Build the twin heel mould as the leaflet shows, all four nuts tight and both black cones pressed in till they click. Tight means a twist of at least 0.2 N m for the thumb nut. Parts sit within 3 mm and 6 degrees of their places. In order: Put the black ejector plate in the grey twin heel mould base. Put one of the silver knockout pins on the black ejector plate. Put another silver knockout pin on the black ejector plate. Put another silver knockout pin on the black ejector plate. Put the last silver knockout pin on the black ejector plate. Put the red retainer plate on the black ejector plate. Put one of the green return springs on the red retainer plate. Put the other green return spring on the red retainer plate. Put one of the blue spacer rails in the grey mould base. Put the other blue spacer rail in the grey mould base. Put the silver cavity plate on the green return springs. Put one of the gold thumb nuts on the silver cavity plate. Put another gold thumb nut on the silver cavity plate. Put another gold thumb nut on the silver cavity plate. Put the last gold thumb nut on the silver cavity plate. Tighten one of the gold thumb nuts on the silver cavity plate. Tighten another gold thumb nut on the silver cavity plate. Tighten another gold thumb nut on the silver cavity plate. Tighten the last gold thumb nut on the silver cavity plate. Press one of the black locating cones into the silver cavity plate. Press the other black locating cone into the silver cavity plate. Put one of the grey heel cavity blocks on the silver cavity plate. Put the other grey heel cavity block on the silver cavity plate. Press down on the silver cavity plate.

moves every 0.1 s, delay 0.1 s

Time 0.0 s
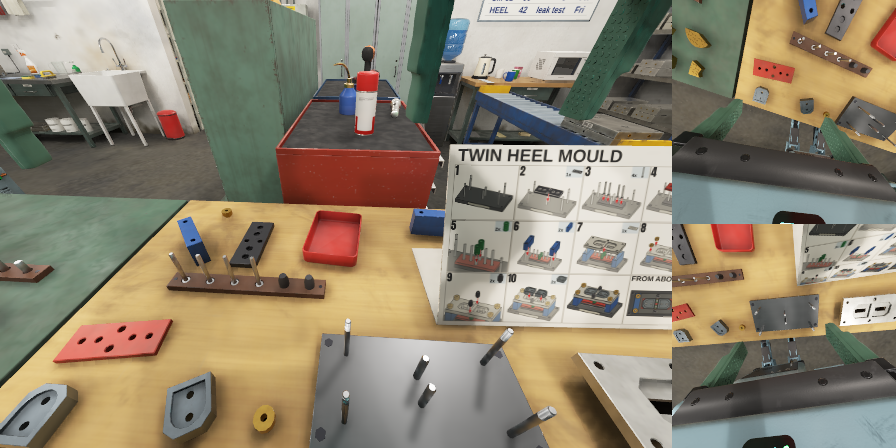C537 R529507298500600500600500507110e593489277 L419516300500600501600500507110e385479233 E496538

hold
R500497499 L500497500
R500490499e500491498 L500490499e502489497
R500481499e499482496 L500481499501500500500e504479495
R500475499501500500500e498477496 L501475499e505476496
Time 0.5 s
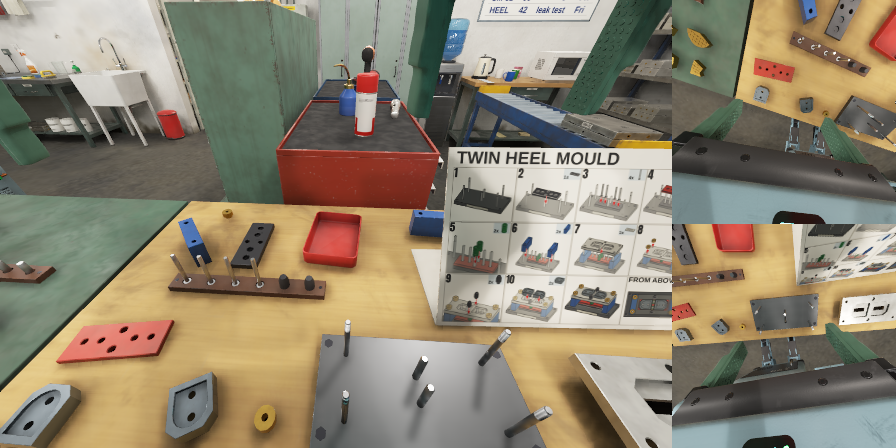C537 R529506298500600500600500507110e593489277 L419515300500600501600500507110e386480233 E496538

R500475499e497478496 L500475499e505477498
R500478500e498479496 L500478500e504478498
R500481501e499481497 L500481501e503479499
R500482501e500481498 L500483501e503480500
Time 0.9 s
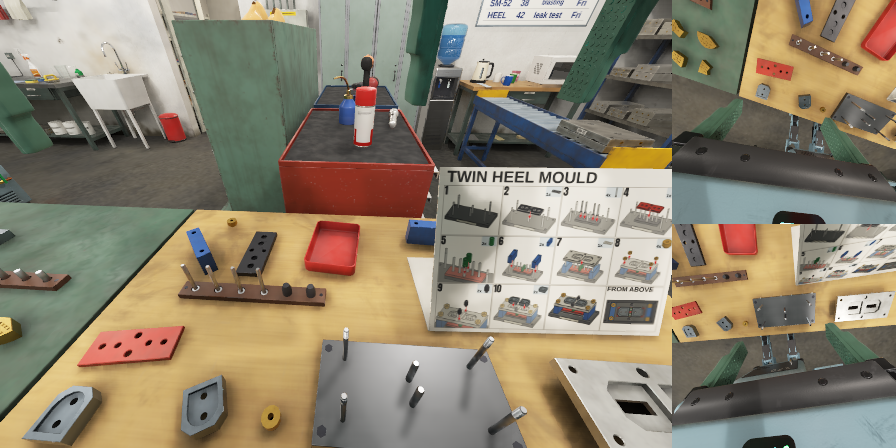C537 R528505301500600501600500507110e592489277 L419514303500600502600500507110e387478234 E496538

R500487501e501483498 L500487501e501481500
R500496502499500500500e502491500 L500495501499500500500e500489501
L500501501
hold
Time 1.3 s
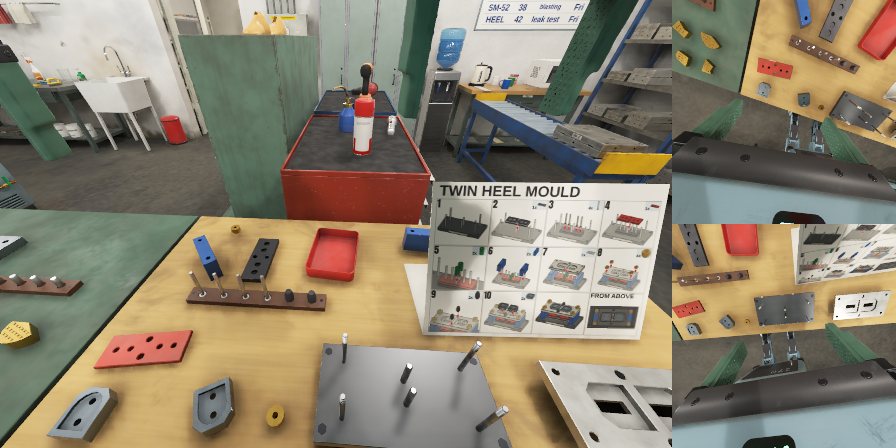C537 R528508303500600500600500507110e592489279 L419517305500600500600500507110e388478237 E496538

hold
hold
hold
L499500500
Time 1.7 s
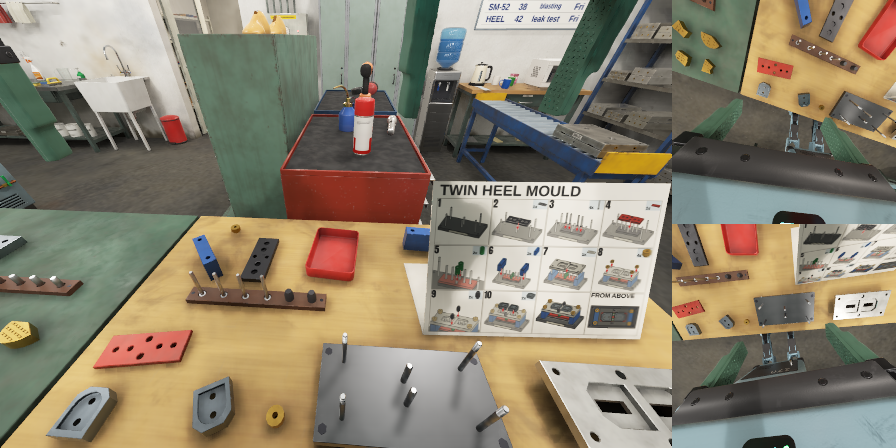C537 R528507303500600500600500507110e592489279 L419517305500600500600500507110e388478237 E496538

L496500499501499500500
L492499498
L488498497501498500500e496500492
L484499496502497500500e495500488
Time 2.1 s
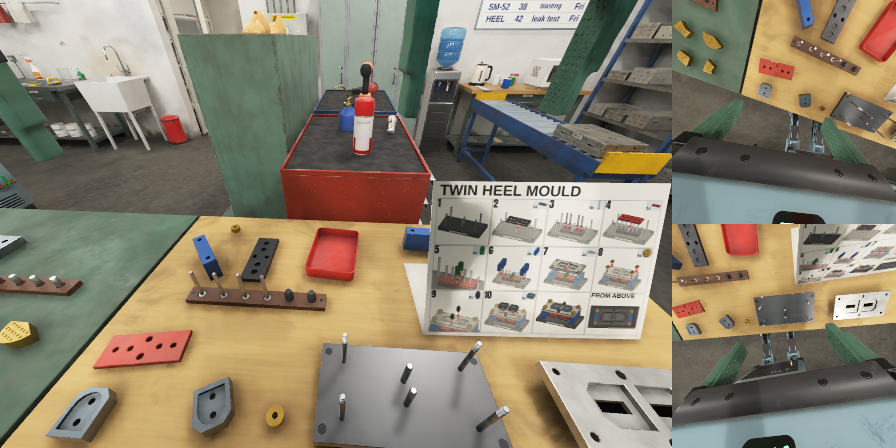C537 R528507303500600500600500507110e592489279 L417517305500600501600500508110e387479236 E496538

L481500495503497499500e492502485
L478500494503496499500e490504484
L475501492503495499500e489505482
L473503490503495499500e487507480
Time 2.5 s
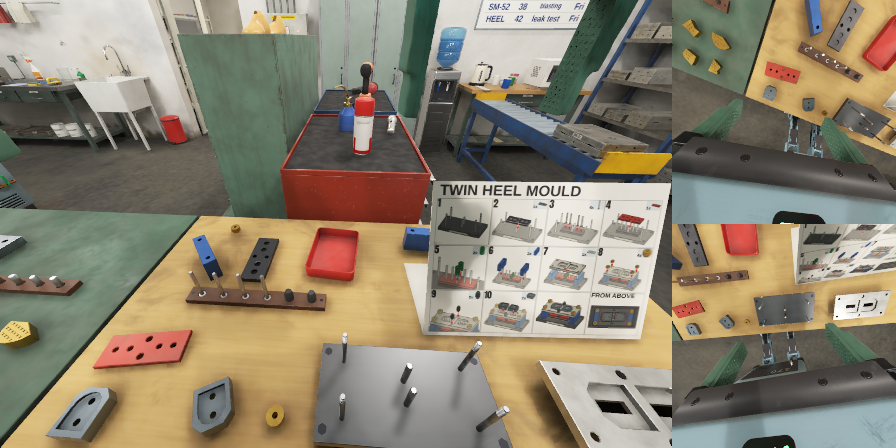C537 R528507303500600500600500507110e592489279 L408516302501600506599498514110e383479230 E496538

L471504489503495498500e486509478
L469506488503495498500e485511477
L468509487504496497500e485513476
L469511486504496496500e484515475
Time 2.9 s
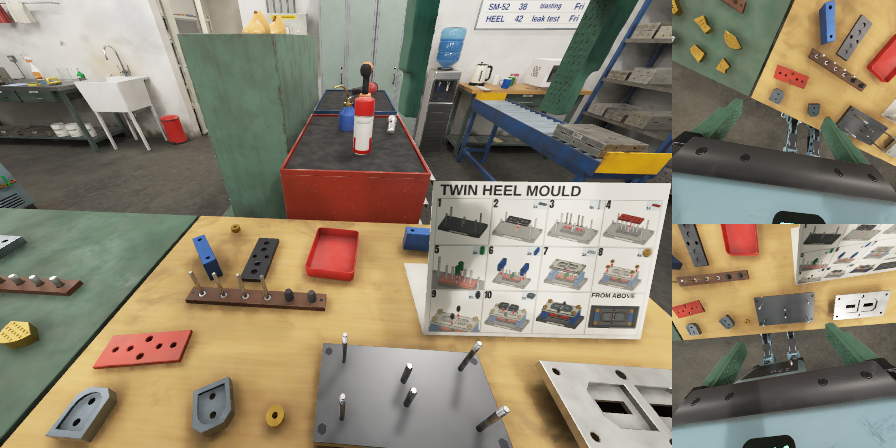C537 R528507303500600500600500507110e592489279 L395519297504599511598494521110e377483220 E496538

L471515485503496496500e483519476
L473519486503497496500e483522477
L475523487503498495500e484525478
L479525488503498494500e484527480
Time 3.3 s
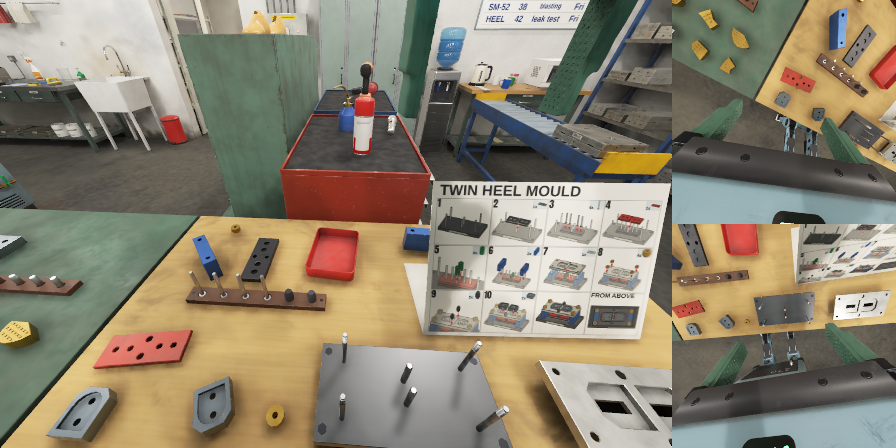C537 R528507303500600500600500507110e592489279 L382527291510598517596486525110e369492209 E496538

L483528490503499494500e484530483
L488530492503501493500e485531486
L494532494502503493500
L500532496501504493500
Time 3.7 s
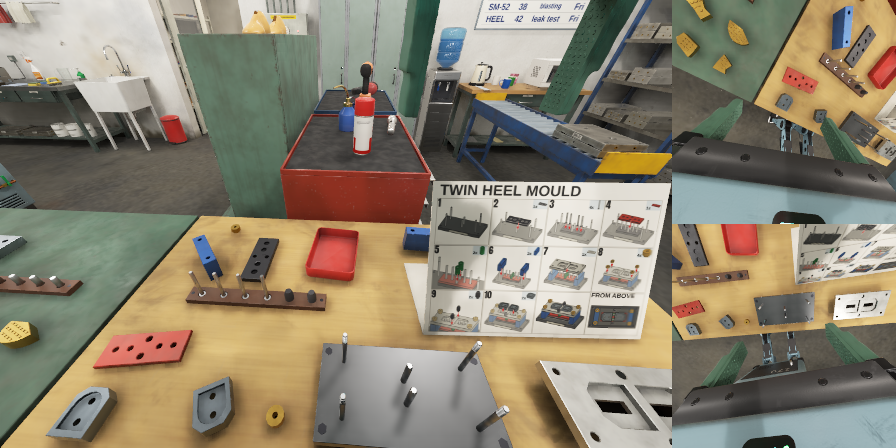C537 R528507303500600500600500507110e592489279 L376540287521596521594474524110e362505202 E496538

L504532499501504494500e488535499
L509531500501505494500e489536503
L514529501500506495500e491532507
L517525503499507496500e492530511
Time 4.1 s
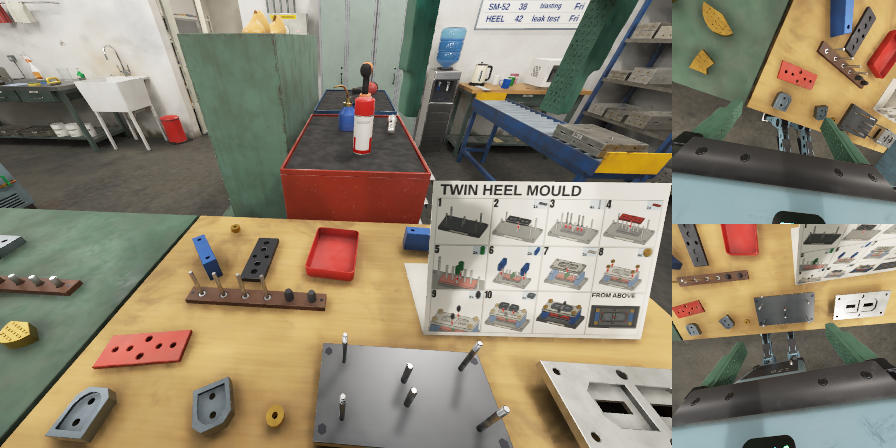C537 R528507303500600500600500507110e592489279 L379553287531593521592465517110e357520200 E496538

L520523504498508496500e493530514
L522521505498508497500e495526518
L524518506498509499500e496522521
L525515506498510500500e498519523
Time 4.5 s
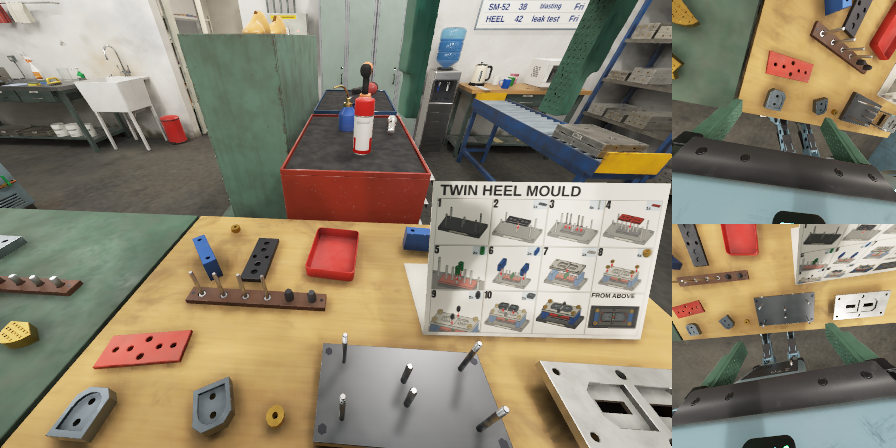C537 R528507303500600500600500507110e592489279 L388563289538592514592461506110e354533206 E496538

L525512506498510501500e499517525
Re500500500 L525510506498510503500e500512526
L525507506499510504500e501507526
L528505507499512505500e502505530
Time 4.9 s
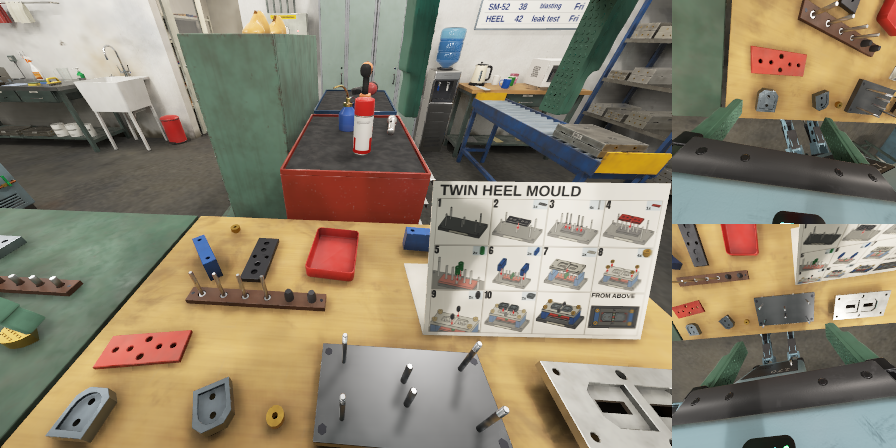C537 R528507303500600500600500507110e592489279 L398568291537593506593463494110e354540216 E496538

L525504506500511506500e503502527
L521503505500510506500e504499525
L519501504500510507500e504496524
L517500503500509507500e505493522
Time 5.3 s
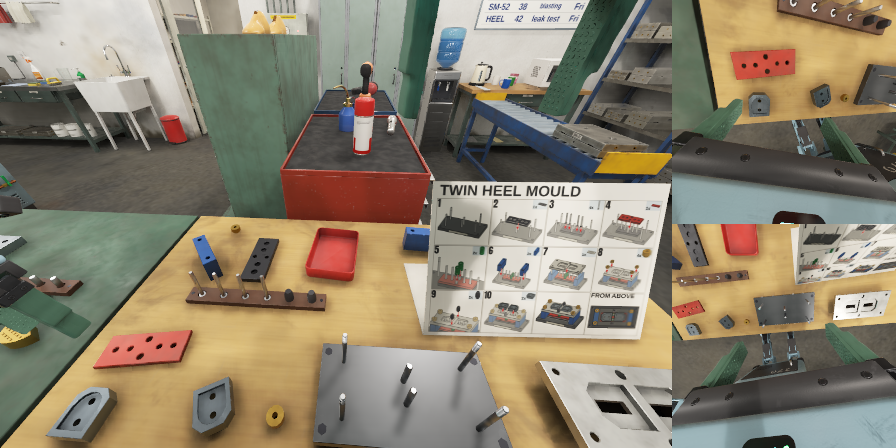C537 R528507303500600500600500507110e592489279 L409570294529596500594472478110e355541229 E496538

L515499503501508507500e505492519
L513498503501507508500e505490518
L510498502501507508500e506491518
L509498502501506507500e506491516
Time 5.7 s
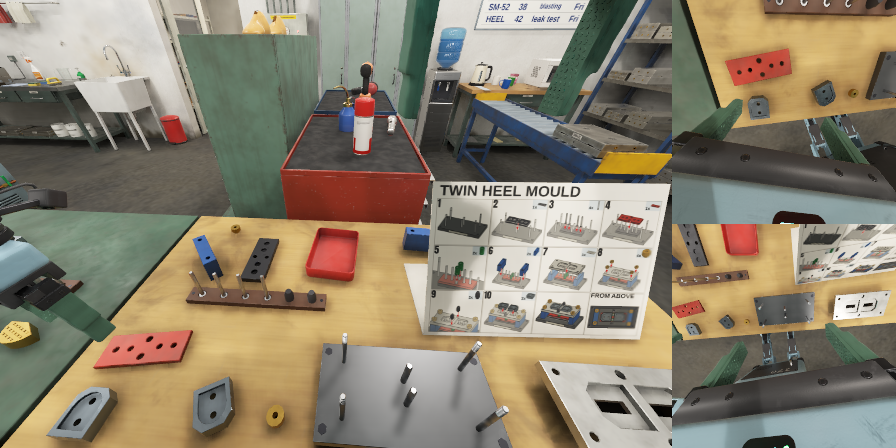C537 R528508303500600500600500507110e592489279 L415569295516599499593484467110e358538238 E496538

L507498502501505507500e505491514
Re500499500 L506497502501504506500e505489511
L505498501501504505500e505489508
L504498500501503505500
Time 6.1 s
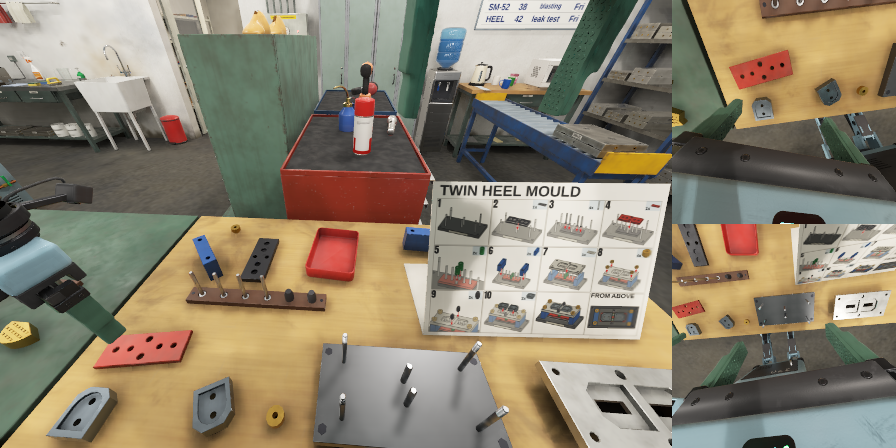C537 R528507303500600500600500507110e592489279 L418568296506600499591494460110e360533244 E496538

L502498500500502504500
L501499501500502503500
L501499501
L501499500501501501500
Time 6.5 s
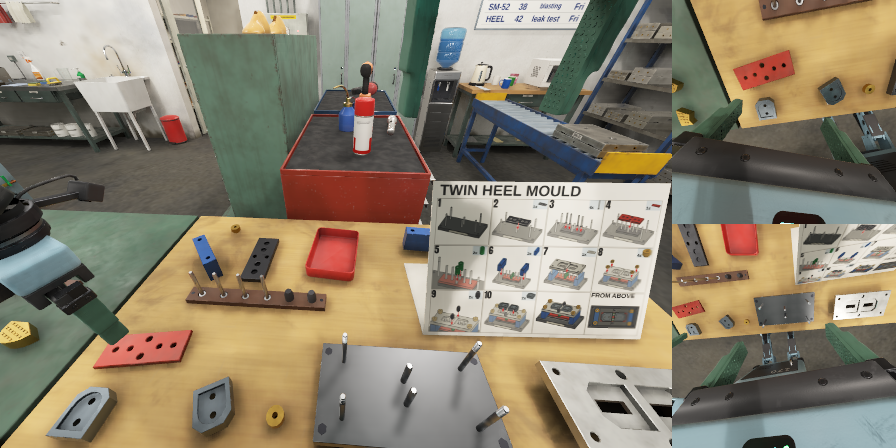C537 R528507303500600500600500507110e592489279 L419568296501600500590499456110e362531247 E496538

Le500497499
L500500500500500500500
hold
hold
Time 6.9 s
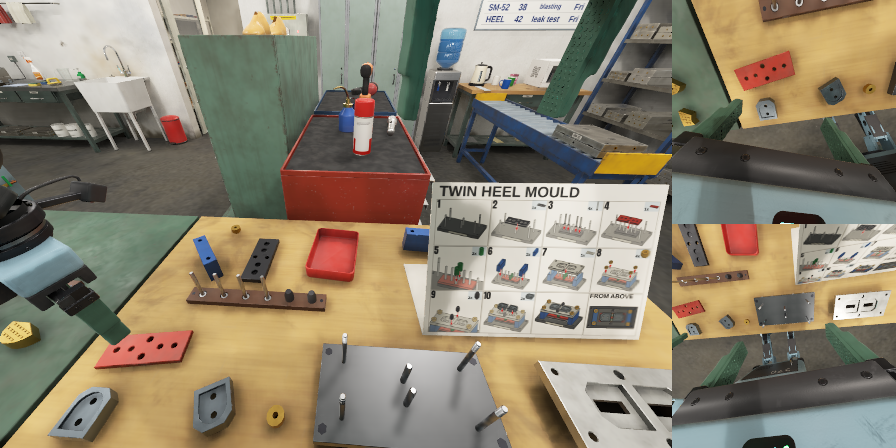C537 R528508303500600500600500507110e592489279 L419568296500600500590500456110e362531247 E496538

hold
R499500499500500501500
R497500499500501502500
R495501498499501503500
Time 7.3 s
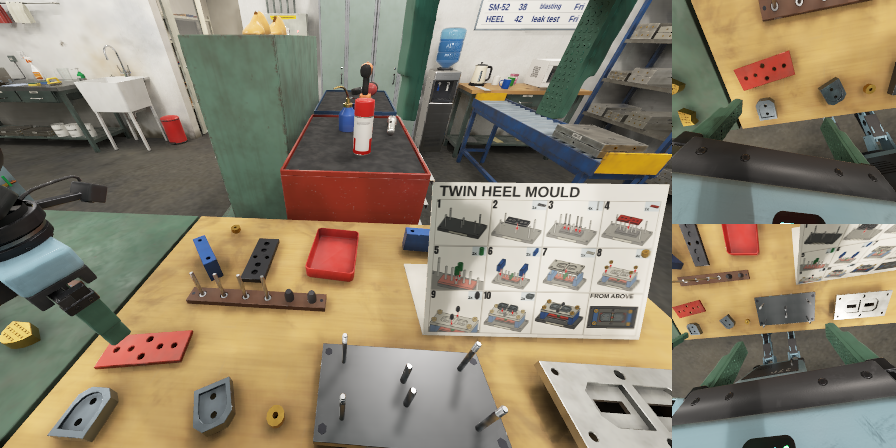C537 R528508303499600500600501507110e592489279 L419568296500600500590500456110e362531247 E496538

R493502497498501505500
R490502496497502506500
R488501495496503508500e502501499
R485500494495504510500e503501498
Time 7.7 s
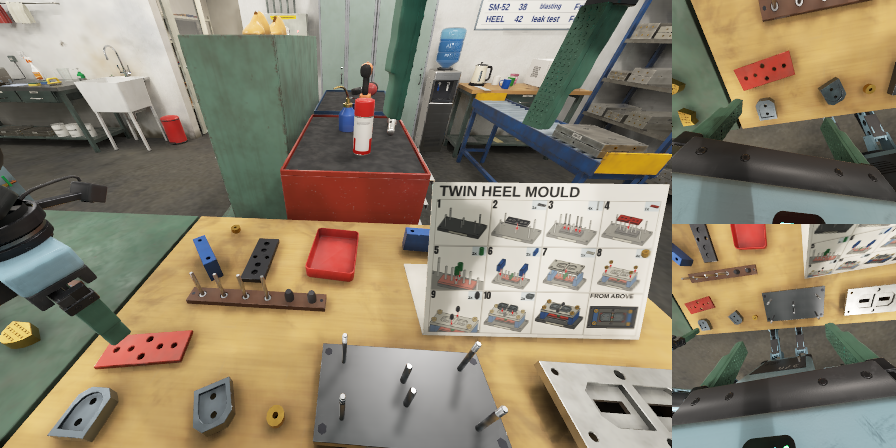C537 R524509302491600497600509504110e593490280 L419568296500600500590500456110e362531247 E496538

R484499493494505511500e504502499
R482498492493506512500e505503500
R480497490492506513500e506504500
R478495489490507515500e506505501
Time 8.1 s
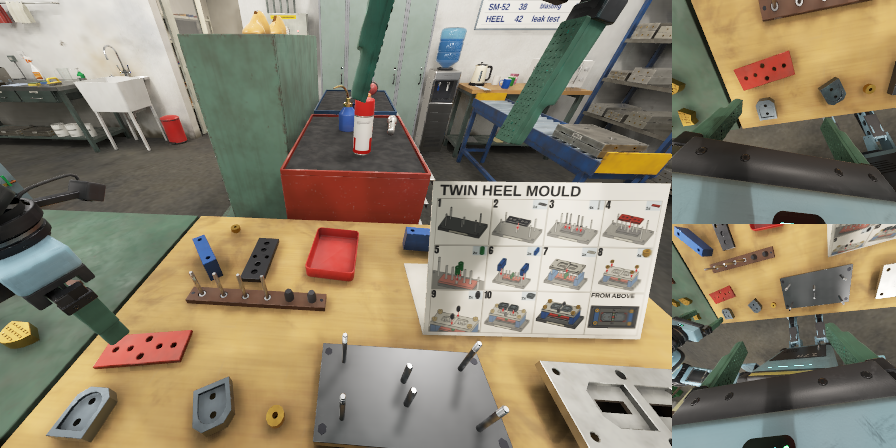C537 R517508298474596489596526495110e594491279 L419567296500600500590500456110e362531247 E496538

R477492489489508516500e507505500
R476488488487509517500e507505500
R476484488485510517500e508505500
R477480489482512517500e508506500
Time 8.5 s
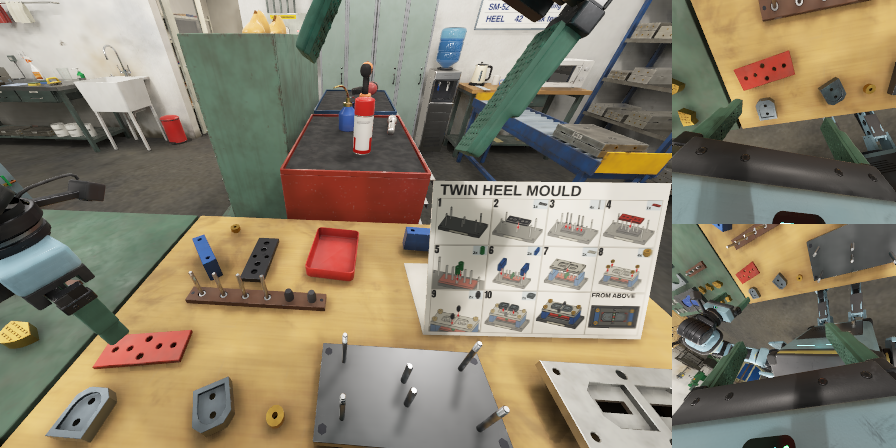C537 R506503293450583477586545476110e597492279 L419567296500600500590500456110e362531247 E496538

R477477490480512518500e509507500
R478473493478513519500e509507500
R481469495476514518500e510507499
R484466499474514518500e510508499
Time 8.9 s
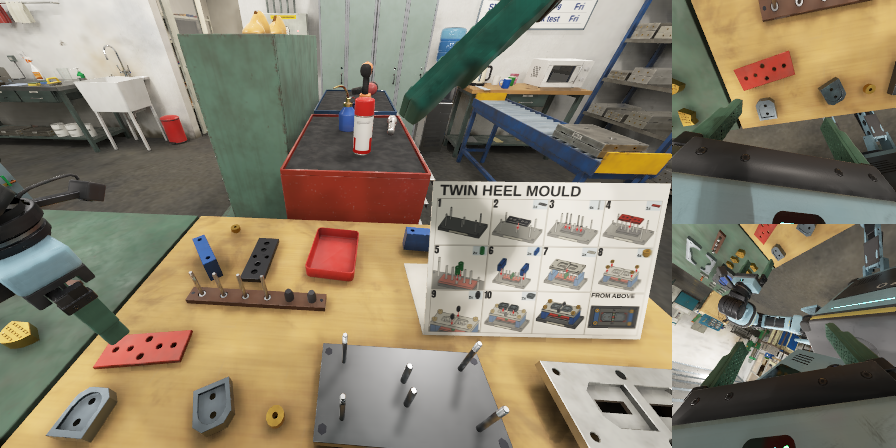C537 R496492289425557468564554445110e601495279 L419567296500600500590500456110e362531247 E496538

R486462503471514518500e510508499
R489461509469515518500e510508499
R494460515467515518500e511509499
R499462521465515517500e511509499
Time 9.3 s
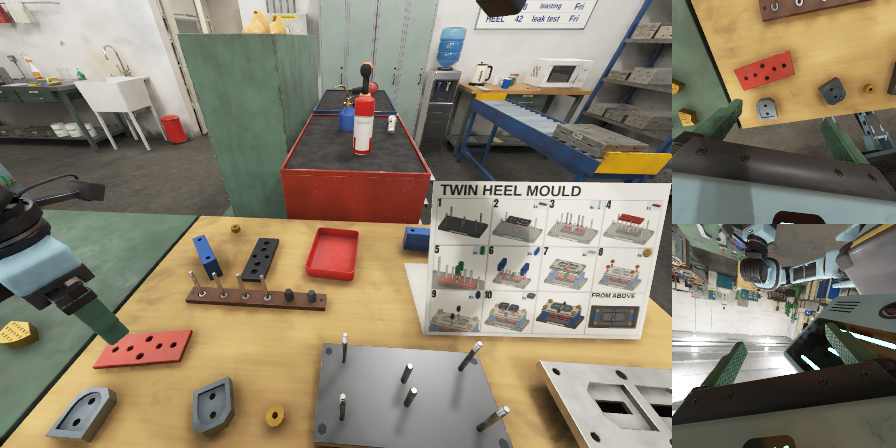C537 R491476292407519470535534413110e605498278 L419567296500600500590500456110e362530247 E496538

R503463528463515517500e511509498
R507467534462514517500e510508498
R512473539460514517500e510509498
R516479544459514517500e510508497
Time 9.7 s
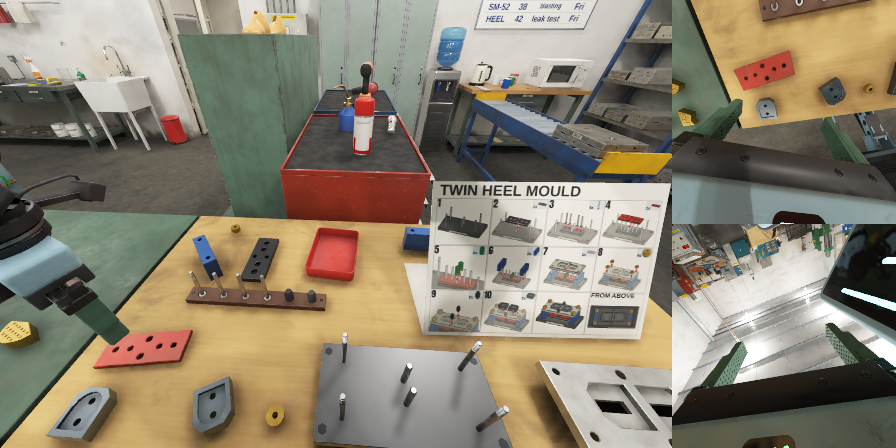C537 R493460305402483491511485402110e609501278 L419568296500600500590500456110e362531247 E496538

R520487548459514516500
R523495549458513516500
R526506550458513516500
R528515550458514515500
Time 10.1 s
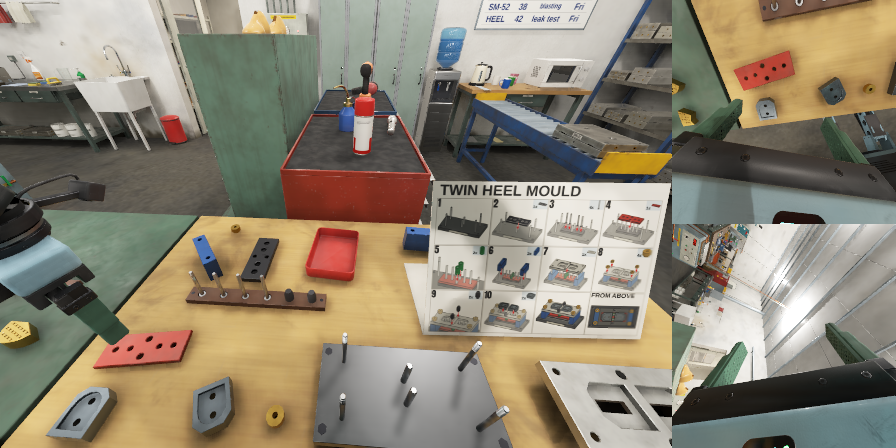C537 R502456326411465529504430429110e613505276 L419567296500600500590500456110e362531247 E496538

R531524548458514515500
R532533543458514514500
R532541538458514513500
R532547531460515513500
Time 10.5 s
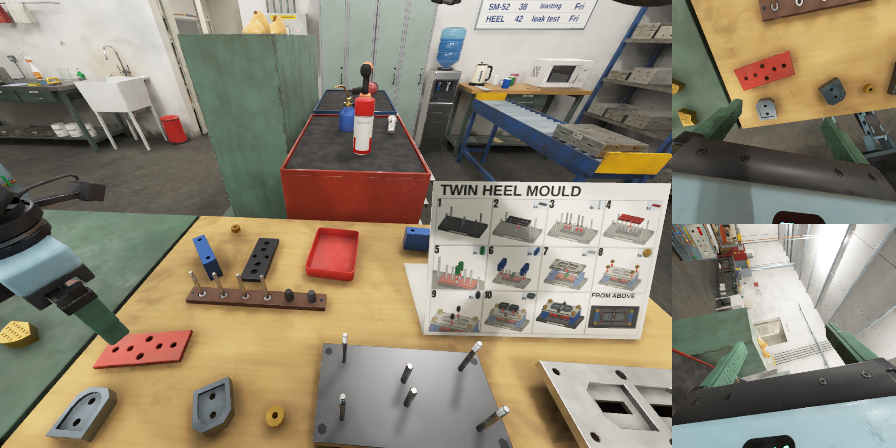C537 R516468346428478566514402484110e618508274 L419567296500600500590500456110e362531247 E496538

R532554525461516512500
R531557517461516510500
R531559508462516509500
R530560500464516508500
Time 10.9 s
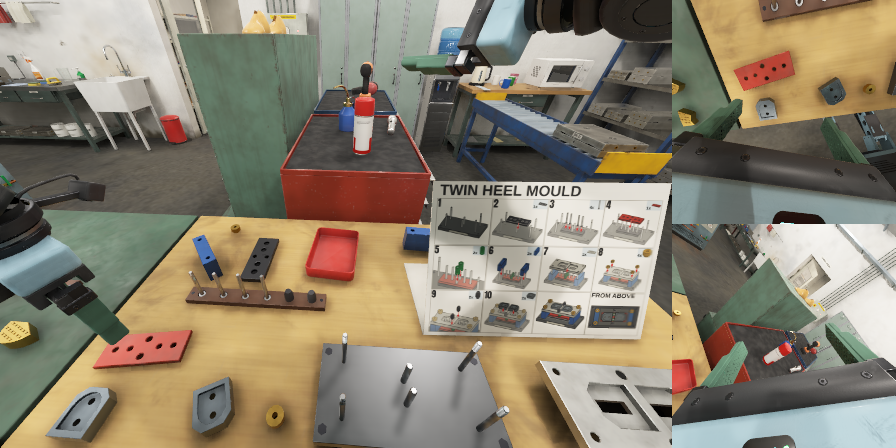C537 R530492355447513584534413535110e621511272 L419567296500600500590500456110e362531247 E496538

R530560493465517506500
R528557486467516504500
R527553480468516503500
R525550475470515502500
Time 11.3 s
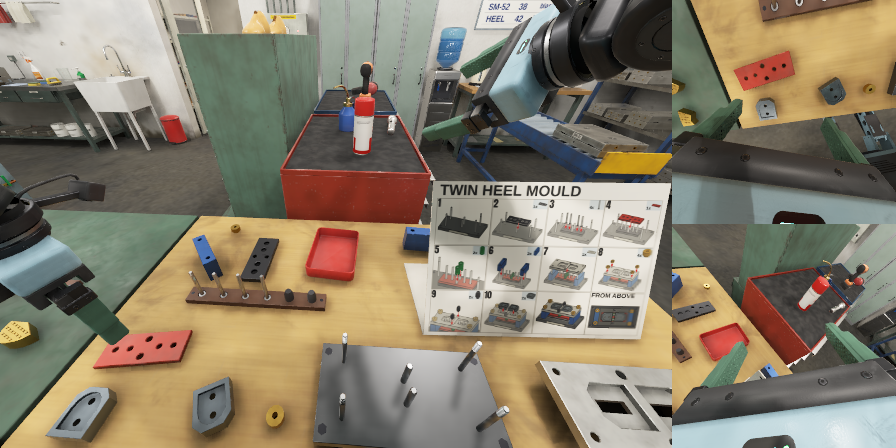C537 R543518351465552578554443562110e624513270 L419567296500600500590500456110e362531247 E496538

R524545471471514500500
R523540469473513499500
R521535467475512498500
R520530466476511497500
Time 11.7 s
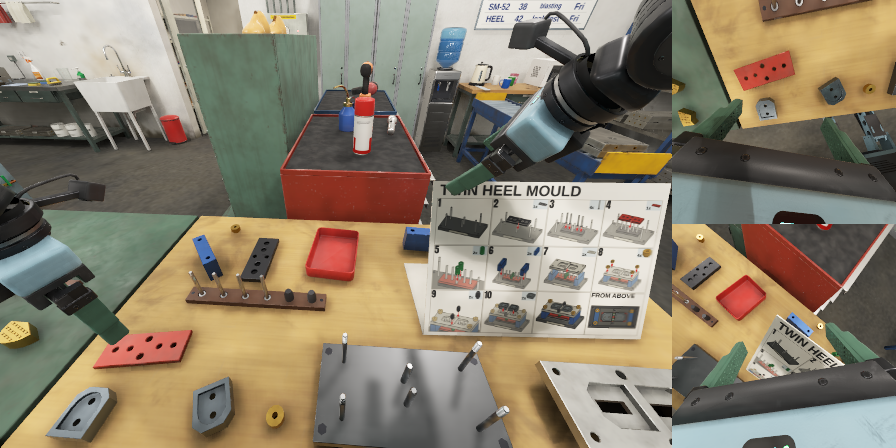C537 R553537338479580556569472567110e627516268 L419567296500600500590500456110e362531247 E496538

R518525466478510497500e503506499
R516520467480508496500e502506500
R515516469482507496500
R514513472484506496500
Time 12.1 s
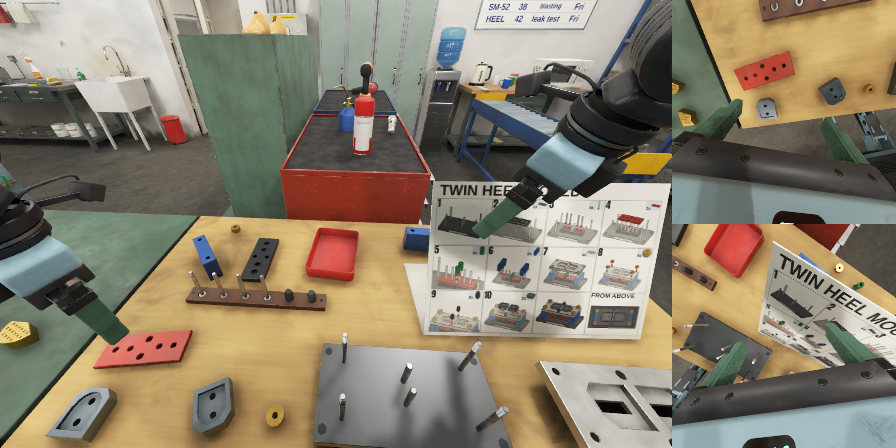C537 R561547322489595529577489563110e629518266 L419568296500600500590500456110e362530247 E496538

R512510475486505496500
R511507477487504496500
R509505480489503497500
R508504484491503497500
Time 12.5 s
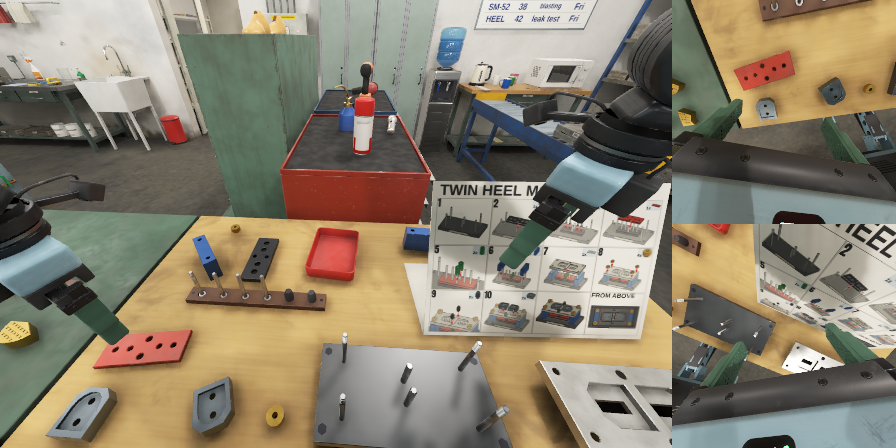C537 R566551311496599510581497558110e630519265 L419567296500600500590500456110e362531247 E496538

R506503488493502497500
R504501492495501498500
R502500495
R501500498
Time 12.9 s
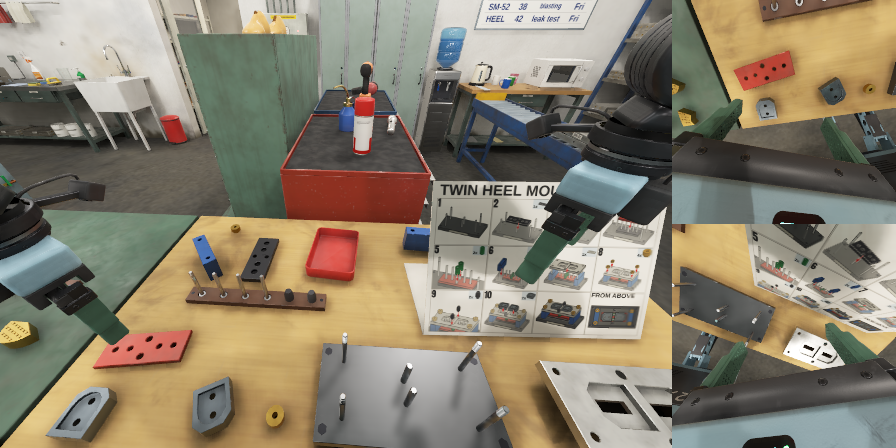C537 R569552307500600500583500556110e630520265 L419567296500600500590500456110e362531247 E496538

hold
R500500500
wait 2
B499497497
B496490491
B491482483
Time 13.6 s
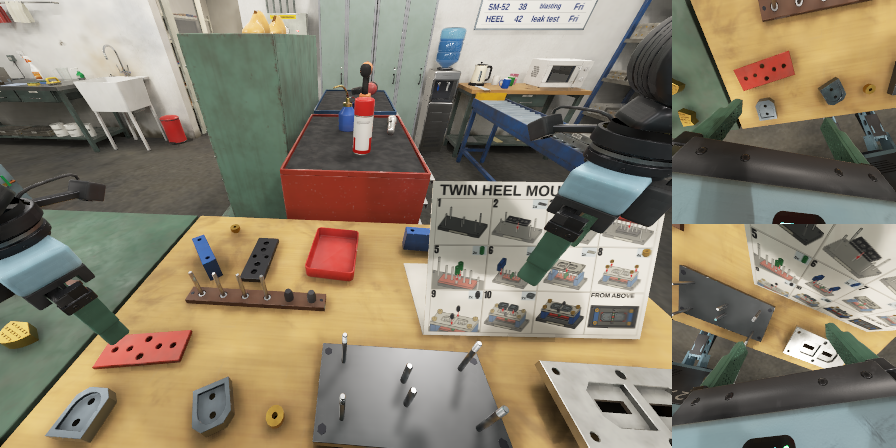C537 R569552306500600500583500556110e631520264 L420568296500600500590500456110e362530247 E496538

B488476476
B486472472
B486472472
B488474475
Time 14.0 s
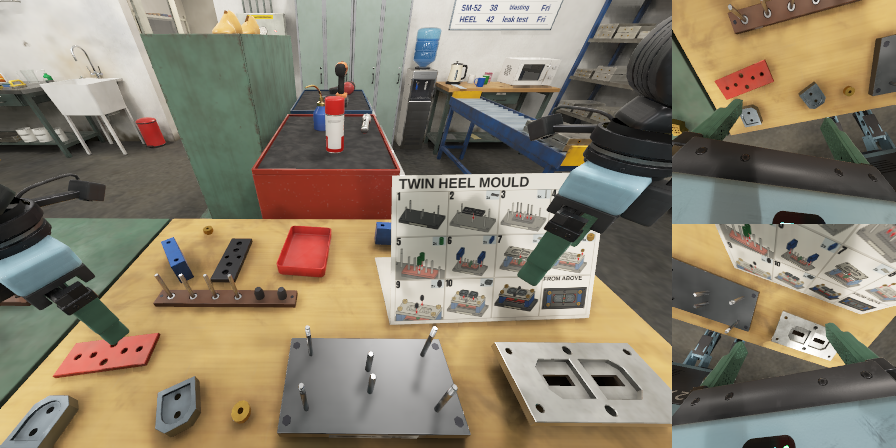C537 R569552306500600500583500556110e630520265 L419567296500600500590500456110e362531247 E496538

B491480480
B494487487
hold
hold
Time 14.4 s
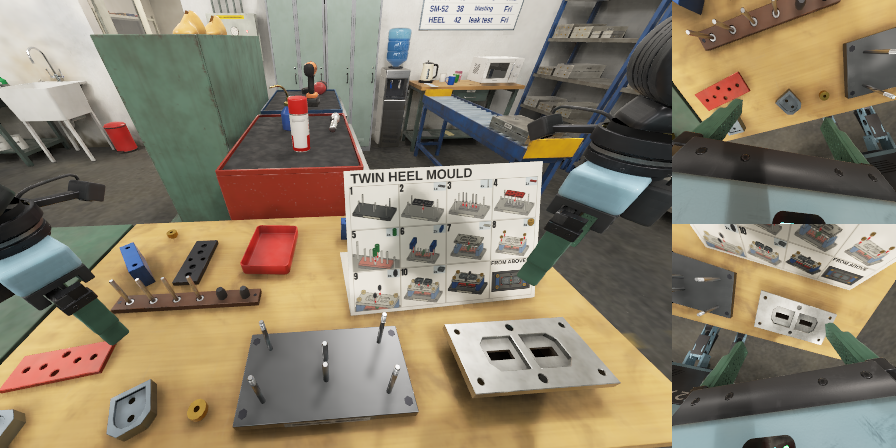C537 R569553306500600500583500556110e630520265 L419567296500600500590500456110e361531247 E496538

hold
hold
hold
hold
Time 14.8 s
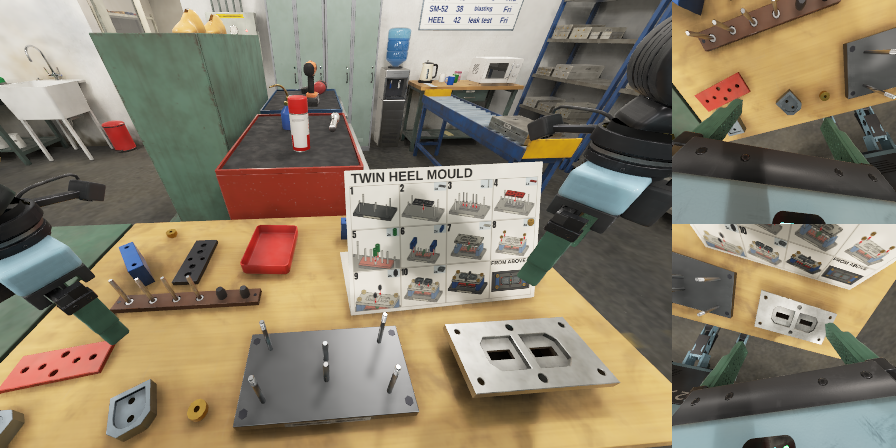C537 R569552306500600500583500556110e631520264 L419568296500600500590500456110e362530247 E496538

hold
R499502500 L499501502
R500513497 L498505513500499500500
R501527493 L496510527500496500472
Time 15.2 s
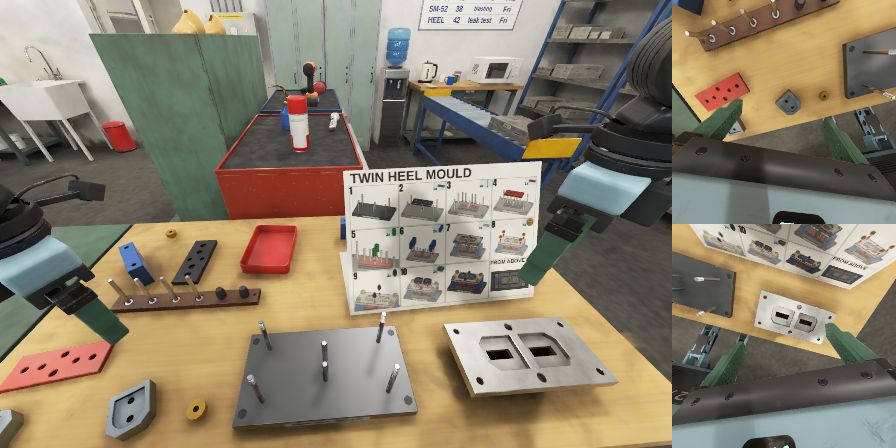C537 R569553306500600500583500556110e631520264 L419568296500600500590500456110e362531247 E496538

R501542490 L494515542500492500500
R501551489 L491519553500488500500
R501544492 L490522557500485500500e517504528
R500530496 L490522558500484500500e522503532
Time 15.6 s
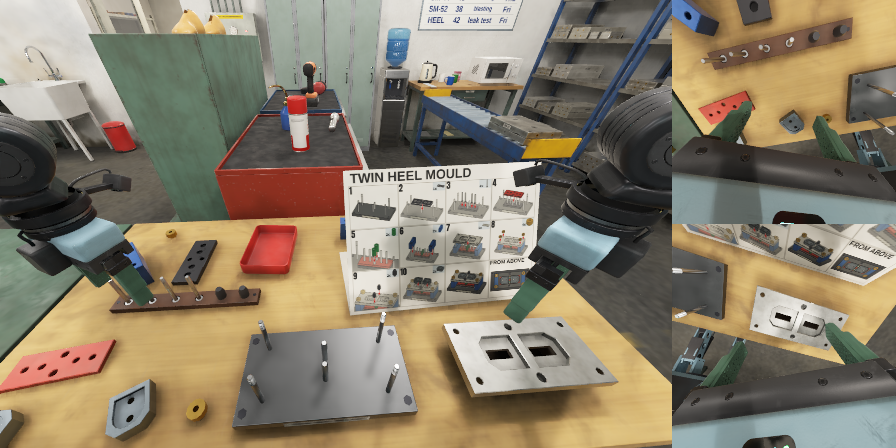C537 R569570302500600500583500556110e634527262 L417574313500600500594499467082e367533256 E496538

R500516498 L490521558501483501500e525505533
L491523558501483501500e528508533
Re500498500 L491523555501485500500e530507532
L491524552501487500500
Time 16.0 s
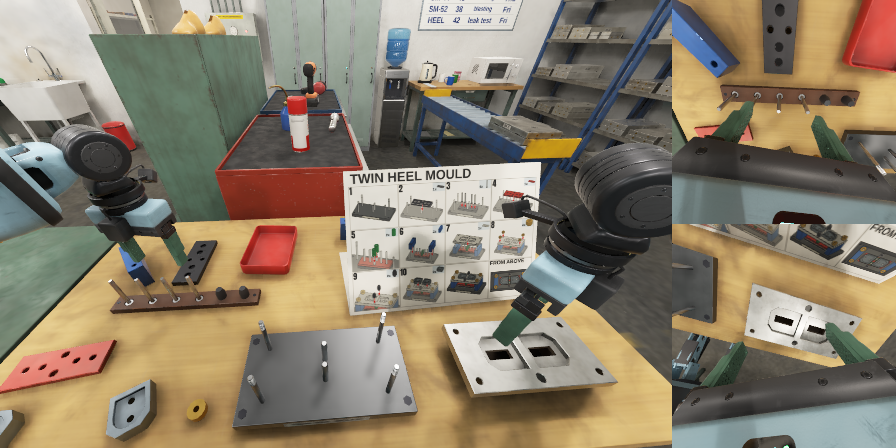C537 R569578301500600500583500556110e635530261 L412583339500600499600500491082e378535270 E496538

L492526547501490500500
L494531540501494501500
L495531529501497501500
L498528515
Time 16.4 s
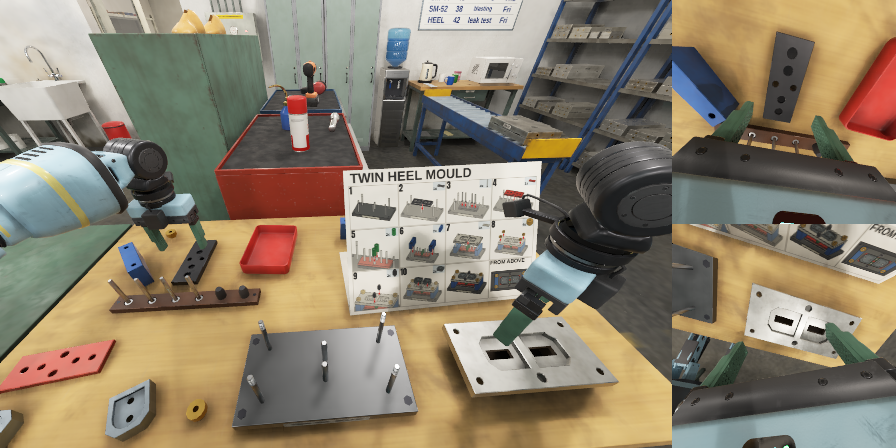C537 R569578301500600500583500556110e635530260 L409595359500600499600500506082e394540283 E496538

L499520505
L500509501
hold
hold
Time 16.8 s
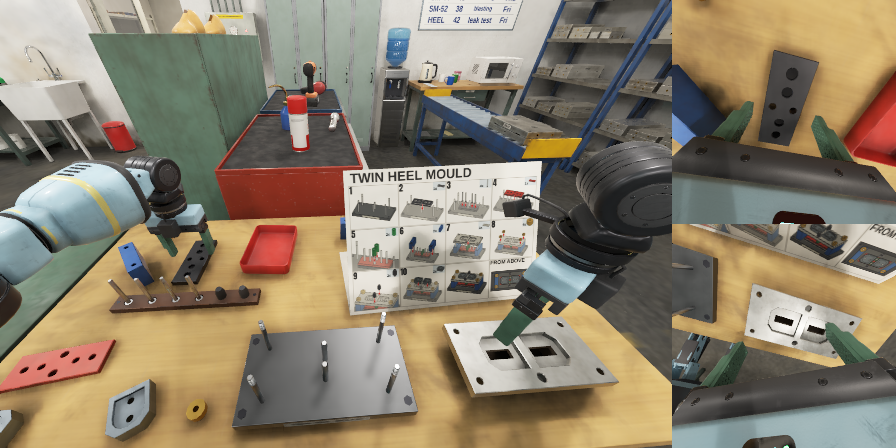C537 R569578301500600500583500556110e635530260 L408604363500600499600500507082e399545286 E496538

hold
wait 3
E502508
E507530
E513554
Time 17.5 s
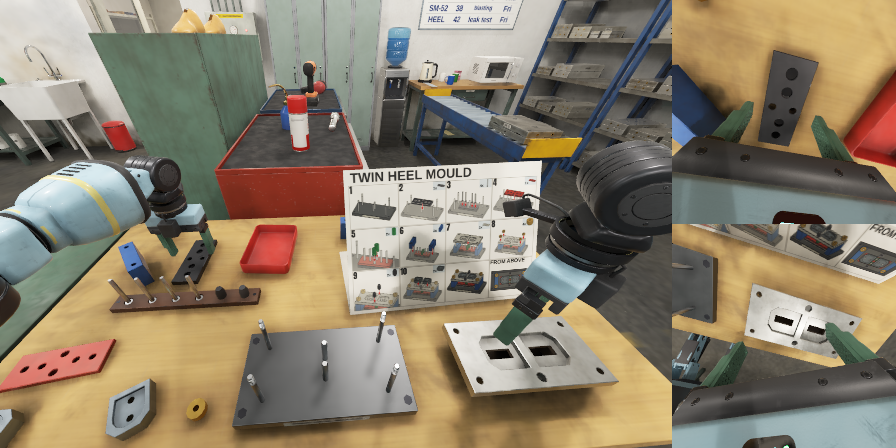C537 R569578301500600500583500556110e635529260 L409603363500600500600500507082e399545286 E496538

E516567
E513556
hold
hold
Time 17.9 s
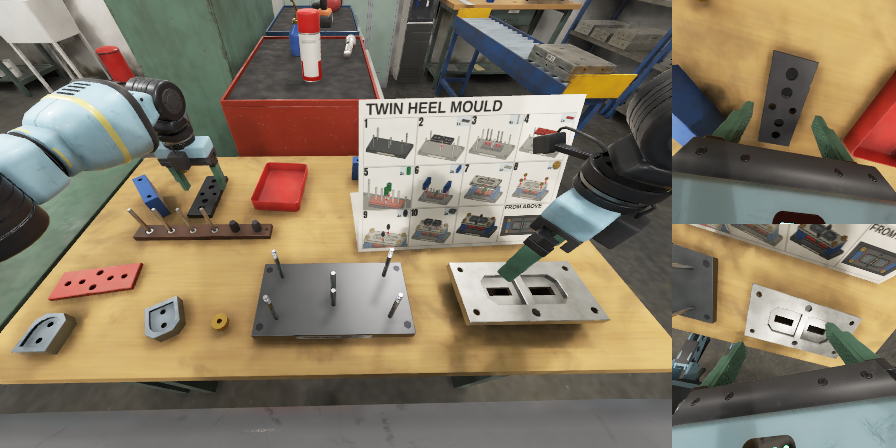C551 R573573301500600500586500551110e637525257 L416599372500600500600500501082e403540296 E499552

hold
hold
hold
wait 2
L499511499
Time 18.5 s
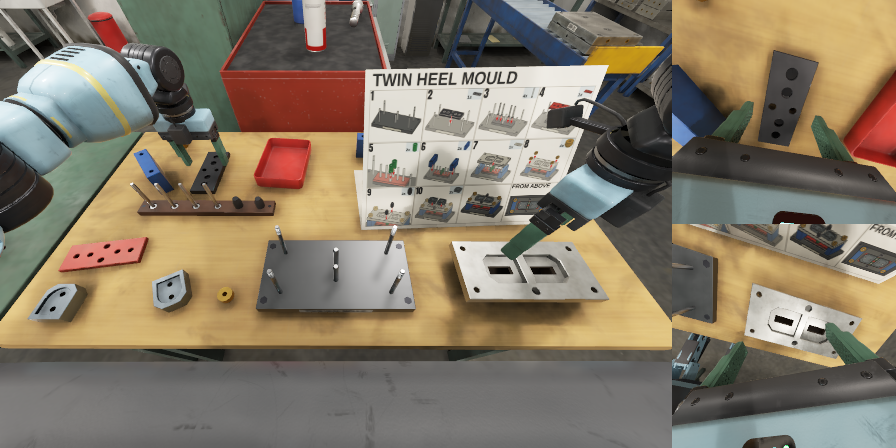C554 R574573301500600500586500550110e637524256 L418598374500600500600500500082e403539298 E500555

L498521499500501500500
L499520499
L500512500
L500506500
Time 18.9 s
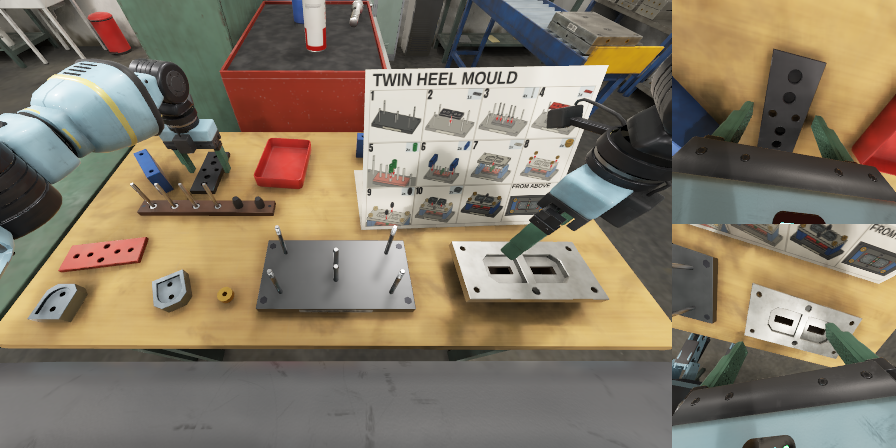C554 R574573301500600500586500550110e637524256 L418605373500600499600500499082e403543298 E500555

hold
hold
L500500500500500500460
L500500500500500500460
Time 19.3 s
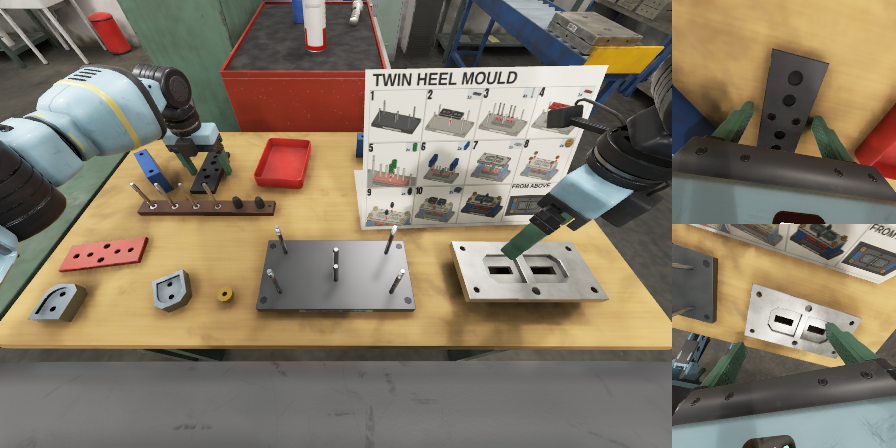C554 R574573301500600500586500550110e637524256 L417606373500600500600500499082e404544298 E500555

L500500500500500500460
L500500500500500500460
L500500500500500500490
L500500500500500500490
L500500500500500500490
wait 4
L500488500500501500500
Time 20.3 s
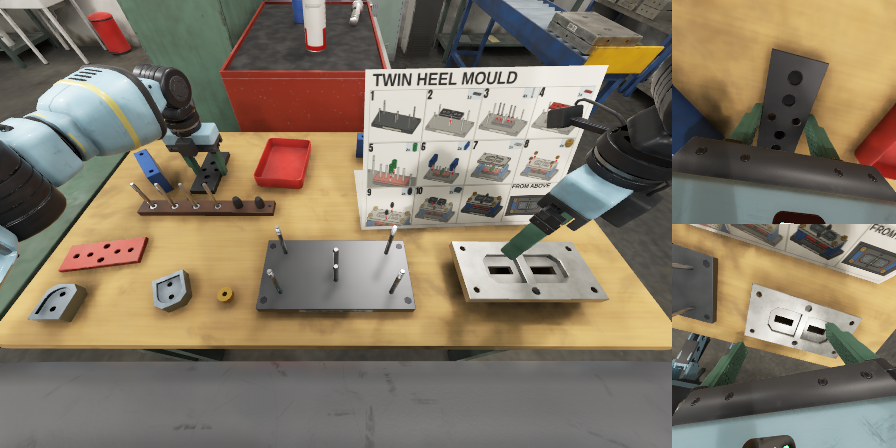C554 R574573301500600500586500550110e637524256 L418606373500600500600500499058e404544298 E500555

L501473499500504500500e495483499
L504454497501510499500e490474497
L509442492500516499500e490472495
L519443483500521500500e487474493
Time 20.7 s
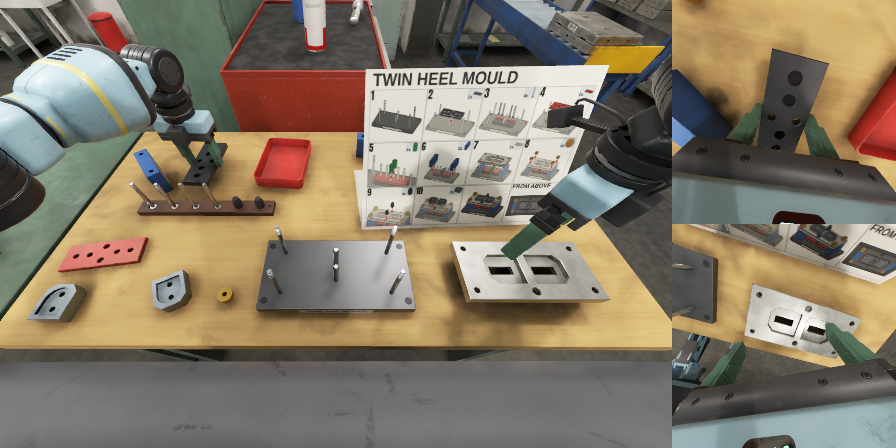C554 R574572301500600500586500550110e637524256 L418595372500600500600500491058e401537297 E500555

L531452473500524500500e484477490
L539466465500526500500e485484491
L545476460500528500500e489491493
L548486457499529500500e494495496
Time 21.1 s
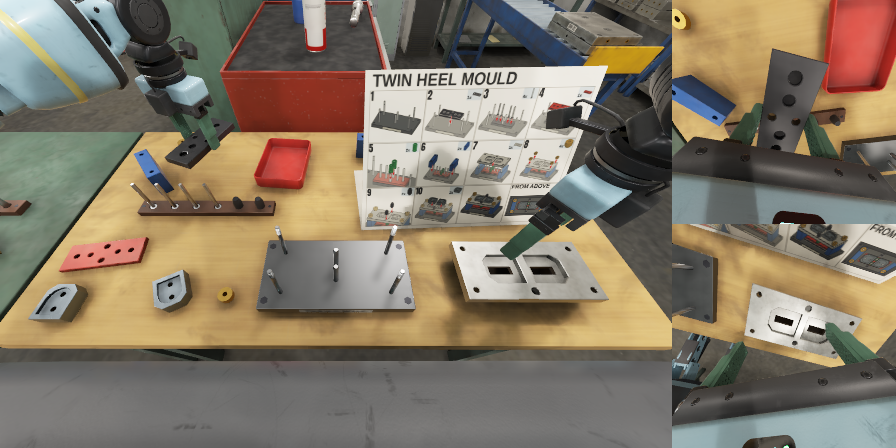C554 R574573301500600500586500550110e637524256 L430575362500600501591500458058e395528293 E500555

L549489457499529499500e499496499
L550493456499530499500e503496501
L550494456500530499500e508495504
L550497456500529500500e513497507
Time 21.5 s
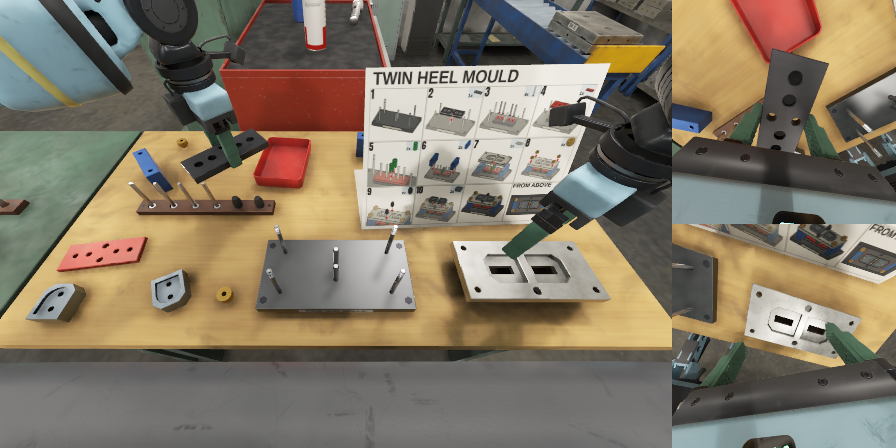C554 R574572301500600500586500550110e637524256 L451570343500600500563500423058e393525292 E500555

L550499456499528500500e518500510
L551499456499527500500e524498512
L550500456500525500500e529498513
L550502456500521499500e532499513
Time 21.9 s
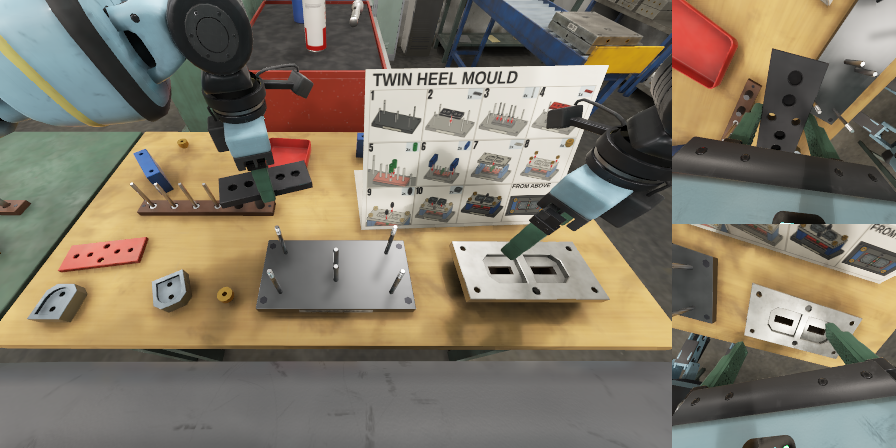C554 R574573301500600500586500550110e637524256 L473570324499600500525500403058e401524296 E500555

L548507457499518499500e537501513
L543515462499511500500e534503511
L534522470
L520525482
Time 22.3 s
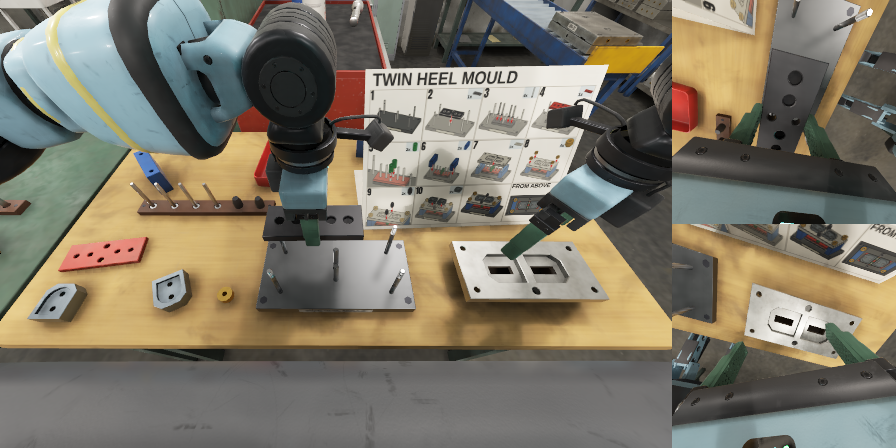C554 R574573301500600500586500550110e637524256 L493574305499600500499500400058e416525302 E500555

L507524493
L501513499
hold
hold
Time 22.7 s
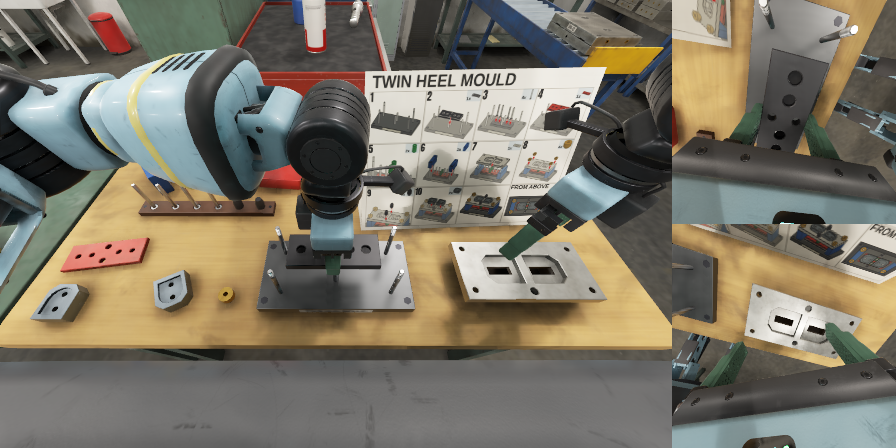C554 R574573301500600500586500550110e637525256 L499584301500600500499500400058e421530303 E500555

hold
hold
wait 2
L501503500
L502506500
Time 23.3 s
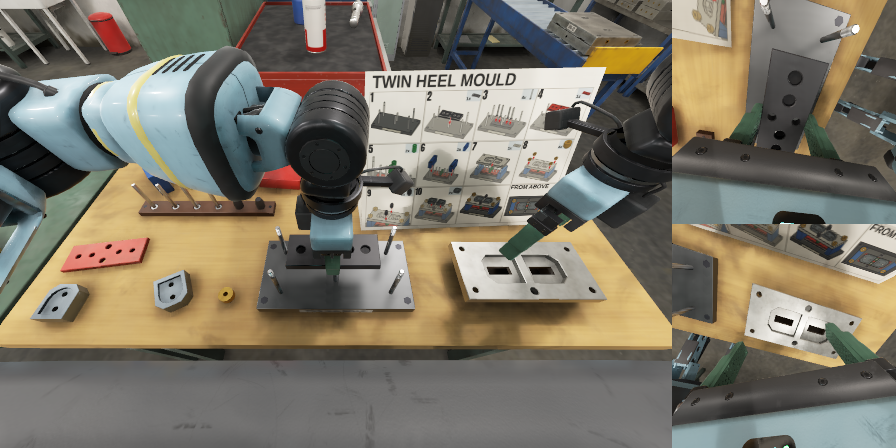C554 R574573301500600500586500550110e637525256 L498584301500600500499500400058e421530303 E500555

L503506500
L502505501
L502506500
L501506500
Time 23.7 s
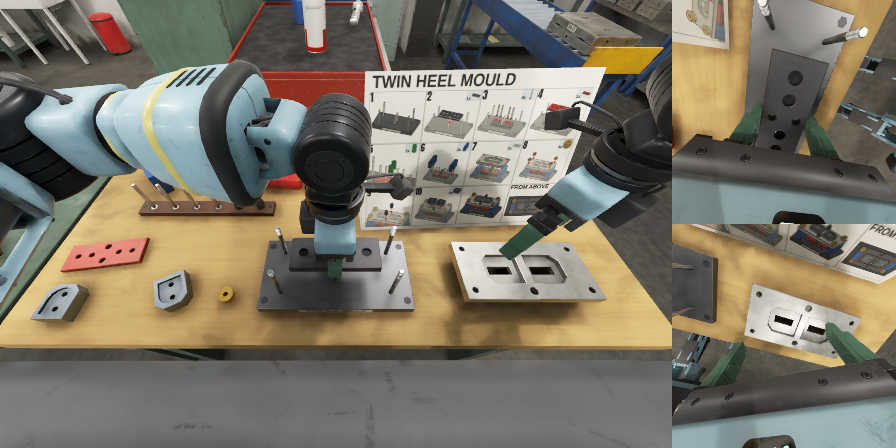C554 R574573301500600500586500550110e637525256 L499587301500600500499500400058e422532304 E500555

L500505500
L500504500
L500503499
hold
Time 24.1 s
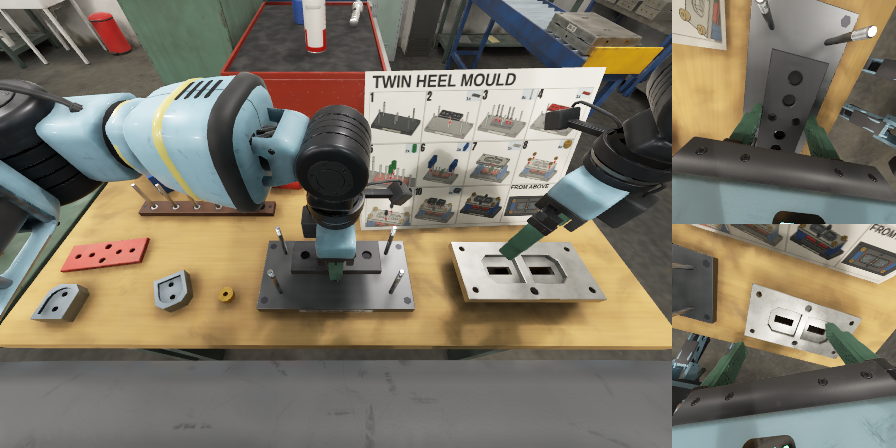C554 R574573301500600500586500550110e637525256 L500589301500600500499500400058e422534304 E500555

L500499500
hold
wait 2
L500508500
L500517500500499500500
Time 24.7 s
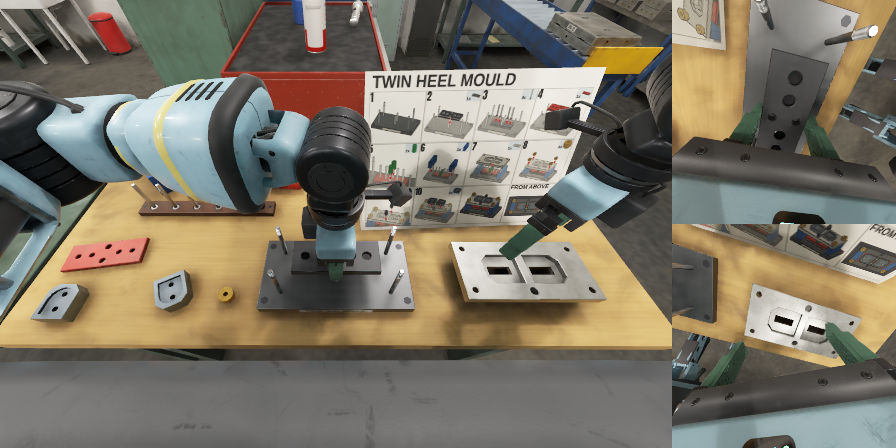C554 R574573301500600500586500550110e637525256 L500590301500600500499500400058e422534304 E500555

L500521500
L500520499
L500517499e501508500
L500512500e501503501
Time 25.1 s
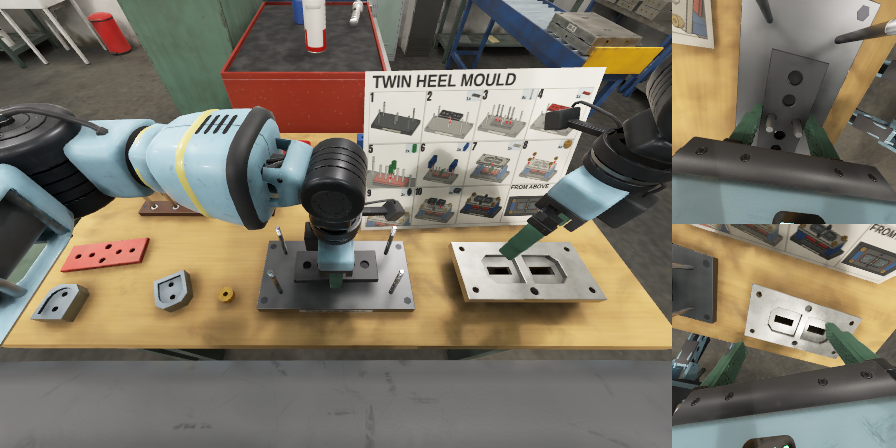C554 R574573301500600500586500550110e637524256 L499599301500600500500500400058e422539304 E500555

L500508500
L500504500
L500502500
hold
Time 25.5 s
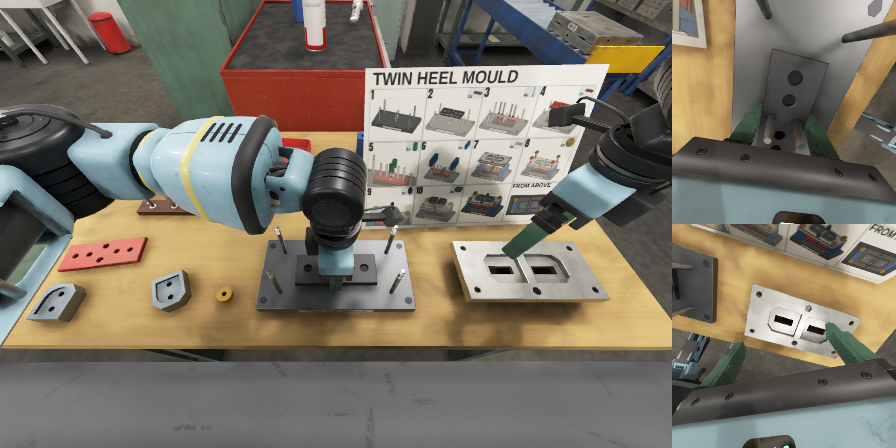C554 R574572301500600501586500550110e637524256 L500601301499600500500500400058e423539304 E500555

hold
L500501500500500499515
L500501500500500499514
hold
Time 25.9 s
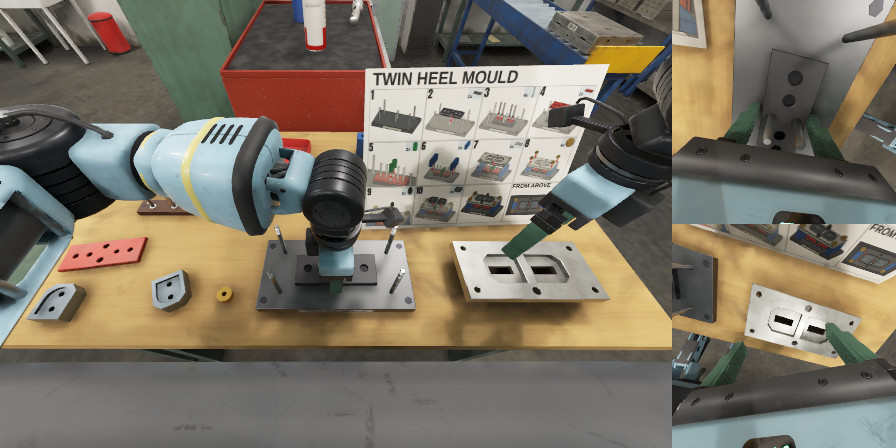C554 R574572301500600500586500550110e637524256 L499601301500600501500501400073e423539304 E500555

hold
L500498500
L500488500
L499475500
L494462504500498500500
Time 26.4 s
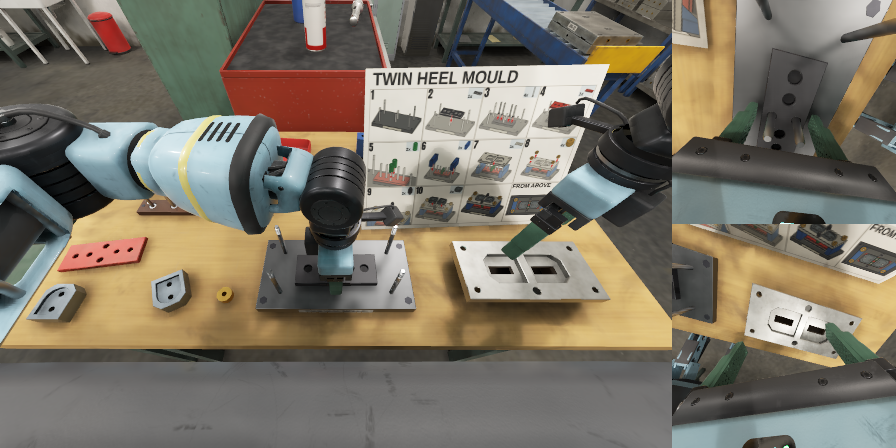C554 R574572301500600500586500550110e637524256 L499599301500600500500500400072e422538304 E500555

L485454509500494500460
L470457518500491501460
L457466526499490501460e461479487
L450475531499488500472
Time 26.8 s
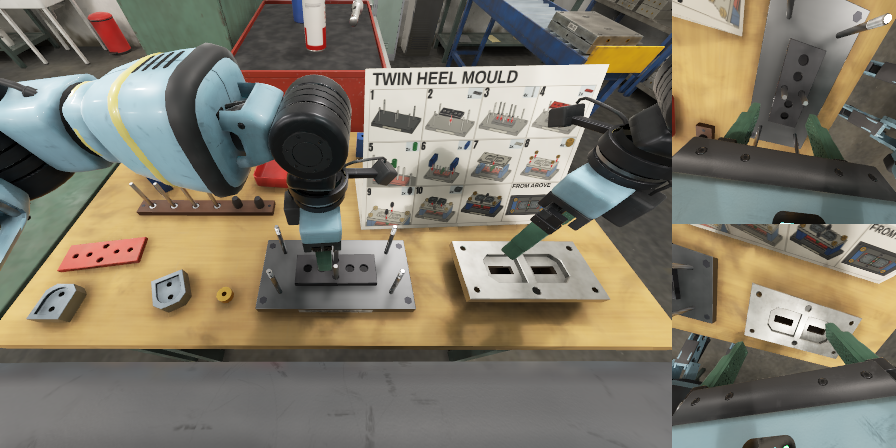C554 R574572301500600500586500550110e637524256 L492581305500600501508501400058e415529302 E500555

L448480532500487500500
L446485532500487500500
L446485533500487500500
L446488533500487501500
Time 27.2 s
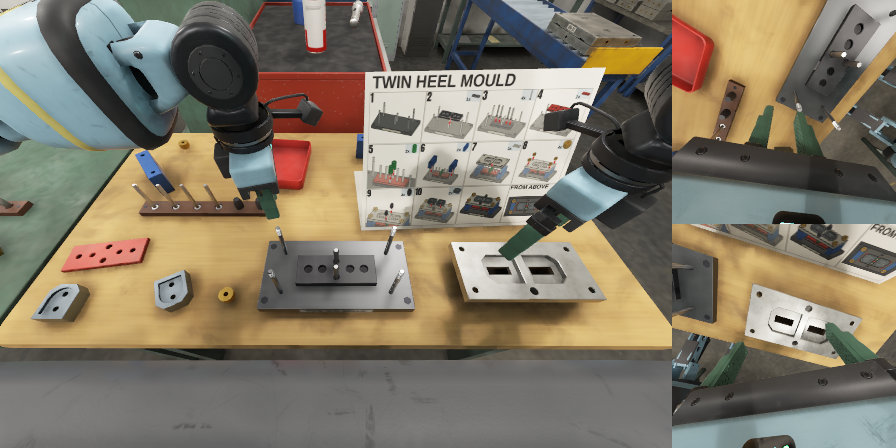C554 R574574301500600500586500550110e637525256 L470573319501600500527500404030e397527294 E500555

L446490533500488501500e475497483
L446493533501489500500e480497485
L447499532501490500500e483501487
L457513526500494501500
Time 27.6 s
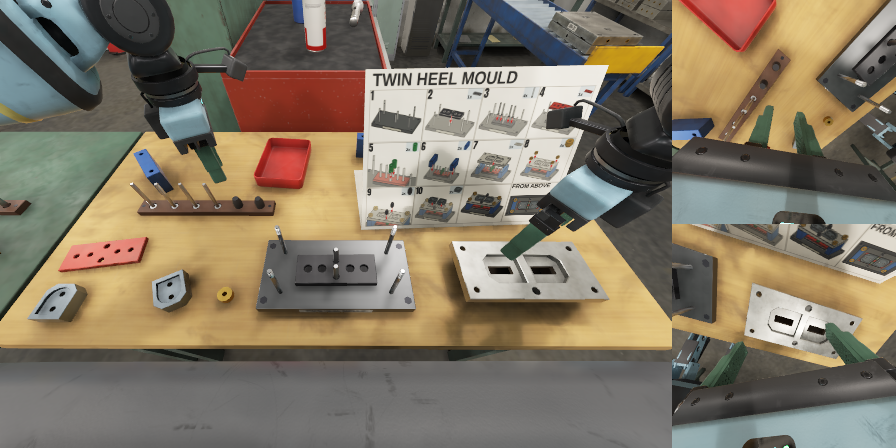C554 R574573301500600500586500550110e637524256 L446568334501600500544499410030e385525287 E500555

L469529518500497501500
L484532510
L495528504
L500517501
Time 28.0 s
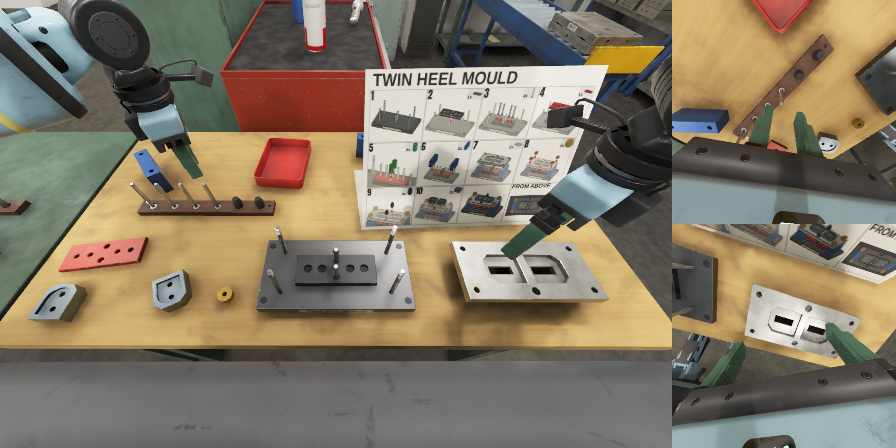C554 R574573301500600500586500550110e637524256 L431577342500600500550499413030e381530284 E500555

hold
hold
hold
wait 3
L500513500
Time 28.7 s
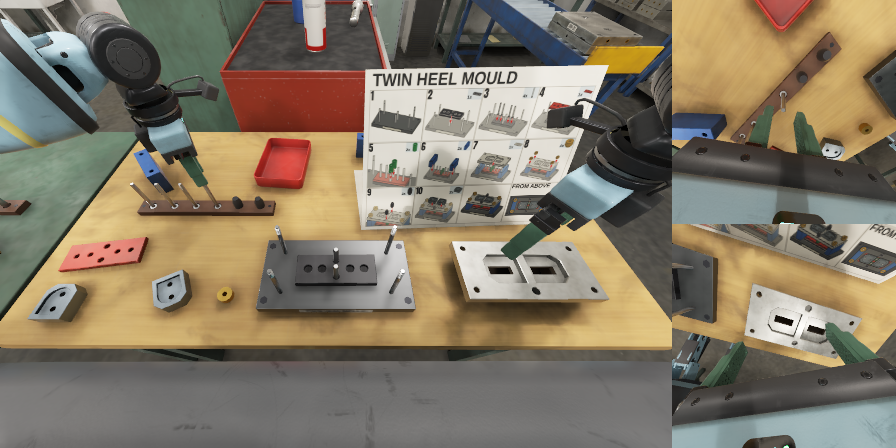C554 R574573301500600500586500550110e637524256 L431581343500600500550500413030e381532284 E500555

L499525500
L499524500
L500515500e500503500
L500507499
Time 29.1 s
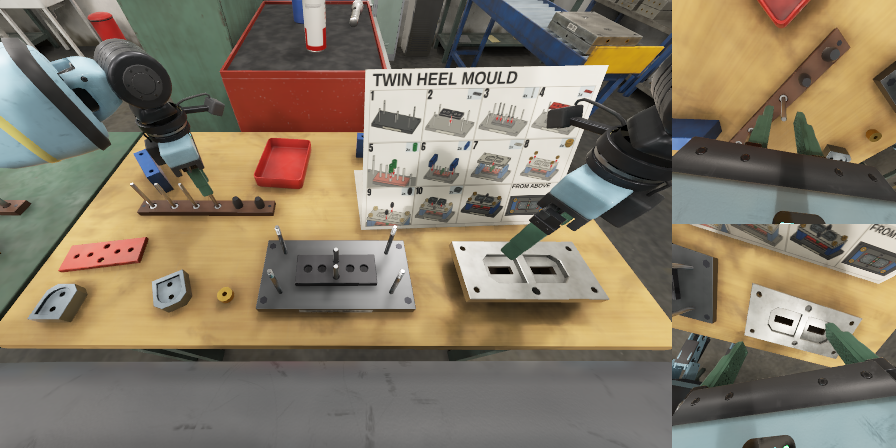C554 R574573301500600500586500550110e637524256 L431589343500600500550500413030e381535284 E500555

hold
L500501500
L500500500500500500470
L500500500
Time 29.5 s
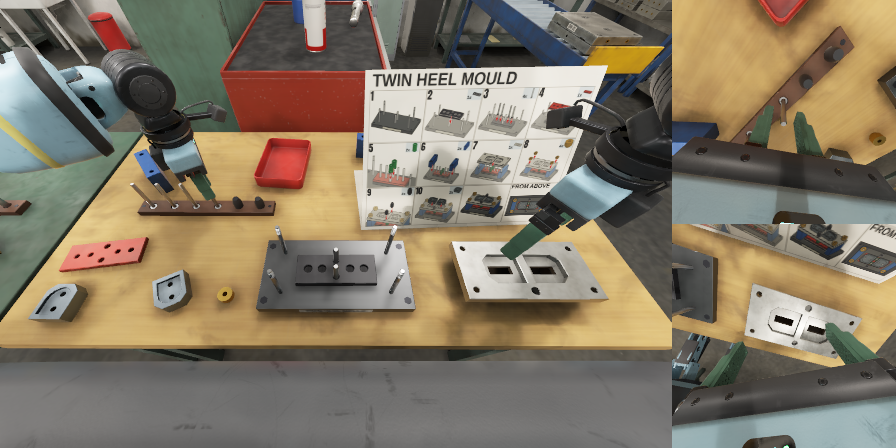C554 R574573301500600500586500550110e637524256 L431591342500600500550500413030e381535284 E500555

hold
hold
hold
hold
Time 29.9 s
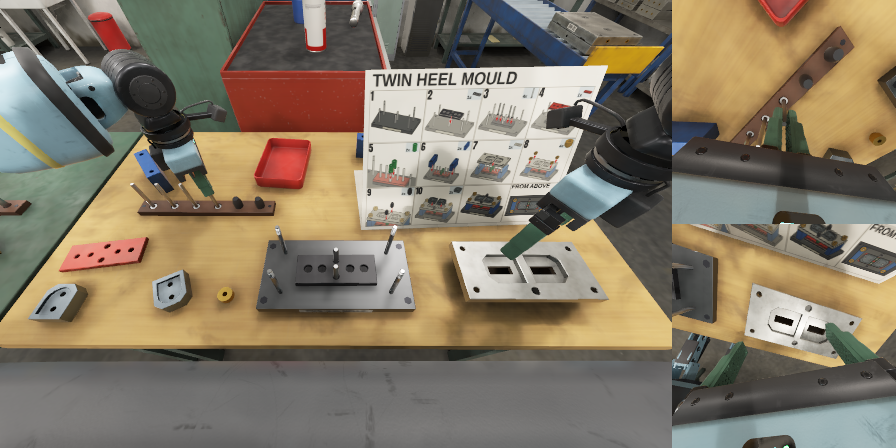C554 R574573301500600500586500550110e637524256 L431591342500600500550500413007e381535284 E500555

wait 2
L500493500
L502484500
L508473496500502500500
L517467491500504500500
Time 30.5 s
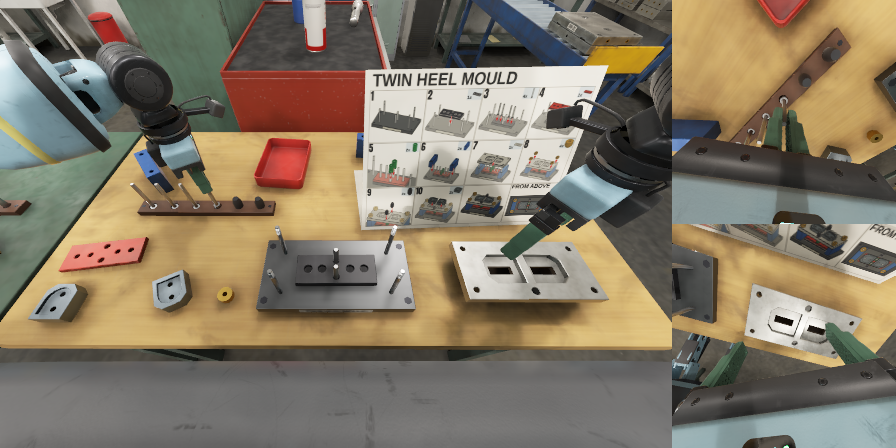C554 R574573301500600500586500550110e637524256 L431588342500600500550500413007e381534284 E500555

L533470484500507500500
L546477477500509500500e516486512
L553482473499510500500e521487515
L554486473499511500500e525491517
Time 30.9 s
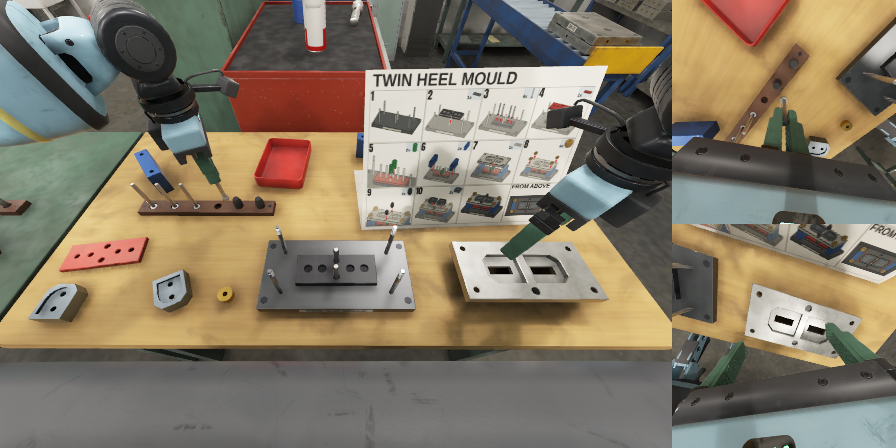C554 R574573301500600500586500550110e637524256 L445575336500600501541501409007e385529287 E500555

L555489473500512500500e529492518
L555490472500512499500e533491518
L555491472500512499500e535491517
L555492472499512500500
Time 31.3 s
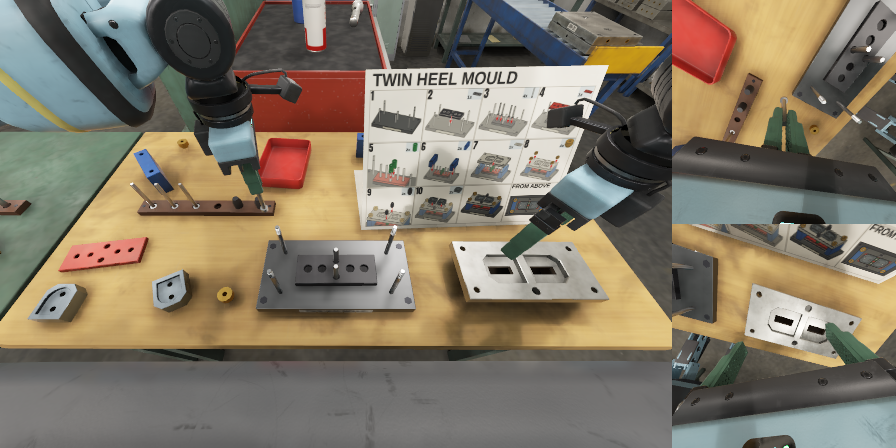C554 R574572301500600500586500550110e637524256 L469570323500600500524500403007e398524295 E500555

L555493472499511500500
L555495472500510499500
L555500472500509499500
L552507474500508500500e549498508
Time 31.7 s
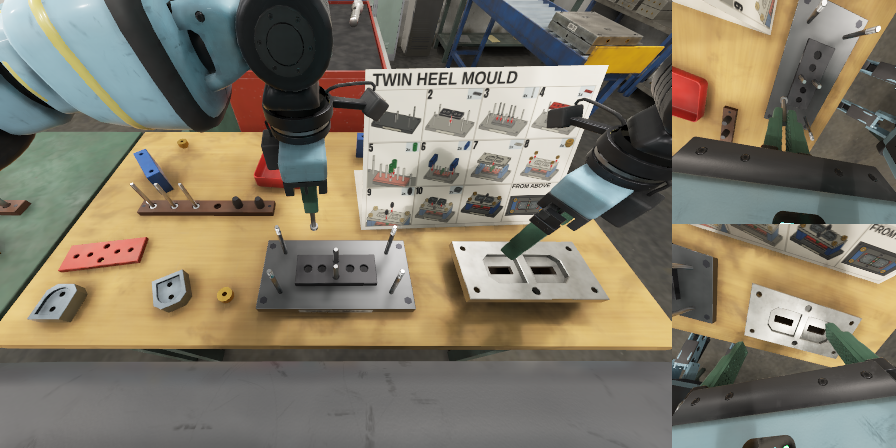C554 R574572301500600500586500550110e637524256 L493567311500600500507500400007e417521301 E500555

L541520479500505500500e538505505
L528531486e526514504
L513531493e511517503
L503524498e503512501
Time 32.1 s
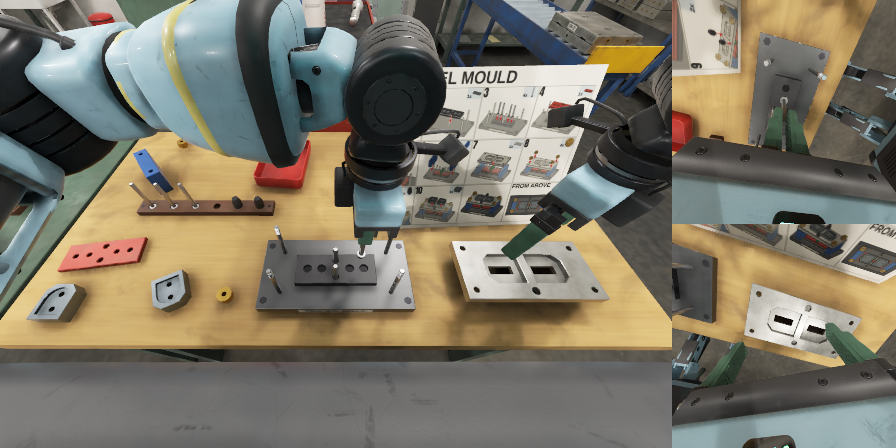C554 R574572301500600500586500550110e637524256 L511574301499600500499500400007e434523304 E500555

L500513500
hold
hold
hold
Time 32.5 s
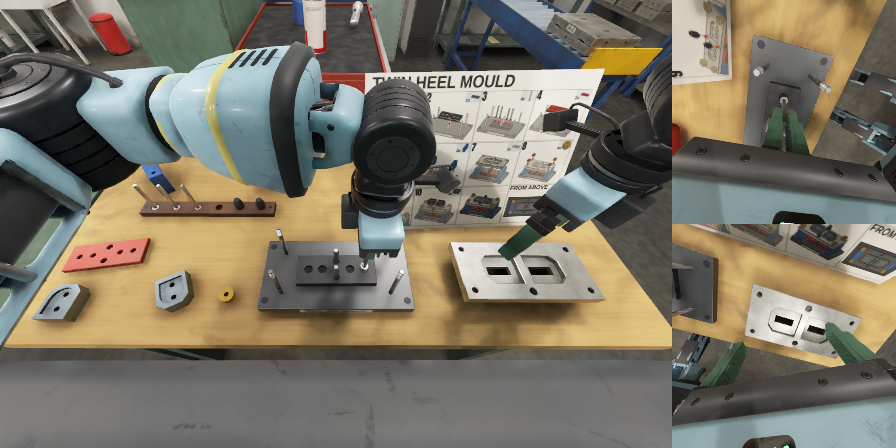C554 R574574301500600500586500550110e637525256 L513583301500600500499500400007e435529305 E500555

hold
hold
hold
L501503501
L501507501
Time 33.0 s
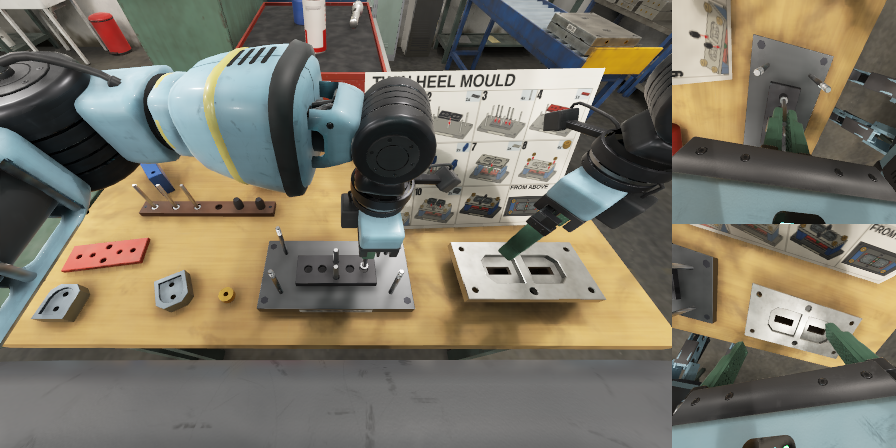C554 R574574301500600500586500550110e637525256 L513583301500600500499500400007e435529305 E500555

L500508500
L500507500
L500506500
L500506500
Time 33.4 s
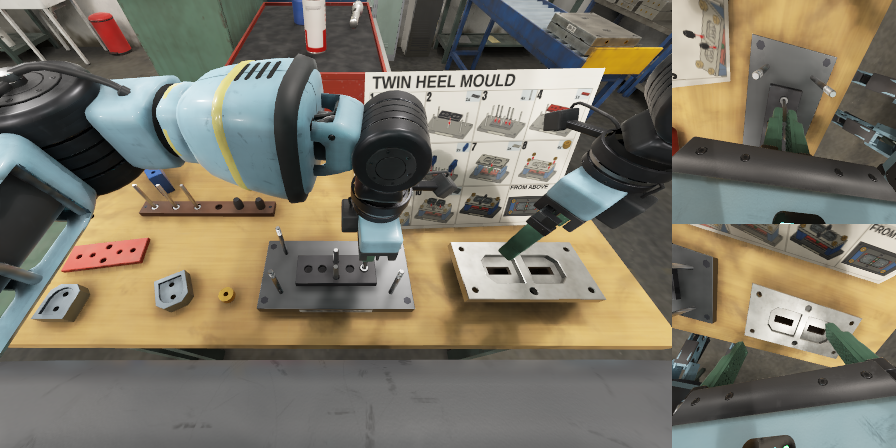C554 R574574301500600500586500550110e637525256 L513586301500600500499500400007e435530305 E500555

hold
hold
L500502500500500500515
L500502500500500500513
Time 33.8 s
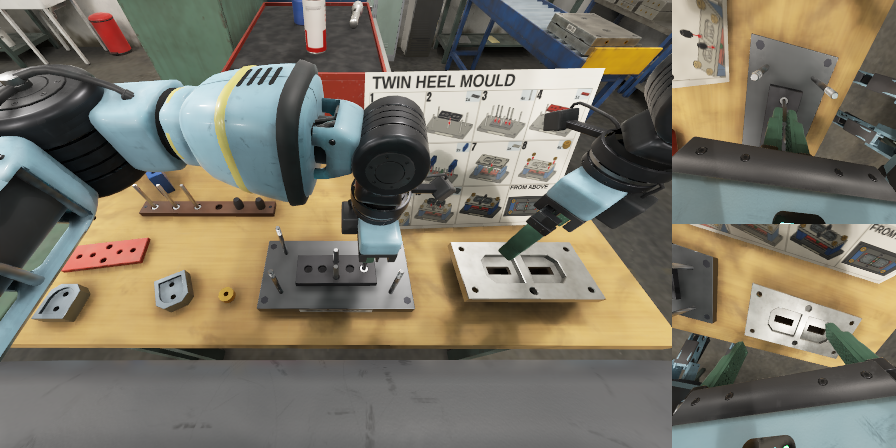C554 R574574301500600500586500550110e637525256 L513587301500600500499500400008e435531305 E500555

hold
hold
L500497500
L500487500
L499476501
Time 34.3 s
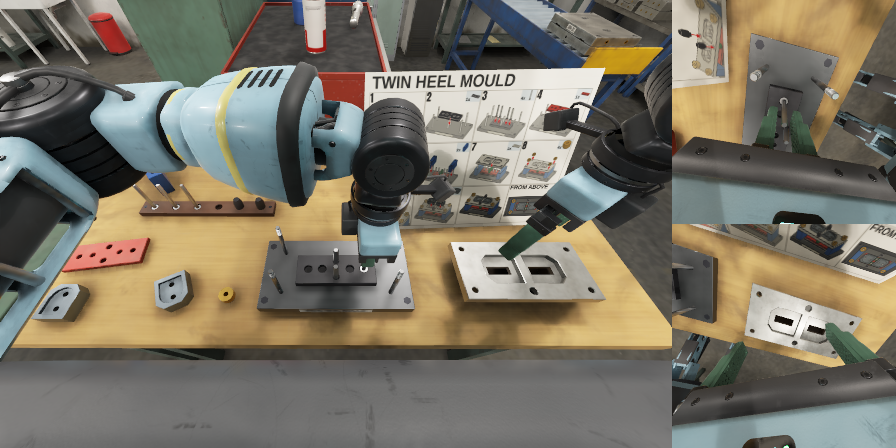C554 R574574301500600500586500550110e637525256 L513587301500600500499500400020e435531305 E500555

L492468504500499500500
L482466508500497500510
L464473516500494500500e465484495
L448483523500492500500
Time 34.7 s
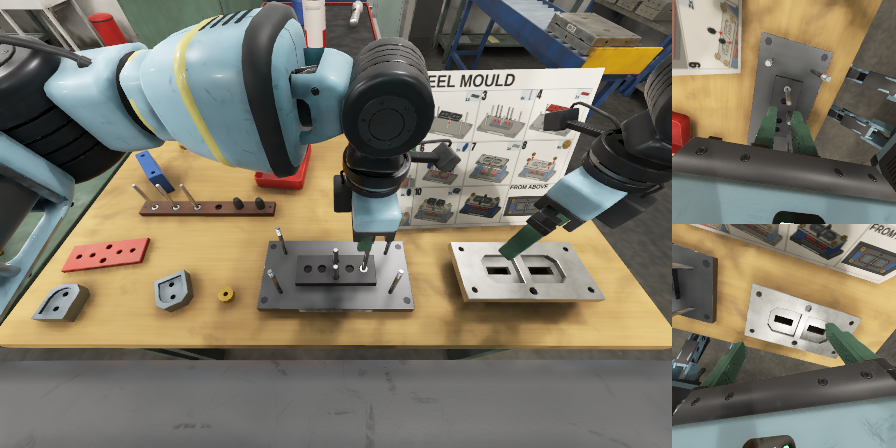C554 R574574301500600500586500550110e637525256 L509574303500600500502500400028e431525304 E500555

L441490526499490500500
L440495526499489500500
L440498526500488501500e449502482
L440499527500488501500e454502480
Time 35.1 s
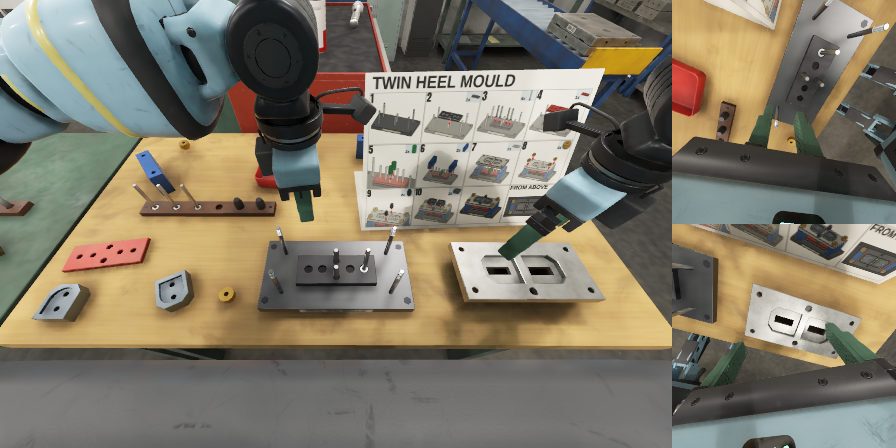C554 R574574301500600500586500550110e637525256 L485569314501600500516499401030e409524300 E500555

L440499527500488501500e459503479
L440500527500488500500e463502478
L440501527500489500500
L440502527501490501500
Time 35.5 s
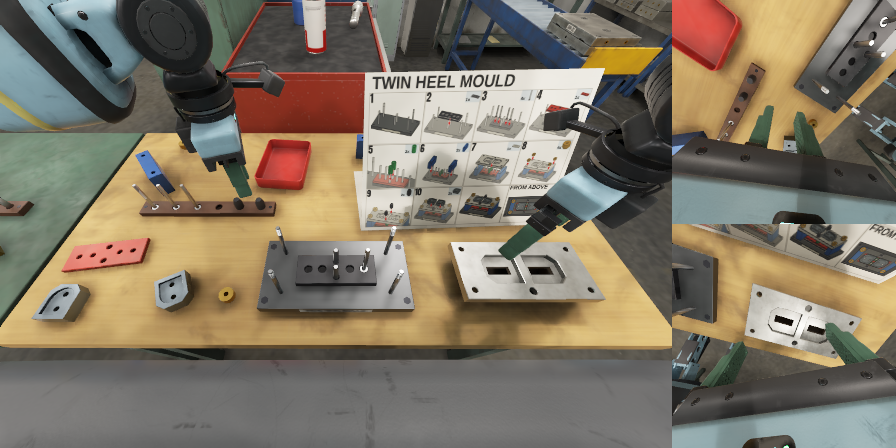C554 R574574301500600501586500550110e637525256 L458569326501600499534499406030e390525290 E500555

L441504526501490501500
L442507526500492500500
L447515523500495500500e486506488
L456523520500497501500
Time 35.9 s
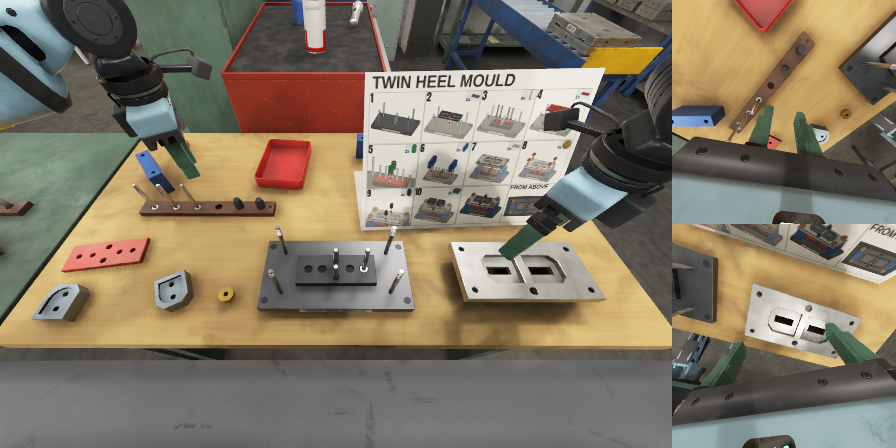C554 R574574301500600500586500550110e637525256 L432570338501600500547499412030e379528282 E500555

L474526512
L491526505
L499517501
hold
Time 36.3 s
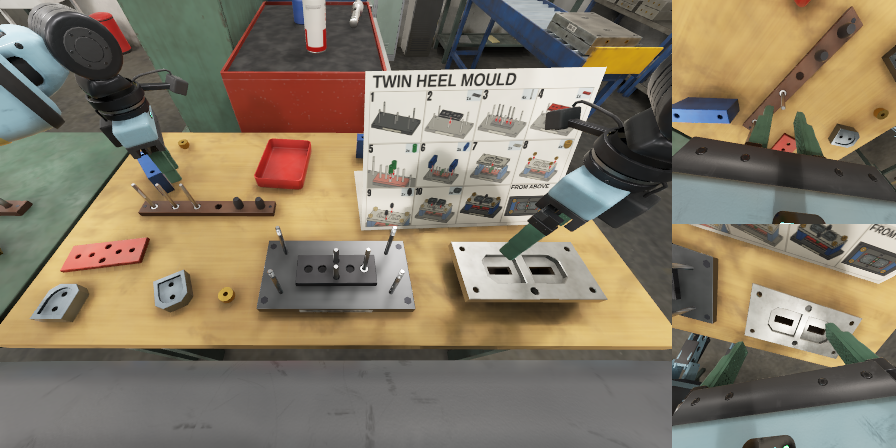C554 R574573301500600500586500550110e637524256 L419581343500600499549499413030e376532279 E500555

L500500500501500500500
hold
hold
hold
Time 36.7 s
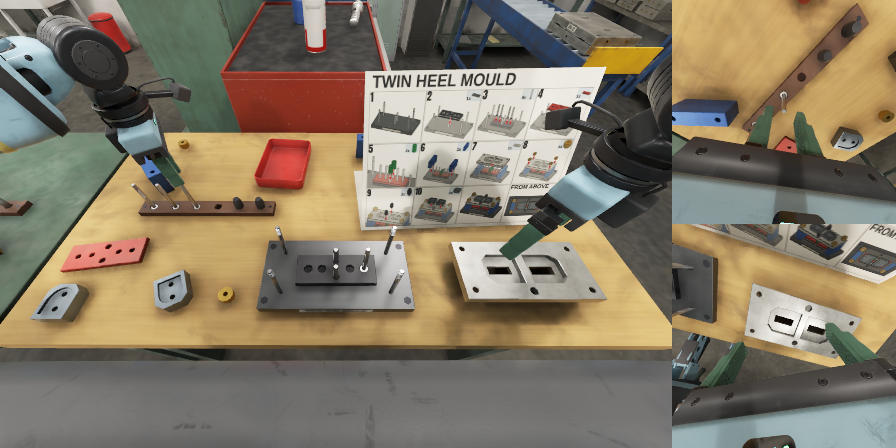C554 R574573301500600500586500550110e637525256 L419582343500600500549500413030e376532279 E500555

hold
L500512499
L499524499
L498524499
L499516500
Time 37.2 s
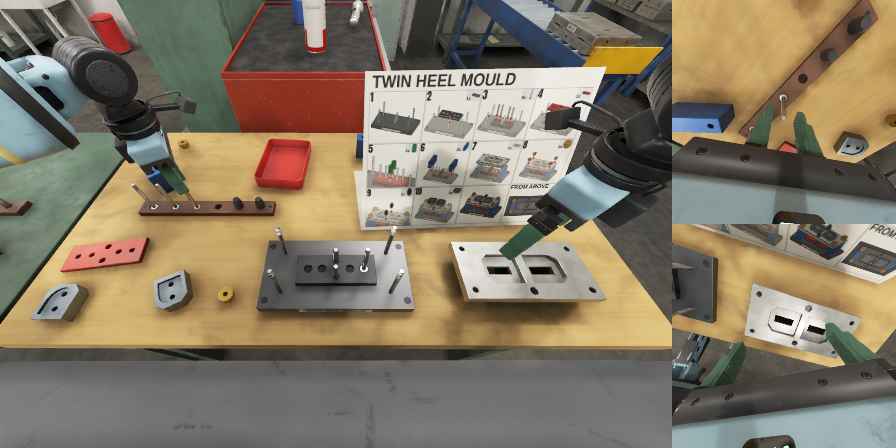C554 R574573301500600500586500550110e637524256 L419589343500600500549500413030e376535279 E500555

L500508499
hold
hold
L500500501500500500470
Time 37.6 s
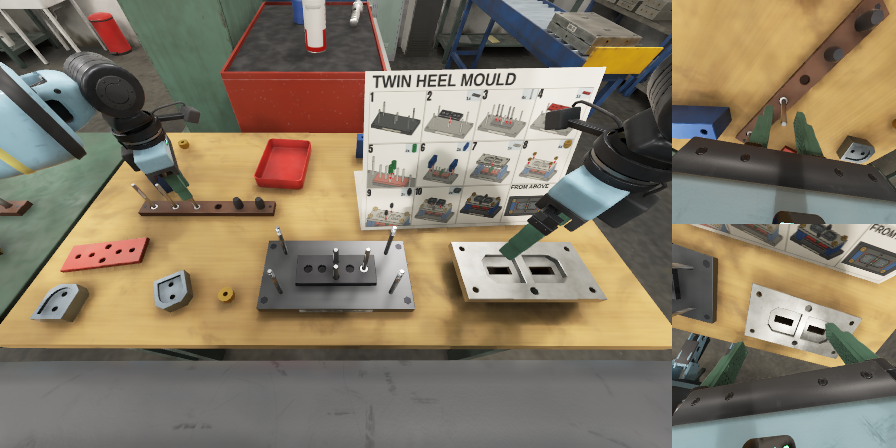C554 R574573301500600500586500550110e637525256 L418592343500600500549500413030e375537279 E500555

hold
hold
hold
hold
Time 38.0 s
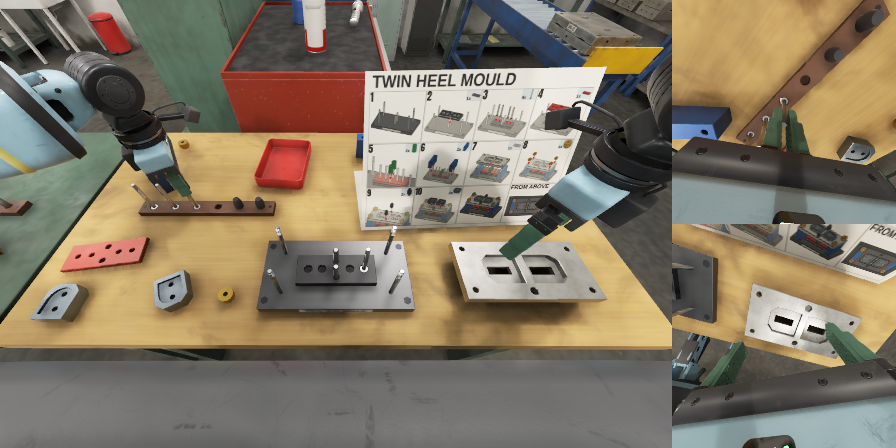C554 R574573301500600500586500550110e637525256 L418592343500600500549500413007e375537279 E500555

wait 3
L500492500
L503483499e501490501
L514473496500502500500e505486505
L528467492500505500500e508484507
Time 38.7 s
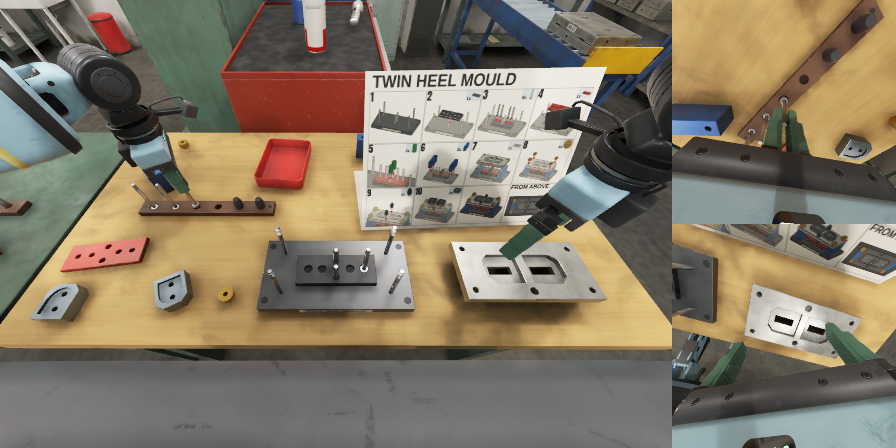C554 R574573301500600500586500550110e637525256 L419588343500600500549500413007e375535279 E500555

L542468488500507500500
L552472484499508500500
L557478481499510500500
L558480480500511500500
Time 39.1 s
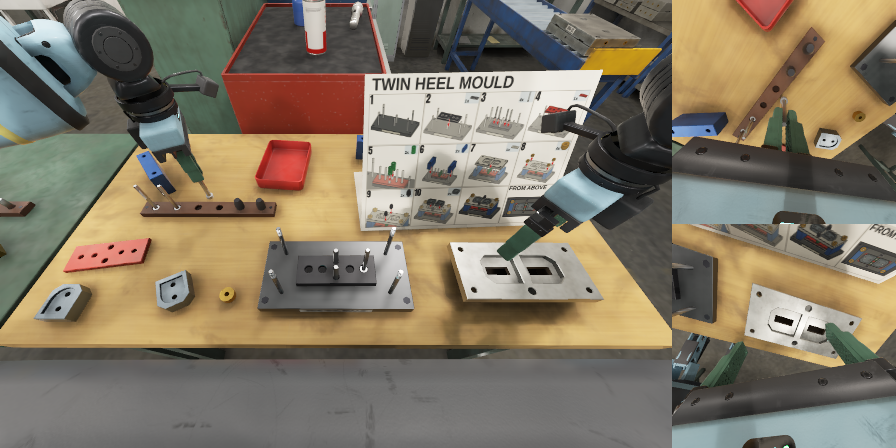C554 R574575302500600500586500550110e637525257 L436576338500600500541500409007e381530284 E500555

L558484478500511500500e529488520
L558486476500512499500e531488519
L557487474499512499500e533489518
L556488472500511500500
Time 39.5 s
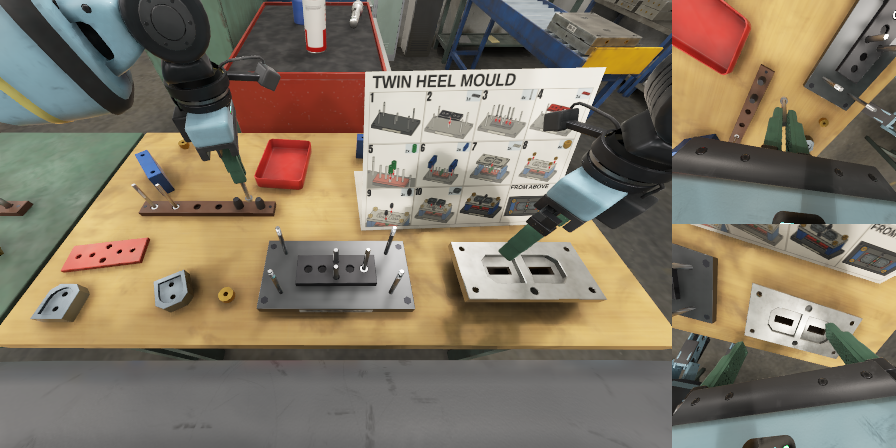C554 R574574301500600500586500550110e637525256 L462568328500600500524500403007e394524293 E500555

L556493469500511500500
L555496468500511499500
L553503467500509499500e542495512
L550513467500508500500
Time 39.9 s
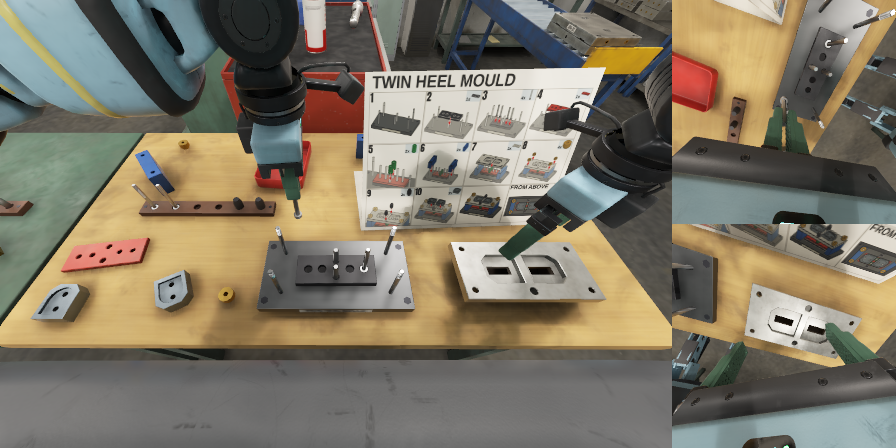C554 R574574301500600500586500550110e637525256 L486564315500600500507500400007e411521300 E500555

L541528472499505500500
L530540480499502499500
L516538489
L505527496
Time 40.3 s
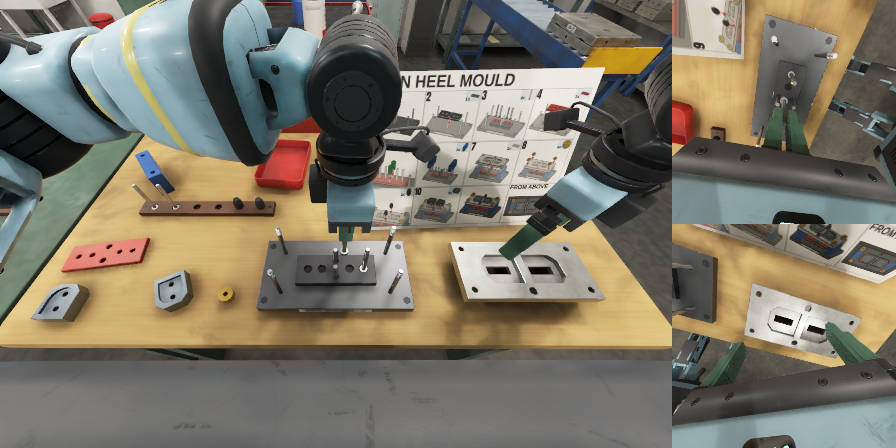C554 R574574301500600500586500550110e637525256 L505575302500600500500500400007e427525304 E500555

L501514499
hold
hold
hold
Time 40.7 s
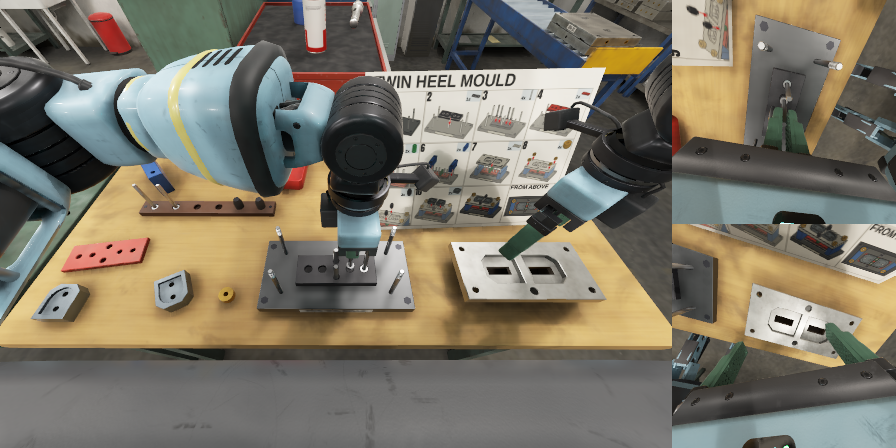C554 R574574301500600500586500550110e637525256 L506583301500600500499500400007e429529304 E500555

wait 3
L499503500
L499507500
L500508500
L500507500e501500500
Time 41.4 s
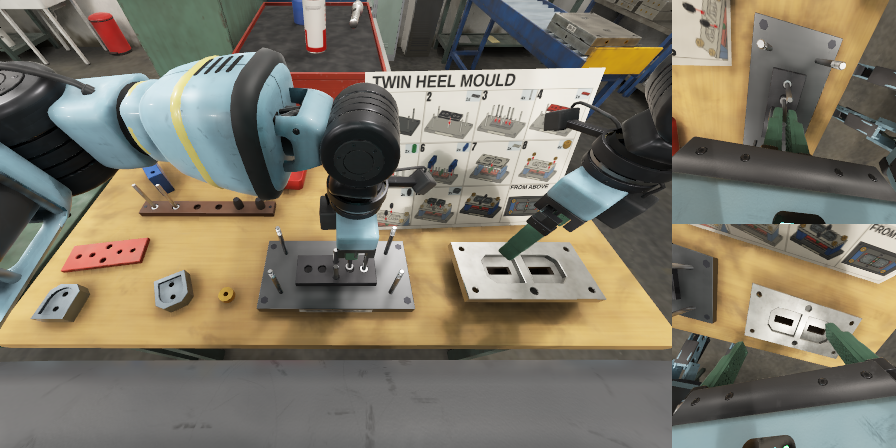C554 R574574301500600500586500550110e637525256 L506585301500600500499500400007e428530304 E500555

L500507500
L500506500
hold
L500502500
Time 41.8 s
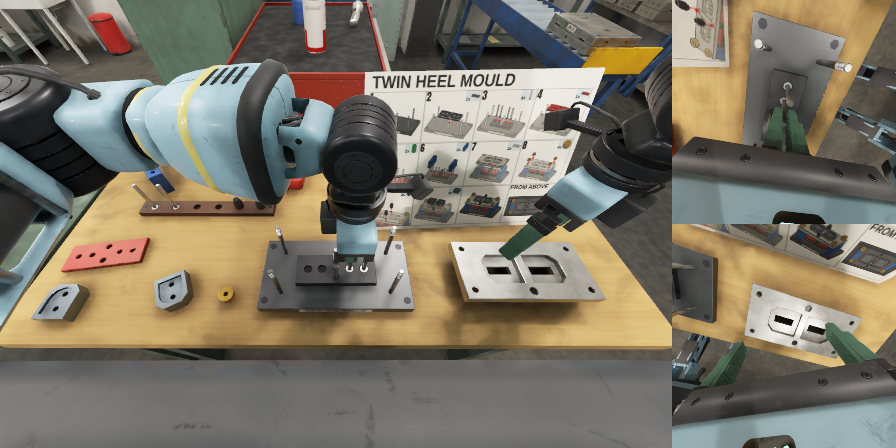C554 R574574301500600500586500550110e637525256 L506587301500600500499500400007e428531305 E500555

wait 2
L499502500500500500514
L499502500500500500513
L500501500
hold
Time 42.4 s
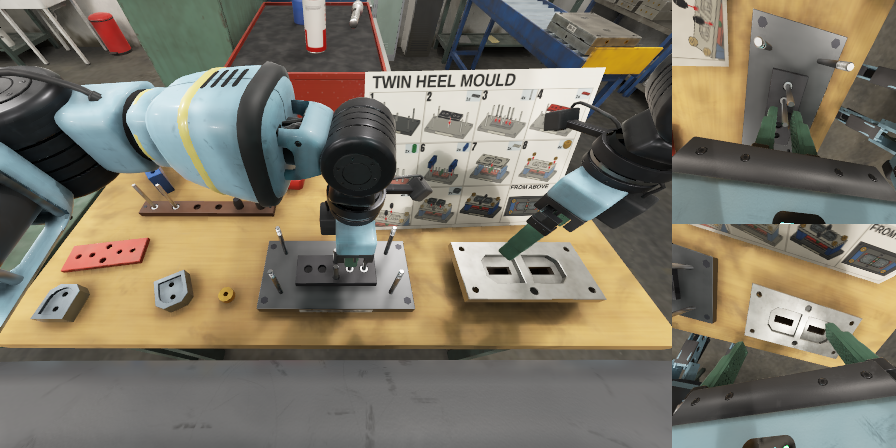C554 R574574301500600500586500550110e637525256 L506588301500600500499500400020e428531304 E500555

L501494500
L500483500
L497473501
L491467504500499501500
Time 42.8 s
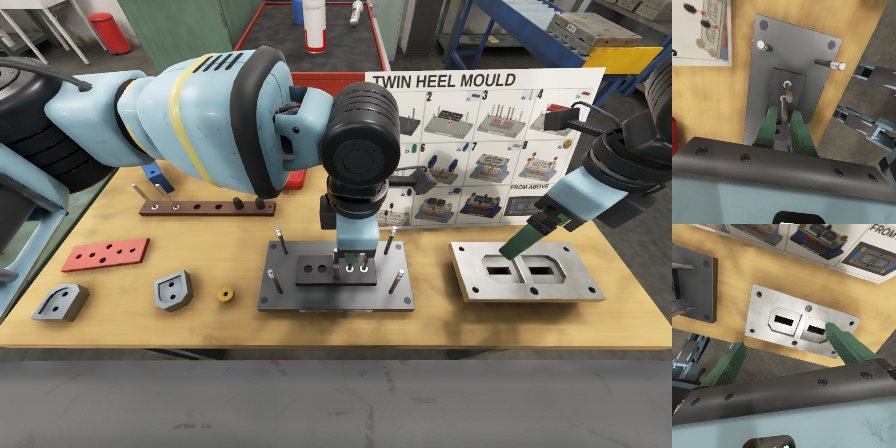C554 R574574301500600500586500550110e637525256 L506583301500600500499500400020e428530304 E500555

L479469509500497500510
L461477517500494500500e463489492
L448486522500492500500e453494488
L444491524500491500500e451498485
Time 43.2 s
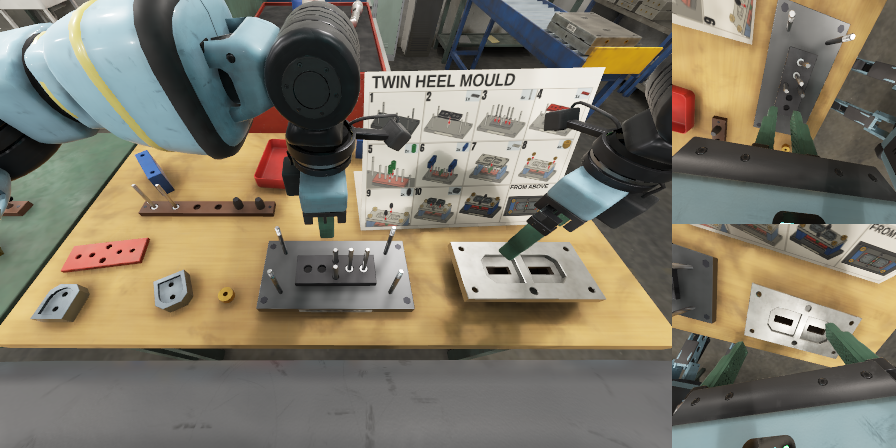C554 R574574301500600500586500550110e637525256 L493571307500600500506500400020e419523302 E500555

L443495523500490500500e453502482
L443498523500490501500e456502480
L443498524500490501500
L443500525500489500500
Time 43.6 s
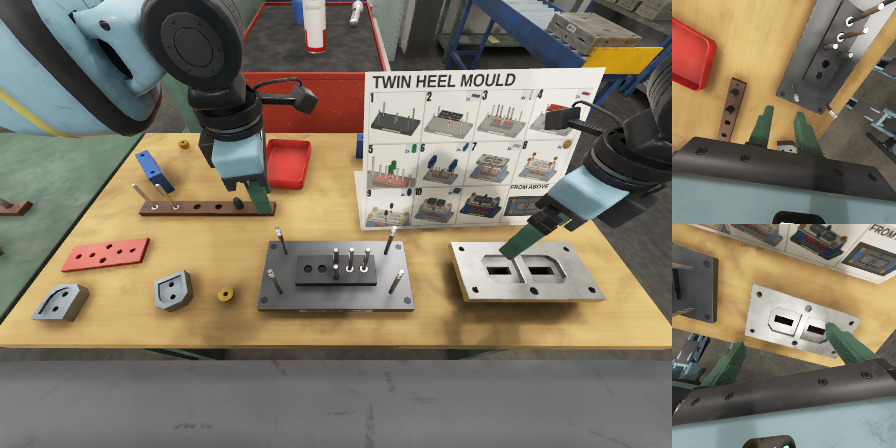C554 R574574301500600501586500550110e637525256 L468569317500600500521500402030e397523294 E500555

L443500525500489500500
L443501524500490501500e470503477
L443502524500490501500e476501479
L444502524500490500500
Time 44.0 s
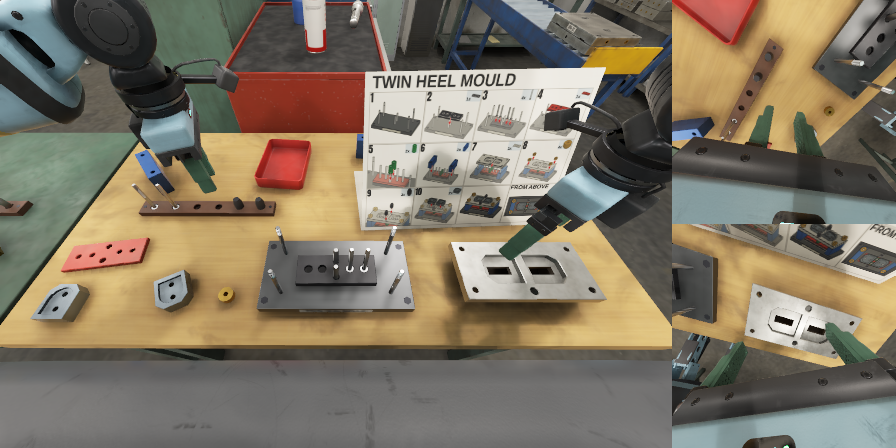C554 R574574301500600500586500550110e637525256 L443569328500600500536500407030e382526285 E500555

L444504524500491500500
L443507524500492501500
L448511523501495501500
L456519519
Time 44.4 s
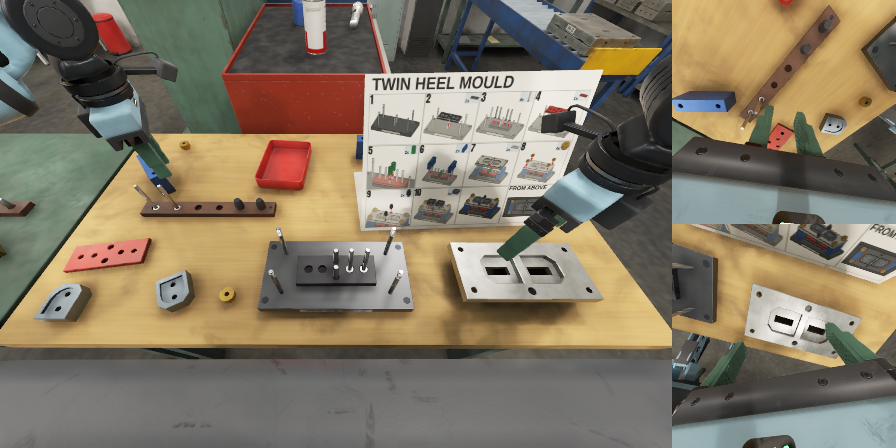C554 R574575302500600500586500550110e637525256 L418572339500600499548499412030e374529277 E500555

L469525513e495506495
L485526507
L496520502
L500509500
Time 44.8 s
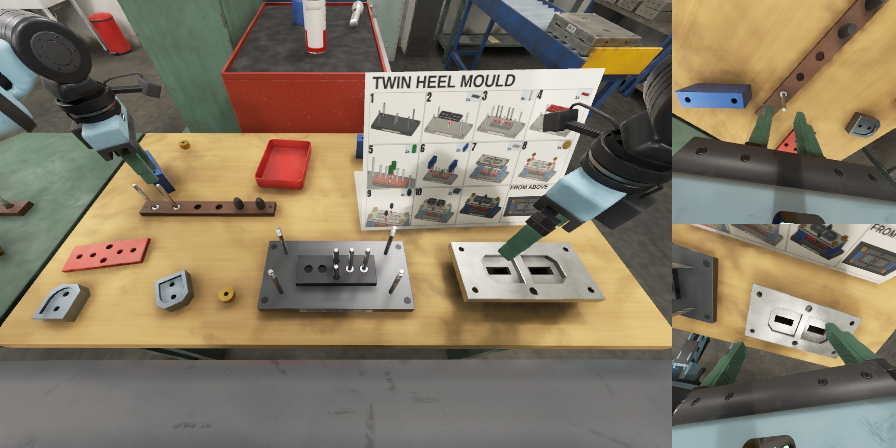C554 R574574301500600500586500550110e637525256 L406582344500600500548500412030e372532275 E500555

L501502500500499500500
hold
hold
hold
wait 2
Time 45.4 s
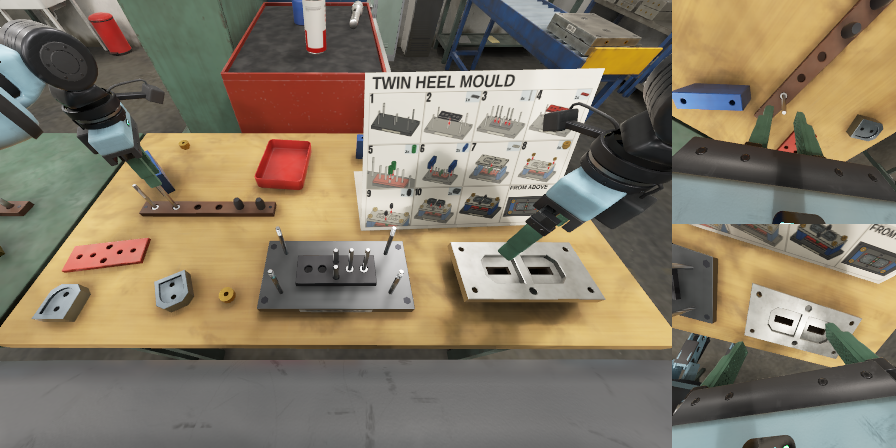C554 R574574301500600500586500550110e637525256 L407583344500600500549500413030e372533275 E500555

L499507499
L498514498
L498518498
L499519499
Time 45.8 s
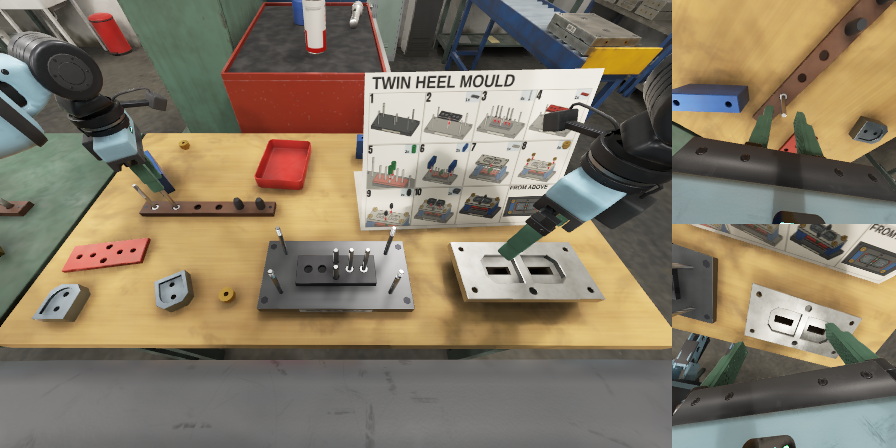C554 R574574301500600500586500550110e637525256 L406587343500600499549500413030e372534274 E500555

L500515500
L500509500
hold
hold
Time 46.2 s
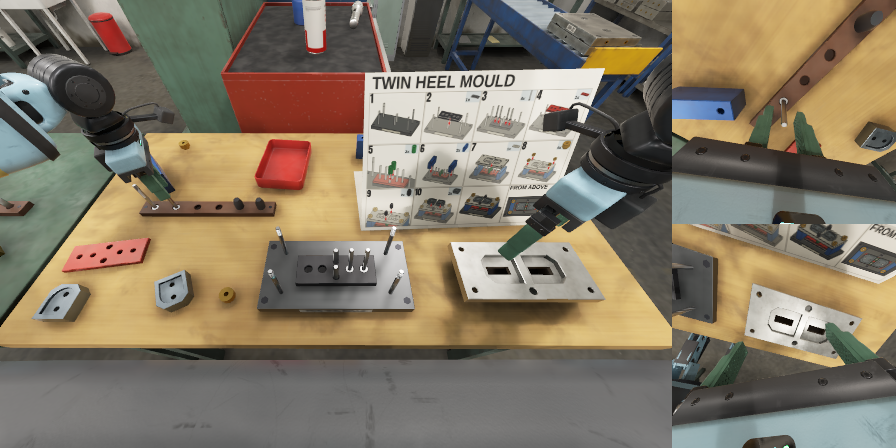C554 R574574301500600500586500550110e637525256 L406593343500600500549500413030e371537274 E500555

L500500500500500500470
hold
hold
hold
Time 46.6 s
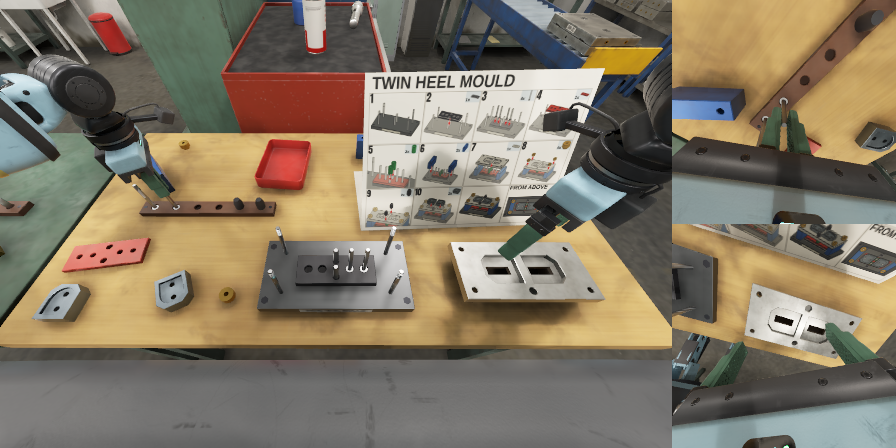C554 R574574301500600500586500550110e637525256 L406593343500600500549500413008e371537274 E500555

hold
hold
L500493500
L502484498
L510475490500502500500
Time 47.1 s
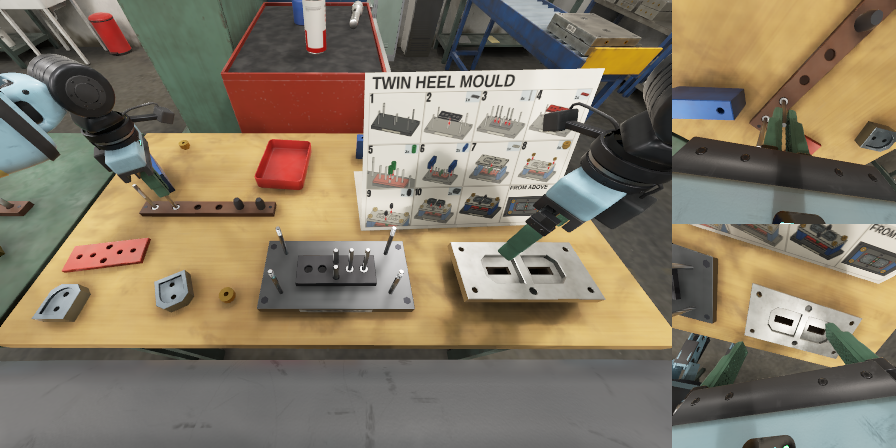C554 R574574301500600500586500550110e637525256 L406592343500600500549500413007e371536274 E500555

L519471480500504500500
L530474470500507500500e495488493
L539479463500509500500
L544484460500510500500
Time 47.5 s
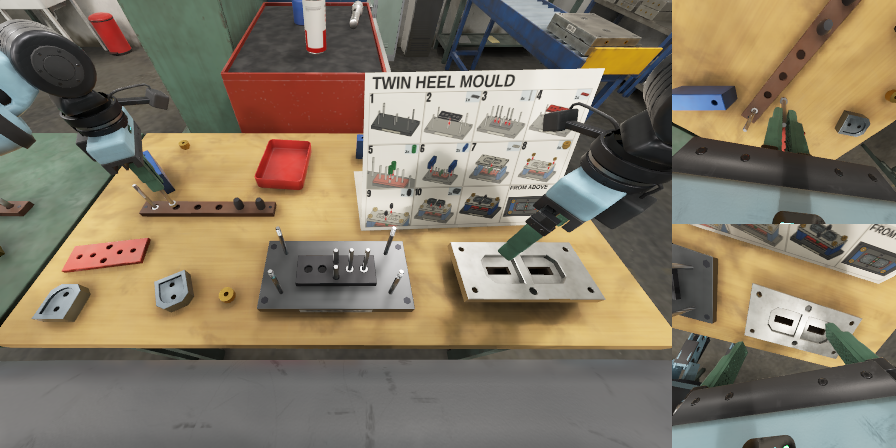C554 R574574301500600500586500550110e637525256 L414580335500600500544500410007e370532272 E500555

L547488461499511500500
L550491464499511500500
L553493467499512499500e518492520
L555494471499512499500e524489525
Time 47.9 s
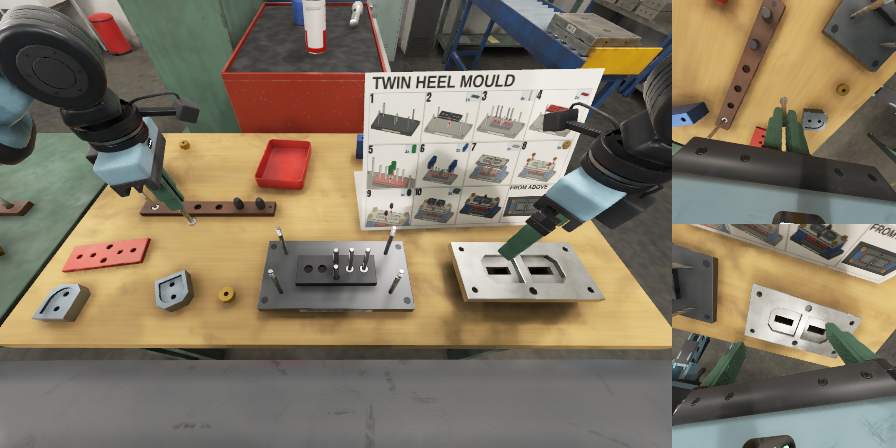C554 R574574301500600500586500550110e637525256 L434575318499600501529501404007e372530274 E500555

L557495475499512500500
L559497480499511500500
L560499484500511499500
L561502487500510499500e548494531
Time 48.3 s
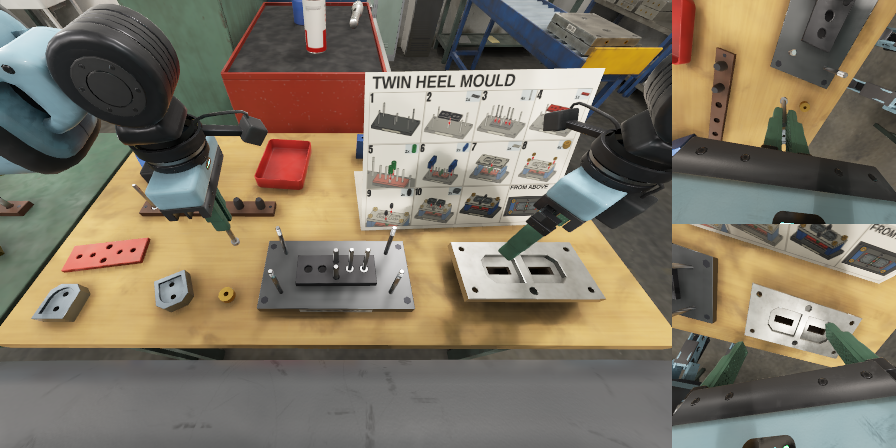C554 R574574301500600500586500550110e637525256 L459572307499600500511500401007e385526287 E500555

L560505490500508499500
L556512493
L548519496500502499500
L529523498
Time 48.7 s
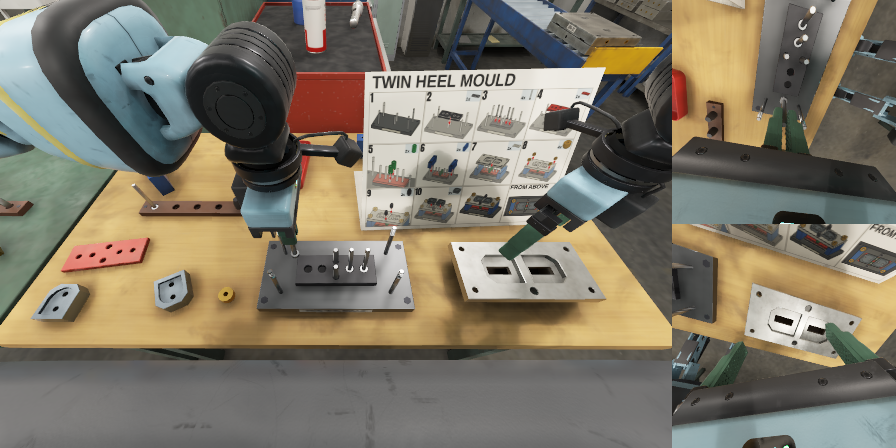C554 R574574301500600500586500550110e637525256 L485575302500600500500500400007e408525299 E500555

L511521500
L502513500
hold
hold
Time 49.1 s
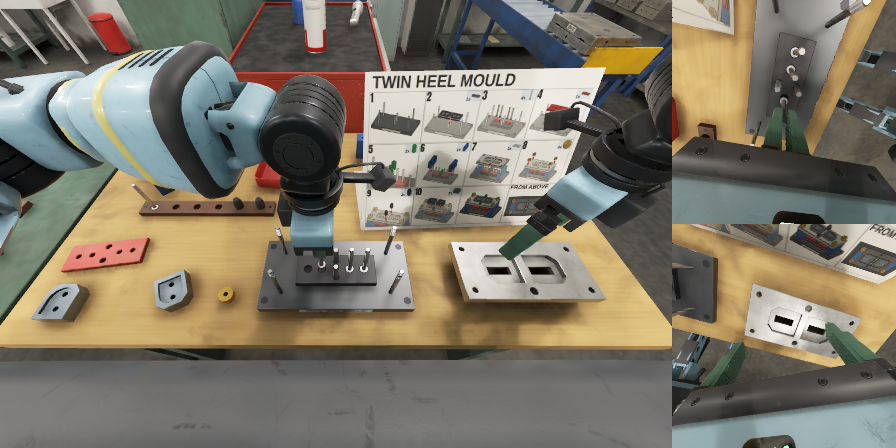C554 R574574301500600500586500550110e637525256 L493583302500600500499500400007e416530302 E500555

hold
hold
hold
hold
L500503500
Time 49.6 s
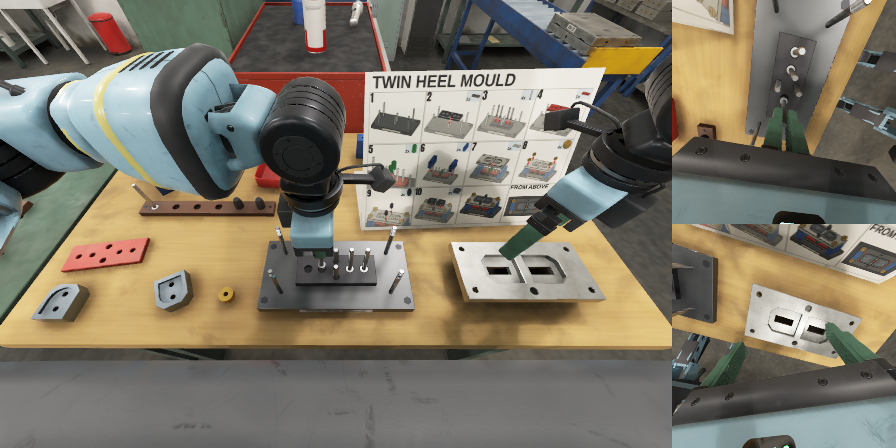C554 R574574301500600500586500550110e637525256 L493583301500600500499500400007e416530302 E500555

L499507500
L499508500
L500507500
L500506500
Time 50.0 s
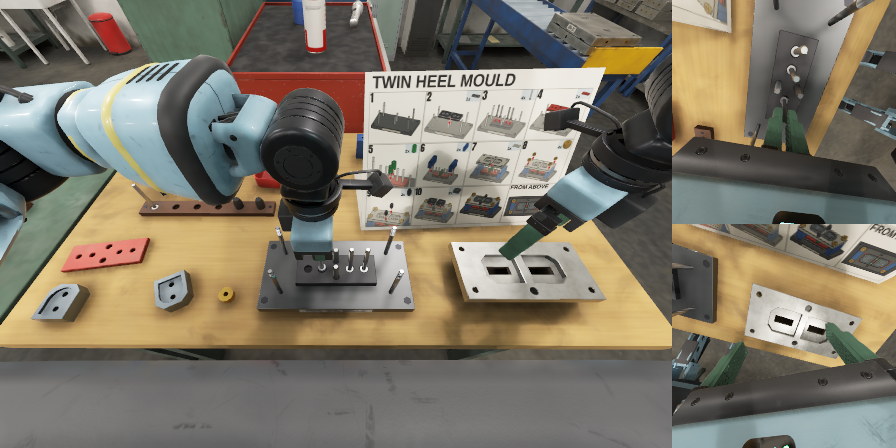C554 R574574301500600500586500550110e637525256 L493586301500600500499500400007e415531302 E500555

L500506500
hold
hold
hold
L500503500500500500514
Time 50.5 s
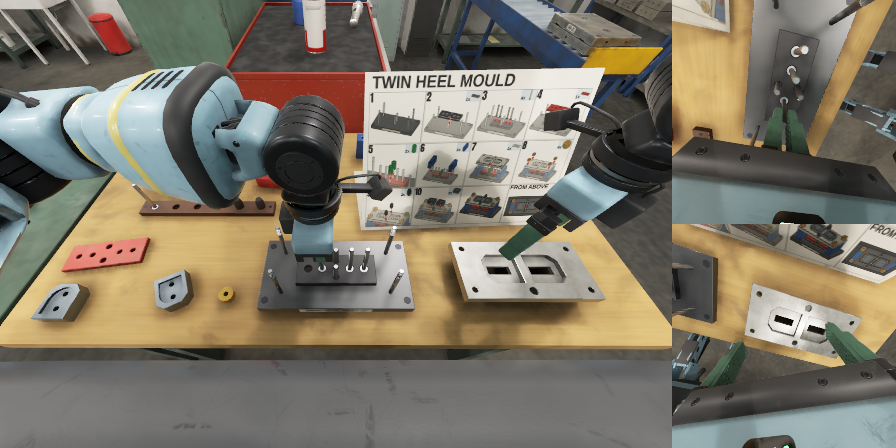C554 R574574301500600500586500550110e637525256 L493587302500600500499500400007e415532302 E500555

L500503500500500500513
L500502500
hold
L500494500e500494500
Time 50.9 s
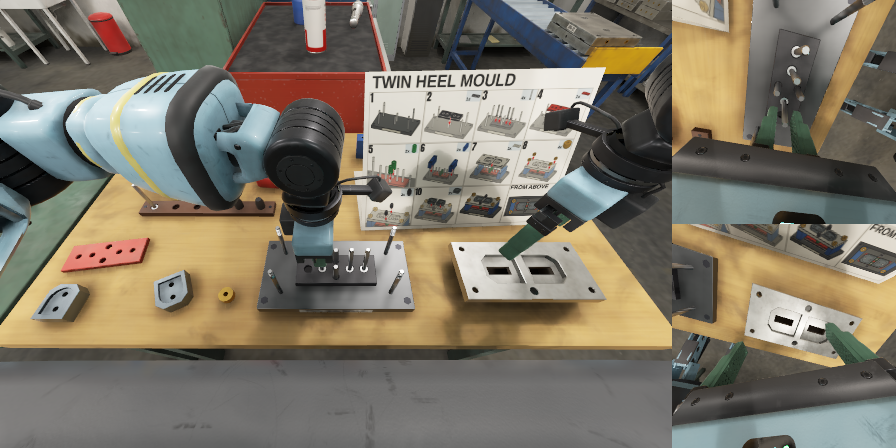C554 R574574301500600500586500550110e637525256 L493588301500600500499500400020e415532302 E500555

L500483500e499486499
L497473501500499500500
L492467503
L480469509500497500510
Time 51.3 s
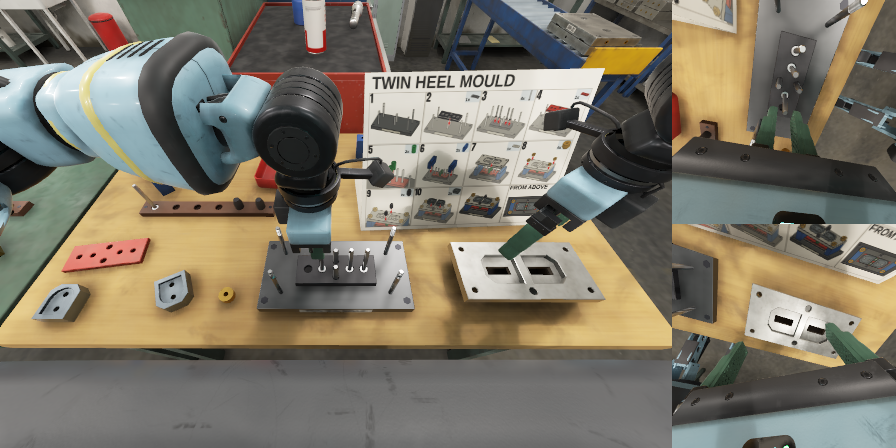C554 R574574301500600500586500550110e637525256 L492579302500600500499500400020e415528302 E500555

L462476517500494500500
L449485521499492500500
L444491523500491500500e455500478
L443495524500490501500e458499476
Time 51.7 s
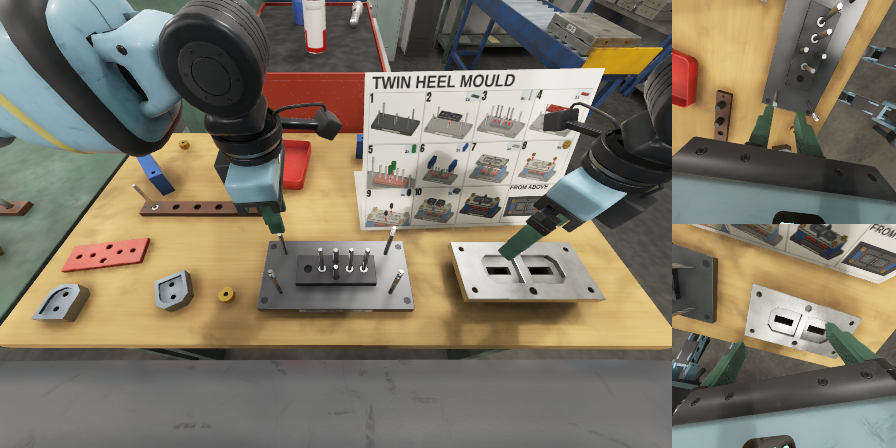C554 R574574301500600500586500550110e637525256 L475570309501600500509500400030e401524296 E500555

L443498524500490501500e462502475
L443499524500490501500e465506475
L443499524500489500500e468505474
L443500524500489500500e475504477
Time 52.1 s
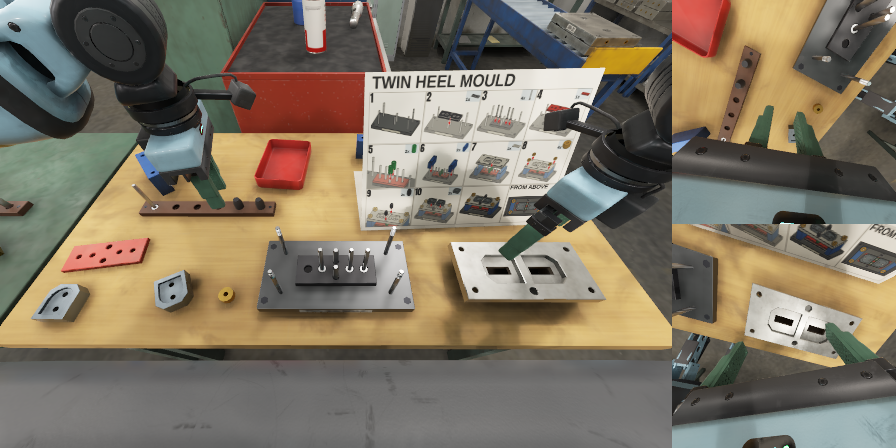C554 R574574301500600500586500550110e637524256 L449569320500600500524500403030e383525285 E500555

L443500524500489501500e478502478
L443502524500489501500
L444502525501490500500
L444504525501491500500
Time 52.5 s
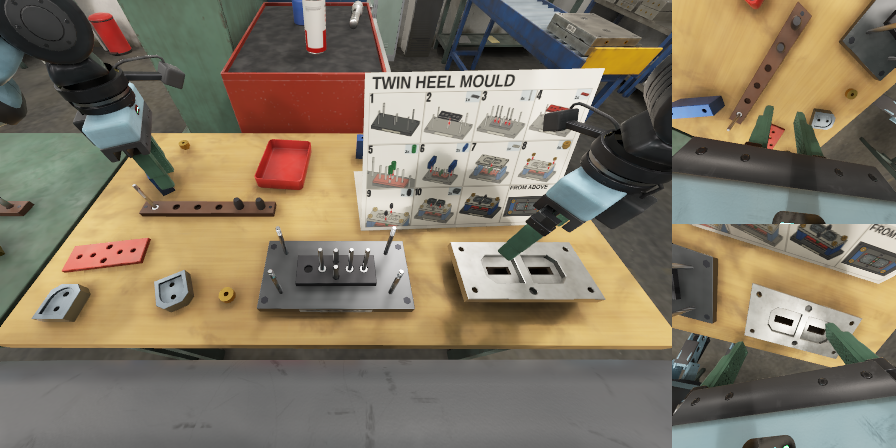C554 R574574301500600500586500550110e637525256 L424569331500600499540499408030e373527276 E500555

L443506524500493501500
L447512522500495501500
L456520519e497505497
L469526514501499501500e498505498
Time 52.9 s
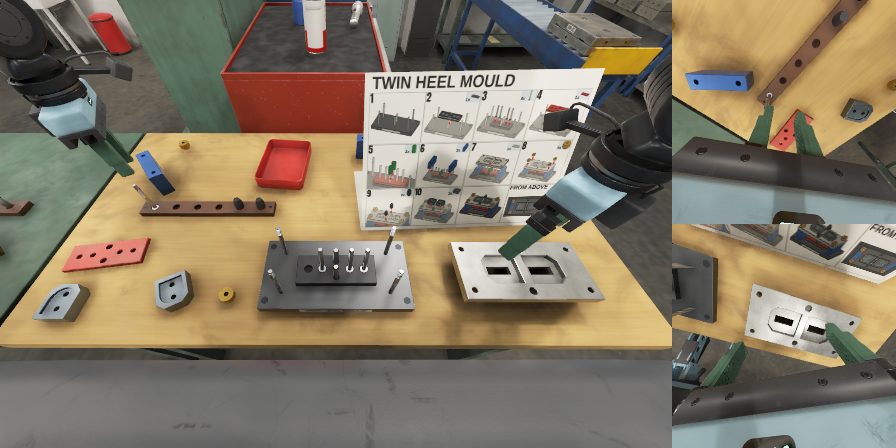C554 R574574301500600500586500550110e637525256 L400573341501600499549499413030e369530271 E500555

L485526507
L497520502
L501510500500500500500
hold
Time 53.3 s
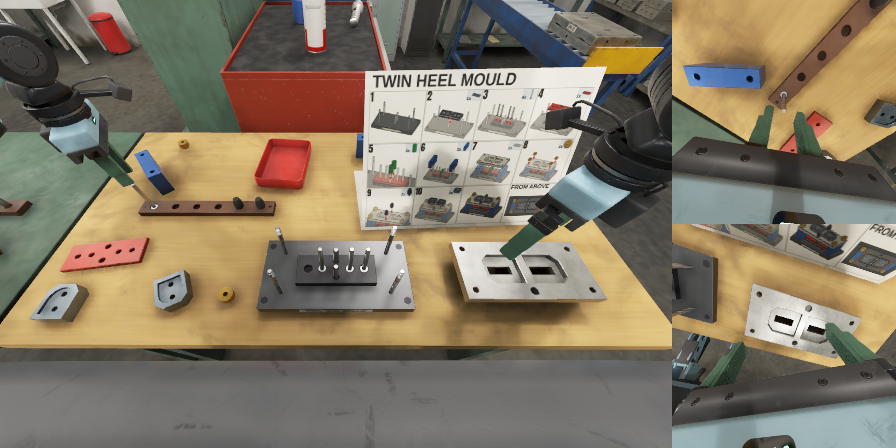C554 R574573301500600500586500550110e637524256 L394582343500600500549500413030e369532270 E500555

hold
hold
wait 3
L499513500
L498525499
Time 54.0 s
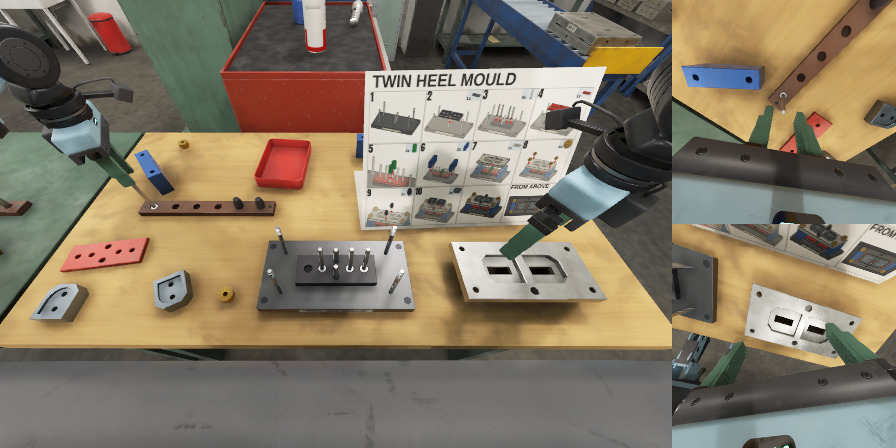C554 R574573301500600500586500550110e637525256 L394583344500600500549500413030e369532271 E500555

L498524499
L499516500
L500508500
hold
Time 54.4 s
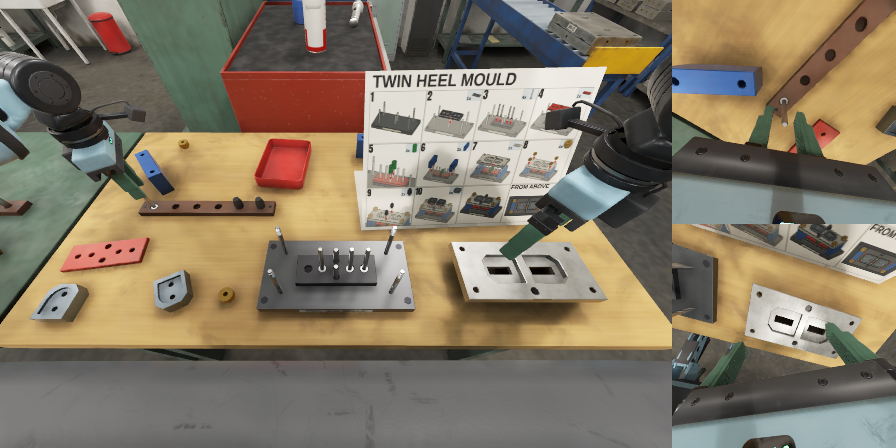C554 R574573301500600500586500550110e637524256 L393592343500600500549500413030e368536270 E500555

hold
L500499500500500500470
hold
hold
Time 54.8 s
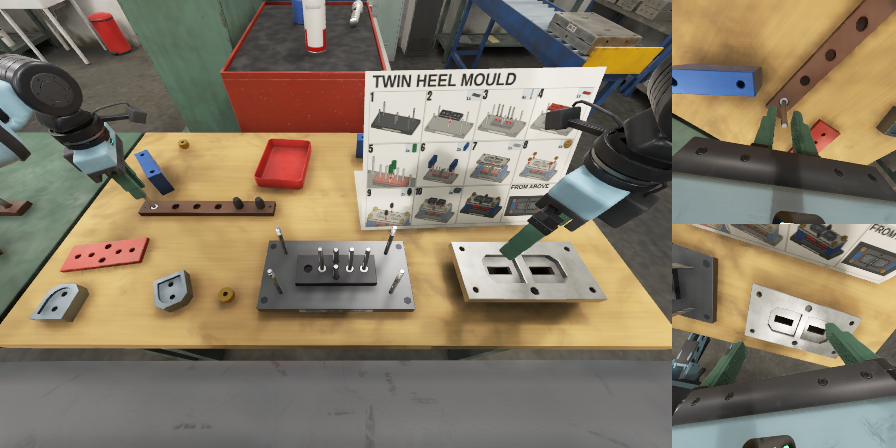C554 R574573301500600500586500550110e637524256 L394592343500600500549500413015e368536270 E500555

hold
hold
hold
L500493500
L502484498
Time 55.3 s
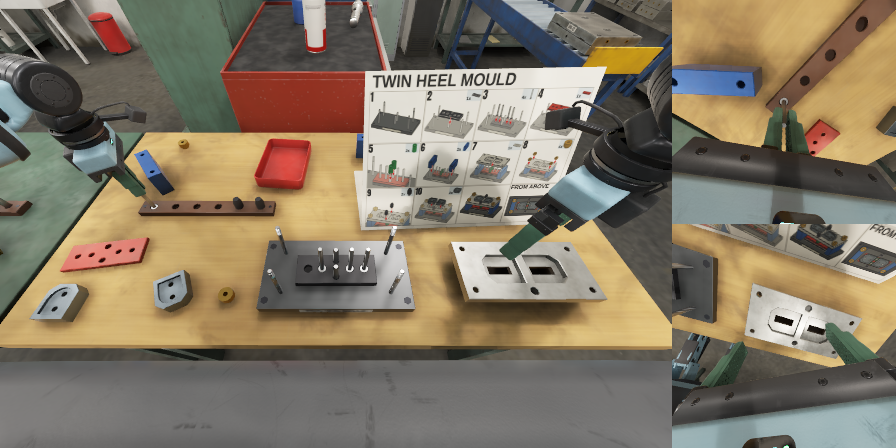C554 R574573301500600500586500550110e637524256 L393592343500600500549500413007e368536270 E500555

L512475489500502500500
L523470478500504500500
L534473469500507500500e494488490
L543480462500509500500
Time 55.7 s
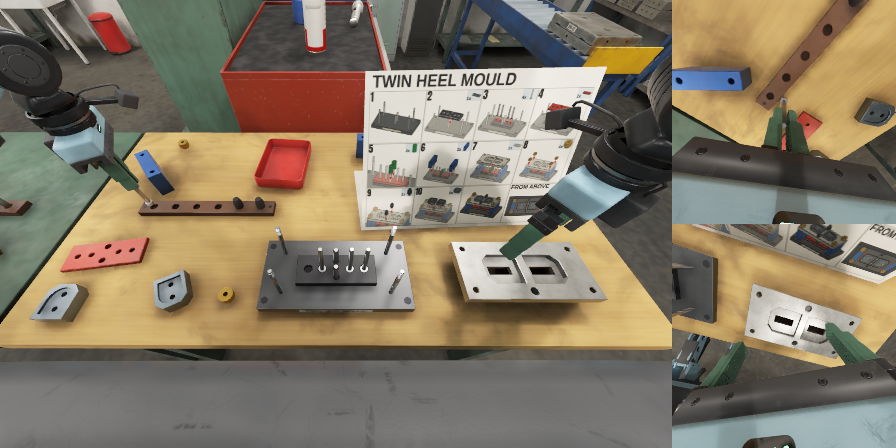C554 R574573301500600500586500550110e637525256 L401581337500600500545500411007e367533268 E500555

L548485460499510500500
L550489461499511500500
L553491465499512499500
L556493468499512499500e512494518
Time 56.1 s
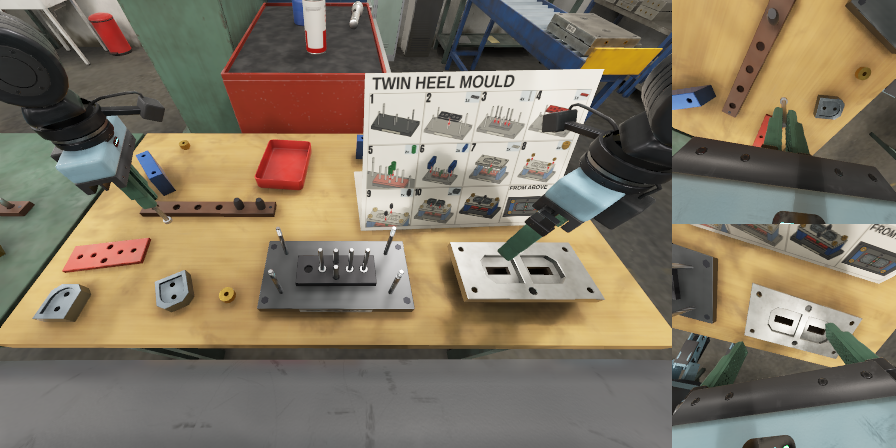C554 R574574302500600500586500550110e637525256 L422575320499600501531501405007e366531266 E500555

L558495472499512500500e521490527
L560495475499511500500e528491533
L562496480499511499500e534491536
L563499484500511499500
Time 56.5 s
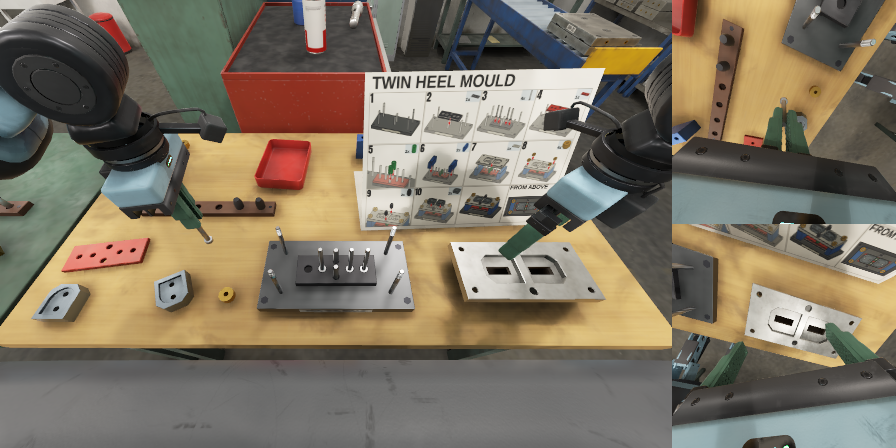C554 R574574301500600500586500550110e637525256 L447572308499600500514500401007e374527277 E500555

L563501488500509499500
L563505490500508499500
L559512493500505499500e553502530
L551519495500502500500e547504523
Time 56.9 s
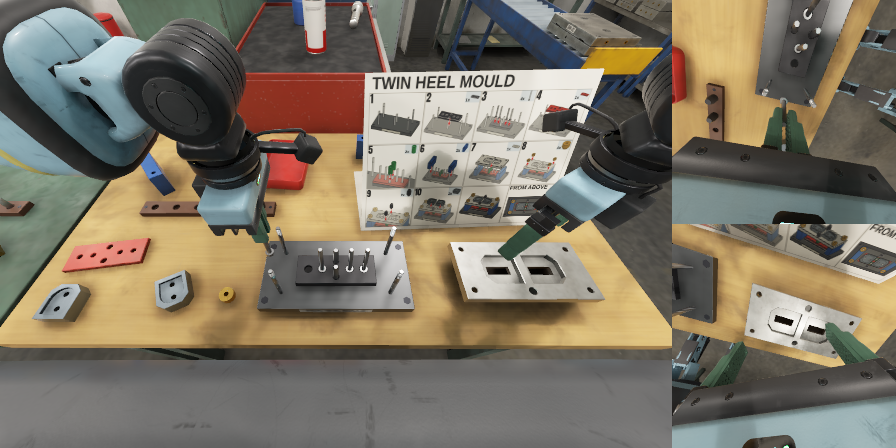C554 R574574301500600500586500550110e637525256 L475574303500600500500500400007e395526294 E500555

L532522498e529507513
L513521500500500499500
L503514500
L500505500
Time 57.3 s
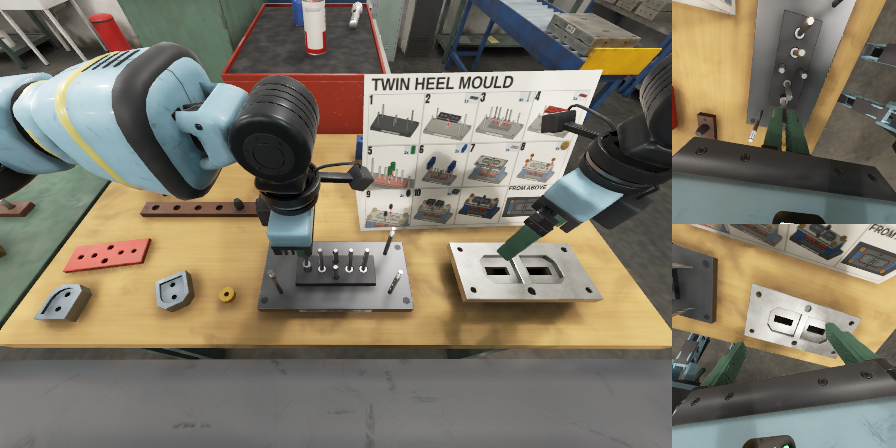C554 R574575302500600500586500550110e637525257 L487584302500600500499500400007e409529300 E500555

hold
hold
hold
hold
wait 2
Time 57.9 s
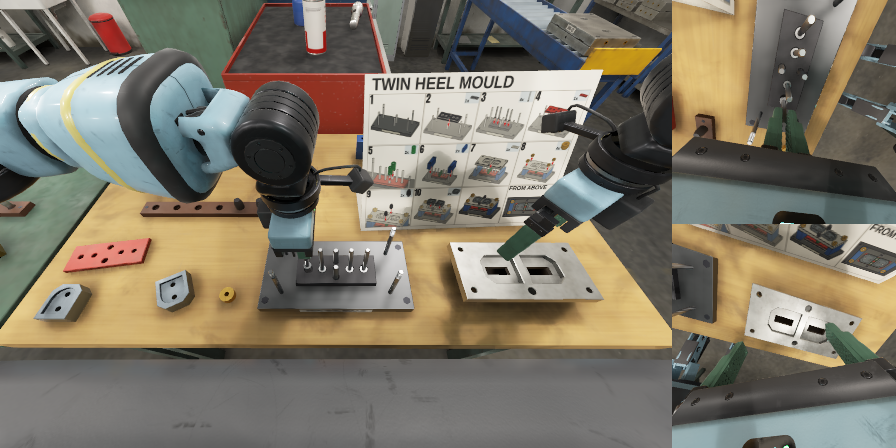C554 R574575302500600500586500550110e637525256 L487584302500600500499500400007e409530300 E500555

L500503500
L500506500
L500507500
L500507500
L500507500
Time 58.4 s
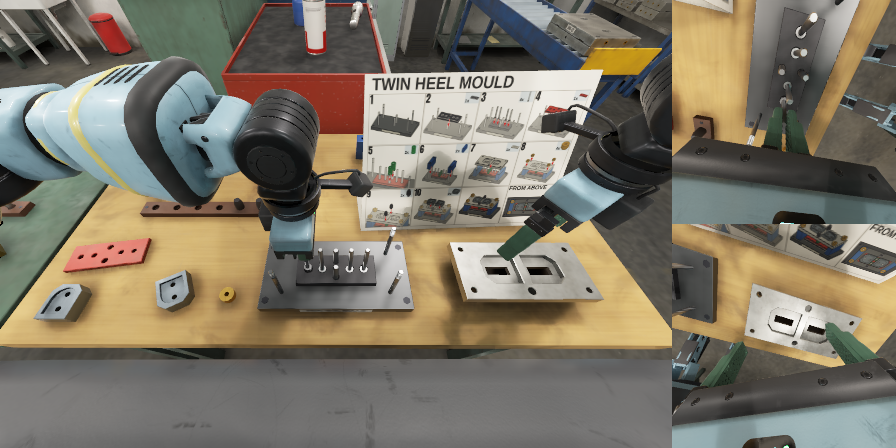C554 R574575302500600500586500550110e637525256 L487586302500600500499500400007e409531301 E500555

L499506500
hold
hold
L500503501500500501514
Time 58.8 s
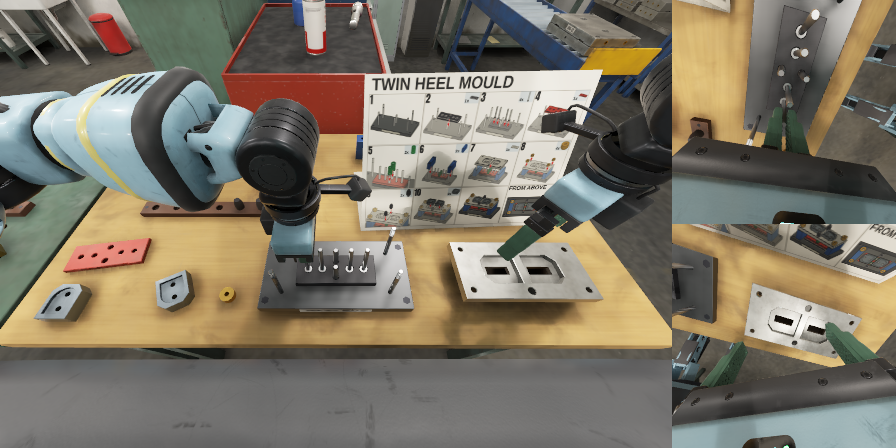C554 R574575302500600500586500550110e637525257 L487588302501600500499500400007e409532301 E500555

L500503501500500501513
L500502500500500500500
hold
L500493500
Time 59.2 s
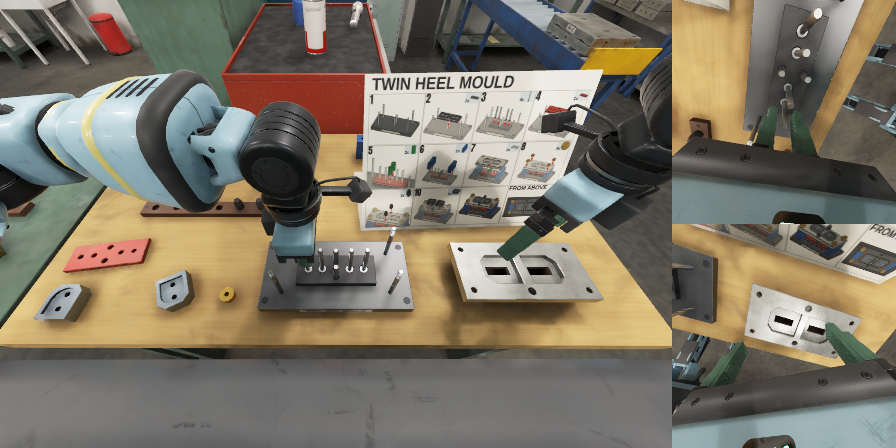C554 R574575302500600500586500550110e637525256 L487589302500600500499500400020e409533301 E500555

L500483500
L496474501
L491469501
L477473502500499500540
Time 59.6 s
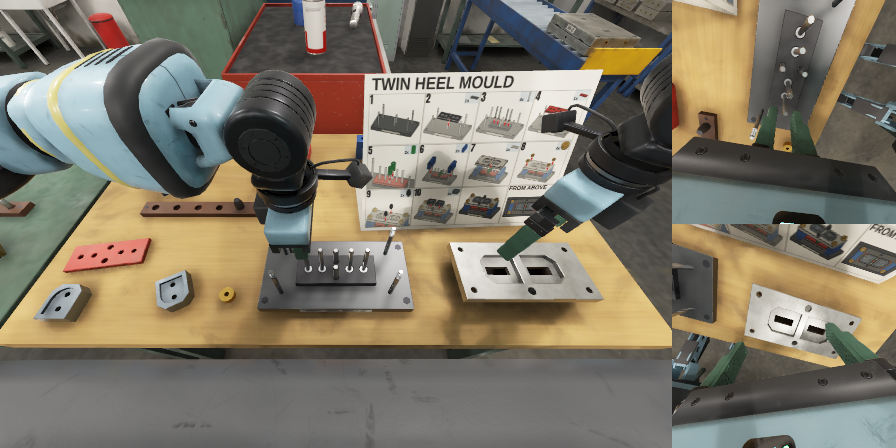C554 R574575302500600500586500550110e637525256 L486580302500600500499500400020e409529300 E500555

L459484504500498500540e462492482
L445495506500498500540e451499474
L440502507500498500540e448505468
L439506506500498500531
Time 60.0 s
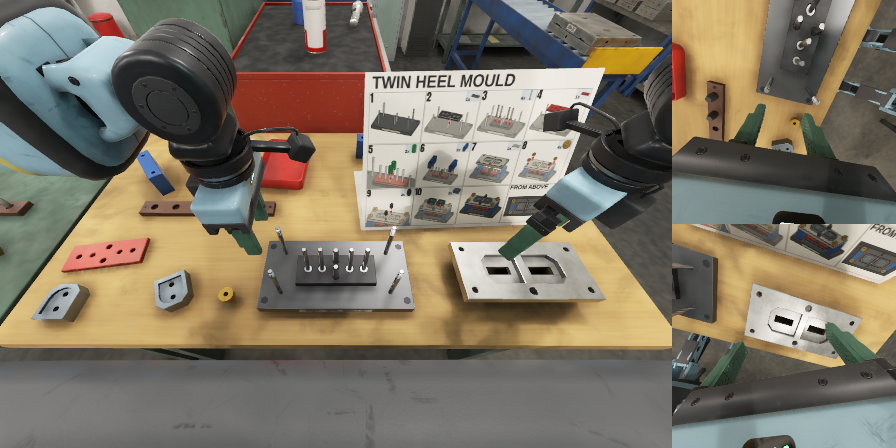C554 R574574301500600500586500550110e637525256 L466573304501600500502500400058e393525292 E500555

L439508506500497501500
L439510506500497501500
L439510507500497500500
L440511507500497500500e470506457
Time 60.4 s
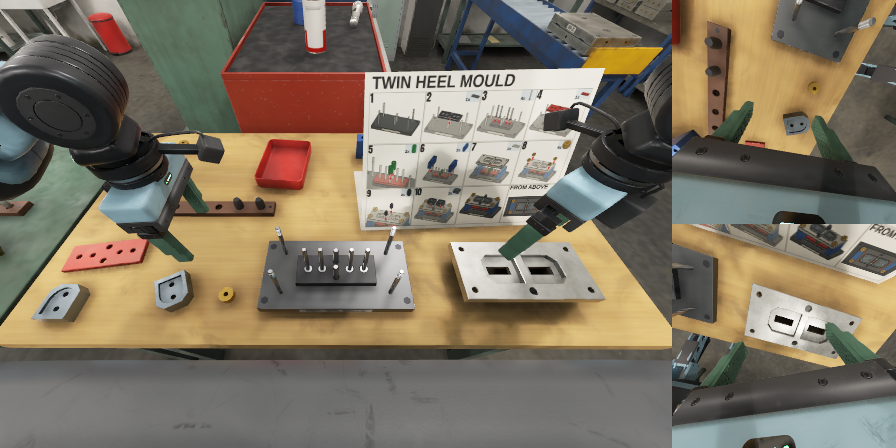C554 R574574301500600500586500550110e637525256 L439577307501600500506500400082e372530275 E500555

L440511506500497501500
L440512507500497501500
L440513507500497501500
L440514507500497501500
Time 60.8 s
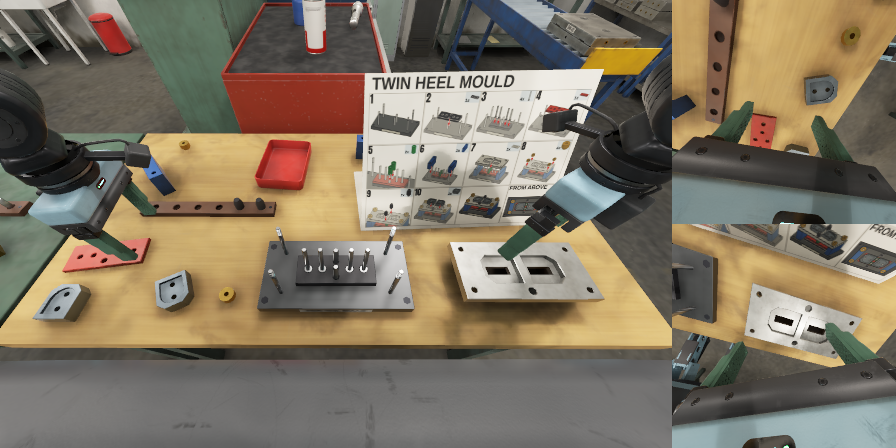C554 R574574302500600500586500550110e637525256 L413583310500600500511500401082e360534256 E500555

L441516506500497500500
L445521506
L452528505
L467531504
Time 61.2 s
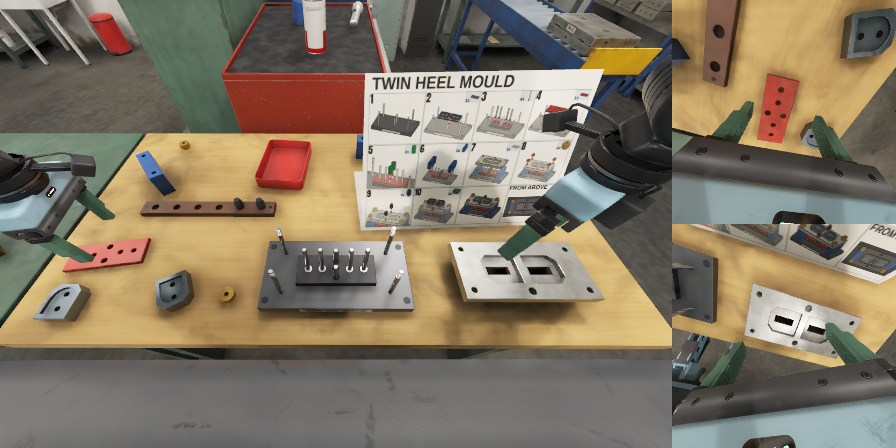C554 R574574302500600500586500550110e637525256 L388591313501600499514499401082e356536244 E500555

L485529502
L496521501
hold
L501502500
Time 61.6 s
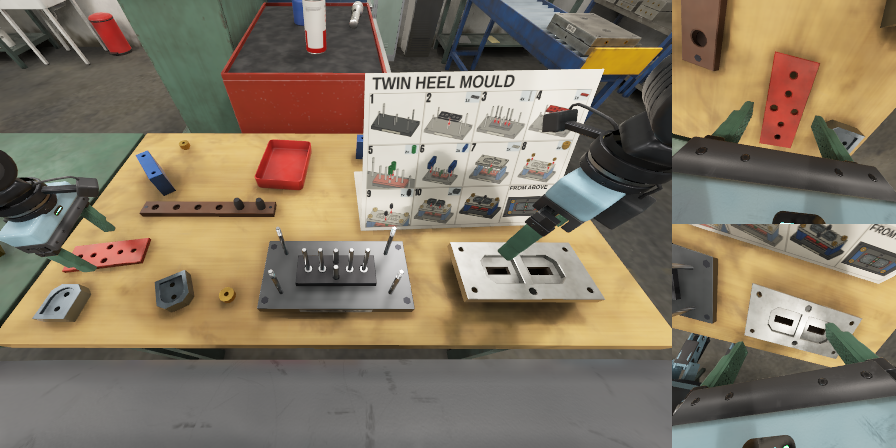C554 R574574301500600500586500550110e637525256 L381602314500600499513499401082e355538241 E500555

hold
hold
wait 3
L499508499
L498515499
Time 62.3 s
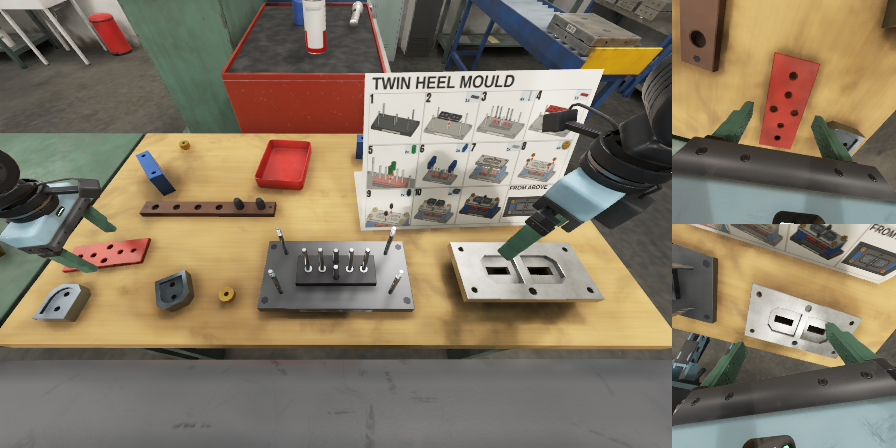C554 R574574302500600500586500550110e637525256 L381602314500600500513500401082e355538241 E500555

L498514500
L500509500
L500505500
L500501500
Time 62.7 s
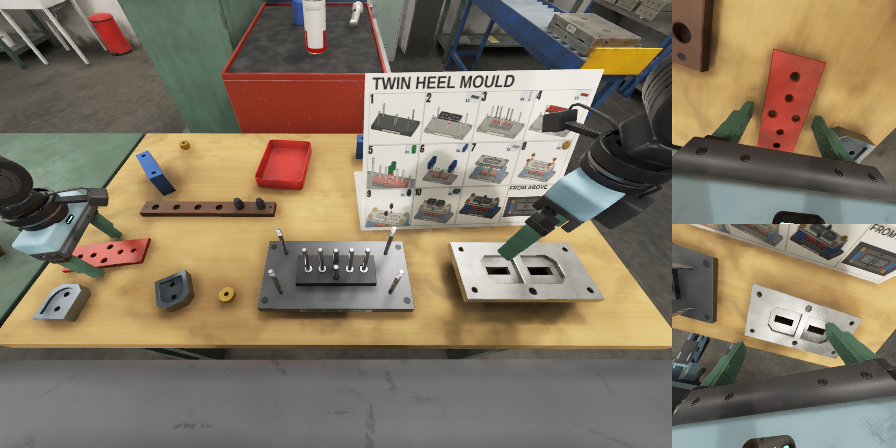C554 R574574301500600500586500550110e637525256 L381608313500600499513499401082e355539242 E500555

hold
L500500500500499500460
L500500500500499500460
L500500500500500500460
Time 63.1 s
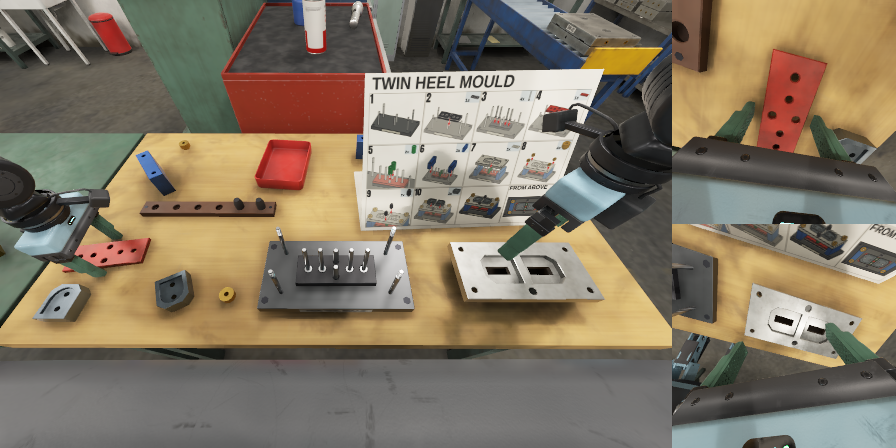C554 R574574302500600500586500550110e637525256 L381608313500600500514500401071e355540242 E500555

L500500500500500500460
L500500500500500500490
L500500500500500500490
L500500500500500500490
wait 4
L502488500
L507475500500501500500
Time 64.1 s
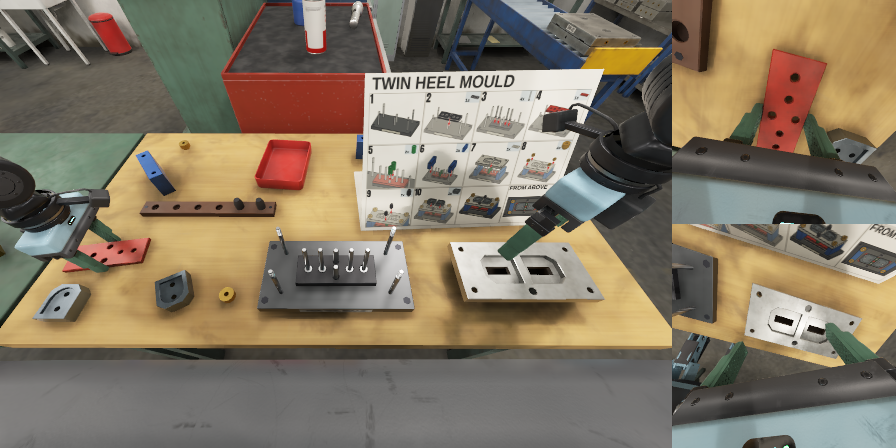C554 R574574302500600500586500550110e637525256 L381608313500600500514500401058e355540242 E500555

L524467498
L542466496500502500500e502491512
L553469495
L559474495500502500500
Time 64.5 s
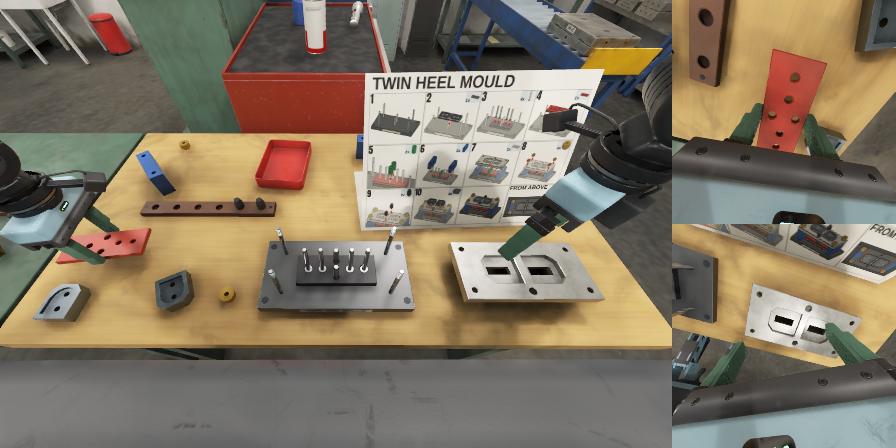C554 R574574301500600500586500550110e637525256 L391595312500600500512500401058e356537243 E500555

L562479494500503500500
L563481494499503500500
L563482494499503499500e521491542
L563482494500503499500e526489544
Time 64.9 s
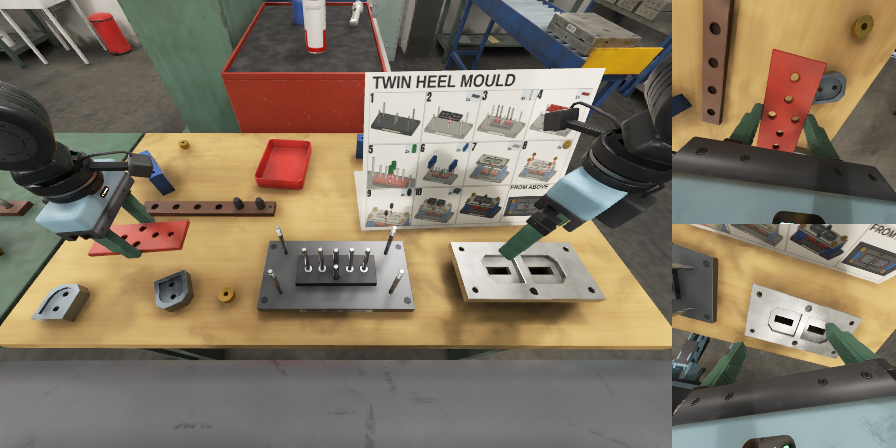C554 R574574301500600500586500550110e637525256 L417585310499600500509500400058e361535257 E500555

L562483495500503500500e531490546
L562484494500503500500e536491546
L563483494500503499500e541489544
L563485494e545487541
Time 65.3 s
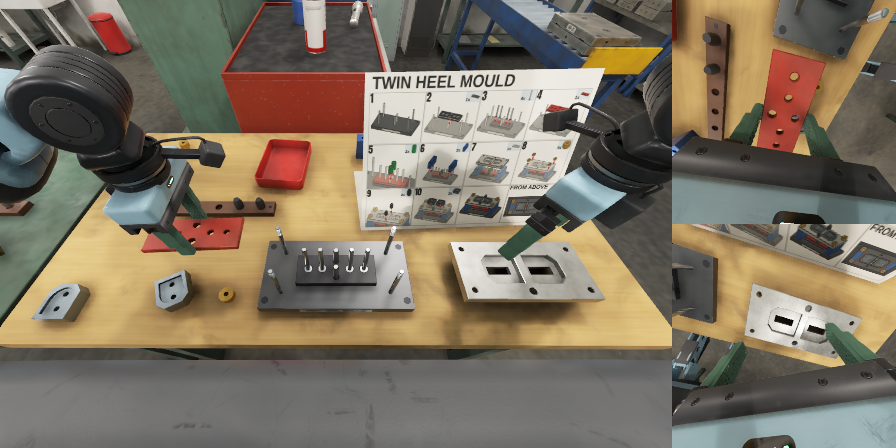C554 R574574301500600500586500550110e637525256 L445578307499600500505500400058e374530277 E500555

L563486495500502500500e550485538
L564486495500503500500e554485534
L564488494
L562491494500502499500
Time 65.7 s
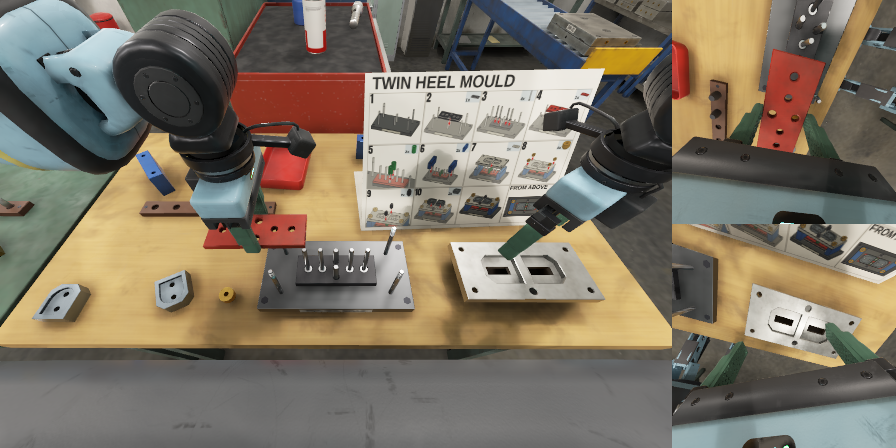C554 R574574301500600500586500550110e637525256 L473572304499600500501500400058e397524294 E500555

L555501495
L544512496
L525520497e523506506
L509521499
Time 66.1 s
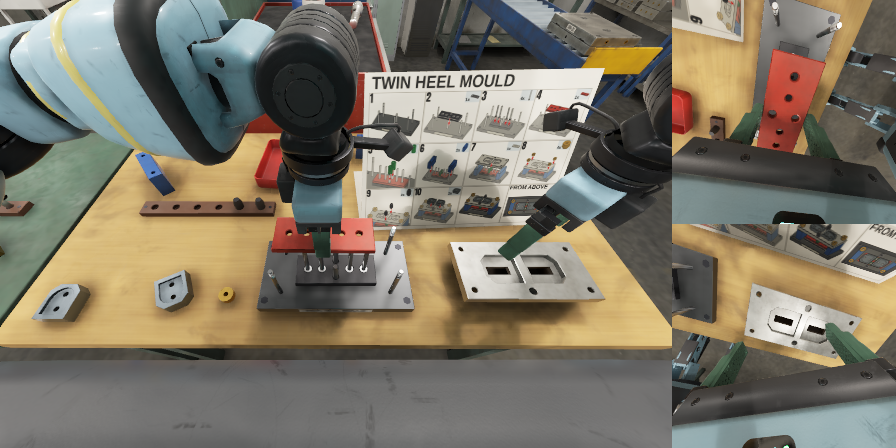C554 R574574301500600500586500550110e637525256 L497572302500600500499500400058e420523303 E500555

L500514501
hold
hold
hold
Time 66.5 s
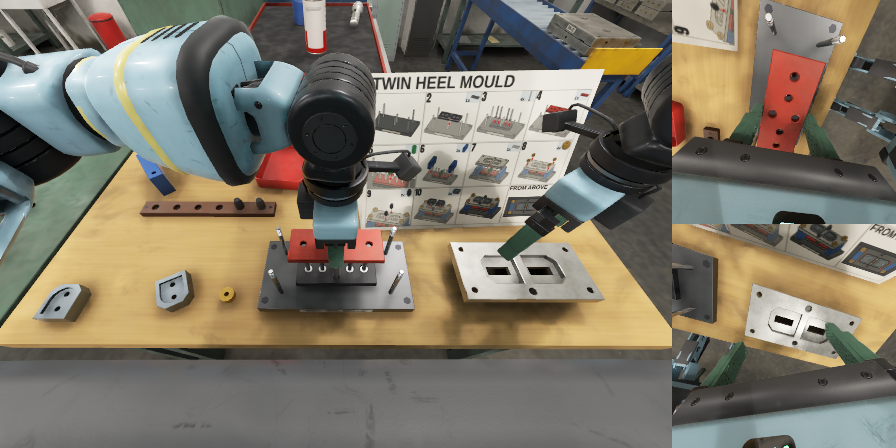C554 R574574302500600500586500550110e637525256 L500579302500600500499500400058e422526303 E500555

hold
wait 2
L500502500
L501505499
L501506499
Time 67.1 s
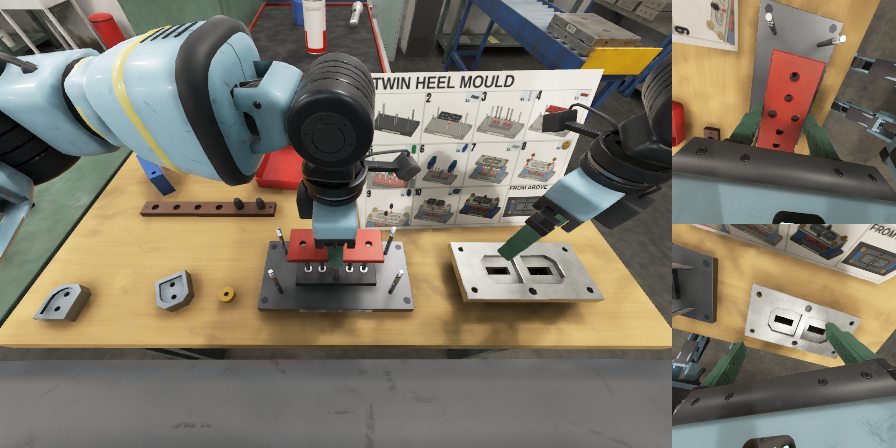C554 R574574302500600500586500550110e637525256 L499579302500600500499500400058e422526303 E500555

L500506500500499500500
L500505500
L500504500
hold
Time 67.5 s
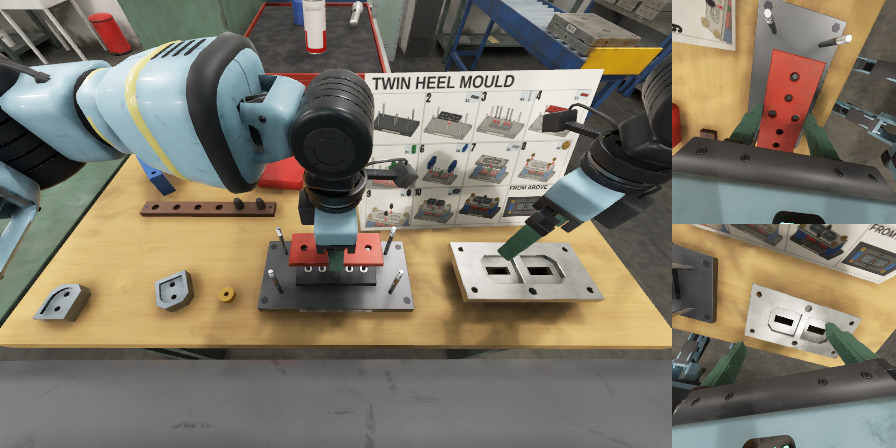C554 R574574302500600500586500550110e637525256 L500582302500600500500500400058e422528303 E500555

hold
L500500500
hold
L500501500
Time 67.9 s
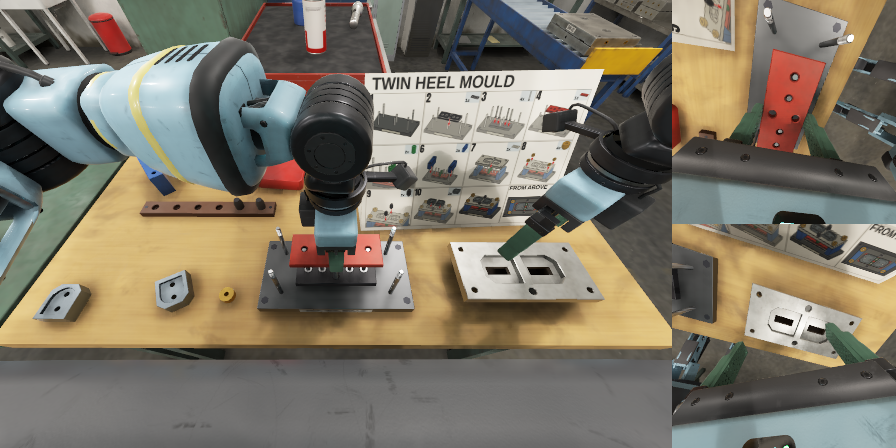C554 R574574302500600500586500550110e637525256 L500583302500600500500500400058e422528304 E500555

L500509499
L500520499
L500526500
L500526500
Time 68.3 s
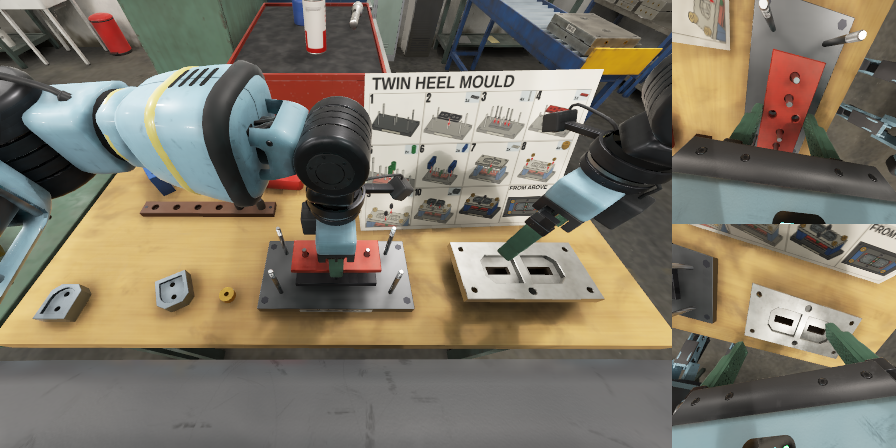C554 R574574302500600500586500550110e637525256 L500589301500600500500500400058e422531304 E500555

L500523500
L501519500
L501513500
L500507500
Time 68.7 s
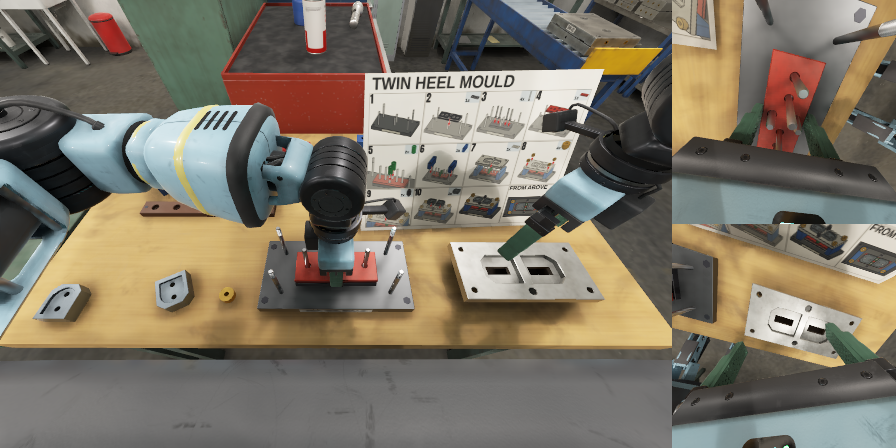C554 R574574302500600500586500550110e637525256 L500599301500600500500500400058e423537304 E500555

L500503500
hold
hold
R512499507499496500500
R526497515500490500490
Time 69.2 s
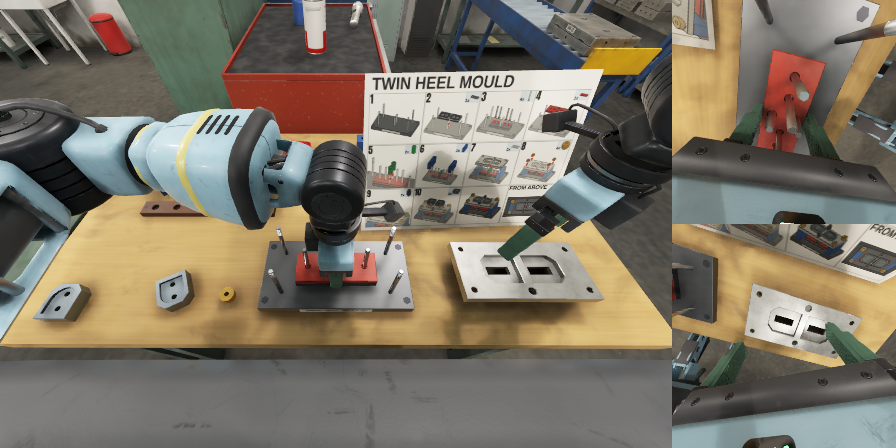C554 R574574302500600500586500550110e637525257 L500599302500600500500500400058e423538304 E500555

R538495521500480500500
R546493525500470500500
R548493527501464500500
R546494526501462500500
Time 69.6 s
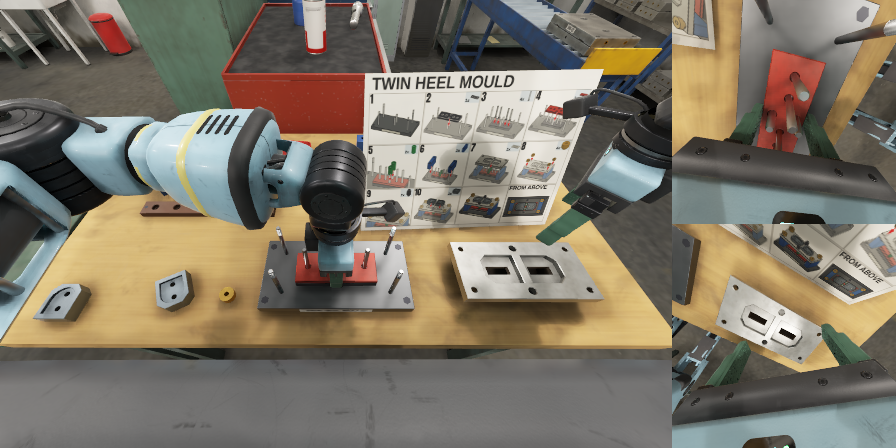C554 R589572310500600500568501573100e639527252 L500599302500600500500500400058e423538304 E500555

R544495525501461499500
R542494524501461499500
R542495524501462499500e497497505
R542495524501462499500e495495506 Le501499500
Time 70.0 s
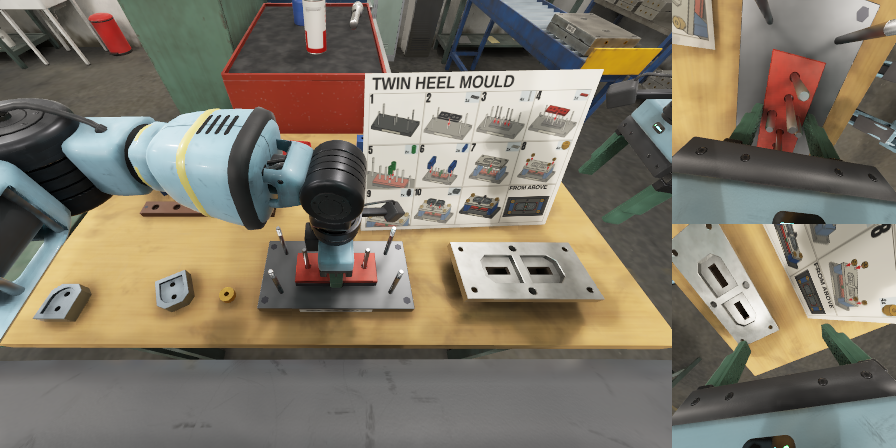C554 R609570321500600500517500599100e640528251 L500599302500600500500500400058e422538304 E500555

R543495524501462499500
R545496526501464499500
R547498528501465499500
R546504527501472499500
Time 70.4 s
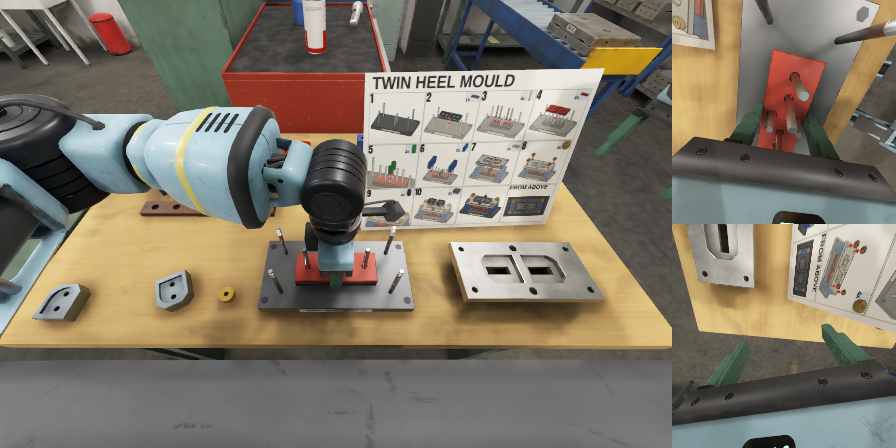C554 R628567331500600500461500592100e638526256 L500599302500600500500500400058e423537304 E500555

R543511525501483499500
R531518518501491499500
R516522510e494503510 Le500503500
R506517505
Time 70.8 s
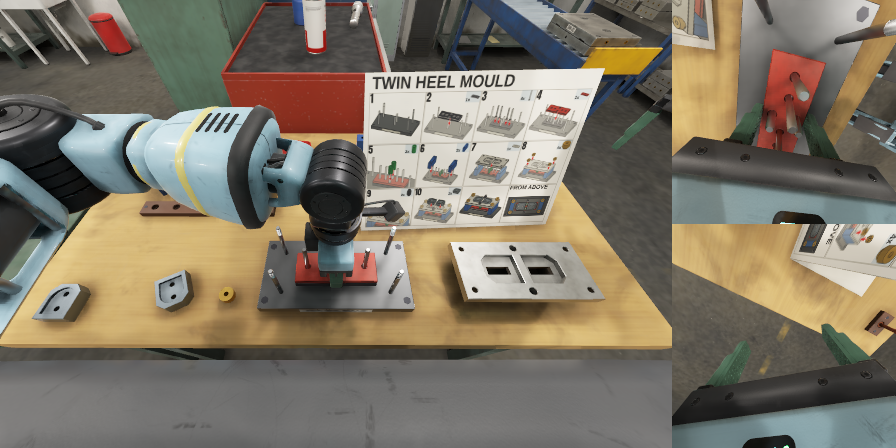C554 R646572340499600500436500577100e633527265 L500599301500600500500500400058e423537304 E500555

R501507502
hold
hold
hold
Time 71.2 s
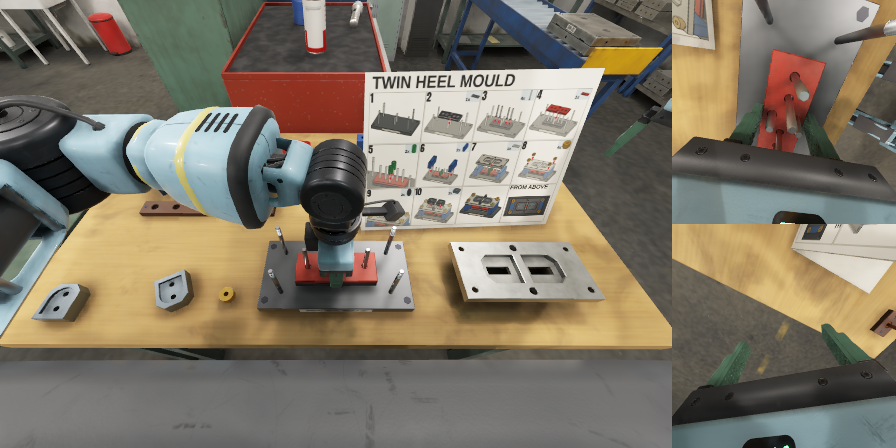C554 R647576342500600500435500576100e632528266 L500598301500600500500500400058e423537304 E500555

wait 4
R500500501
hold
hold
L500504500500500500515
hold
hold
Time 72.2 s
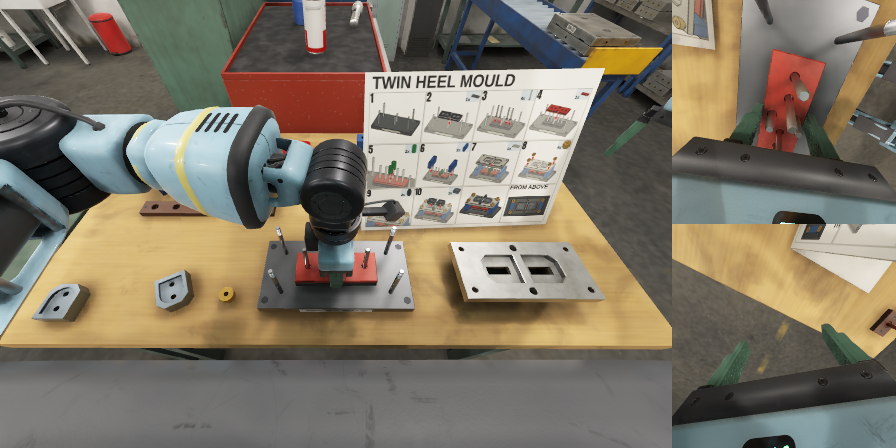C554 R647576342500600500435500576100e632527266 L500599301500600500500500400058e423537304 E500555

hold
R500500500 L500499500
L500490500
L499477500
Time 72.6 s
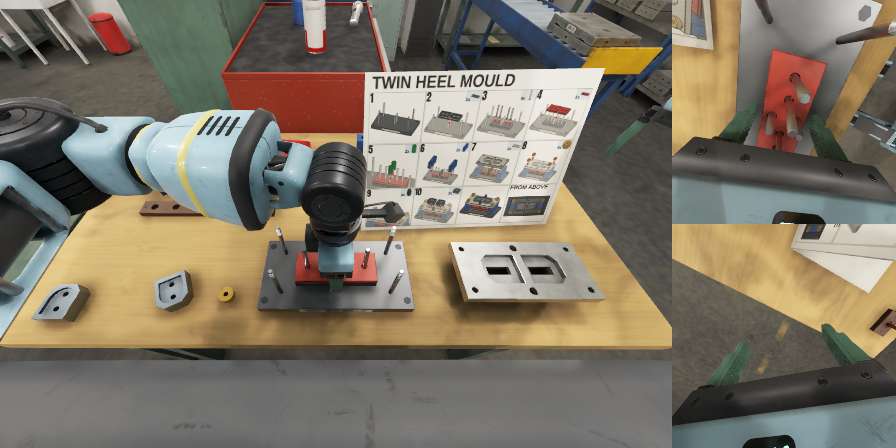C554 R647576342500600500435500576100e632527266 L500599301500600500500500400073e423538304 E500555

L490463500500497500500e489478498
L478454501499493500469e478473494
L462457501499490500500e463475488
L448467501500488500500
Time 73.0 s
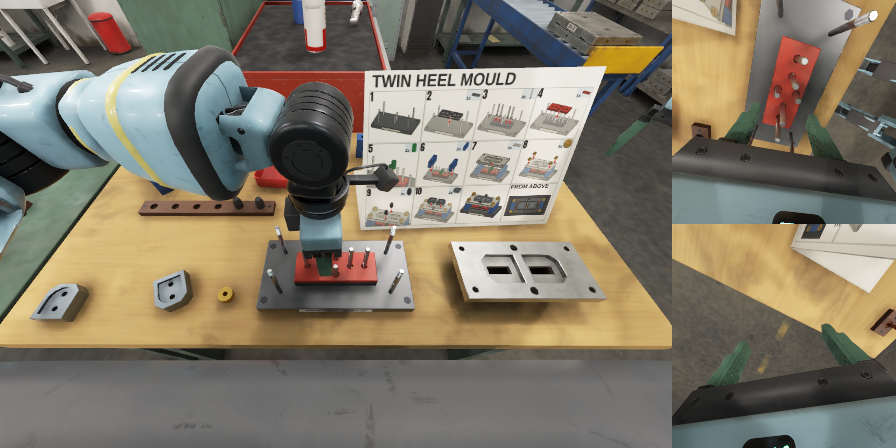C554 R647576342500600501435500576100e632528266 L493582302501600500507500400057e417529303 E500555

L440477501500486501500
L437481502500485501500
L436484502499485500500e443496464
L436486501499486500500e446497458
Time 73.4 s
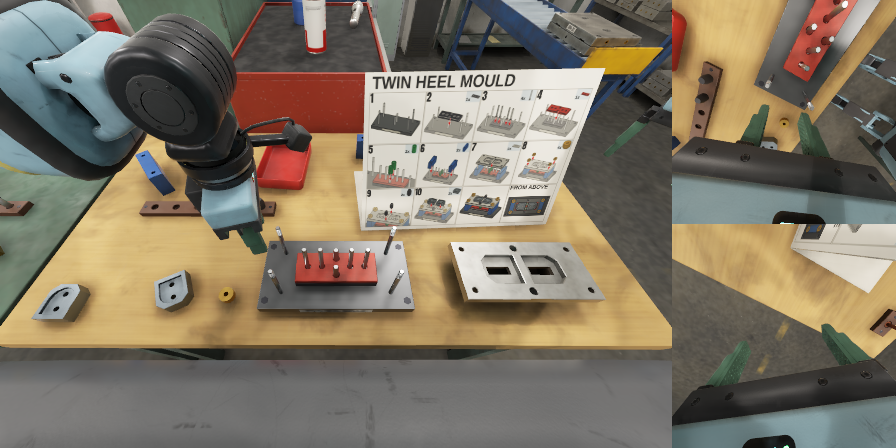C554 R647576342500600500435500576100e632528266 L467572302500600501528500404042e394524292 E500555

L435488501500487501500e450501455
L435490501500488501500e457506454
L438495501500491501500e462507453
L442503501499494501500e470510457
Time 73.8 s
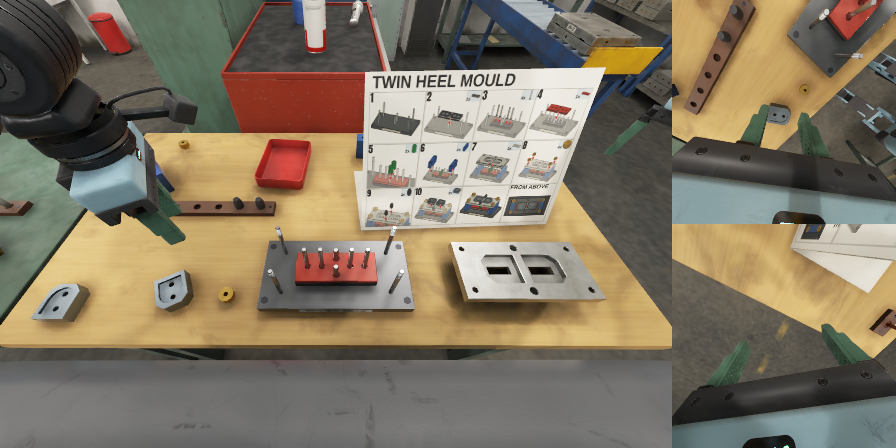C554 R647576342500600500435500576100e632528266 L439566303501600501545500411042e371524273 E500555

L459512501e480511469
L479520501e489509483
L493517501
L498508500
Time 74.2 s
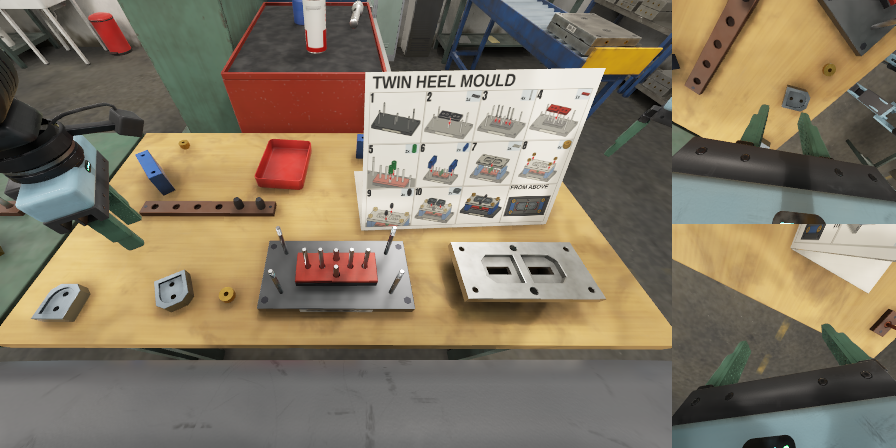C554 R647576342500600500435500576100e632527266 L424572303500600500549499413042e362529259 E500555

L500502500500499500500
hold
hold
B500499501
B501495504
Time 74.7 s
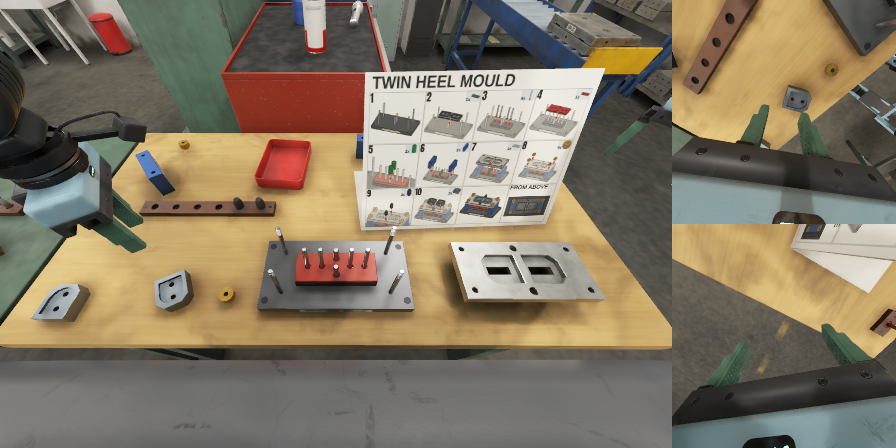C554 R647576342500600500435500576100e632527266 L423573303500600500549500413042e361529258 E500555

B502489508
B502484512
B502480515
B503476517
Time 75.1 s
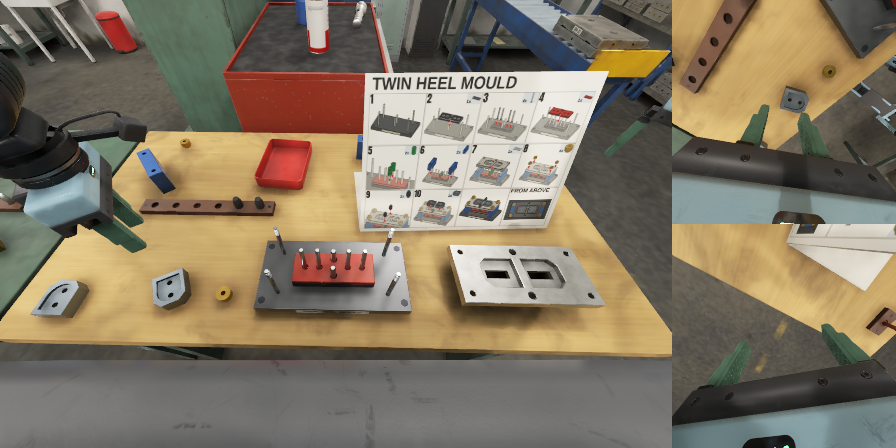C554 R647576342500600500435500576100e632527266 L424573303500600500549500413042e362529258 E500555

B504472520
B504469523
B505467525
B505465525
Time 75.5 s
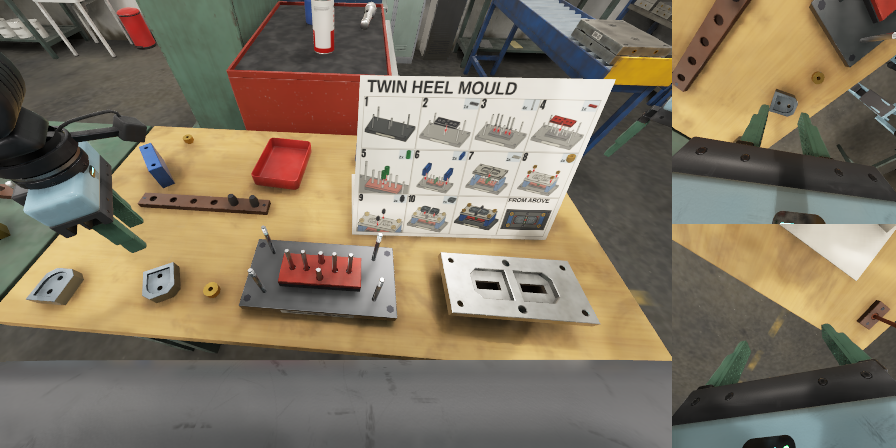C554 R647576342500600500435500576100e632527266 L423573303500600500549500413042e362529258 E500555

B505464526
B505464527
B505465527
B505466525
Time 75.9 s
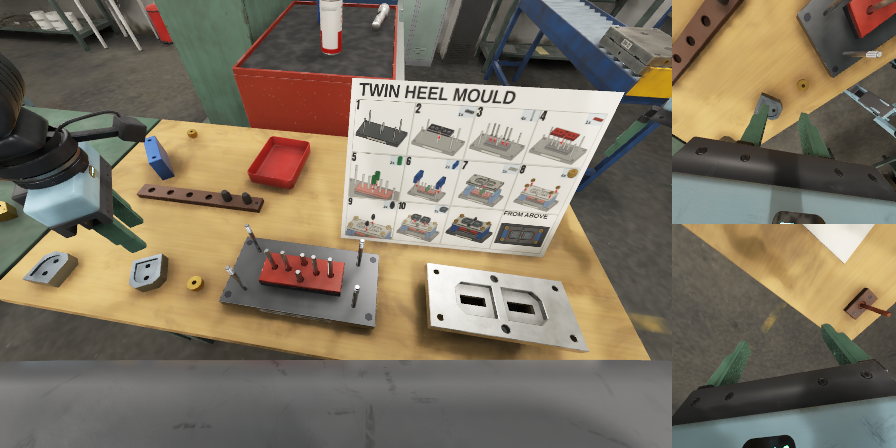C554 R647576342500600500435500576100e632527266 L423573303500600500549500413042e361529258 E500555

B505467524
B504470522
B504473520
B503476517
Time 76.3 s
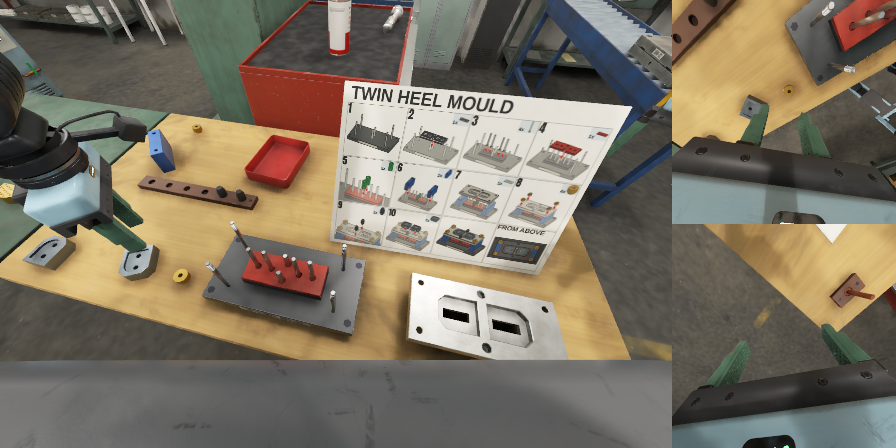C554 R647576342500600500435500576100e632527266 L423573303500600500549500413042e361529258 E500555

B503481514
B502486511
B501490508
B500495504
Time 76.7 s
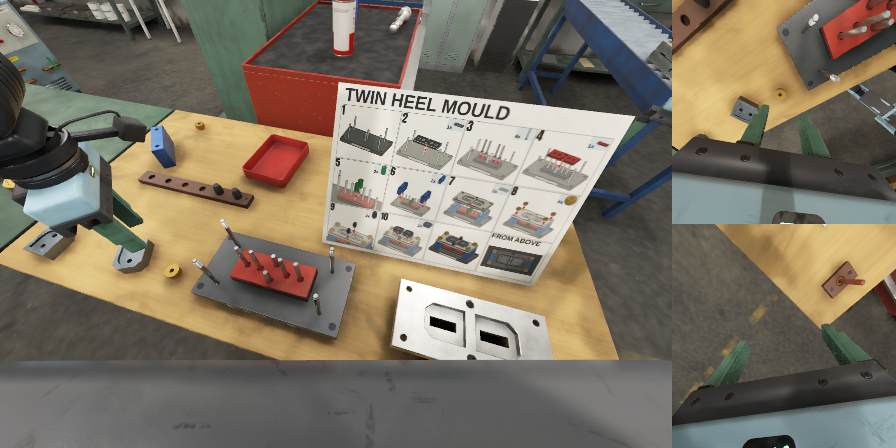C554 R647576342500600500435500576100e632527266 L423573303500600500549500413042e361529258 E500555

hold
B500499500
B501498501
B501497502
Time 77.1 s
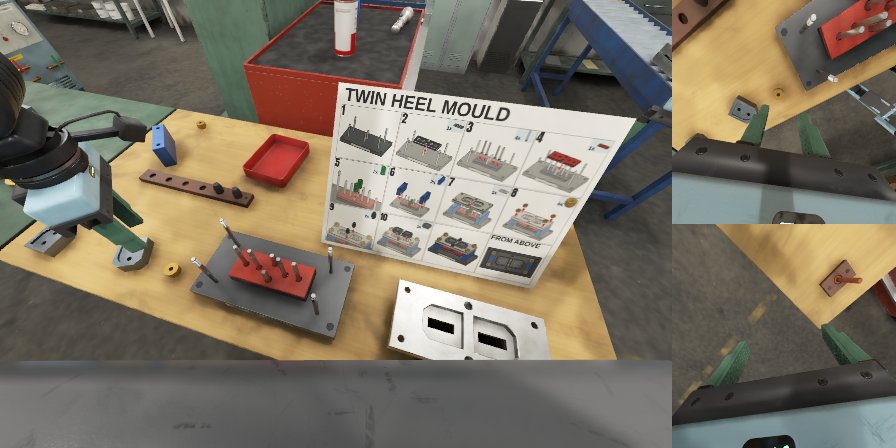C554 R647576342500600500435500576100e632528266 L423573303500600500549500413042e362529258 E500555

B500496503
B500495504
B501494504
B501494504
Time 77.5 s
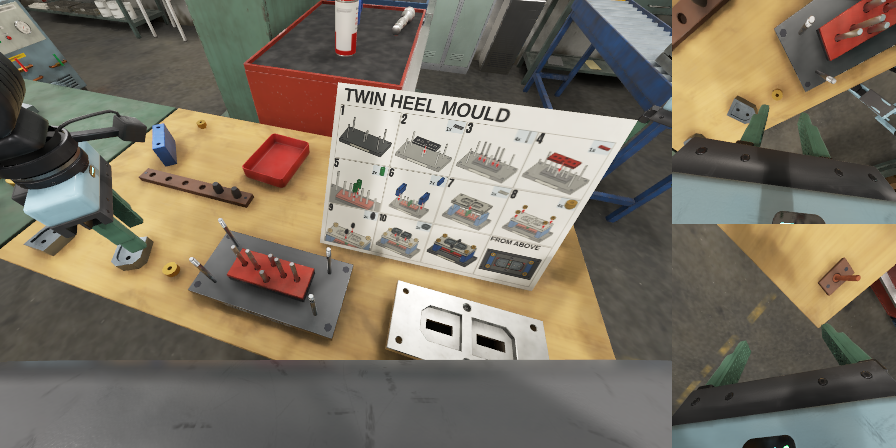C554 R647576342500600500435500576100e632527266 L423573303500600500549500413042e362529258 E500555

B501493505
B501492506
B501492506
B501492506
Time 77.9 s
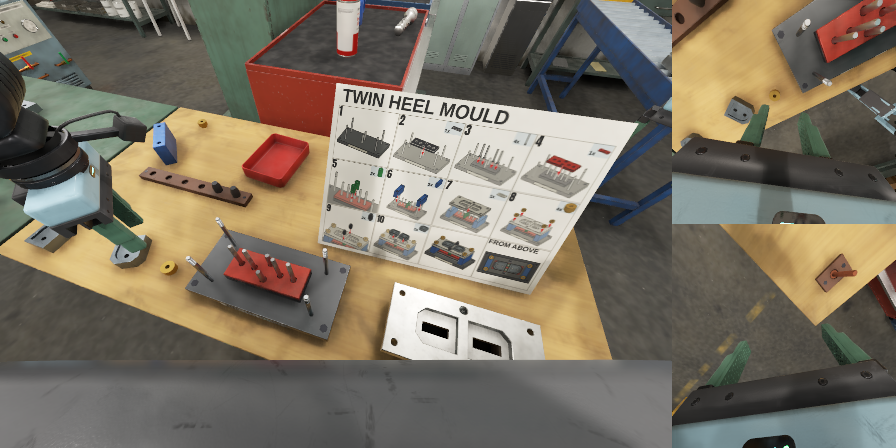C554 R647576342500600500435500576100e632527266 L423573303500600500549500413042e362529258 E500555

L500500500 B501491507
B501490507
B501490507
B501490507
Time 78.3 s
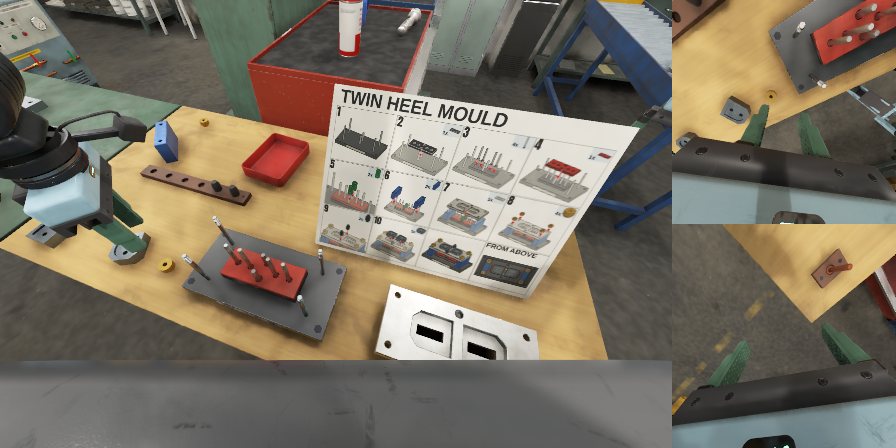C554 R647576342500600500435500576100e632527266 L424573303500600500549500413042e362529258 E500555

B501490508
B502489508
B502489508
B501490508
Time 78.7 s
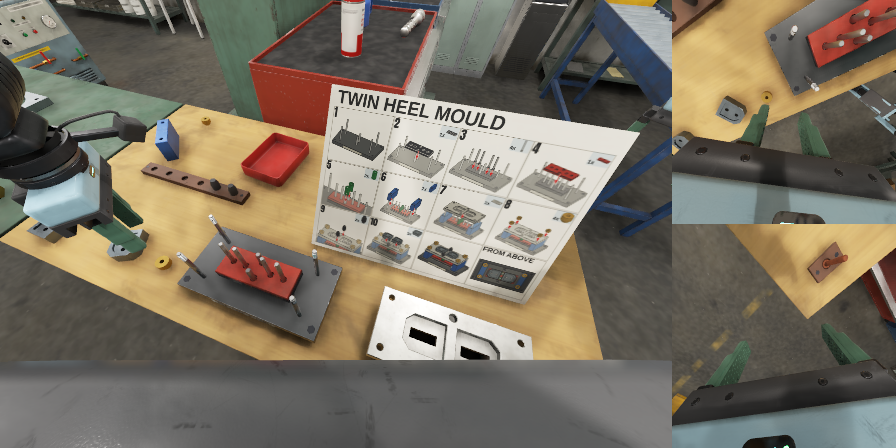C554 R647576342500600500435500576100e632528266 L424573303500600500549500413042e362529259 E500555

B501490508
B501490507
B501490507
B501490507
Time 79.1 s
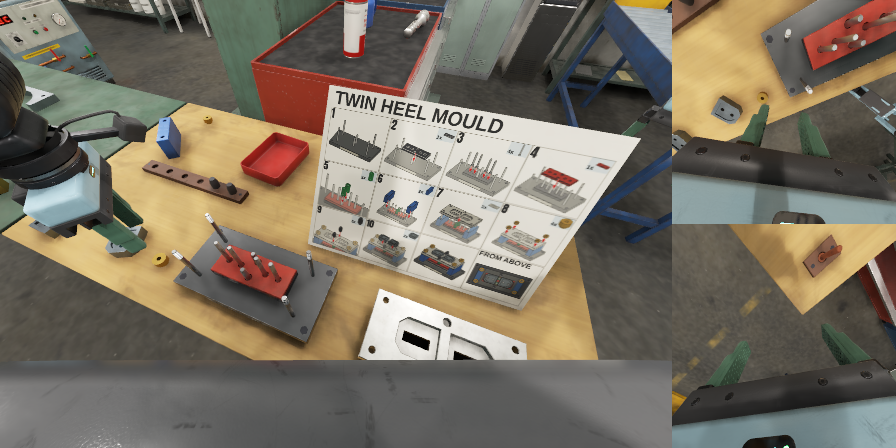C554 R647576342500600500435500576100e632528266 L424573303500600500549500413042e362529259 E500555

B501491507
B501492506
B501492506
B501493505
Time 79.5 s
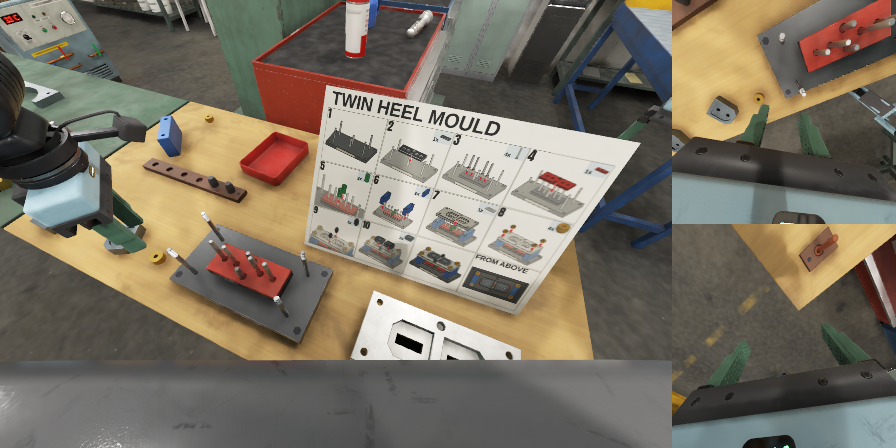C554 R647576342500600500435500576100e632527266 L423573303500600500549500413042e361529258 E500555

B501493505
B501494504
B501495504
B501496503
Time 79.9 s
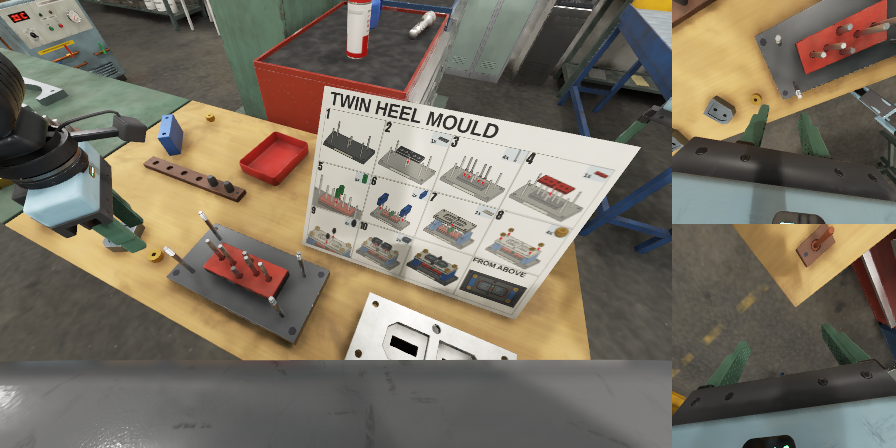C554 R647576342500600500435500576100e632527266 L423573303500600500549500413042e361529258 E500555

B500497502
B500498501
B500499501
hold
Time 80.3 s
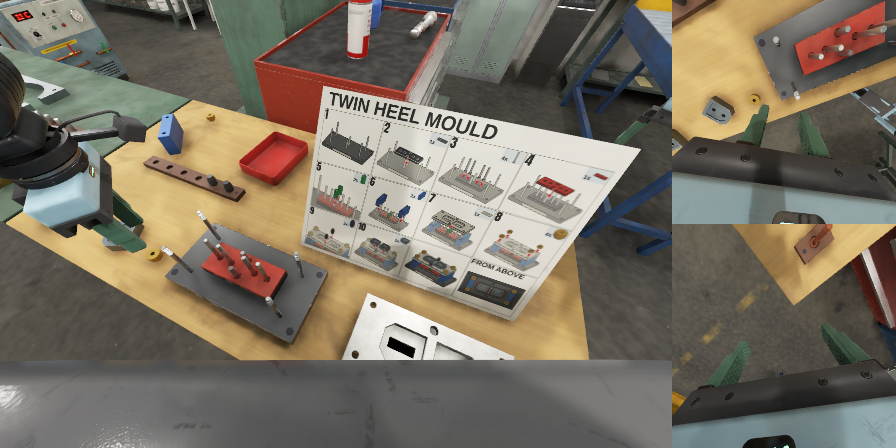C554 R647576342500600500435500576100e632527266 L423573303500600500549500413042e361529258 E500555

hold
hold
hold
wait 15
L500493500500509500500
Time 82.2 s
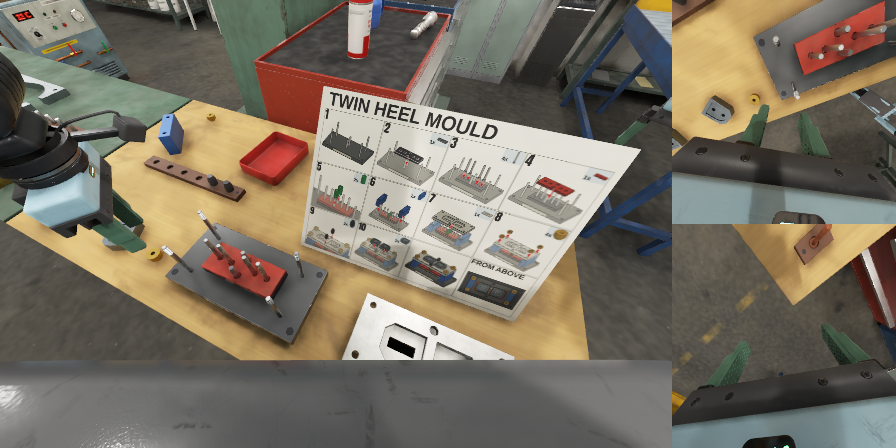C554 R647576342500600500435500576100e632527266 L423573303500600500549500413042e361529258 E500555

L500488500500518500500
L501491500500520500500
L501497501500519500500
L501506501500518500500
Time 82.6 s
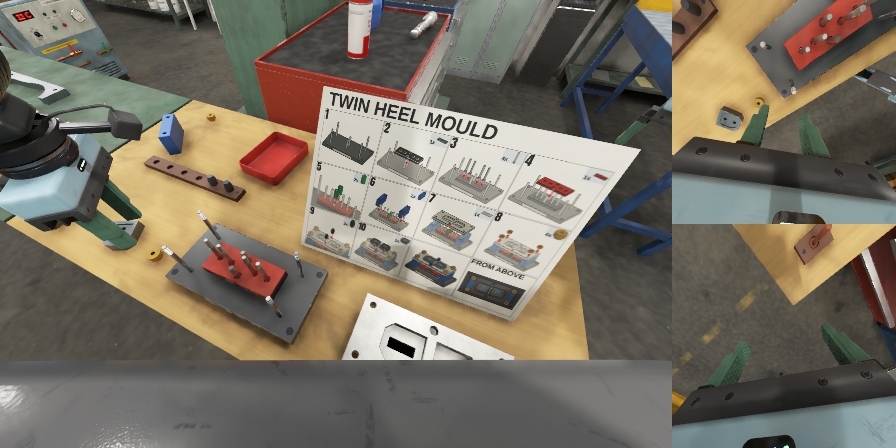C554 R647576342500600500435500576100e632527266 L424570303500600500527500404042e362529259 E500555

L500512500501515500500
L500510499501509500500
L500503500500503500500
L500500500
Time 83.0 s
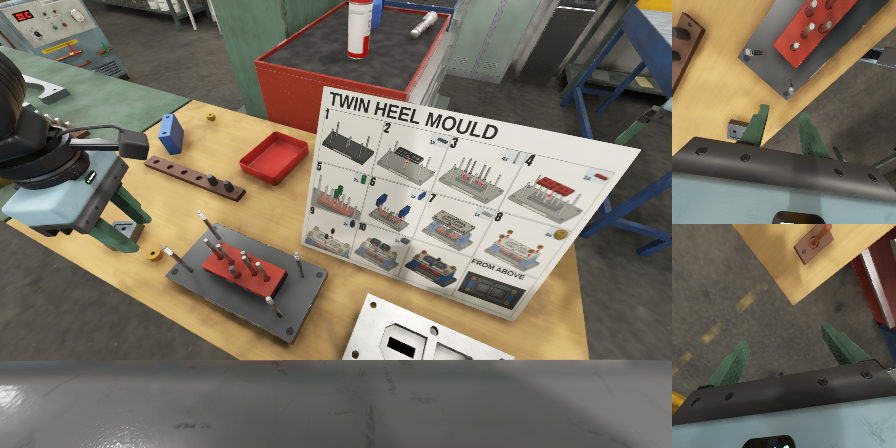C554 R647576342500600500435500576100e632527266 L424573303500600500508500400042e362530259 E500555

L500500500
hold
B493500500
B480500500
B466500500
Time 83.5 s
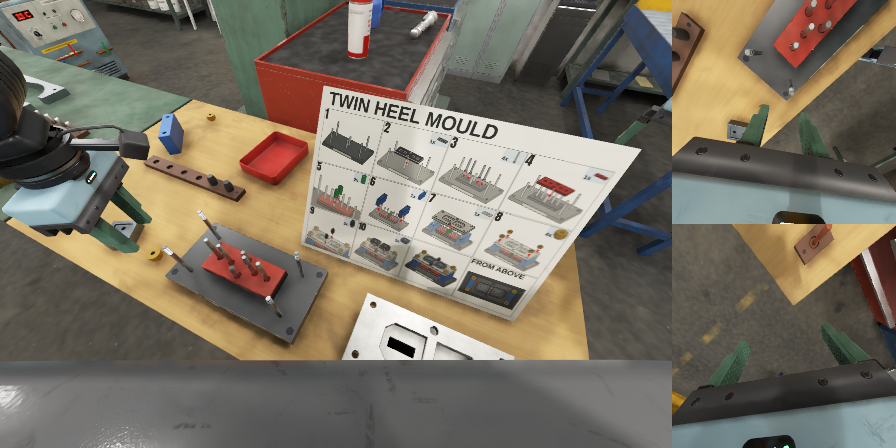C554 R647576342500600500435500576100e632527265 L424573303500600500509500400042e362530258 E500555

B454500500
B446501500
B441501500
B440501500
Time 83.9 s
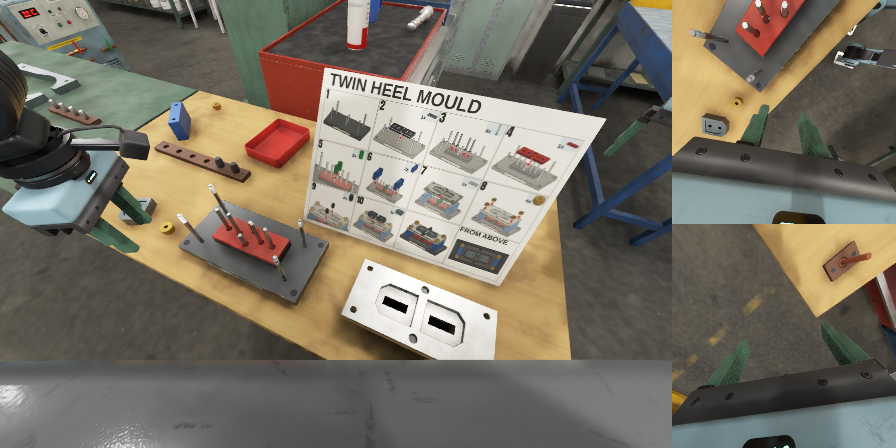C554 R647576342500600500435500576100e632527266 L424573303500600500509500400042e362530259 E500555

B442500500
B447500500
B455500500
B466500500
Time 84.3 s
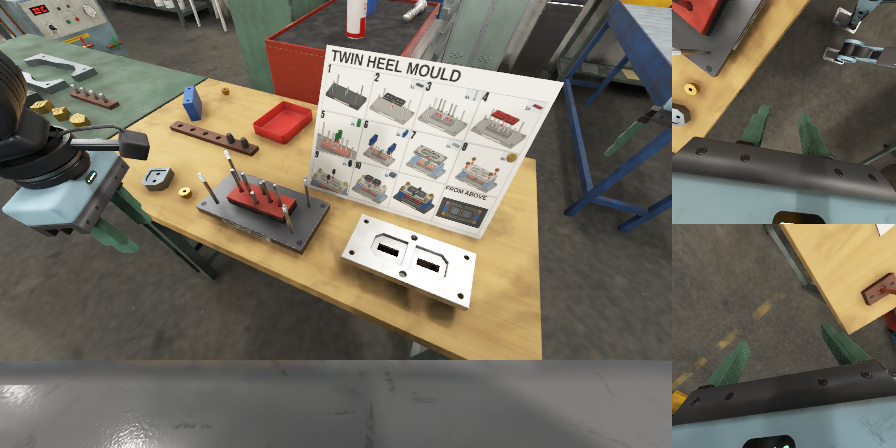C554 R647576342500600501435500576100e632528266 L424573304500600500509500400042e362530259 E500555

B479500500
hold
B499498501
B499495503
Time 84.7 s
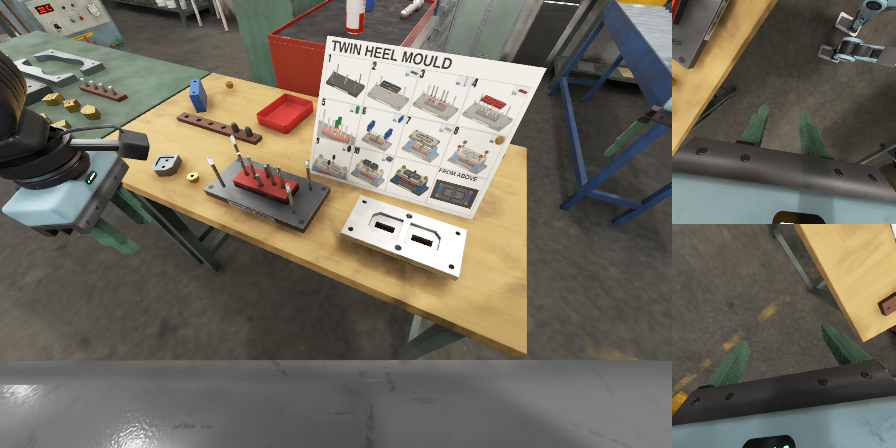C554 R647576342500600501435499576100e632528267 L424573304500600500509500400042e362530260 E500555

B496491506
B493487508
B491483510
B490480511
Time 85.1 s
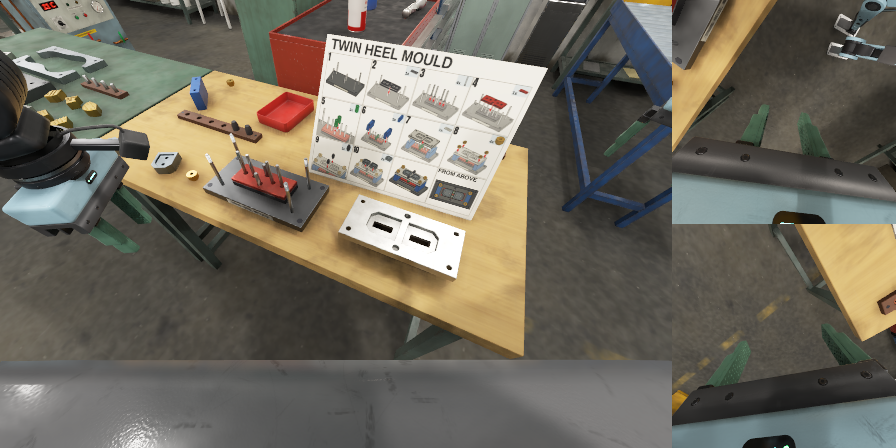C554 R647576342500600500435500576100e632527266 L424573303500600500509500400042e362530259 E500555

B489477513
B488475515
B487472517
B486469518
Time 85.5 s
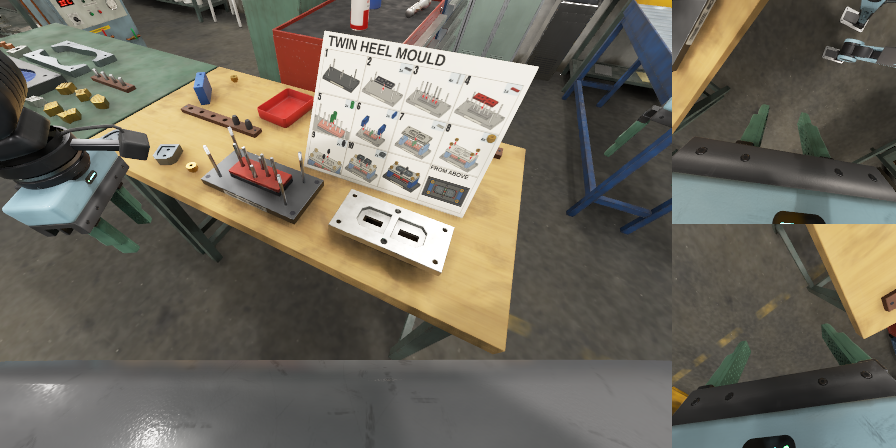C554 R647576342500600500435500576100e632527266 L424573303500600500509500400042e362530259 E500555

B485467520
B484466521
B483464521
B483463522
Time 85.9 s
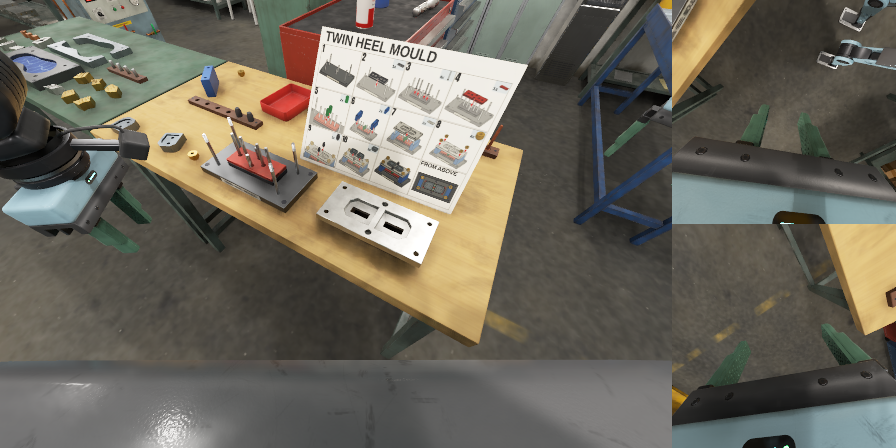C554 R647576342500600500435500576100e632527266 L424573303500600500509500400042e362530259 E500555

B483462523
B483461523
B482461522
B482462522
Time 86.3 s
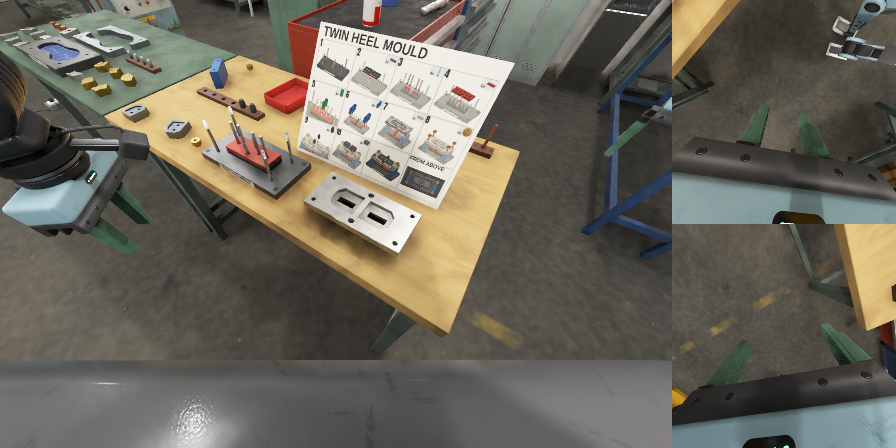C554 R647576342500600500435500576100e632527266 L424573303500600500509500400042e362530259 E500555

B483463522
B484464522
B484465521
B485466520
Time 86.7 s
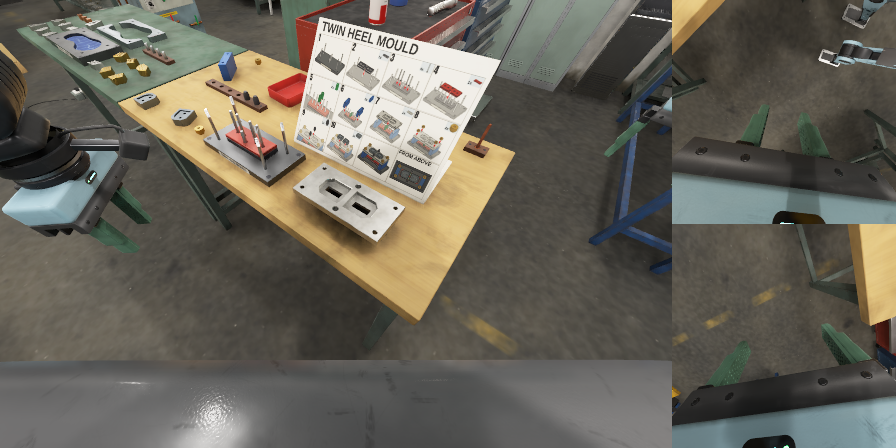C554 R647576342500600500435500576100e632528266 L424573303500600500509500400042e362530259 E500555

B485468519
B486471517
B488474515
B489477514
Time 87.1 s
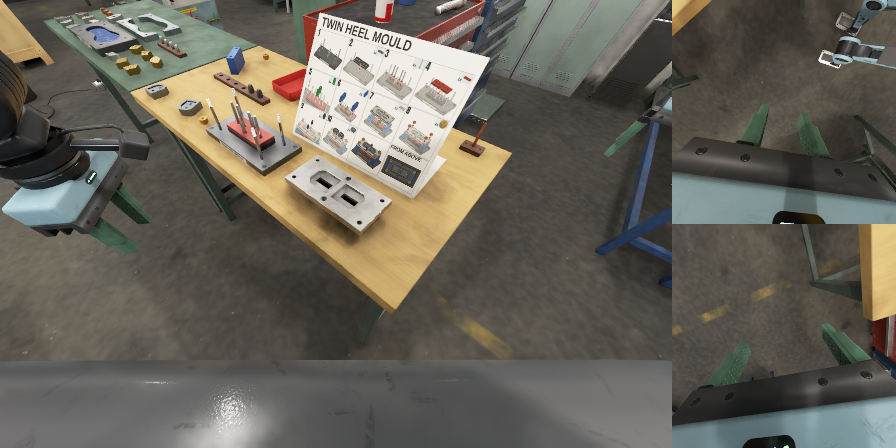C554 R647576342500600500435500576100e632528266 L424573303500600500509500400042e361530259 E500555

B490479513
B492482511
B494486508
B495490506
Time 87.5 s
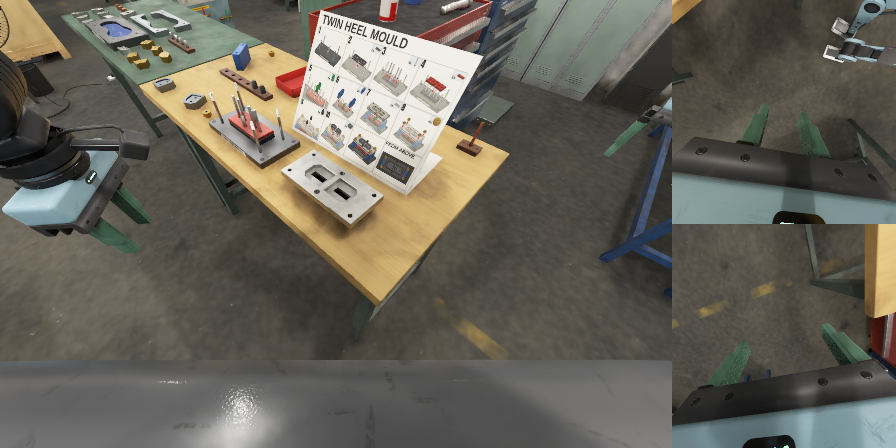C554 R647576342500600500435500576100e632528266 L424573303500600500509500400042e361530259 E500555

B497493504
hold
B499498501
B500497503
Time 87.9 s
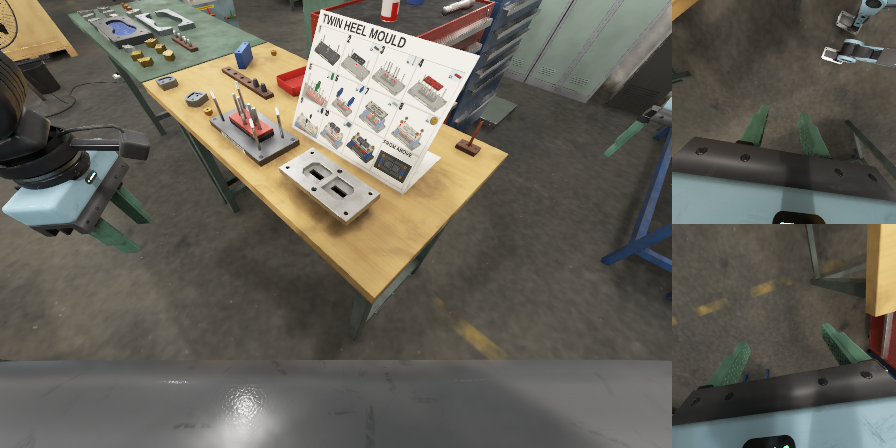C554 R647576342500600500435500576100e632528266 L424573303500600500509500400042e361530259 E500555

B501494507
B501491510
B502487512
B502484515
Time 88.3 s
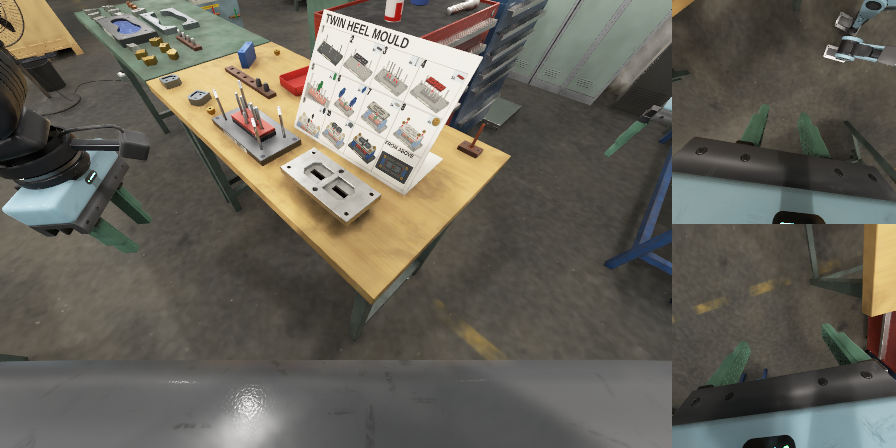C554 R647576342500600500435500576100e632527266 L424573303500600500509500400042e362530259 E500555

B502482518
B503480521
B504477523
B504475525
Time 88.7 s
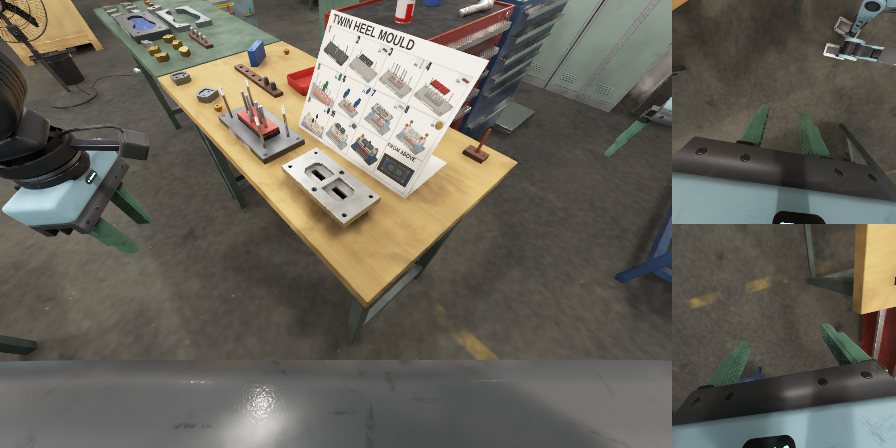C554 R647576342500600500435500576100e632528266 L424573303500600500509500400042e362530259 E500555

B504473527
B505470530
B505468532
B505467533
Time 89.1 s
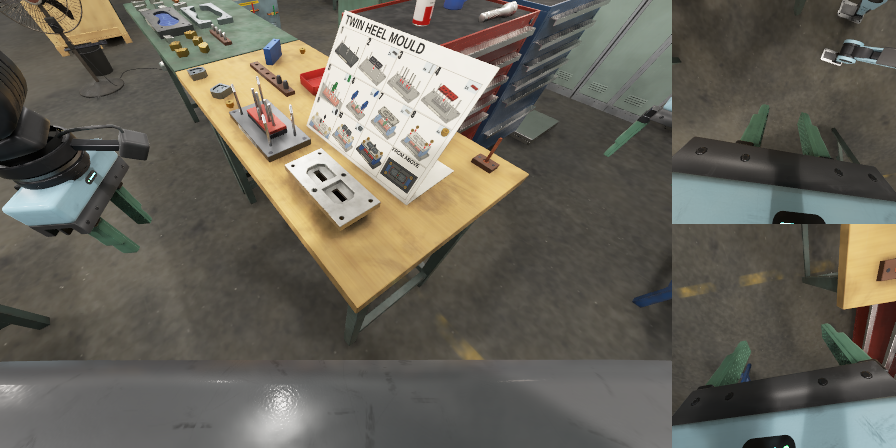C554 R647576342500600500435500576100e632528266 L424573303500600500509500400042e362530259 E500555

B506466534
B506465536
B506463538
B506462538
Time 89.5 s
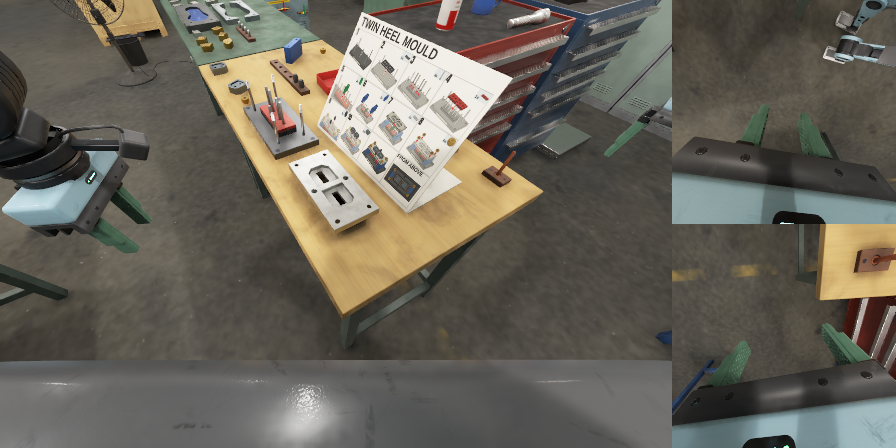C554 R647576342500600500435500576100e632527266 L424573303500600500509500400042e362530259 E500555

B506462538
B507462539
B507461540
B506461539
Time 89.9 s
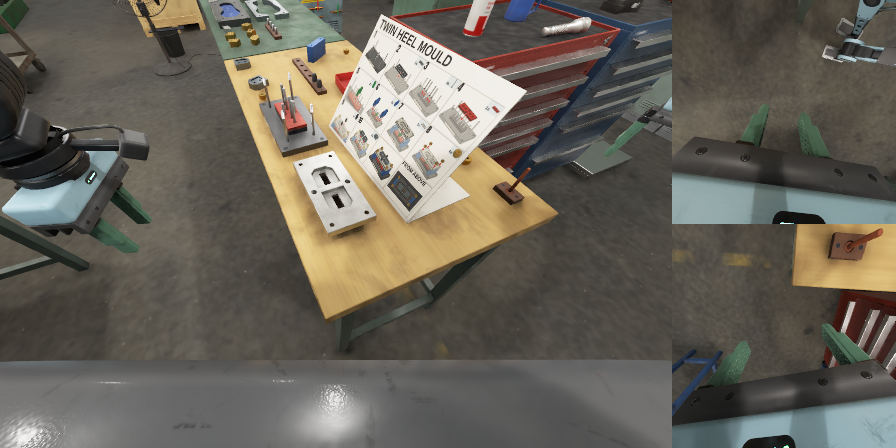C554 R647576342500600500435500576100e632528266 L424573303500600500509500400042e362530259 E500555

B506461538
B506462538
B506463538
B506464537
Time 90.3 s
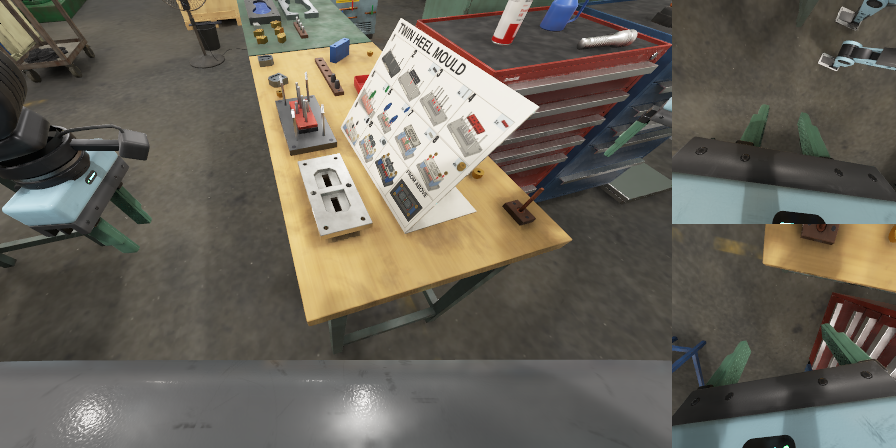C554 R647576342500600500435500576100e632527266 L424573303500600500509500400042e361530259 E500555

B506465535
B506467533
B505468532
B505470531
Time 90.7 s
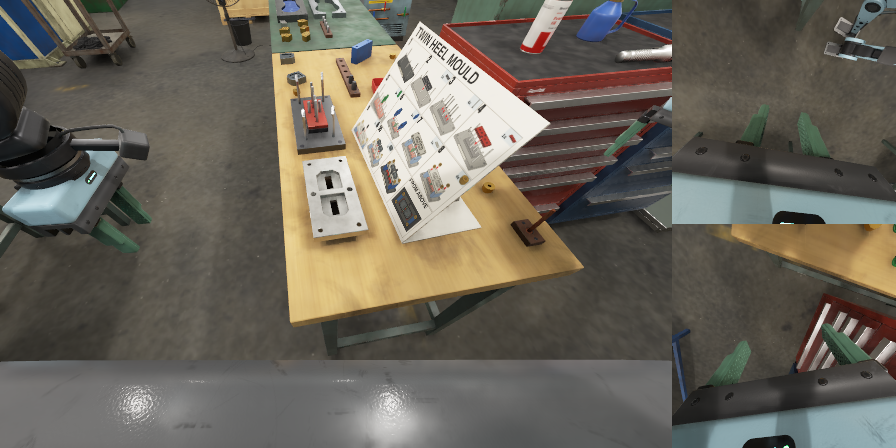C554 R647576342500600500435500576100e632527266 L424573303500600500509500400042e361530259 E500555

B505472529
B504474526
B503476524
B503479521
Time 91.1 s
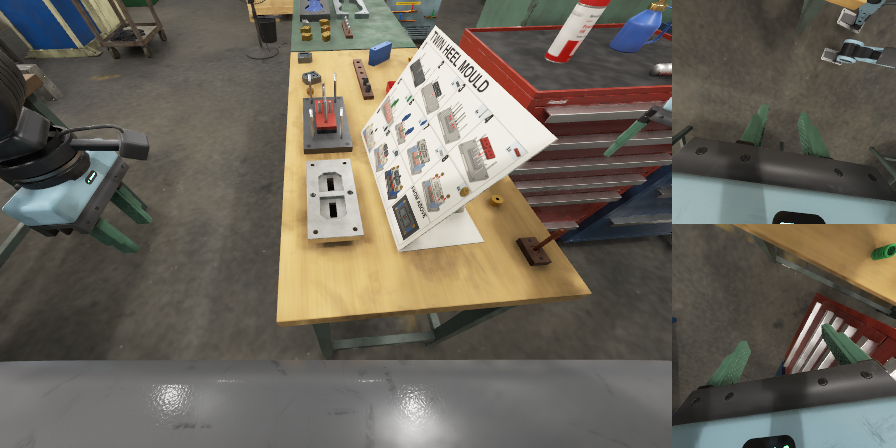C554 R647576342500600500435500576100e632527266 L424573303500600500509500400042e362530259 E500555

B503481519
B502484516
B502487513
B502490510
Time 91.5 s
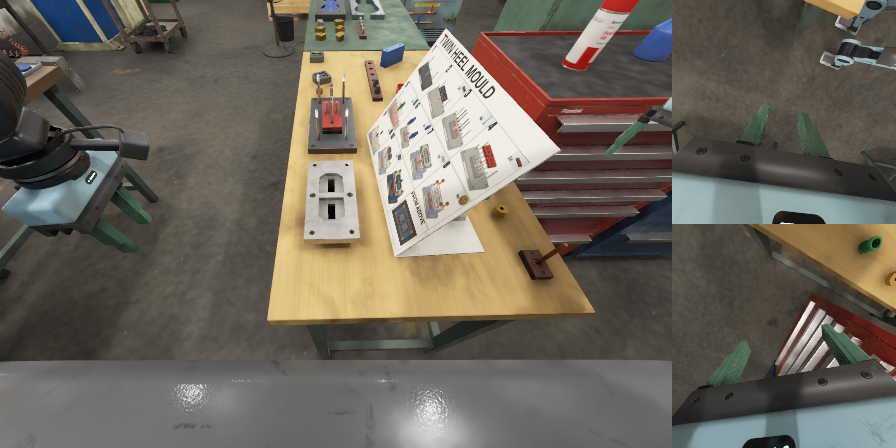C554 R647576342500600500435500576100e632527266 L424573303500600500509500400042e361530259 E500555

B501493508
B500495505
hold
hold
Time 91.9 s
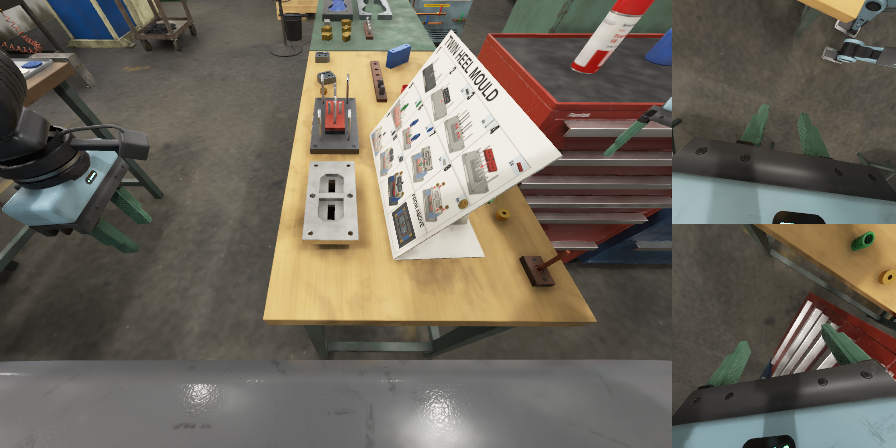C554 R647576342500600500435500576100e632527266 L424573303500600500509500400042e362530259 E500555

hold
hold
hold
R498500500
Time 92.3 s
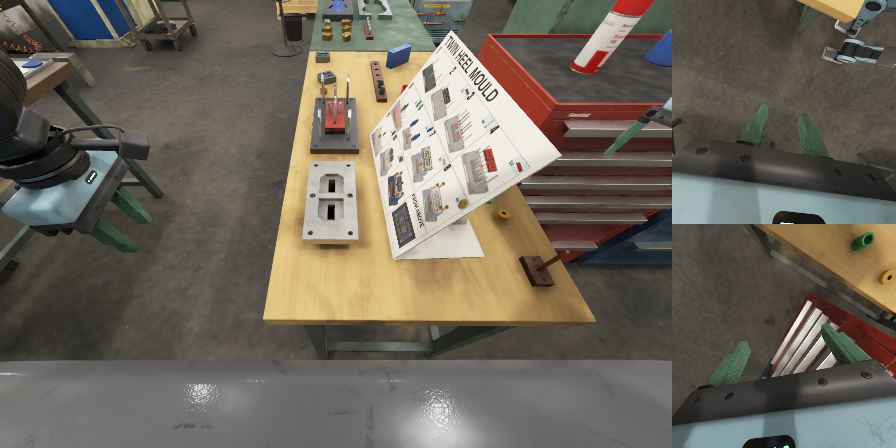C554 R647576342500600500435500576100e632527266 L424573303500600500509500400042e362530259 E500555

R487502501500498500500
R473504503500495500460
R458507505500490500460
R446508507500484500460
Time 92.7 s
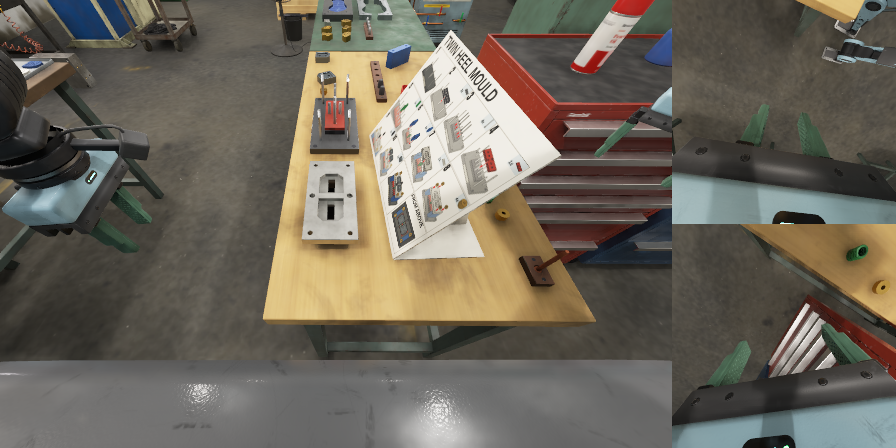C554 R641577342500600500433500574097e632528265 L424573303500600500509500400042e362530259 E500555

R441509508500481500460e494499510
R440509507499479500500
R441510507499479500500
R443513507500482501500
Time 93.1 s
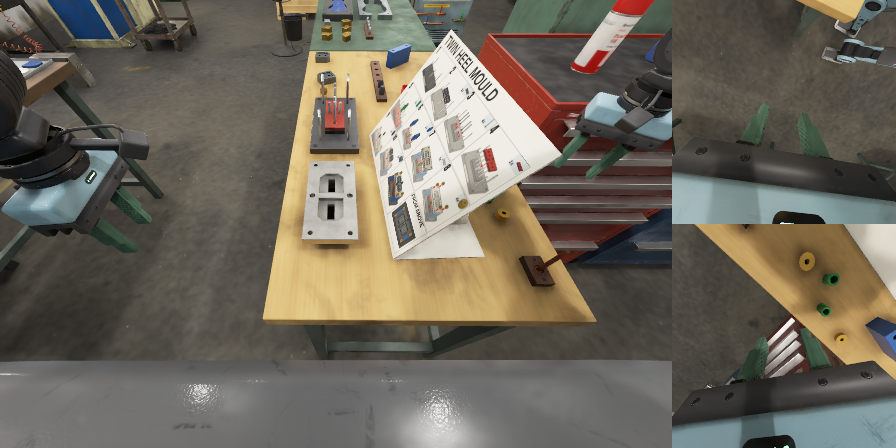C554 R616581345501600500415501553042e630528269 L424573303500600500509500400042e362530259 E500555

R449518506500488501500
R458522505500493500500e487504515
R475524503
R491522501
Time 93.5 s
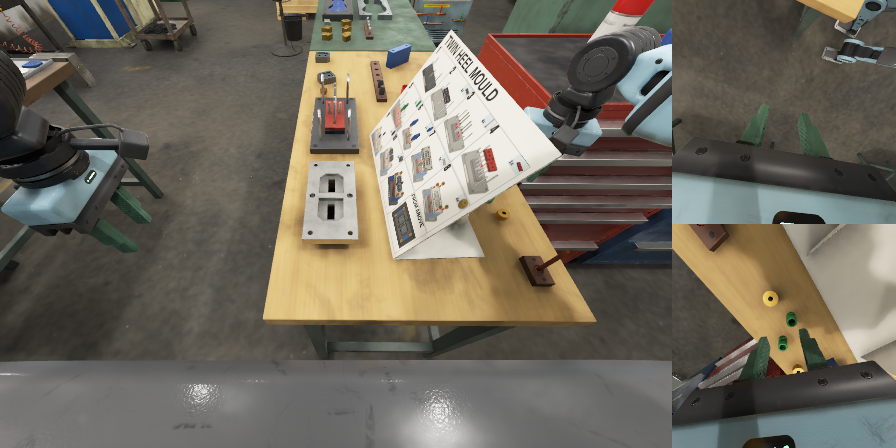C554 R594588348501600500406501535042e624531277 L424573303500600500509500400042e362530259 E500555

R499514500
hold
hold
R500500500
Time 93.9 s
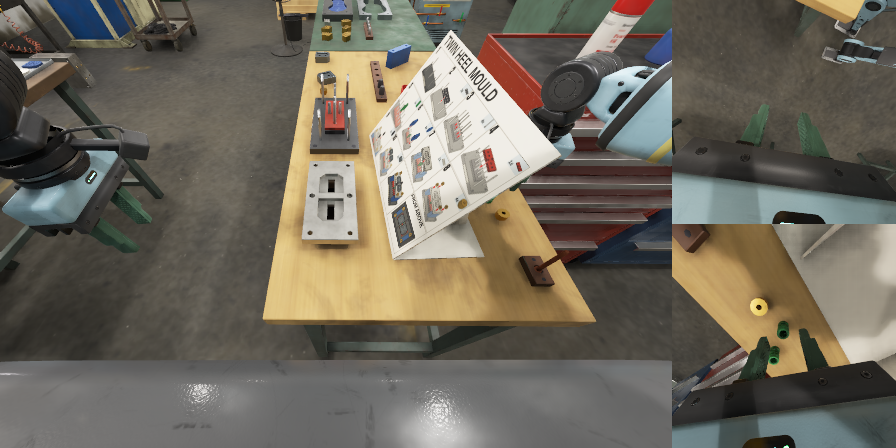C554 R591595348500600500406500534042e623533278 L424573303500600500509500400042e362530259 E500555

hold
hold
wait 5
R501512499
R501524499
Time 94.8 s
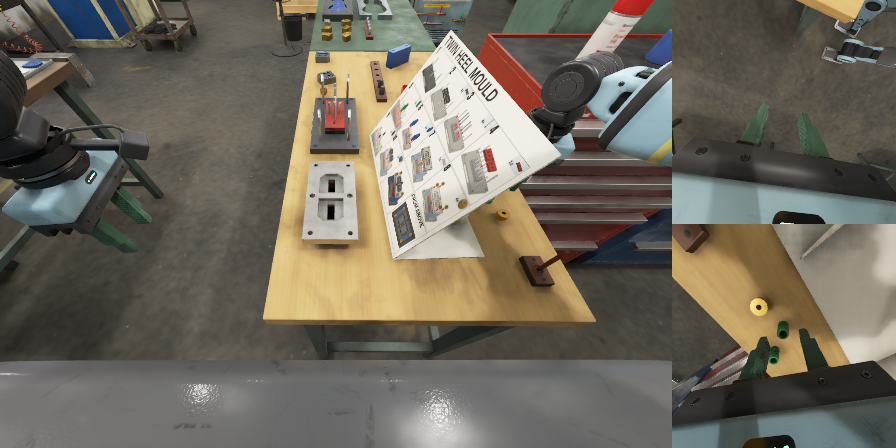C554 R591595348500600500406500534042e623533278 L424573303500600500509500400042e362530259 E500555

R501523500
R500515501
R500507500
hold
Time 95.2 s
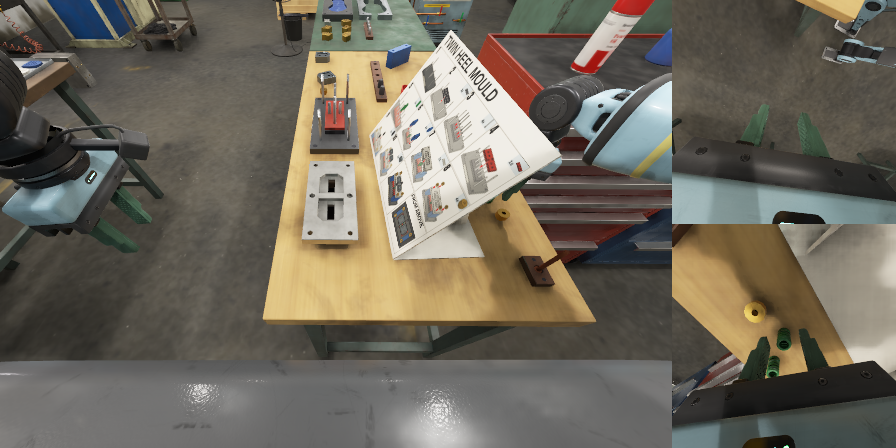C554 R592603348500600500406500534042e623537278 L424573303500600500509500400042e362530259 E500555

hold
R500500500500500500460
R500500500500500500460
R500500500500500500464
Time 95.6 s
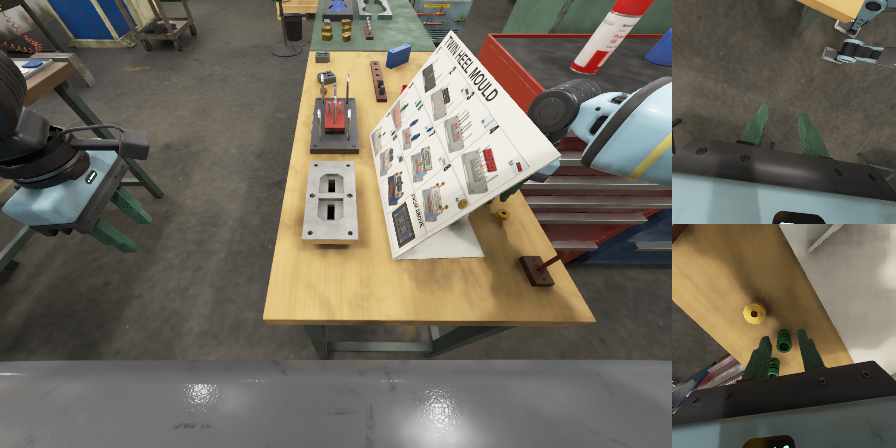C554 R592604348500600500406500534030e623537278 L424573303500600500509500400042e362530259 E500555

hold
hold
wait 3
R501491499
R503481496
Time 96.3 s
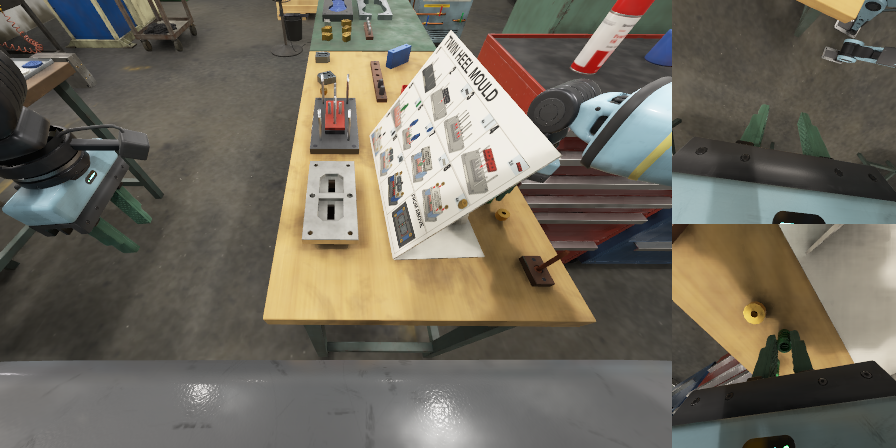C554 R592603348500600500406500534019e623537278 L424573303500600500509500400042e362530259 E500555

R508469488e511484487
R514460480
R518456475
R519457473
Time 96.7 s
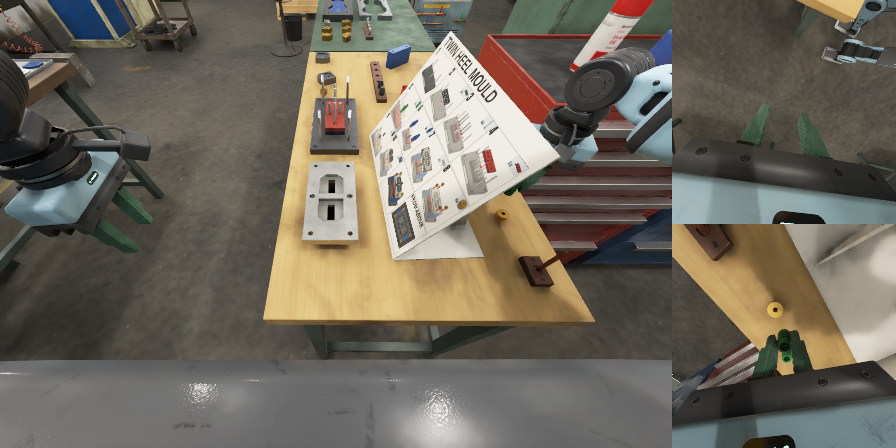C554 R597589342500600501406500534019e628532273 L424574304500600500509500400042e362530259 E500555

R517462475
R515471479
R510487486
R505501493
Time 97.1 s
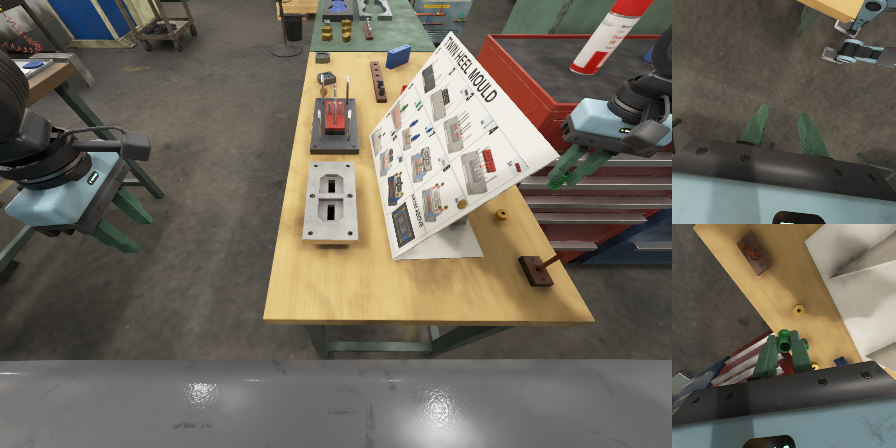C554 R604574332500600501406500535019e634528262 L424574304500600500509500400042e362530259 E500555

R502505497
R501502499
hold
hold
B500501499
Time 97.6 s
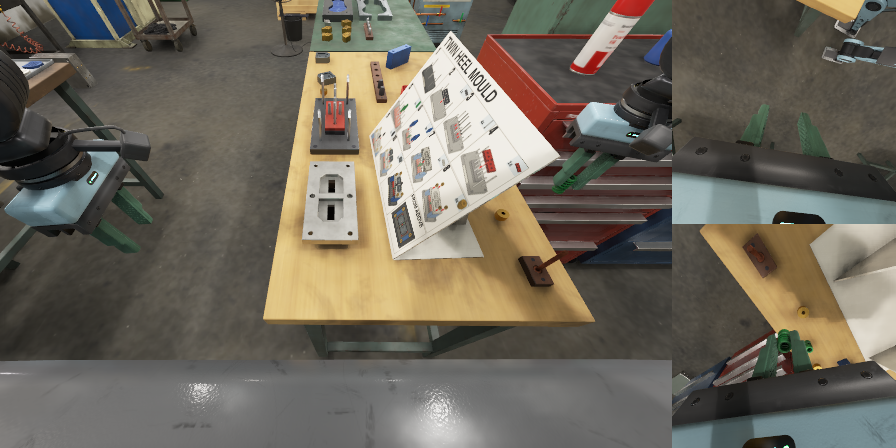C554 R605575331501600500406500534019e635528260 L424574304500600500509500400042e362530259 E500555

B500503497
B499506494
B499508491
B499511488
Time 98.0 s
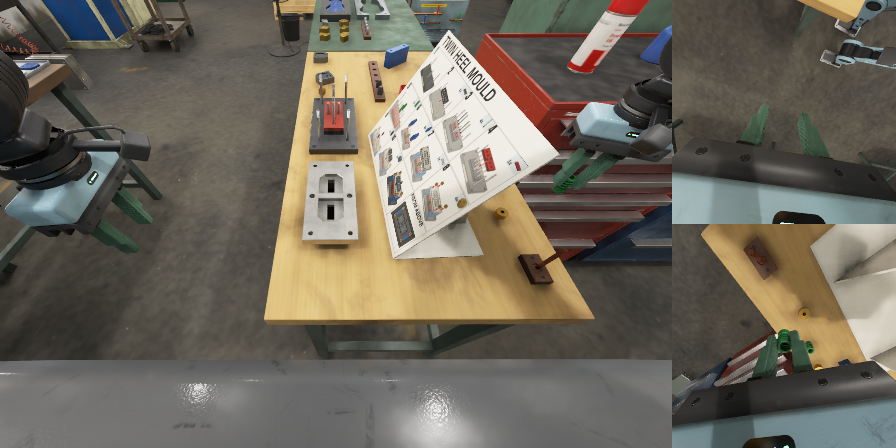C554 R604576331500600500406500534019e636528261 L424574303500600500509500400042e362530258 E500555

B498514485
B498517483
B498520480
B498523477
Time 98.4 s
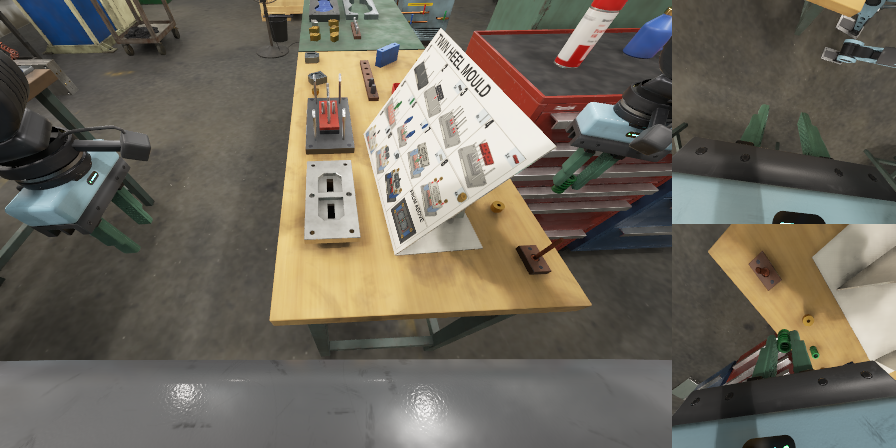C554 R604576331500600500406500534019e636528262 L424574304500600500509500400042e362530258 E500555

B498525474
B498527472
B497529470
B497530468
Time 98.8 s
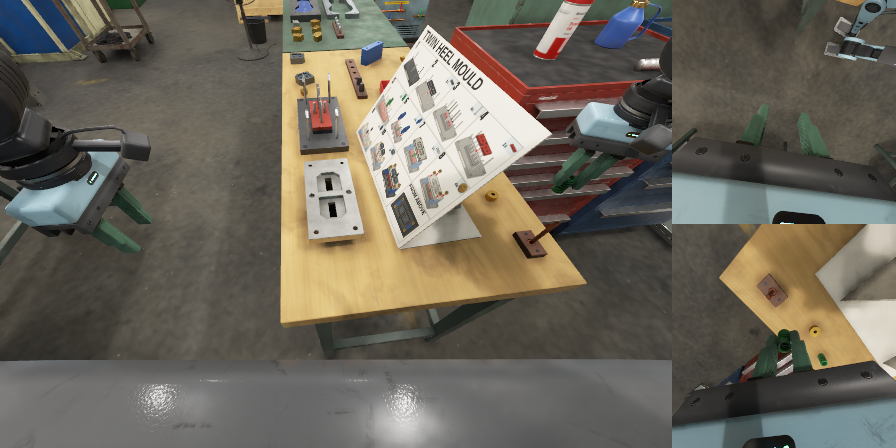C554 R604576331500600500406500534019e636528262 L424574304500600500509500400042e363530258 E500555

B497532466
B497534464
B497536463
B497537462
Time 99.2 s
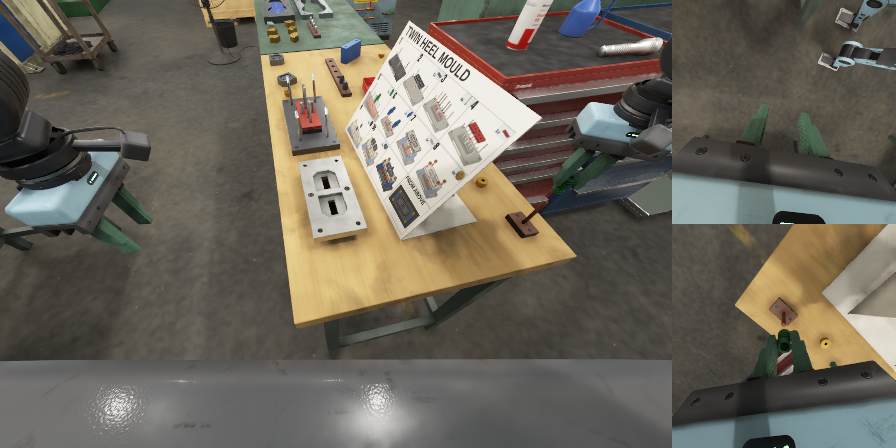C554 R604576331500600500406500534019e636528263 L424574304500600500509500400042e363530257 E500555

B497537461
B497538460
B497539460
B497539459
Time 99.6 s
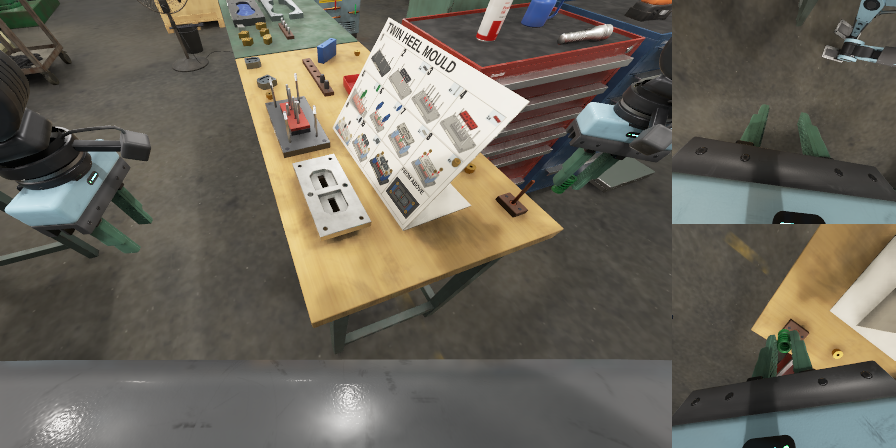C554 R604576331500600500406500534019e637528263 L424574304500600500509500400042e363530257 E500555

B497539459
B497539459
B497539460
B497538461
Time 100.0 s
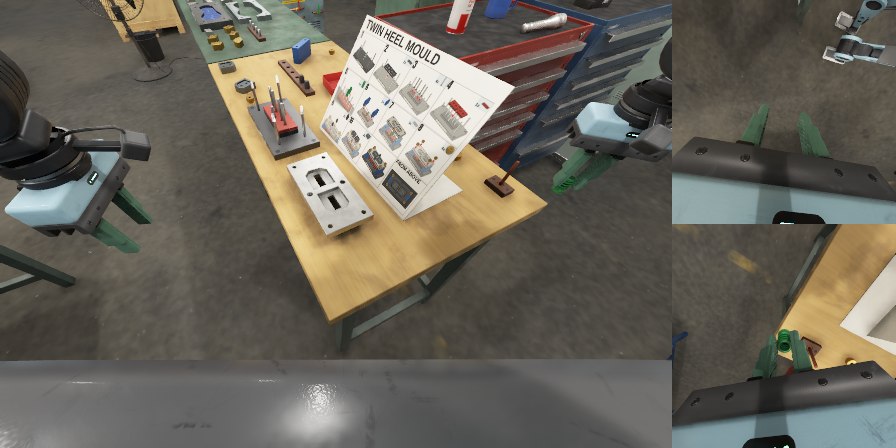C554 R604576331500600500406500534019e637528263 L424574304500600500509500400042e363530257 E500555

B497537462
B497536462
B497535463
B497533465
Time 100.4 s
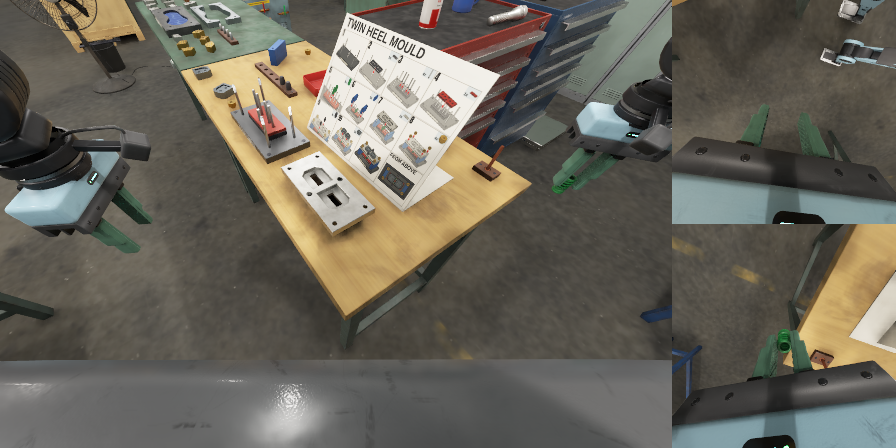C554 R605575331500600500406500534019e637528263 L424574304500600500509500400042e363530257 E500555

B497531467
B497530469
B497528471
B497526473
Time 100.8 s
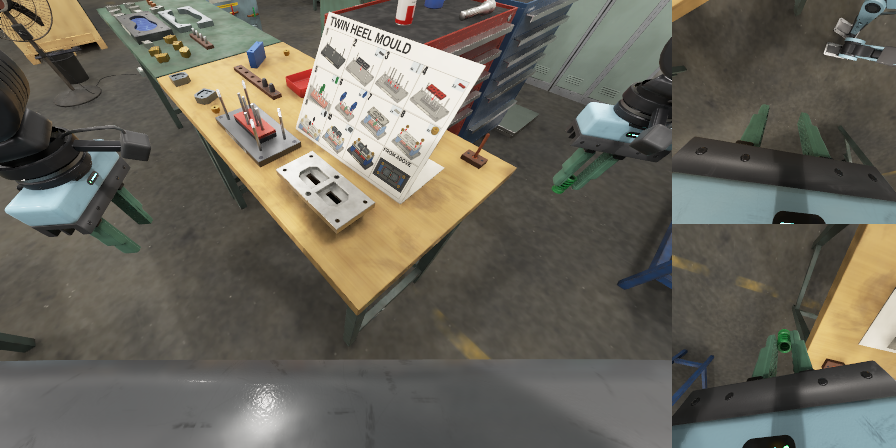C554 R604576331500600500406500534019e636528262 L424574304500600500509500400042e363530258 E500555

B498523475
B498521478
B498519481
B498516484
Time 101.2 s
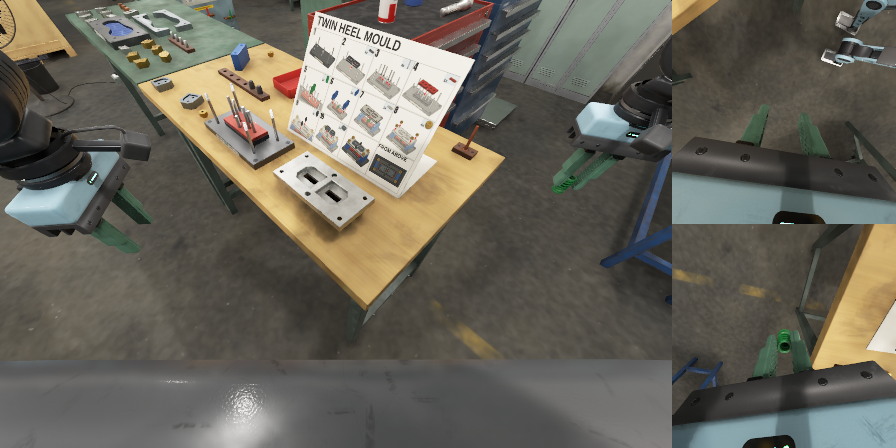C554 R604576331500600500406500534019e636528261 L424574304500600500509500400042e362530258 E500555

B499513486
B499510489
B499507492
B500504496
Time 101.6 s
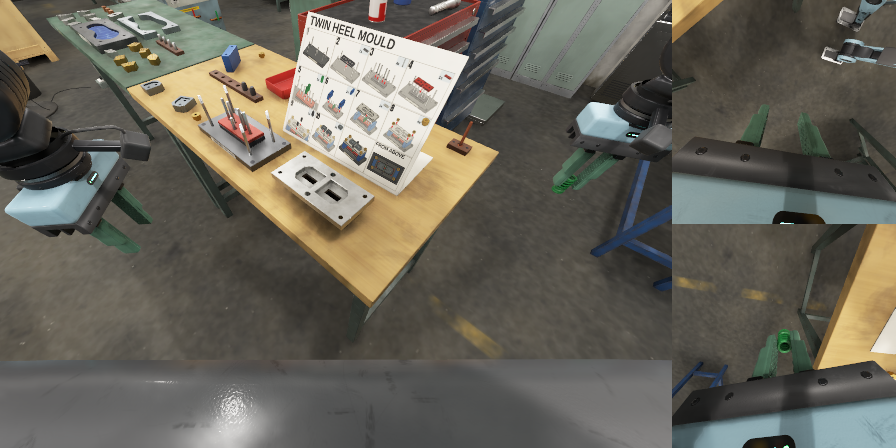C554 R605575331501600500406500534019e636528261 L424574304500600500509500400042e362530259 E500555

hold
B500501499
B501503498
B502505497
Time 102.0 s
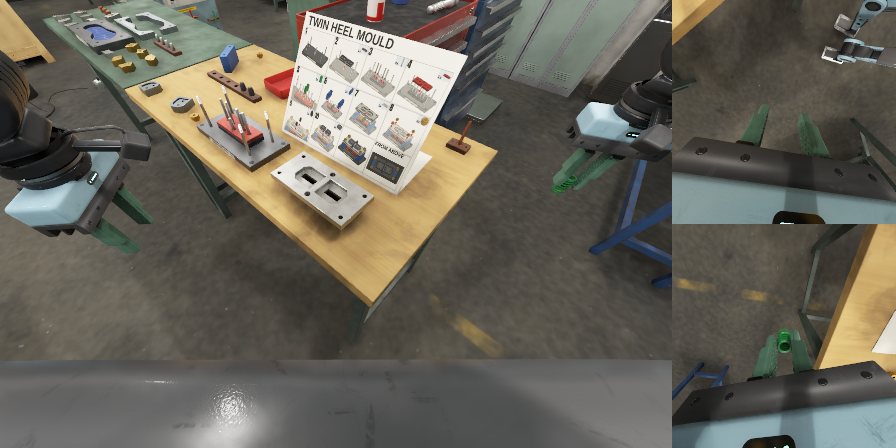C554 R604576331500600500406500534019e635528260 L424574304500600500509500400042e362530259 E500555

B503507496
B504509494
B505511493
B505513492
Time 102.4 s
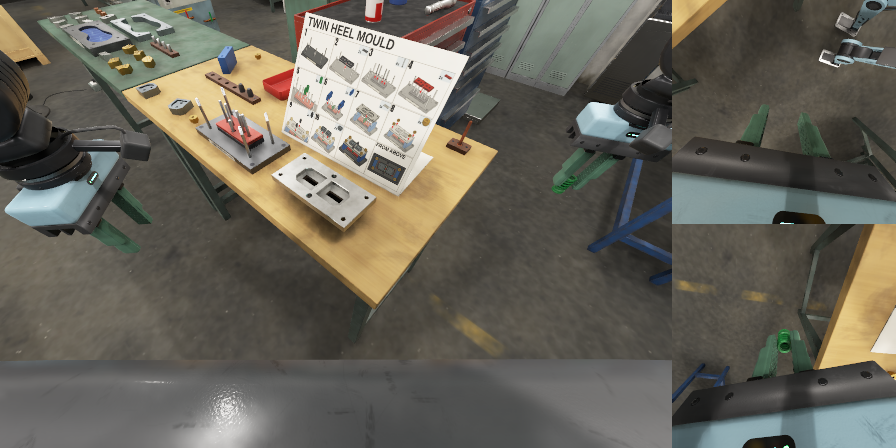C554 R604576331500600500406500534019e636528261 L424574304500600500509500400042e362530258 E500555

B506514491
B507516490
B508518489
B508519488
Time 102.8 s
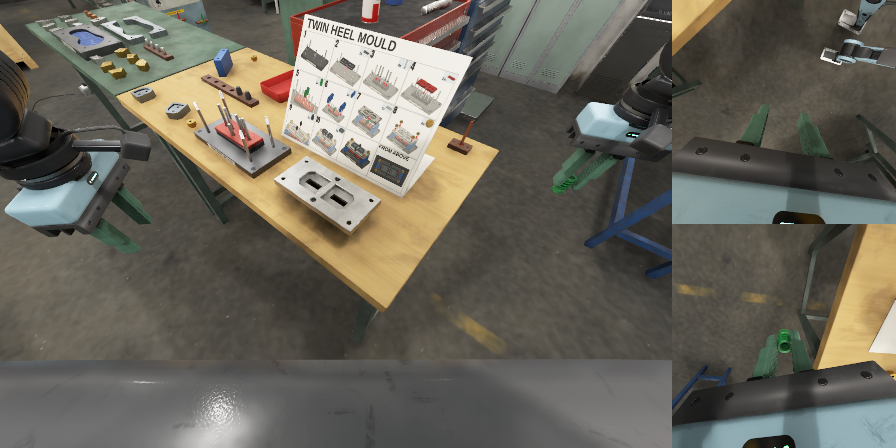C554 R604576331500600500406500534019e636528261 L424574304500600500509500400042e362530258 E500555

B509521487
B510523486
B511524485
B512525484
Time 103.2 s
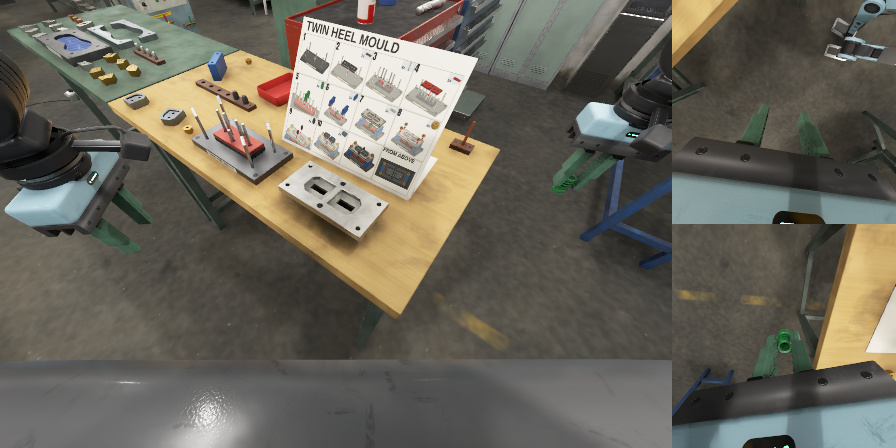C554 R604575331500600500406500534019e636528261 L424574304500600500509500400042e363530258 E500555

B512527482
B512529481
B513530481
B514531481
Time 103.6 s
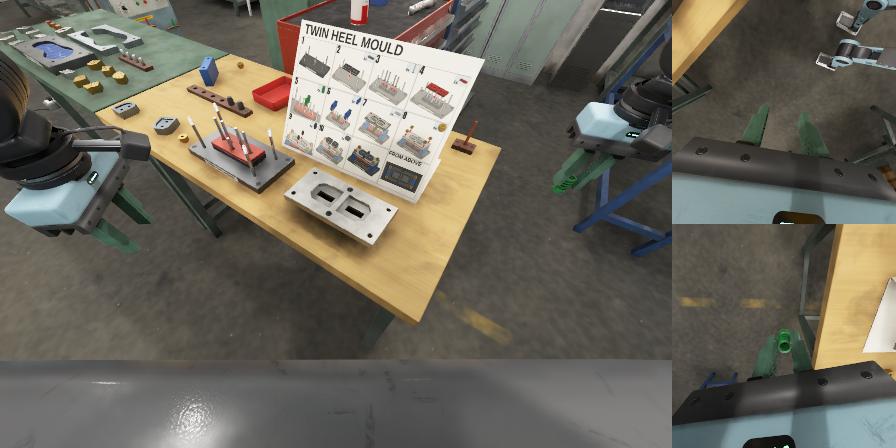C554 R604576331500600500406500534019e637528261 L424574304500600500509500400042e363530257 E500555

B515532480
B515533479
B515534478
B516535478
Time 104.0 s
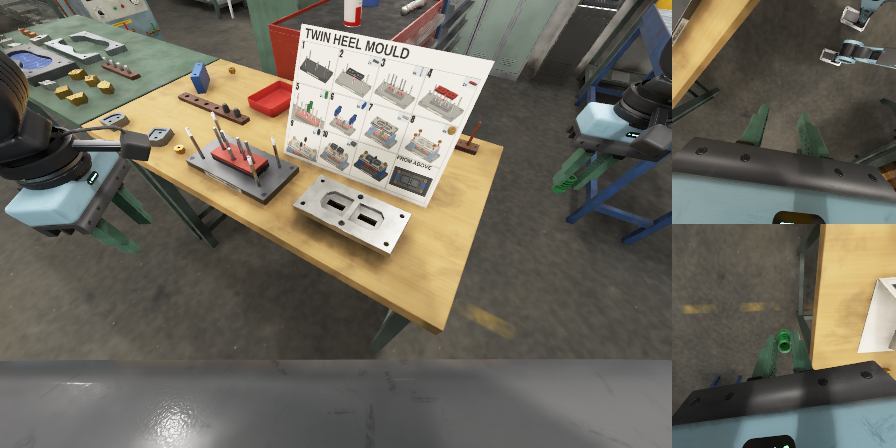C554 R604576331500600500406500534019e637528261 L424574304500600500509500400042e363530257 E500555

B517536477
B517537476
B517538476
B517538476
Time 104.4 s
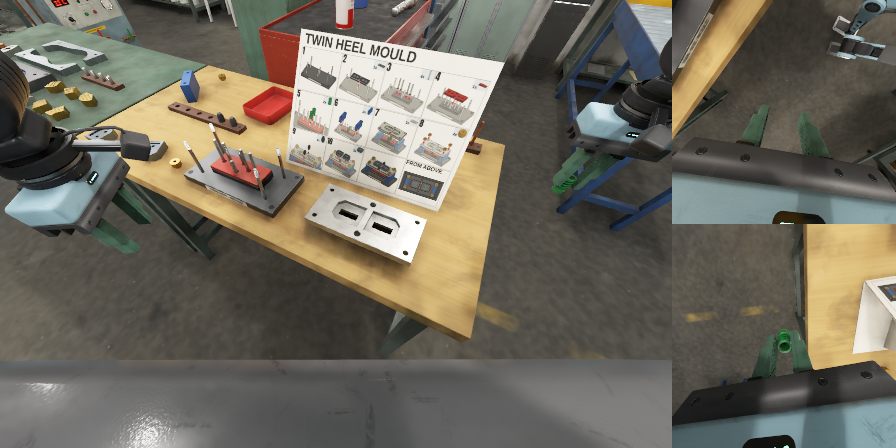C554 R604576331500600500406500534019e637528261 L424574303500600500509500400042e363530257 E500555

B517538476
B517539475
B518539475
B518540475
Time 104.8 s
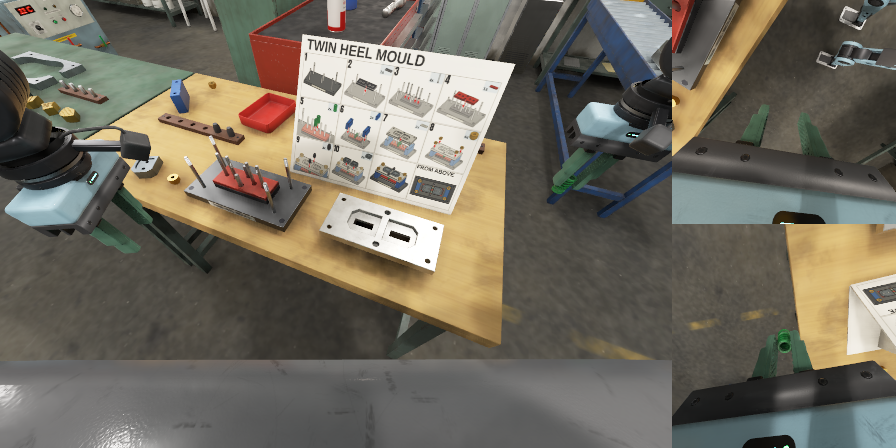C554 R604576331500600500406500534019e637528261 L424574304500600500509500400042e363530257 E500555

B518540475
B518540475
B518540475
B518539475
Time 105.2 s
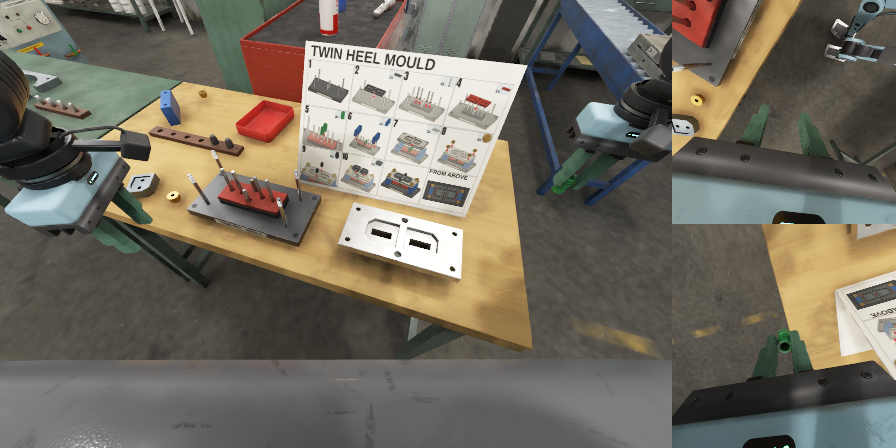C554 R605575331500600500406500534019e637528261 L424574304500600500509500400042e363530257 E500555

B518539474
B518539475
B518539475
B518538476
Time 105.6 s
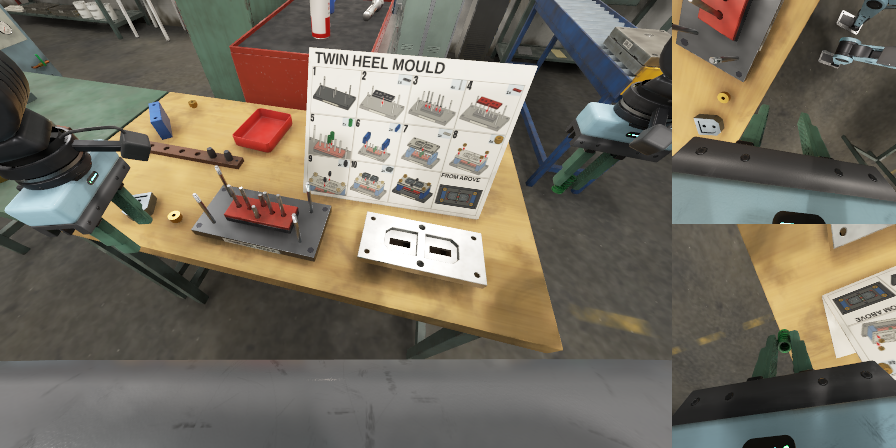C554 R604575331500600500406500534019e637528261 L424574304500600500509500400042e363530257 E500555

B517538476
B516537477
B516536477
B516535477
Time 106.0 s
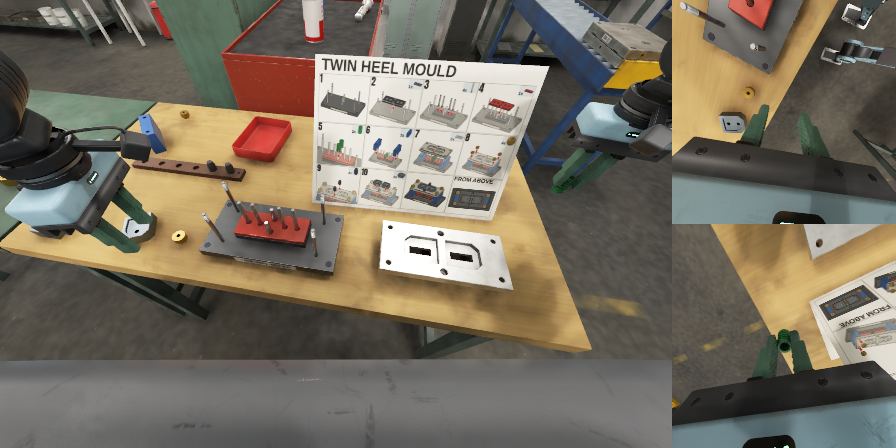C554 R605575331501600500406500534019e637528261 L424574304500600500509500400042e363530257 E500555

B516535478
B515534479
B515533479
B514531480
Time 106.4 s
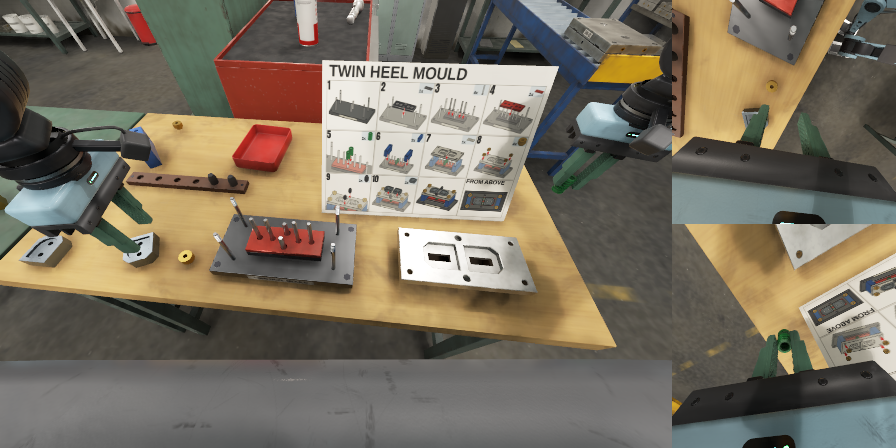C554 R605575331501600500406500534019e637528261 L424574304500600500509500400042e363530257 E500555

B514530481
B513529482
B512528482
B511526483
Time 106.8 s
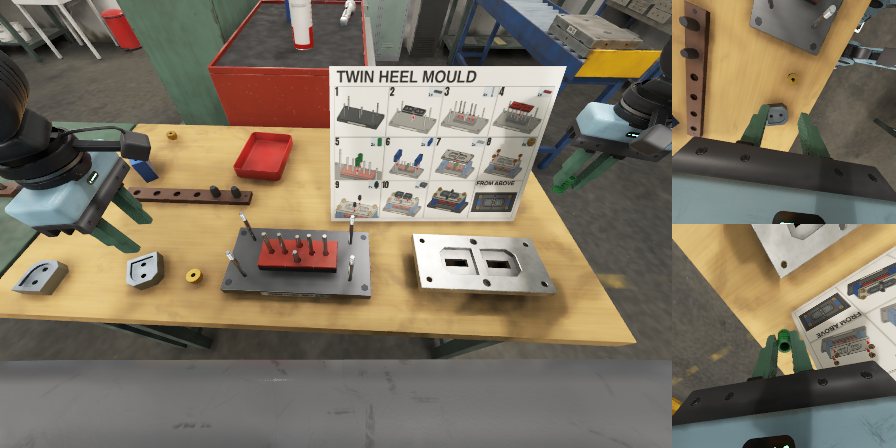C554 R605576331501600500406500534019e637528260 L424574303500600500509500400042e363530257 E500555

B511525484
B511523486
B510521487
B509520487
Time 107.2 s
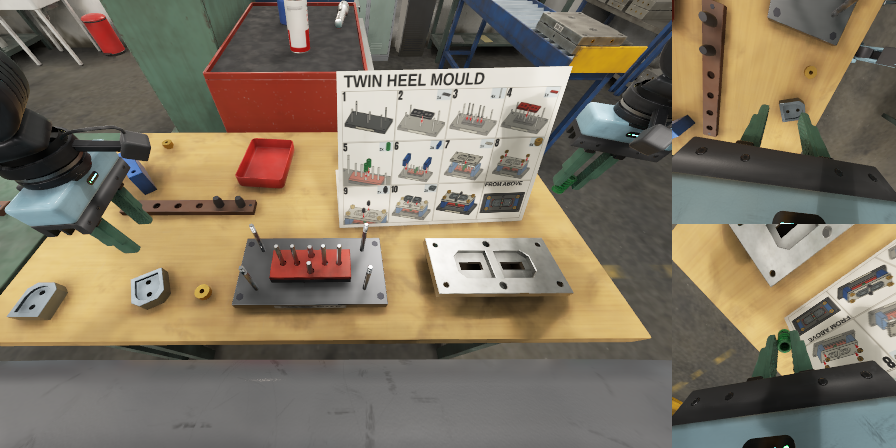C554 R605575331501600500406500534019e637528260 L424574304500600500509500400042e363530258 E500555

B508519488
B507517489
B506515491
B505513492
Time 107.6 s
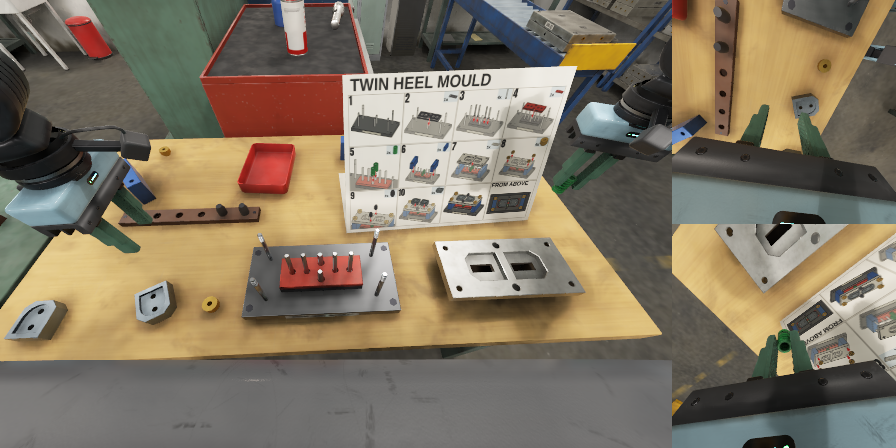C554 R605575331501600500406501534019e636528260 L424574304500600500509500400042e362530258 E500555

B505511493
B504509494
B503507495
B503505497
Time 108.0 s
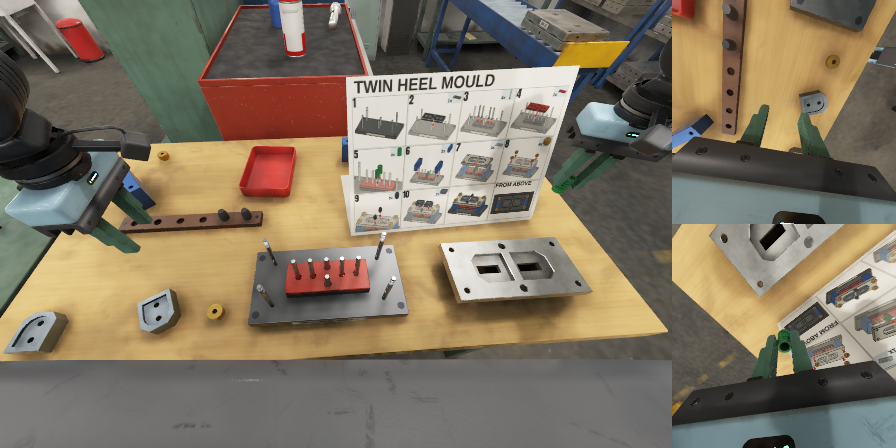C554 R605575331501600500406501534019e636528260 L424574303500600500509500400042e362530258 E500555

B502504498
hold
hold
hold
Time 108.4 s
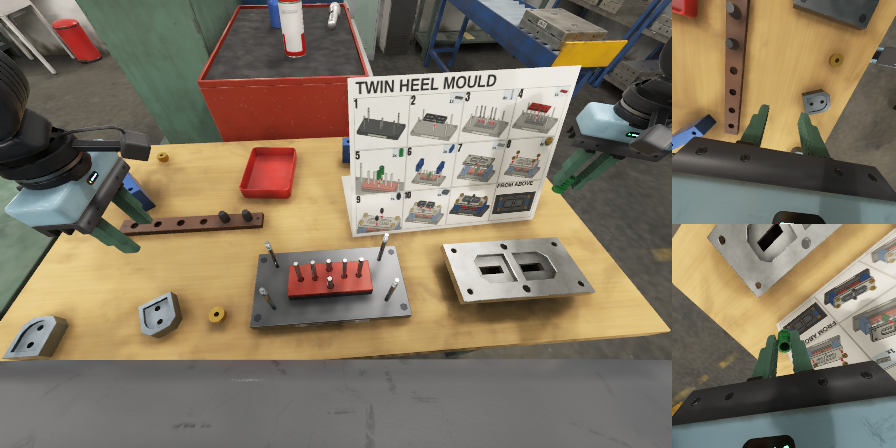C554 R605575331501600500406501534019e636528260 L424574304500600500509500400042e362530259 E500555

hold
hold
R486499496500505500500
R472498492500511500500
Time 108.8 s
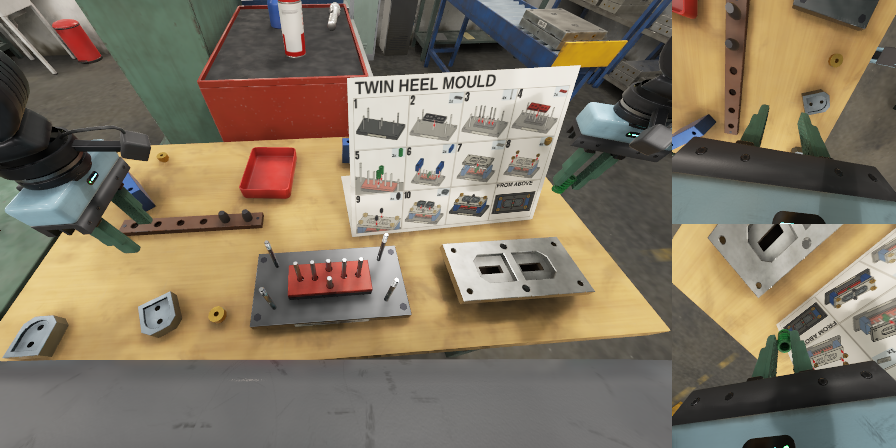C554 R604575331500600500407500536019e635528260 L424574304500600500509500400042e362530259 E500555

R459497488500521500500
R450496486499531500500
R449496485499536500500e489493517
R452496486500539500500e488491516
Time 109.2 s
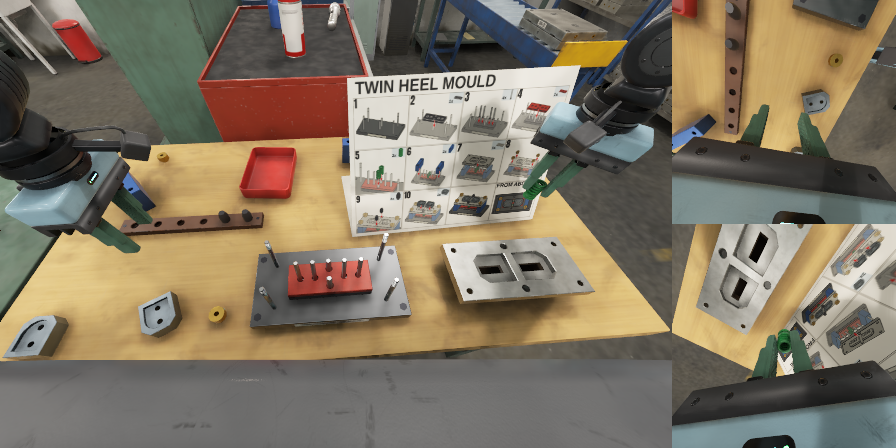C554 R585574325501600500426501567019e633528264 L424574304500600500509500400042e362530259 E500555

R453496486500540501500e487491517 Le500498500
R455498487499541501500e484492519
R456497488500541500500e482490520
R457496488500541500500
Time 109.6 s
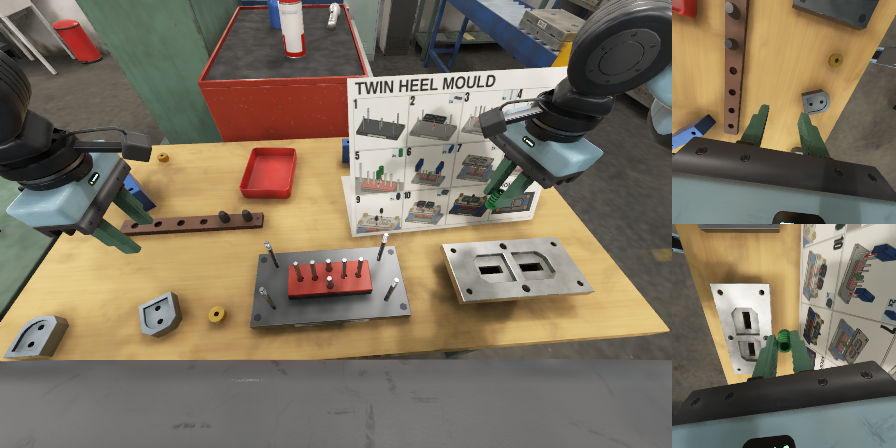C554 R564573319501600500477500597019e627523272 L424574303500600500509500400042e362530259 E500555

R457496487500542500500
R456498487500543501500e475485520
R455497488500543501500e472480519
R454497487500543500500
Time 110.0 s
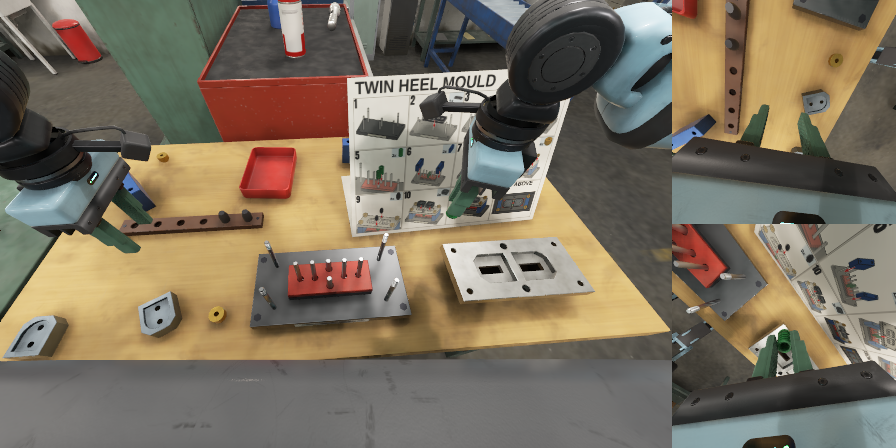C554 R545571314500600500540500592019e617518281 L424574303500600500509500400042e362530259 E500555

R453497486500543500500
R450498485500543501500
R447499485500543501500e455485519
R444501485500540500500e449483517
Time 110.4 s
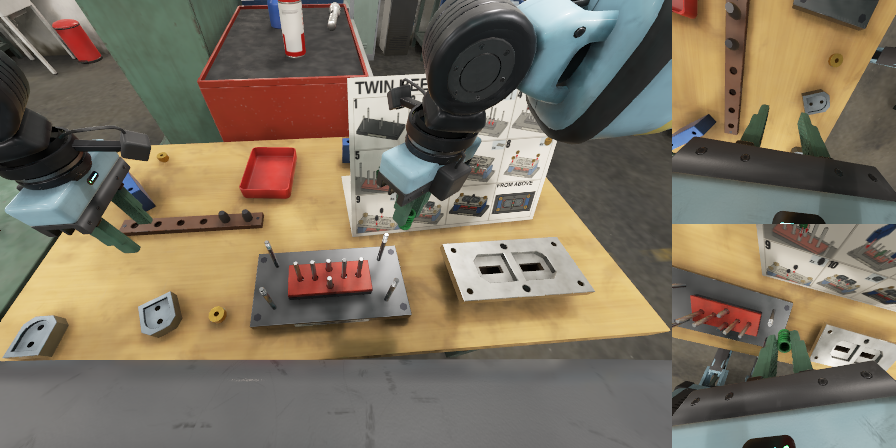C554 R523570308500600500587500549019e601512291 L424574304500600500509500400042e362530259 E500555

R443503484500535500500e446485514
R449511485500523501500
R459520489500509501500
R476524494
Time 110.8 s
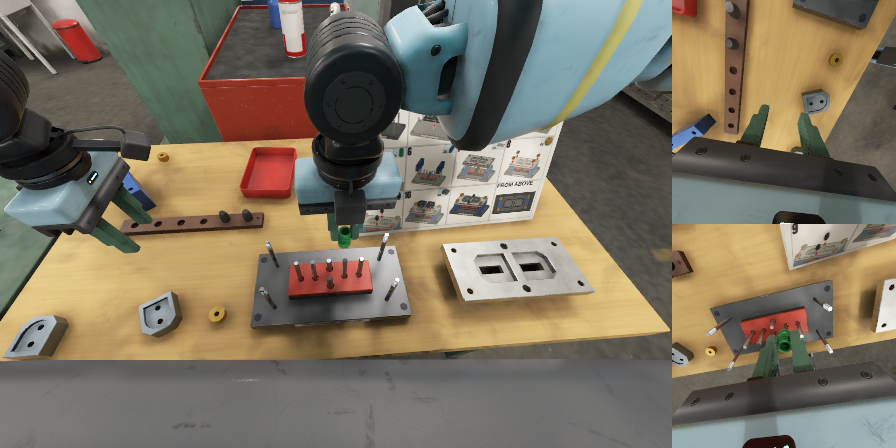C554 R500574301501600500600499508019e579506298 L424574304500600500509500400042e362530259 E500555

R491523498
R499515499
hold
hold
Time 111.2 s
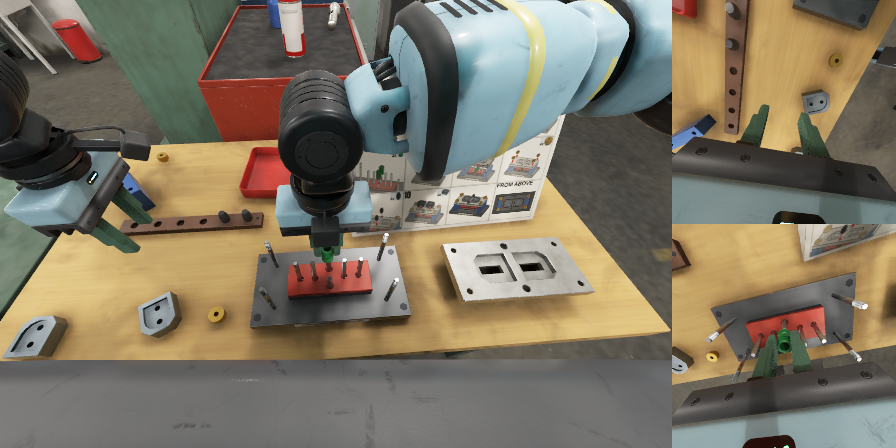C554 R496582300500600500600500508019e571511300 L424574303500600500509500400042e362530259 E500555

hold
R500500501
hold
hold
R500504500
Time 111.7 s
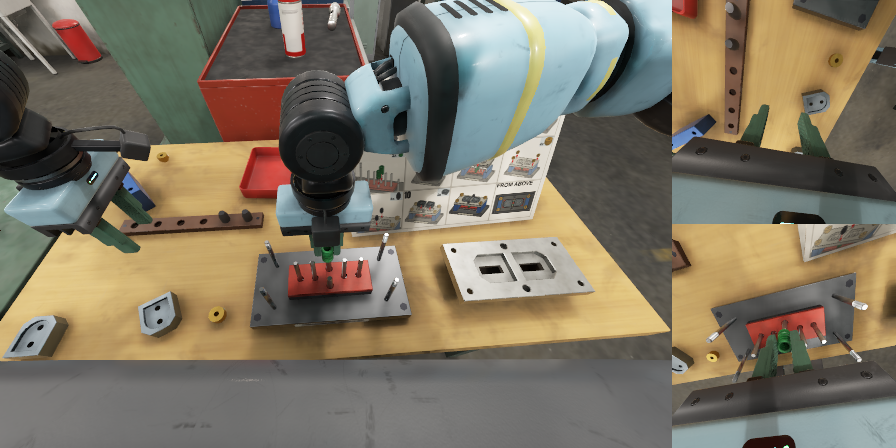C554 R496582300500600500600500508019e572511300 L424574303500600500509500400042e362530259 E500555

R501508500
R501508501
R500507502
R500506501
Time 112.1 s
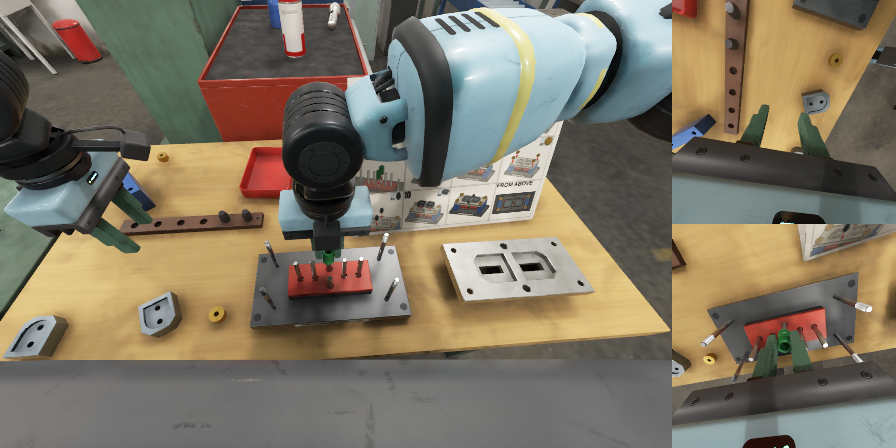C554 R496584300500600500600500508019e572513301 L424574303500600500509500400042e362530259 E500555

R500505500
R500503500
hold
hold
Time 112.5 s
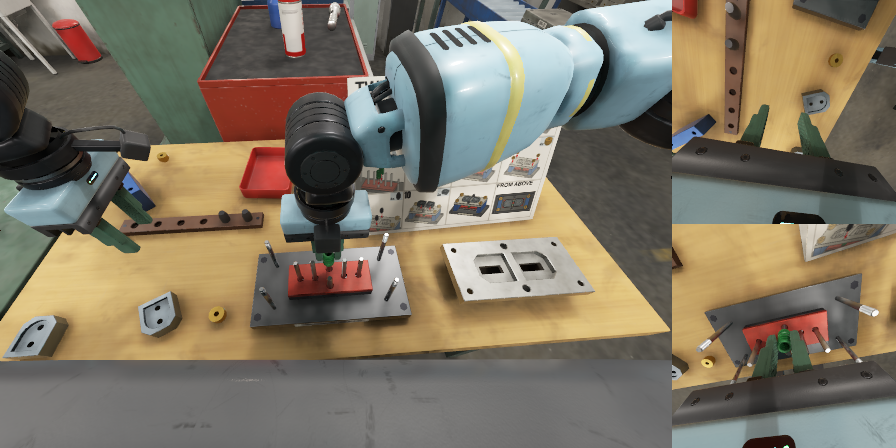C554 R496587300500600500600500508019e571514301 L424574304500600500509500400042e362530259 E500555

R500508500e498499500
R500515500e496503501
R500514500e498507502
R500510500
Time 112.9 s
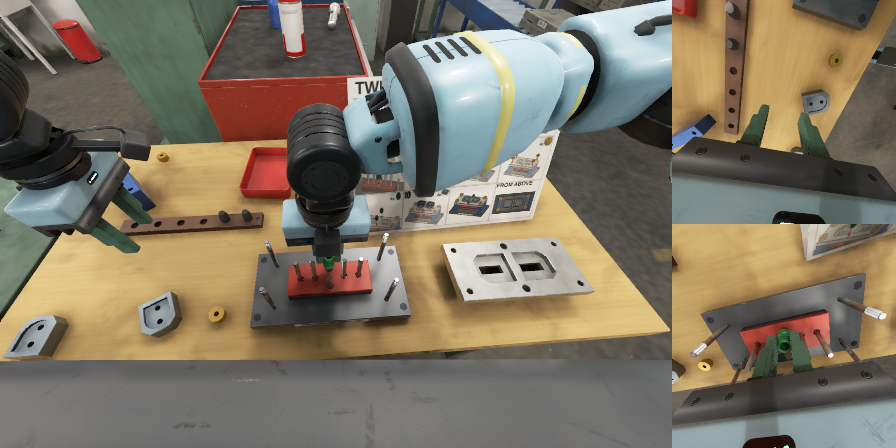C554 R496590300500600500600500508019e571514301 L424574303500600500509500400042e362530259 E500555

R500506500
R500505500
hold
hold
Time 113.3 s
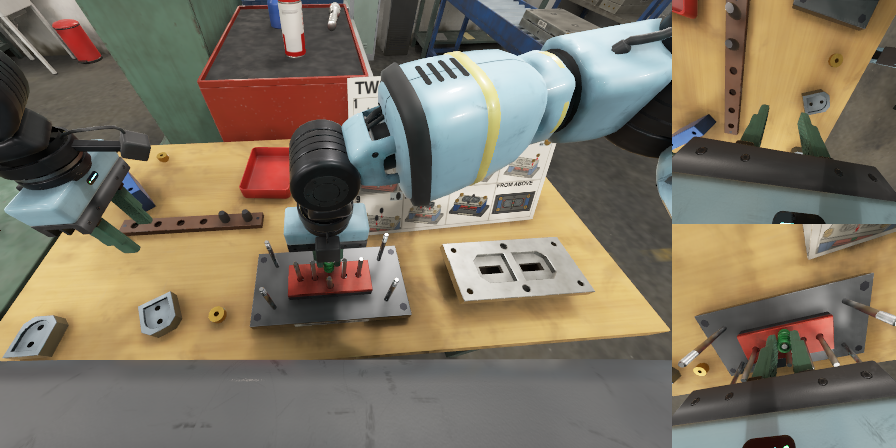C554 R496593300500600500600500508019e570516302 L424574304500600500509500400042e362530259 E500555

R500502500500500500515 L495500512500498499500
R500502500500500500509 L490501525500495497500
L485501538501488493500
R500498500 L482501548503482490500
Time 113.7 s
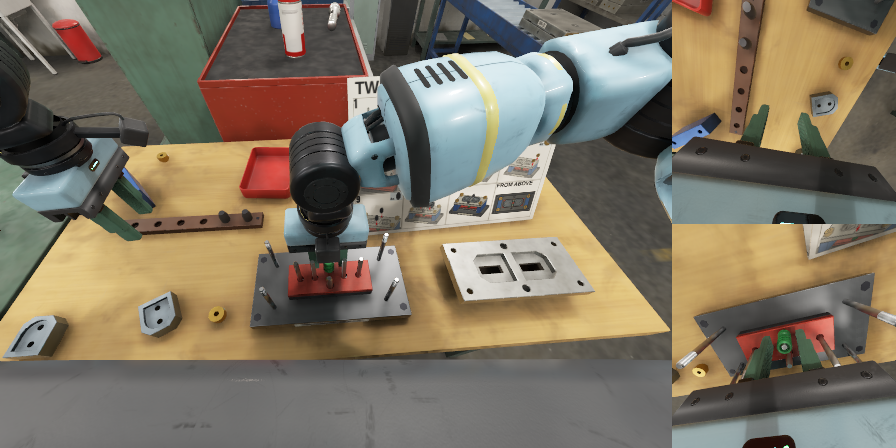C554 R496594300500600500600500508028e570517302 L421574311503600500514500401042e362530260 E500555

R500488500 L480501553504478488500
R500477500 L479501554505475488500
R500471500 L479502555506475488500e503502506
R501468500 L479503555507477489500
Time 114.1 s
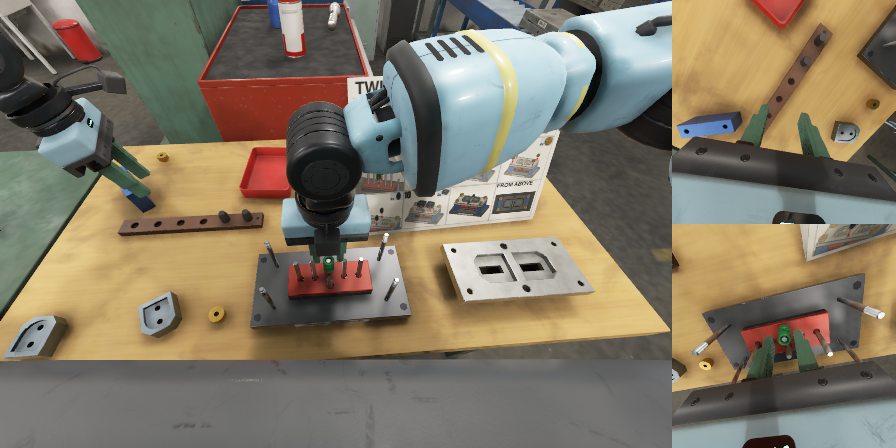C554 R496587300500600500600500508028e571514301 L412574334520598510547499412042e363533262 E500555

R507465500e510479492 L479507552506483493500
R517463500500501500508 L482512545505489496500
R536470500 L489517529503494498500
R553480500 L495519513
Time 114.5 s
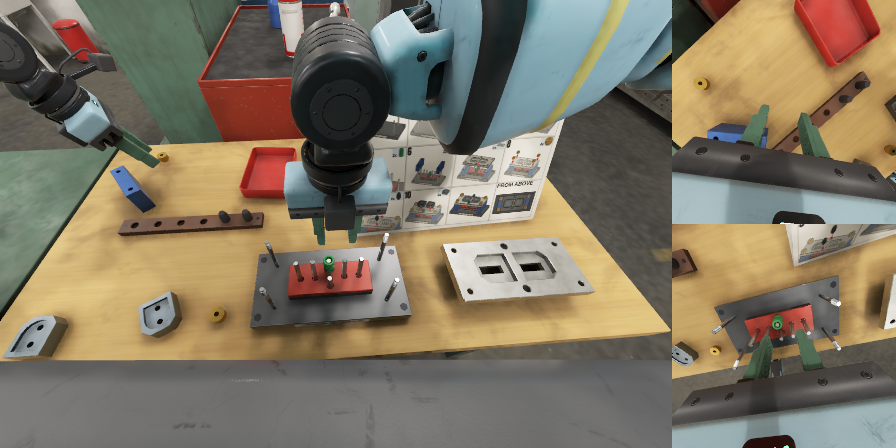C554 R501571300500600500600500507036e576506298 L404578355526594522565499424042e367534268 E500555

R560486500 L499512504
R562490500e559503474
R563494501e558505469
R563496501e555509465
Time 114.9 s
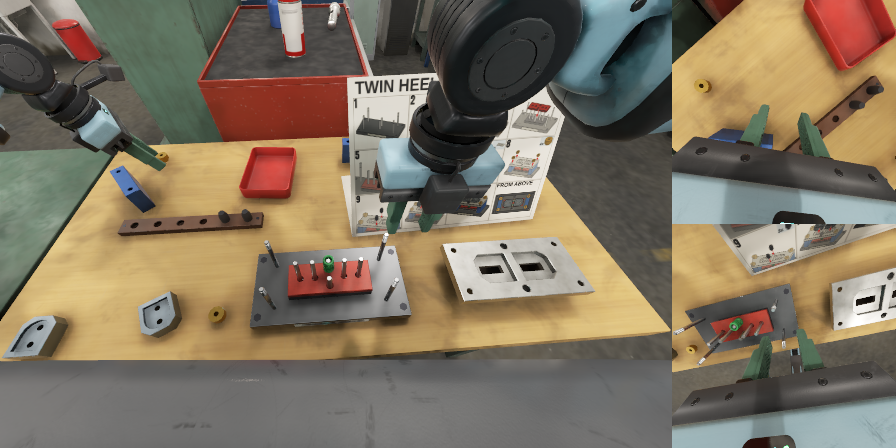C554 R528566300499600501600500507036e601506289 L403582357526594522566500425042e368536270 E500555

R563497501e552514462
R564497501499499499500e547516459
R564499501
R563502500
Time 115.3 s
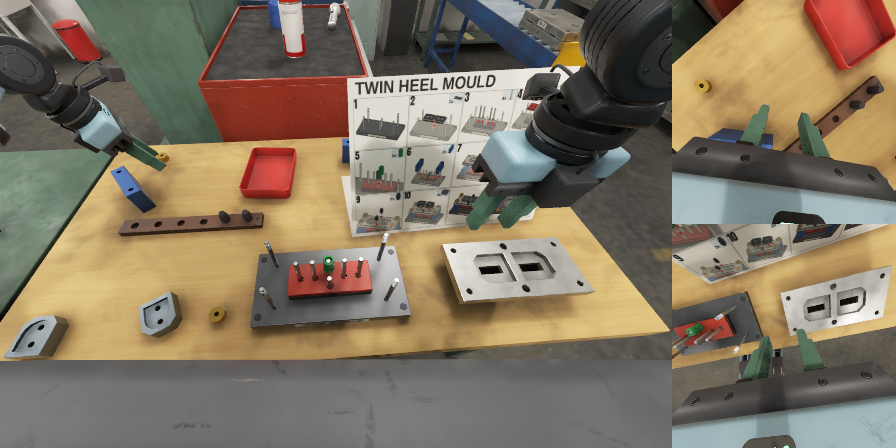C554 R556564301500600500600500508036e624511272 L403583357526594522566500425042e368536270 E500555

R558509501500500500500
R551516501
R533522501
R515524501
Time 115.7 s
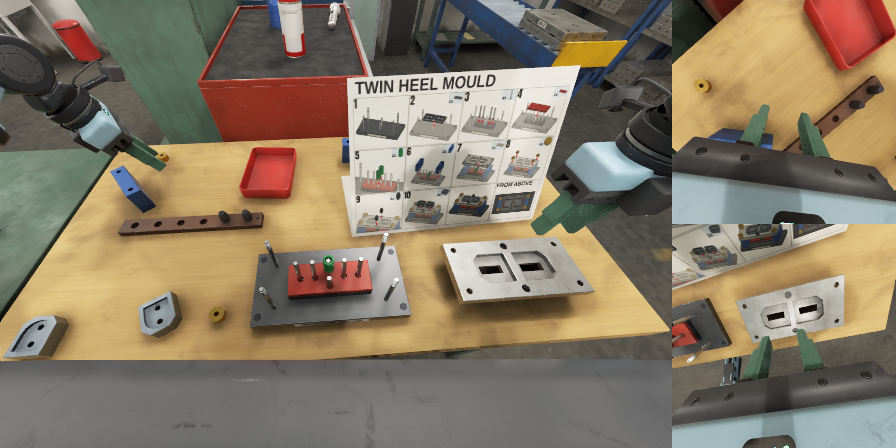C554 R579569301499600500600501508036e638522253 L403583357526594523566500425042e368536270 E500555

R504515501
R501505500
hold
hold
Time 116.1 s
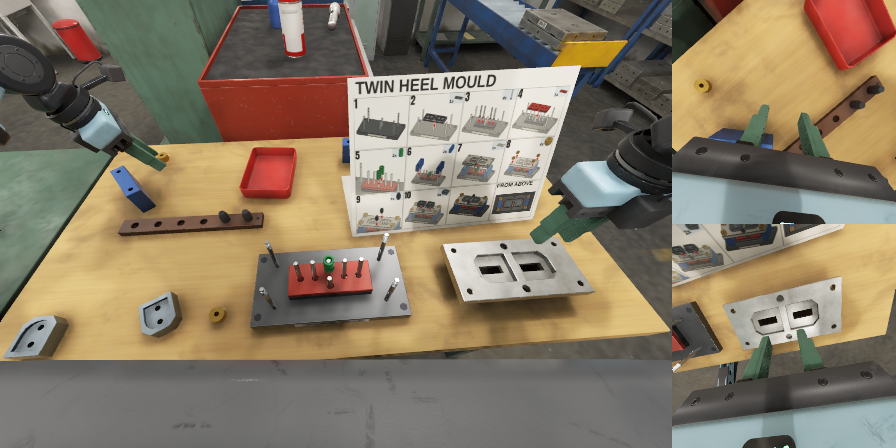C554 R581574301500600500600500508036e640525250 L403583357526594522566500425042e368536270 E500555

hold
B501500494
B503500484
B506500473
B508500463
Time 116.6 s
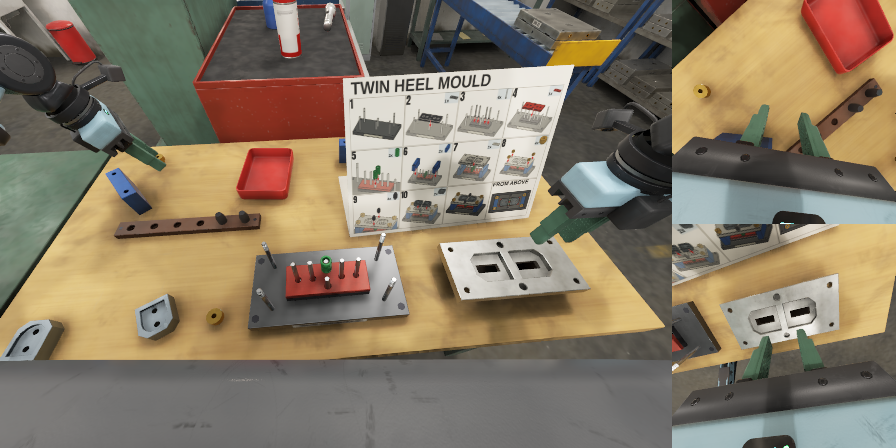C554 R581574301500600500600500508036e640525251 L403583357526594523566500425042e368536270 E500555

B510500453
B511500445
B513501437
B514501431
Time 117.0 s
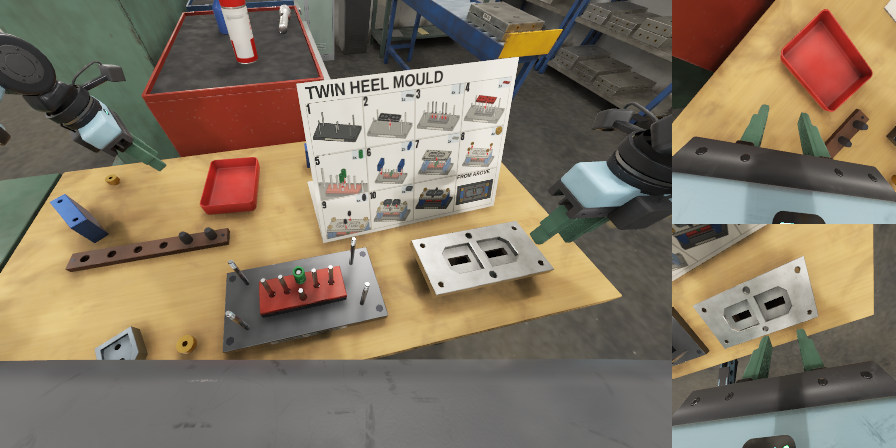C554 R581574301500600500600500508036e640525250 L403583357526594522566500425042e368536270 E500555

B515500427
B516499424
B516500423
B515500423
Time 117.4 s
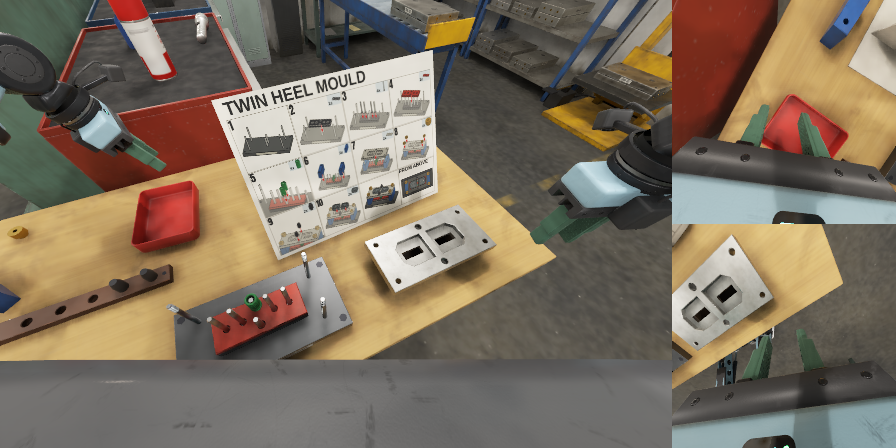C554 R581574301500600500600500508036e640525250 L403583357526594522566500425042e368536270 E500555

B515500425
B515500429
B514500434
B512500440
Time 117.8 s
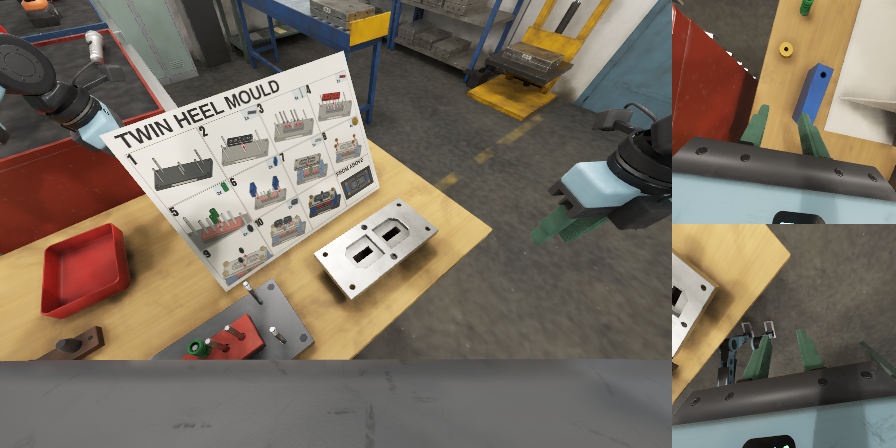C554 R581574301500600500600500508036e640525250 L403583357526594522566500425042e368536270 E500555

B510500448
B509500458
B507500468
B504500478
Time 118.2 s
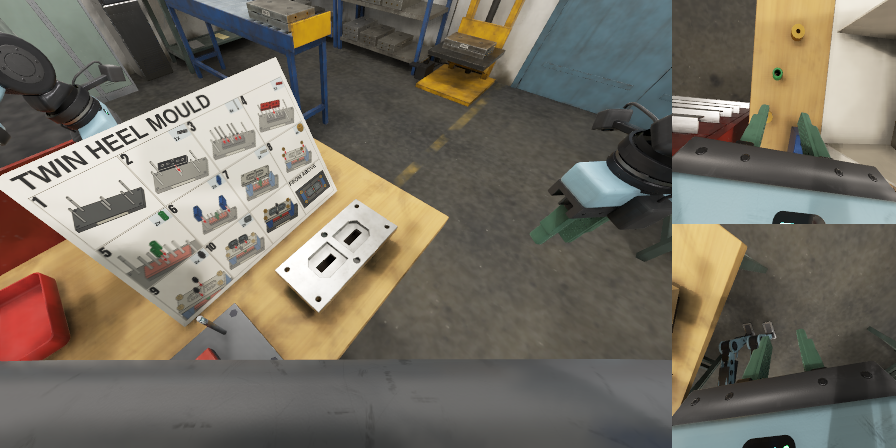C554 R581574301500600500600500508036e640525250 L403583357526594522566500425042e368536270 E500555

B502500488
hold
hold
hold
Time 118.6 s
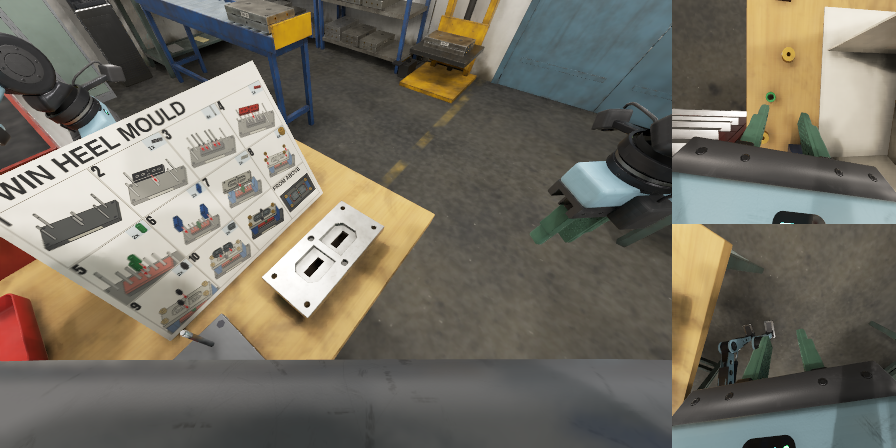C554 R581574301500600500600500508036e640525251 L403583357526594522566500425042e368536270 E500555

hold
L500501501
L502505508
L504511515
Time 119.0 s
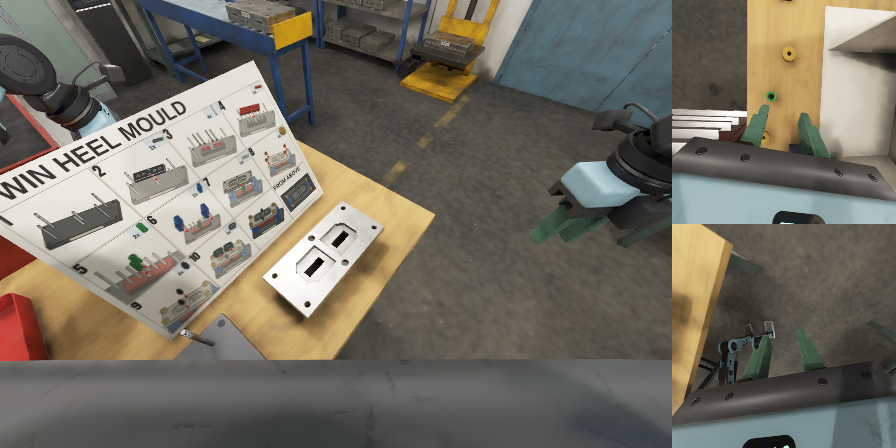C554 R581574301500600500600500508036e640525251 L403583357526594523566500425042e368536270 E500555

L505518519500501500500
L505523519
L503523512
L501518504
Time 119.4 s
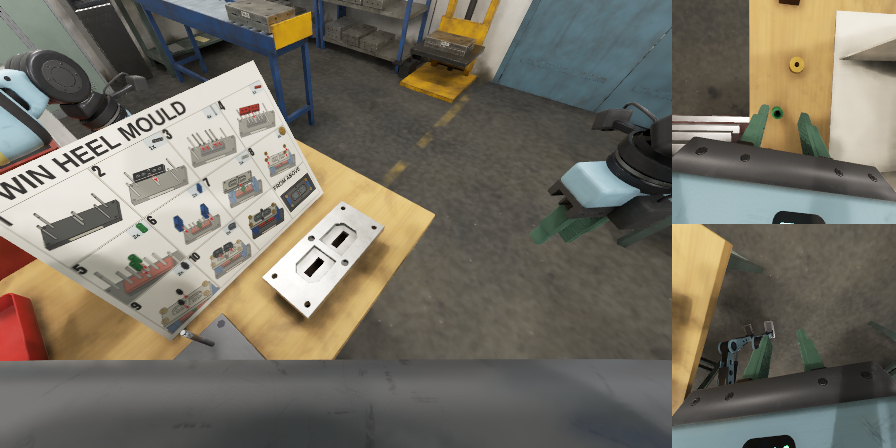C554 R581574301500600500600500508036e640525250 L405591365526594522565500424042e373539277 E500555

L499510500
hold
L500500500
hold
hold
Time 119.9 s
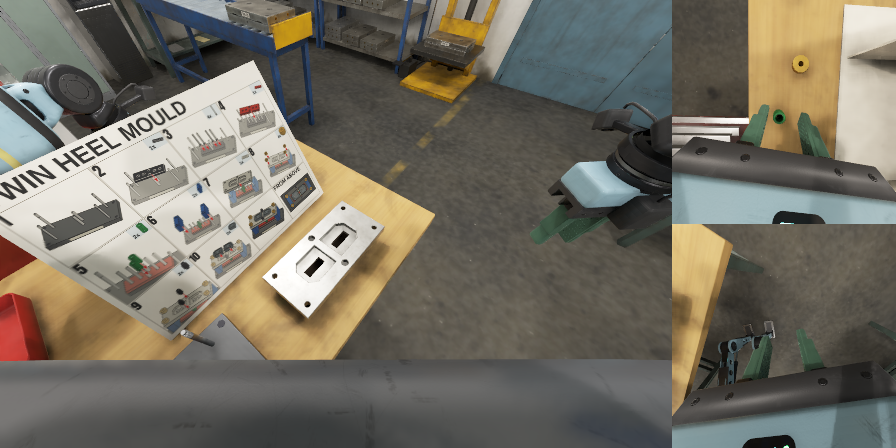C554 R581574301500600500600500508036e640525250 L405595365526594522565500424042e374542277 E500555

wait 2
L496504499
L493509499
L495515499
L498517500
L500514500
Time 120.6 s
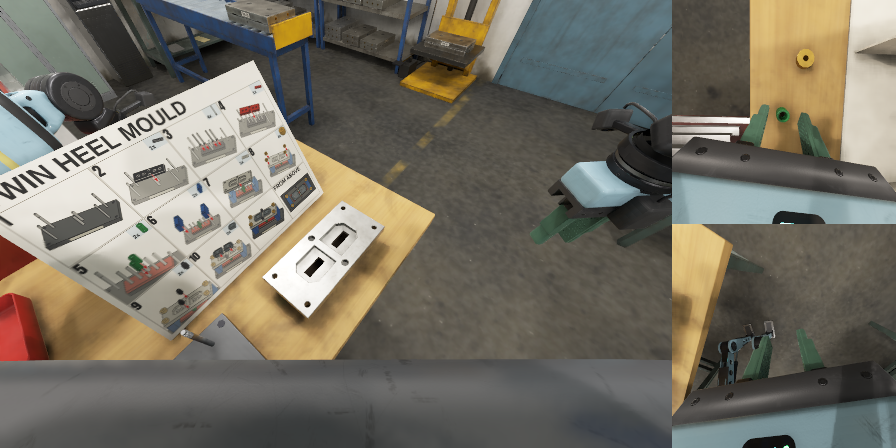C554 R581574301500600500600500508036e640525250 L404599365526594522565500424042e374543277 E500555

L500509500
hold
L500501500
L500500500500500500460
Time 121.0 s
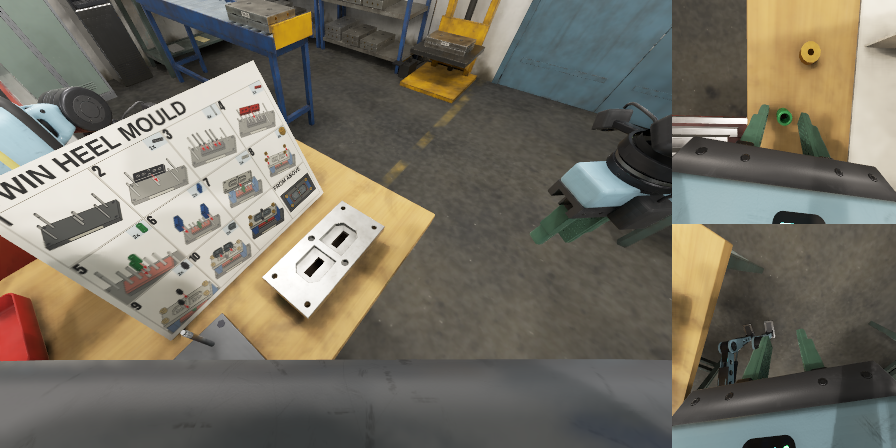C554 R581574301500600500600500508036e640525250 L403603365526594522565500424042e374545277 E500555

L500500500500500500460
L500500500500500500468
hold
hold
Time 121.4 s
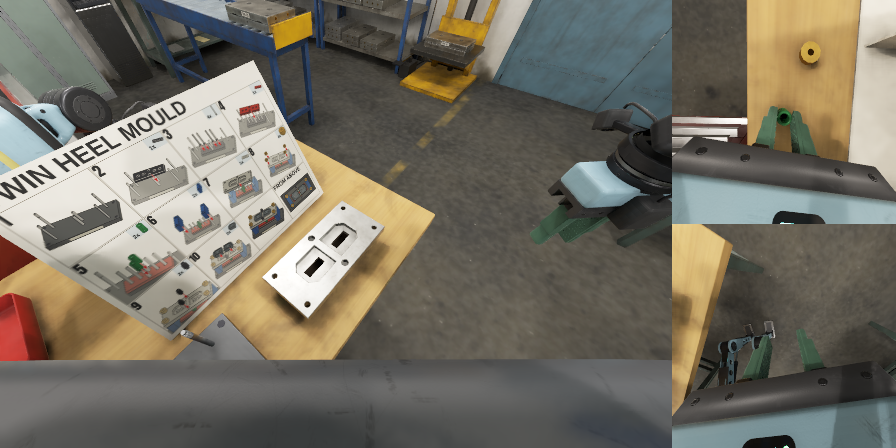C554 R581574301500600500600500508036e640525250 L403603365526594522565500424019e374545277 E500555

hold
L500492498
L500483495e495489496
L500469490
L501458486
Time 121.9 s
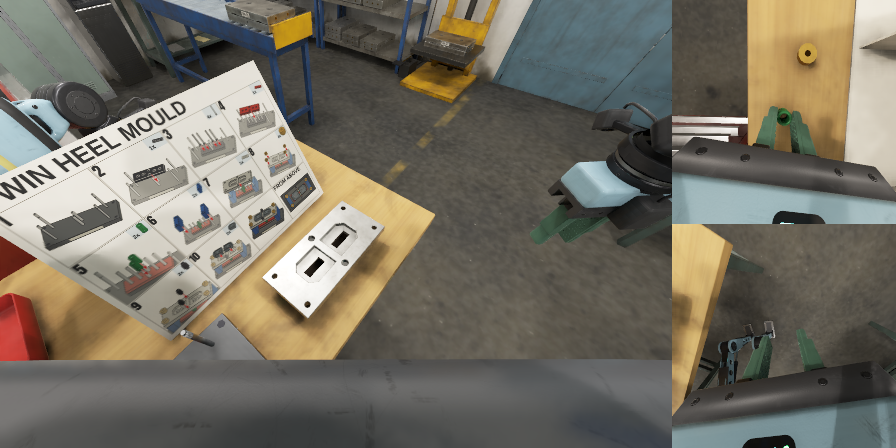C554 R581574301500600500600500508036e640525250 L403600364526594522565500424019e373543276 E500555

L500456484
L500464485
L500482490
L500498495
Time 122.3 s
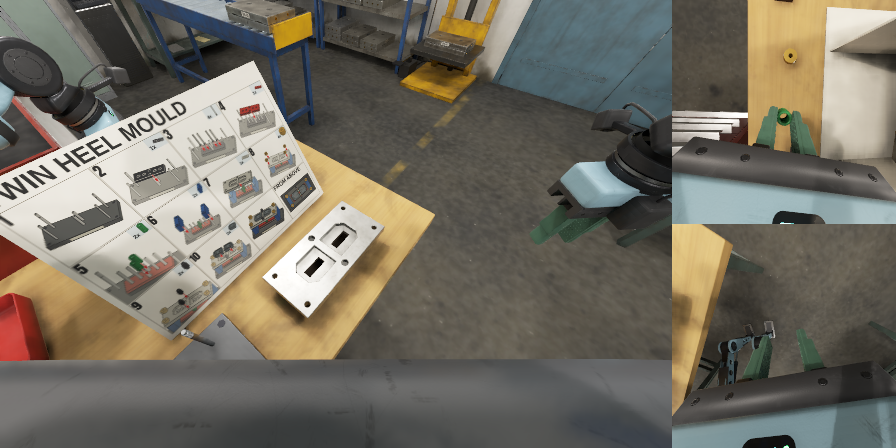C554 R581574301500600500600500508036e640525251 L403582358526594523565500424019e369537271 E500555

L500503498
hold
hold
hold
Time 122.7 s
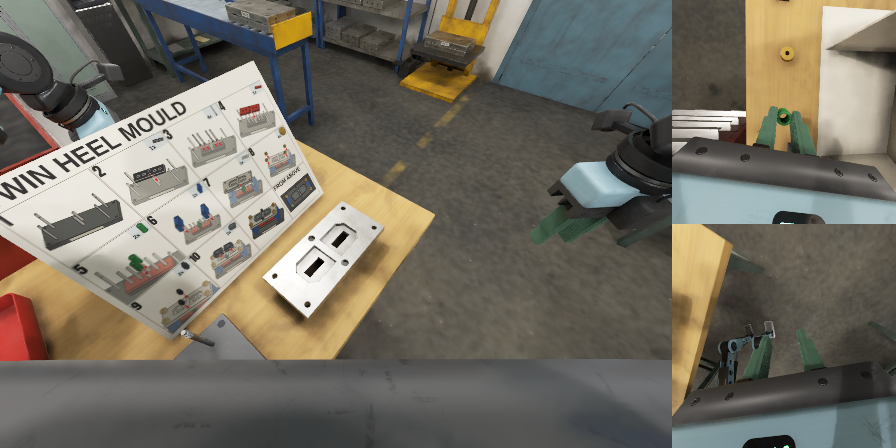C554 R581574301500600500600500508036e640525251 L403582356526594522565500424019e368537270 E500555

B499500503
B498499510
L500500500 B496499519
B494498529
B492497539
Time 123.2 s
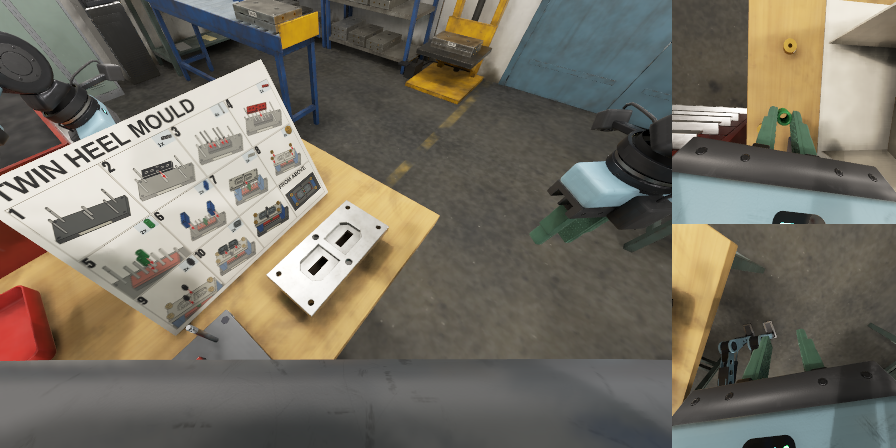C554 R581574301500600500600500508036e640525250 L403582356526594522565500424019e368537269 E500555

B490497549
B489497557
B487496563
B486495568
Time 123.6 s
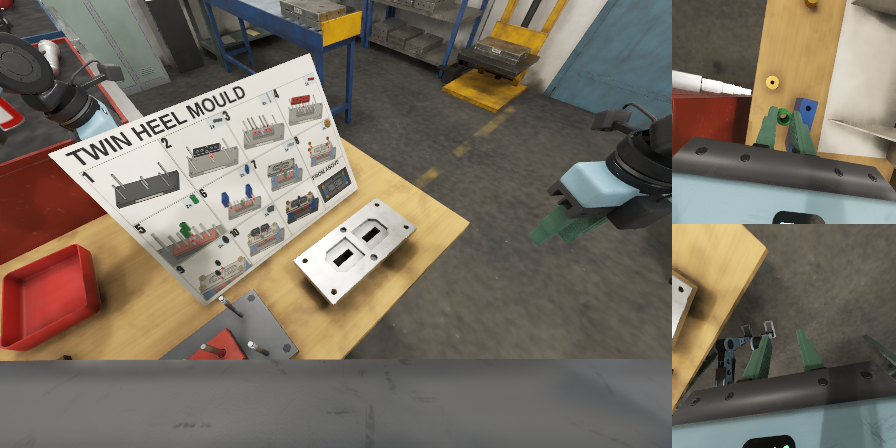C554 R581574301500600500600500508036e640525251 L403582356526594522565500424019e368537270 E500555

B485494573
B485494576
B484495578
B484495579
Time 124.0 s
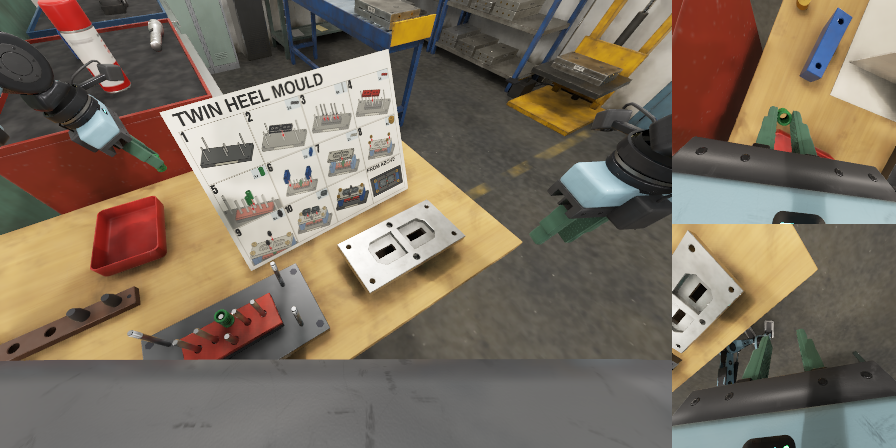C554 R581574301500600500600500508036e640525251 L403582356526594522565500424019e368537270 E500555

B485494578
B485494575
B485495571
B487496567
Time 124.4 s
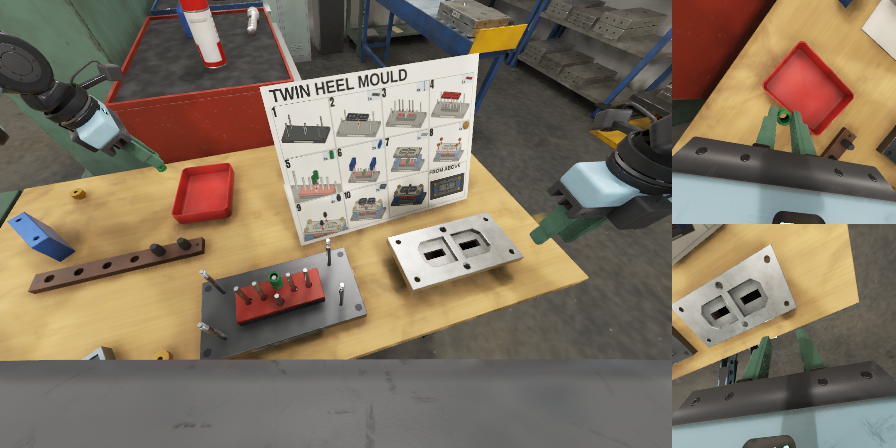C554 R581574301500600500600500508036e640525251 L403582356526594522565500424019e368537270 E500555

B488496561
B489496553
B491497545
B493498536
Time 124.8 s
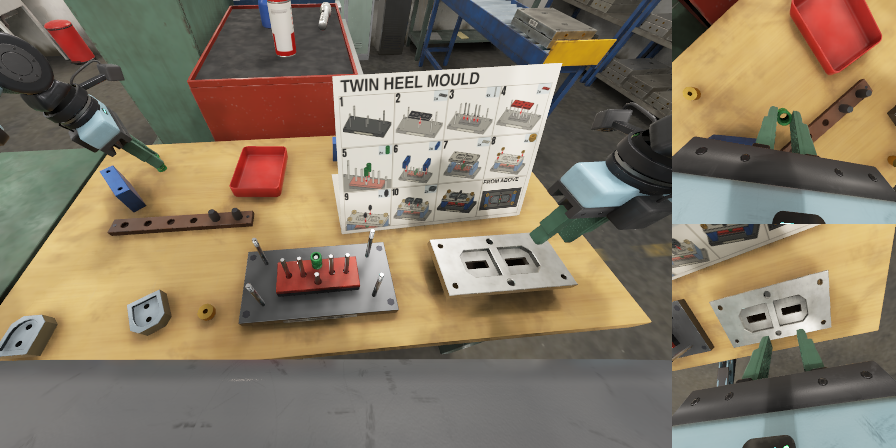C554 R581574301500600500600500508036e640525250 L404582356526594522565500424019e368537270 E500555

B495498527
B496499517
hold
hold
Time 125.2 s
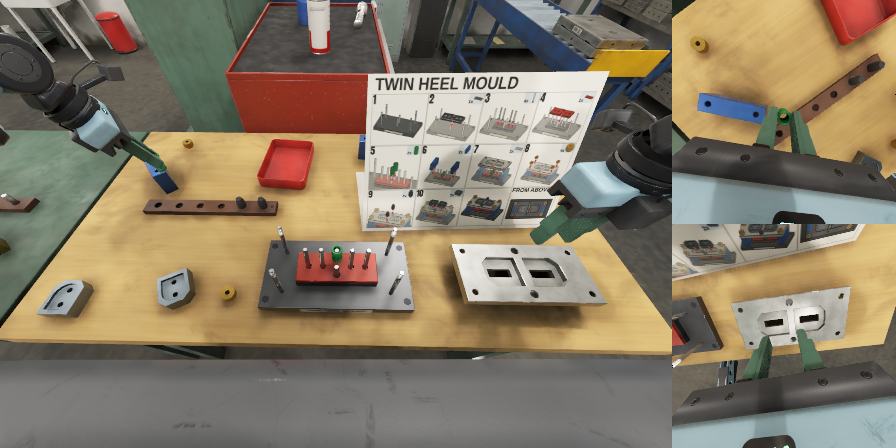C554 R581574301500600500600500508036e640525250 L404582356526594522565500424019e368537270 E500555

hold
hold
hold
hold
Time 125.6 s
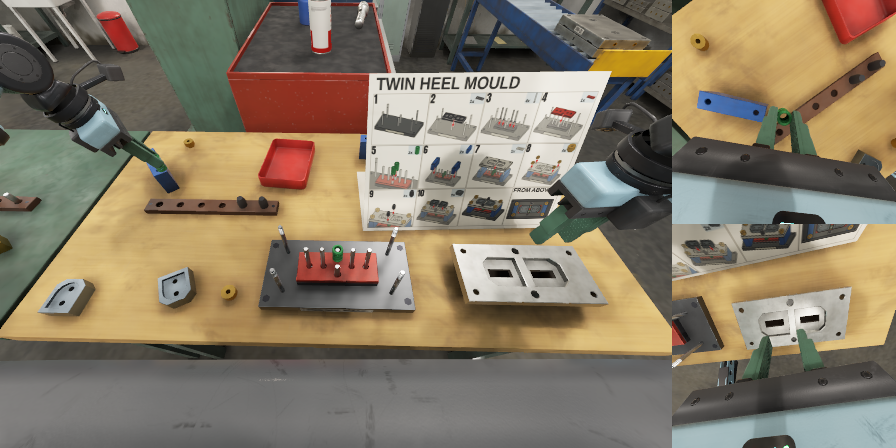C554 R581574301500600500600500508036e640525250 L403582356526594522565500424019e368537270 E500555

L504487497500499500500
L512475493500497500500
L528473484500493500500
L544479474500489500500
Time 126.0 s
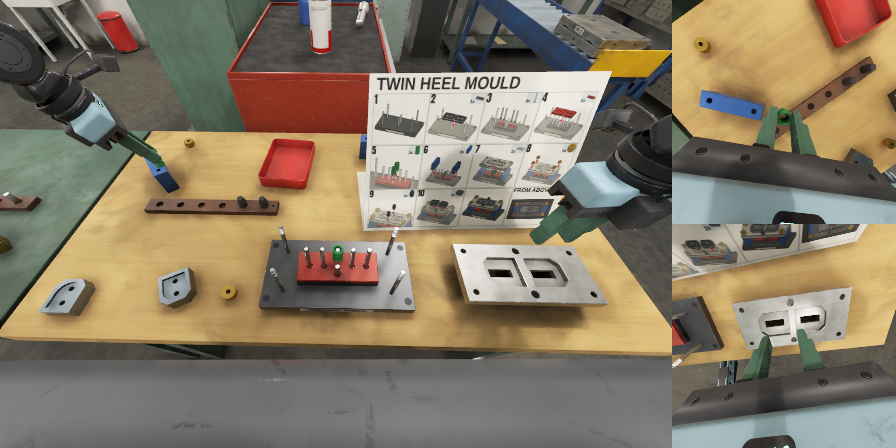C554 R581574301500600500600500508036e640525250 L406577355526594523567500426019e368535269 E500555

L553486468499487500500
L555491467499486500500e503492504
L556494467499484500500e507491510
L556496467499483500500e513491517
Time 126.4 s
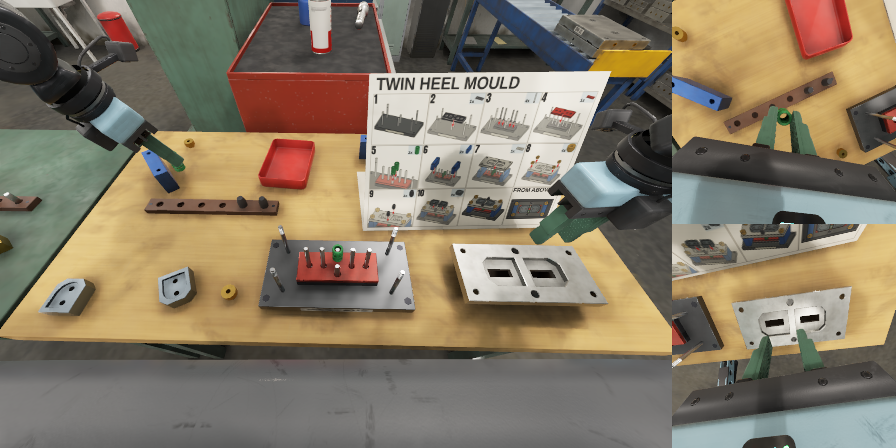C554 R581574301500600500600500508036e640525251 L427570342520594528580501440019e367532268 E500555

L556498466499483500500e518492523
L556498467500483499500e525489528
L555500466499483499500
L555497467499483500500
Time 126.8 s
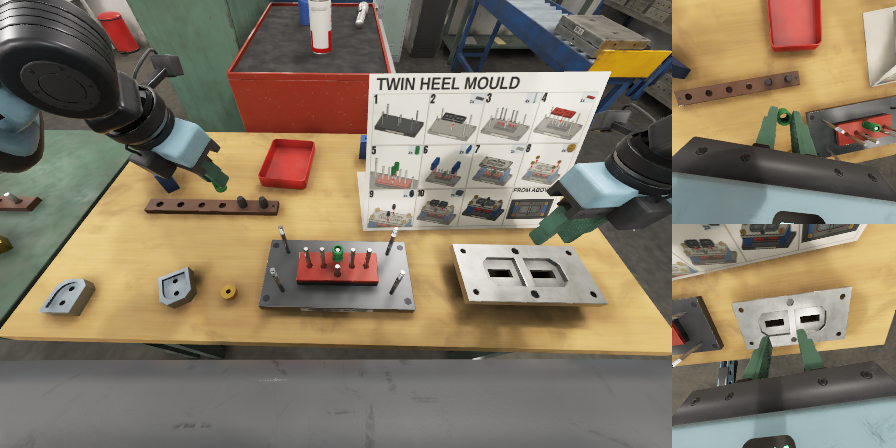C554 R581574301500600500600500508036e640525251 L452569327513594532593501462019e375528278 E500555

L555499467499484500500
L556500466500485500500
L556503466500486500500e563487532
L555506467500489500500e567487525
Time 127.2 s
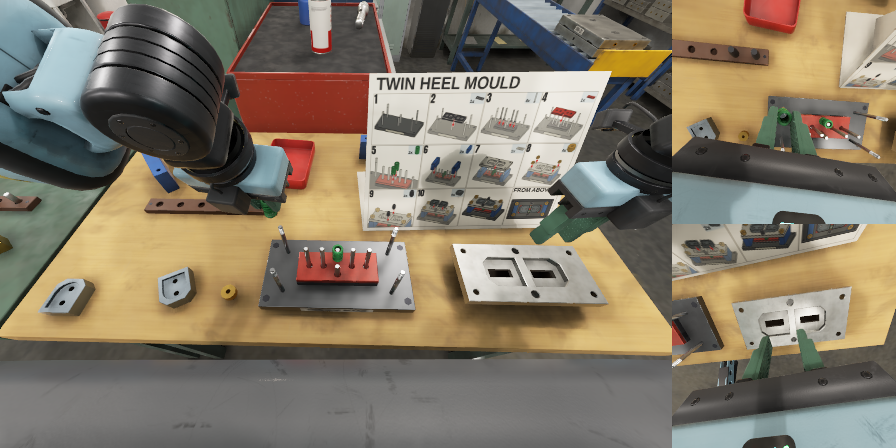C554 R581574301500600500600500508036e640525250 L476568312504594534599500486019e397523294 E500555

L549514471499493499500
L540522476
L523525485
L509524494
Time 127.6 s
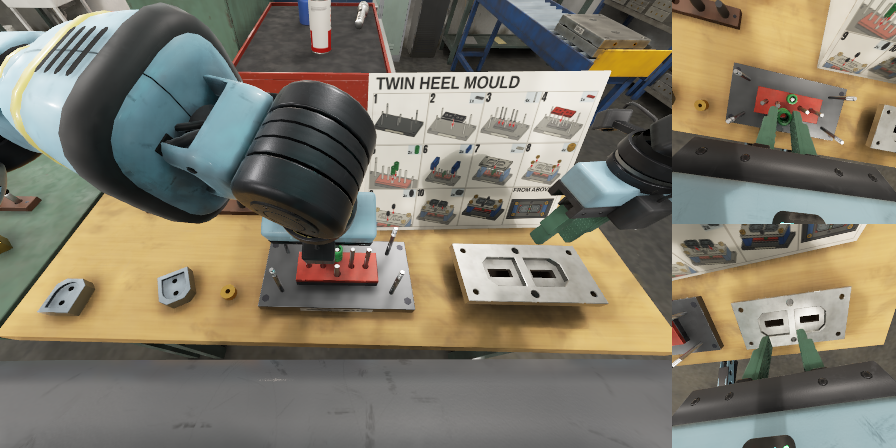C554 R581574301500600500600500508036e639525251 L498574299501594534600500497019e423521303 E500555

L501515499500500500500
hold
L500500500
hold
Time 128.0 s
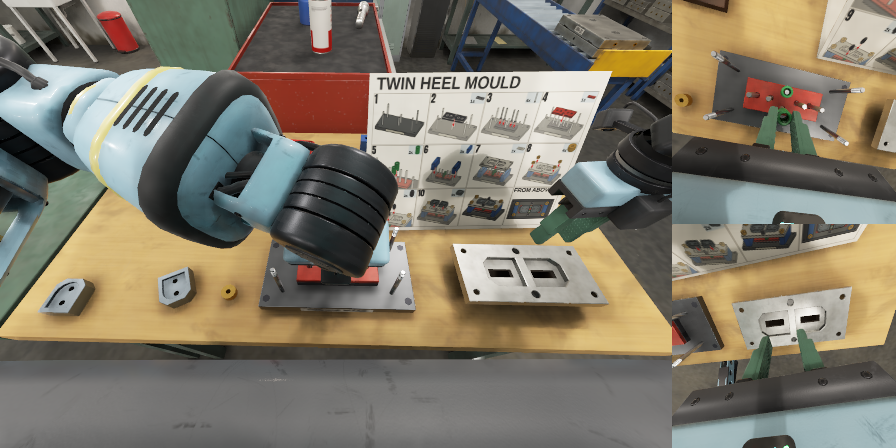C554 R581574301500600500600500508036e640525250 L500581297501594534600500497019e427525304 E500555

hold
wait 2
L500504499
L501508499
L501509501
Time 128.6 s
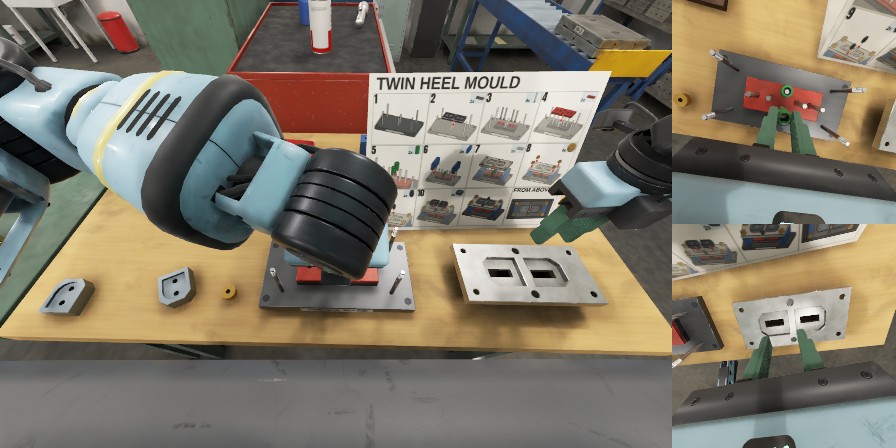C554 R581574301500600500600500508036e640525250 L500582297501594534600500497019e427526304 E500555

L500508504
L500507502
L500506499
hold
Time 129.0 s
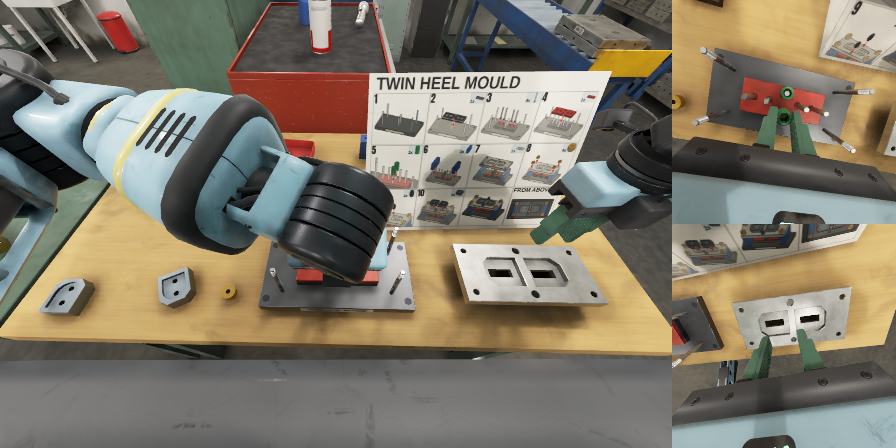C554 R581574301500600500600500508036e640525250 L500585298501594534600500497019e427528304 E500555

hold
hold
L500507499
L500515499
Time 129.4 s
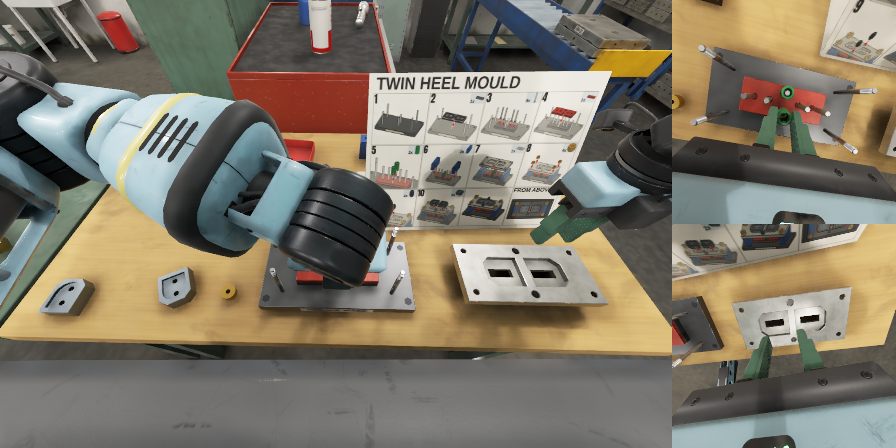C554 R581574301500600500600500508036e640525250 L500586298501594534600500497019e427528304 E500555

L500514499
L500510499
L500507499e500501500
L500505499
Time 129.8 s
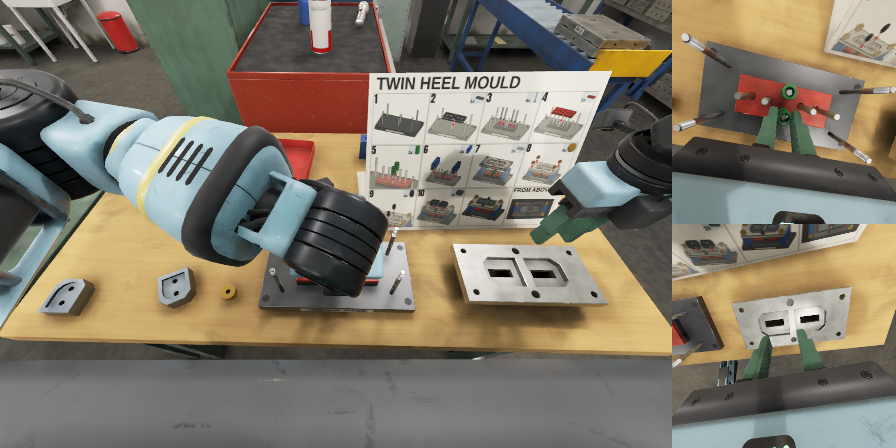C554 R581574301500600500600500508036e640525250 L500591298501594535600500497019e427532304 E500555

hold
L501501499
hold
hold
L500501499500500499515
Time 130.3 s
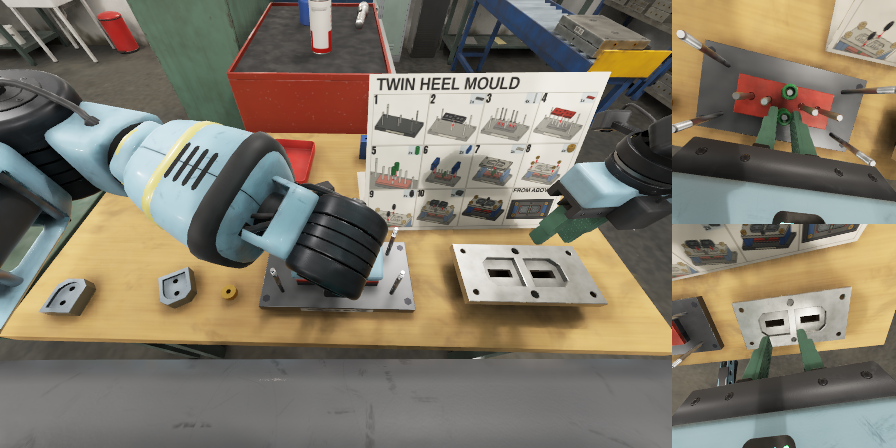C554 R581574301500600500600500508036e640525250 L500593298501594535600501497019e428532305 E500555

L500501499500500499509
L500500500499500500500
hold
L500494500
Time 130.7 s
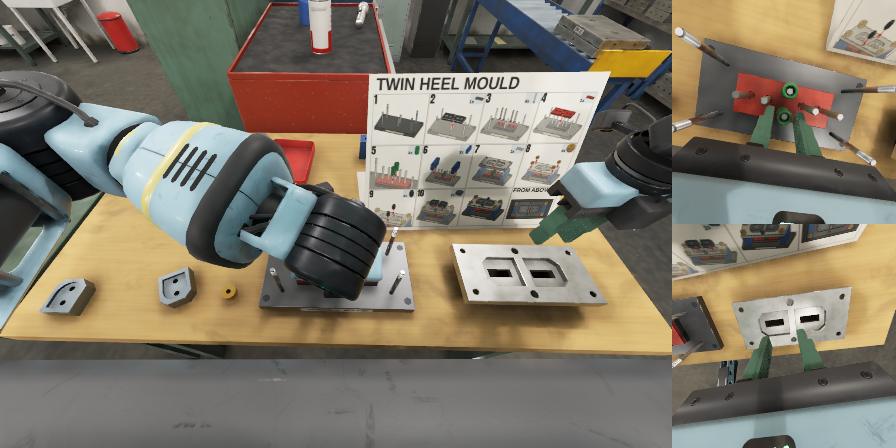C554 R581574301500600500600500508036e640525251 L500593298501594534600500497028e427532305 E500555

L500483500
L500473500
L500469500
L497470507500505500500
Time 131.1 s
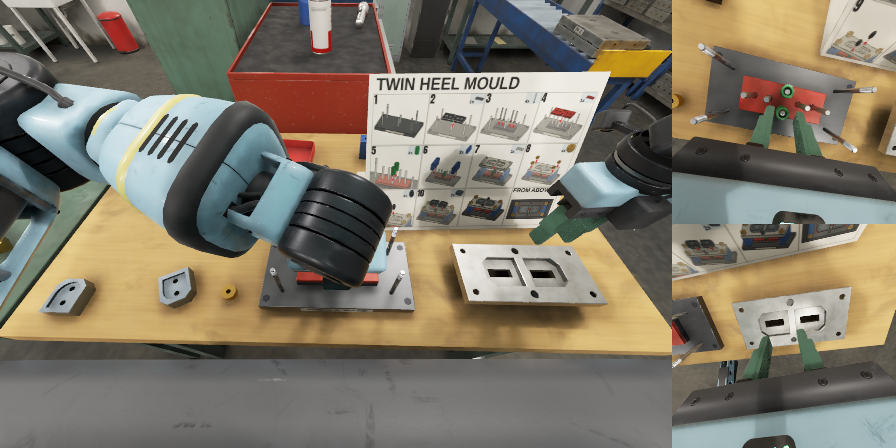C554 R581574301500600500600500508036e640525251 L500584298501594534600500497028e427529304 E500555

L493473517499513500500
L489480527498521500524e468491492
L486491534498529500500
L484498537498533500500
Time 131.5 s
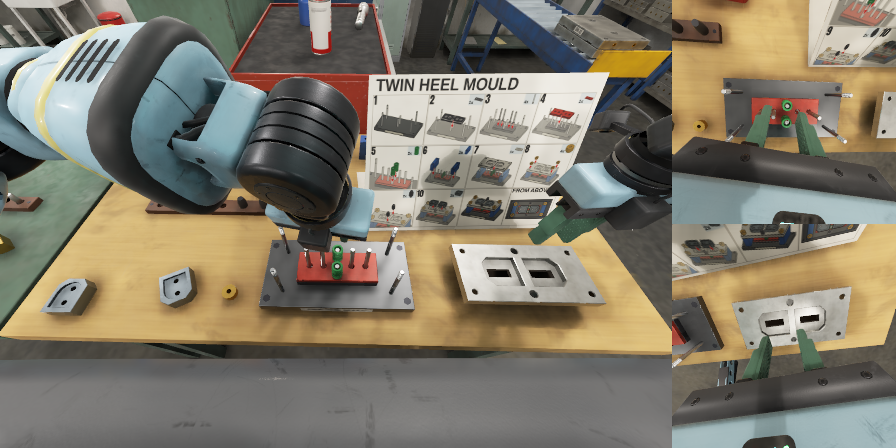C554 R581575302500600500600500508036e640526251 L497574307509595531596500473042e418524302 E500555

L484502536498534501500
L485502534499534501500
L484503533499534502500
L483504535499535502500
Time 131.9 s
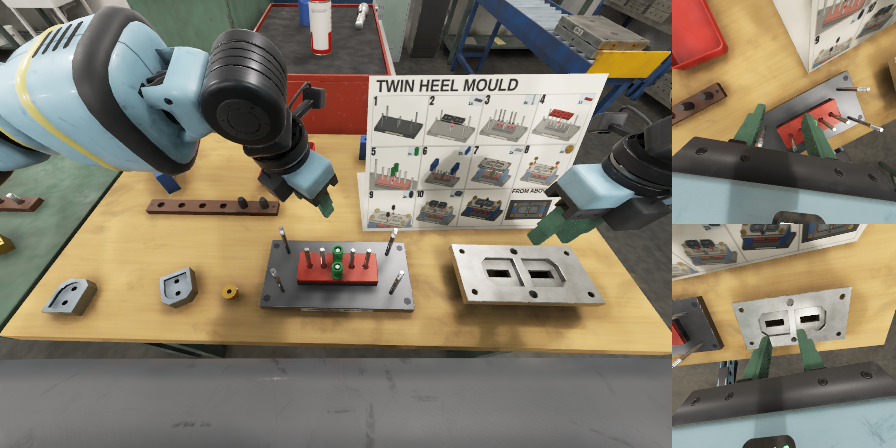C554 R581575301500600500600500508036e640526251 L490575322521596520571500429052e404529298 E500555

L483505536499535502500
L481508539500532502500
L479512544500527502500
L481517539500520501500e507508504
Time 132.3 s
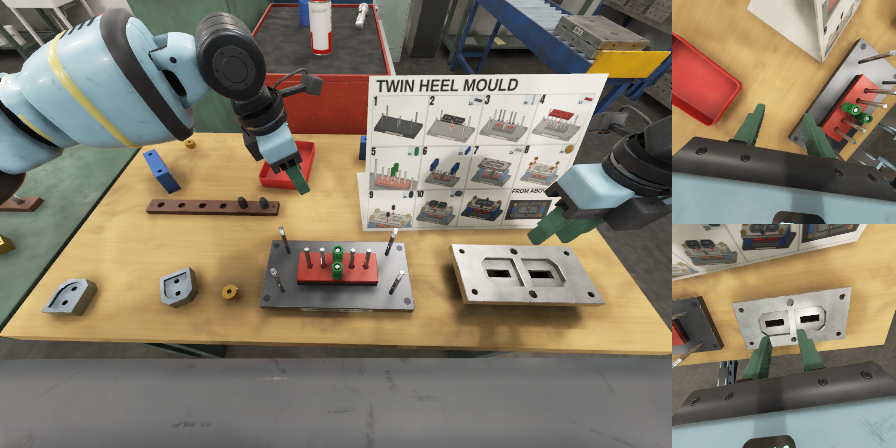C554 R581575301500600500600500508036e640526251 L482578339524597507529500404052e401534298 E500555

L488522524
L495519511
L499509503
hold
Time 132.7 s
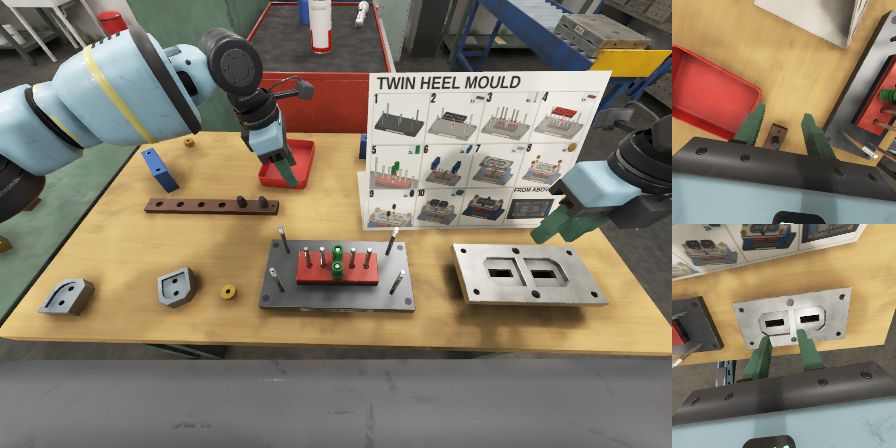C554 R581574301500600500600500508036e640525250 L477585348524597503516499401052e403537298 E500555

hold
hold
B503500497
B512501489
B526503477
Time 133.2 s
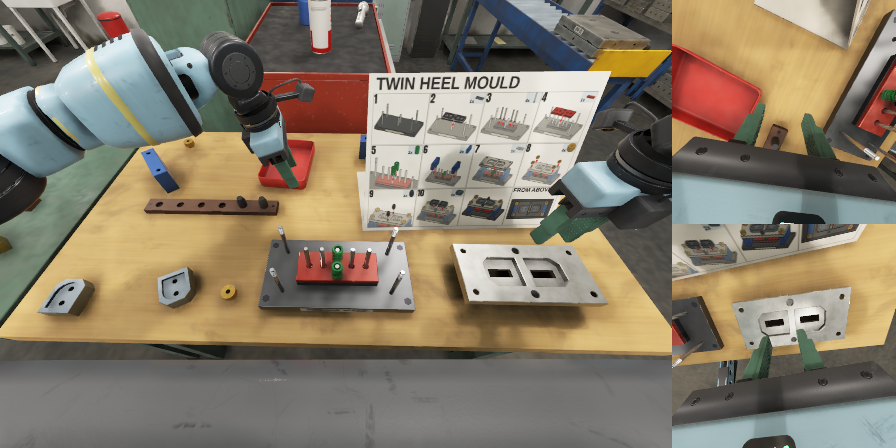C554 R581574301500600500600500508036e640525251 L477585348524597504516500401052e403537299 E500555

L500502504500501500500 B540504466
B551504457
B557504452
B558505450
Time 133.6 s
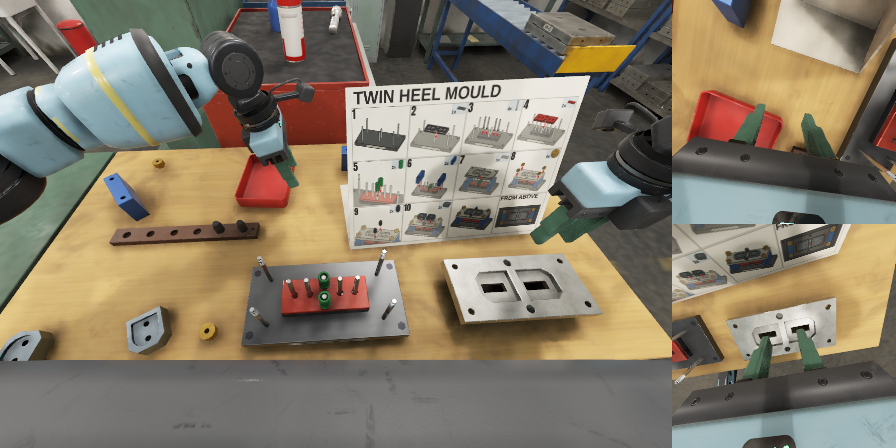C554 R581574301500600500600500508036e640525251 L477585349524597504516500401052e404537299 E500555

B556505451
B550504456
B540503465
B527502476
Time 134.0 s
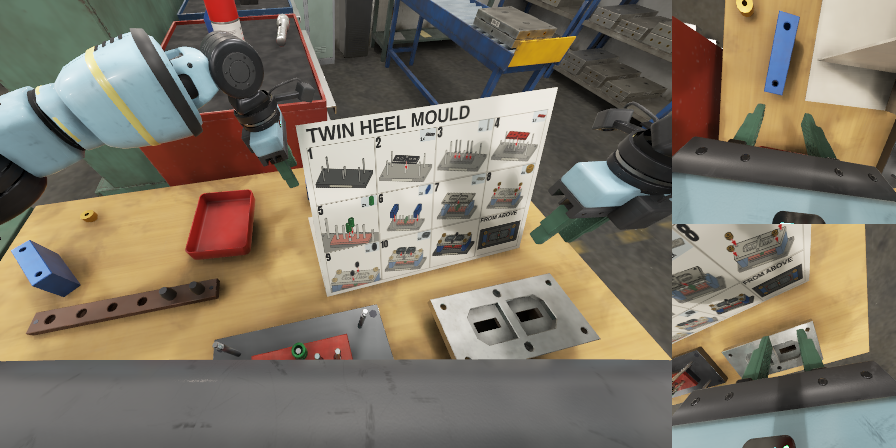C554 R581574301500600500600500508036e640525250 L477585348524597504515500401052e404537298 E500555

B513501488
hold
hold
hold
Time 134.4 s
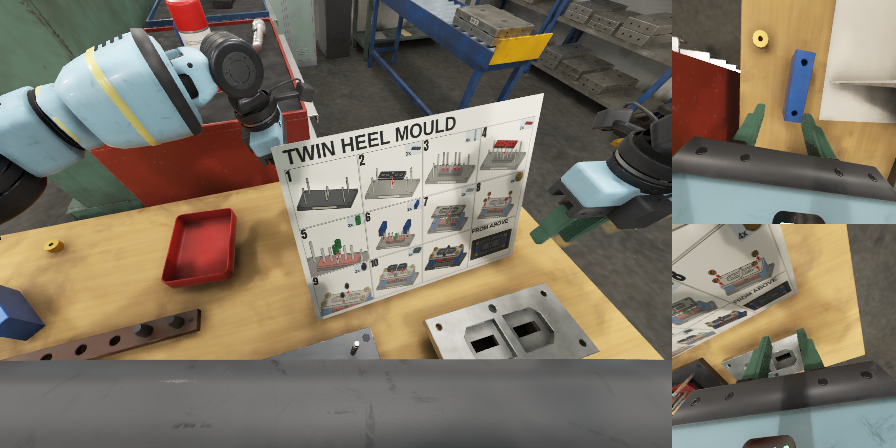C554 R581574301500600500600500508036e640525250 L477585348524597504515500401052e403537298 E500555

hold
hold
hold
hold
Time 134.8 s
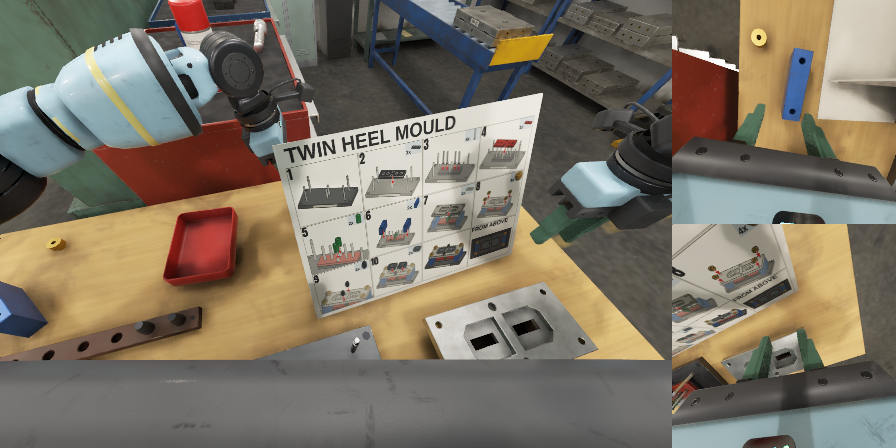C554 R581574301500600500600500508036e640525250 L477585348524597504515500401052e403537298 E500555

L511497498
L522495496
L526497495500499500500
L523503496
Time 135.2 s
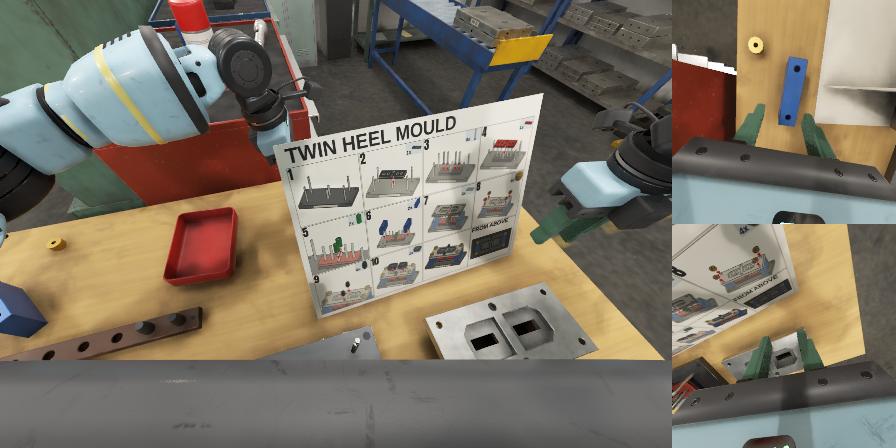C554 R581574301500600500600500508036e640525250 L482584347524597504515500401052e406537300 E500555

L514511497
L505516499
L500511500
hold
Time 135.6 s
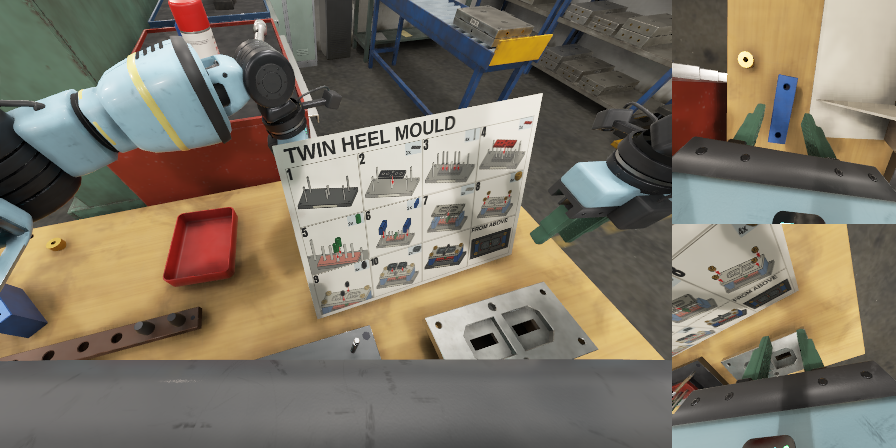C554 R581574301500600500600500508036e640525250 L488588346524597504516500401052e411539301 E500555

L500500500
hold
hold
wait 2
L500509500500497500500
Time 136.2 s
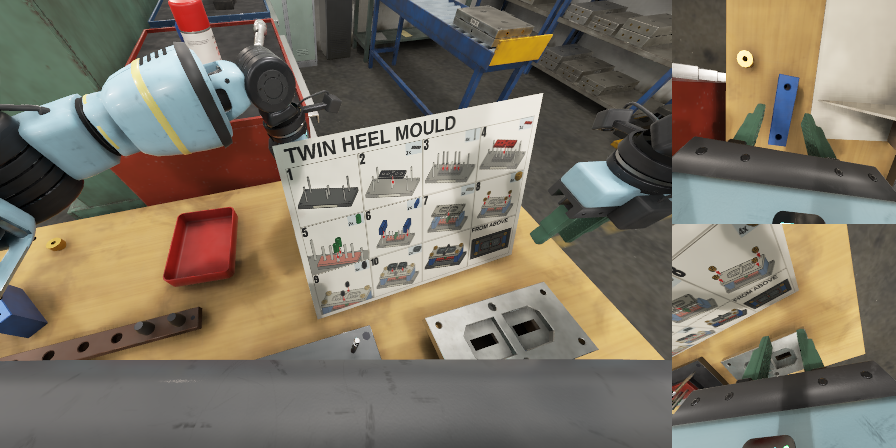C554 R581574301500600500600500508036e640525250 L488589346524597504516500401052e411539301 E500555

L500517500500496500500
L500521500500497500500e500507500
L500520500
L500515500
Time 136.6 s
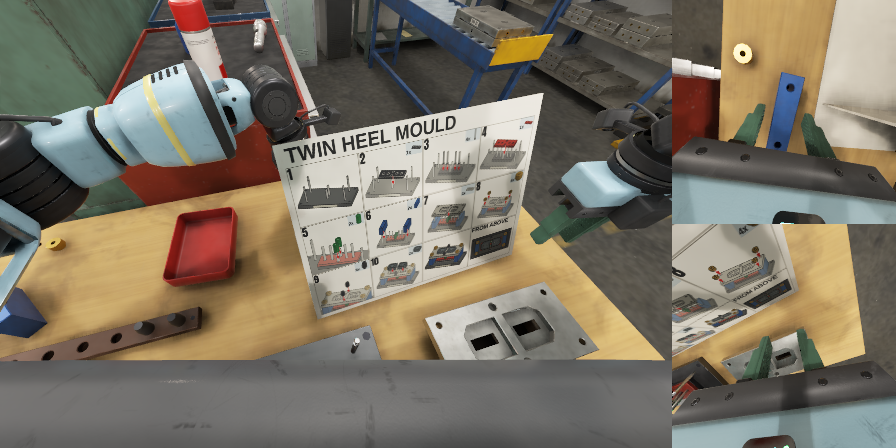C554 R581574301500600500600500508036e640525250 L488596346524597505521500402052e411542301 E500555

L500509500
hold
hold
L500500500500500500460
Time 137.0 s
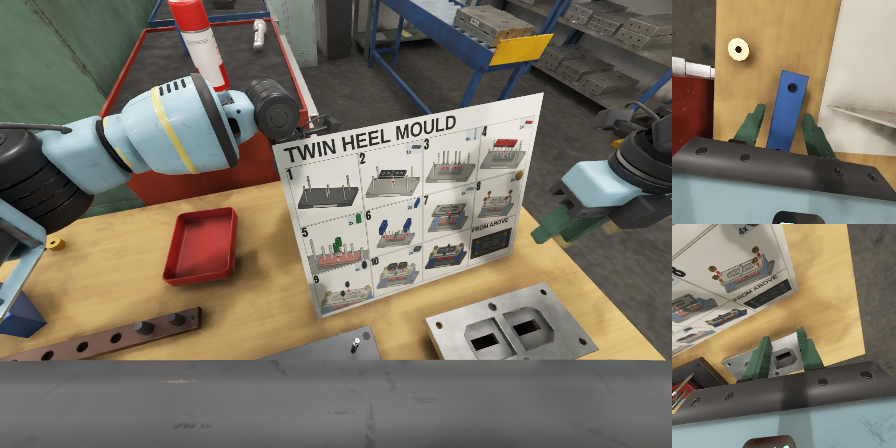C554 R581574301500600500600500508036e640525250 L488599346524597505521500402052e411544301 E500555

L500500500500500500460
L499500500500500500460
L499500500500500500465
hold
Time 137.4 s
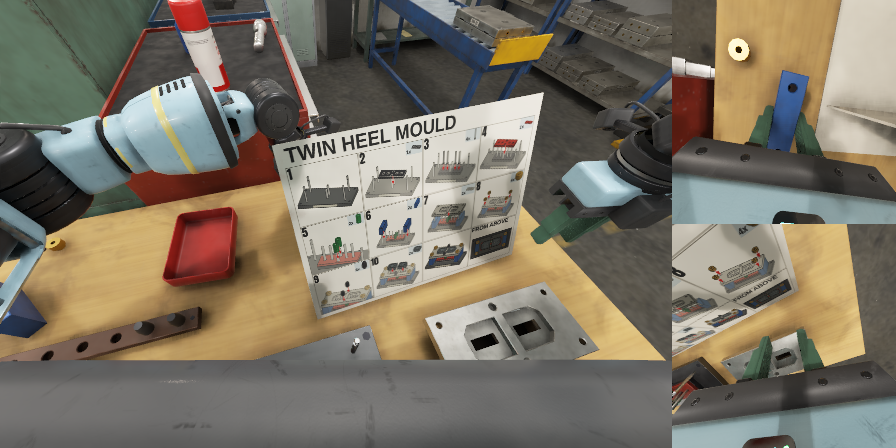C554 R581574301500600500600500508036e640525250 L488599346524597505521500402030e410544301 E500555

L500500500
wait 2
L499491500
L496481500
L487468501
L477460500
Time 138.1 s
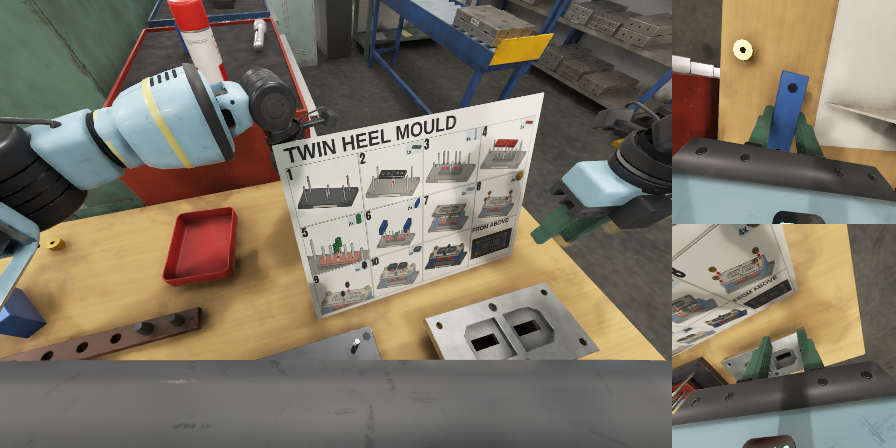C554 R581574301500600500600500508036e640525250 L487594346524597505521500402030e410542300 E500555

L474463500e481480493
L478473499
L486490500
L494503500
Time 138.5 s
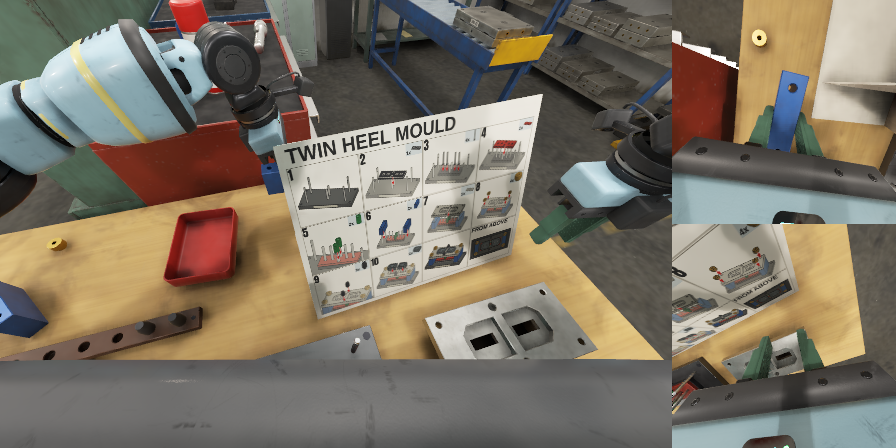C554 R581574301500600500600500508036e640525250 L477581346524597505521500402030e402536298 E500555

L498505500
hold
hold
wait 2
B496500503
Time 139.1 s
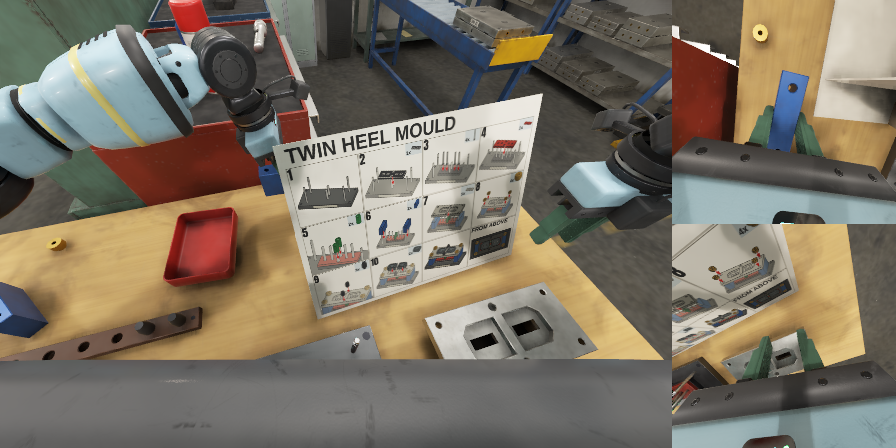C554 R581574301500600500600500508036e640525250 L476583346524597505521500402030e401536297 E500555

B486498511
B472496522
B459495532
B450493539
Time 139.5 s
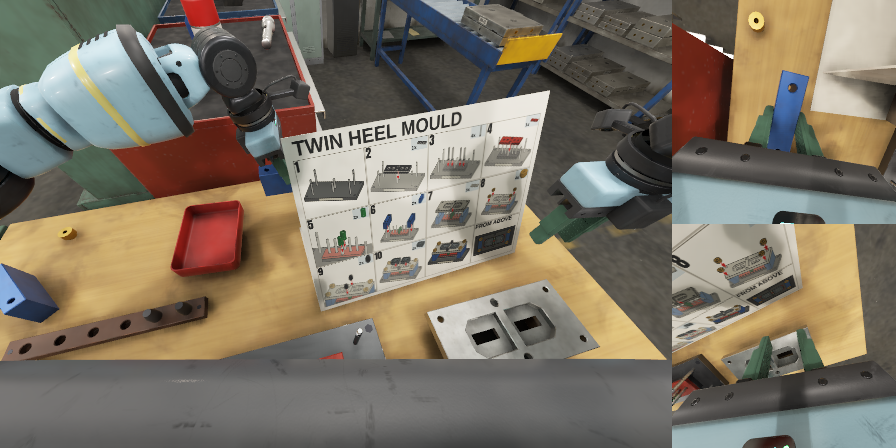C554 R581574301500600499600500508036e640525249 L476584346524597504521499402030e401536296 E500555

B444492544
B442492546
B444492544
B451493539
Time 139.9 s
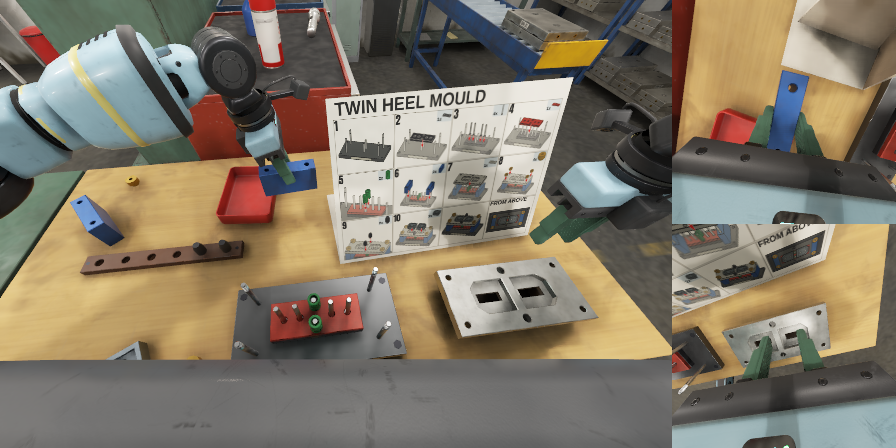C554 R581574301500600500600500508036e640525250 L476583346524597505521500402030e401536297 E500555

B461494532
B473496522
B487498510
hold
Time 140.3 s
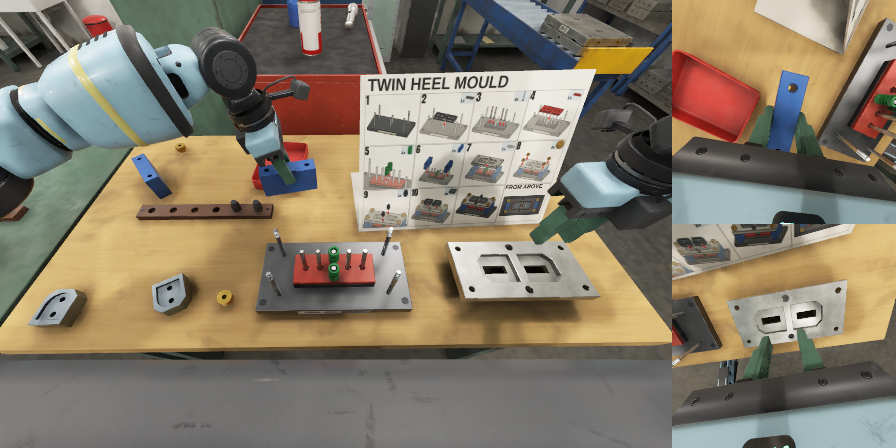C554 R581574301500600500600500508036e640525251 L476583347524597505521500402030e401537298 E500555

hold
hold
hold
hold
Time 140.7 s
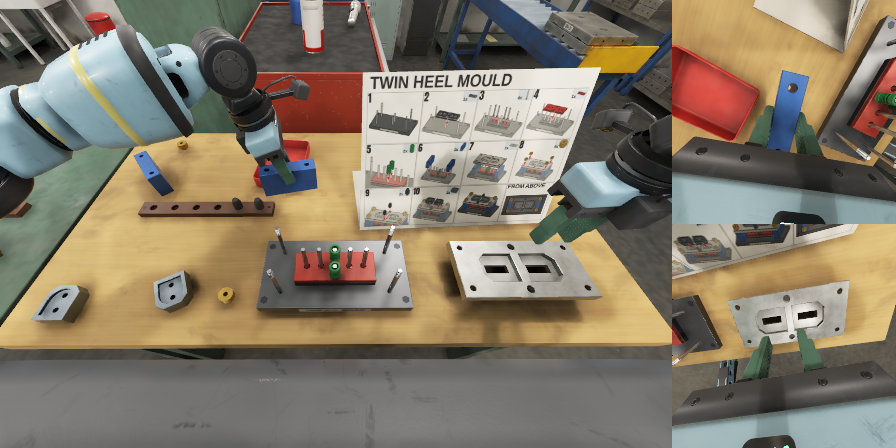C554 R581574301500600500600500508036e640525250 L476584346524597505521500402030e401536297 E500555

hold
hold
R502510500500501500500 L503485497500496500500
R504522500500503500500 L509472492500491500500
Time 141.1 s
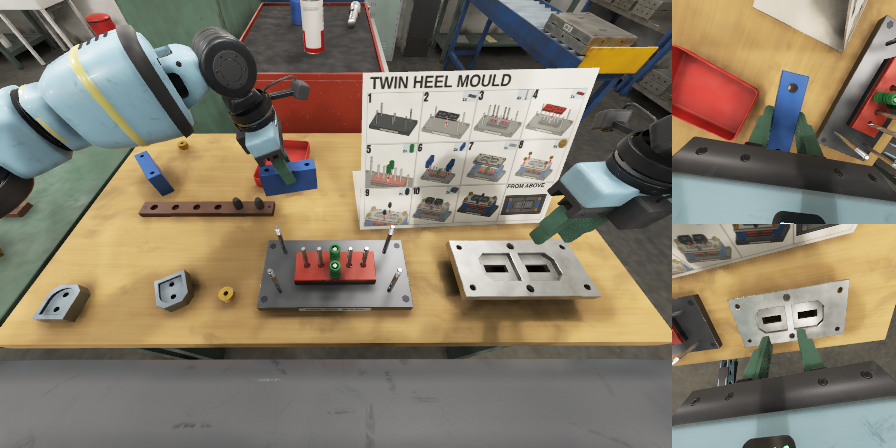C554 R581574301500600500600500508036e640525250 L476583346524597505521500402030e401536297 E500555

R506533499500504500500 L522468482500481500500
R506538499500504500500 L532472472500472500500
R505532500500503500500 L535476469500468501500e519478506
R503521500501502500500 L534481470499467500500e525477507
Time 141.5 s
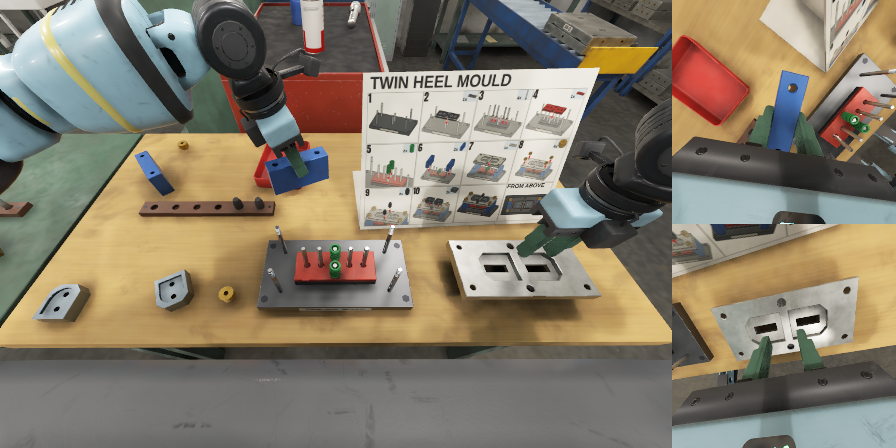C554 R583587301500600499600500503036e641530249 L485572339522597512547500412030e404530298 E500555

R501511500 L533485470499467500500
L532486470499466500500
L533486470499466500500
L535487468499467500500
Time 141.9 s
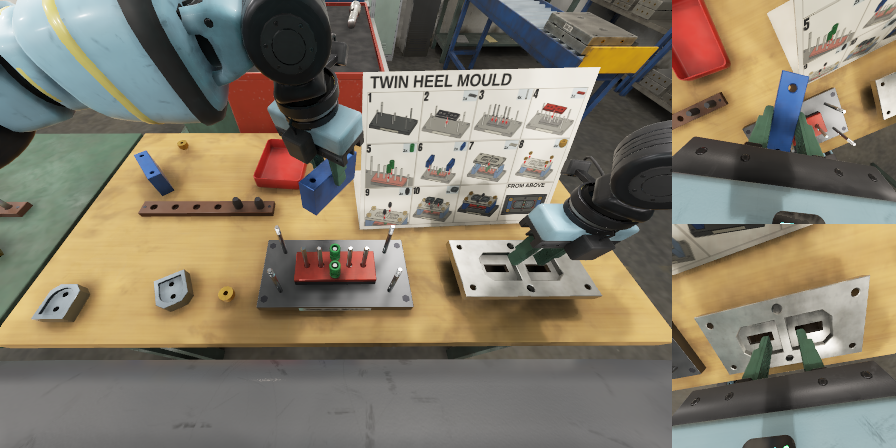C554 R584593301500600500600500501036e641531249 L499565326513597520584500446030e416520301 E500555

L538487465500467500500e549479501
L540488463500470500500e552479497
L537497465500481500500e547488496
L530508472500491500500e537499497
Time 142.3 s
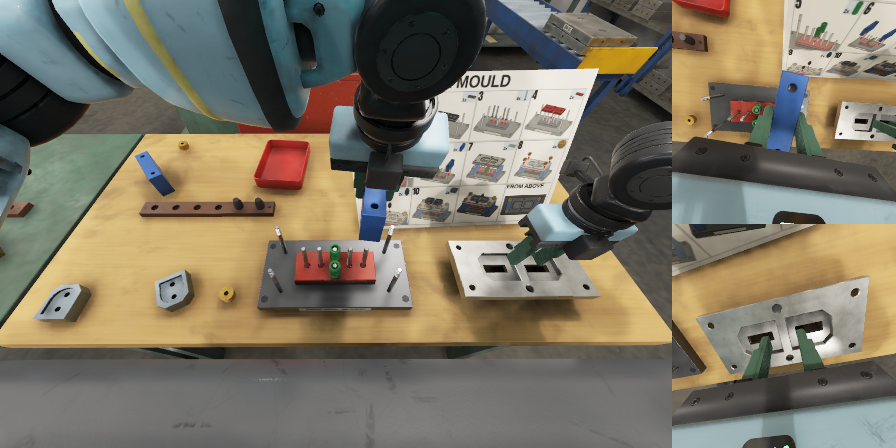C554 R584593301500600500600500501036e641531249 L516560311502597524600500491030e438512302 E500555

L518516484500497499500e521504499
L506519494e507507501
L500512499
hold
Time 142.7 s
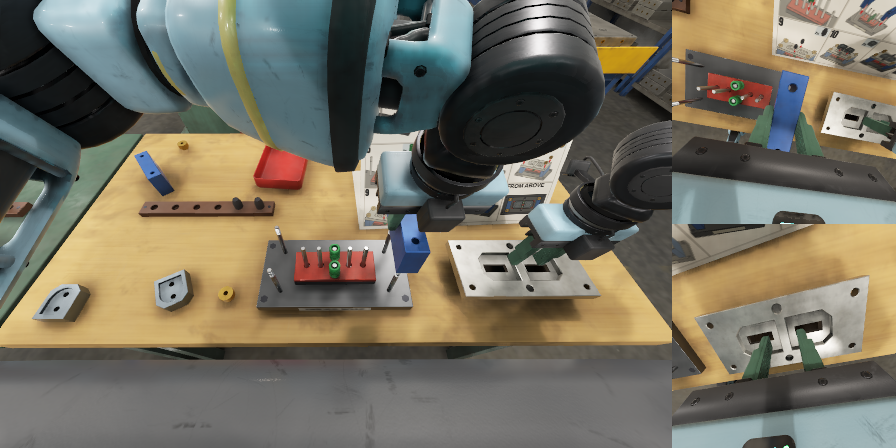C554 R584593301500600500600500501036e641531249 L524566302500597524600500500030e448513301 E500555

hold
hold
hold
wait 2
L500503500500499500500
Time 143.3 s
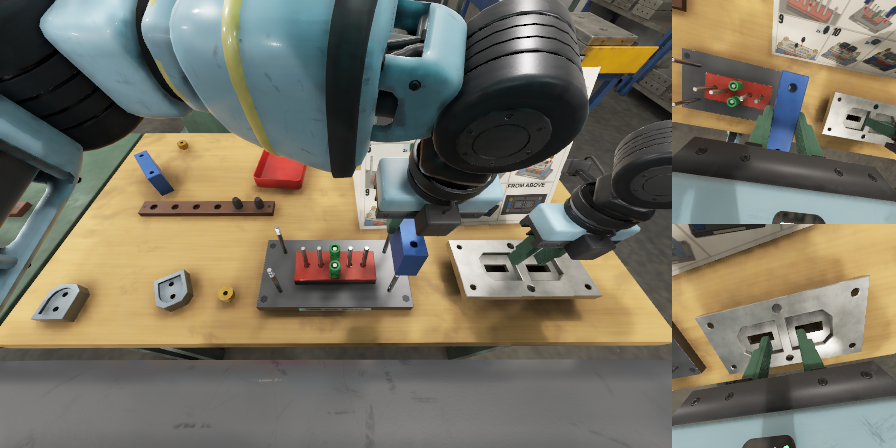C554 R584593301500600500600500501036e641531249 L524567302500597524600500499030e448513301 E500555

L499507501
L499508501501499501500
L500507501
L501506500
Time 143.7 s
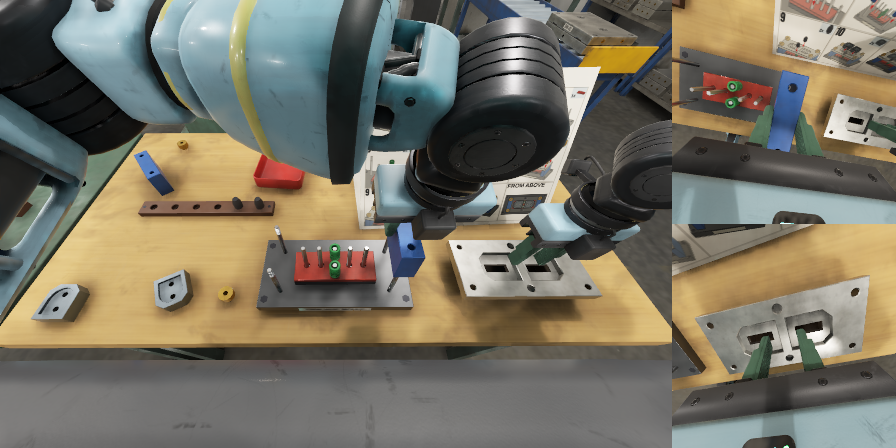C554 R584593301500600500600500501036e641531249 L524570303500597525600500501030e448515301 E500555

L500505499
L500503499
hold
L500498500
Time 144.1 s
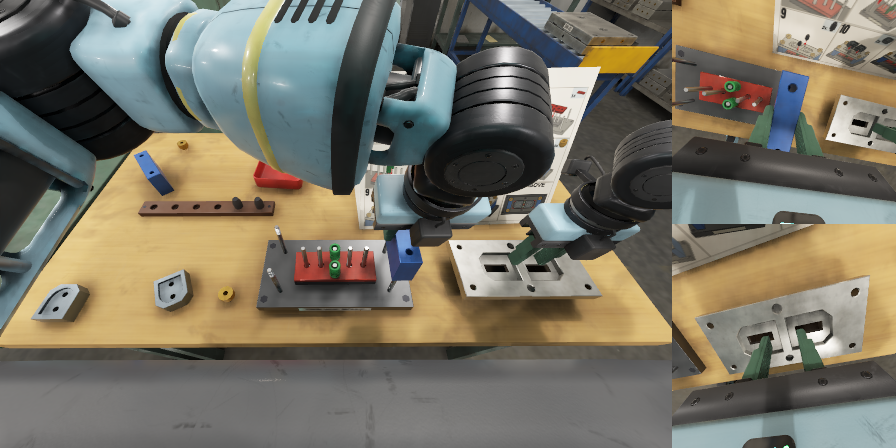C554 R584593301500600500600500501036e641531249 L524573303499597525600501501030e448516302 E500555

hold
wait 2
L500509500
L500519499
L500524499
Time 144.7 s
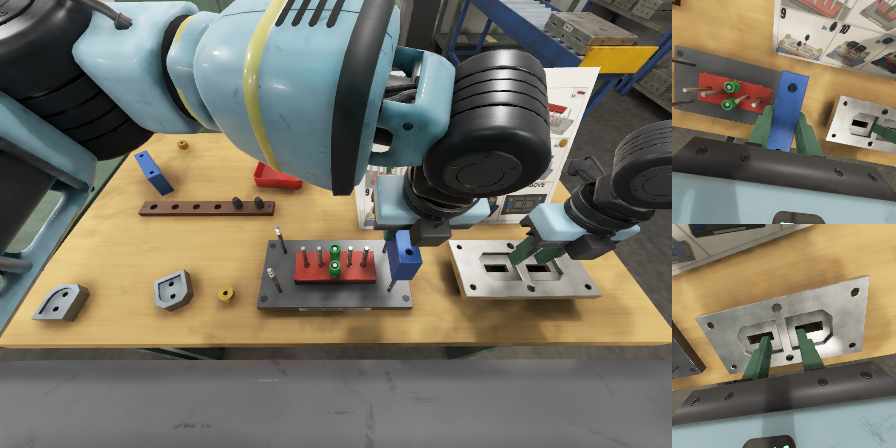C554 R584593301500600500600500501036e641531249 L524574303499597525600501501030e448517302 E500555

L500524499
L500525499
L500524500e502509501
L500520499
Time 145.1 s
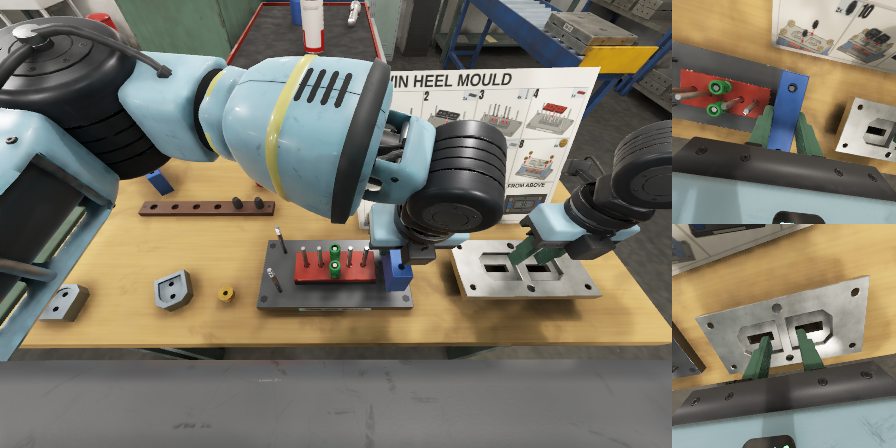C554 R584593301500600500600500501036e641531249 L524586303499597525600501501030e449524303 E500555

L500516500
L500511500
L500506500
hold
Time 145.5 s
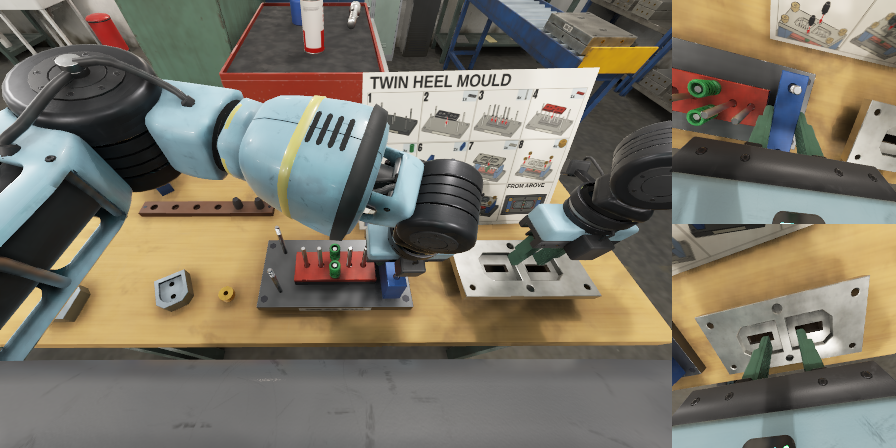C554 R584593301500600500600500501036e641531249 L524594303499597525600501501030e450528304 E500555

hold
hold
L500502500499500500515
L500502500499500500512
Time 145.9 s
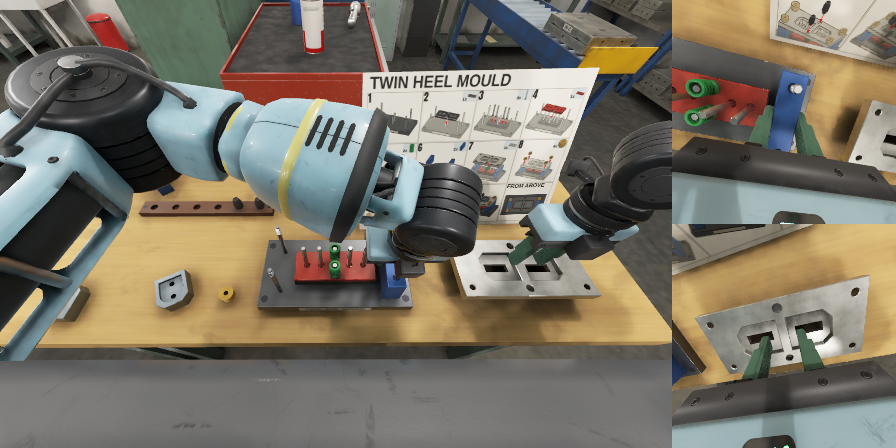C554 R584593301500600500600500501036e641531249 L524595303499597526600500501030e450528304 E500555

hold
hold
L500494500
L500483500
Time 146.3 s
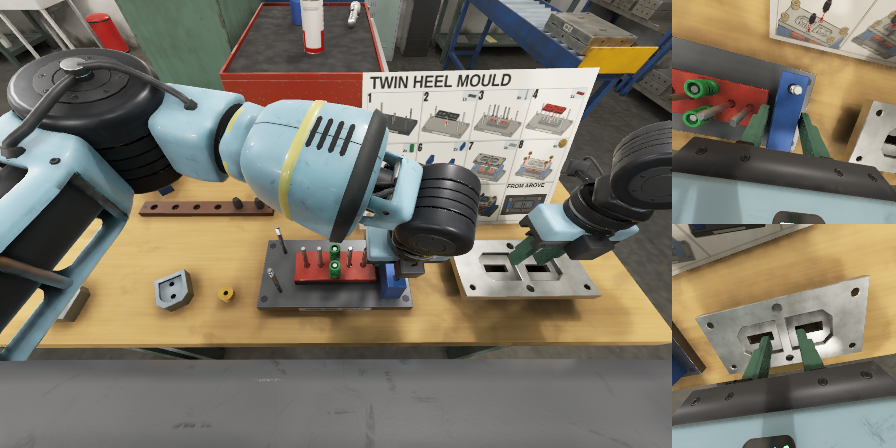C554 R584593301500600500600500501036e641531249 L524595303499597525600500501042e450528304 E500555

L500474500
L500470500
L495469501500499500500
L488469504e486481498
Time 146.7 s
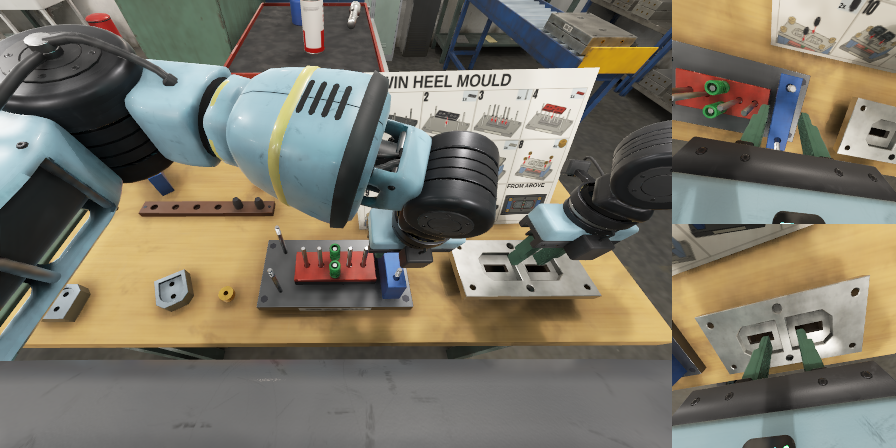C554 R584593301500600500600500501036e641531249 L524585303500597525600500501042e449523303 E500555

L473474509499497500500e473483499
Re500498501 L456481515498495500500e456490500
L445488519497493500510e446496498
Re500498501 L442492521497492500500
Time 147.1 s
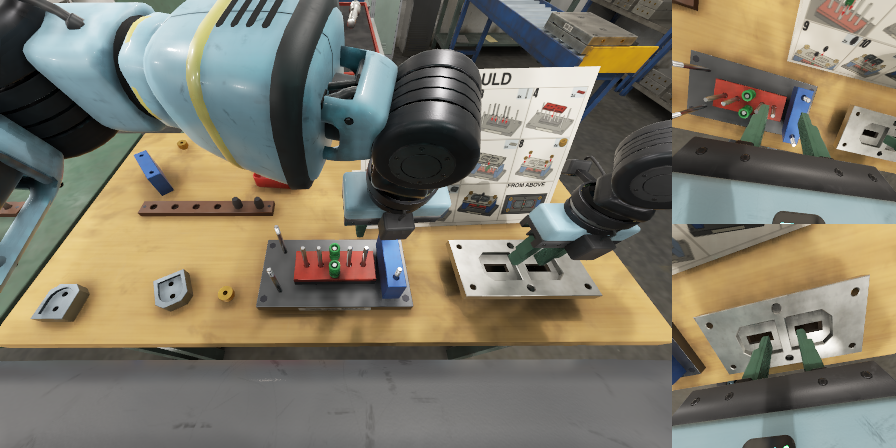C554 R584593301500600500600500501036e641531249 L512574307499597524600500505042e436517303 E500555

L442496521497491500500
L442497521497491500500
L442501521496491500500
L443500523496490499500
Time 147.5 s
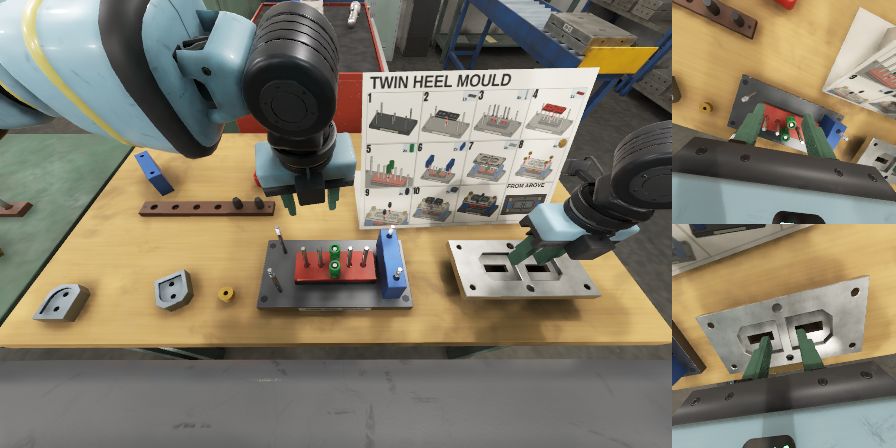C554 R584593301500600500600500501036e641531249 L487571316497598519598500518052e411517299 E500555

L443501523496489499500
L443502524496489500500e462507480
L444503525497490499500e468504480
L444503525497490499500
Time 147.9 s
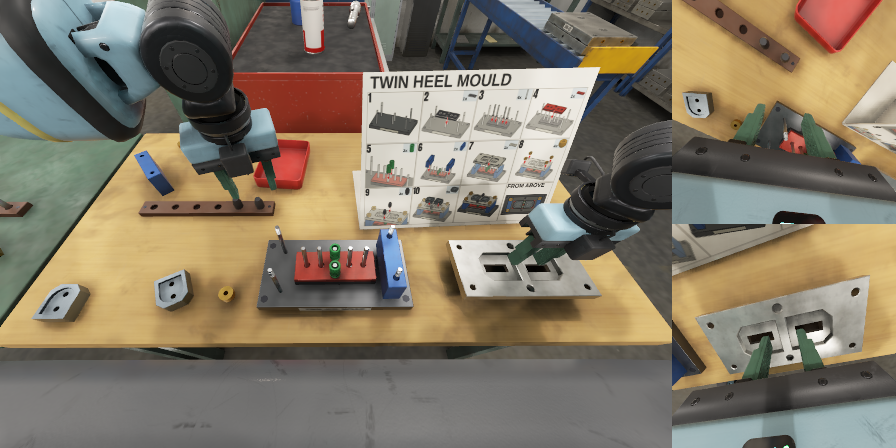C554 R584593301500600500600500501036e641531249 L461572327496599512594500534052e392522291 E500555

L444504526497489499500
L445504527497489499500
L446504528497490499500
L447505529497491499500e491503492
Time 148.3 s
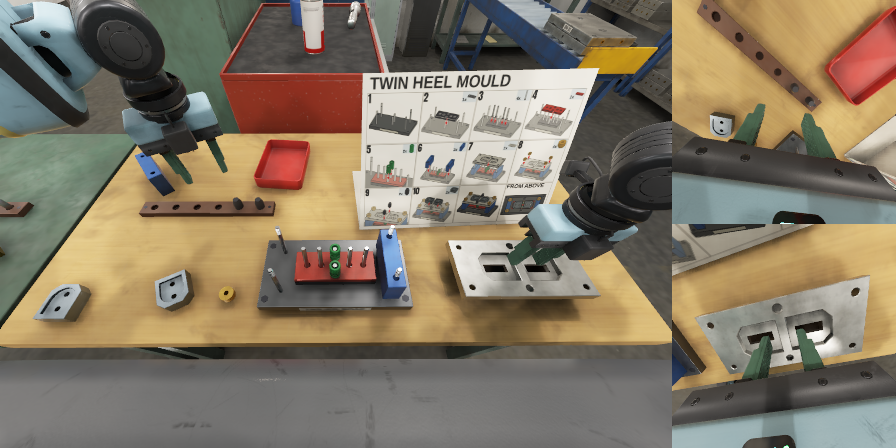C554 R584593301500600500600500501036e641531249 L437574338497600506587500548052e381525283 E500555

L447506529498491498500e495502496
L447506530498492498500e500504501
L447509531498493499500e505504505
L449511532499494499500
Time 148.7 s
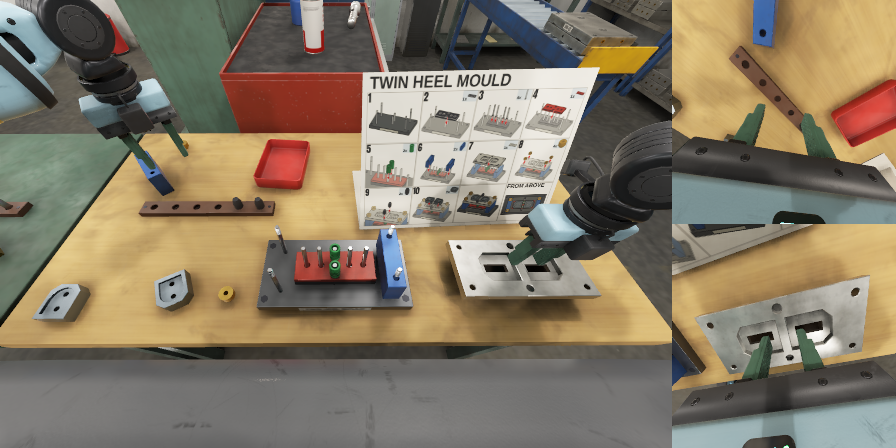C554 R584593301500600500600500501036e641531249 L413576351499600501580500560052e379527282 E500555

L452515530500495500500
L457518527
L465521523
L479523515
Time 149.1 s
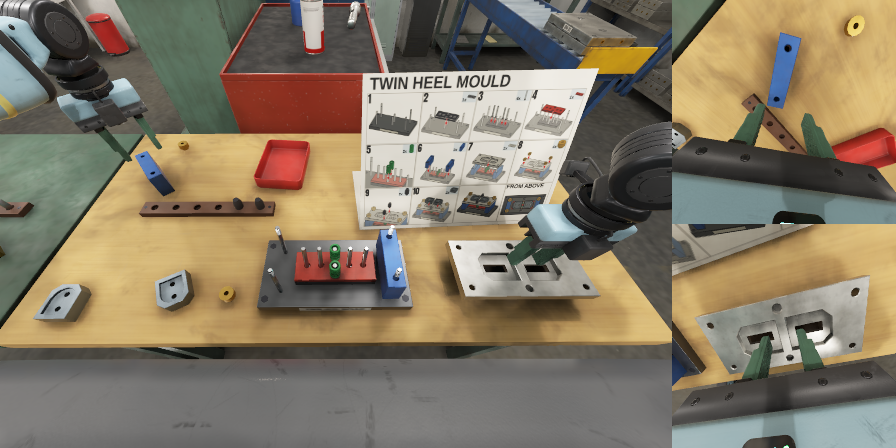C554 R584594301500600500600500501036e641531249 L391582364501600499576500565052e384531287 E500555

L492521507
L498511503
hold
hold
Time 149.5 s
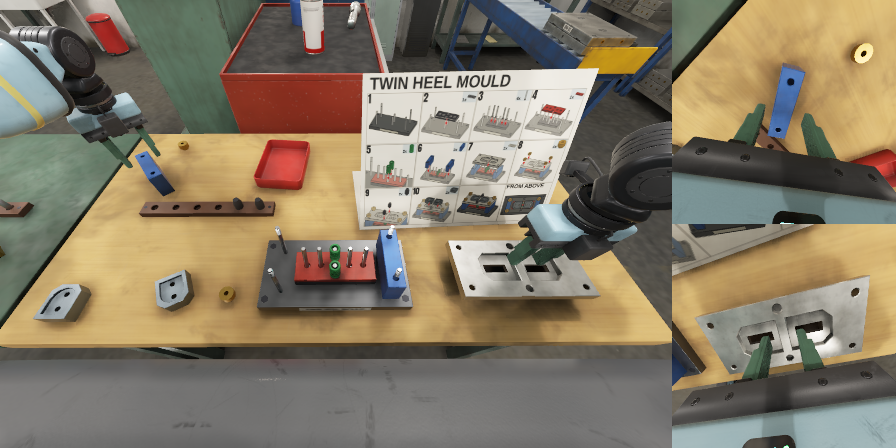C554 R584594301500600500600500501036e641531249 L385590368500600500576500565052e389535290 E500555

hold
hold
hold
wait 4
L501500501
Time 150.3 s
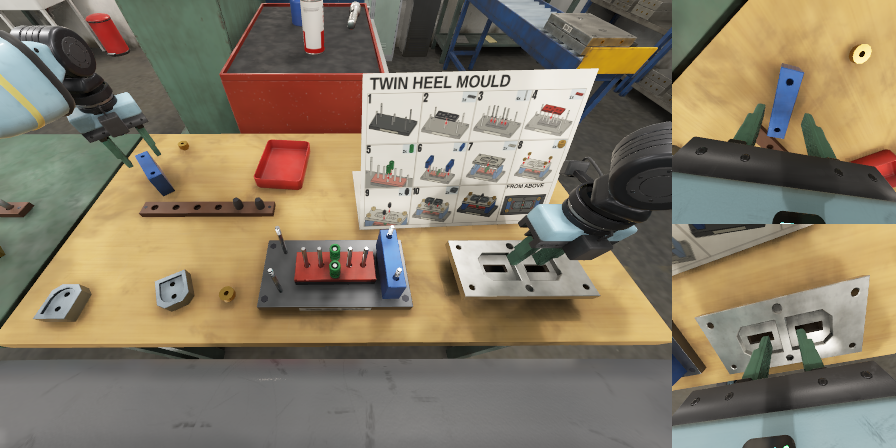C554 R584594301500600500600500501036e641531249 L385590368500600500576500565052e389535291 E500555

hold
hold
hold
L498507499
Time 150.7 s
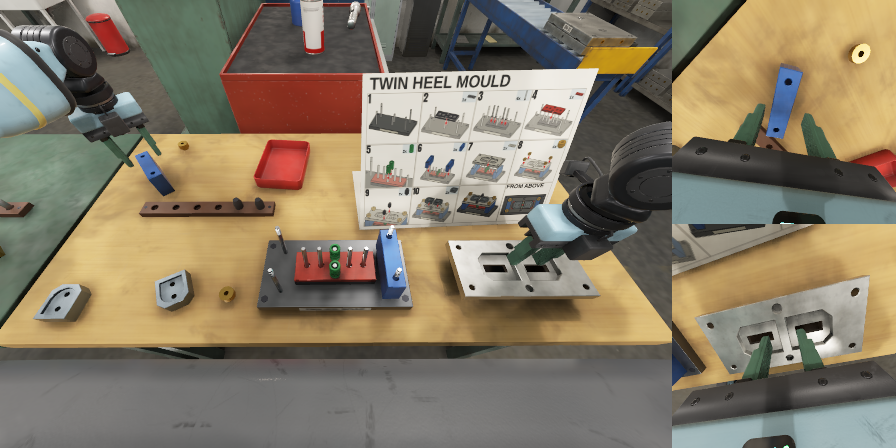C554 R584594301500600500600500501036e641531249 L386590368500600500576500565052e389535291 E500555

L497515499
L498520499
L500520500
L500515500
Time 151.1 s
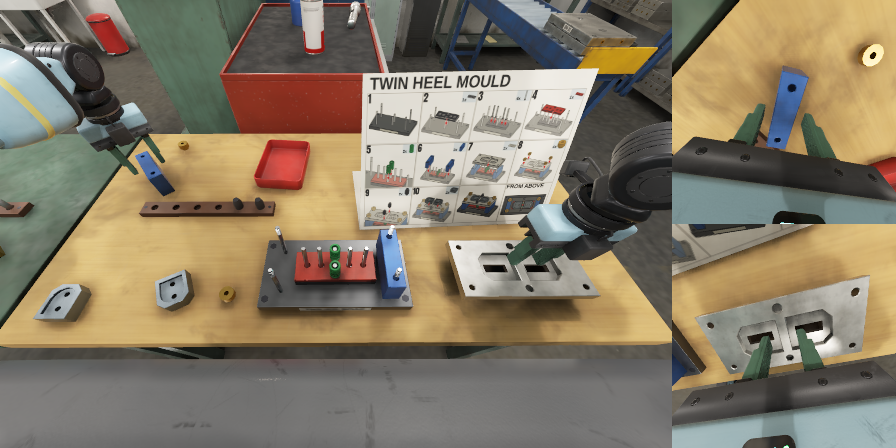C554 R584594301500600500600500501036e641531249 L385597368500600500576500565052e389537291 E500555

L500508500
L500503500
hold
hold
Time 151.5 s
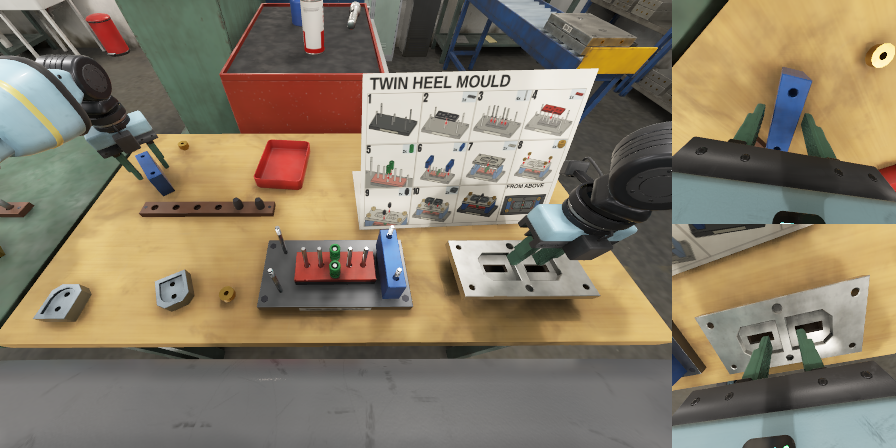C554 R584594301500600500600500501036e641531249 L385600368500600500576500565052e389540291 E500555

L500501500500500500460
L500500500500500500460
L500500500500500500460
L500500500500500500462
hold
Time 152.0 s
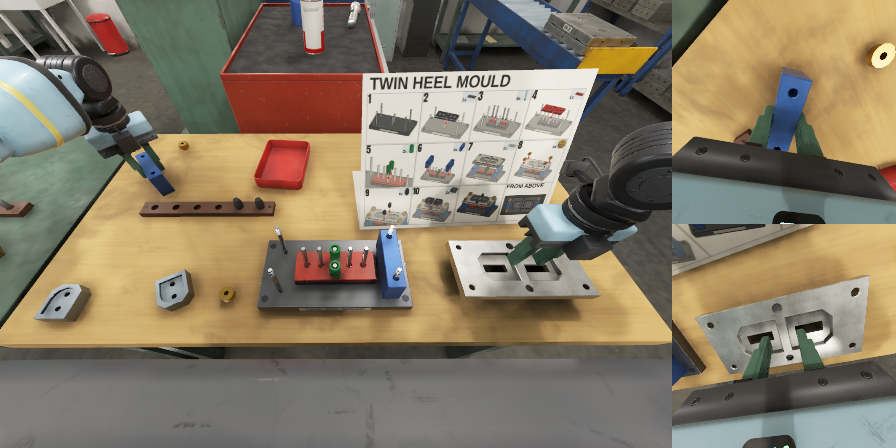C554 R584594301500600500600500501036e641531249 L385600368500600500576500565030e389540291 E500555

hold
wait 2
R500508498 L501489499
R500515497 L504478497500502500500e493486496
R500514497 L515468490500504500500
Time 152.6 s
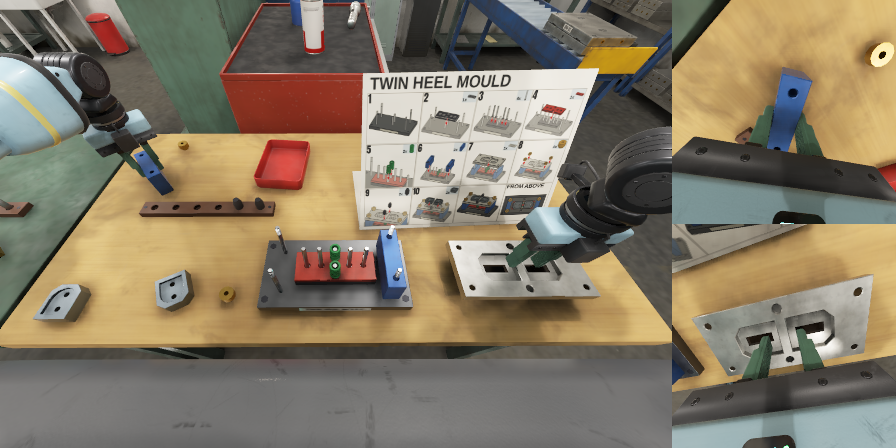C554 R584596301500600500600500501036e641531249 L385597367500600500576500565030e389539290 E500555

R501510498 L526464481500506500500
R500505499 L535465474500509499500
R500502500500500500464 L542471469500510499500
L547475467500512500500e486489486
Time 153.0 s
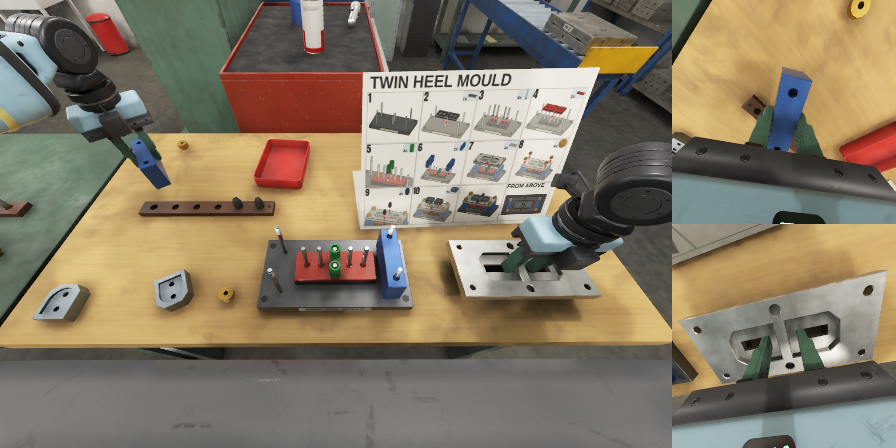C554 R584599300500600500600500501035e641533249 L397584358500600500583500556030e381531284 E500555

L548477466500513500500e491489490
L549478465499513499500e494490492
L549479465499513499500e499489498
L549480465500514500500
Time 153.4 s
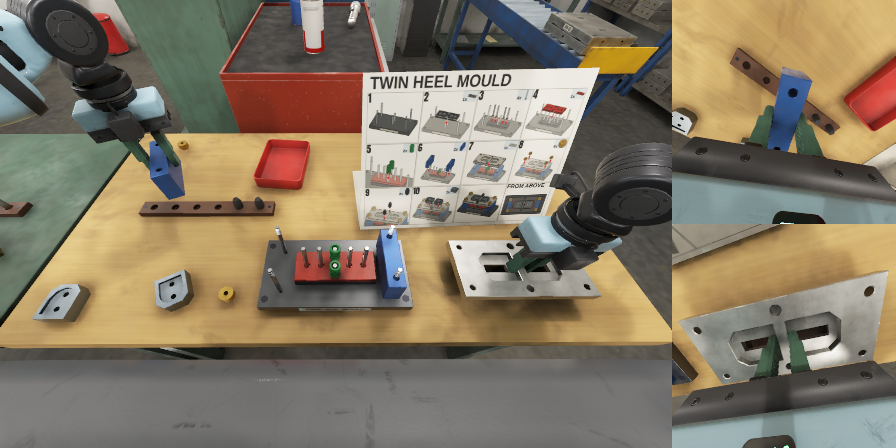C554 R584599300500600500600500501015e641533249 L418575343500600500592500539030e376527279 E500555

L549480465500514500500
L549480465500514499500
L550482465500513499500
L550483465500512500500e517487513
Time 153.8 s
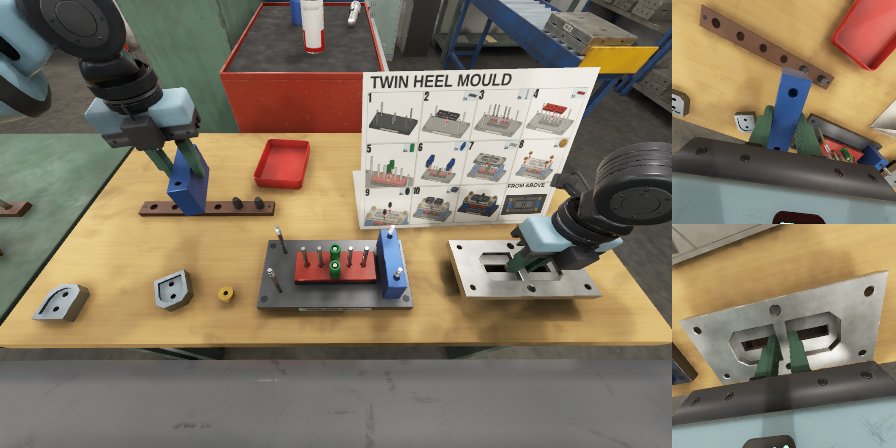C554 R584599300500600500600500501015e641532249 L439567327500600500598500519030e378523280 E500555

L550483465500512500500e521485515
L550485464499510500500e526484517
L551488464499508500500e530486519
L545497468500505499500e529491517
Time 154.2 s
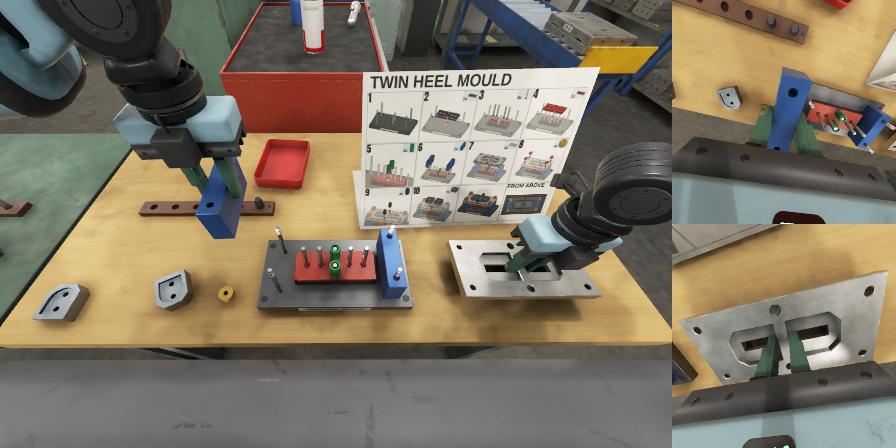C554 R584599300500600500600500501015e641533249 L461561312499600500600501504030e387518286 E500555

L536508475e524497514
L523516484e517505511
L511519493e507507506
L503514499
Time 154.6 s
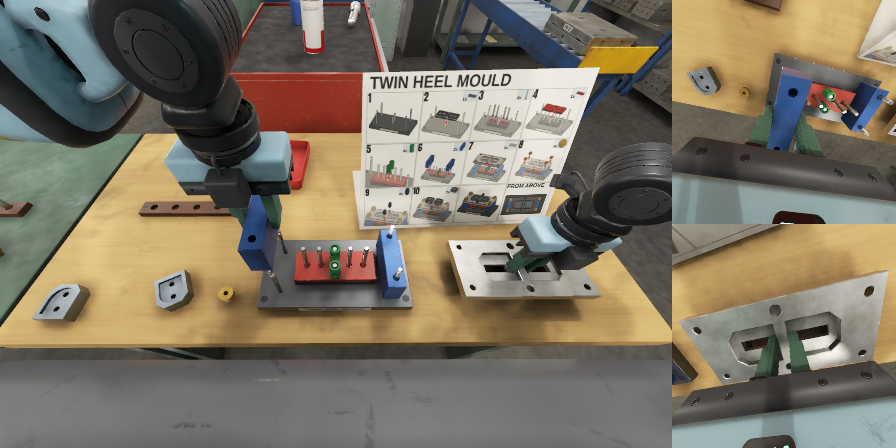C554 R584599300500600500600500501015e641533249 L474566302500600500600500500030e397516293 E500555

L500504500
L500499500
hold
hold
hold
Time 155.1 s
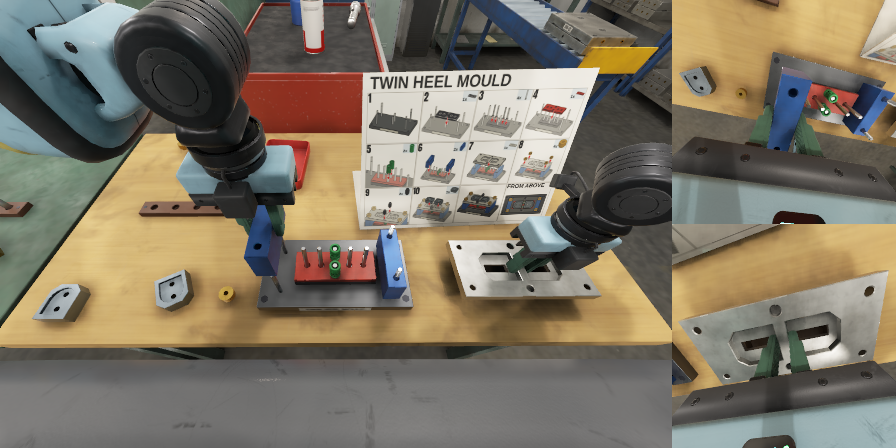C554 R584599300500600500600500501015e641533249 L474569302500600500600500501030e397518293 E500555

hold
L500502499
L501505499500501501500
L500505500
L500505500
L500505500
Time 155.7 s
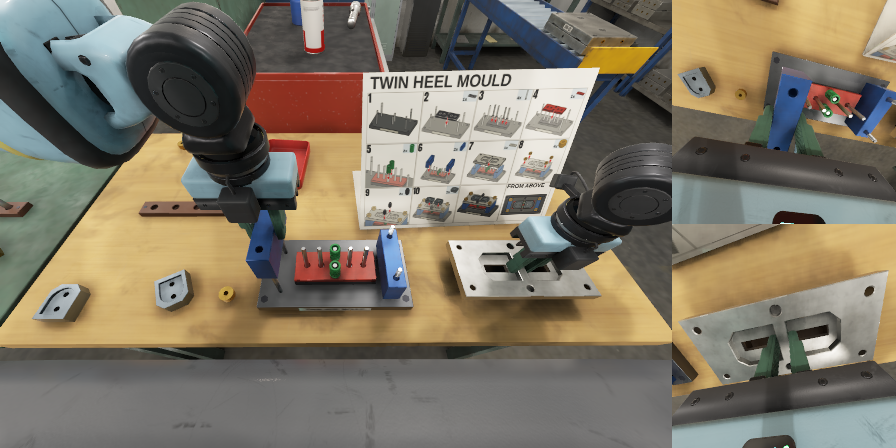C554 R584599300500600500600500501015e641533249 L474571302499600500600501500030e398519294 E500555

L501504500
hold
hold
hold
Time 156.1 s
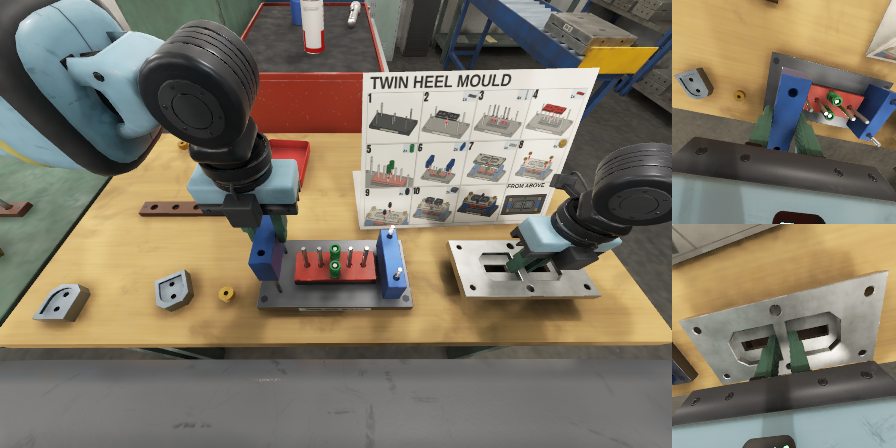C554 R584599300500600500600500501015e641533249 L474574302499600500600501500030e398520294 E500555

L500508500
L500519500
L500524500
L501524500
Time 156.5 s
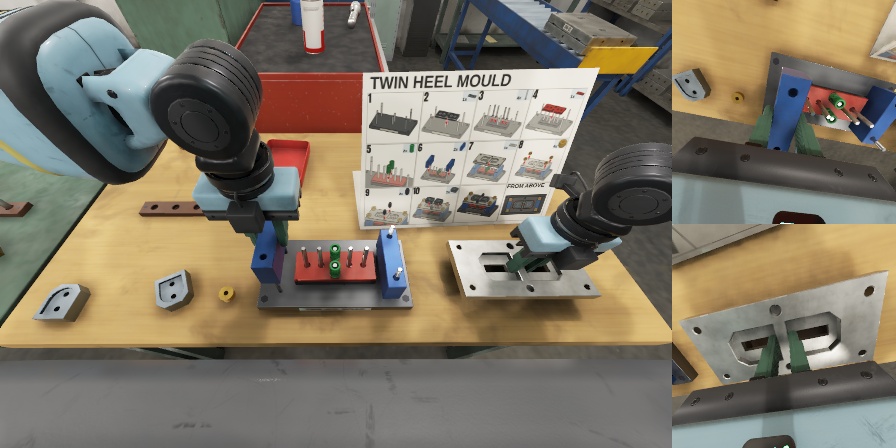C554 R584599300500600500600500501015e641533249 L474578302499600500600501500030e398523295 E500555

L501525499500500499500
L501524499
L501521500e500510501
L501517500e501506501
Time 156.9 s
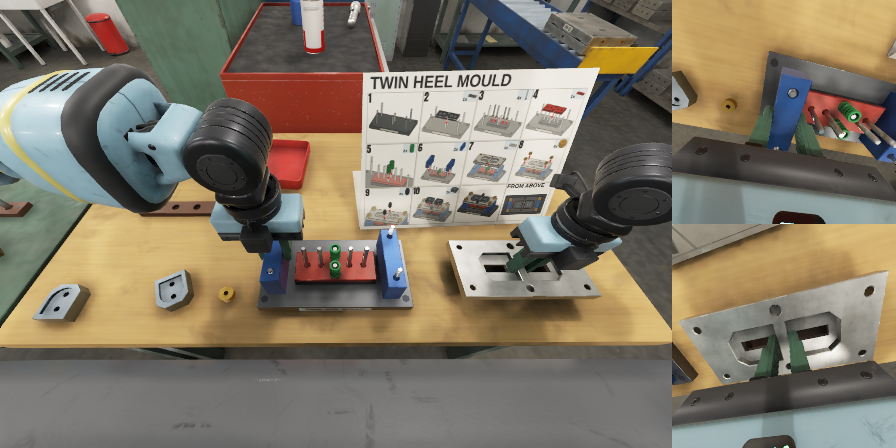C554 R584599300500600500600500501015e641533249 L474589302500600500600500500030e398529295 E500555

L501511500
L501506500
hold
hold
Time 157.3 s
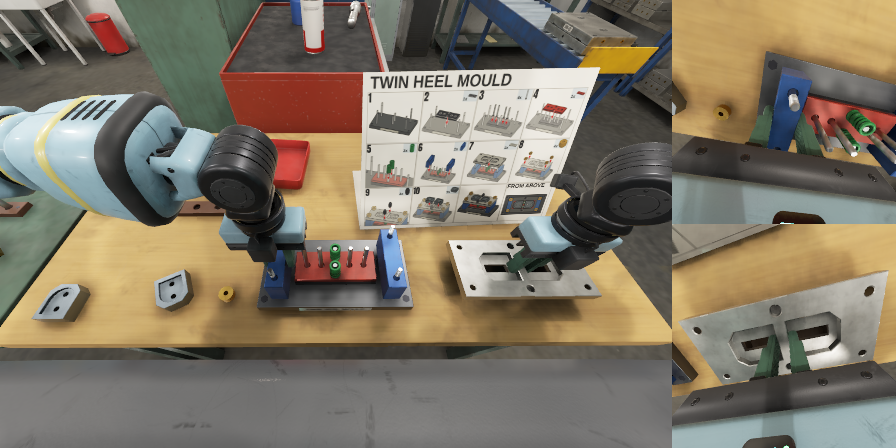C554 R584599300500600500600500501015e641533249 L474595302500600500600500500030e398532296 E500555

R500491500 L501502500500500500515
R498481501 L501502500500500500512
R488465503 L500501499
R474452505 L499498499
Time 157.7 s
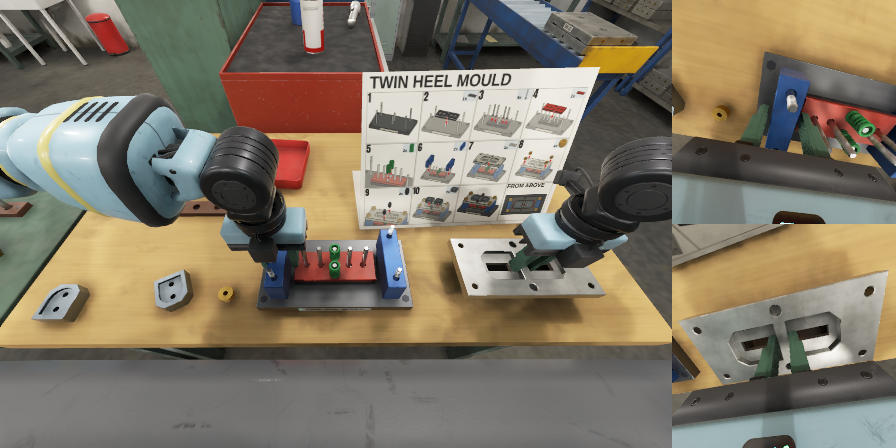C554 R584596300500600500600500501015e641532249 L474595302500600500600500500042e398532296 E500555

R459453508e481475535 L498488499
R449462509e473473544 L498477500
R443470509e467476547 L499467501500502500500
R440474507e460477547 L498461504501506500506
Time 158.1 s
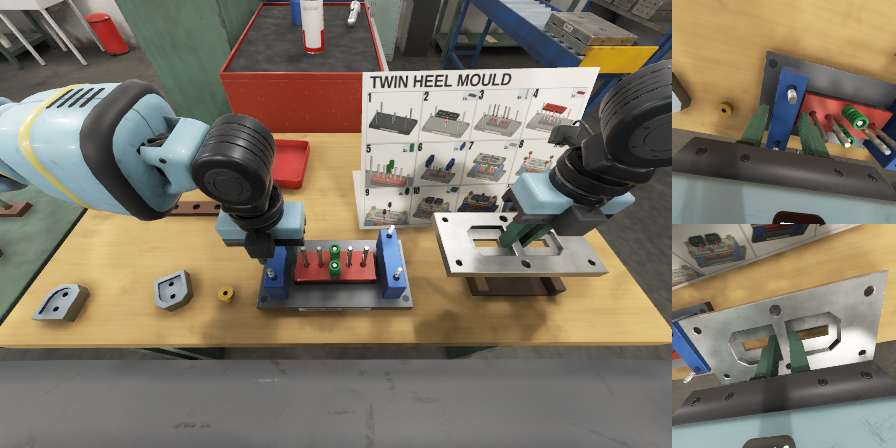C554 R568579303500600500600500501015e633523262 L474590302500600500600500500042e398529295 E500555

R439478505e456476543 L493464516503512500500
R437480503e451478540 L487471530505519499500
R437483500e449483536 L481486545506525498500
R437485498e445483531 L477498555507530497500
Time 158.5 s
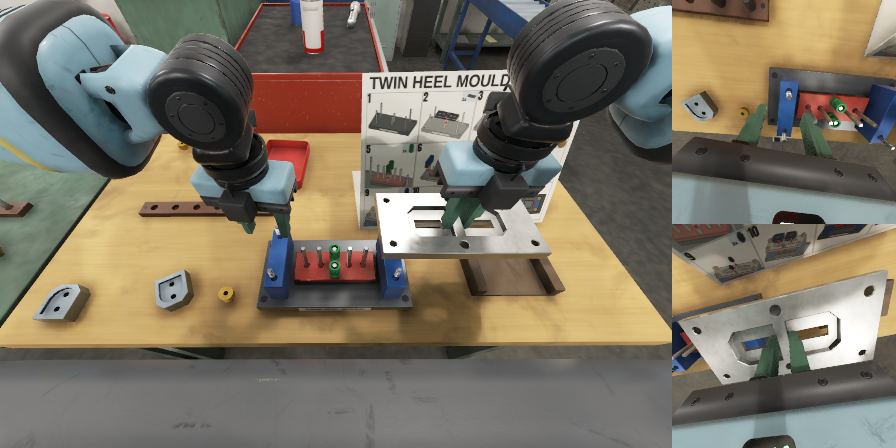C554 R541570306500600500600500501015e614514282 L471575309501600504598500482048e395522293 E500555

R438489495e445483525 L477507557507533497500
R439492493e444487521 L478510557507533496500
R444501492e446495518 L478513557507532495500
R450510492500500500500e450502515 L477516557506530494500
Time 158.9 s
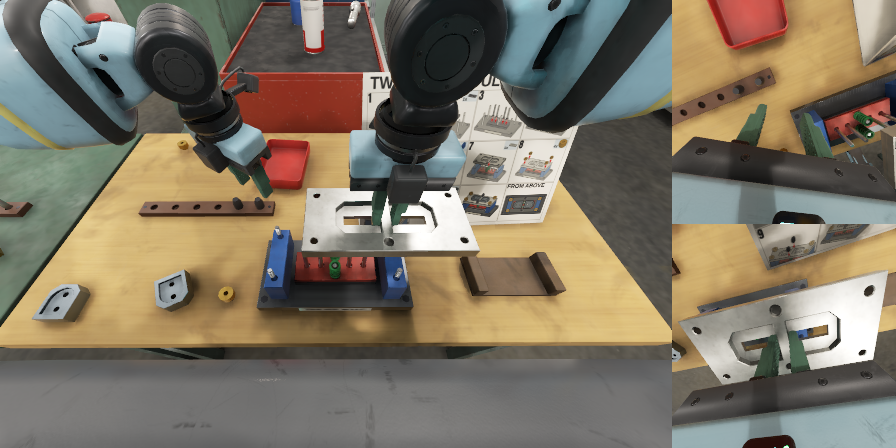C554 R514566304500600500600500501015e590507294 L462576334509599511579499438048e389527290 E500555

R468516495e468507510 L478520554505524495500
R487518498e486507505 L480524549504517497500
R499512500 L488527534502509499500
L495526517
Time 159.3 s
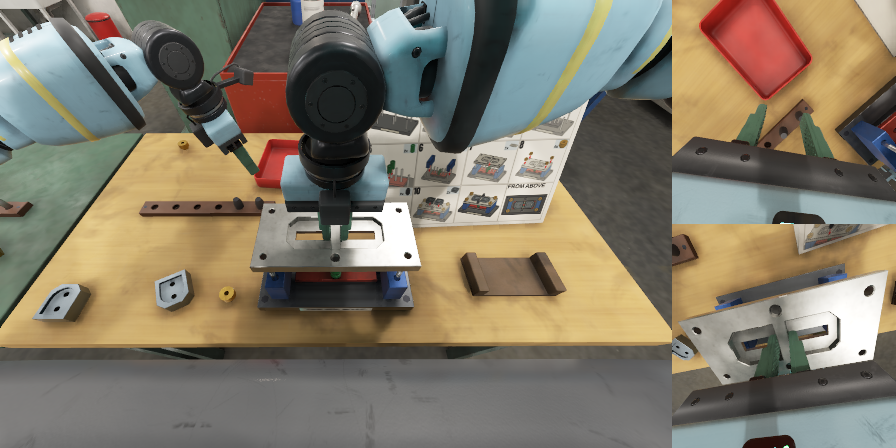C554 R499574301500600500600500501015e576509299 L452585357521597511551499414048e392534292 E500555

L498517505501500500500
hold
L500501500
hold
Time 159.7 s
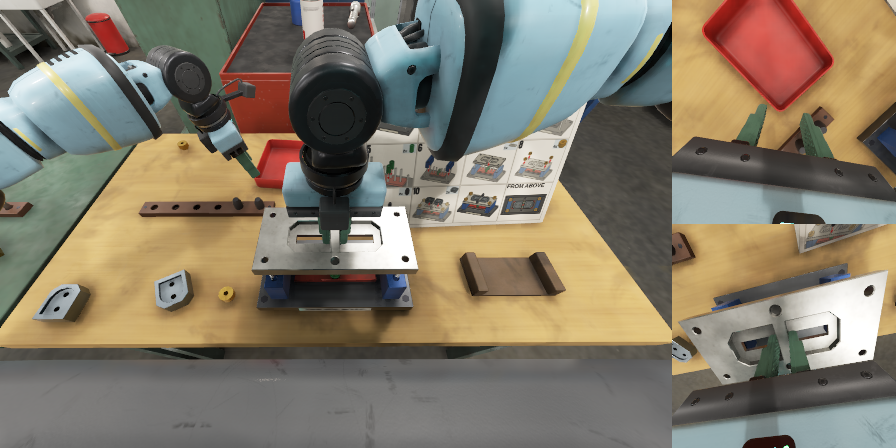C554 R499575301500600500600500501015e576510299 L450592362521597511549499413048e393538293 E500555

hold
hold
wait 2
R500501499
R500505499
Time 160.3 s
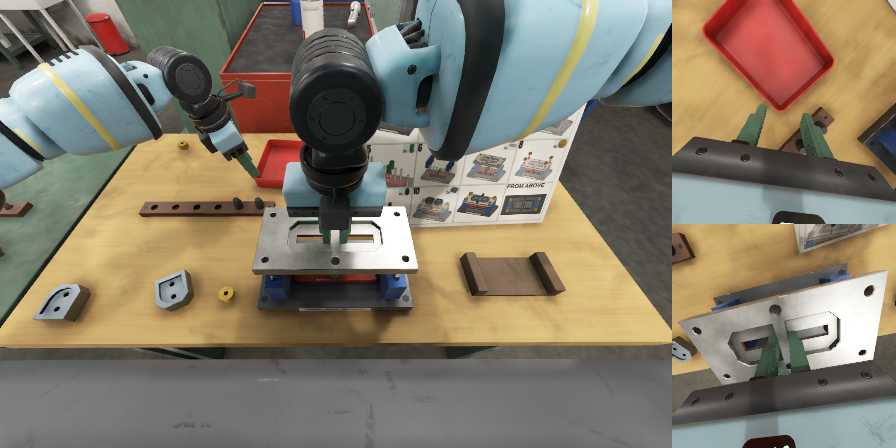C554 R499575301500600500600500501015e576510299 L450592362521597512549500413048e393538293 E500555

R500506499
R500505499
R500505499
R500504500
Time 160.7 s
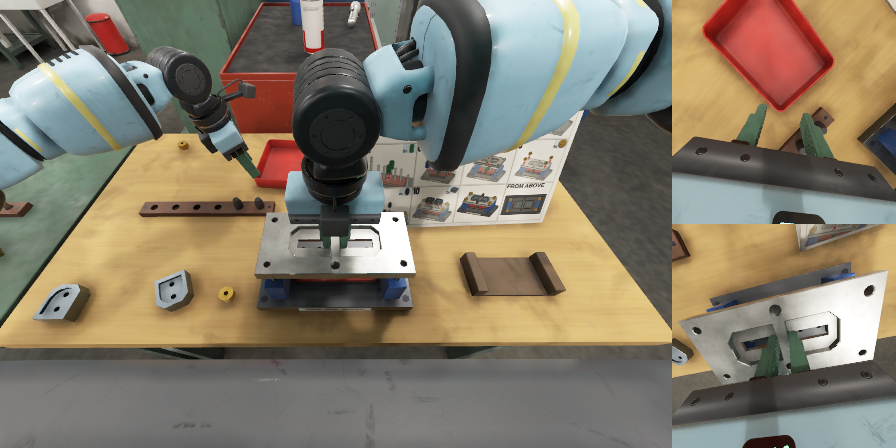C554 R499579301500600500600500501015e575512300 L450592362521597512549500413048e393538293 E500555

R500501500
hold
hold
R500505500
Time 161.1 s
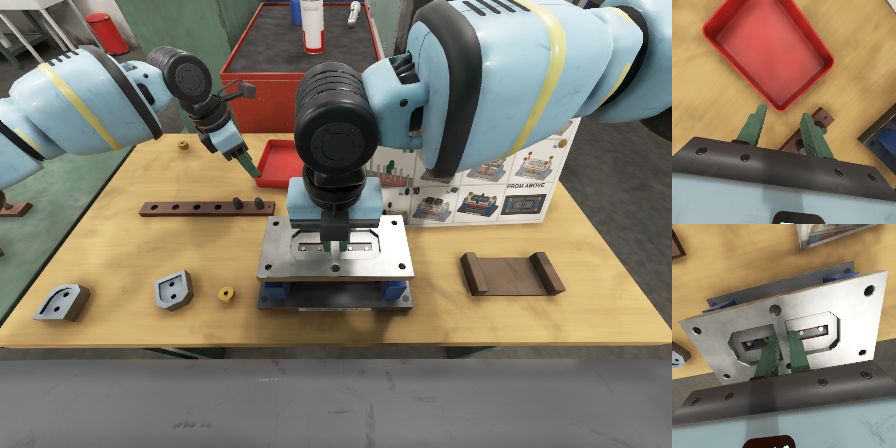C554 R499581301500600500600500501015e575513300 L450592362521597512549500413048e393538293 E500555

R500512500
R500512499
R500506500
R500503499
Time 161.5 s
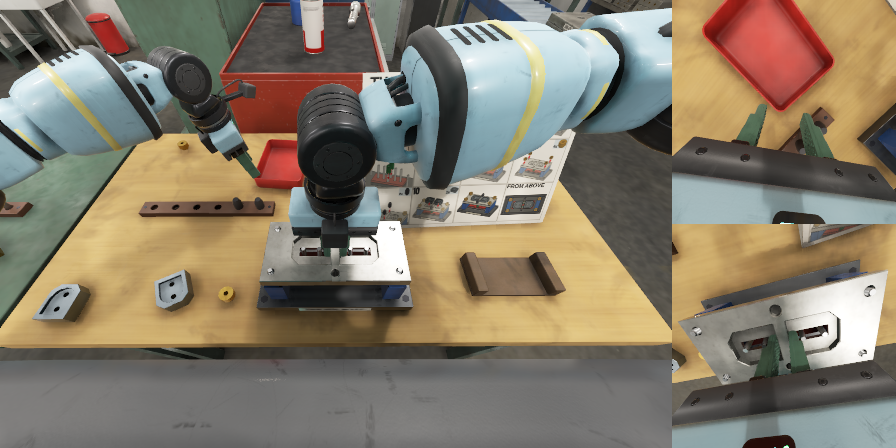C554 R499586301500600500600500501015e575516301 L450592362521597512549500413048e393538293 E500555

R500502499
hold
R500500500
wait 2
R500503500500500500514
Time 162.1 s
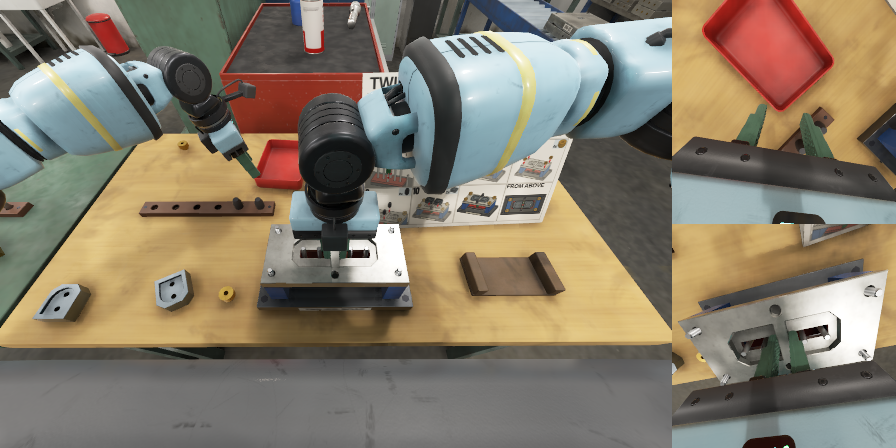C554 R499587301500600500600500501015e575517301 L450592362521597512549500413048e393539293 E500555

R500503500500500500504
hold
hold
R501496500
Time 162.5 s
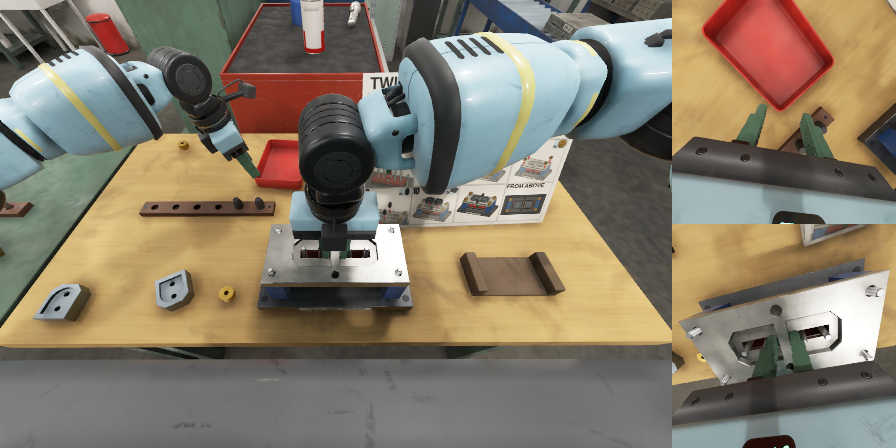C554 R499587301500600500600500501019e575517302 L450592362521597512549500413048e393539293 E500555

R501484500e501489497
R503471501500496500500e505481494
R509464502500489500500
R522466505500478500529
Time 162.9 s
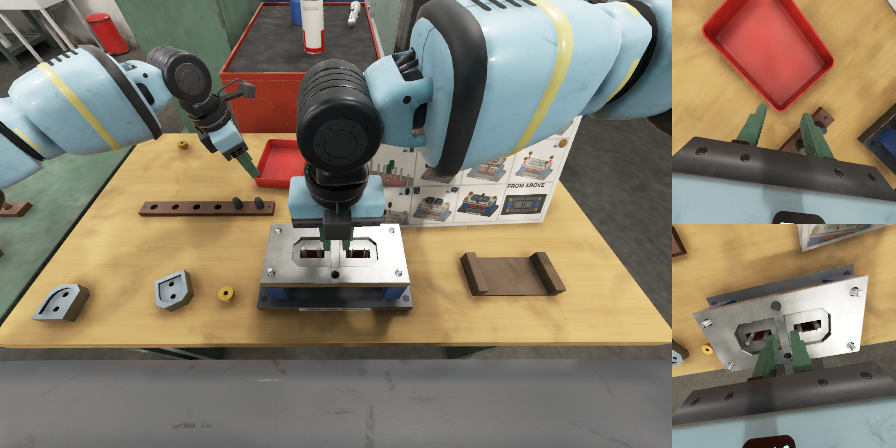C554 R500578302500600500600500506019e576512300 L450592362521597512549500413048e393538293 E500555

R539474511500465500500
R549482514500457500500 L501500500
R550489514500454500500e545508485
R546494513500454499500e539507484
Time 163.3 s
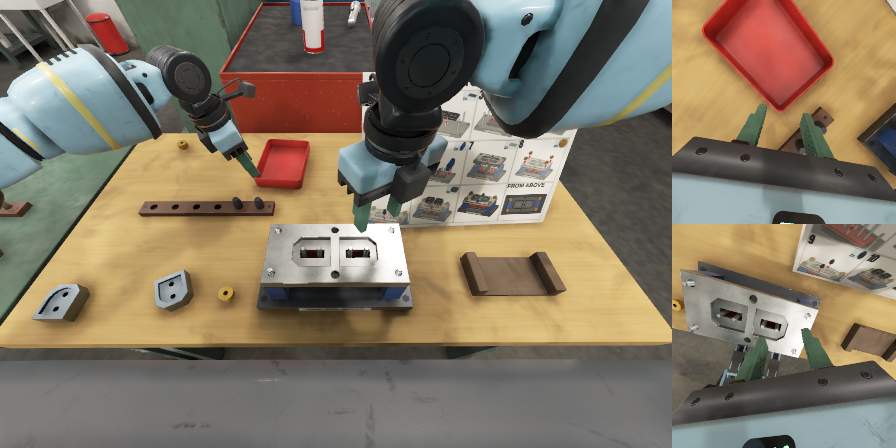C554 R517568306499600500582501557048e591511295 L450592362521597512549500413048e393538293 E500555

R543495512500454499500
R542496512500454499500
R542496512500454500500
R541498512500455500500e527509482
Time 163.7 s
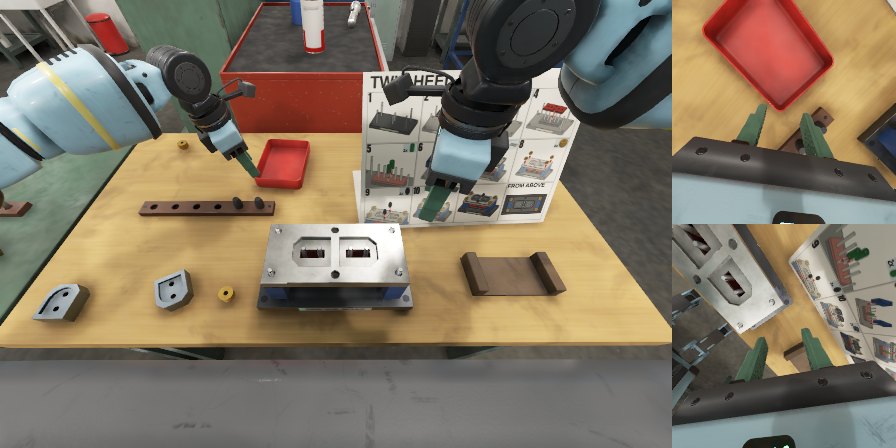C554 R536565312500600500527500596048e608516288 L450592362521597512549500413048e393538293 E500555

R540498512500455500500
R540498511500456499500
R541498512501457499500
R542498513501458500500e519506481
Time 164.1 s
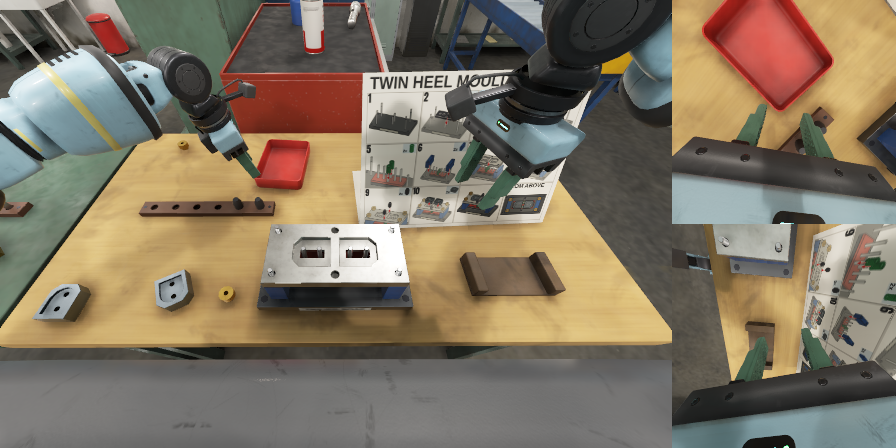C554 R554565317500600500461500592048e620521280 L450592362521597512549500413048e393538293 E500555

R544500512500459500500e519507480
R546500513500460500500e518508480
R549503514500464500500e516508481
R551509515501473500500e515508481
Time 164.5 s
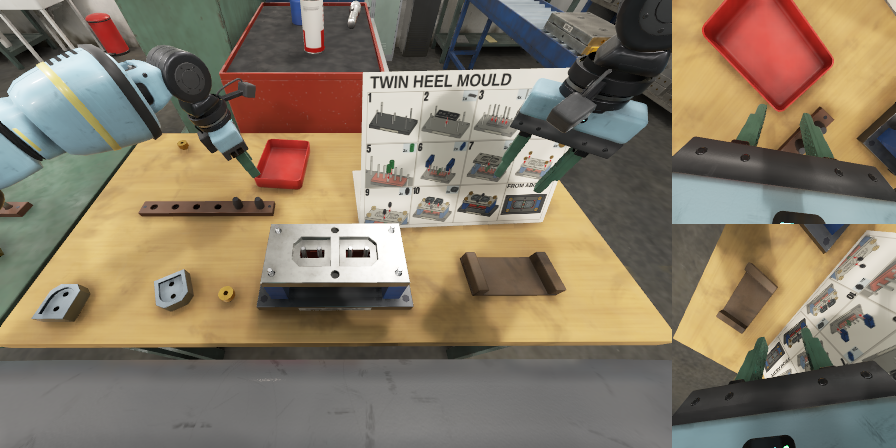C554 R574564323500600500415500553048e628525271 L450592362521597512549500413048e393538293 E500555

R545517513501483500500e512509483
R528523508501492499500
R512522504
R503512501
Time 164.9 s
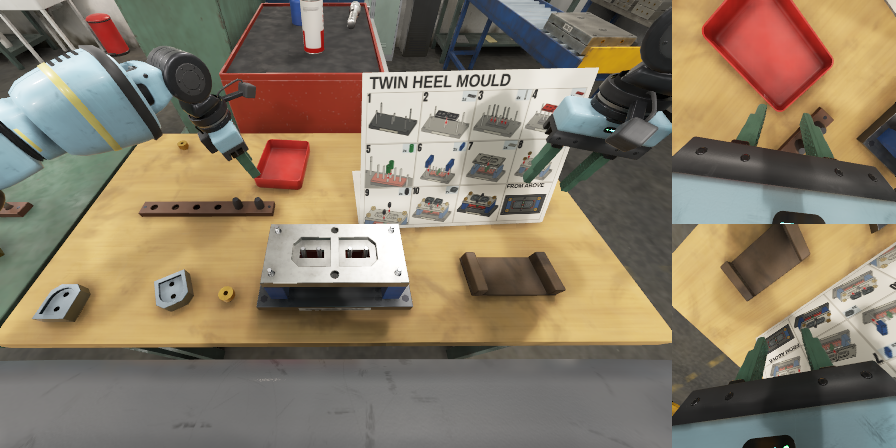C554 R590573327500600500406500533048e633529264 L450592362521597512549500413048e393538293 E500555

R500503500500500500500
hold
hold
B502500498
B506500489
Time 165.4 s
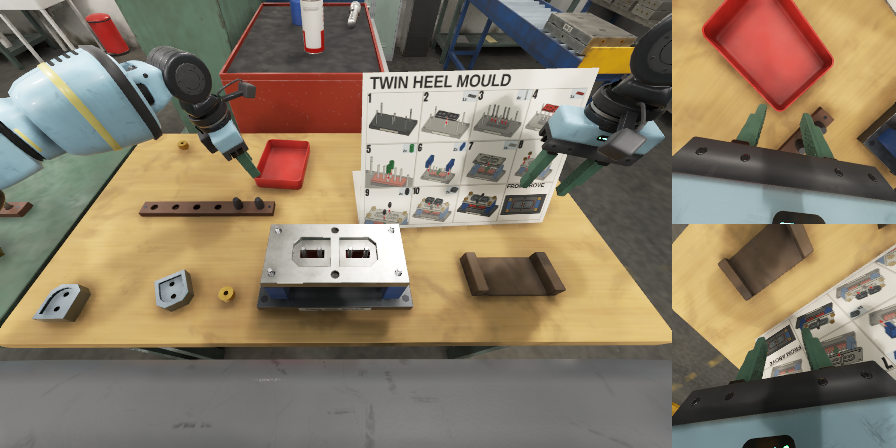C554 R591574327500600500406500533048e634530264 L450592362521597512549500413048e393538293 E500555

B513499475
B520499461
B527498449
B532497439
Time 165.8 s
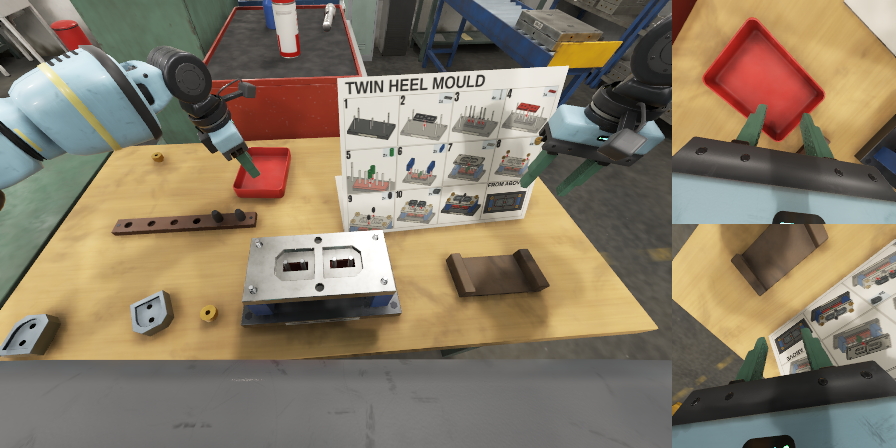C554 R591574327500600500406500533048e633530265 L451592362521597512549500413048e391538290 E500555

B535497433
B537497429
B537497428
B536497431
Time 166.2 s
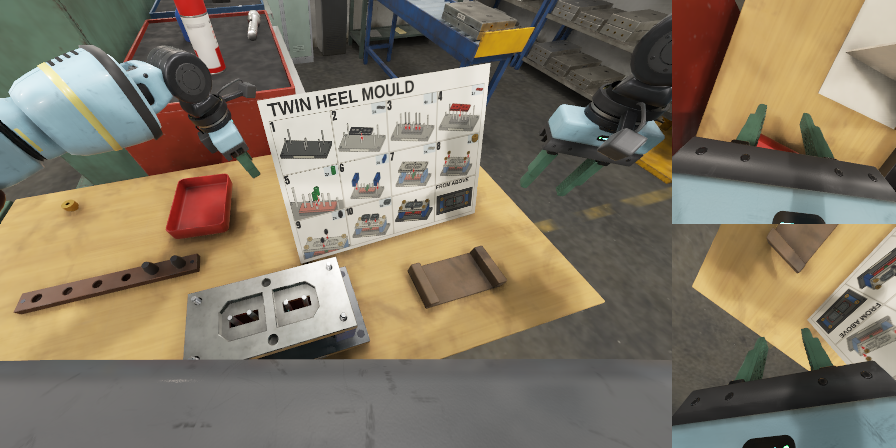C554 R591574327500600500406500533048e632530265 L451592362521597511549500413048e391538288 E500555

B533497437
B528497446
B522498457
B515499470
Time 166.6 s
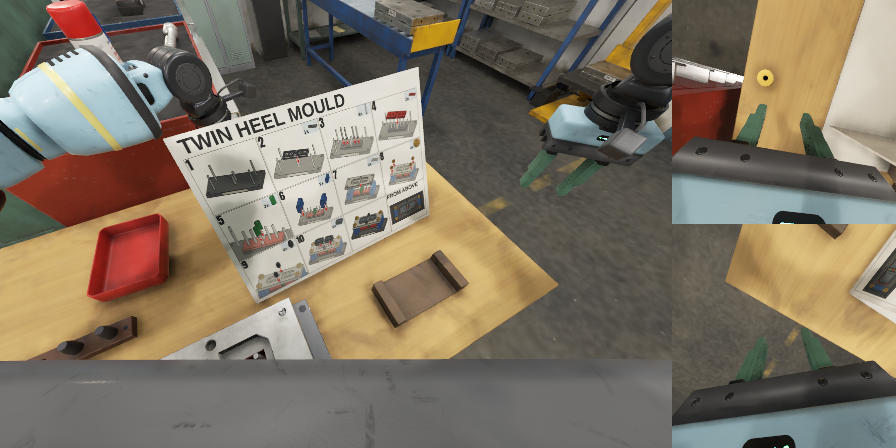C554 R591574327500600500406500533048e633530264 L450592362521597511549499413048e392538290 E500555

B508500484
hold
hold
hold
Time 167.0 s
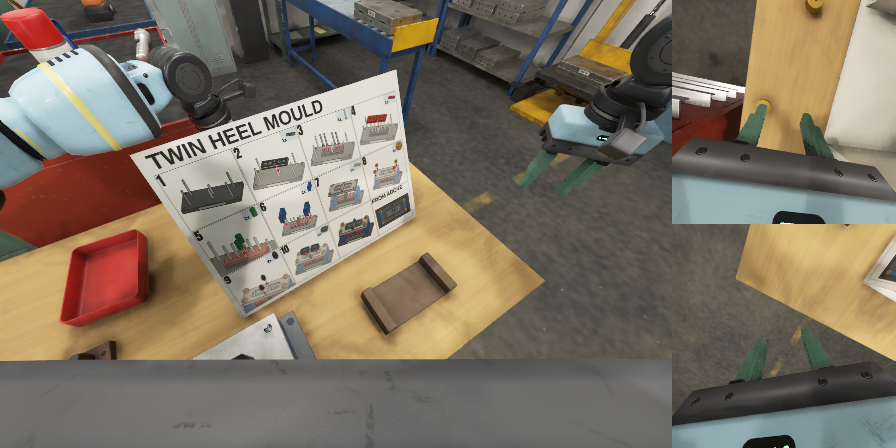C554 R591574327500600500406500533048e634530264 L450592362521597511549500413048e393538293 E500555

hold
hold
hold
hold
L496503513
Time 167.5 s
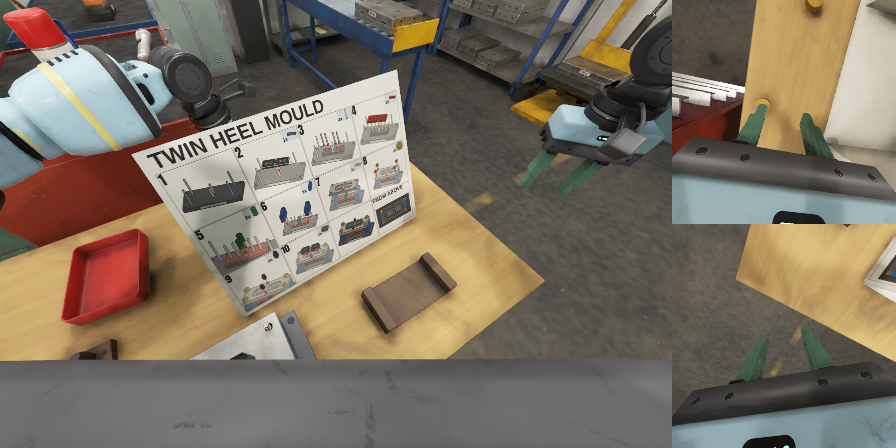C554 R591574327500600500406500533048e634530264 L450592362521597512549500413048e393538293 E500555

L493507524500499500500
L495516519
L498521509
L499515502
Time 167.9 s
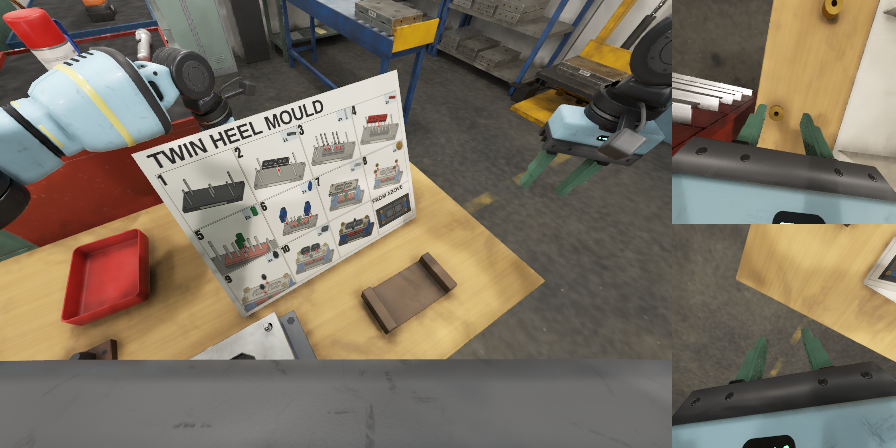C554 R591574327500600500406500533048e634530264 L449596369521597511550499413048e398541296 E500555

hold
hold
hold
L500500501
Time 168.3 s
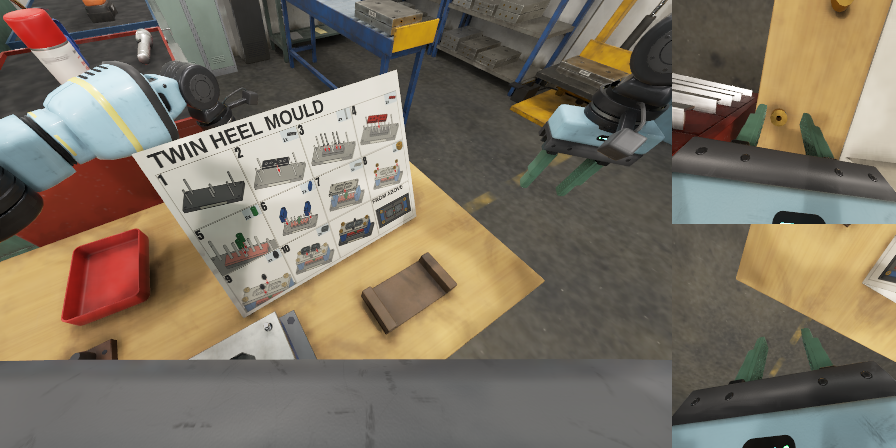C554 R591574327500600500406500533048e634530264 L448599369521597512550500413048e398543296 E500555

hold
L500500500
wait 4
L500500499
hold
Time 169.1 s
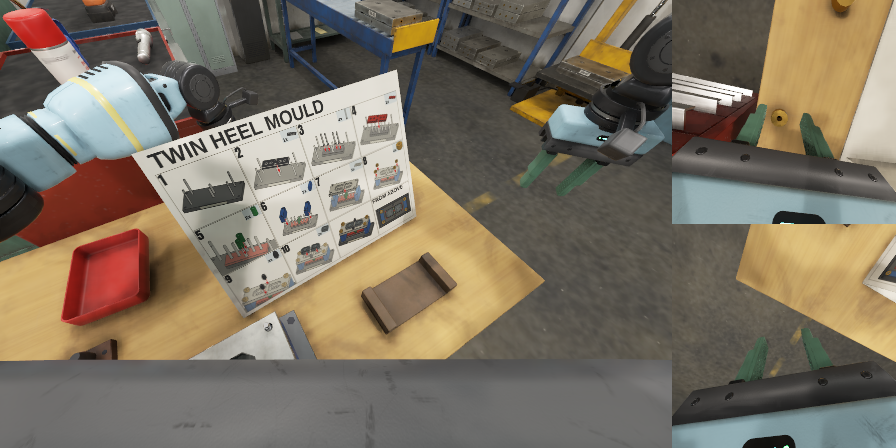C554 R591574327500600500406500533048e634530264 L448599370521597512550500413048e399543296 E500555

hold
hold
L495504499
L491508498
L493512499
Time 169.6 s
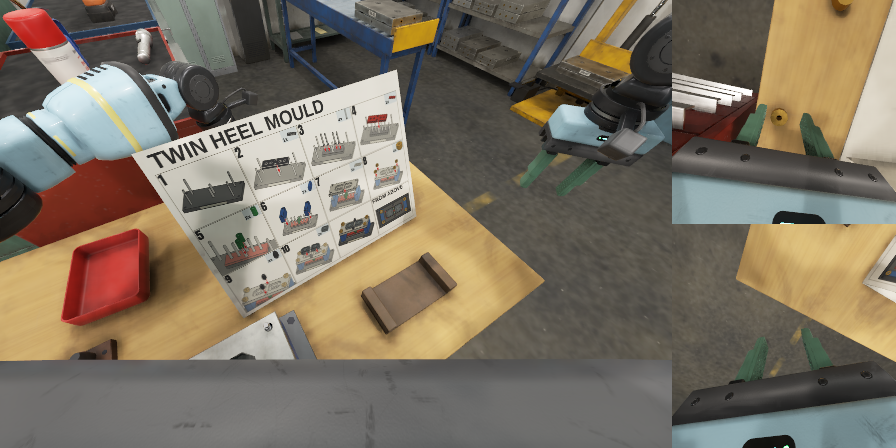C554 R591574327500600500406500533048e634530264 L447600369521597512550500413048e398543295 E500555

L498515500
L500513500
L500508500
L500504500
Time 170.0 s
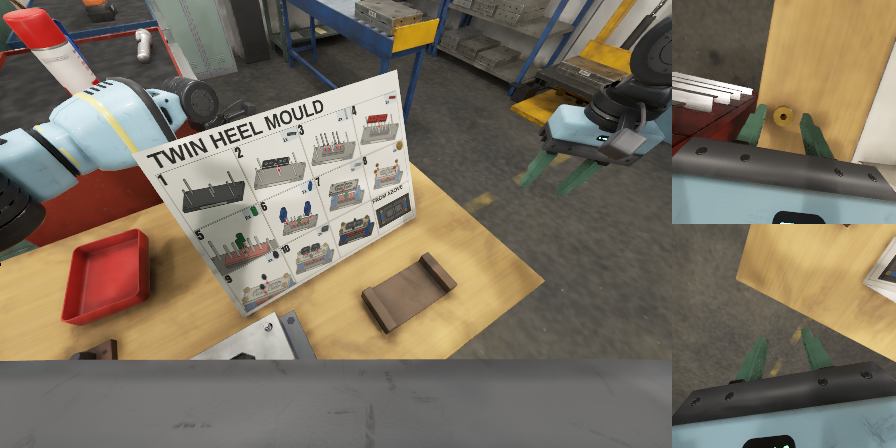C554 R591574327500600500406500533048e634530264 L446606369521597512550500413048e397546295 E500555

hold
hold
L500500500500500500460
L500500500500500500460
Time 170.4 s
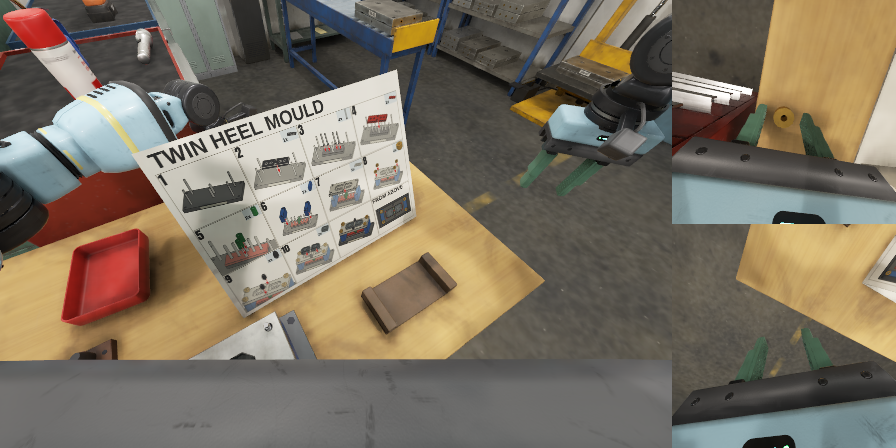C554 R591574327500600500406500533048e634530264 L446607369521597512550500413048e397546295 E500555

L500500500500500500460
L500500500500500500472
hold
hold
L500487497e495490498
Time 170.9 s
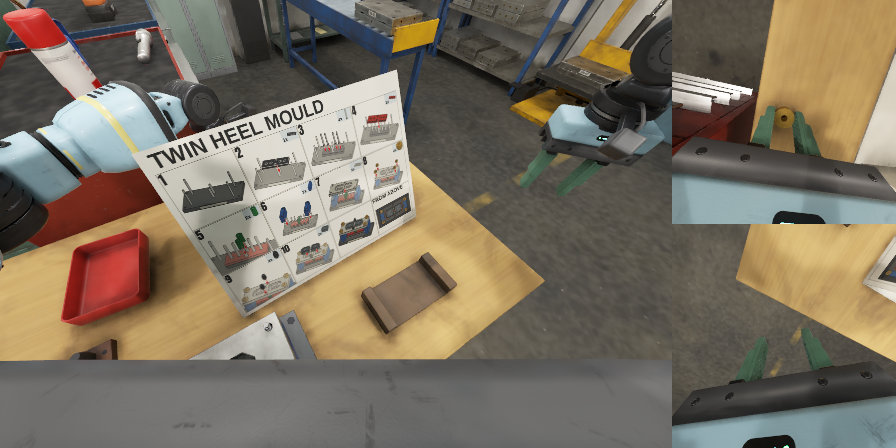C554 R591574327500600500406500533048e634530264 L446607369521597512550500413026e397546295 E500555

L500472493
L500459485
L500457479500500500500
L499474482
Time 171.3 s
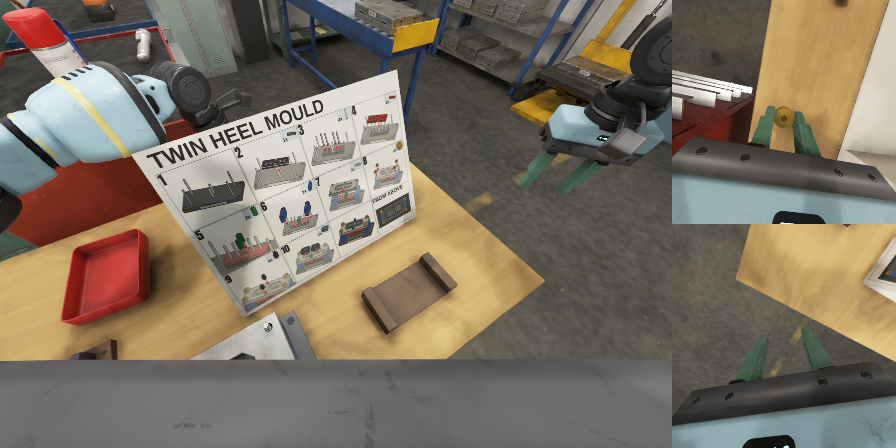C554 R591574327500600500406500533048e634530264 L446596365521597512550500413026e393541293 E500555

L500495489
L500504496
hold
hold
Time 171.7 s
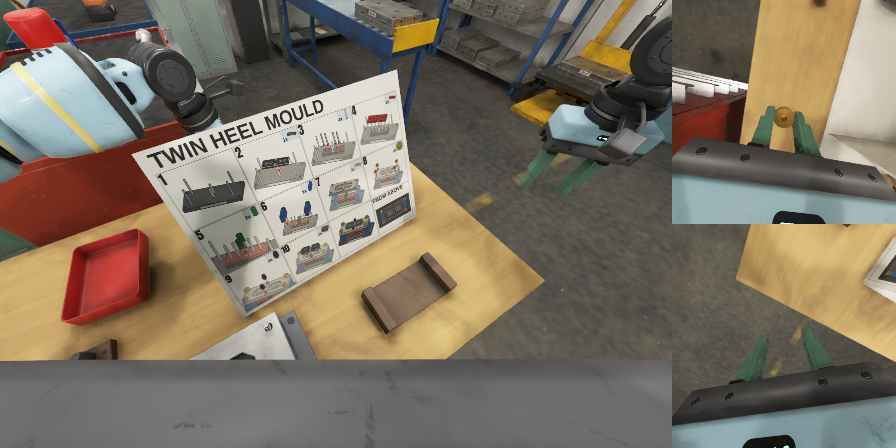C554 R591574327500600500406500533048e634530264 L446590360521597512550500413026e389538290 E500555

hold
B499500501
B496500508
B490500520
B482500535
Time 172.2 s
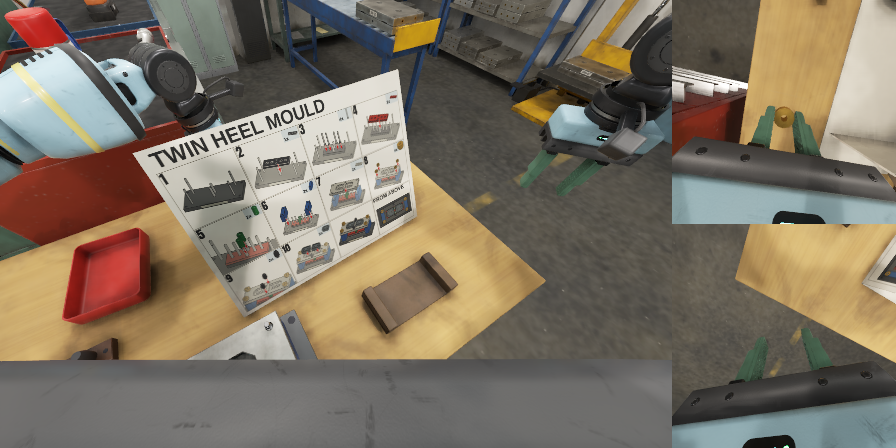C554 R591574327500600500406500533048e634530263 L446591360521597512550500413026e389538290 E500555

B475499548
B470499558
B467499565
B465498570
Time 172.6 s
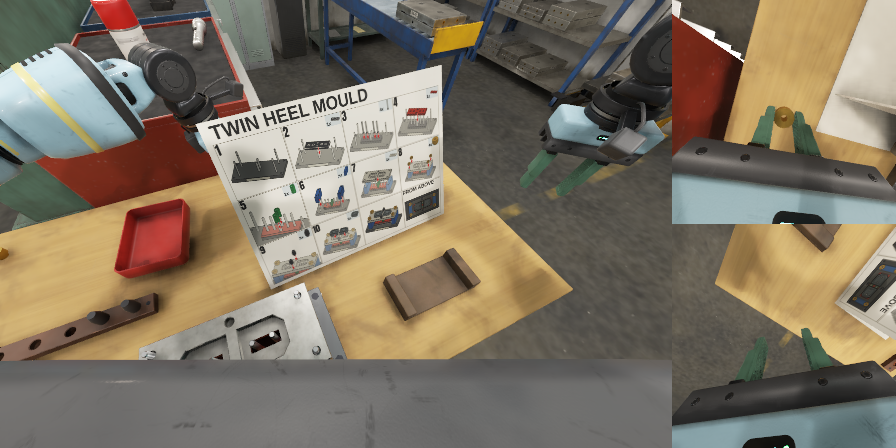C554 R591574327500600500406500533048e634530264 L446590360521597512550500413026e389538290 E500555

B464498572
B464498571
B467498566
B471499558
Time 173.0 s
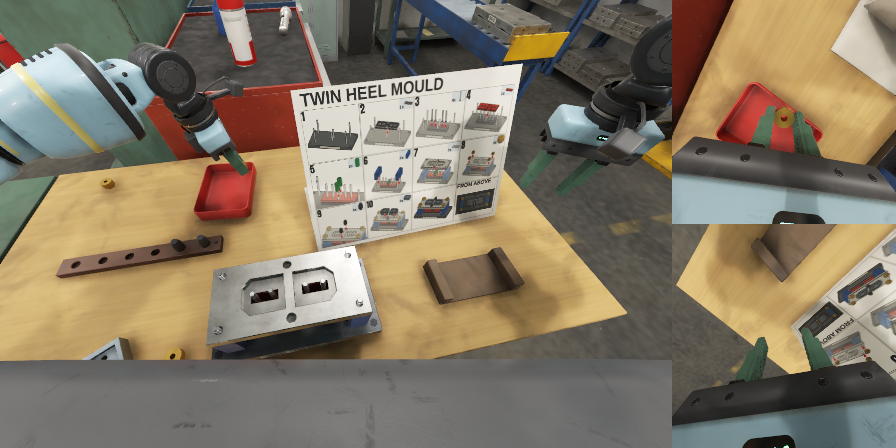C554 R591574327500600500406500533048e634530264 L446590360521597512550500413026e389538291 E500555

B476499548
B482499536
B489500522
hold
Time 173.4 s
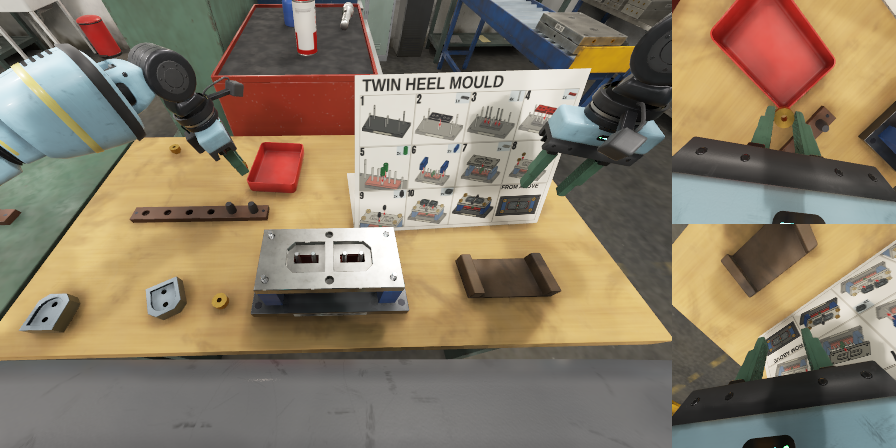C554 R591574327500600500406500533048e634530264 L446590360521597512550500413026e389538291 E500555

hold
hold
hold
hold
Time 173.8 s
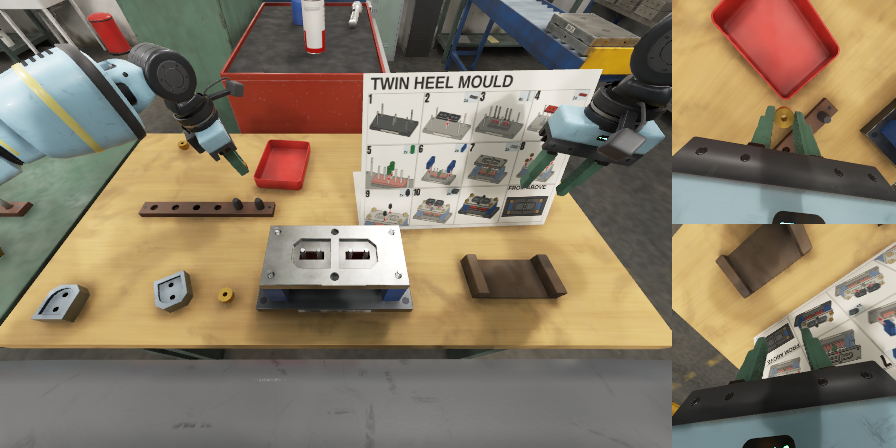C554 R591574327500600500406500533048e634530263 L446591360521597512550500413026e389538290 E500555

hold
hold
L502499499
L512495490
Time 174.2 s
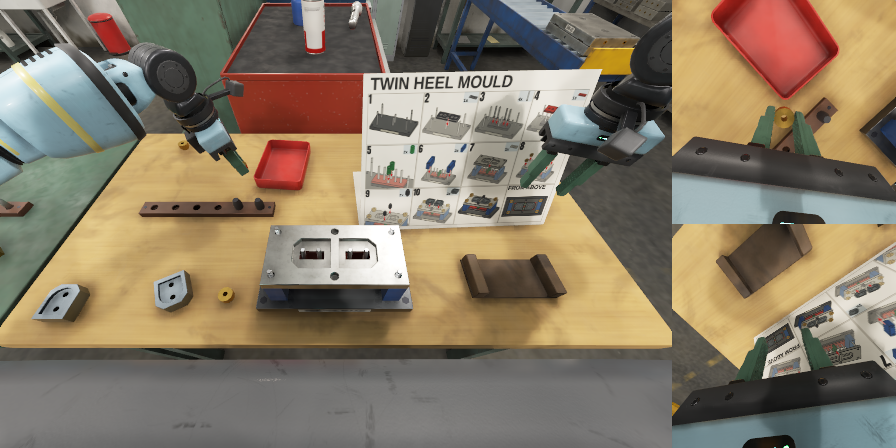C554 R591574327500600500406500533048e634530264 L446590360521597512550500413026e389538290 E500555

L524491479
L536486469500501500500
L545483461
L549482458499501500500e509488506
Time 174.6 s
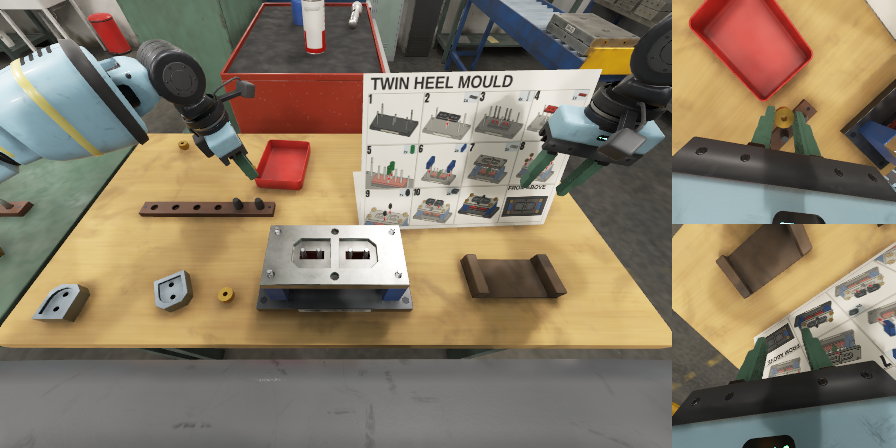C554 R591574327500600500406500533048e634530264 L455587352521597512550500413026e389537290 E500555

L549482458499502500500
L549482458
L549482458
L548483458500502500500e530487514
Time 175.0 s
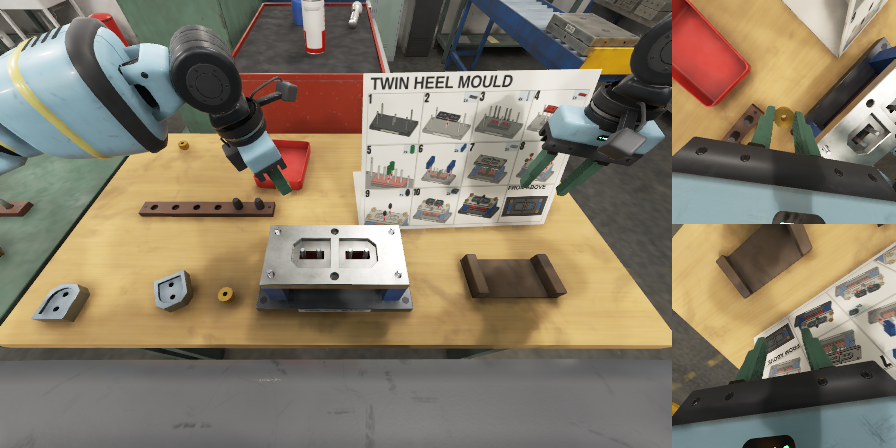C554 R591574327500600500406500533048e634530264 L477579333521597512548500412026e395532294 E500555

L549483458e534485514
L549483457e538483513
L549484457499501500500e543484512
L549486458499502500500e548485510
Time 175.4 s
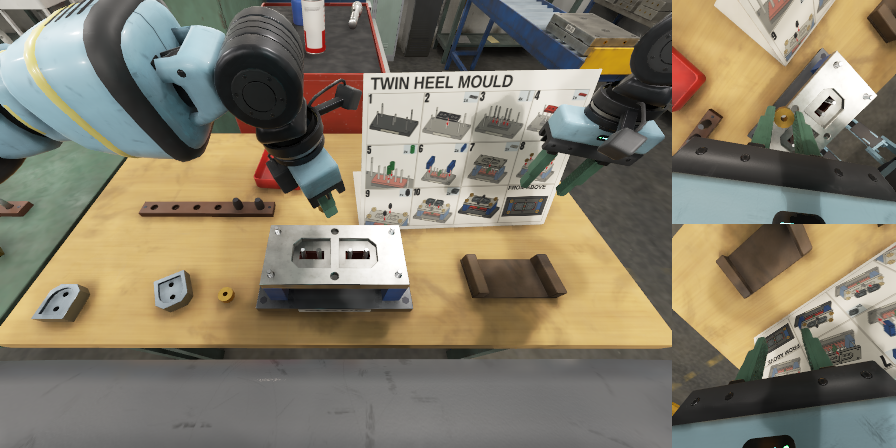C554 R591574327500600500406500533048e634530264 L499572314521597512547501412026e410526300 E500555

L549490459e550487508
L543499463
L534510470
L520519483
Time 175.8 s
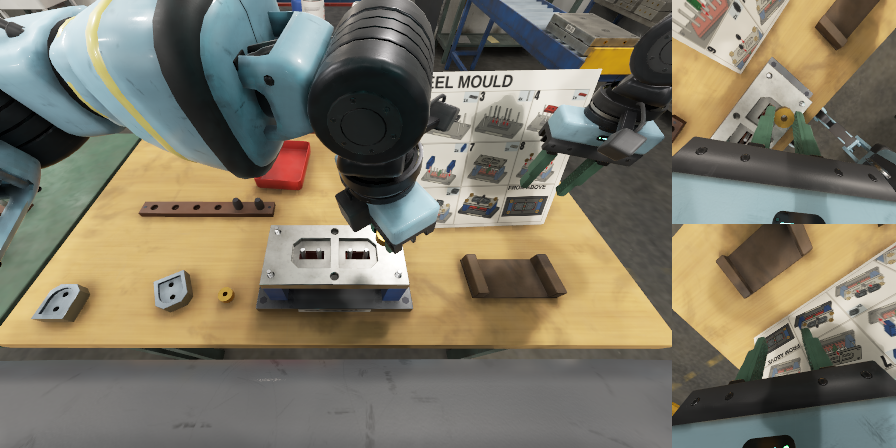C554 R591574327500600500406500533048e634530264 L519568296521597511545500411026e431520304 E500555

L507522494
L501515499
hold
hold
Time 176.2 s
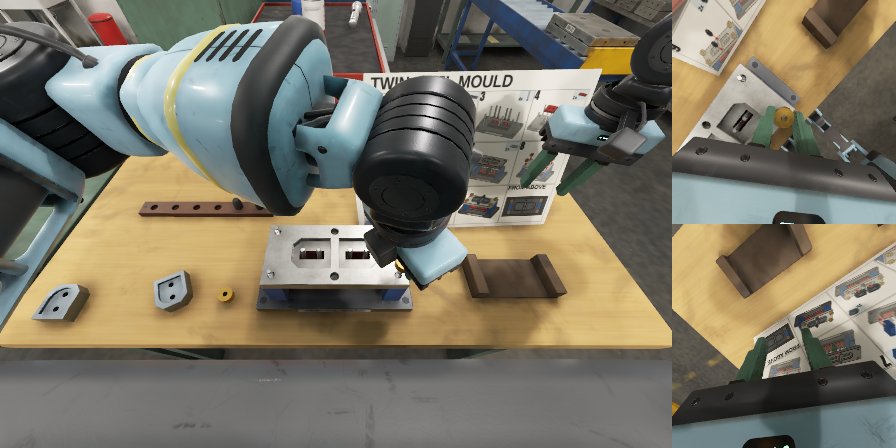C554 R591574327500600500406500533048e634530264 L525575292521597511545500411026e438524304 E500555

hold
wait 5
L500500501
hold
hold
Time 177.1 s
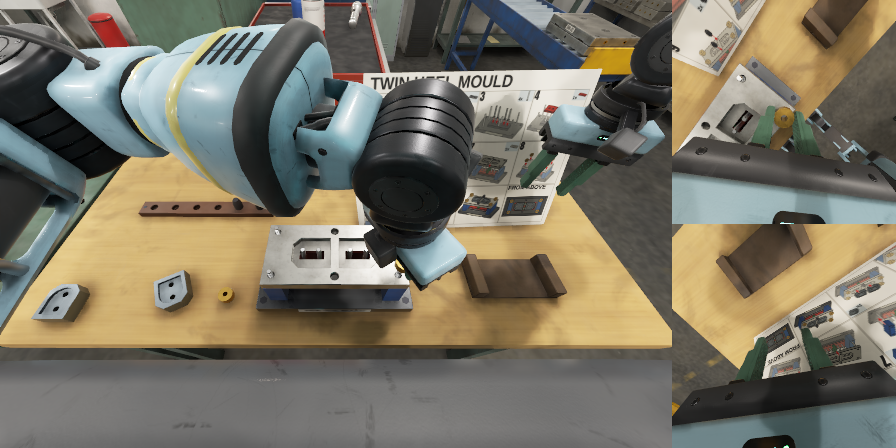C554 R591574327500600500406500533048e634530264 L525576292521597511545500411026e438524304 E500555

hold
L499504499
L498509498
L499510499
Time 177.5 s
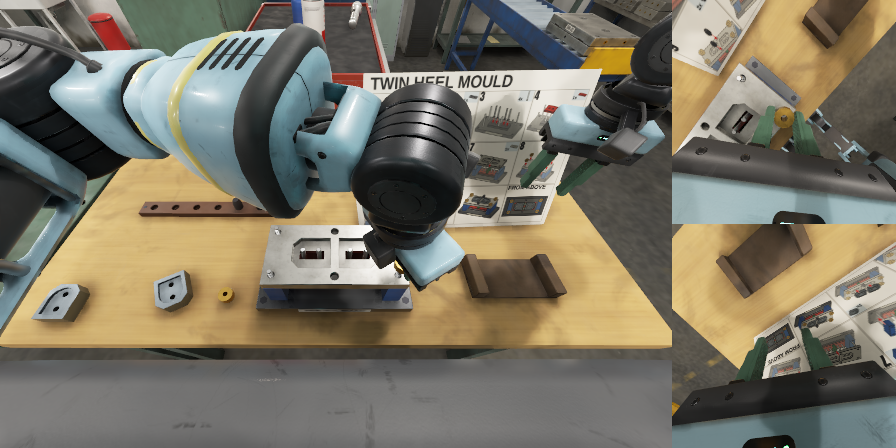C554 R591574327500600500406500533048e634530264 L524577292521597511545500411026e437524304 E500555

L502508502
L502506501
L500506500
hold
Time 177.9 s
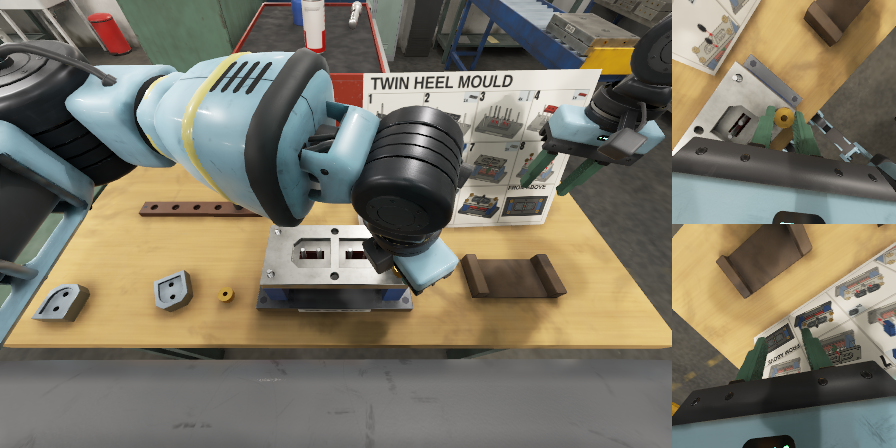C554 R591574327500600500406500533048e634530264 L525580292521597511545500411026e438527305 E500555

hold
hold
L500502500
L500504500500503500500
L500503500500519500500e495502500
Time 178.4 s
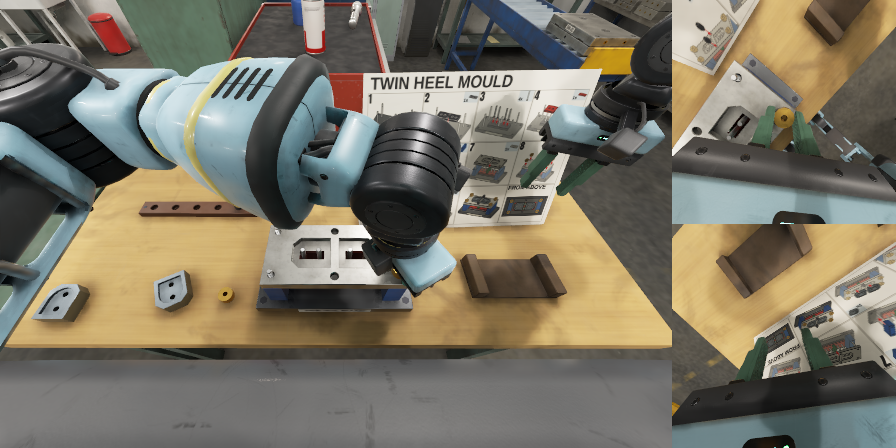C554 R591574327500600500406500533048e634530264 L524581292521597511545500411026e438527305 E500555

L500502500500537499500
L500502500500545499500
L500502500500546500500
L500502500500546500500
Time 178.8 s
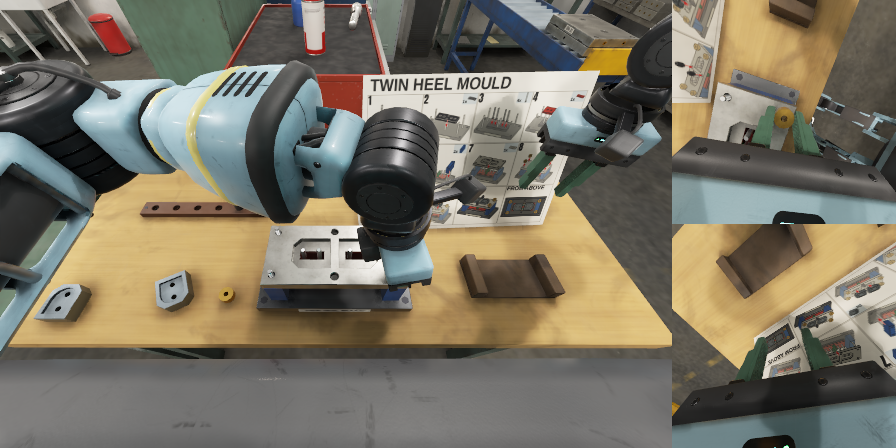C554 R591575327500600500406500533048e634530264 L524582292524597500500500400026e435531305 E500555

L500501500500542499500e504507501
L500501501500526499500
L500501501
hold
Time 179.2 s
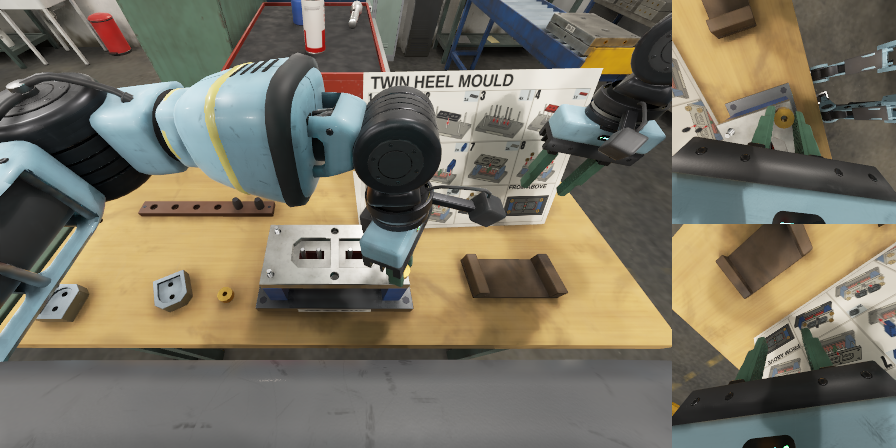C554 R591574327500600500406500533048e634530264 L524581291521597487446500416026e436533305 E500555

L500501501501500500500
hold
L500502501500500500514
L500502501500500500511
hold
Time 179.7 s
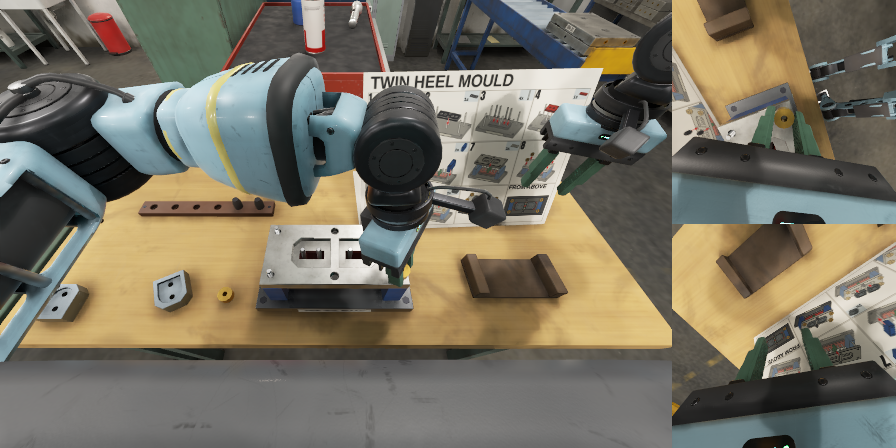C554 R591574327500600500406500533048e634530264 L524581291520597486445500416031e436533305 E500555

hold
L500497500
L499488500
L494479501
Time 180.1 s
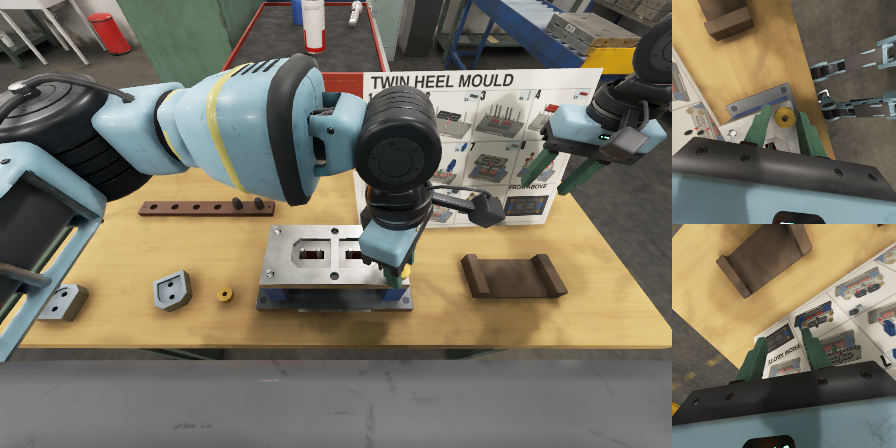C554 R591574327500600500406500533048e634530264 L524581291520597486445500416037e436533305 E500555

L477477505501497501500
L458481510501495501500
L445487512501493502500e447492492
L439494514501491502511e443495487
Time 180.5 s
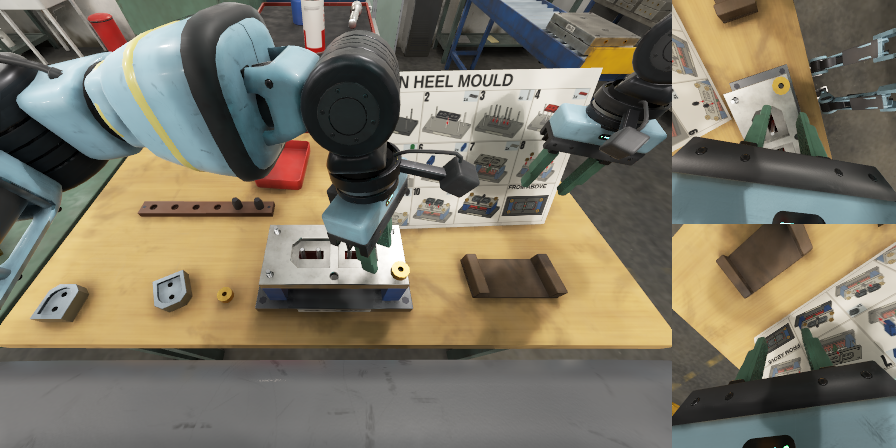C554 R591574327500600500406500533048e634530264 L511572294520597489450501414037e426529304 E500555

L438498515500490502500e441497482
L437501515500490503500
L437502515501489503500
L437503516501488503500
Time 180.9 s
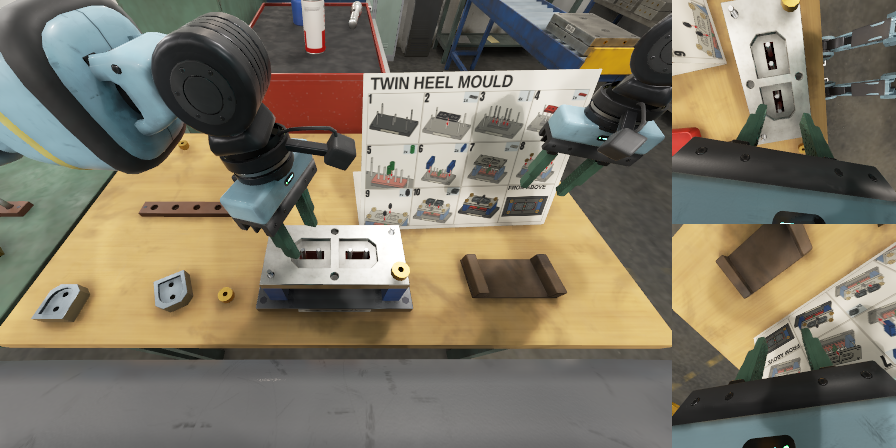C554 R591574327500600500406500533048e634530264 L484571301518598493464500407048e401528297 E500555

L437504517501488504500
L437505517500488504500e457503465
L438506517500487504500e462500464
L438506518501487504500
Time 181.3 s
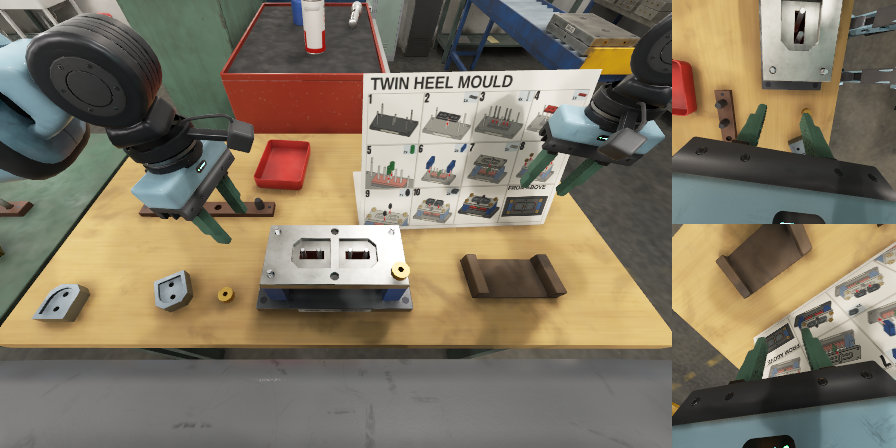C554 R591574327500600500406500533048e634530264 L456573308515599497482500402048e379531282 E500555

L438506518501487504500
L438506519500487504500
L439506520500487504500
L439507520500487504500
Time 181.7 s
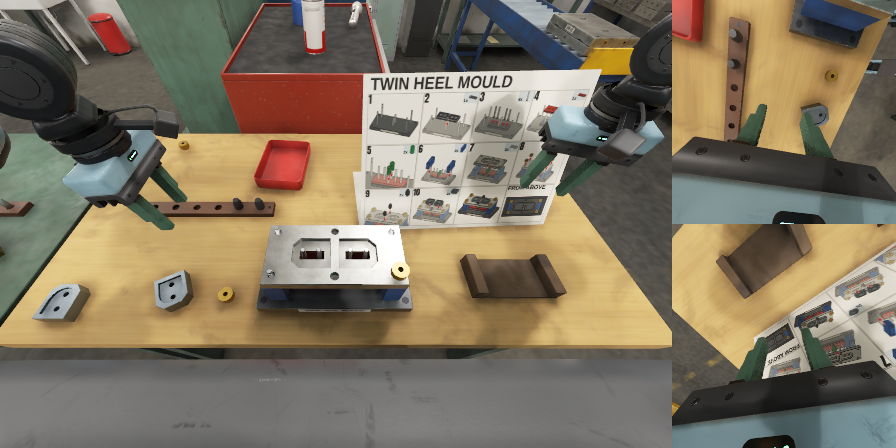C554 R591574327500600500406500533048e634530264 L429576317510599500502500400048e366532268 E500555

L439508521500487503500e489499480
L439508521500487503500
L439508522500488503500
L440509523499489503500
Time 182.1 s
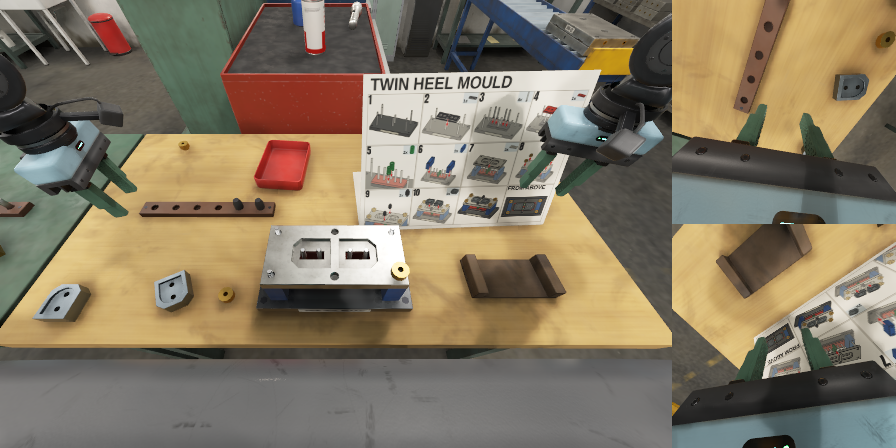C554 R591575327500600500406500533048e634530264 L401580326506600501521500402048e361533259 E500555

L440510523499490503500
L441511523500491503500
L441512524500491503500
L443513524500492503500e509500517
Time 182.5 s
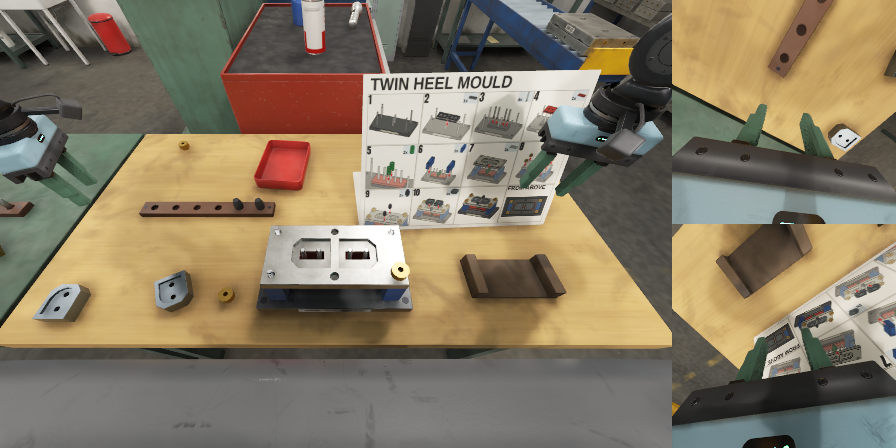C554 R591575327500600500406500533048e634530264 L375584336502600500536499407048e361535259 E500555

L449516522e511500520
L454517521501499501500
L463520517
L475521513
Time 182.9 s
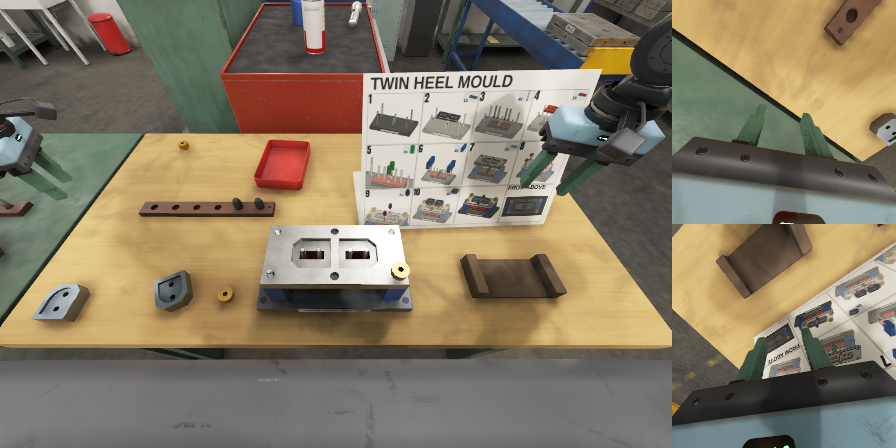C554 R591574327500600500406500533048e634530264 L352591344501600499541499409048e366536267 E500555

L486517509
L496508505
L501502502
hold
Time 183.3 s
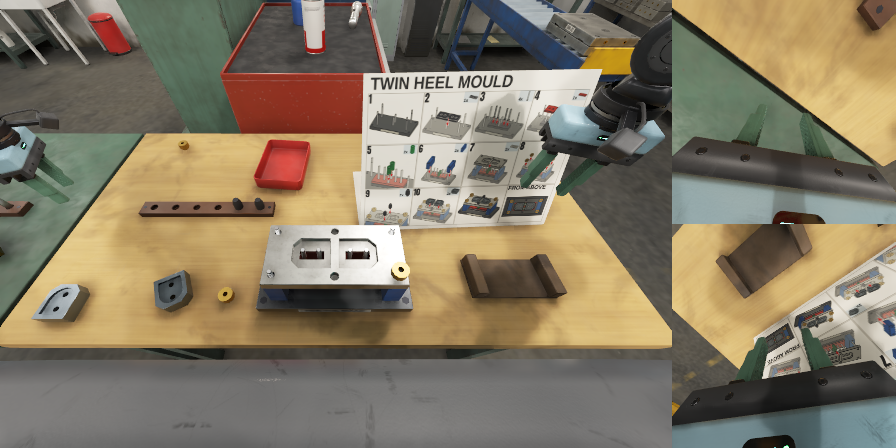C554 R591574327500600500406500533048e634530264 L347596347500600500541500409048e371539274 E500555

hold
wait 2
L500500501
hold
hold
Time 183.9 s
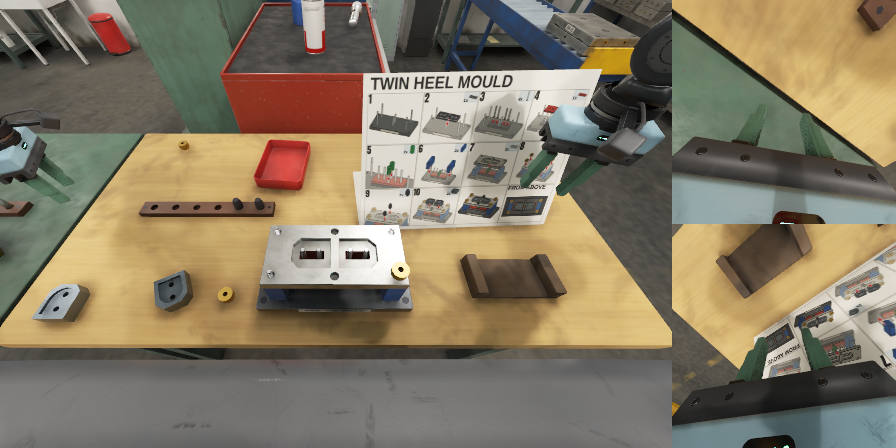C554 R591574327500600500406500533048e634530264 L347596347500600500541500409048e371539274 E500555

hold
B503500495
B510501482
B520502464
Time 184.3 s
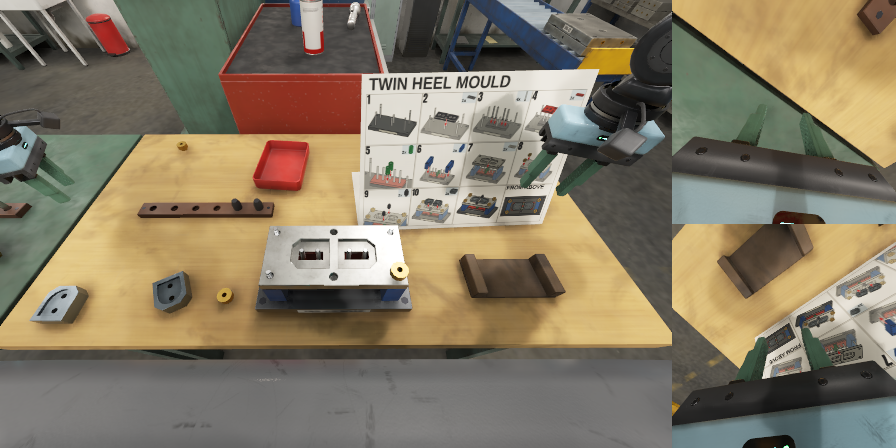C554 R591574327500600500406500533048e633530265 L347596347500600500541500409048e371539273 E500555

B529502449
B534502442
B534502441
B530502447
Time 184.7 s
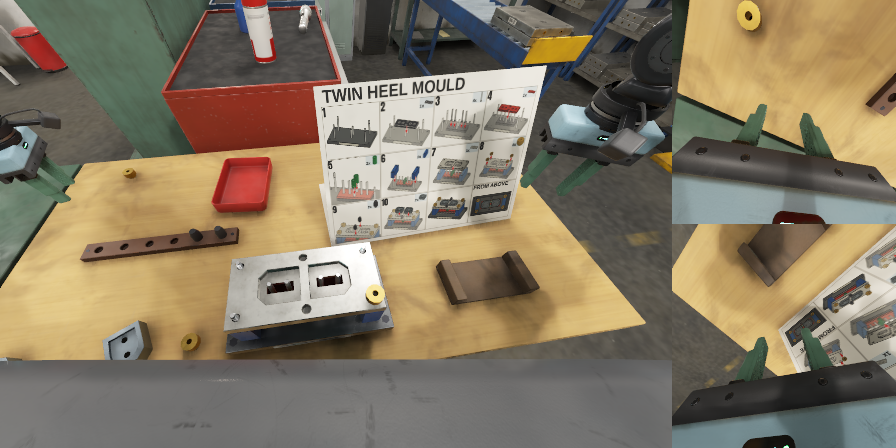C554 R591574327500600500406500533048e633530264 L347597347500600500541500409048e370539269 E500555

B522502460
B512501478
hold
hold
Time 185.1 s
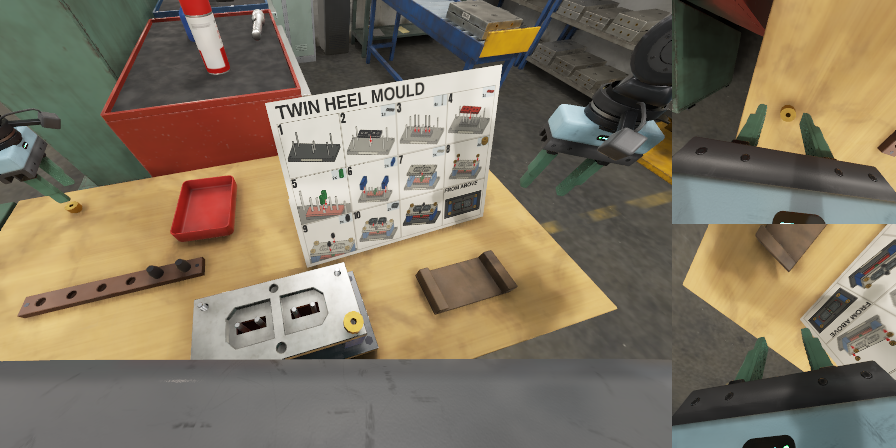C554 R591574327500600500406500533048e634530263 L347597347500600500541500409048e371539273 E500555

hold
hold
hold
hold
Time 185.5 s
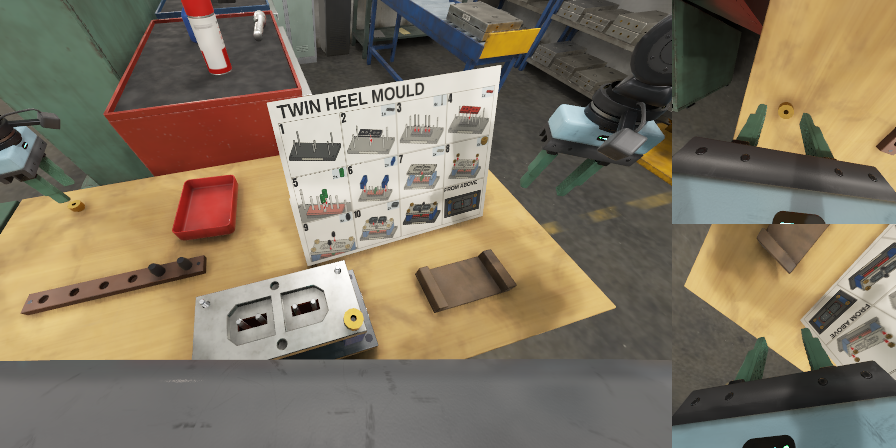C554 R591574327500600500406500533048e634530264 L347596347500600500541500409048e371539274 E500555

hold
L497503496
L495506493500499500500
L496508494
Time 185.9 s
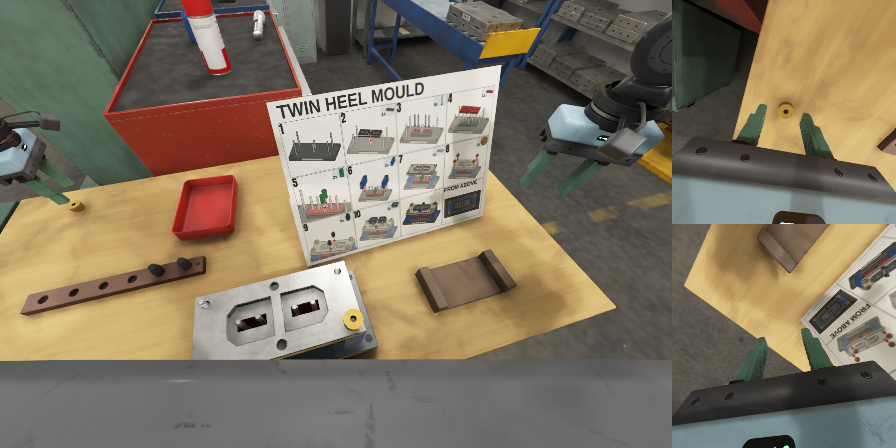C554 R591574327500600500406500533048e634530264 L346597346500600500541500409048e371539273 E500555

L499508498
L500506500
hold
hold
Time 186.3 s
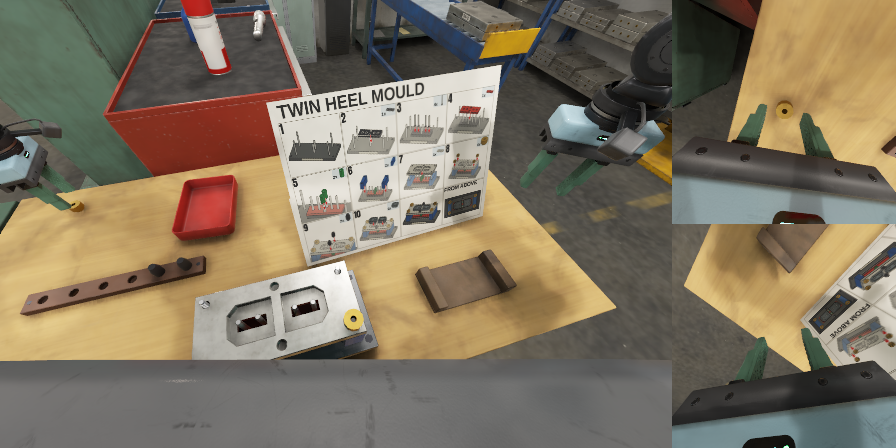C554 R591574327500600500406500533048e634530264 L346600345500600500542500409048e370540272 E500555

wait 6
L500500499
hold
L499500499
hold
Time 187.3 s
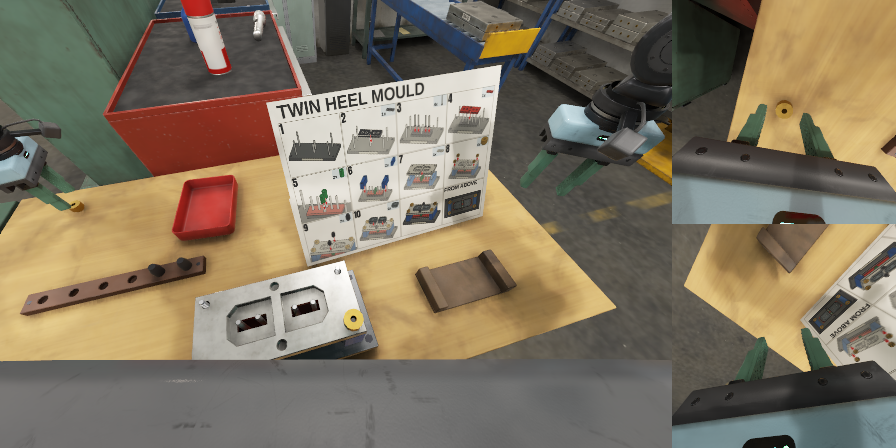C554 R591574327500600500406500533048e634530264 L346600345500600500542500409048e369540272 E500555

hold
L500510499
L499518498
L499517498
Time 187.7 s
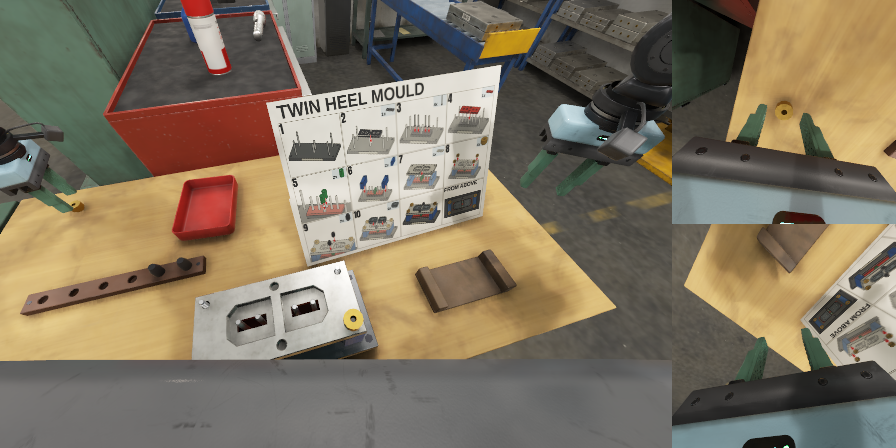C554 R591574327500600500406500533048e634530264 L345603345500600500542500409048e369541271 E500555

L500511500
L500506500
hold
hold
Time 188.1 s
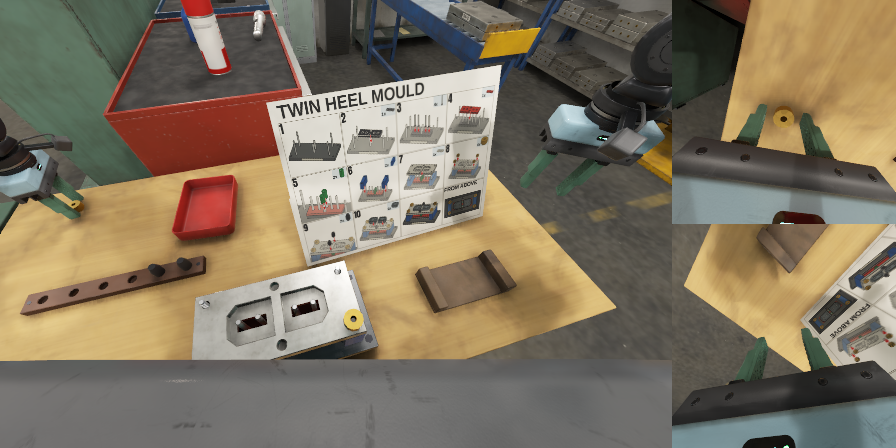C554 R591574327500600500406500533048e634530264 L345607344500600500542500409048e370543272 E500555

L500500500500500500460
L500500500500500500460
L500500500500500500462
hold
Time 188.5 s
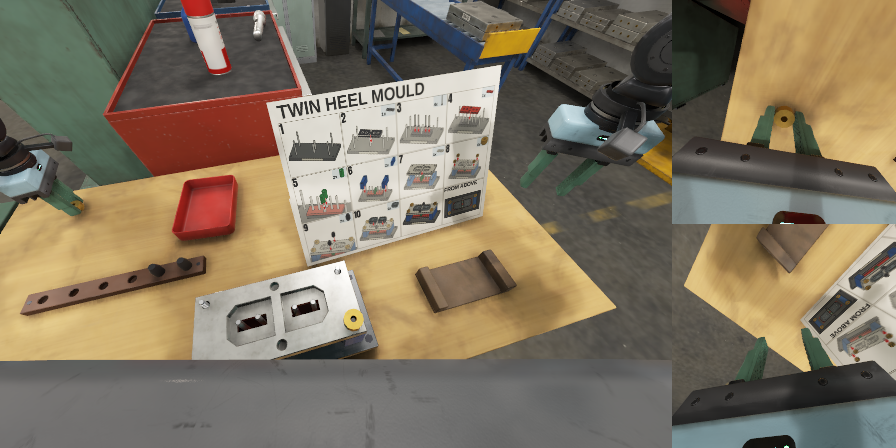C554 R591574327500600500406500533048e634530264 L345607344500600500542500409027e370543272 E500555

hold
hold
L500492500
L500484500
L500477500
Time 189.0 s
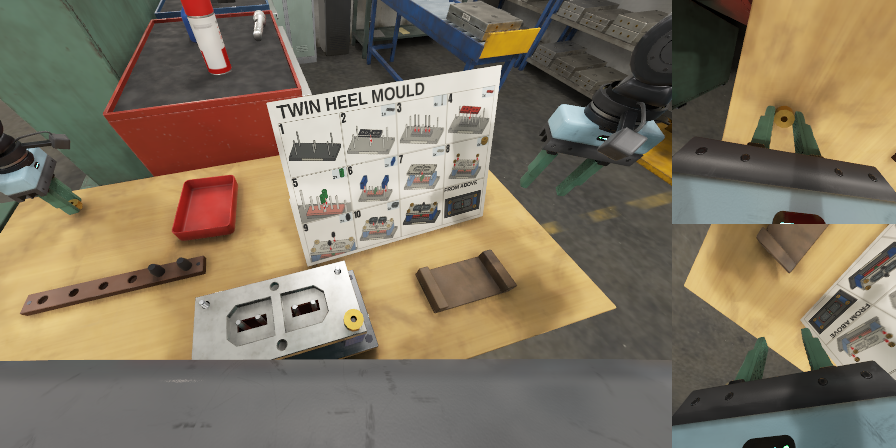C554 R591574327500600500406500533048e634530264 L345605344500600500542500409026e370543271 E500555

L500476500
L500488500
L500503500
L500507500
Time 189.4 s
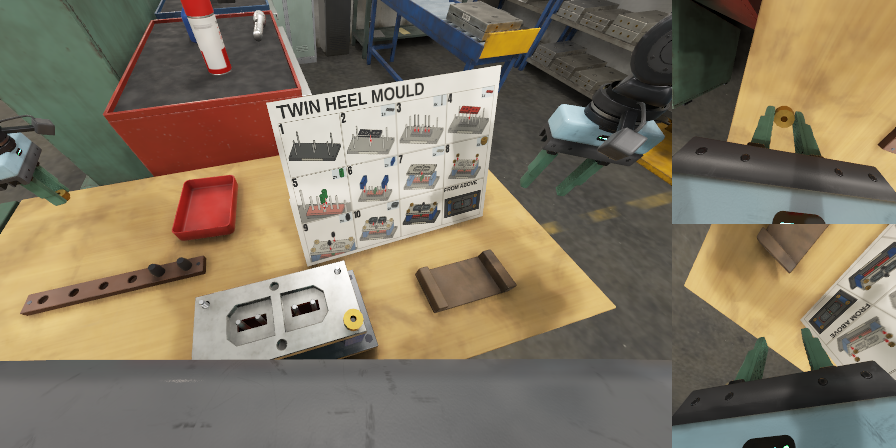C554 R591574327500600500406500533048e634530264 L345598344500600500542500409026e369540271 E500555

hold
hold
hold
B497500505
B490499518
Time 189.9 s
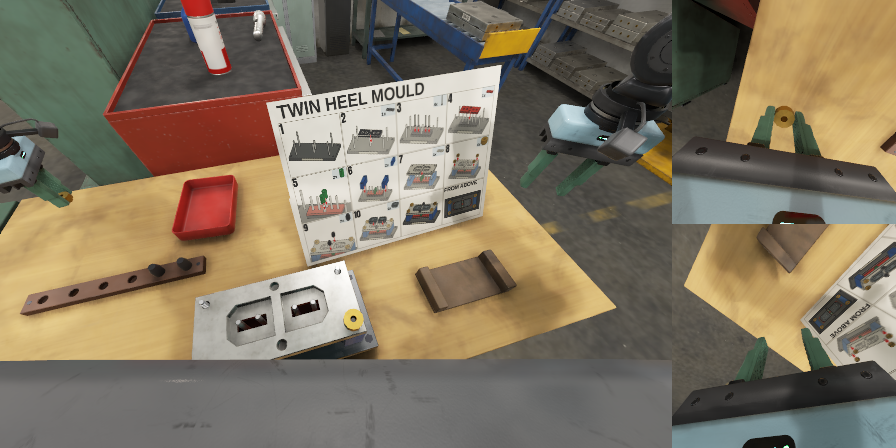C554 R591574327500600500406500533048e634530264 L345599344500600500542500409026e369541271 E500555

B481498536
B473497551
B468496559
B468495560
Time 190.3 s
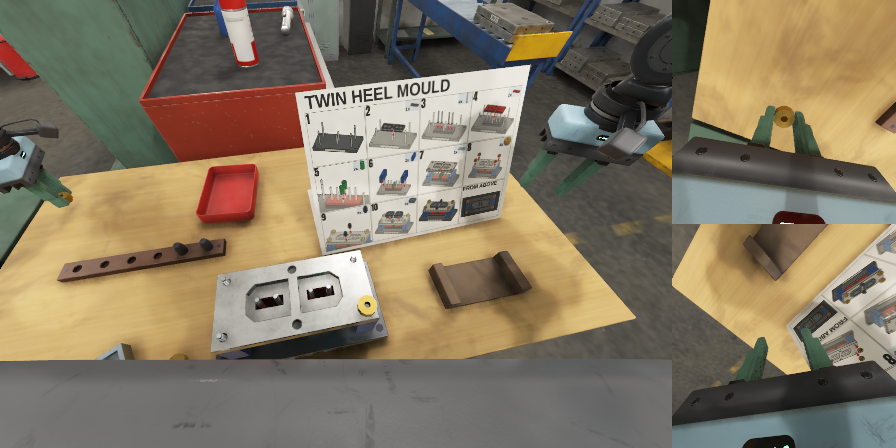C554 R591574327500600500406500533048e634530263 L345600344500600500542500409026e369541271 E500555

B471496555
B478497543
B487499526
hold
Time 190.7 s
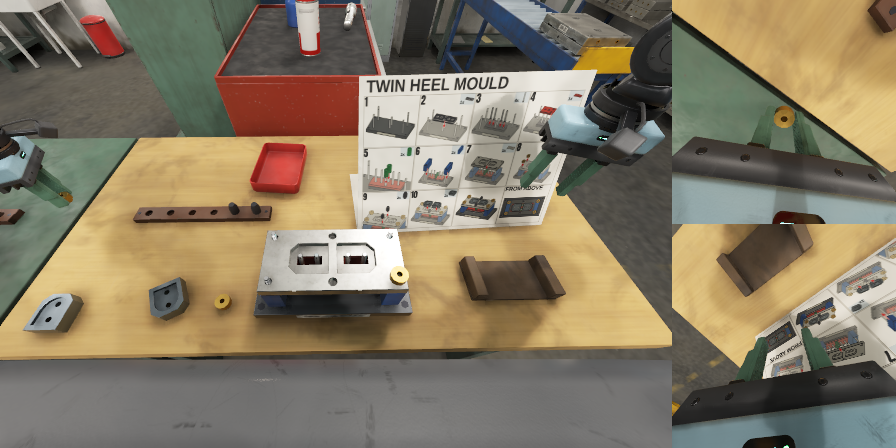C554 R591574327500600500406500533048e634530264 L345599345500600501542500409026e369541271 E500555

hold
hold
hold
hold
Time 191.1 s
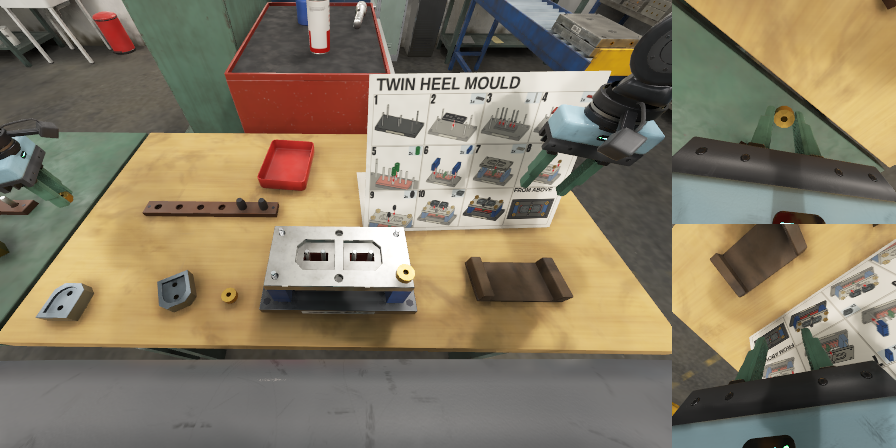C554 R591574327500600500406500533048e634530263 L345600344500600500542500409026e369541271 E500555

hold
hold
hold
hold
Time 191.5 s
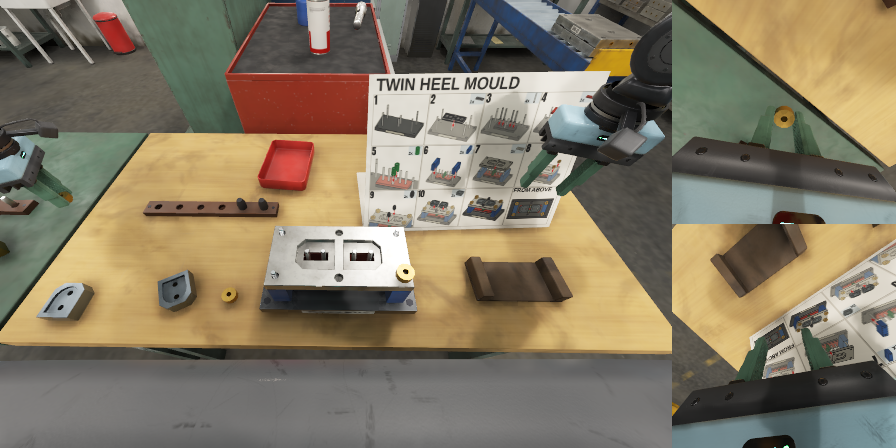C554 R591574327500600500406500533048e634530264 L345600344500600500542500409026e369541271 E500555

L513496497
L528491493
L542487489500501500500
L551485487
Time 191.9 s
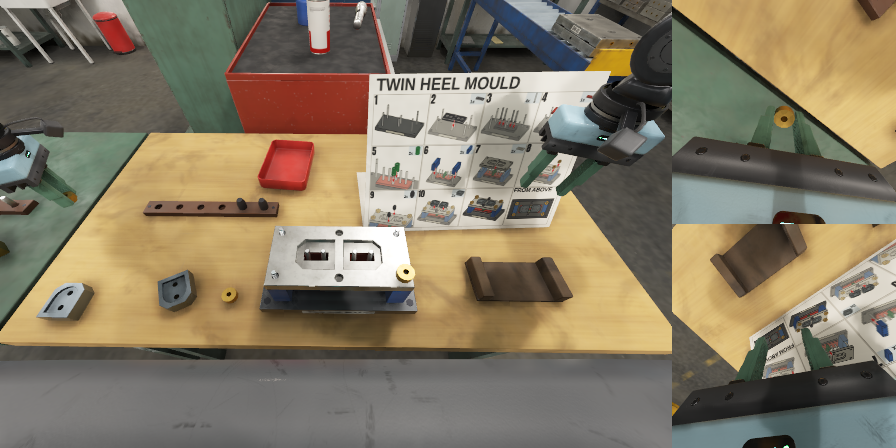C554 R591574327500600500406500533048e634530264 L351598343500600500542500409026e366540267 E500555

L556484486
L558483485499501499500e495493491
L558483485499502499500
L558483485
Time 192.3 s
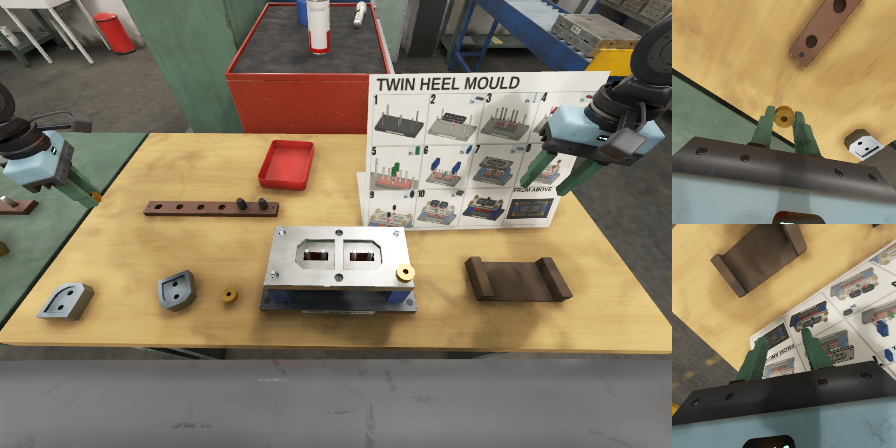C554 R591574327500600500406500533048e634530264 L375591337500600501541501409026e362538260 E500555

L559483486
L559483486499501500500
L559483486499502500500e509493516
L559483486e512492520
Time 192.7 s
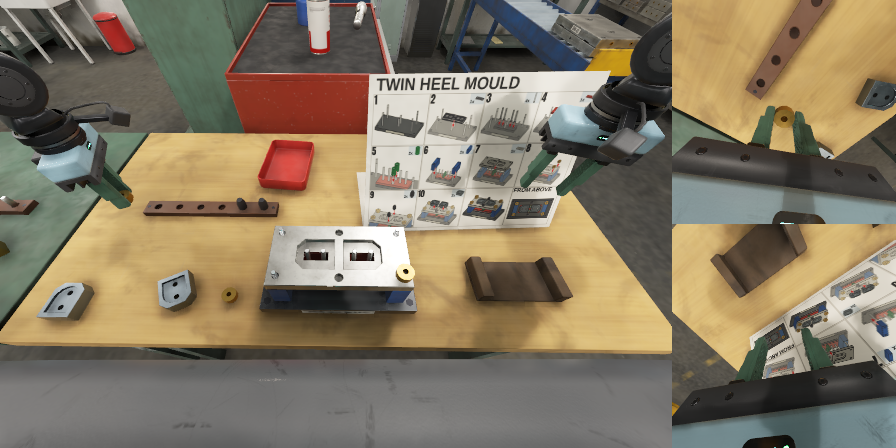C554 R591574327500600500406500533048e634530264 L400584330500600500539500408026e363537263 E500555

L559483485500502499500e514492521
L559484485
L559485486
L559486486499501500500
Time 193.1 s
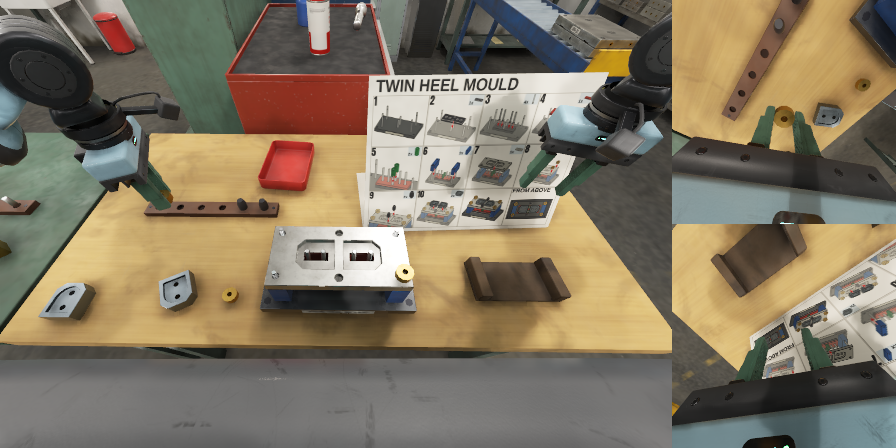C554 R591575328500600500406500533048e634530264 L426577324500600501537501407026e369534272 E500555

L559485486499502500500e530491532
L559486485e534487531
L558488485
L557491486
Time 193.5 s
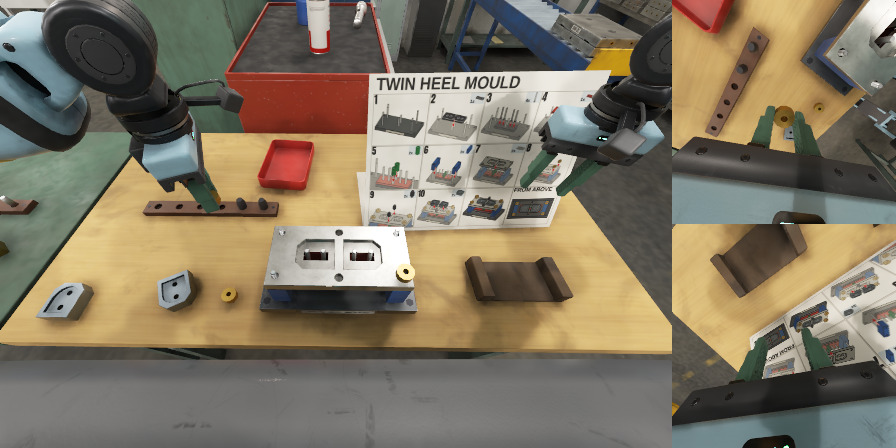C554 R591574327500600500406500533048e634530264 L452570317500600500535500407026e383529286 E500555

L550502487
L541510490
L524517494
L509520498
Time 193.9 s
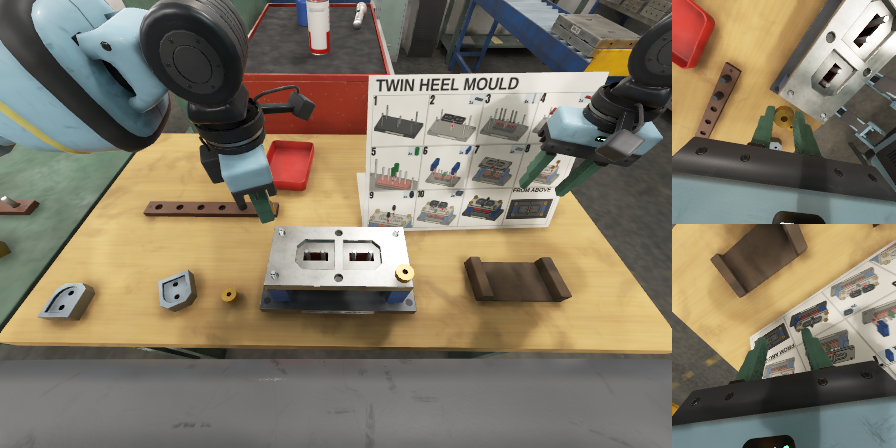C554 R591575327500600500406500533048e634530264 L474571312500600500535500407026e399529296 E500555

L501514500e499503500
L500505500500501500500e500499500
hold
hold
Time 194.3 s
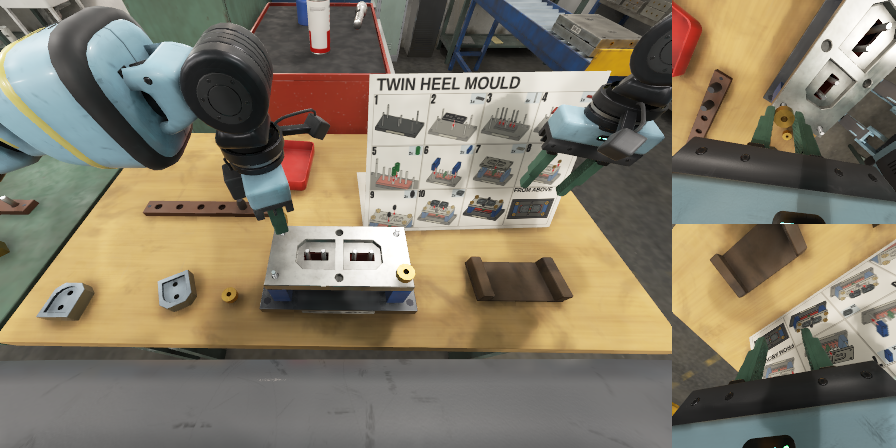C554 R591574327500600500406500533048e634530264 L476576311500600500535500406026e401530297 E500555

hold
hold
hold
L497504500
L495509500
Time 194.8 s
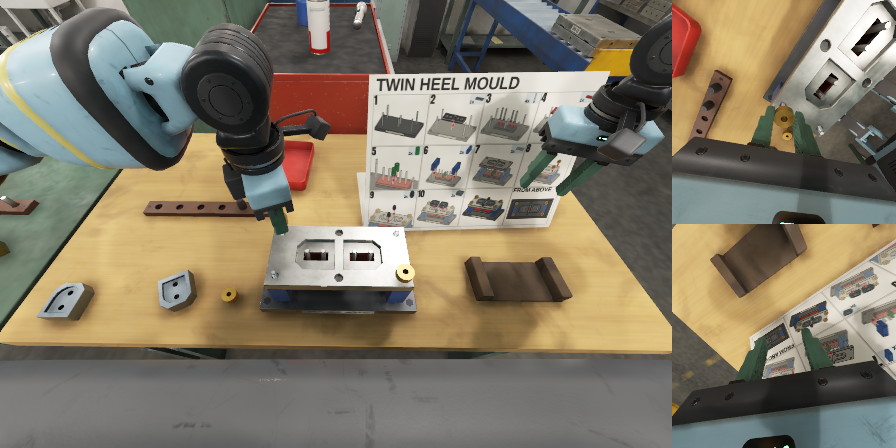C554 R591574327500600500406500533048e634530264 L476577311500600500535500406026e401531297 E500555

L498510501
L501508501
L502506501
L501507500
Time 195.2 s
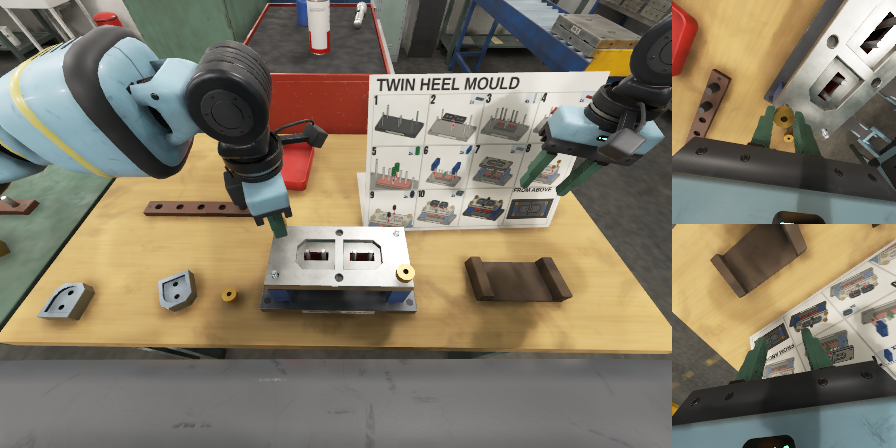C554 R591574327500600500406500533048e634530264 L475580312500600500535500406026e400533297 E500555

L500508500
hold
hold
hold
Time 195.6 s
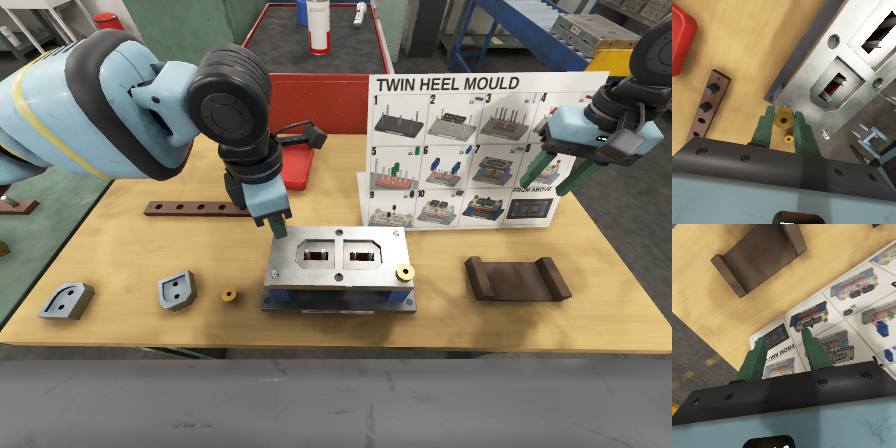C554 R591574327500600500406500533048e634530264 L475580312500600500535500406026e400533297 E500555

L501498500
L501492500
L500492500
L500496500
hold
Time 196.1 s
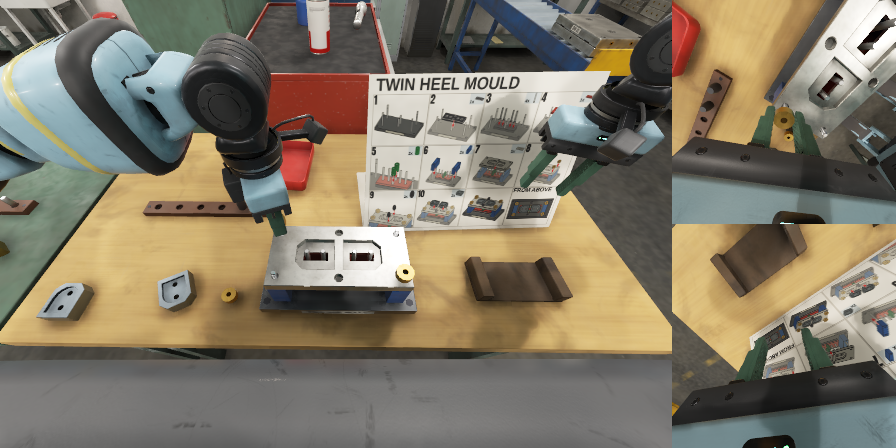C554 R591574327500600500406500533048e634530264 L475578311500600500535500406026e400532297 E500555

hold
hold
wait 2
L499503499499500503500
L499505498498500505500
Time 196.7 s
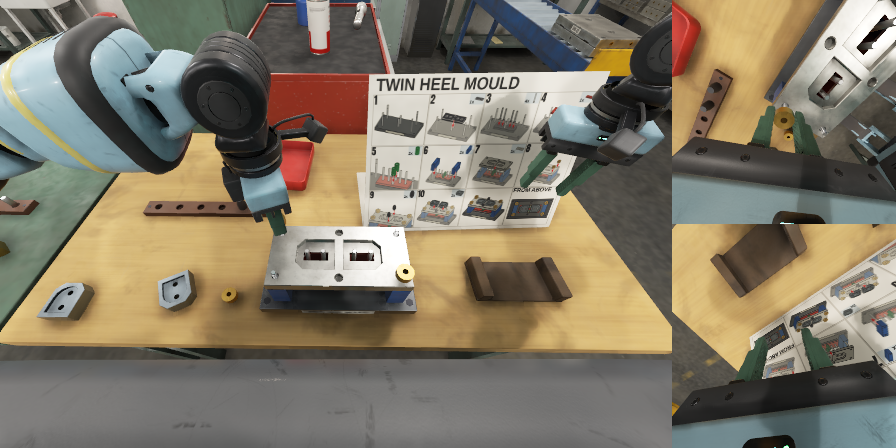C554 R591574327500600500406500533048e634530264 L475578312500600500535500406026e400532297 E500555

L501506499499500504500
L502507501
L501507500
L499506500
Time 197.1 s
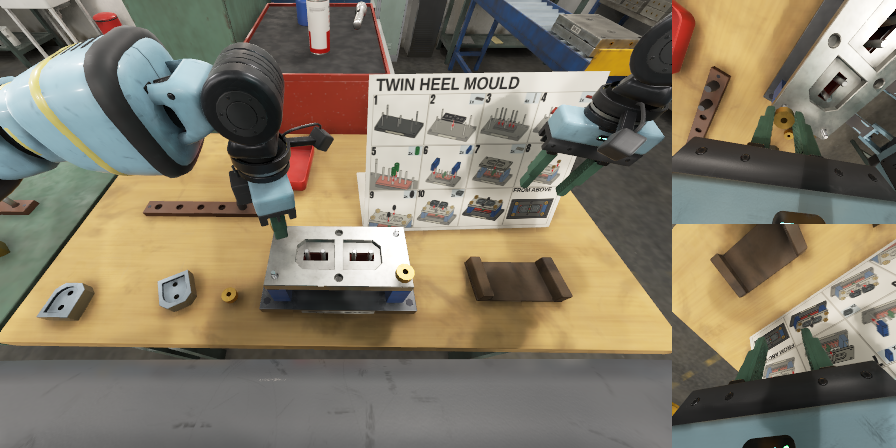C554 R591574327500600500406500533048e634530264 L475580311494600498535500406026e403532298 E500555

L499503500
hold
hold
L500502500
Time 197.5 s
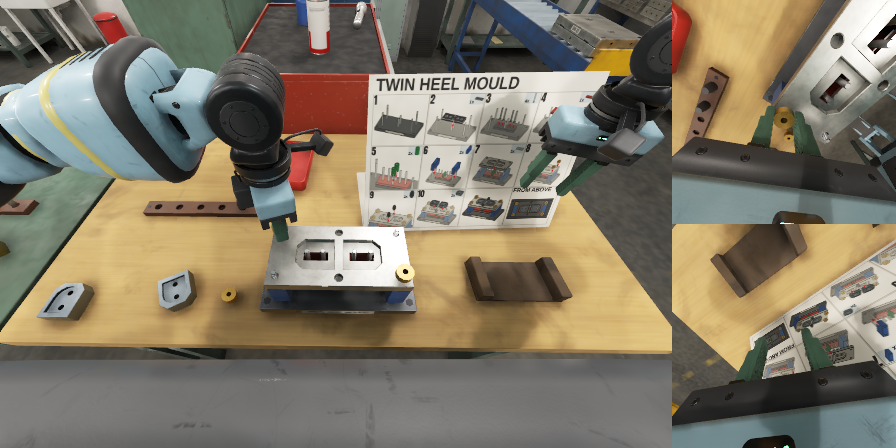C554 R591574327500600500406500533048e634530264 L475582311495600498535500406026e402533298 E500555

L500504500500503500500
L499503500500519500500
L499502500500537500500e500500500
L499502500500545500500
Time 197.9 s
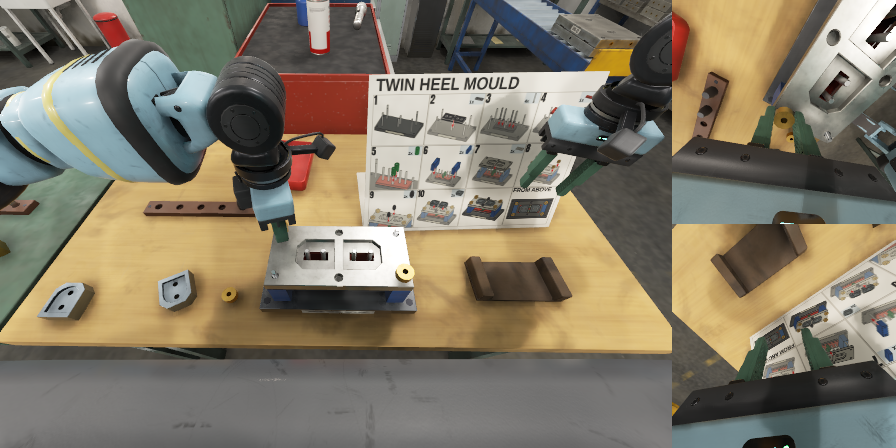C554 R591574327500600500406500533048e634530264 L476583311495600499523500403026e402534298 E500555

L499502500500546500500
L499502500500546500500e498501499
L499502500500543500500
L499502500500527500500
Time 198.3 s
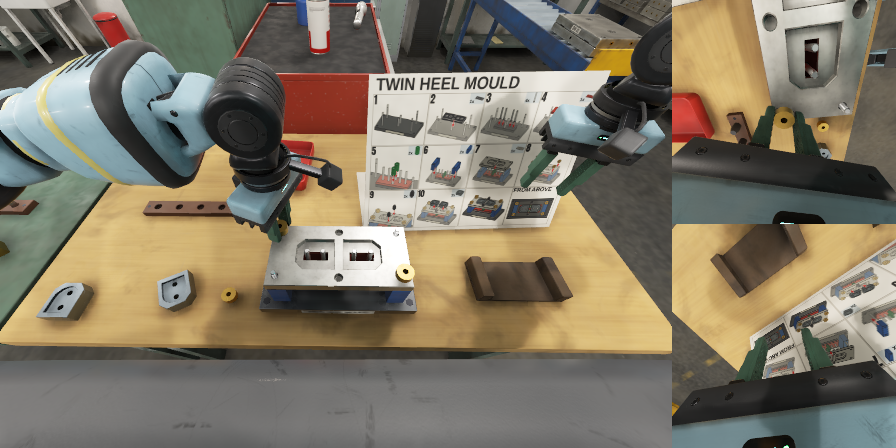C554 R591574327500600500406500533048e634530264 L476583311495600503457500410026e402534298 E500555

hold
L499502499500502500500
hold
R500499500500501500500 L499502499499500500514
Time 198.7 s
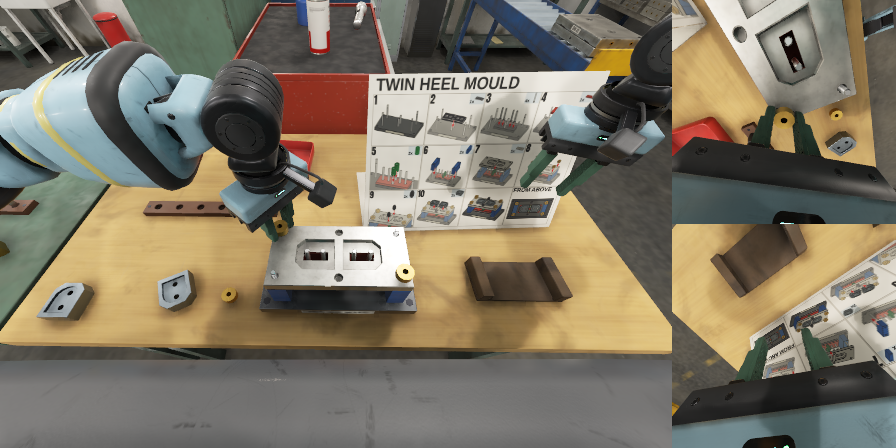C554 R591574327500600500406500533048e634530264 L476583311496600504436500423026e402534298 E500555

R502498499500509500500 L499502499499500500510
R504496499500519500500
R505496499500531500500
R505496498500540500500 L500498501
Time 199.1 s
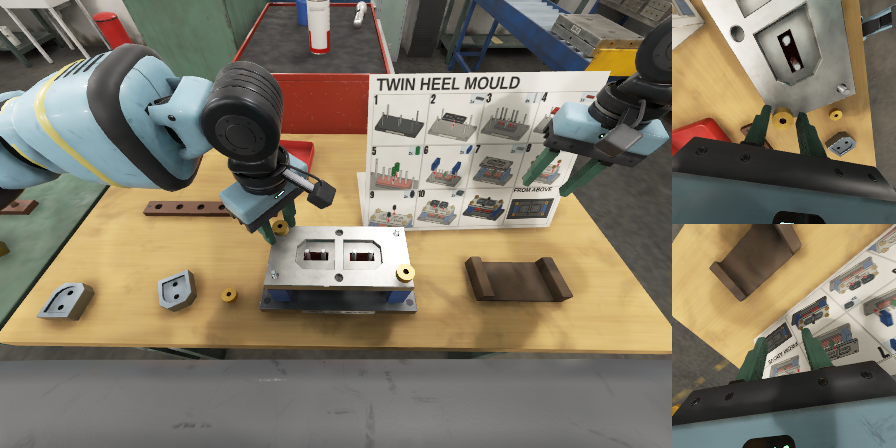C554 R592573327500600500411500546048e634530263 L475583311496600503436500423036e402534298 E500555

R505497498499544500500 L499488500
R504498499499545500500e502497497 L497477499500497500512
R504499499500541500500e502496497 L491477496500483500500e491483495
R503501499500537500500e502497497 L483482493500467500500
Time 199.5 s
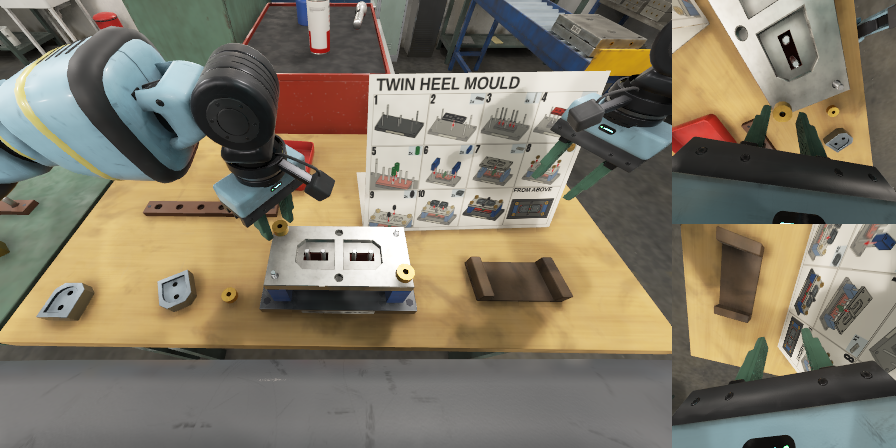C554 R594572326500600500457500590048e635530262 L475578311496600503438500422042e401532297 E500555

R502503499500538500500 L479488492500458499500
R501505500500540500500 L479493492499454499500
R501508500500532500500 L480496492499452499500
R501509500499521500500 L481496492500452500500
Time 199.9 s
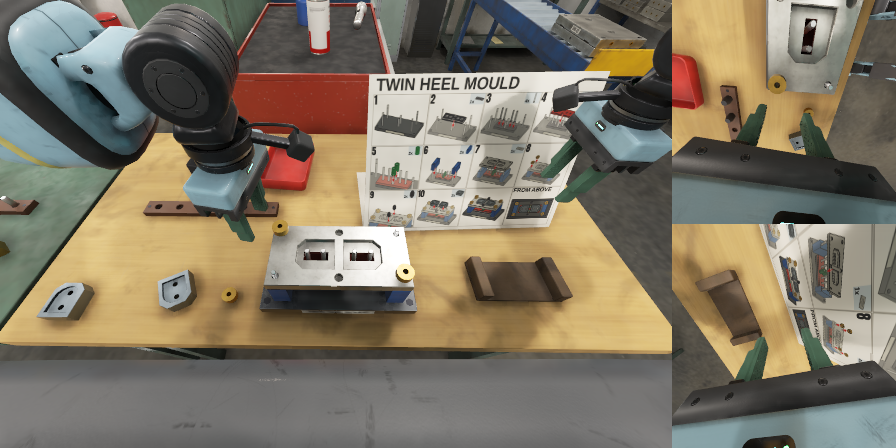C554 R595573326500600500515500599048e635529261 L467572308496600501492500400048e393528293 E500555

R500506500500510500500 L481496492500452500500e481494486
R500502500500503500500 L481497493500452499500e480494484
L481498493500452499500e480494483
L481498493500452500500
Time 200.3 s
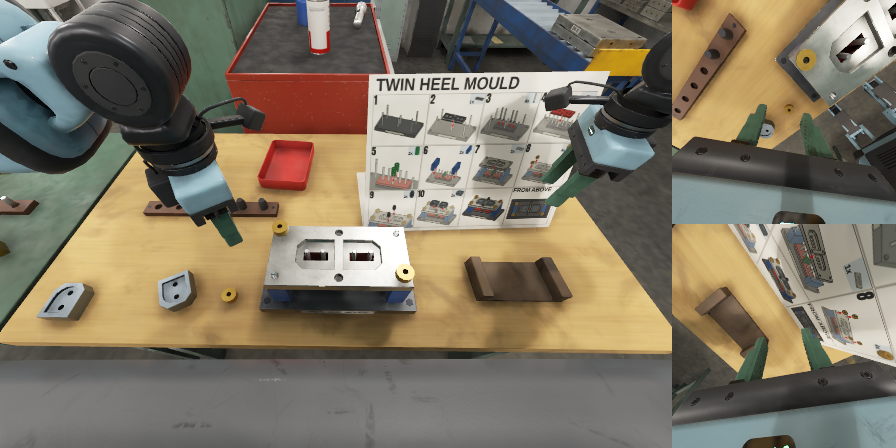C554 R595576326500600500534500594048e635530261 L458571305498600499561500421048e384526287 E500555

L480498492500452500500
L478498491501453500500
L472499490501458500500
L469501489500465500500
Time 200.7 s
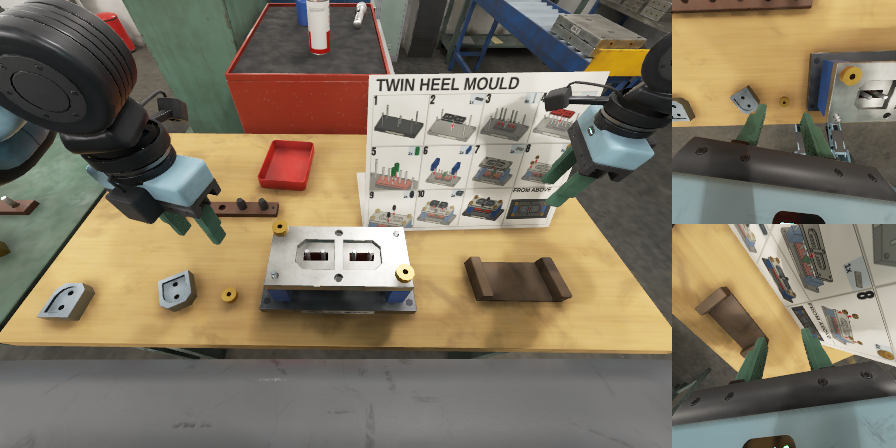C554 R595576326500600500534500594048e635530261 L449570301500600500598500481048e376525278 E500555

L475508491500479500500
L485514494
L493511497500499501500
hold
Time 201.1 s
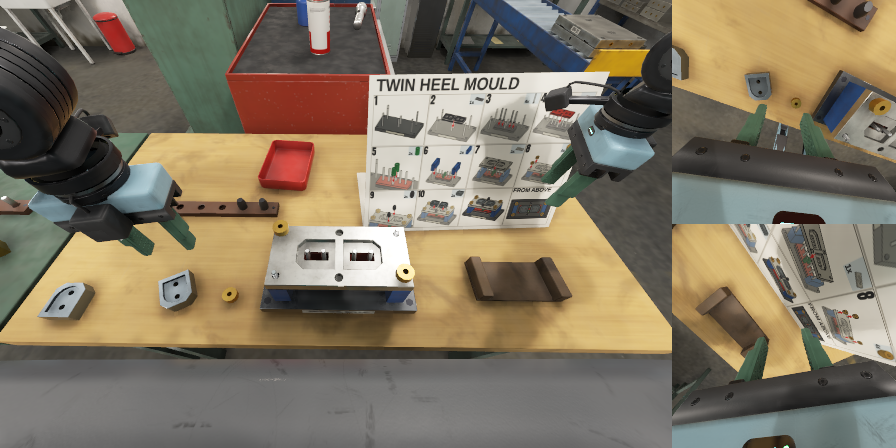C554 R595576326500600500534500594048e636530261 L438573297500600500599500515048e367528268 E500555

hold
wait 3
L500500501
hold
hold
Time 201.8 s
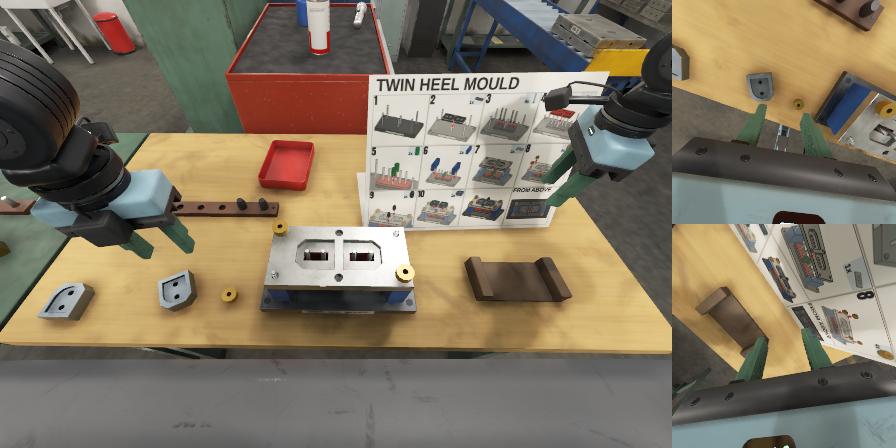C554 R595576326500600500534500594048e635530261 L438574297500600500599500515048e367528268 E500555

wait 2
B499498501
B498496502
B498494504
B497493505
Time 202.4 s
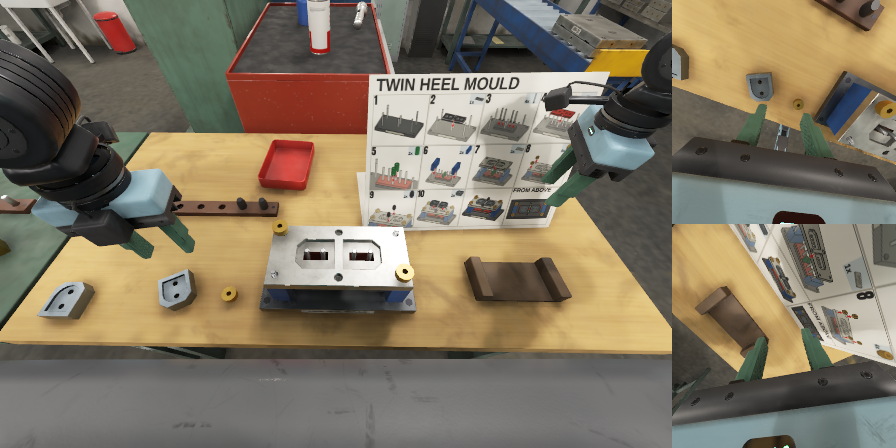C554 R595576326500600500534500594048e636530261 L438574297500600500599500515048e367528268 E500555

B496491506
B494489507
B494487508
B493485509
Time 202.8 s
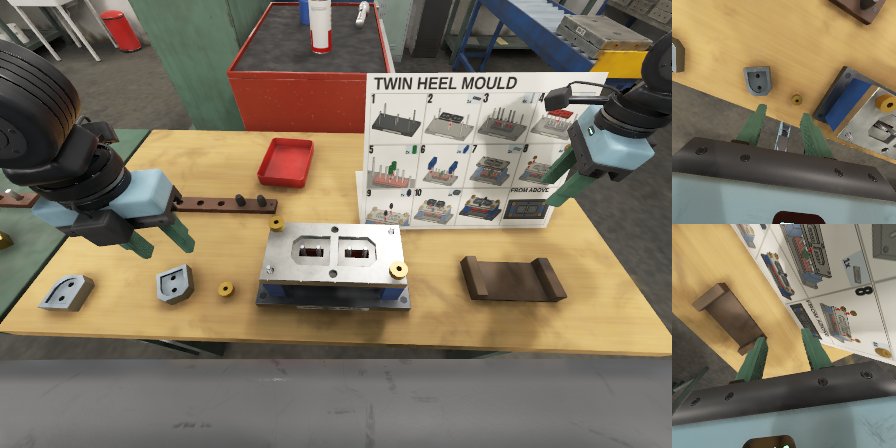C554 R595576326500600500534500594048e636530261 L438574297500600500599500515048e367528268 E500555

B492483510
B491481511
B491480513
B491478514
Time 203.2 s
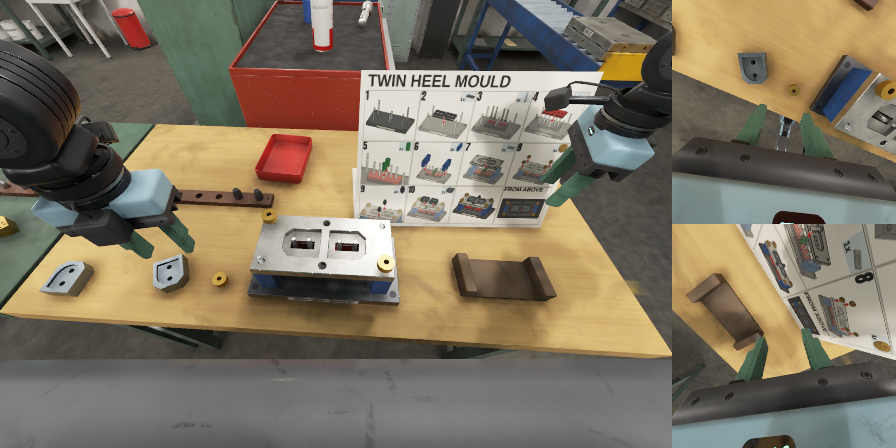C554 R595576326500600500534500594048e636530261 L438574297500600500599500515048e367528268 E500555

B490476515
B489475515
B488474516
B487472517
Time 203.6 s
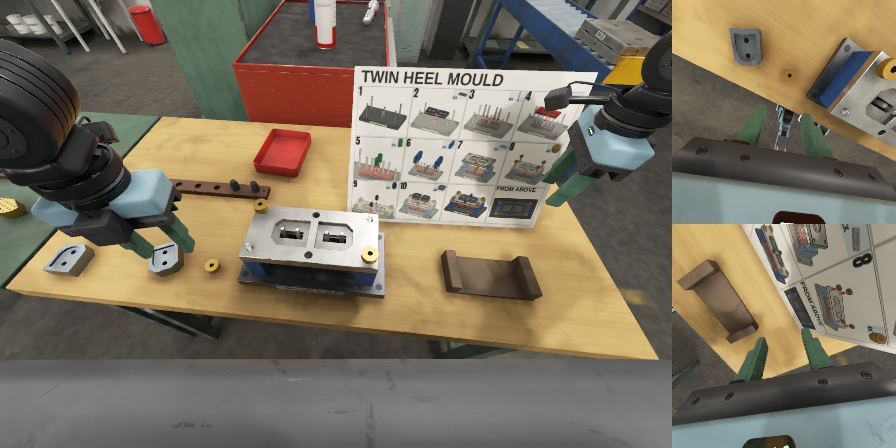C554 R595576326500600500534500594048e635530261 L438574297500600500599500515048e367528268 E500555

B486471518
B486469519
R500500500 B486468520
B486467521
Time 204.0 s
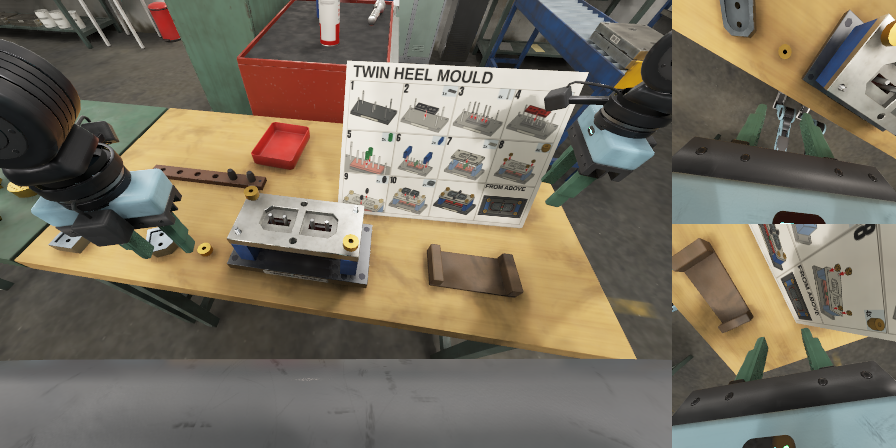C554 R595576326500600500534500594048e636530261 L438574297500600500599500515048e367528268 E500555

B485466521
B484465522
B484464522
B484463523
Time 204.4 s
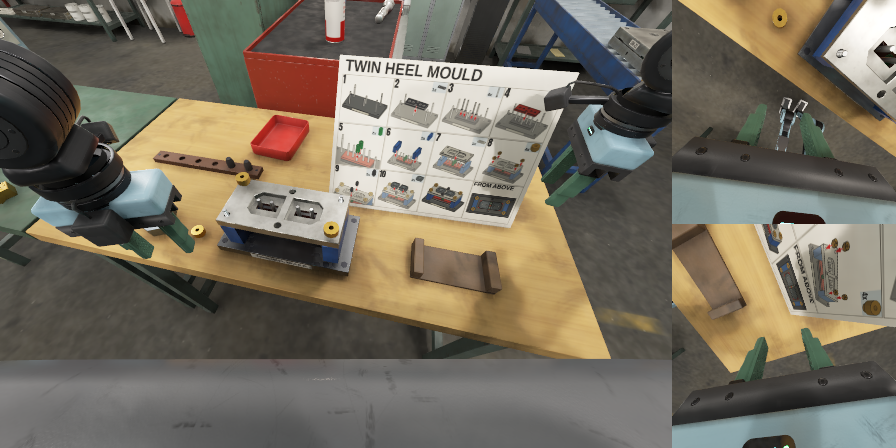C554 R595576326500600500534500594048e635530261 L438574297500600500599500515048e367528268 E500555

B483462523
B483461524
B483461524
B482461524
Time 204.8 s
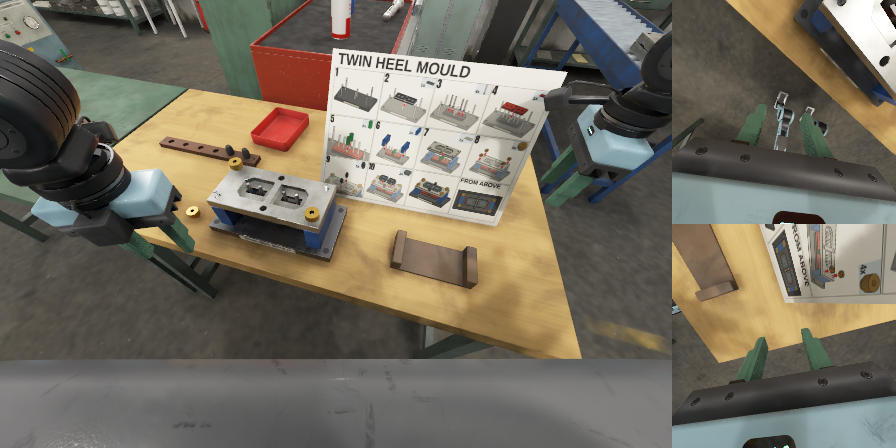C554 R595576326500600500534500594048e635530261 L438574297500600500599500515048e367528268 E500555

B482460524
B482460525
B482460525
B482459525
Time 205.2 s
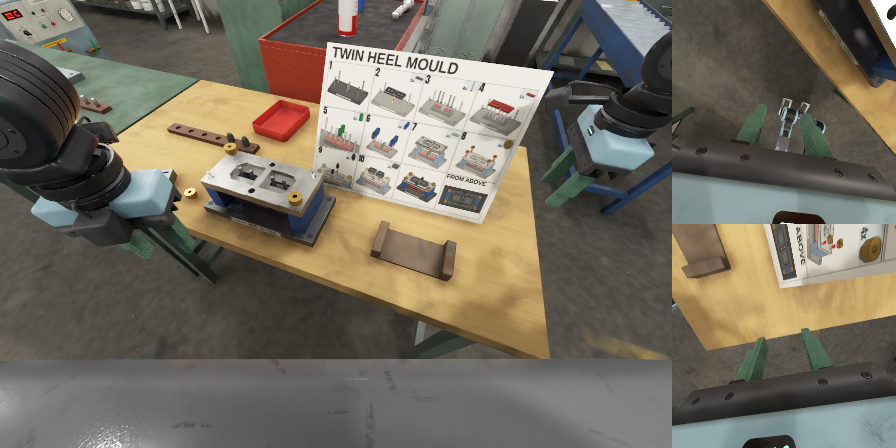C554 R595576326500600500534500594048e635530261 L438574297500600500599500515048e367528268 E500555

B482459525
B482459525
B483460525
B483460525
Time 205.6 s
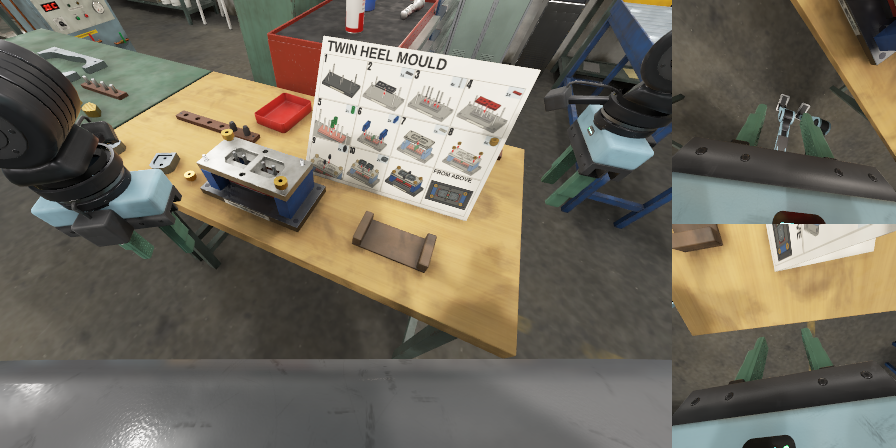C554 R595576326500600500534500594048e635530261 L438574297500600500599500515048e367528268 E500555

B482460525
B482460524
B483461524
B483462524
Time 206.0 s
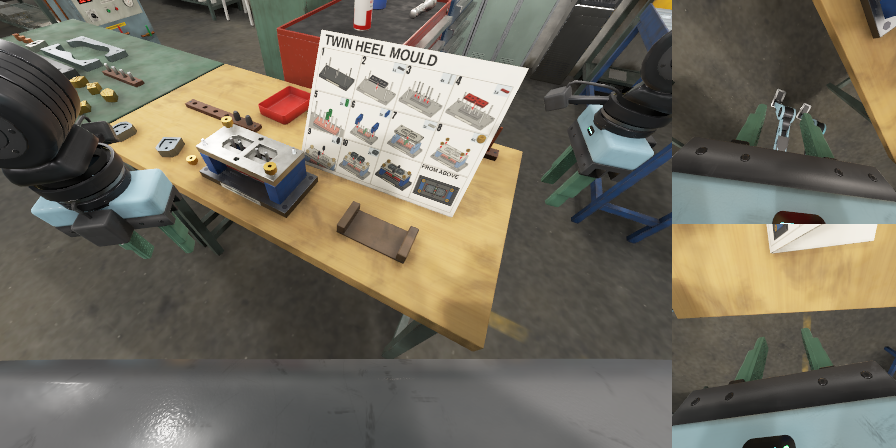C554 R595576326500600500534500594048e635530261 L438574297500600500599500515048e367528268 E500555

B483463523
B484463523
B484464522
B484465522
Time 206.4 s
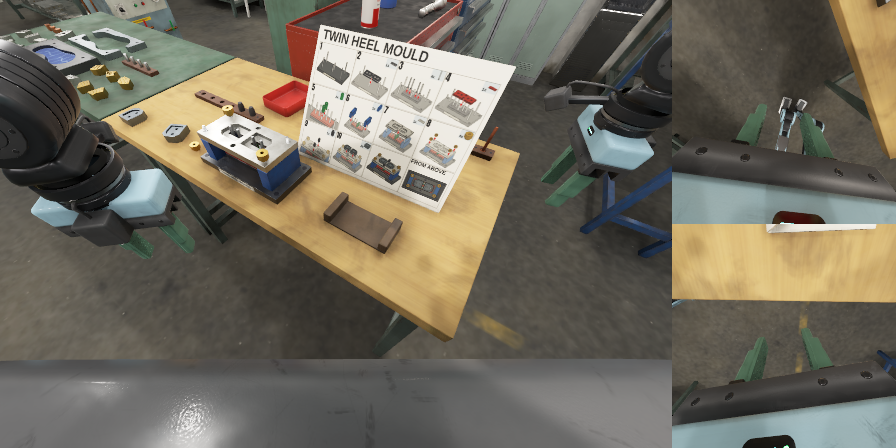C554 R595576326500600500534500594048e636530261 L438574297500600500599500515048e367528268 E500555

B485466521
B486467520
B486468519
B486469519
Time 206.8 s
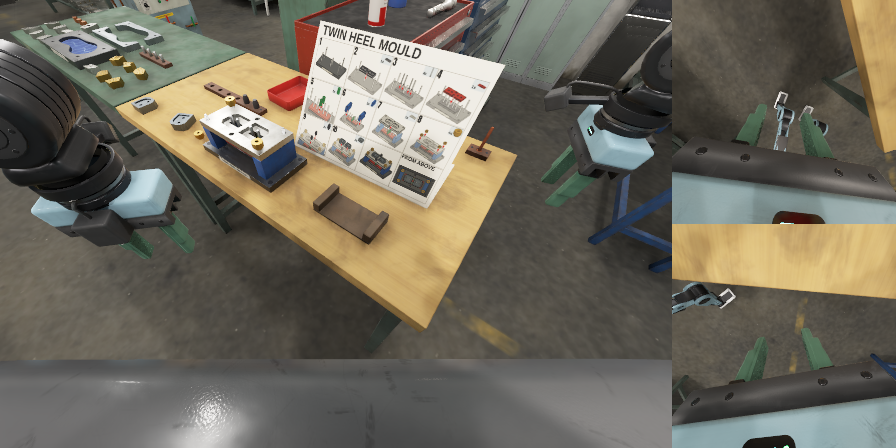C554 R595576326500600500534500594048e635530261 L438574297500600500599500515048e367528268 E500555

B487471518
B488473517
B488474517
B488475516
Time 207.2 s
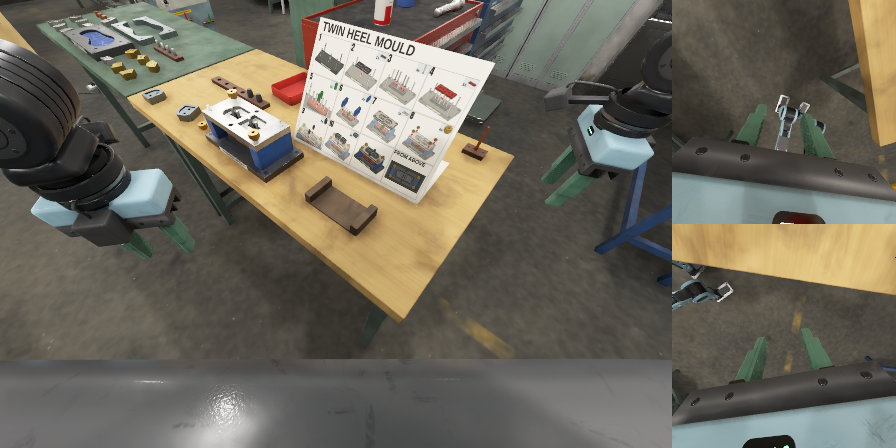C554 R595576326500600500534500594048e635530261 L438574297500600500599500515048e367528268 E500555

B489477514
B490478513
B491480512
B492482512
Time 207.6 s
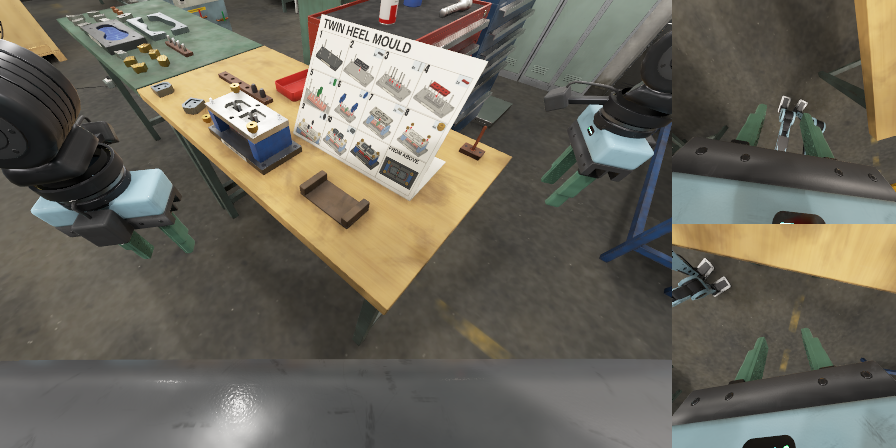C554 R595576326500600500534500594048e635530261 L438574297500600500599500515048e367528268 E500555

B493484511
B493485509
B494487507
B495489507
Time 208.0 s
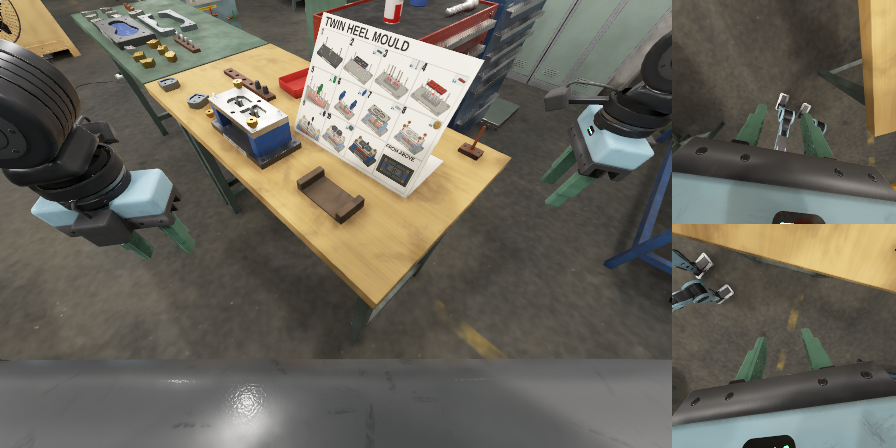C554 R595576326500600500534500594048e635530261 L438574297500600500599500515048e367528268 E500555

B496491506
B497493505
B498495503
B498496502
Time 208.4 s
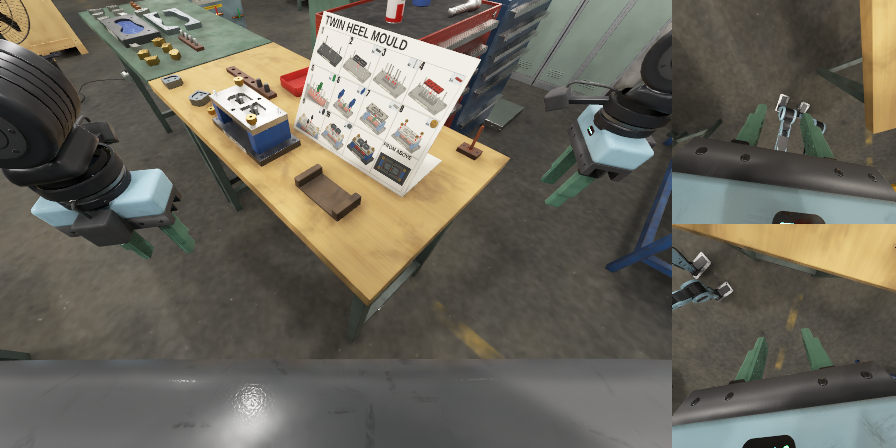C554 R595576326500600500534500594048e635530261 L438574297500600500599500515048e367528268 E500555

hold
B500498501
B501497504
B501494507
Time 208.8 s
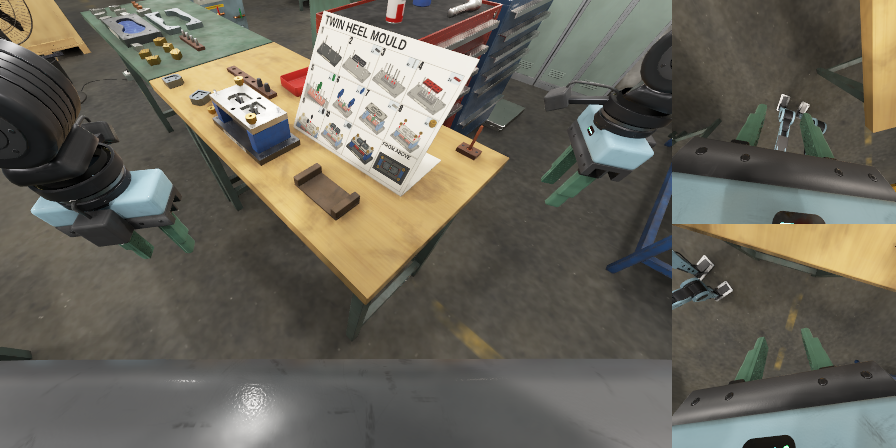C554 R595576326500600500534500594048e635530261 L438574297500600500599500515048e367528268 E500555

B501490510
B502487513
B502484516
B503481519
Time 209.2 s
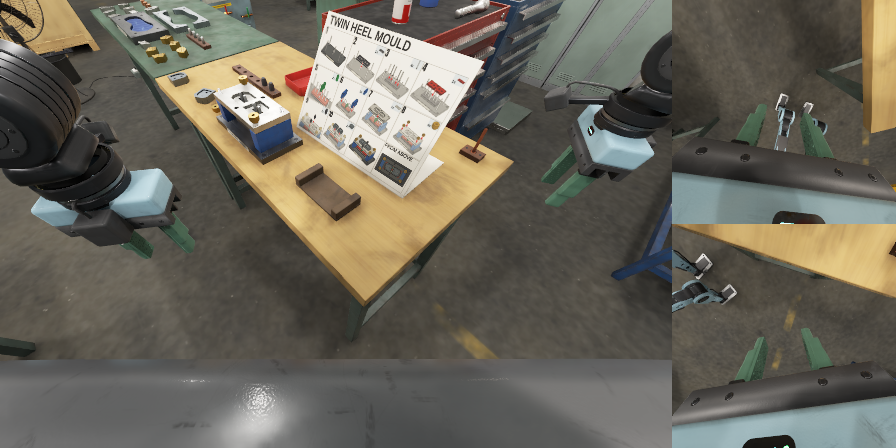C554 R595576326500600500534500594048e635530261 L438574297500600500599500515048e367528268 E500555

B503479521
B504477524
B504474526
B505472529
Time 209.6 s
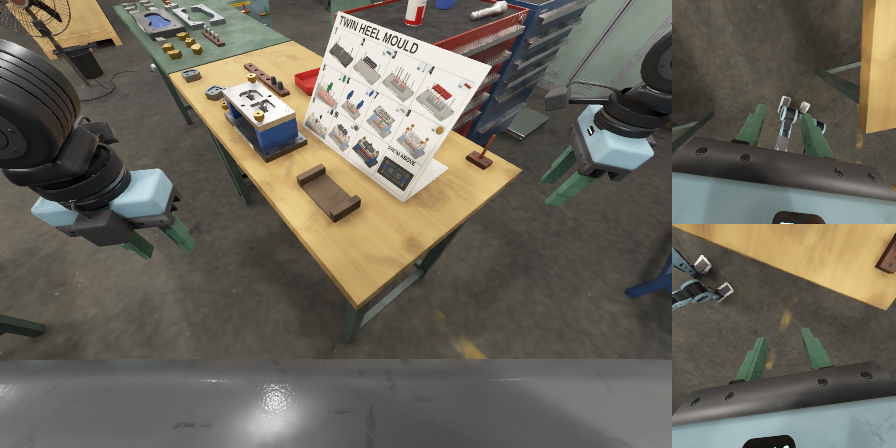C554 R595576326500600500534500594048e635530261 L438574297500600500599500515048e367528268 E500555

B505470531
B505468532
B506467534
B506465536
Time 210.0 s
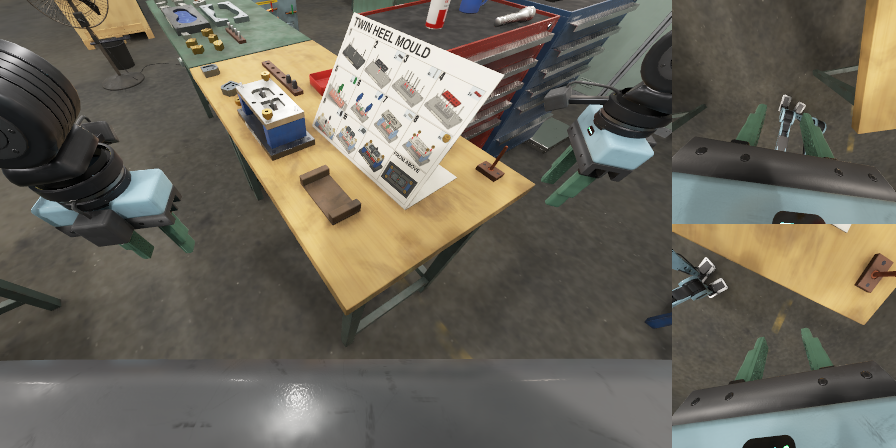C554 R595576326500600500534500594048e636530261 L438574297500600500599500515048e367528268 E500555

B506464537
B506463538
B507462538
B507461539
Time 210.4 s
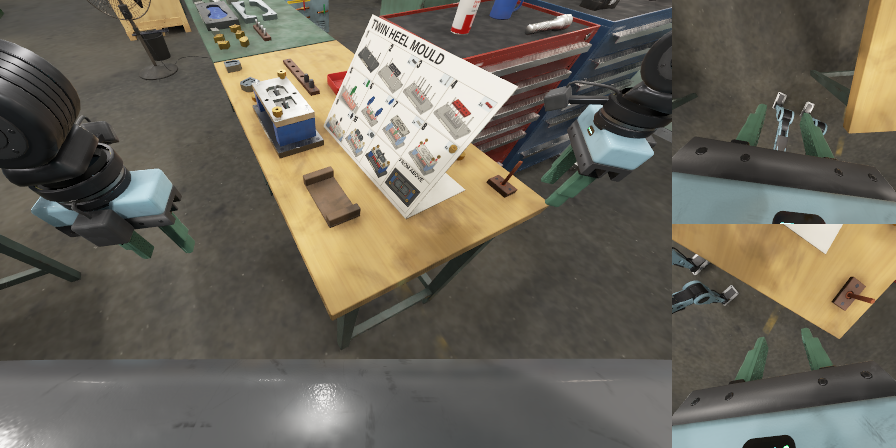C554 R595576326500600500534500594048e635530261 L438574297500600500599500515048e367528268 E500555

B507461540
B507462540
L500500500 B507462539
B506462539
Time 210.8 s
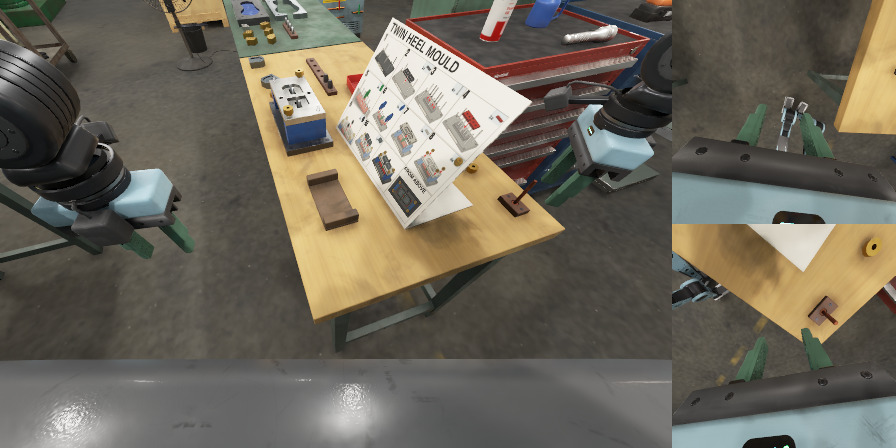C554 R595576326500600500534500594048e635530261 L438574297500600500599500515048e367528268 E500555

B506462538
B506463537
B506465536
B506466535
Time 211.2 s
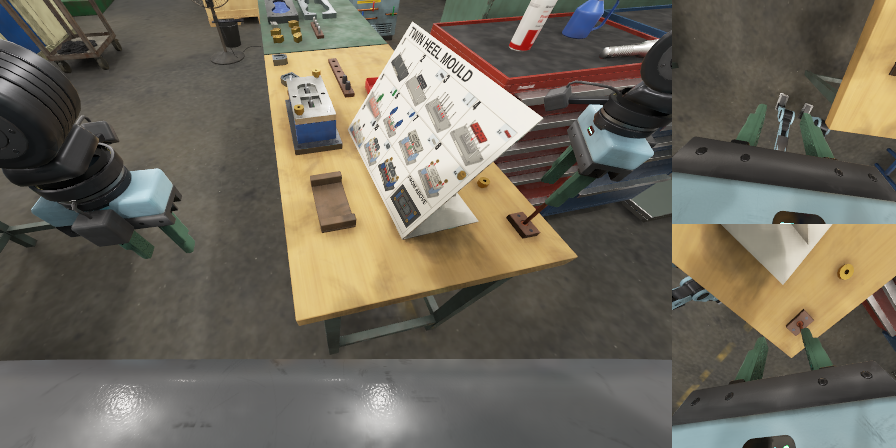C554 R595576326500600500534500594048e635530261 L438574297500600500599500515048e367528268 E500555

B506468534
B505469532
B505471529
B505473527
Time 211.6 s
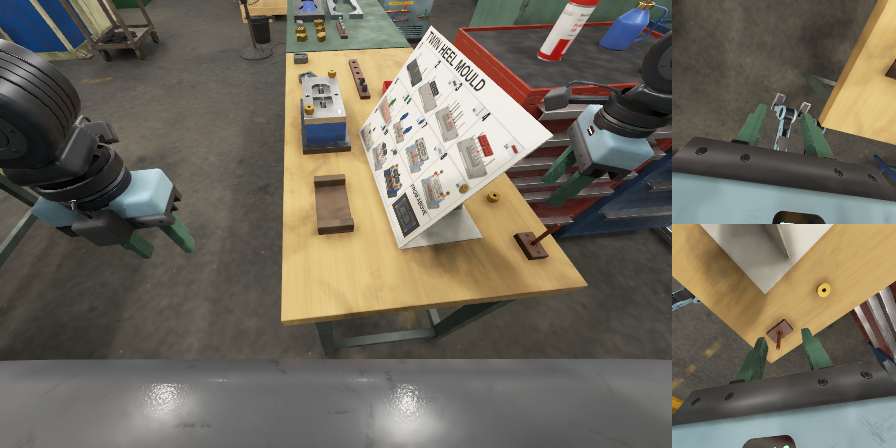C554 R595576326500600500534500594048e635530261 L438574297500600500599500515048e367528268 E500555

B504476525
B503478523
B503480520
B503483517
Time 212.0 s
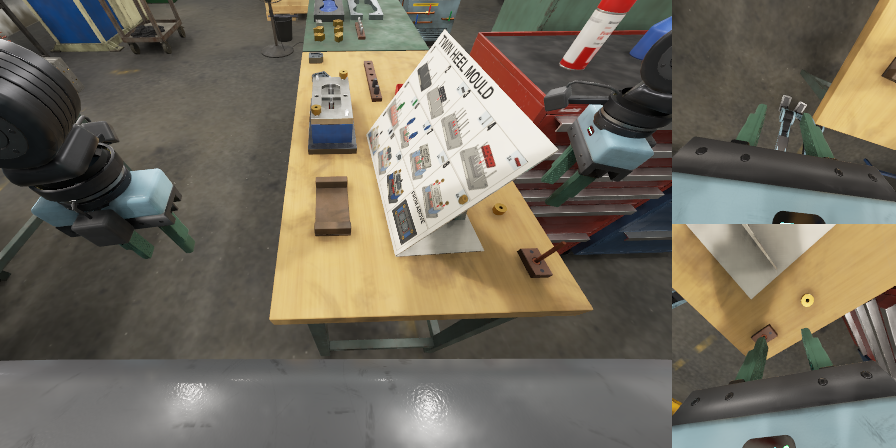C554 R595576326500600500534500594048e635530261 L438574297500600500599500515048e367528268 E500555

B502486514
B501489511
B501492509
B501495506
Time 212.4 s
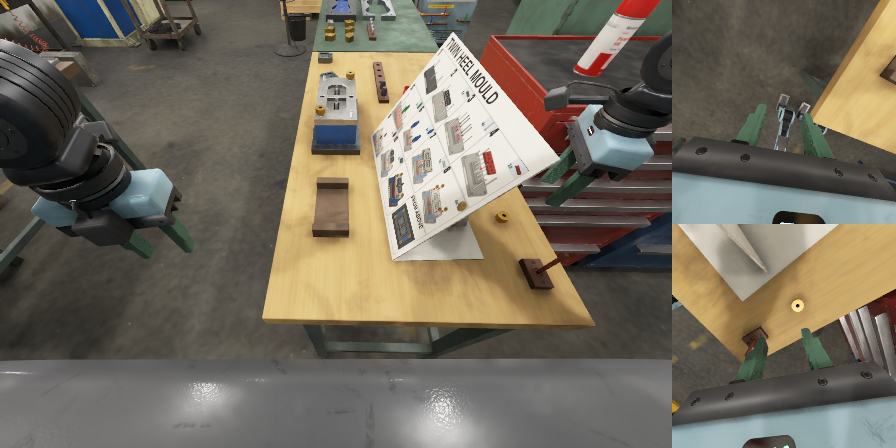C554 R595576326500600500534500594048e635530261 L438574297500600500599500515048e367528268 E500555

hold
hold
hold
hold
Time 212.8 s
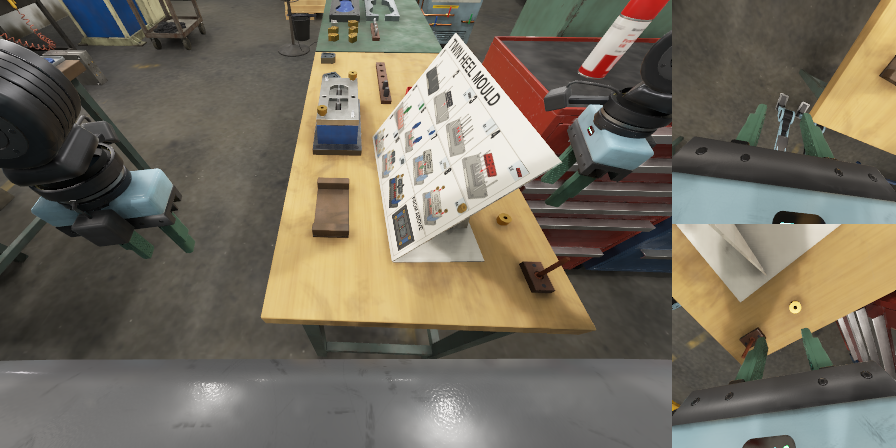C554 R595576326500600500534500594048e635530261 L438574297500600500599500515048e367528268 E500555

hold
R501513506
R501528512500501500500
R501542516500502500500
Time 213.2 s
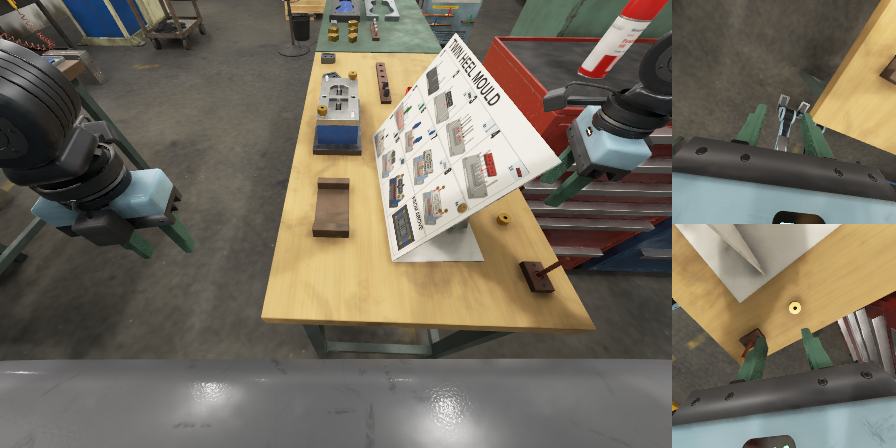C554 R595578327500600500534500594048e635531262 L438574297500600500599500515048e367528268 E500555

R502549518500502500500
R501544512
R501531505501501500500
R500515501e500501500
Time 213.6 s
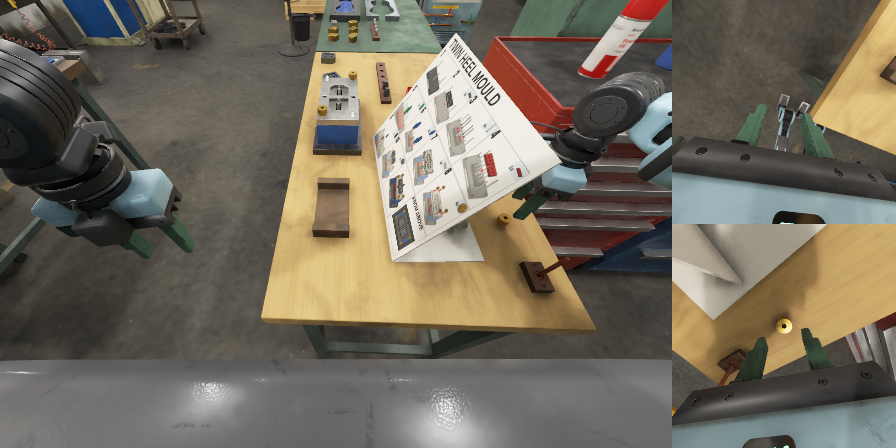C554 R596597333500600499536501593048e633538266 L438574297500600500599500515048e367528268 E500555

hold
hold
R501500500
hold
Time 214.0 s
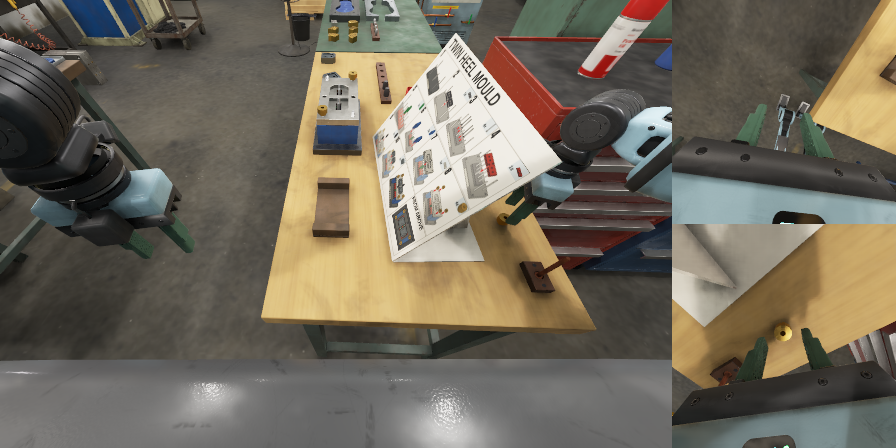C554 R595601334500600500537500593048e633538266 L438574297500600500599500515048e367528268 E500555

hold
hold
R499510500
R499519501
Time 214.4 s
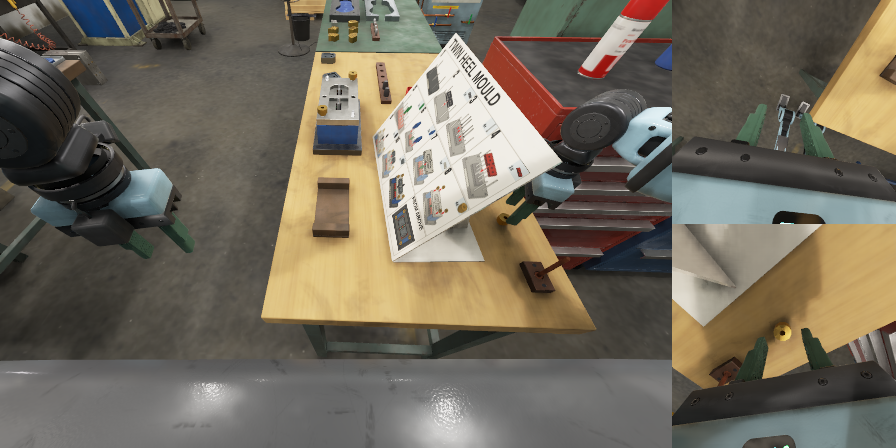C554 R596601334500600500537500593048e633538266 L438574297500600500599500515048e367528268 E500555

R499518501
R499511500
R500505500
hold
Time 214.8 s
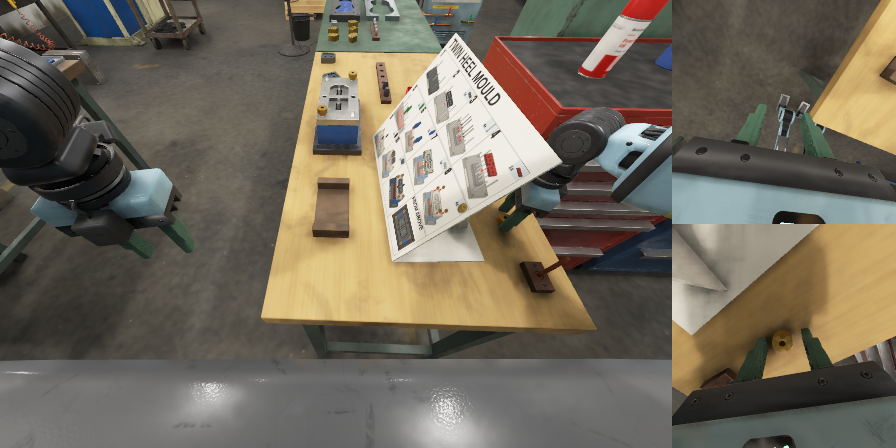C554 R595608334500600500537500593048e632540267 L438574297500600500599500515048e367528268 E500555

hold
R500500500500500500460
R500500500500500500460
R500500500500500500460
R500500500500500500472
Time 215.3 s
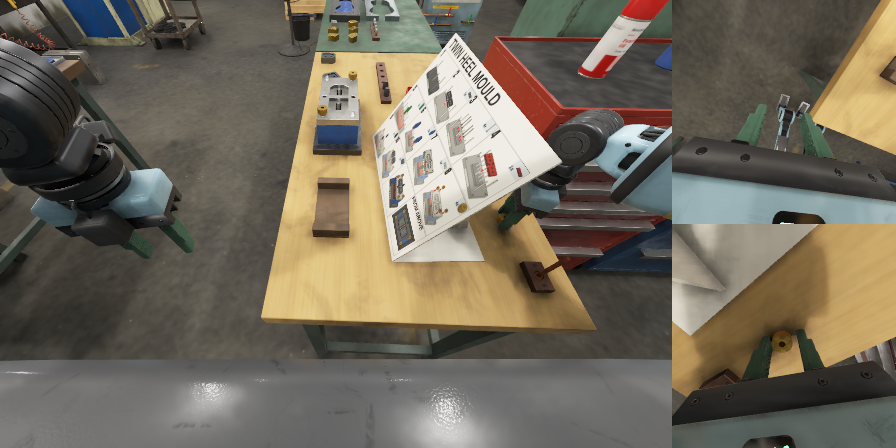C554 R595608334500600500537500593029e632540267 L438574297500600500599500515048e367528268 E500555

hold
hold
R500490500
R500477500
R500461500
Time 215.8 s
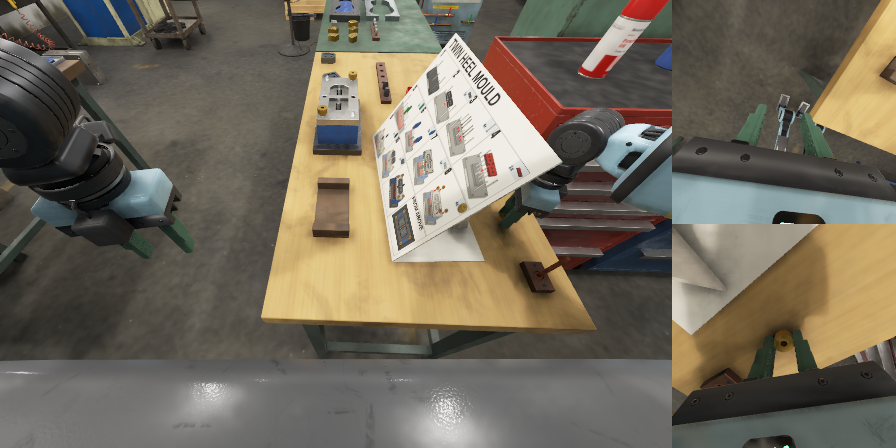C554 R595607334500600500537500593026e632540266 L438574297500600500599500515048e367528268 E500555

R499450500
R499447500e500482500
R500452500e499482501
R500471500e498489502
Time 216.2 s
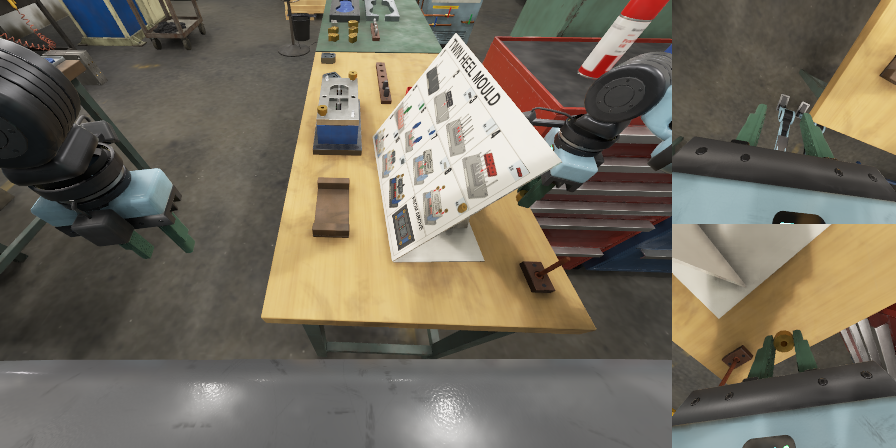C554 R595587334500600500537500593026e633534266 L438574297500600500599500515048e367528268 E500555

hold
hold
hold
hold
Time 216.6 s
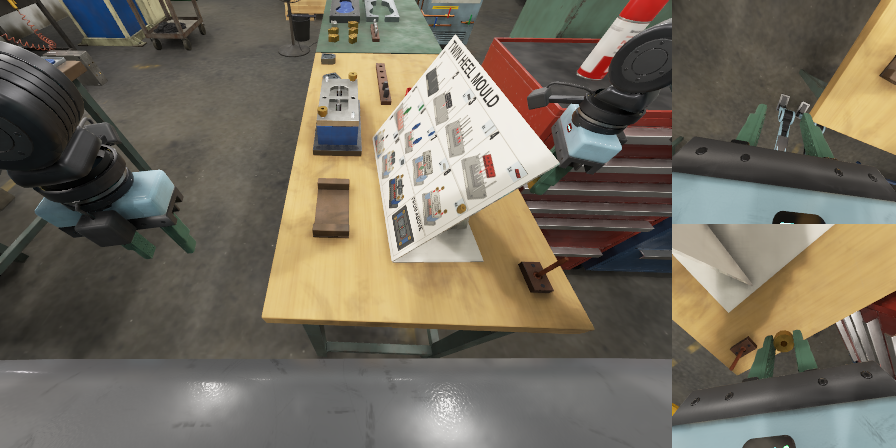C554 R595580334500600500537500593026e632532266 L438575298500600500599500515048e367529268 E500555

hold
B500501499
B500503497
B499505494
B499508492
R500499499 B499512489
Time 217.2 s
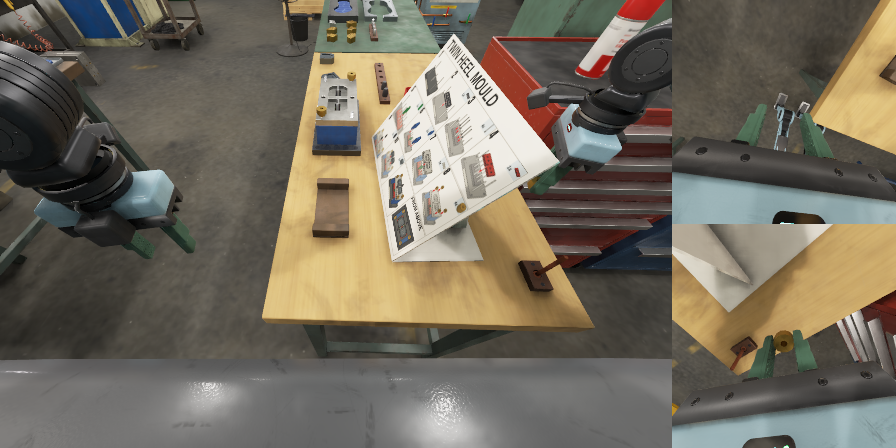C554 R595580334500600500537500593026e632532266 L438575297500600500599500515048e367528268 E500555

B499515485
B498517482
B498519480
B498522478
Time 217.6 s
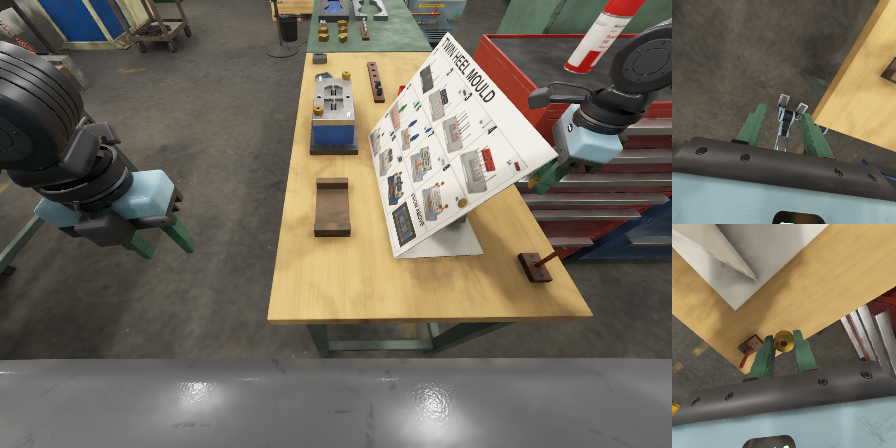C554 R595580334500600500537500593026e632532266 L438575297500600500599500515048e367528268 E500555

B498524475
B497526473
B497528470
B497530468
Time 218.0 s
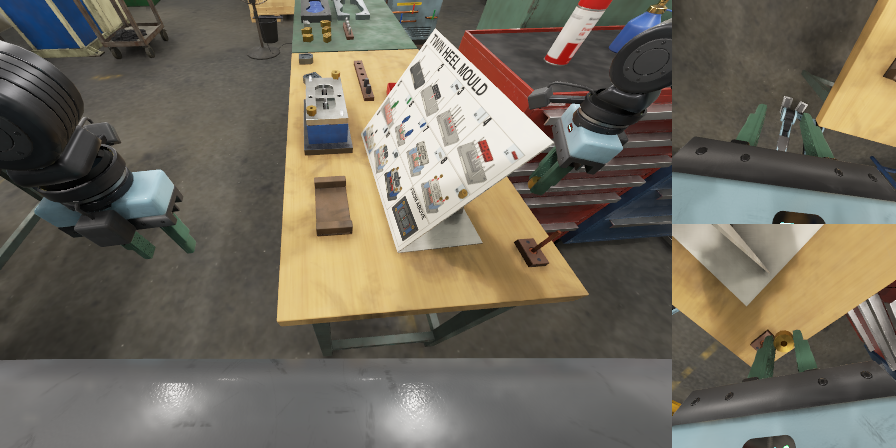C554 R595580334500600500537500593026e632532266 L438575297500600500599500515048e367528268 E500555

B497532467
B497534466
B498536464
B498537462
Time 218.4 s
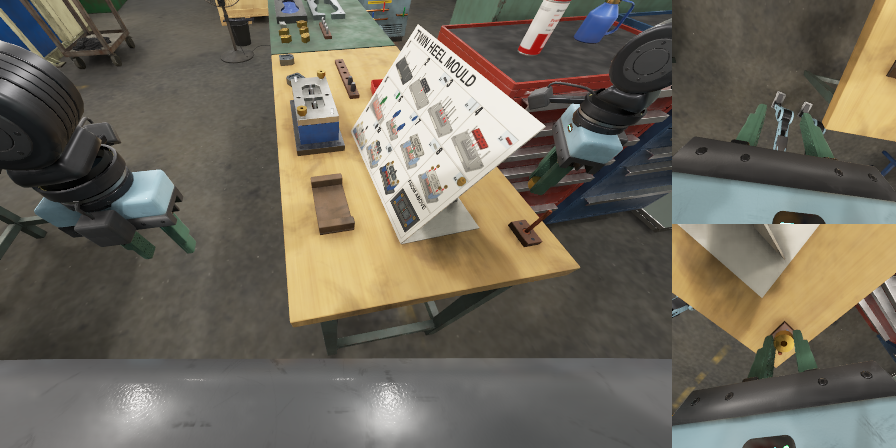C554 R595580334500600500537500593026e632532266 L438575297500600500599500515048e367528268 E500555

B497537461
B496538460
B497539460
B497539460
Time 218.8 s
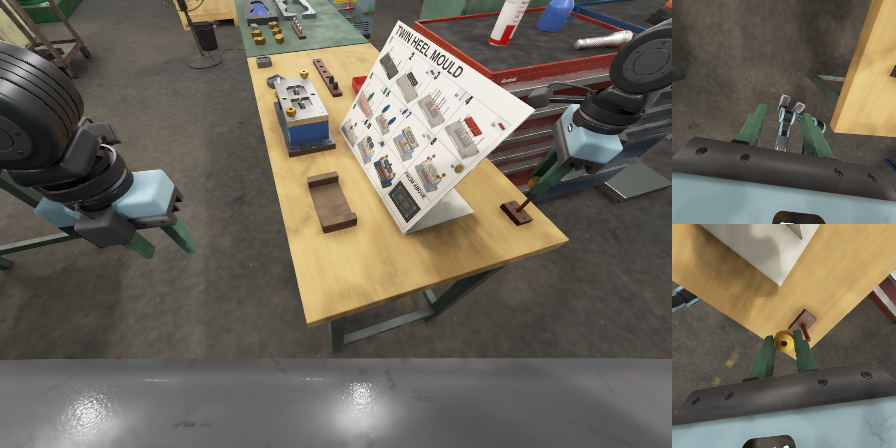C554 R595580334500600500537500593026e632532266 L438575297500600500599500515048e367528268 E500555

B497539460
B497539459
B497539459
B497538460
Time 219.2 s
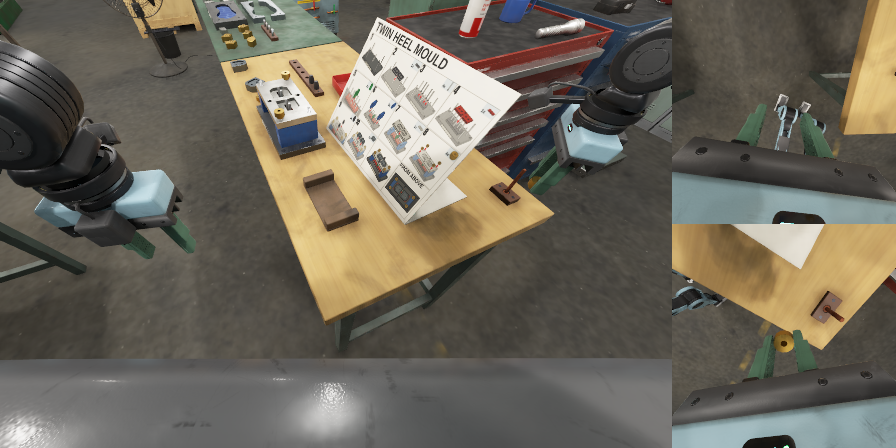C554 R595580334500600500537500593026e632532266 L438575298500600500599500515048e367528268 E500555

B497537461
B497537462
B497536464
B497534465
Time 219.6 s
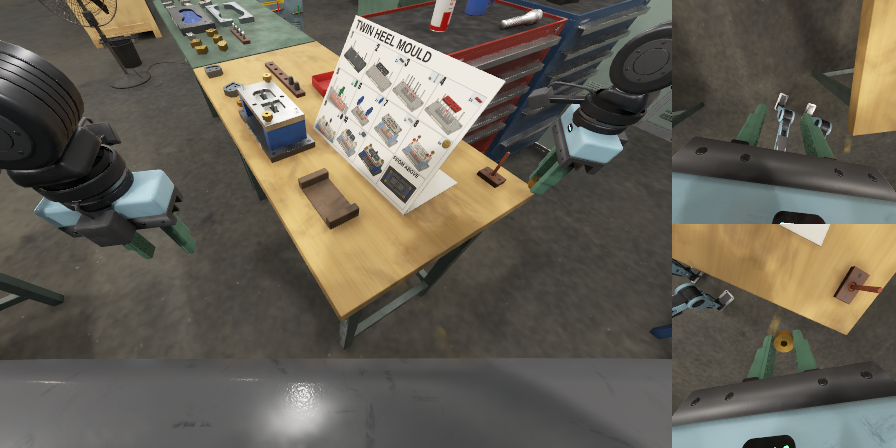C554 R595580334500600500537500593026e632532266 L438575297500600500599500515048e367528268 E500555

B497533466
B497531468
B497529470
B498527472
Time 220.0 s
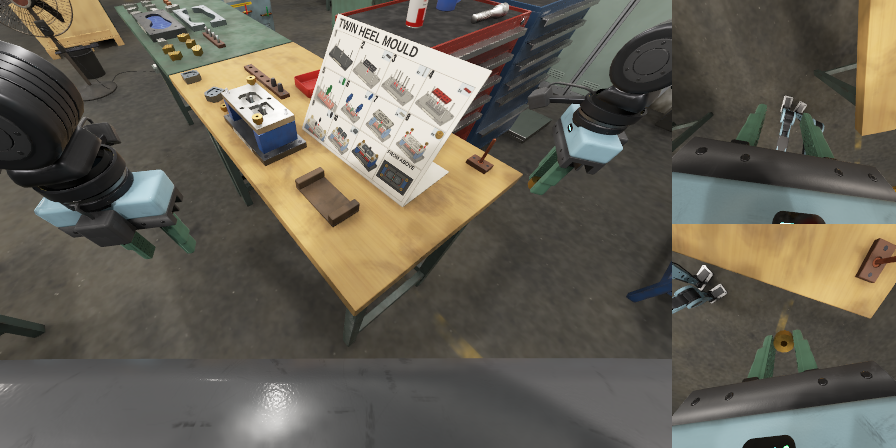C554 R595580334500600500537500593026e632532266 L438575297500600500599500515048e367528268 E500555

B498525474
B498523476
B498520479
B498517482
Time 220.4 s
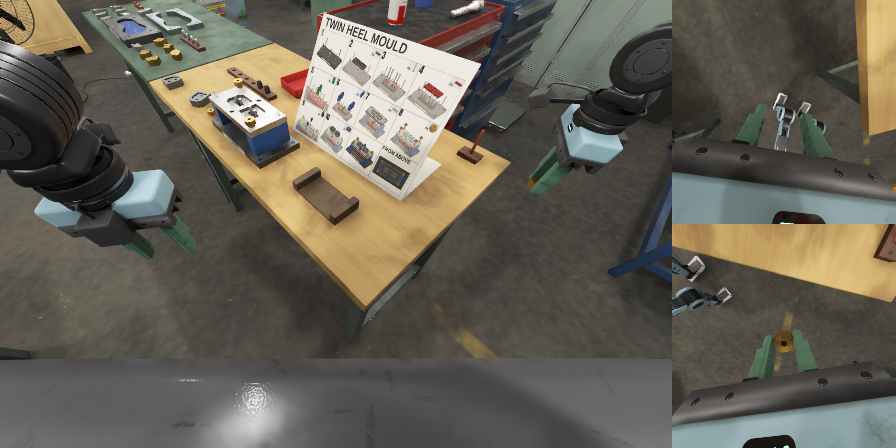C554 R595580334500600500537500593026e632532266 L438575297500600500599500515048e367528268 E500555

B498515484
B499513487
B499510490
B499506493
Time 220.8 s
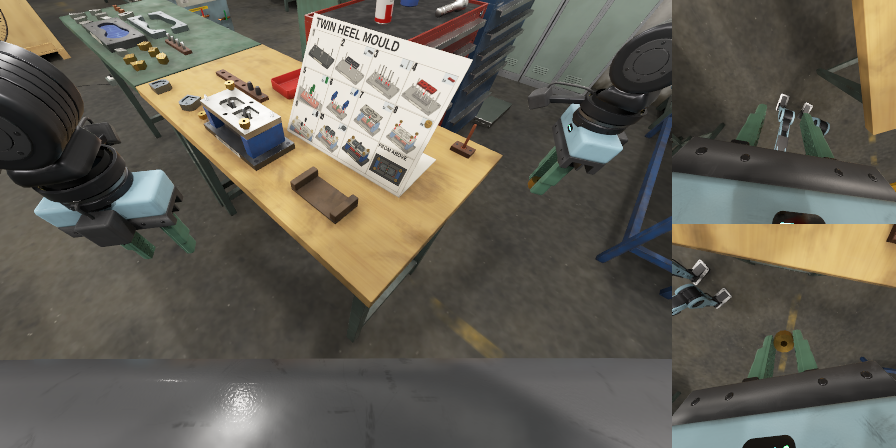C554 R595580334500600500537500593026e632532266 L438575298500600500599500515048e367528268 E500555

B499503496
B500501499
B501502499
B502503498
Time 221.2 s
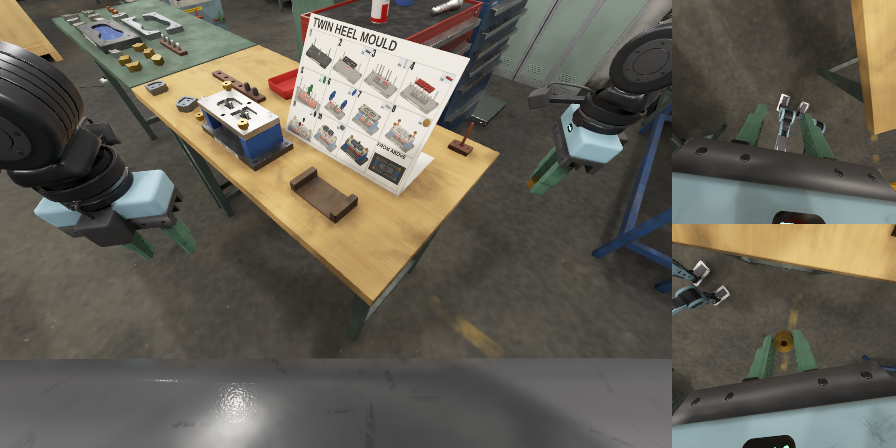C554 R595580334500600500537500593026e632532266 L438575298500600500599500515048e367529268 E500555

B502505497
B503507496
B504510495
B505512494
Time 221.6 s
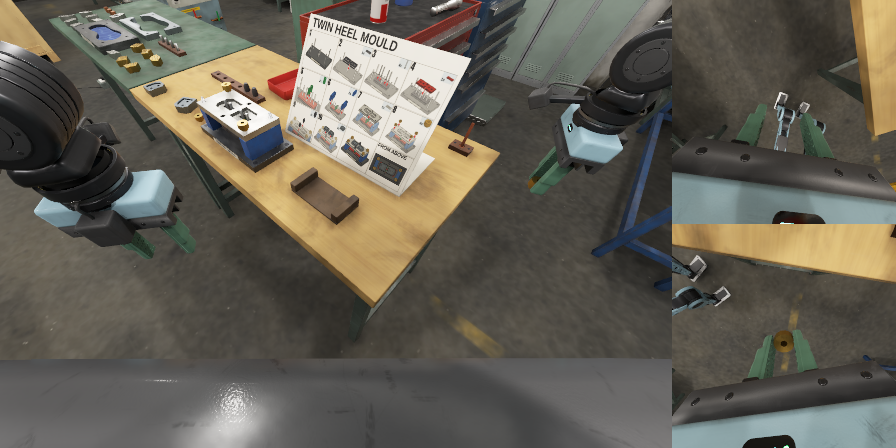C554 R595580334500600500537500593026e632532266 L438575298500600500599500515048e367528268 E500555

B505513493
B506514491
B507516490
B508518489
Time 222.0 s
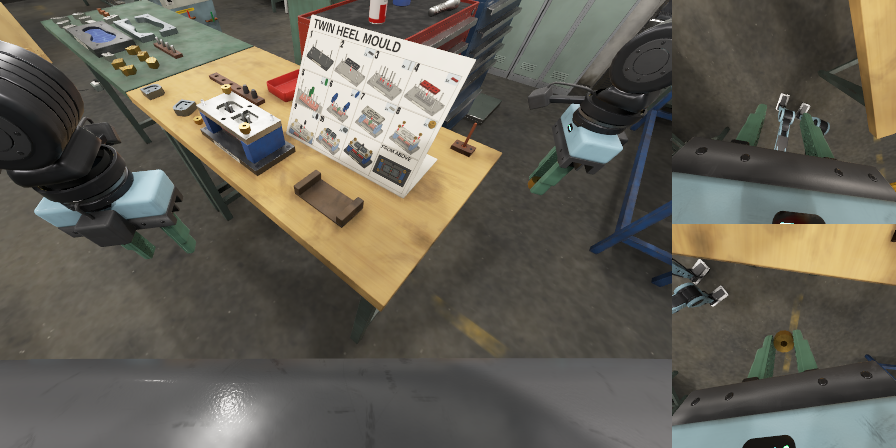C554 R595580334500600500537500593026e632532266 L438575298500600500599500515048e367528268 E500555

B509520489
B509521488
B510523486
B511524485
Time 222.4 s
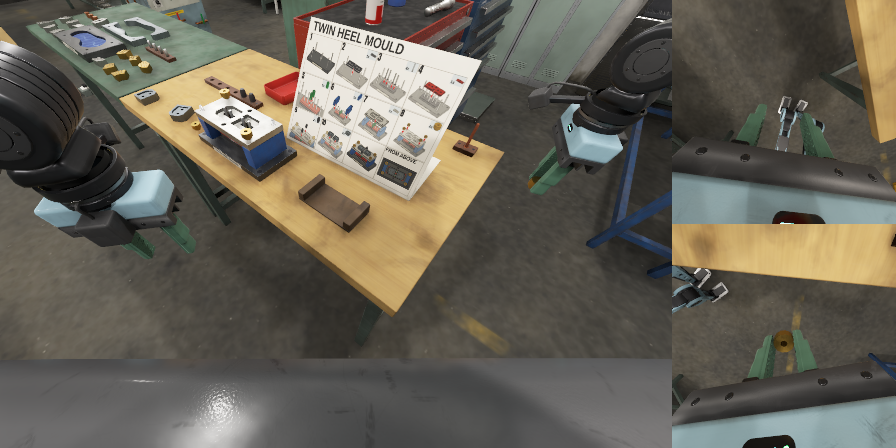C554 R595580334500600500537500593026e632532266 L438575297500600500599500515048e367528268 E500555

B512526485
B512527484
B512529483
B513530482
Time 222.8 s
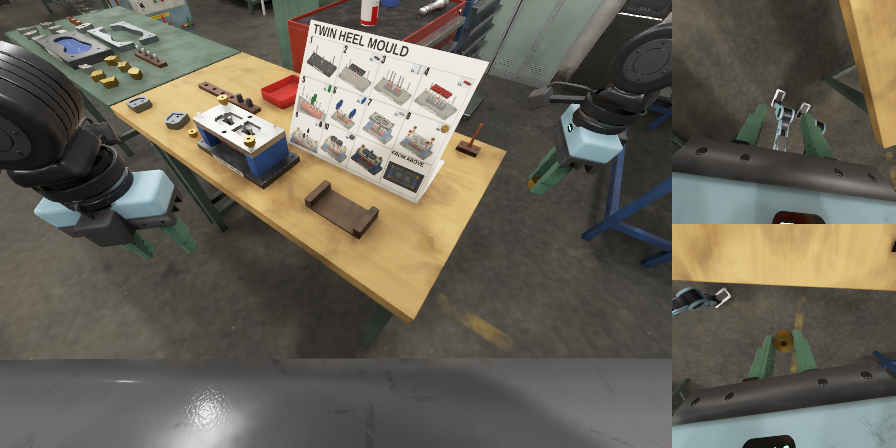C554 R595580334500600500537500593026e632532266 L438575297500600500599500515048e367528268 E500555

B514531482
B515532481
B515533480
B515534480
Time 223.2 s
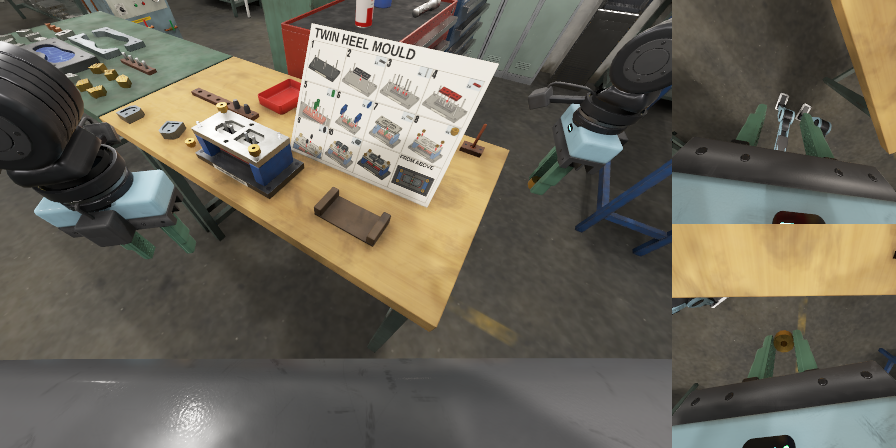C554 R595580334500600500537500593026e632532266 L438575297500600500599500515048e367528268 E500555

B516535479
B516536479
B516537478
B517538478
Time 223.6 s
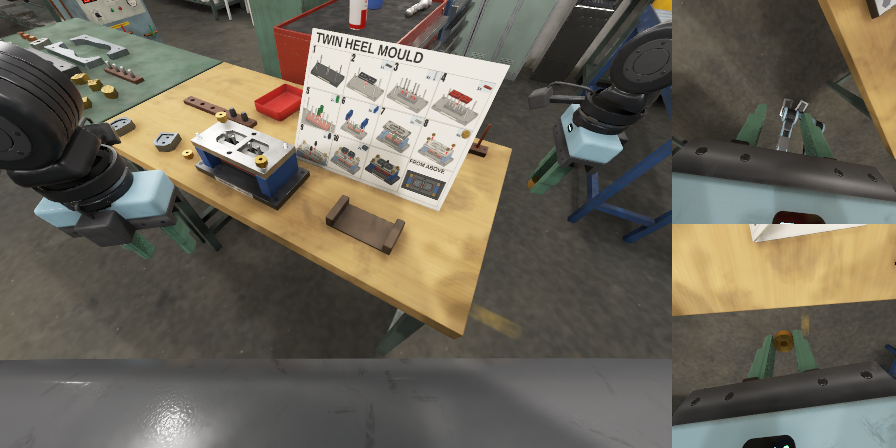C554 R595580334500600500537500593026e632532266 L438575297500600500599500515048e367528268 E500555

B518539477
B518539477
B517539477
B517539477
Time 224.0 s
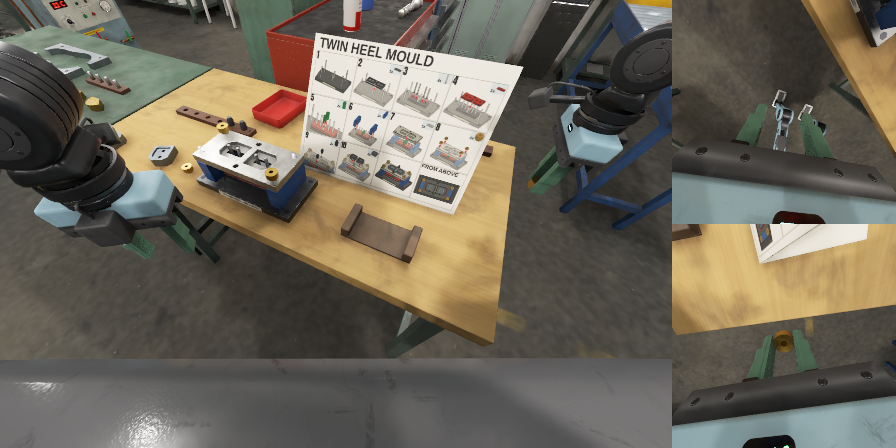C554 R595580334500600500537500593026e632532266 L438575297500600500599500515048e367528268 E500555

B518539477
B518540476
B518540476
B518540476
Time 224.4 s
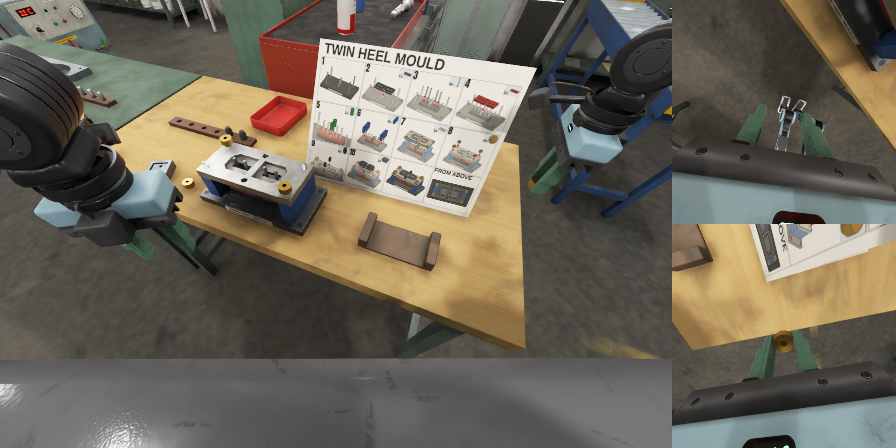C554 R595580334500600500537500593026e632532266 L438575297500600500599500515048e367528268 E500555

B518540477
B518539477
B518539477
B517539477
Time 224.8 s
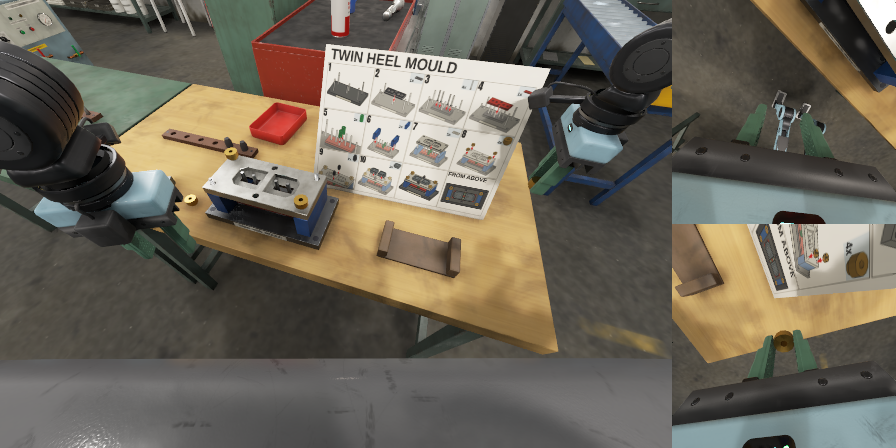C554 R595580334500600500537500593026e632532266 L438575298500600500599500515048e367528268 E500555

B517538477
B517538477
B517537478
B516536479
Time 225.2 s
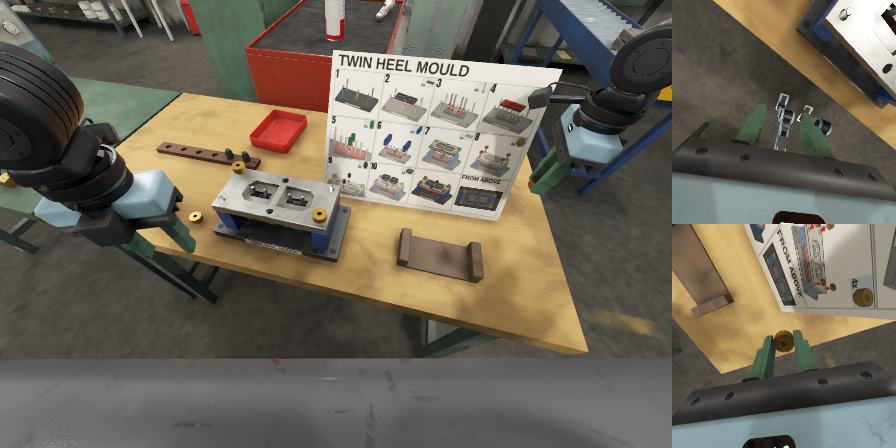C554 R595580334500600500537500593026e632532266 L438575298500600500599500515048e367528268 E500555

B516536479
B516535479
B515534480
B514532481
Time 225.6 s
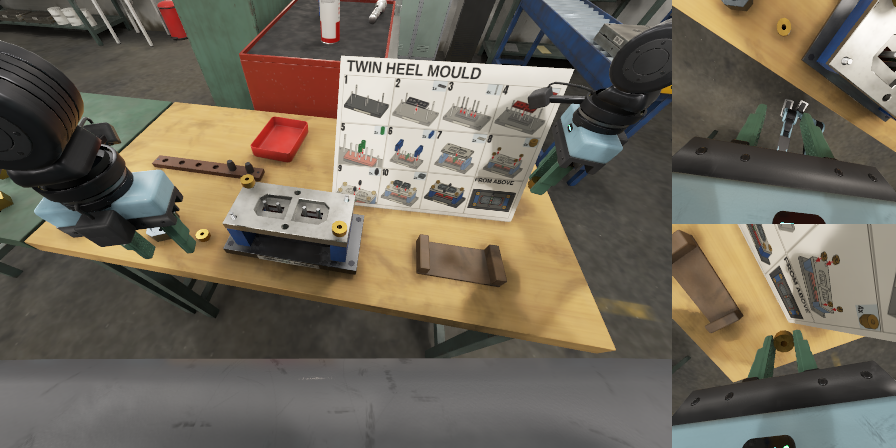C554 R595580334500600500537500593026e632532266 L438575298500600500599500515048e367528268 E500555

B514531481
B514530482
B513529483
B512528484
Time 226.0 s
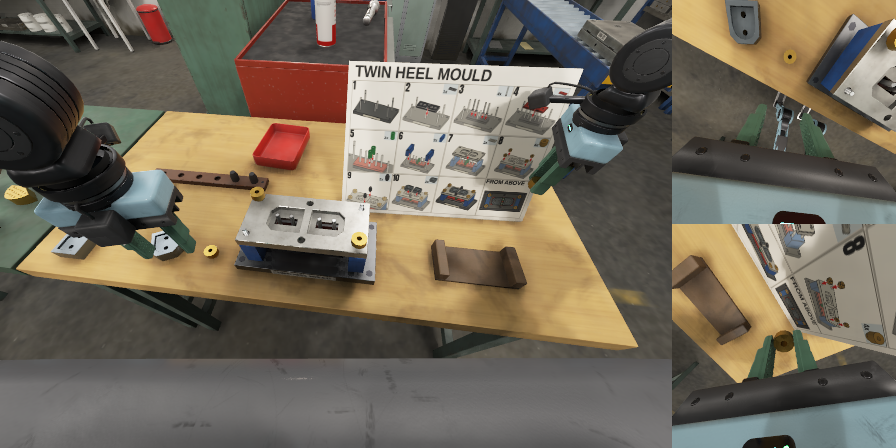C554 R595580334500600500537500593026e632532266 L438575298500600500599500515048e367528268 E500555

B512527484
B511525485
B510523486
B509522487
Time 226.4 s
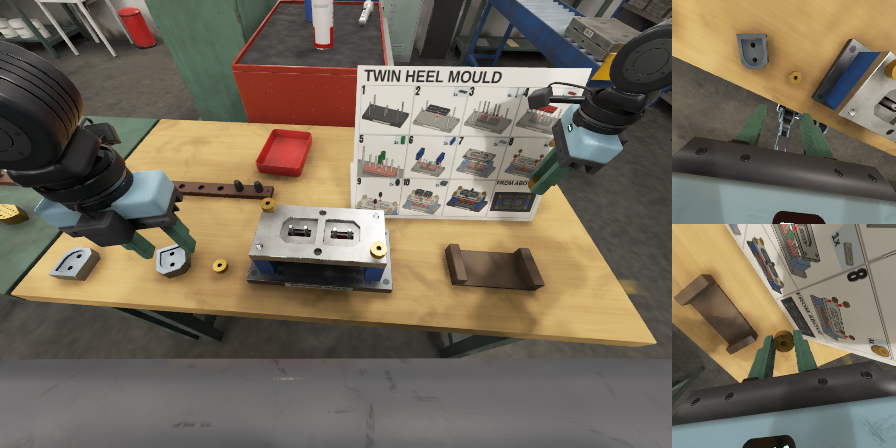C554 R595580334500600500537500593026e633532266 L438575297500600500599500515048e367528268 E500555

B509520488
B508519490
B508517491
B507515491
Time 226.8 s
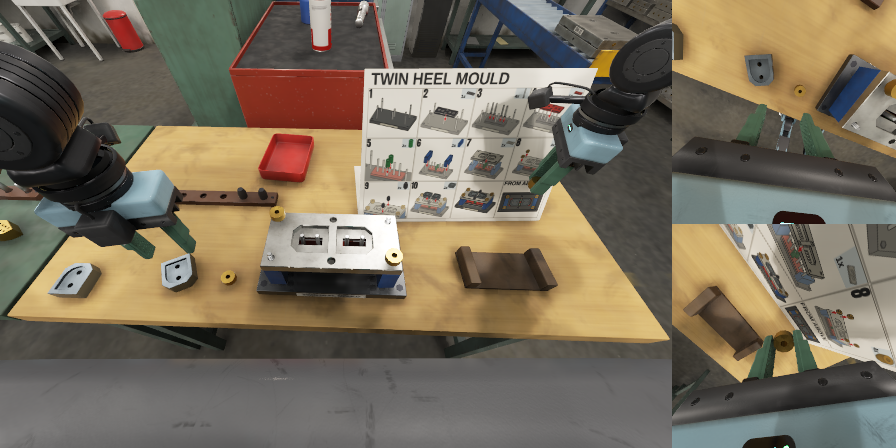C554 R595580334500600500537500593026e632532266 L438575297500600500599500515048e367528268 E500555

B506513492
B505512493
B504510494
B503508495
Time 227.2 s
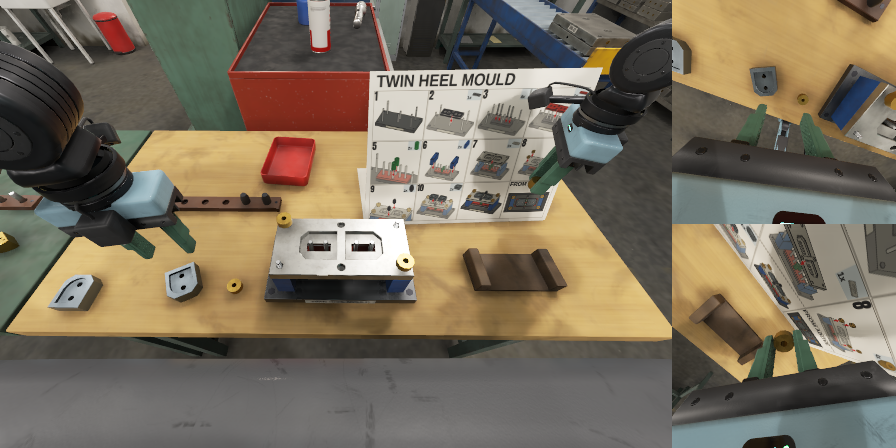C554 R595580334500600500537500593026e632532266 L438575297500600500599500515048e367528268 E500555

B502506497
B502504498
hold
hold
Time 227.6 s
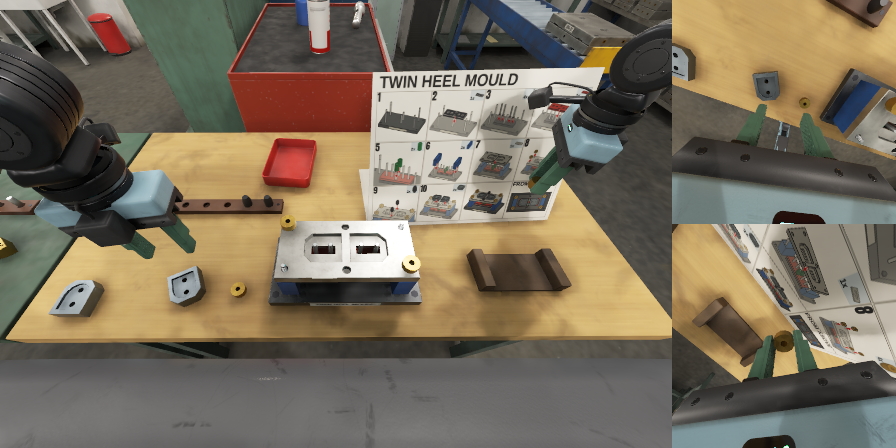C554 R595580334500600500537500593026e632532266 L438575298500600500599500515048e367528268 E500555

hold
hold
hold
hold
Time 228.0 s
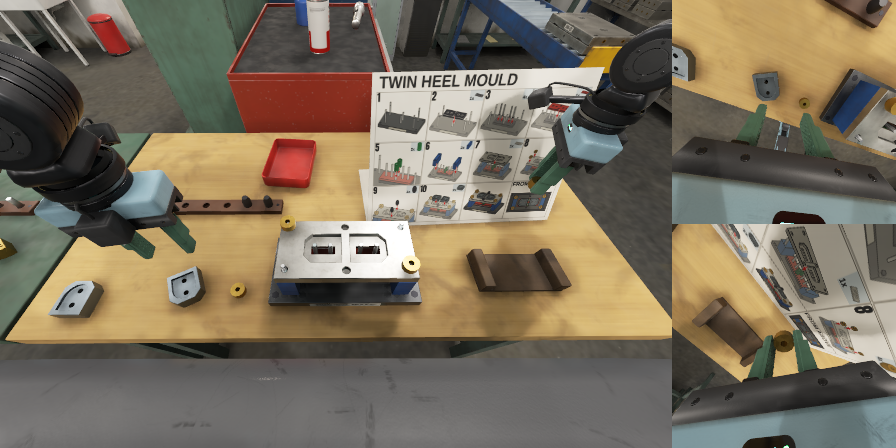C554 R595580334500600500537500593026e632532266 L438575297500600500599500515048e367529268 E500555

R488497496500492500500 L507508498
R476494492500483500500 L514518497
R469493491500470500500 L522529495500499500500
R466493491500459500500 L527536494
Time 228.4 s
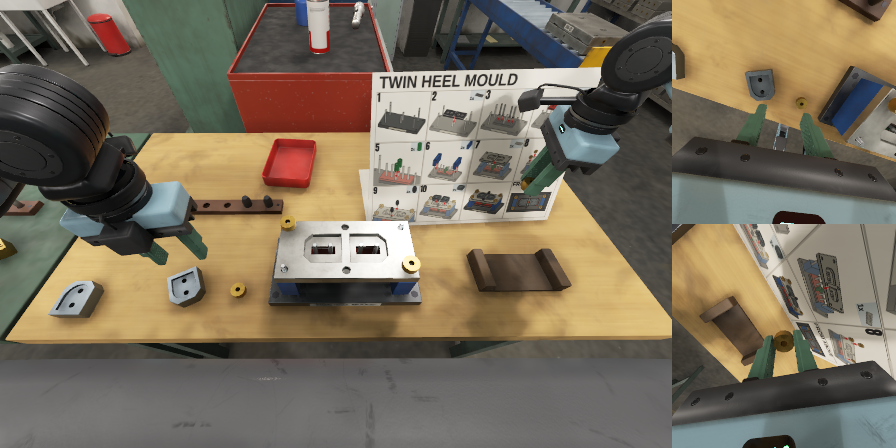C554 R589578332500600500519500598026e632532267 L442580297500600500599500516048e369530270 E500555

R468493491500454500500e492494510 L527539494500499500500
R471493491500453500500 L524539494500499499500
R472493491500453500500 L514532496
R473495491499453500500 L504522498
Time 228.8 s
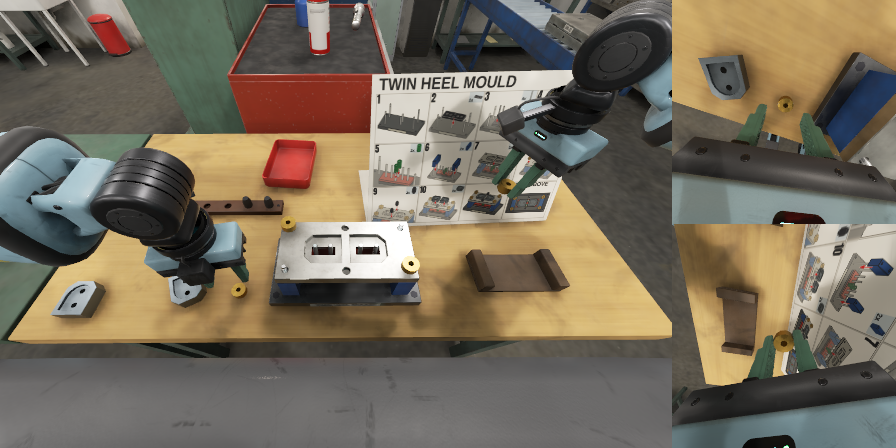C554 R575576328500600500451500587026e628531272 L453598294500600500599500517048e376538280 E500555

R474494492500453501500 L500510500500500500500
R474495492500453501500e490496511 L500503500
R475495492500453500500e490496511
R475494492500453500500e488497512 Le501497501
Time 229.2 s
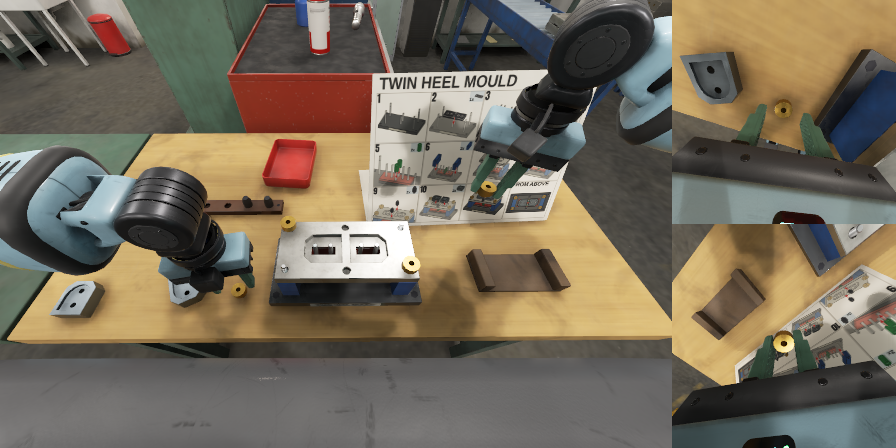C554 R563573324500600500406500533026e624530277 L453601294500600500599500517048e377541281 E500555

R474494492500453500500e488498512 L500500500
R473495492500453501500e486498513
R472495492500453501500e484499514
R471495491500453500500e482498515
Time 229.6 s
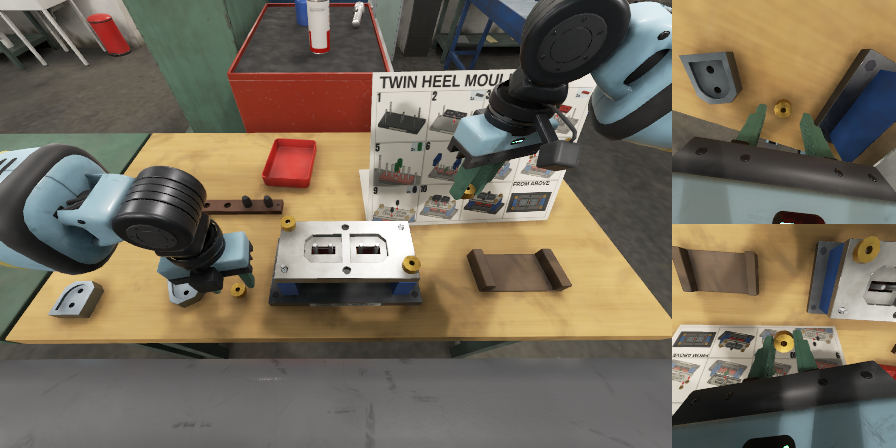C554 R551571321500600500407500462026e619528282 L454601294500600500599500517048e377540281 E500555

R467495490500453500500e480498516
R464497489500455501500e476497517
R462504489500468501500
R464513489500482500500
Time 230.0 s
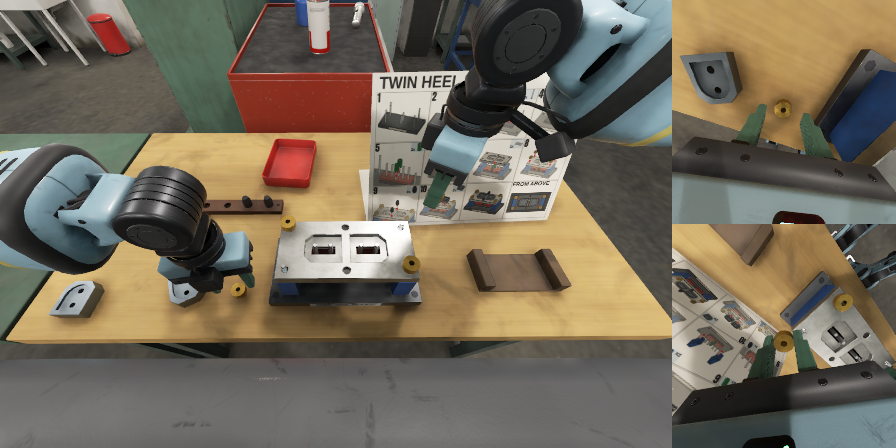C554 R537569316500600500452500412026e610528289 L454601294500600500599500517048e378540281 E500555

R477519493500492500500
R492520497
R499514499
hold
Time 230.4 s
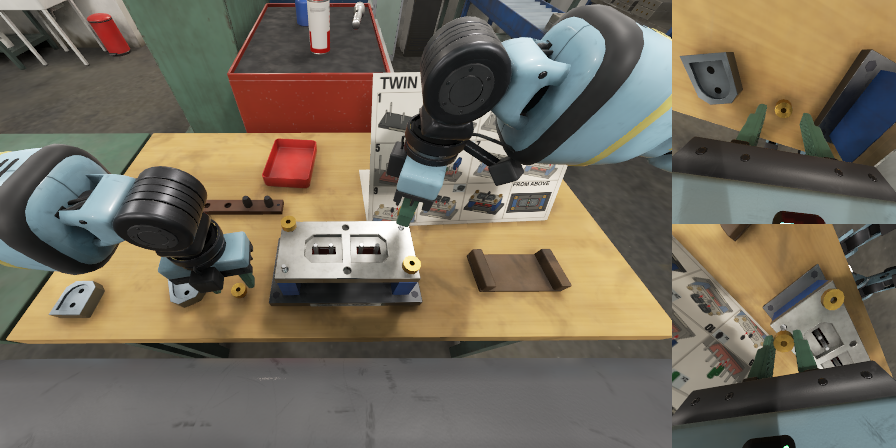C554 R528577314500600500462500408026e603531294 L454601294500600500599500517048e378540281 E500555

hold
hold
hold
hold
R501505500 L499510499
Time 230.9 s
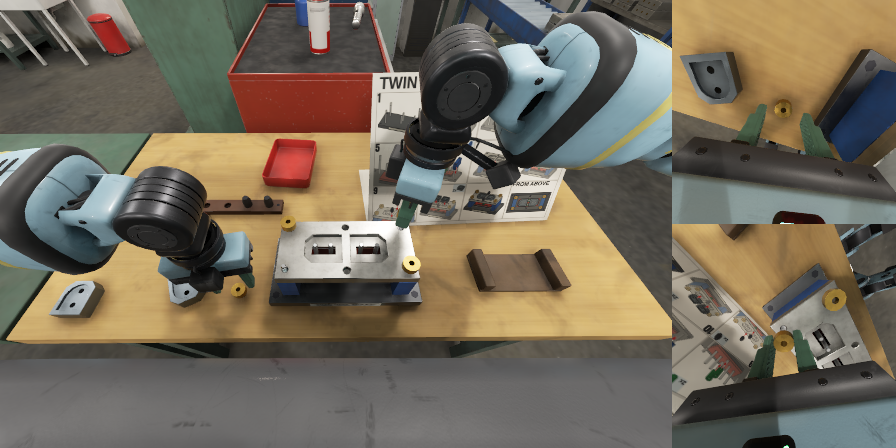C554 R528578314500600500461500408026e603532294 L454601294500600500599500517048e377540281 E500555

R501509500 L499519499
R501510499 L499518500
R501508499 L500511500
R501506500
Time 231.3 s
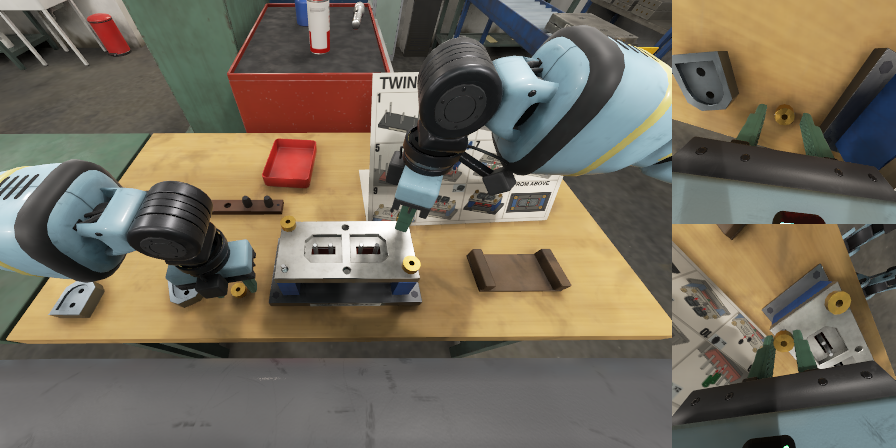C554 R529581314500600500461500408026e603534294 L453607294500600500599500517048e378543281 E500555

R501506500 L500501500
hold
hold
L500500500500500500460
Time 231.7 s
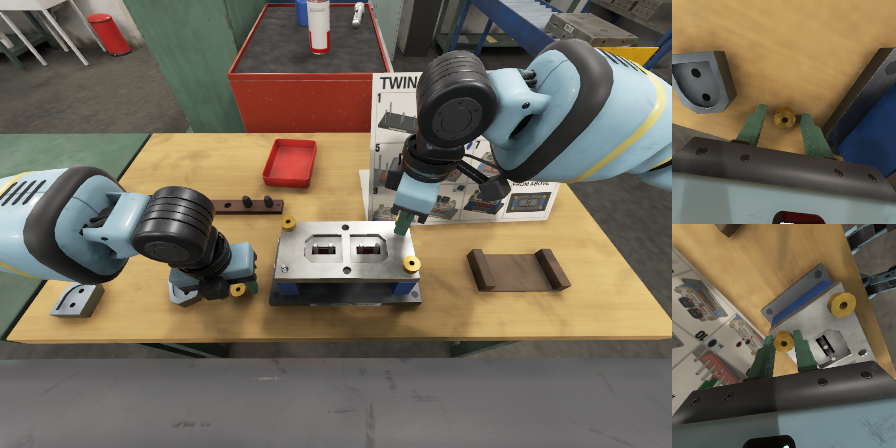C554 R529583314499600500461499408026e604535294 L453609294500600500599500517048e378544281 E500555

R501500500 L501500500500500500460
L501500500500500500460
L500500500500500500469
hold
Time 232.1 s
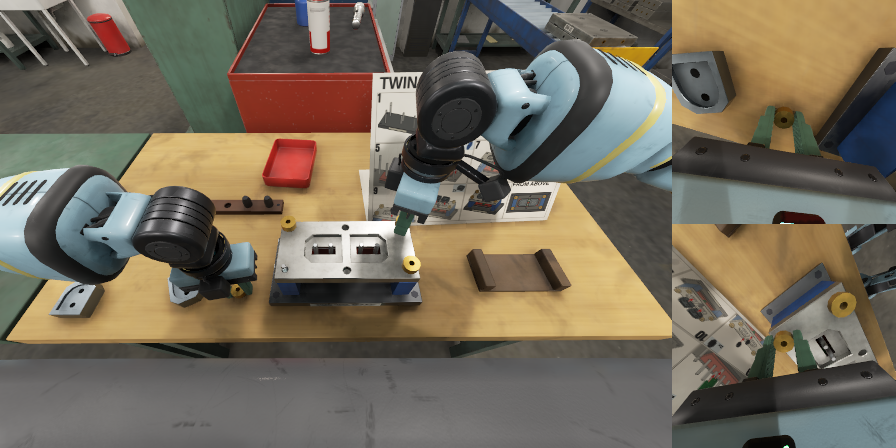C554 R529583314499600500461499408026e603535294 L453609294500600500599500517026e378544281 E500555

hold
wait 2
R501502500 L501490500500499500500
R501503500500503499500 L502478499500495500500
R501502500500523499500 L506465497500482500500
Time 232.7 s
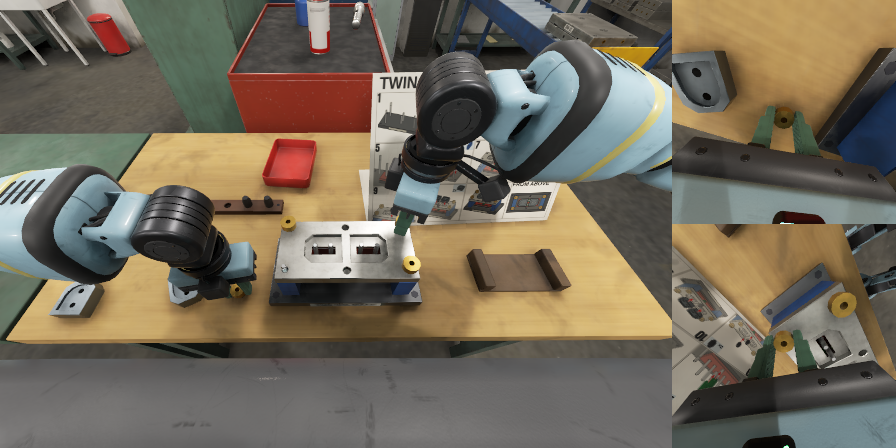C554 R529583314499600500461499408026e604535294 L453607294500600500598500518026e378544281 E500555

R501502500500544500500e500497500 L512456494500468500500e508478509
R501502500500553500500 L519456491499461501500e516475516
R501502500500555499500 L525461491499459501500e523476520
R501502500500555499500 L532464496499458500500e531475522
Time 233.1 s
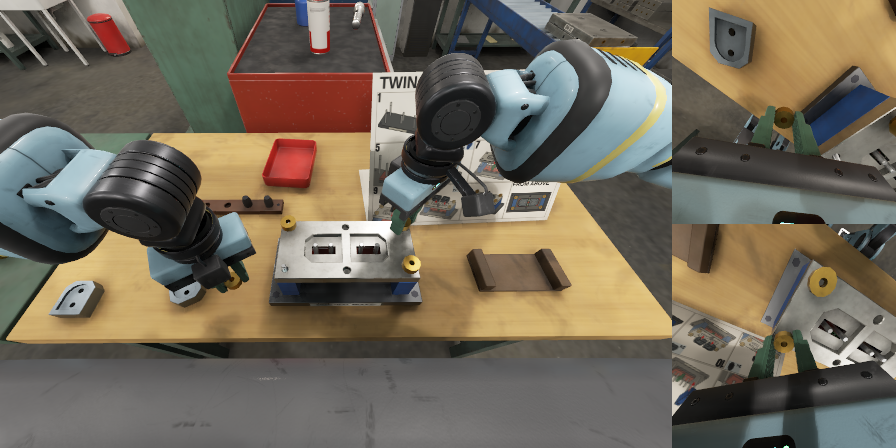C554 R529583314499600500419500441026e604534294 L458589291500600500583500556026e381535285 E500555

R501502501500555500500 L538467502499461500500
R501502501500556500500 L537476510500475500500
R501502501500556499500 L532486514500489500500
R501502501500555499500e501498500 L520499511
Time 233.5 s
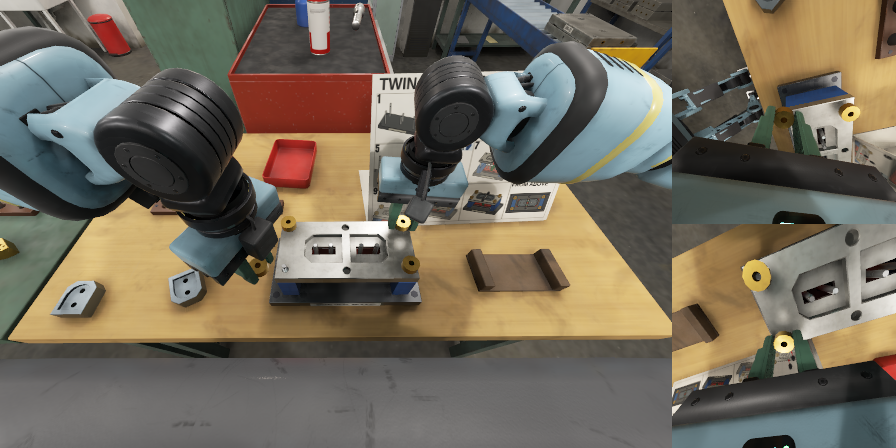C554 R528584314499600500402499520026e603534294 L473576292500600500543500590026e396525295 E500555

R501502500500555500500 L508509506
R501502500500556499500 L502509502
R502502500500556499500e500498500
R502502500500556500500
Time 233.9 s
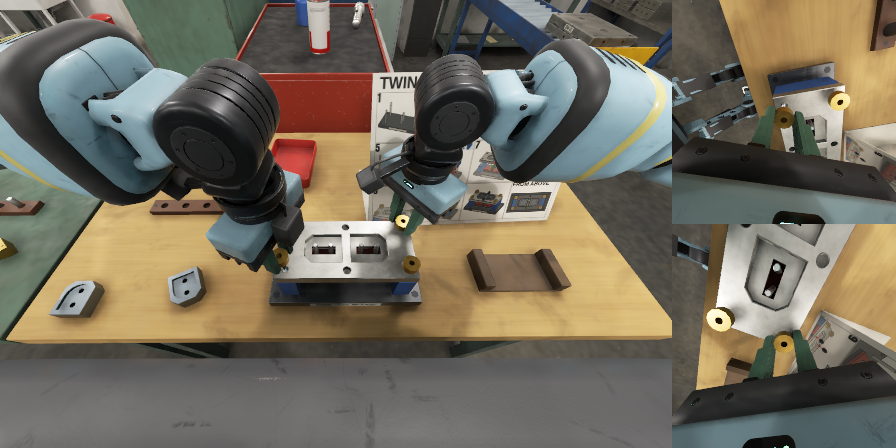C554 R528584314500600500449500586026e603533294 L479577295500600500540500591026e402526297 E500555

R502502500499555500500
R502502500499555500500e499499500
R502502500500552499500
R502502500500533499500
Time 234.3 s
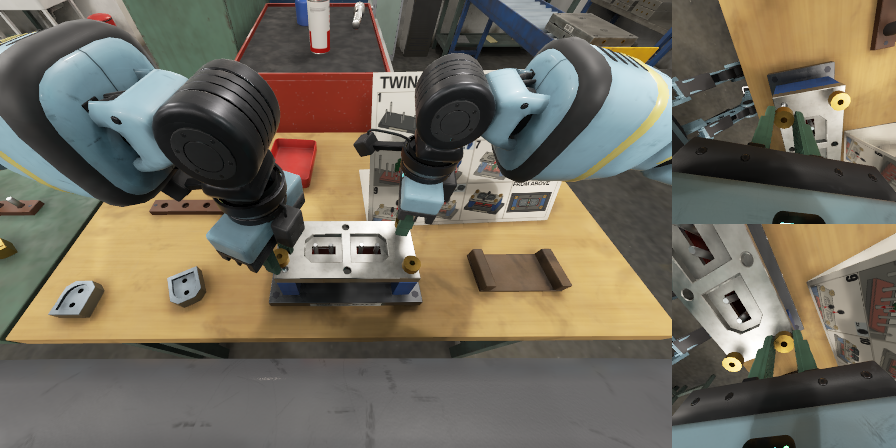C554 R528583314499600500529500596026e604532294 L479577294500600500540500591026e402526297 E500555

hold
hold
hold
R502502500499524500500 L501505500
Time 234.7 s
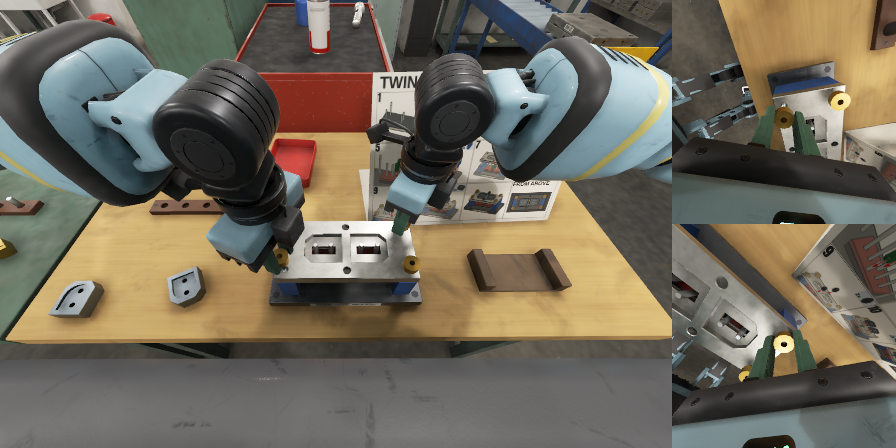C554 R528583314500600500555500584026e604532294 L479577294500600500541500591026e402526297 E500555

R502502500499547500500e499498500 L502509500
R502502500500555499500 L500509500
R501501500500551499500 L498508500
R501501500499532499500 L499507500
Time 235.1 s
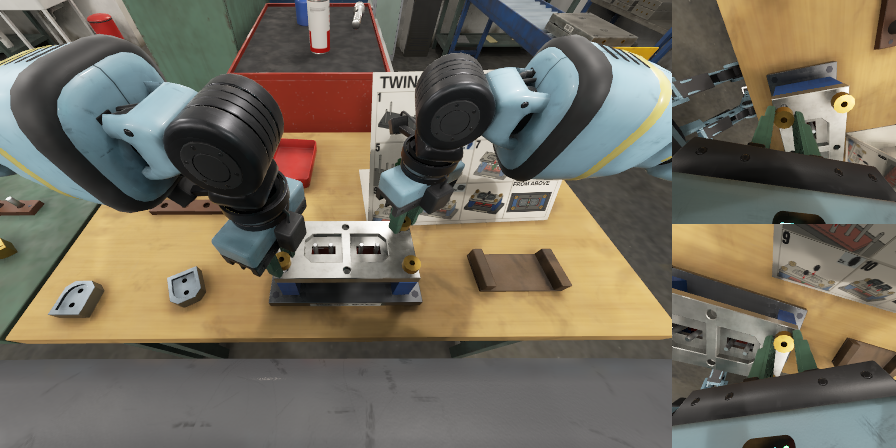C554 R528583314500600500591500542026e603532294 L479580294500600500541500591026e402528297 E500555

R501501499500512500500 L501505500
Re501497499 L501503500
hold
hold
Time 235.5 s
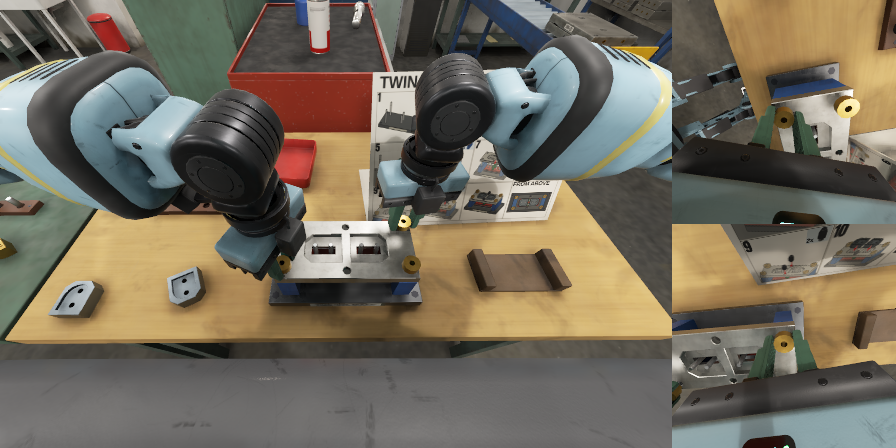C554 R528584314500600500599500515026e604531294 L479582294500600500541500591026e401529297 E500555

hold
hold
L500501500
L500503500500503500500
L500502500500522500500
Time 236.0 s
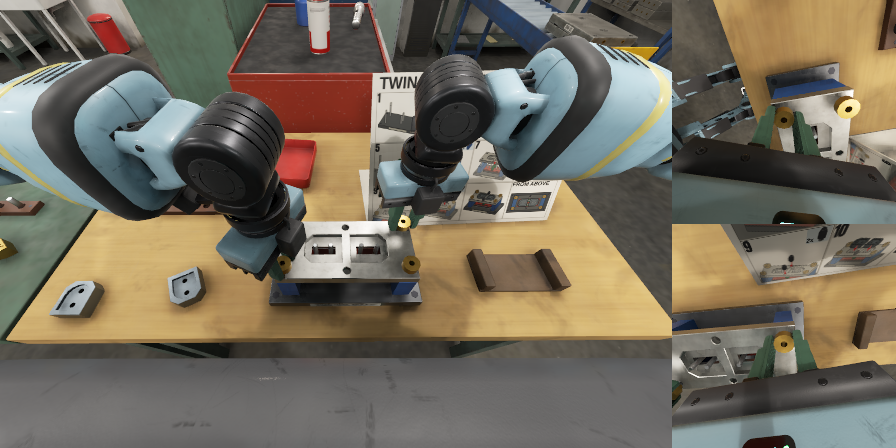C554 R528584314500600500599500515026e604531294 L479583294500600500541500591026e401529297 E500555

L500501500500543500500e499501500
L500501500500553499500
L500501500500555499500
L500501500501554499500
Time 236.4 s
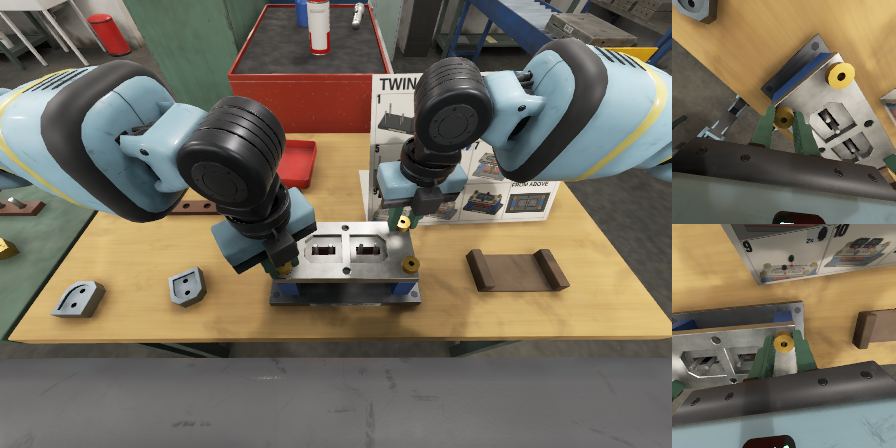C554 R528584314500600500599500515026e603531294 L479584295500600499587500548026e401531298 E500555

L500501500501554499500
L500501500500554499500e499501500
L500501500500554499500
L500501500501555499500
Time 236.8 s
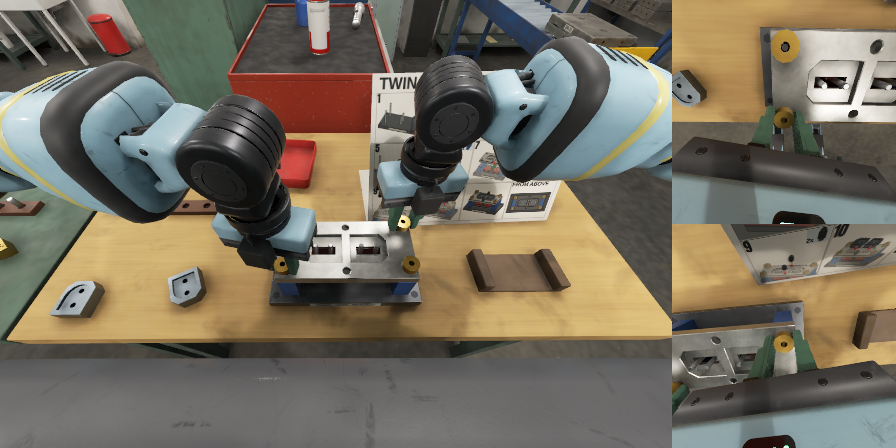C554 R528584314499600501599500515026e604531294 L479583294500600500595500469026e402532298 E500555

R501501499499504499500 L500501500501555499500
R501501499499523499500 L500501500500554499500e500504500
R501501499499543500500 L500501500500554500500
R501501499500553500500e502498499 L500501500500554499500
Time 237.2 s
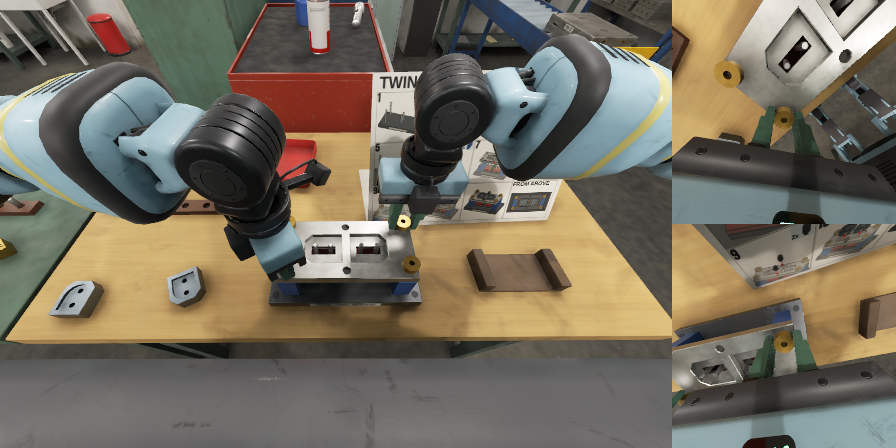C554 R528583314500600500600500491026e603531294 L479583294500600500541500409026e402533298 E500555

R501501500500555499500 L500501500500554499500e499503500
R501501500499555500500 L499501500501555499500
R501501500500555500500e500496499 L499501501501555499500e499502499
R501501500500555499500 L500501501500554500500
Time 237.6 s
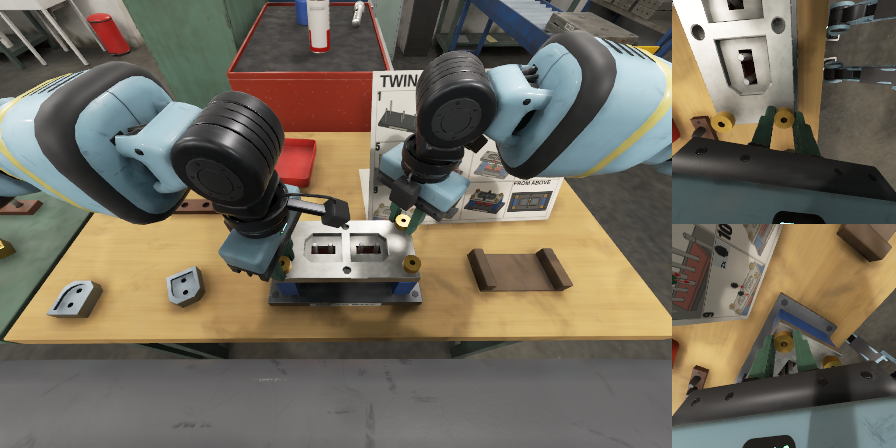C554 R528583314499600500561500421026e603530294 L479583294501600500460500408026e402534298 E500555

R501501500500552499515 L500501501501554500500
R501501500500532500509 L500501501501554499500
R500501500500507500500 L500500501500554499500e500502500
R500500500500479500500e499497500 L500500501501554499500
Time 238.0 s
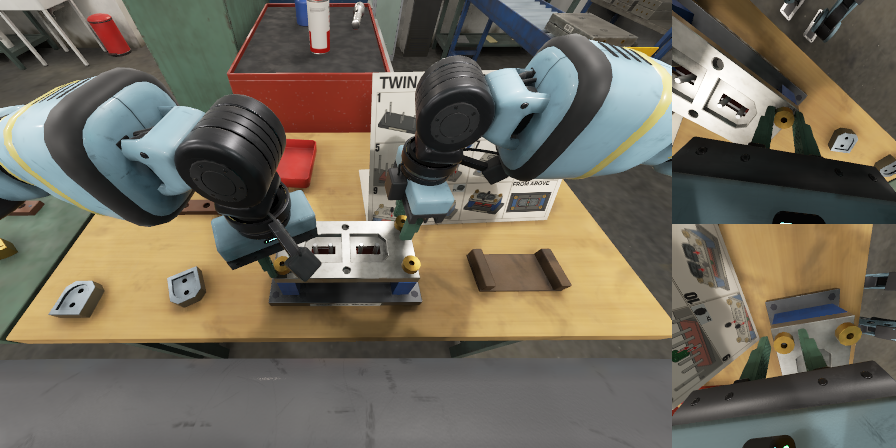C554 R529584314500600500506500400035e604530293 L479583294500600499406500467026e402536298 E500555

R500499500500456500500 L500500501501554499500
R500499500500446500500 L500500501501555499500
R500501500500445500500 L500500501500555499500e499502500
R499501501500445500500 L500500501500554499500
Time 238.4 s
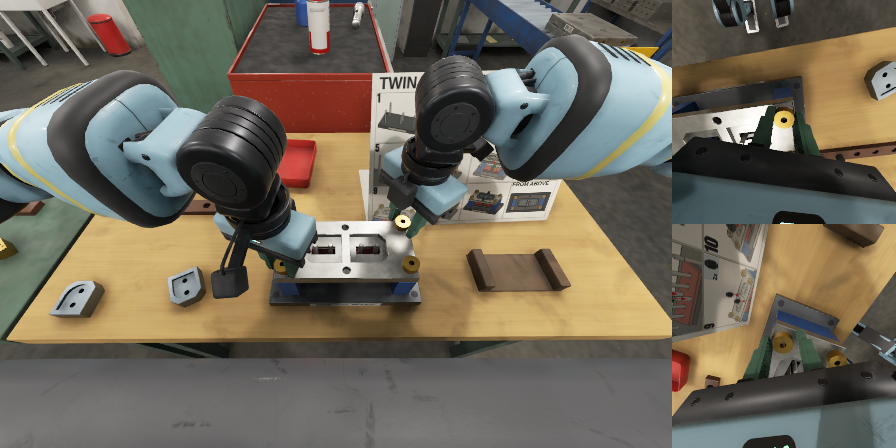C554 R529584314500600500565500424035e604530294 L479583294499600500412500547026e402537298 E500555

R500500500500445500500e500501500 L500500501500554499500
R500500500500446500500 L500500501500554499500
R500500500500446500500 L500500501500551498514
R500501500500445500500e499501501 L500500501500532499509e498500499
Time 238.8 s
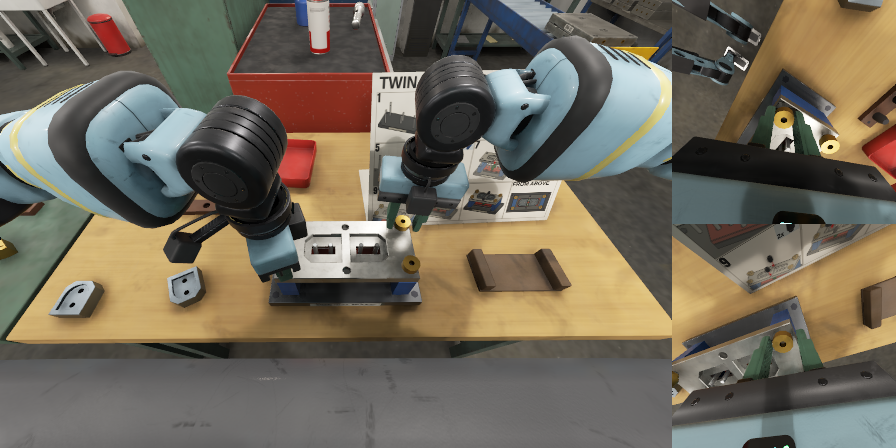C554 R529584314500600500600500497035e604531294 L479583294499600500474500597026e402538298 E500555

R500500501500445500500 L500500500500507499500
R500500500500445500500 L500500499500478500500
R500500500500445500500e498502501 L500500500499456500500
R500500500500445500500 L500500500499447500500
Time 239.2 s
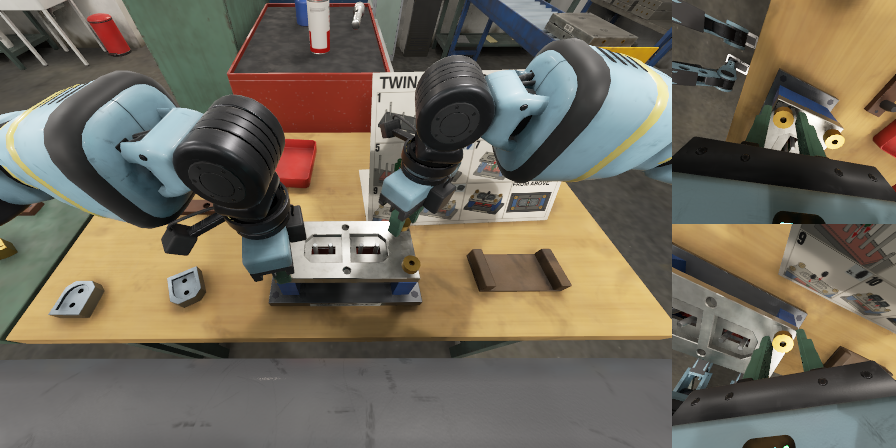C554 R529584314500600500569500572035e604532294 L479583294500600500469500595035e402538298 E500555

R500500500500445500500e500500500 L500500500500445501500e500496500
R500500500500445500500 L500500500500445501500
R500500500500445500500 L501500500500445500500
R500501500500445500500e500501500 L500501500499445500500e500497500
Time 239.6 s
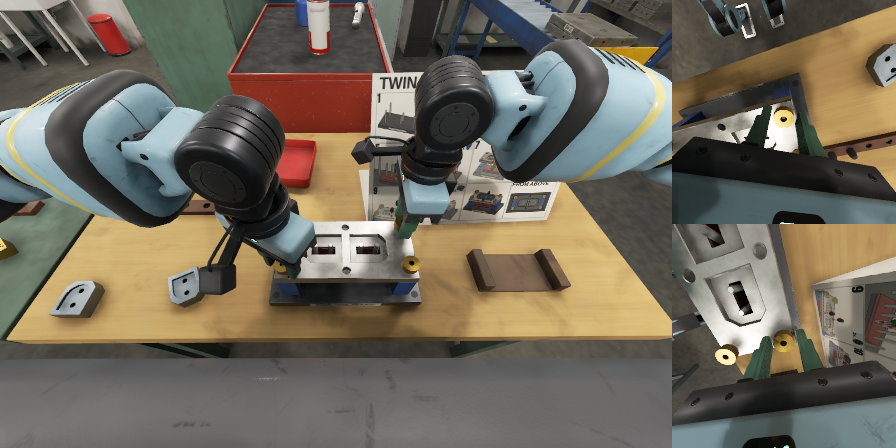C554 R529584314500600500492500600035e603533294 L479584295500600500409500541035e402537298 E500555

R500500500500446500500 L500500500499445501500
R500499500500446500500 L500500500500444501500
R500500500500445500500e500501500 L500500500500445501500
R500500500500445500500 L500500500500445500500
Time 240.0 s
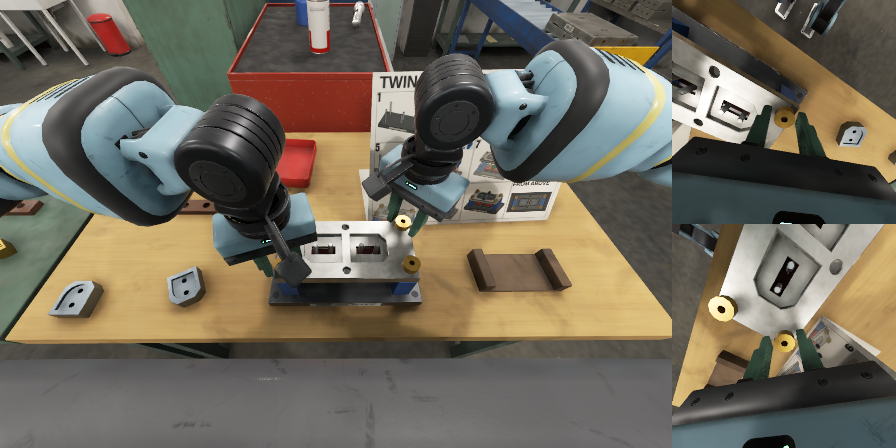C554 R529584314500600500421500561035e603534294 L479583294500600500409500459035e402536298 E500555

R500500500500445500500 L500500500500445500500
R500501500500445501500e501501500 L500500500499445501500e500495500
R500500500500449501500 L500500500499449501500
R500499500500468500500 L500499500500468500500
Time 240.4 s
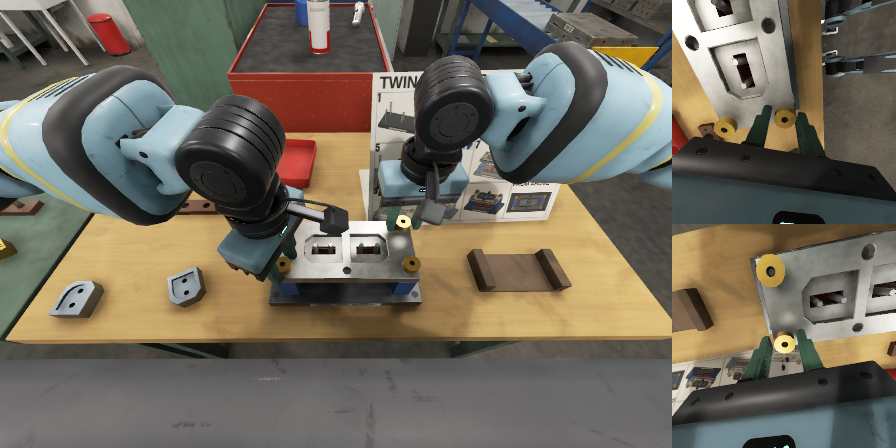C554 R529584314500600500401500483035e603534294 L479583295500600500469500405035e402535298 E500555

hold
hold
hold
R500501500500500500466 L500501500500477500500
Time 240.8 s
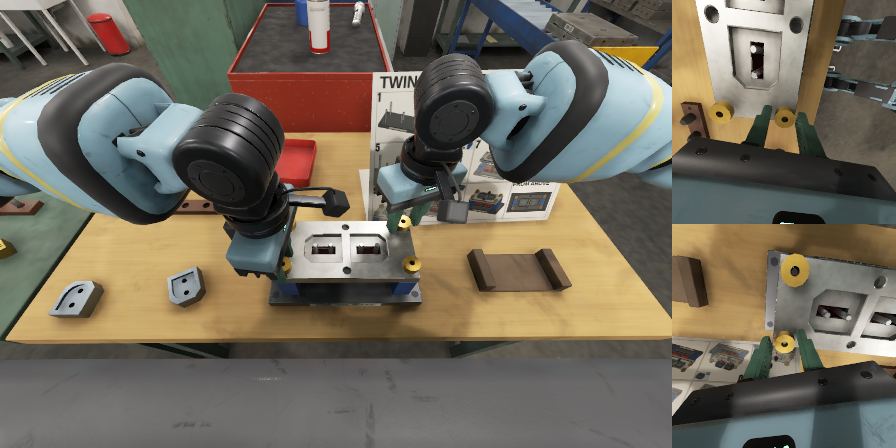C554 R529584314500600500406500465035e603534294 L479583294500600500487500401035e402534298 E500555

R500501500500504500500 L500501500499453501500
R501500500500523500500 L500500499499446501500e499495500
R501500500500544500500 L500500500500445500500
R501500500500554500500e499497500 L500500500500445500500
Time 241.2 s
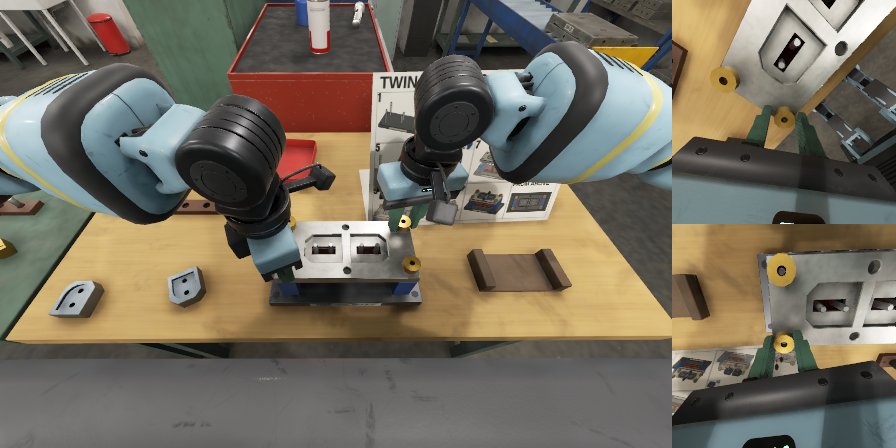C554 R528584313500600500401500488026e603534294 L479583294500600500550500414035e402533298 E500555

R501500500500555499500 L500500500499445501500
R501500500500555499500 L501499500500445501500
R501500500500555500500e500497500 L501500500500445501500e500495500
R501500500500555499500 L500500500500445500500
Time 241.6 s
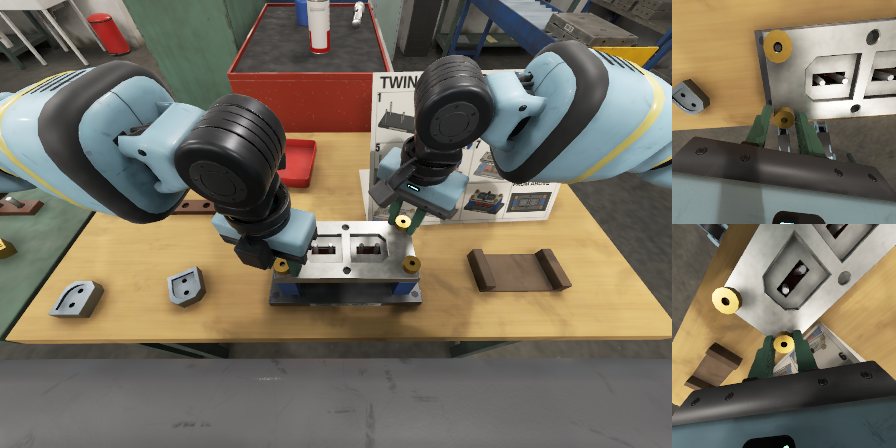C554 R528584313500600500425500566026e603534294 L479583294500600500598500480035e402532298 E500555

R501500500500555499500 L500500500500449500466
R502500500500555499500 L500500500500468500500
R502500500500555500500e501496499 L500500500500493500500
R502500500500555499500 L500500500500522500500
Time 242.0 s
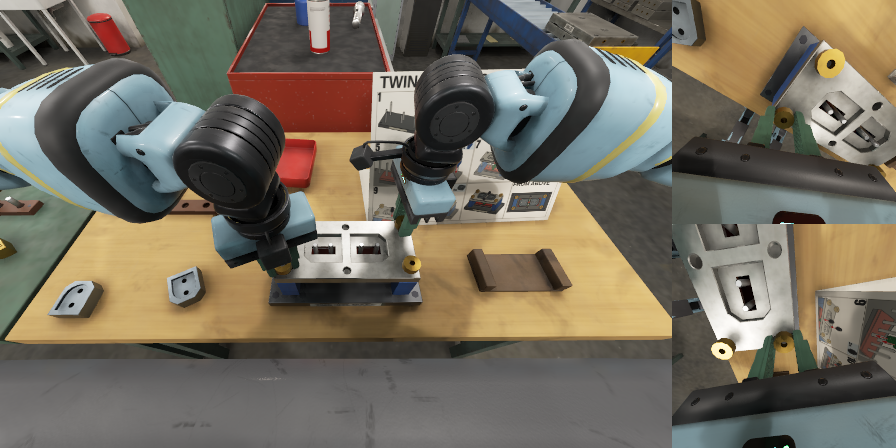C554 R528584313500600500498500600026e603533294 L479583294500600500593500538026e402531297 E500555

R502500500499555499500 L500500500500544500500e500501500
R502500500499555500500 L500500500500554500500
R501500500500555500500 L500500500500555499500
R501500500500555499500e500496500 L500500500500555499500e499503500
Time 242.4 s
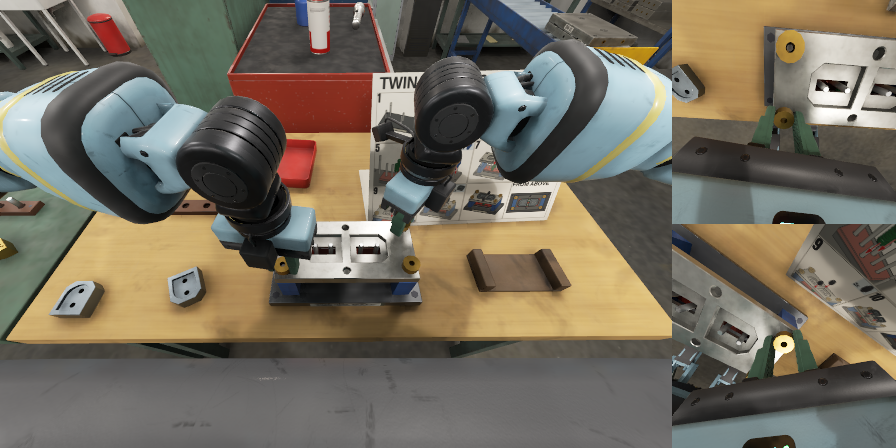C554 R528584314499600500573500568026e603533294 L479584294500600500597500474026e402532298 E500555

R501500500500555499500 L500500500500555499500
R501500500500555499500 L500500500500555499500
R501500500500555499500e500497499 L500500500500555499500e498502500
R501500500500555500500 L499500500500555499500
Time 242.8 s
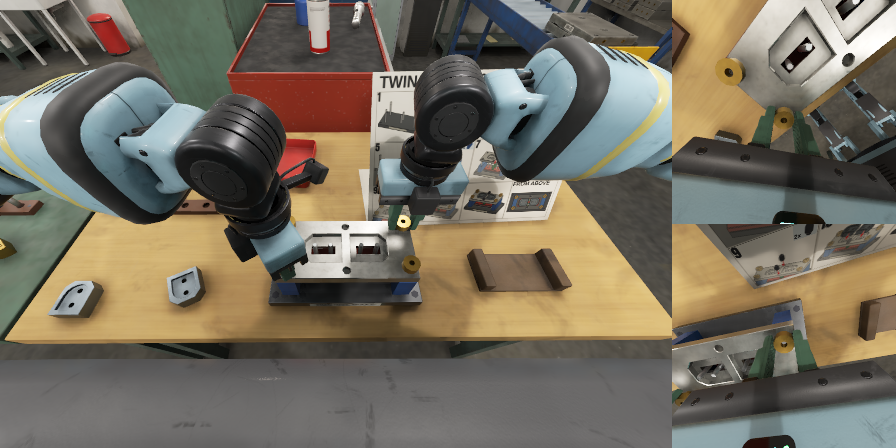C554 R528584314500600500600500491026e603531294 L479583294500600500546500411026e402533298 E500555

R501500500500555500500 L499500500500555499500
R501500500499555500500e499496500 L499500500500555500500
R501500500499555500500 L499500501501555500500e500501500
R501500500500555499500 L499500501501555499500
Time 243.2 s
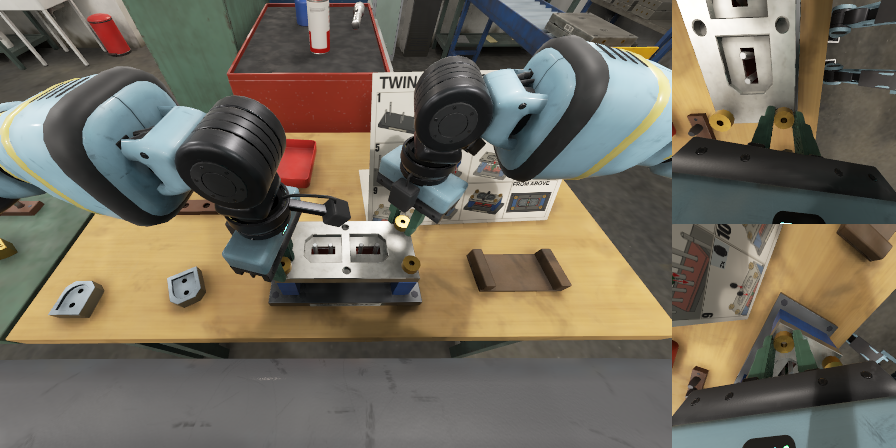C554 R528584314499600500560500420026e603530294 L479583294500600500464500407026e402535298 E500555

R501500500500551499514 L499500501500555499500
R501500500500532499508 L499500501501555500500e500501500
R500500500500507500500 L499500501501555500500
R499500500500478500500 L500500501501555499500
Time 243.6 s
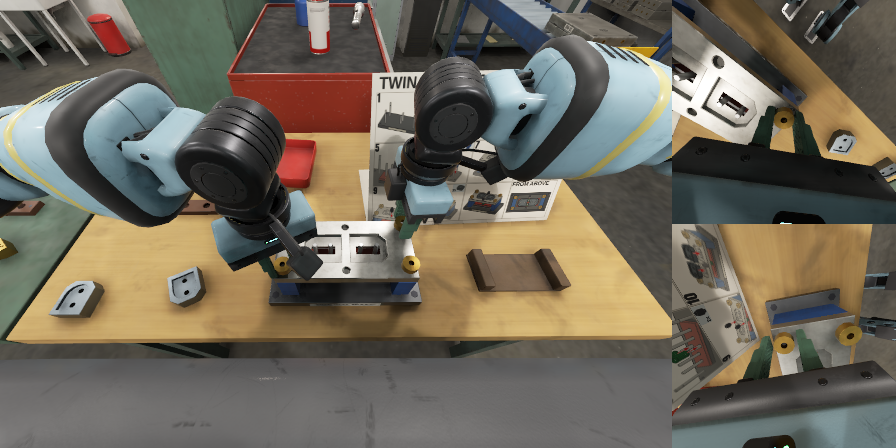C554 R529584314500600500506500400034e603530294 L479584294500600500407500464026e402536298 E500555

R500500500500456500500e500500500 L500500501501555499500
R500500500500447500500 L500500501500555499500e499500500
R500500500500445500500 L500500501500555499500
R500500500500445500500 L500500501501555499500
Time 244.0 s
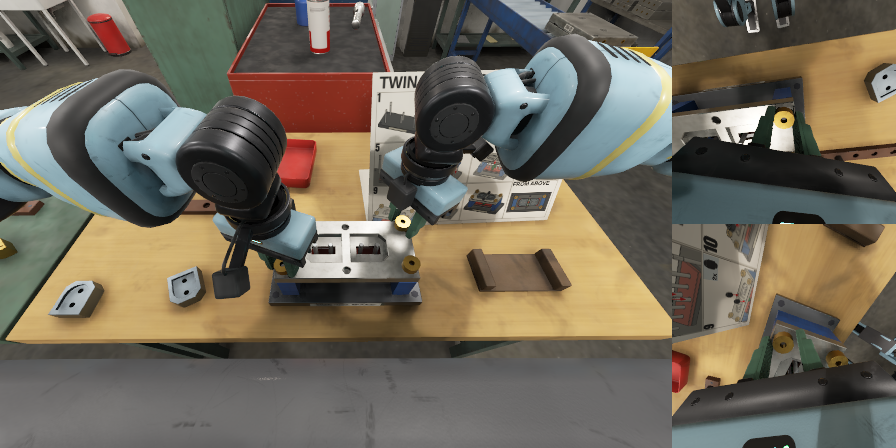C554 R529584314500600500565500424034e604530294 L479583294499600500411500546026e402537298 E500555

R500501501500445500500e500502500 L500500501500555499500
R500500500500445500500 L500500501500555499500
R500500500500445500500 L500500501500551499514e497500499
R500500500499445500500 L500500501500532499509
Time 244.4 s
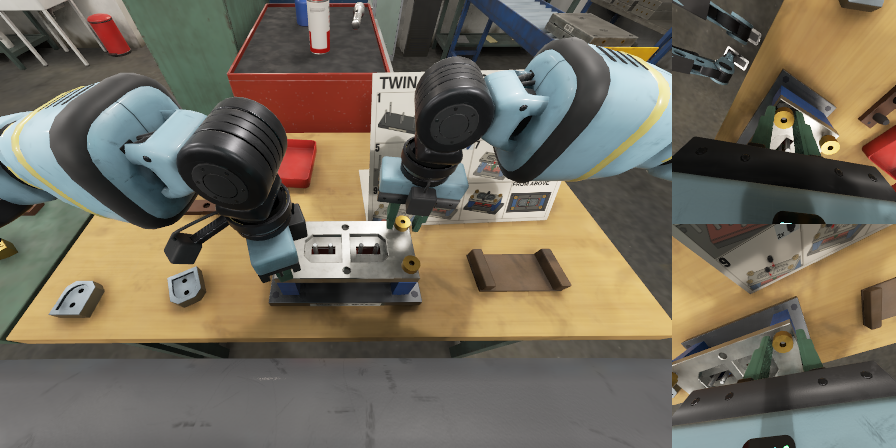C554 R529584314500600500600500498034e604531294 L479584294499600500474500596026e402538298 E500555

R500500501500446500500 L500500500500508499500
R500501500500446500500e501500500 L500500499499478500500
R500500500500445500500 L500500500499456500500
R500499500500445500500 L500500500500447500500
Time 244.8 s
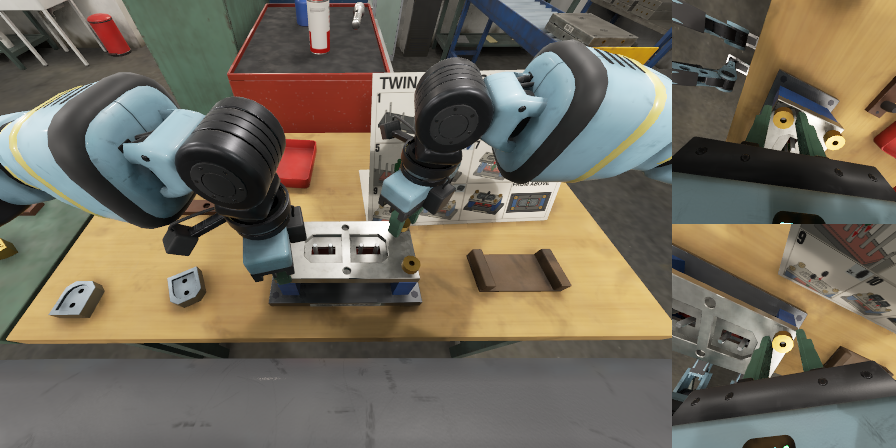C554 R529584314500600500569500572034e604532294 L479584294500600499468500595035e402538298 E500555

R500500500500445500500e498501501 L500500500500445501500e499496500
R500501500500445500500 L500500500500445501500
R500500500500445500500 L501500500500445501500
R500500500500445500500e500500500 L501500500500445500500
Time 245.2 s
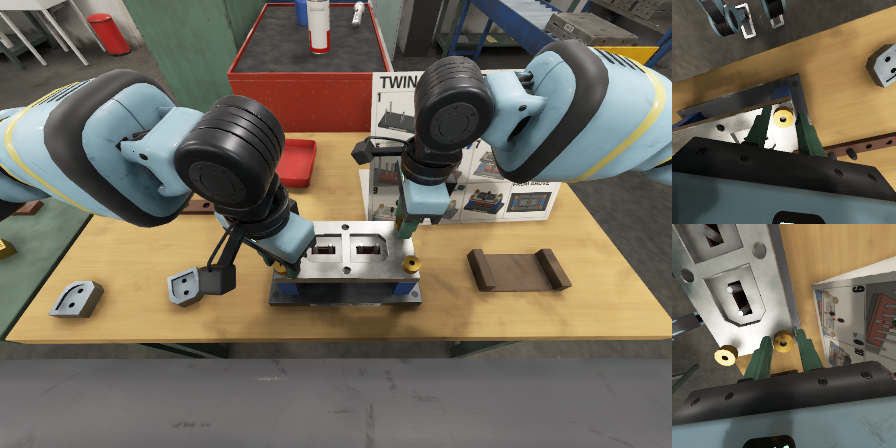C554 R529584314500600500492500600034e603533294 L479583294500600500409500541035e402537298 E500555

R500500500500449500500 L500500500500448500500
R500500500500469500500 L499500500500468500500
R500500500500489500500 L500500500499489500500
hold
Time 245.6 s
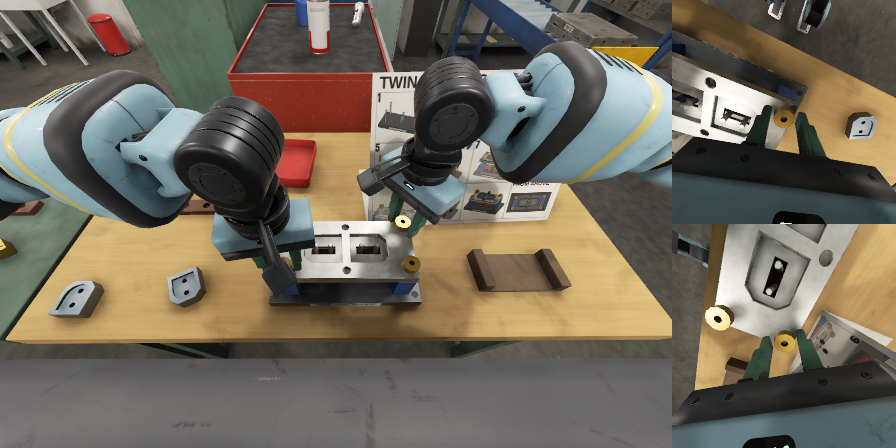C554 R529584314500600500438500578034e603534294 L479584294500600500402500482035e402537298 E500555

hold
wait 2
L500500499
hold
hold
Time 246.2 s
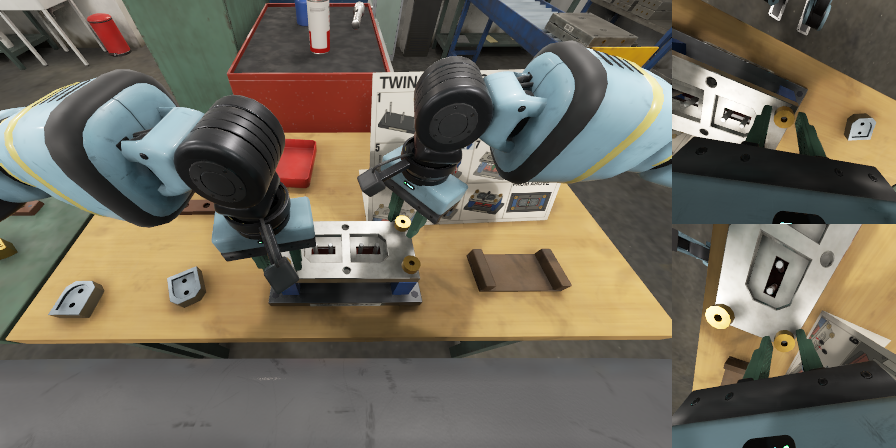C554 R529584314500600500438500578034e603533294 L479583294500600500402500482035e402537298 E500555

hold
R500500500500477500500 L500500500500477501500e499495500
R500500500500454500500 L500500500500454501500
R500500500500446500500 L500500500500446500500
R500501500500445500500e501501500 L500501500500445500500
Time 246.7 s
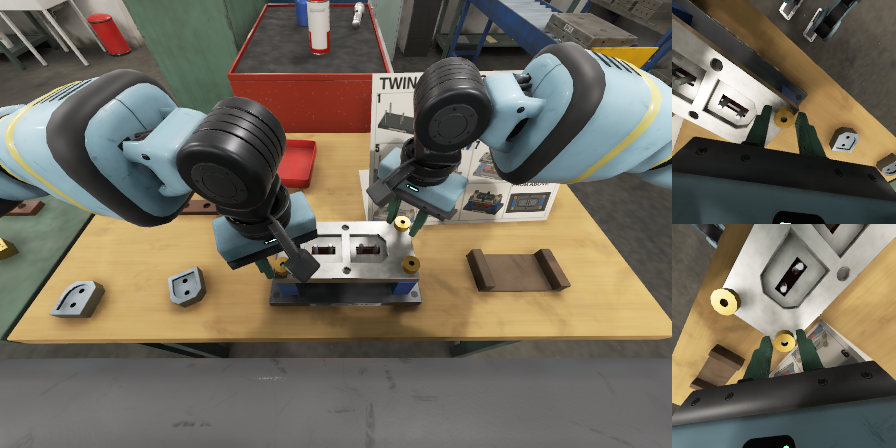C554 R529584314500600500415500553034e603534294 L479584294500600500414500450035e402536298 E500555

R499500500500445501500 L500500500500445501500e501496501
R500499500500449501466 L500500500499445501500
R500499500500468500500 L500499500499445500500
R500500500500493500500 L500500500500445500500e498495499
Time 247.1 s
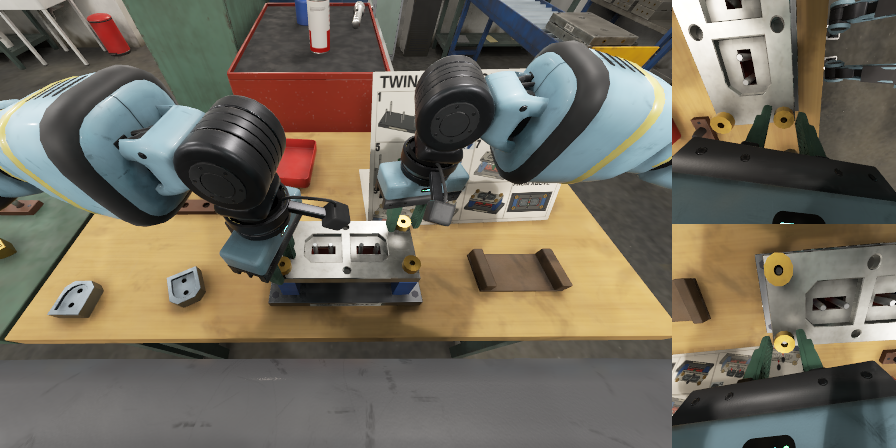C554 R529584314500600500403500474031e603534294 L479583294500600500480500402035e402534298 E500555

R501501500500522500500 L500500500500445501500
R501501500500544499500 L500500500499445501500
R501501500500554499500e501497500 L500501500499445500500
R501501500500556500500 L500500500500445500500
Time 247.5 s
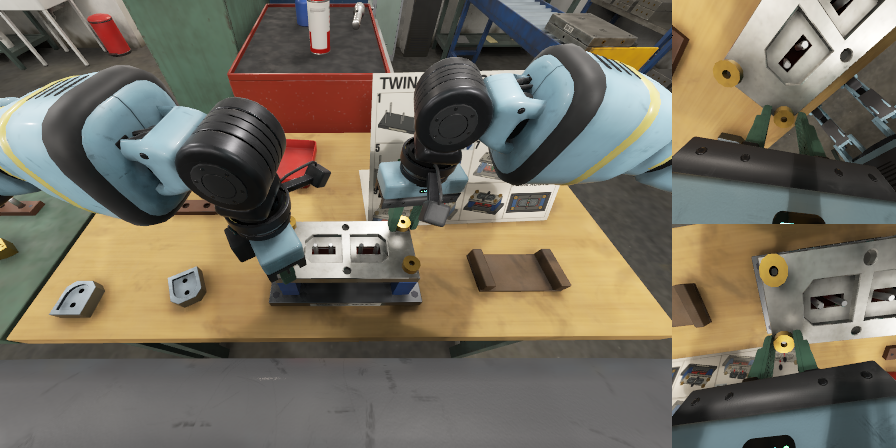C554 R528584314500600500400500498026e603535294 L479584294500600500559500419035e402534298 E500555

R501501500500556500500 L500499500500445501500e500495500
R501501500500556500500 L501500500500445501500
R501501500500556500500e499496500 L501500500500445500500
R501501500500555500500 L500500500499449500466
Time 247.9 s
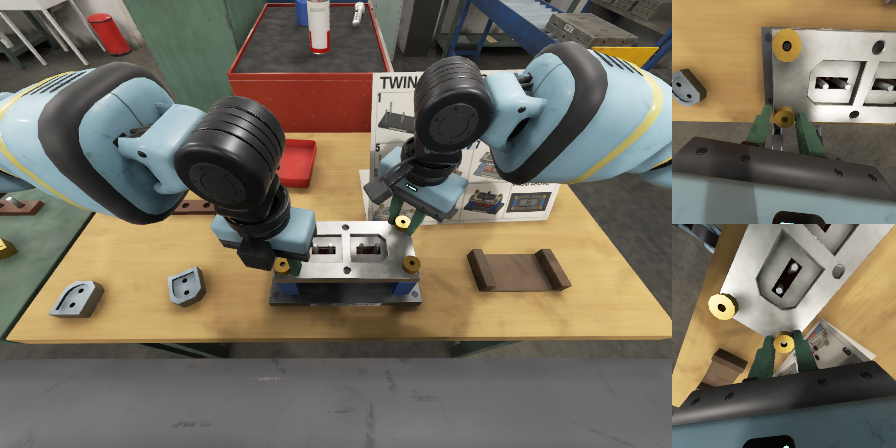C554 R528584314500600500432500573026e603534294 L479584294500600500600500490035e402532298 E500555

R501501500500555500500 L500500500499468500500
R501501500500556500500 L500500500500492500500
R501501500499556499500e500497500 L500500500500522500500e500498500
R501501500499555499500 L500500500500544500500
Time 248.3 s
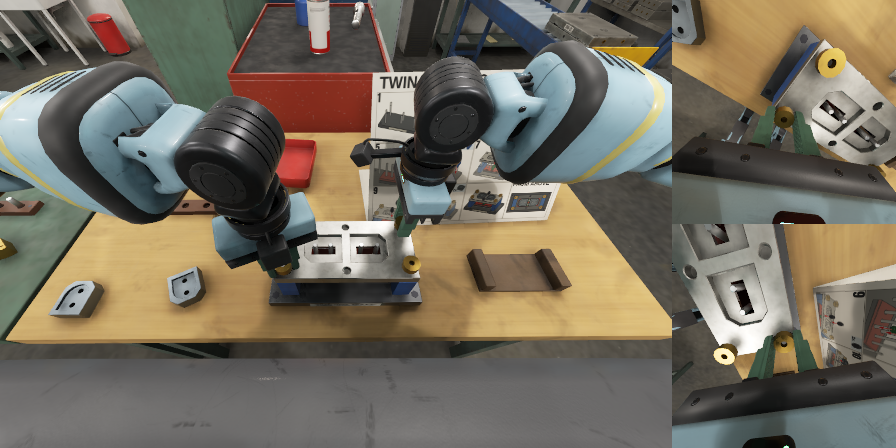C554 R528584314500600500509500600026e603533294 L479584294500600500593500537026e401532298 E500555

R501501500500555500500 L500500500501553499500
R501501500500556500500 L500500500501555499500
R501501500500555500500e501496500 L500500500500556499500e499502499
R501501500500555500500 L500500500500556500500
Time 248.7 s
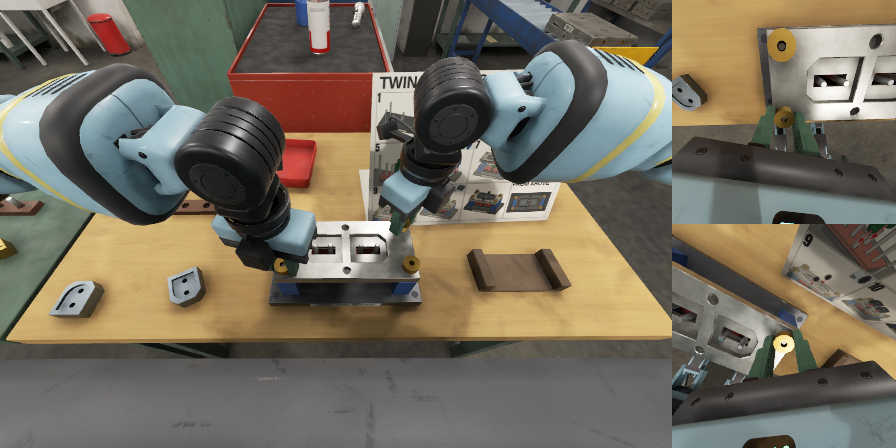C554 R528584314500600500580500560026e603533294 L479584294500600500594500465026e402533298 E500555

R501501500499555500500 L500500500500555499500
R501500500499555500500 L500500500500555499500
R501500500500555499500e500496500 L500500500500555499500e500501500
R501500500500555499500 L500500500500555499500
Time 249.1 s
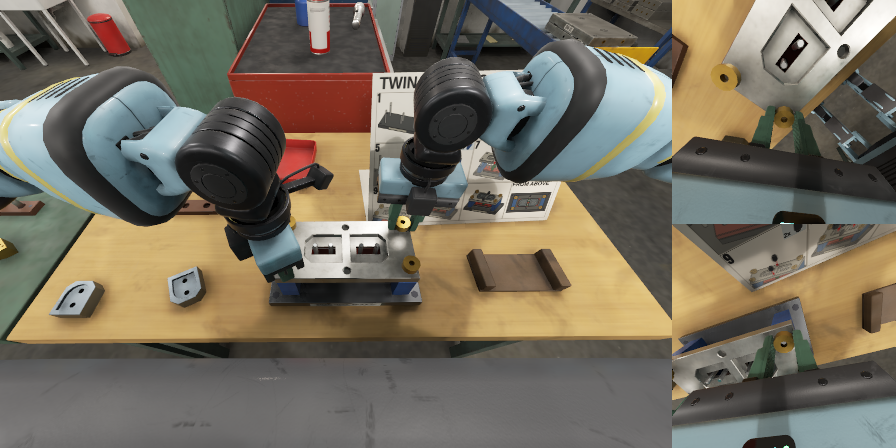C554 R528584314500600500598500482026e603532294 L479584294500600500535500407026e402535298 E500555

R501500500500555499500 L500500500500555499500
R501500500500555500500e500496499 L500500500500555499500e500502500
R501500500500555500500 L500500500500555500500
R501500500500552499514 L500500500501555500500
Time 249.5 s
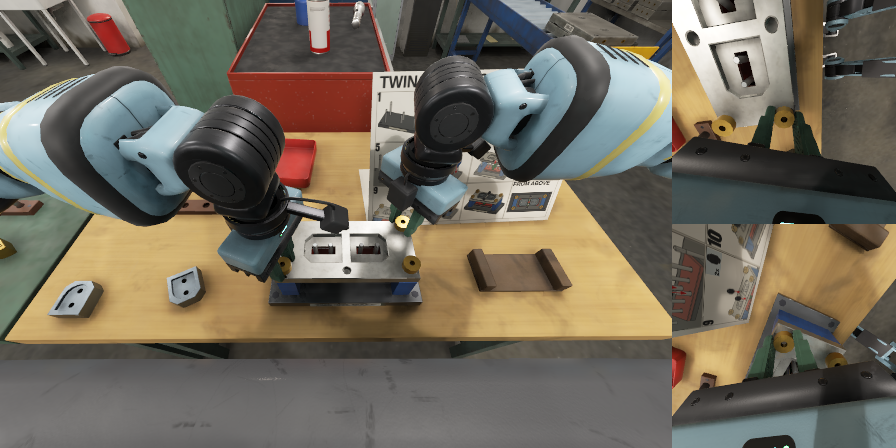C554 R528584313500600500552500415026e604530293 L479583294500600500454500411026e402535298 E500555

R501500500500532499508 L500500500501555499500e499502499
R500500500500507500500 L500500499500555499500
R500501500500478501500 L500501499500555499500
R500501500500456500500 L500501499500555499500
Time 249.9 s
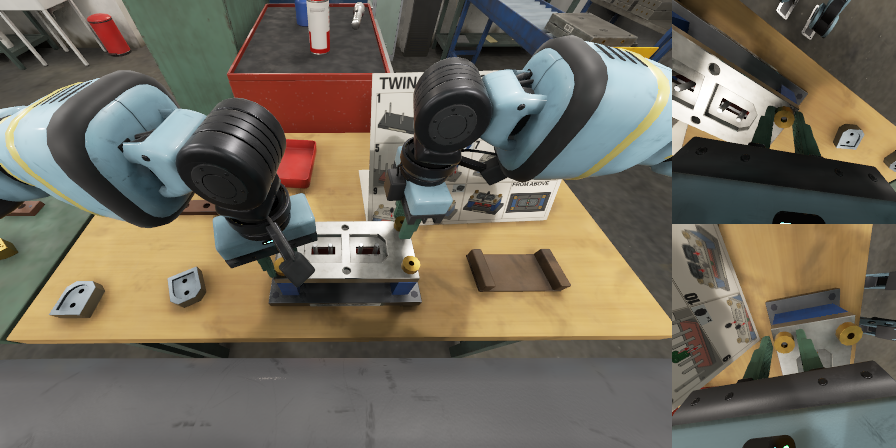C554 R529585314500600500507500400034e603530294 L479584294500600500403500474026e402536298 E500555

R500500500500447500500e499501501 L500500499500555499500e499500500
R499499499500445500500 L500500499500555499500
R500499499500445500500 L500500499500555499500
R500500500500445500500e500501500 L500500499500555499500
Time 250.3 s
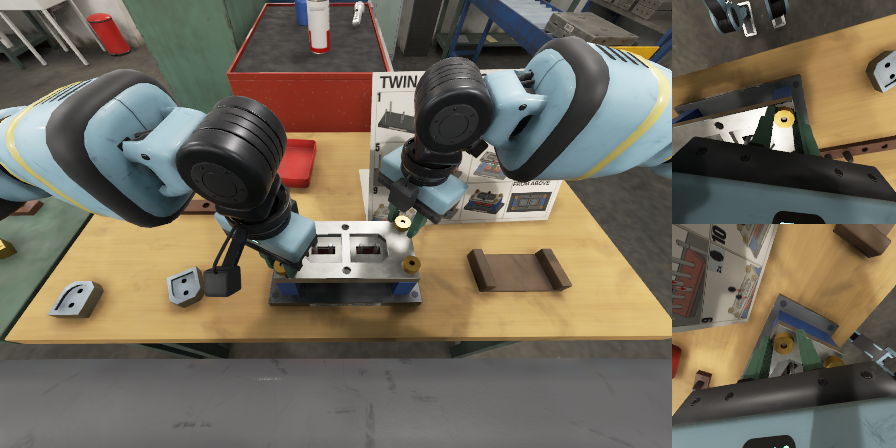C554 R529584313500600500573500431034e603530293 L479583294499600500416500555026e402537298 E500555

R500500500500445500500 L500500499500555499500e497501499
R500500500500445500500 L500500500500552499515
R500500500500445500500 L500500500500532499509
R500500500500446500500 L500500500499507499500
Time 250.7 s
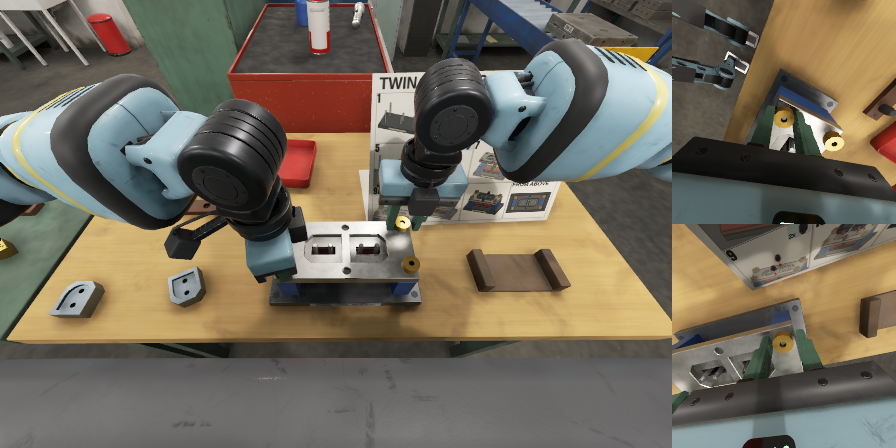C554 R529585314500600500600500508034e604532294 L479584294500600500483500598034e402538298 E500555

R500500500500446500500e498501501 L500500500499478500500
R500501500500449500500 L500500500500460501500
R500500500500468500500 L500500500500470500500
R500500500500489500500 L500500500500489500500e500496500
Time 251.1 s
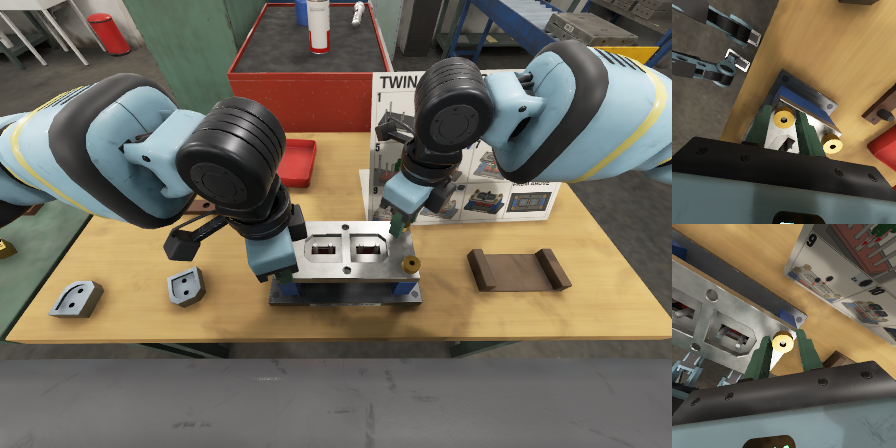C554 R529584314500600500563500578034e604533294 L479584294500600500461500592035e402538298 E500555

hold
hold
R500499500500477500500e499497500 L500500500500477500500
R500500500500454500500 L500500500500454500500
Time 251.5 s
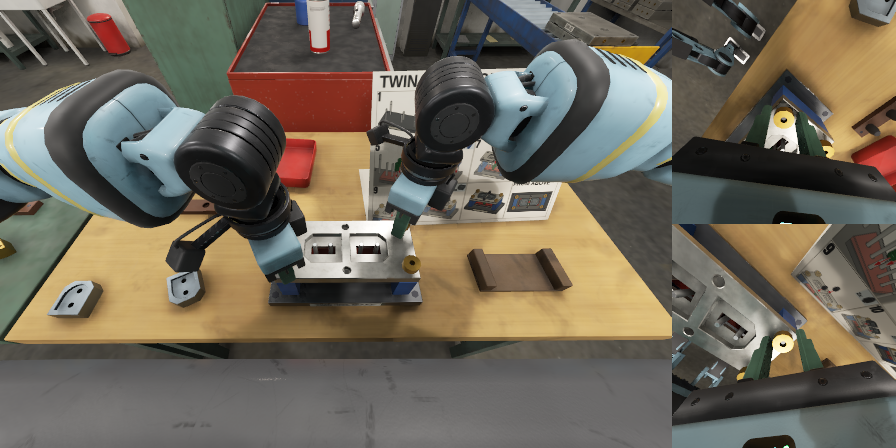C554 R529584313500600500555500584034e604533294 L479583294500600500452500588035e402537298 E500555

R500500500500446500500 L500500500500446500500
R500501500500445500500e500501500 L500501500500445501500
R500500500500445500500 L500500500500445501500
R500500500500445500500 L500500500500445500500
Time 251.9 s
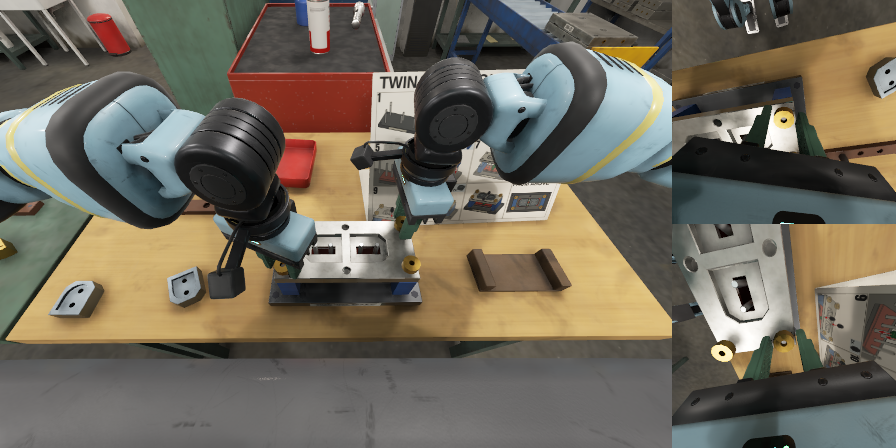C554 R529585314500600500482500598034e603533294 L479584294500600500405500531035e402537298 E500555

R500500500500445500500e500501500 L500500500499445500500e499497500
R500500500500445500500 L500500500499445500500
R500500500500445500500 L500499500500445501500
R500500500500445500500e500500500 L500499500500445501500
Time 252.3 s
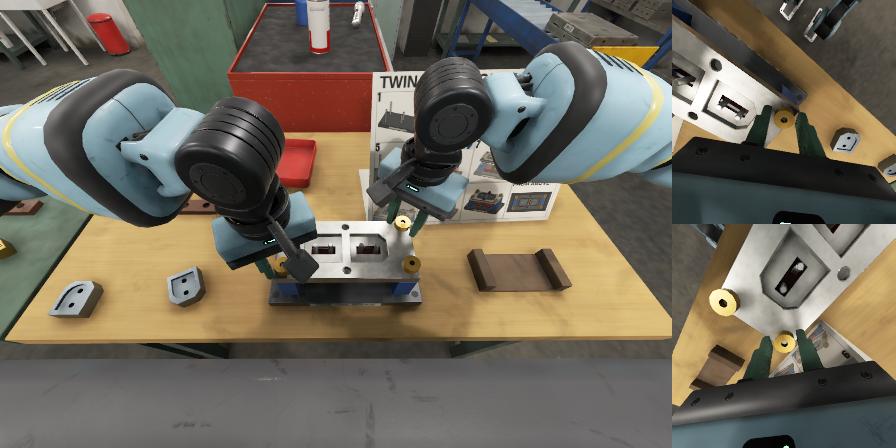C554 R529584313500600500415500552034e603534294 L479584294500600500414500450035e402536298 E500555

R500500500500446501500 L500500500500445501500
R500500500500449501466 L500500500499445500500e498496499
R500500500500468500500 L500500500499445500500
R501500500500493499500 L500500500500445501500
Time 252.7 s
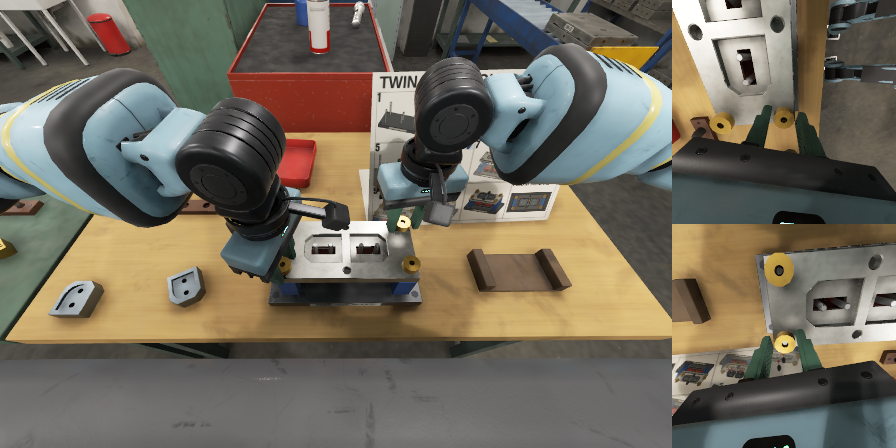C554 R528585314499600500403499474028e603535294 L479584294500600500480500402035e402535298 E500555

R501500500500523500500 L501501499500445501500
R501500500500546500500e500497500 L501500500500445500500e499496500
R501500500500555499500 L500500500499445500500
R501500500500557499500 L499500500499445500500
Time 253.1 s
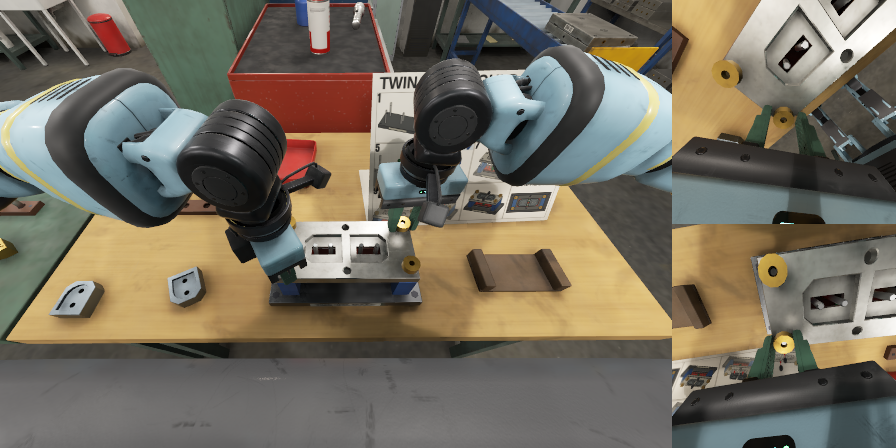C554 R528584313500600500400500499026e603534294 L479584294500600500559500420035e402534298 E500555

R501500500500557499500 L500500500500445501500
R501500500500557499500e500496500 L501500500500445501500e501495500
R501500500500557499500 L501500500500445500500
R501500500500557499500 L500500500500449500466
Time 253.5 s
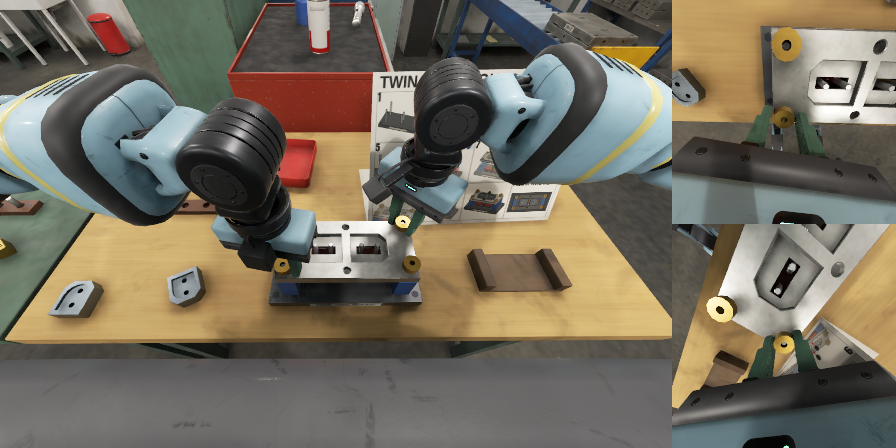C554 R528585314500600500434500575026e603534294 L479584294500600500600500490035e402532298 E500555

R502500500500556500500e502498499 L500500500499468500500
R502500500500556500500 L500500500500493500500
R502500500499557499500 L500500500500522500500e500498500
R501500500499557499500 L500500500500545500500
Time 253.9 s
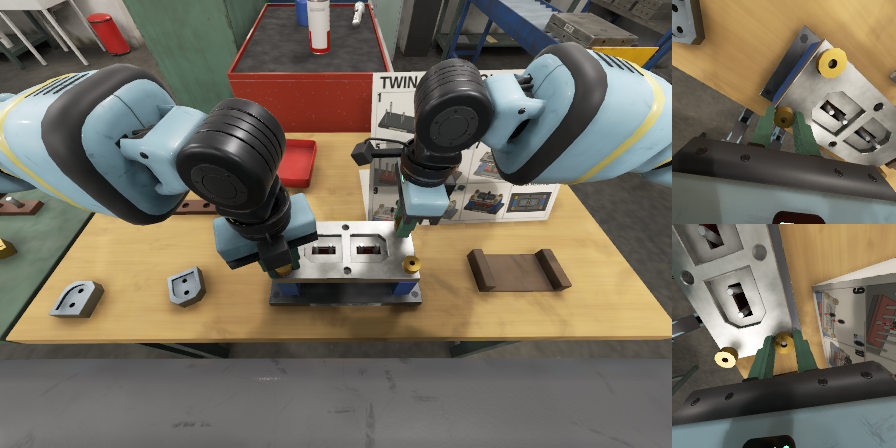C554 R528585314499600500514500599026e604533294 L479584294500600500593500537026e402532298 E500555

R501500500500556499500e500496500 L500500500500555499500
R501500500500556500500 L500500500500557499500
R501500500500556500500 L500500500501557499500
R501500500500556500500e502497500 L500500500501557499500e499501499
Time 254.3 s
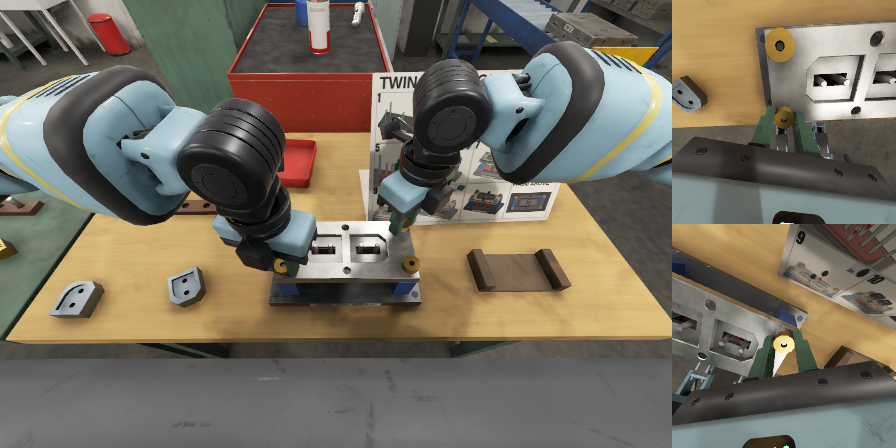C554 R528585314500600500584500554026e603532294 L479584294500600499593500462026e402533298 E500555

R501500500500557500500 L500500500500556499500
R501500500500557500500 L500500500500556500500
R501500500500556500500e499497500 L500500500500557500500
R501500500500556500500 L501500500500557499500
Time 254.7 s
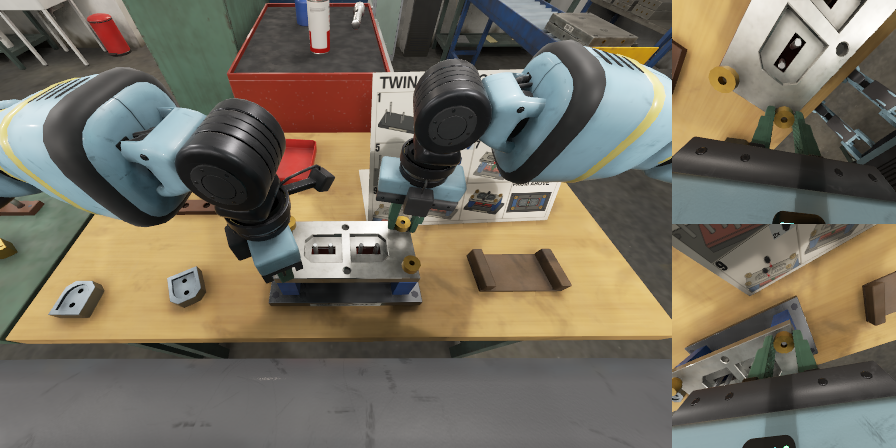C554 R528585314500600500596500472026e603532294 L479584294500600500532500405026e402534298 E500555

R501499499500557500500 L501500500500557499500e500501500
R501499499499553500500 L501500500500556499500
R501499500499534500500 L500500500500556499500
L500500499500557499500e501501500
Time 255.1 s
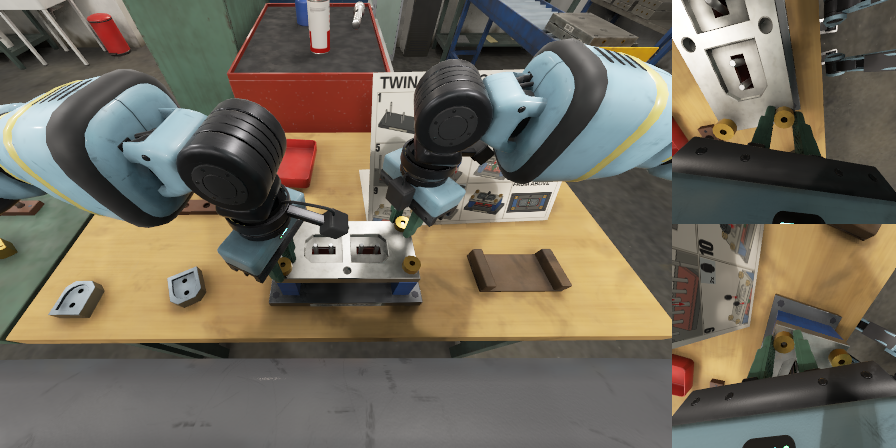C554 R529585314500600500544500410027e604531293 L479584294500600500449500414026e402535298 E500555

Re499495500 L500500499501557499500
L500500499501557499500
L500500499500556499500
L500500499500552499500
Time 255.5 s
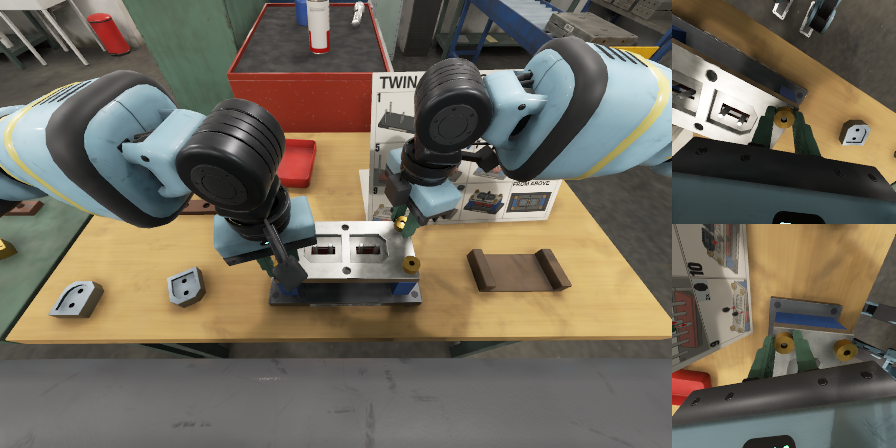C554 R529585314500600499535500406026e604530293 L479584294500600500401500483026e402536298 E500555

L500500499500533499500
hold
L500500499500502500500
hold
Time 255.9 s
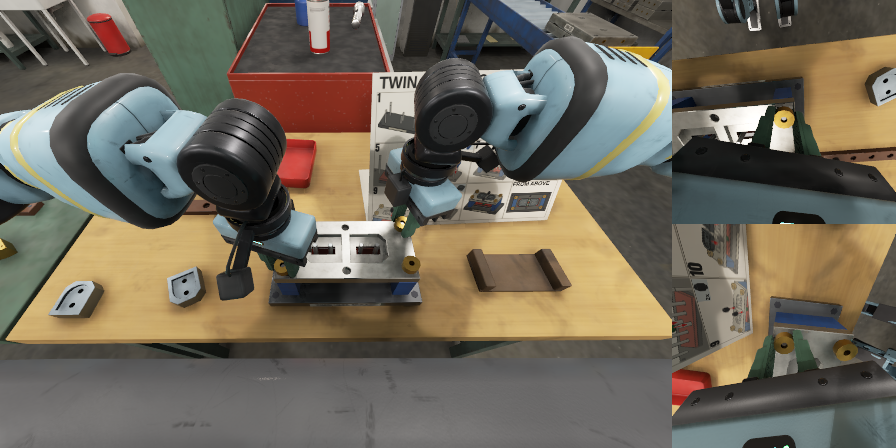C554 R529585314500600499534500406026e604530293 L479584294500600500405500533026e402537298 E500555

R500500499500503500500
R500500499500515500500
R500500500500525500500
R500500500500519499500
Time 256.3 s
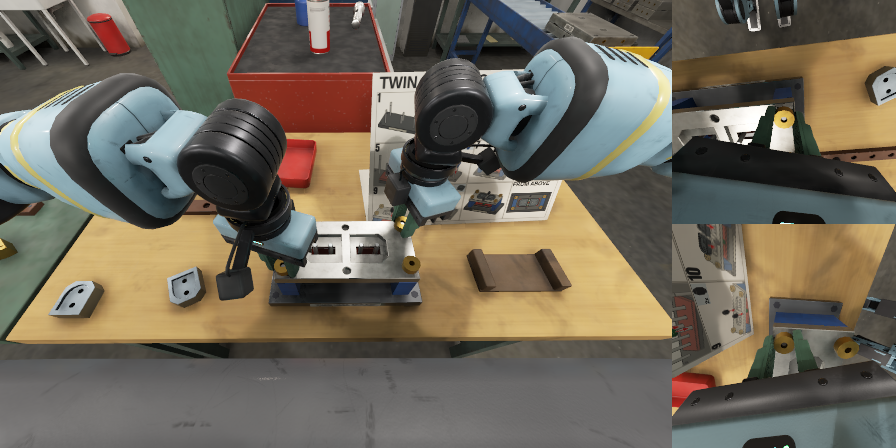C554 R529585314500600500525500403026e604530293 L479584294500600500406500533026e402537298 E500555

hold
R499500500500502500500
hold
hold
R499500500500501500514
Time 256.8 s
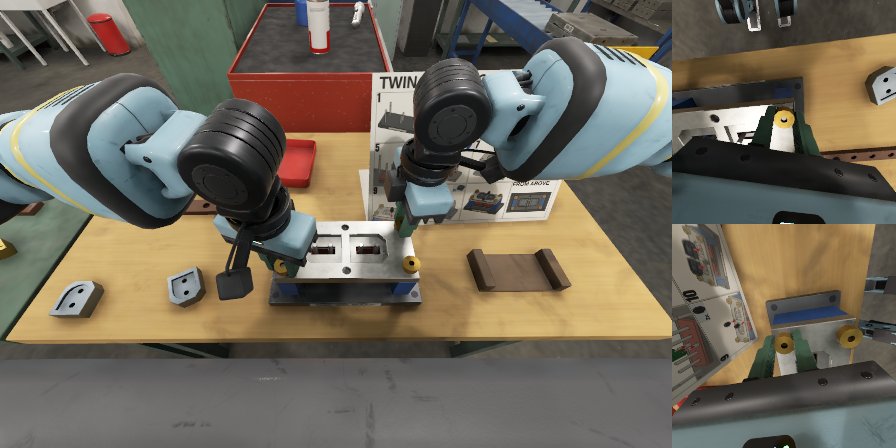C554 R529585314500600500509500400026e603530294 L479584294500600500406500533026e402537298 E500555

R499500500500501500510
hold
hold
hold
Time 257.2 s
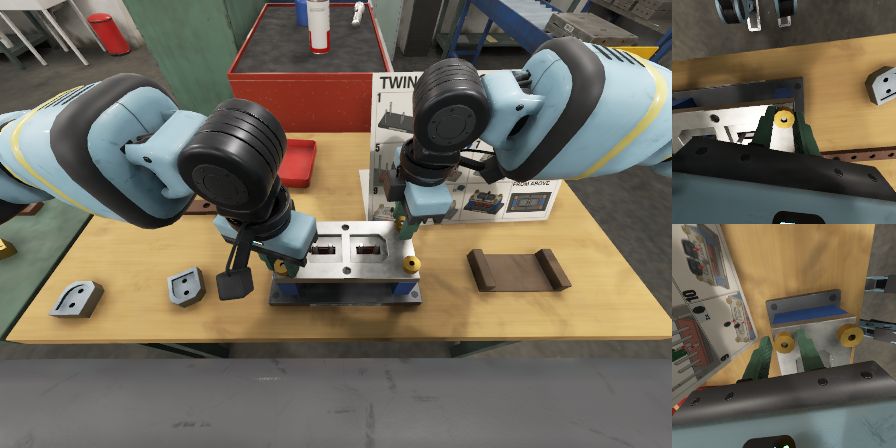C554 R529585314500600500509500400036e603530294 L479584294500600500406500533026e402537298 E500555

hold
R501493499
R501482498
R502479497500490500500 L500500499500513499500
R503486495500474500500 L500500499500535499500e500499500
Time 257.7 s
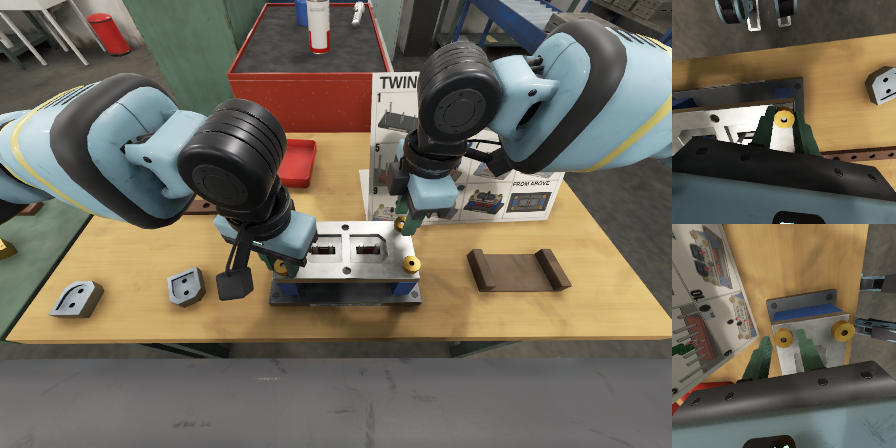C554 R529580313500600500511500401036e603528293 L479584294500600500406500535026e402537298 E500555

R504493495500461501512 L500500500500551499500
R505495495500455500500e505500497 L500500500500557499500
R505496495500453500500e504498497 L500500500500545499500
R504497494500452500500e505500497 L500500500500522500500
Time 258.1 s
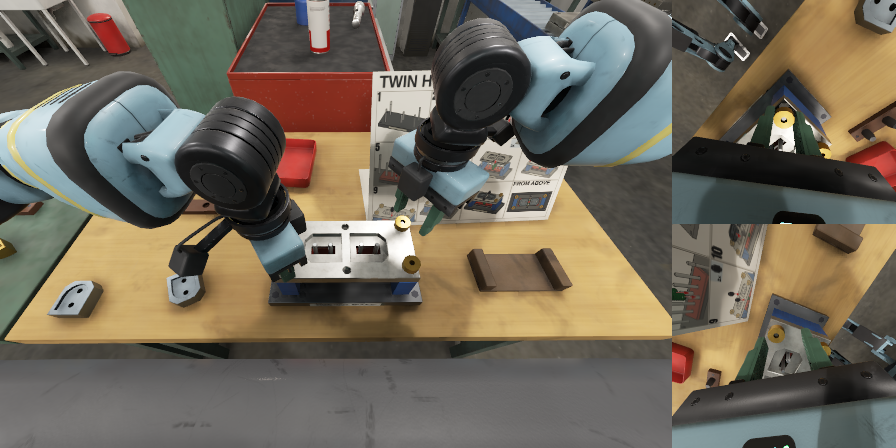C554 R531576311500600500565500424048e605527292 L479584294500600500454500589027e402538298 E500555

R504497494500452500500e503502498
R504497495500452500500e503502498
R504498496500452500500e503502498 L500500500500500499500
R504498496500453500500
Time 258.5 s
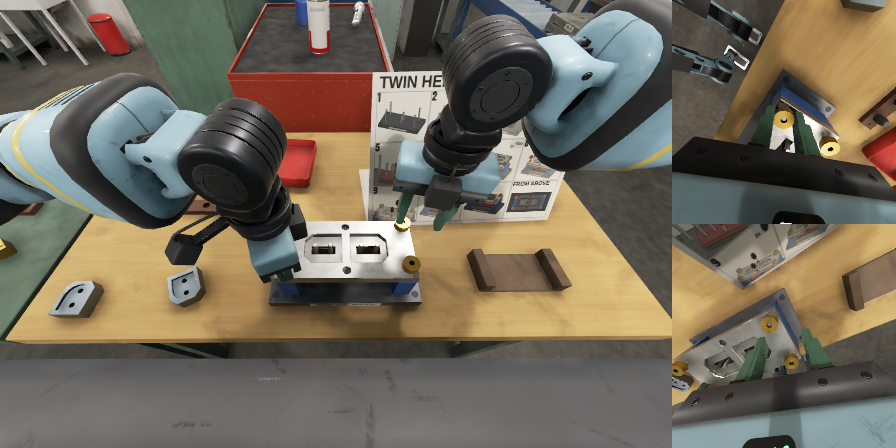C554 R532575309500600500599500487048e607528291 L479584294500600500463500593026e402538298 E500555

R504498495499453500500
R504498495500452500500
R504498495500452500500e502500498
R503498495500452500500
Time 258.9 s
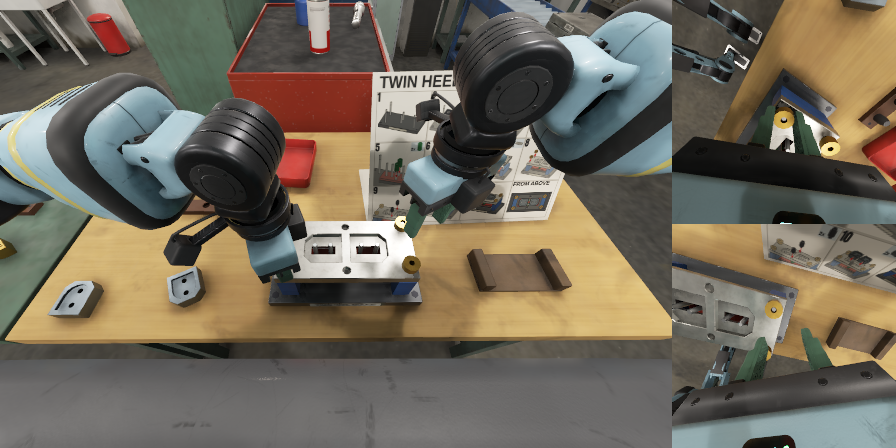C554 R534574306500600500583500556048e609530290 L479584294500600500464500593026e402538298 E500555

R503498495500452500500
R504498495500452500500
R504498495500452500500
R504498495500452500500e502502498
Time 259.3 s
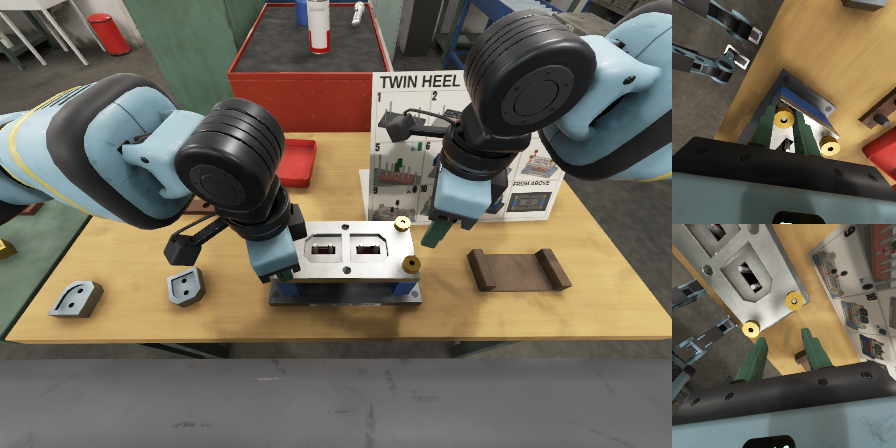C554 R536573304500600500524500597048e610531289 L479584294500600500464500593026e402538298 E500555

R504498495500452500500e504500497
R505498494500453500500e504502497
R505498493500454500500e504503497
R506499493500456500500e505502496
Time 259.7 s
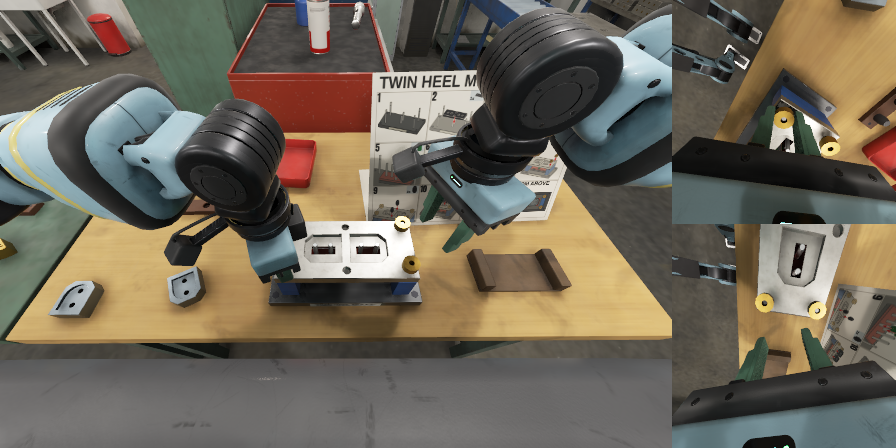C554 R538572302500600500454500589048e612532288 L479584294500600500464500593026e402538298 E500555

R506502493500467500500
R506509493500484500500
R504510494
R502506497
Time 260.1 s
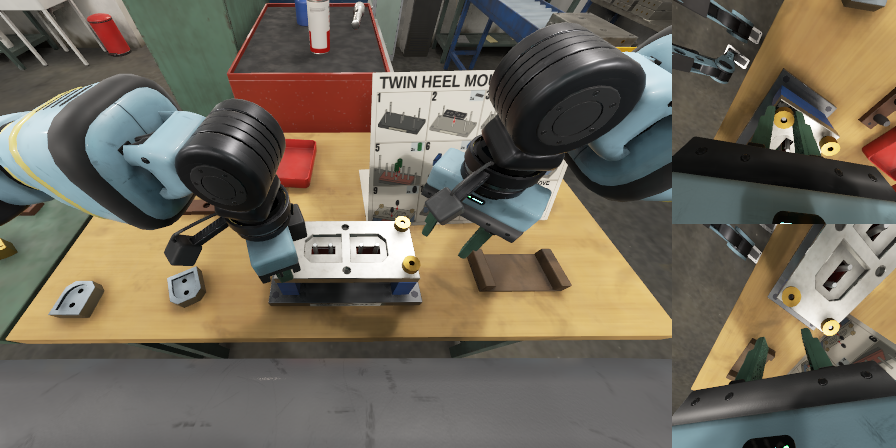C554 R540574299500600500423500564048e615534286 L479584294500600500464500593026e402538298 E500555

hold
hold
hold
L500500500500514500500
L500500500500527500500
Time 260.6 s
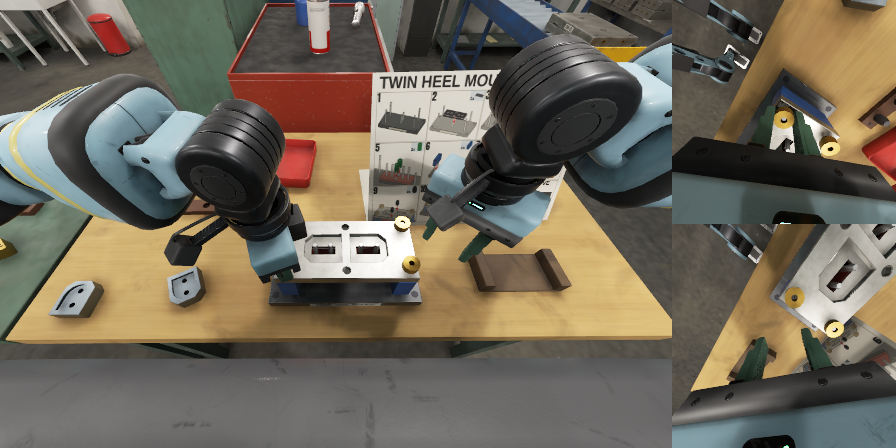C554 R541575298500600500423500564048e616535285 L479584294500600500466500594026e402538298 E500555

L500500500500520500500
hold
L500500500500502500500
hold
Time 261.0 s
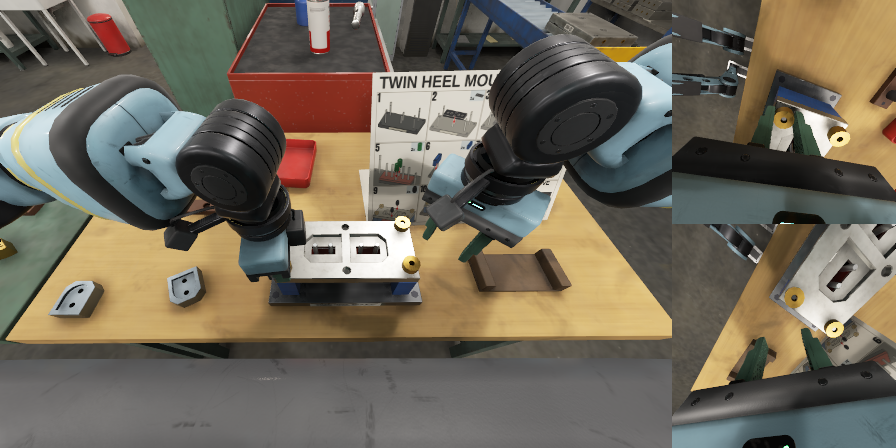C554 R541575298500600500423500564048e616535285 L479584294500600500488500599026e402538298 E500555

hold
R489495495 L500500500500501500515
R477490491 L500500500500501500510
R472491489
R474496489 L500498500
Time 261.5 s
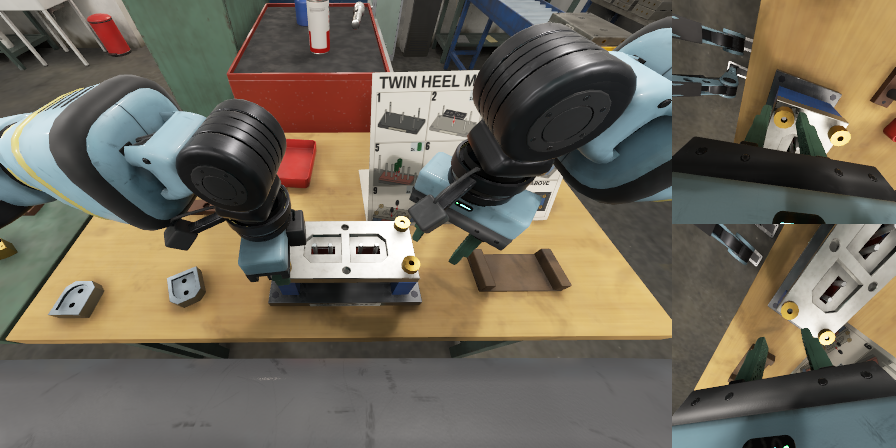C554 R534572296500600500423500564048e611533289 L479584294500600500489500599036e402538298 E500555

R484507493 L500488501
R494515497 L500479502500496500500
R499512499 L501482504500483500500e499485500
R500504500 L501490506500468500512
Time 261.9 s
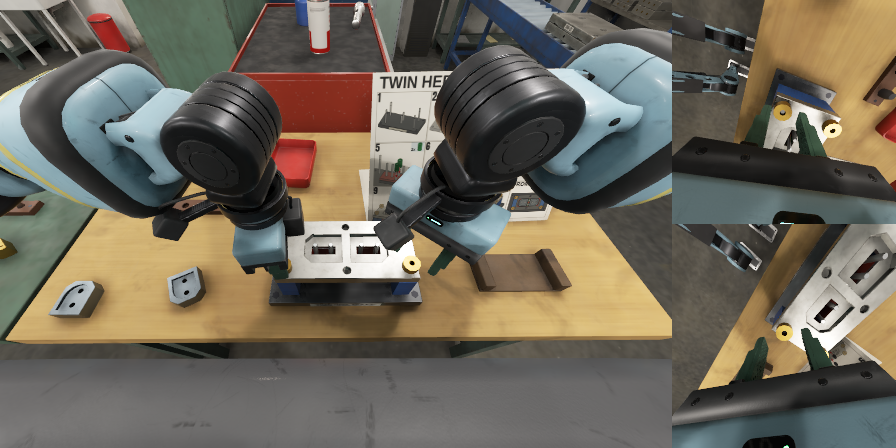C554 R528576293500600500423500564048e604534293 L479578295500600500483500599036e402536298 E500555

L500494508499459500500
L499495508499455500500
L500496507500453501500
L500496507500453501500e499490499
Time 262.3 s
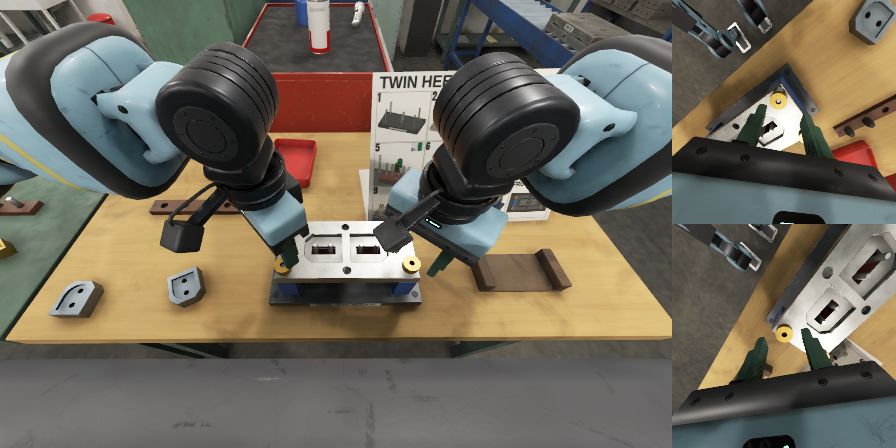C554 R528576293500600500423500564048e605535293 L479575298500600500428500570048e402532298 E500555

L500497507500454500500
L500497506500453500500
L500498506500453501500
L500497507500453501500e500494500
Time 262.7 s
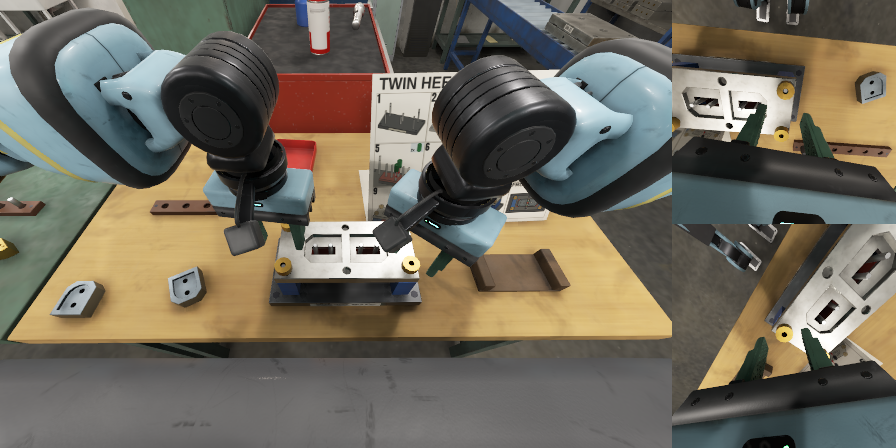C554 R528577294500600500423500564048e605535293 L479574301500600500400500505048e402530298 E500555

R500500500 L500497506500453500500e499492499
L500497506499453500500e500492499
L500497506499454500500e500493499
L500498506500454501500e502494500
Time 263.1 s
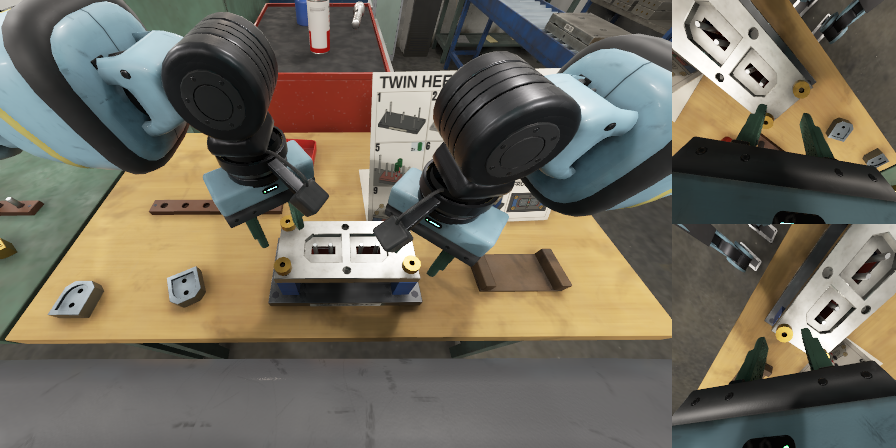C554 R528576293500600500423500564048e605535293 L479573304500600500421500438048e402526297 E500555

Re500497500 L500498507500453501500e501494498
L500498507500453500500e500494499
L500497507500453500500e501492499
L500498507499453500500e500493499
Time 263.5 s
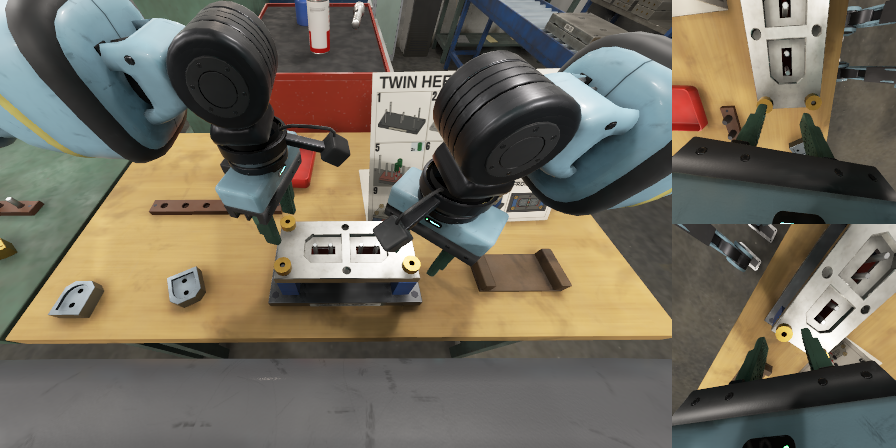C554 R528576293500600500423500564048e605534293 L479572307500600500481500402048e402523297 E500555

L500498508499453500500
L500498509500455501500
L500499511500462501500
L500501512500472500500
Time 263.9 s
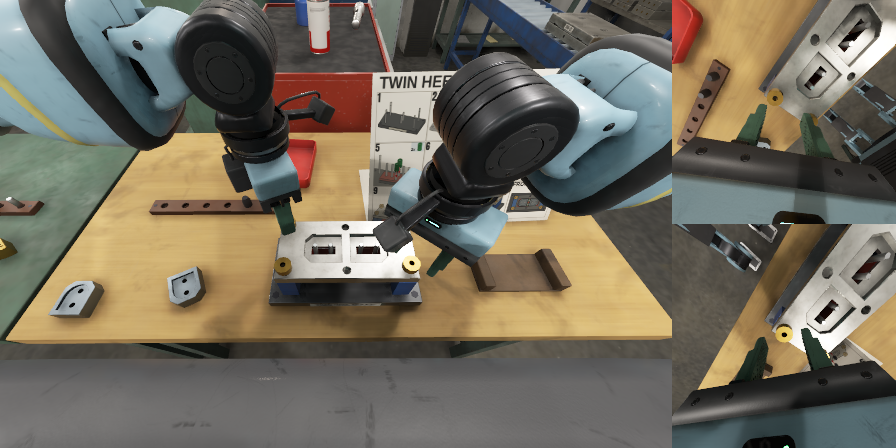C554 R528576293500600500423500564048e605534293 L479571311500600500548500412048e403521297 E500555

L500510509500485500500
L500517505500495500500
L500512502e501503501
hold
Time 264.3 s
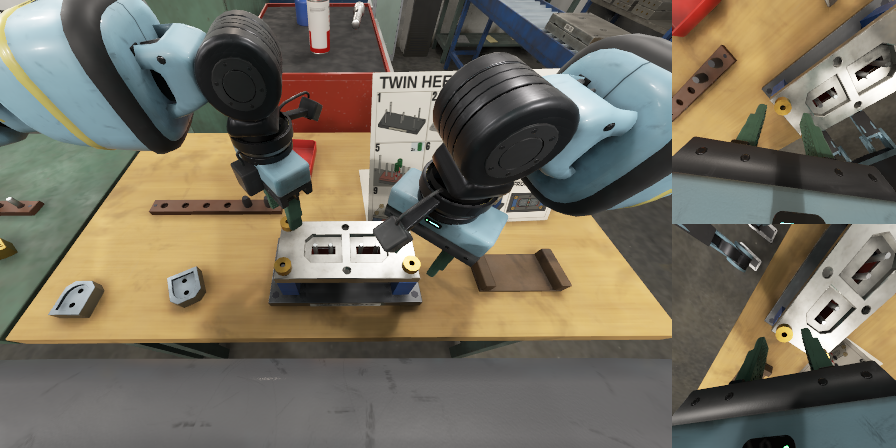C554 R528576293500600500423500564048e605534293 L479575314500600500565500424048e403523297 E500555

hold
hold
hold
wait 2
R500511501 L500510501
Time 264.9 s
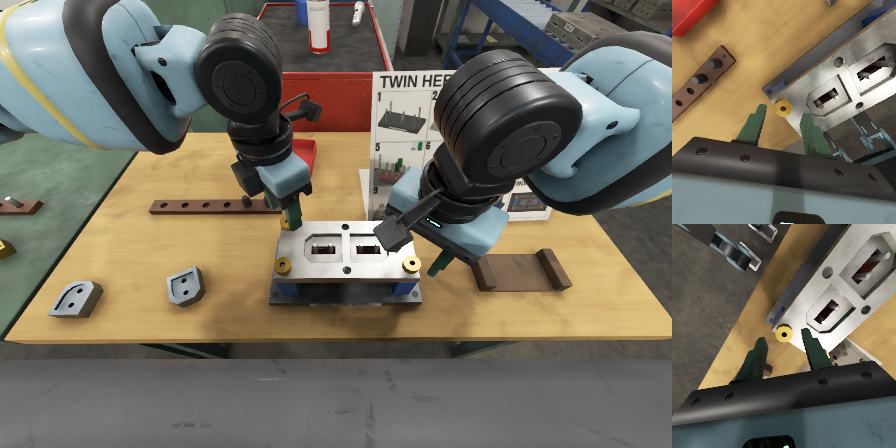C554 R528576293500600500423500564048e605534293 L479575314500600500564500423048e403522297 E500555

R500520501 L500519502
R500518501 L500519501
R500511501 L500512500
R500505500 L500505500
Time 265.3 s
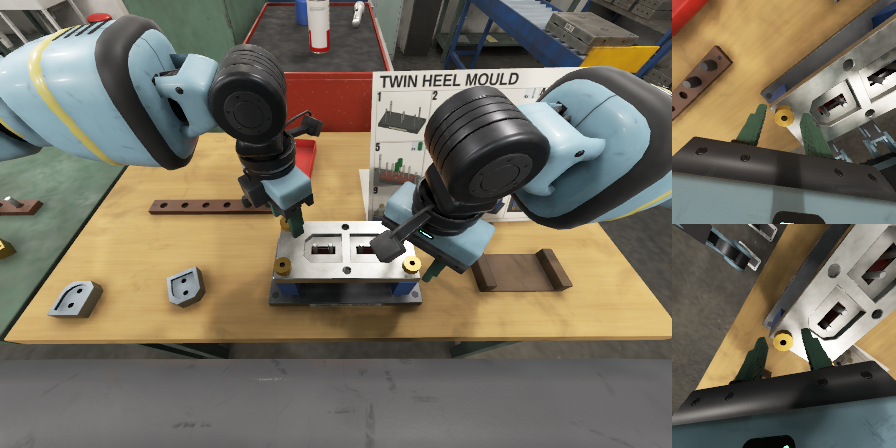C554 R528582294500600500423500564048e605538293 L479582314500600500564500423048e403525297 E500555

hold
L500500500
R500500500500500500460 L500500500500500500460
R500500500500500500460 L500500500500500500460
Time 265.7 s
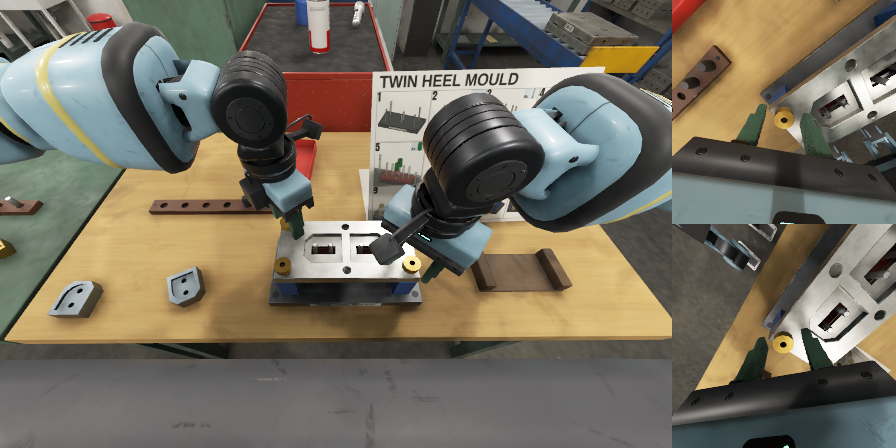C554 R528583294500600500423500564048e605538293 L479583314500600500564500423048e403526298 E500555

R500500500500500500460 L500500500500500500460
R499500500500500500469 L500500500500500500472
hold
hold
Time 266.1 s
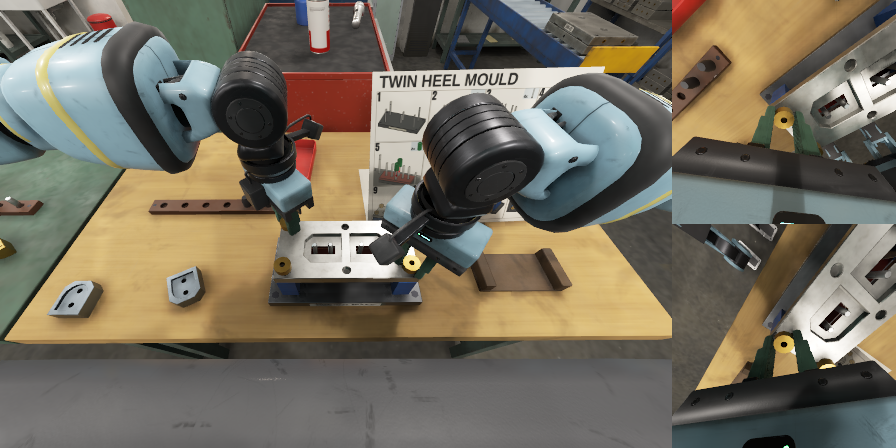C554 R528583293500600500423500564026e605538293 L479583314500600500564500423026e403526298 E500555

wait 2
L500501500500524500500
R499500501500504500500 L500502500500549499500e500501500
R499501501500523500500 L500502500500557499500
R499502501500543500500 L500502500501558499500
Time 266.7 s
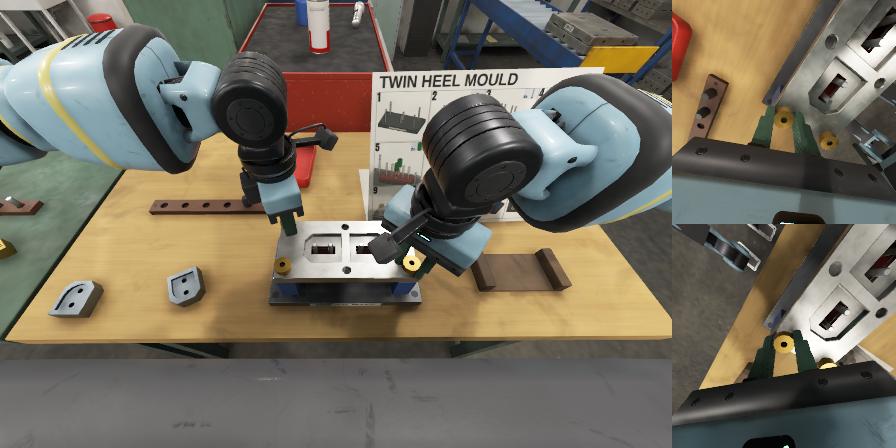C554 R528583294500600500428500569026e605539293 L479583314500600500523500403026e403527298 E500555

R499502501500553500500e500497500 L500502501501558499500
R499502501500555500500 L500502501500558500500
R499502501500555500500 L500502501500558500500e499501500
R499502500500555500500 L500502501501557499500
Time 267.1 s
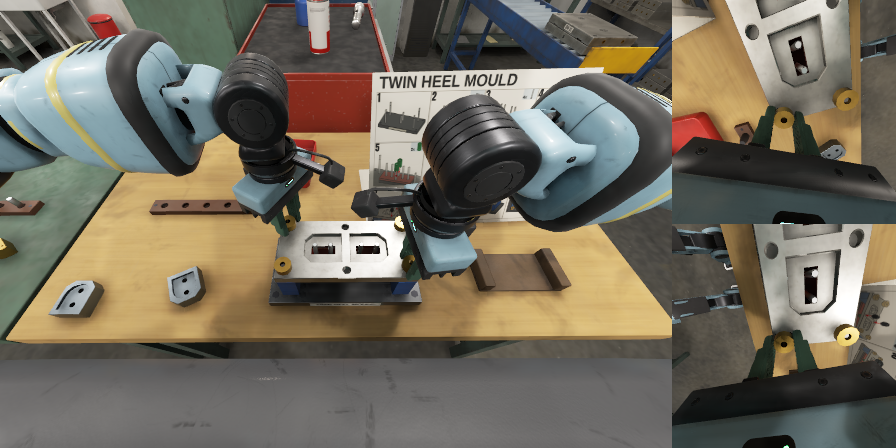C554 R528584294500600500498500600026e605538293 L479583314500600500439500421026e403529298 E500555

R499502500500555500500 L500502501501557499500
R499502500500554500500 L500502501500558499500
R499502500500554500500e499497501 L500502501500558499500e500502499
R499502500500555500500 L500501501501558499500
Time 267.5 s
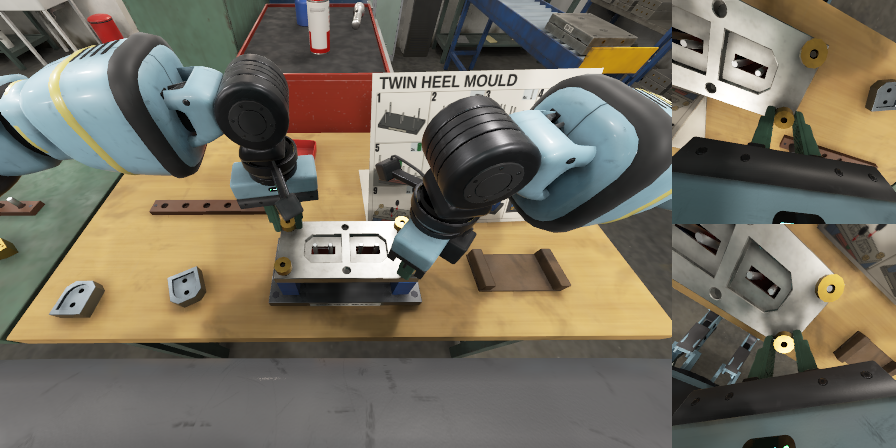C554 R528584294500600500572500570026e605538293 L479583314499600499400499495026e403531298 E500555

R499502500500555500500 L500501501501558498500
R499502500500555500500 L500501501500558498500e500504500
R499501500500555500500 L501501501500558499500
R499501500500555500500e499497500 L501501501500554499515e499501500
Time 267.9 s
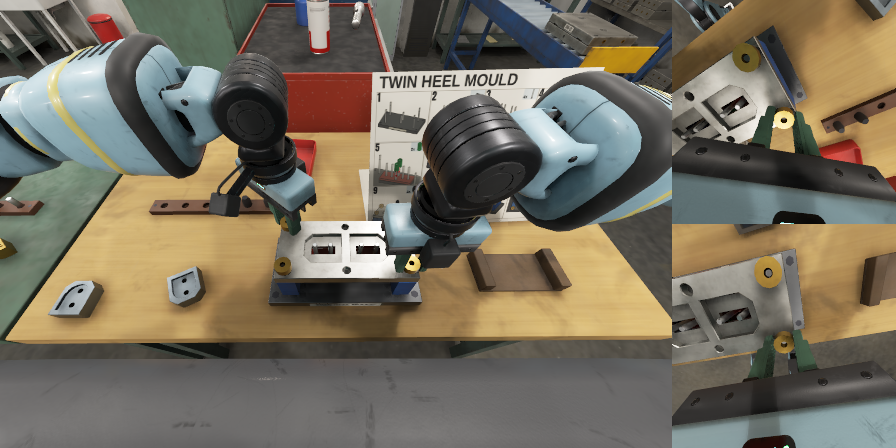C554 R528583294500600500600500494026e605536293 L479583314499600500433500574026e403531298 E500555

R498501500500555500500 L501501501500533499509
R498501500500555500500 L500501501500507499500
R498501500500555500500 L500501500500478499500
R498501500500551500514e501495500 L499500500500456500500
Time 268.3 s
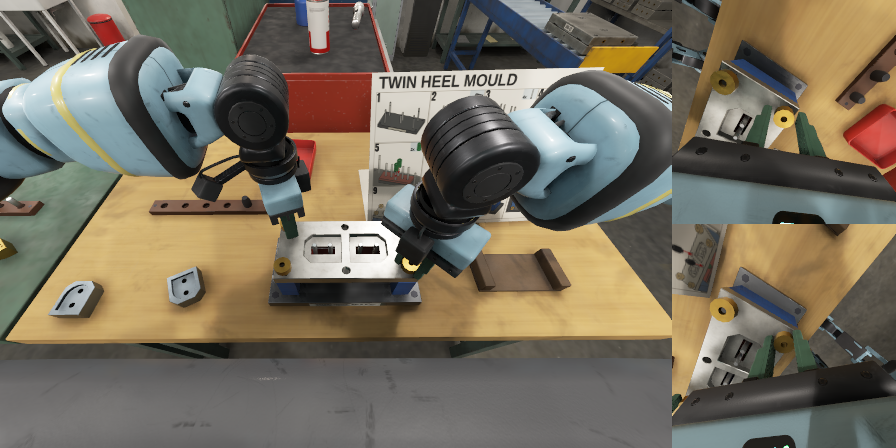C554 R528584294500600500563500423026e605536293 L479583315500600500461500592035e403532298 E500555

R498501500500532500508 L499500500499447500500
R498501500500508500500 L500500500499445500500e501496500
R500500500500479500500 L500500500500445501500
R501500500500456501500 L500500500500445501500
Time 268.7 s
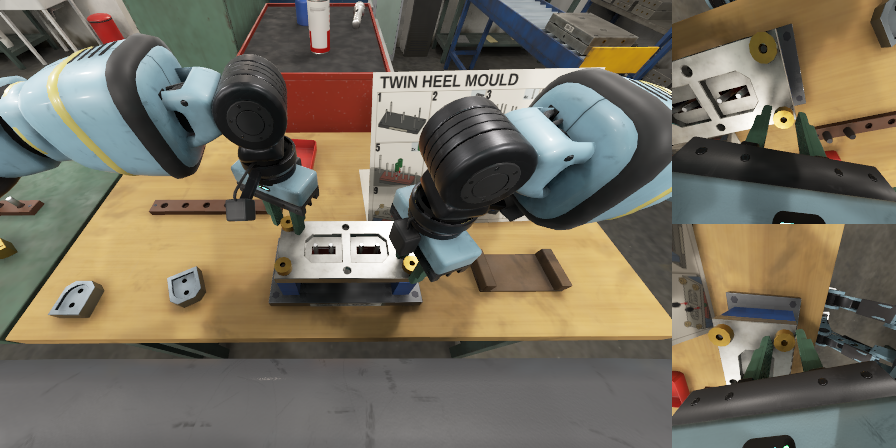C554 R528584294500600500536500407034e605534293 L479583314500600500407501536035e403531298 E500555

R501500500500447501500 L500500500500445501500e500498500
R500500500500446500500 L500500500499445500500
R500500500500446500500 L500499500499445500500e501496500
R499500500500446500500e500500500 L500500500499445501500
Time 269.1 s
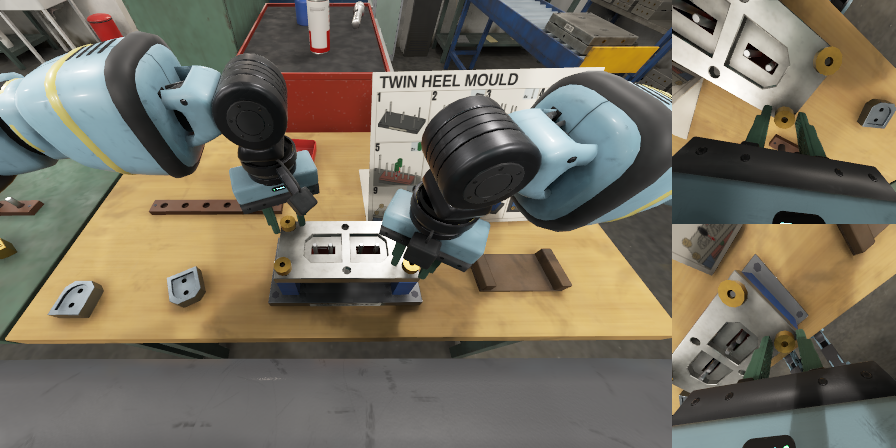C554 R528584294500600500592500460034e605536293 L479583314501600500411500455035e403530298 E500555

R500500500500446500500 L501500500500445501500
R500500500500446500500 L500500500500445501500
R500501500499446500500 L499501499499446500500
R500500500500445500500e500500501 L500500500500445500500e500495498
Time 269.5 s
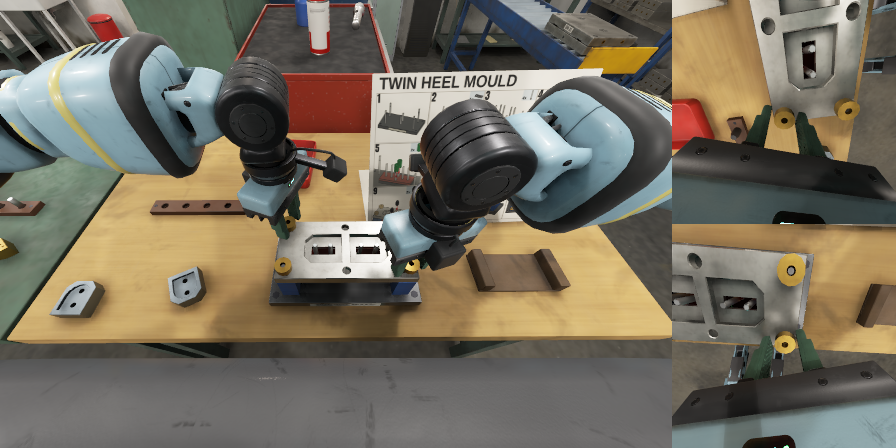C554 R528584294500600500592500540034e605537293 L479584315500600500473500404035e403529298 E500555

R500500500500445500500 L500500500500445501500
R500499500500446500500 L500499500499445501500
R500500500500446500500 L500500500499445500500e499496499
R500501500500446500500 L500500500500445500500
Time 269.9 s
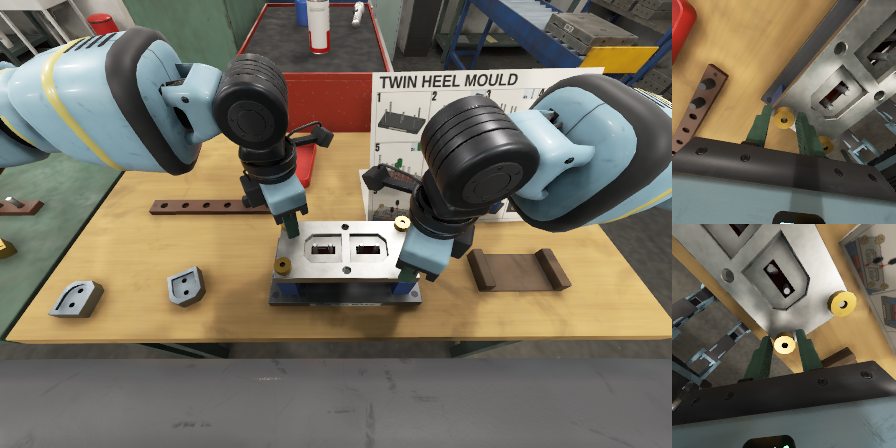C554 R528584294500600500532500595034e605538293 L479583314500600500554500416035e403527298 E500555

R500500500500446500500 L500500500500445501500
R500500500500446500500e501500500 L500501500499445501500e500496501
R500500500500446500500 L500500500499445500500
R500500500500446500500 L500499500500445500500
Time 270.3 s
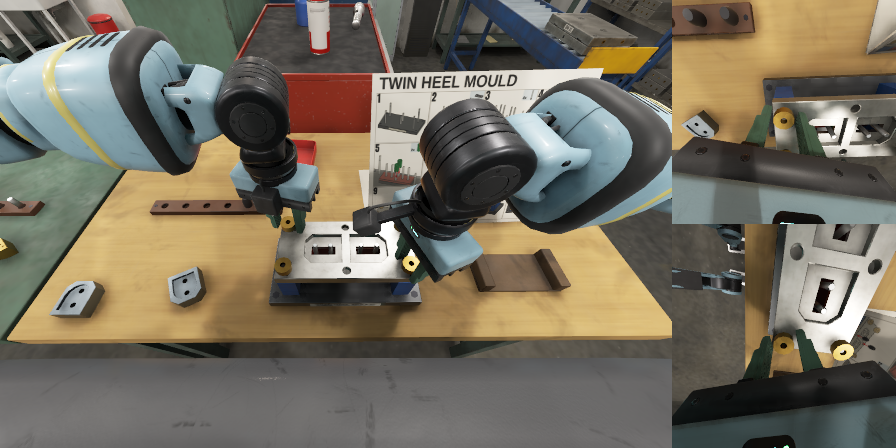C554 R528584294500600500452500588034e605539293 L479584315500600500599500484035e403526298 E500555

R500500500500446500500 L500500500500446500500e500493499
R500500500500446500500e501500500 L501500500500446501500
R500500500500445500500 L500500500499445501500
R500500501500445500500 L500500500500449500466
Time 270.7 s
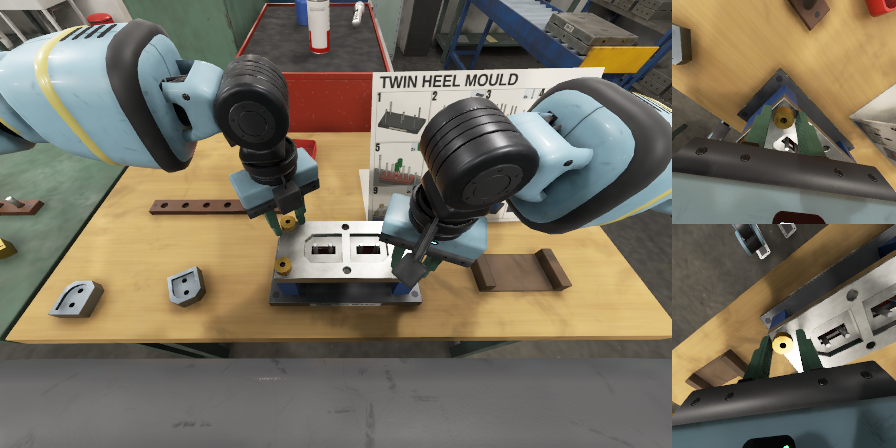C554 R528584294500600500403500524034e605539293 L479583314500600500578500562035e404523298 E500555

R500500500499446500500 L499501500500468500500
R500500500499446500500e501500500 L500499501500493500500
R500500500500446501500 L500499501500521500500
R500500500500450501500 L500499501500540499500
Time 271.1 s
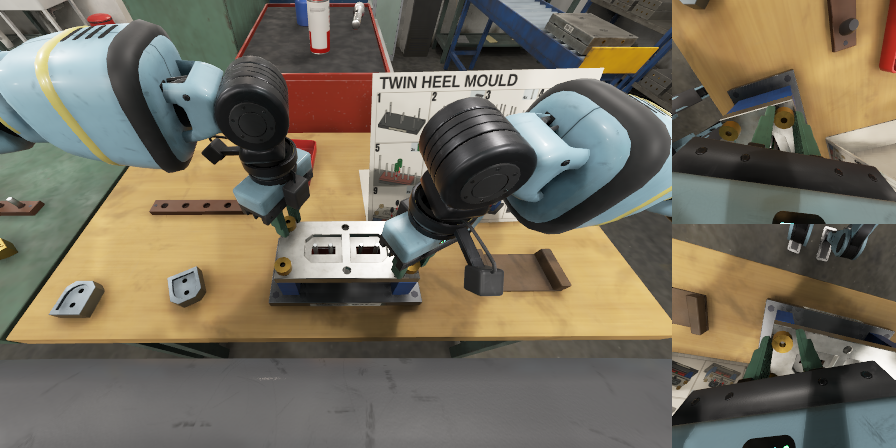C554 R528584294500600500417500445034e604540293 L479584314500600500555500584026e404522298 E500555

R500500500500469500500 L500499501500531499500
R500500500500489500500
L500499501501502500500
Le499495499
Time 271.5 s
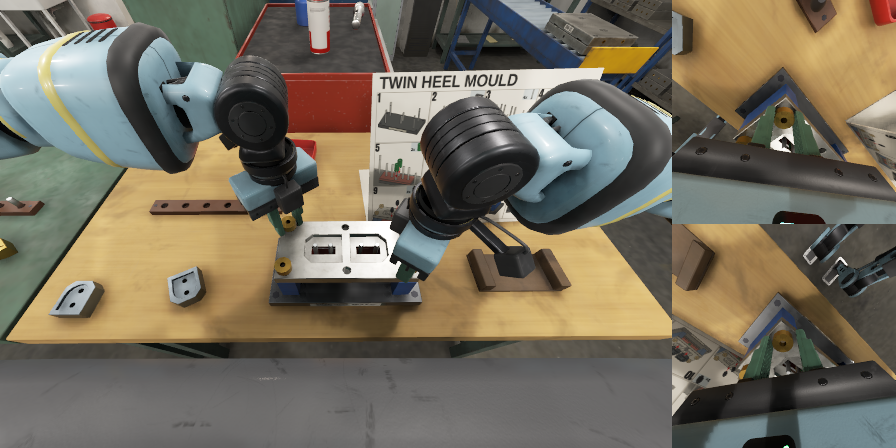C554 R528584294500600500443500418034e605541293 L479584314500600499580500560026e403524298 E500555

hold
hold
R500501500500500500466 L500499501500523500500
R500501500500504500500 L500499501501547499500
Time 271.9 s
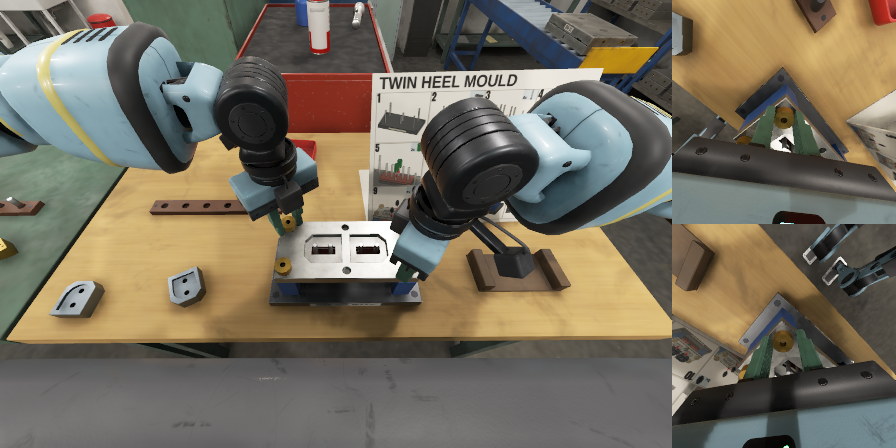C554 R528584294500600500443500418034e605541293 L479584314500600500583500556026e403523298 E500555

R500500500500523500500 L500499501501555499500e498504500
R500500499500543500500e501496500 L500499501501555499500
R499500499500552500500 L500499501501555499500
R499500499500555500500 L500499501501555499500
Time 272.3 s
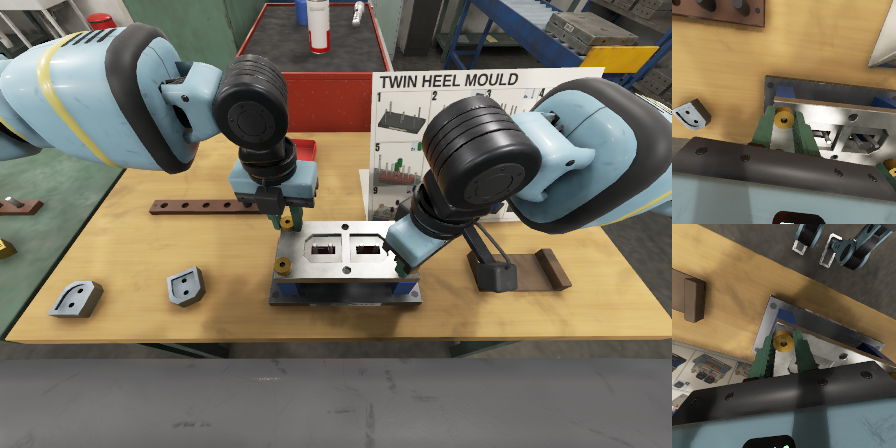C554 R528584294500600500414500450026e605540293 L479583314500600500598500478026e403525298 E500555

R499500499500555500500 L501499501500555499500e498503500
R499500499499554500500 L501499501500556499500
R499500499500554500500e500496500 L501499501500556498500
R498500499500555500500 L501499501500556498500
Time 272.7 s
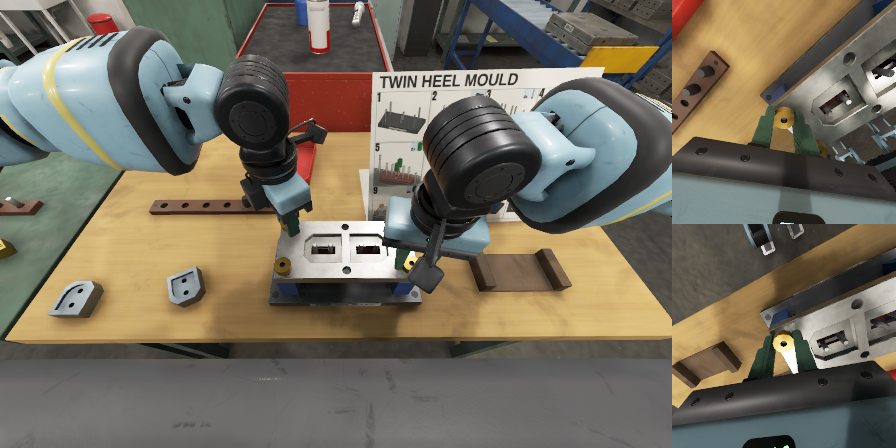C554 R528584294500600500404500530026e605540293 L479583314499600500549500413026e403527298 E500555

R498500499500555500500 L501499501500555498500e500501500
R498500499500555500500 L501499501500555499500
R497500499500554500500 L501499501501556499500
R497500500500554500500e500496501 L501499501501556498500
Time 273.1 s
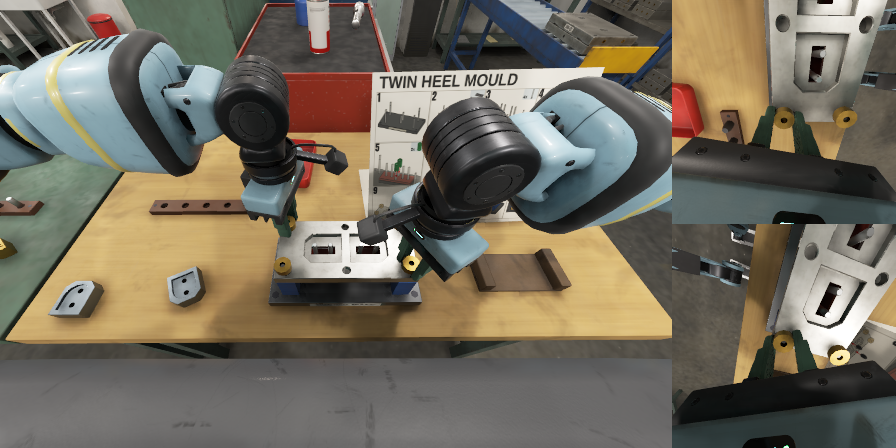C554 R529584294501600500458500591026e605539293 L479584314499600500468499405026e403528298 E500555

R497500500500555501500 L501499501500555498500
R497500500500555501500 L501499501500555499500e499501500
R497500500500554501500 L501499501501556499500
R497500501500555501500 L500499501501556499500
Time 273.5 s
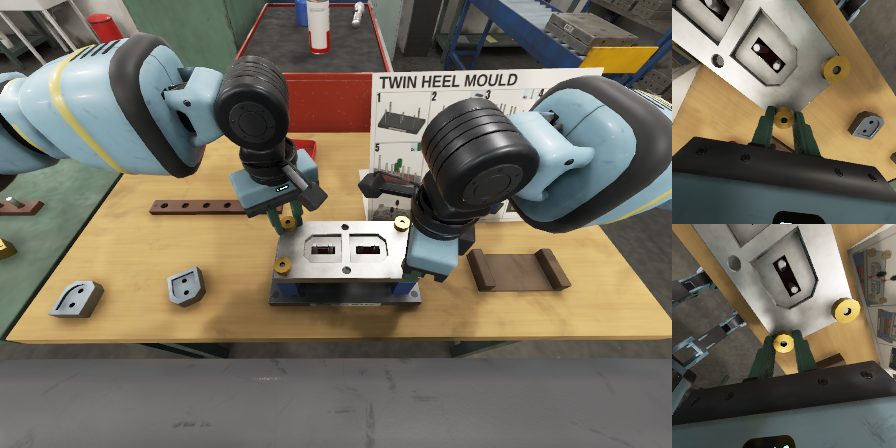C554 R529584294501600500538500593026e605538293 L479584314499600500408499460026e403530298 E500555

R497500501501555500500 L500499501500556498500e500502500
R497500501501555500500e499495501 L500499501500555498500
R498500501501554500500 L500499501501555498500
R498500502501554500500 L500499501501555498500e498502499
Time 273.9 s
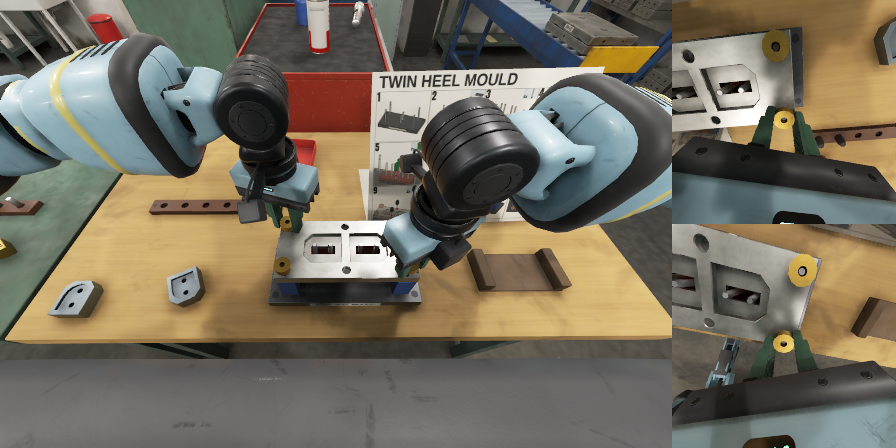C554 R528584293501600499594500535026e605537293 L479583314499600499409500542026e403531298 E500555

R498500502501555500500 L500499501500555499500
R498500502501555500500 L500499501500551499515
R499500502501555500500 L500499501500532499509
R499500502501555500500 L500501500500507500500
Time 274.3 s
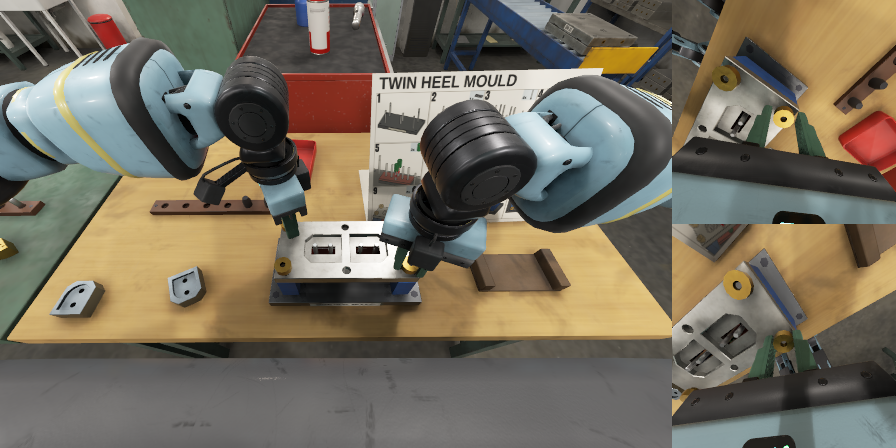C554 R528585294500600499589500455026e605537293 L479584315500600500464500593040e403533299 E500555

R499500502501555500500e500495501 L500501499500478500500e500497499
R499500501501551500515 L500500499499456500500
R499499501500532499509 L500500500499447500500
R500499501500507500500 L500501500500445501500e500496500
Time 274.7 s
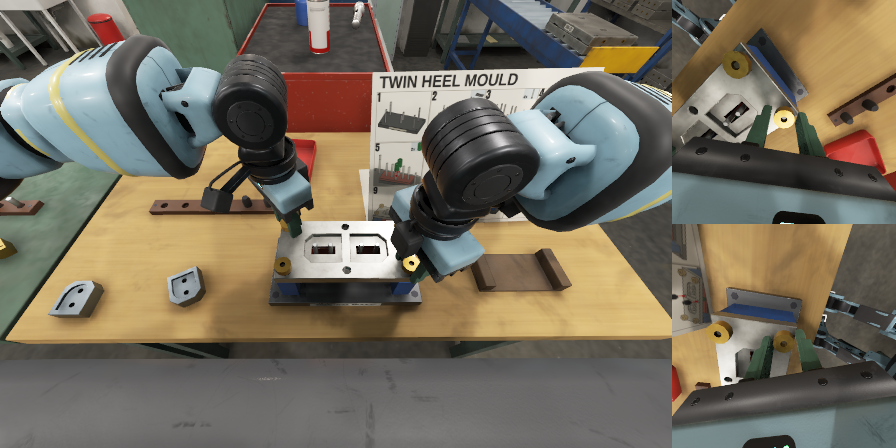C554 R528584294500600500533500406036e605535293 L479583314500600500430500571035e403532298 E500555

R500500501501479500500 L500500500500445501500
R500500500501457500500 L500499500499445500500
R500500500500447500500e500500500 L500500500499445500500e500496499
R500500500499445500500 L500501500500445501500
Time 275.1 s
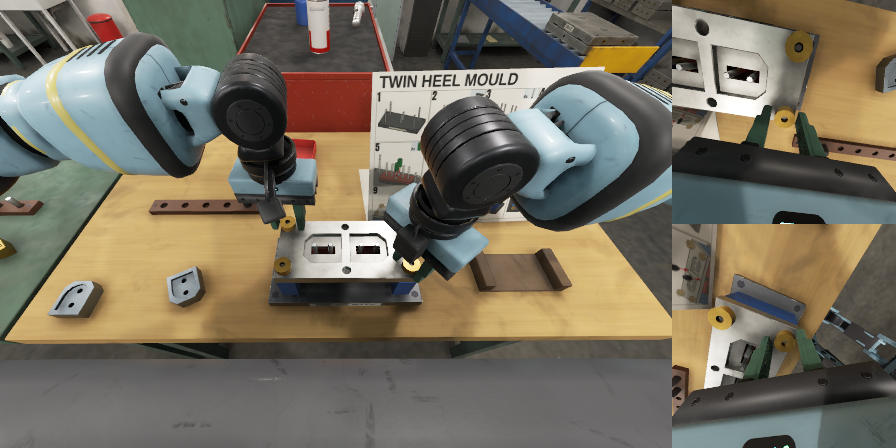C554 R528584294500600500568500426035e605536293 L479583314501600500400501495035e403531298 E500555

R500500500500446500500 L500500500500445501500
R500500499500446500500 L500501500499445501500e500497500
R500500500500445500500 L500500500499445500500
R500500500499446500500e501500500 L500499500500445500500
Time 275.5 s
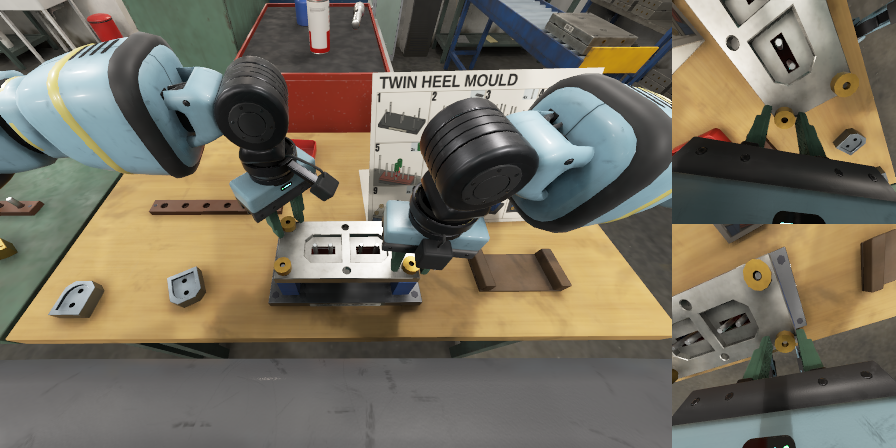C554 R528584294500600500600500500035e605537293 L479584314500600500437500423035e403529298 E500555

R500500500499446500500 L500499500500445501500
R500500500500446500500 L500500500499446501500
R500500500500446501500 L500500500499446500500e499495499
R500500500500446501500 L500500500500445500500
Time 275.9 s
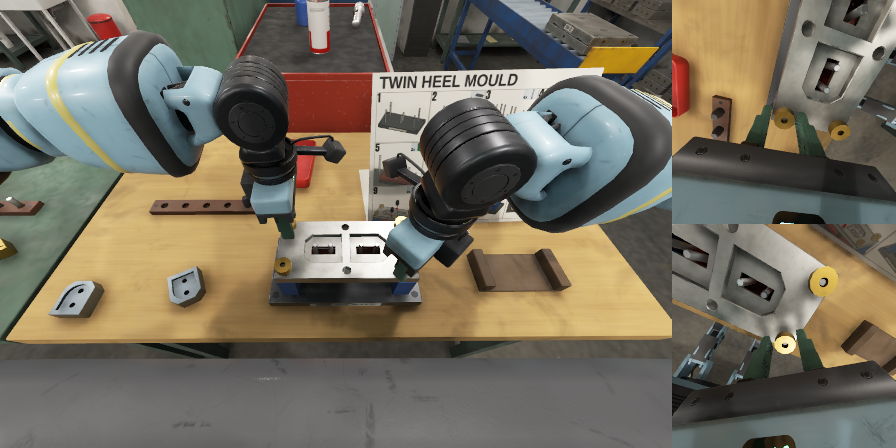C554 R528584294500600500568500574035e605538293 L479584314500600500514500401035e403529298 E500555

R500500500500446500500 L500500500500445501500
R500501500500445500500e499499501 L500501499499445501500e501496500
R500500501500445500500 L500500500499445500500
R500500500500446500500 L500499500500445500500
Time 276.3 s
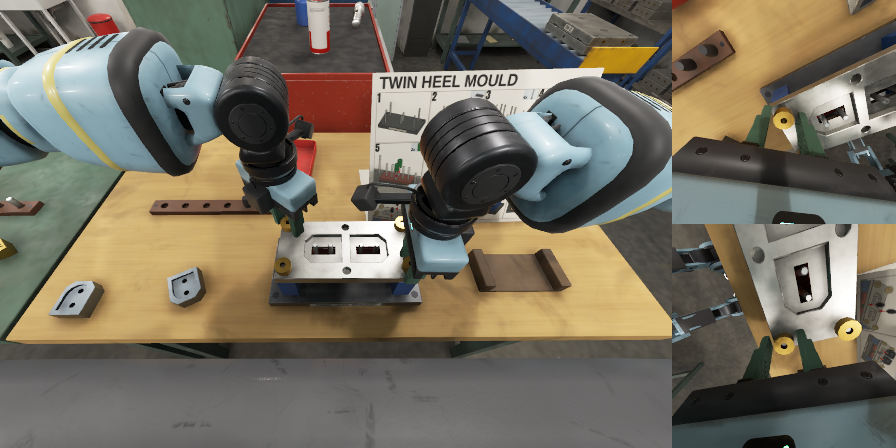C554 R528584294500600500491500600035e605538293 L479584314500600500583500445035e403526298 E500555

R500499500500446500500 L500499500500445501500e499494499
R500500500500450500500 L500500500499449501500
R500500500500469500500 L501500500499468500500
R500501500500489500500 L500501500
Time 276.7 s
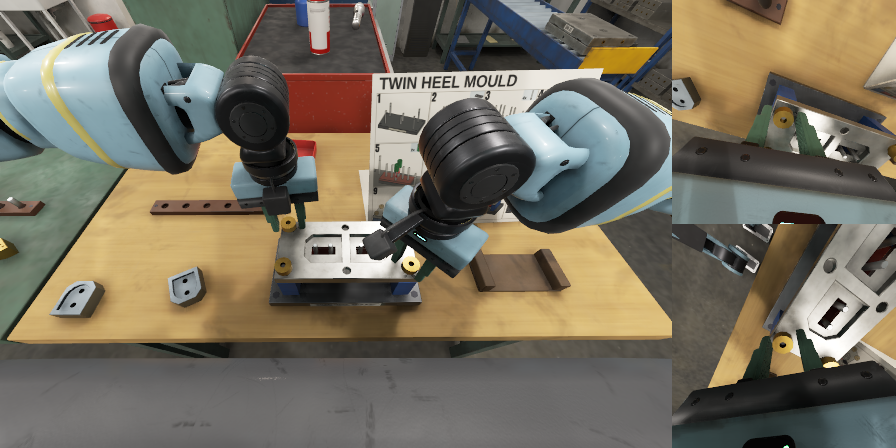C554 R528584294500600500426501567035e605539293 L479584315500600500598500518035e403525298 E500555

R500500500
hold
R500500500500497500500 L500500500501496500500
R500500500500477501500 L500500500500477500500
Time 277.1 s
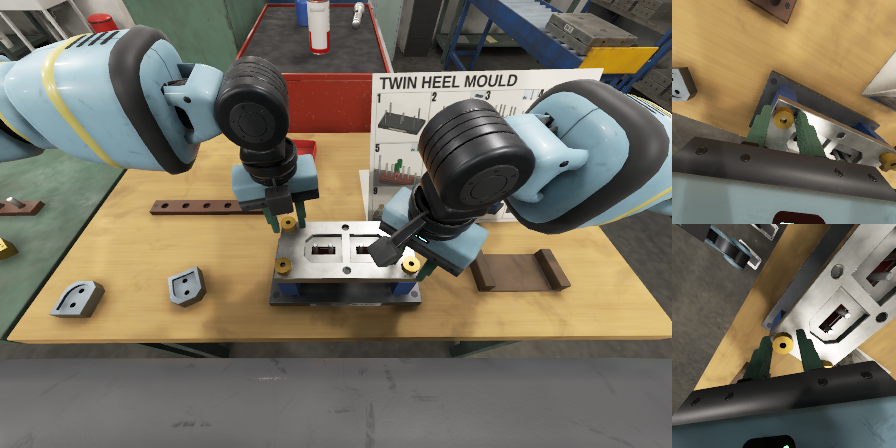C554 R528584294500600500422500563035e605539293 L479584315500600500597500523035e403525298 E500555

R500500500500457501500e500499500 L500500500500456500500e500494498
R500500500500448500500 L500500500500447501500
R500499500500446500500 L500500500499449501466
R500500500500446500500 L500499500500468500500
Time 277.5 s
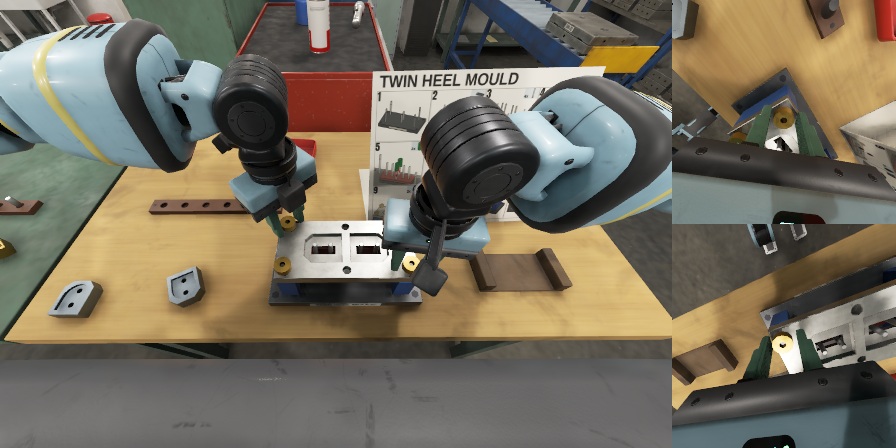C554 R528584294500600500400500504035e605539293 L479583314500600500564500577034e403523297 E500555

R500500500500446500500e500500500 L500500500500493500500
R500500500500445500500 L501500500500522500500
R500500500500449500466 L501500500500544499500e500501500
R500500500500469500500 L501500500500554499500
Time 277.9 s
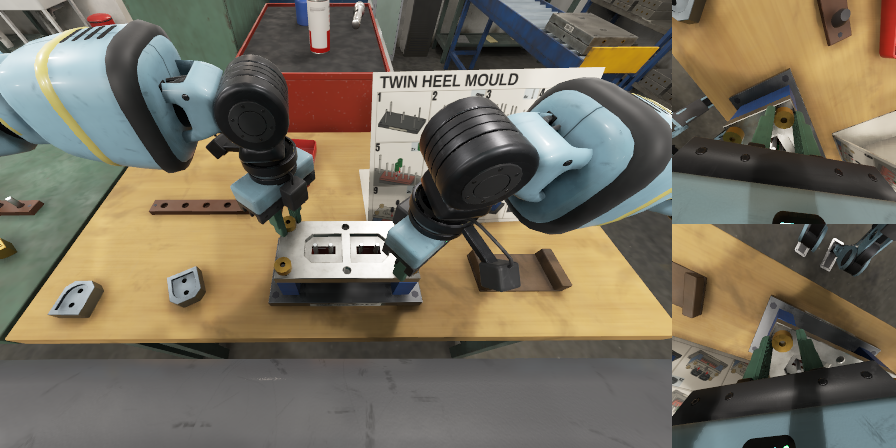C554 R528584294500600500429500429035e604540293 L479583314500600500568500573026e404523298 E500555

R501500500500493500500 L500500500501556499500
R500501499499521501500 L500500500501555499500
R500501499500544500500 L500500500500555499500e499502500
R500501499500553500500 L501500500500555499500
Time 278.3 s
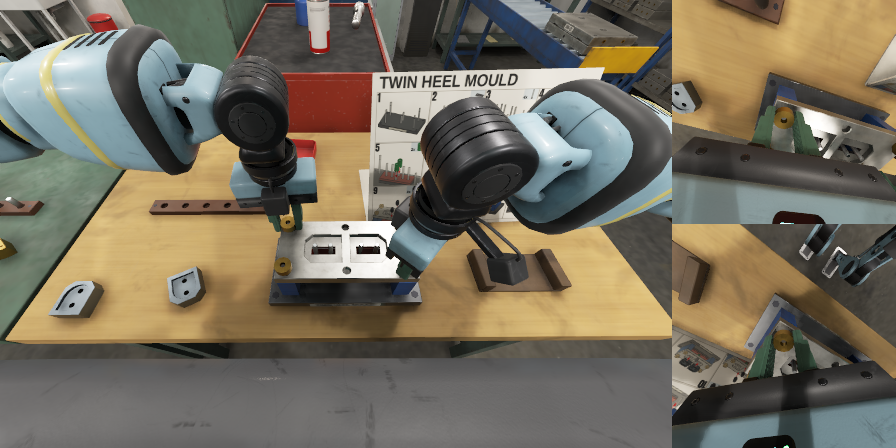C554 R528584294500600500425500433026e605540293 L479584314500600500600500499026e403525298 E500555

R500501499500555500500e500496500 L500500500500555499500
R499500499500555500500 L500500501500555499500
R499500499500555500500 L500500501500555498500e500503500
R499500499500555500500 L500500501500555498500
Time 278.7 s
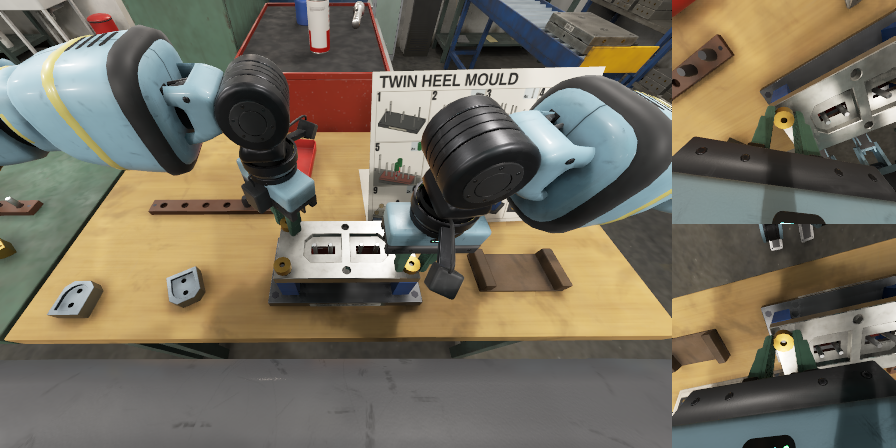C554 R528584294500600500400500509026e605539293 L479583314499600500566500425026e403526298 E500555

R498500499500555500500 L500500501500555498500
R498500499500555500500 L500500501500555499500e499503500
R497500499500555500500 L500500501501555499500
R497500499500555501500 L500500501501555499500
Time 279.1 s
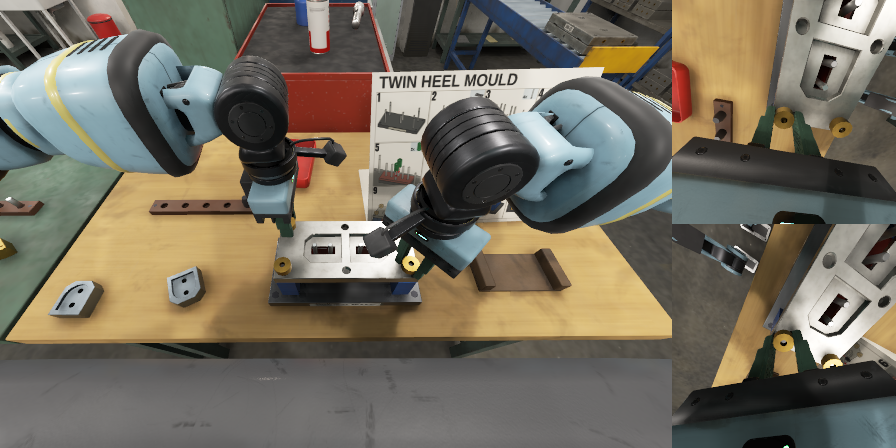C554 R529584294501600500440500580026e605539293 L479584314500600500488500401026e403528298 E500555

R497500499500555501500e500497500 L500500501500555499500e500503500
R497500500500555501500 L500500501500555499500
R497501500500554501500 L500500501501555499500
R497501500500555500500 L500500501501555499500e499502500
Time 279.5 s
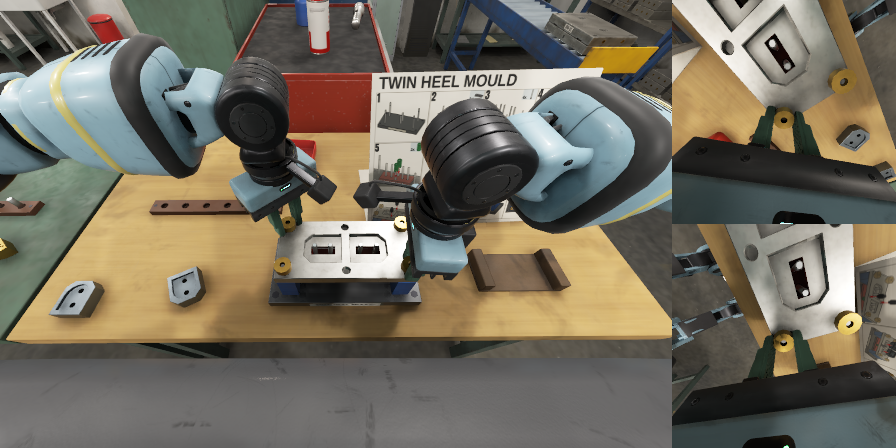C554 R529584294501600500518500598026e605538293 L479584314499600500418499443026e403530298 E500555

R497501501501555500500e499497501 L500500501500555498500
R497500501501555500500 L500500501500555498500
R497500502501555501500 L500500501501555498500
R497500502501555500500 L500500501501555499500e500501500
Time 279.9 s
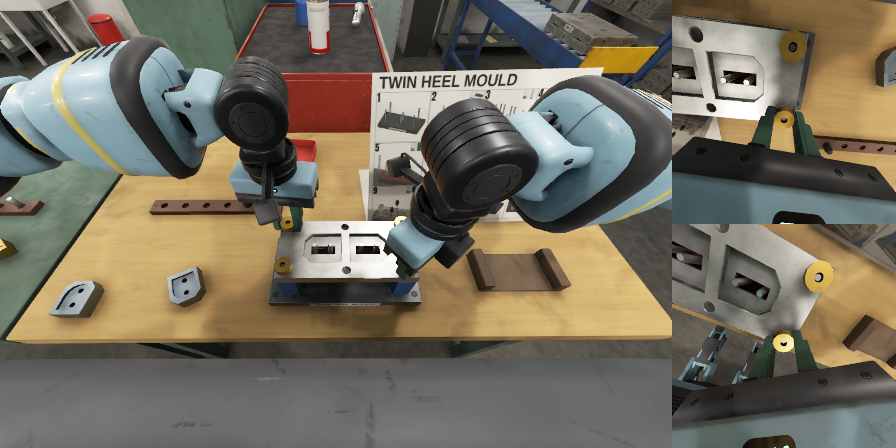C554 R528584293501600499584500554026e605537293 L479584314499600500403500523026e403531298 E500555

R498500502501555500500 L500500501500555499500
R498500502501555500500e501496500 L500500501500555499500
R498500502501555500500 L500500501500551499515
R499500502501555500500 L500500501500531499509
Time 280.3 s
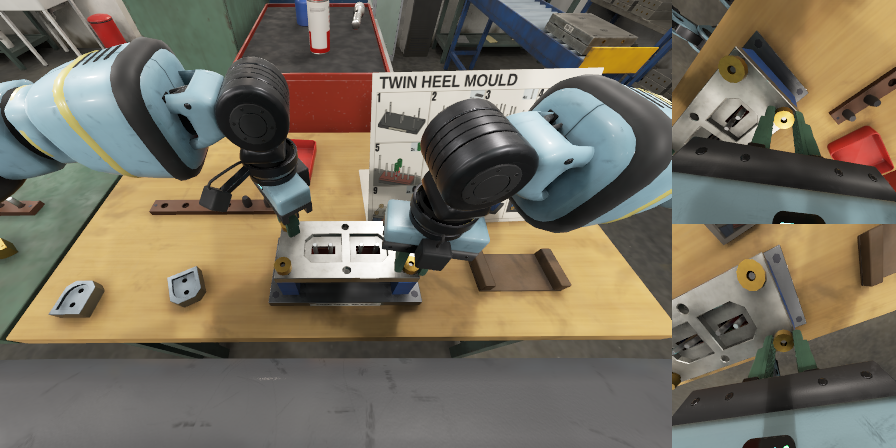C554 R528584293500600499597500475026e605537293 L479584314499600500451500587026e403532299 E500555

R499500502501555500500 L500500501500507499500
R499500502501555499500e500496500 L500500500500479499500e498497500
R500500502501552499515 L500500499499456500500
R500500501500533500509 L500500500499446500500
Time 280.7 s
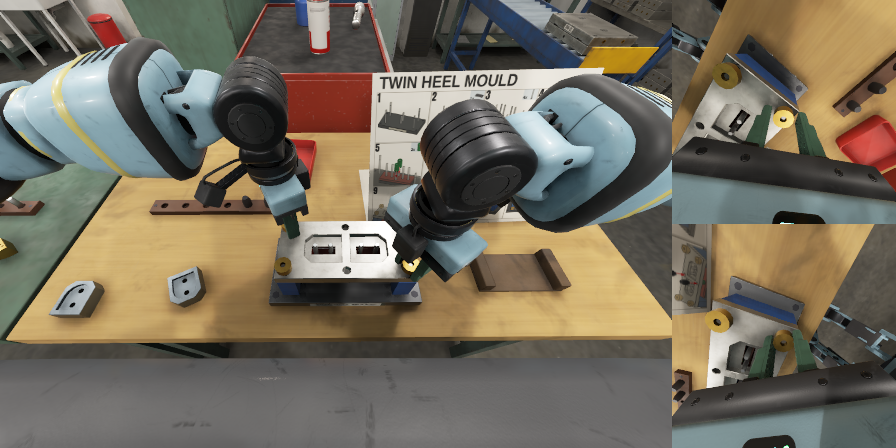C554 R528584294500600500547500412028e605536293 L479584315500600500446500584035e403532298 E500555

R500500501500507500500 L500501500499445501500e500497500
R500500500500479500500 L500501500500445501500
R500500500500457500500 L500500500500445501500
R500500500500447500500e500500500 L500500500500445500500e500496500
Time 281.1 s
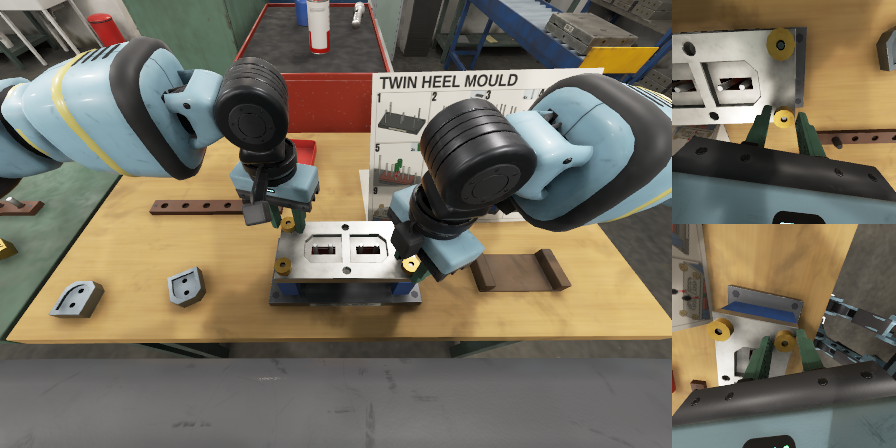C554 R528584294500600500551500414035e605536293 L479584315500600500401500516035e403531298 E500555

R500500500500445500500 L500500500499445500500
R500500500500446500500 L500499500499445501500
R500501500500446501500 L500500500499445501500e500497500
R500500500500446501500e499500500 L500500500500445501500
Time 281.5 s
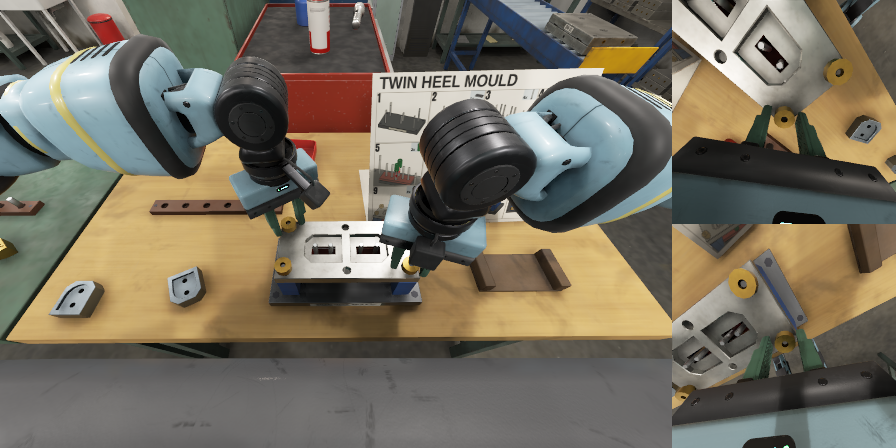C554 R528584294500600500598500479035e605537293 L479584315500600500422500438035e403530298 E500555

R500500500500446500500 L500500500500445501500
R499500500500445500500 L500500500500445500500e499496499
R500500500500449500500 L500500500500449500500
R500500500500469500500 L500500500499469500500
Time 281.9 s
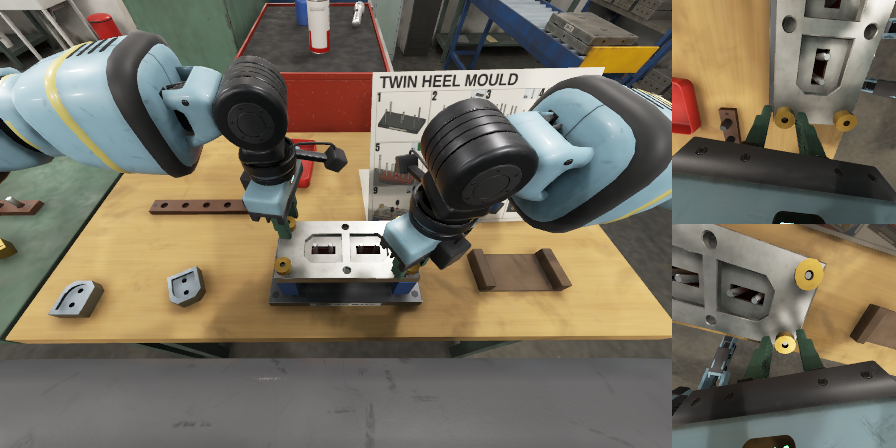C554 R528585294500600500582500558035e605538293 L479584315500600500494500400035e403529298 E500555

R500500500500489500500 L500501499499489500500
hold
R500500500
R500500500500497500500 L500500500500497500500
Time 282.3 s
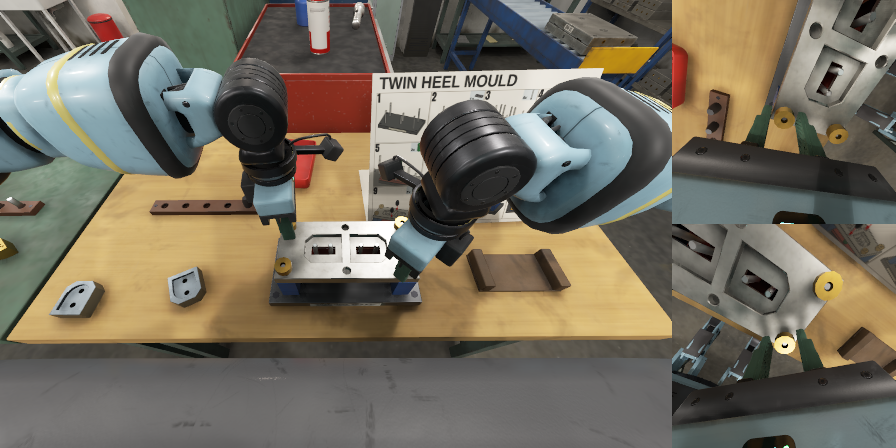C554 R528585294500600500569500572035e605538293 L479584314500600500512500401035e403529298 E500555

R500500500500478500500 L501500500500477501500
R500500500500457500500 L500500500500456501500e501494500
R500500500500448500500 L500500500500447500500
R500500500500446500500e501499500 L500500500500446500500
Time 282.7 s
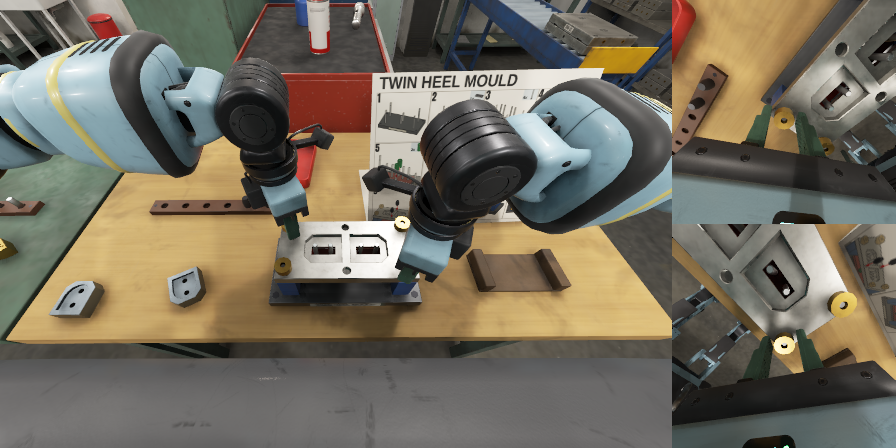C554 R528584294500600500532500595035e605538293 L479584314500600500554500416035e403527298 E500555

R500500500500445500500 L500500500499446500500
R500500500500446500500 L500500500499445500500e502496500
R500500500500446500500 L500500500499445501500
R500500500500446500500 L500499500500445501500
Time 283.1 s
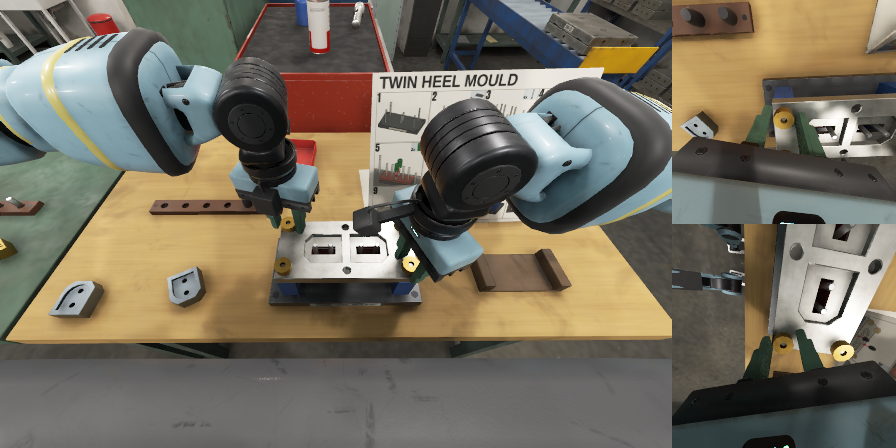C554 R528584294500600500452500588035e605539293 L479584314500600500599500483035e403526298 E500555

R500500500500446500500e500500500 L500500500500445500500e500494499
R500500500500446500500 L500500500500445500500
R500500500500445500500 L500500500499445501500
R500501500500445500500 L500500500499449500466e502497500
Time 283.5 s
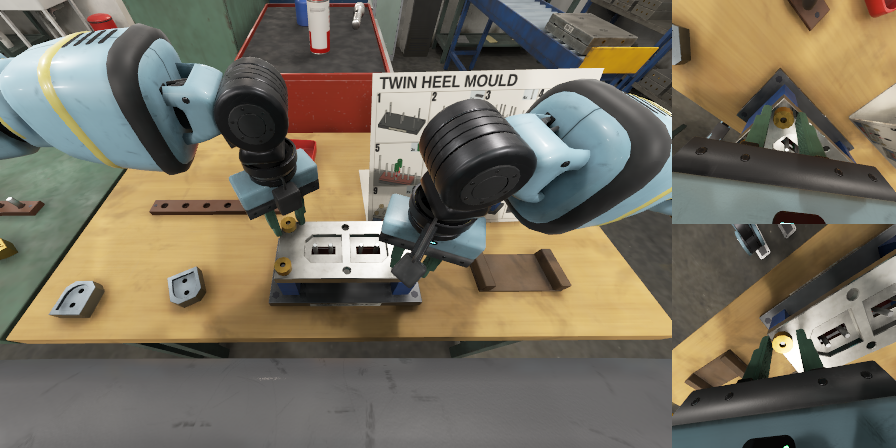C554 R528584294500600500403500524035e605539293 L479584314500600500578500562035e403524298 E500555

R500500500500446500500e501499500 L500500500500468500500
R500500500500446500500 L500500500500493500500
R500500500500446500500 L500500501500522500500
R501500500499450500466 L500500501501545499500
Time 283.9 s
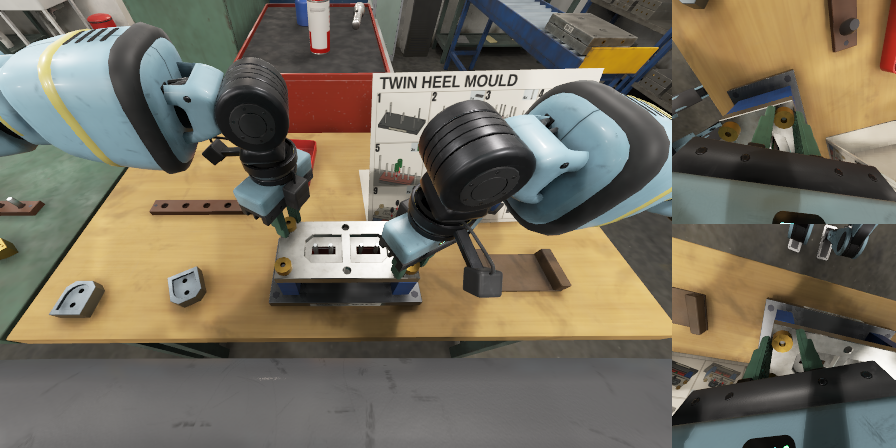C554 R528585294500600500416500445035e605540293 L479584314500600500555500584026e404523298 E500555

R500500500499469500500 L500500501501555499500e499503500
R499500500500493501500 L500500501501557499500
R499500500500521501500e502497499 L500500501501557499500
R499500500500545500500 L500500501501556499500
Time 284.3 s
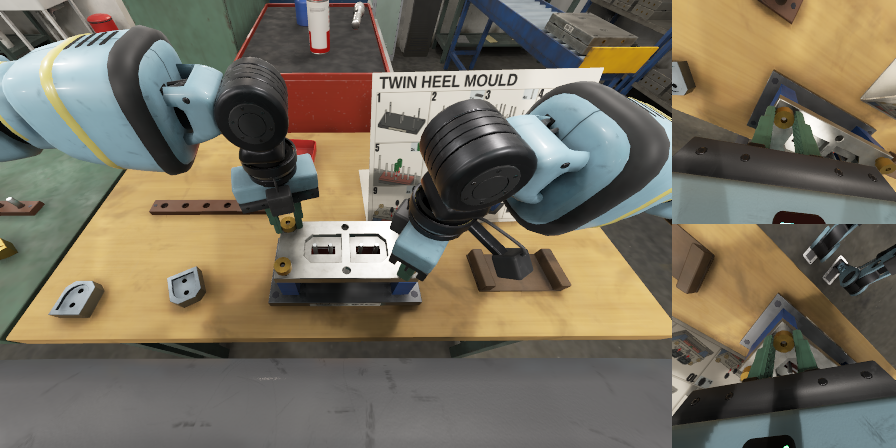C554 R528584294500600500438500422026e604541293 L479584314500600500599500517026e403525298 E500555

R499500500500554500500 L501500501501556499500e499502500
R499500500500556500500 L501500501501557499500
R499500500500556500500 L500500501500557499500
R499500499500556500500e499497501 L500500501500556499500e499504499
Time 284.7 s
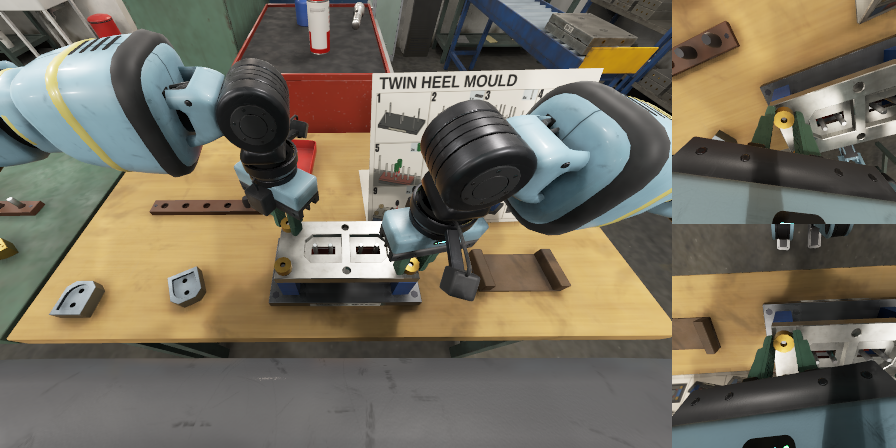C554 R528585294500600500400500491026e605540293 L479584314499600500577500436026e403527298 E500555

R498500499500556500500 L500500501500556498500
R498500499500556500500 L500500501500556498500
R498500500500555500500 L500500501500556499500e499503500
R498500500500555500500 L500500501500556499500
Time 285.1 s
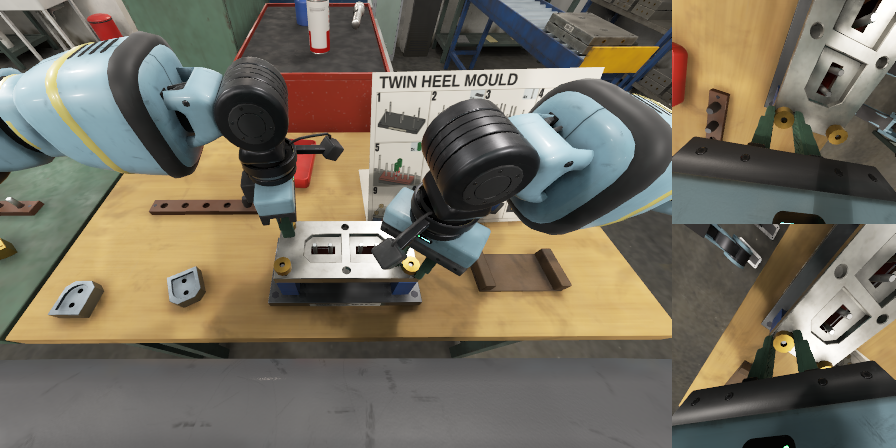C554 R528584294500600500427500569026e605539293 L479584314500600500503500400026e403529298 E500555

R498500500500556500500e499496501 L500500501500557499500e500502500
R498500500500556500500 L500500501501557499500
R498500500500556500500 L500500501501556499500
R498500500500556500500 L500500501500556499500e500501500
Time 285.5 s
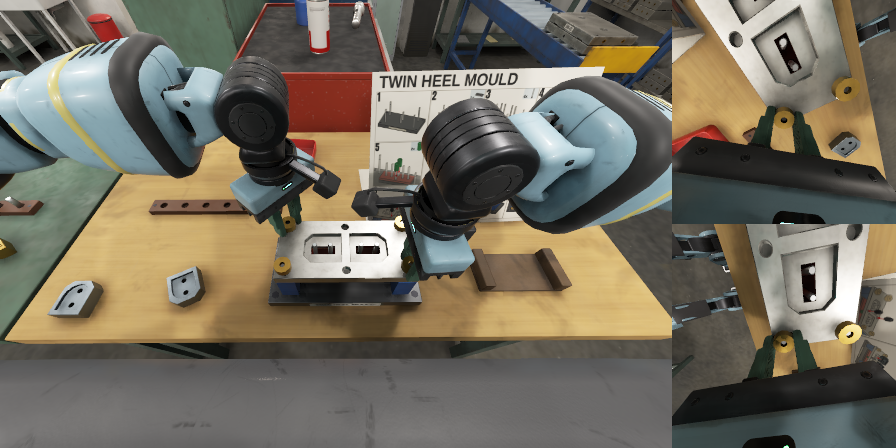C554 R528584294500600500503500600026e605538293 L479584314499600500426499433026e403529298 E500555

R498500500500556500500 L500500501500556499500
R498500501500556500500 L500500501501556498500
R498500501501556500500e500497501 L500500501501557498500e499502499
R498500501501556500500 L500500501500557499500
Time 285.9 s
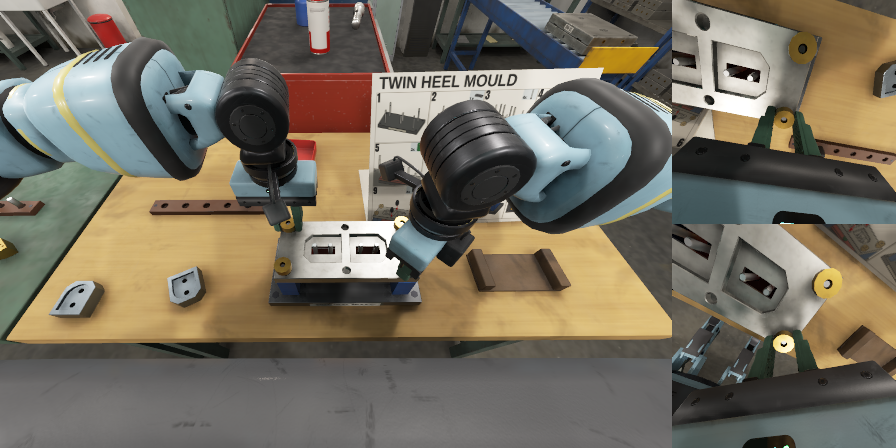C554 R528585294500600499577500564026e605538293 L479584314500600500401500511026e403531298 E500555

R498500501501556500500 L500500500500557499500
R498500501501556500500 L500500500500554499500e500502500
R498500501501556500500 L500500500500533499500
R499500501500556500500e500496500 L499500500500511499500
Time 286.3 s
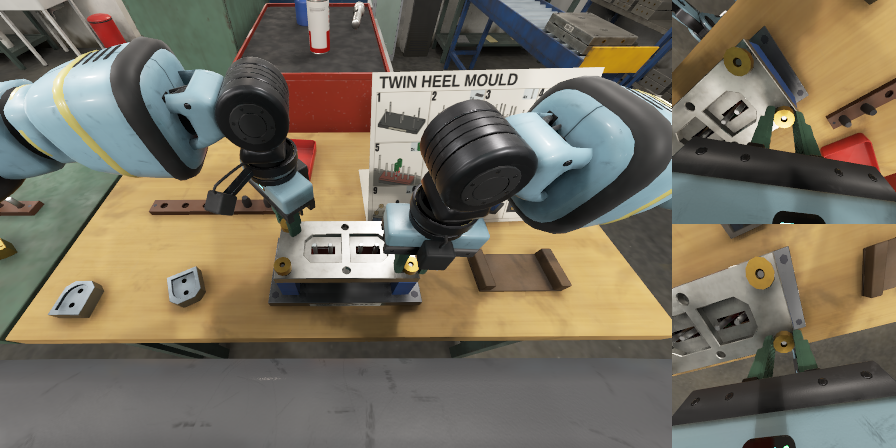C554 R528585294500600500599500485027e605537293 L479584315500600500438500578026e403532298 E500555

R498500500500556500500
R498500500500553500500
R499500501501534500500
R499500501
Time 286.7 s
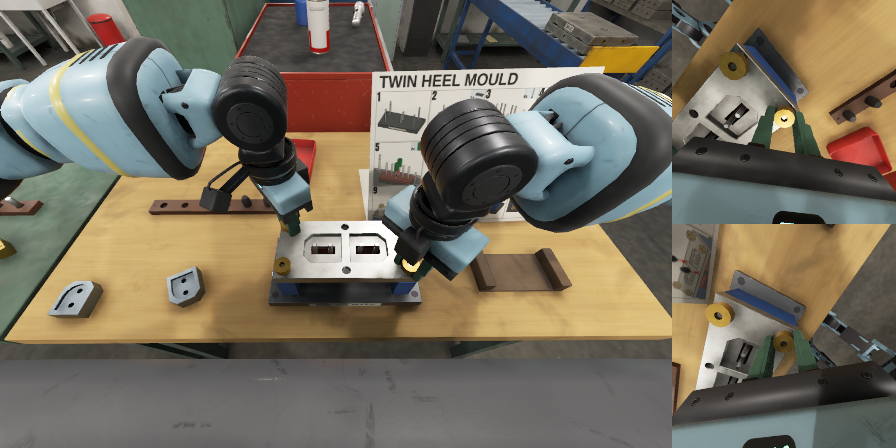C554 R528584293500600500560500420027e605536293 L479584314501600500441500581026e403532298 E500555

R499500501500502500500
hold
hold
R499500501500514500500 L499500500500515500500
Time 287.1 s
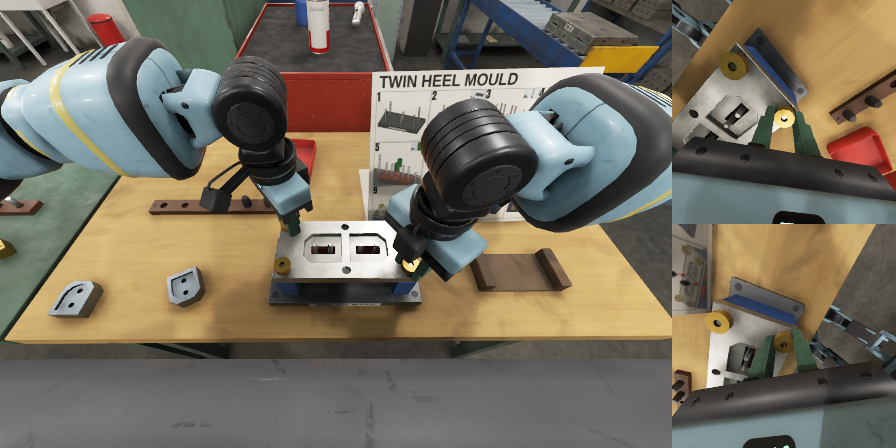C554 R528584294500600500556500417026e605536293 L479584314501600500441500581026e403532298 E500555

R499500501500526500500 L499500500500527500500
R499500501500520500500 L499500500500520500500
L499500500500508500500
hold
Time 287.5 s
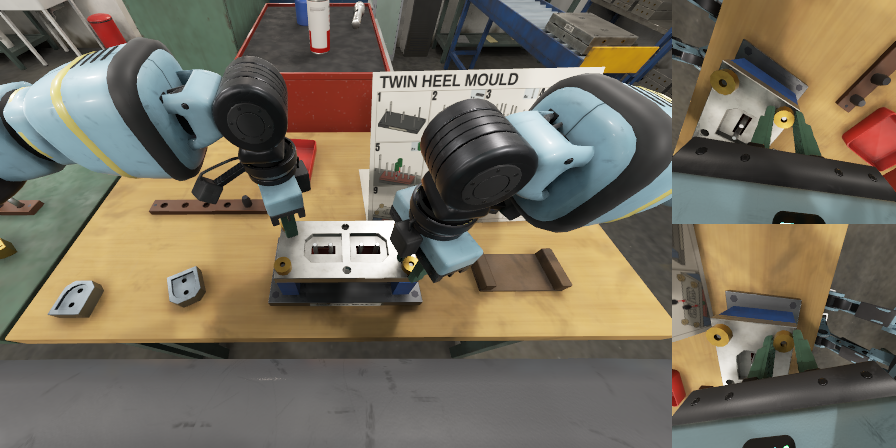C554 R528584294500600499534500406027e605536293 L479584314500600500464500593026e403533298 E500555

L500500501
R499500501500501500500
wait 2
R499500501500501500515 L500500501500500500515
R499500501500501500510 L500500501500500500510
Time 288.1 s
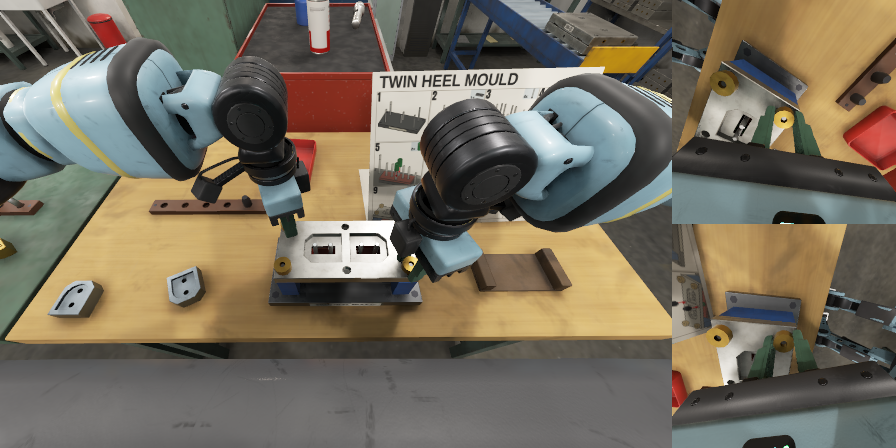C554 R528584294500600500533500406027e605536293 L479584314500600500465500594026e403533298 E500555

hold
hold
hold
hold
R501494500 L500494500
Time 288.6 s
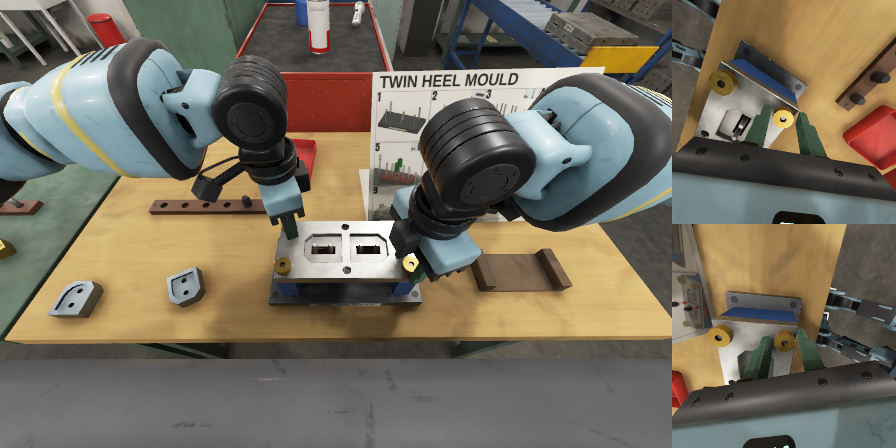C554 R528584294500600500533500405036e605536293 L479584314500600500465500594036e403533298 E500555

R501483500 L500483500e500487499
R508476501500495500540 L499476501500494500500
R521476503500486500540 L497475505500485500500
R536481506500477500540 L494484511499476500504
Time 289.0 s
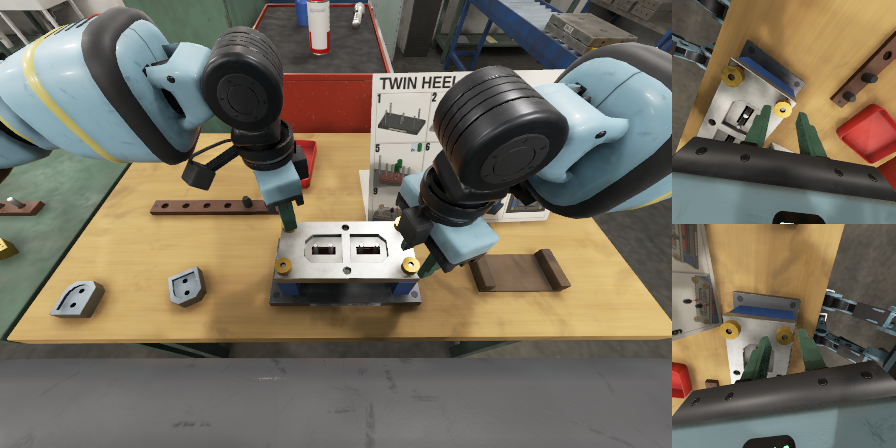C554 R531577294500600500538500408046e606533292 L478577315500600500459500591036e403529298 E500555

R546486508500469501532 L491494516499469501500
R551491508500465500500 L489503518500463501500
R552493508500464500500 L489507518500460501500e496499498
R551495509500465500500 L488509518500459500500e496499498
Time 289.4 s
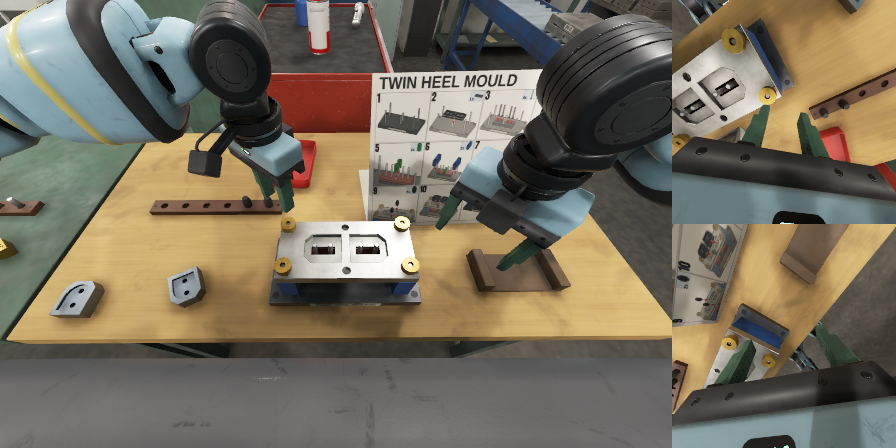C554 R551572298500600500576500435085e622533279 L474575322500600500420500560040e402527297 E500555

R550499509500473500500 L489509518500457500500e495502498
R546503508500483499500e523501464 L489510518500456500500e496502499
R530510505500492499500 L489511518500455501500
R514514502 L489511518500455501500
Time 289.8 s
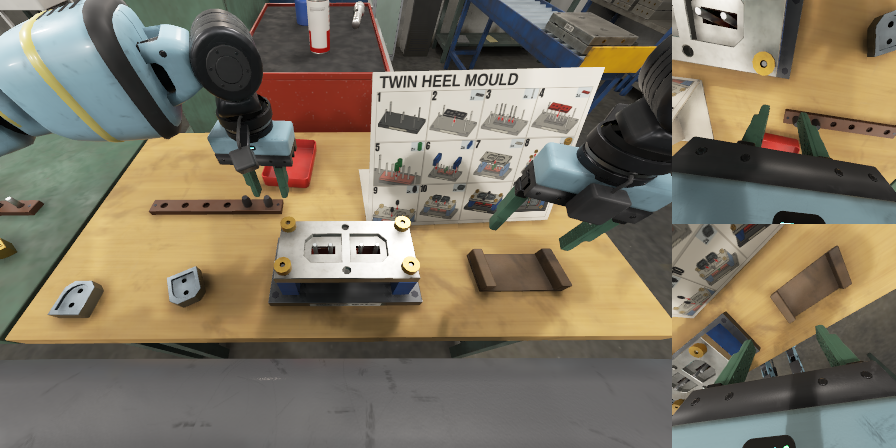C554 R572571301500600500594500465085e635534262 L469578330500600500400500498040e400527296 E500555

R504511501 L488514519500455500500
L487515521500456500500e499505500
L485520525500464500500
R500499500 L485524525500473500500
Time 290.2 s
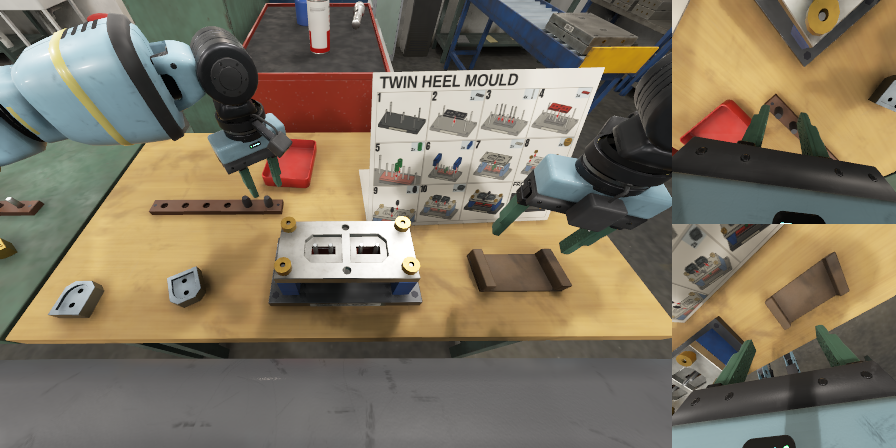C554 R574575301500600500594500466085e637535259 L464585339500600500423500436040e399530296 E500555

L490527516500486500500
L496523507500496500500
L499513502
hold
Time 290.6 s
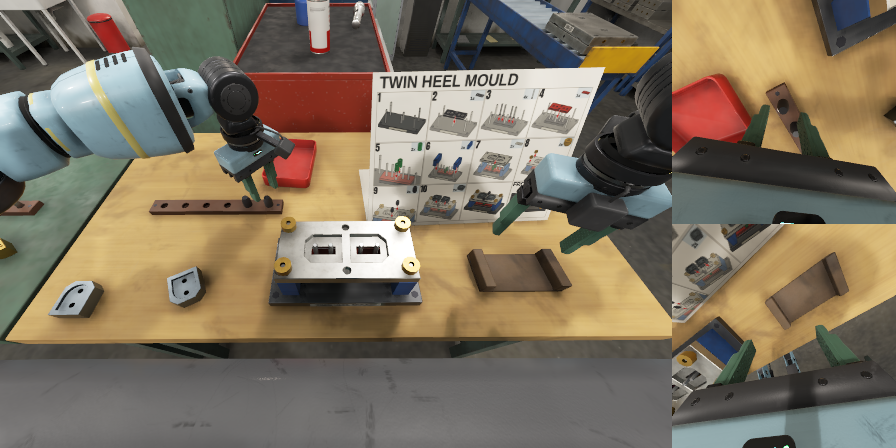C554 R574575301500600500594500466085e637535259 L460595345501600499436500423040e400535297 E500555

hold
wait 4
L499513501
L498525501
L498524500e502508501
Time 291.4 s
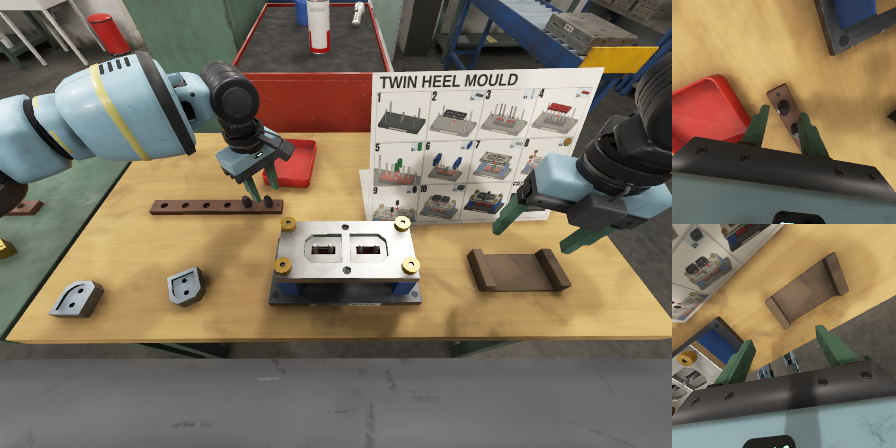C554 R574575301500600500594500466085e637535259 L460597345501600500436500423040e400537297 E500555

L500515500
L501507500
hold
hold
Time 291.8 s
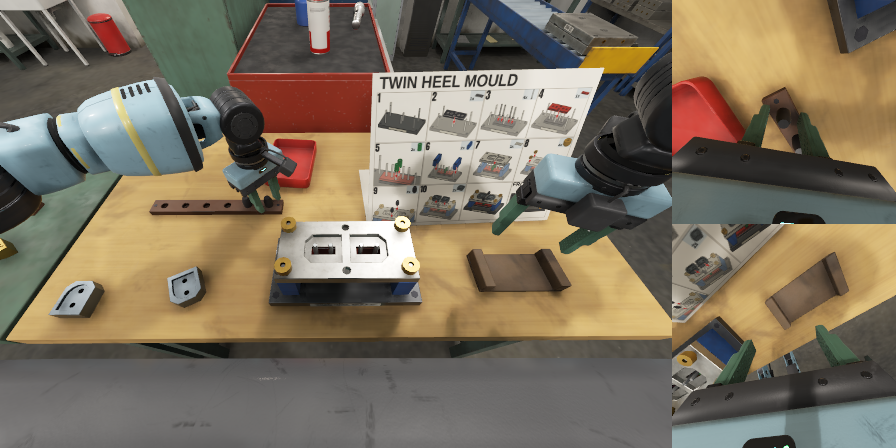C554 R574575301500600500594500466085e637535259 L460605345500600500436500424040e400540297 E500555

L500500500500500500460
hold
hold
hold
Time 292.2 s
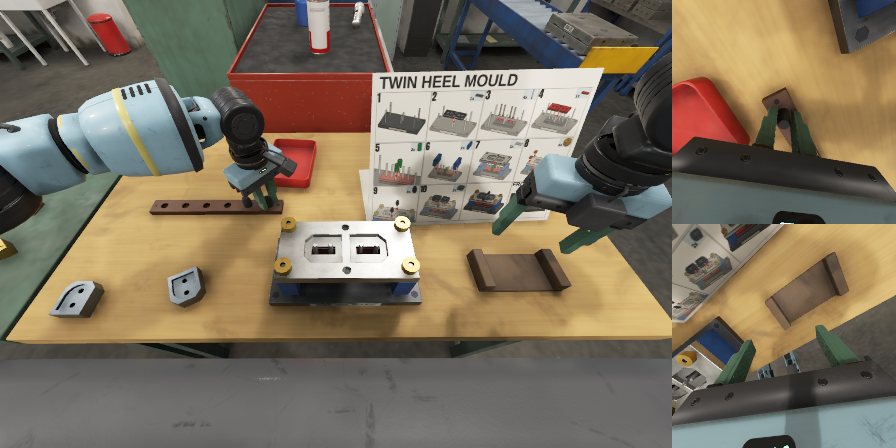C554 R574575301500600500594500466085e637535259 L460605345500600500436500424019e400540297 E500555

hold
hold
L500492500
L501483499
L510472493500499500500
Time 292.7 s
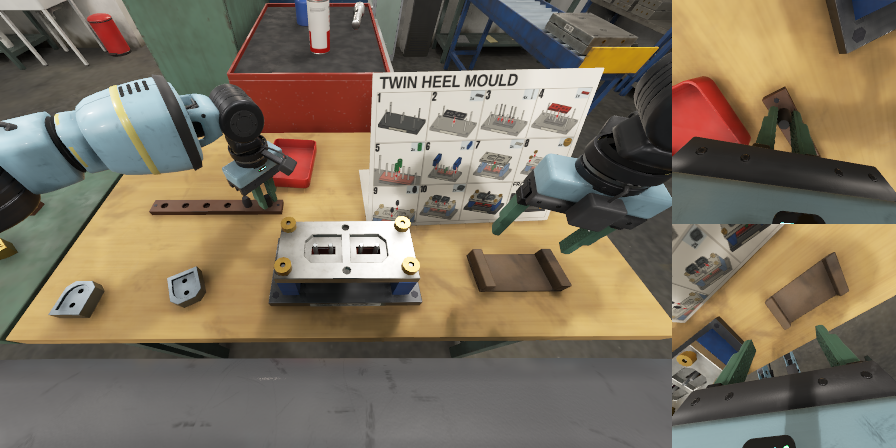C554 R574575301500600500594500466085e637535259 L460603345500600500436500423019e400539297 E500555

L521466486500497500500
L533465478500495501500
L542468471500494501500e520481508
L546471467499494500500e523481508
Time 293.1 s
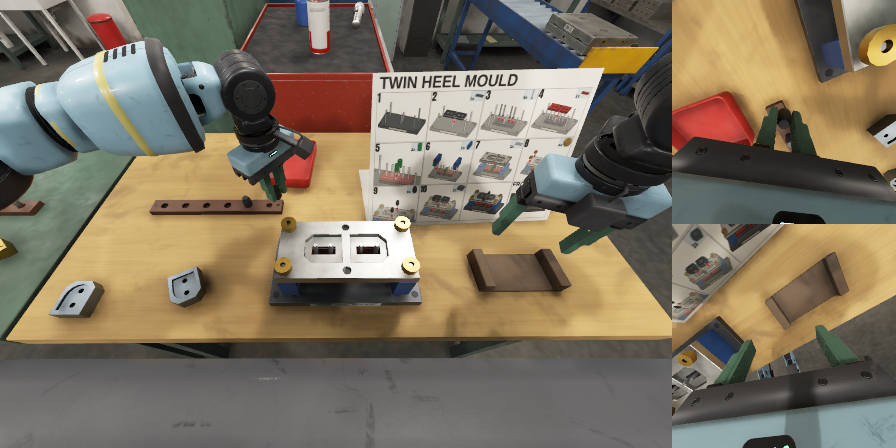C554 R574575301500600500594500466085e637535259 L471589338500600500440500420019e403533298 E500555

L547473467499493500500e527483508
L548474467500494500500e532484508
L547478467500495500500e534486507
L541486471499497500500e533492506
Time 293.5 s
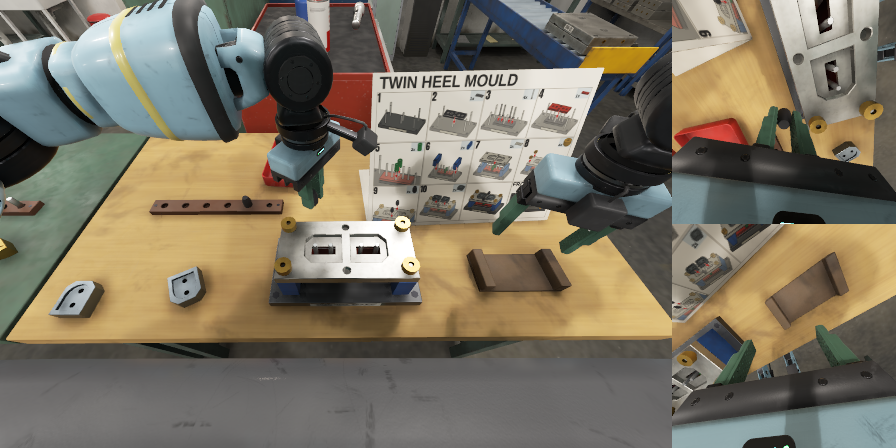C554 R574575301500600500594500466085e637535259 L492577323500600501448500415019e415526302 E500555

L532497477499498500500e526497504
L519509487e516504503
L508516495e506508502
L501514499e500507501
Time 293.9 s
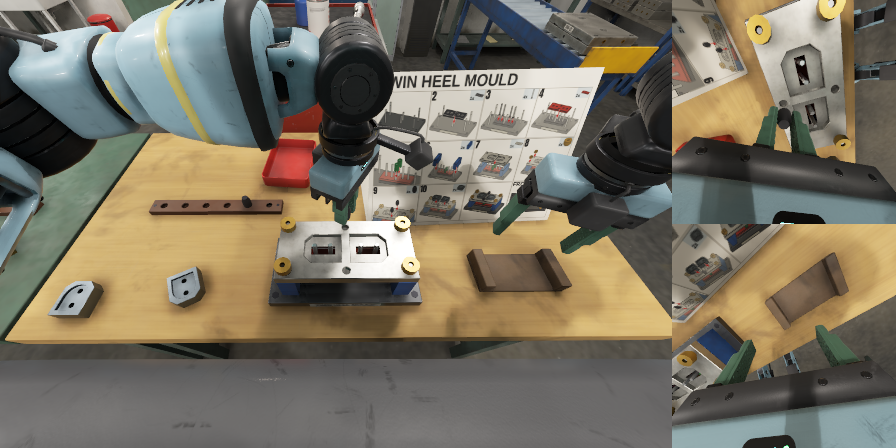C554 R574575301500600500594500466085e636535259 L504577314500600500450500413019e427523304 E500555

hold
hold
hold
hold
hold
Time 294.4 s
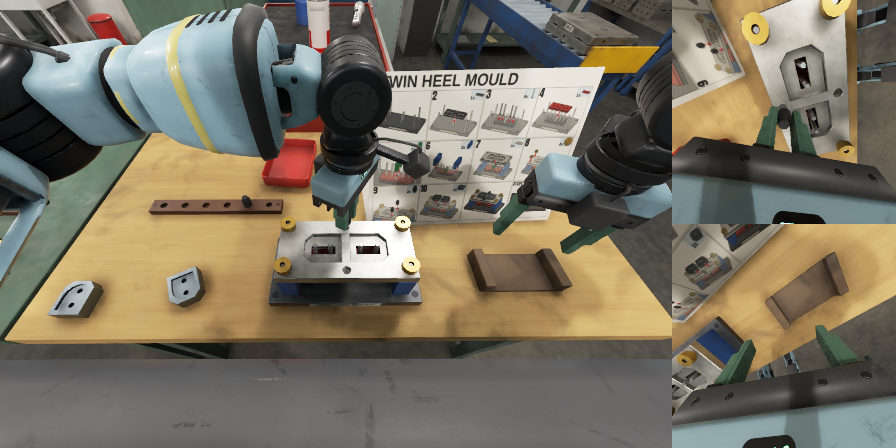C554 R574575301500600500594500466085e637535259 L504579314500600500450500413019e427525304 E500555

hold
L500503501
L500506502
L500507501
L501506500
L501506500
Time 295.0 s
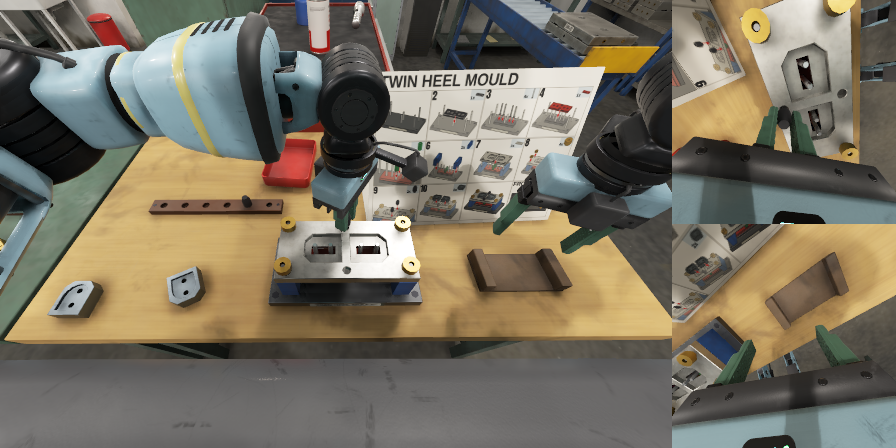C554 R574575301500600500594500466085e637535259 L504582315500600500450500413019e427526304 E500555

L500506500
L499507500
L500506500
L499505501
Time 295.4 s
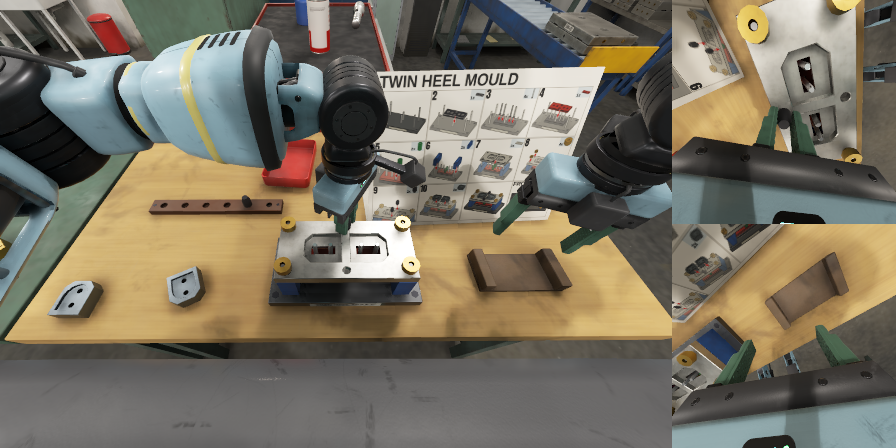C554 R574575301500600500594500466085e637535259 L504584315500600500450500413019e427528304 E500555

hold
hold
L499501501
L499499501
L499498501
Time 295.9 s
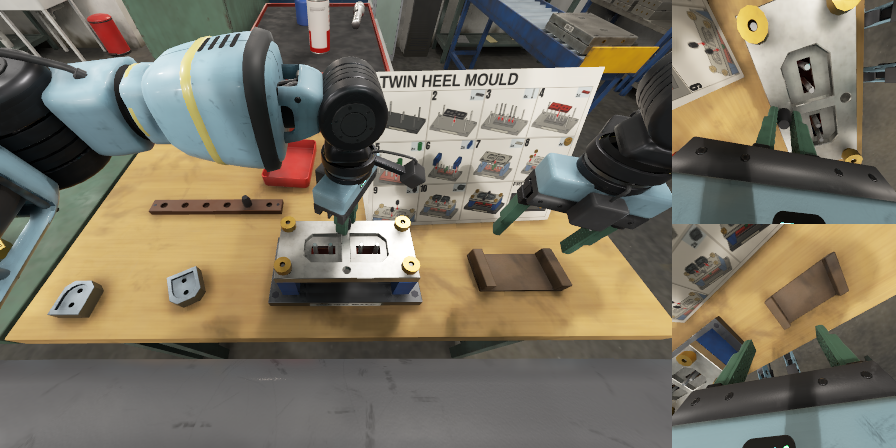C554 R574575301500600500594500466085e637535259 L504584315500600500450500413019e427528304 E500555

hold
R500500500
hold
L499498501500500500515
L499498501500500500513
hold
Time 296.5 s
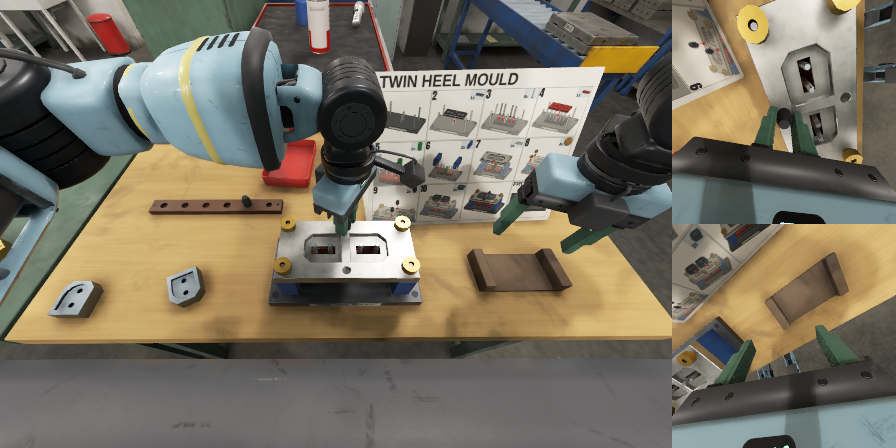C554 R574575301500600500594500466085e637535259 L504584315501600500450500413028e427528304 E500555

hold
L501498500
L500489500
L499480500
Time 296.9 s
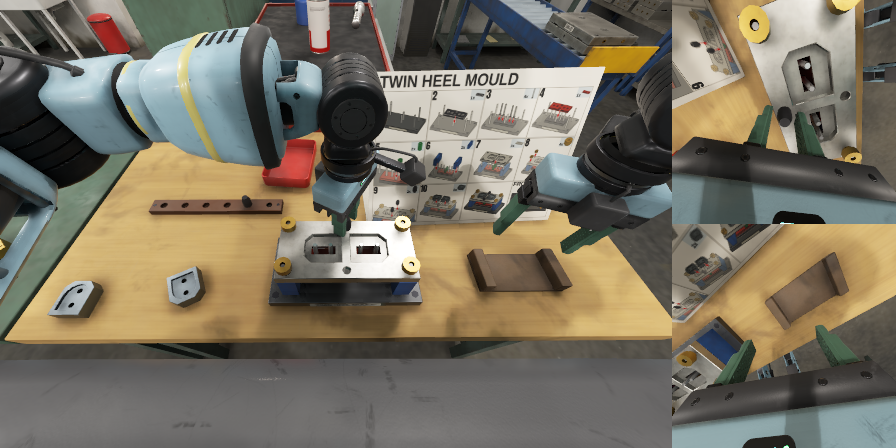C554 R574575301500600500594500466085e637535259 L504583315500600500450500413032e427527304 E500555

L494475503
L486476508500500500508e488484496
L470486516
L457498523
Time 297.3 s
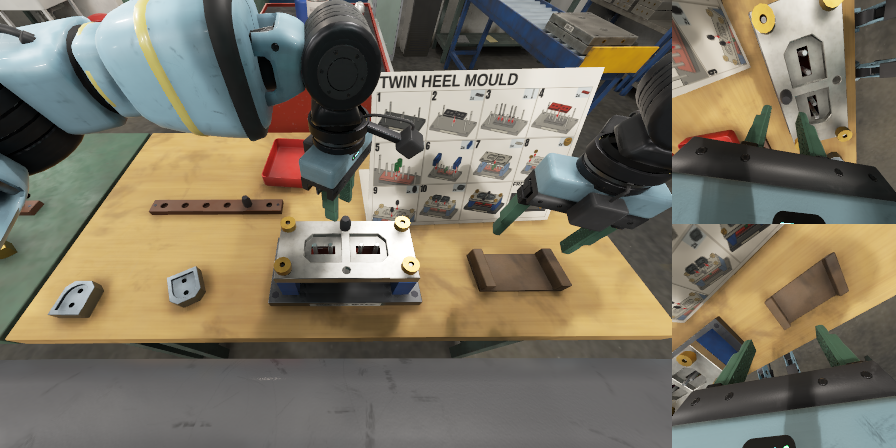C554 R574575301500600500594500466085e636535259 L499573318501600500450500413040e424522303 E500555

L450508527
L449511528
L449513527e465507488
L449514527
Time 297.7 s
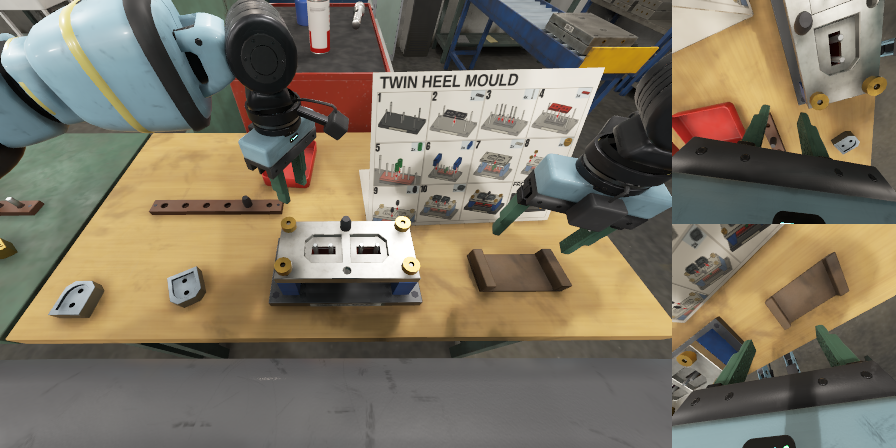C554 R574575301500600500594500466085e637535259 L477576329501600499450500413040e408525300 E500555

L449516528
L451519527
L457524523
L465528519
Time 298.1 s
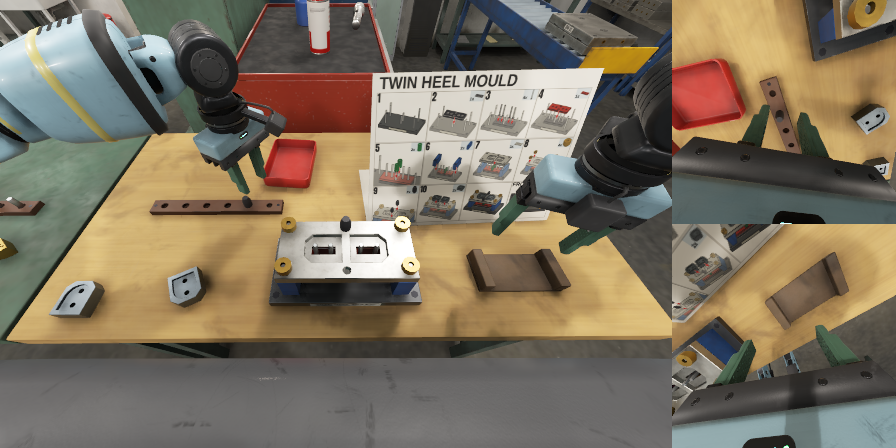C554 R574575301500600500594500466085e637535259 L456584341501600499450500413040e396530294 E500555

L479528511e493510496
L493524504
L499514501
hold
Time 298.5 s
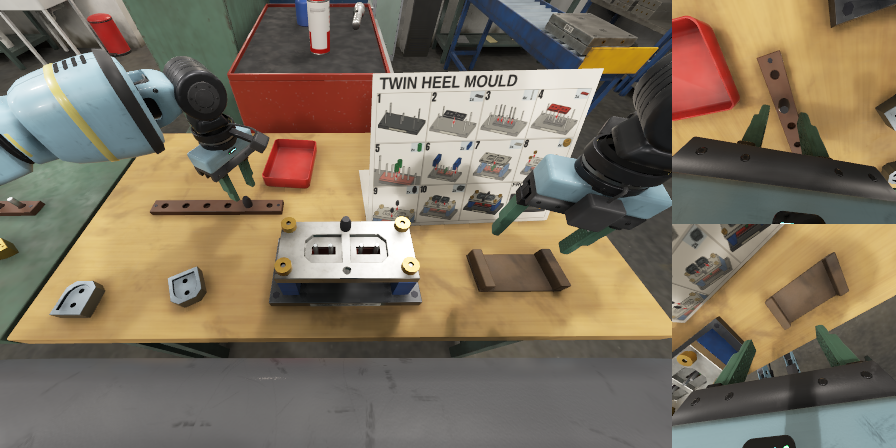C554 R574575301500600500594500466085e637535259 L448595345500600499450499413040e392535293 E500555

L500499500501500500500
hold
hold
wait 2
L500513500
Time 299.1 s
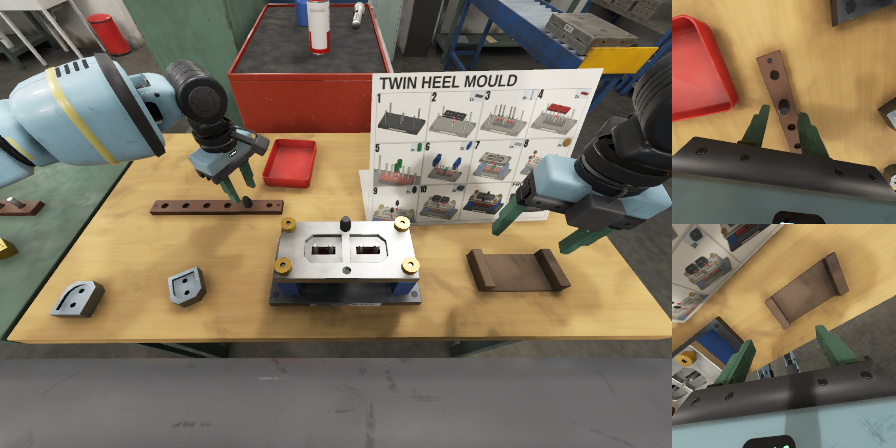C554 R574575301500600500594500466085e637535259 L448596346500600500450500413040e392536292 E500555

L499525500
L499525500
L500516500
L501508499
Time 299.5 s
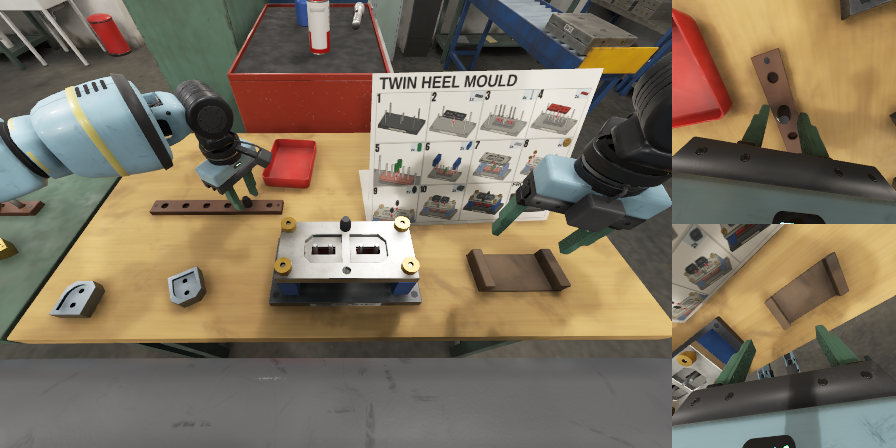C554 R574575301500600500594500466085e637535259 L448603346500600500450500414040e392540292 E500555

hold
L500500500
L500500500500500500460
hold
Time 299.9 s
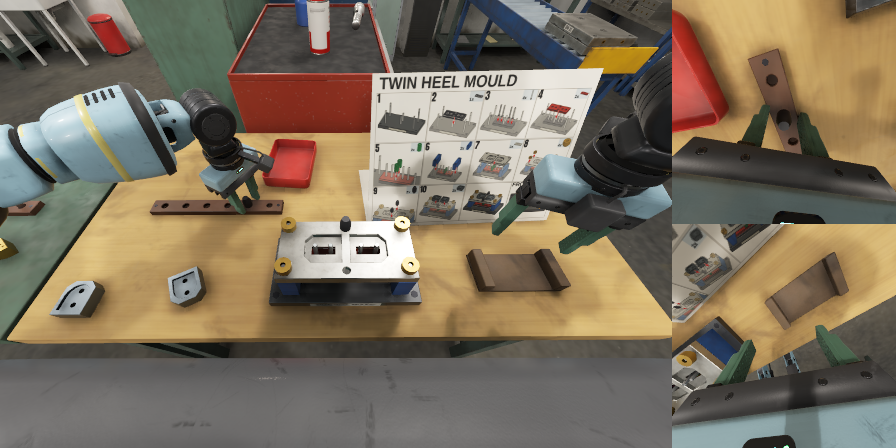C554 R574575301500600500594500466085e637535259 L448606345500600500450500414040e392541292 E500555

hold
hold
hold
hold
L500492500
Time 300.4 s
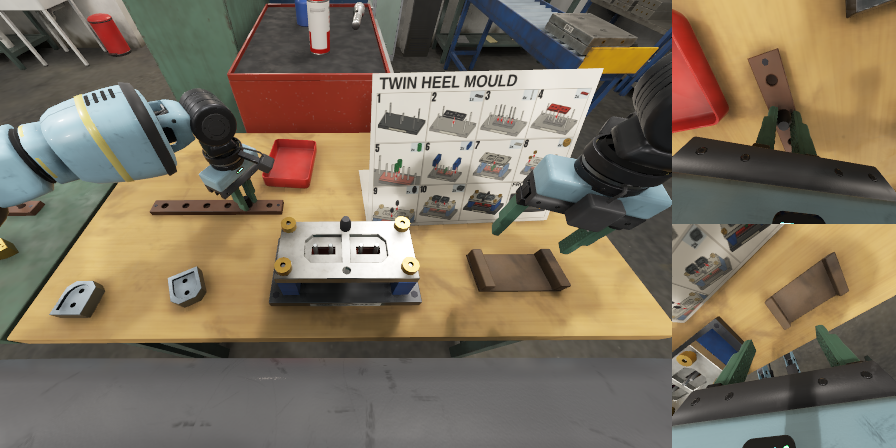C554 R574575301500600500594500466085e637535259 L448606345500600500450500414019e392541293 E500555

L500482500
L504469498e500483501
L510459494e502478502
L521454488e507478504
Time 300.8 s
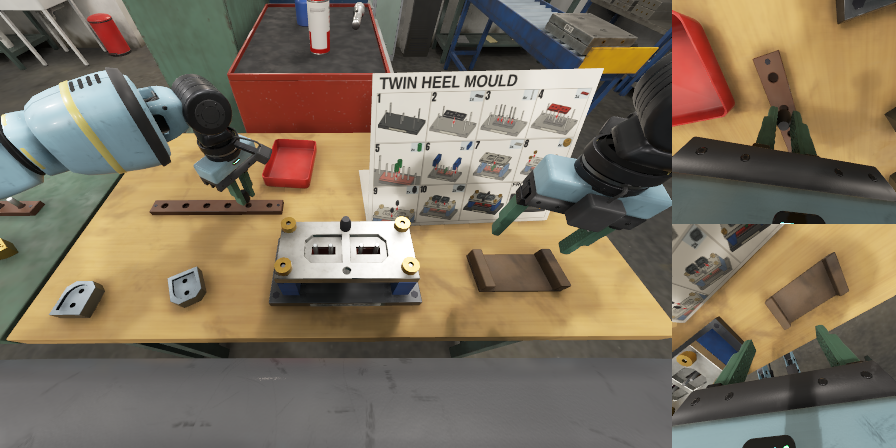C554 R574575301500600500594500466085e637535259 L449598345500600500450500413019e392537292 E500555

L532456481e512479506
L540464474e517480508
L545472469
L548479466
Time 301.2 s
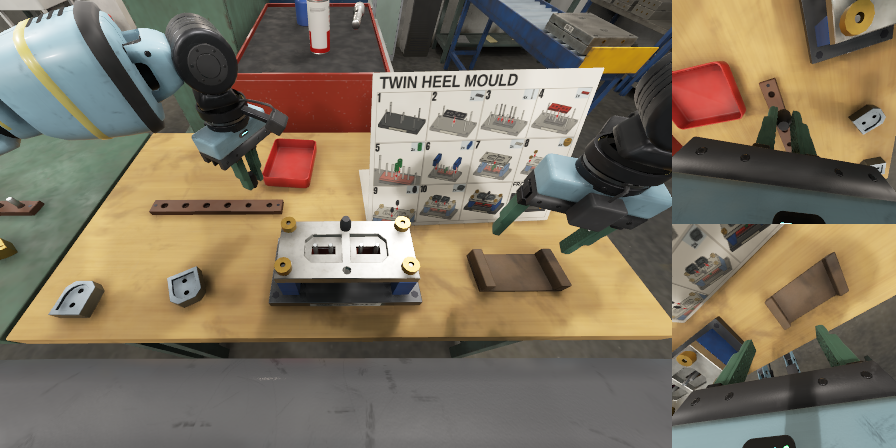C554 R574575301500600500594500466085e637535259 L461579337500600500450500413019e396528295 E500555

L548485463
L545489459
L543491456e529488509
L542494454499500500500e531489508
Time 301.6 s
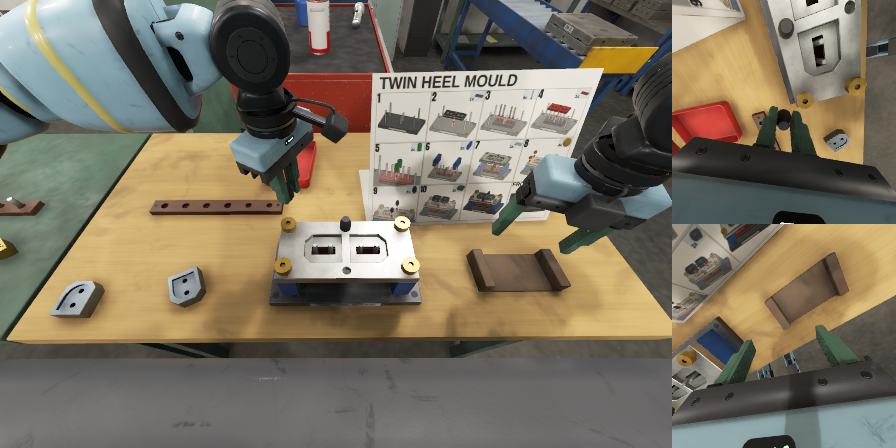C554 R574575301500600500594500466085e637535259 L482572320500600501450501413019e408523299 E500555

L540499453e533491507
L535508456
L528516461
L517520476
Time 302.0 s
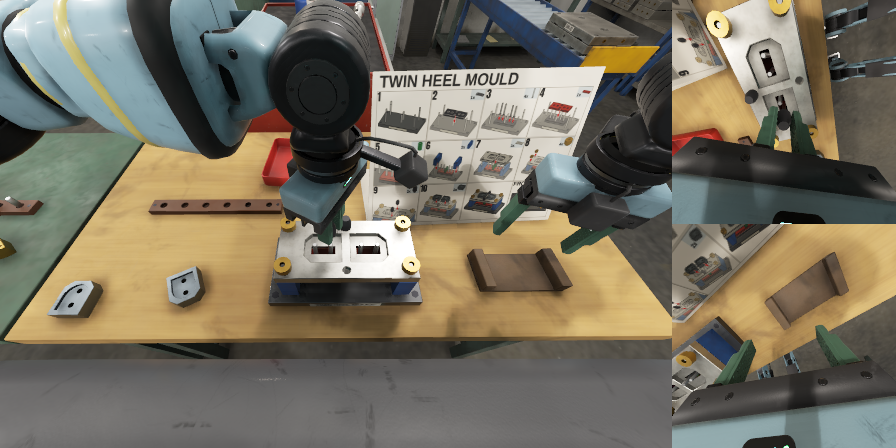C554 R574575301500600500594500466085e636535259 L499572300500600500450500413019e422519302 E500555

L507520491
L502512498
L500504500
hold
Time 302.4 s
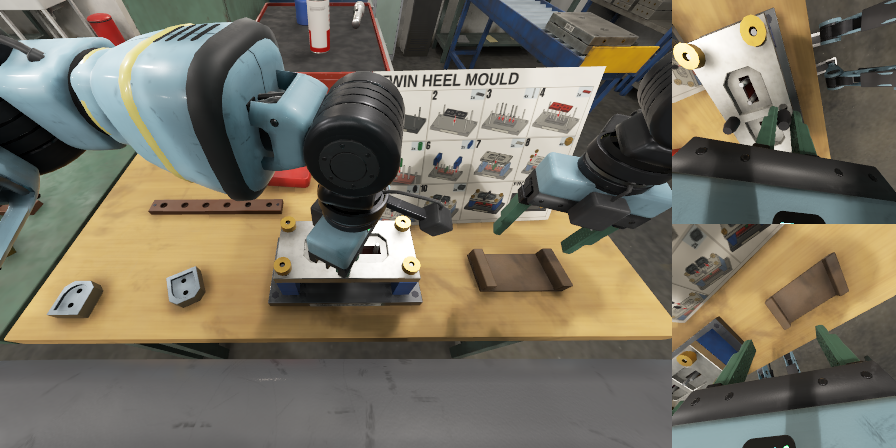C554 R574574301500600500594500466085e637535259 L504579293500600500450500413019e427522304 E500555

hold
hold
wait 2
L500503501
L500507501
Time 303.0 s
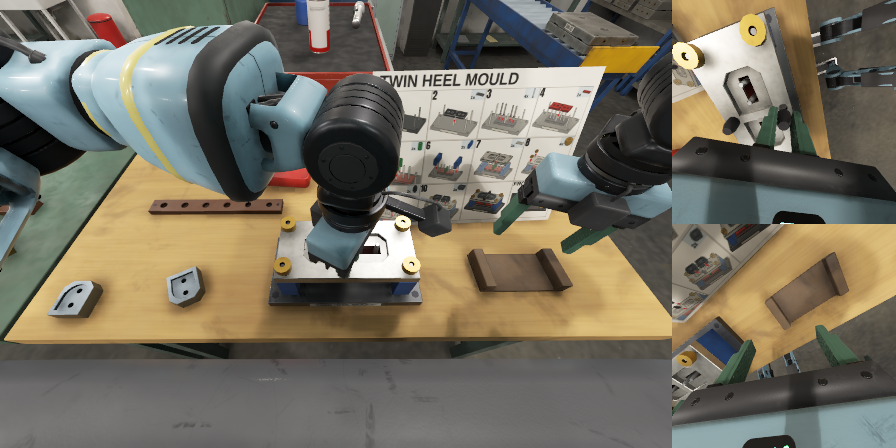C554 R574575301500600500594500466085e637535259 L504579293500600500450500413019e427523304 E500555

L501508501
L501507500
L500506500
L500507500
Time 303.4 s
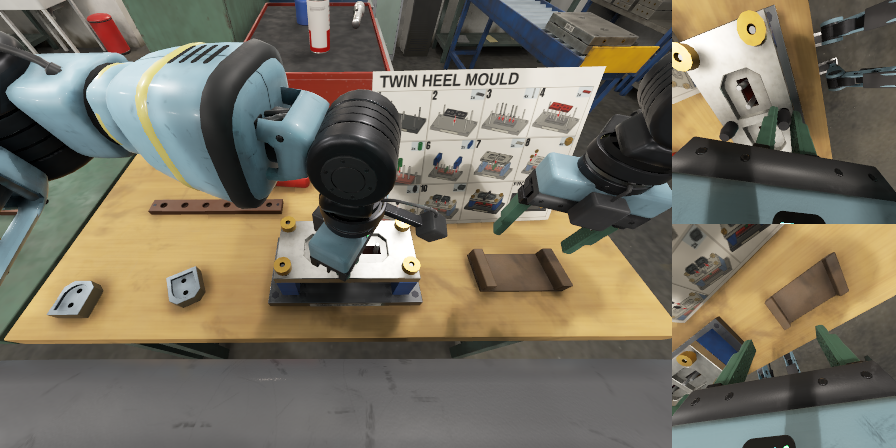C554 R574575301500600500594500466085e637535259 L504582294500600500450500413019e427524304 E500555

L499508500
L499508501
hold
hold
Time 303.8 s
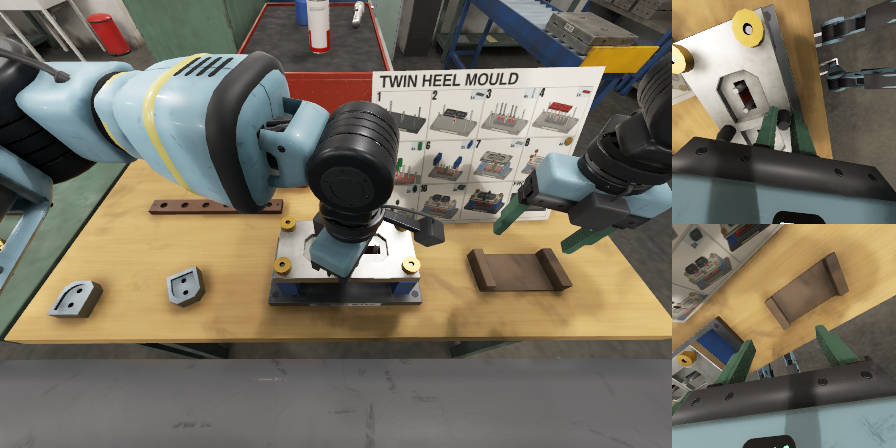C554 R574575301500600500594500466085e637535259 L504584294501600500450500413019e427526304 E500555

hold
L499501501
L499499501
hold
L499498501
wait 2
L499499501500500501514
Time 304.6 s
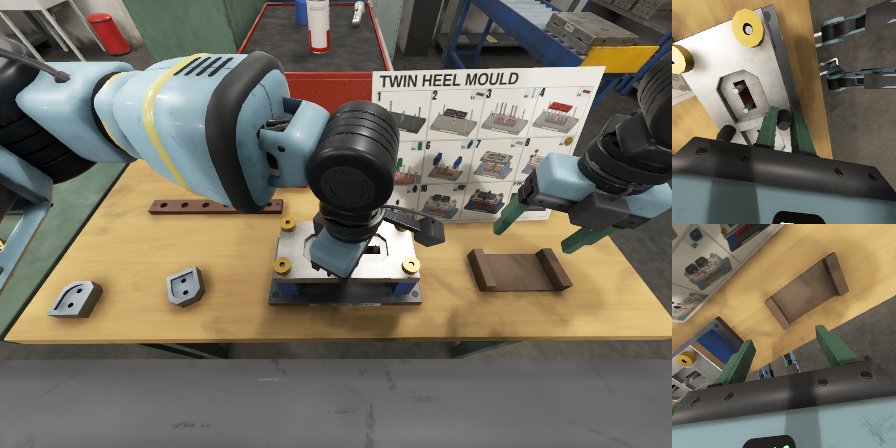C554 R574574301500600500594500466085e637535259 L504584293501600500450500414019e427526304 E500555

hold
L499499501500500500500
hold
L500494500
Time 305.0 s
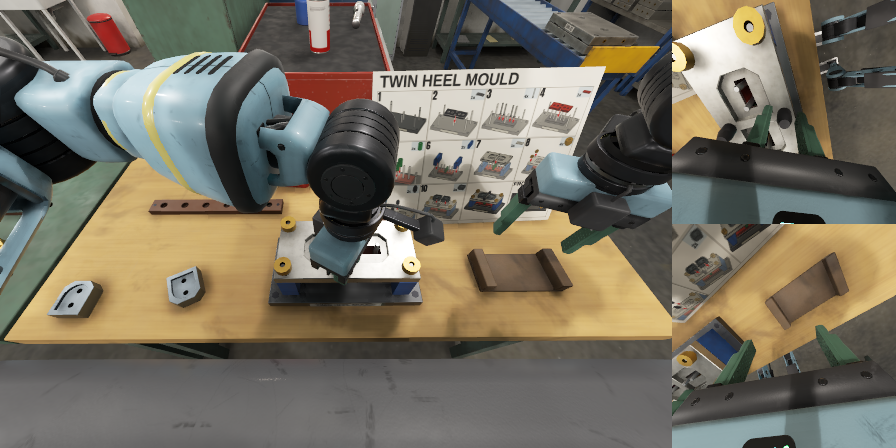C554 R574574301500600500594500466085e637535259 L504584294500600500450500414033e427526304 E500555

L500483500
L496474500500501500500e496484497
L489471500500502500500e489482496
L475476500500505500540e475487493
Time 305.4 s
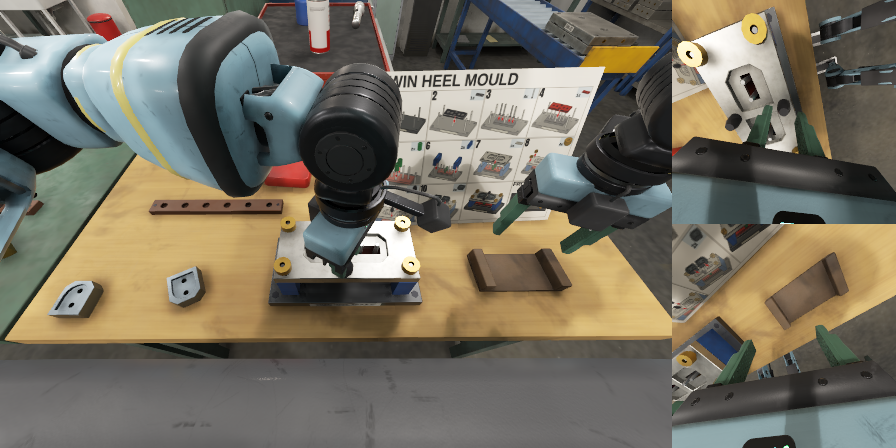C554 R574575301500600500594500466085e636535259 L503576294500600500449500414033e426522304 E500555

L457488500500509500540e457496490
L444498501500512500540
L439504501500514500526
L439509500500515501500
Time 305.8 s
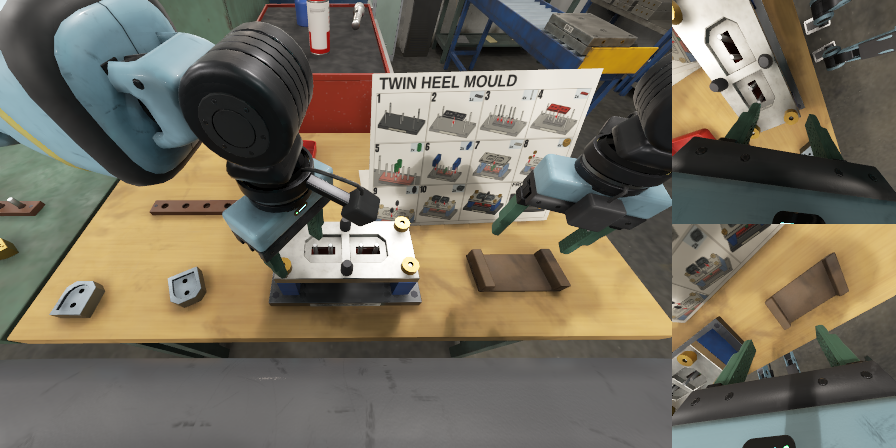C554 R574575301500600500594500466085e637535259 L483572295501600500437501422071e409520299 E500555

L440510500500515501500
L440511500500515500500e443513461
L440513500500515500500e446512455
L442516500500514500500e453513452
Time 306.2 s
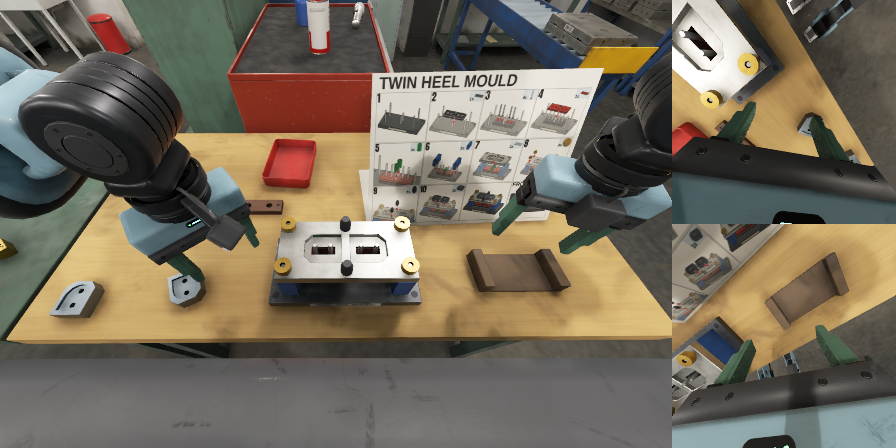C554 R574575301500600500594500466085e637535259 L456576295501600500421501439076e382527285 E500555

L443520501500512501500
L451528501500509501500
L463539500500506501500
L477540500
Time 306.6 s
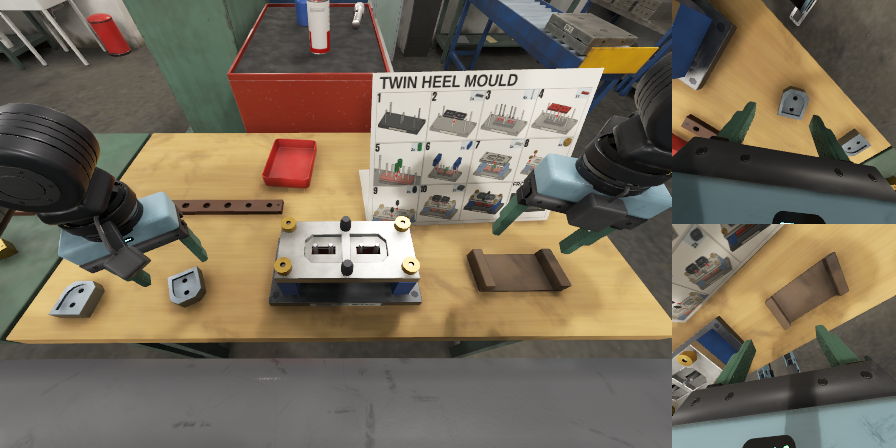C554 R574575301500600500594500466085e637535259 L433587295501600500412500453076e364534264 E500555

L490533500500501500500
L498521500
L500509500
hold
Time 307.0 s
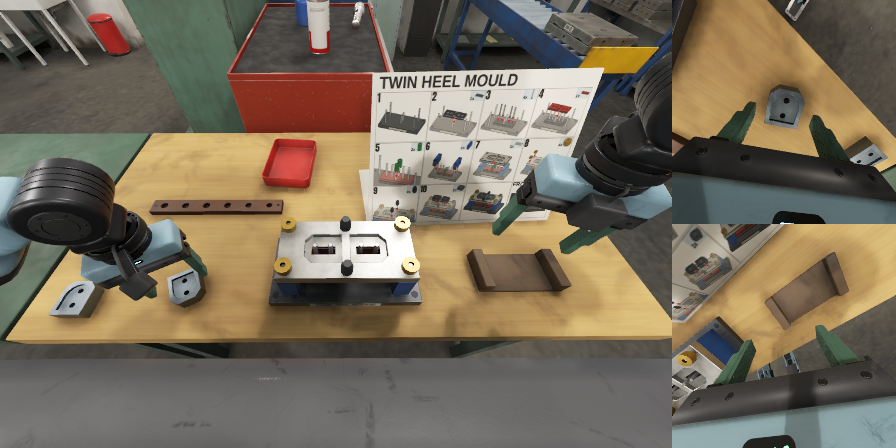C554 R574575301500600500594500466085e637535259 L429600295500600499411500454076e361539258 E500555

hold
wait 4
L500510500
L500519500
L499517500
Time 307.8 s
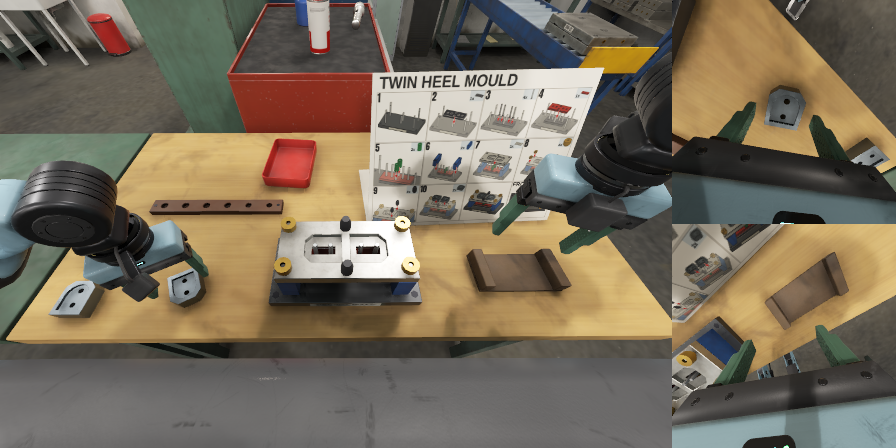C554 R574575301500600500594500466085e637535259 L429601295500600500411500454076e361540258 E500555

L500510501
L500505500
hold
hold
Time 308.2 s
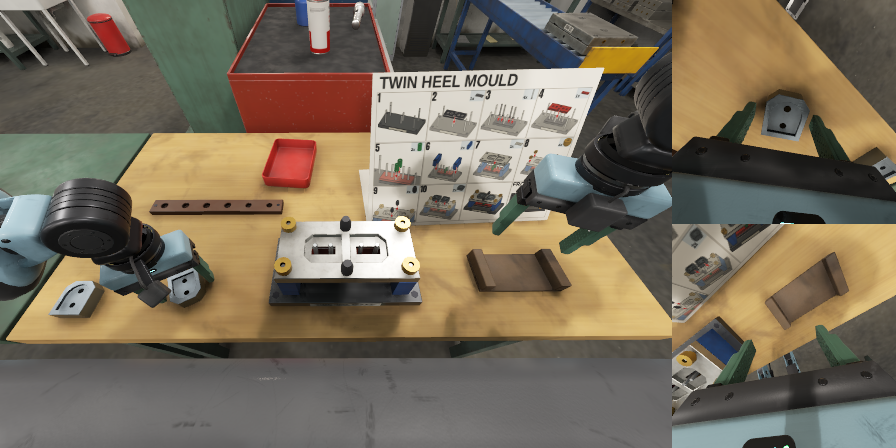C554 R574575301500600500594500466085e637535259 L429607295500600500411500454076e361542258 E500555

L500500500500500500460
L500500500500500500460
L500500500500500500460
L500500500500500500460
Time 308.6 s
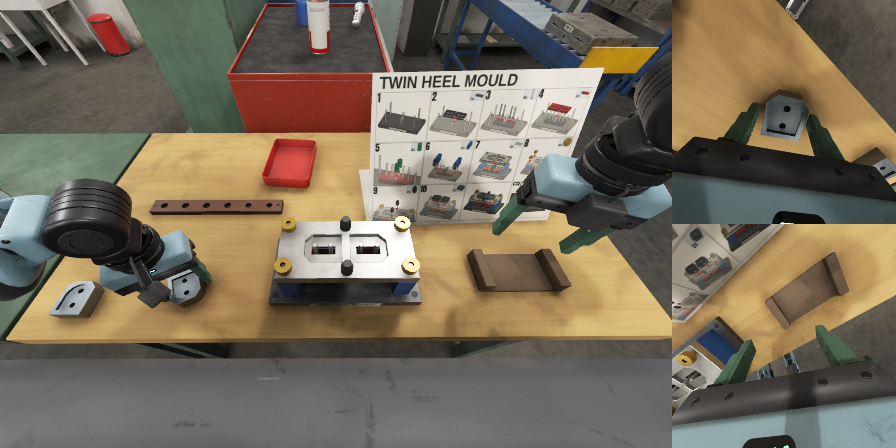C554 R574575301500600500594500466085e637535259 L429607295500600500411500454059e361542258 E500555

L500500500500500500490
L500500500500500500490
L500500500500500500490
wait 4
L501488500500499500500
L503475501500497500500e501488503
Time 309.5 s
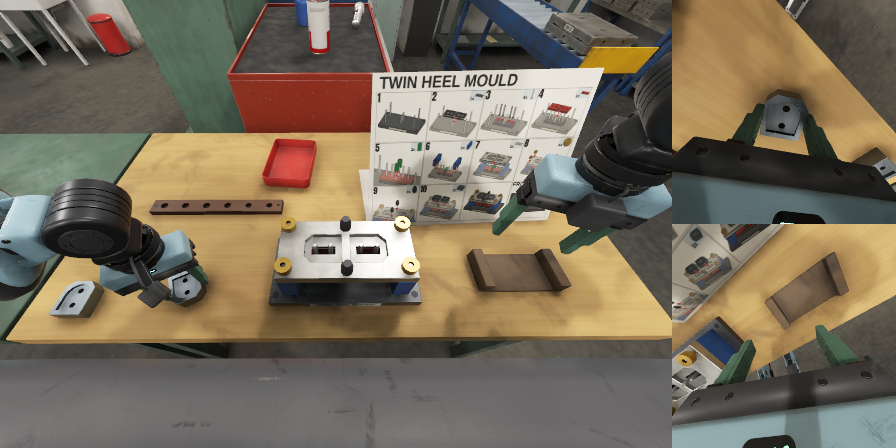C554 R574575301500600500594500466085e637535259 L429607295500600499411500454054e361542258 E500555

L513459505501491500500
L525448508500485500500
L538450512500480500500
L548459514500477501500e535479549
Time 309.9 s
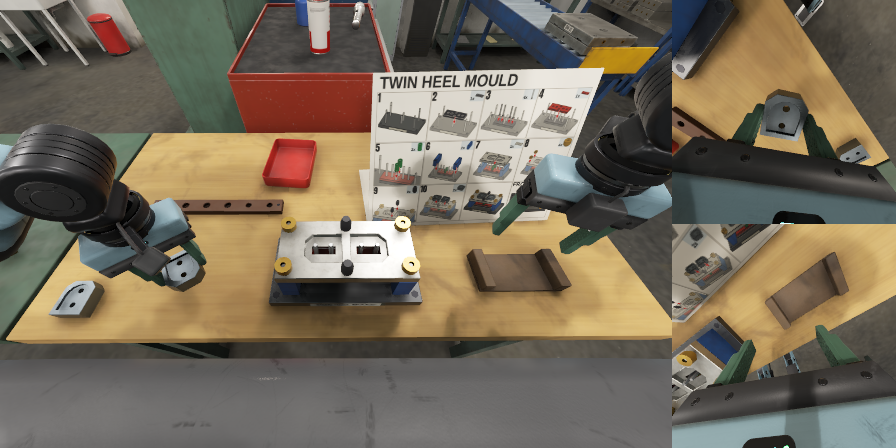C554 R574575301500600500594500466085e637535259 L436588297500600500420500440054e364536264 E500555

L554467514500475501500e542478550
L558473513500474500500e547480546
L561478511500474499500e553484542
L562481509500474500500e556484537
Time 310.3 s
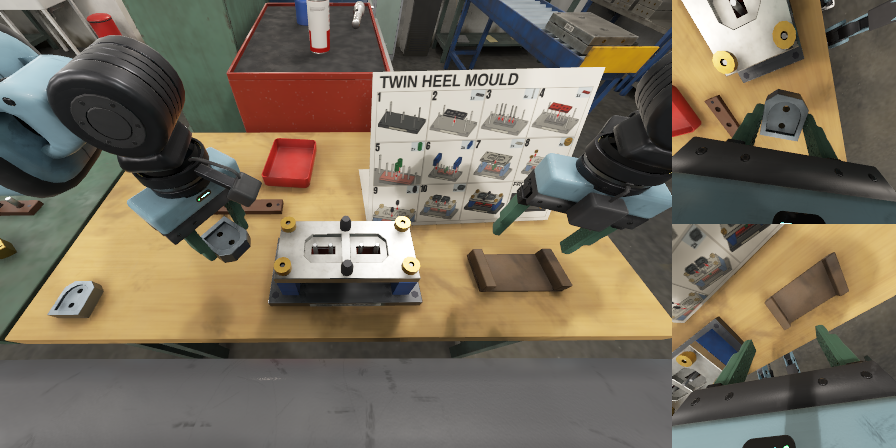C554 R574575301500600500594499466085e637535259 L461575303500600500449500414054e382527285 E500555

L562485507500474500500e559484531
L563487505500475500500e558485524
L564490501500478499500e560488519
L564494499500482499500e562490514
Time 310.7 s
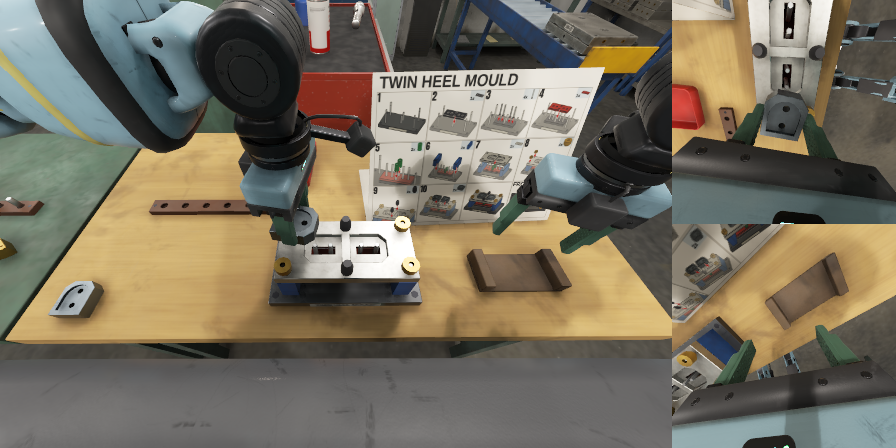C554 R574575301500600500594500466085e637535259 L488569305500600499485499401054e408521299 E500555

L559504498500488500500e558497510
L550513497e549504506
L531519498500498499500e529508504
L512520499
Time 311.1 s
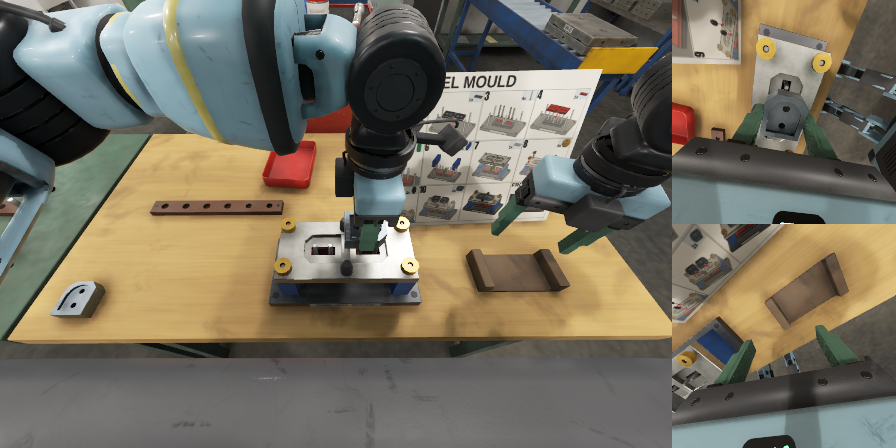C554 R574576301500600500594500466085e636535259 L512573304500600499499499400054e433519304 E500555

L502512501501500499500
L499503500
hold
hold
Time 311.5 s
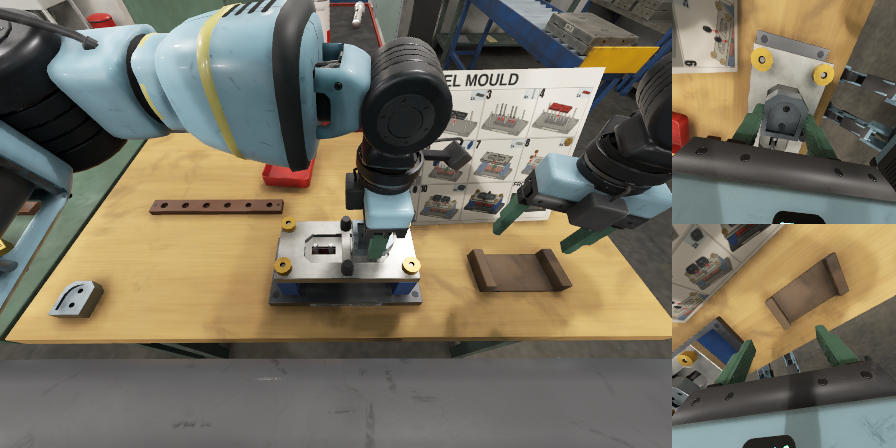C554 R574575301500600500594500466085e637535259 L514577304500600500500500400054e436522304 E500555

hold
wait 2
L500502501
L500505501
L500506501
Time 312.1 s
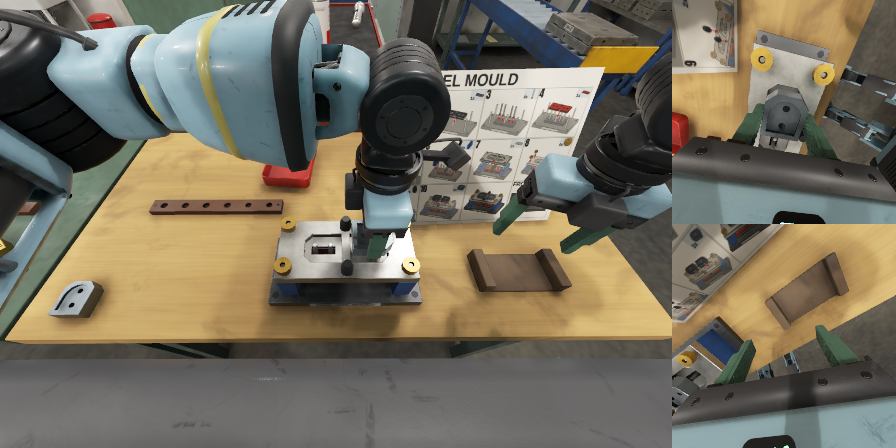C554 R574575301500600500594500466085e637535259 L514577304500600500500500400054e436522304 E500555

L500505501
L500505500
L500504500
hold
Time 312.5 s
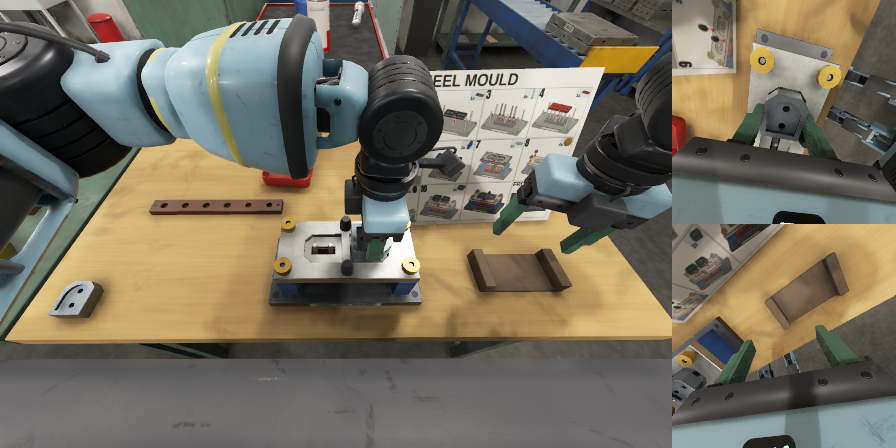C554 R574575301500600500594500466085e637535259 L514581305500600500500500400054e436524304 E500555

hold
L500499499
hold
hold
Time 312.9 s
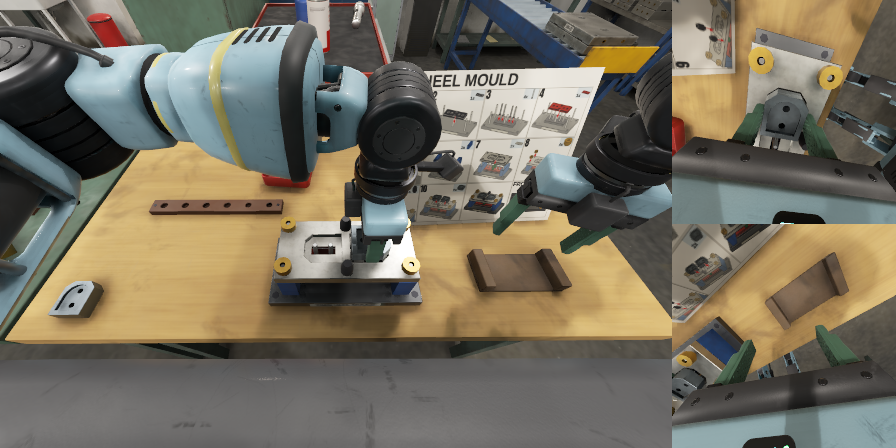C554 R574575301500600500594500466085e637535259 L514581304500600500500500400054e436524304 E500555

L500501500
L500503500
L500504500
L500504500
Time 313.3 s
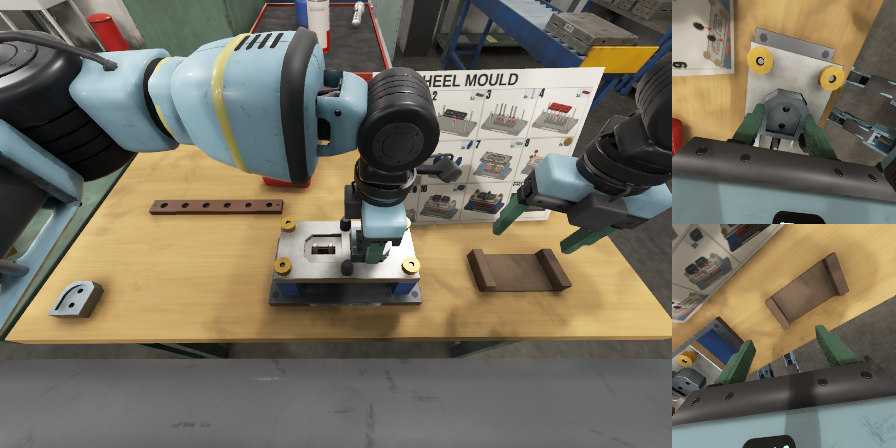C554 R574575301500600500594500466085e637535259 L514583304500600500500500400054e436525304 E500555

L500506500
L500504500
L500502500
hold
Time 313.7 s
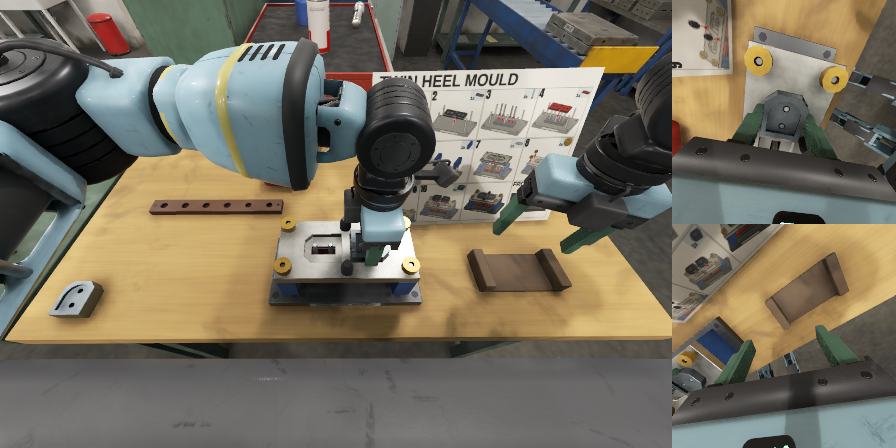C554 R574575301500600500594500466085e637535259 L514585304501600500500500400054e436526305 E500555

hold
L500502500499500500514
L500503500499500500510
hold
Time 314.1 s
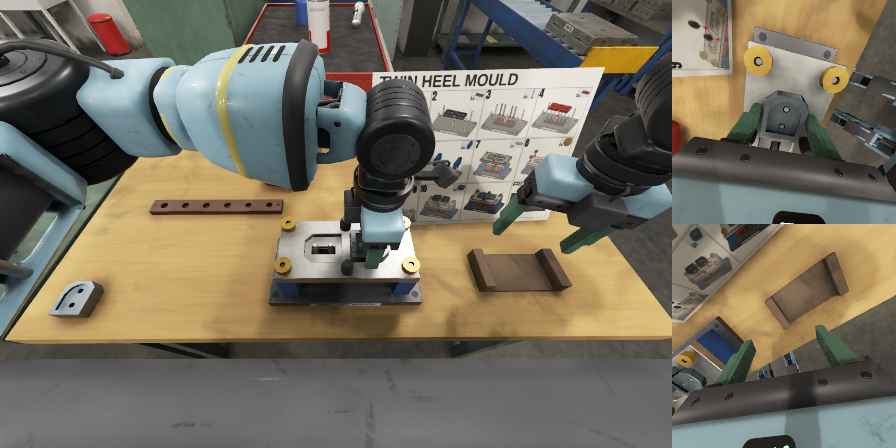C554 R574575301500600500594500466085e637535259 L514585304501600500500500400068e436526305 E500555

hold
L500499500
L500488500
L497477499500501500500
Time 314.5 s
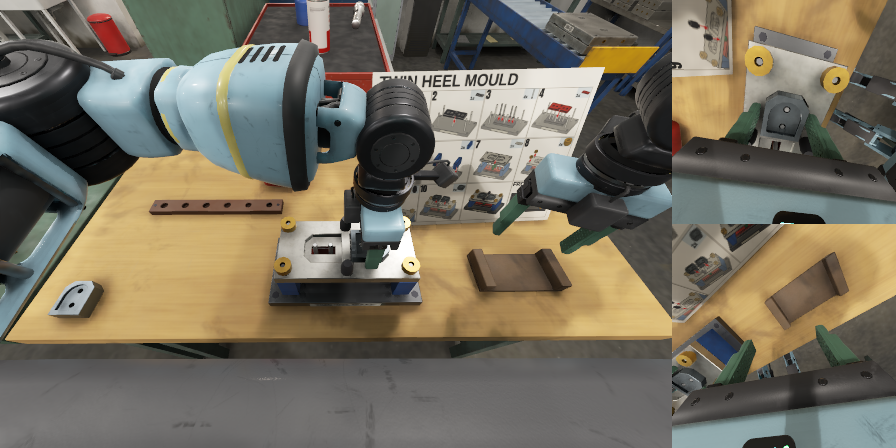C554 R574575301500600500594500466085e637535259 L514584305500600500500500400064e436527305 E500555

L483473498500505500500e485482497
L467475496500510500512
L451484495500515500500
L440495494500519500500
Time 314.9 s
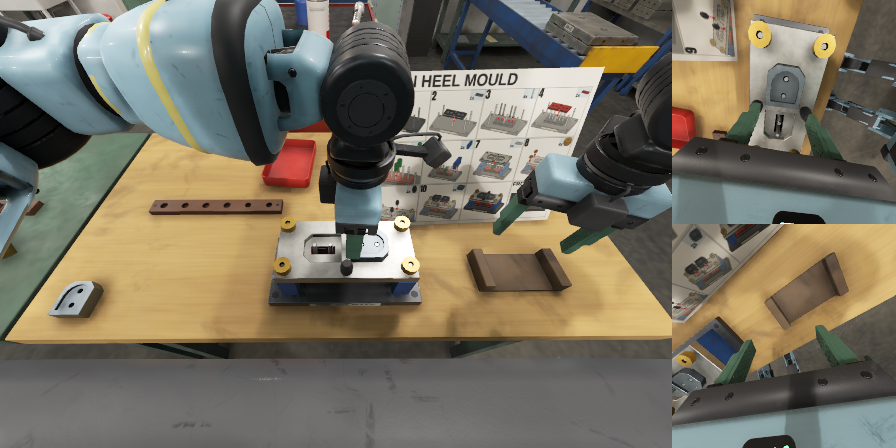C554 R574575301500600500594500466085e636535259 L504573303501600500489500401064e428520303 E500555

L435502493500522500500e438508484
L435504492500525501500e437507478
L436506492500526501500e438508472
L436507493499527500500
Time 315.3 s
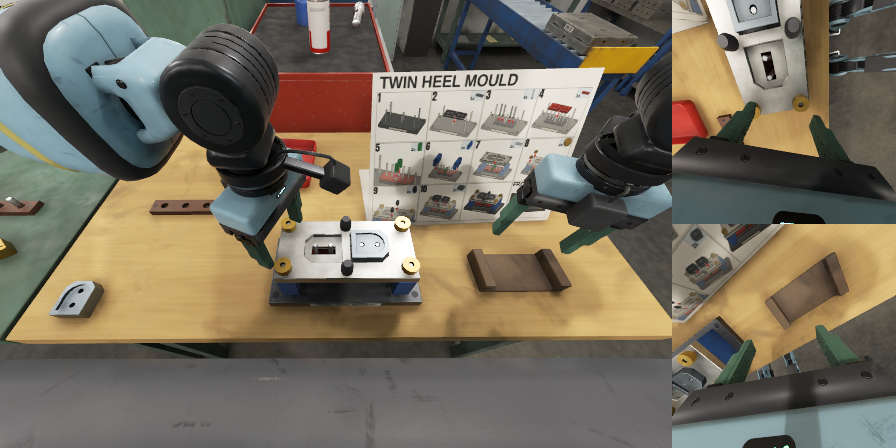C554 R574575301500600500594500466085e637535259 L476574301501600501456501410076e402523297 E500555

L435508493499528500500
L435508493500528501500
L436508492501527501500e450511447
L437509492500527500500e456510442
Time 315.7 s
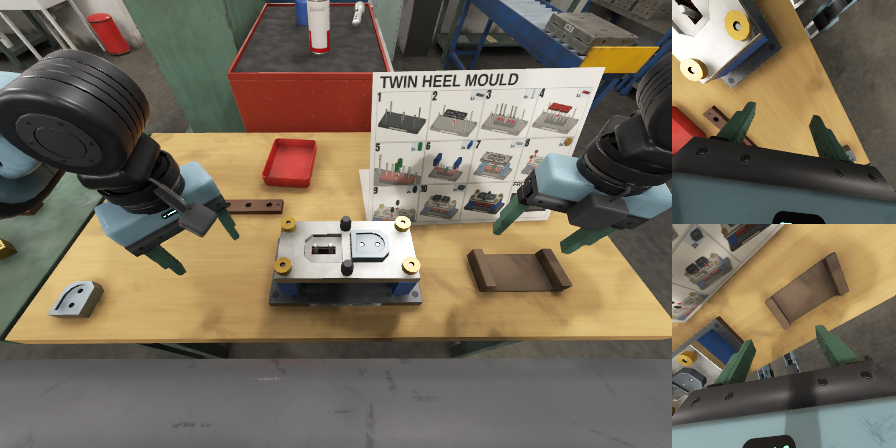C554 R574575301500600500594500466085e637535259 L447577298501600500423501436076e376529279 E500555

L436509493500527500500e461509437
L436509494500526501500e468507437
L437510493500525501500e477507438
L437511493500523501500
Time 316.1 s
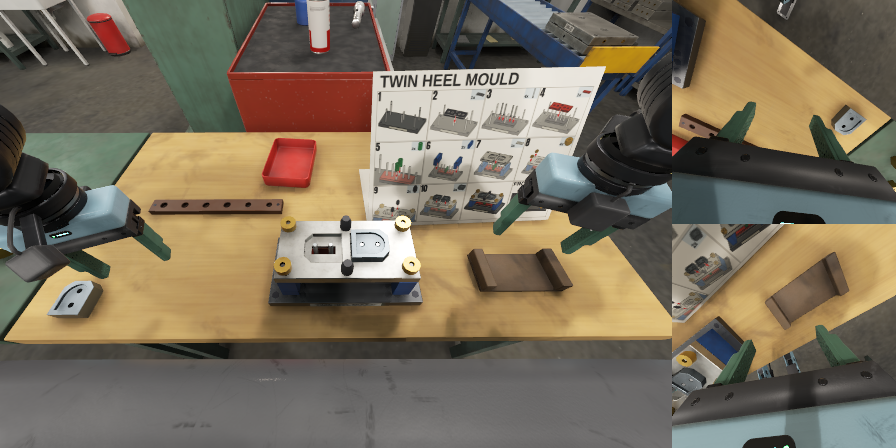C554 R574574301500600500594500466085e637535259 L419581294501600500404501471076e358533252 E500555

L437513493501520501500
L439516493500517500500
L444521494500511500500
L452527495
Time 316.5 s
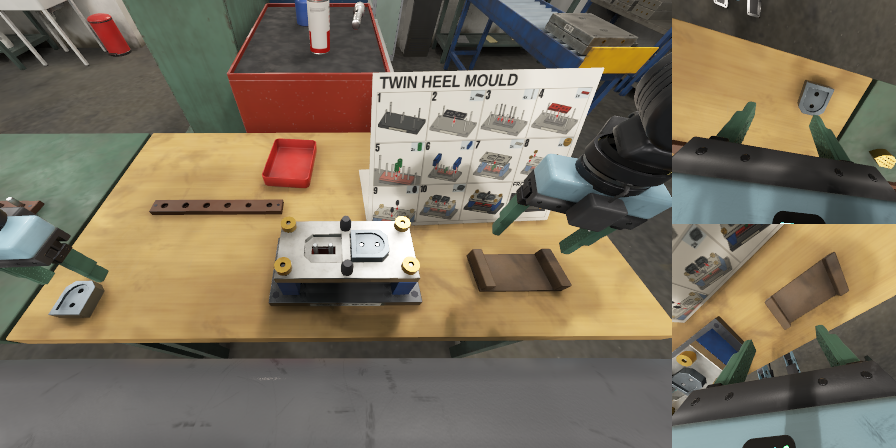C554 R574575301500600500594500466085e637535259 L392588292501600499400501499076e353535227 E500555

L471529497
L489526499
L499516500
hold
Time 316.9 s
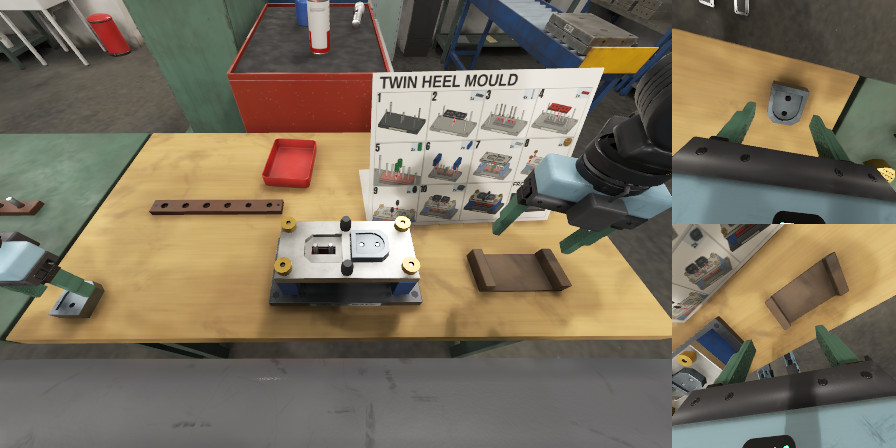C554 R574575301500600500594500466085e637535259 L381600290501600499400501501076e353535219 E500555

hold
hold
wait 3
L498509499
L497517498
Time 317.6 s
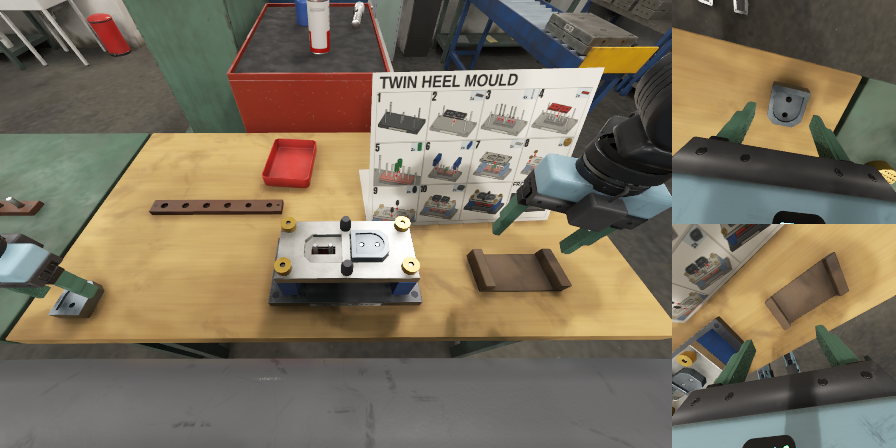C554 R574575301500600500594500466085e637535259 L381600290500600500400500501076e353535219 E500555

L498517498
L499512499
hold
L500501500
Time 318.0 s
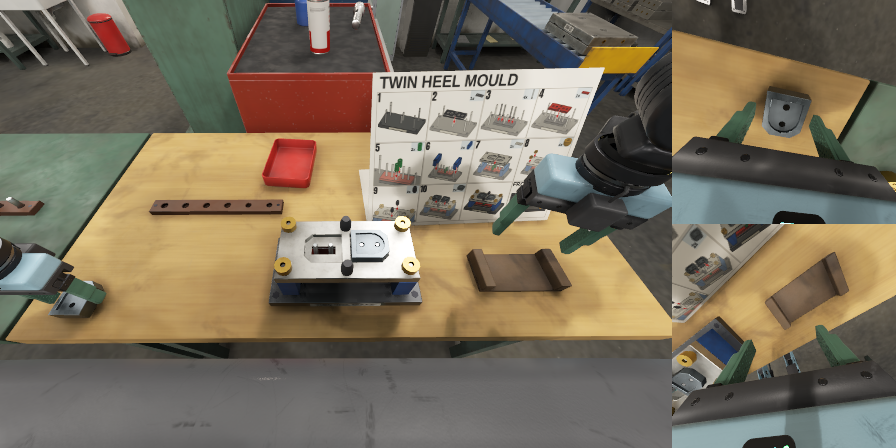C554 R574575301500600500594500466085e637535259 L380607290500600500400500501076e353535219 E500555

hold
L500500500500500500460
L500500500500500500460
L500500500500500500460
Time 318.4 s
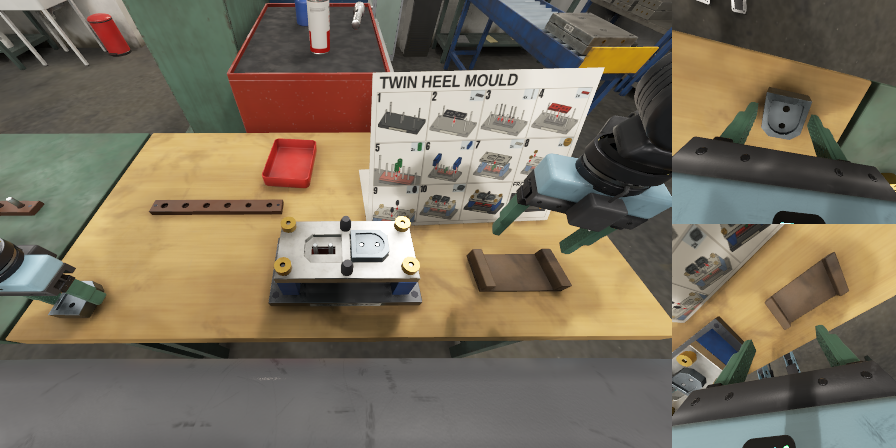C554 R574575301500600500594500466085e637535259 L380607290500600500400500501064e353535219 E500555

L500500500500500500460
L500500500500500500490
L500500500500500500490
L500500500500500500490
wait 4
L507495501500499500500
L517489502500497500500
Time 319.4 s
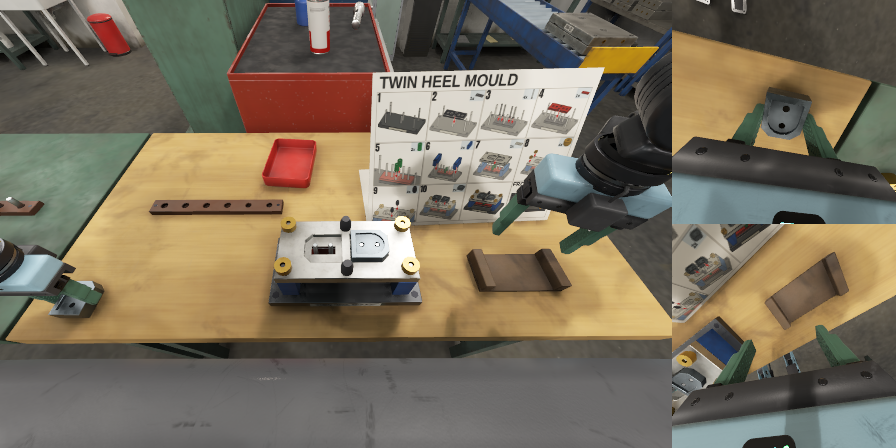C554 R574575301500600500594500466085e637535259 L381607289500600500400500500054e353535219 E500555

L534481505500491500500
L549475507500484500500
L556473508500479500500
L558474508500476500500e505500547
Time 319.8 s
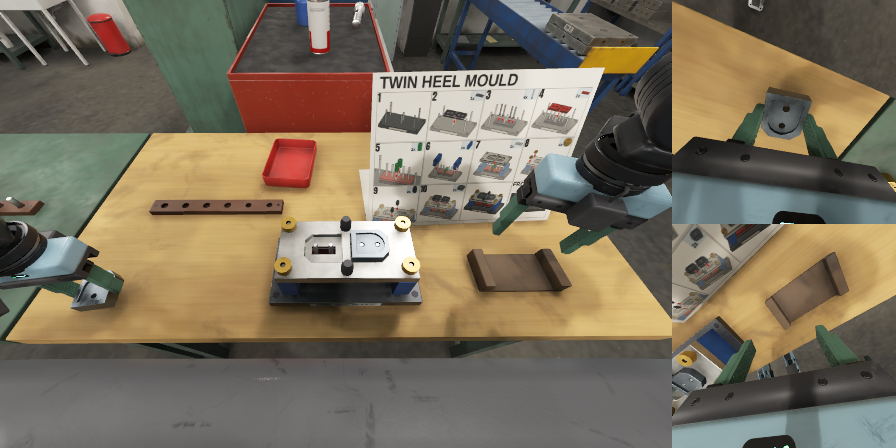C554 R574575301500600500594500466085e637535259 L397598292500600500402500482054e353536227 E500555

L558475508500474500500e510497553
L558475508500472500500e516494557
L558475507499470500500e522492560
L558475508499469500500e527490560
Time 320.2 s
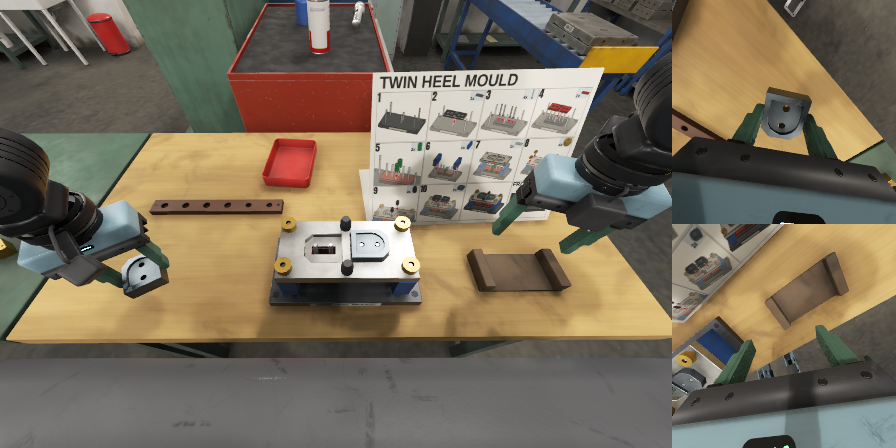C554 R574575301500600500594500466085e637535259 L423588295500600500417500445054e357536249 E500555

L558476508500469500500e533487558
L559475508500469500500e539482555
L559475508500469500500e544481551
L559476508500471500500e549481546
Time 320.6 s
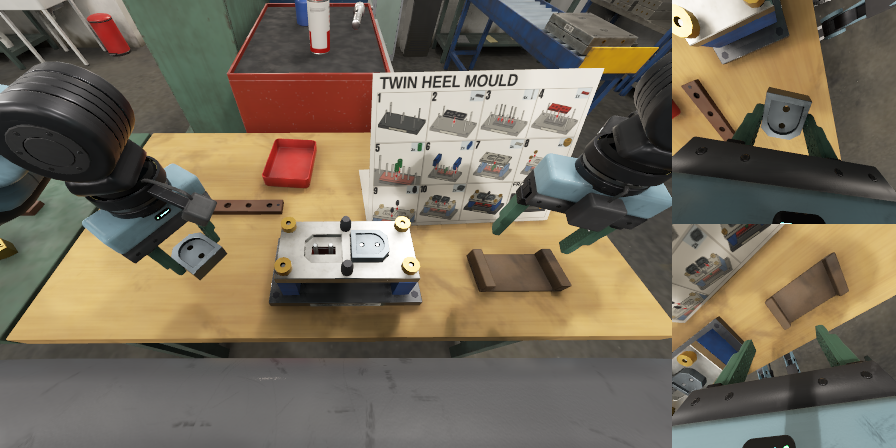C554 R574575301500600500594500466085e637535259 L449577298500600500451500413054e372530275 E500555

L559478508500473499500e552481540
L560478508500475499500e554480533
L561482508500479500500e558482529
L559489508500484500500e557486523
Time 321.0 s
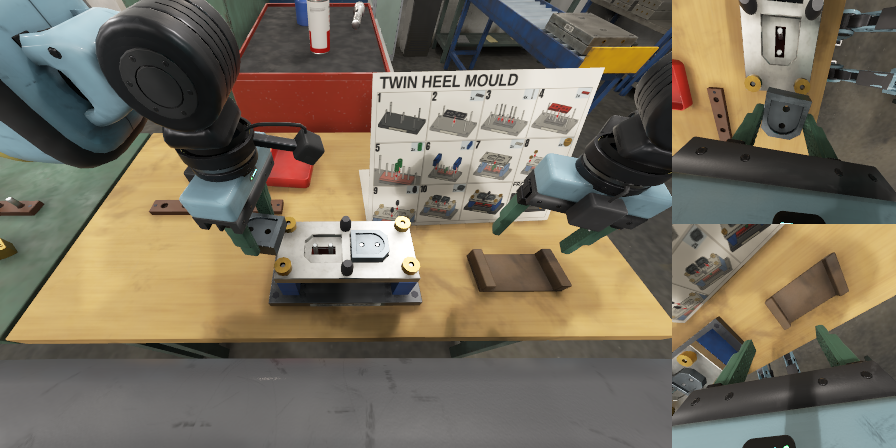C554 R574575301500600500594499466085e637535259 L475568302500600500488500401054e395521293 E500555

L547505506500491499500e545497516
L532518505e530508511
L516524503e515512507
L505522501e504512503
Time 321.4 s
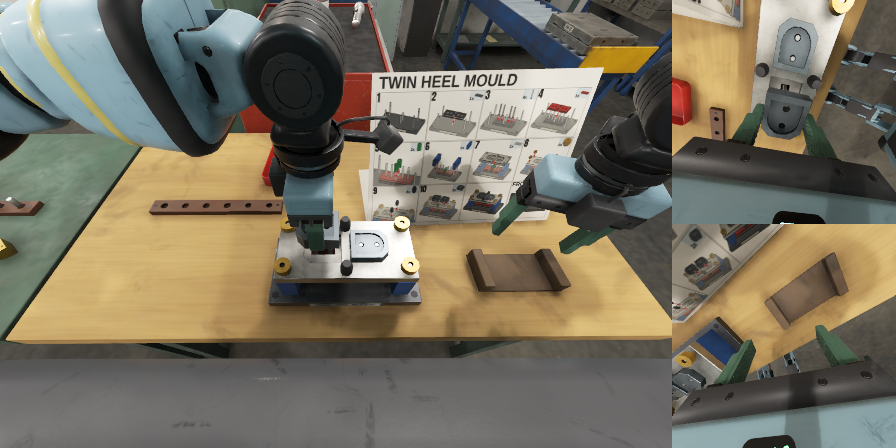C554 R574575301500600500594500466085e636535259 L494572304500600500499500400054e416519301 E500555

L499513500e499508501
L499503500500500500500e499502500
L499500500e499501500
Le501500500
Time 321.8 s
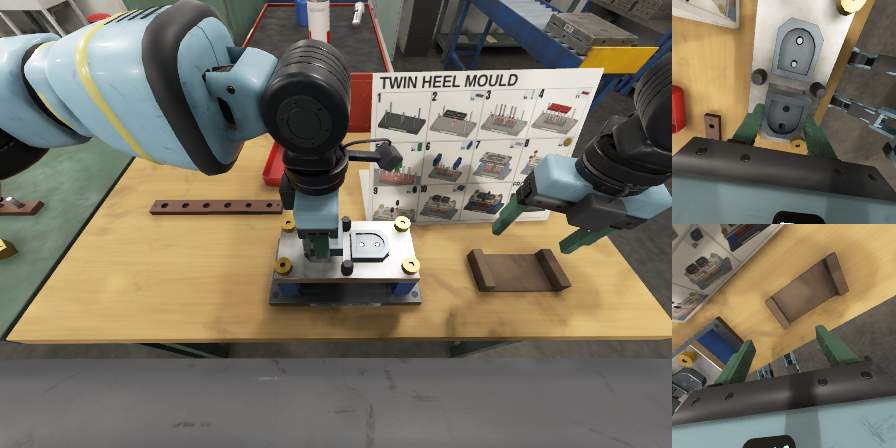C554 R574575301500600500594500466085e637535259 L495577304500600500500500400054e417523302 E500555

hold
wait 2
L499501500
L499505501500499500500
L499506501
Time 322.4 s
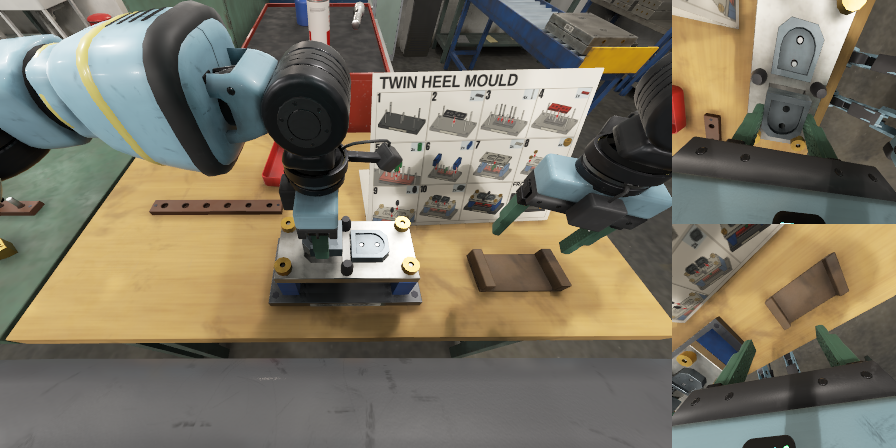C554 R574575301500600500594500466085e637535259 L494578304500600500499500400054e417523302 E500555

L500505500
L500505500
L500505500
hold
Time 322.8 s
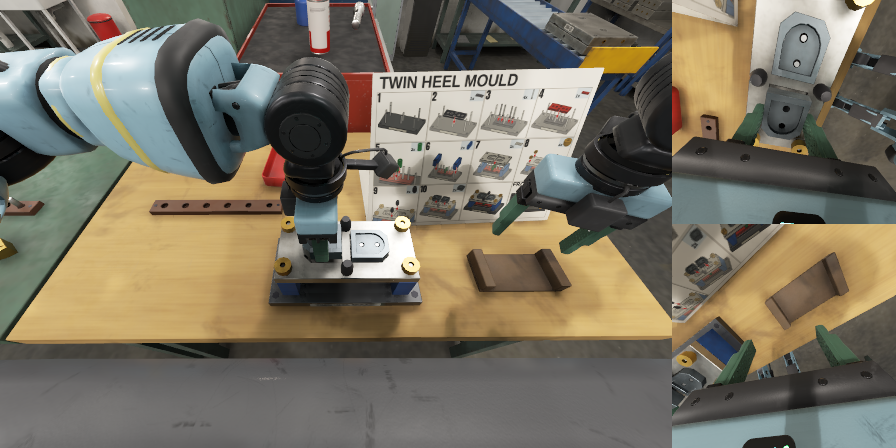C554 R574575301500600500594500466085e637535259 L494581305500600500500500400054e417525302 E500555

hold
hold
L500501500
L500503500
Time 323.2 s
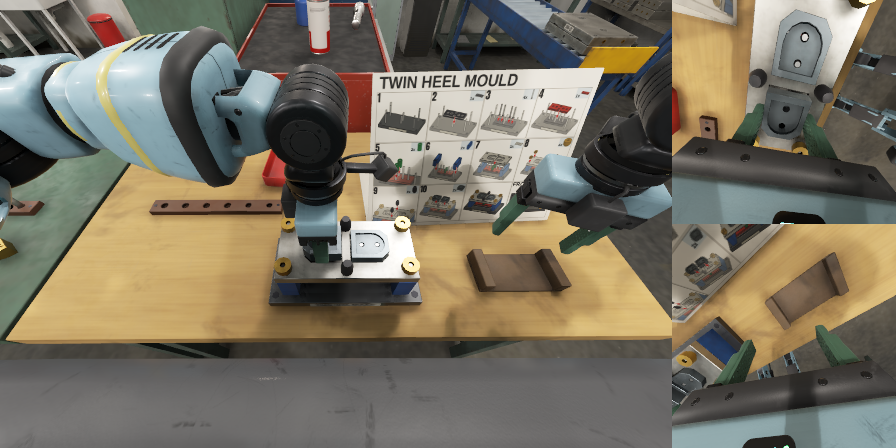C554 R574575301500600500594500466085e637535259 L494582305500600500500500400054e417526302 E500555

L500504500
L500505500
L500505500
L500504500
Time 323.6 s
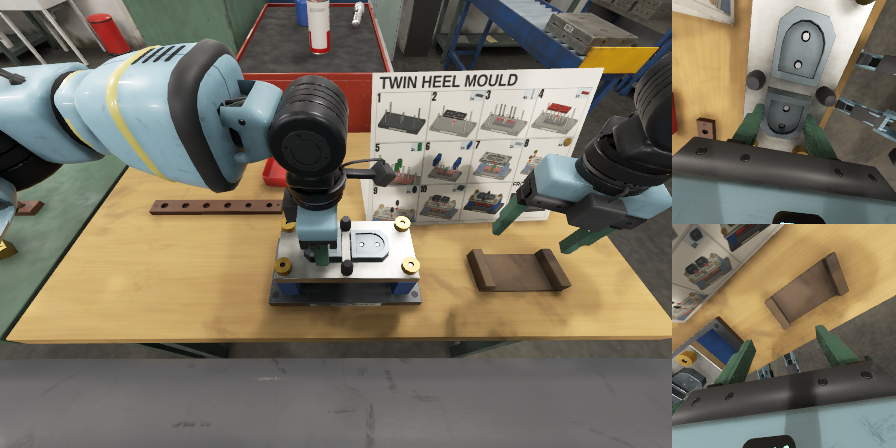C554 R574575301500600500594500466085e637535259 L494584304500600500500500400054e417527302 E500555

hold
hold
hold
L500503500499500500514
L500503500499500500510
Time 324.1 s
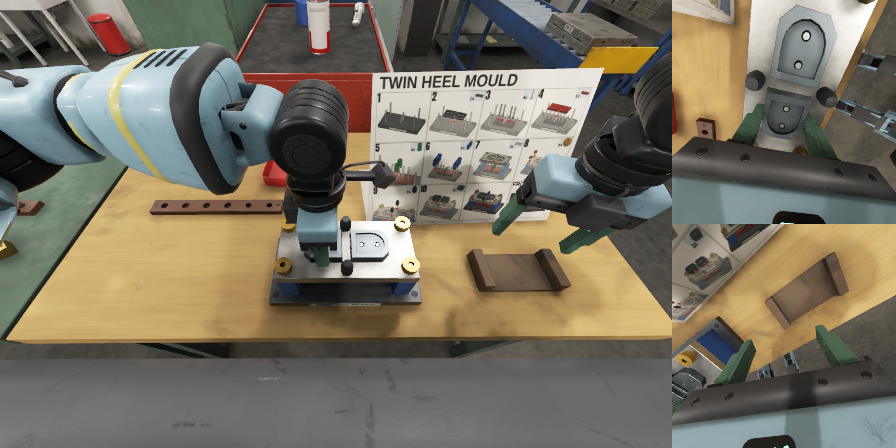C554 R574575301500600500594500466085e637535259 L494585305500600501500501400054e417528303 E500555

hold
hold
L500496500500500500500
L500485500e501489499
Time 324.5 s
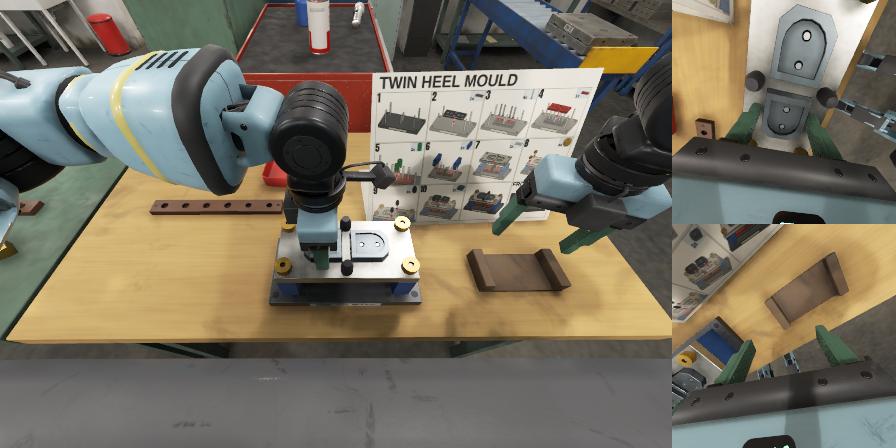C554 R574575301500600500594500466085e637535259 L494585305500600500500500400064e417528303 E500555

L494475500e493482496
L483469500
L468471500500500500521
L453481499
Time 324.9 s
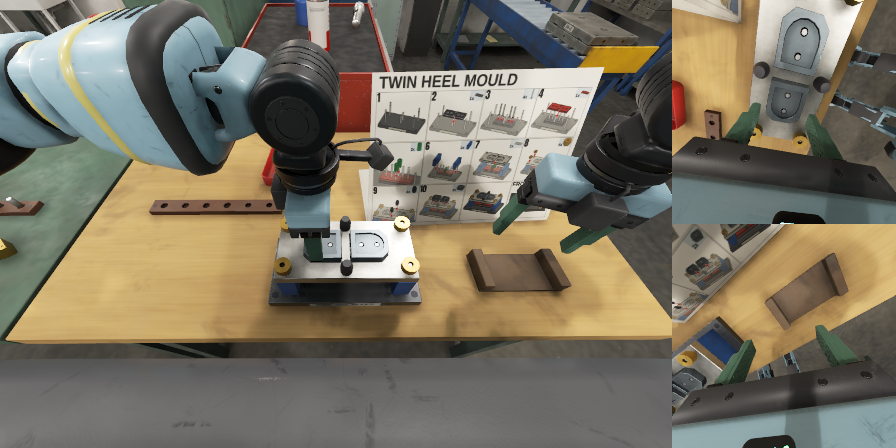C554 R574575301500600500594500466085e636535259 L491575305500600500500500400064e413522301 E500555

L445487499
L441491499e448500471
L441493499e447502466
L441495499e451506463
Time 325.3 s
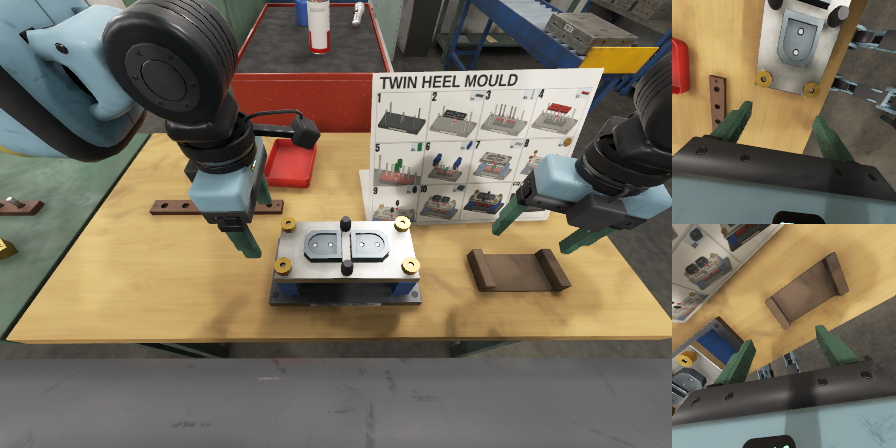C554 R574575301500600500594500466085e637535259 L468569304500600500500500400085e392521291 E500555

L441497499e455508460
L441498499e459507457
L444502499
L449508499
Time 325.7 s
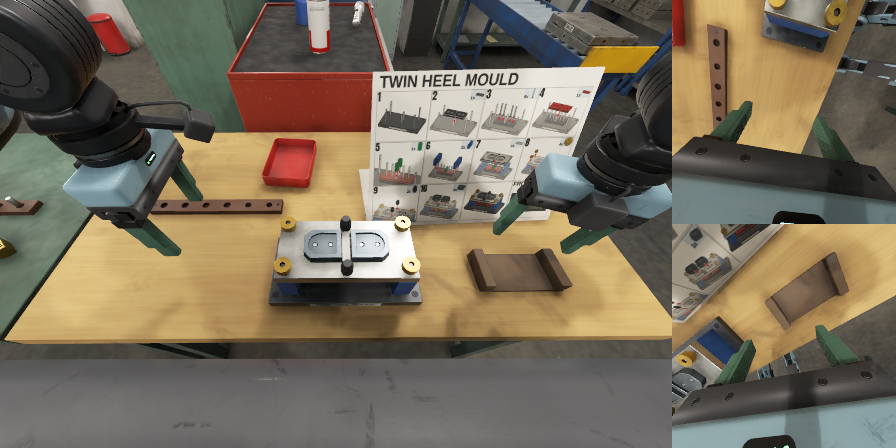C554 R574575301500600500594500466085e637535259 L442567304501600500500500400085e371523273 E500555

L461515499
L479519500
L493517500
L499509501
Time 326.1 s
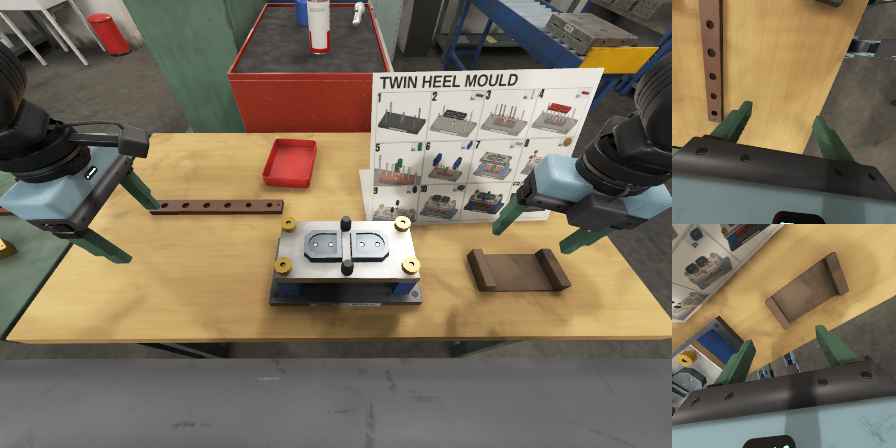C554 R574575301500600500594500466085e637535259 L425573304500600500500500400085e362529260 E500555

hold
L500500500
hold
hold
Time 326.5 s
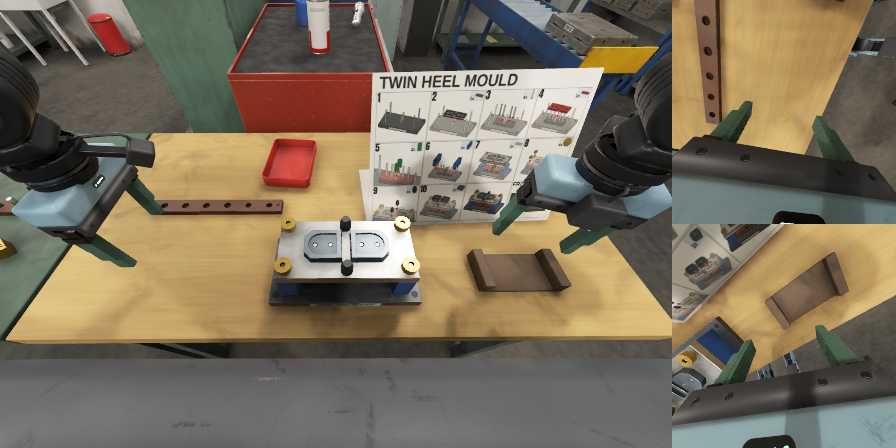C554 R574575301500600500594500466085e637535259 L424575304500600500500500400085e362530260 E500555

hold
hold
hold
hold
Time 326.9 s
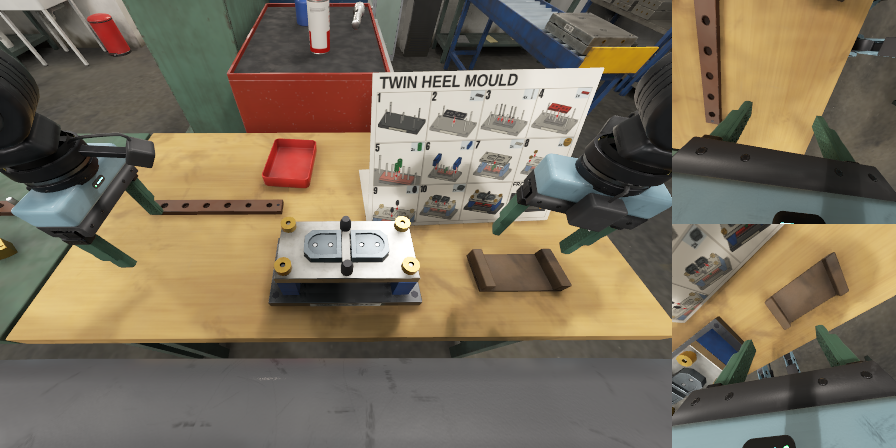C554 R574575301500600500594500466085e637535259 L424575304500600500500500400085e362530260 E500555

hold
hold
hold
hold
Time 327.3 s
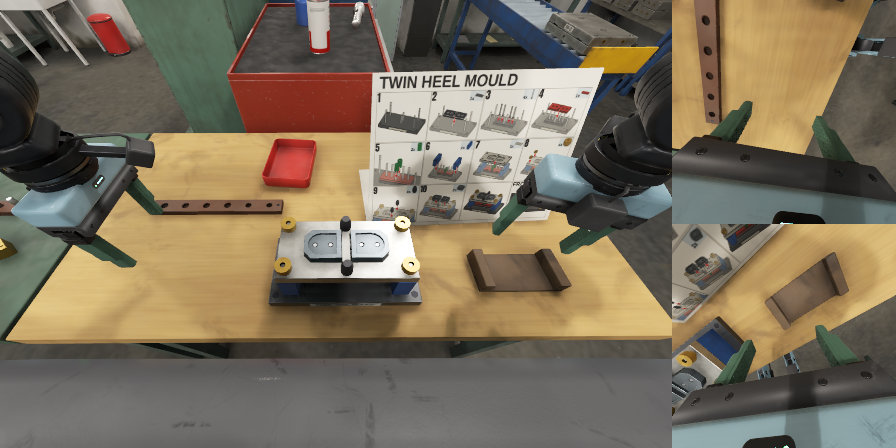C554 R574575301500600500594500466085e637535259 L424575304500600500500500400085e362530260 E500555

done
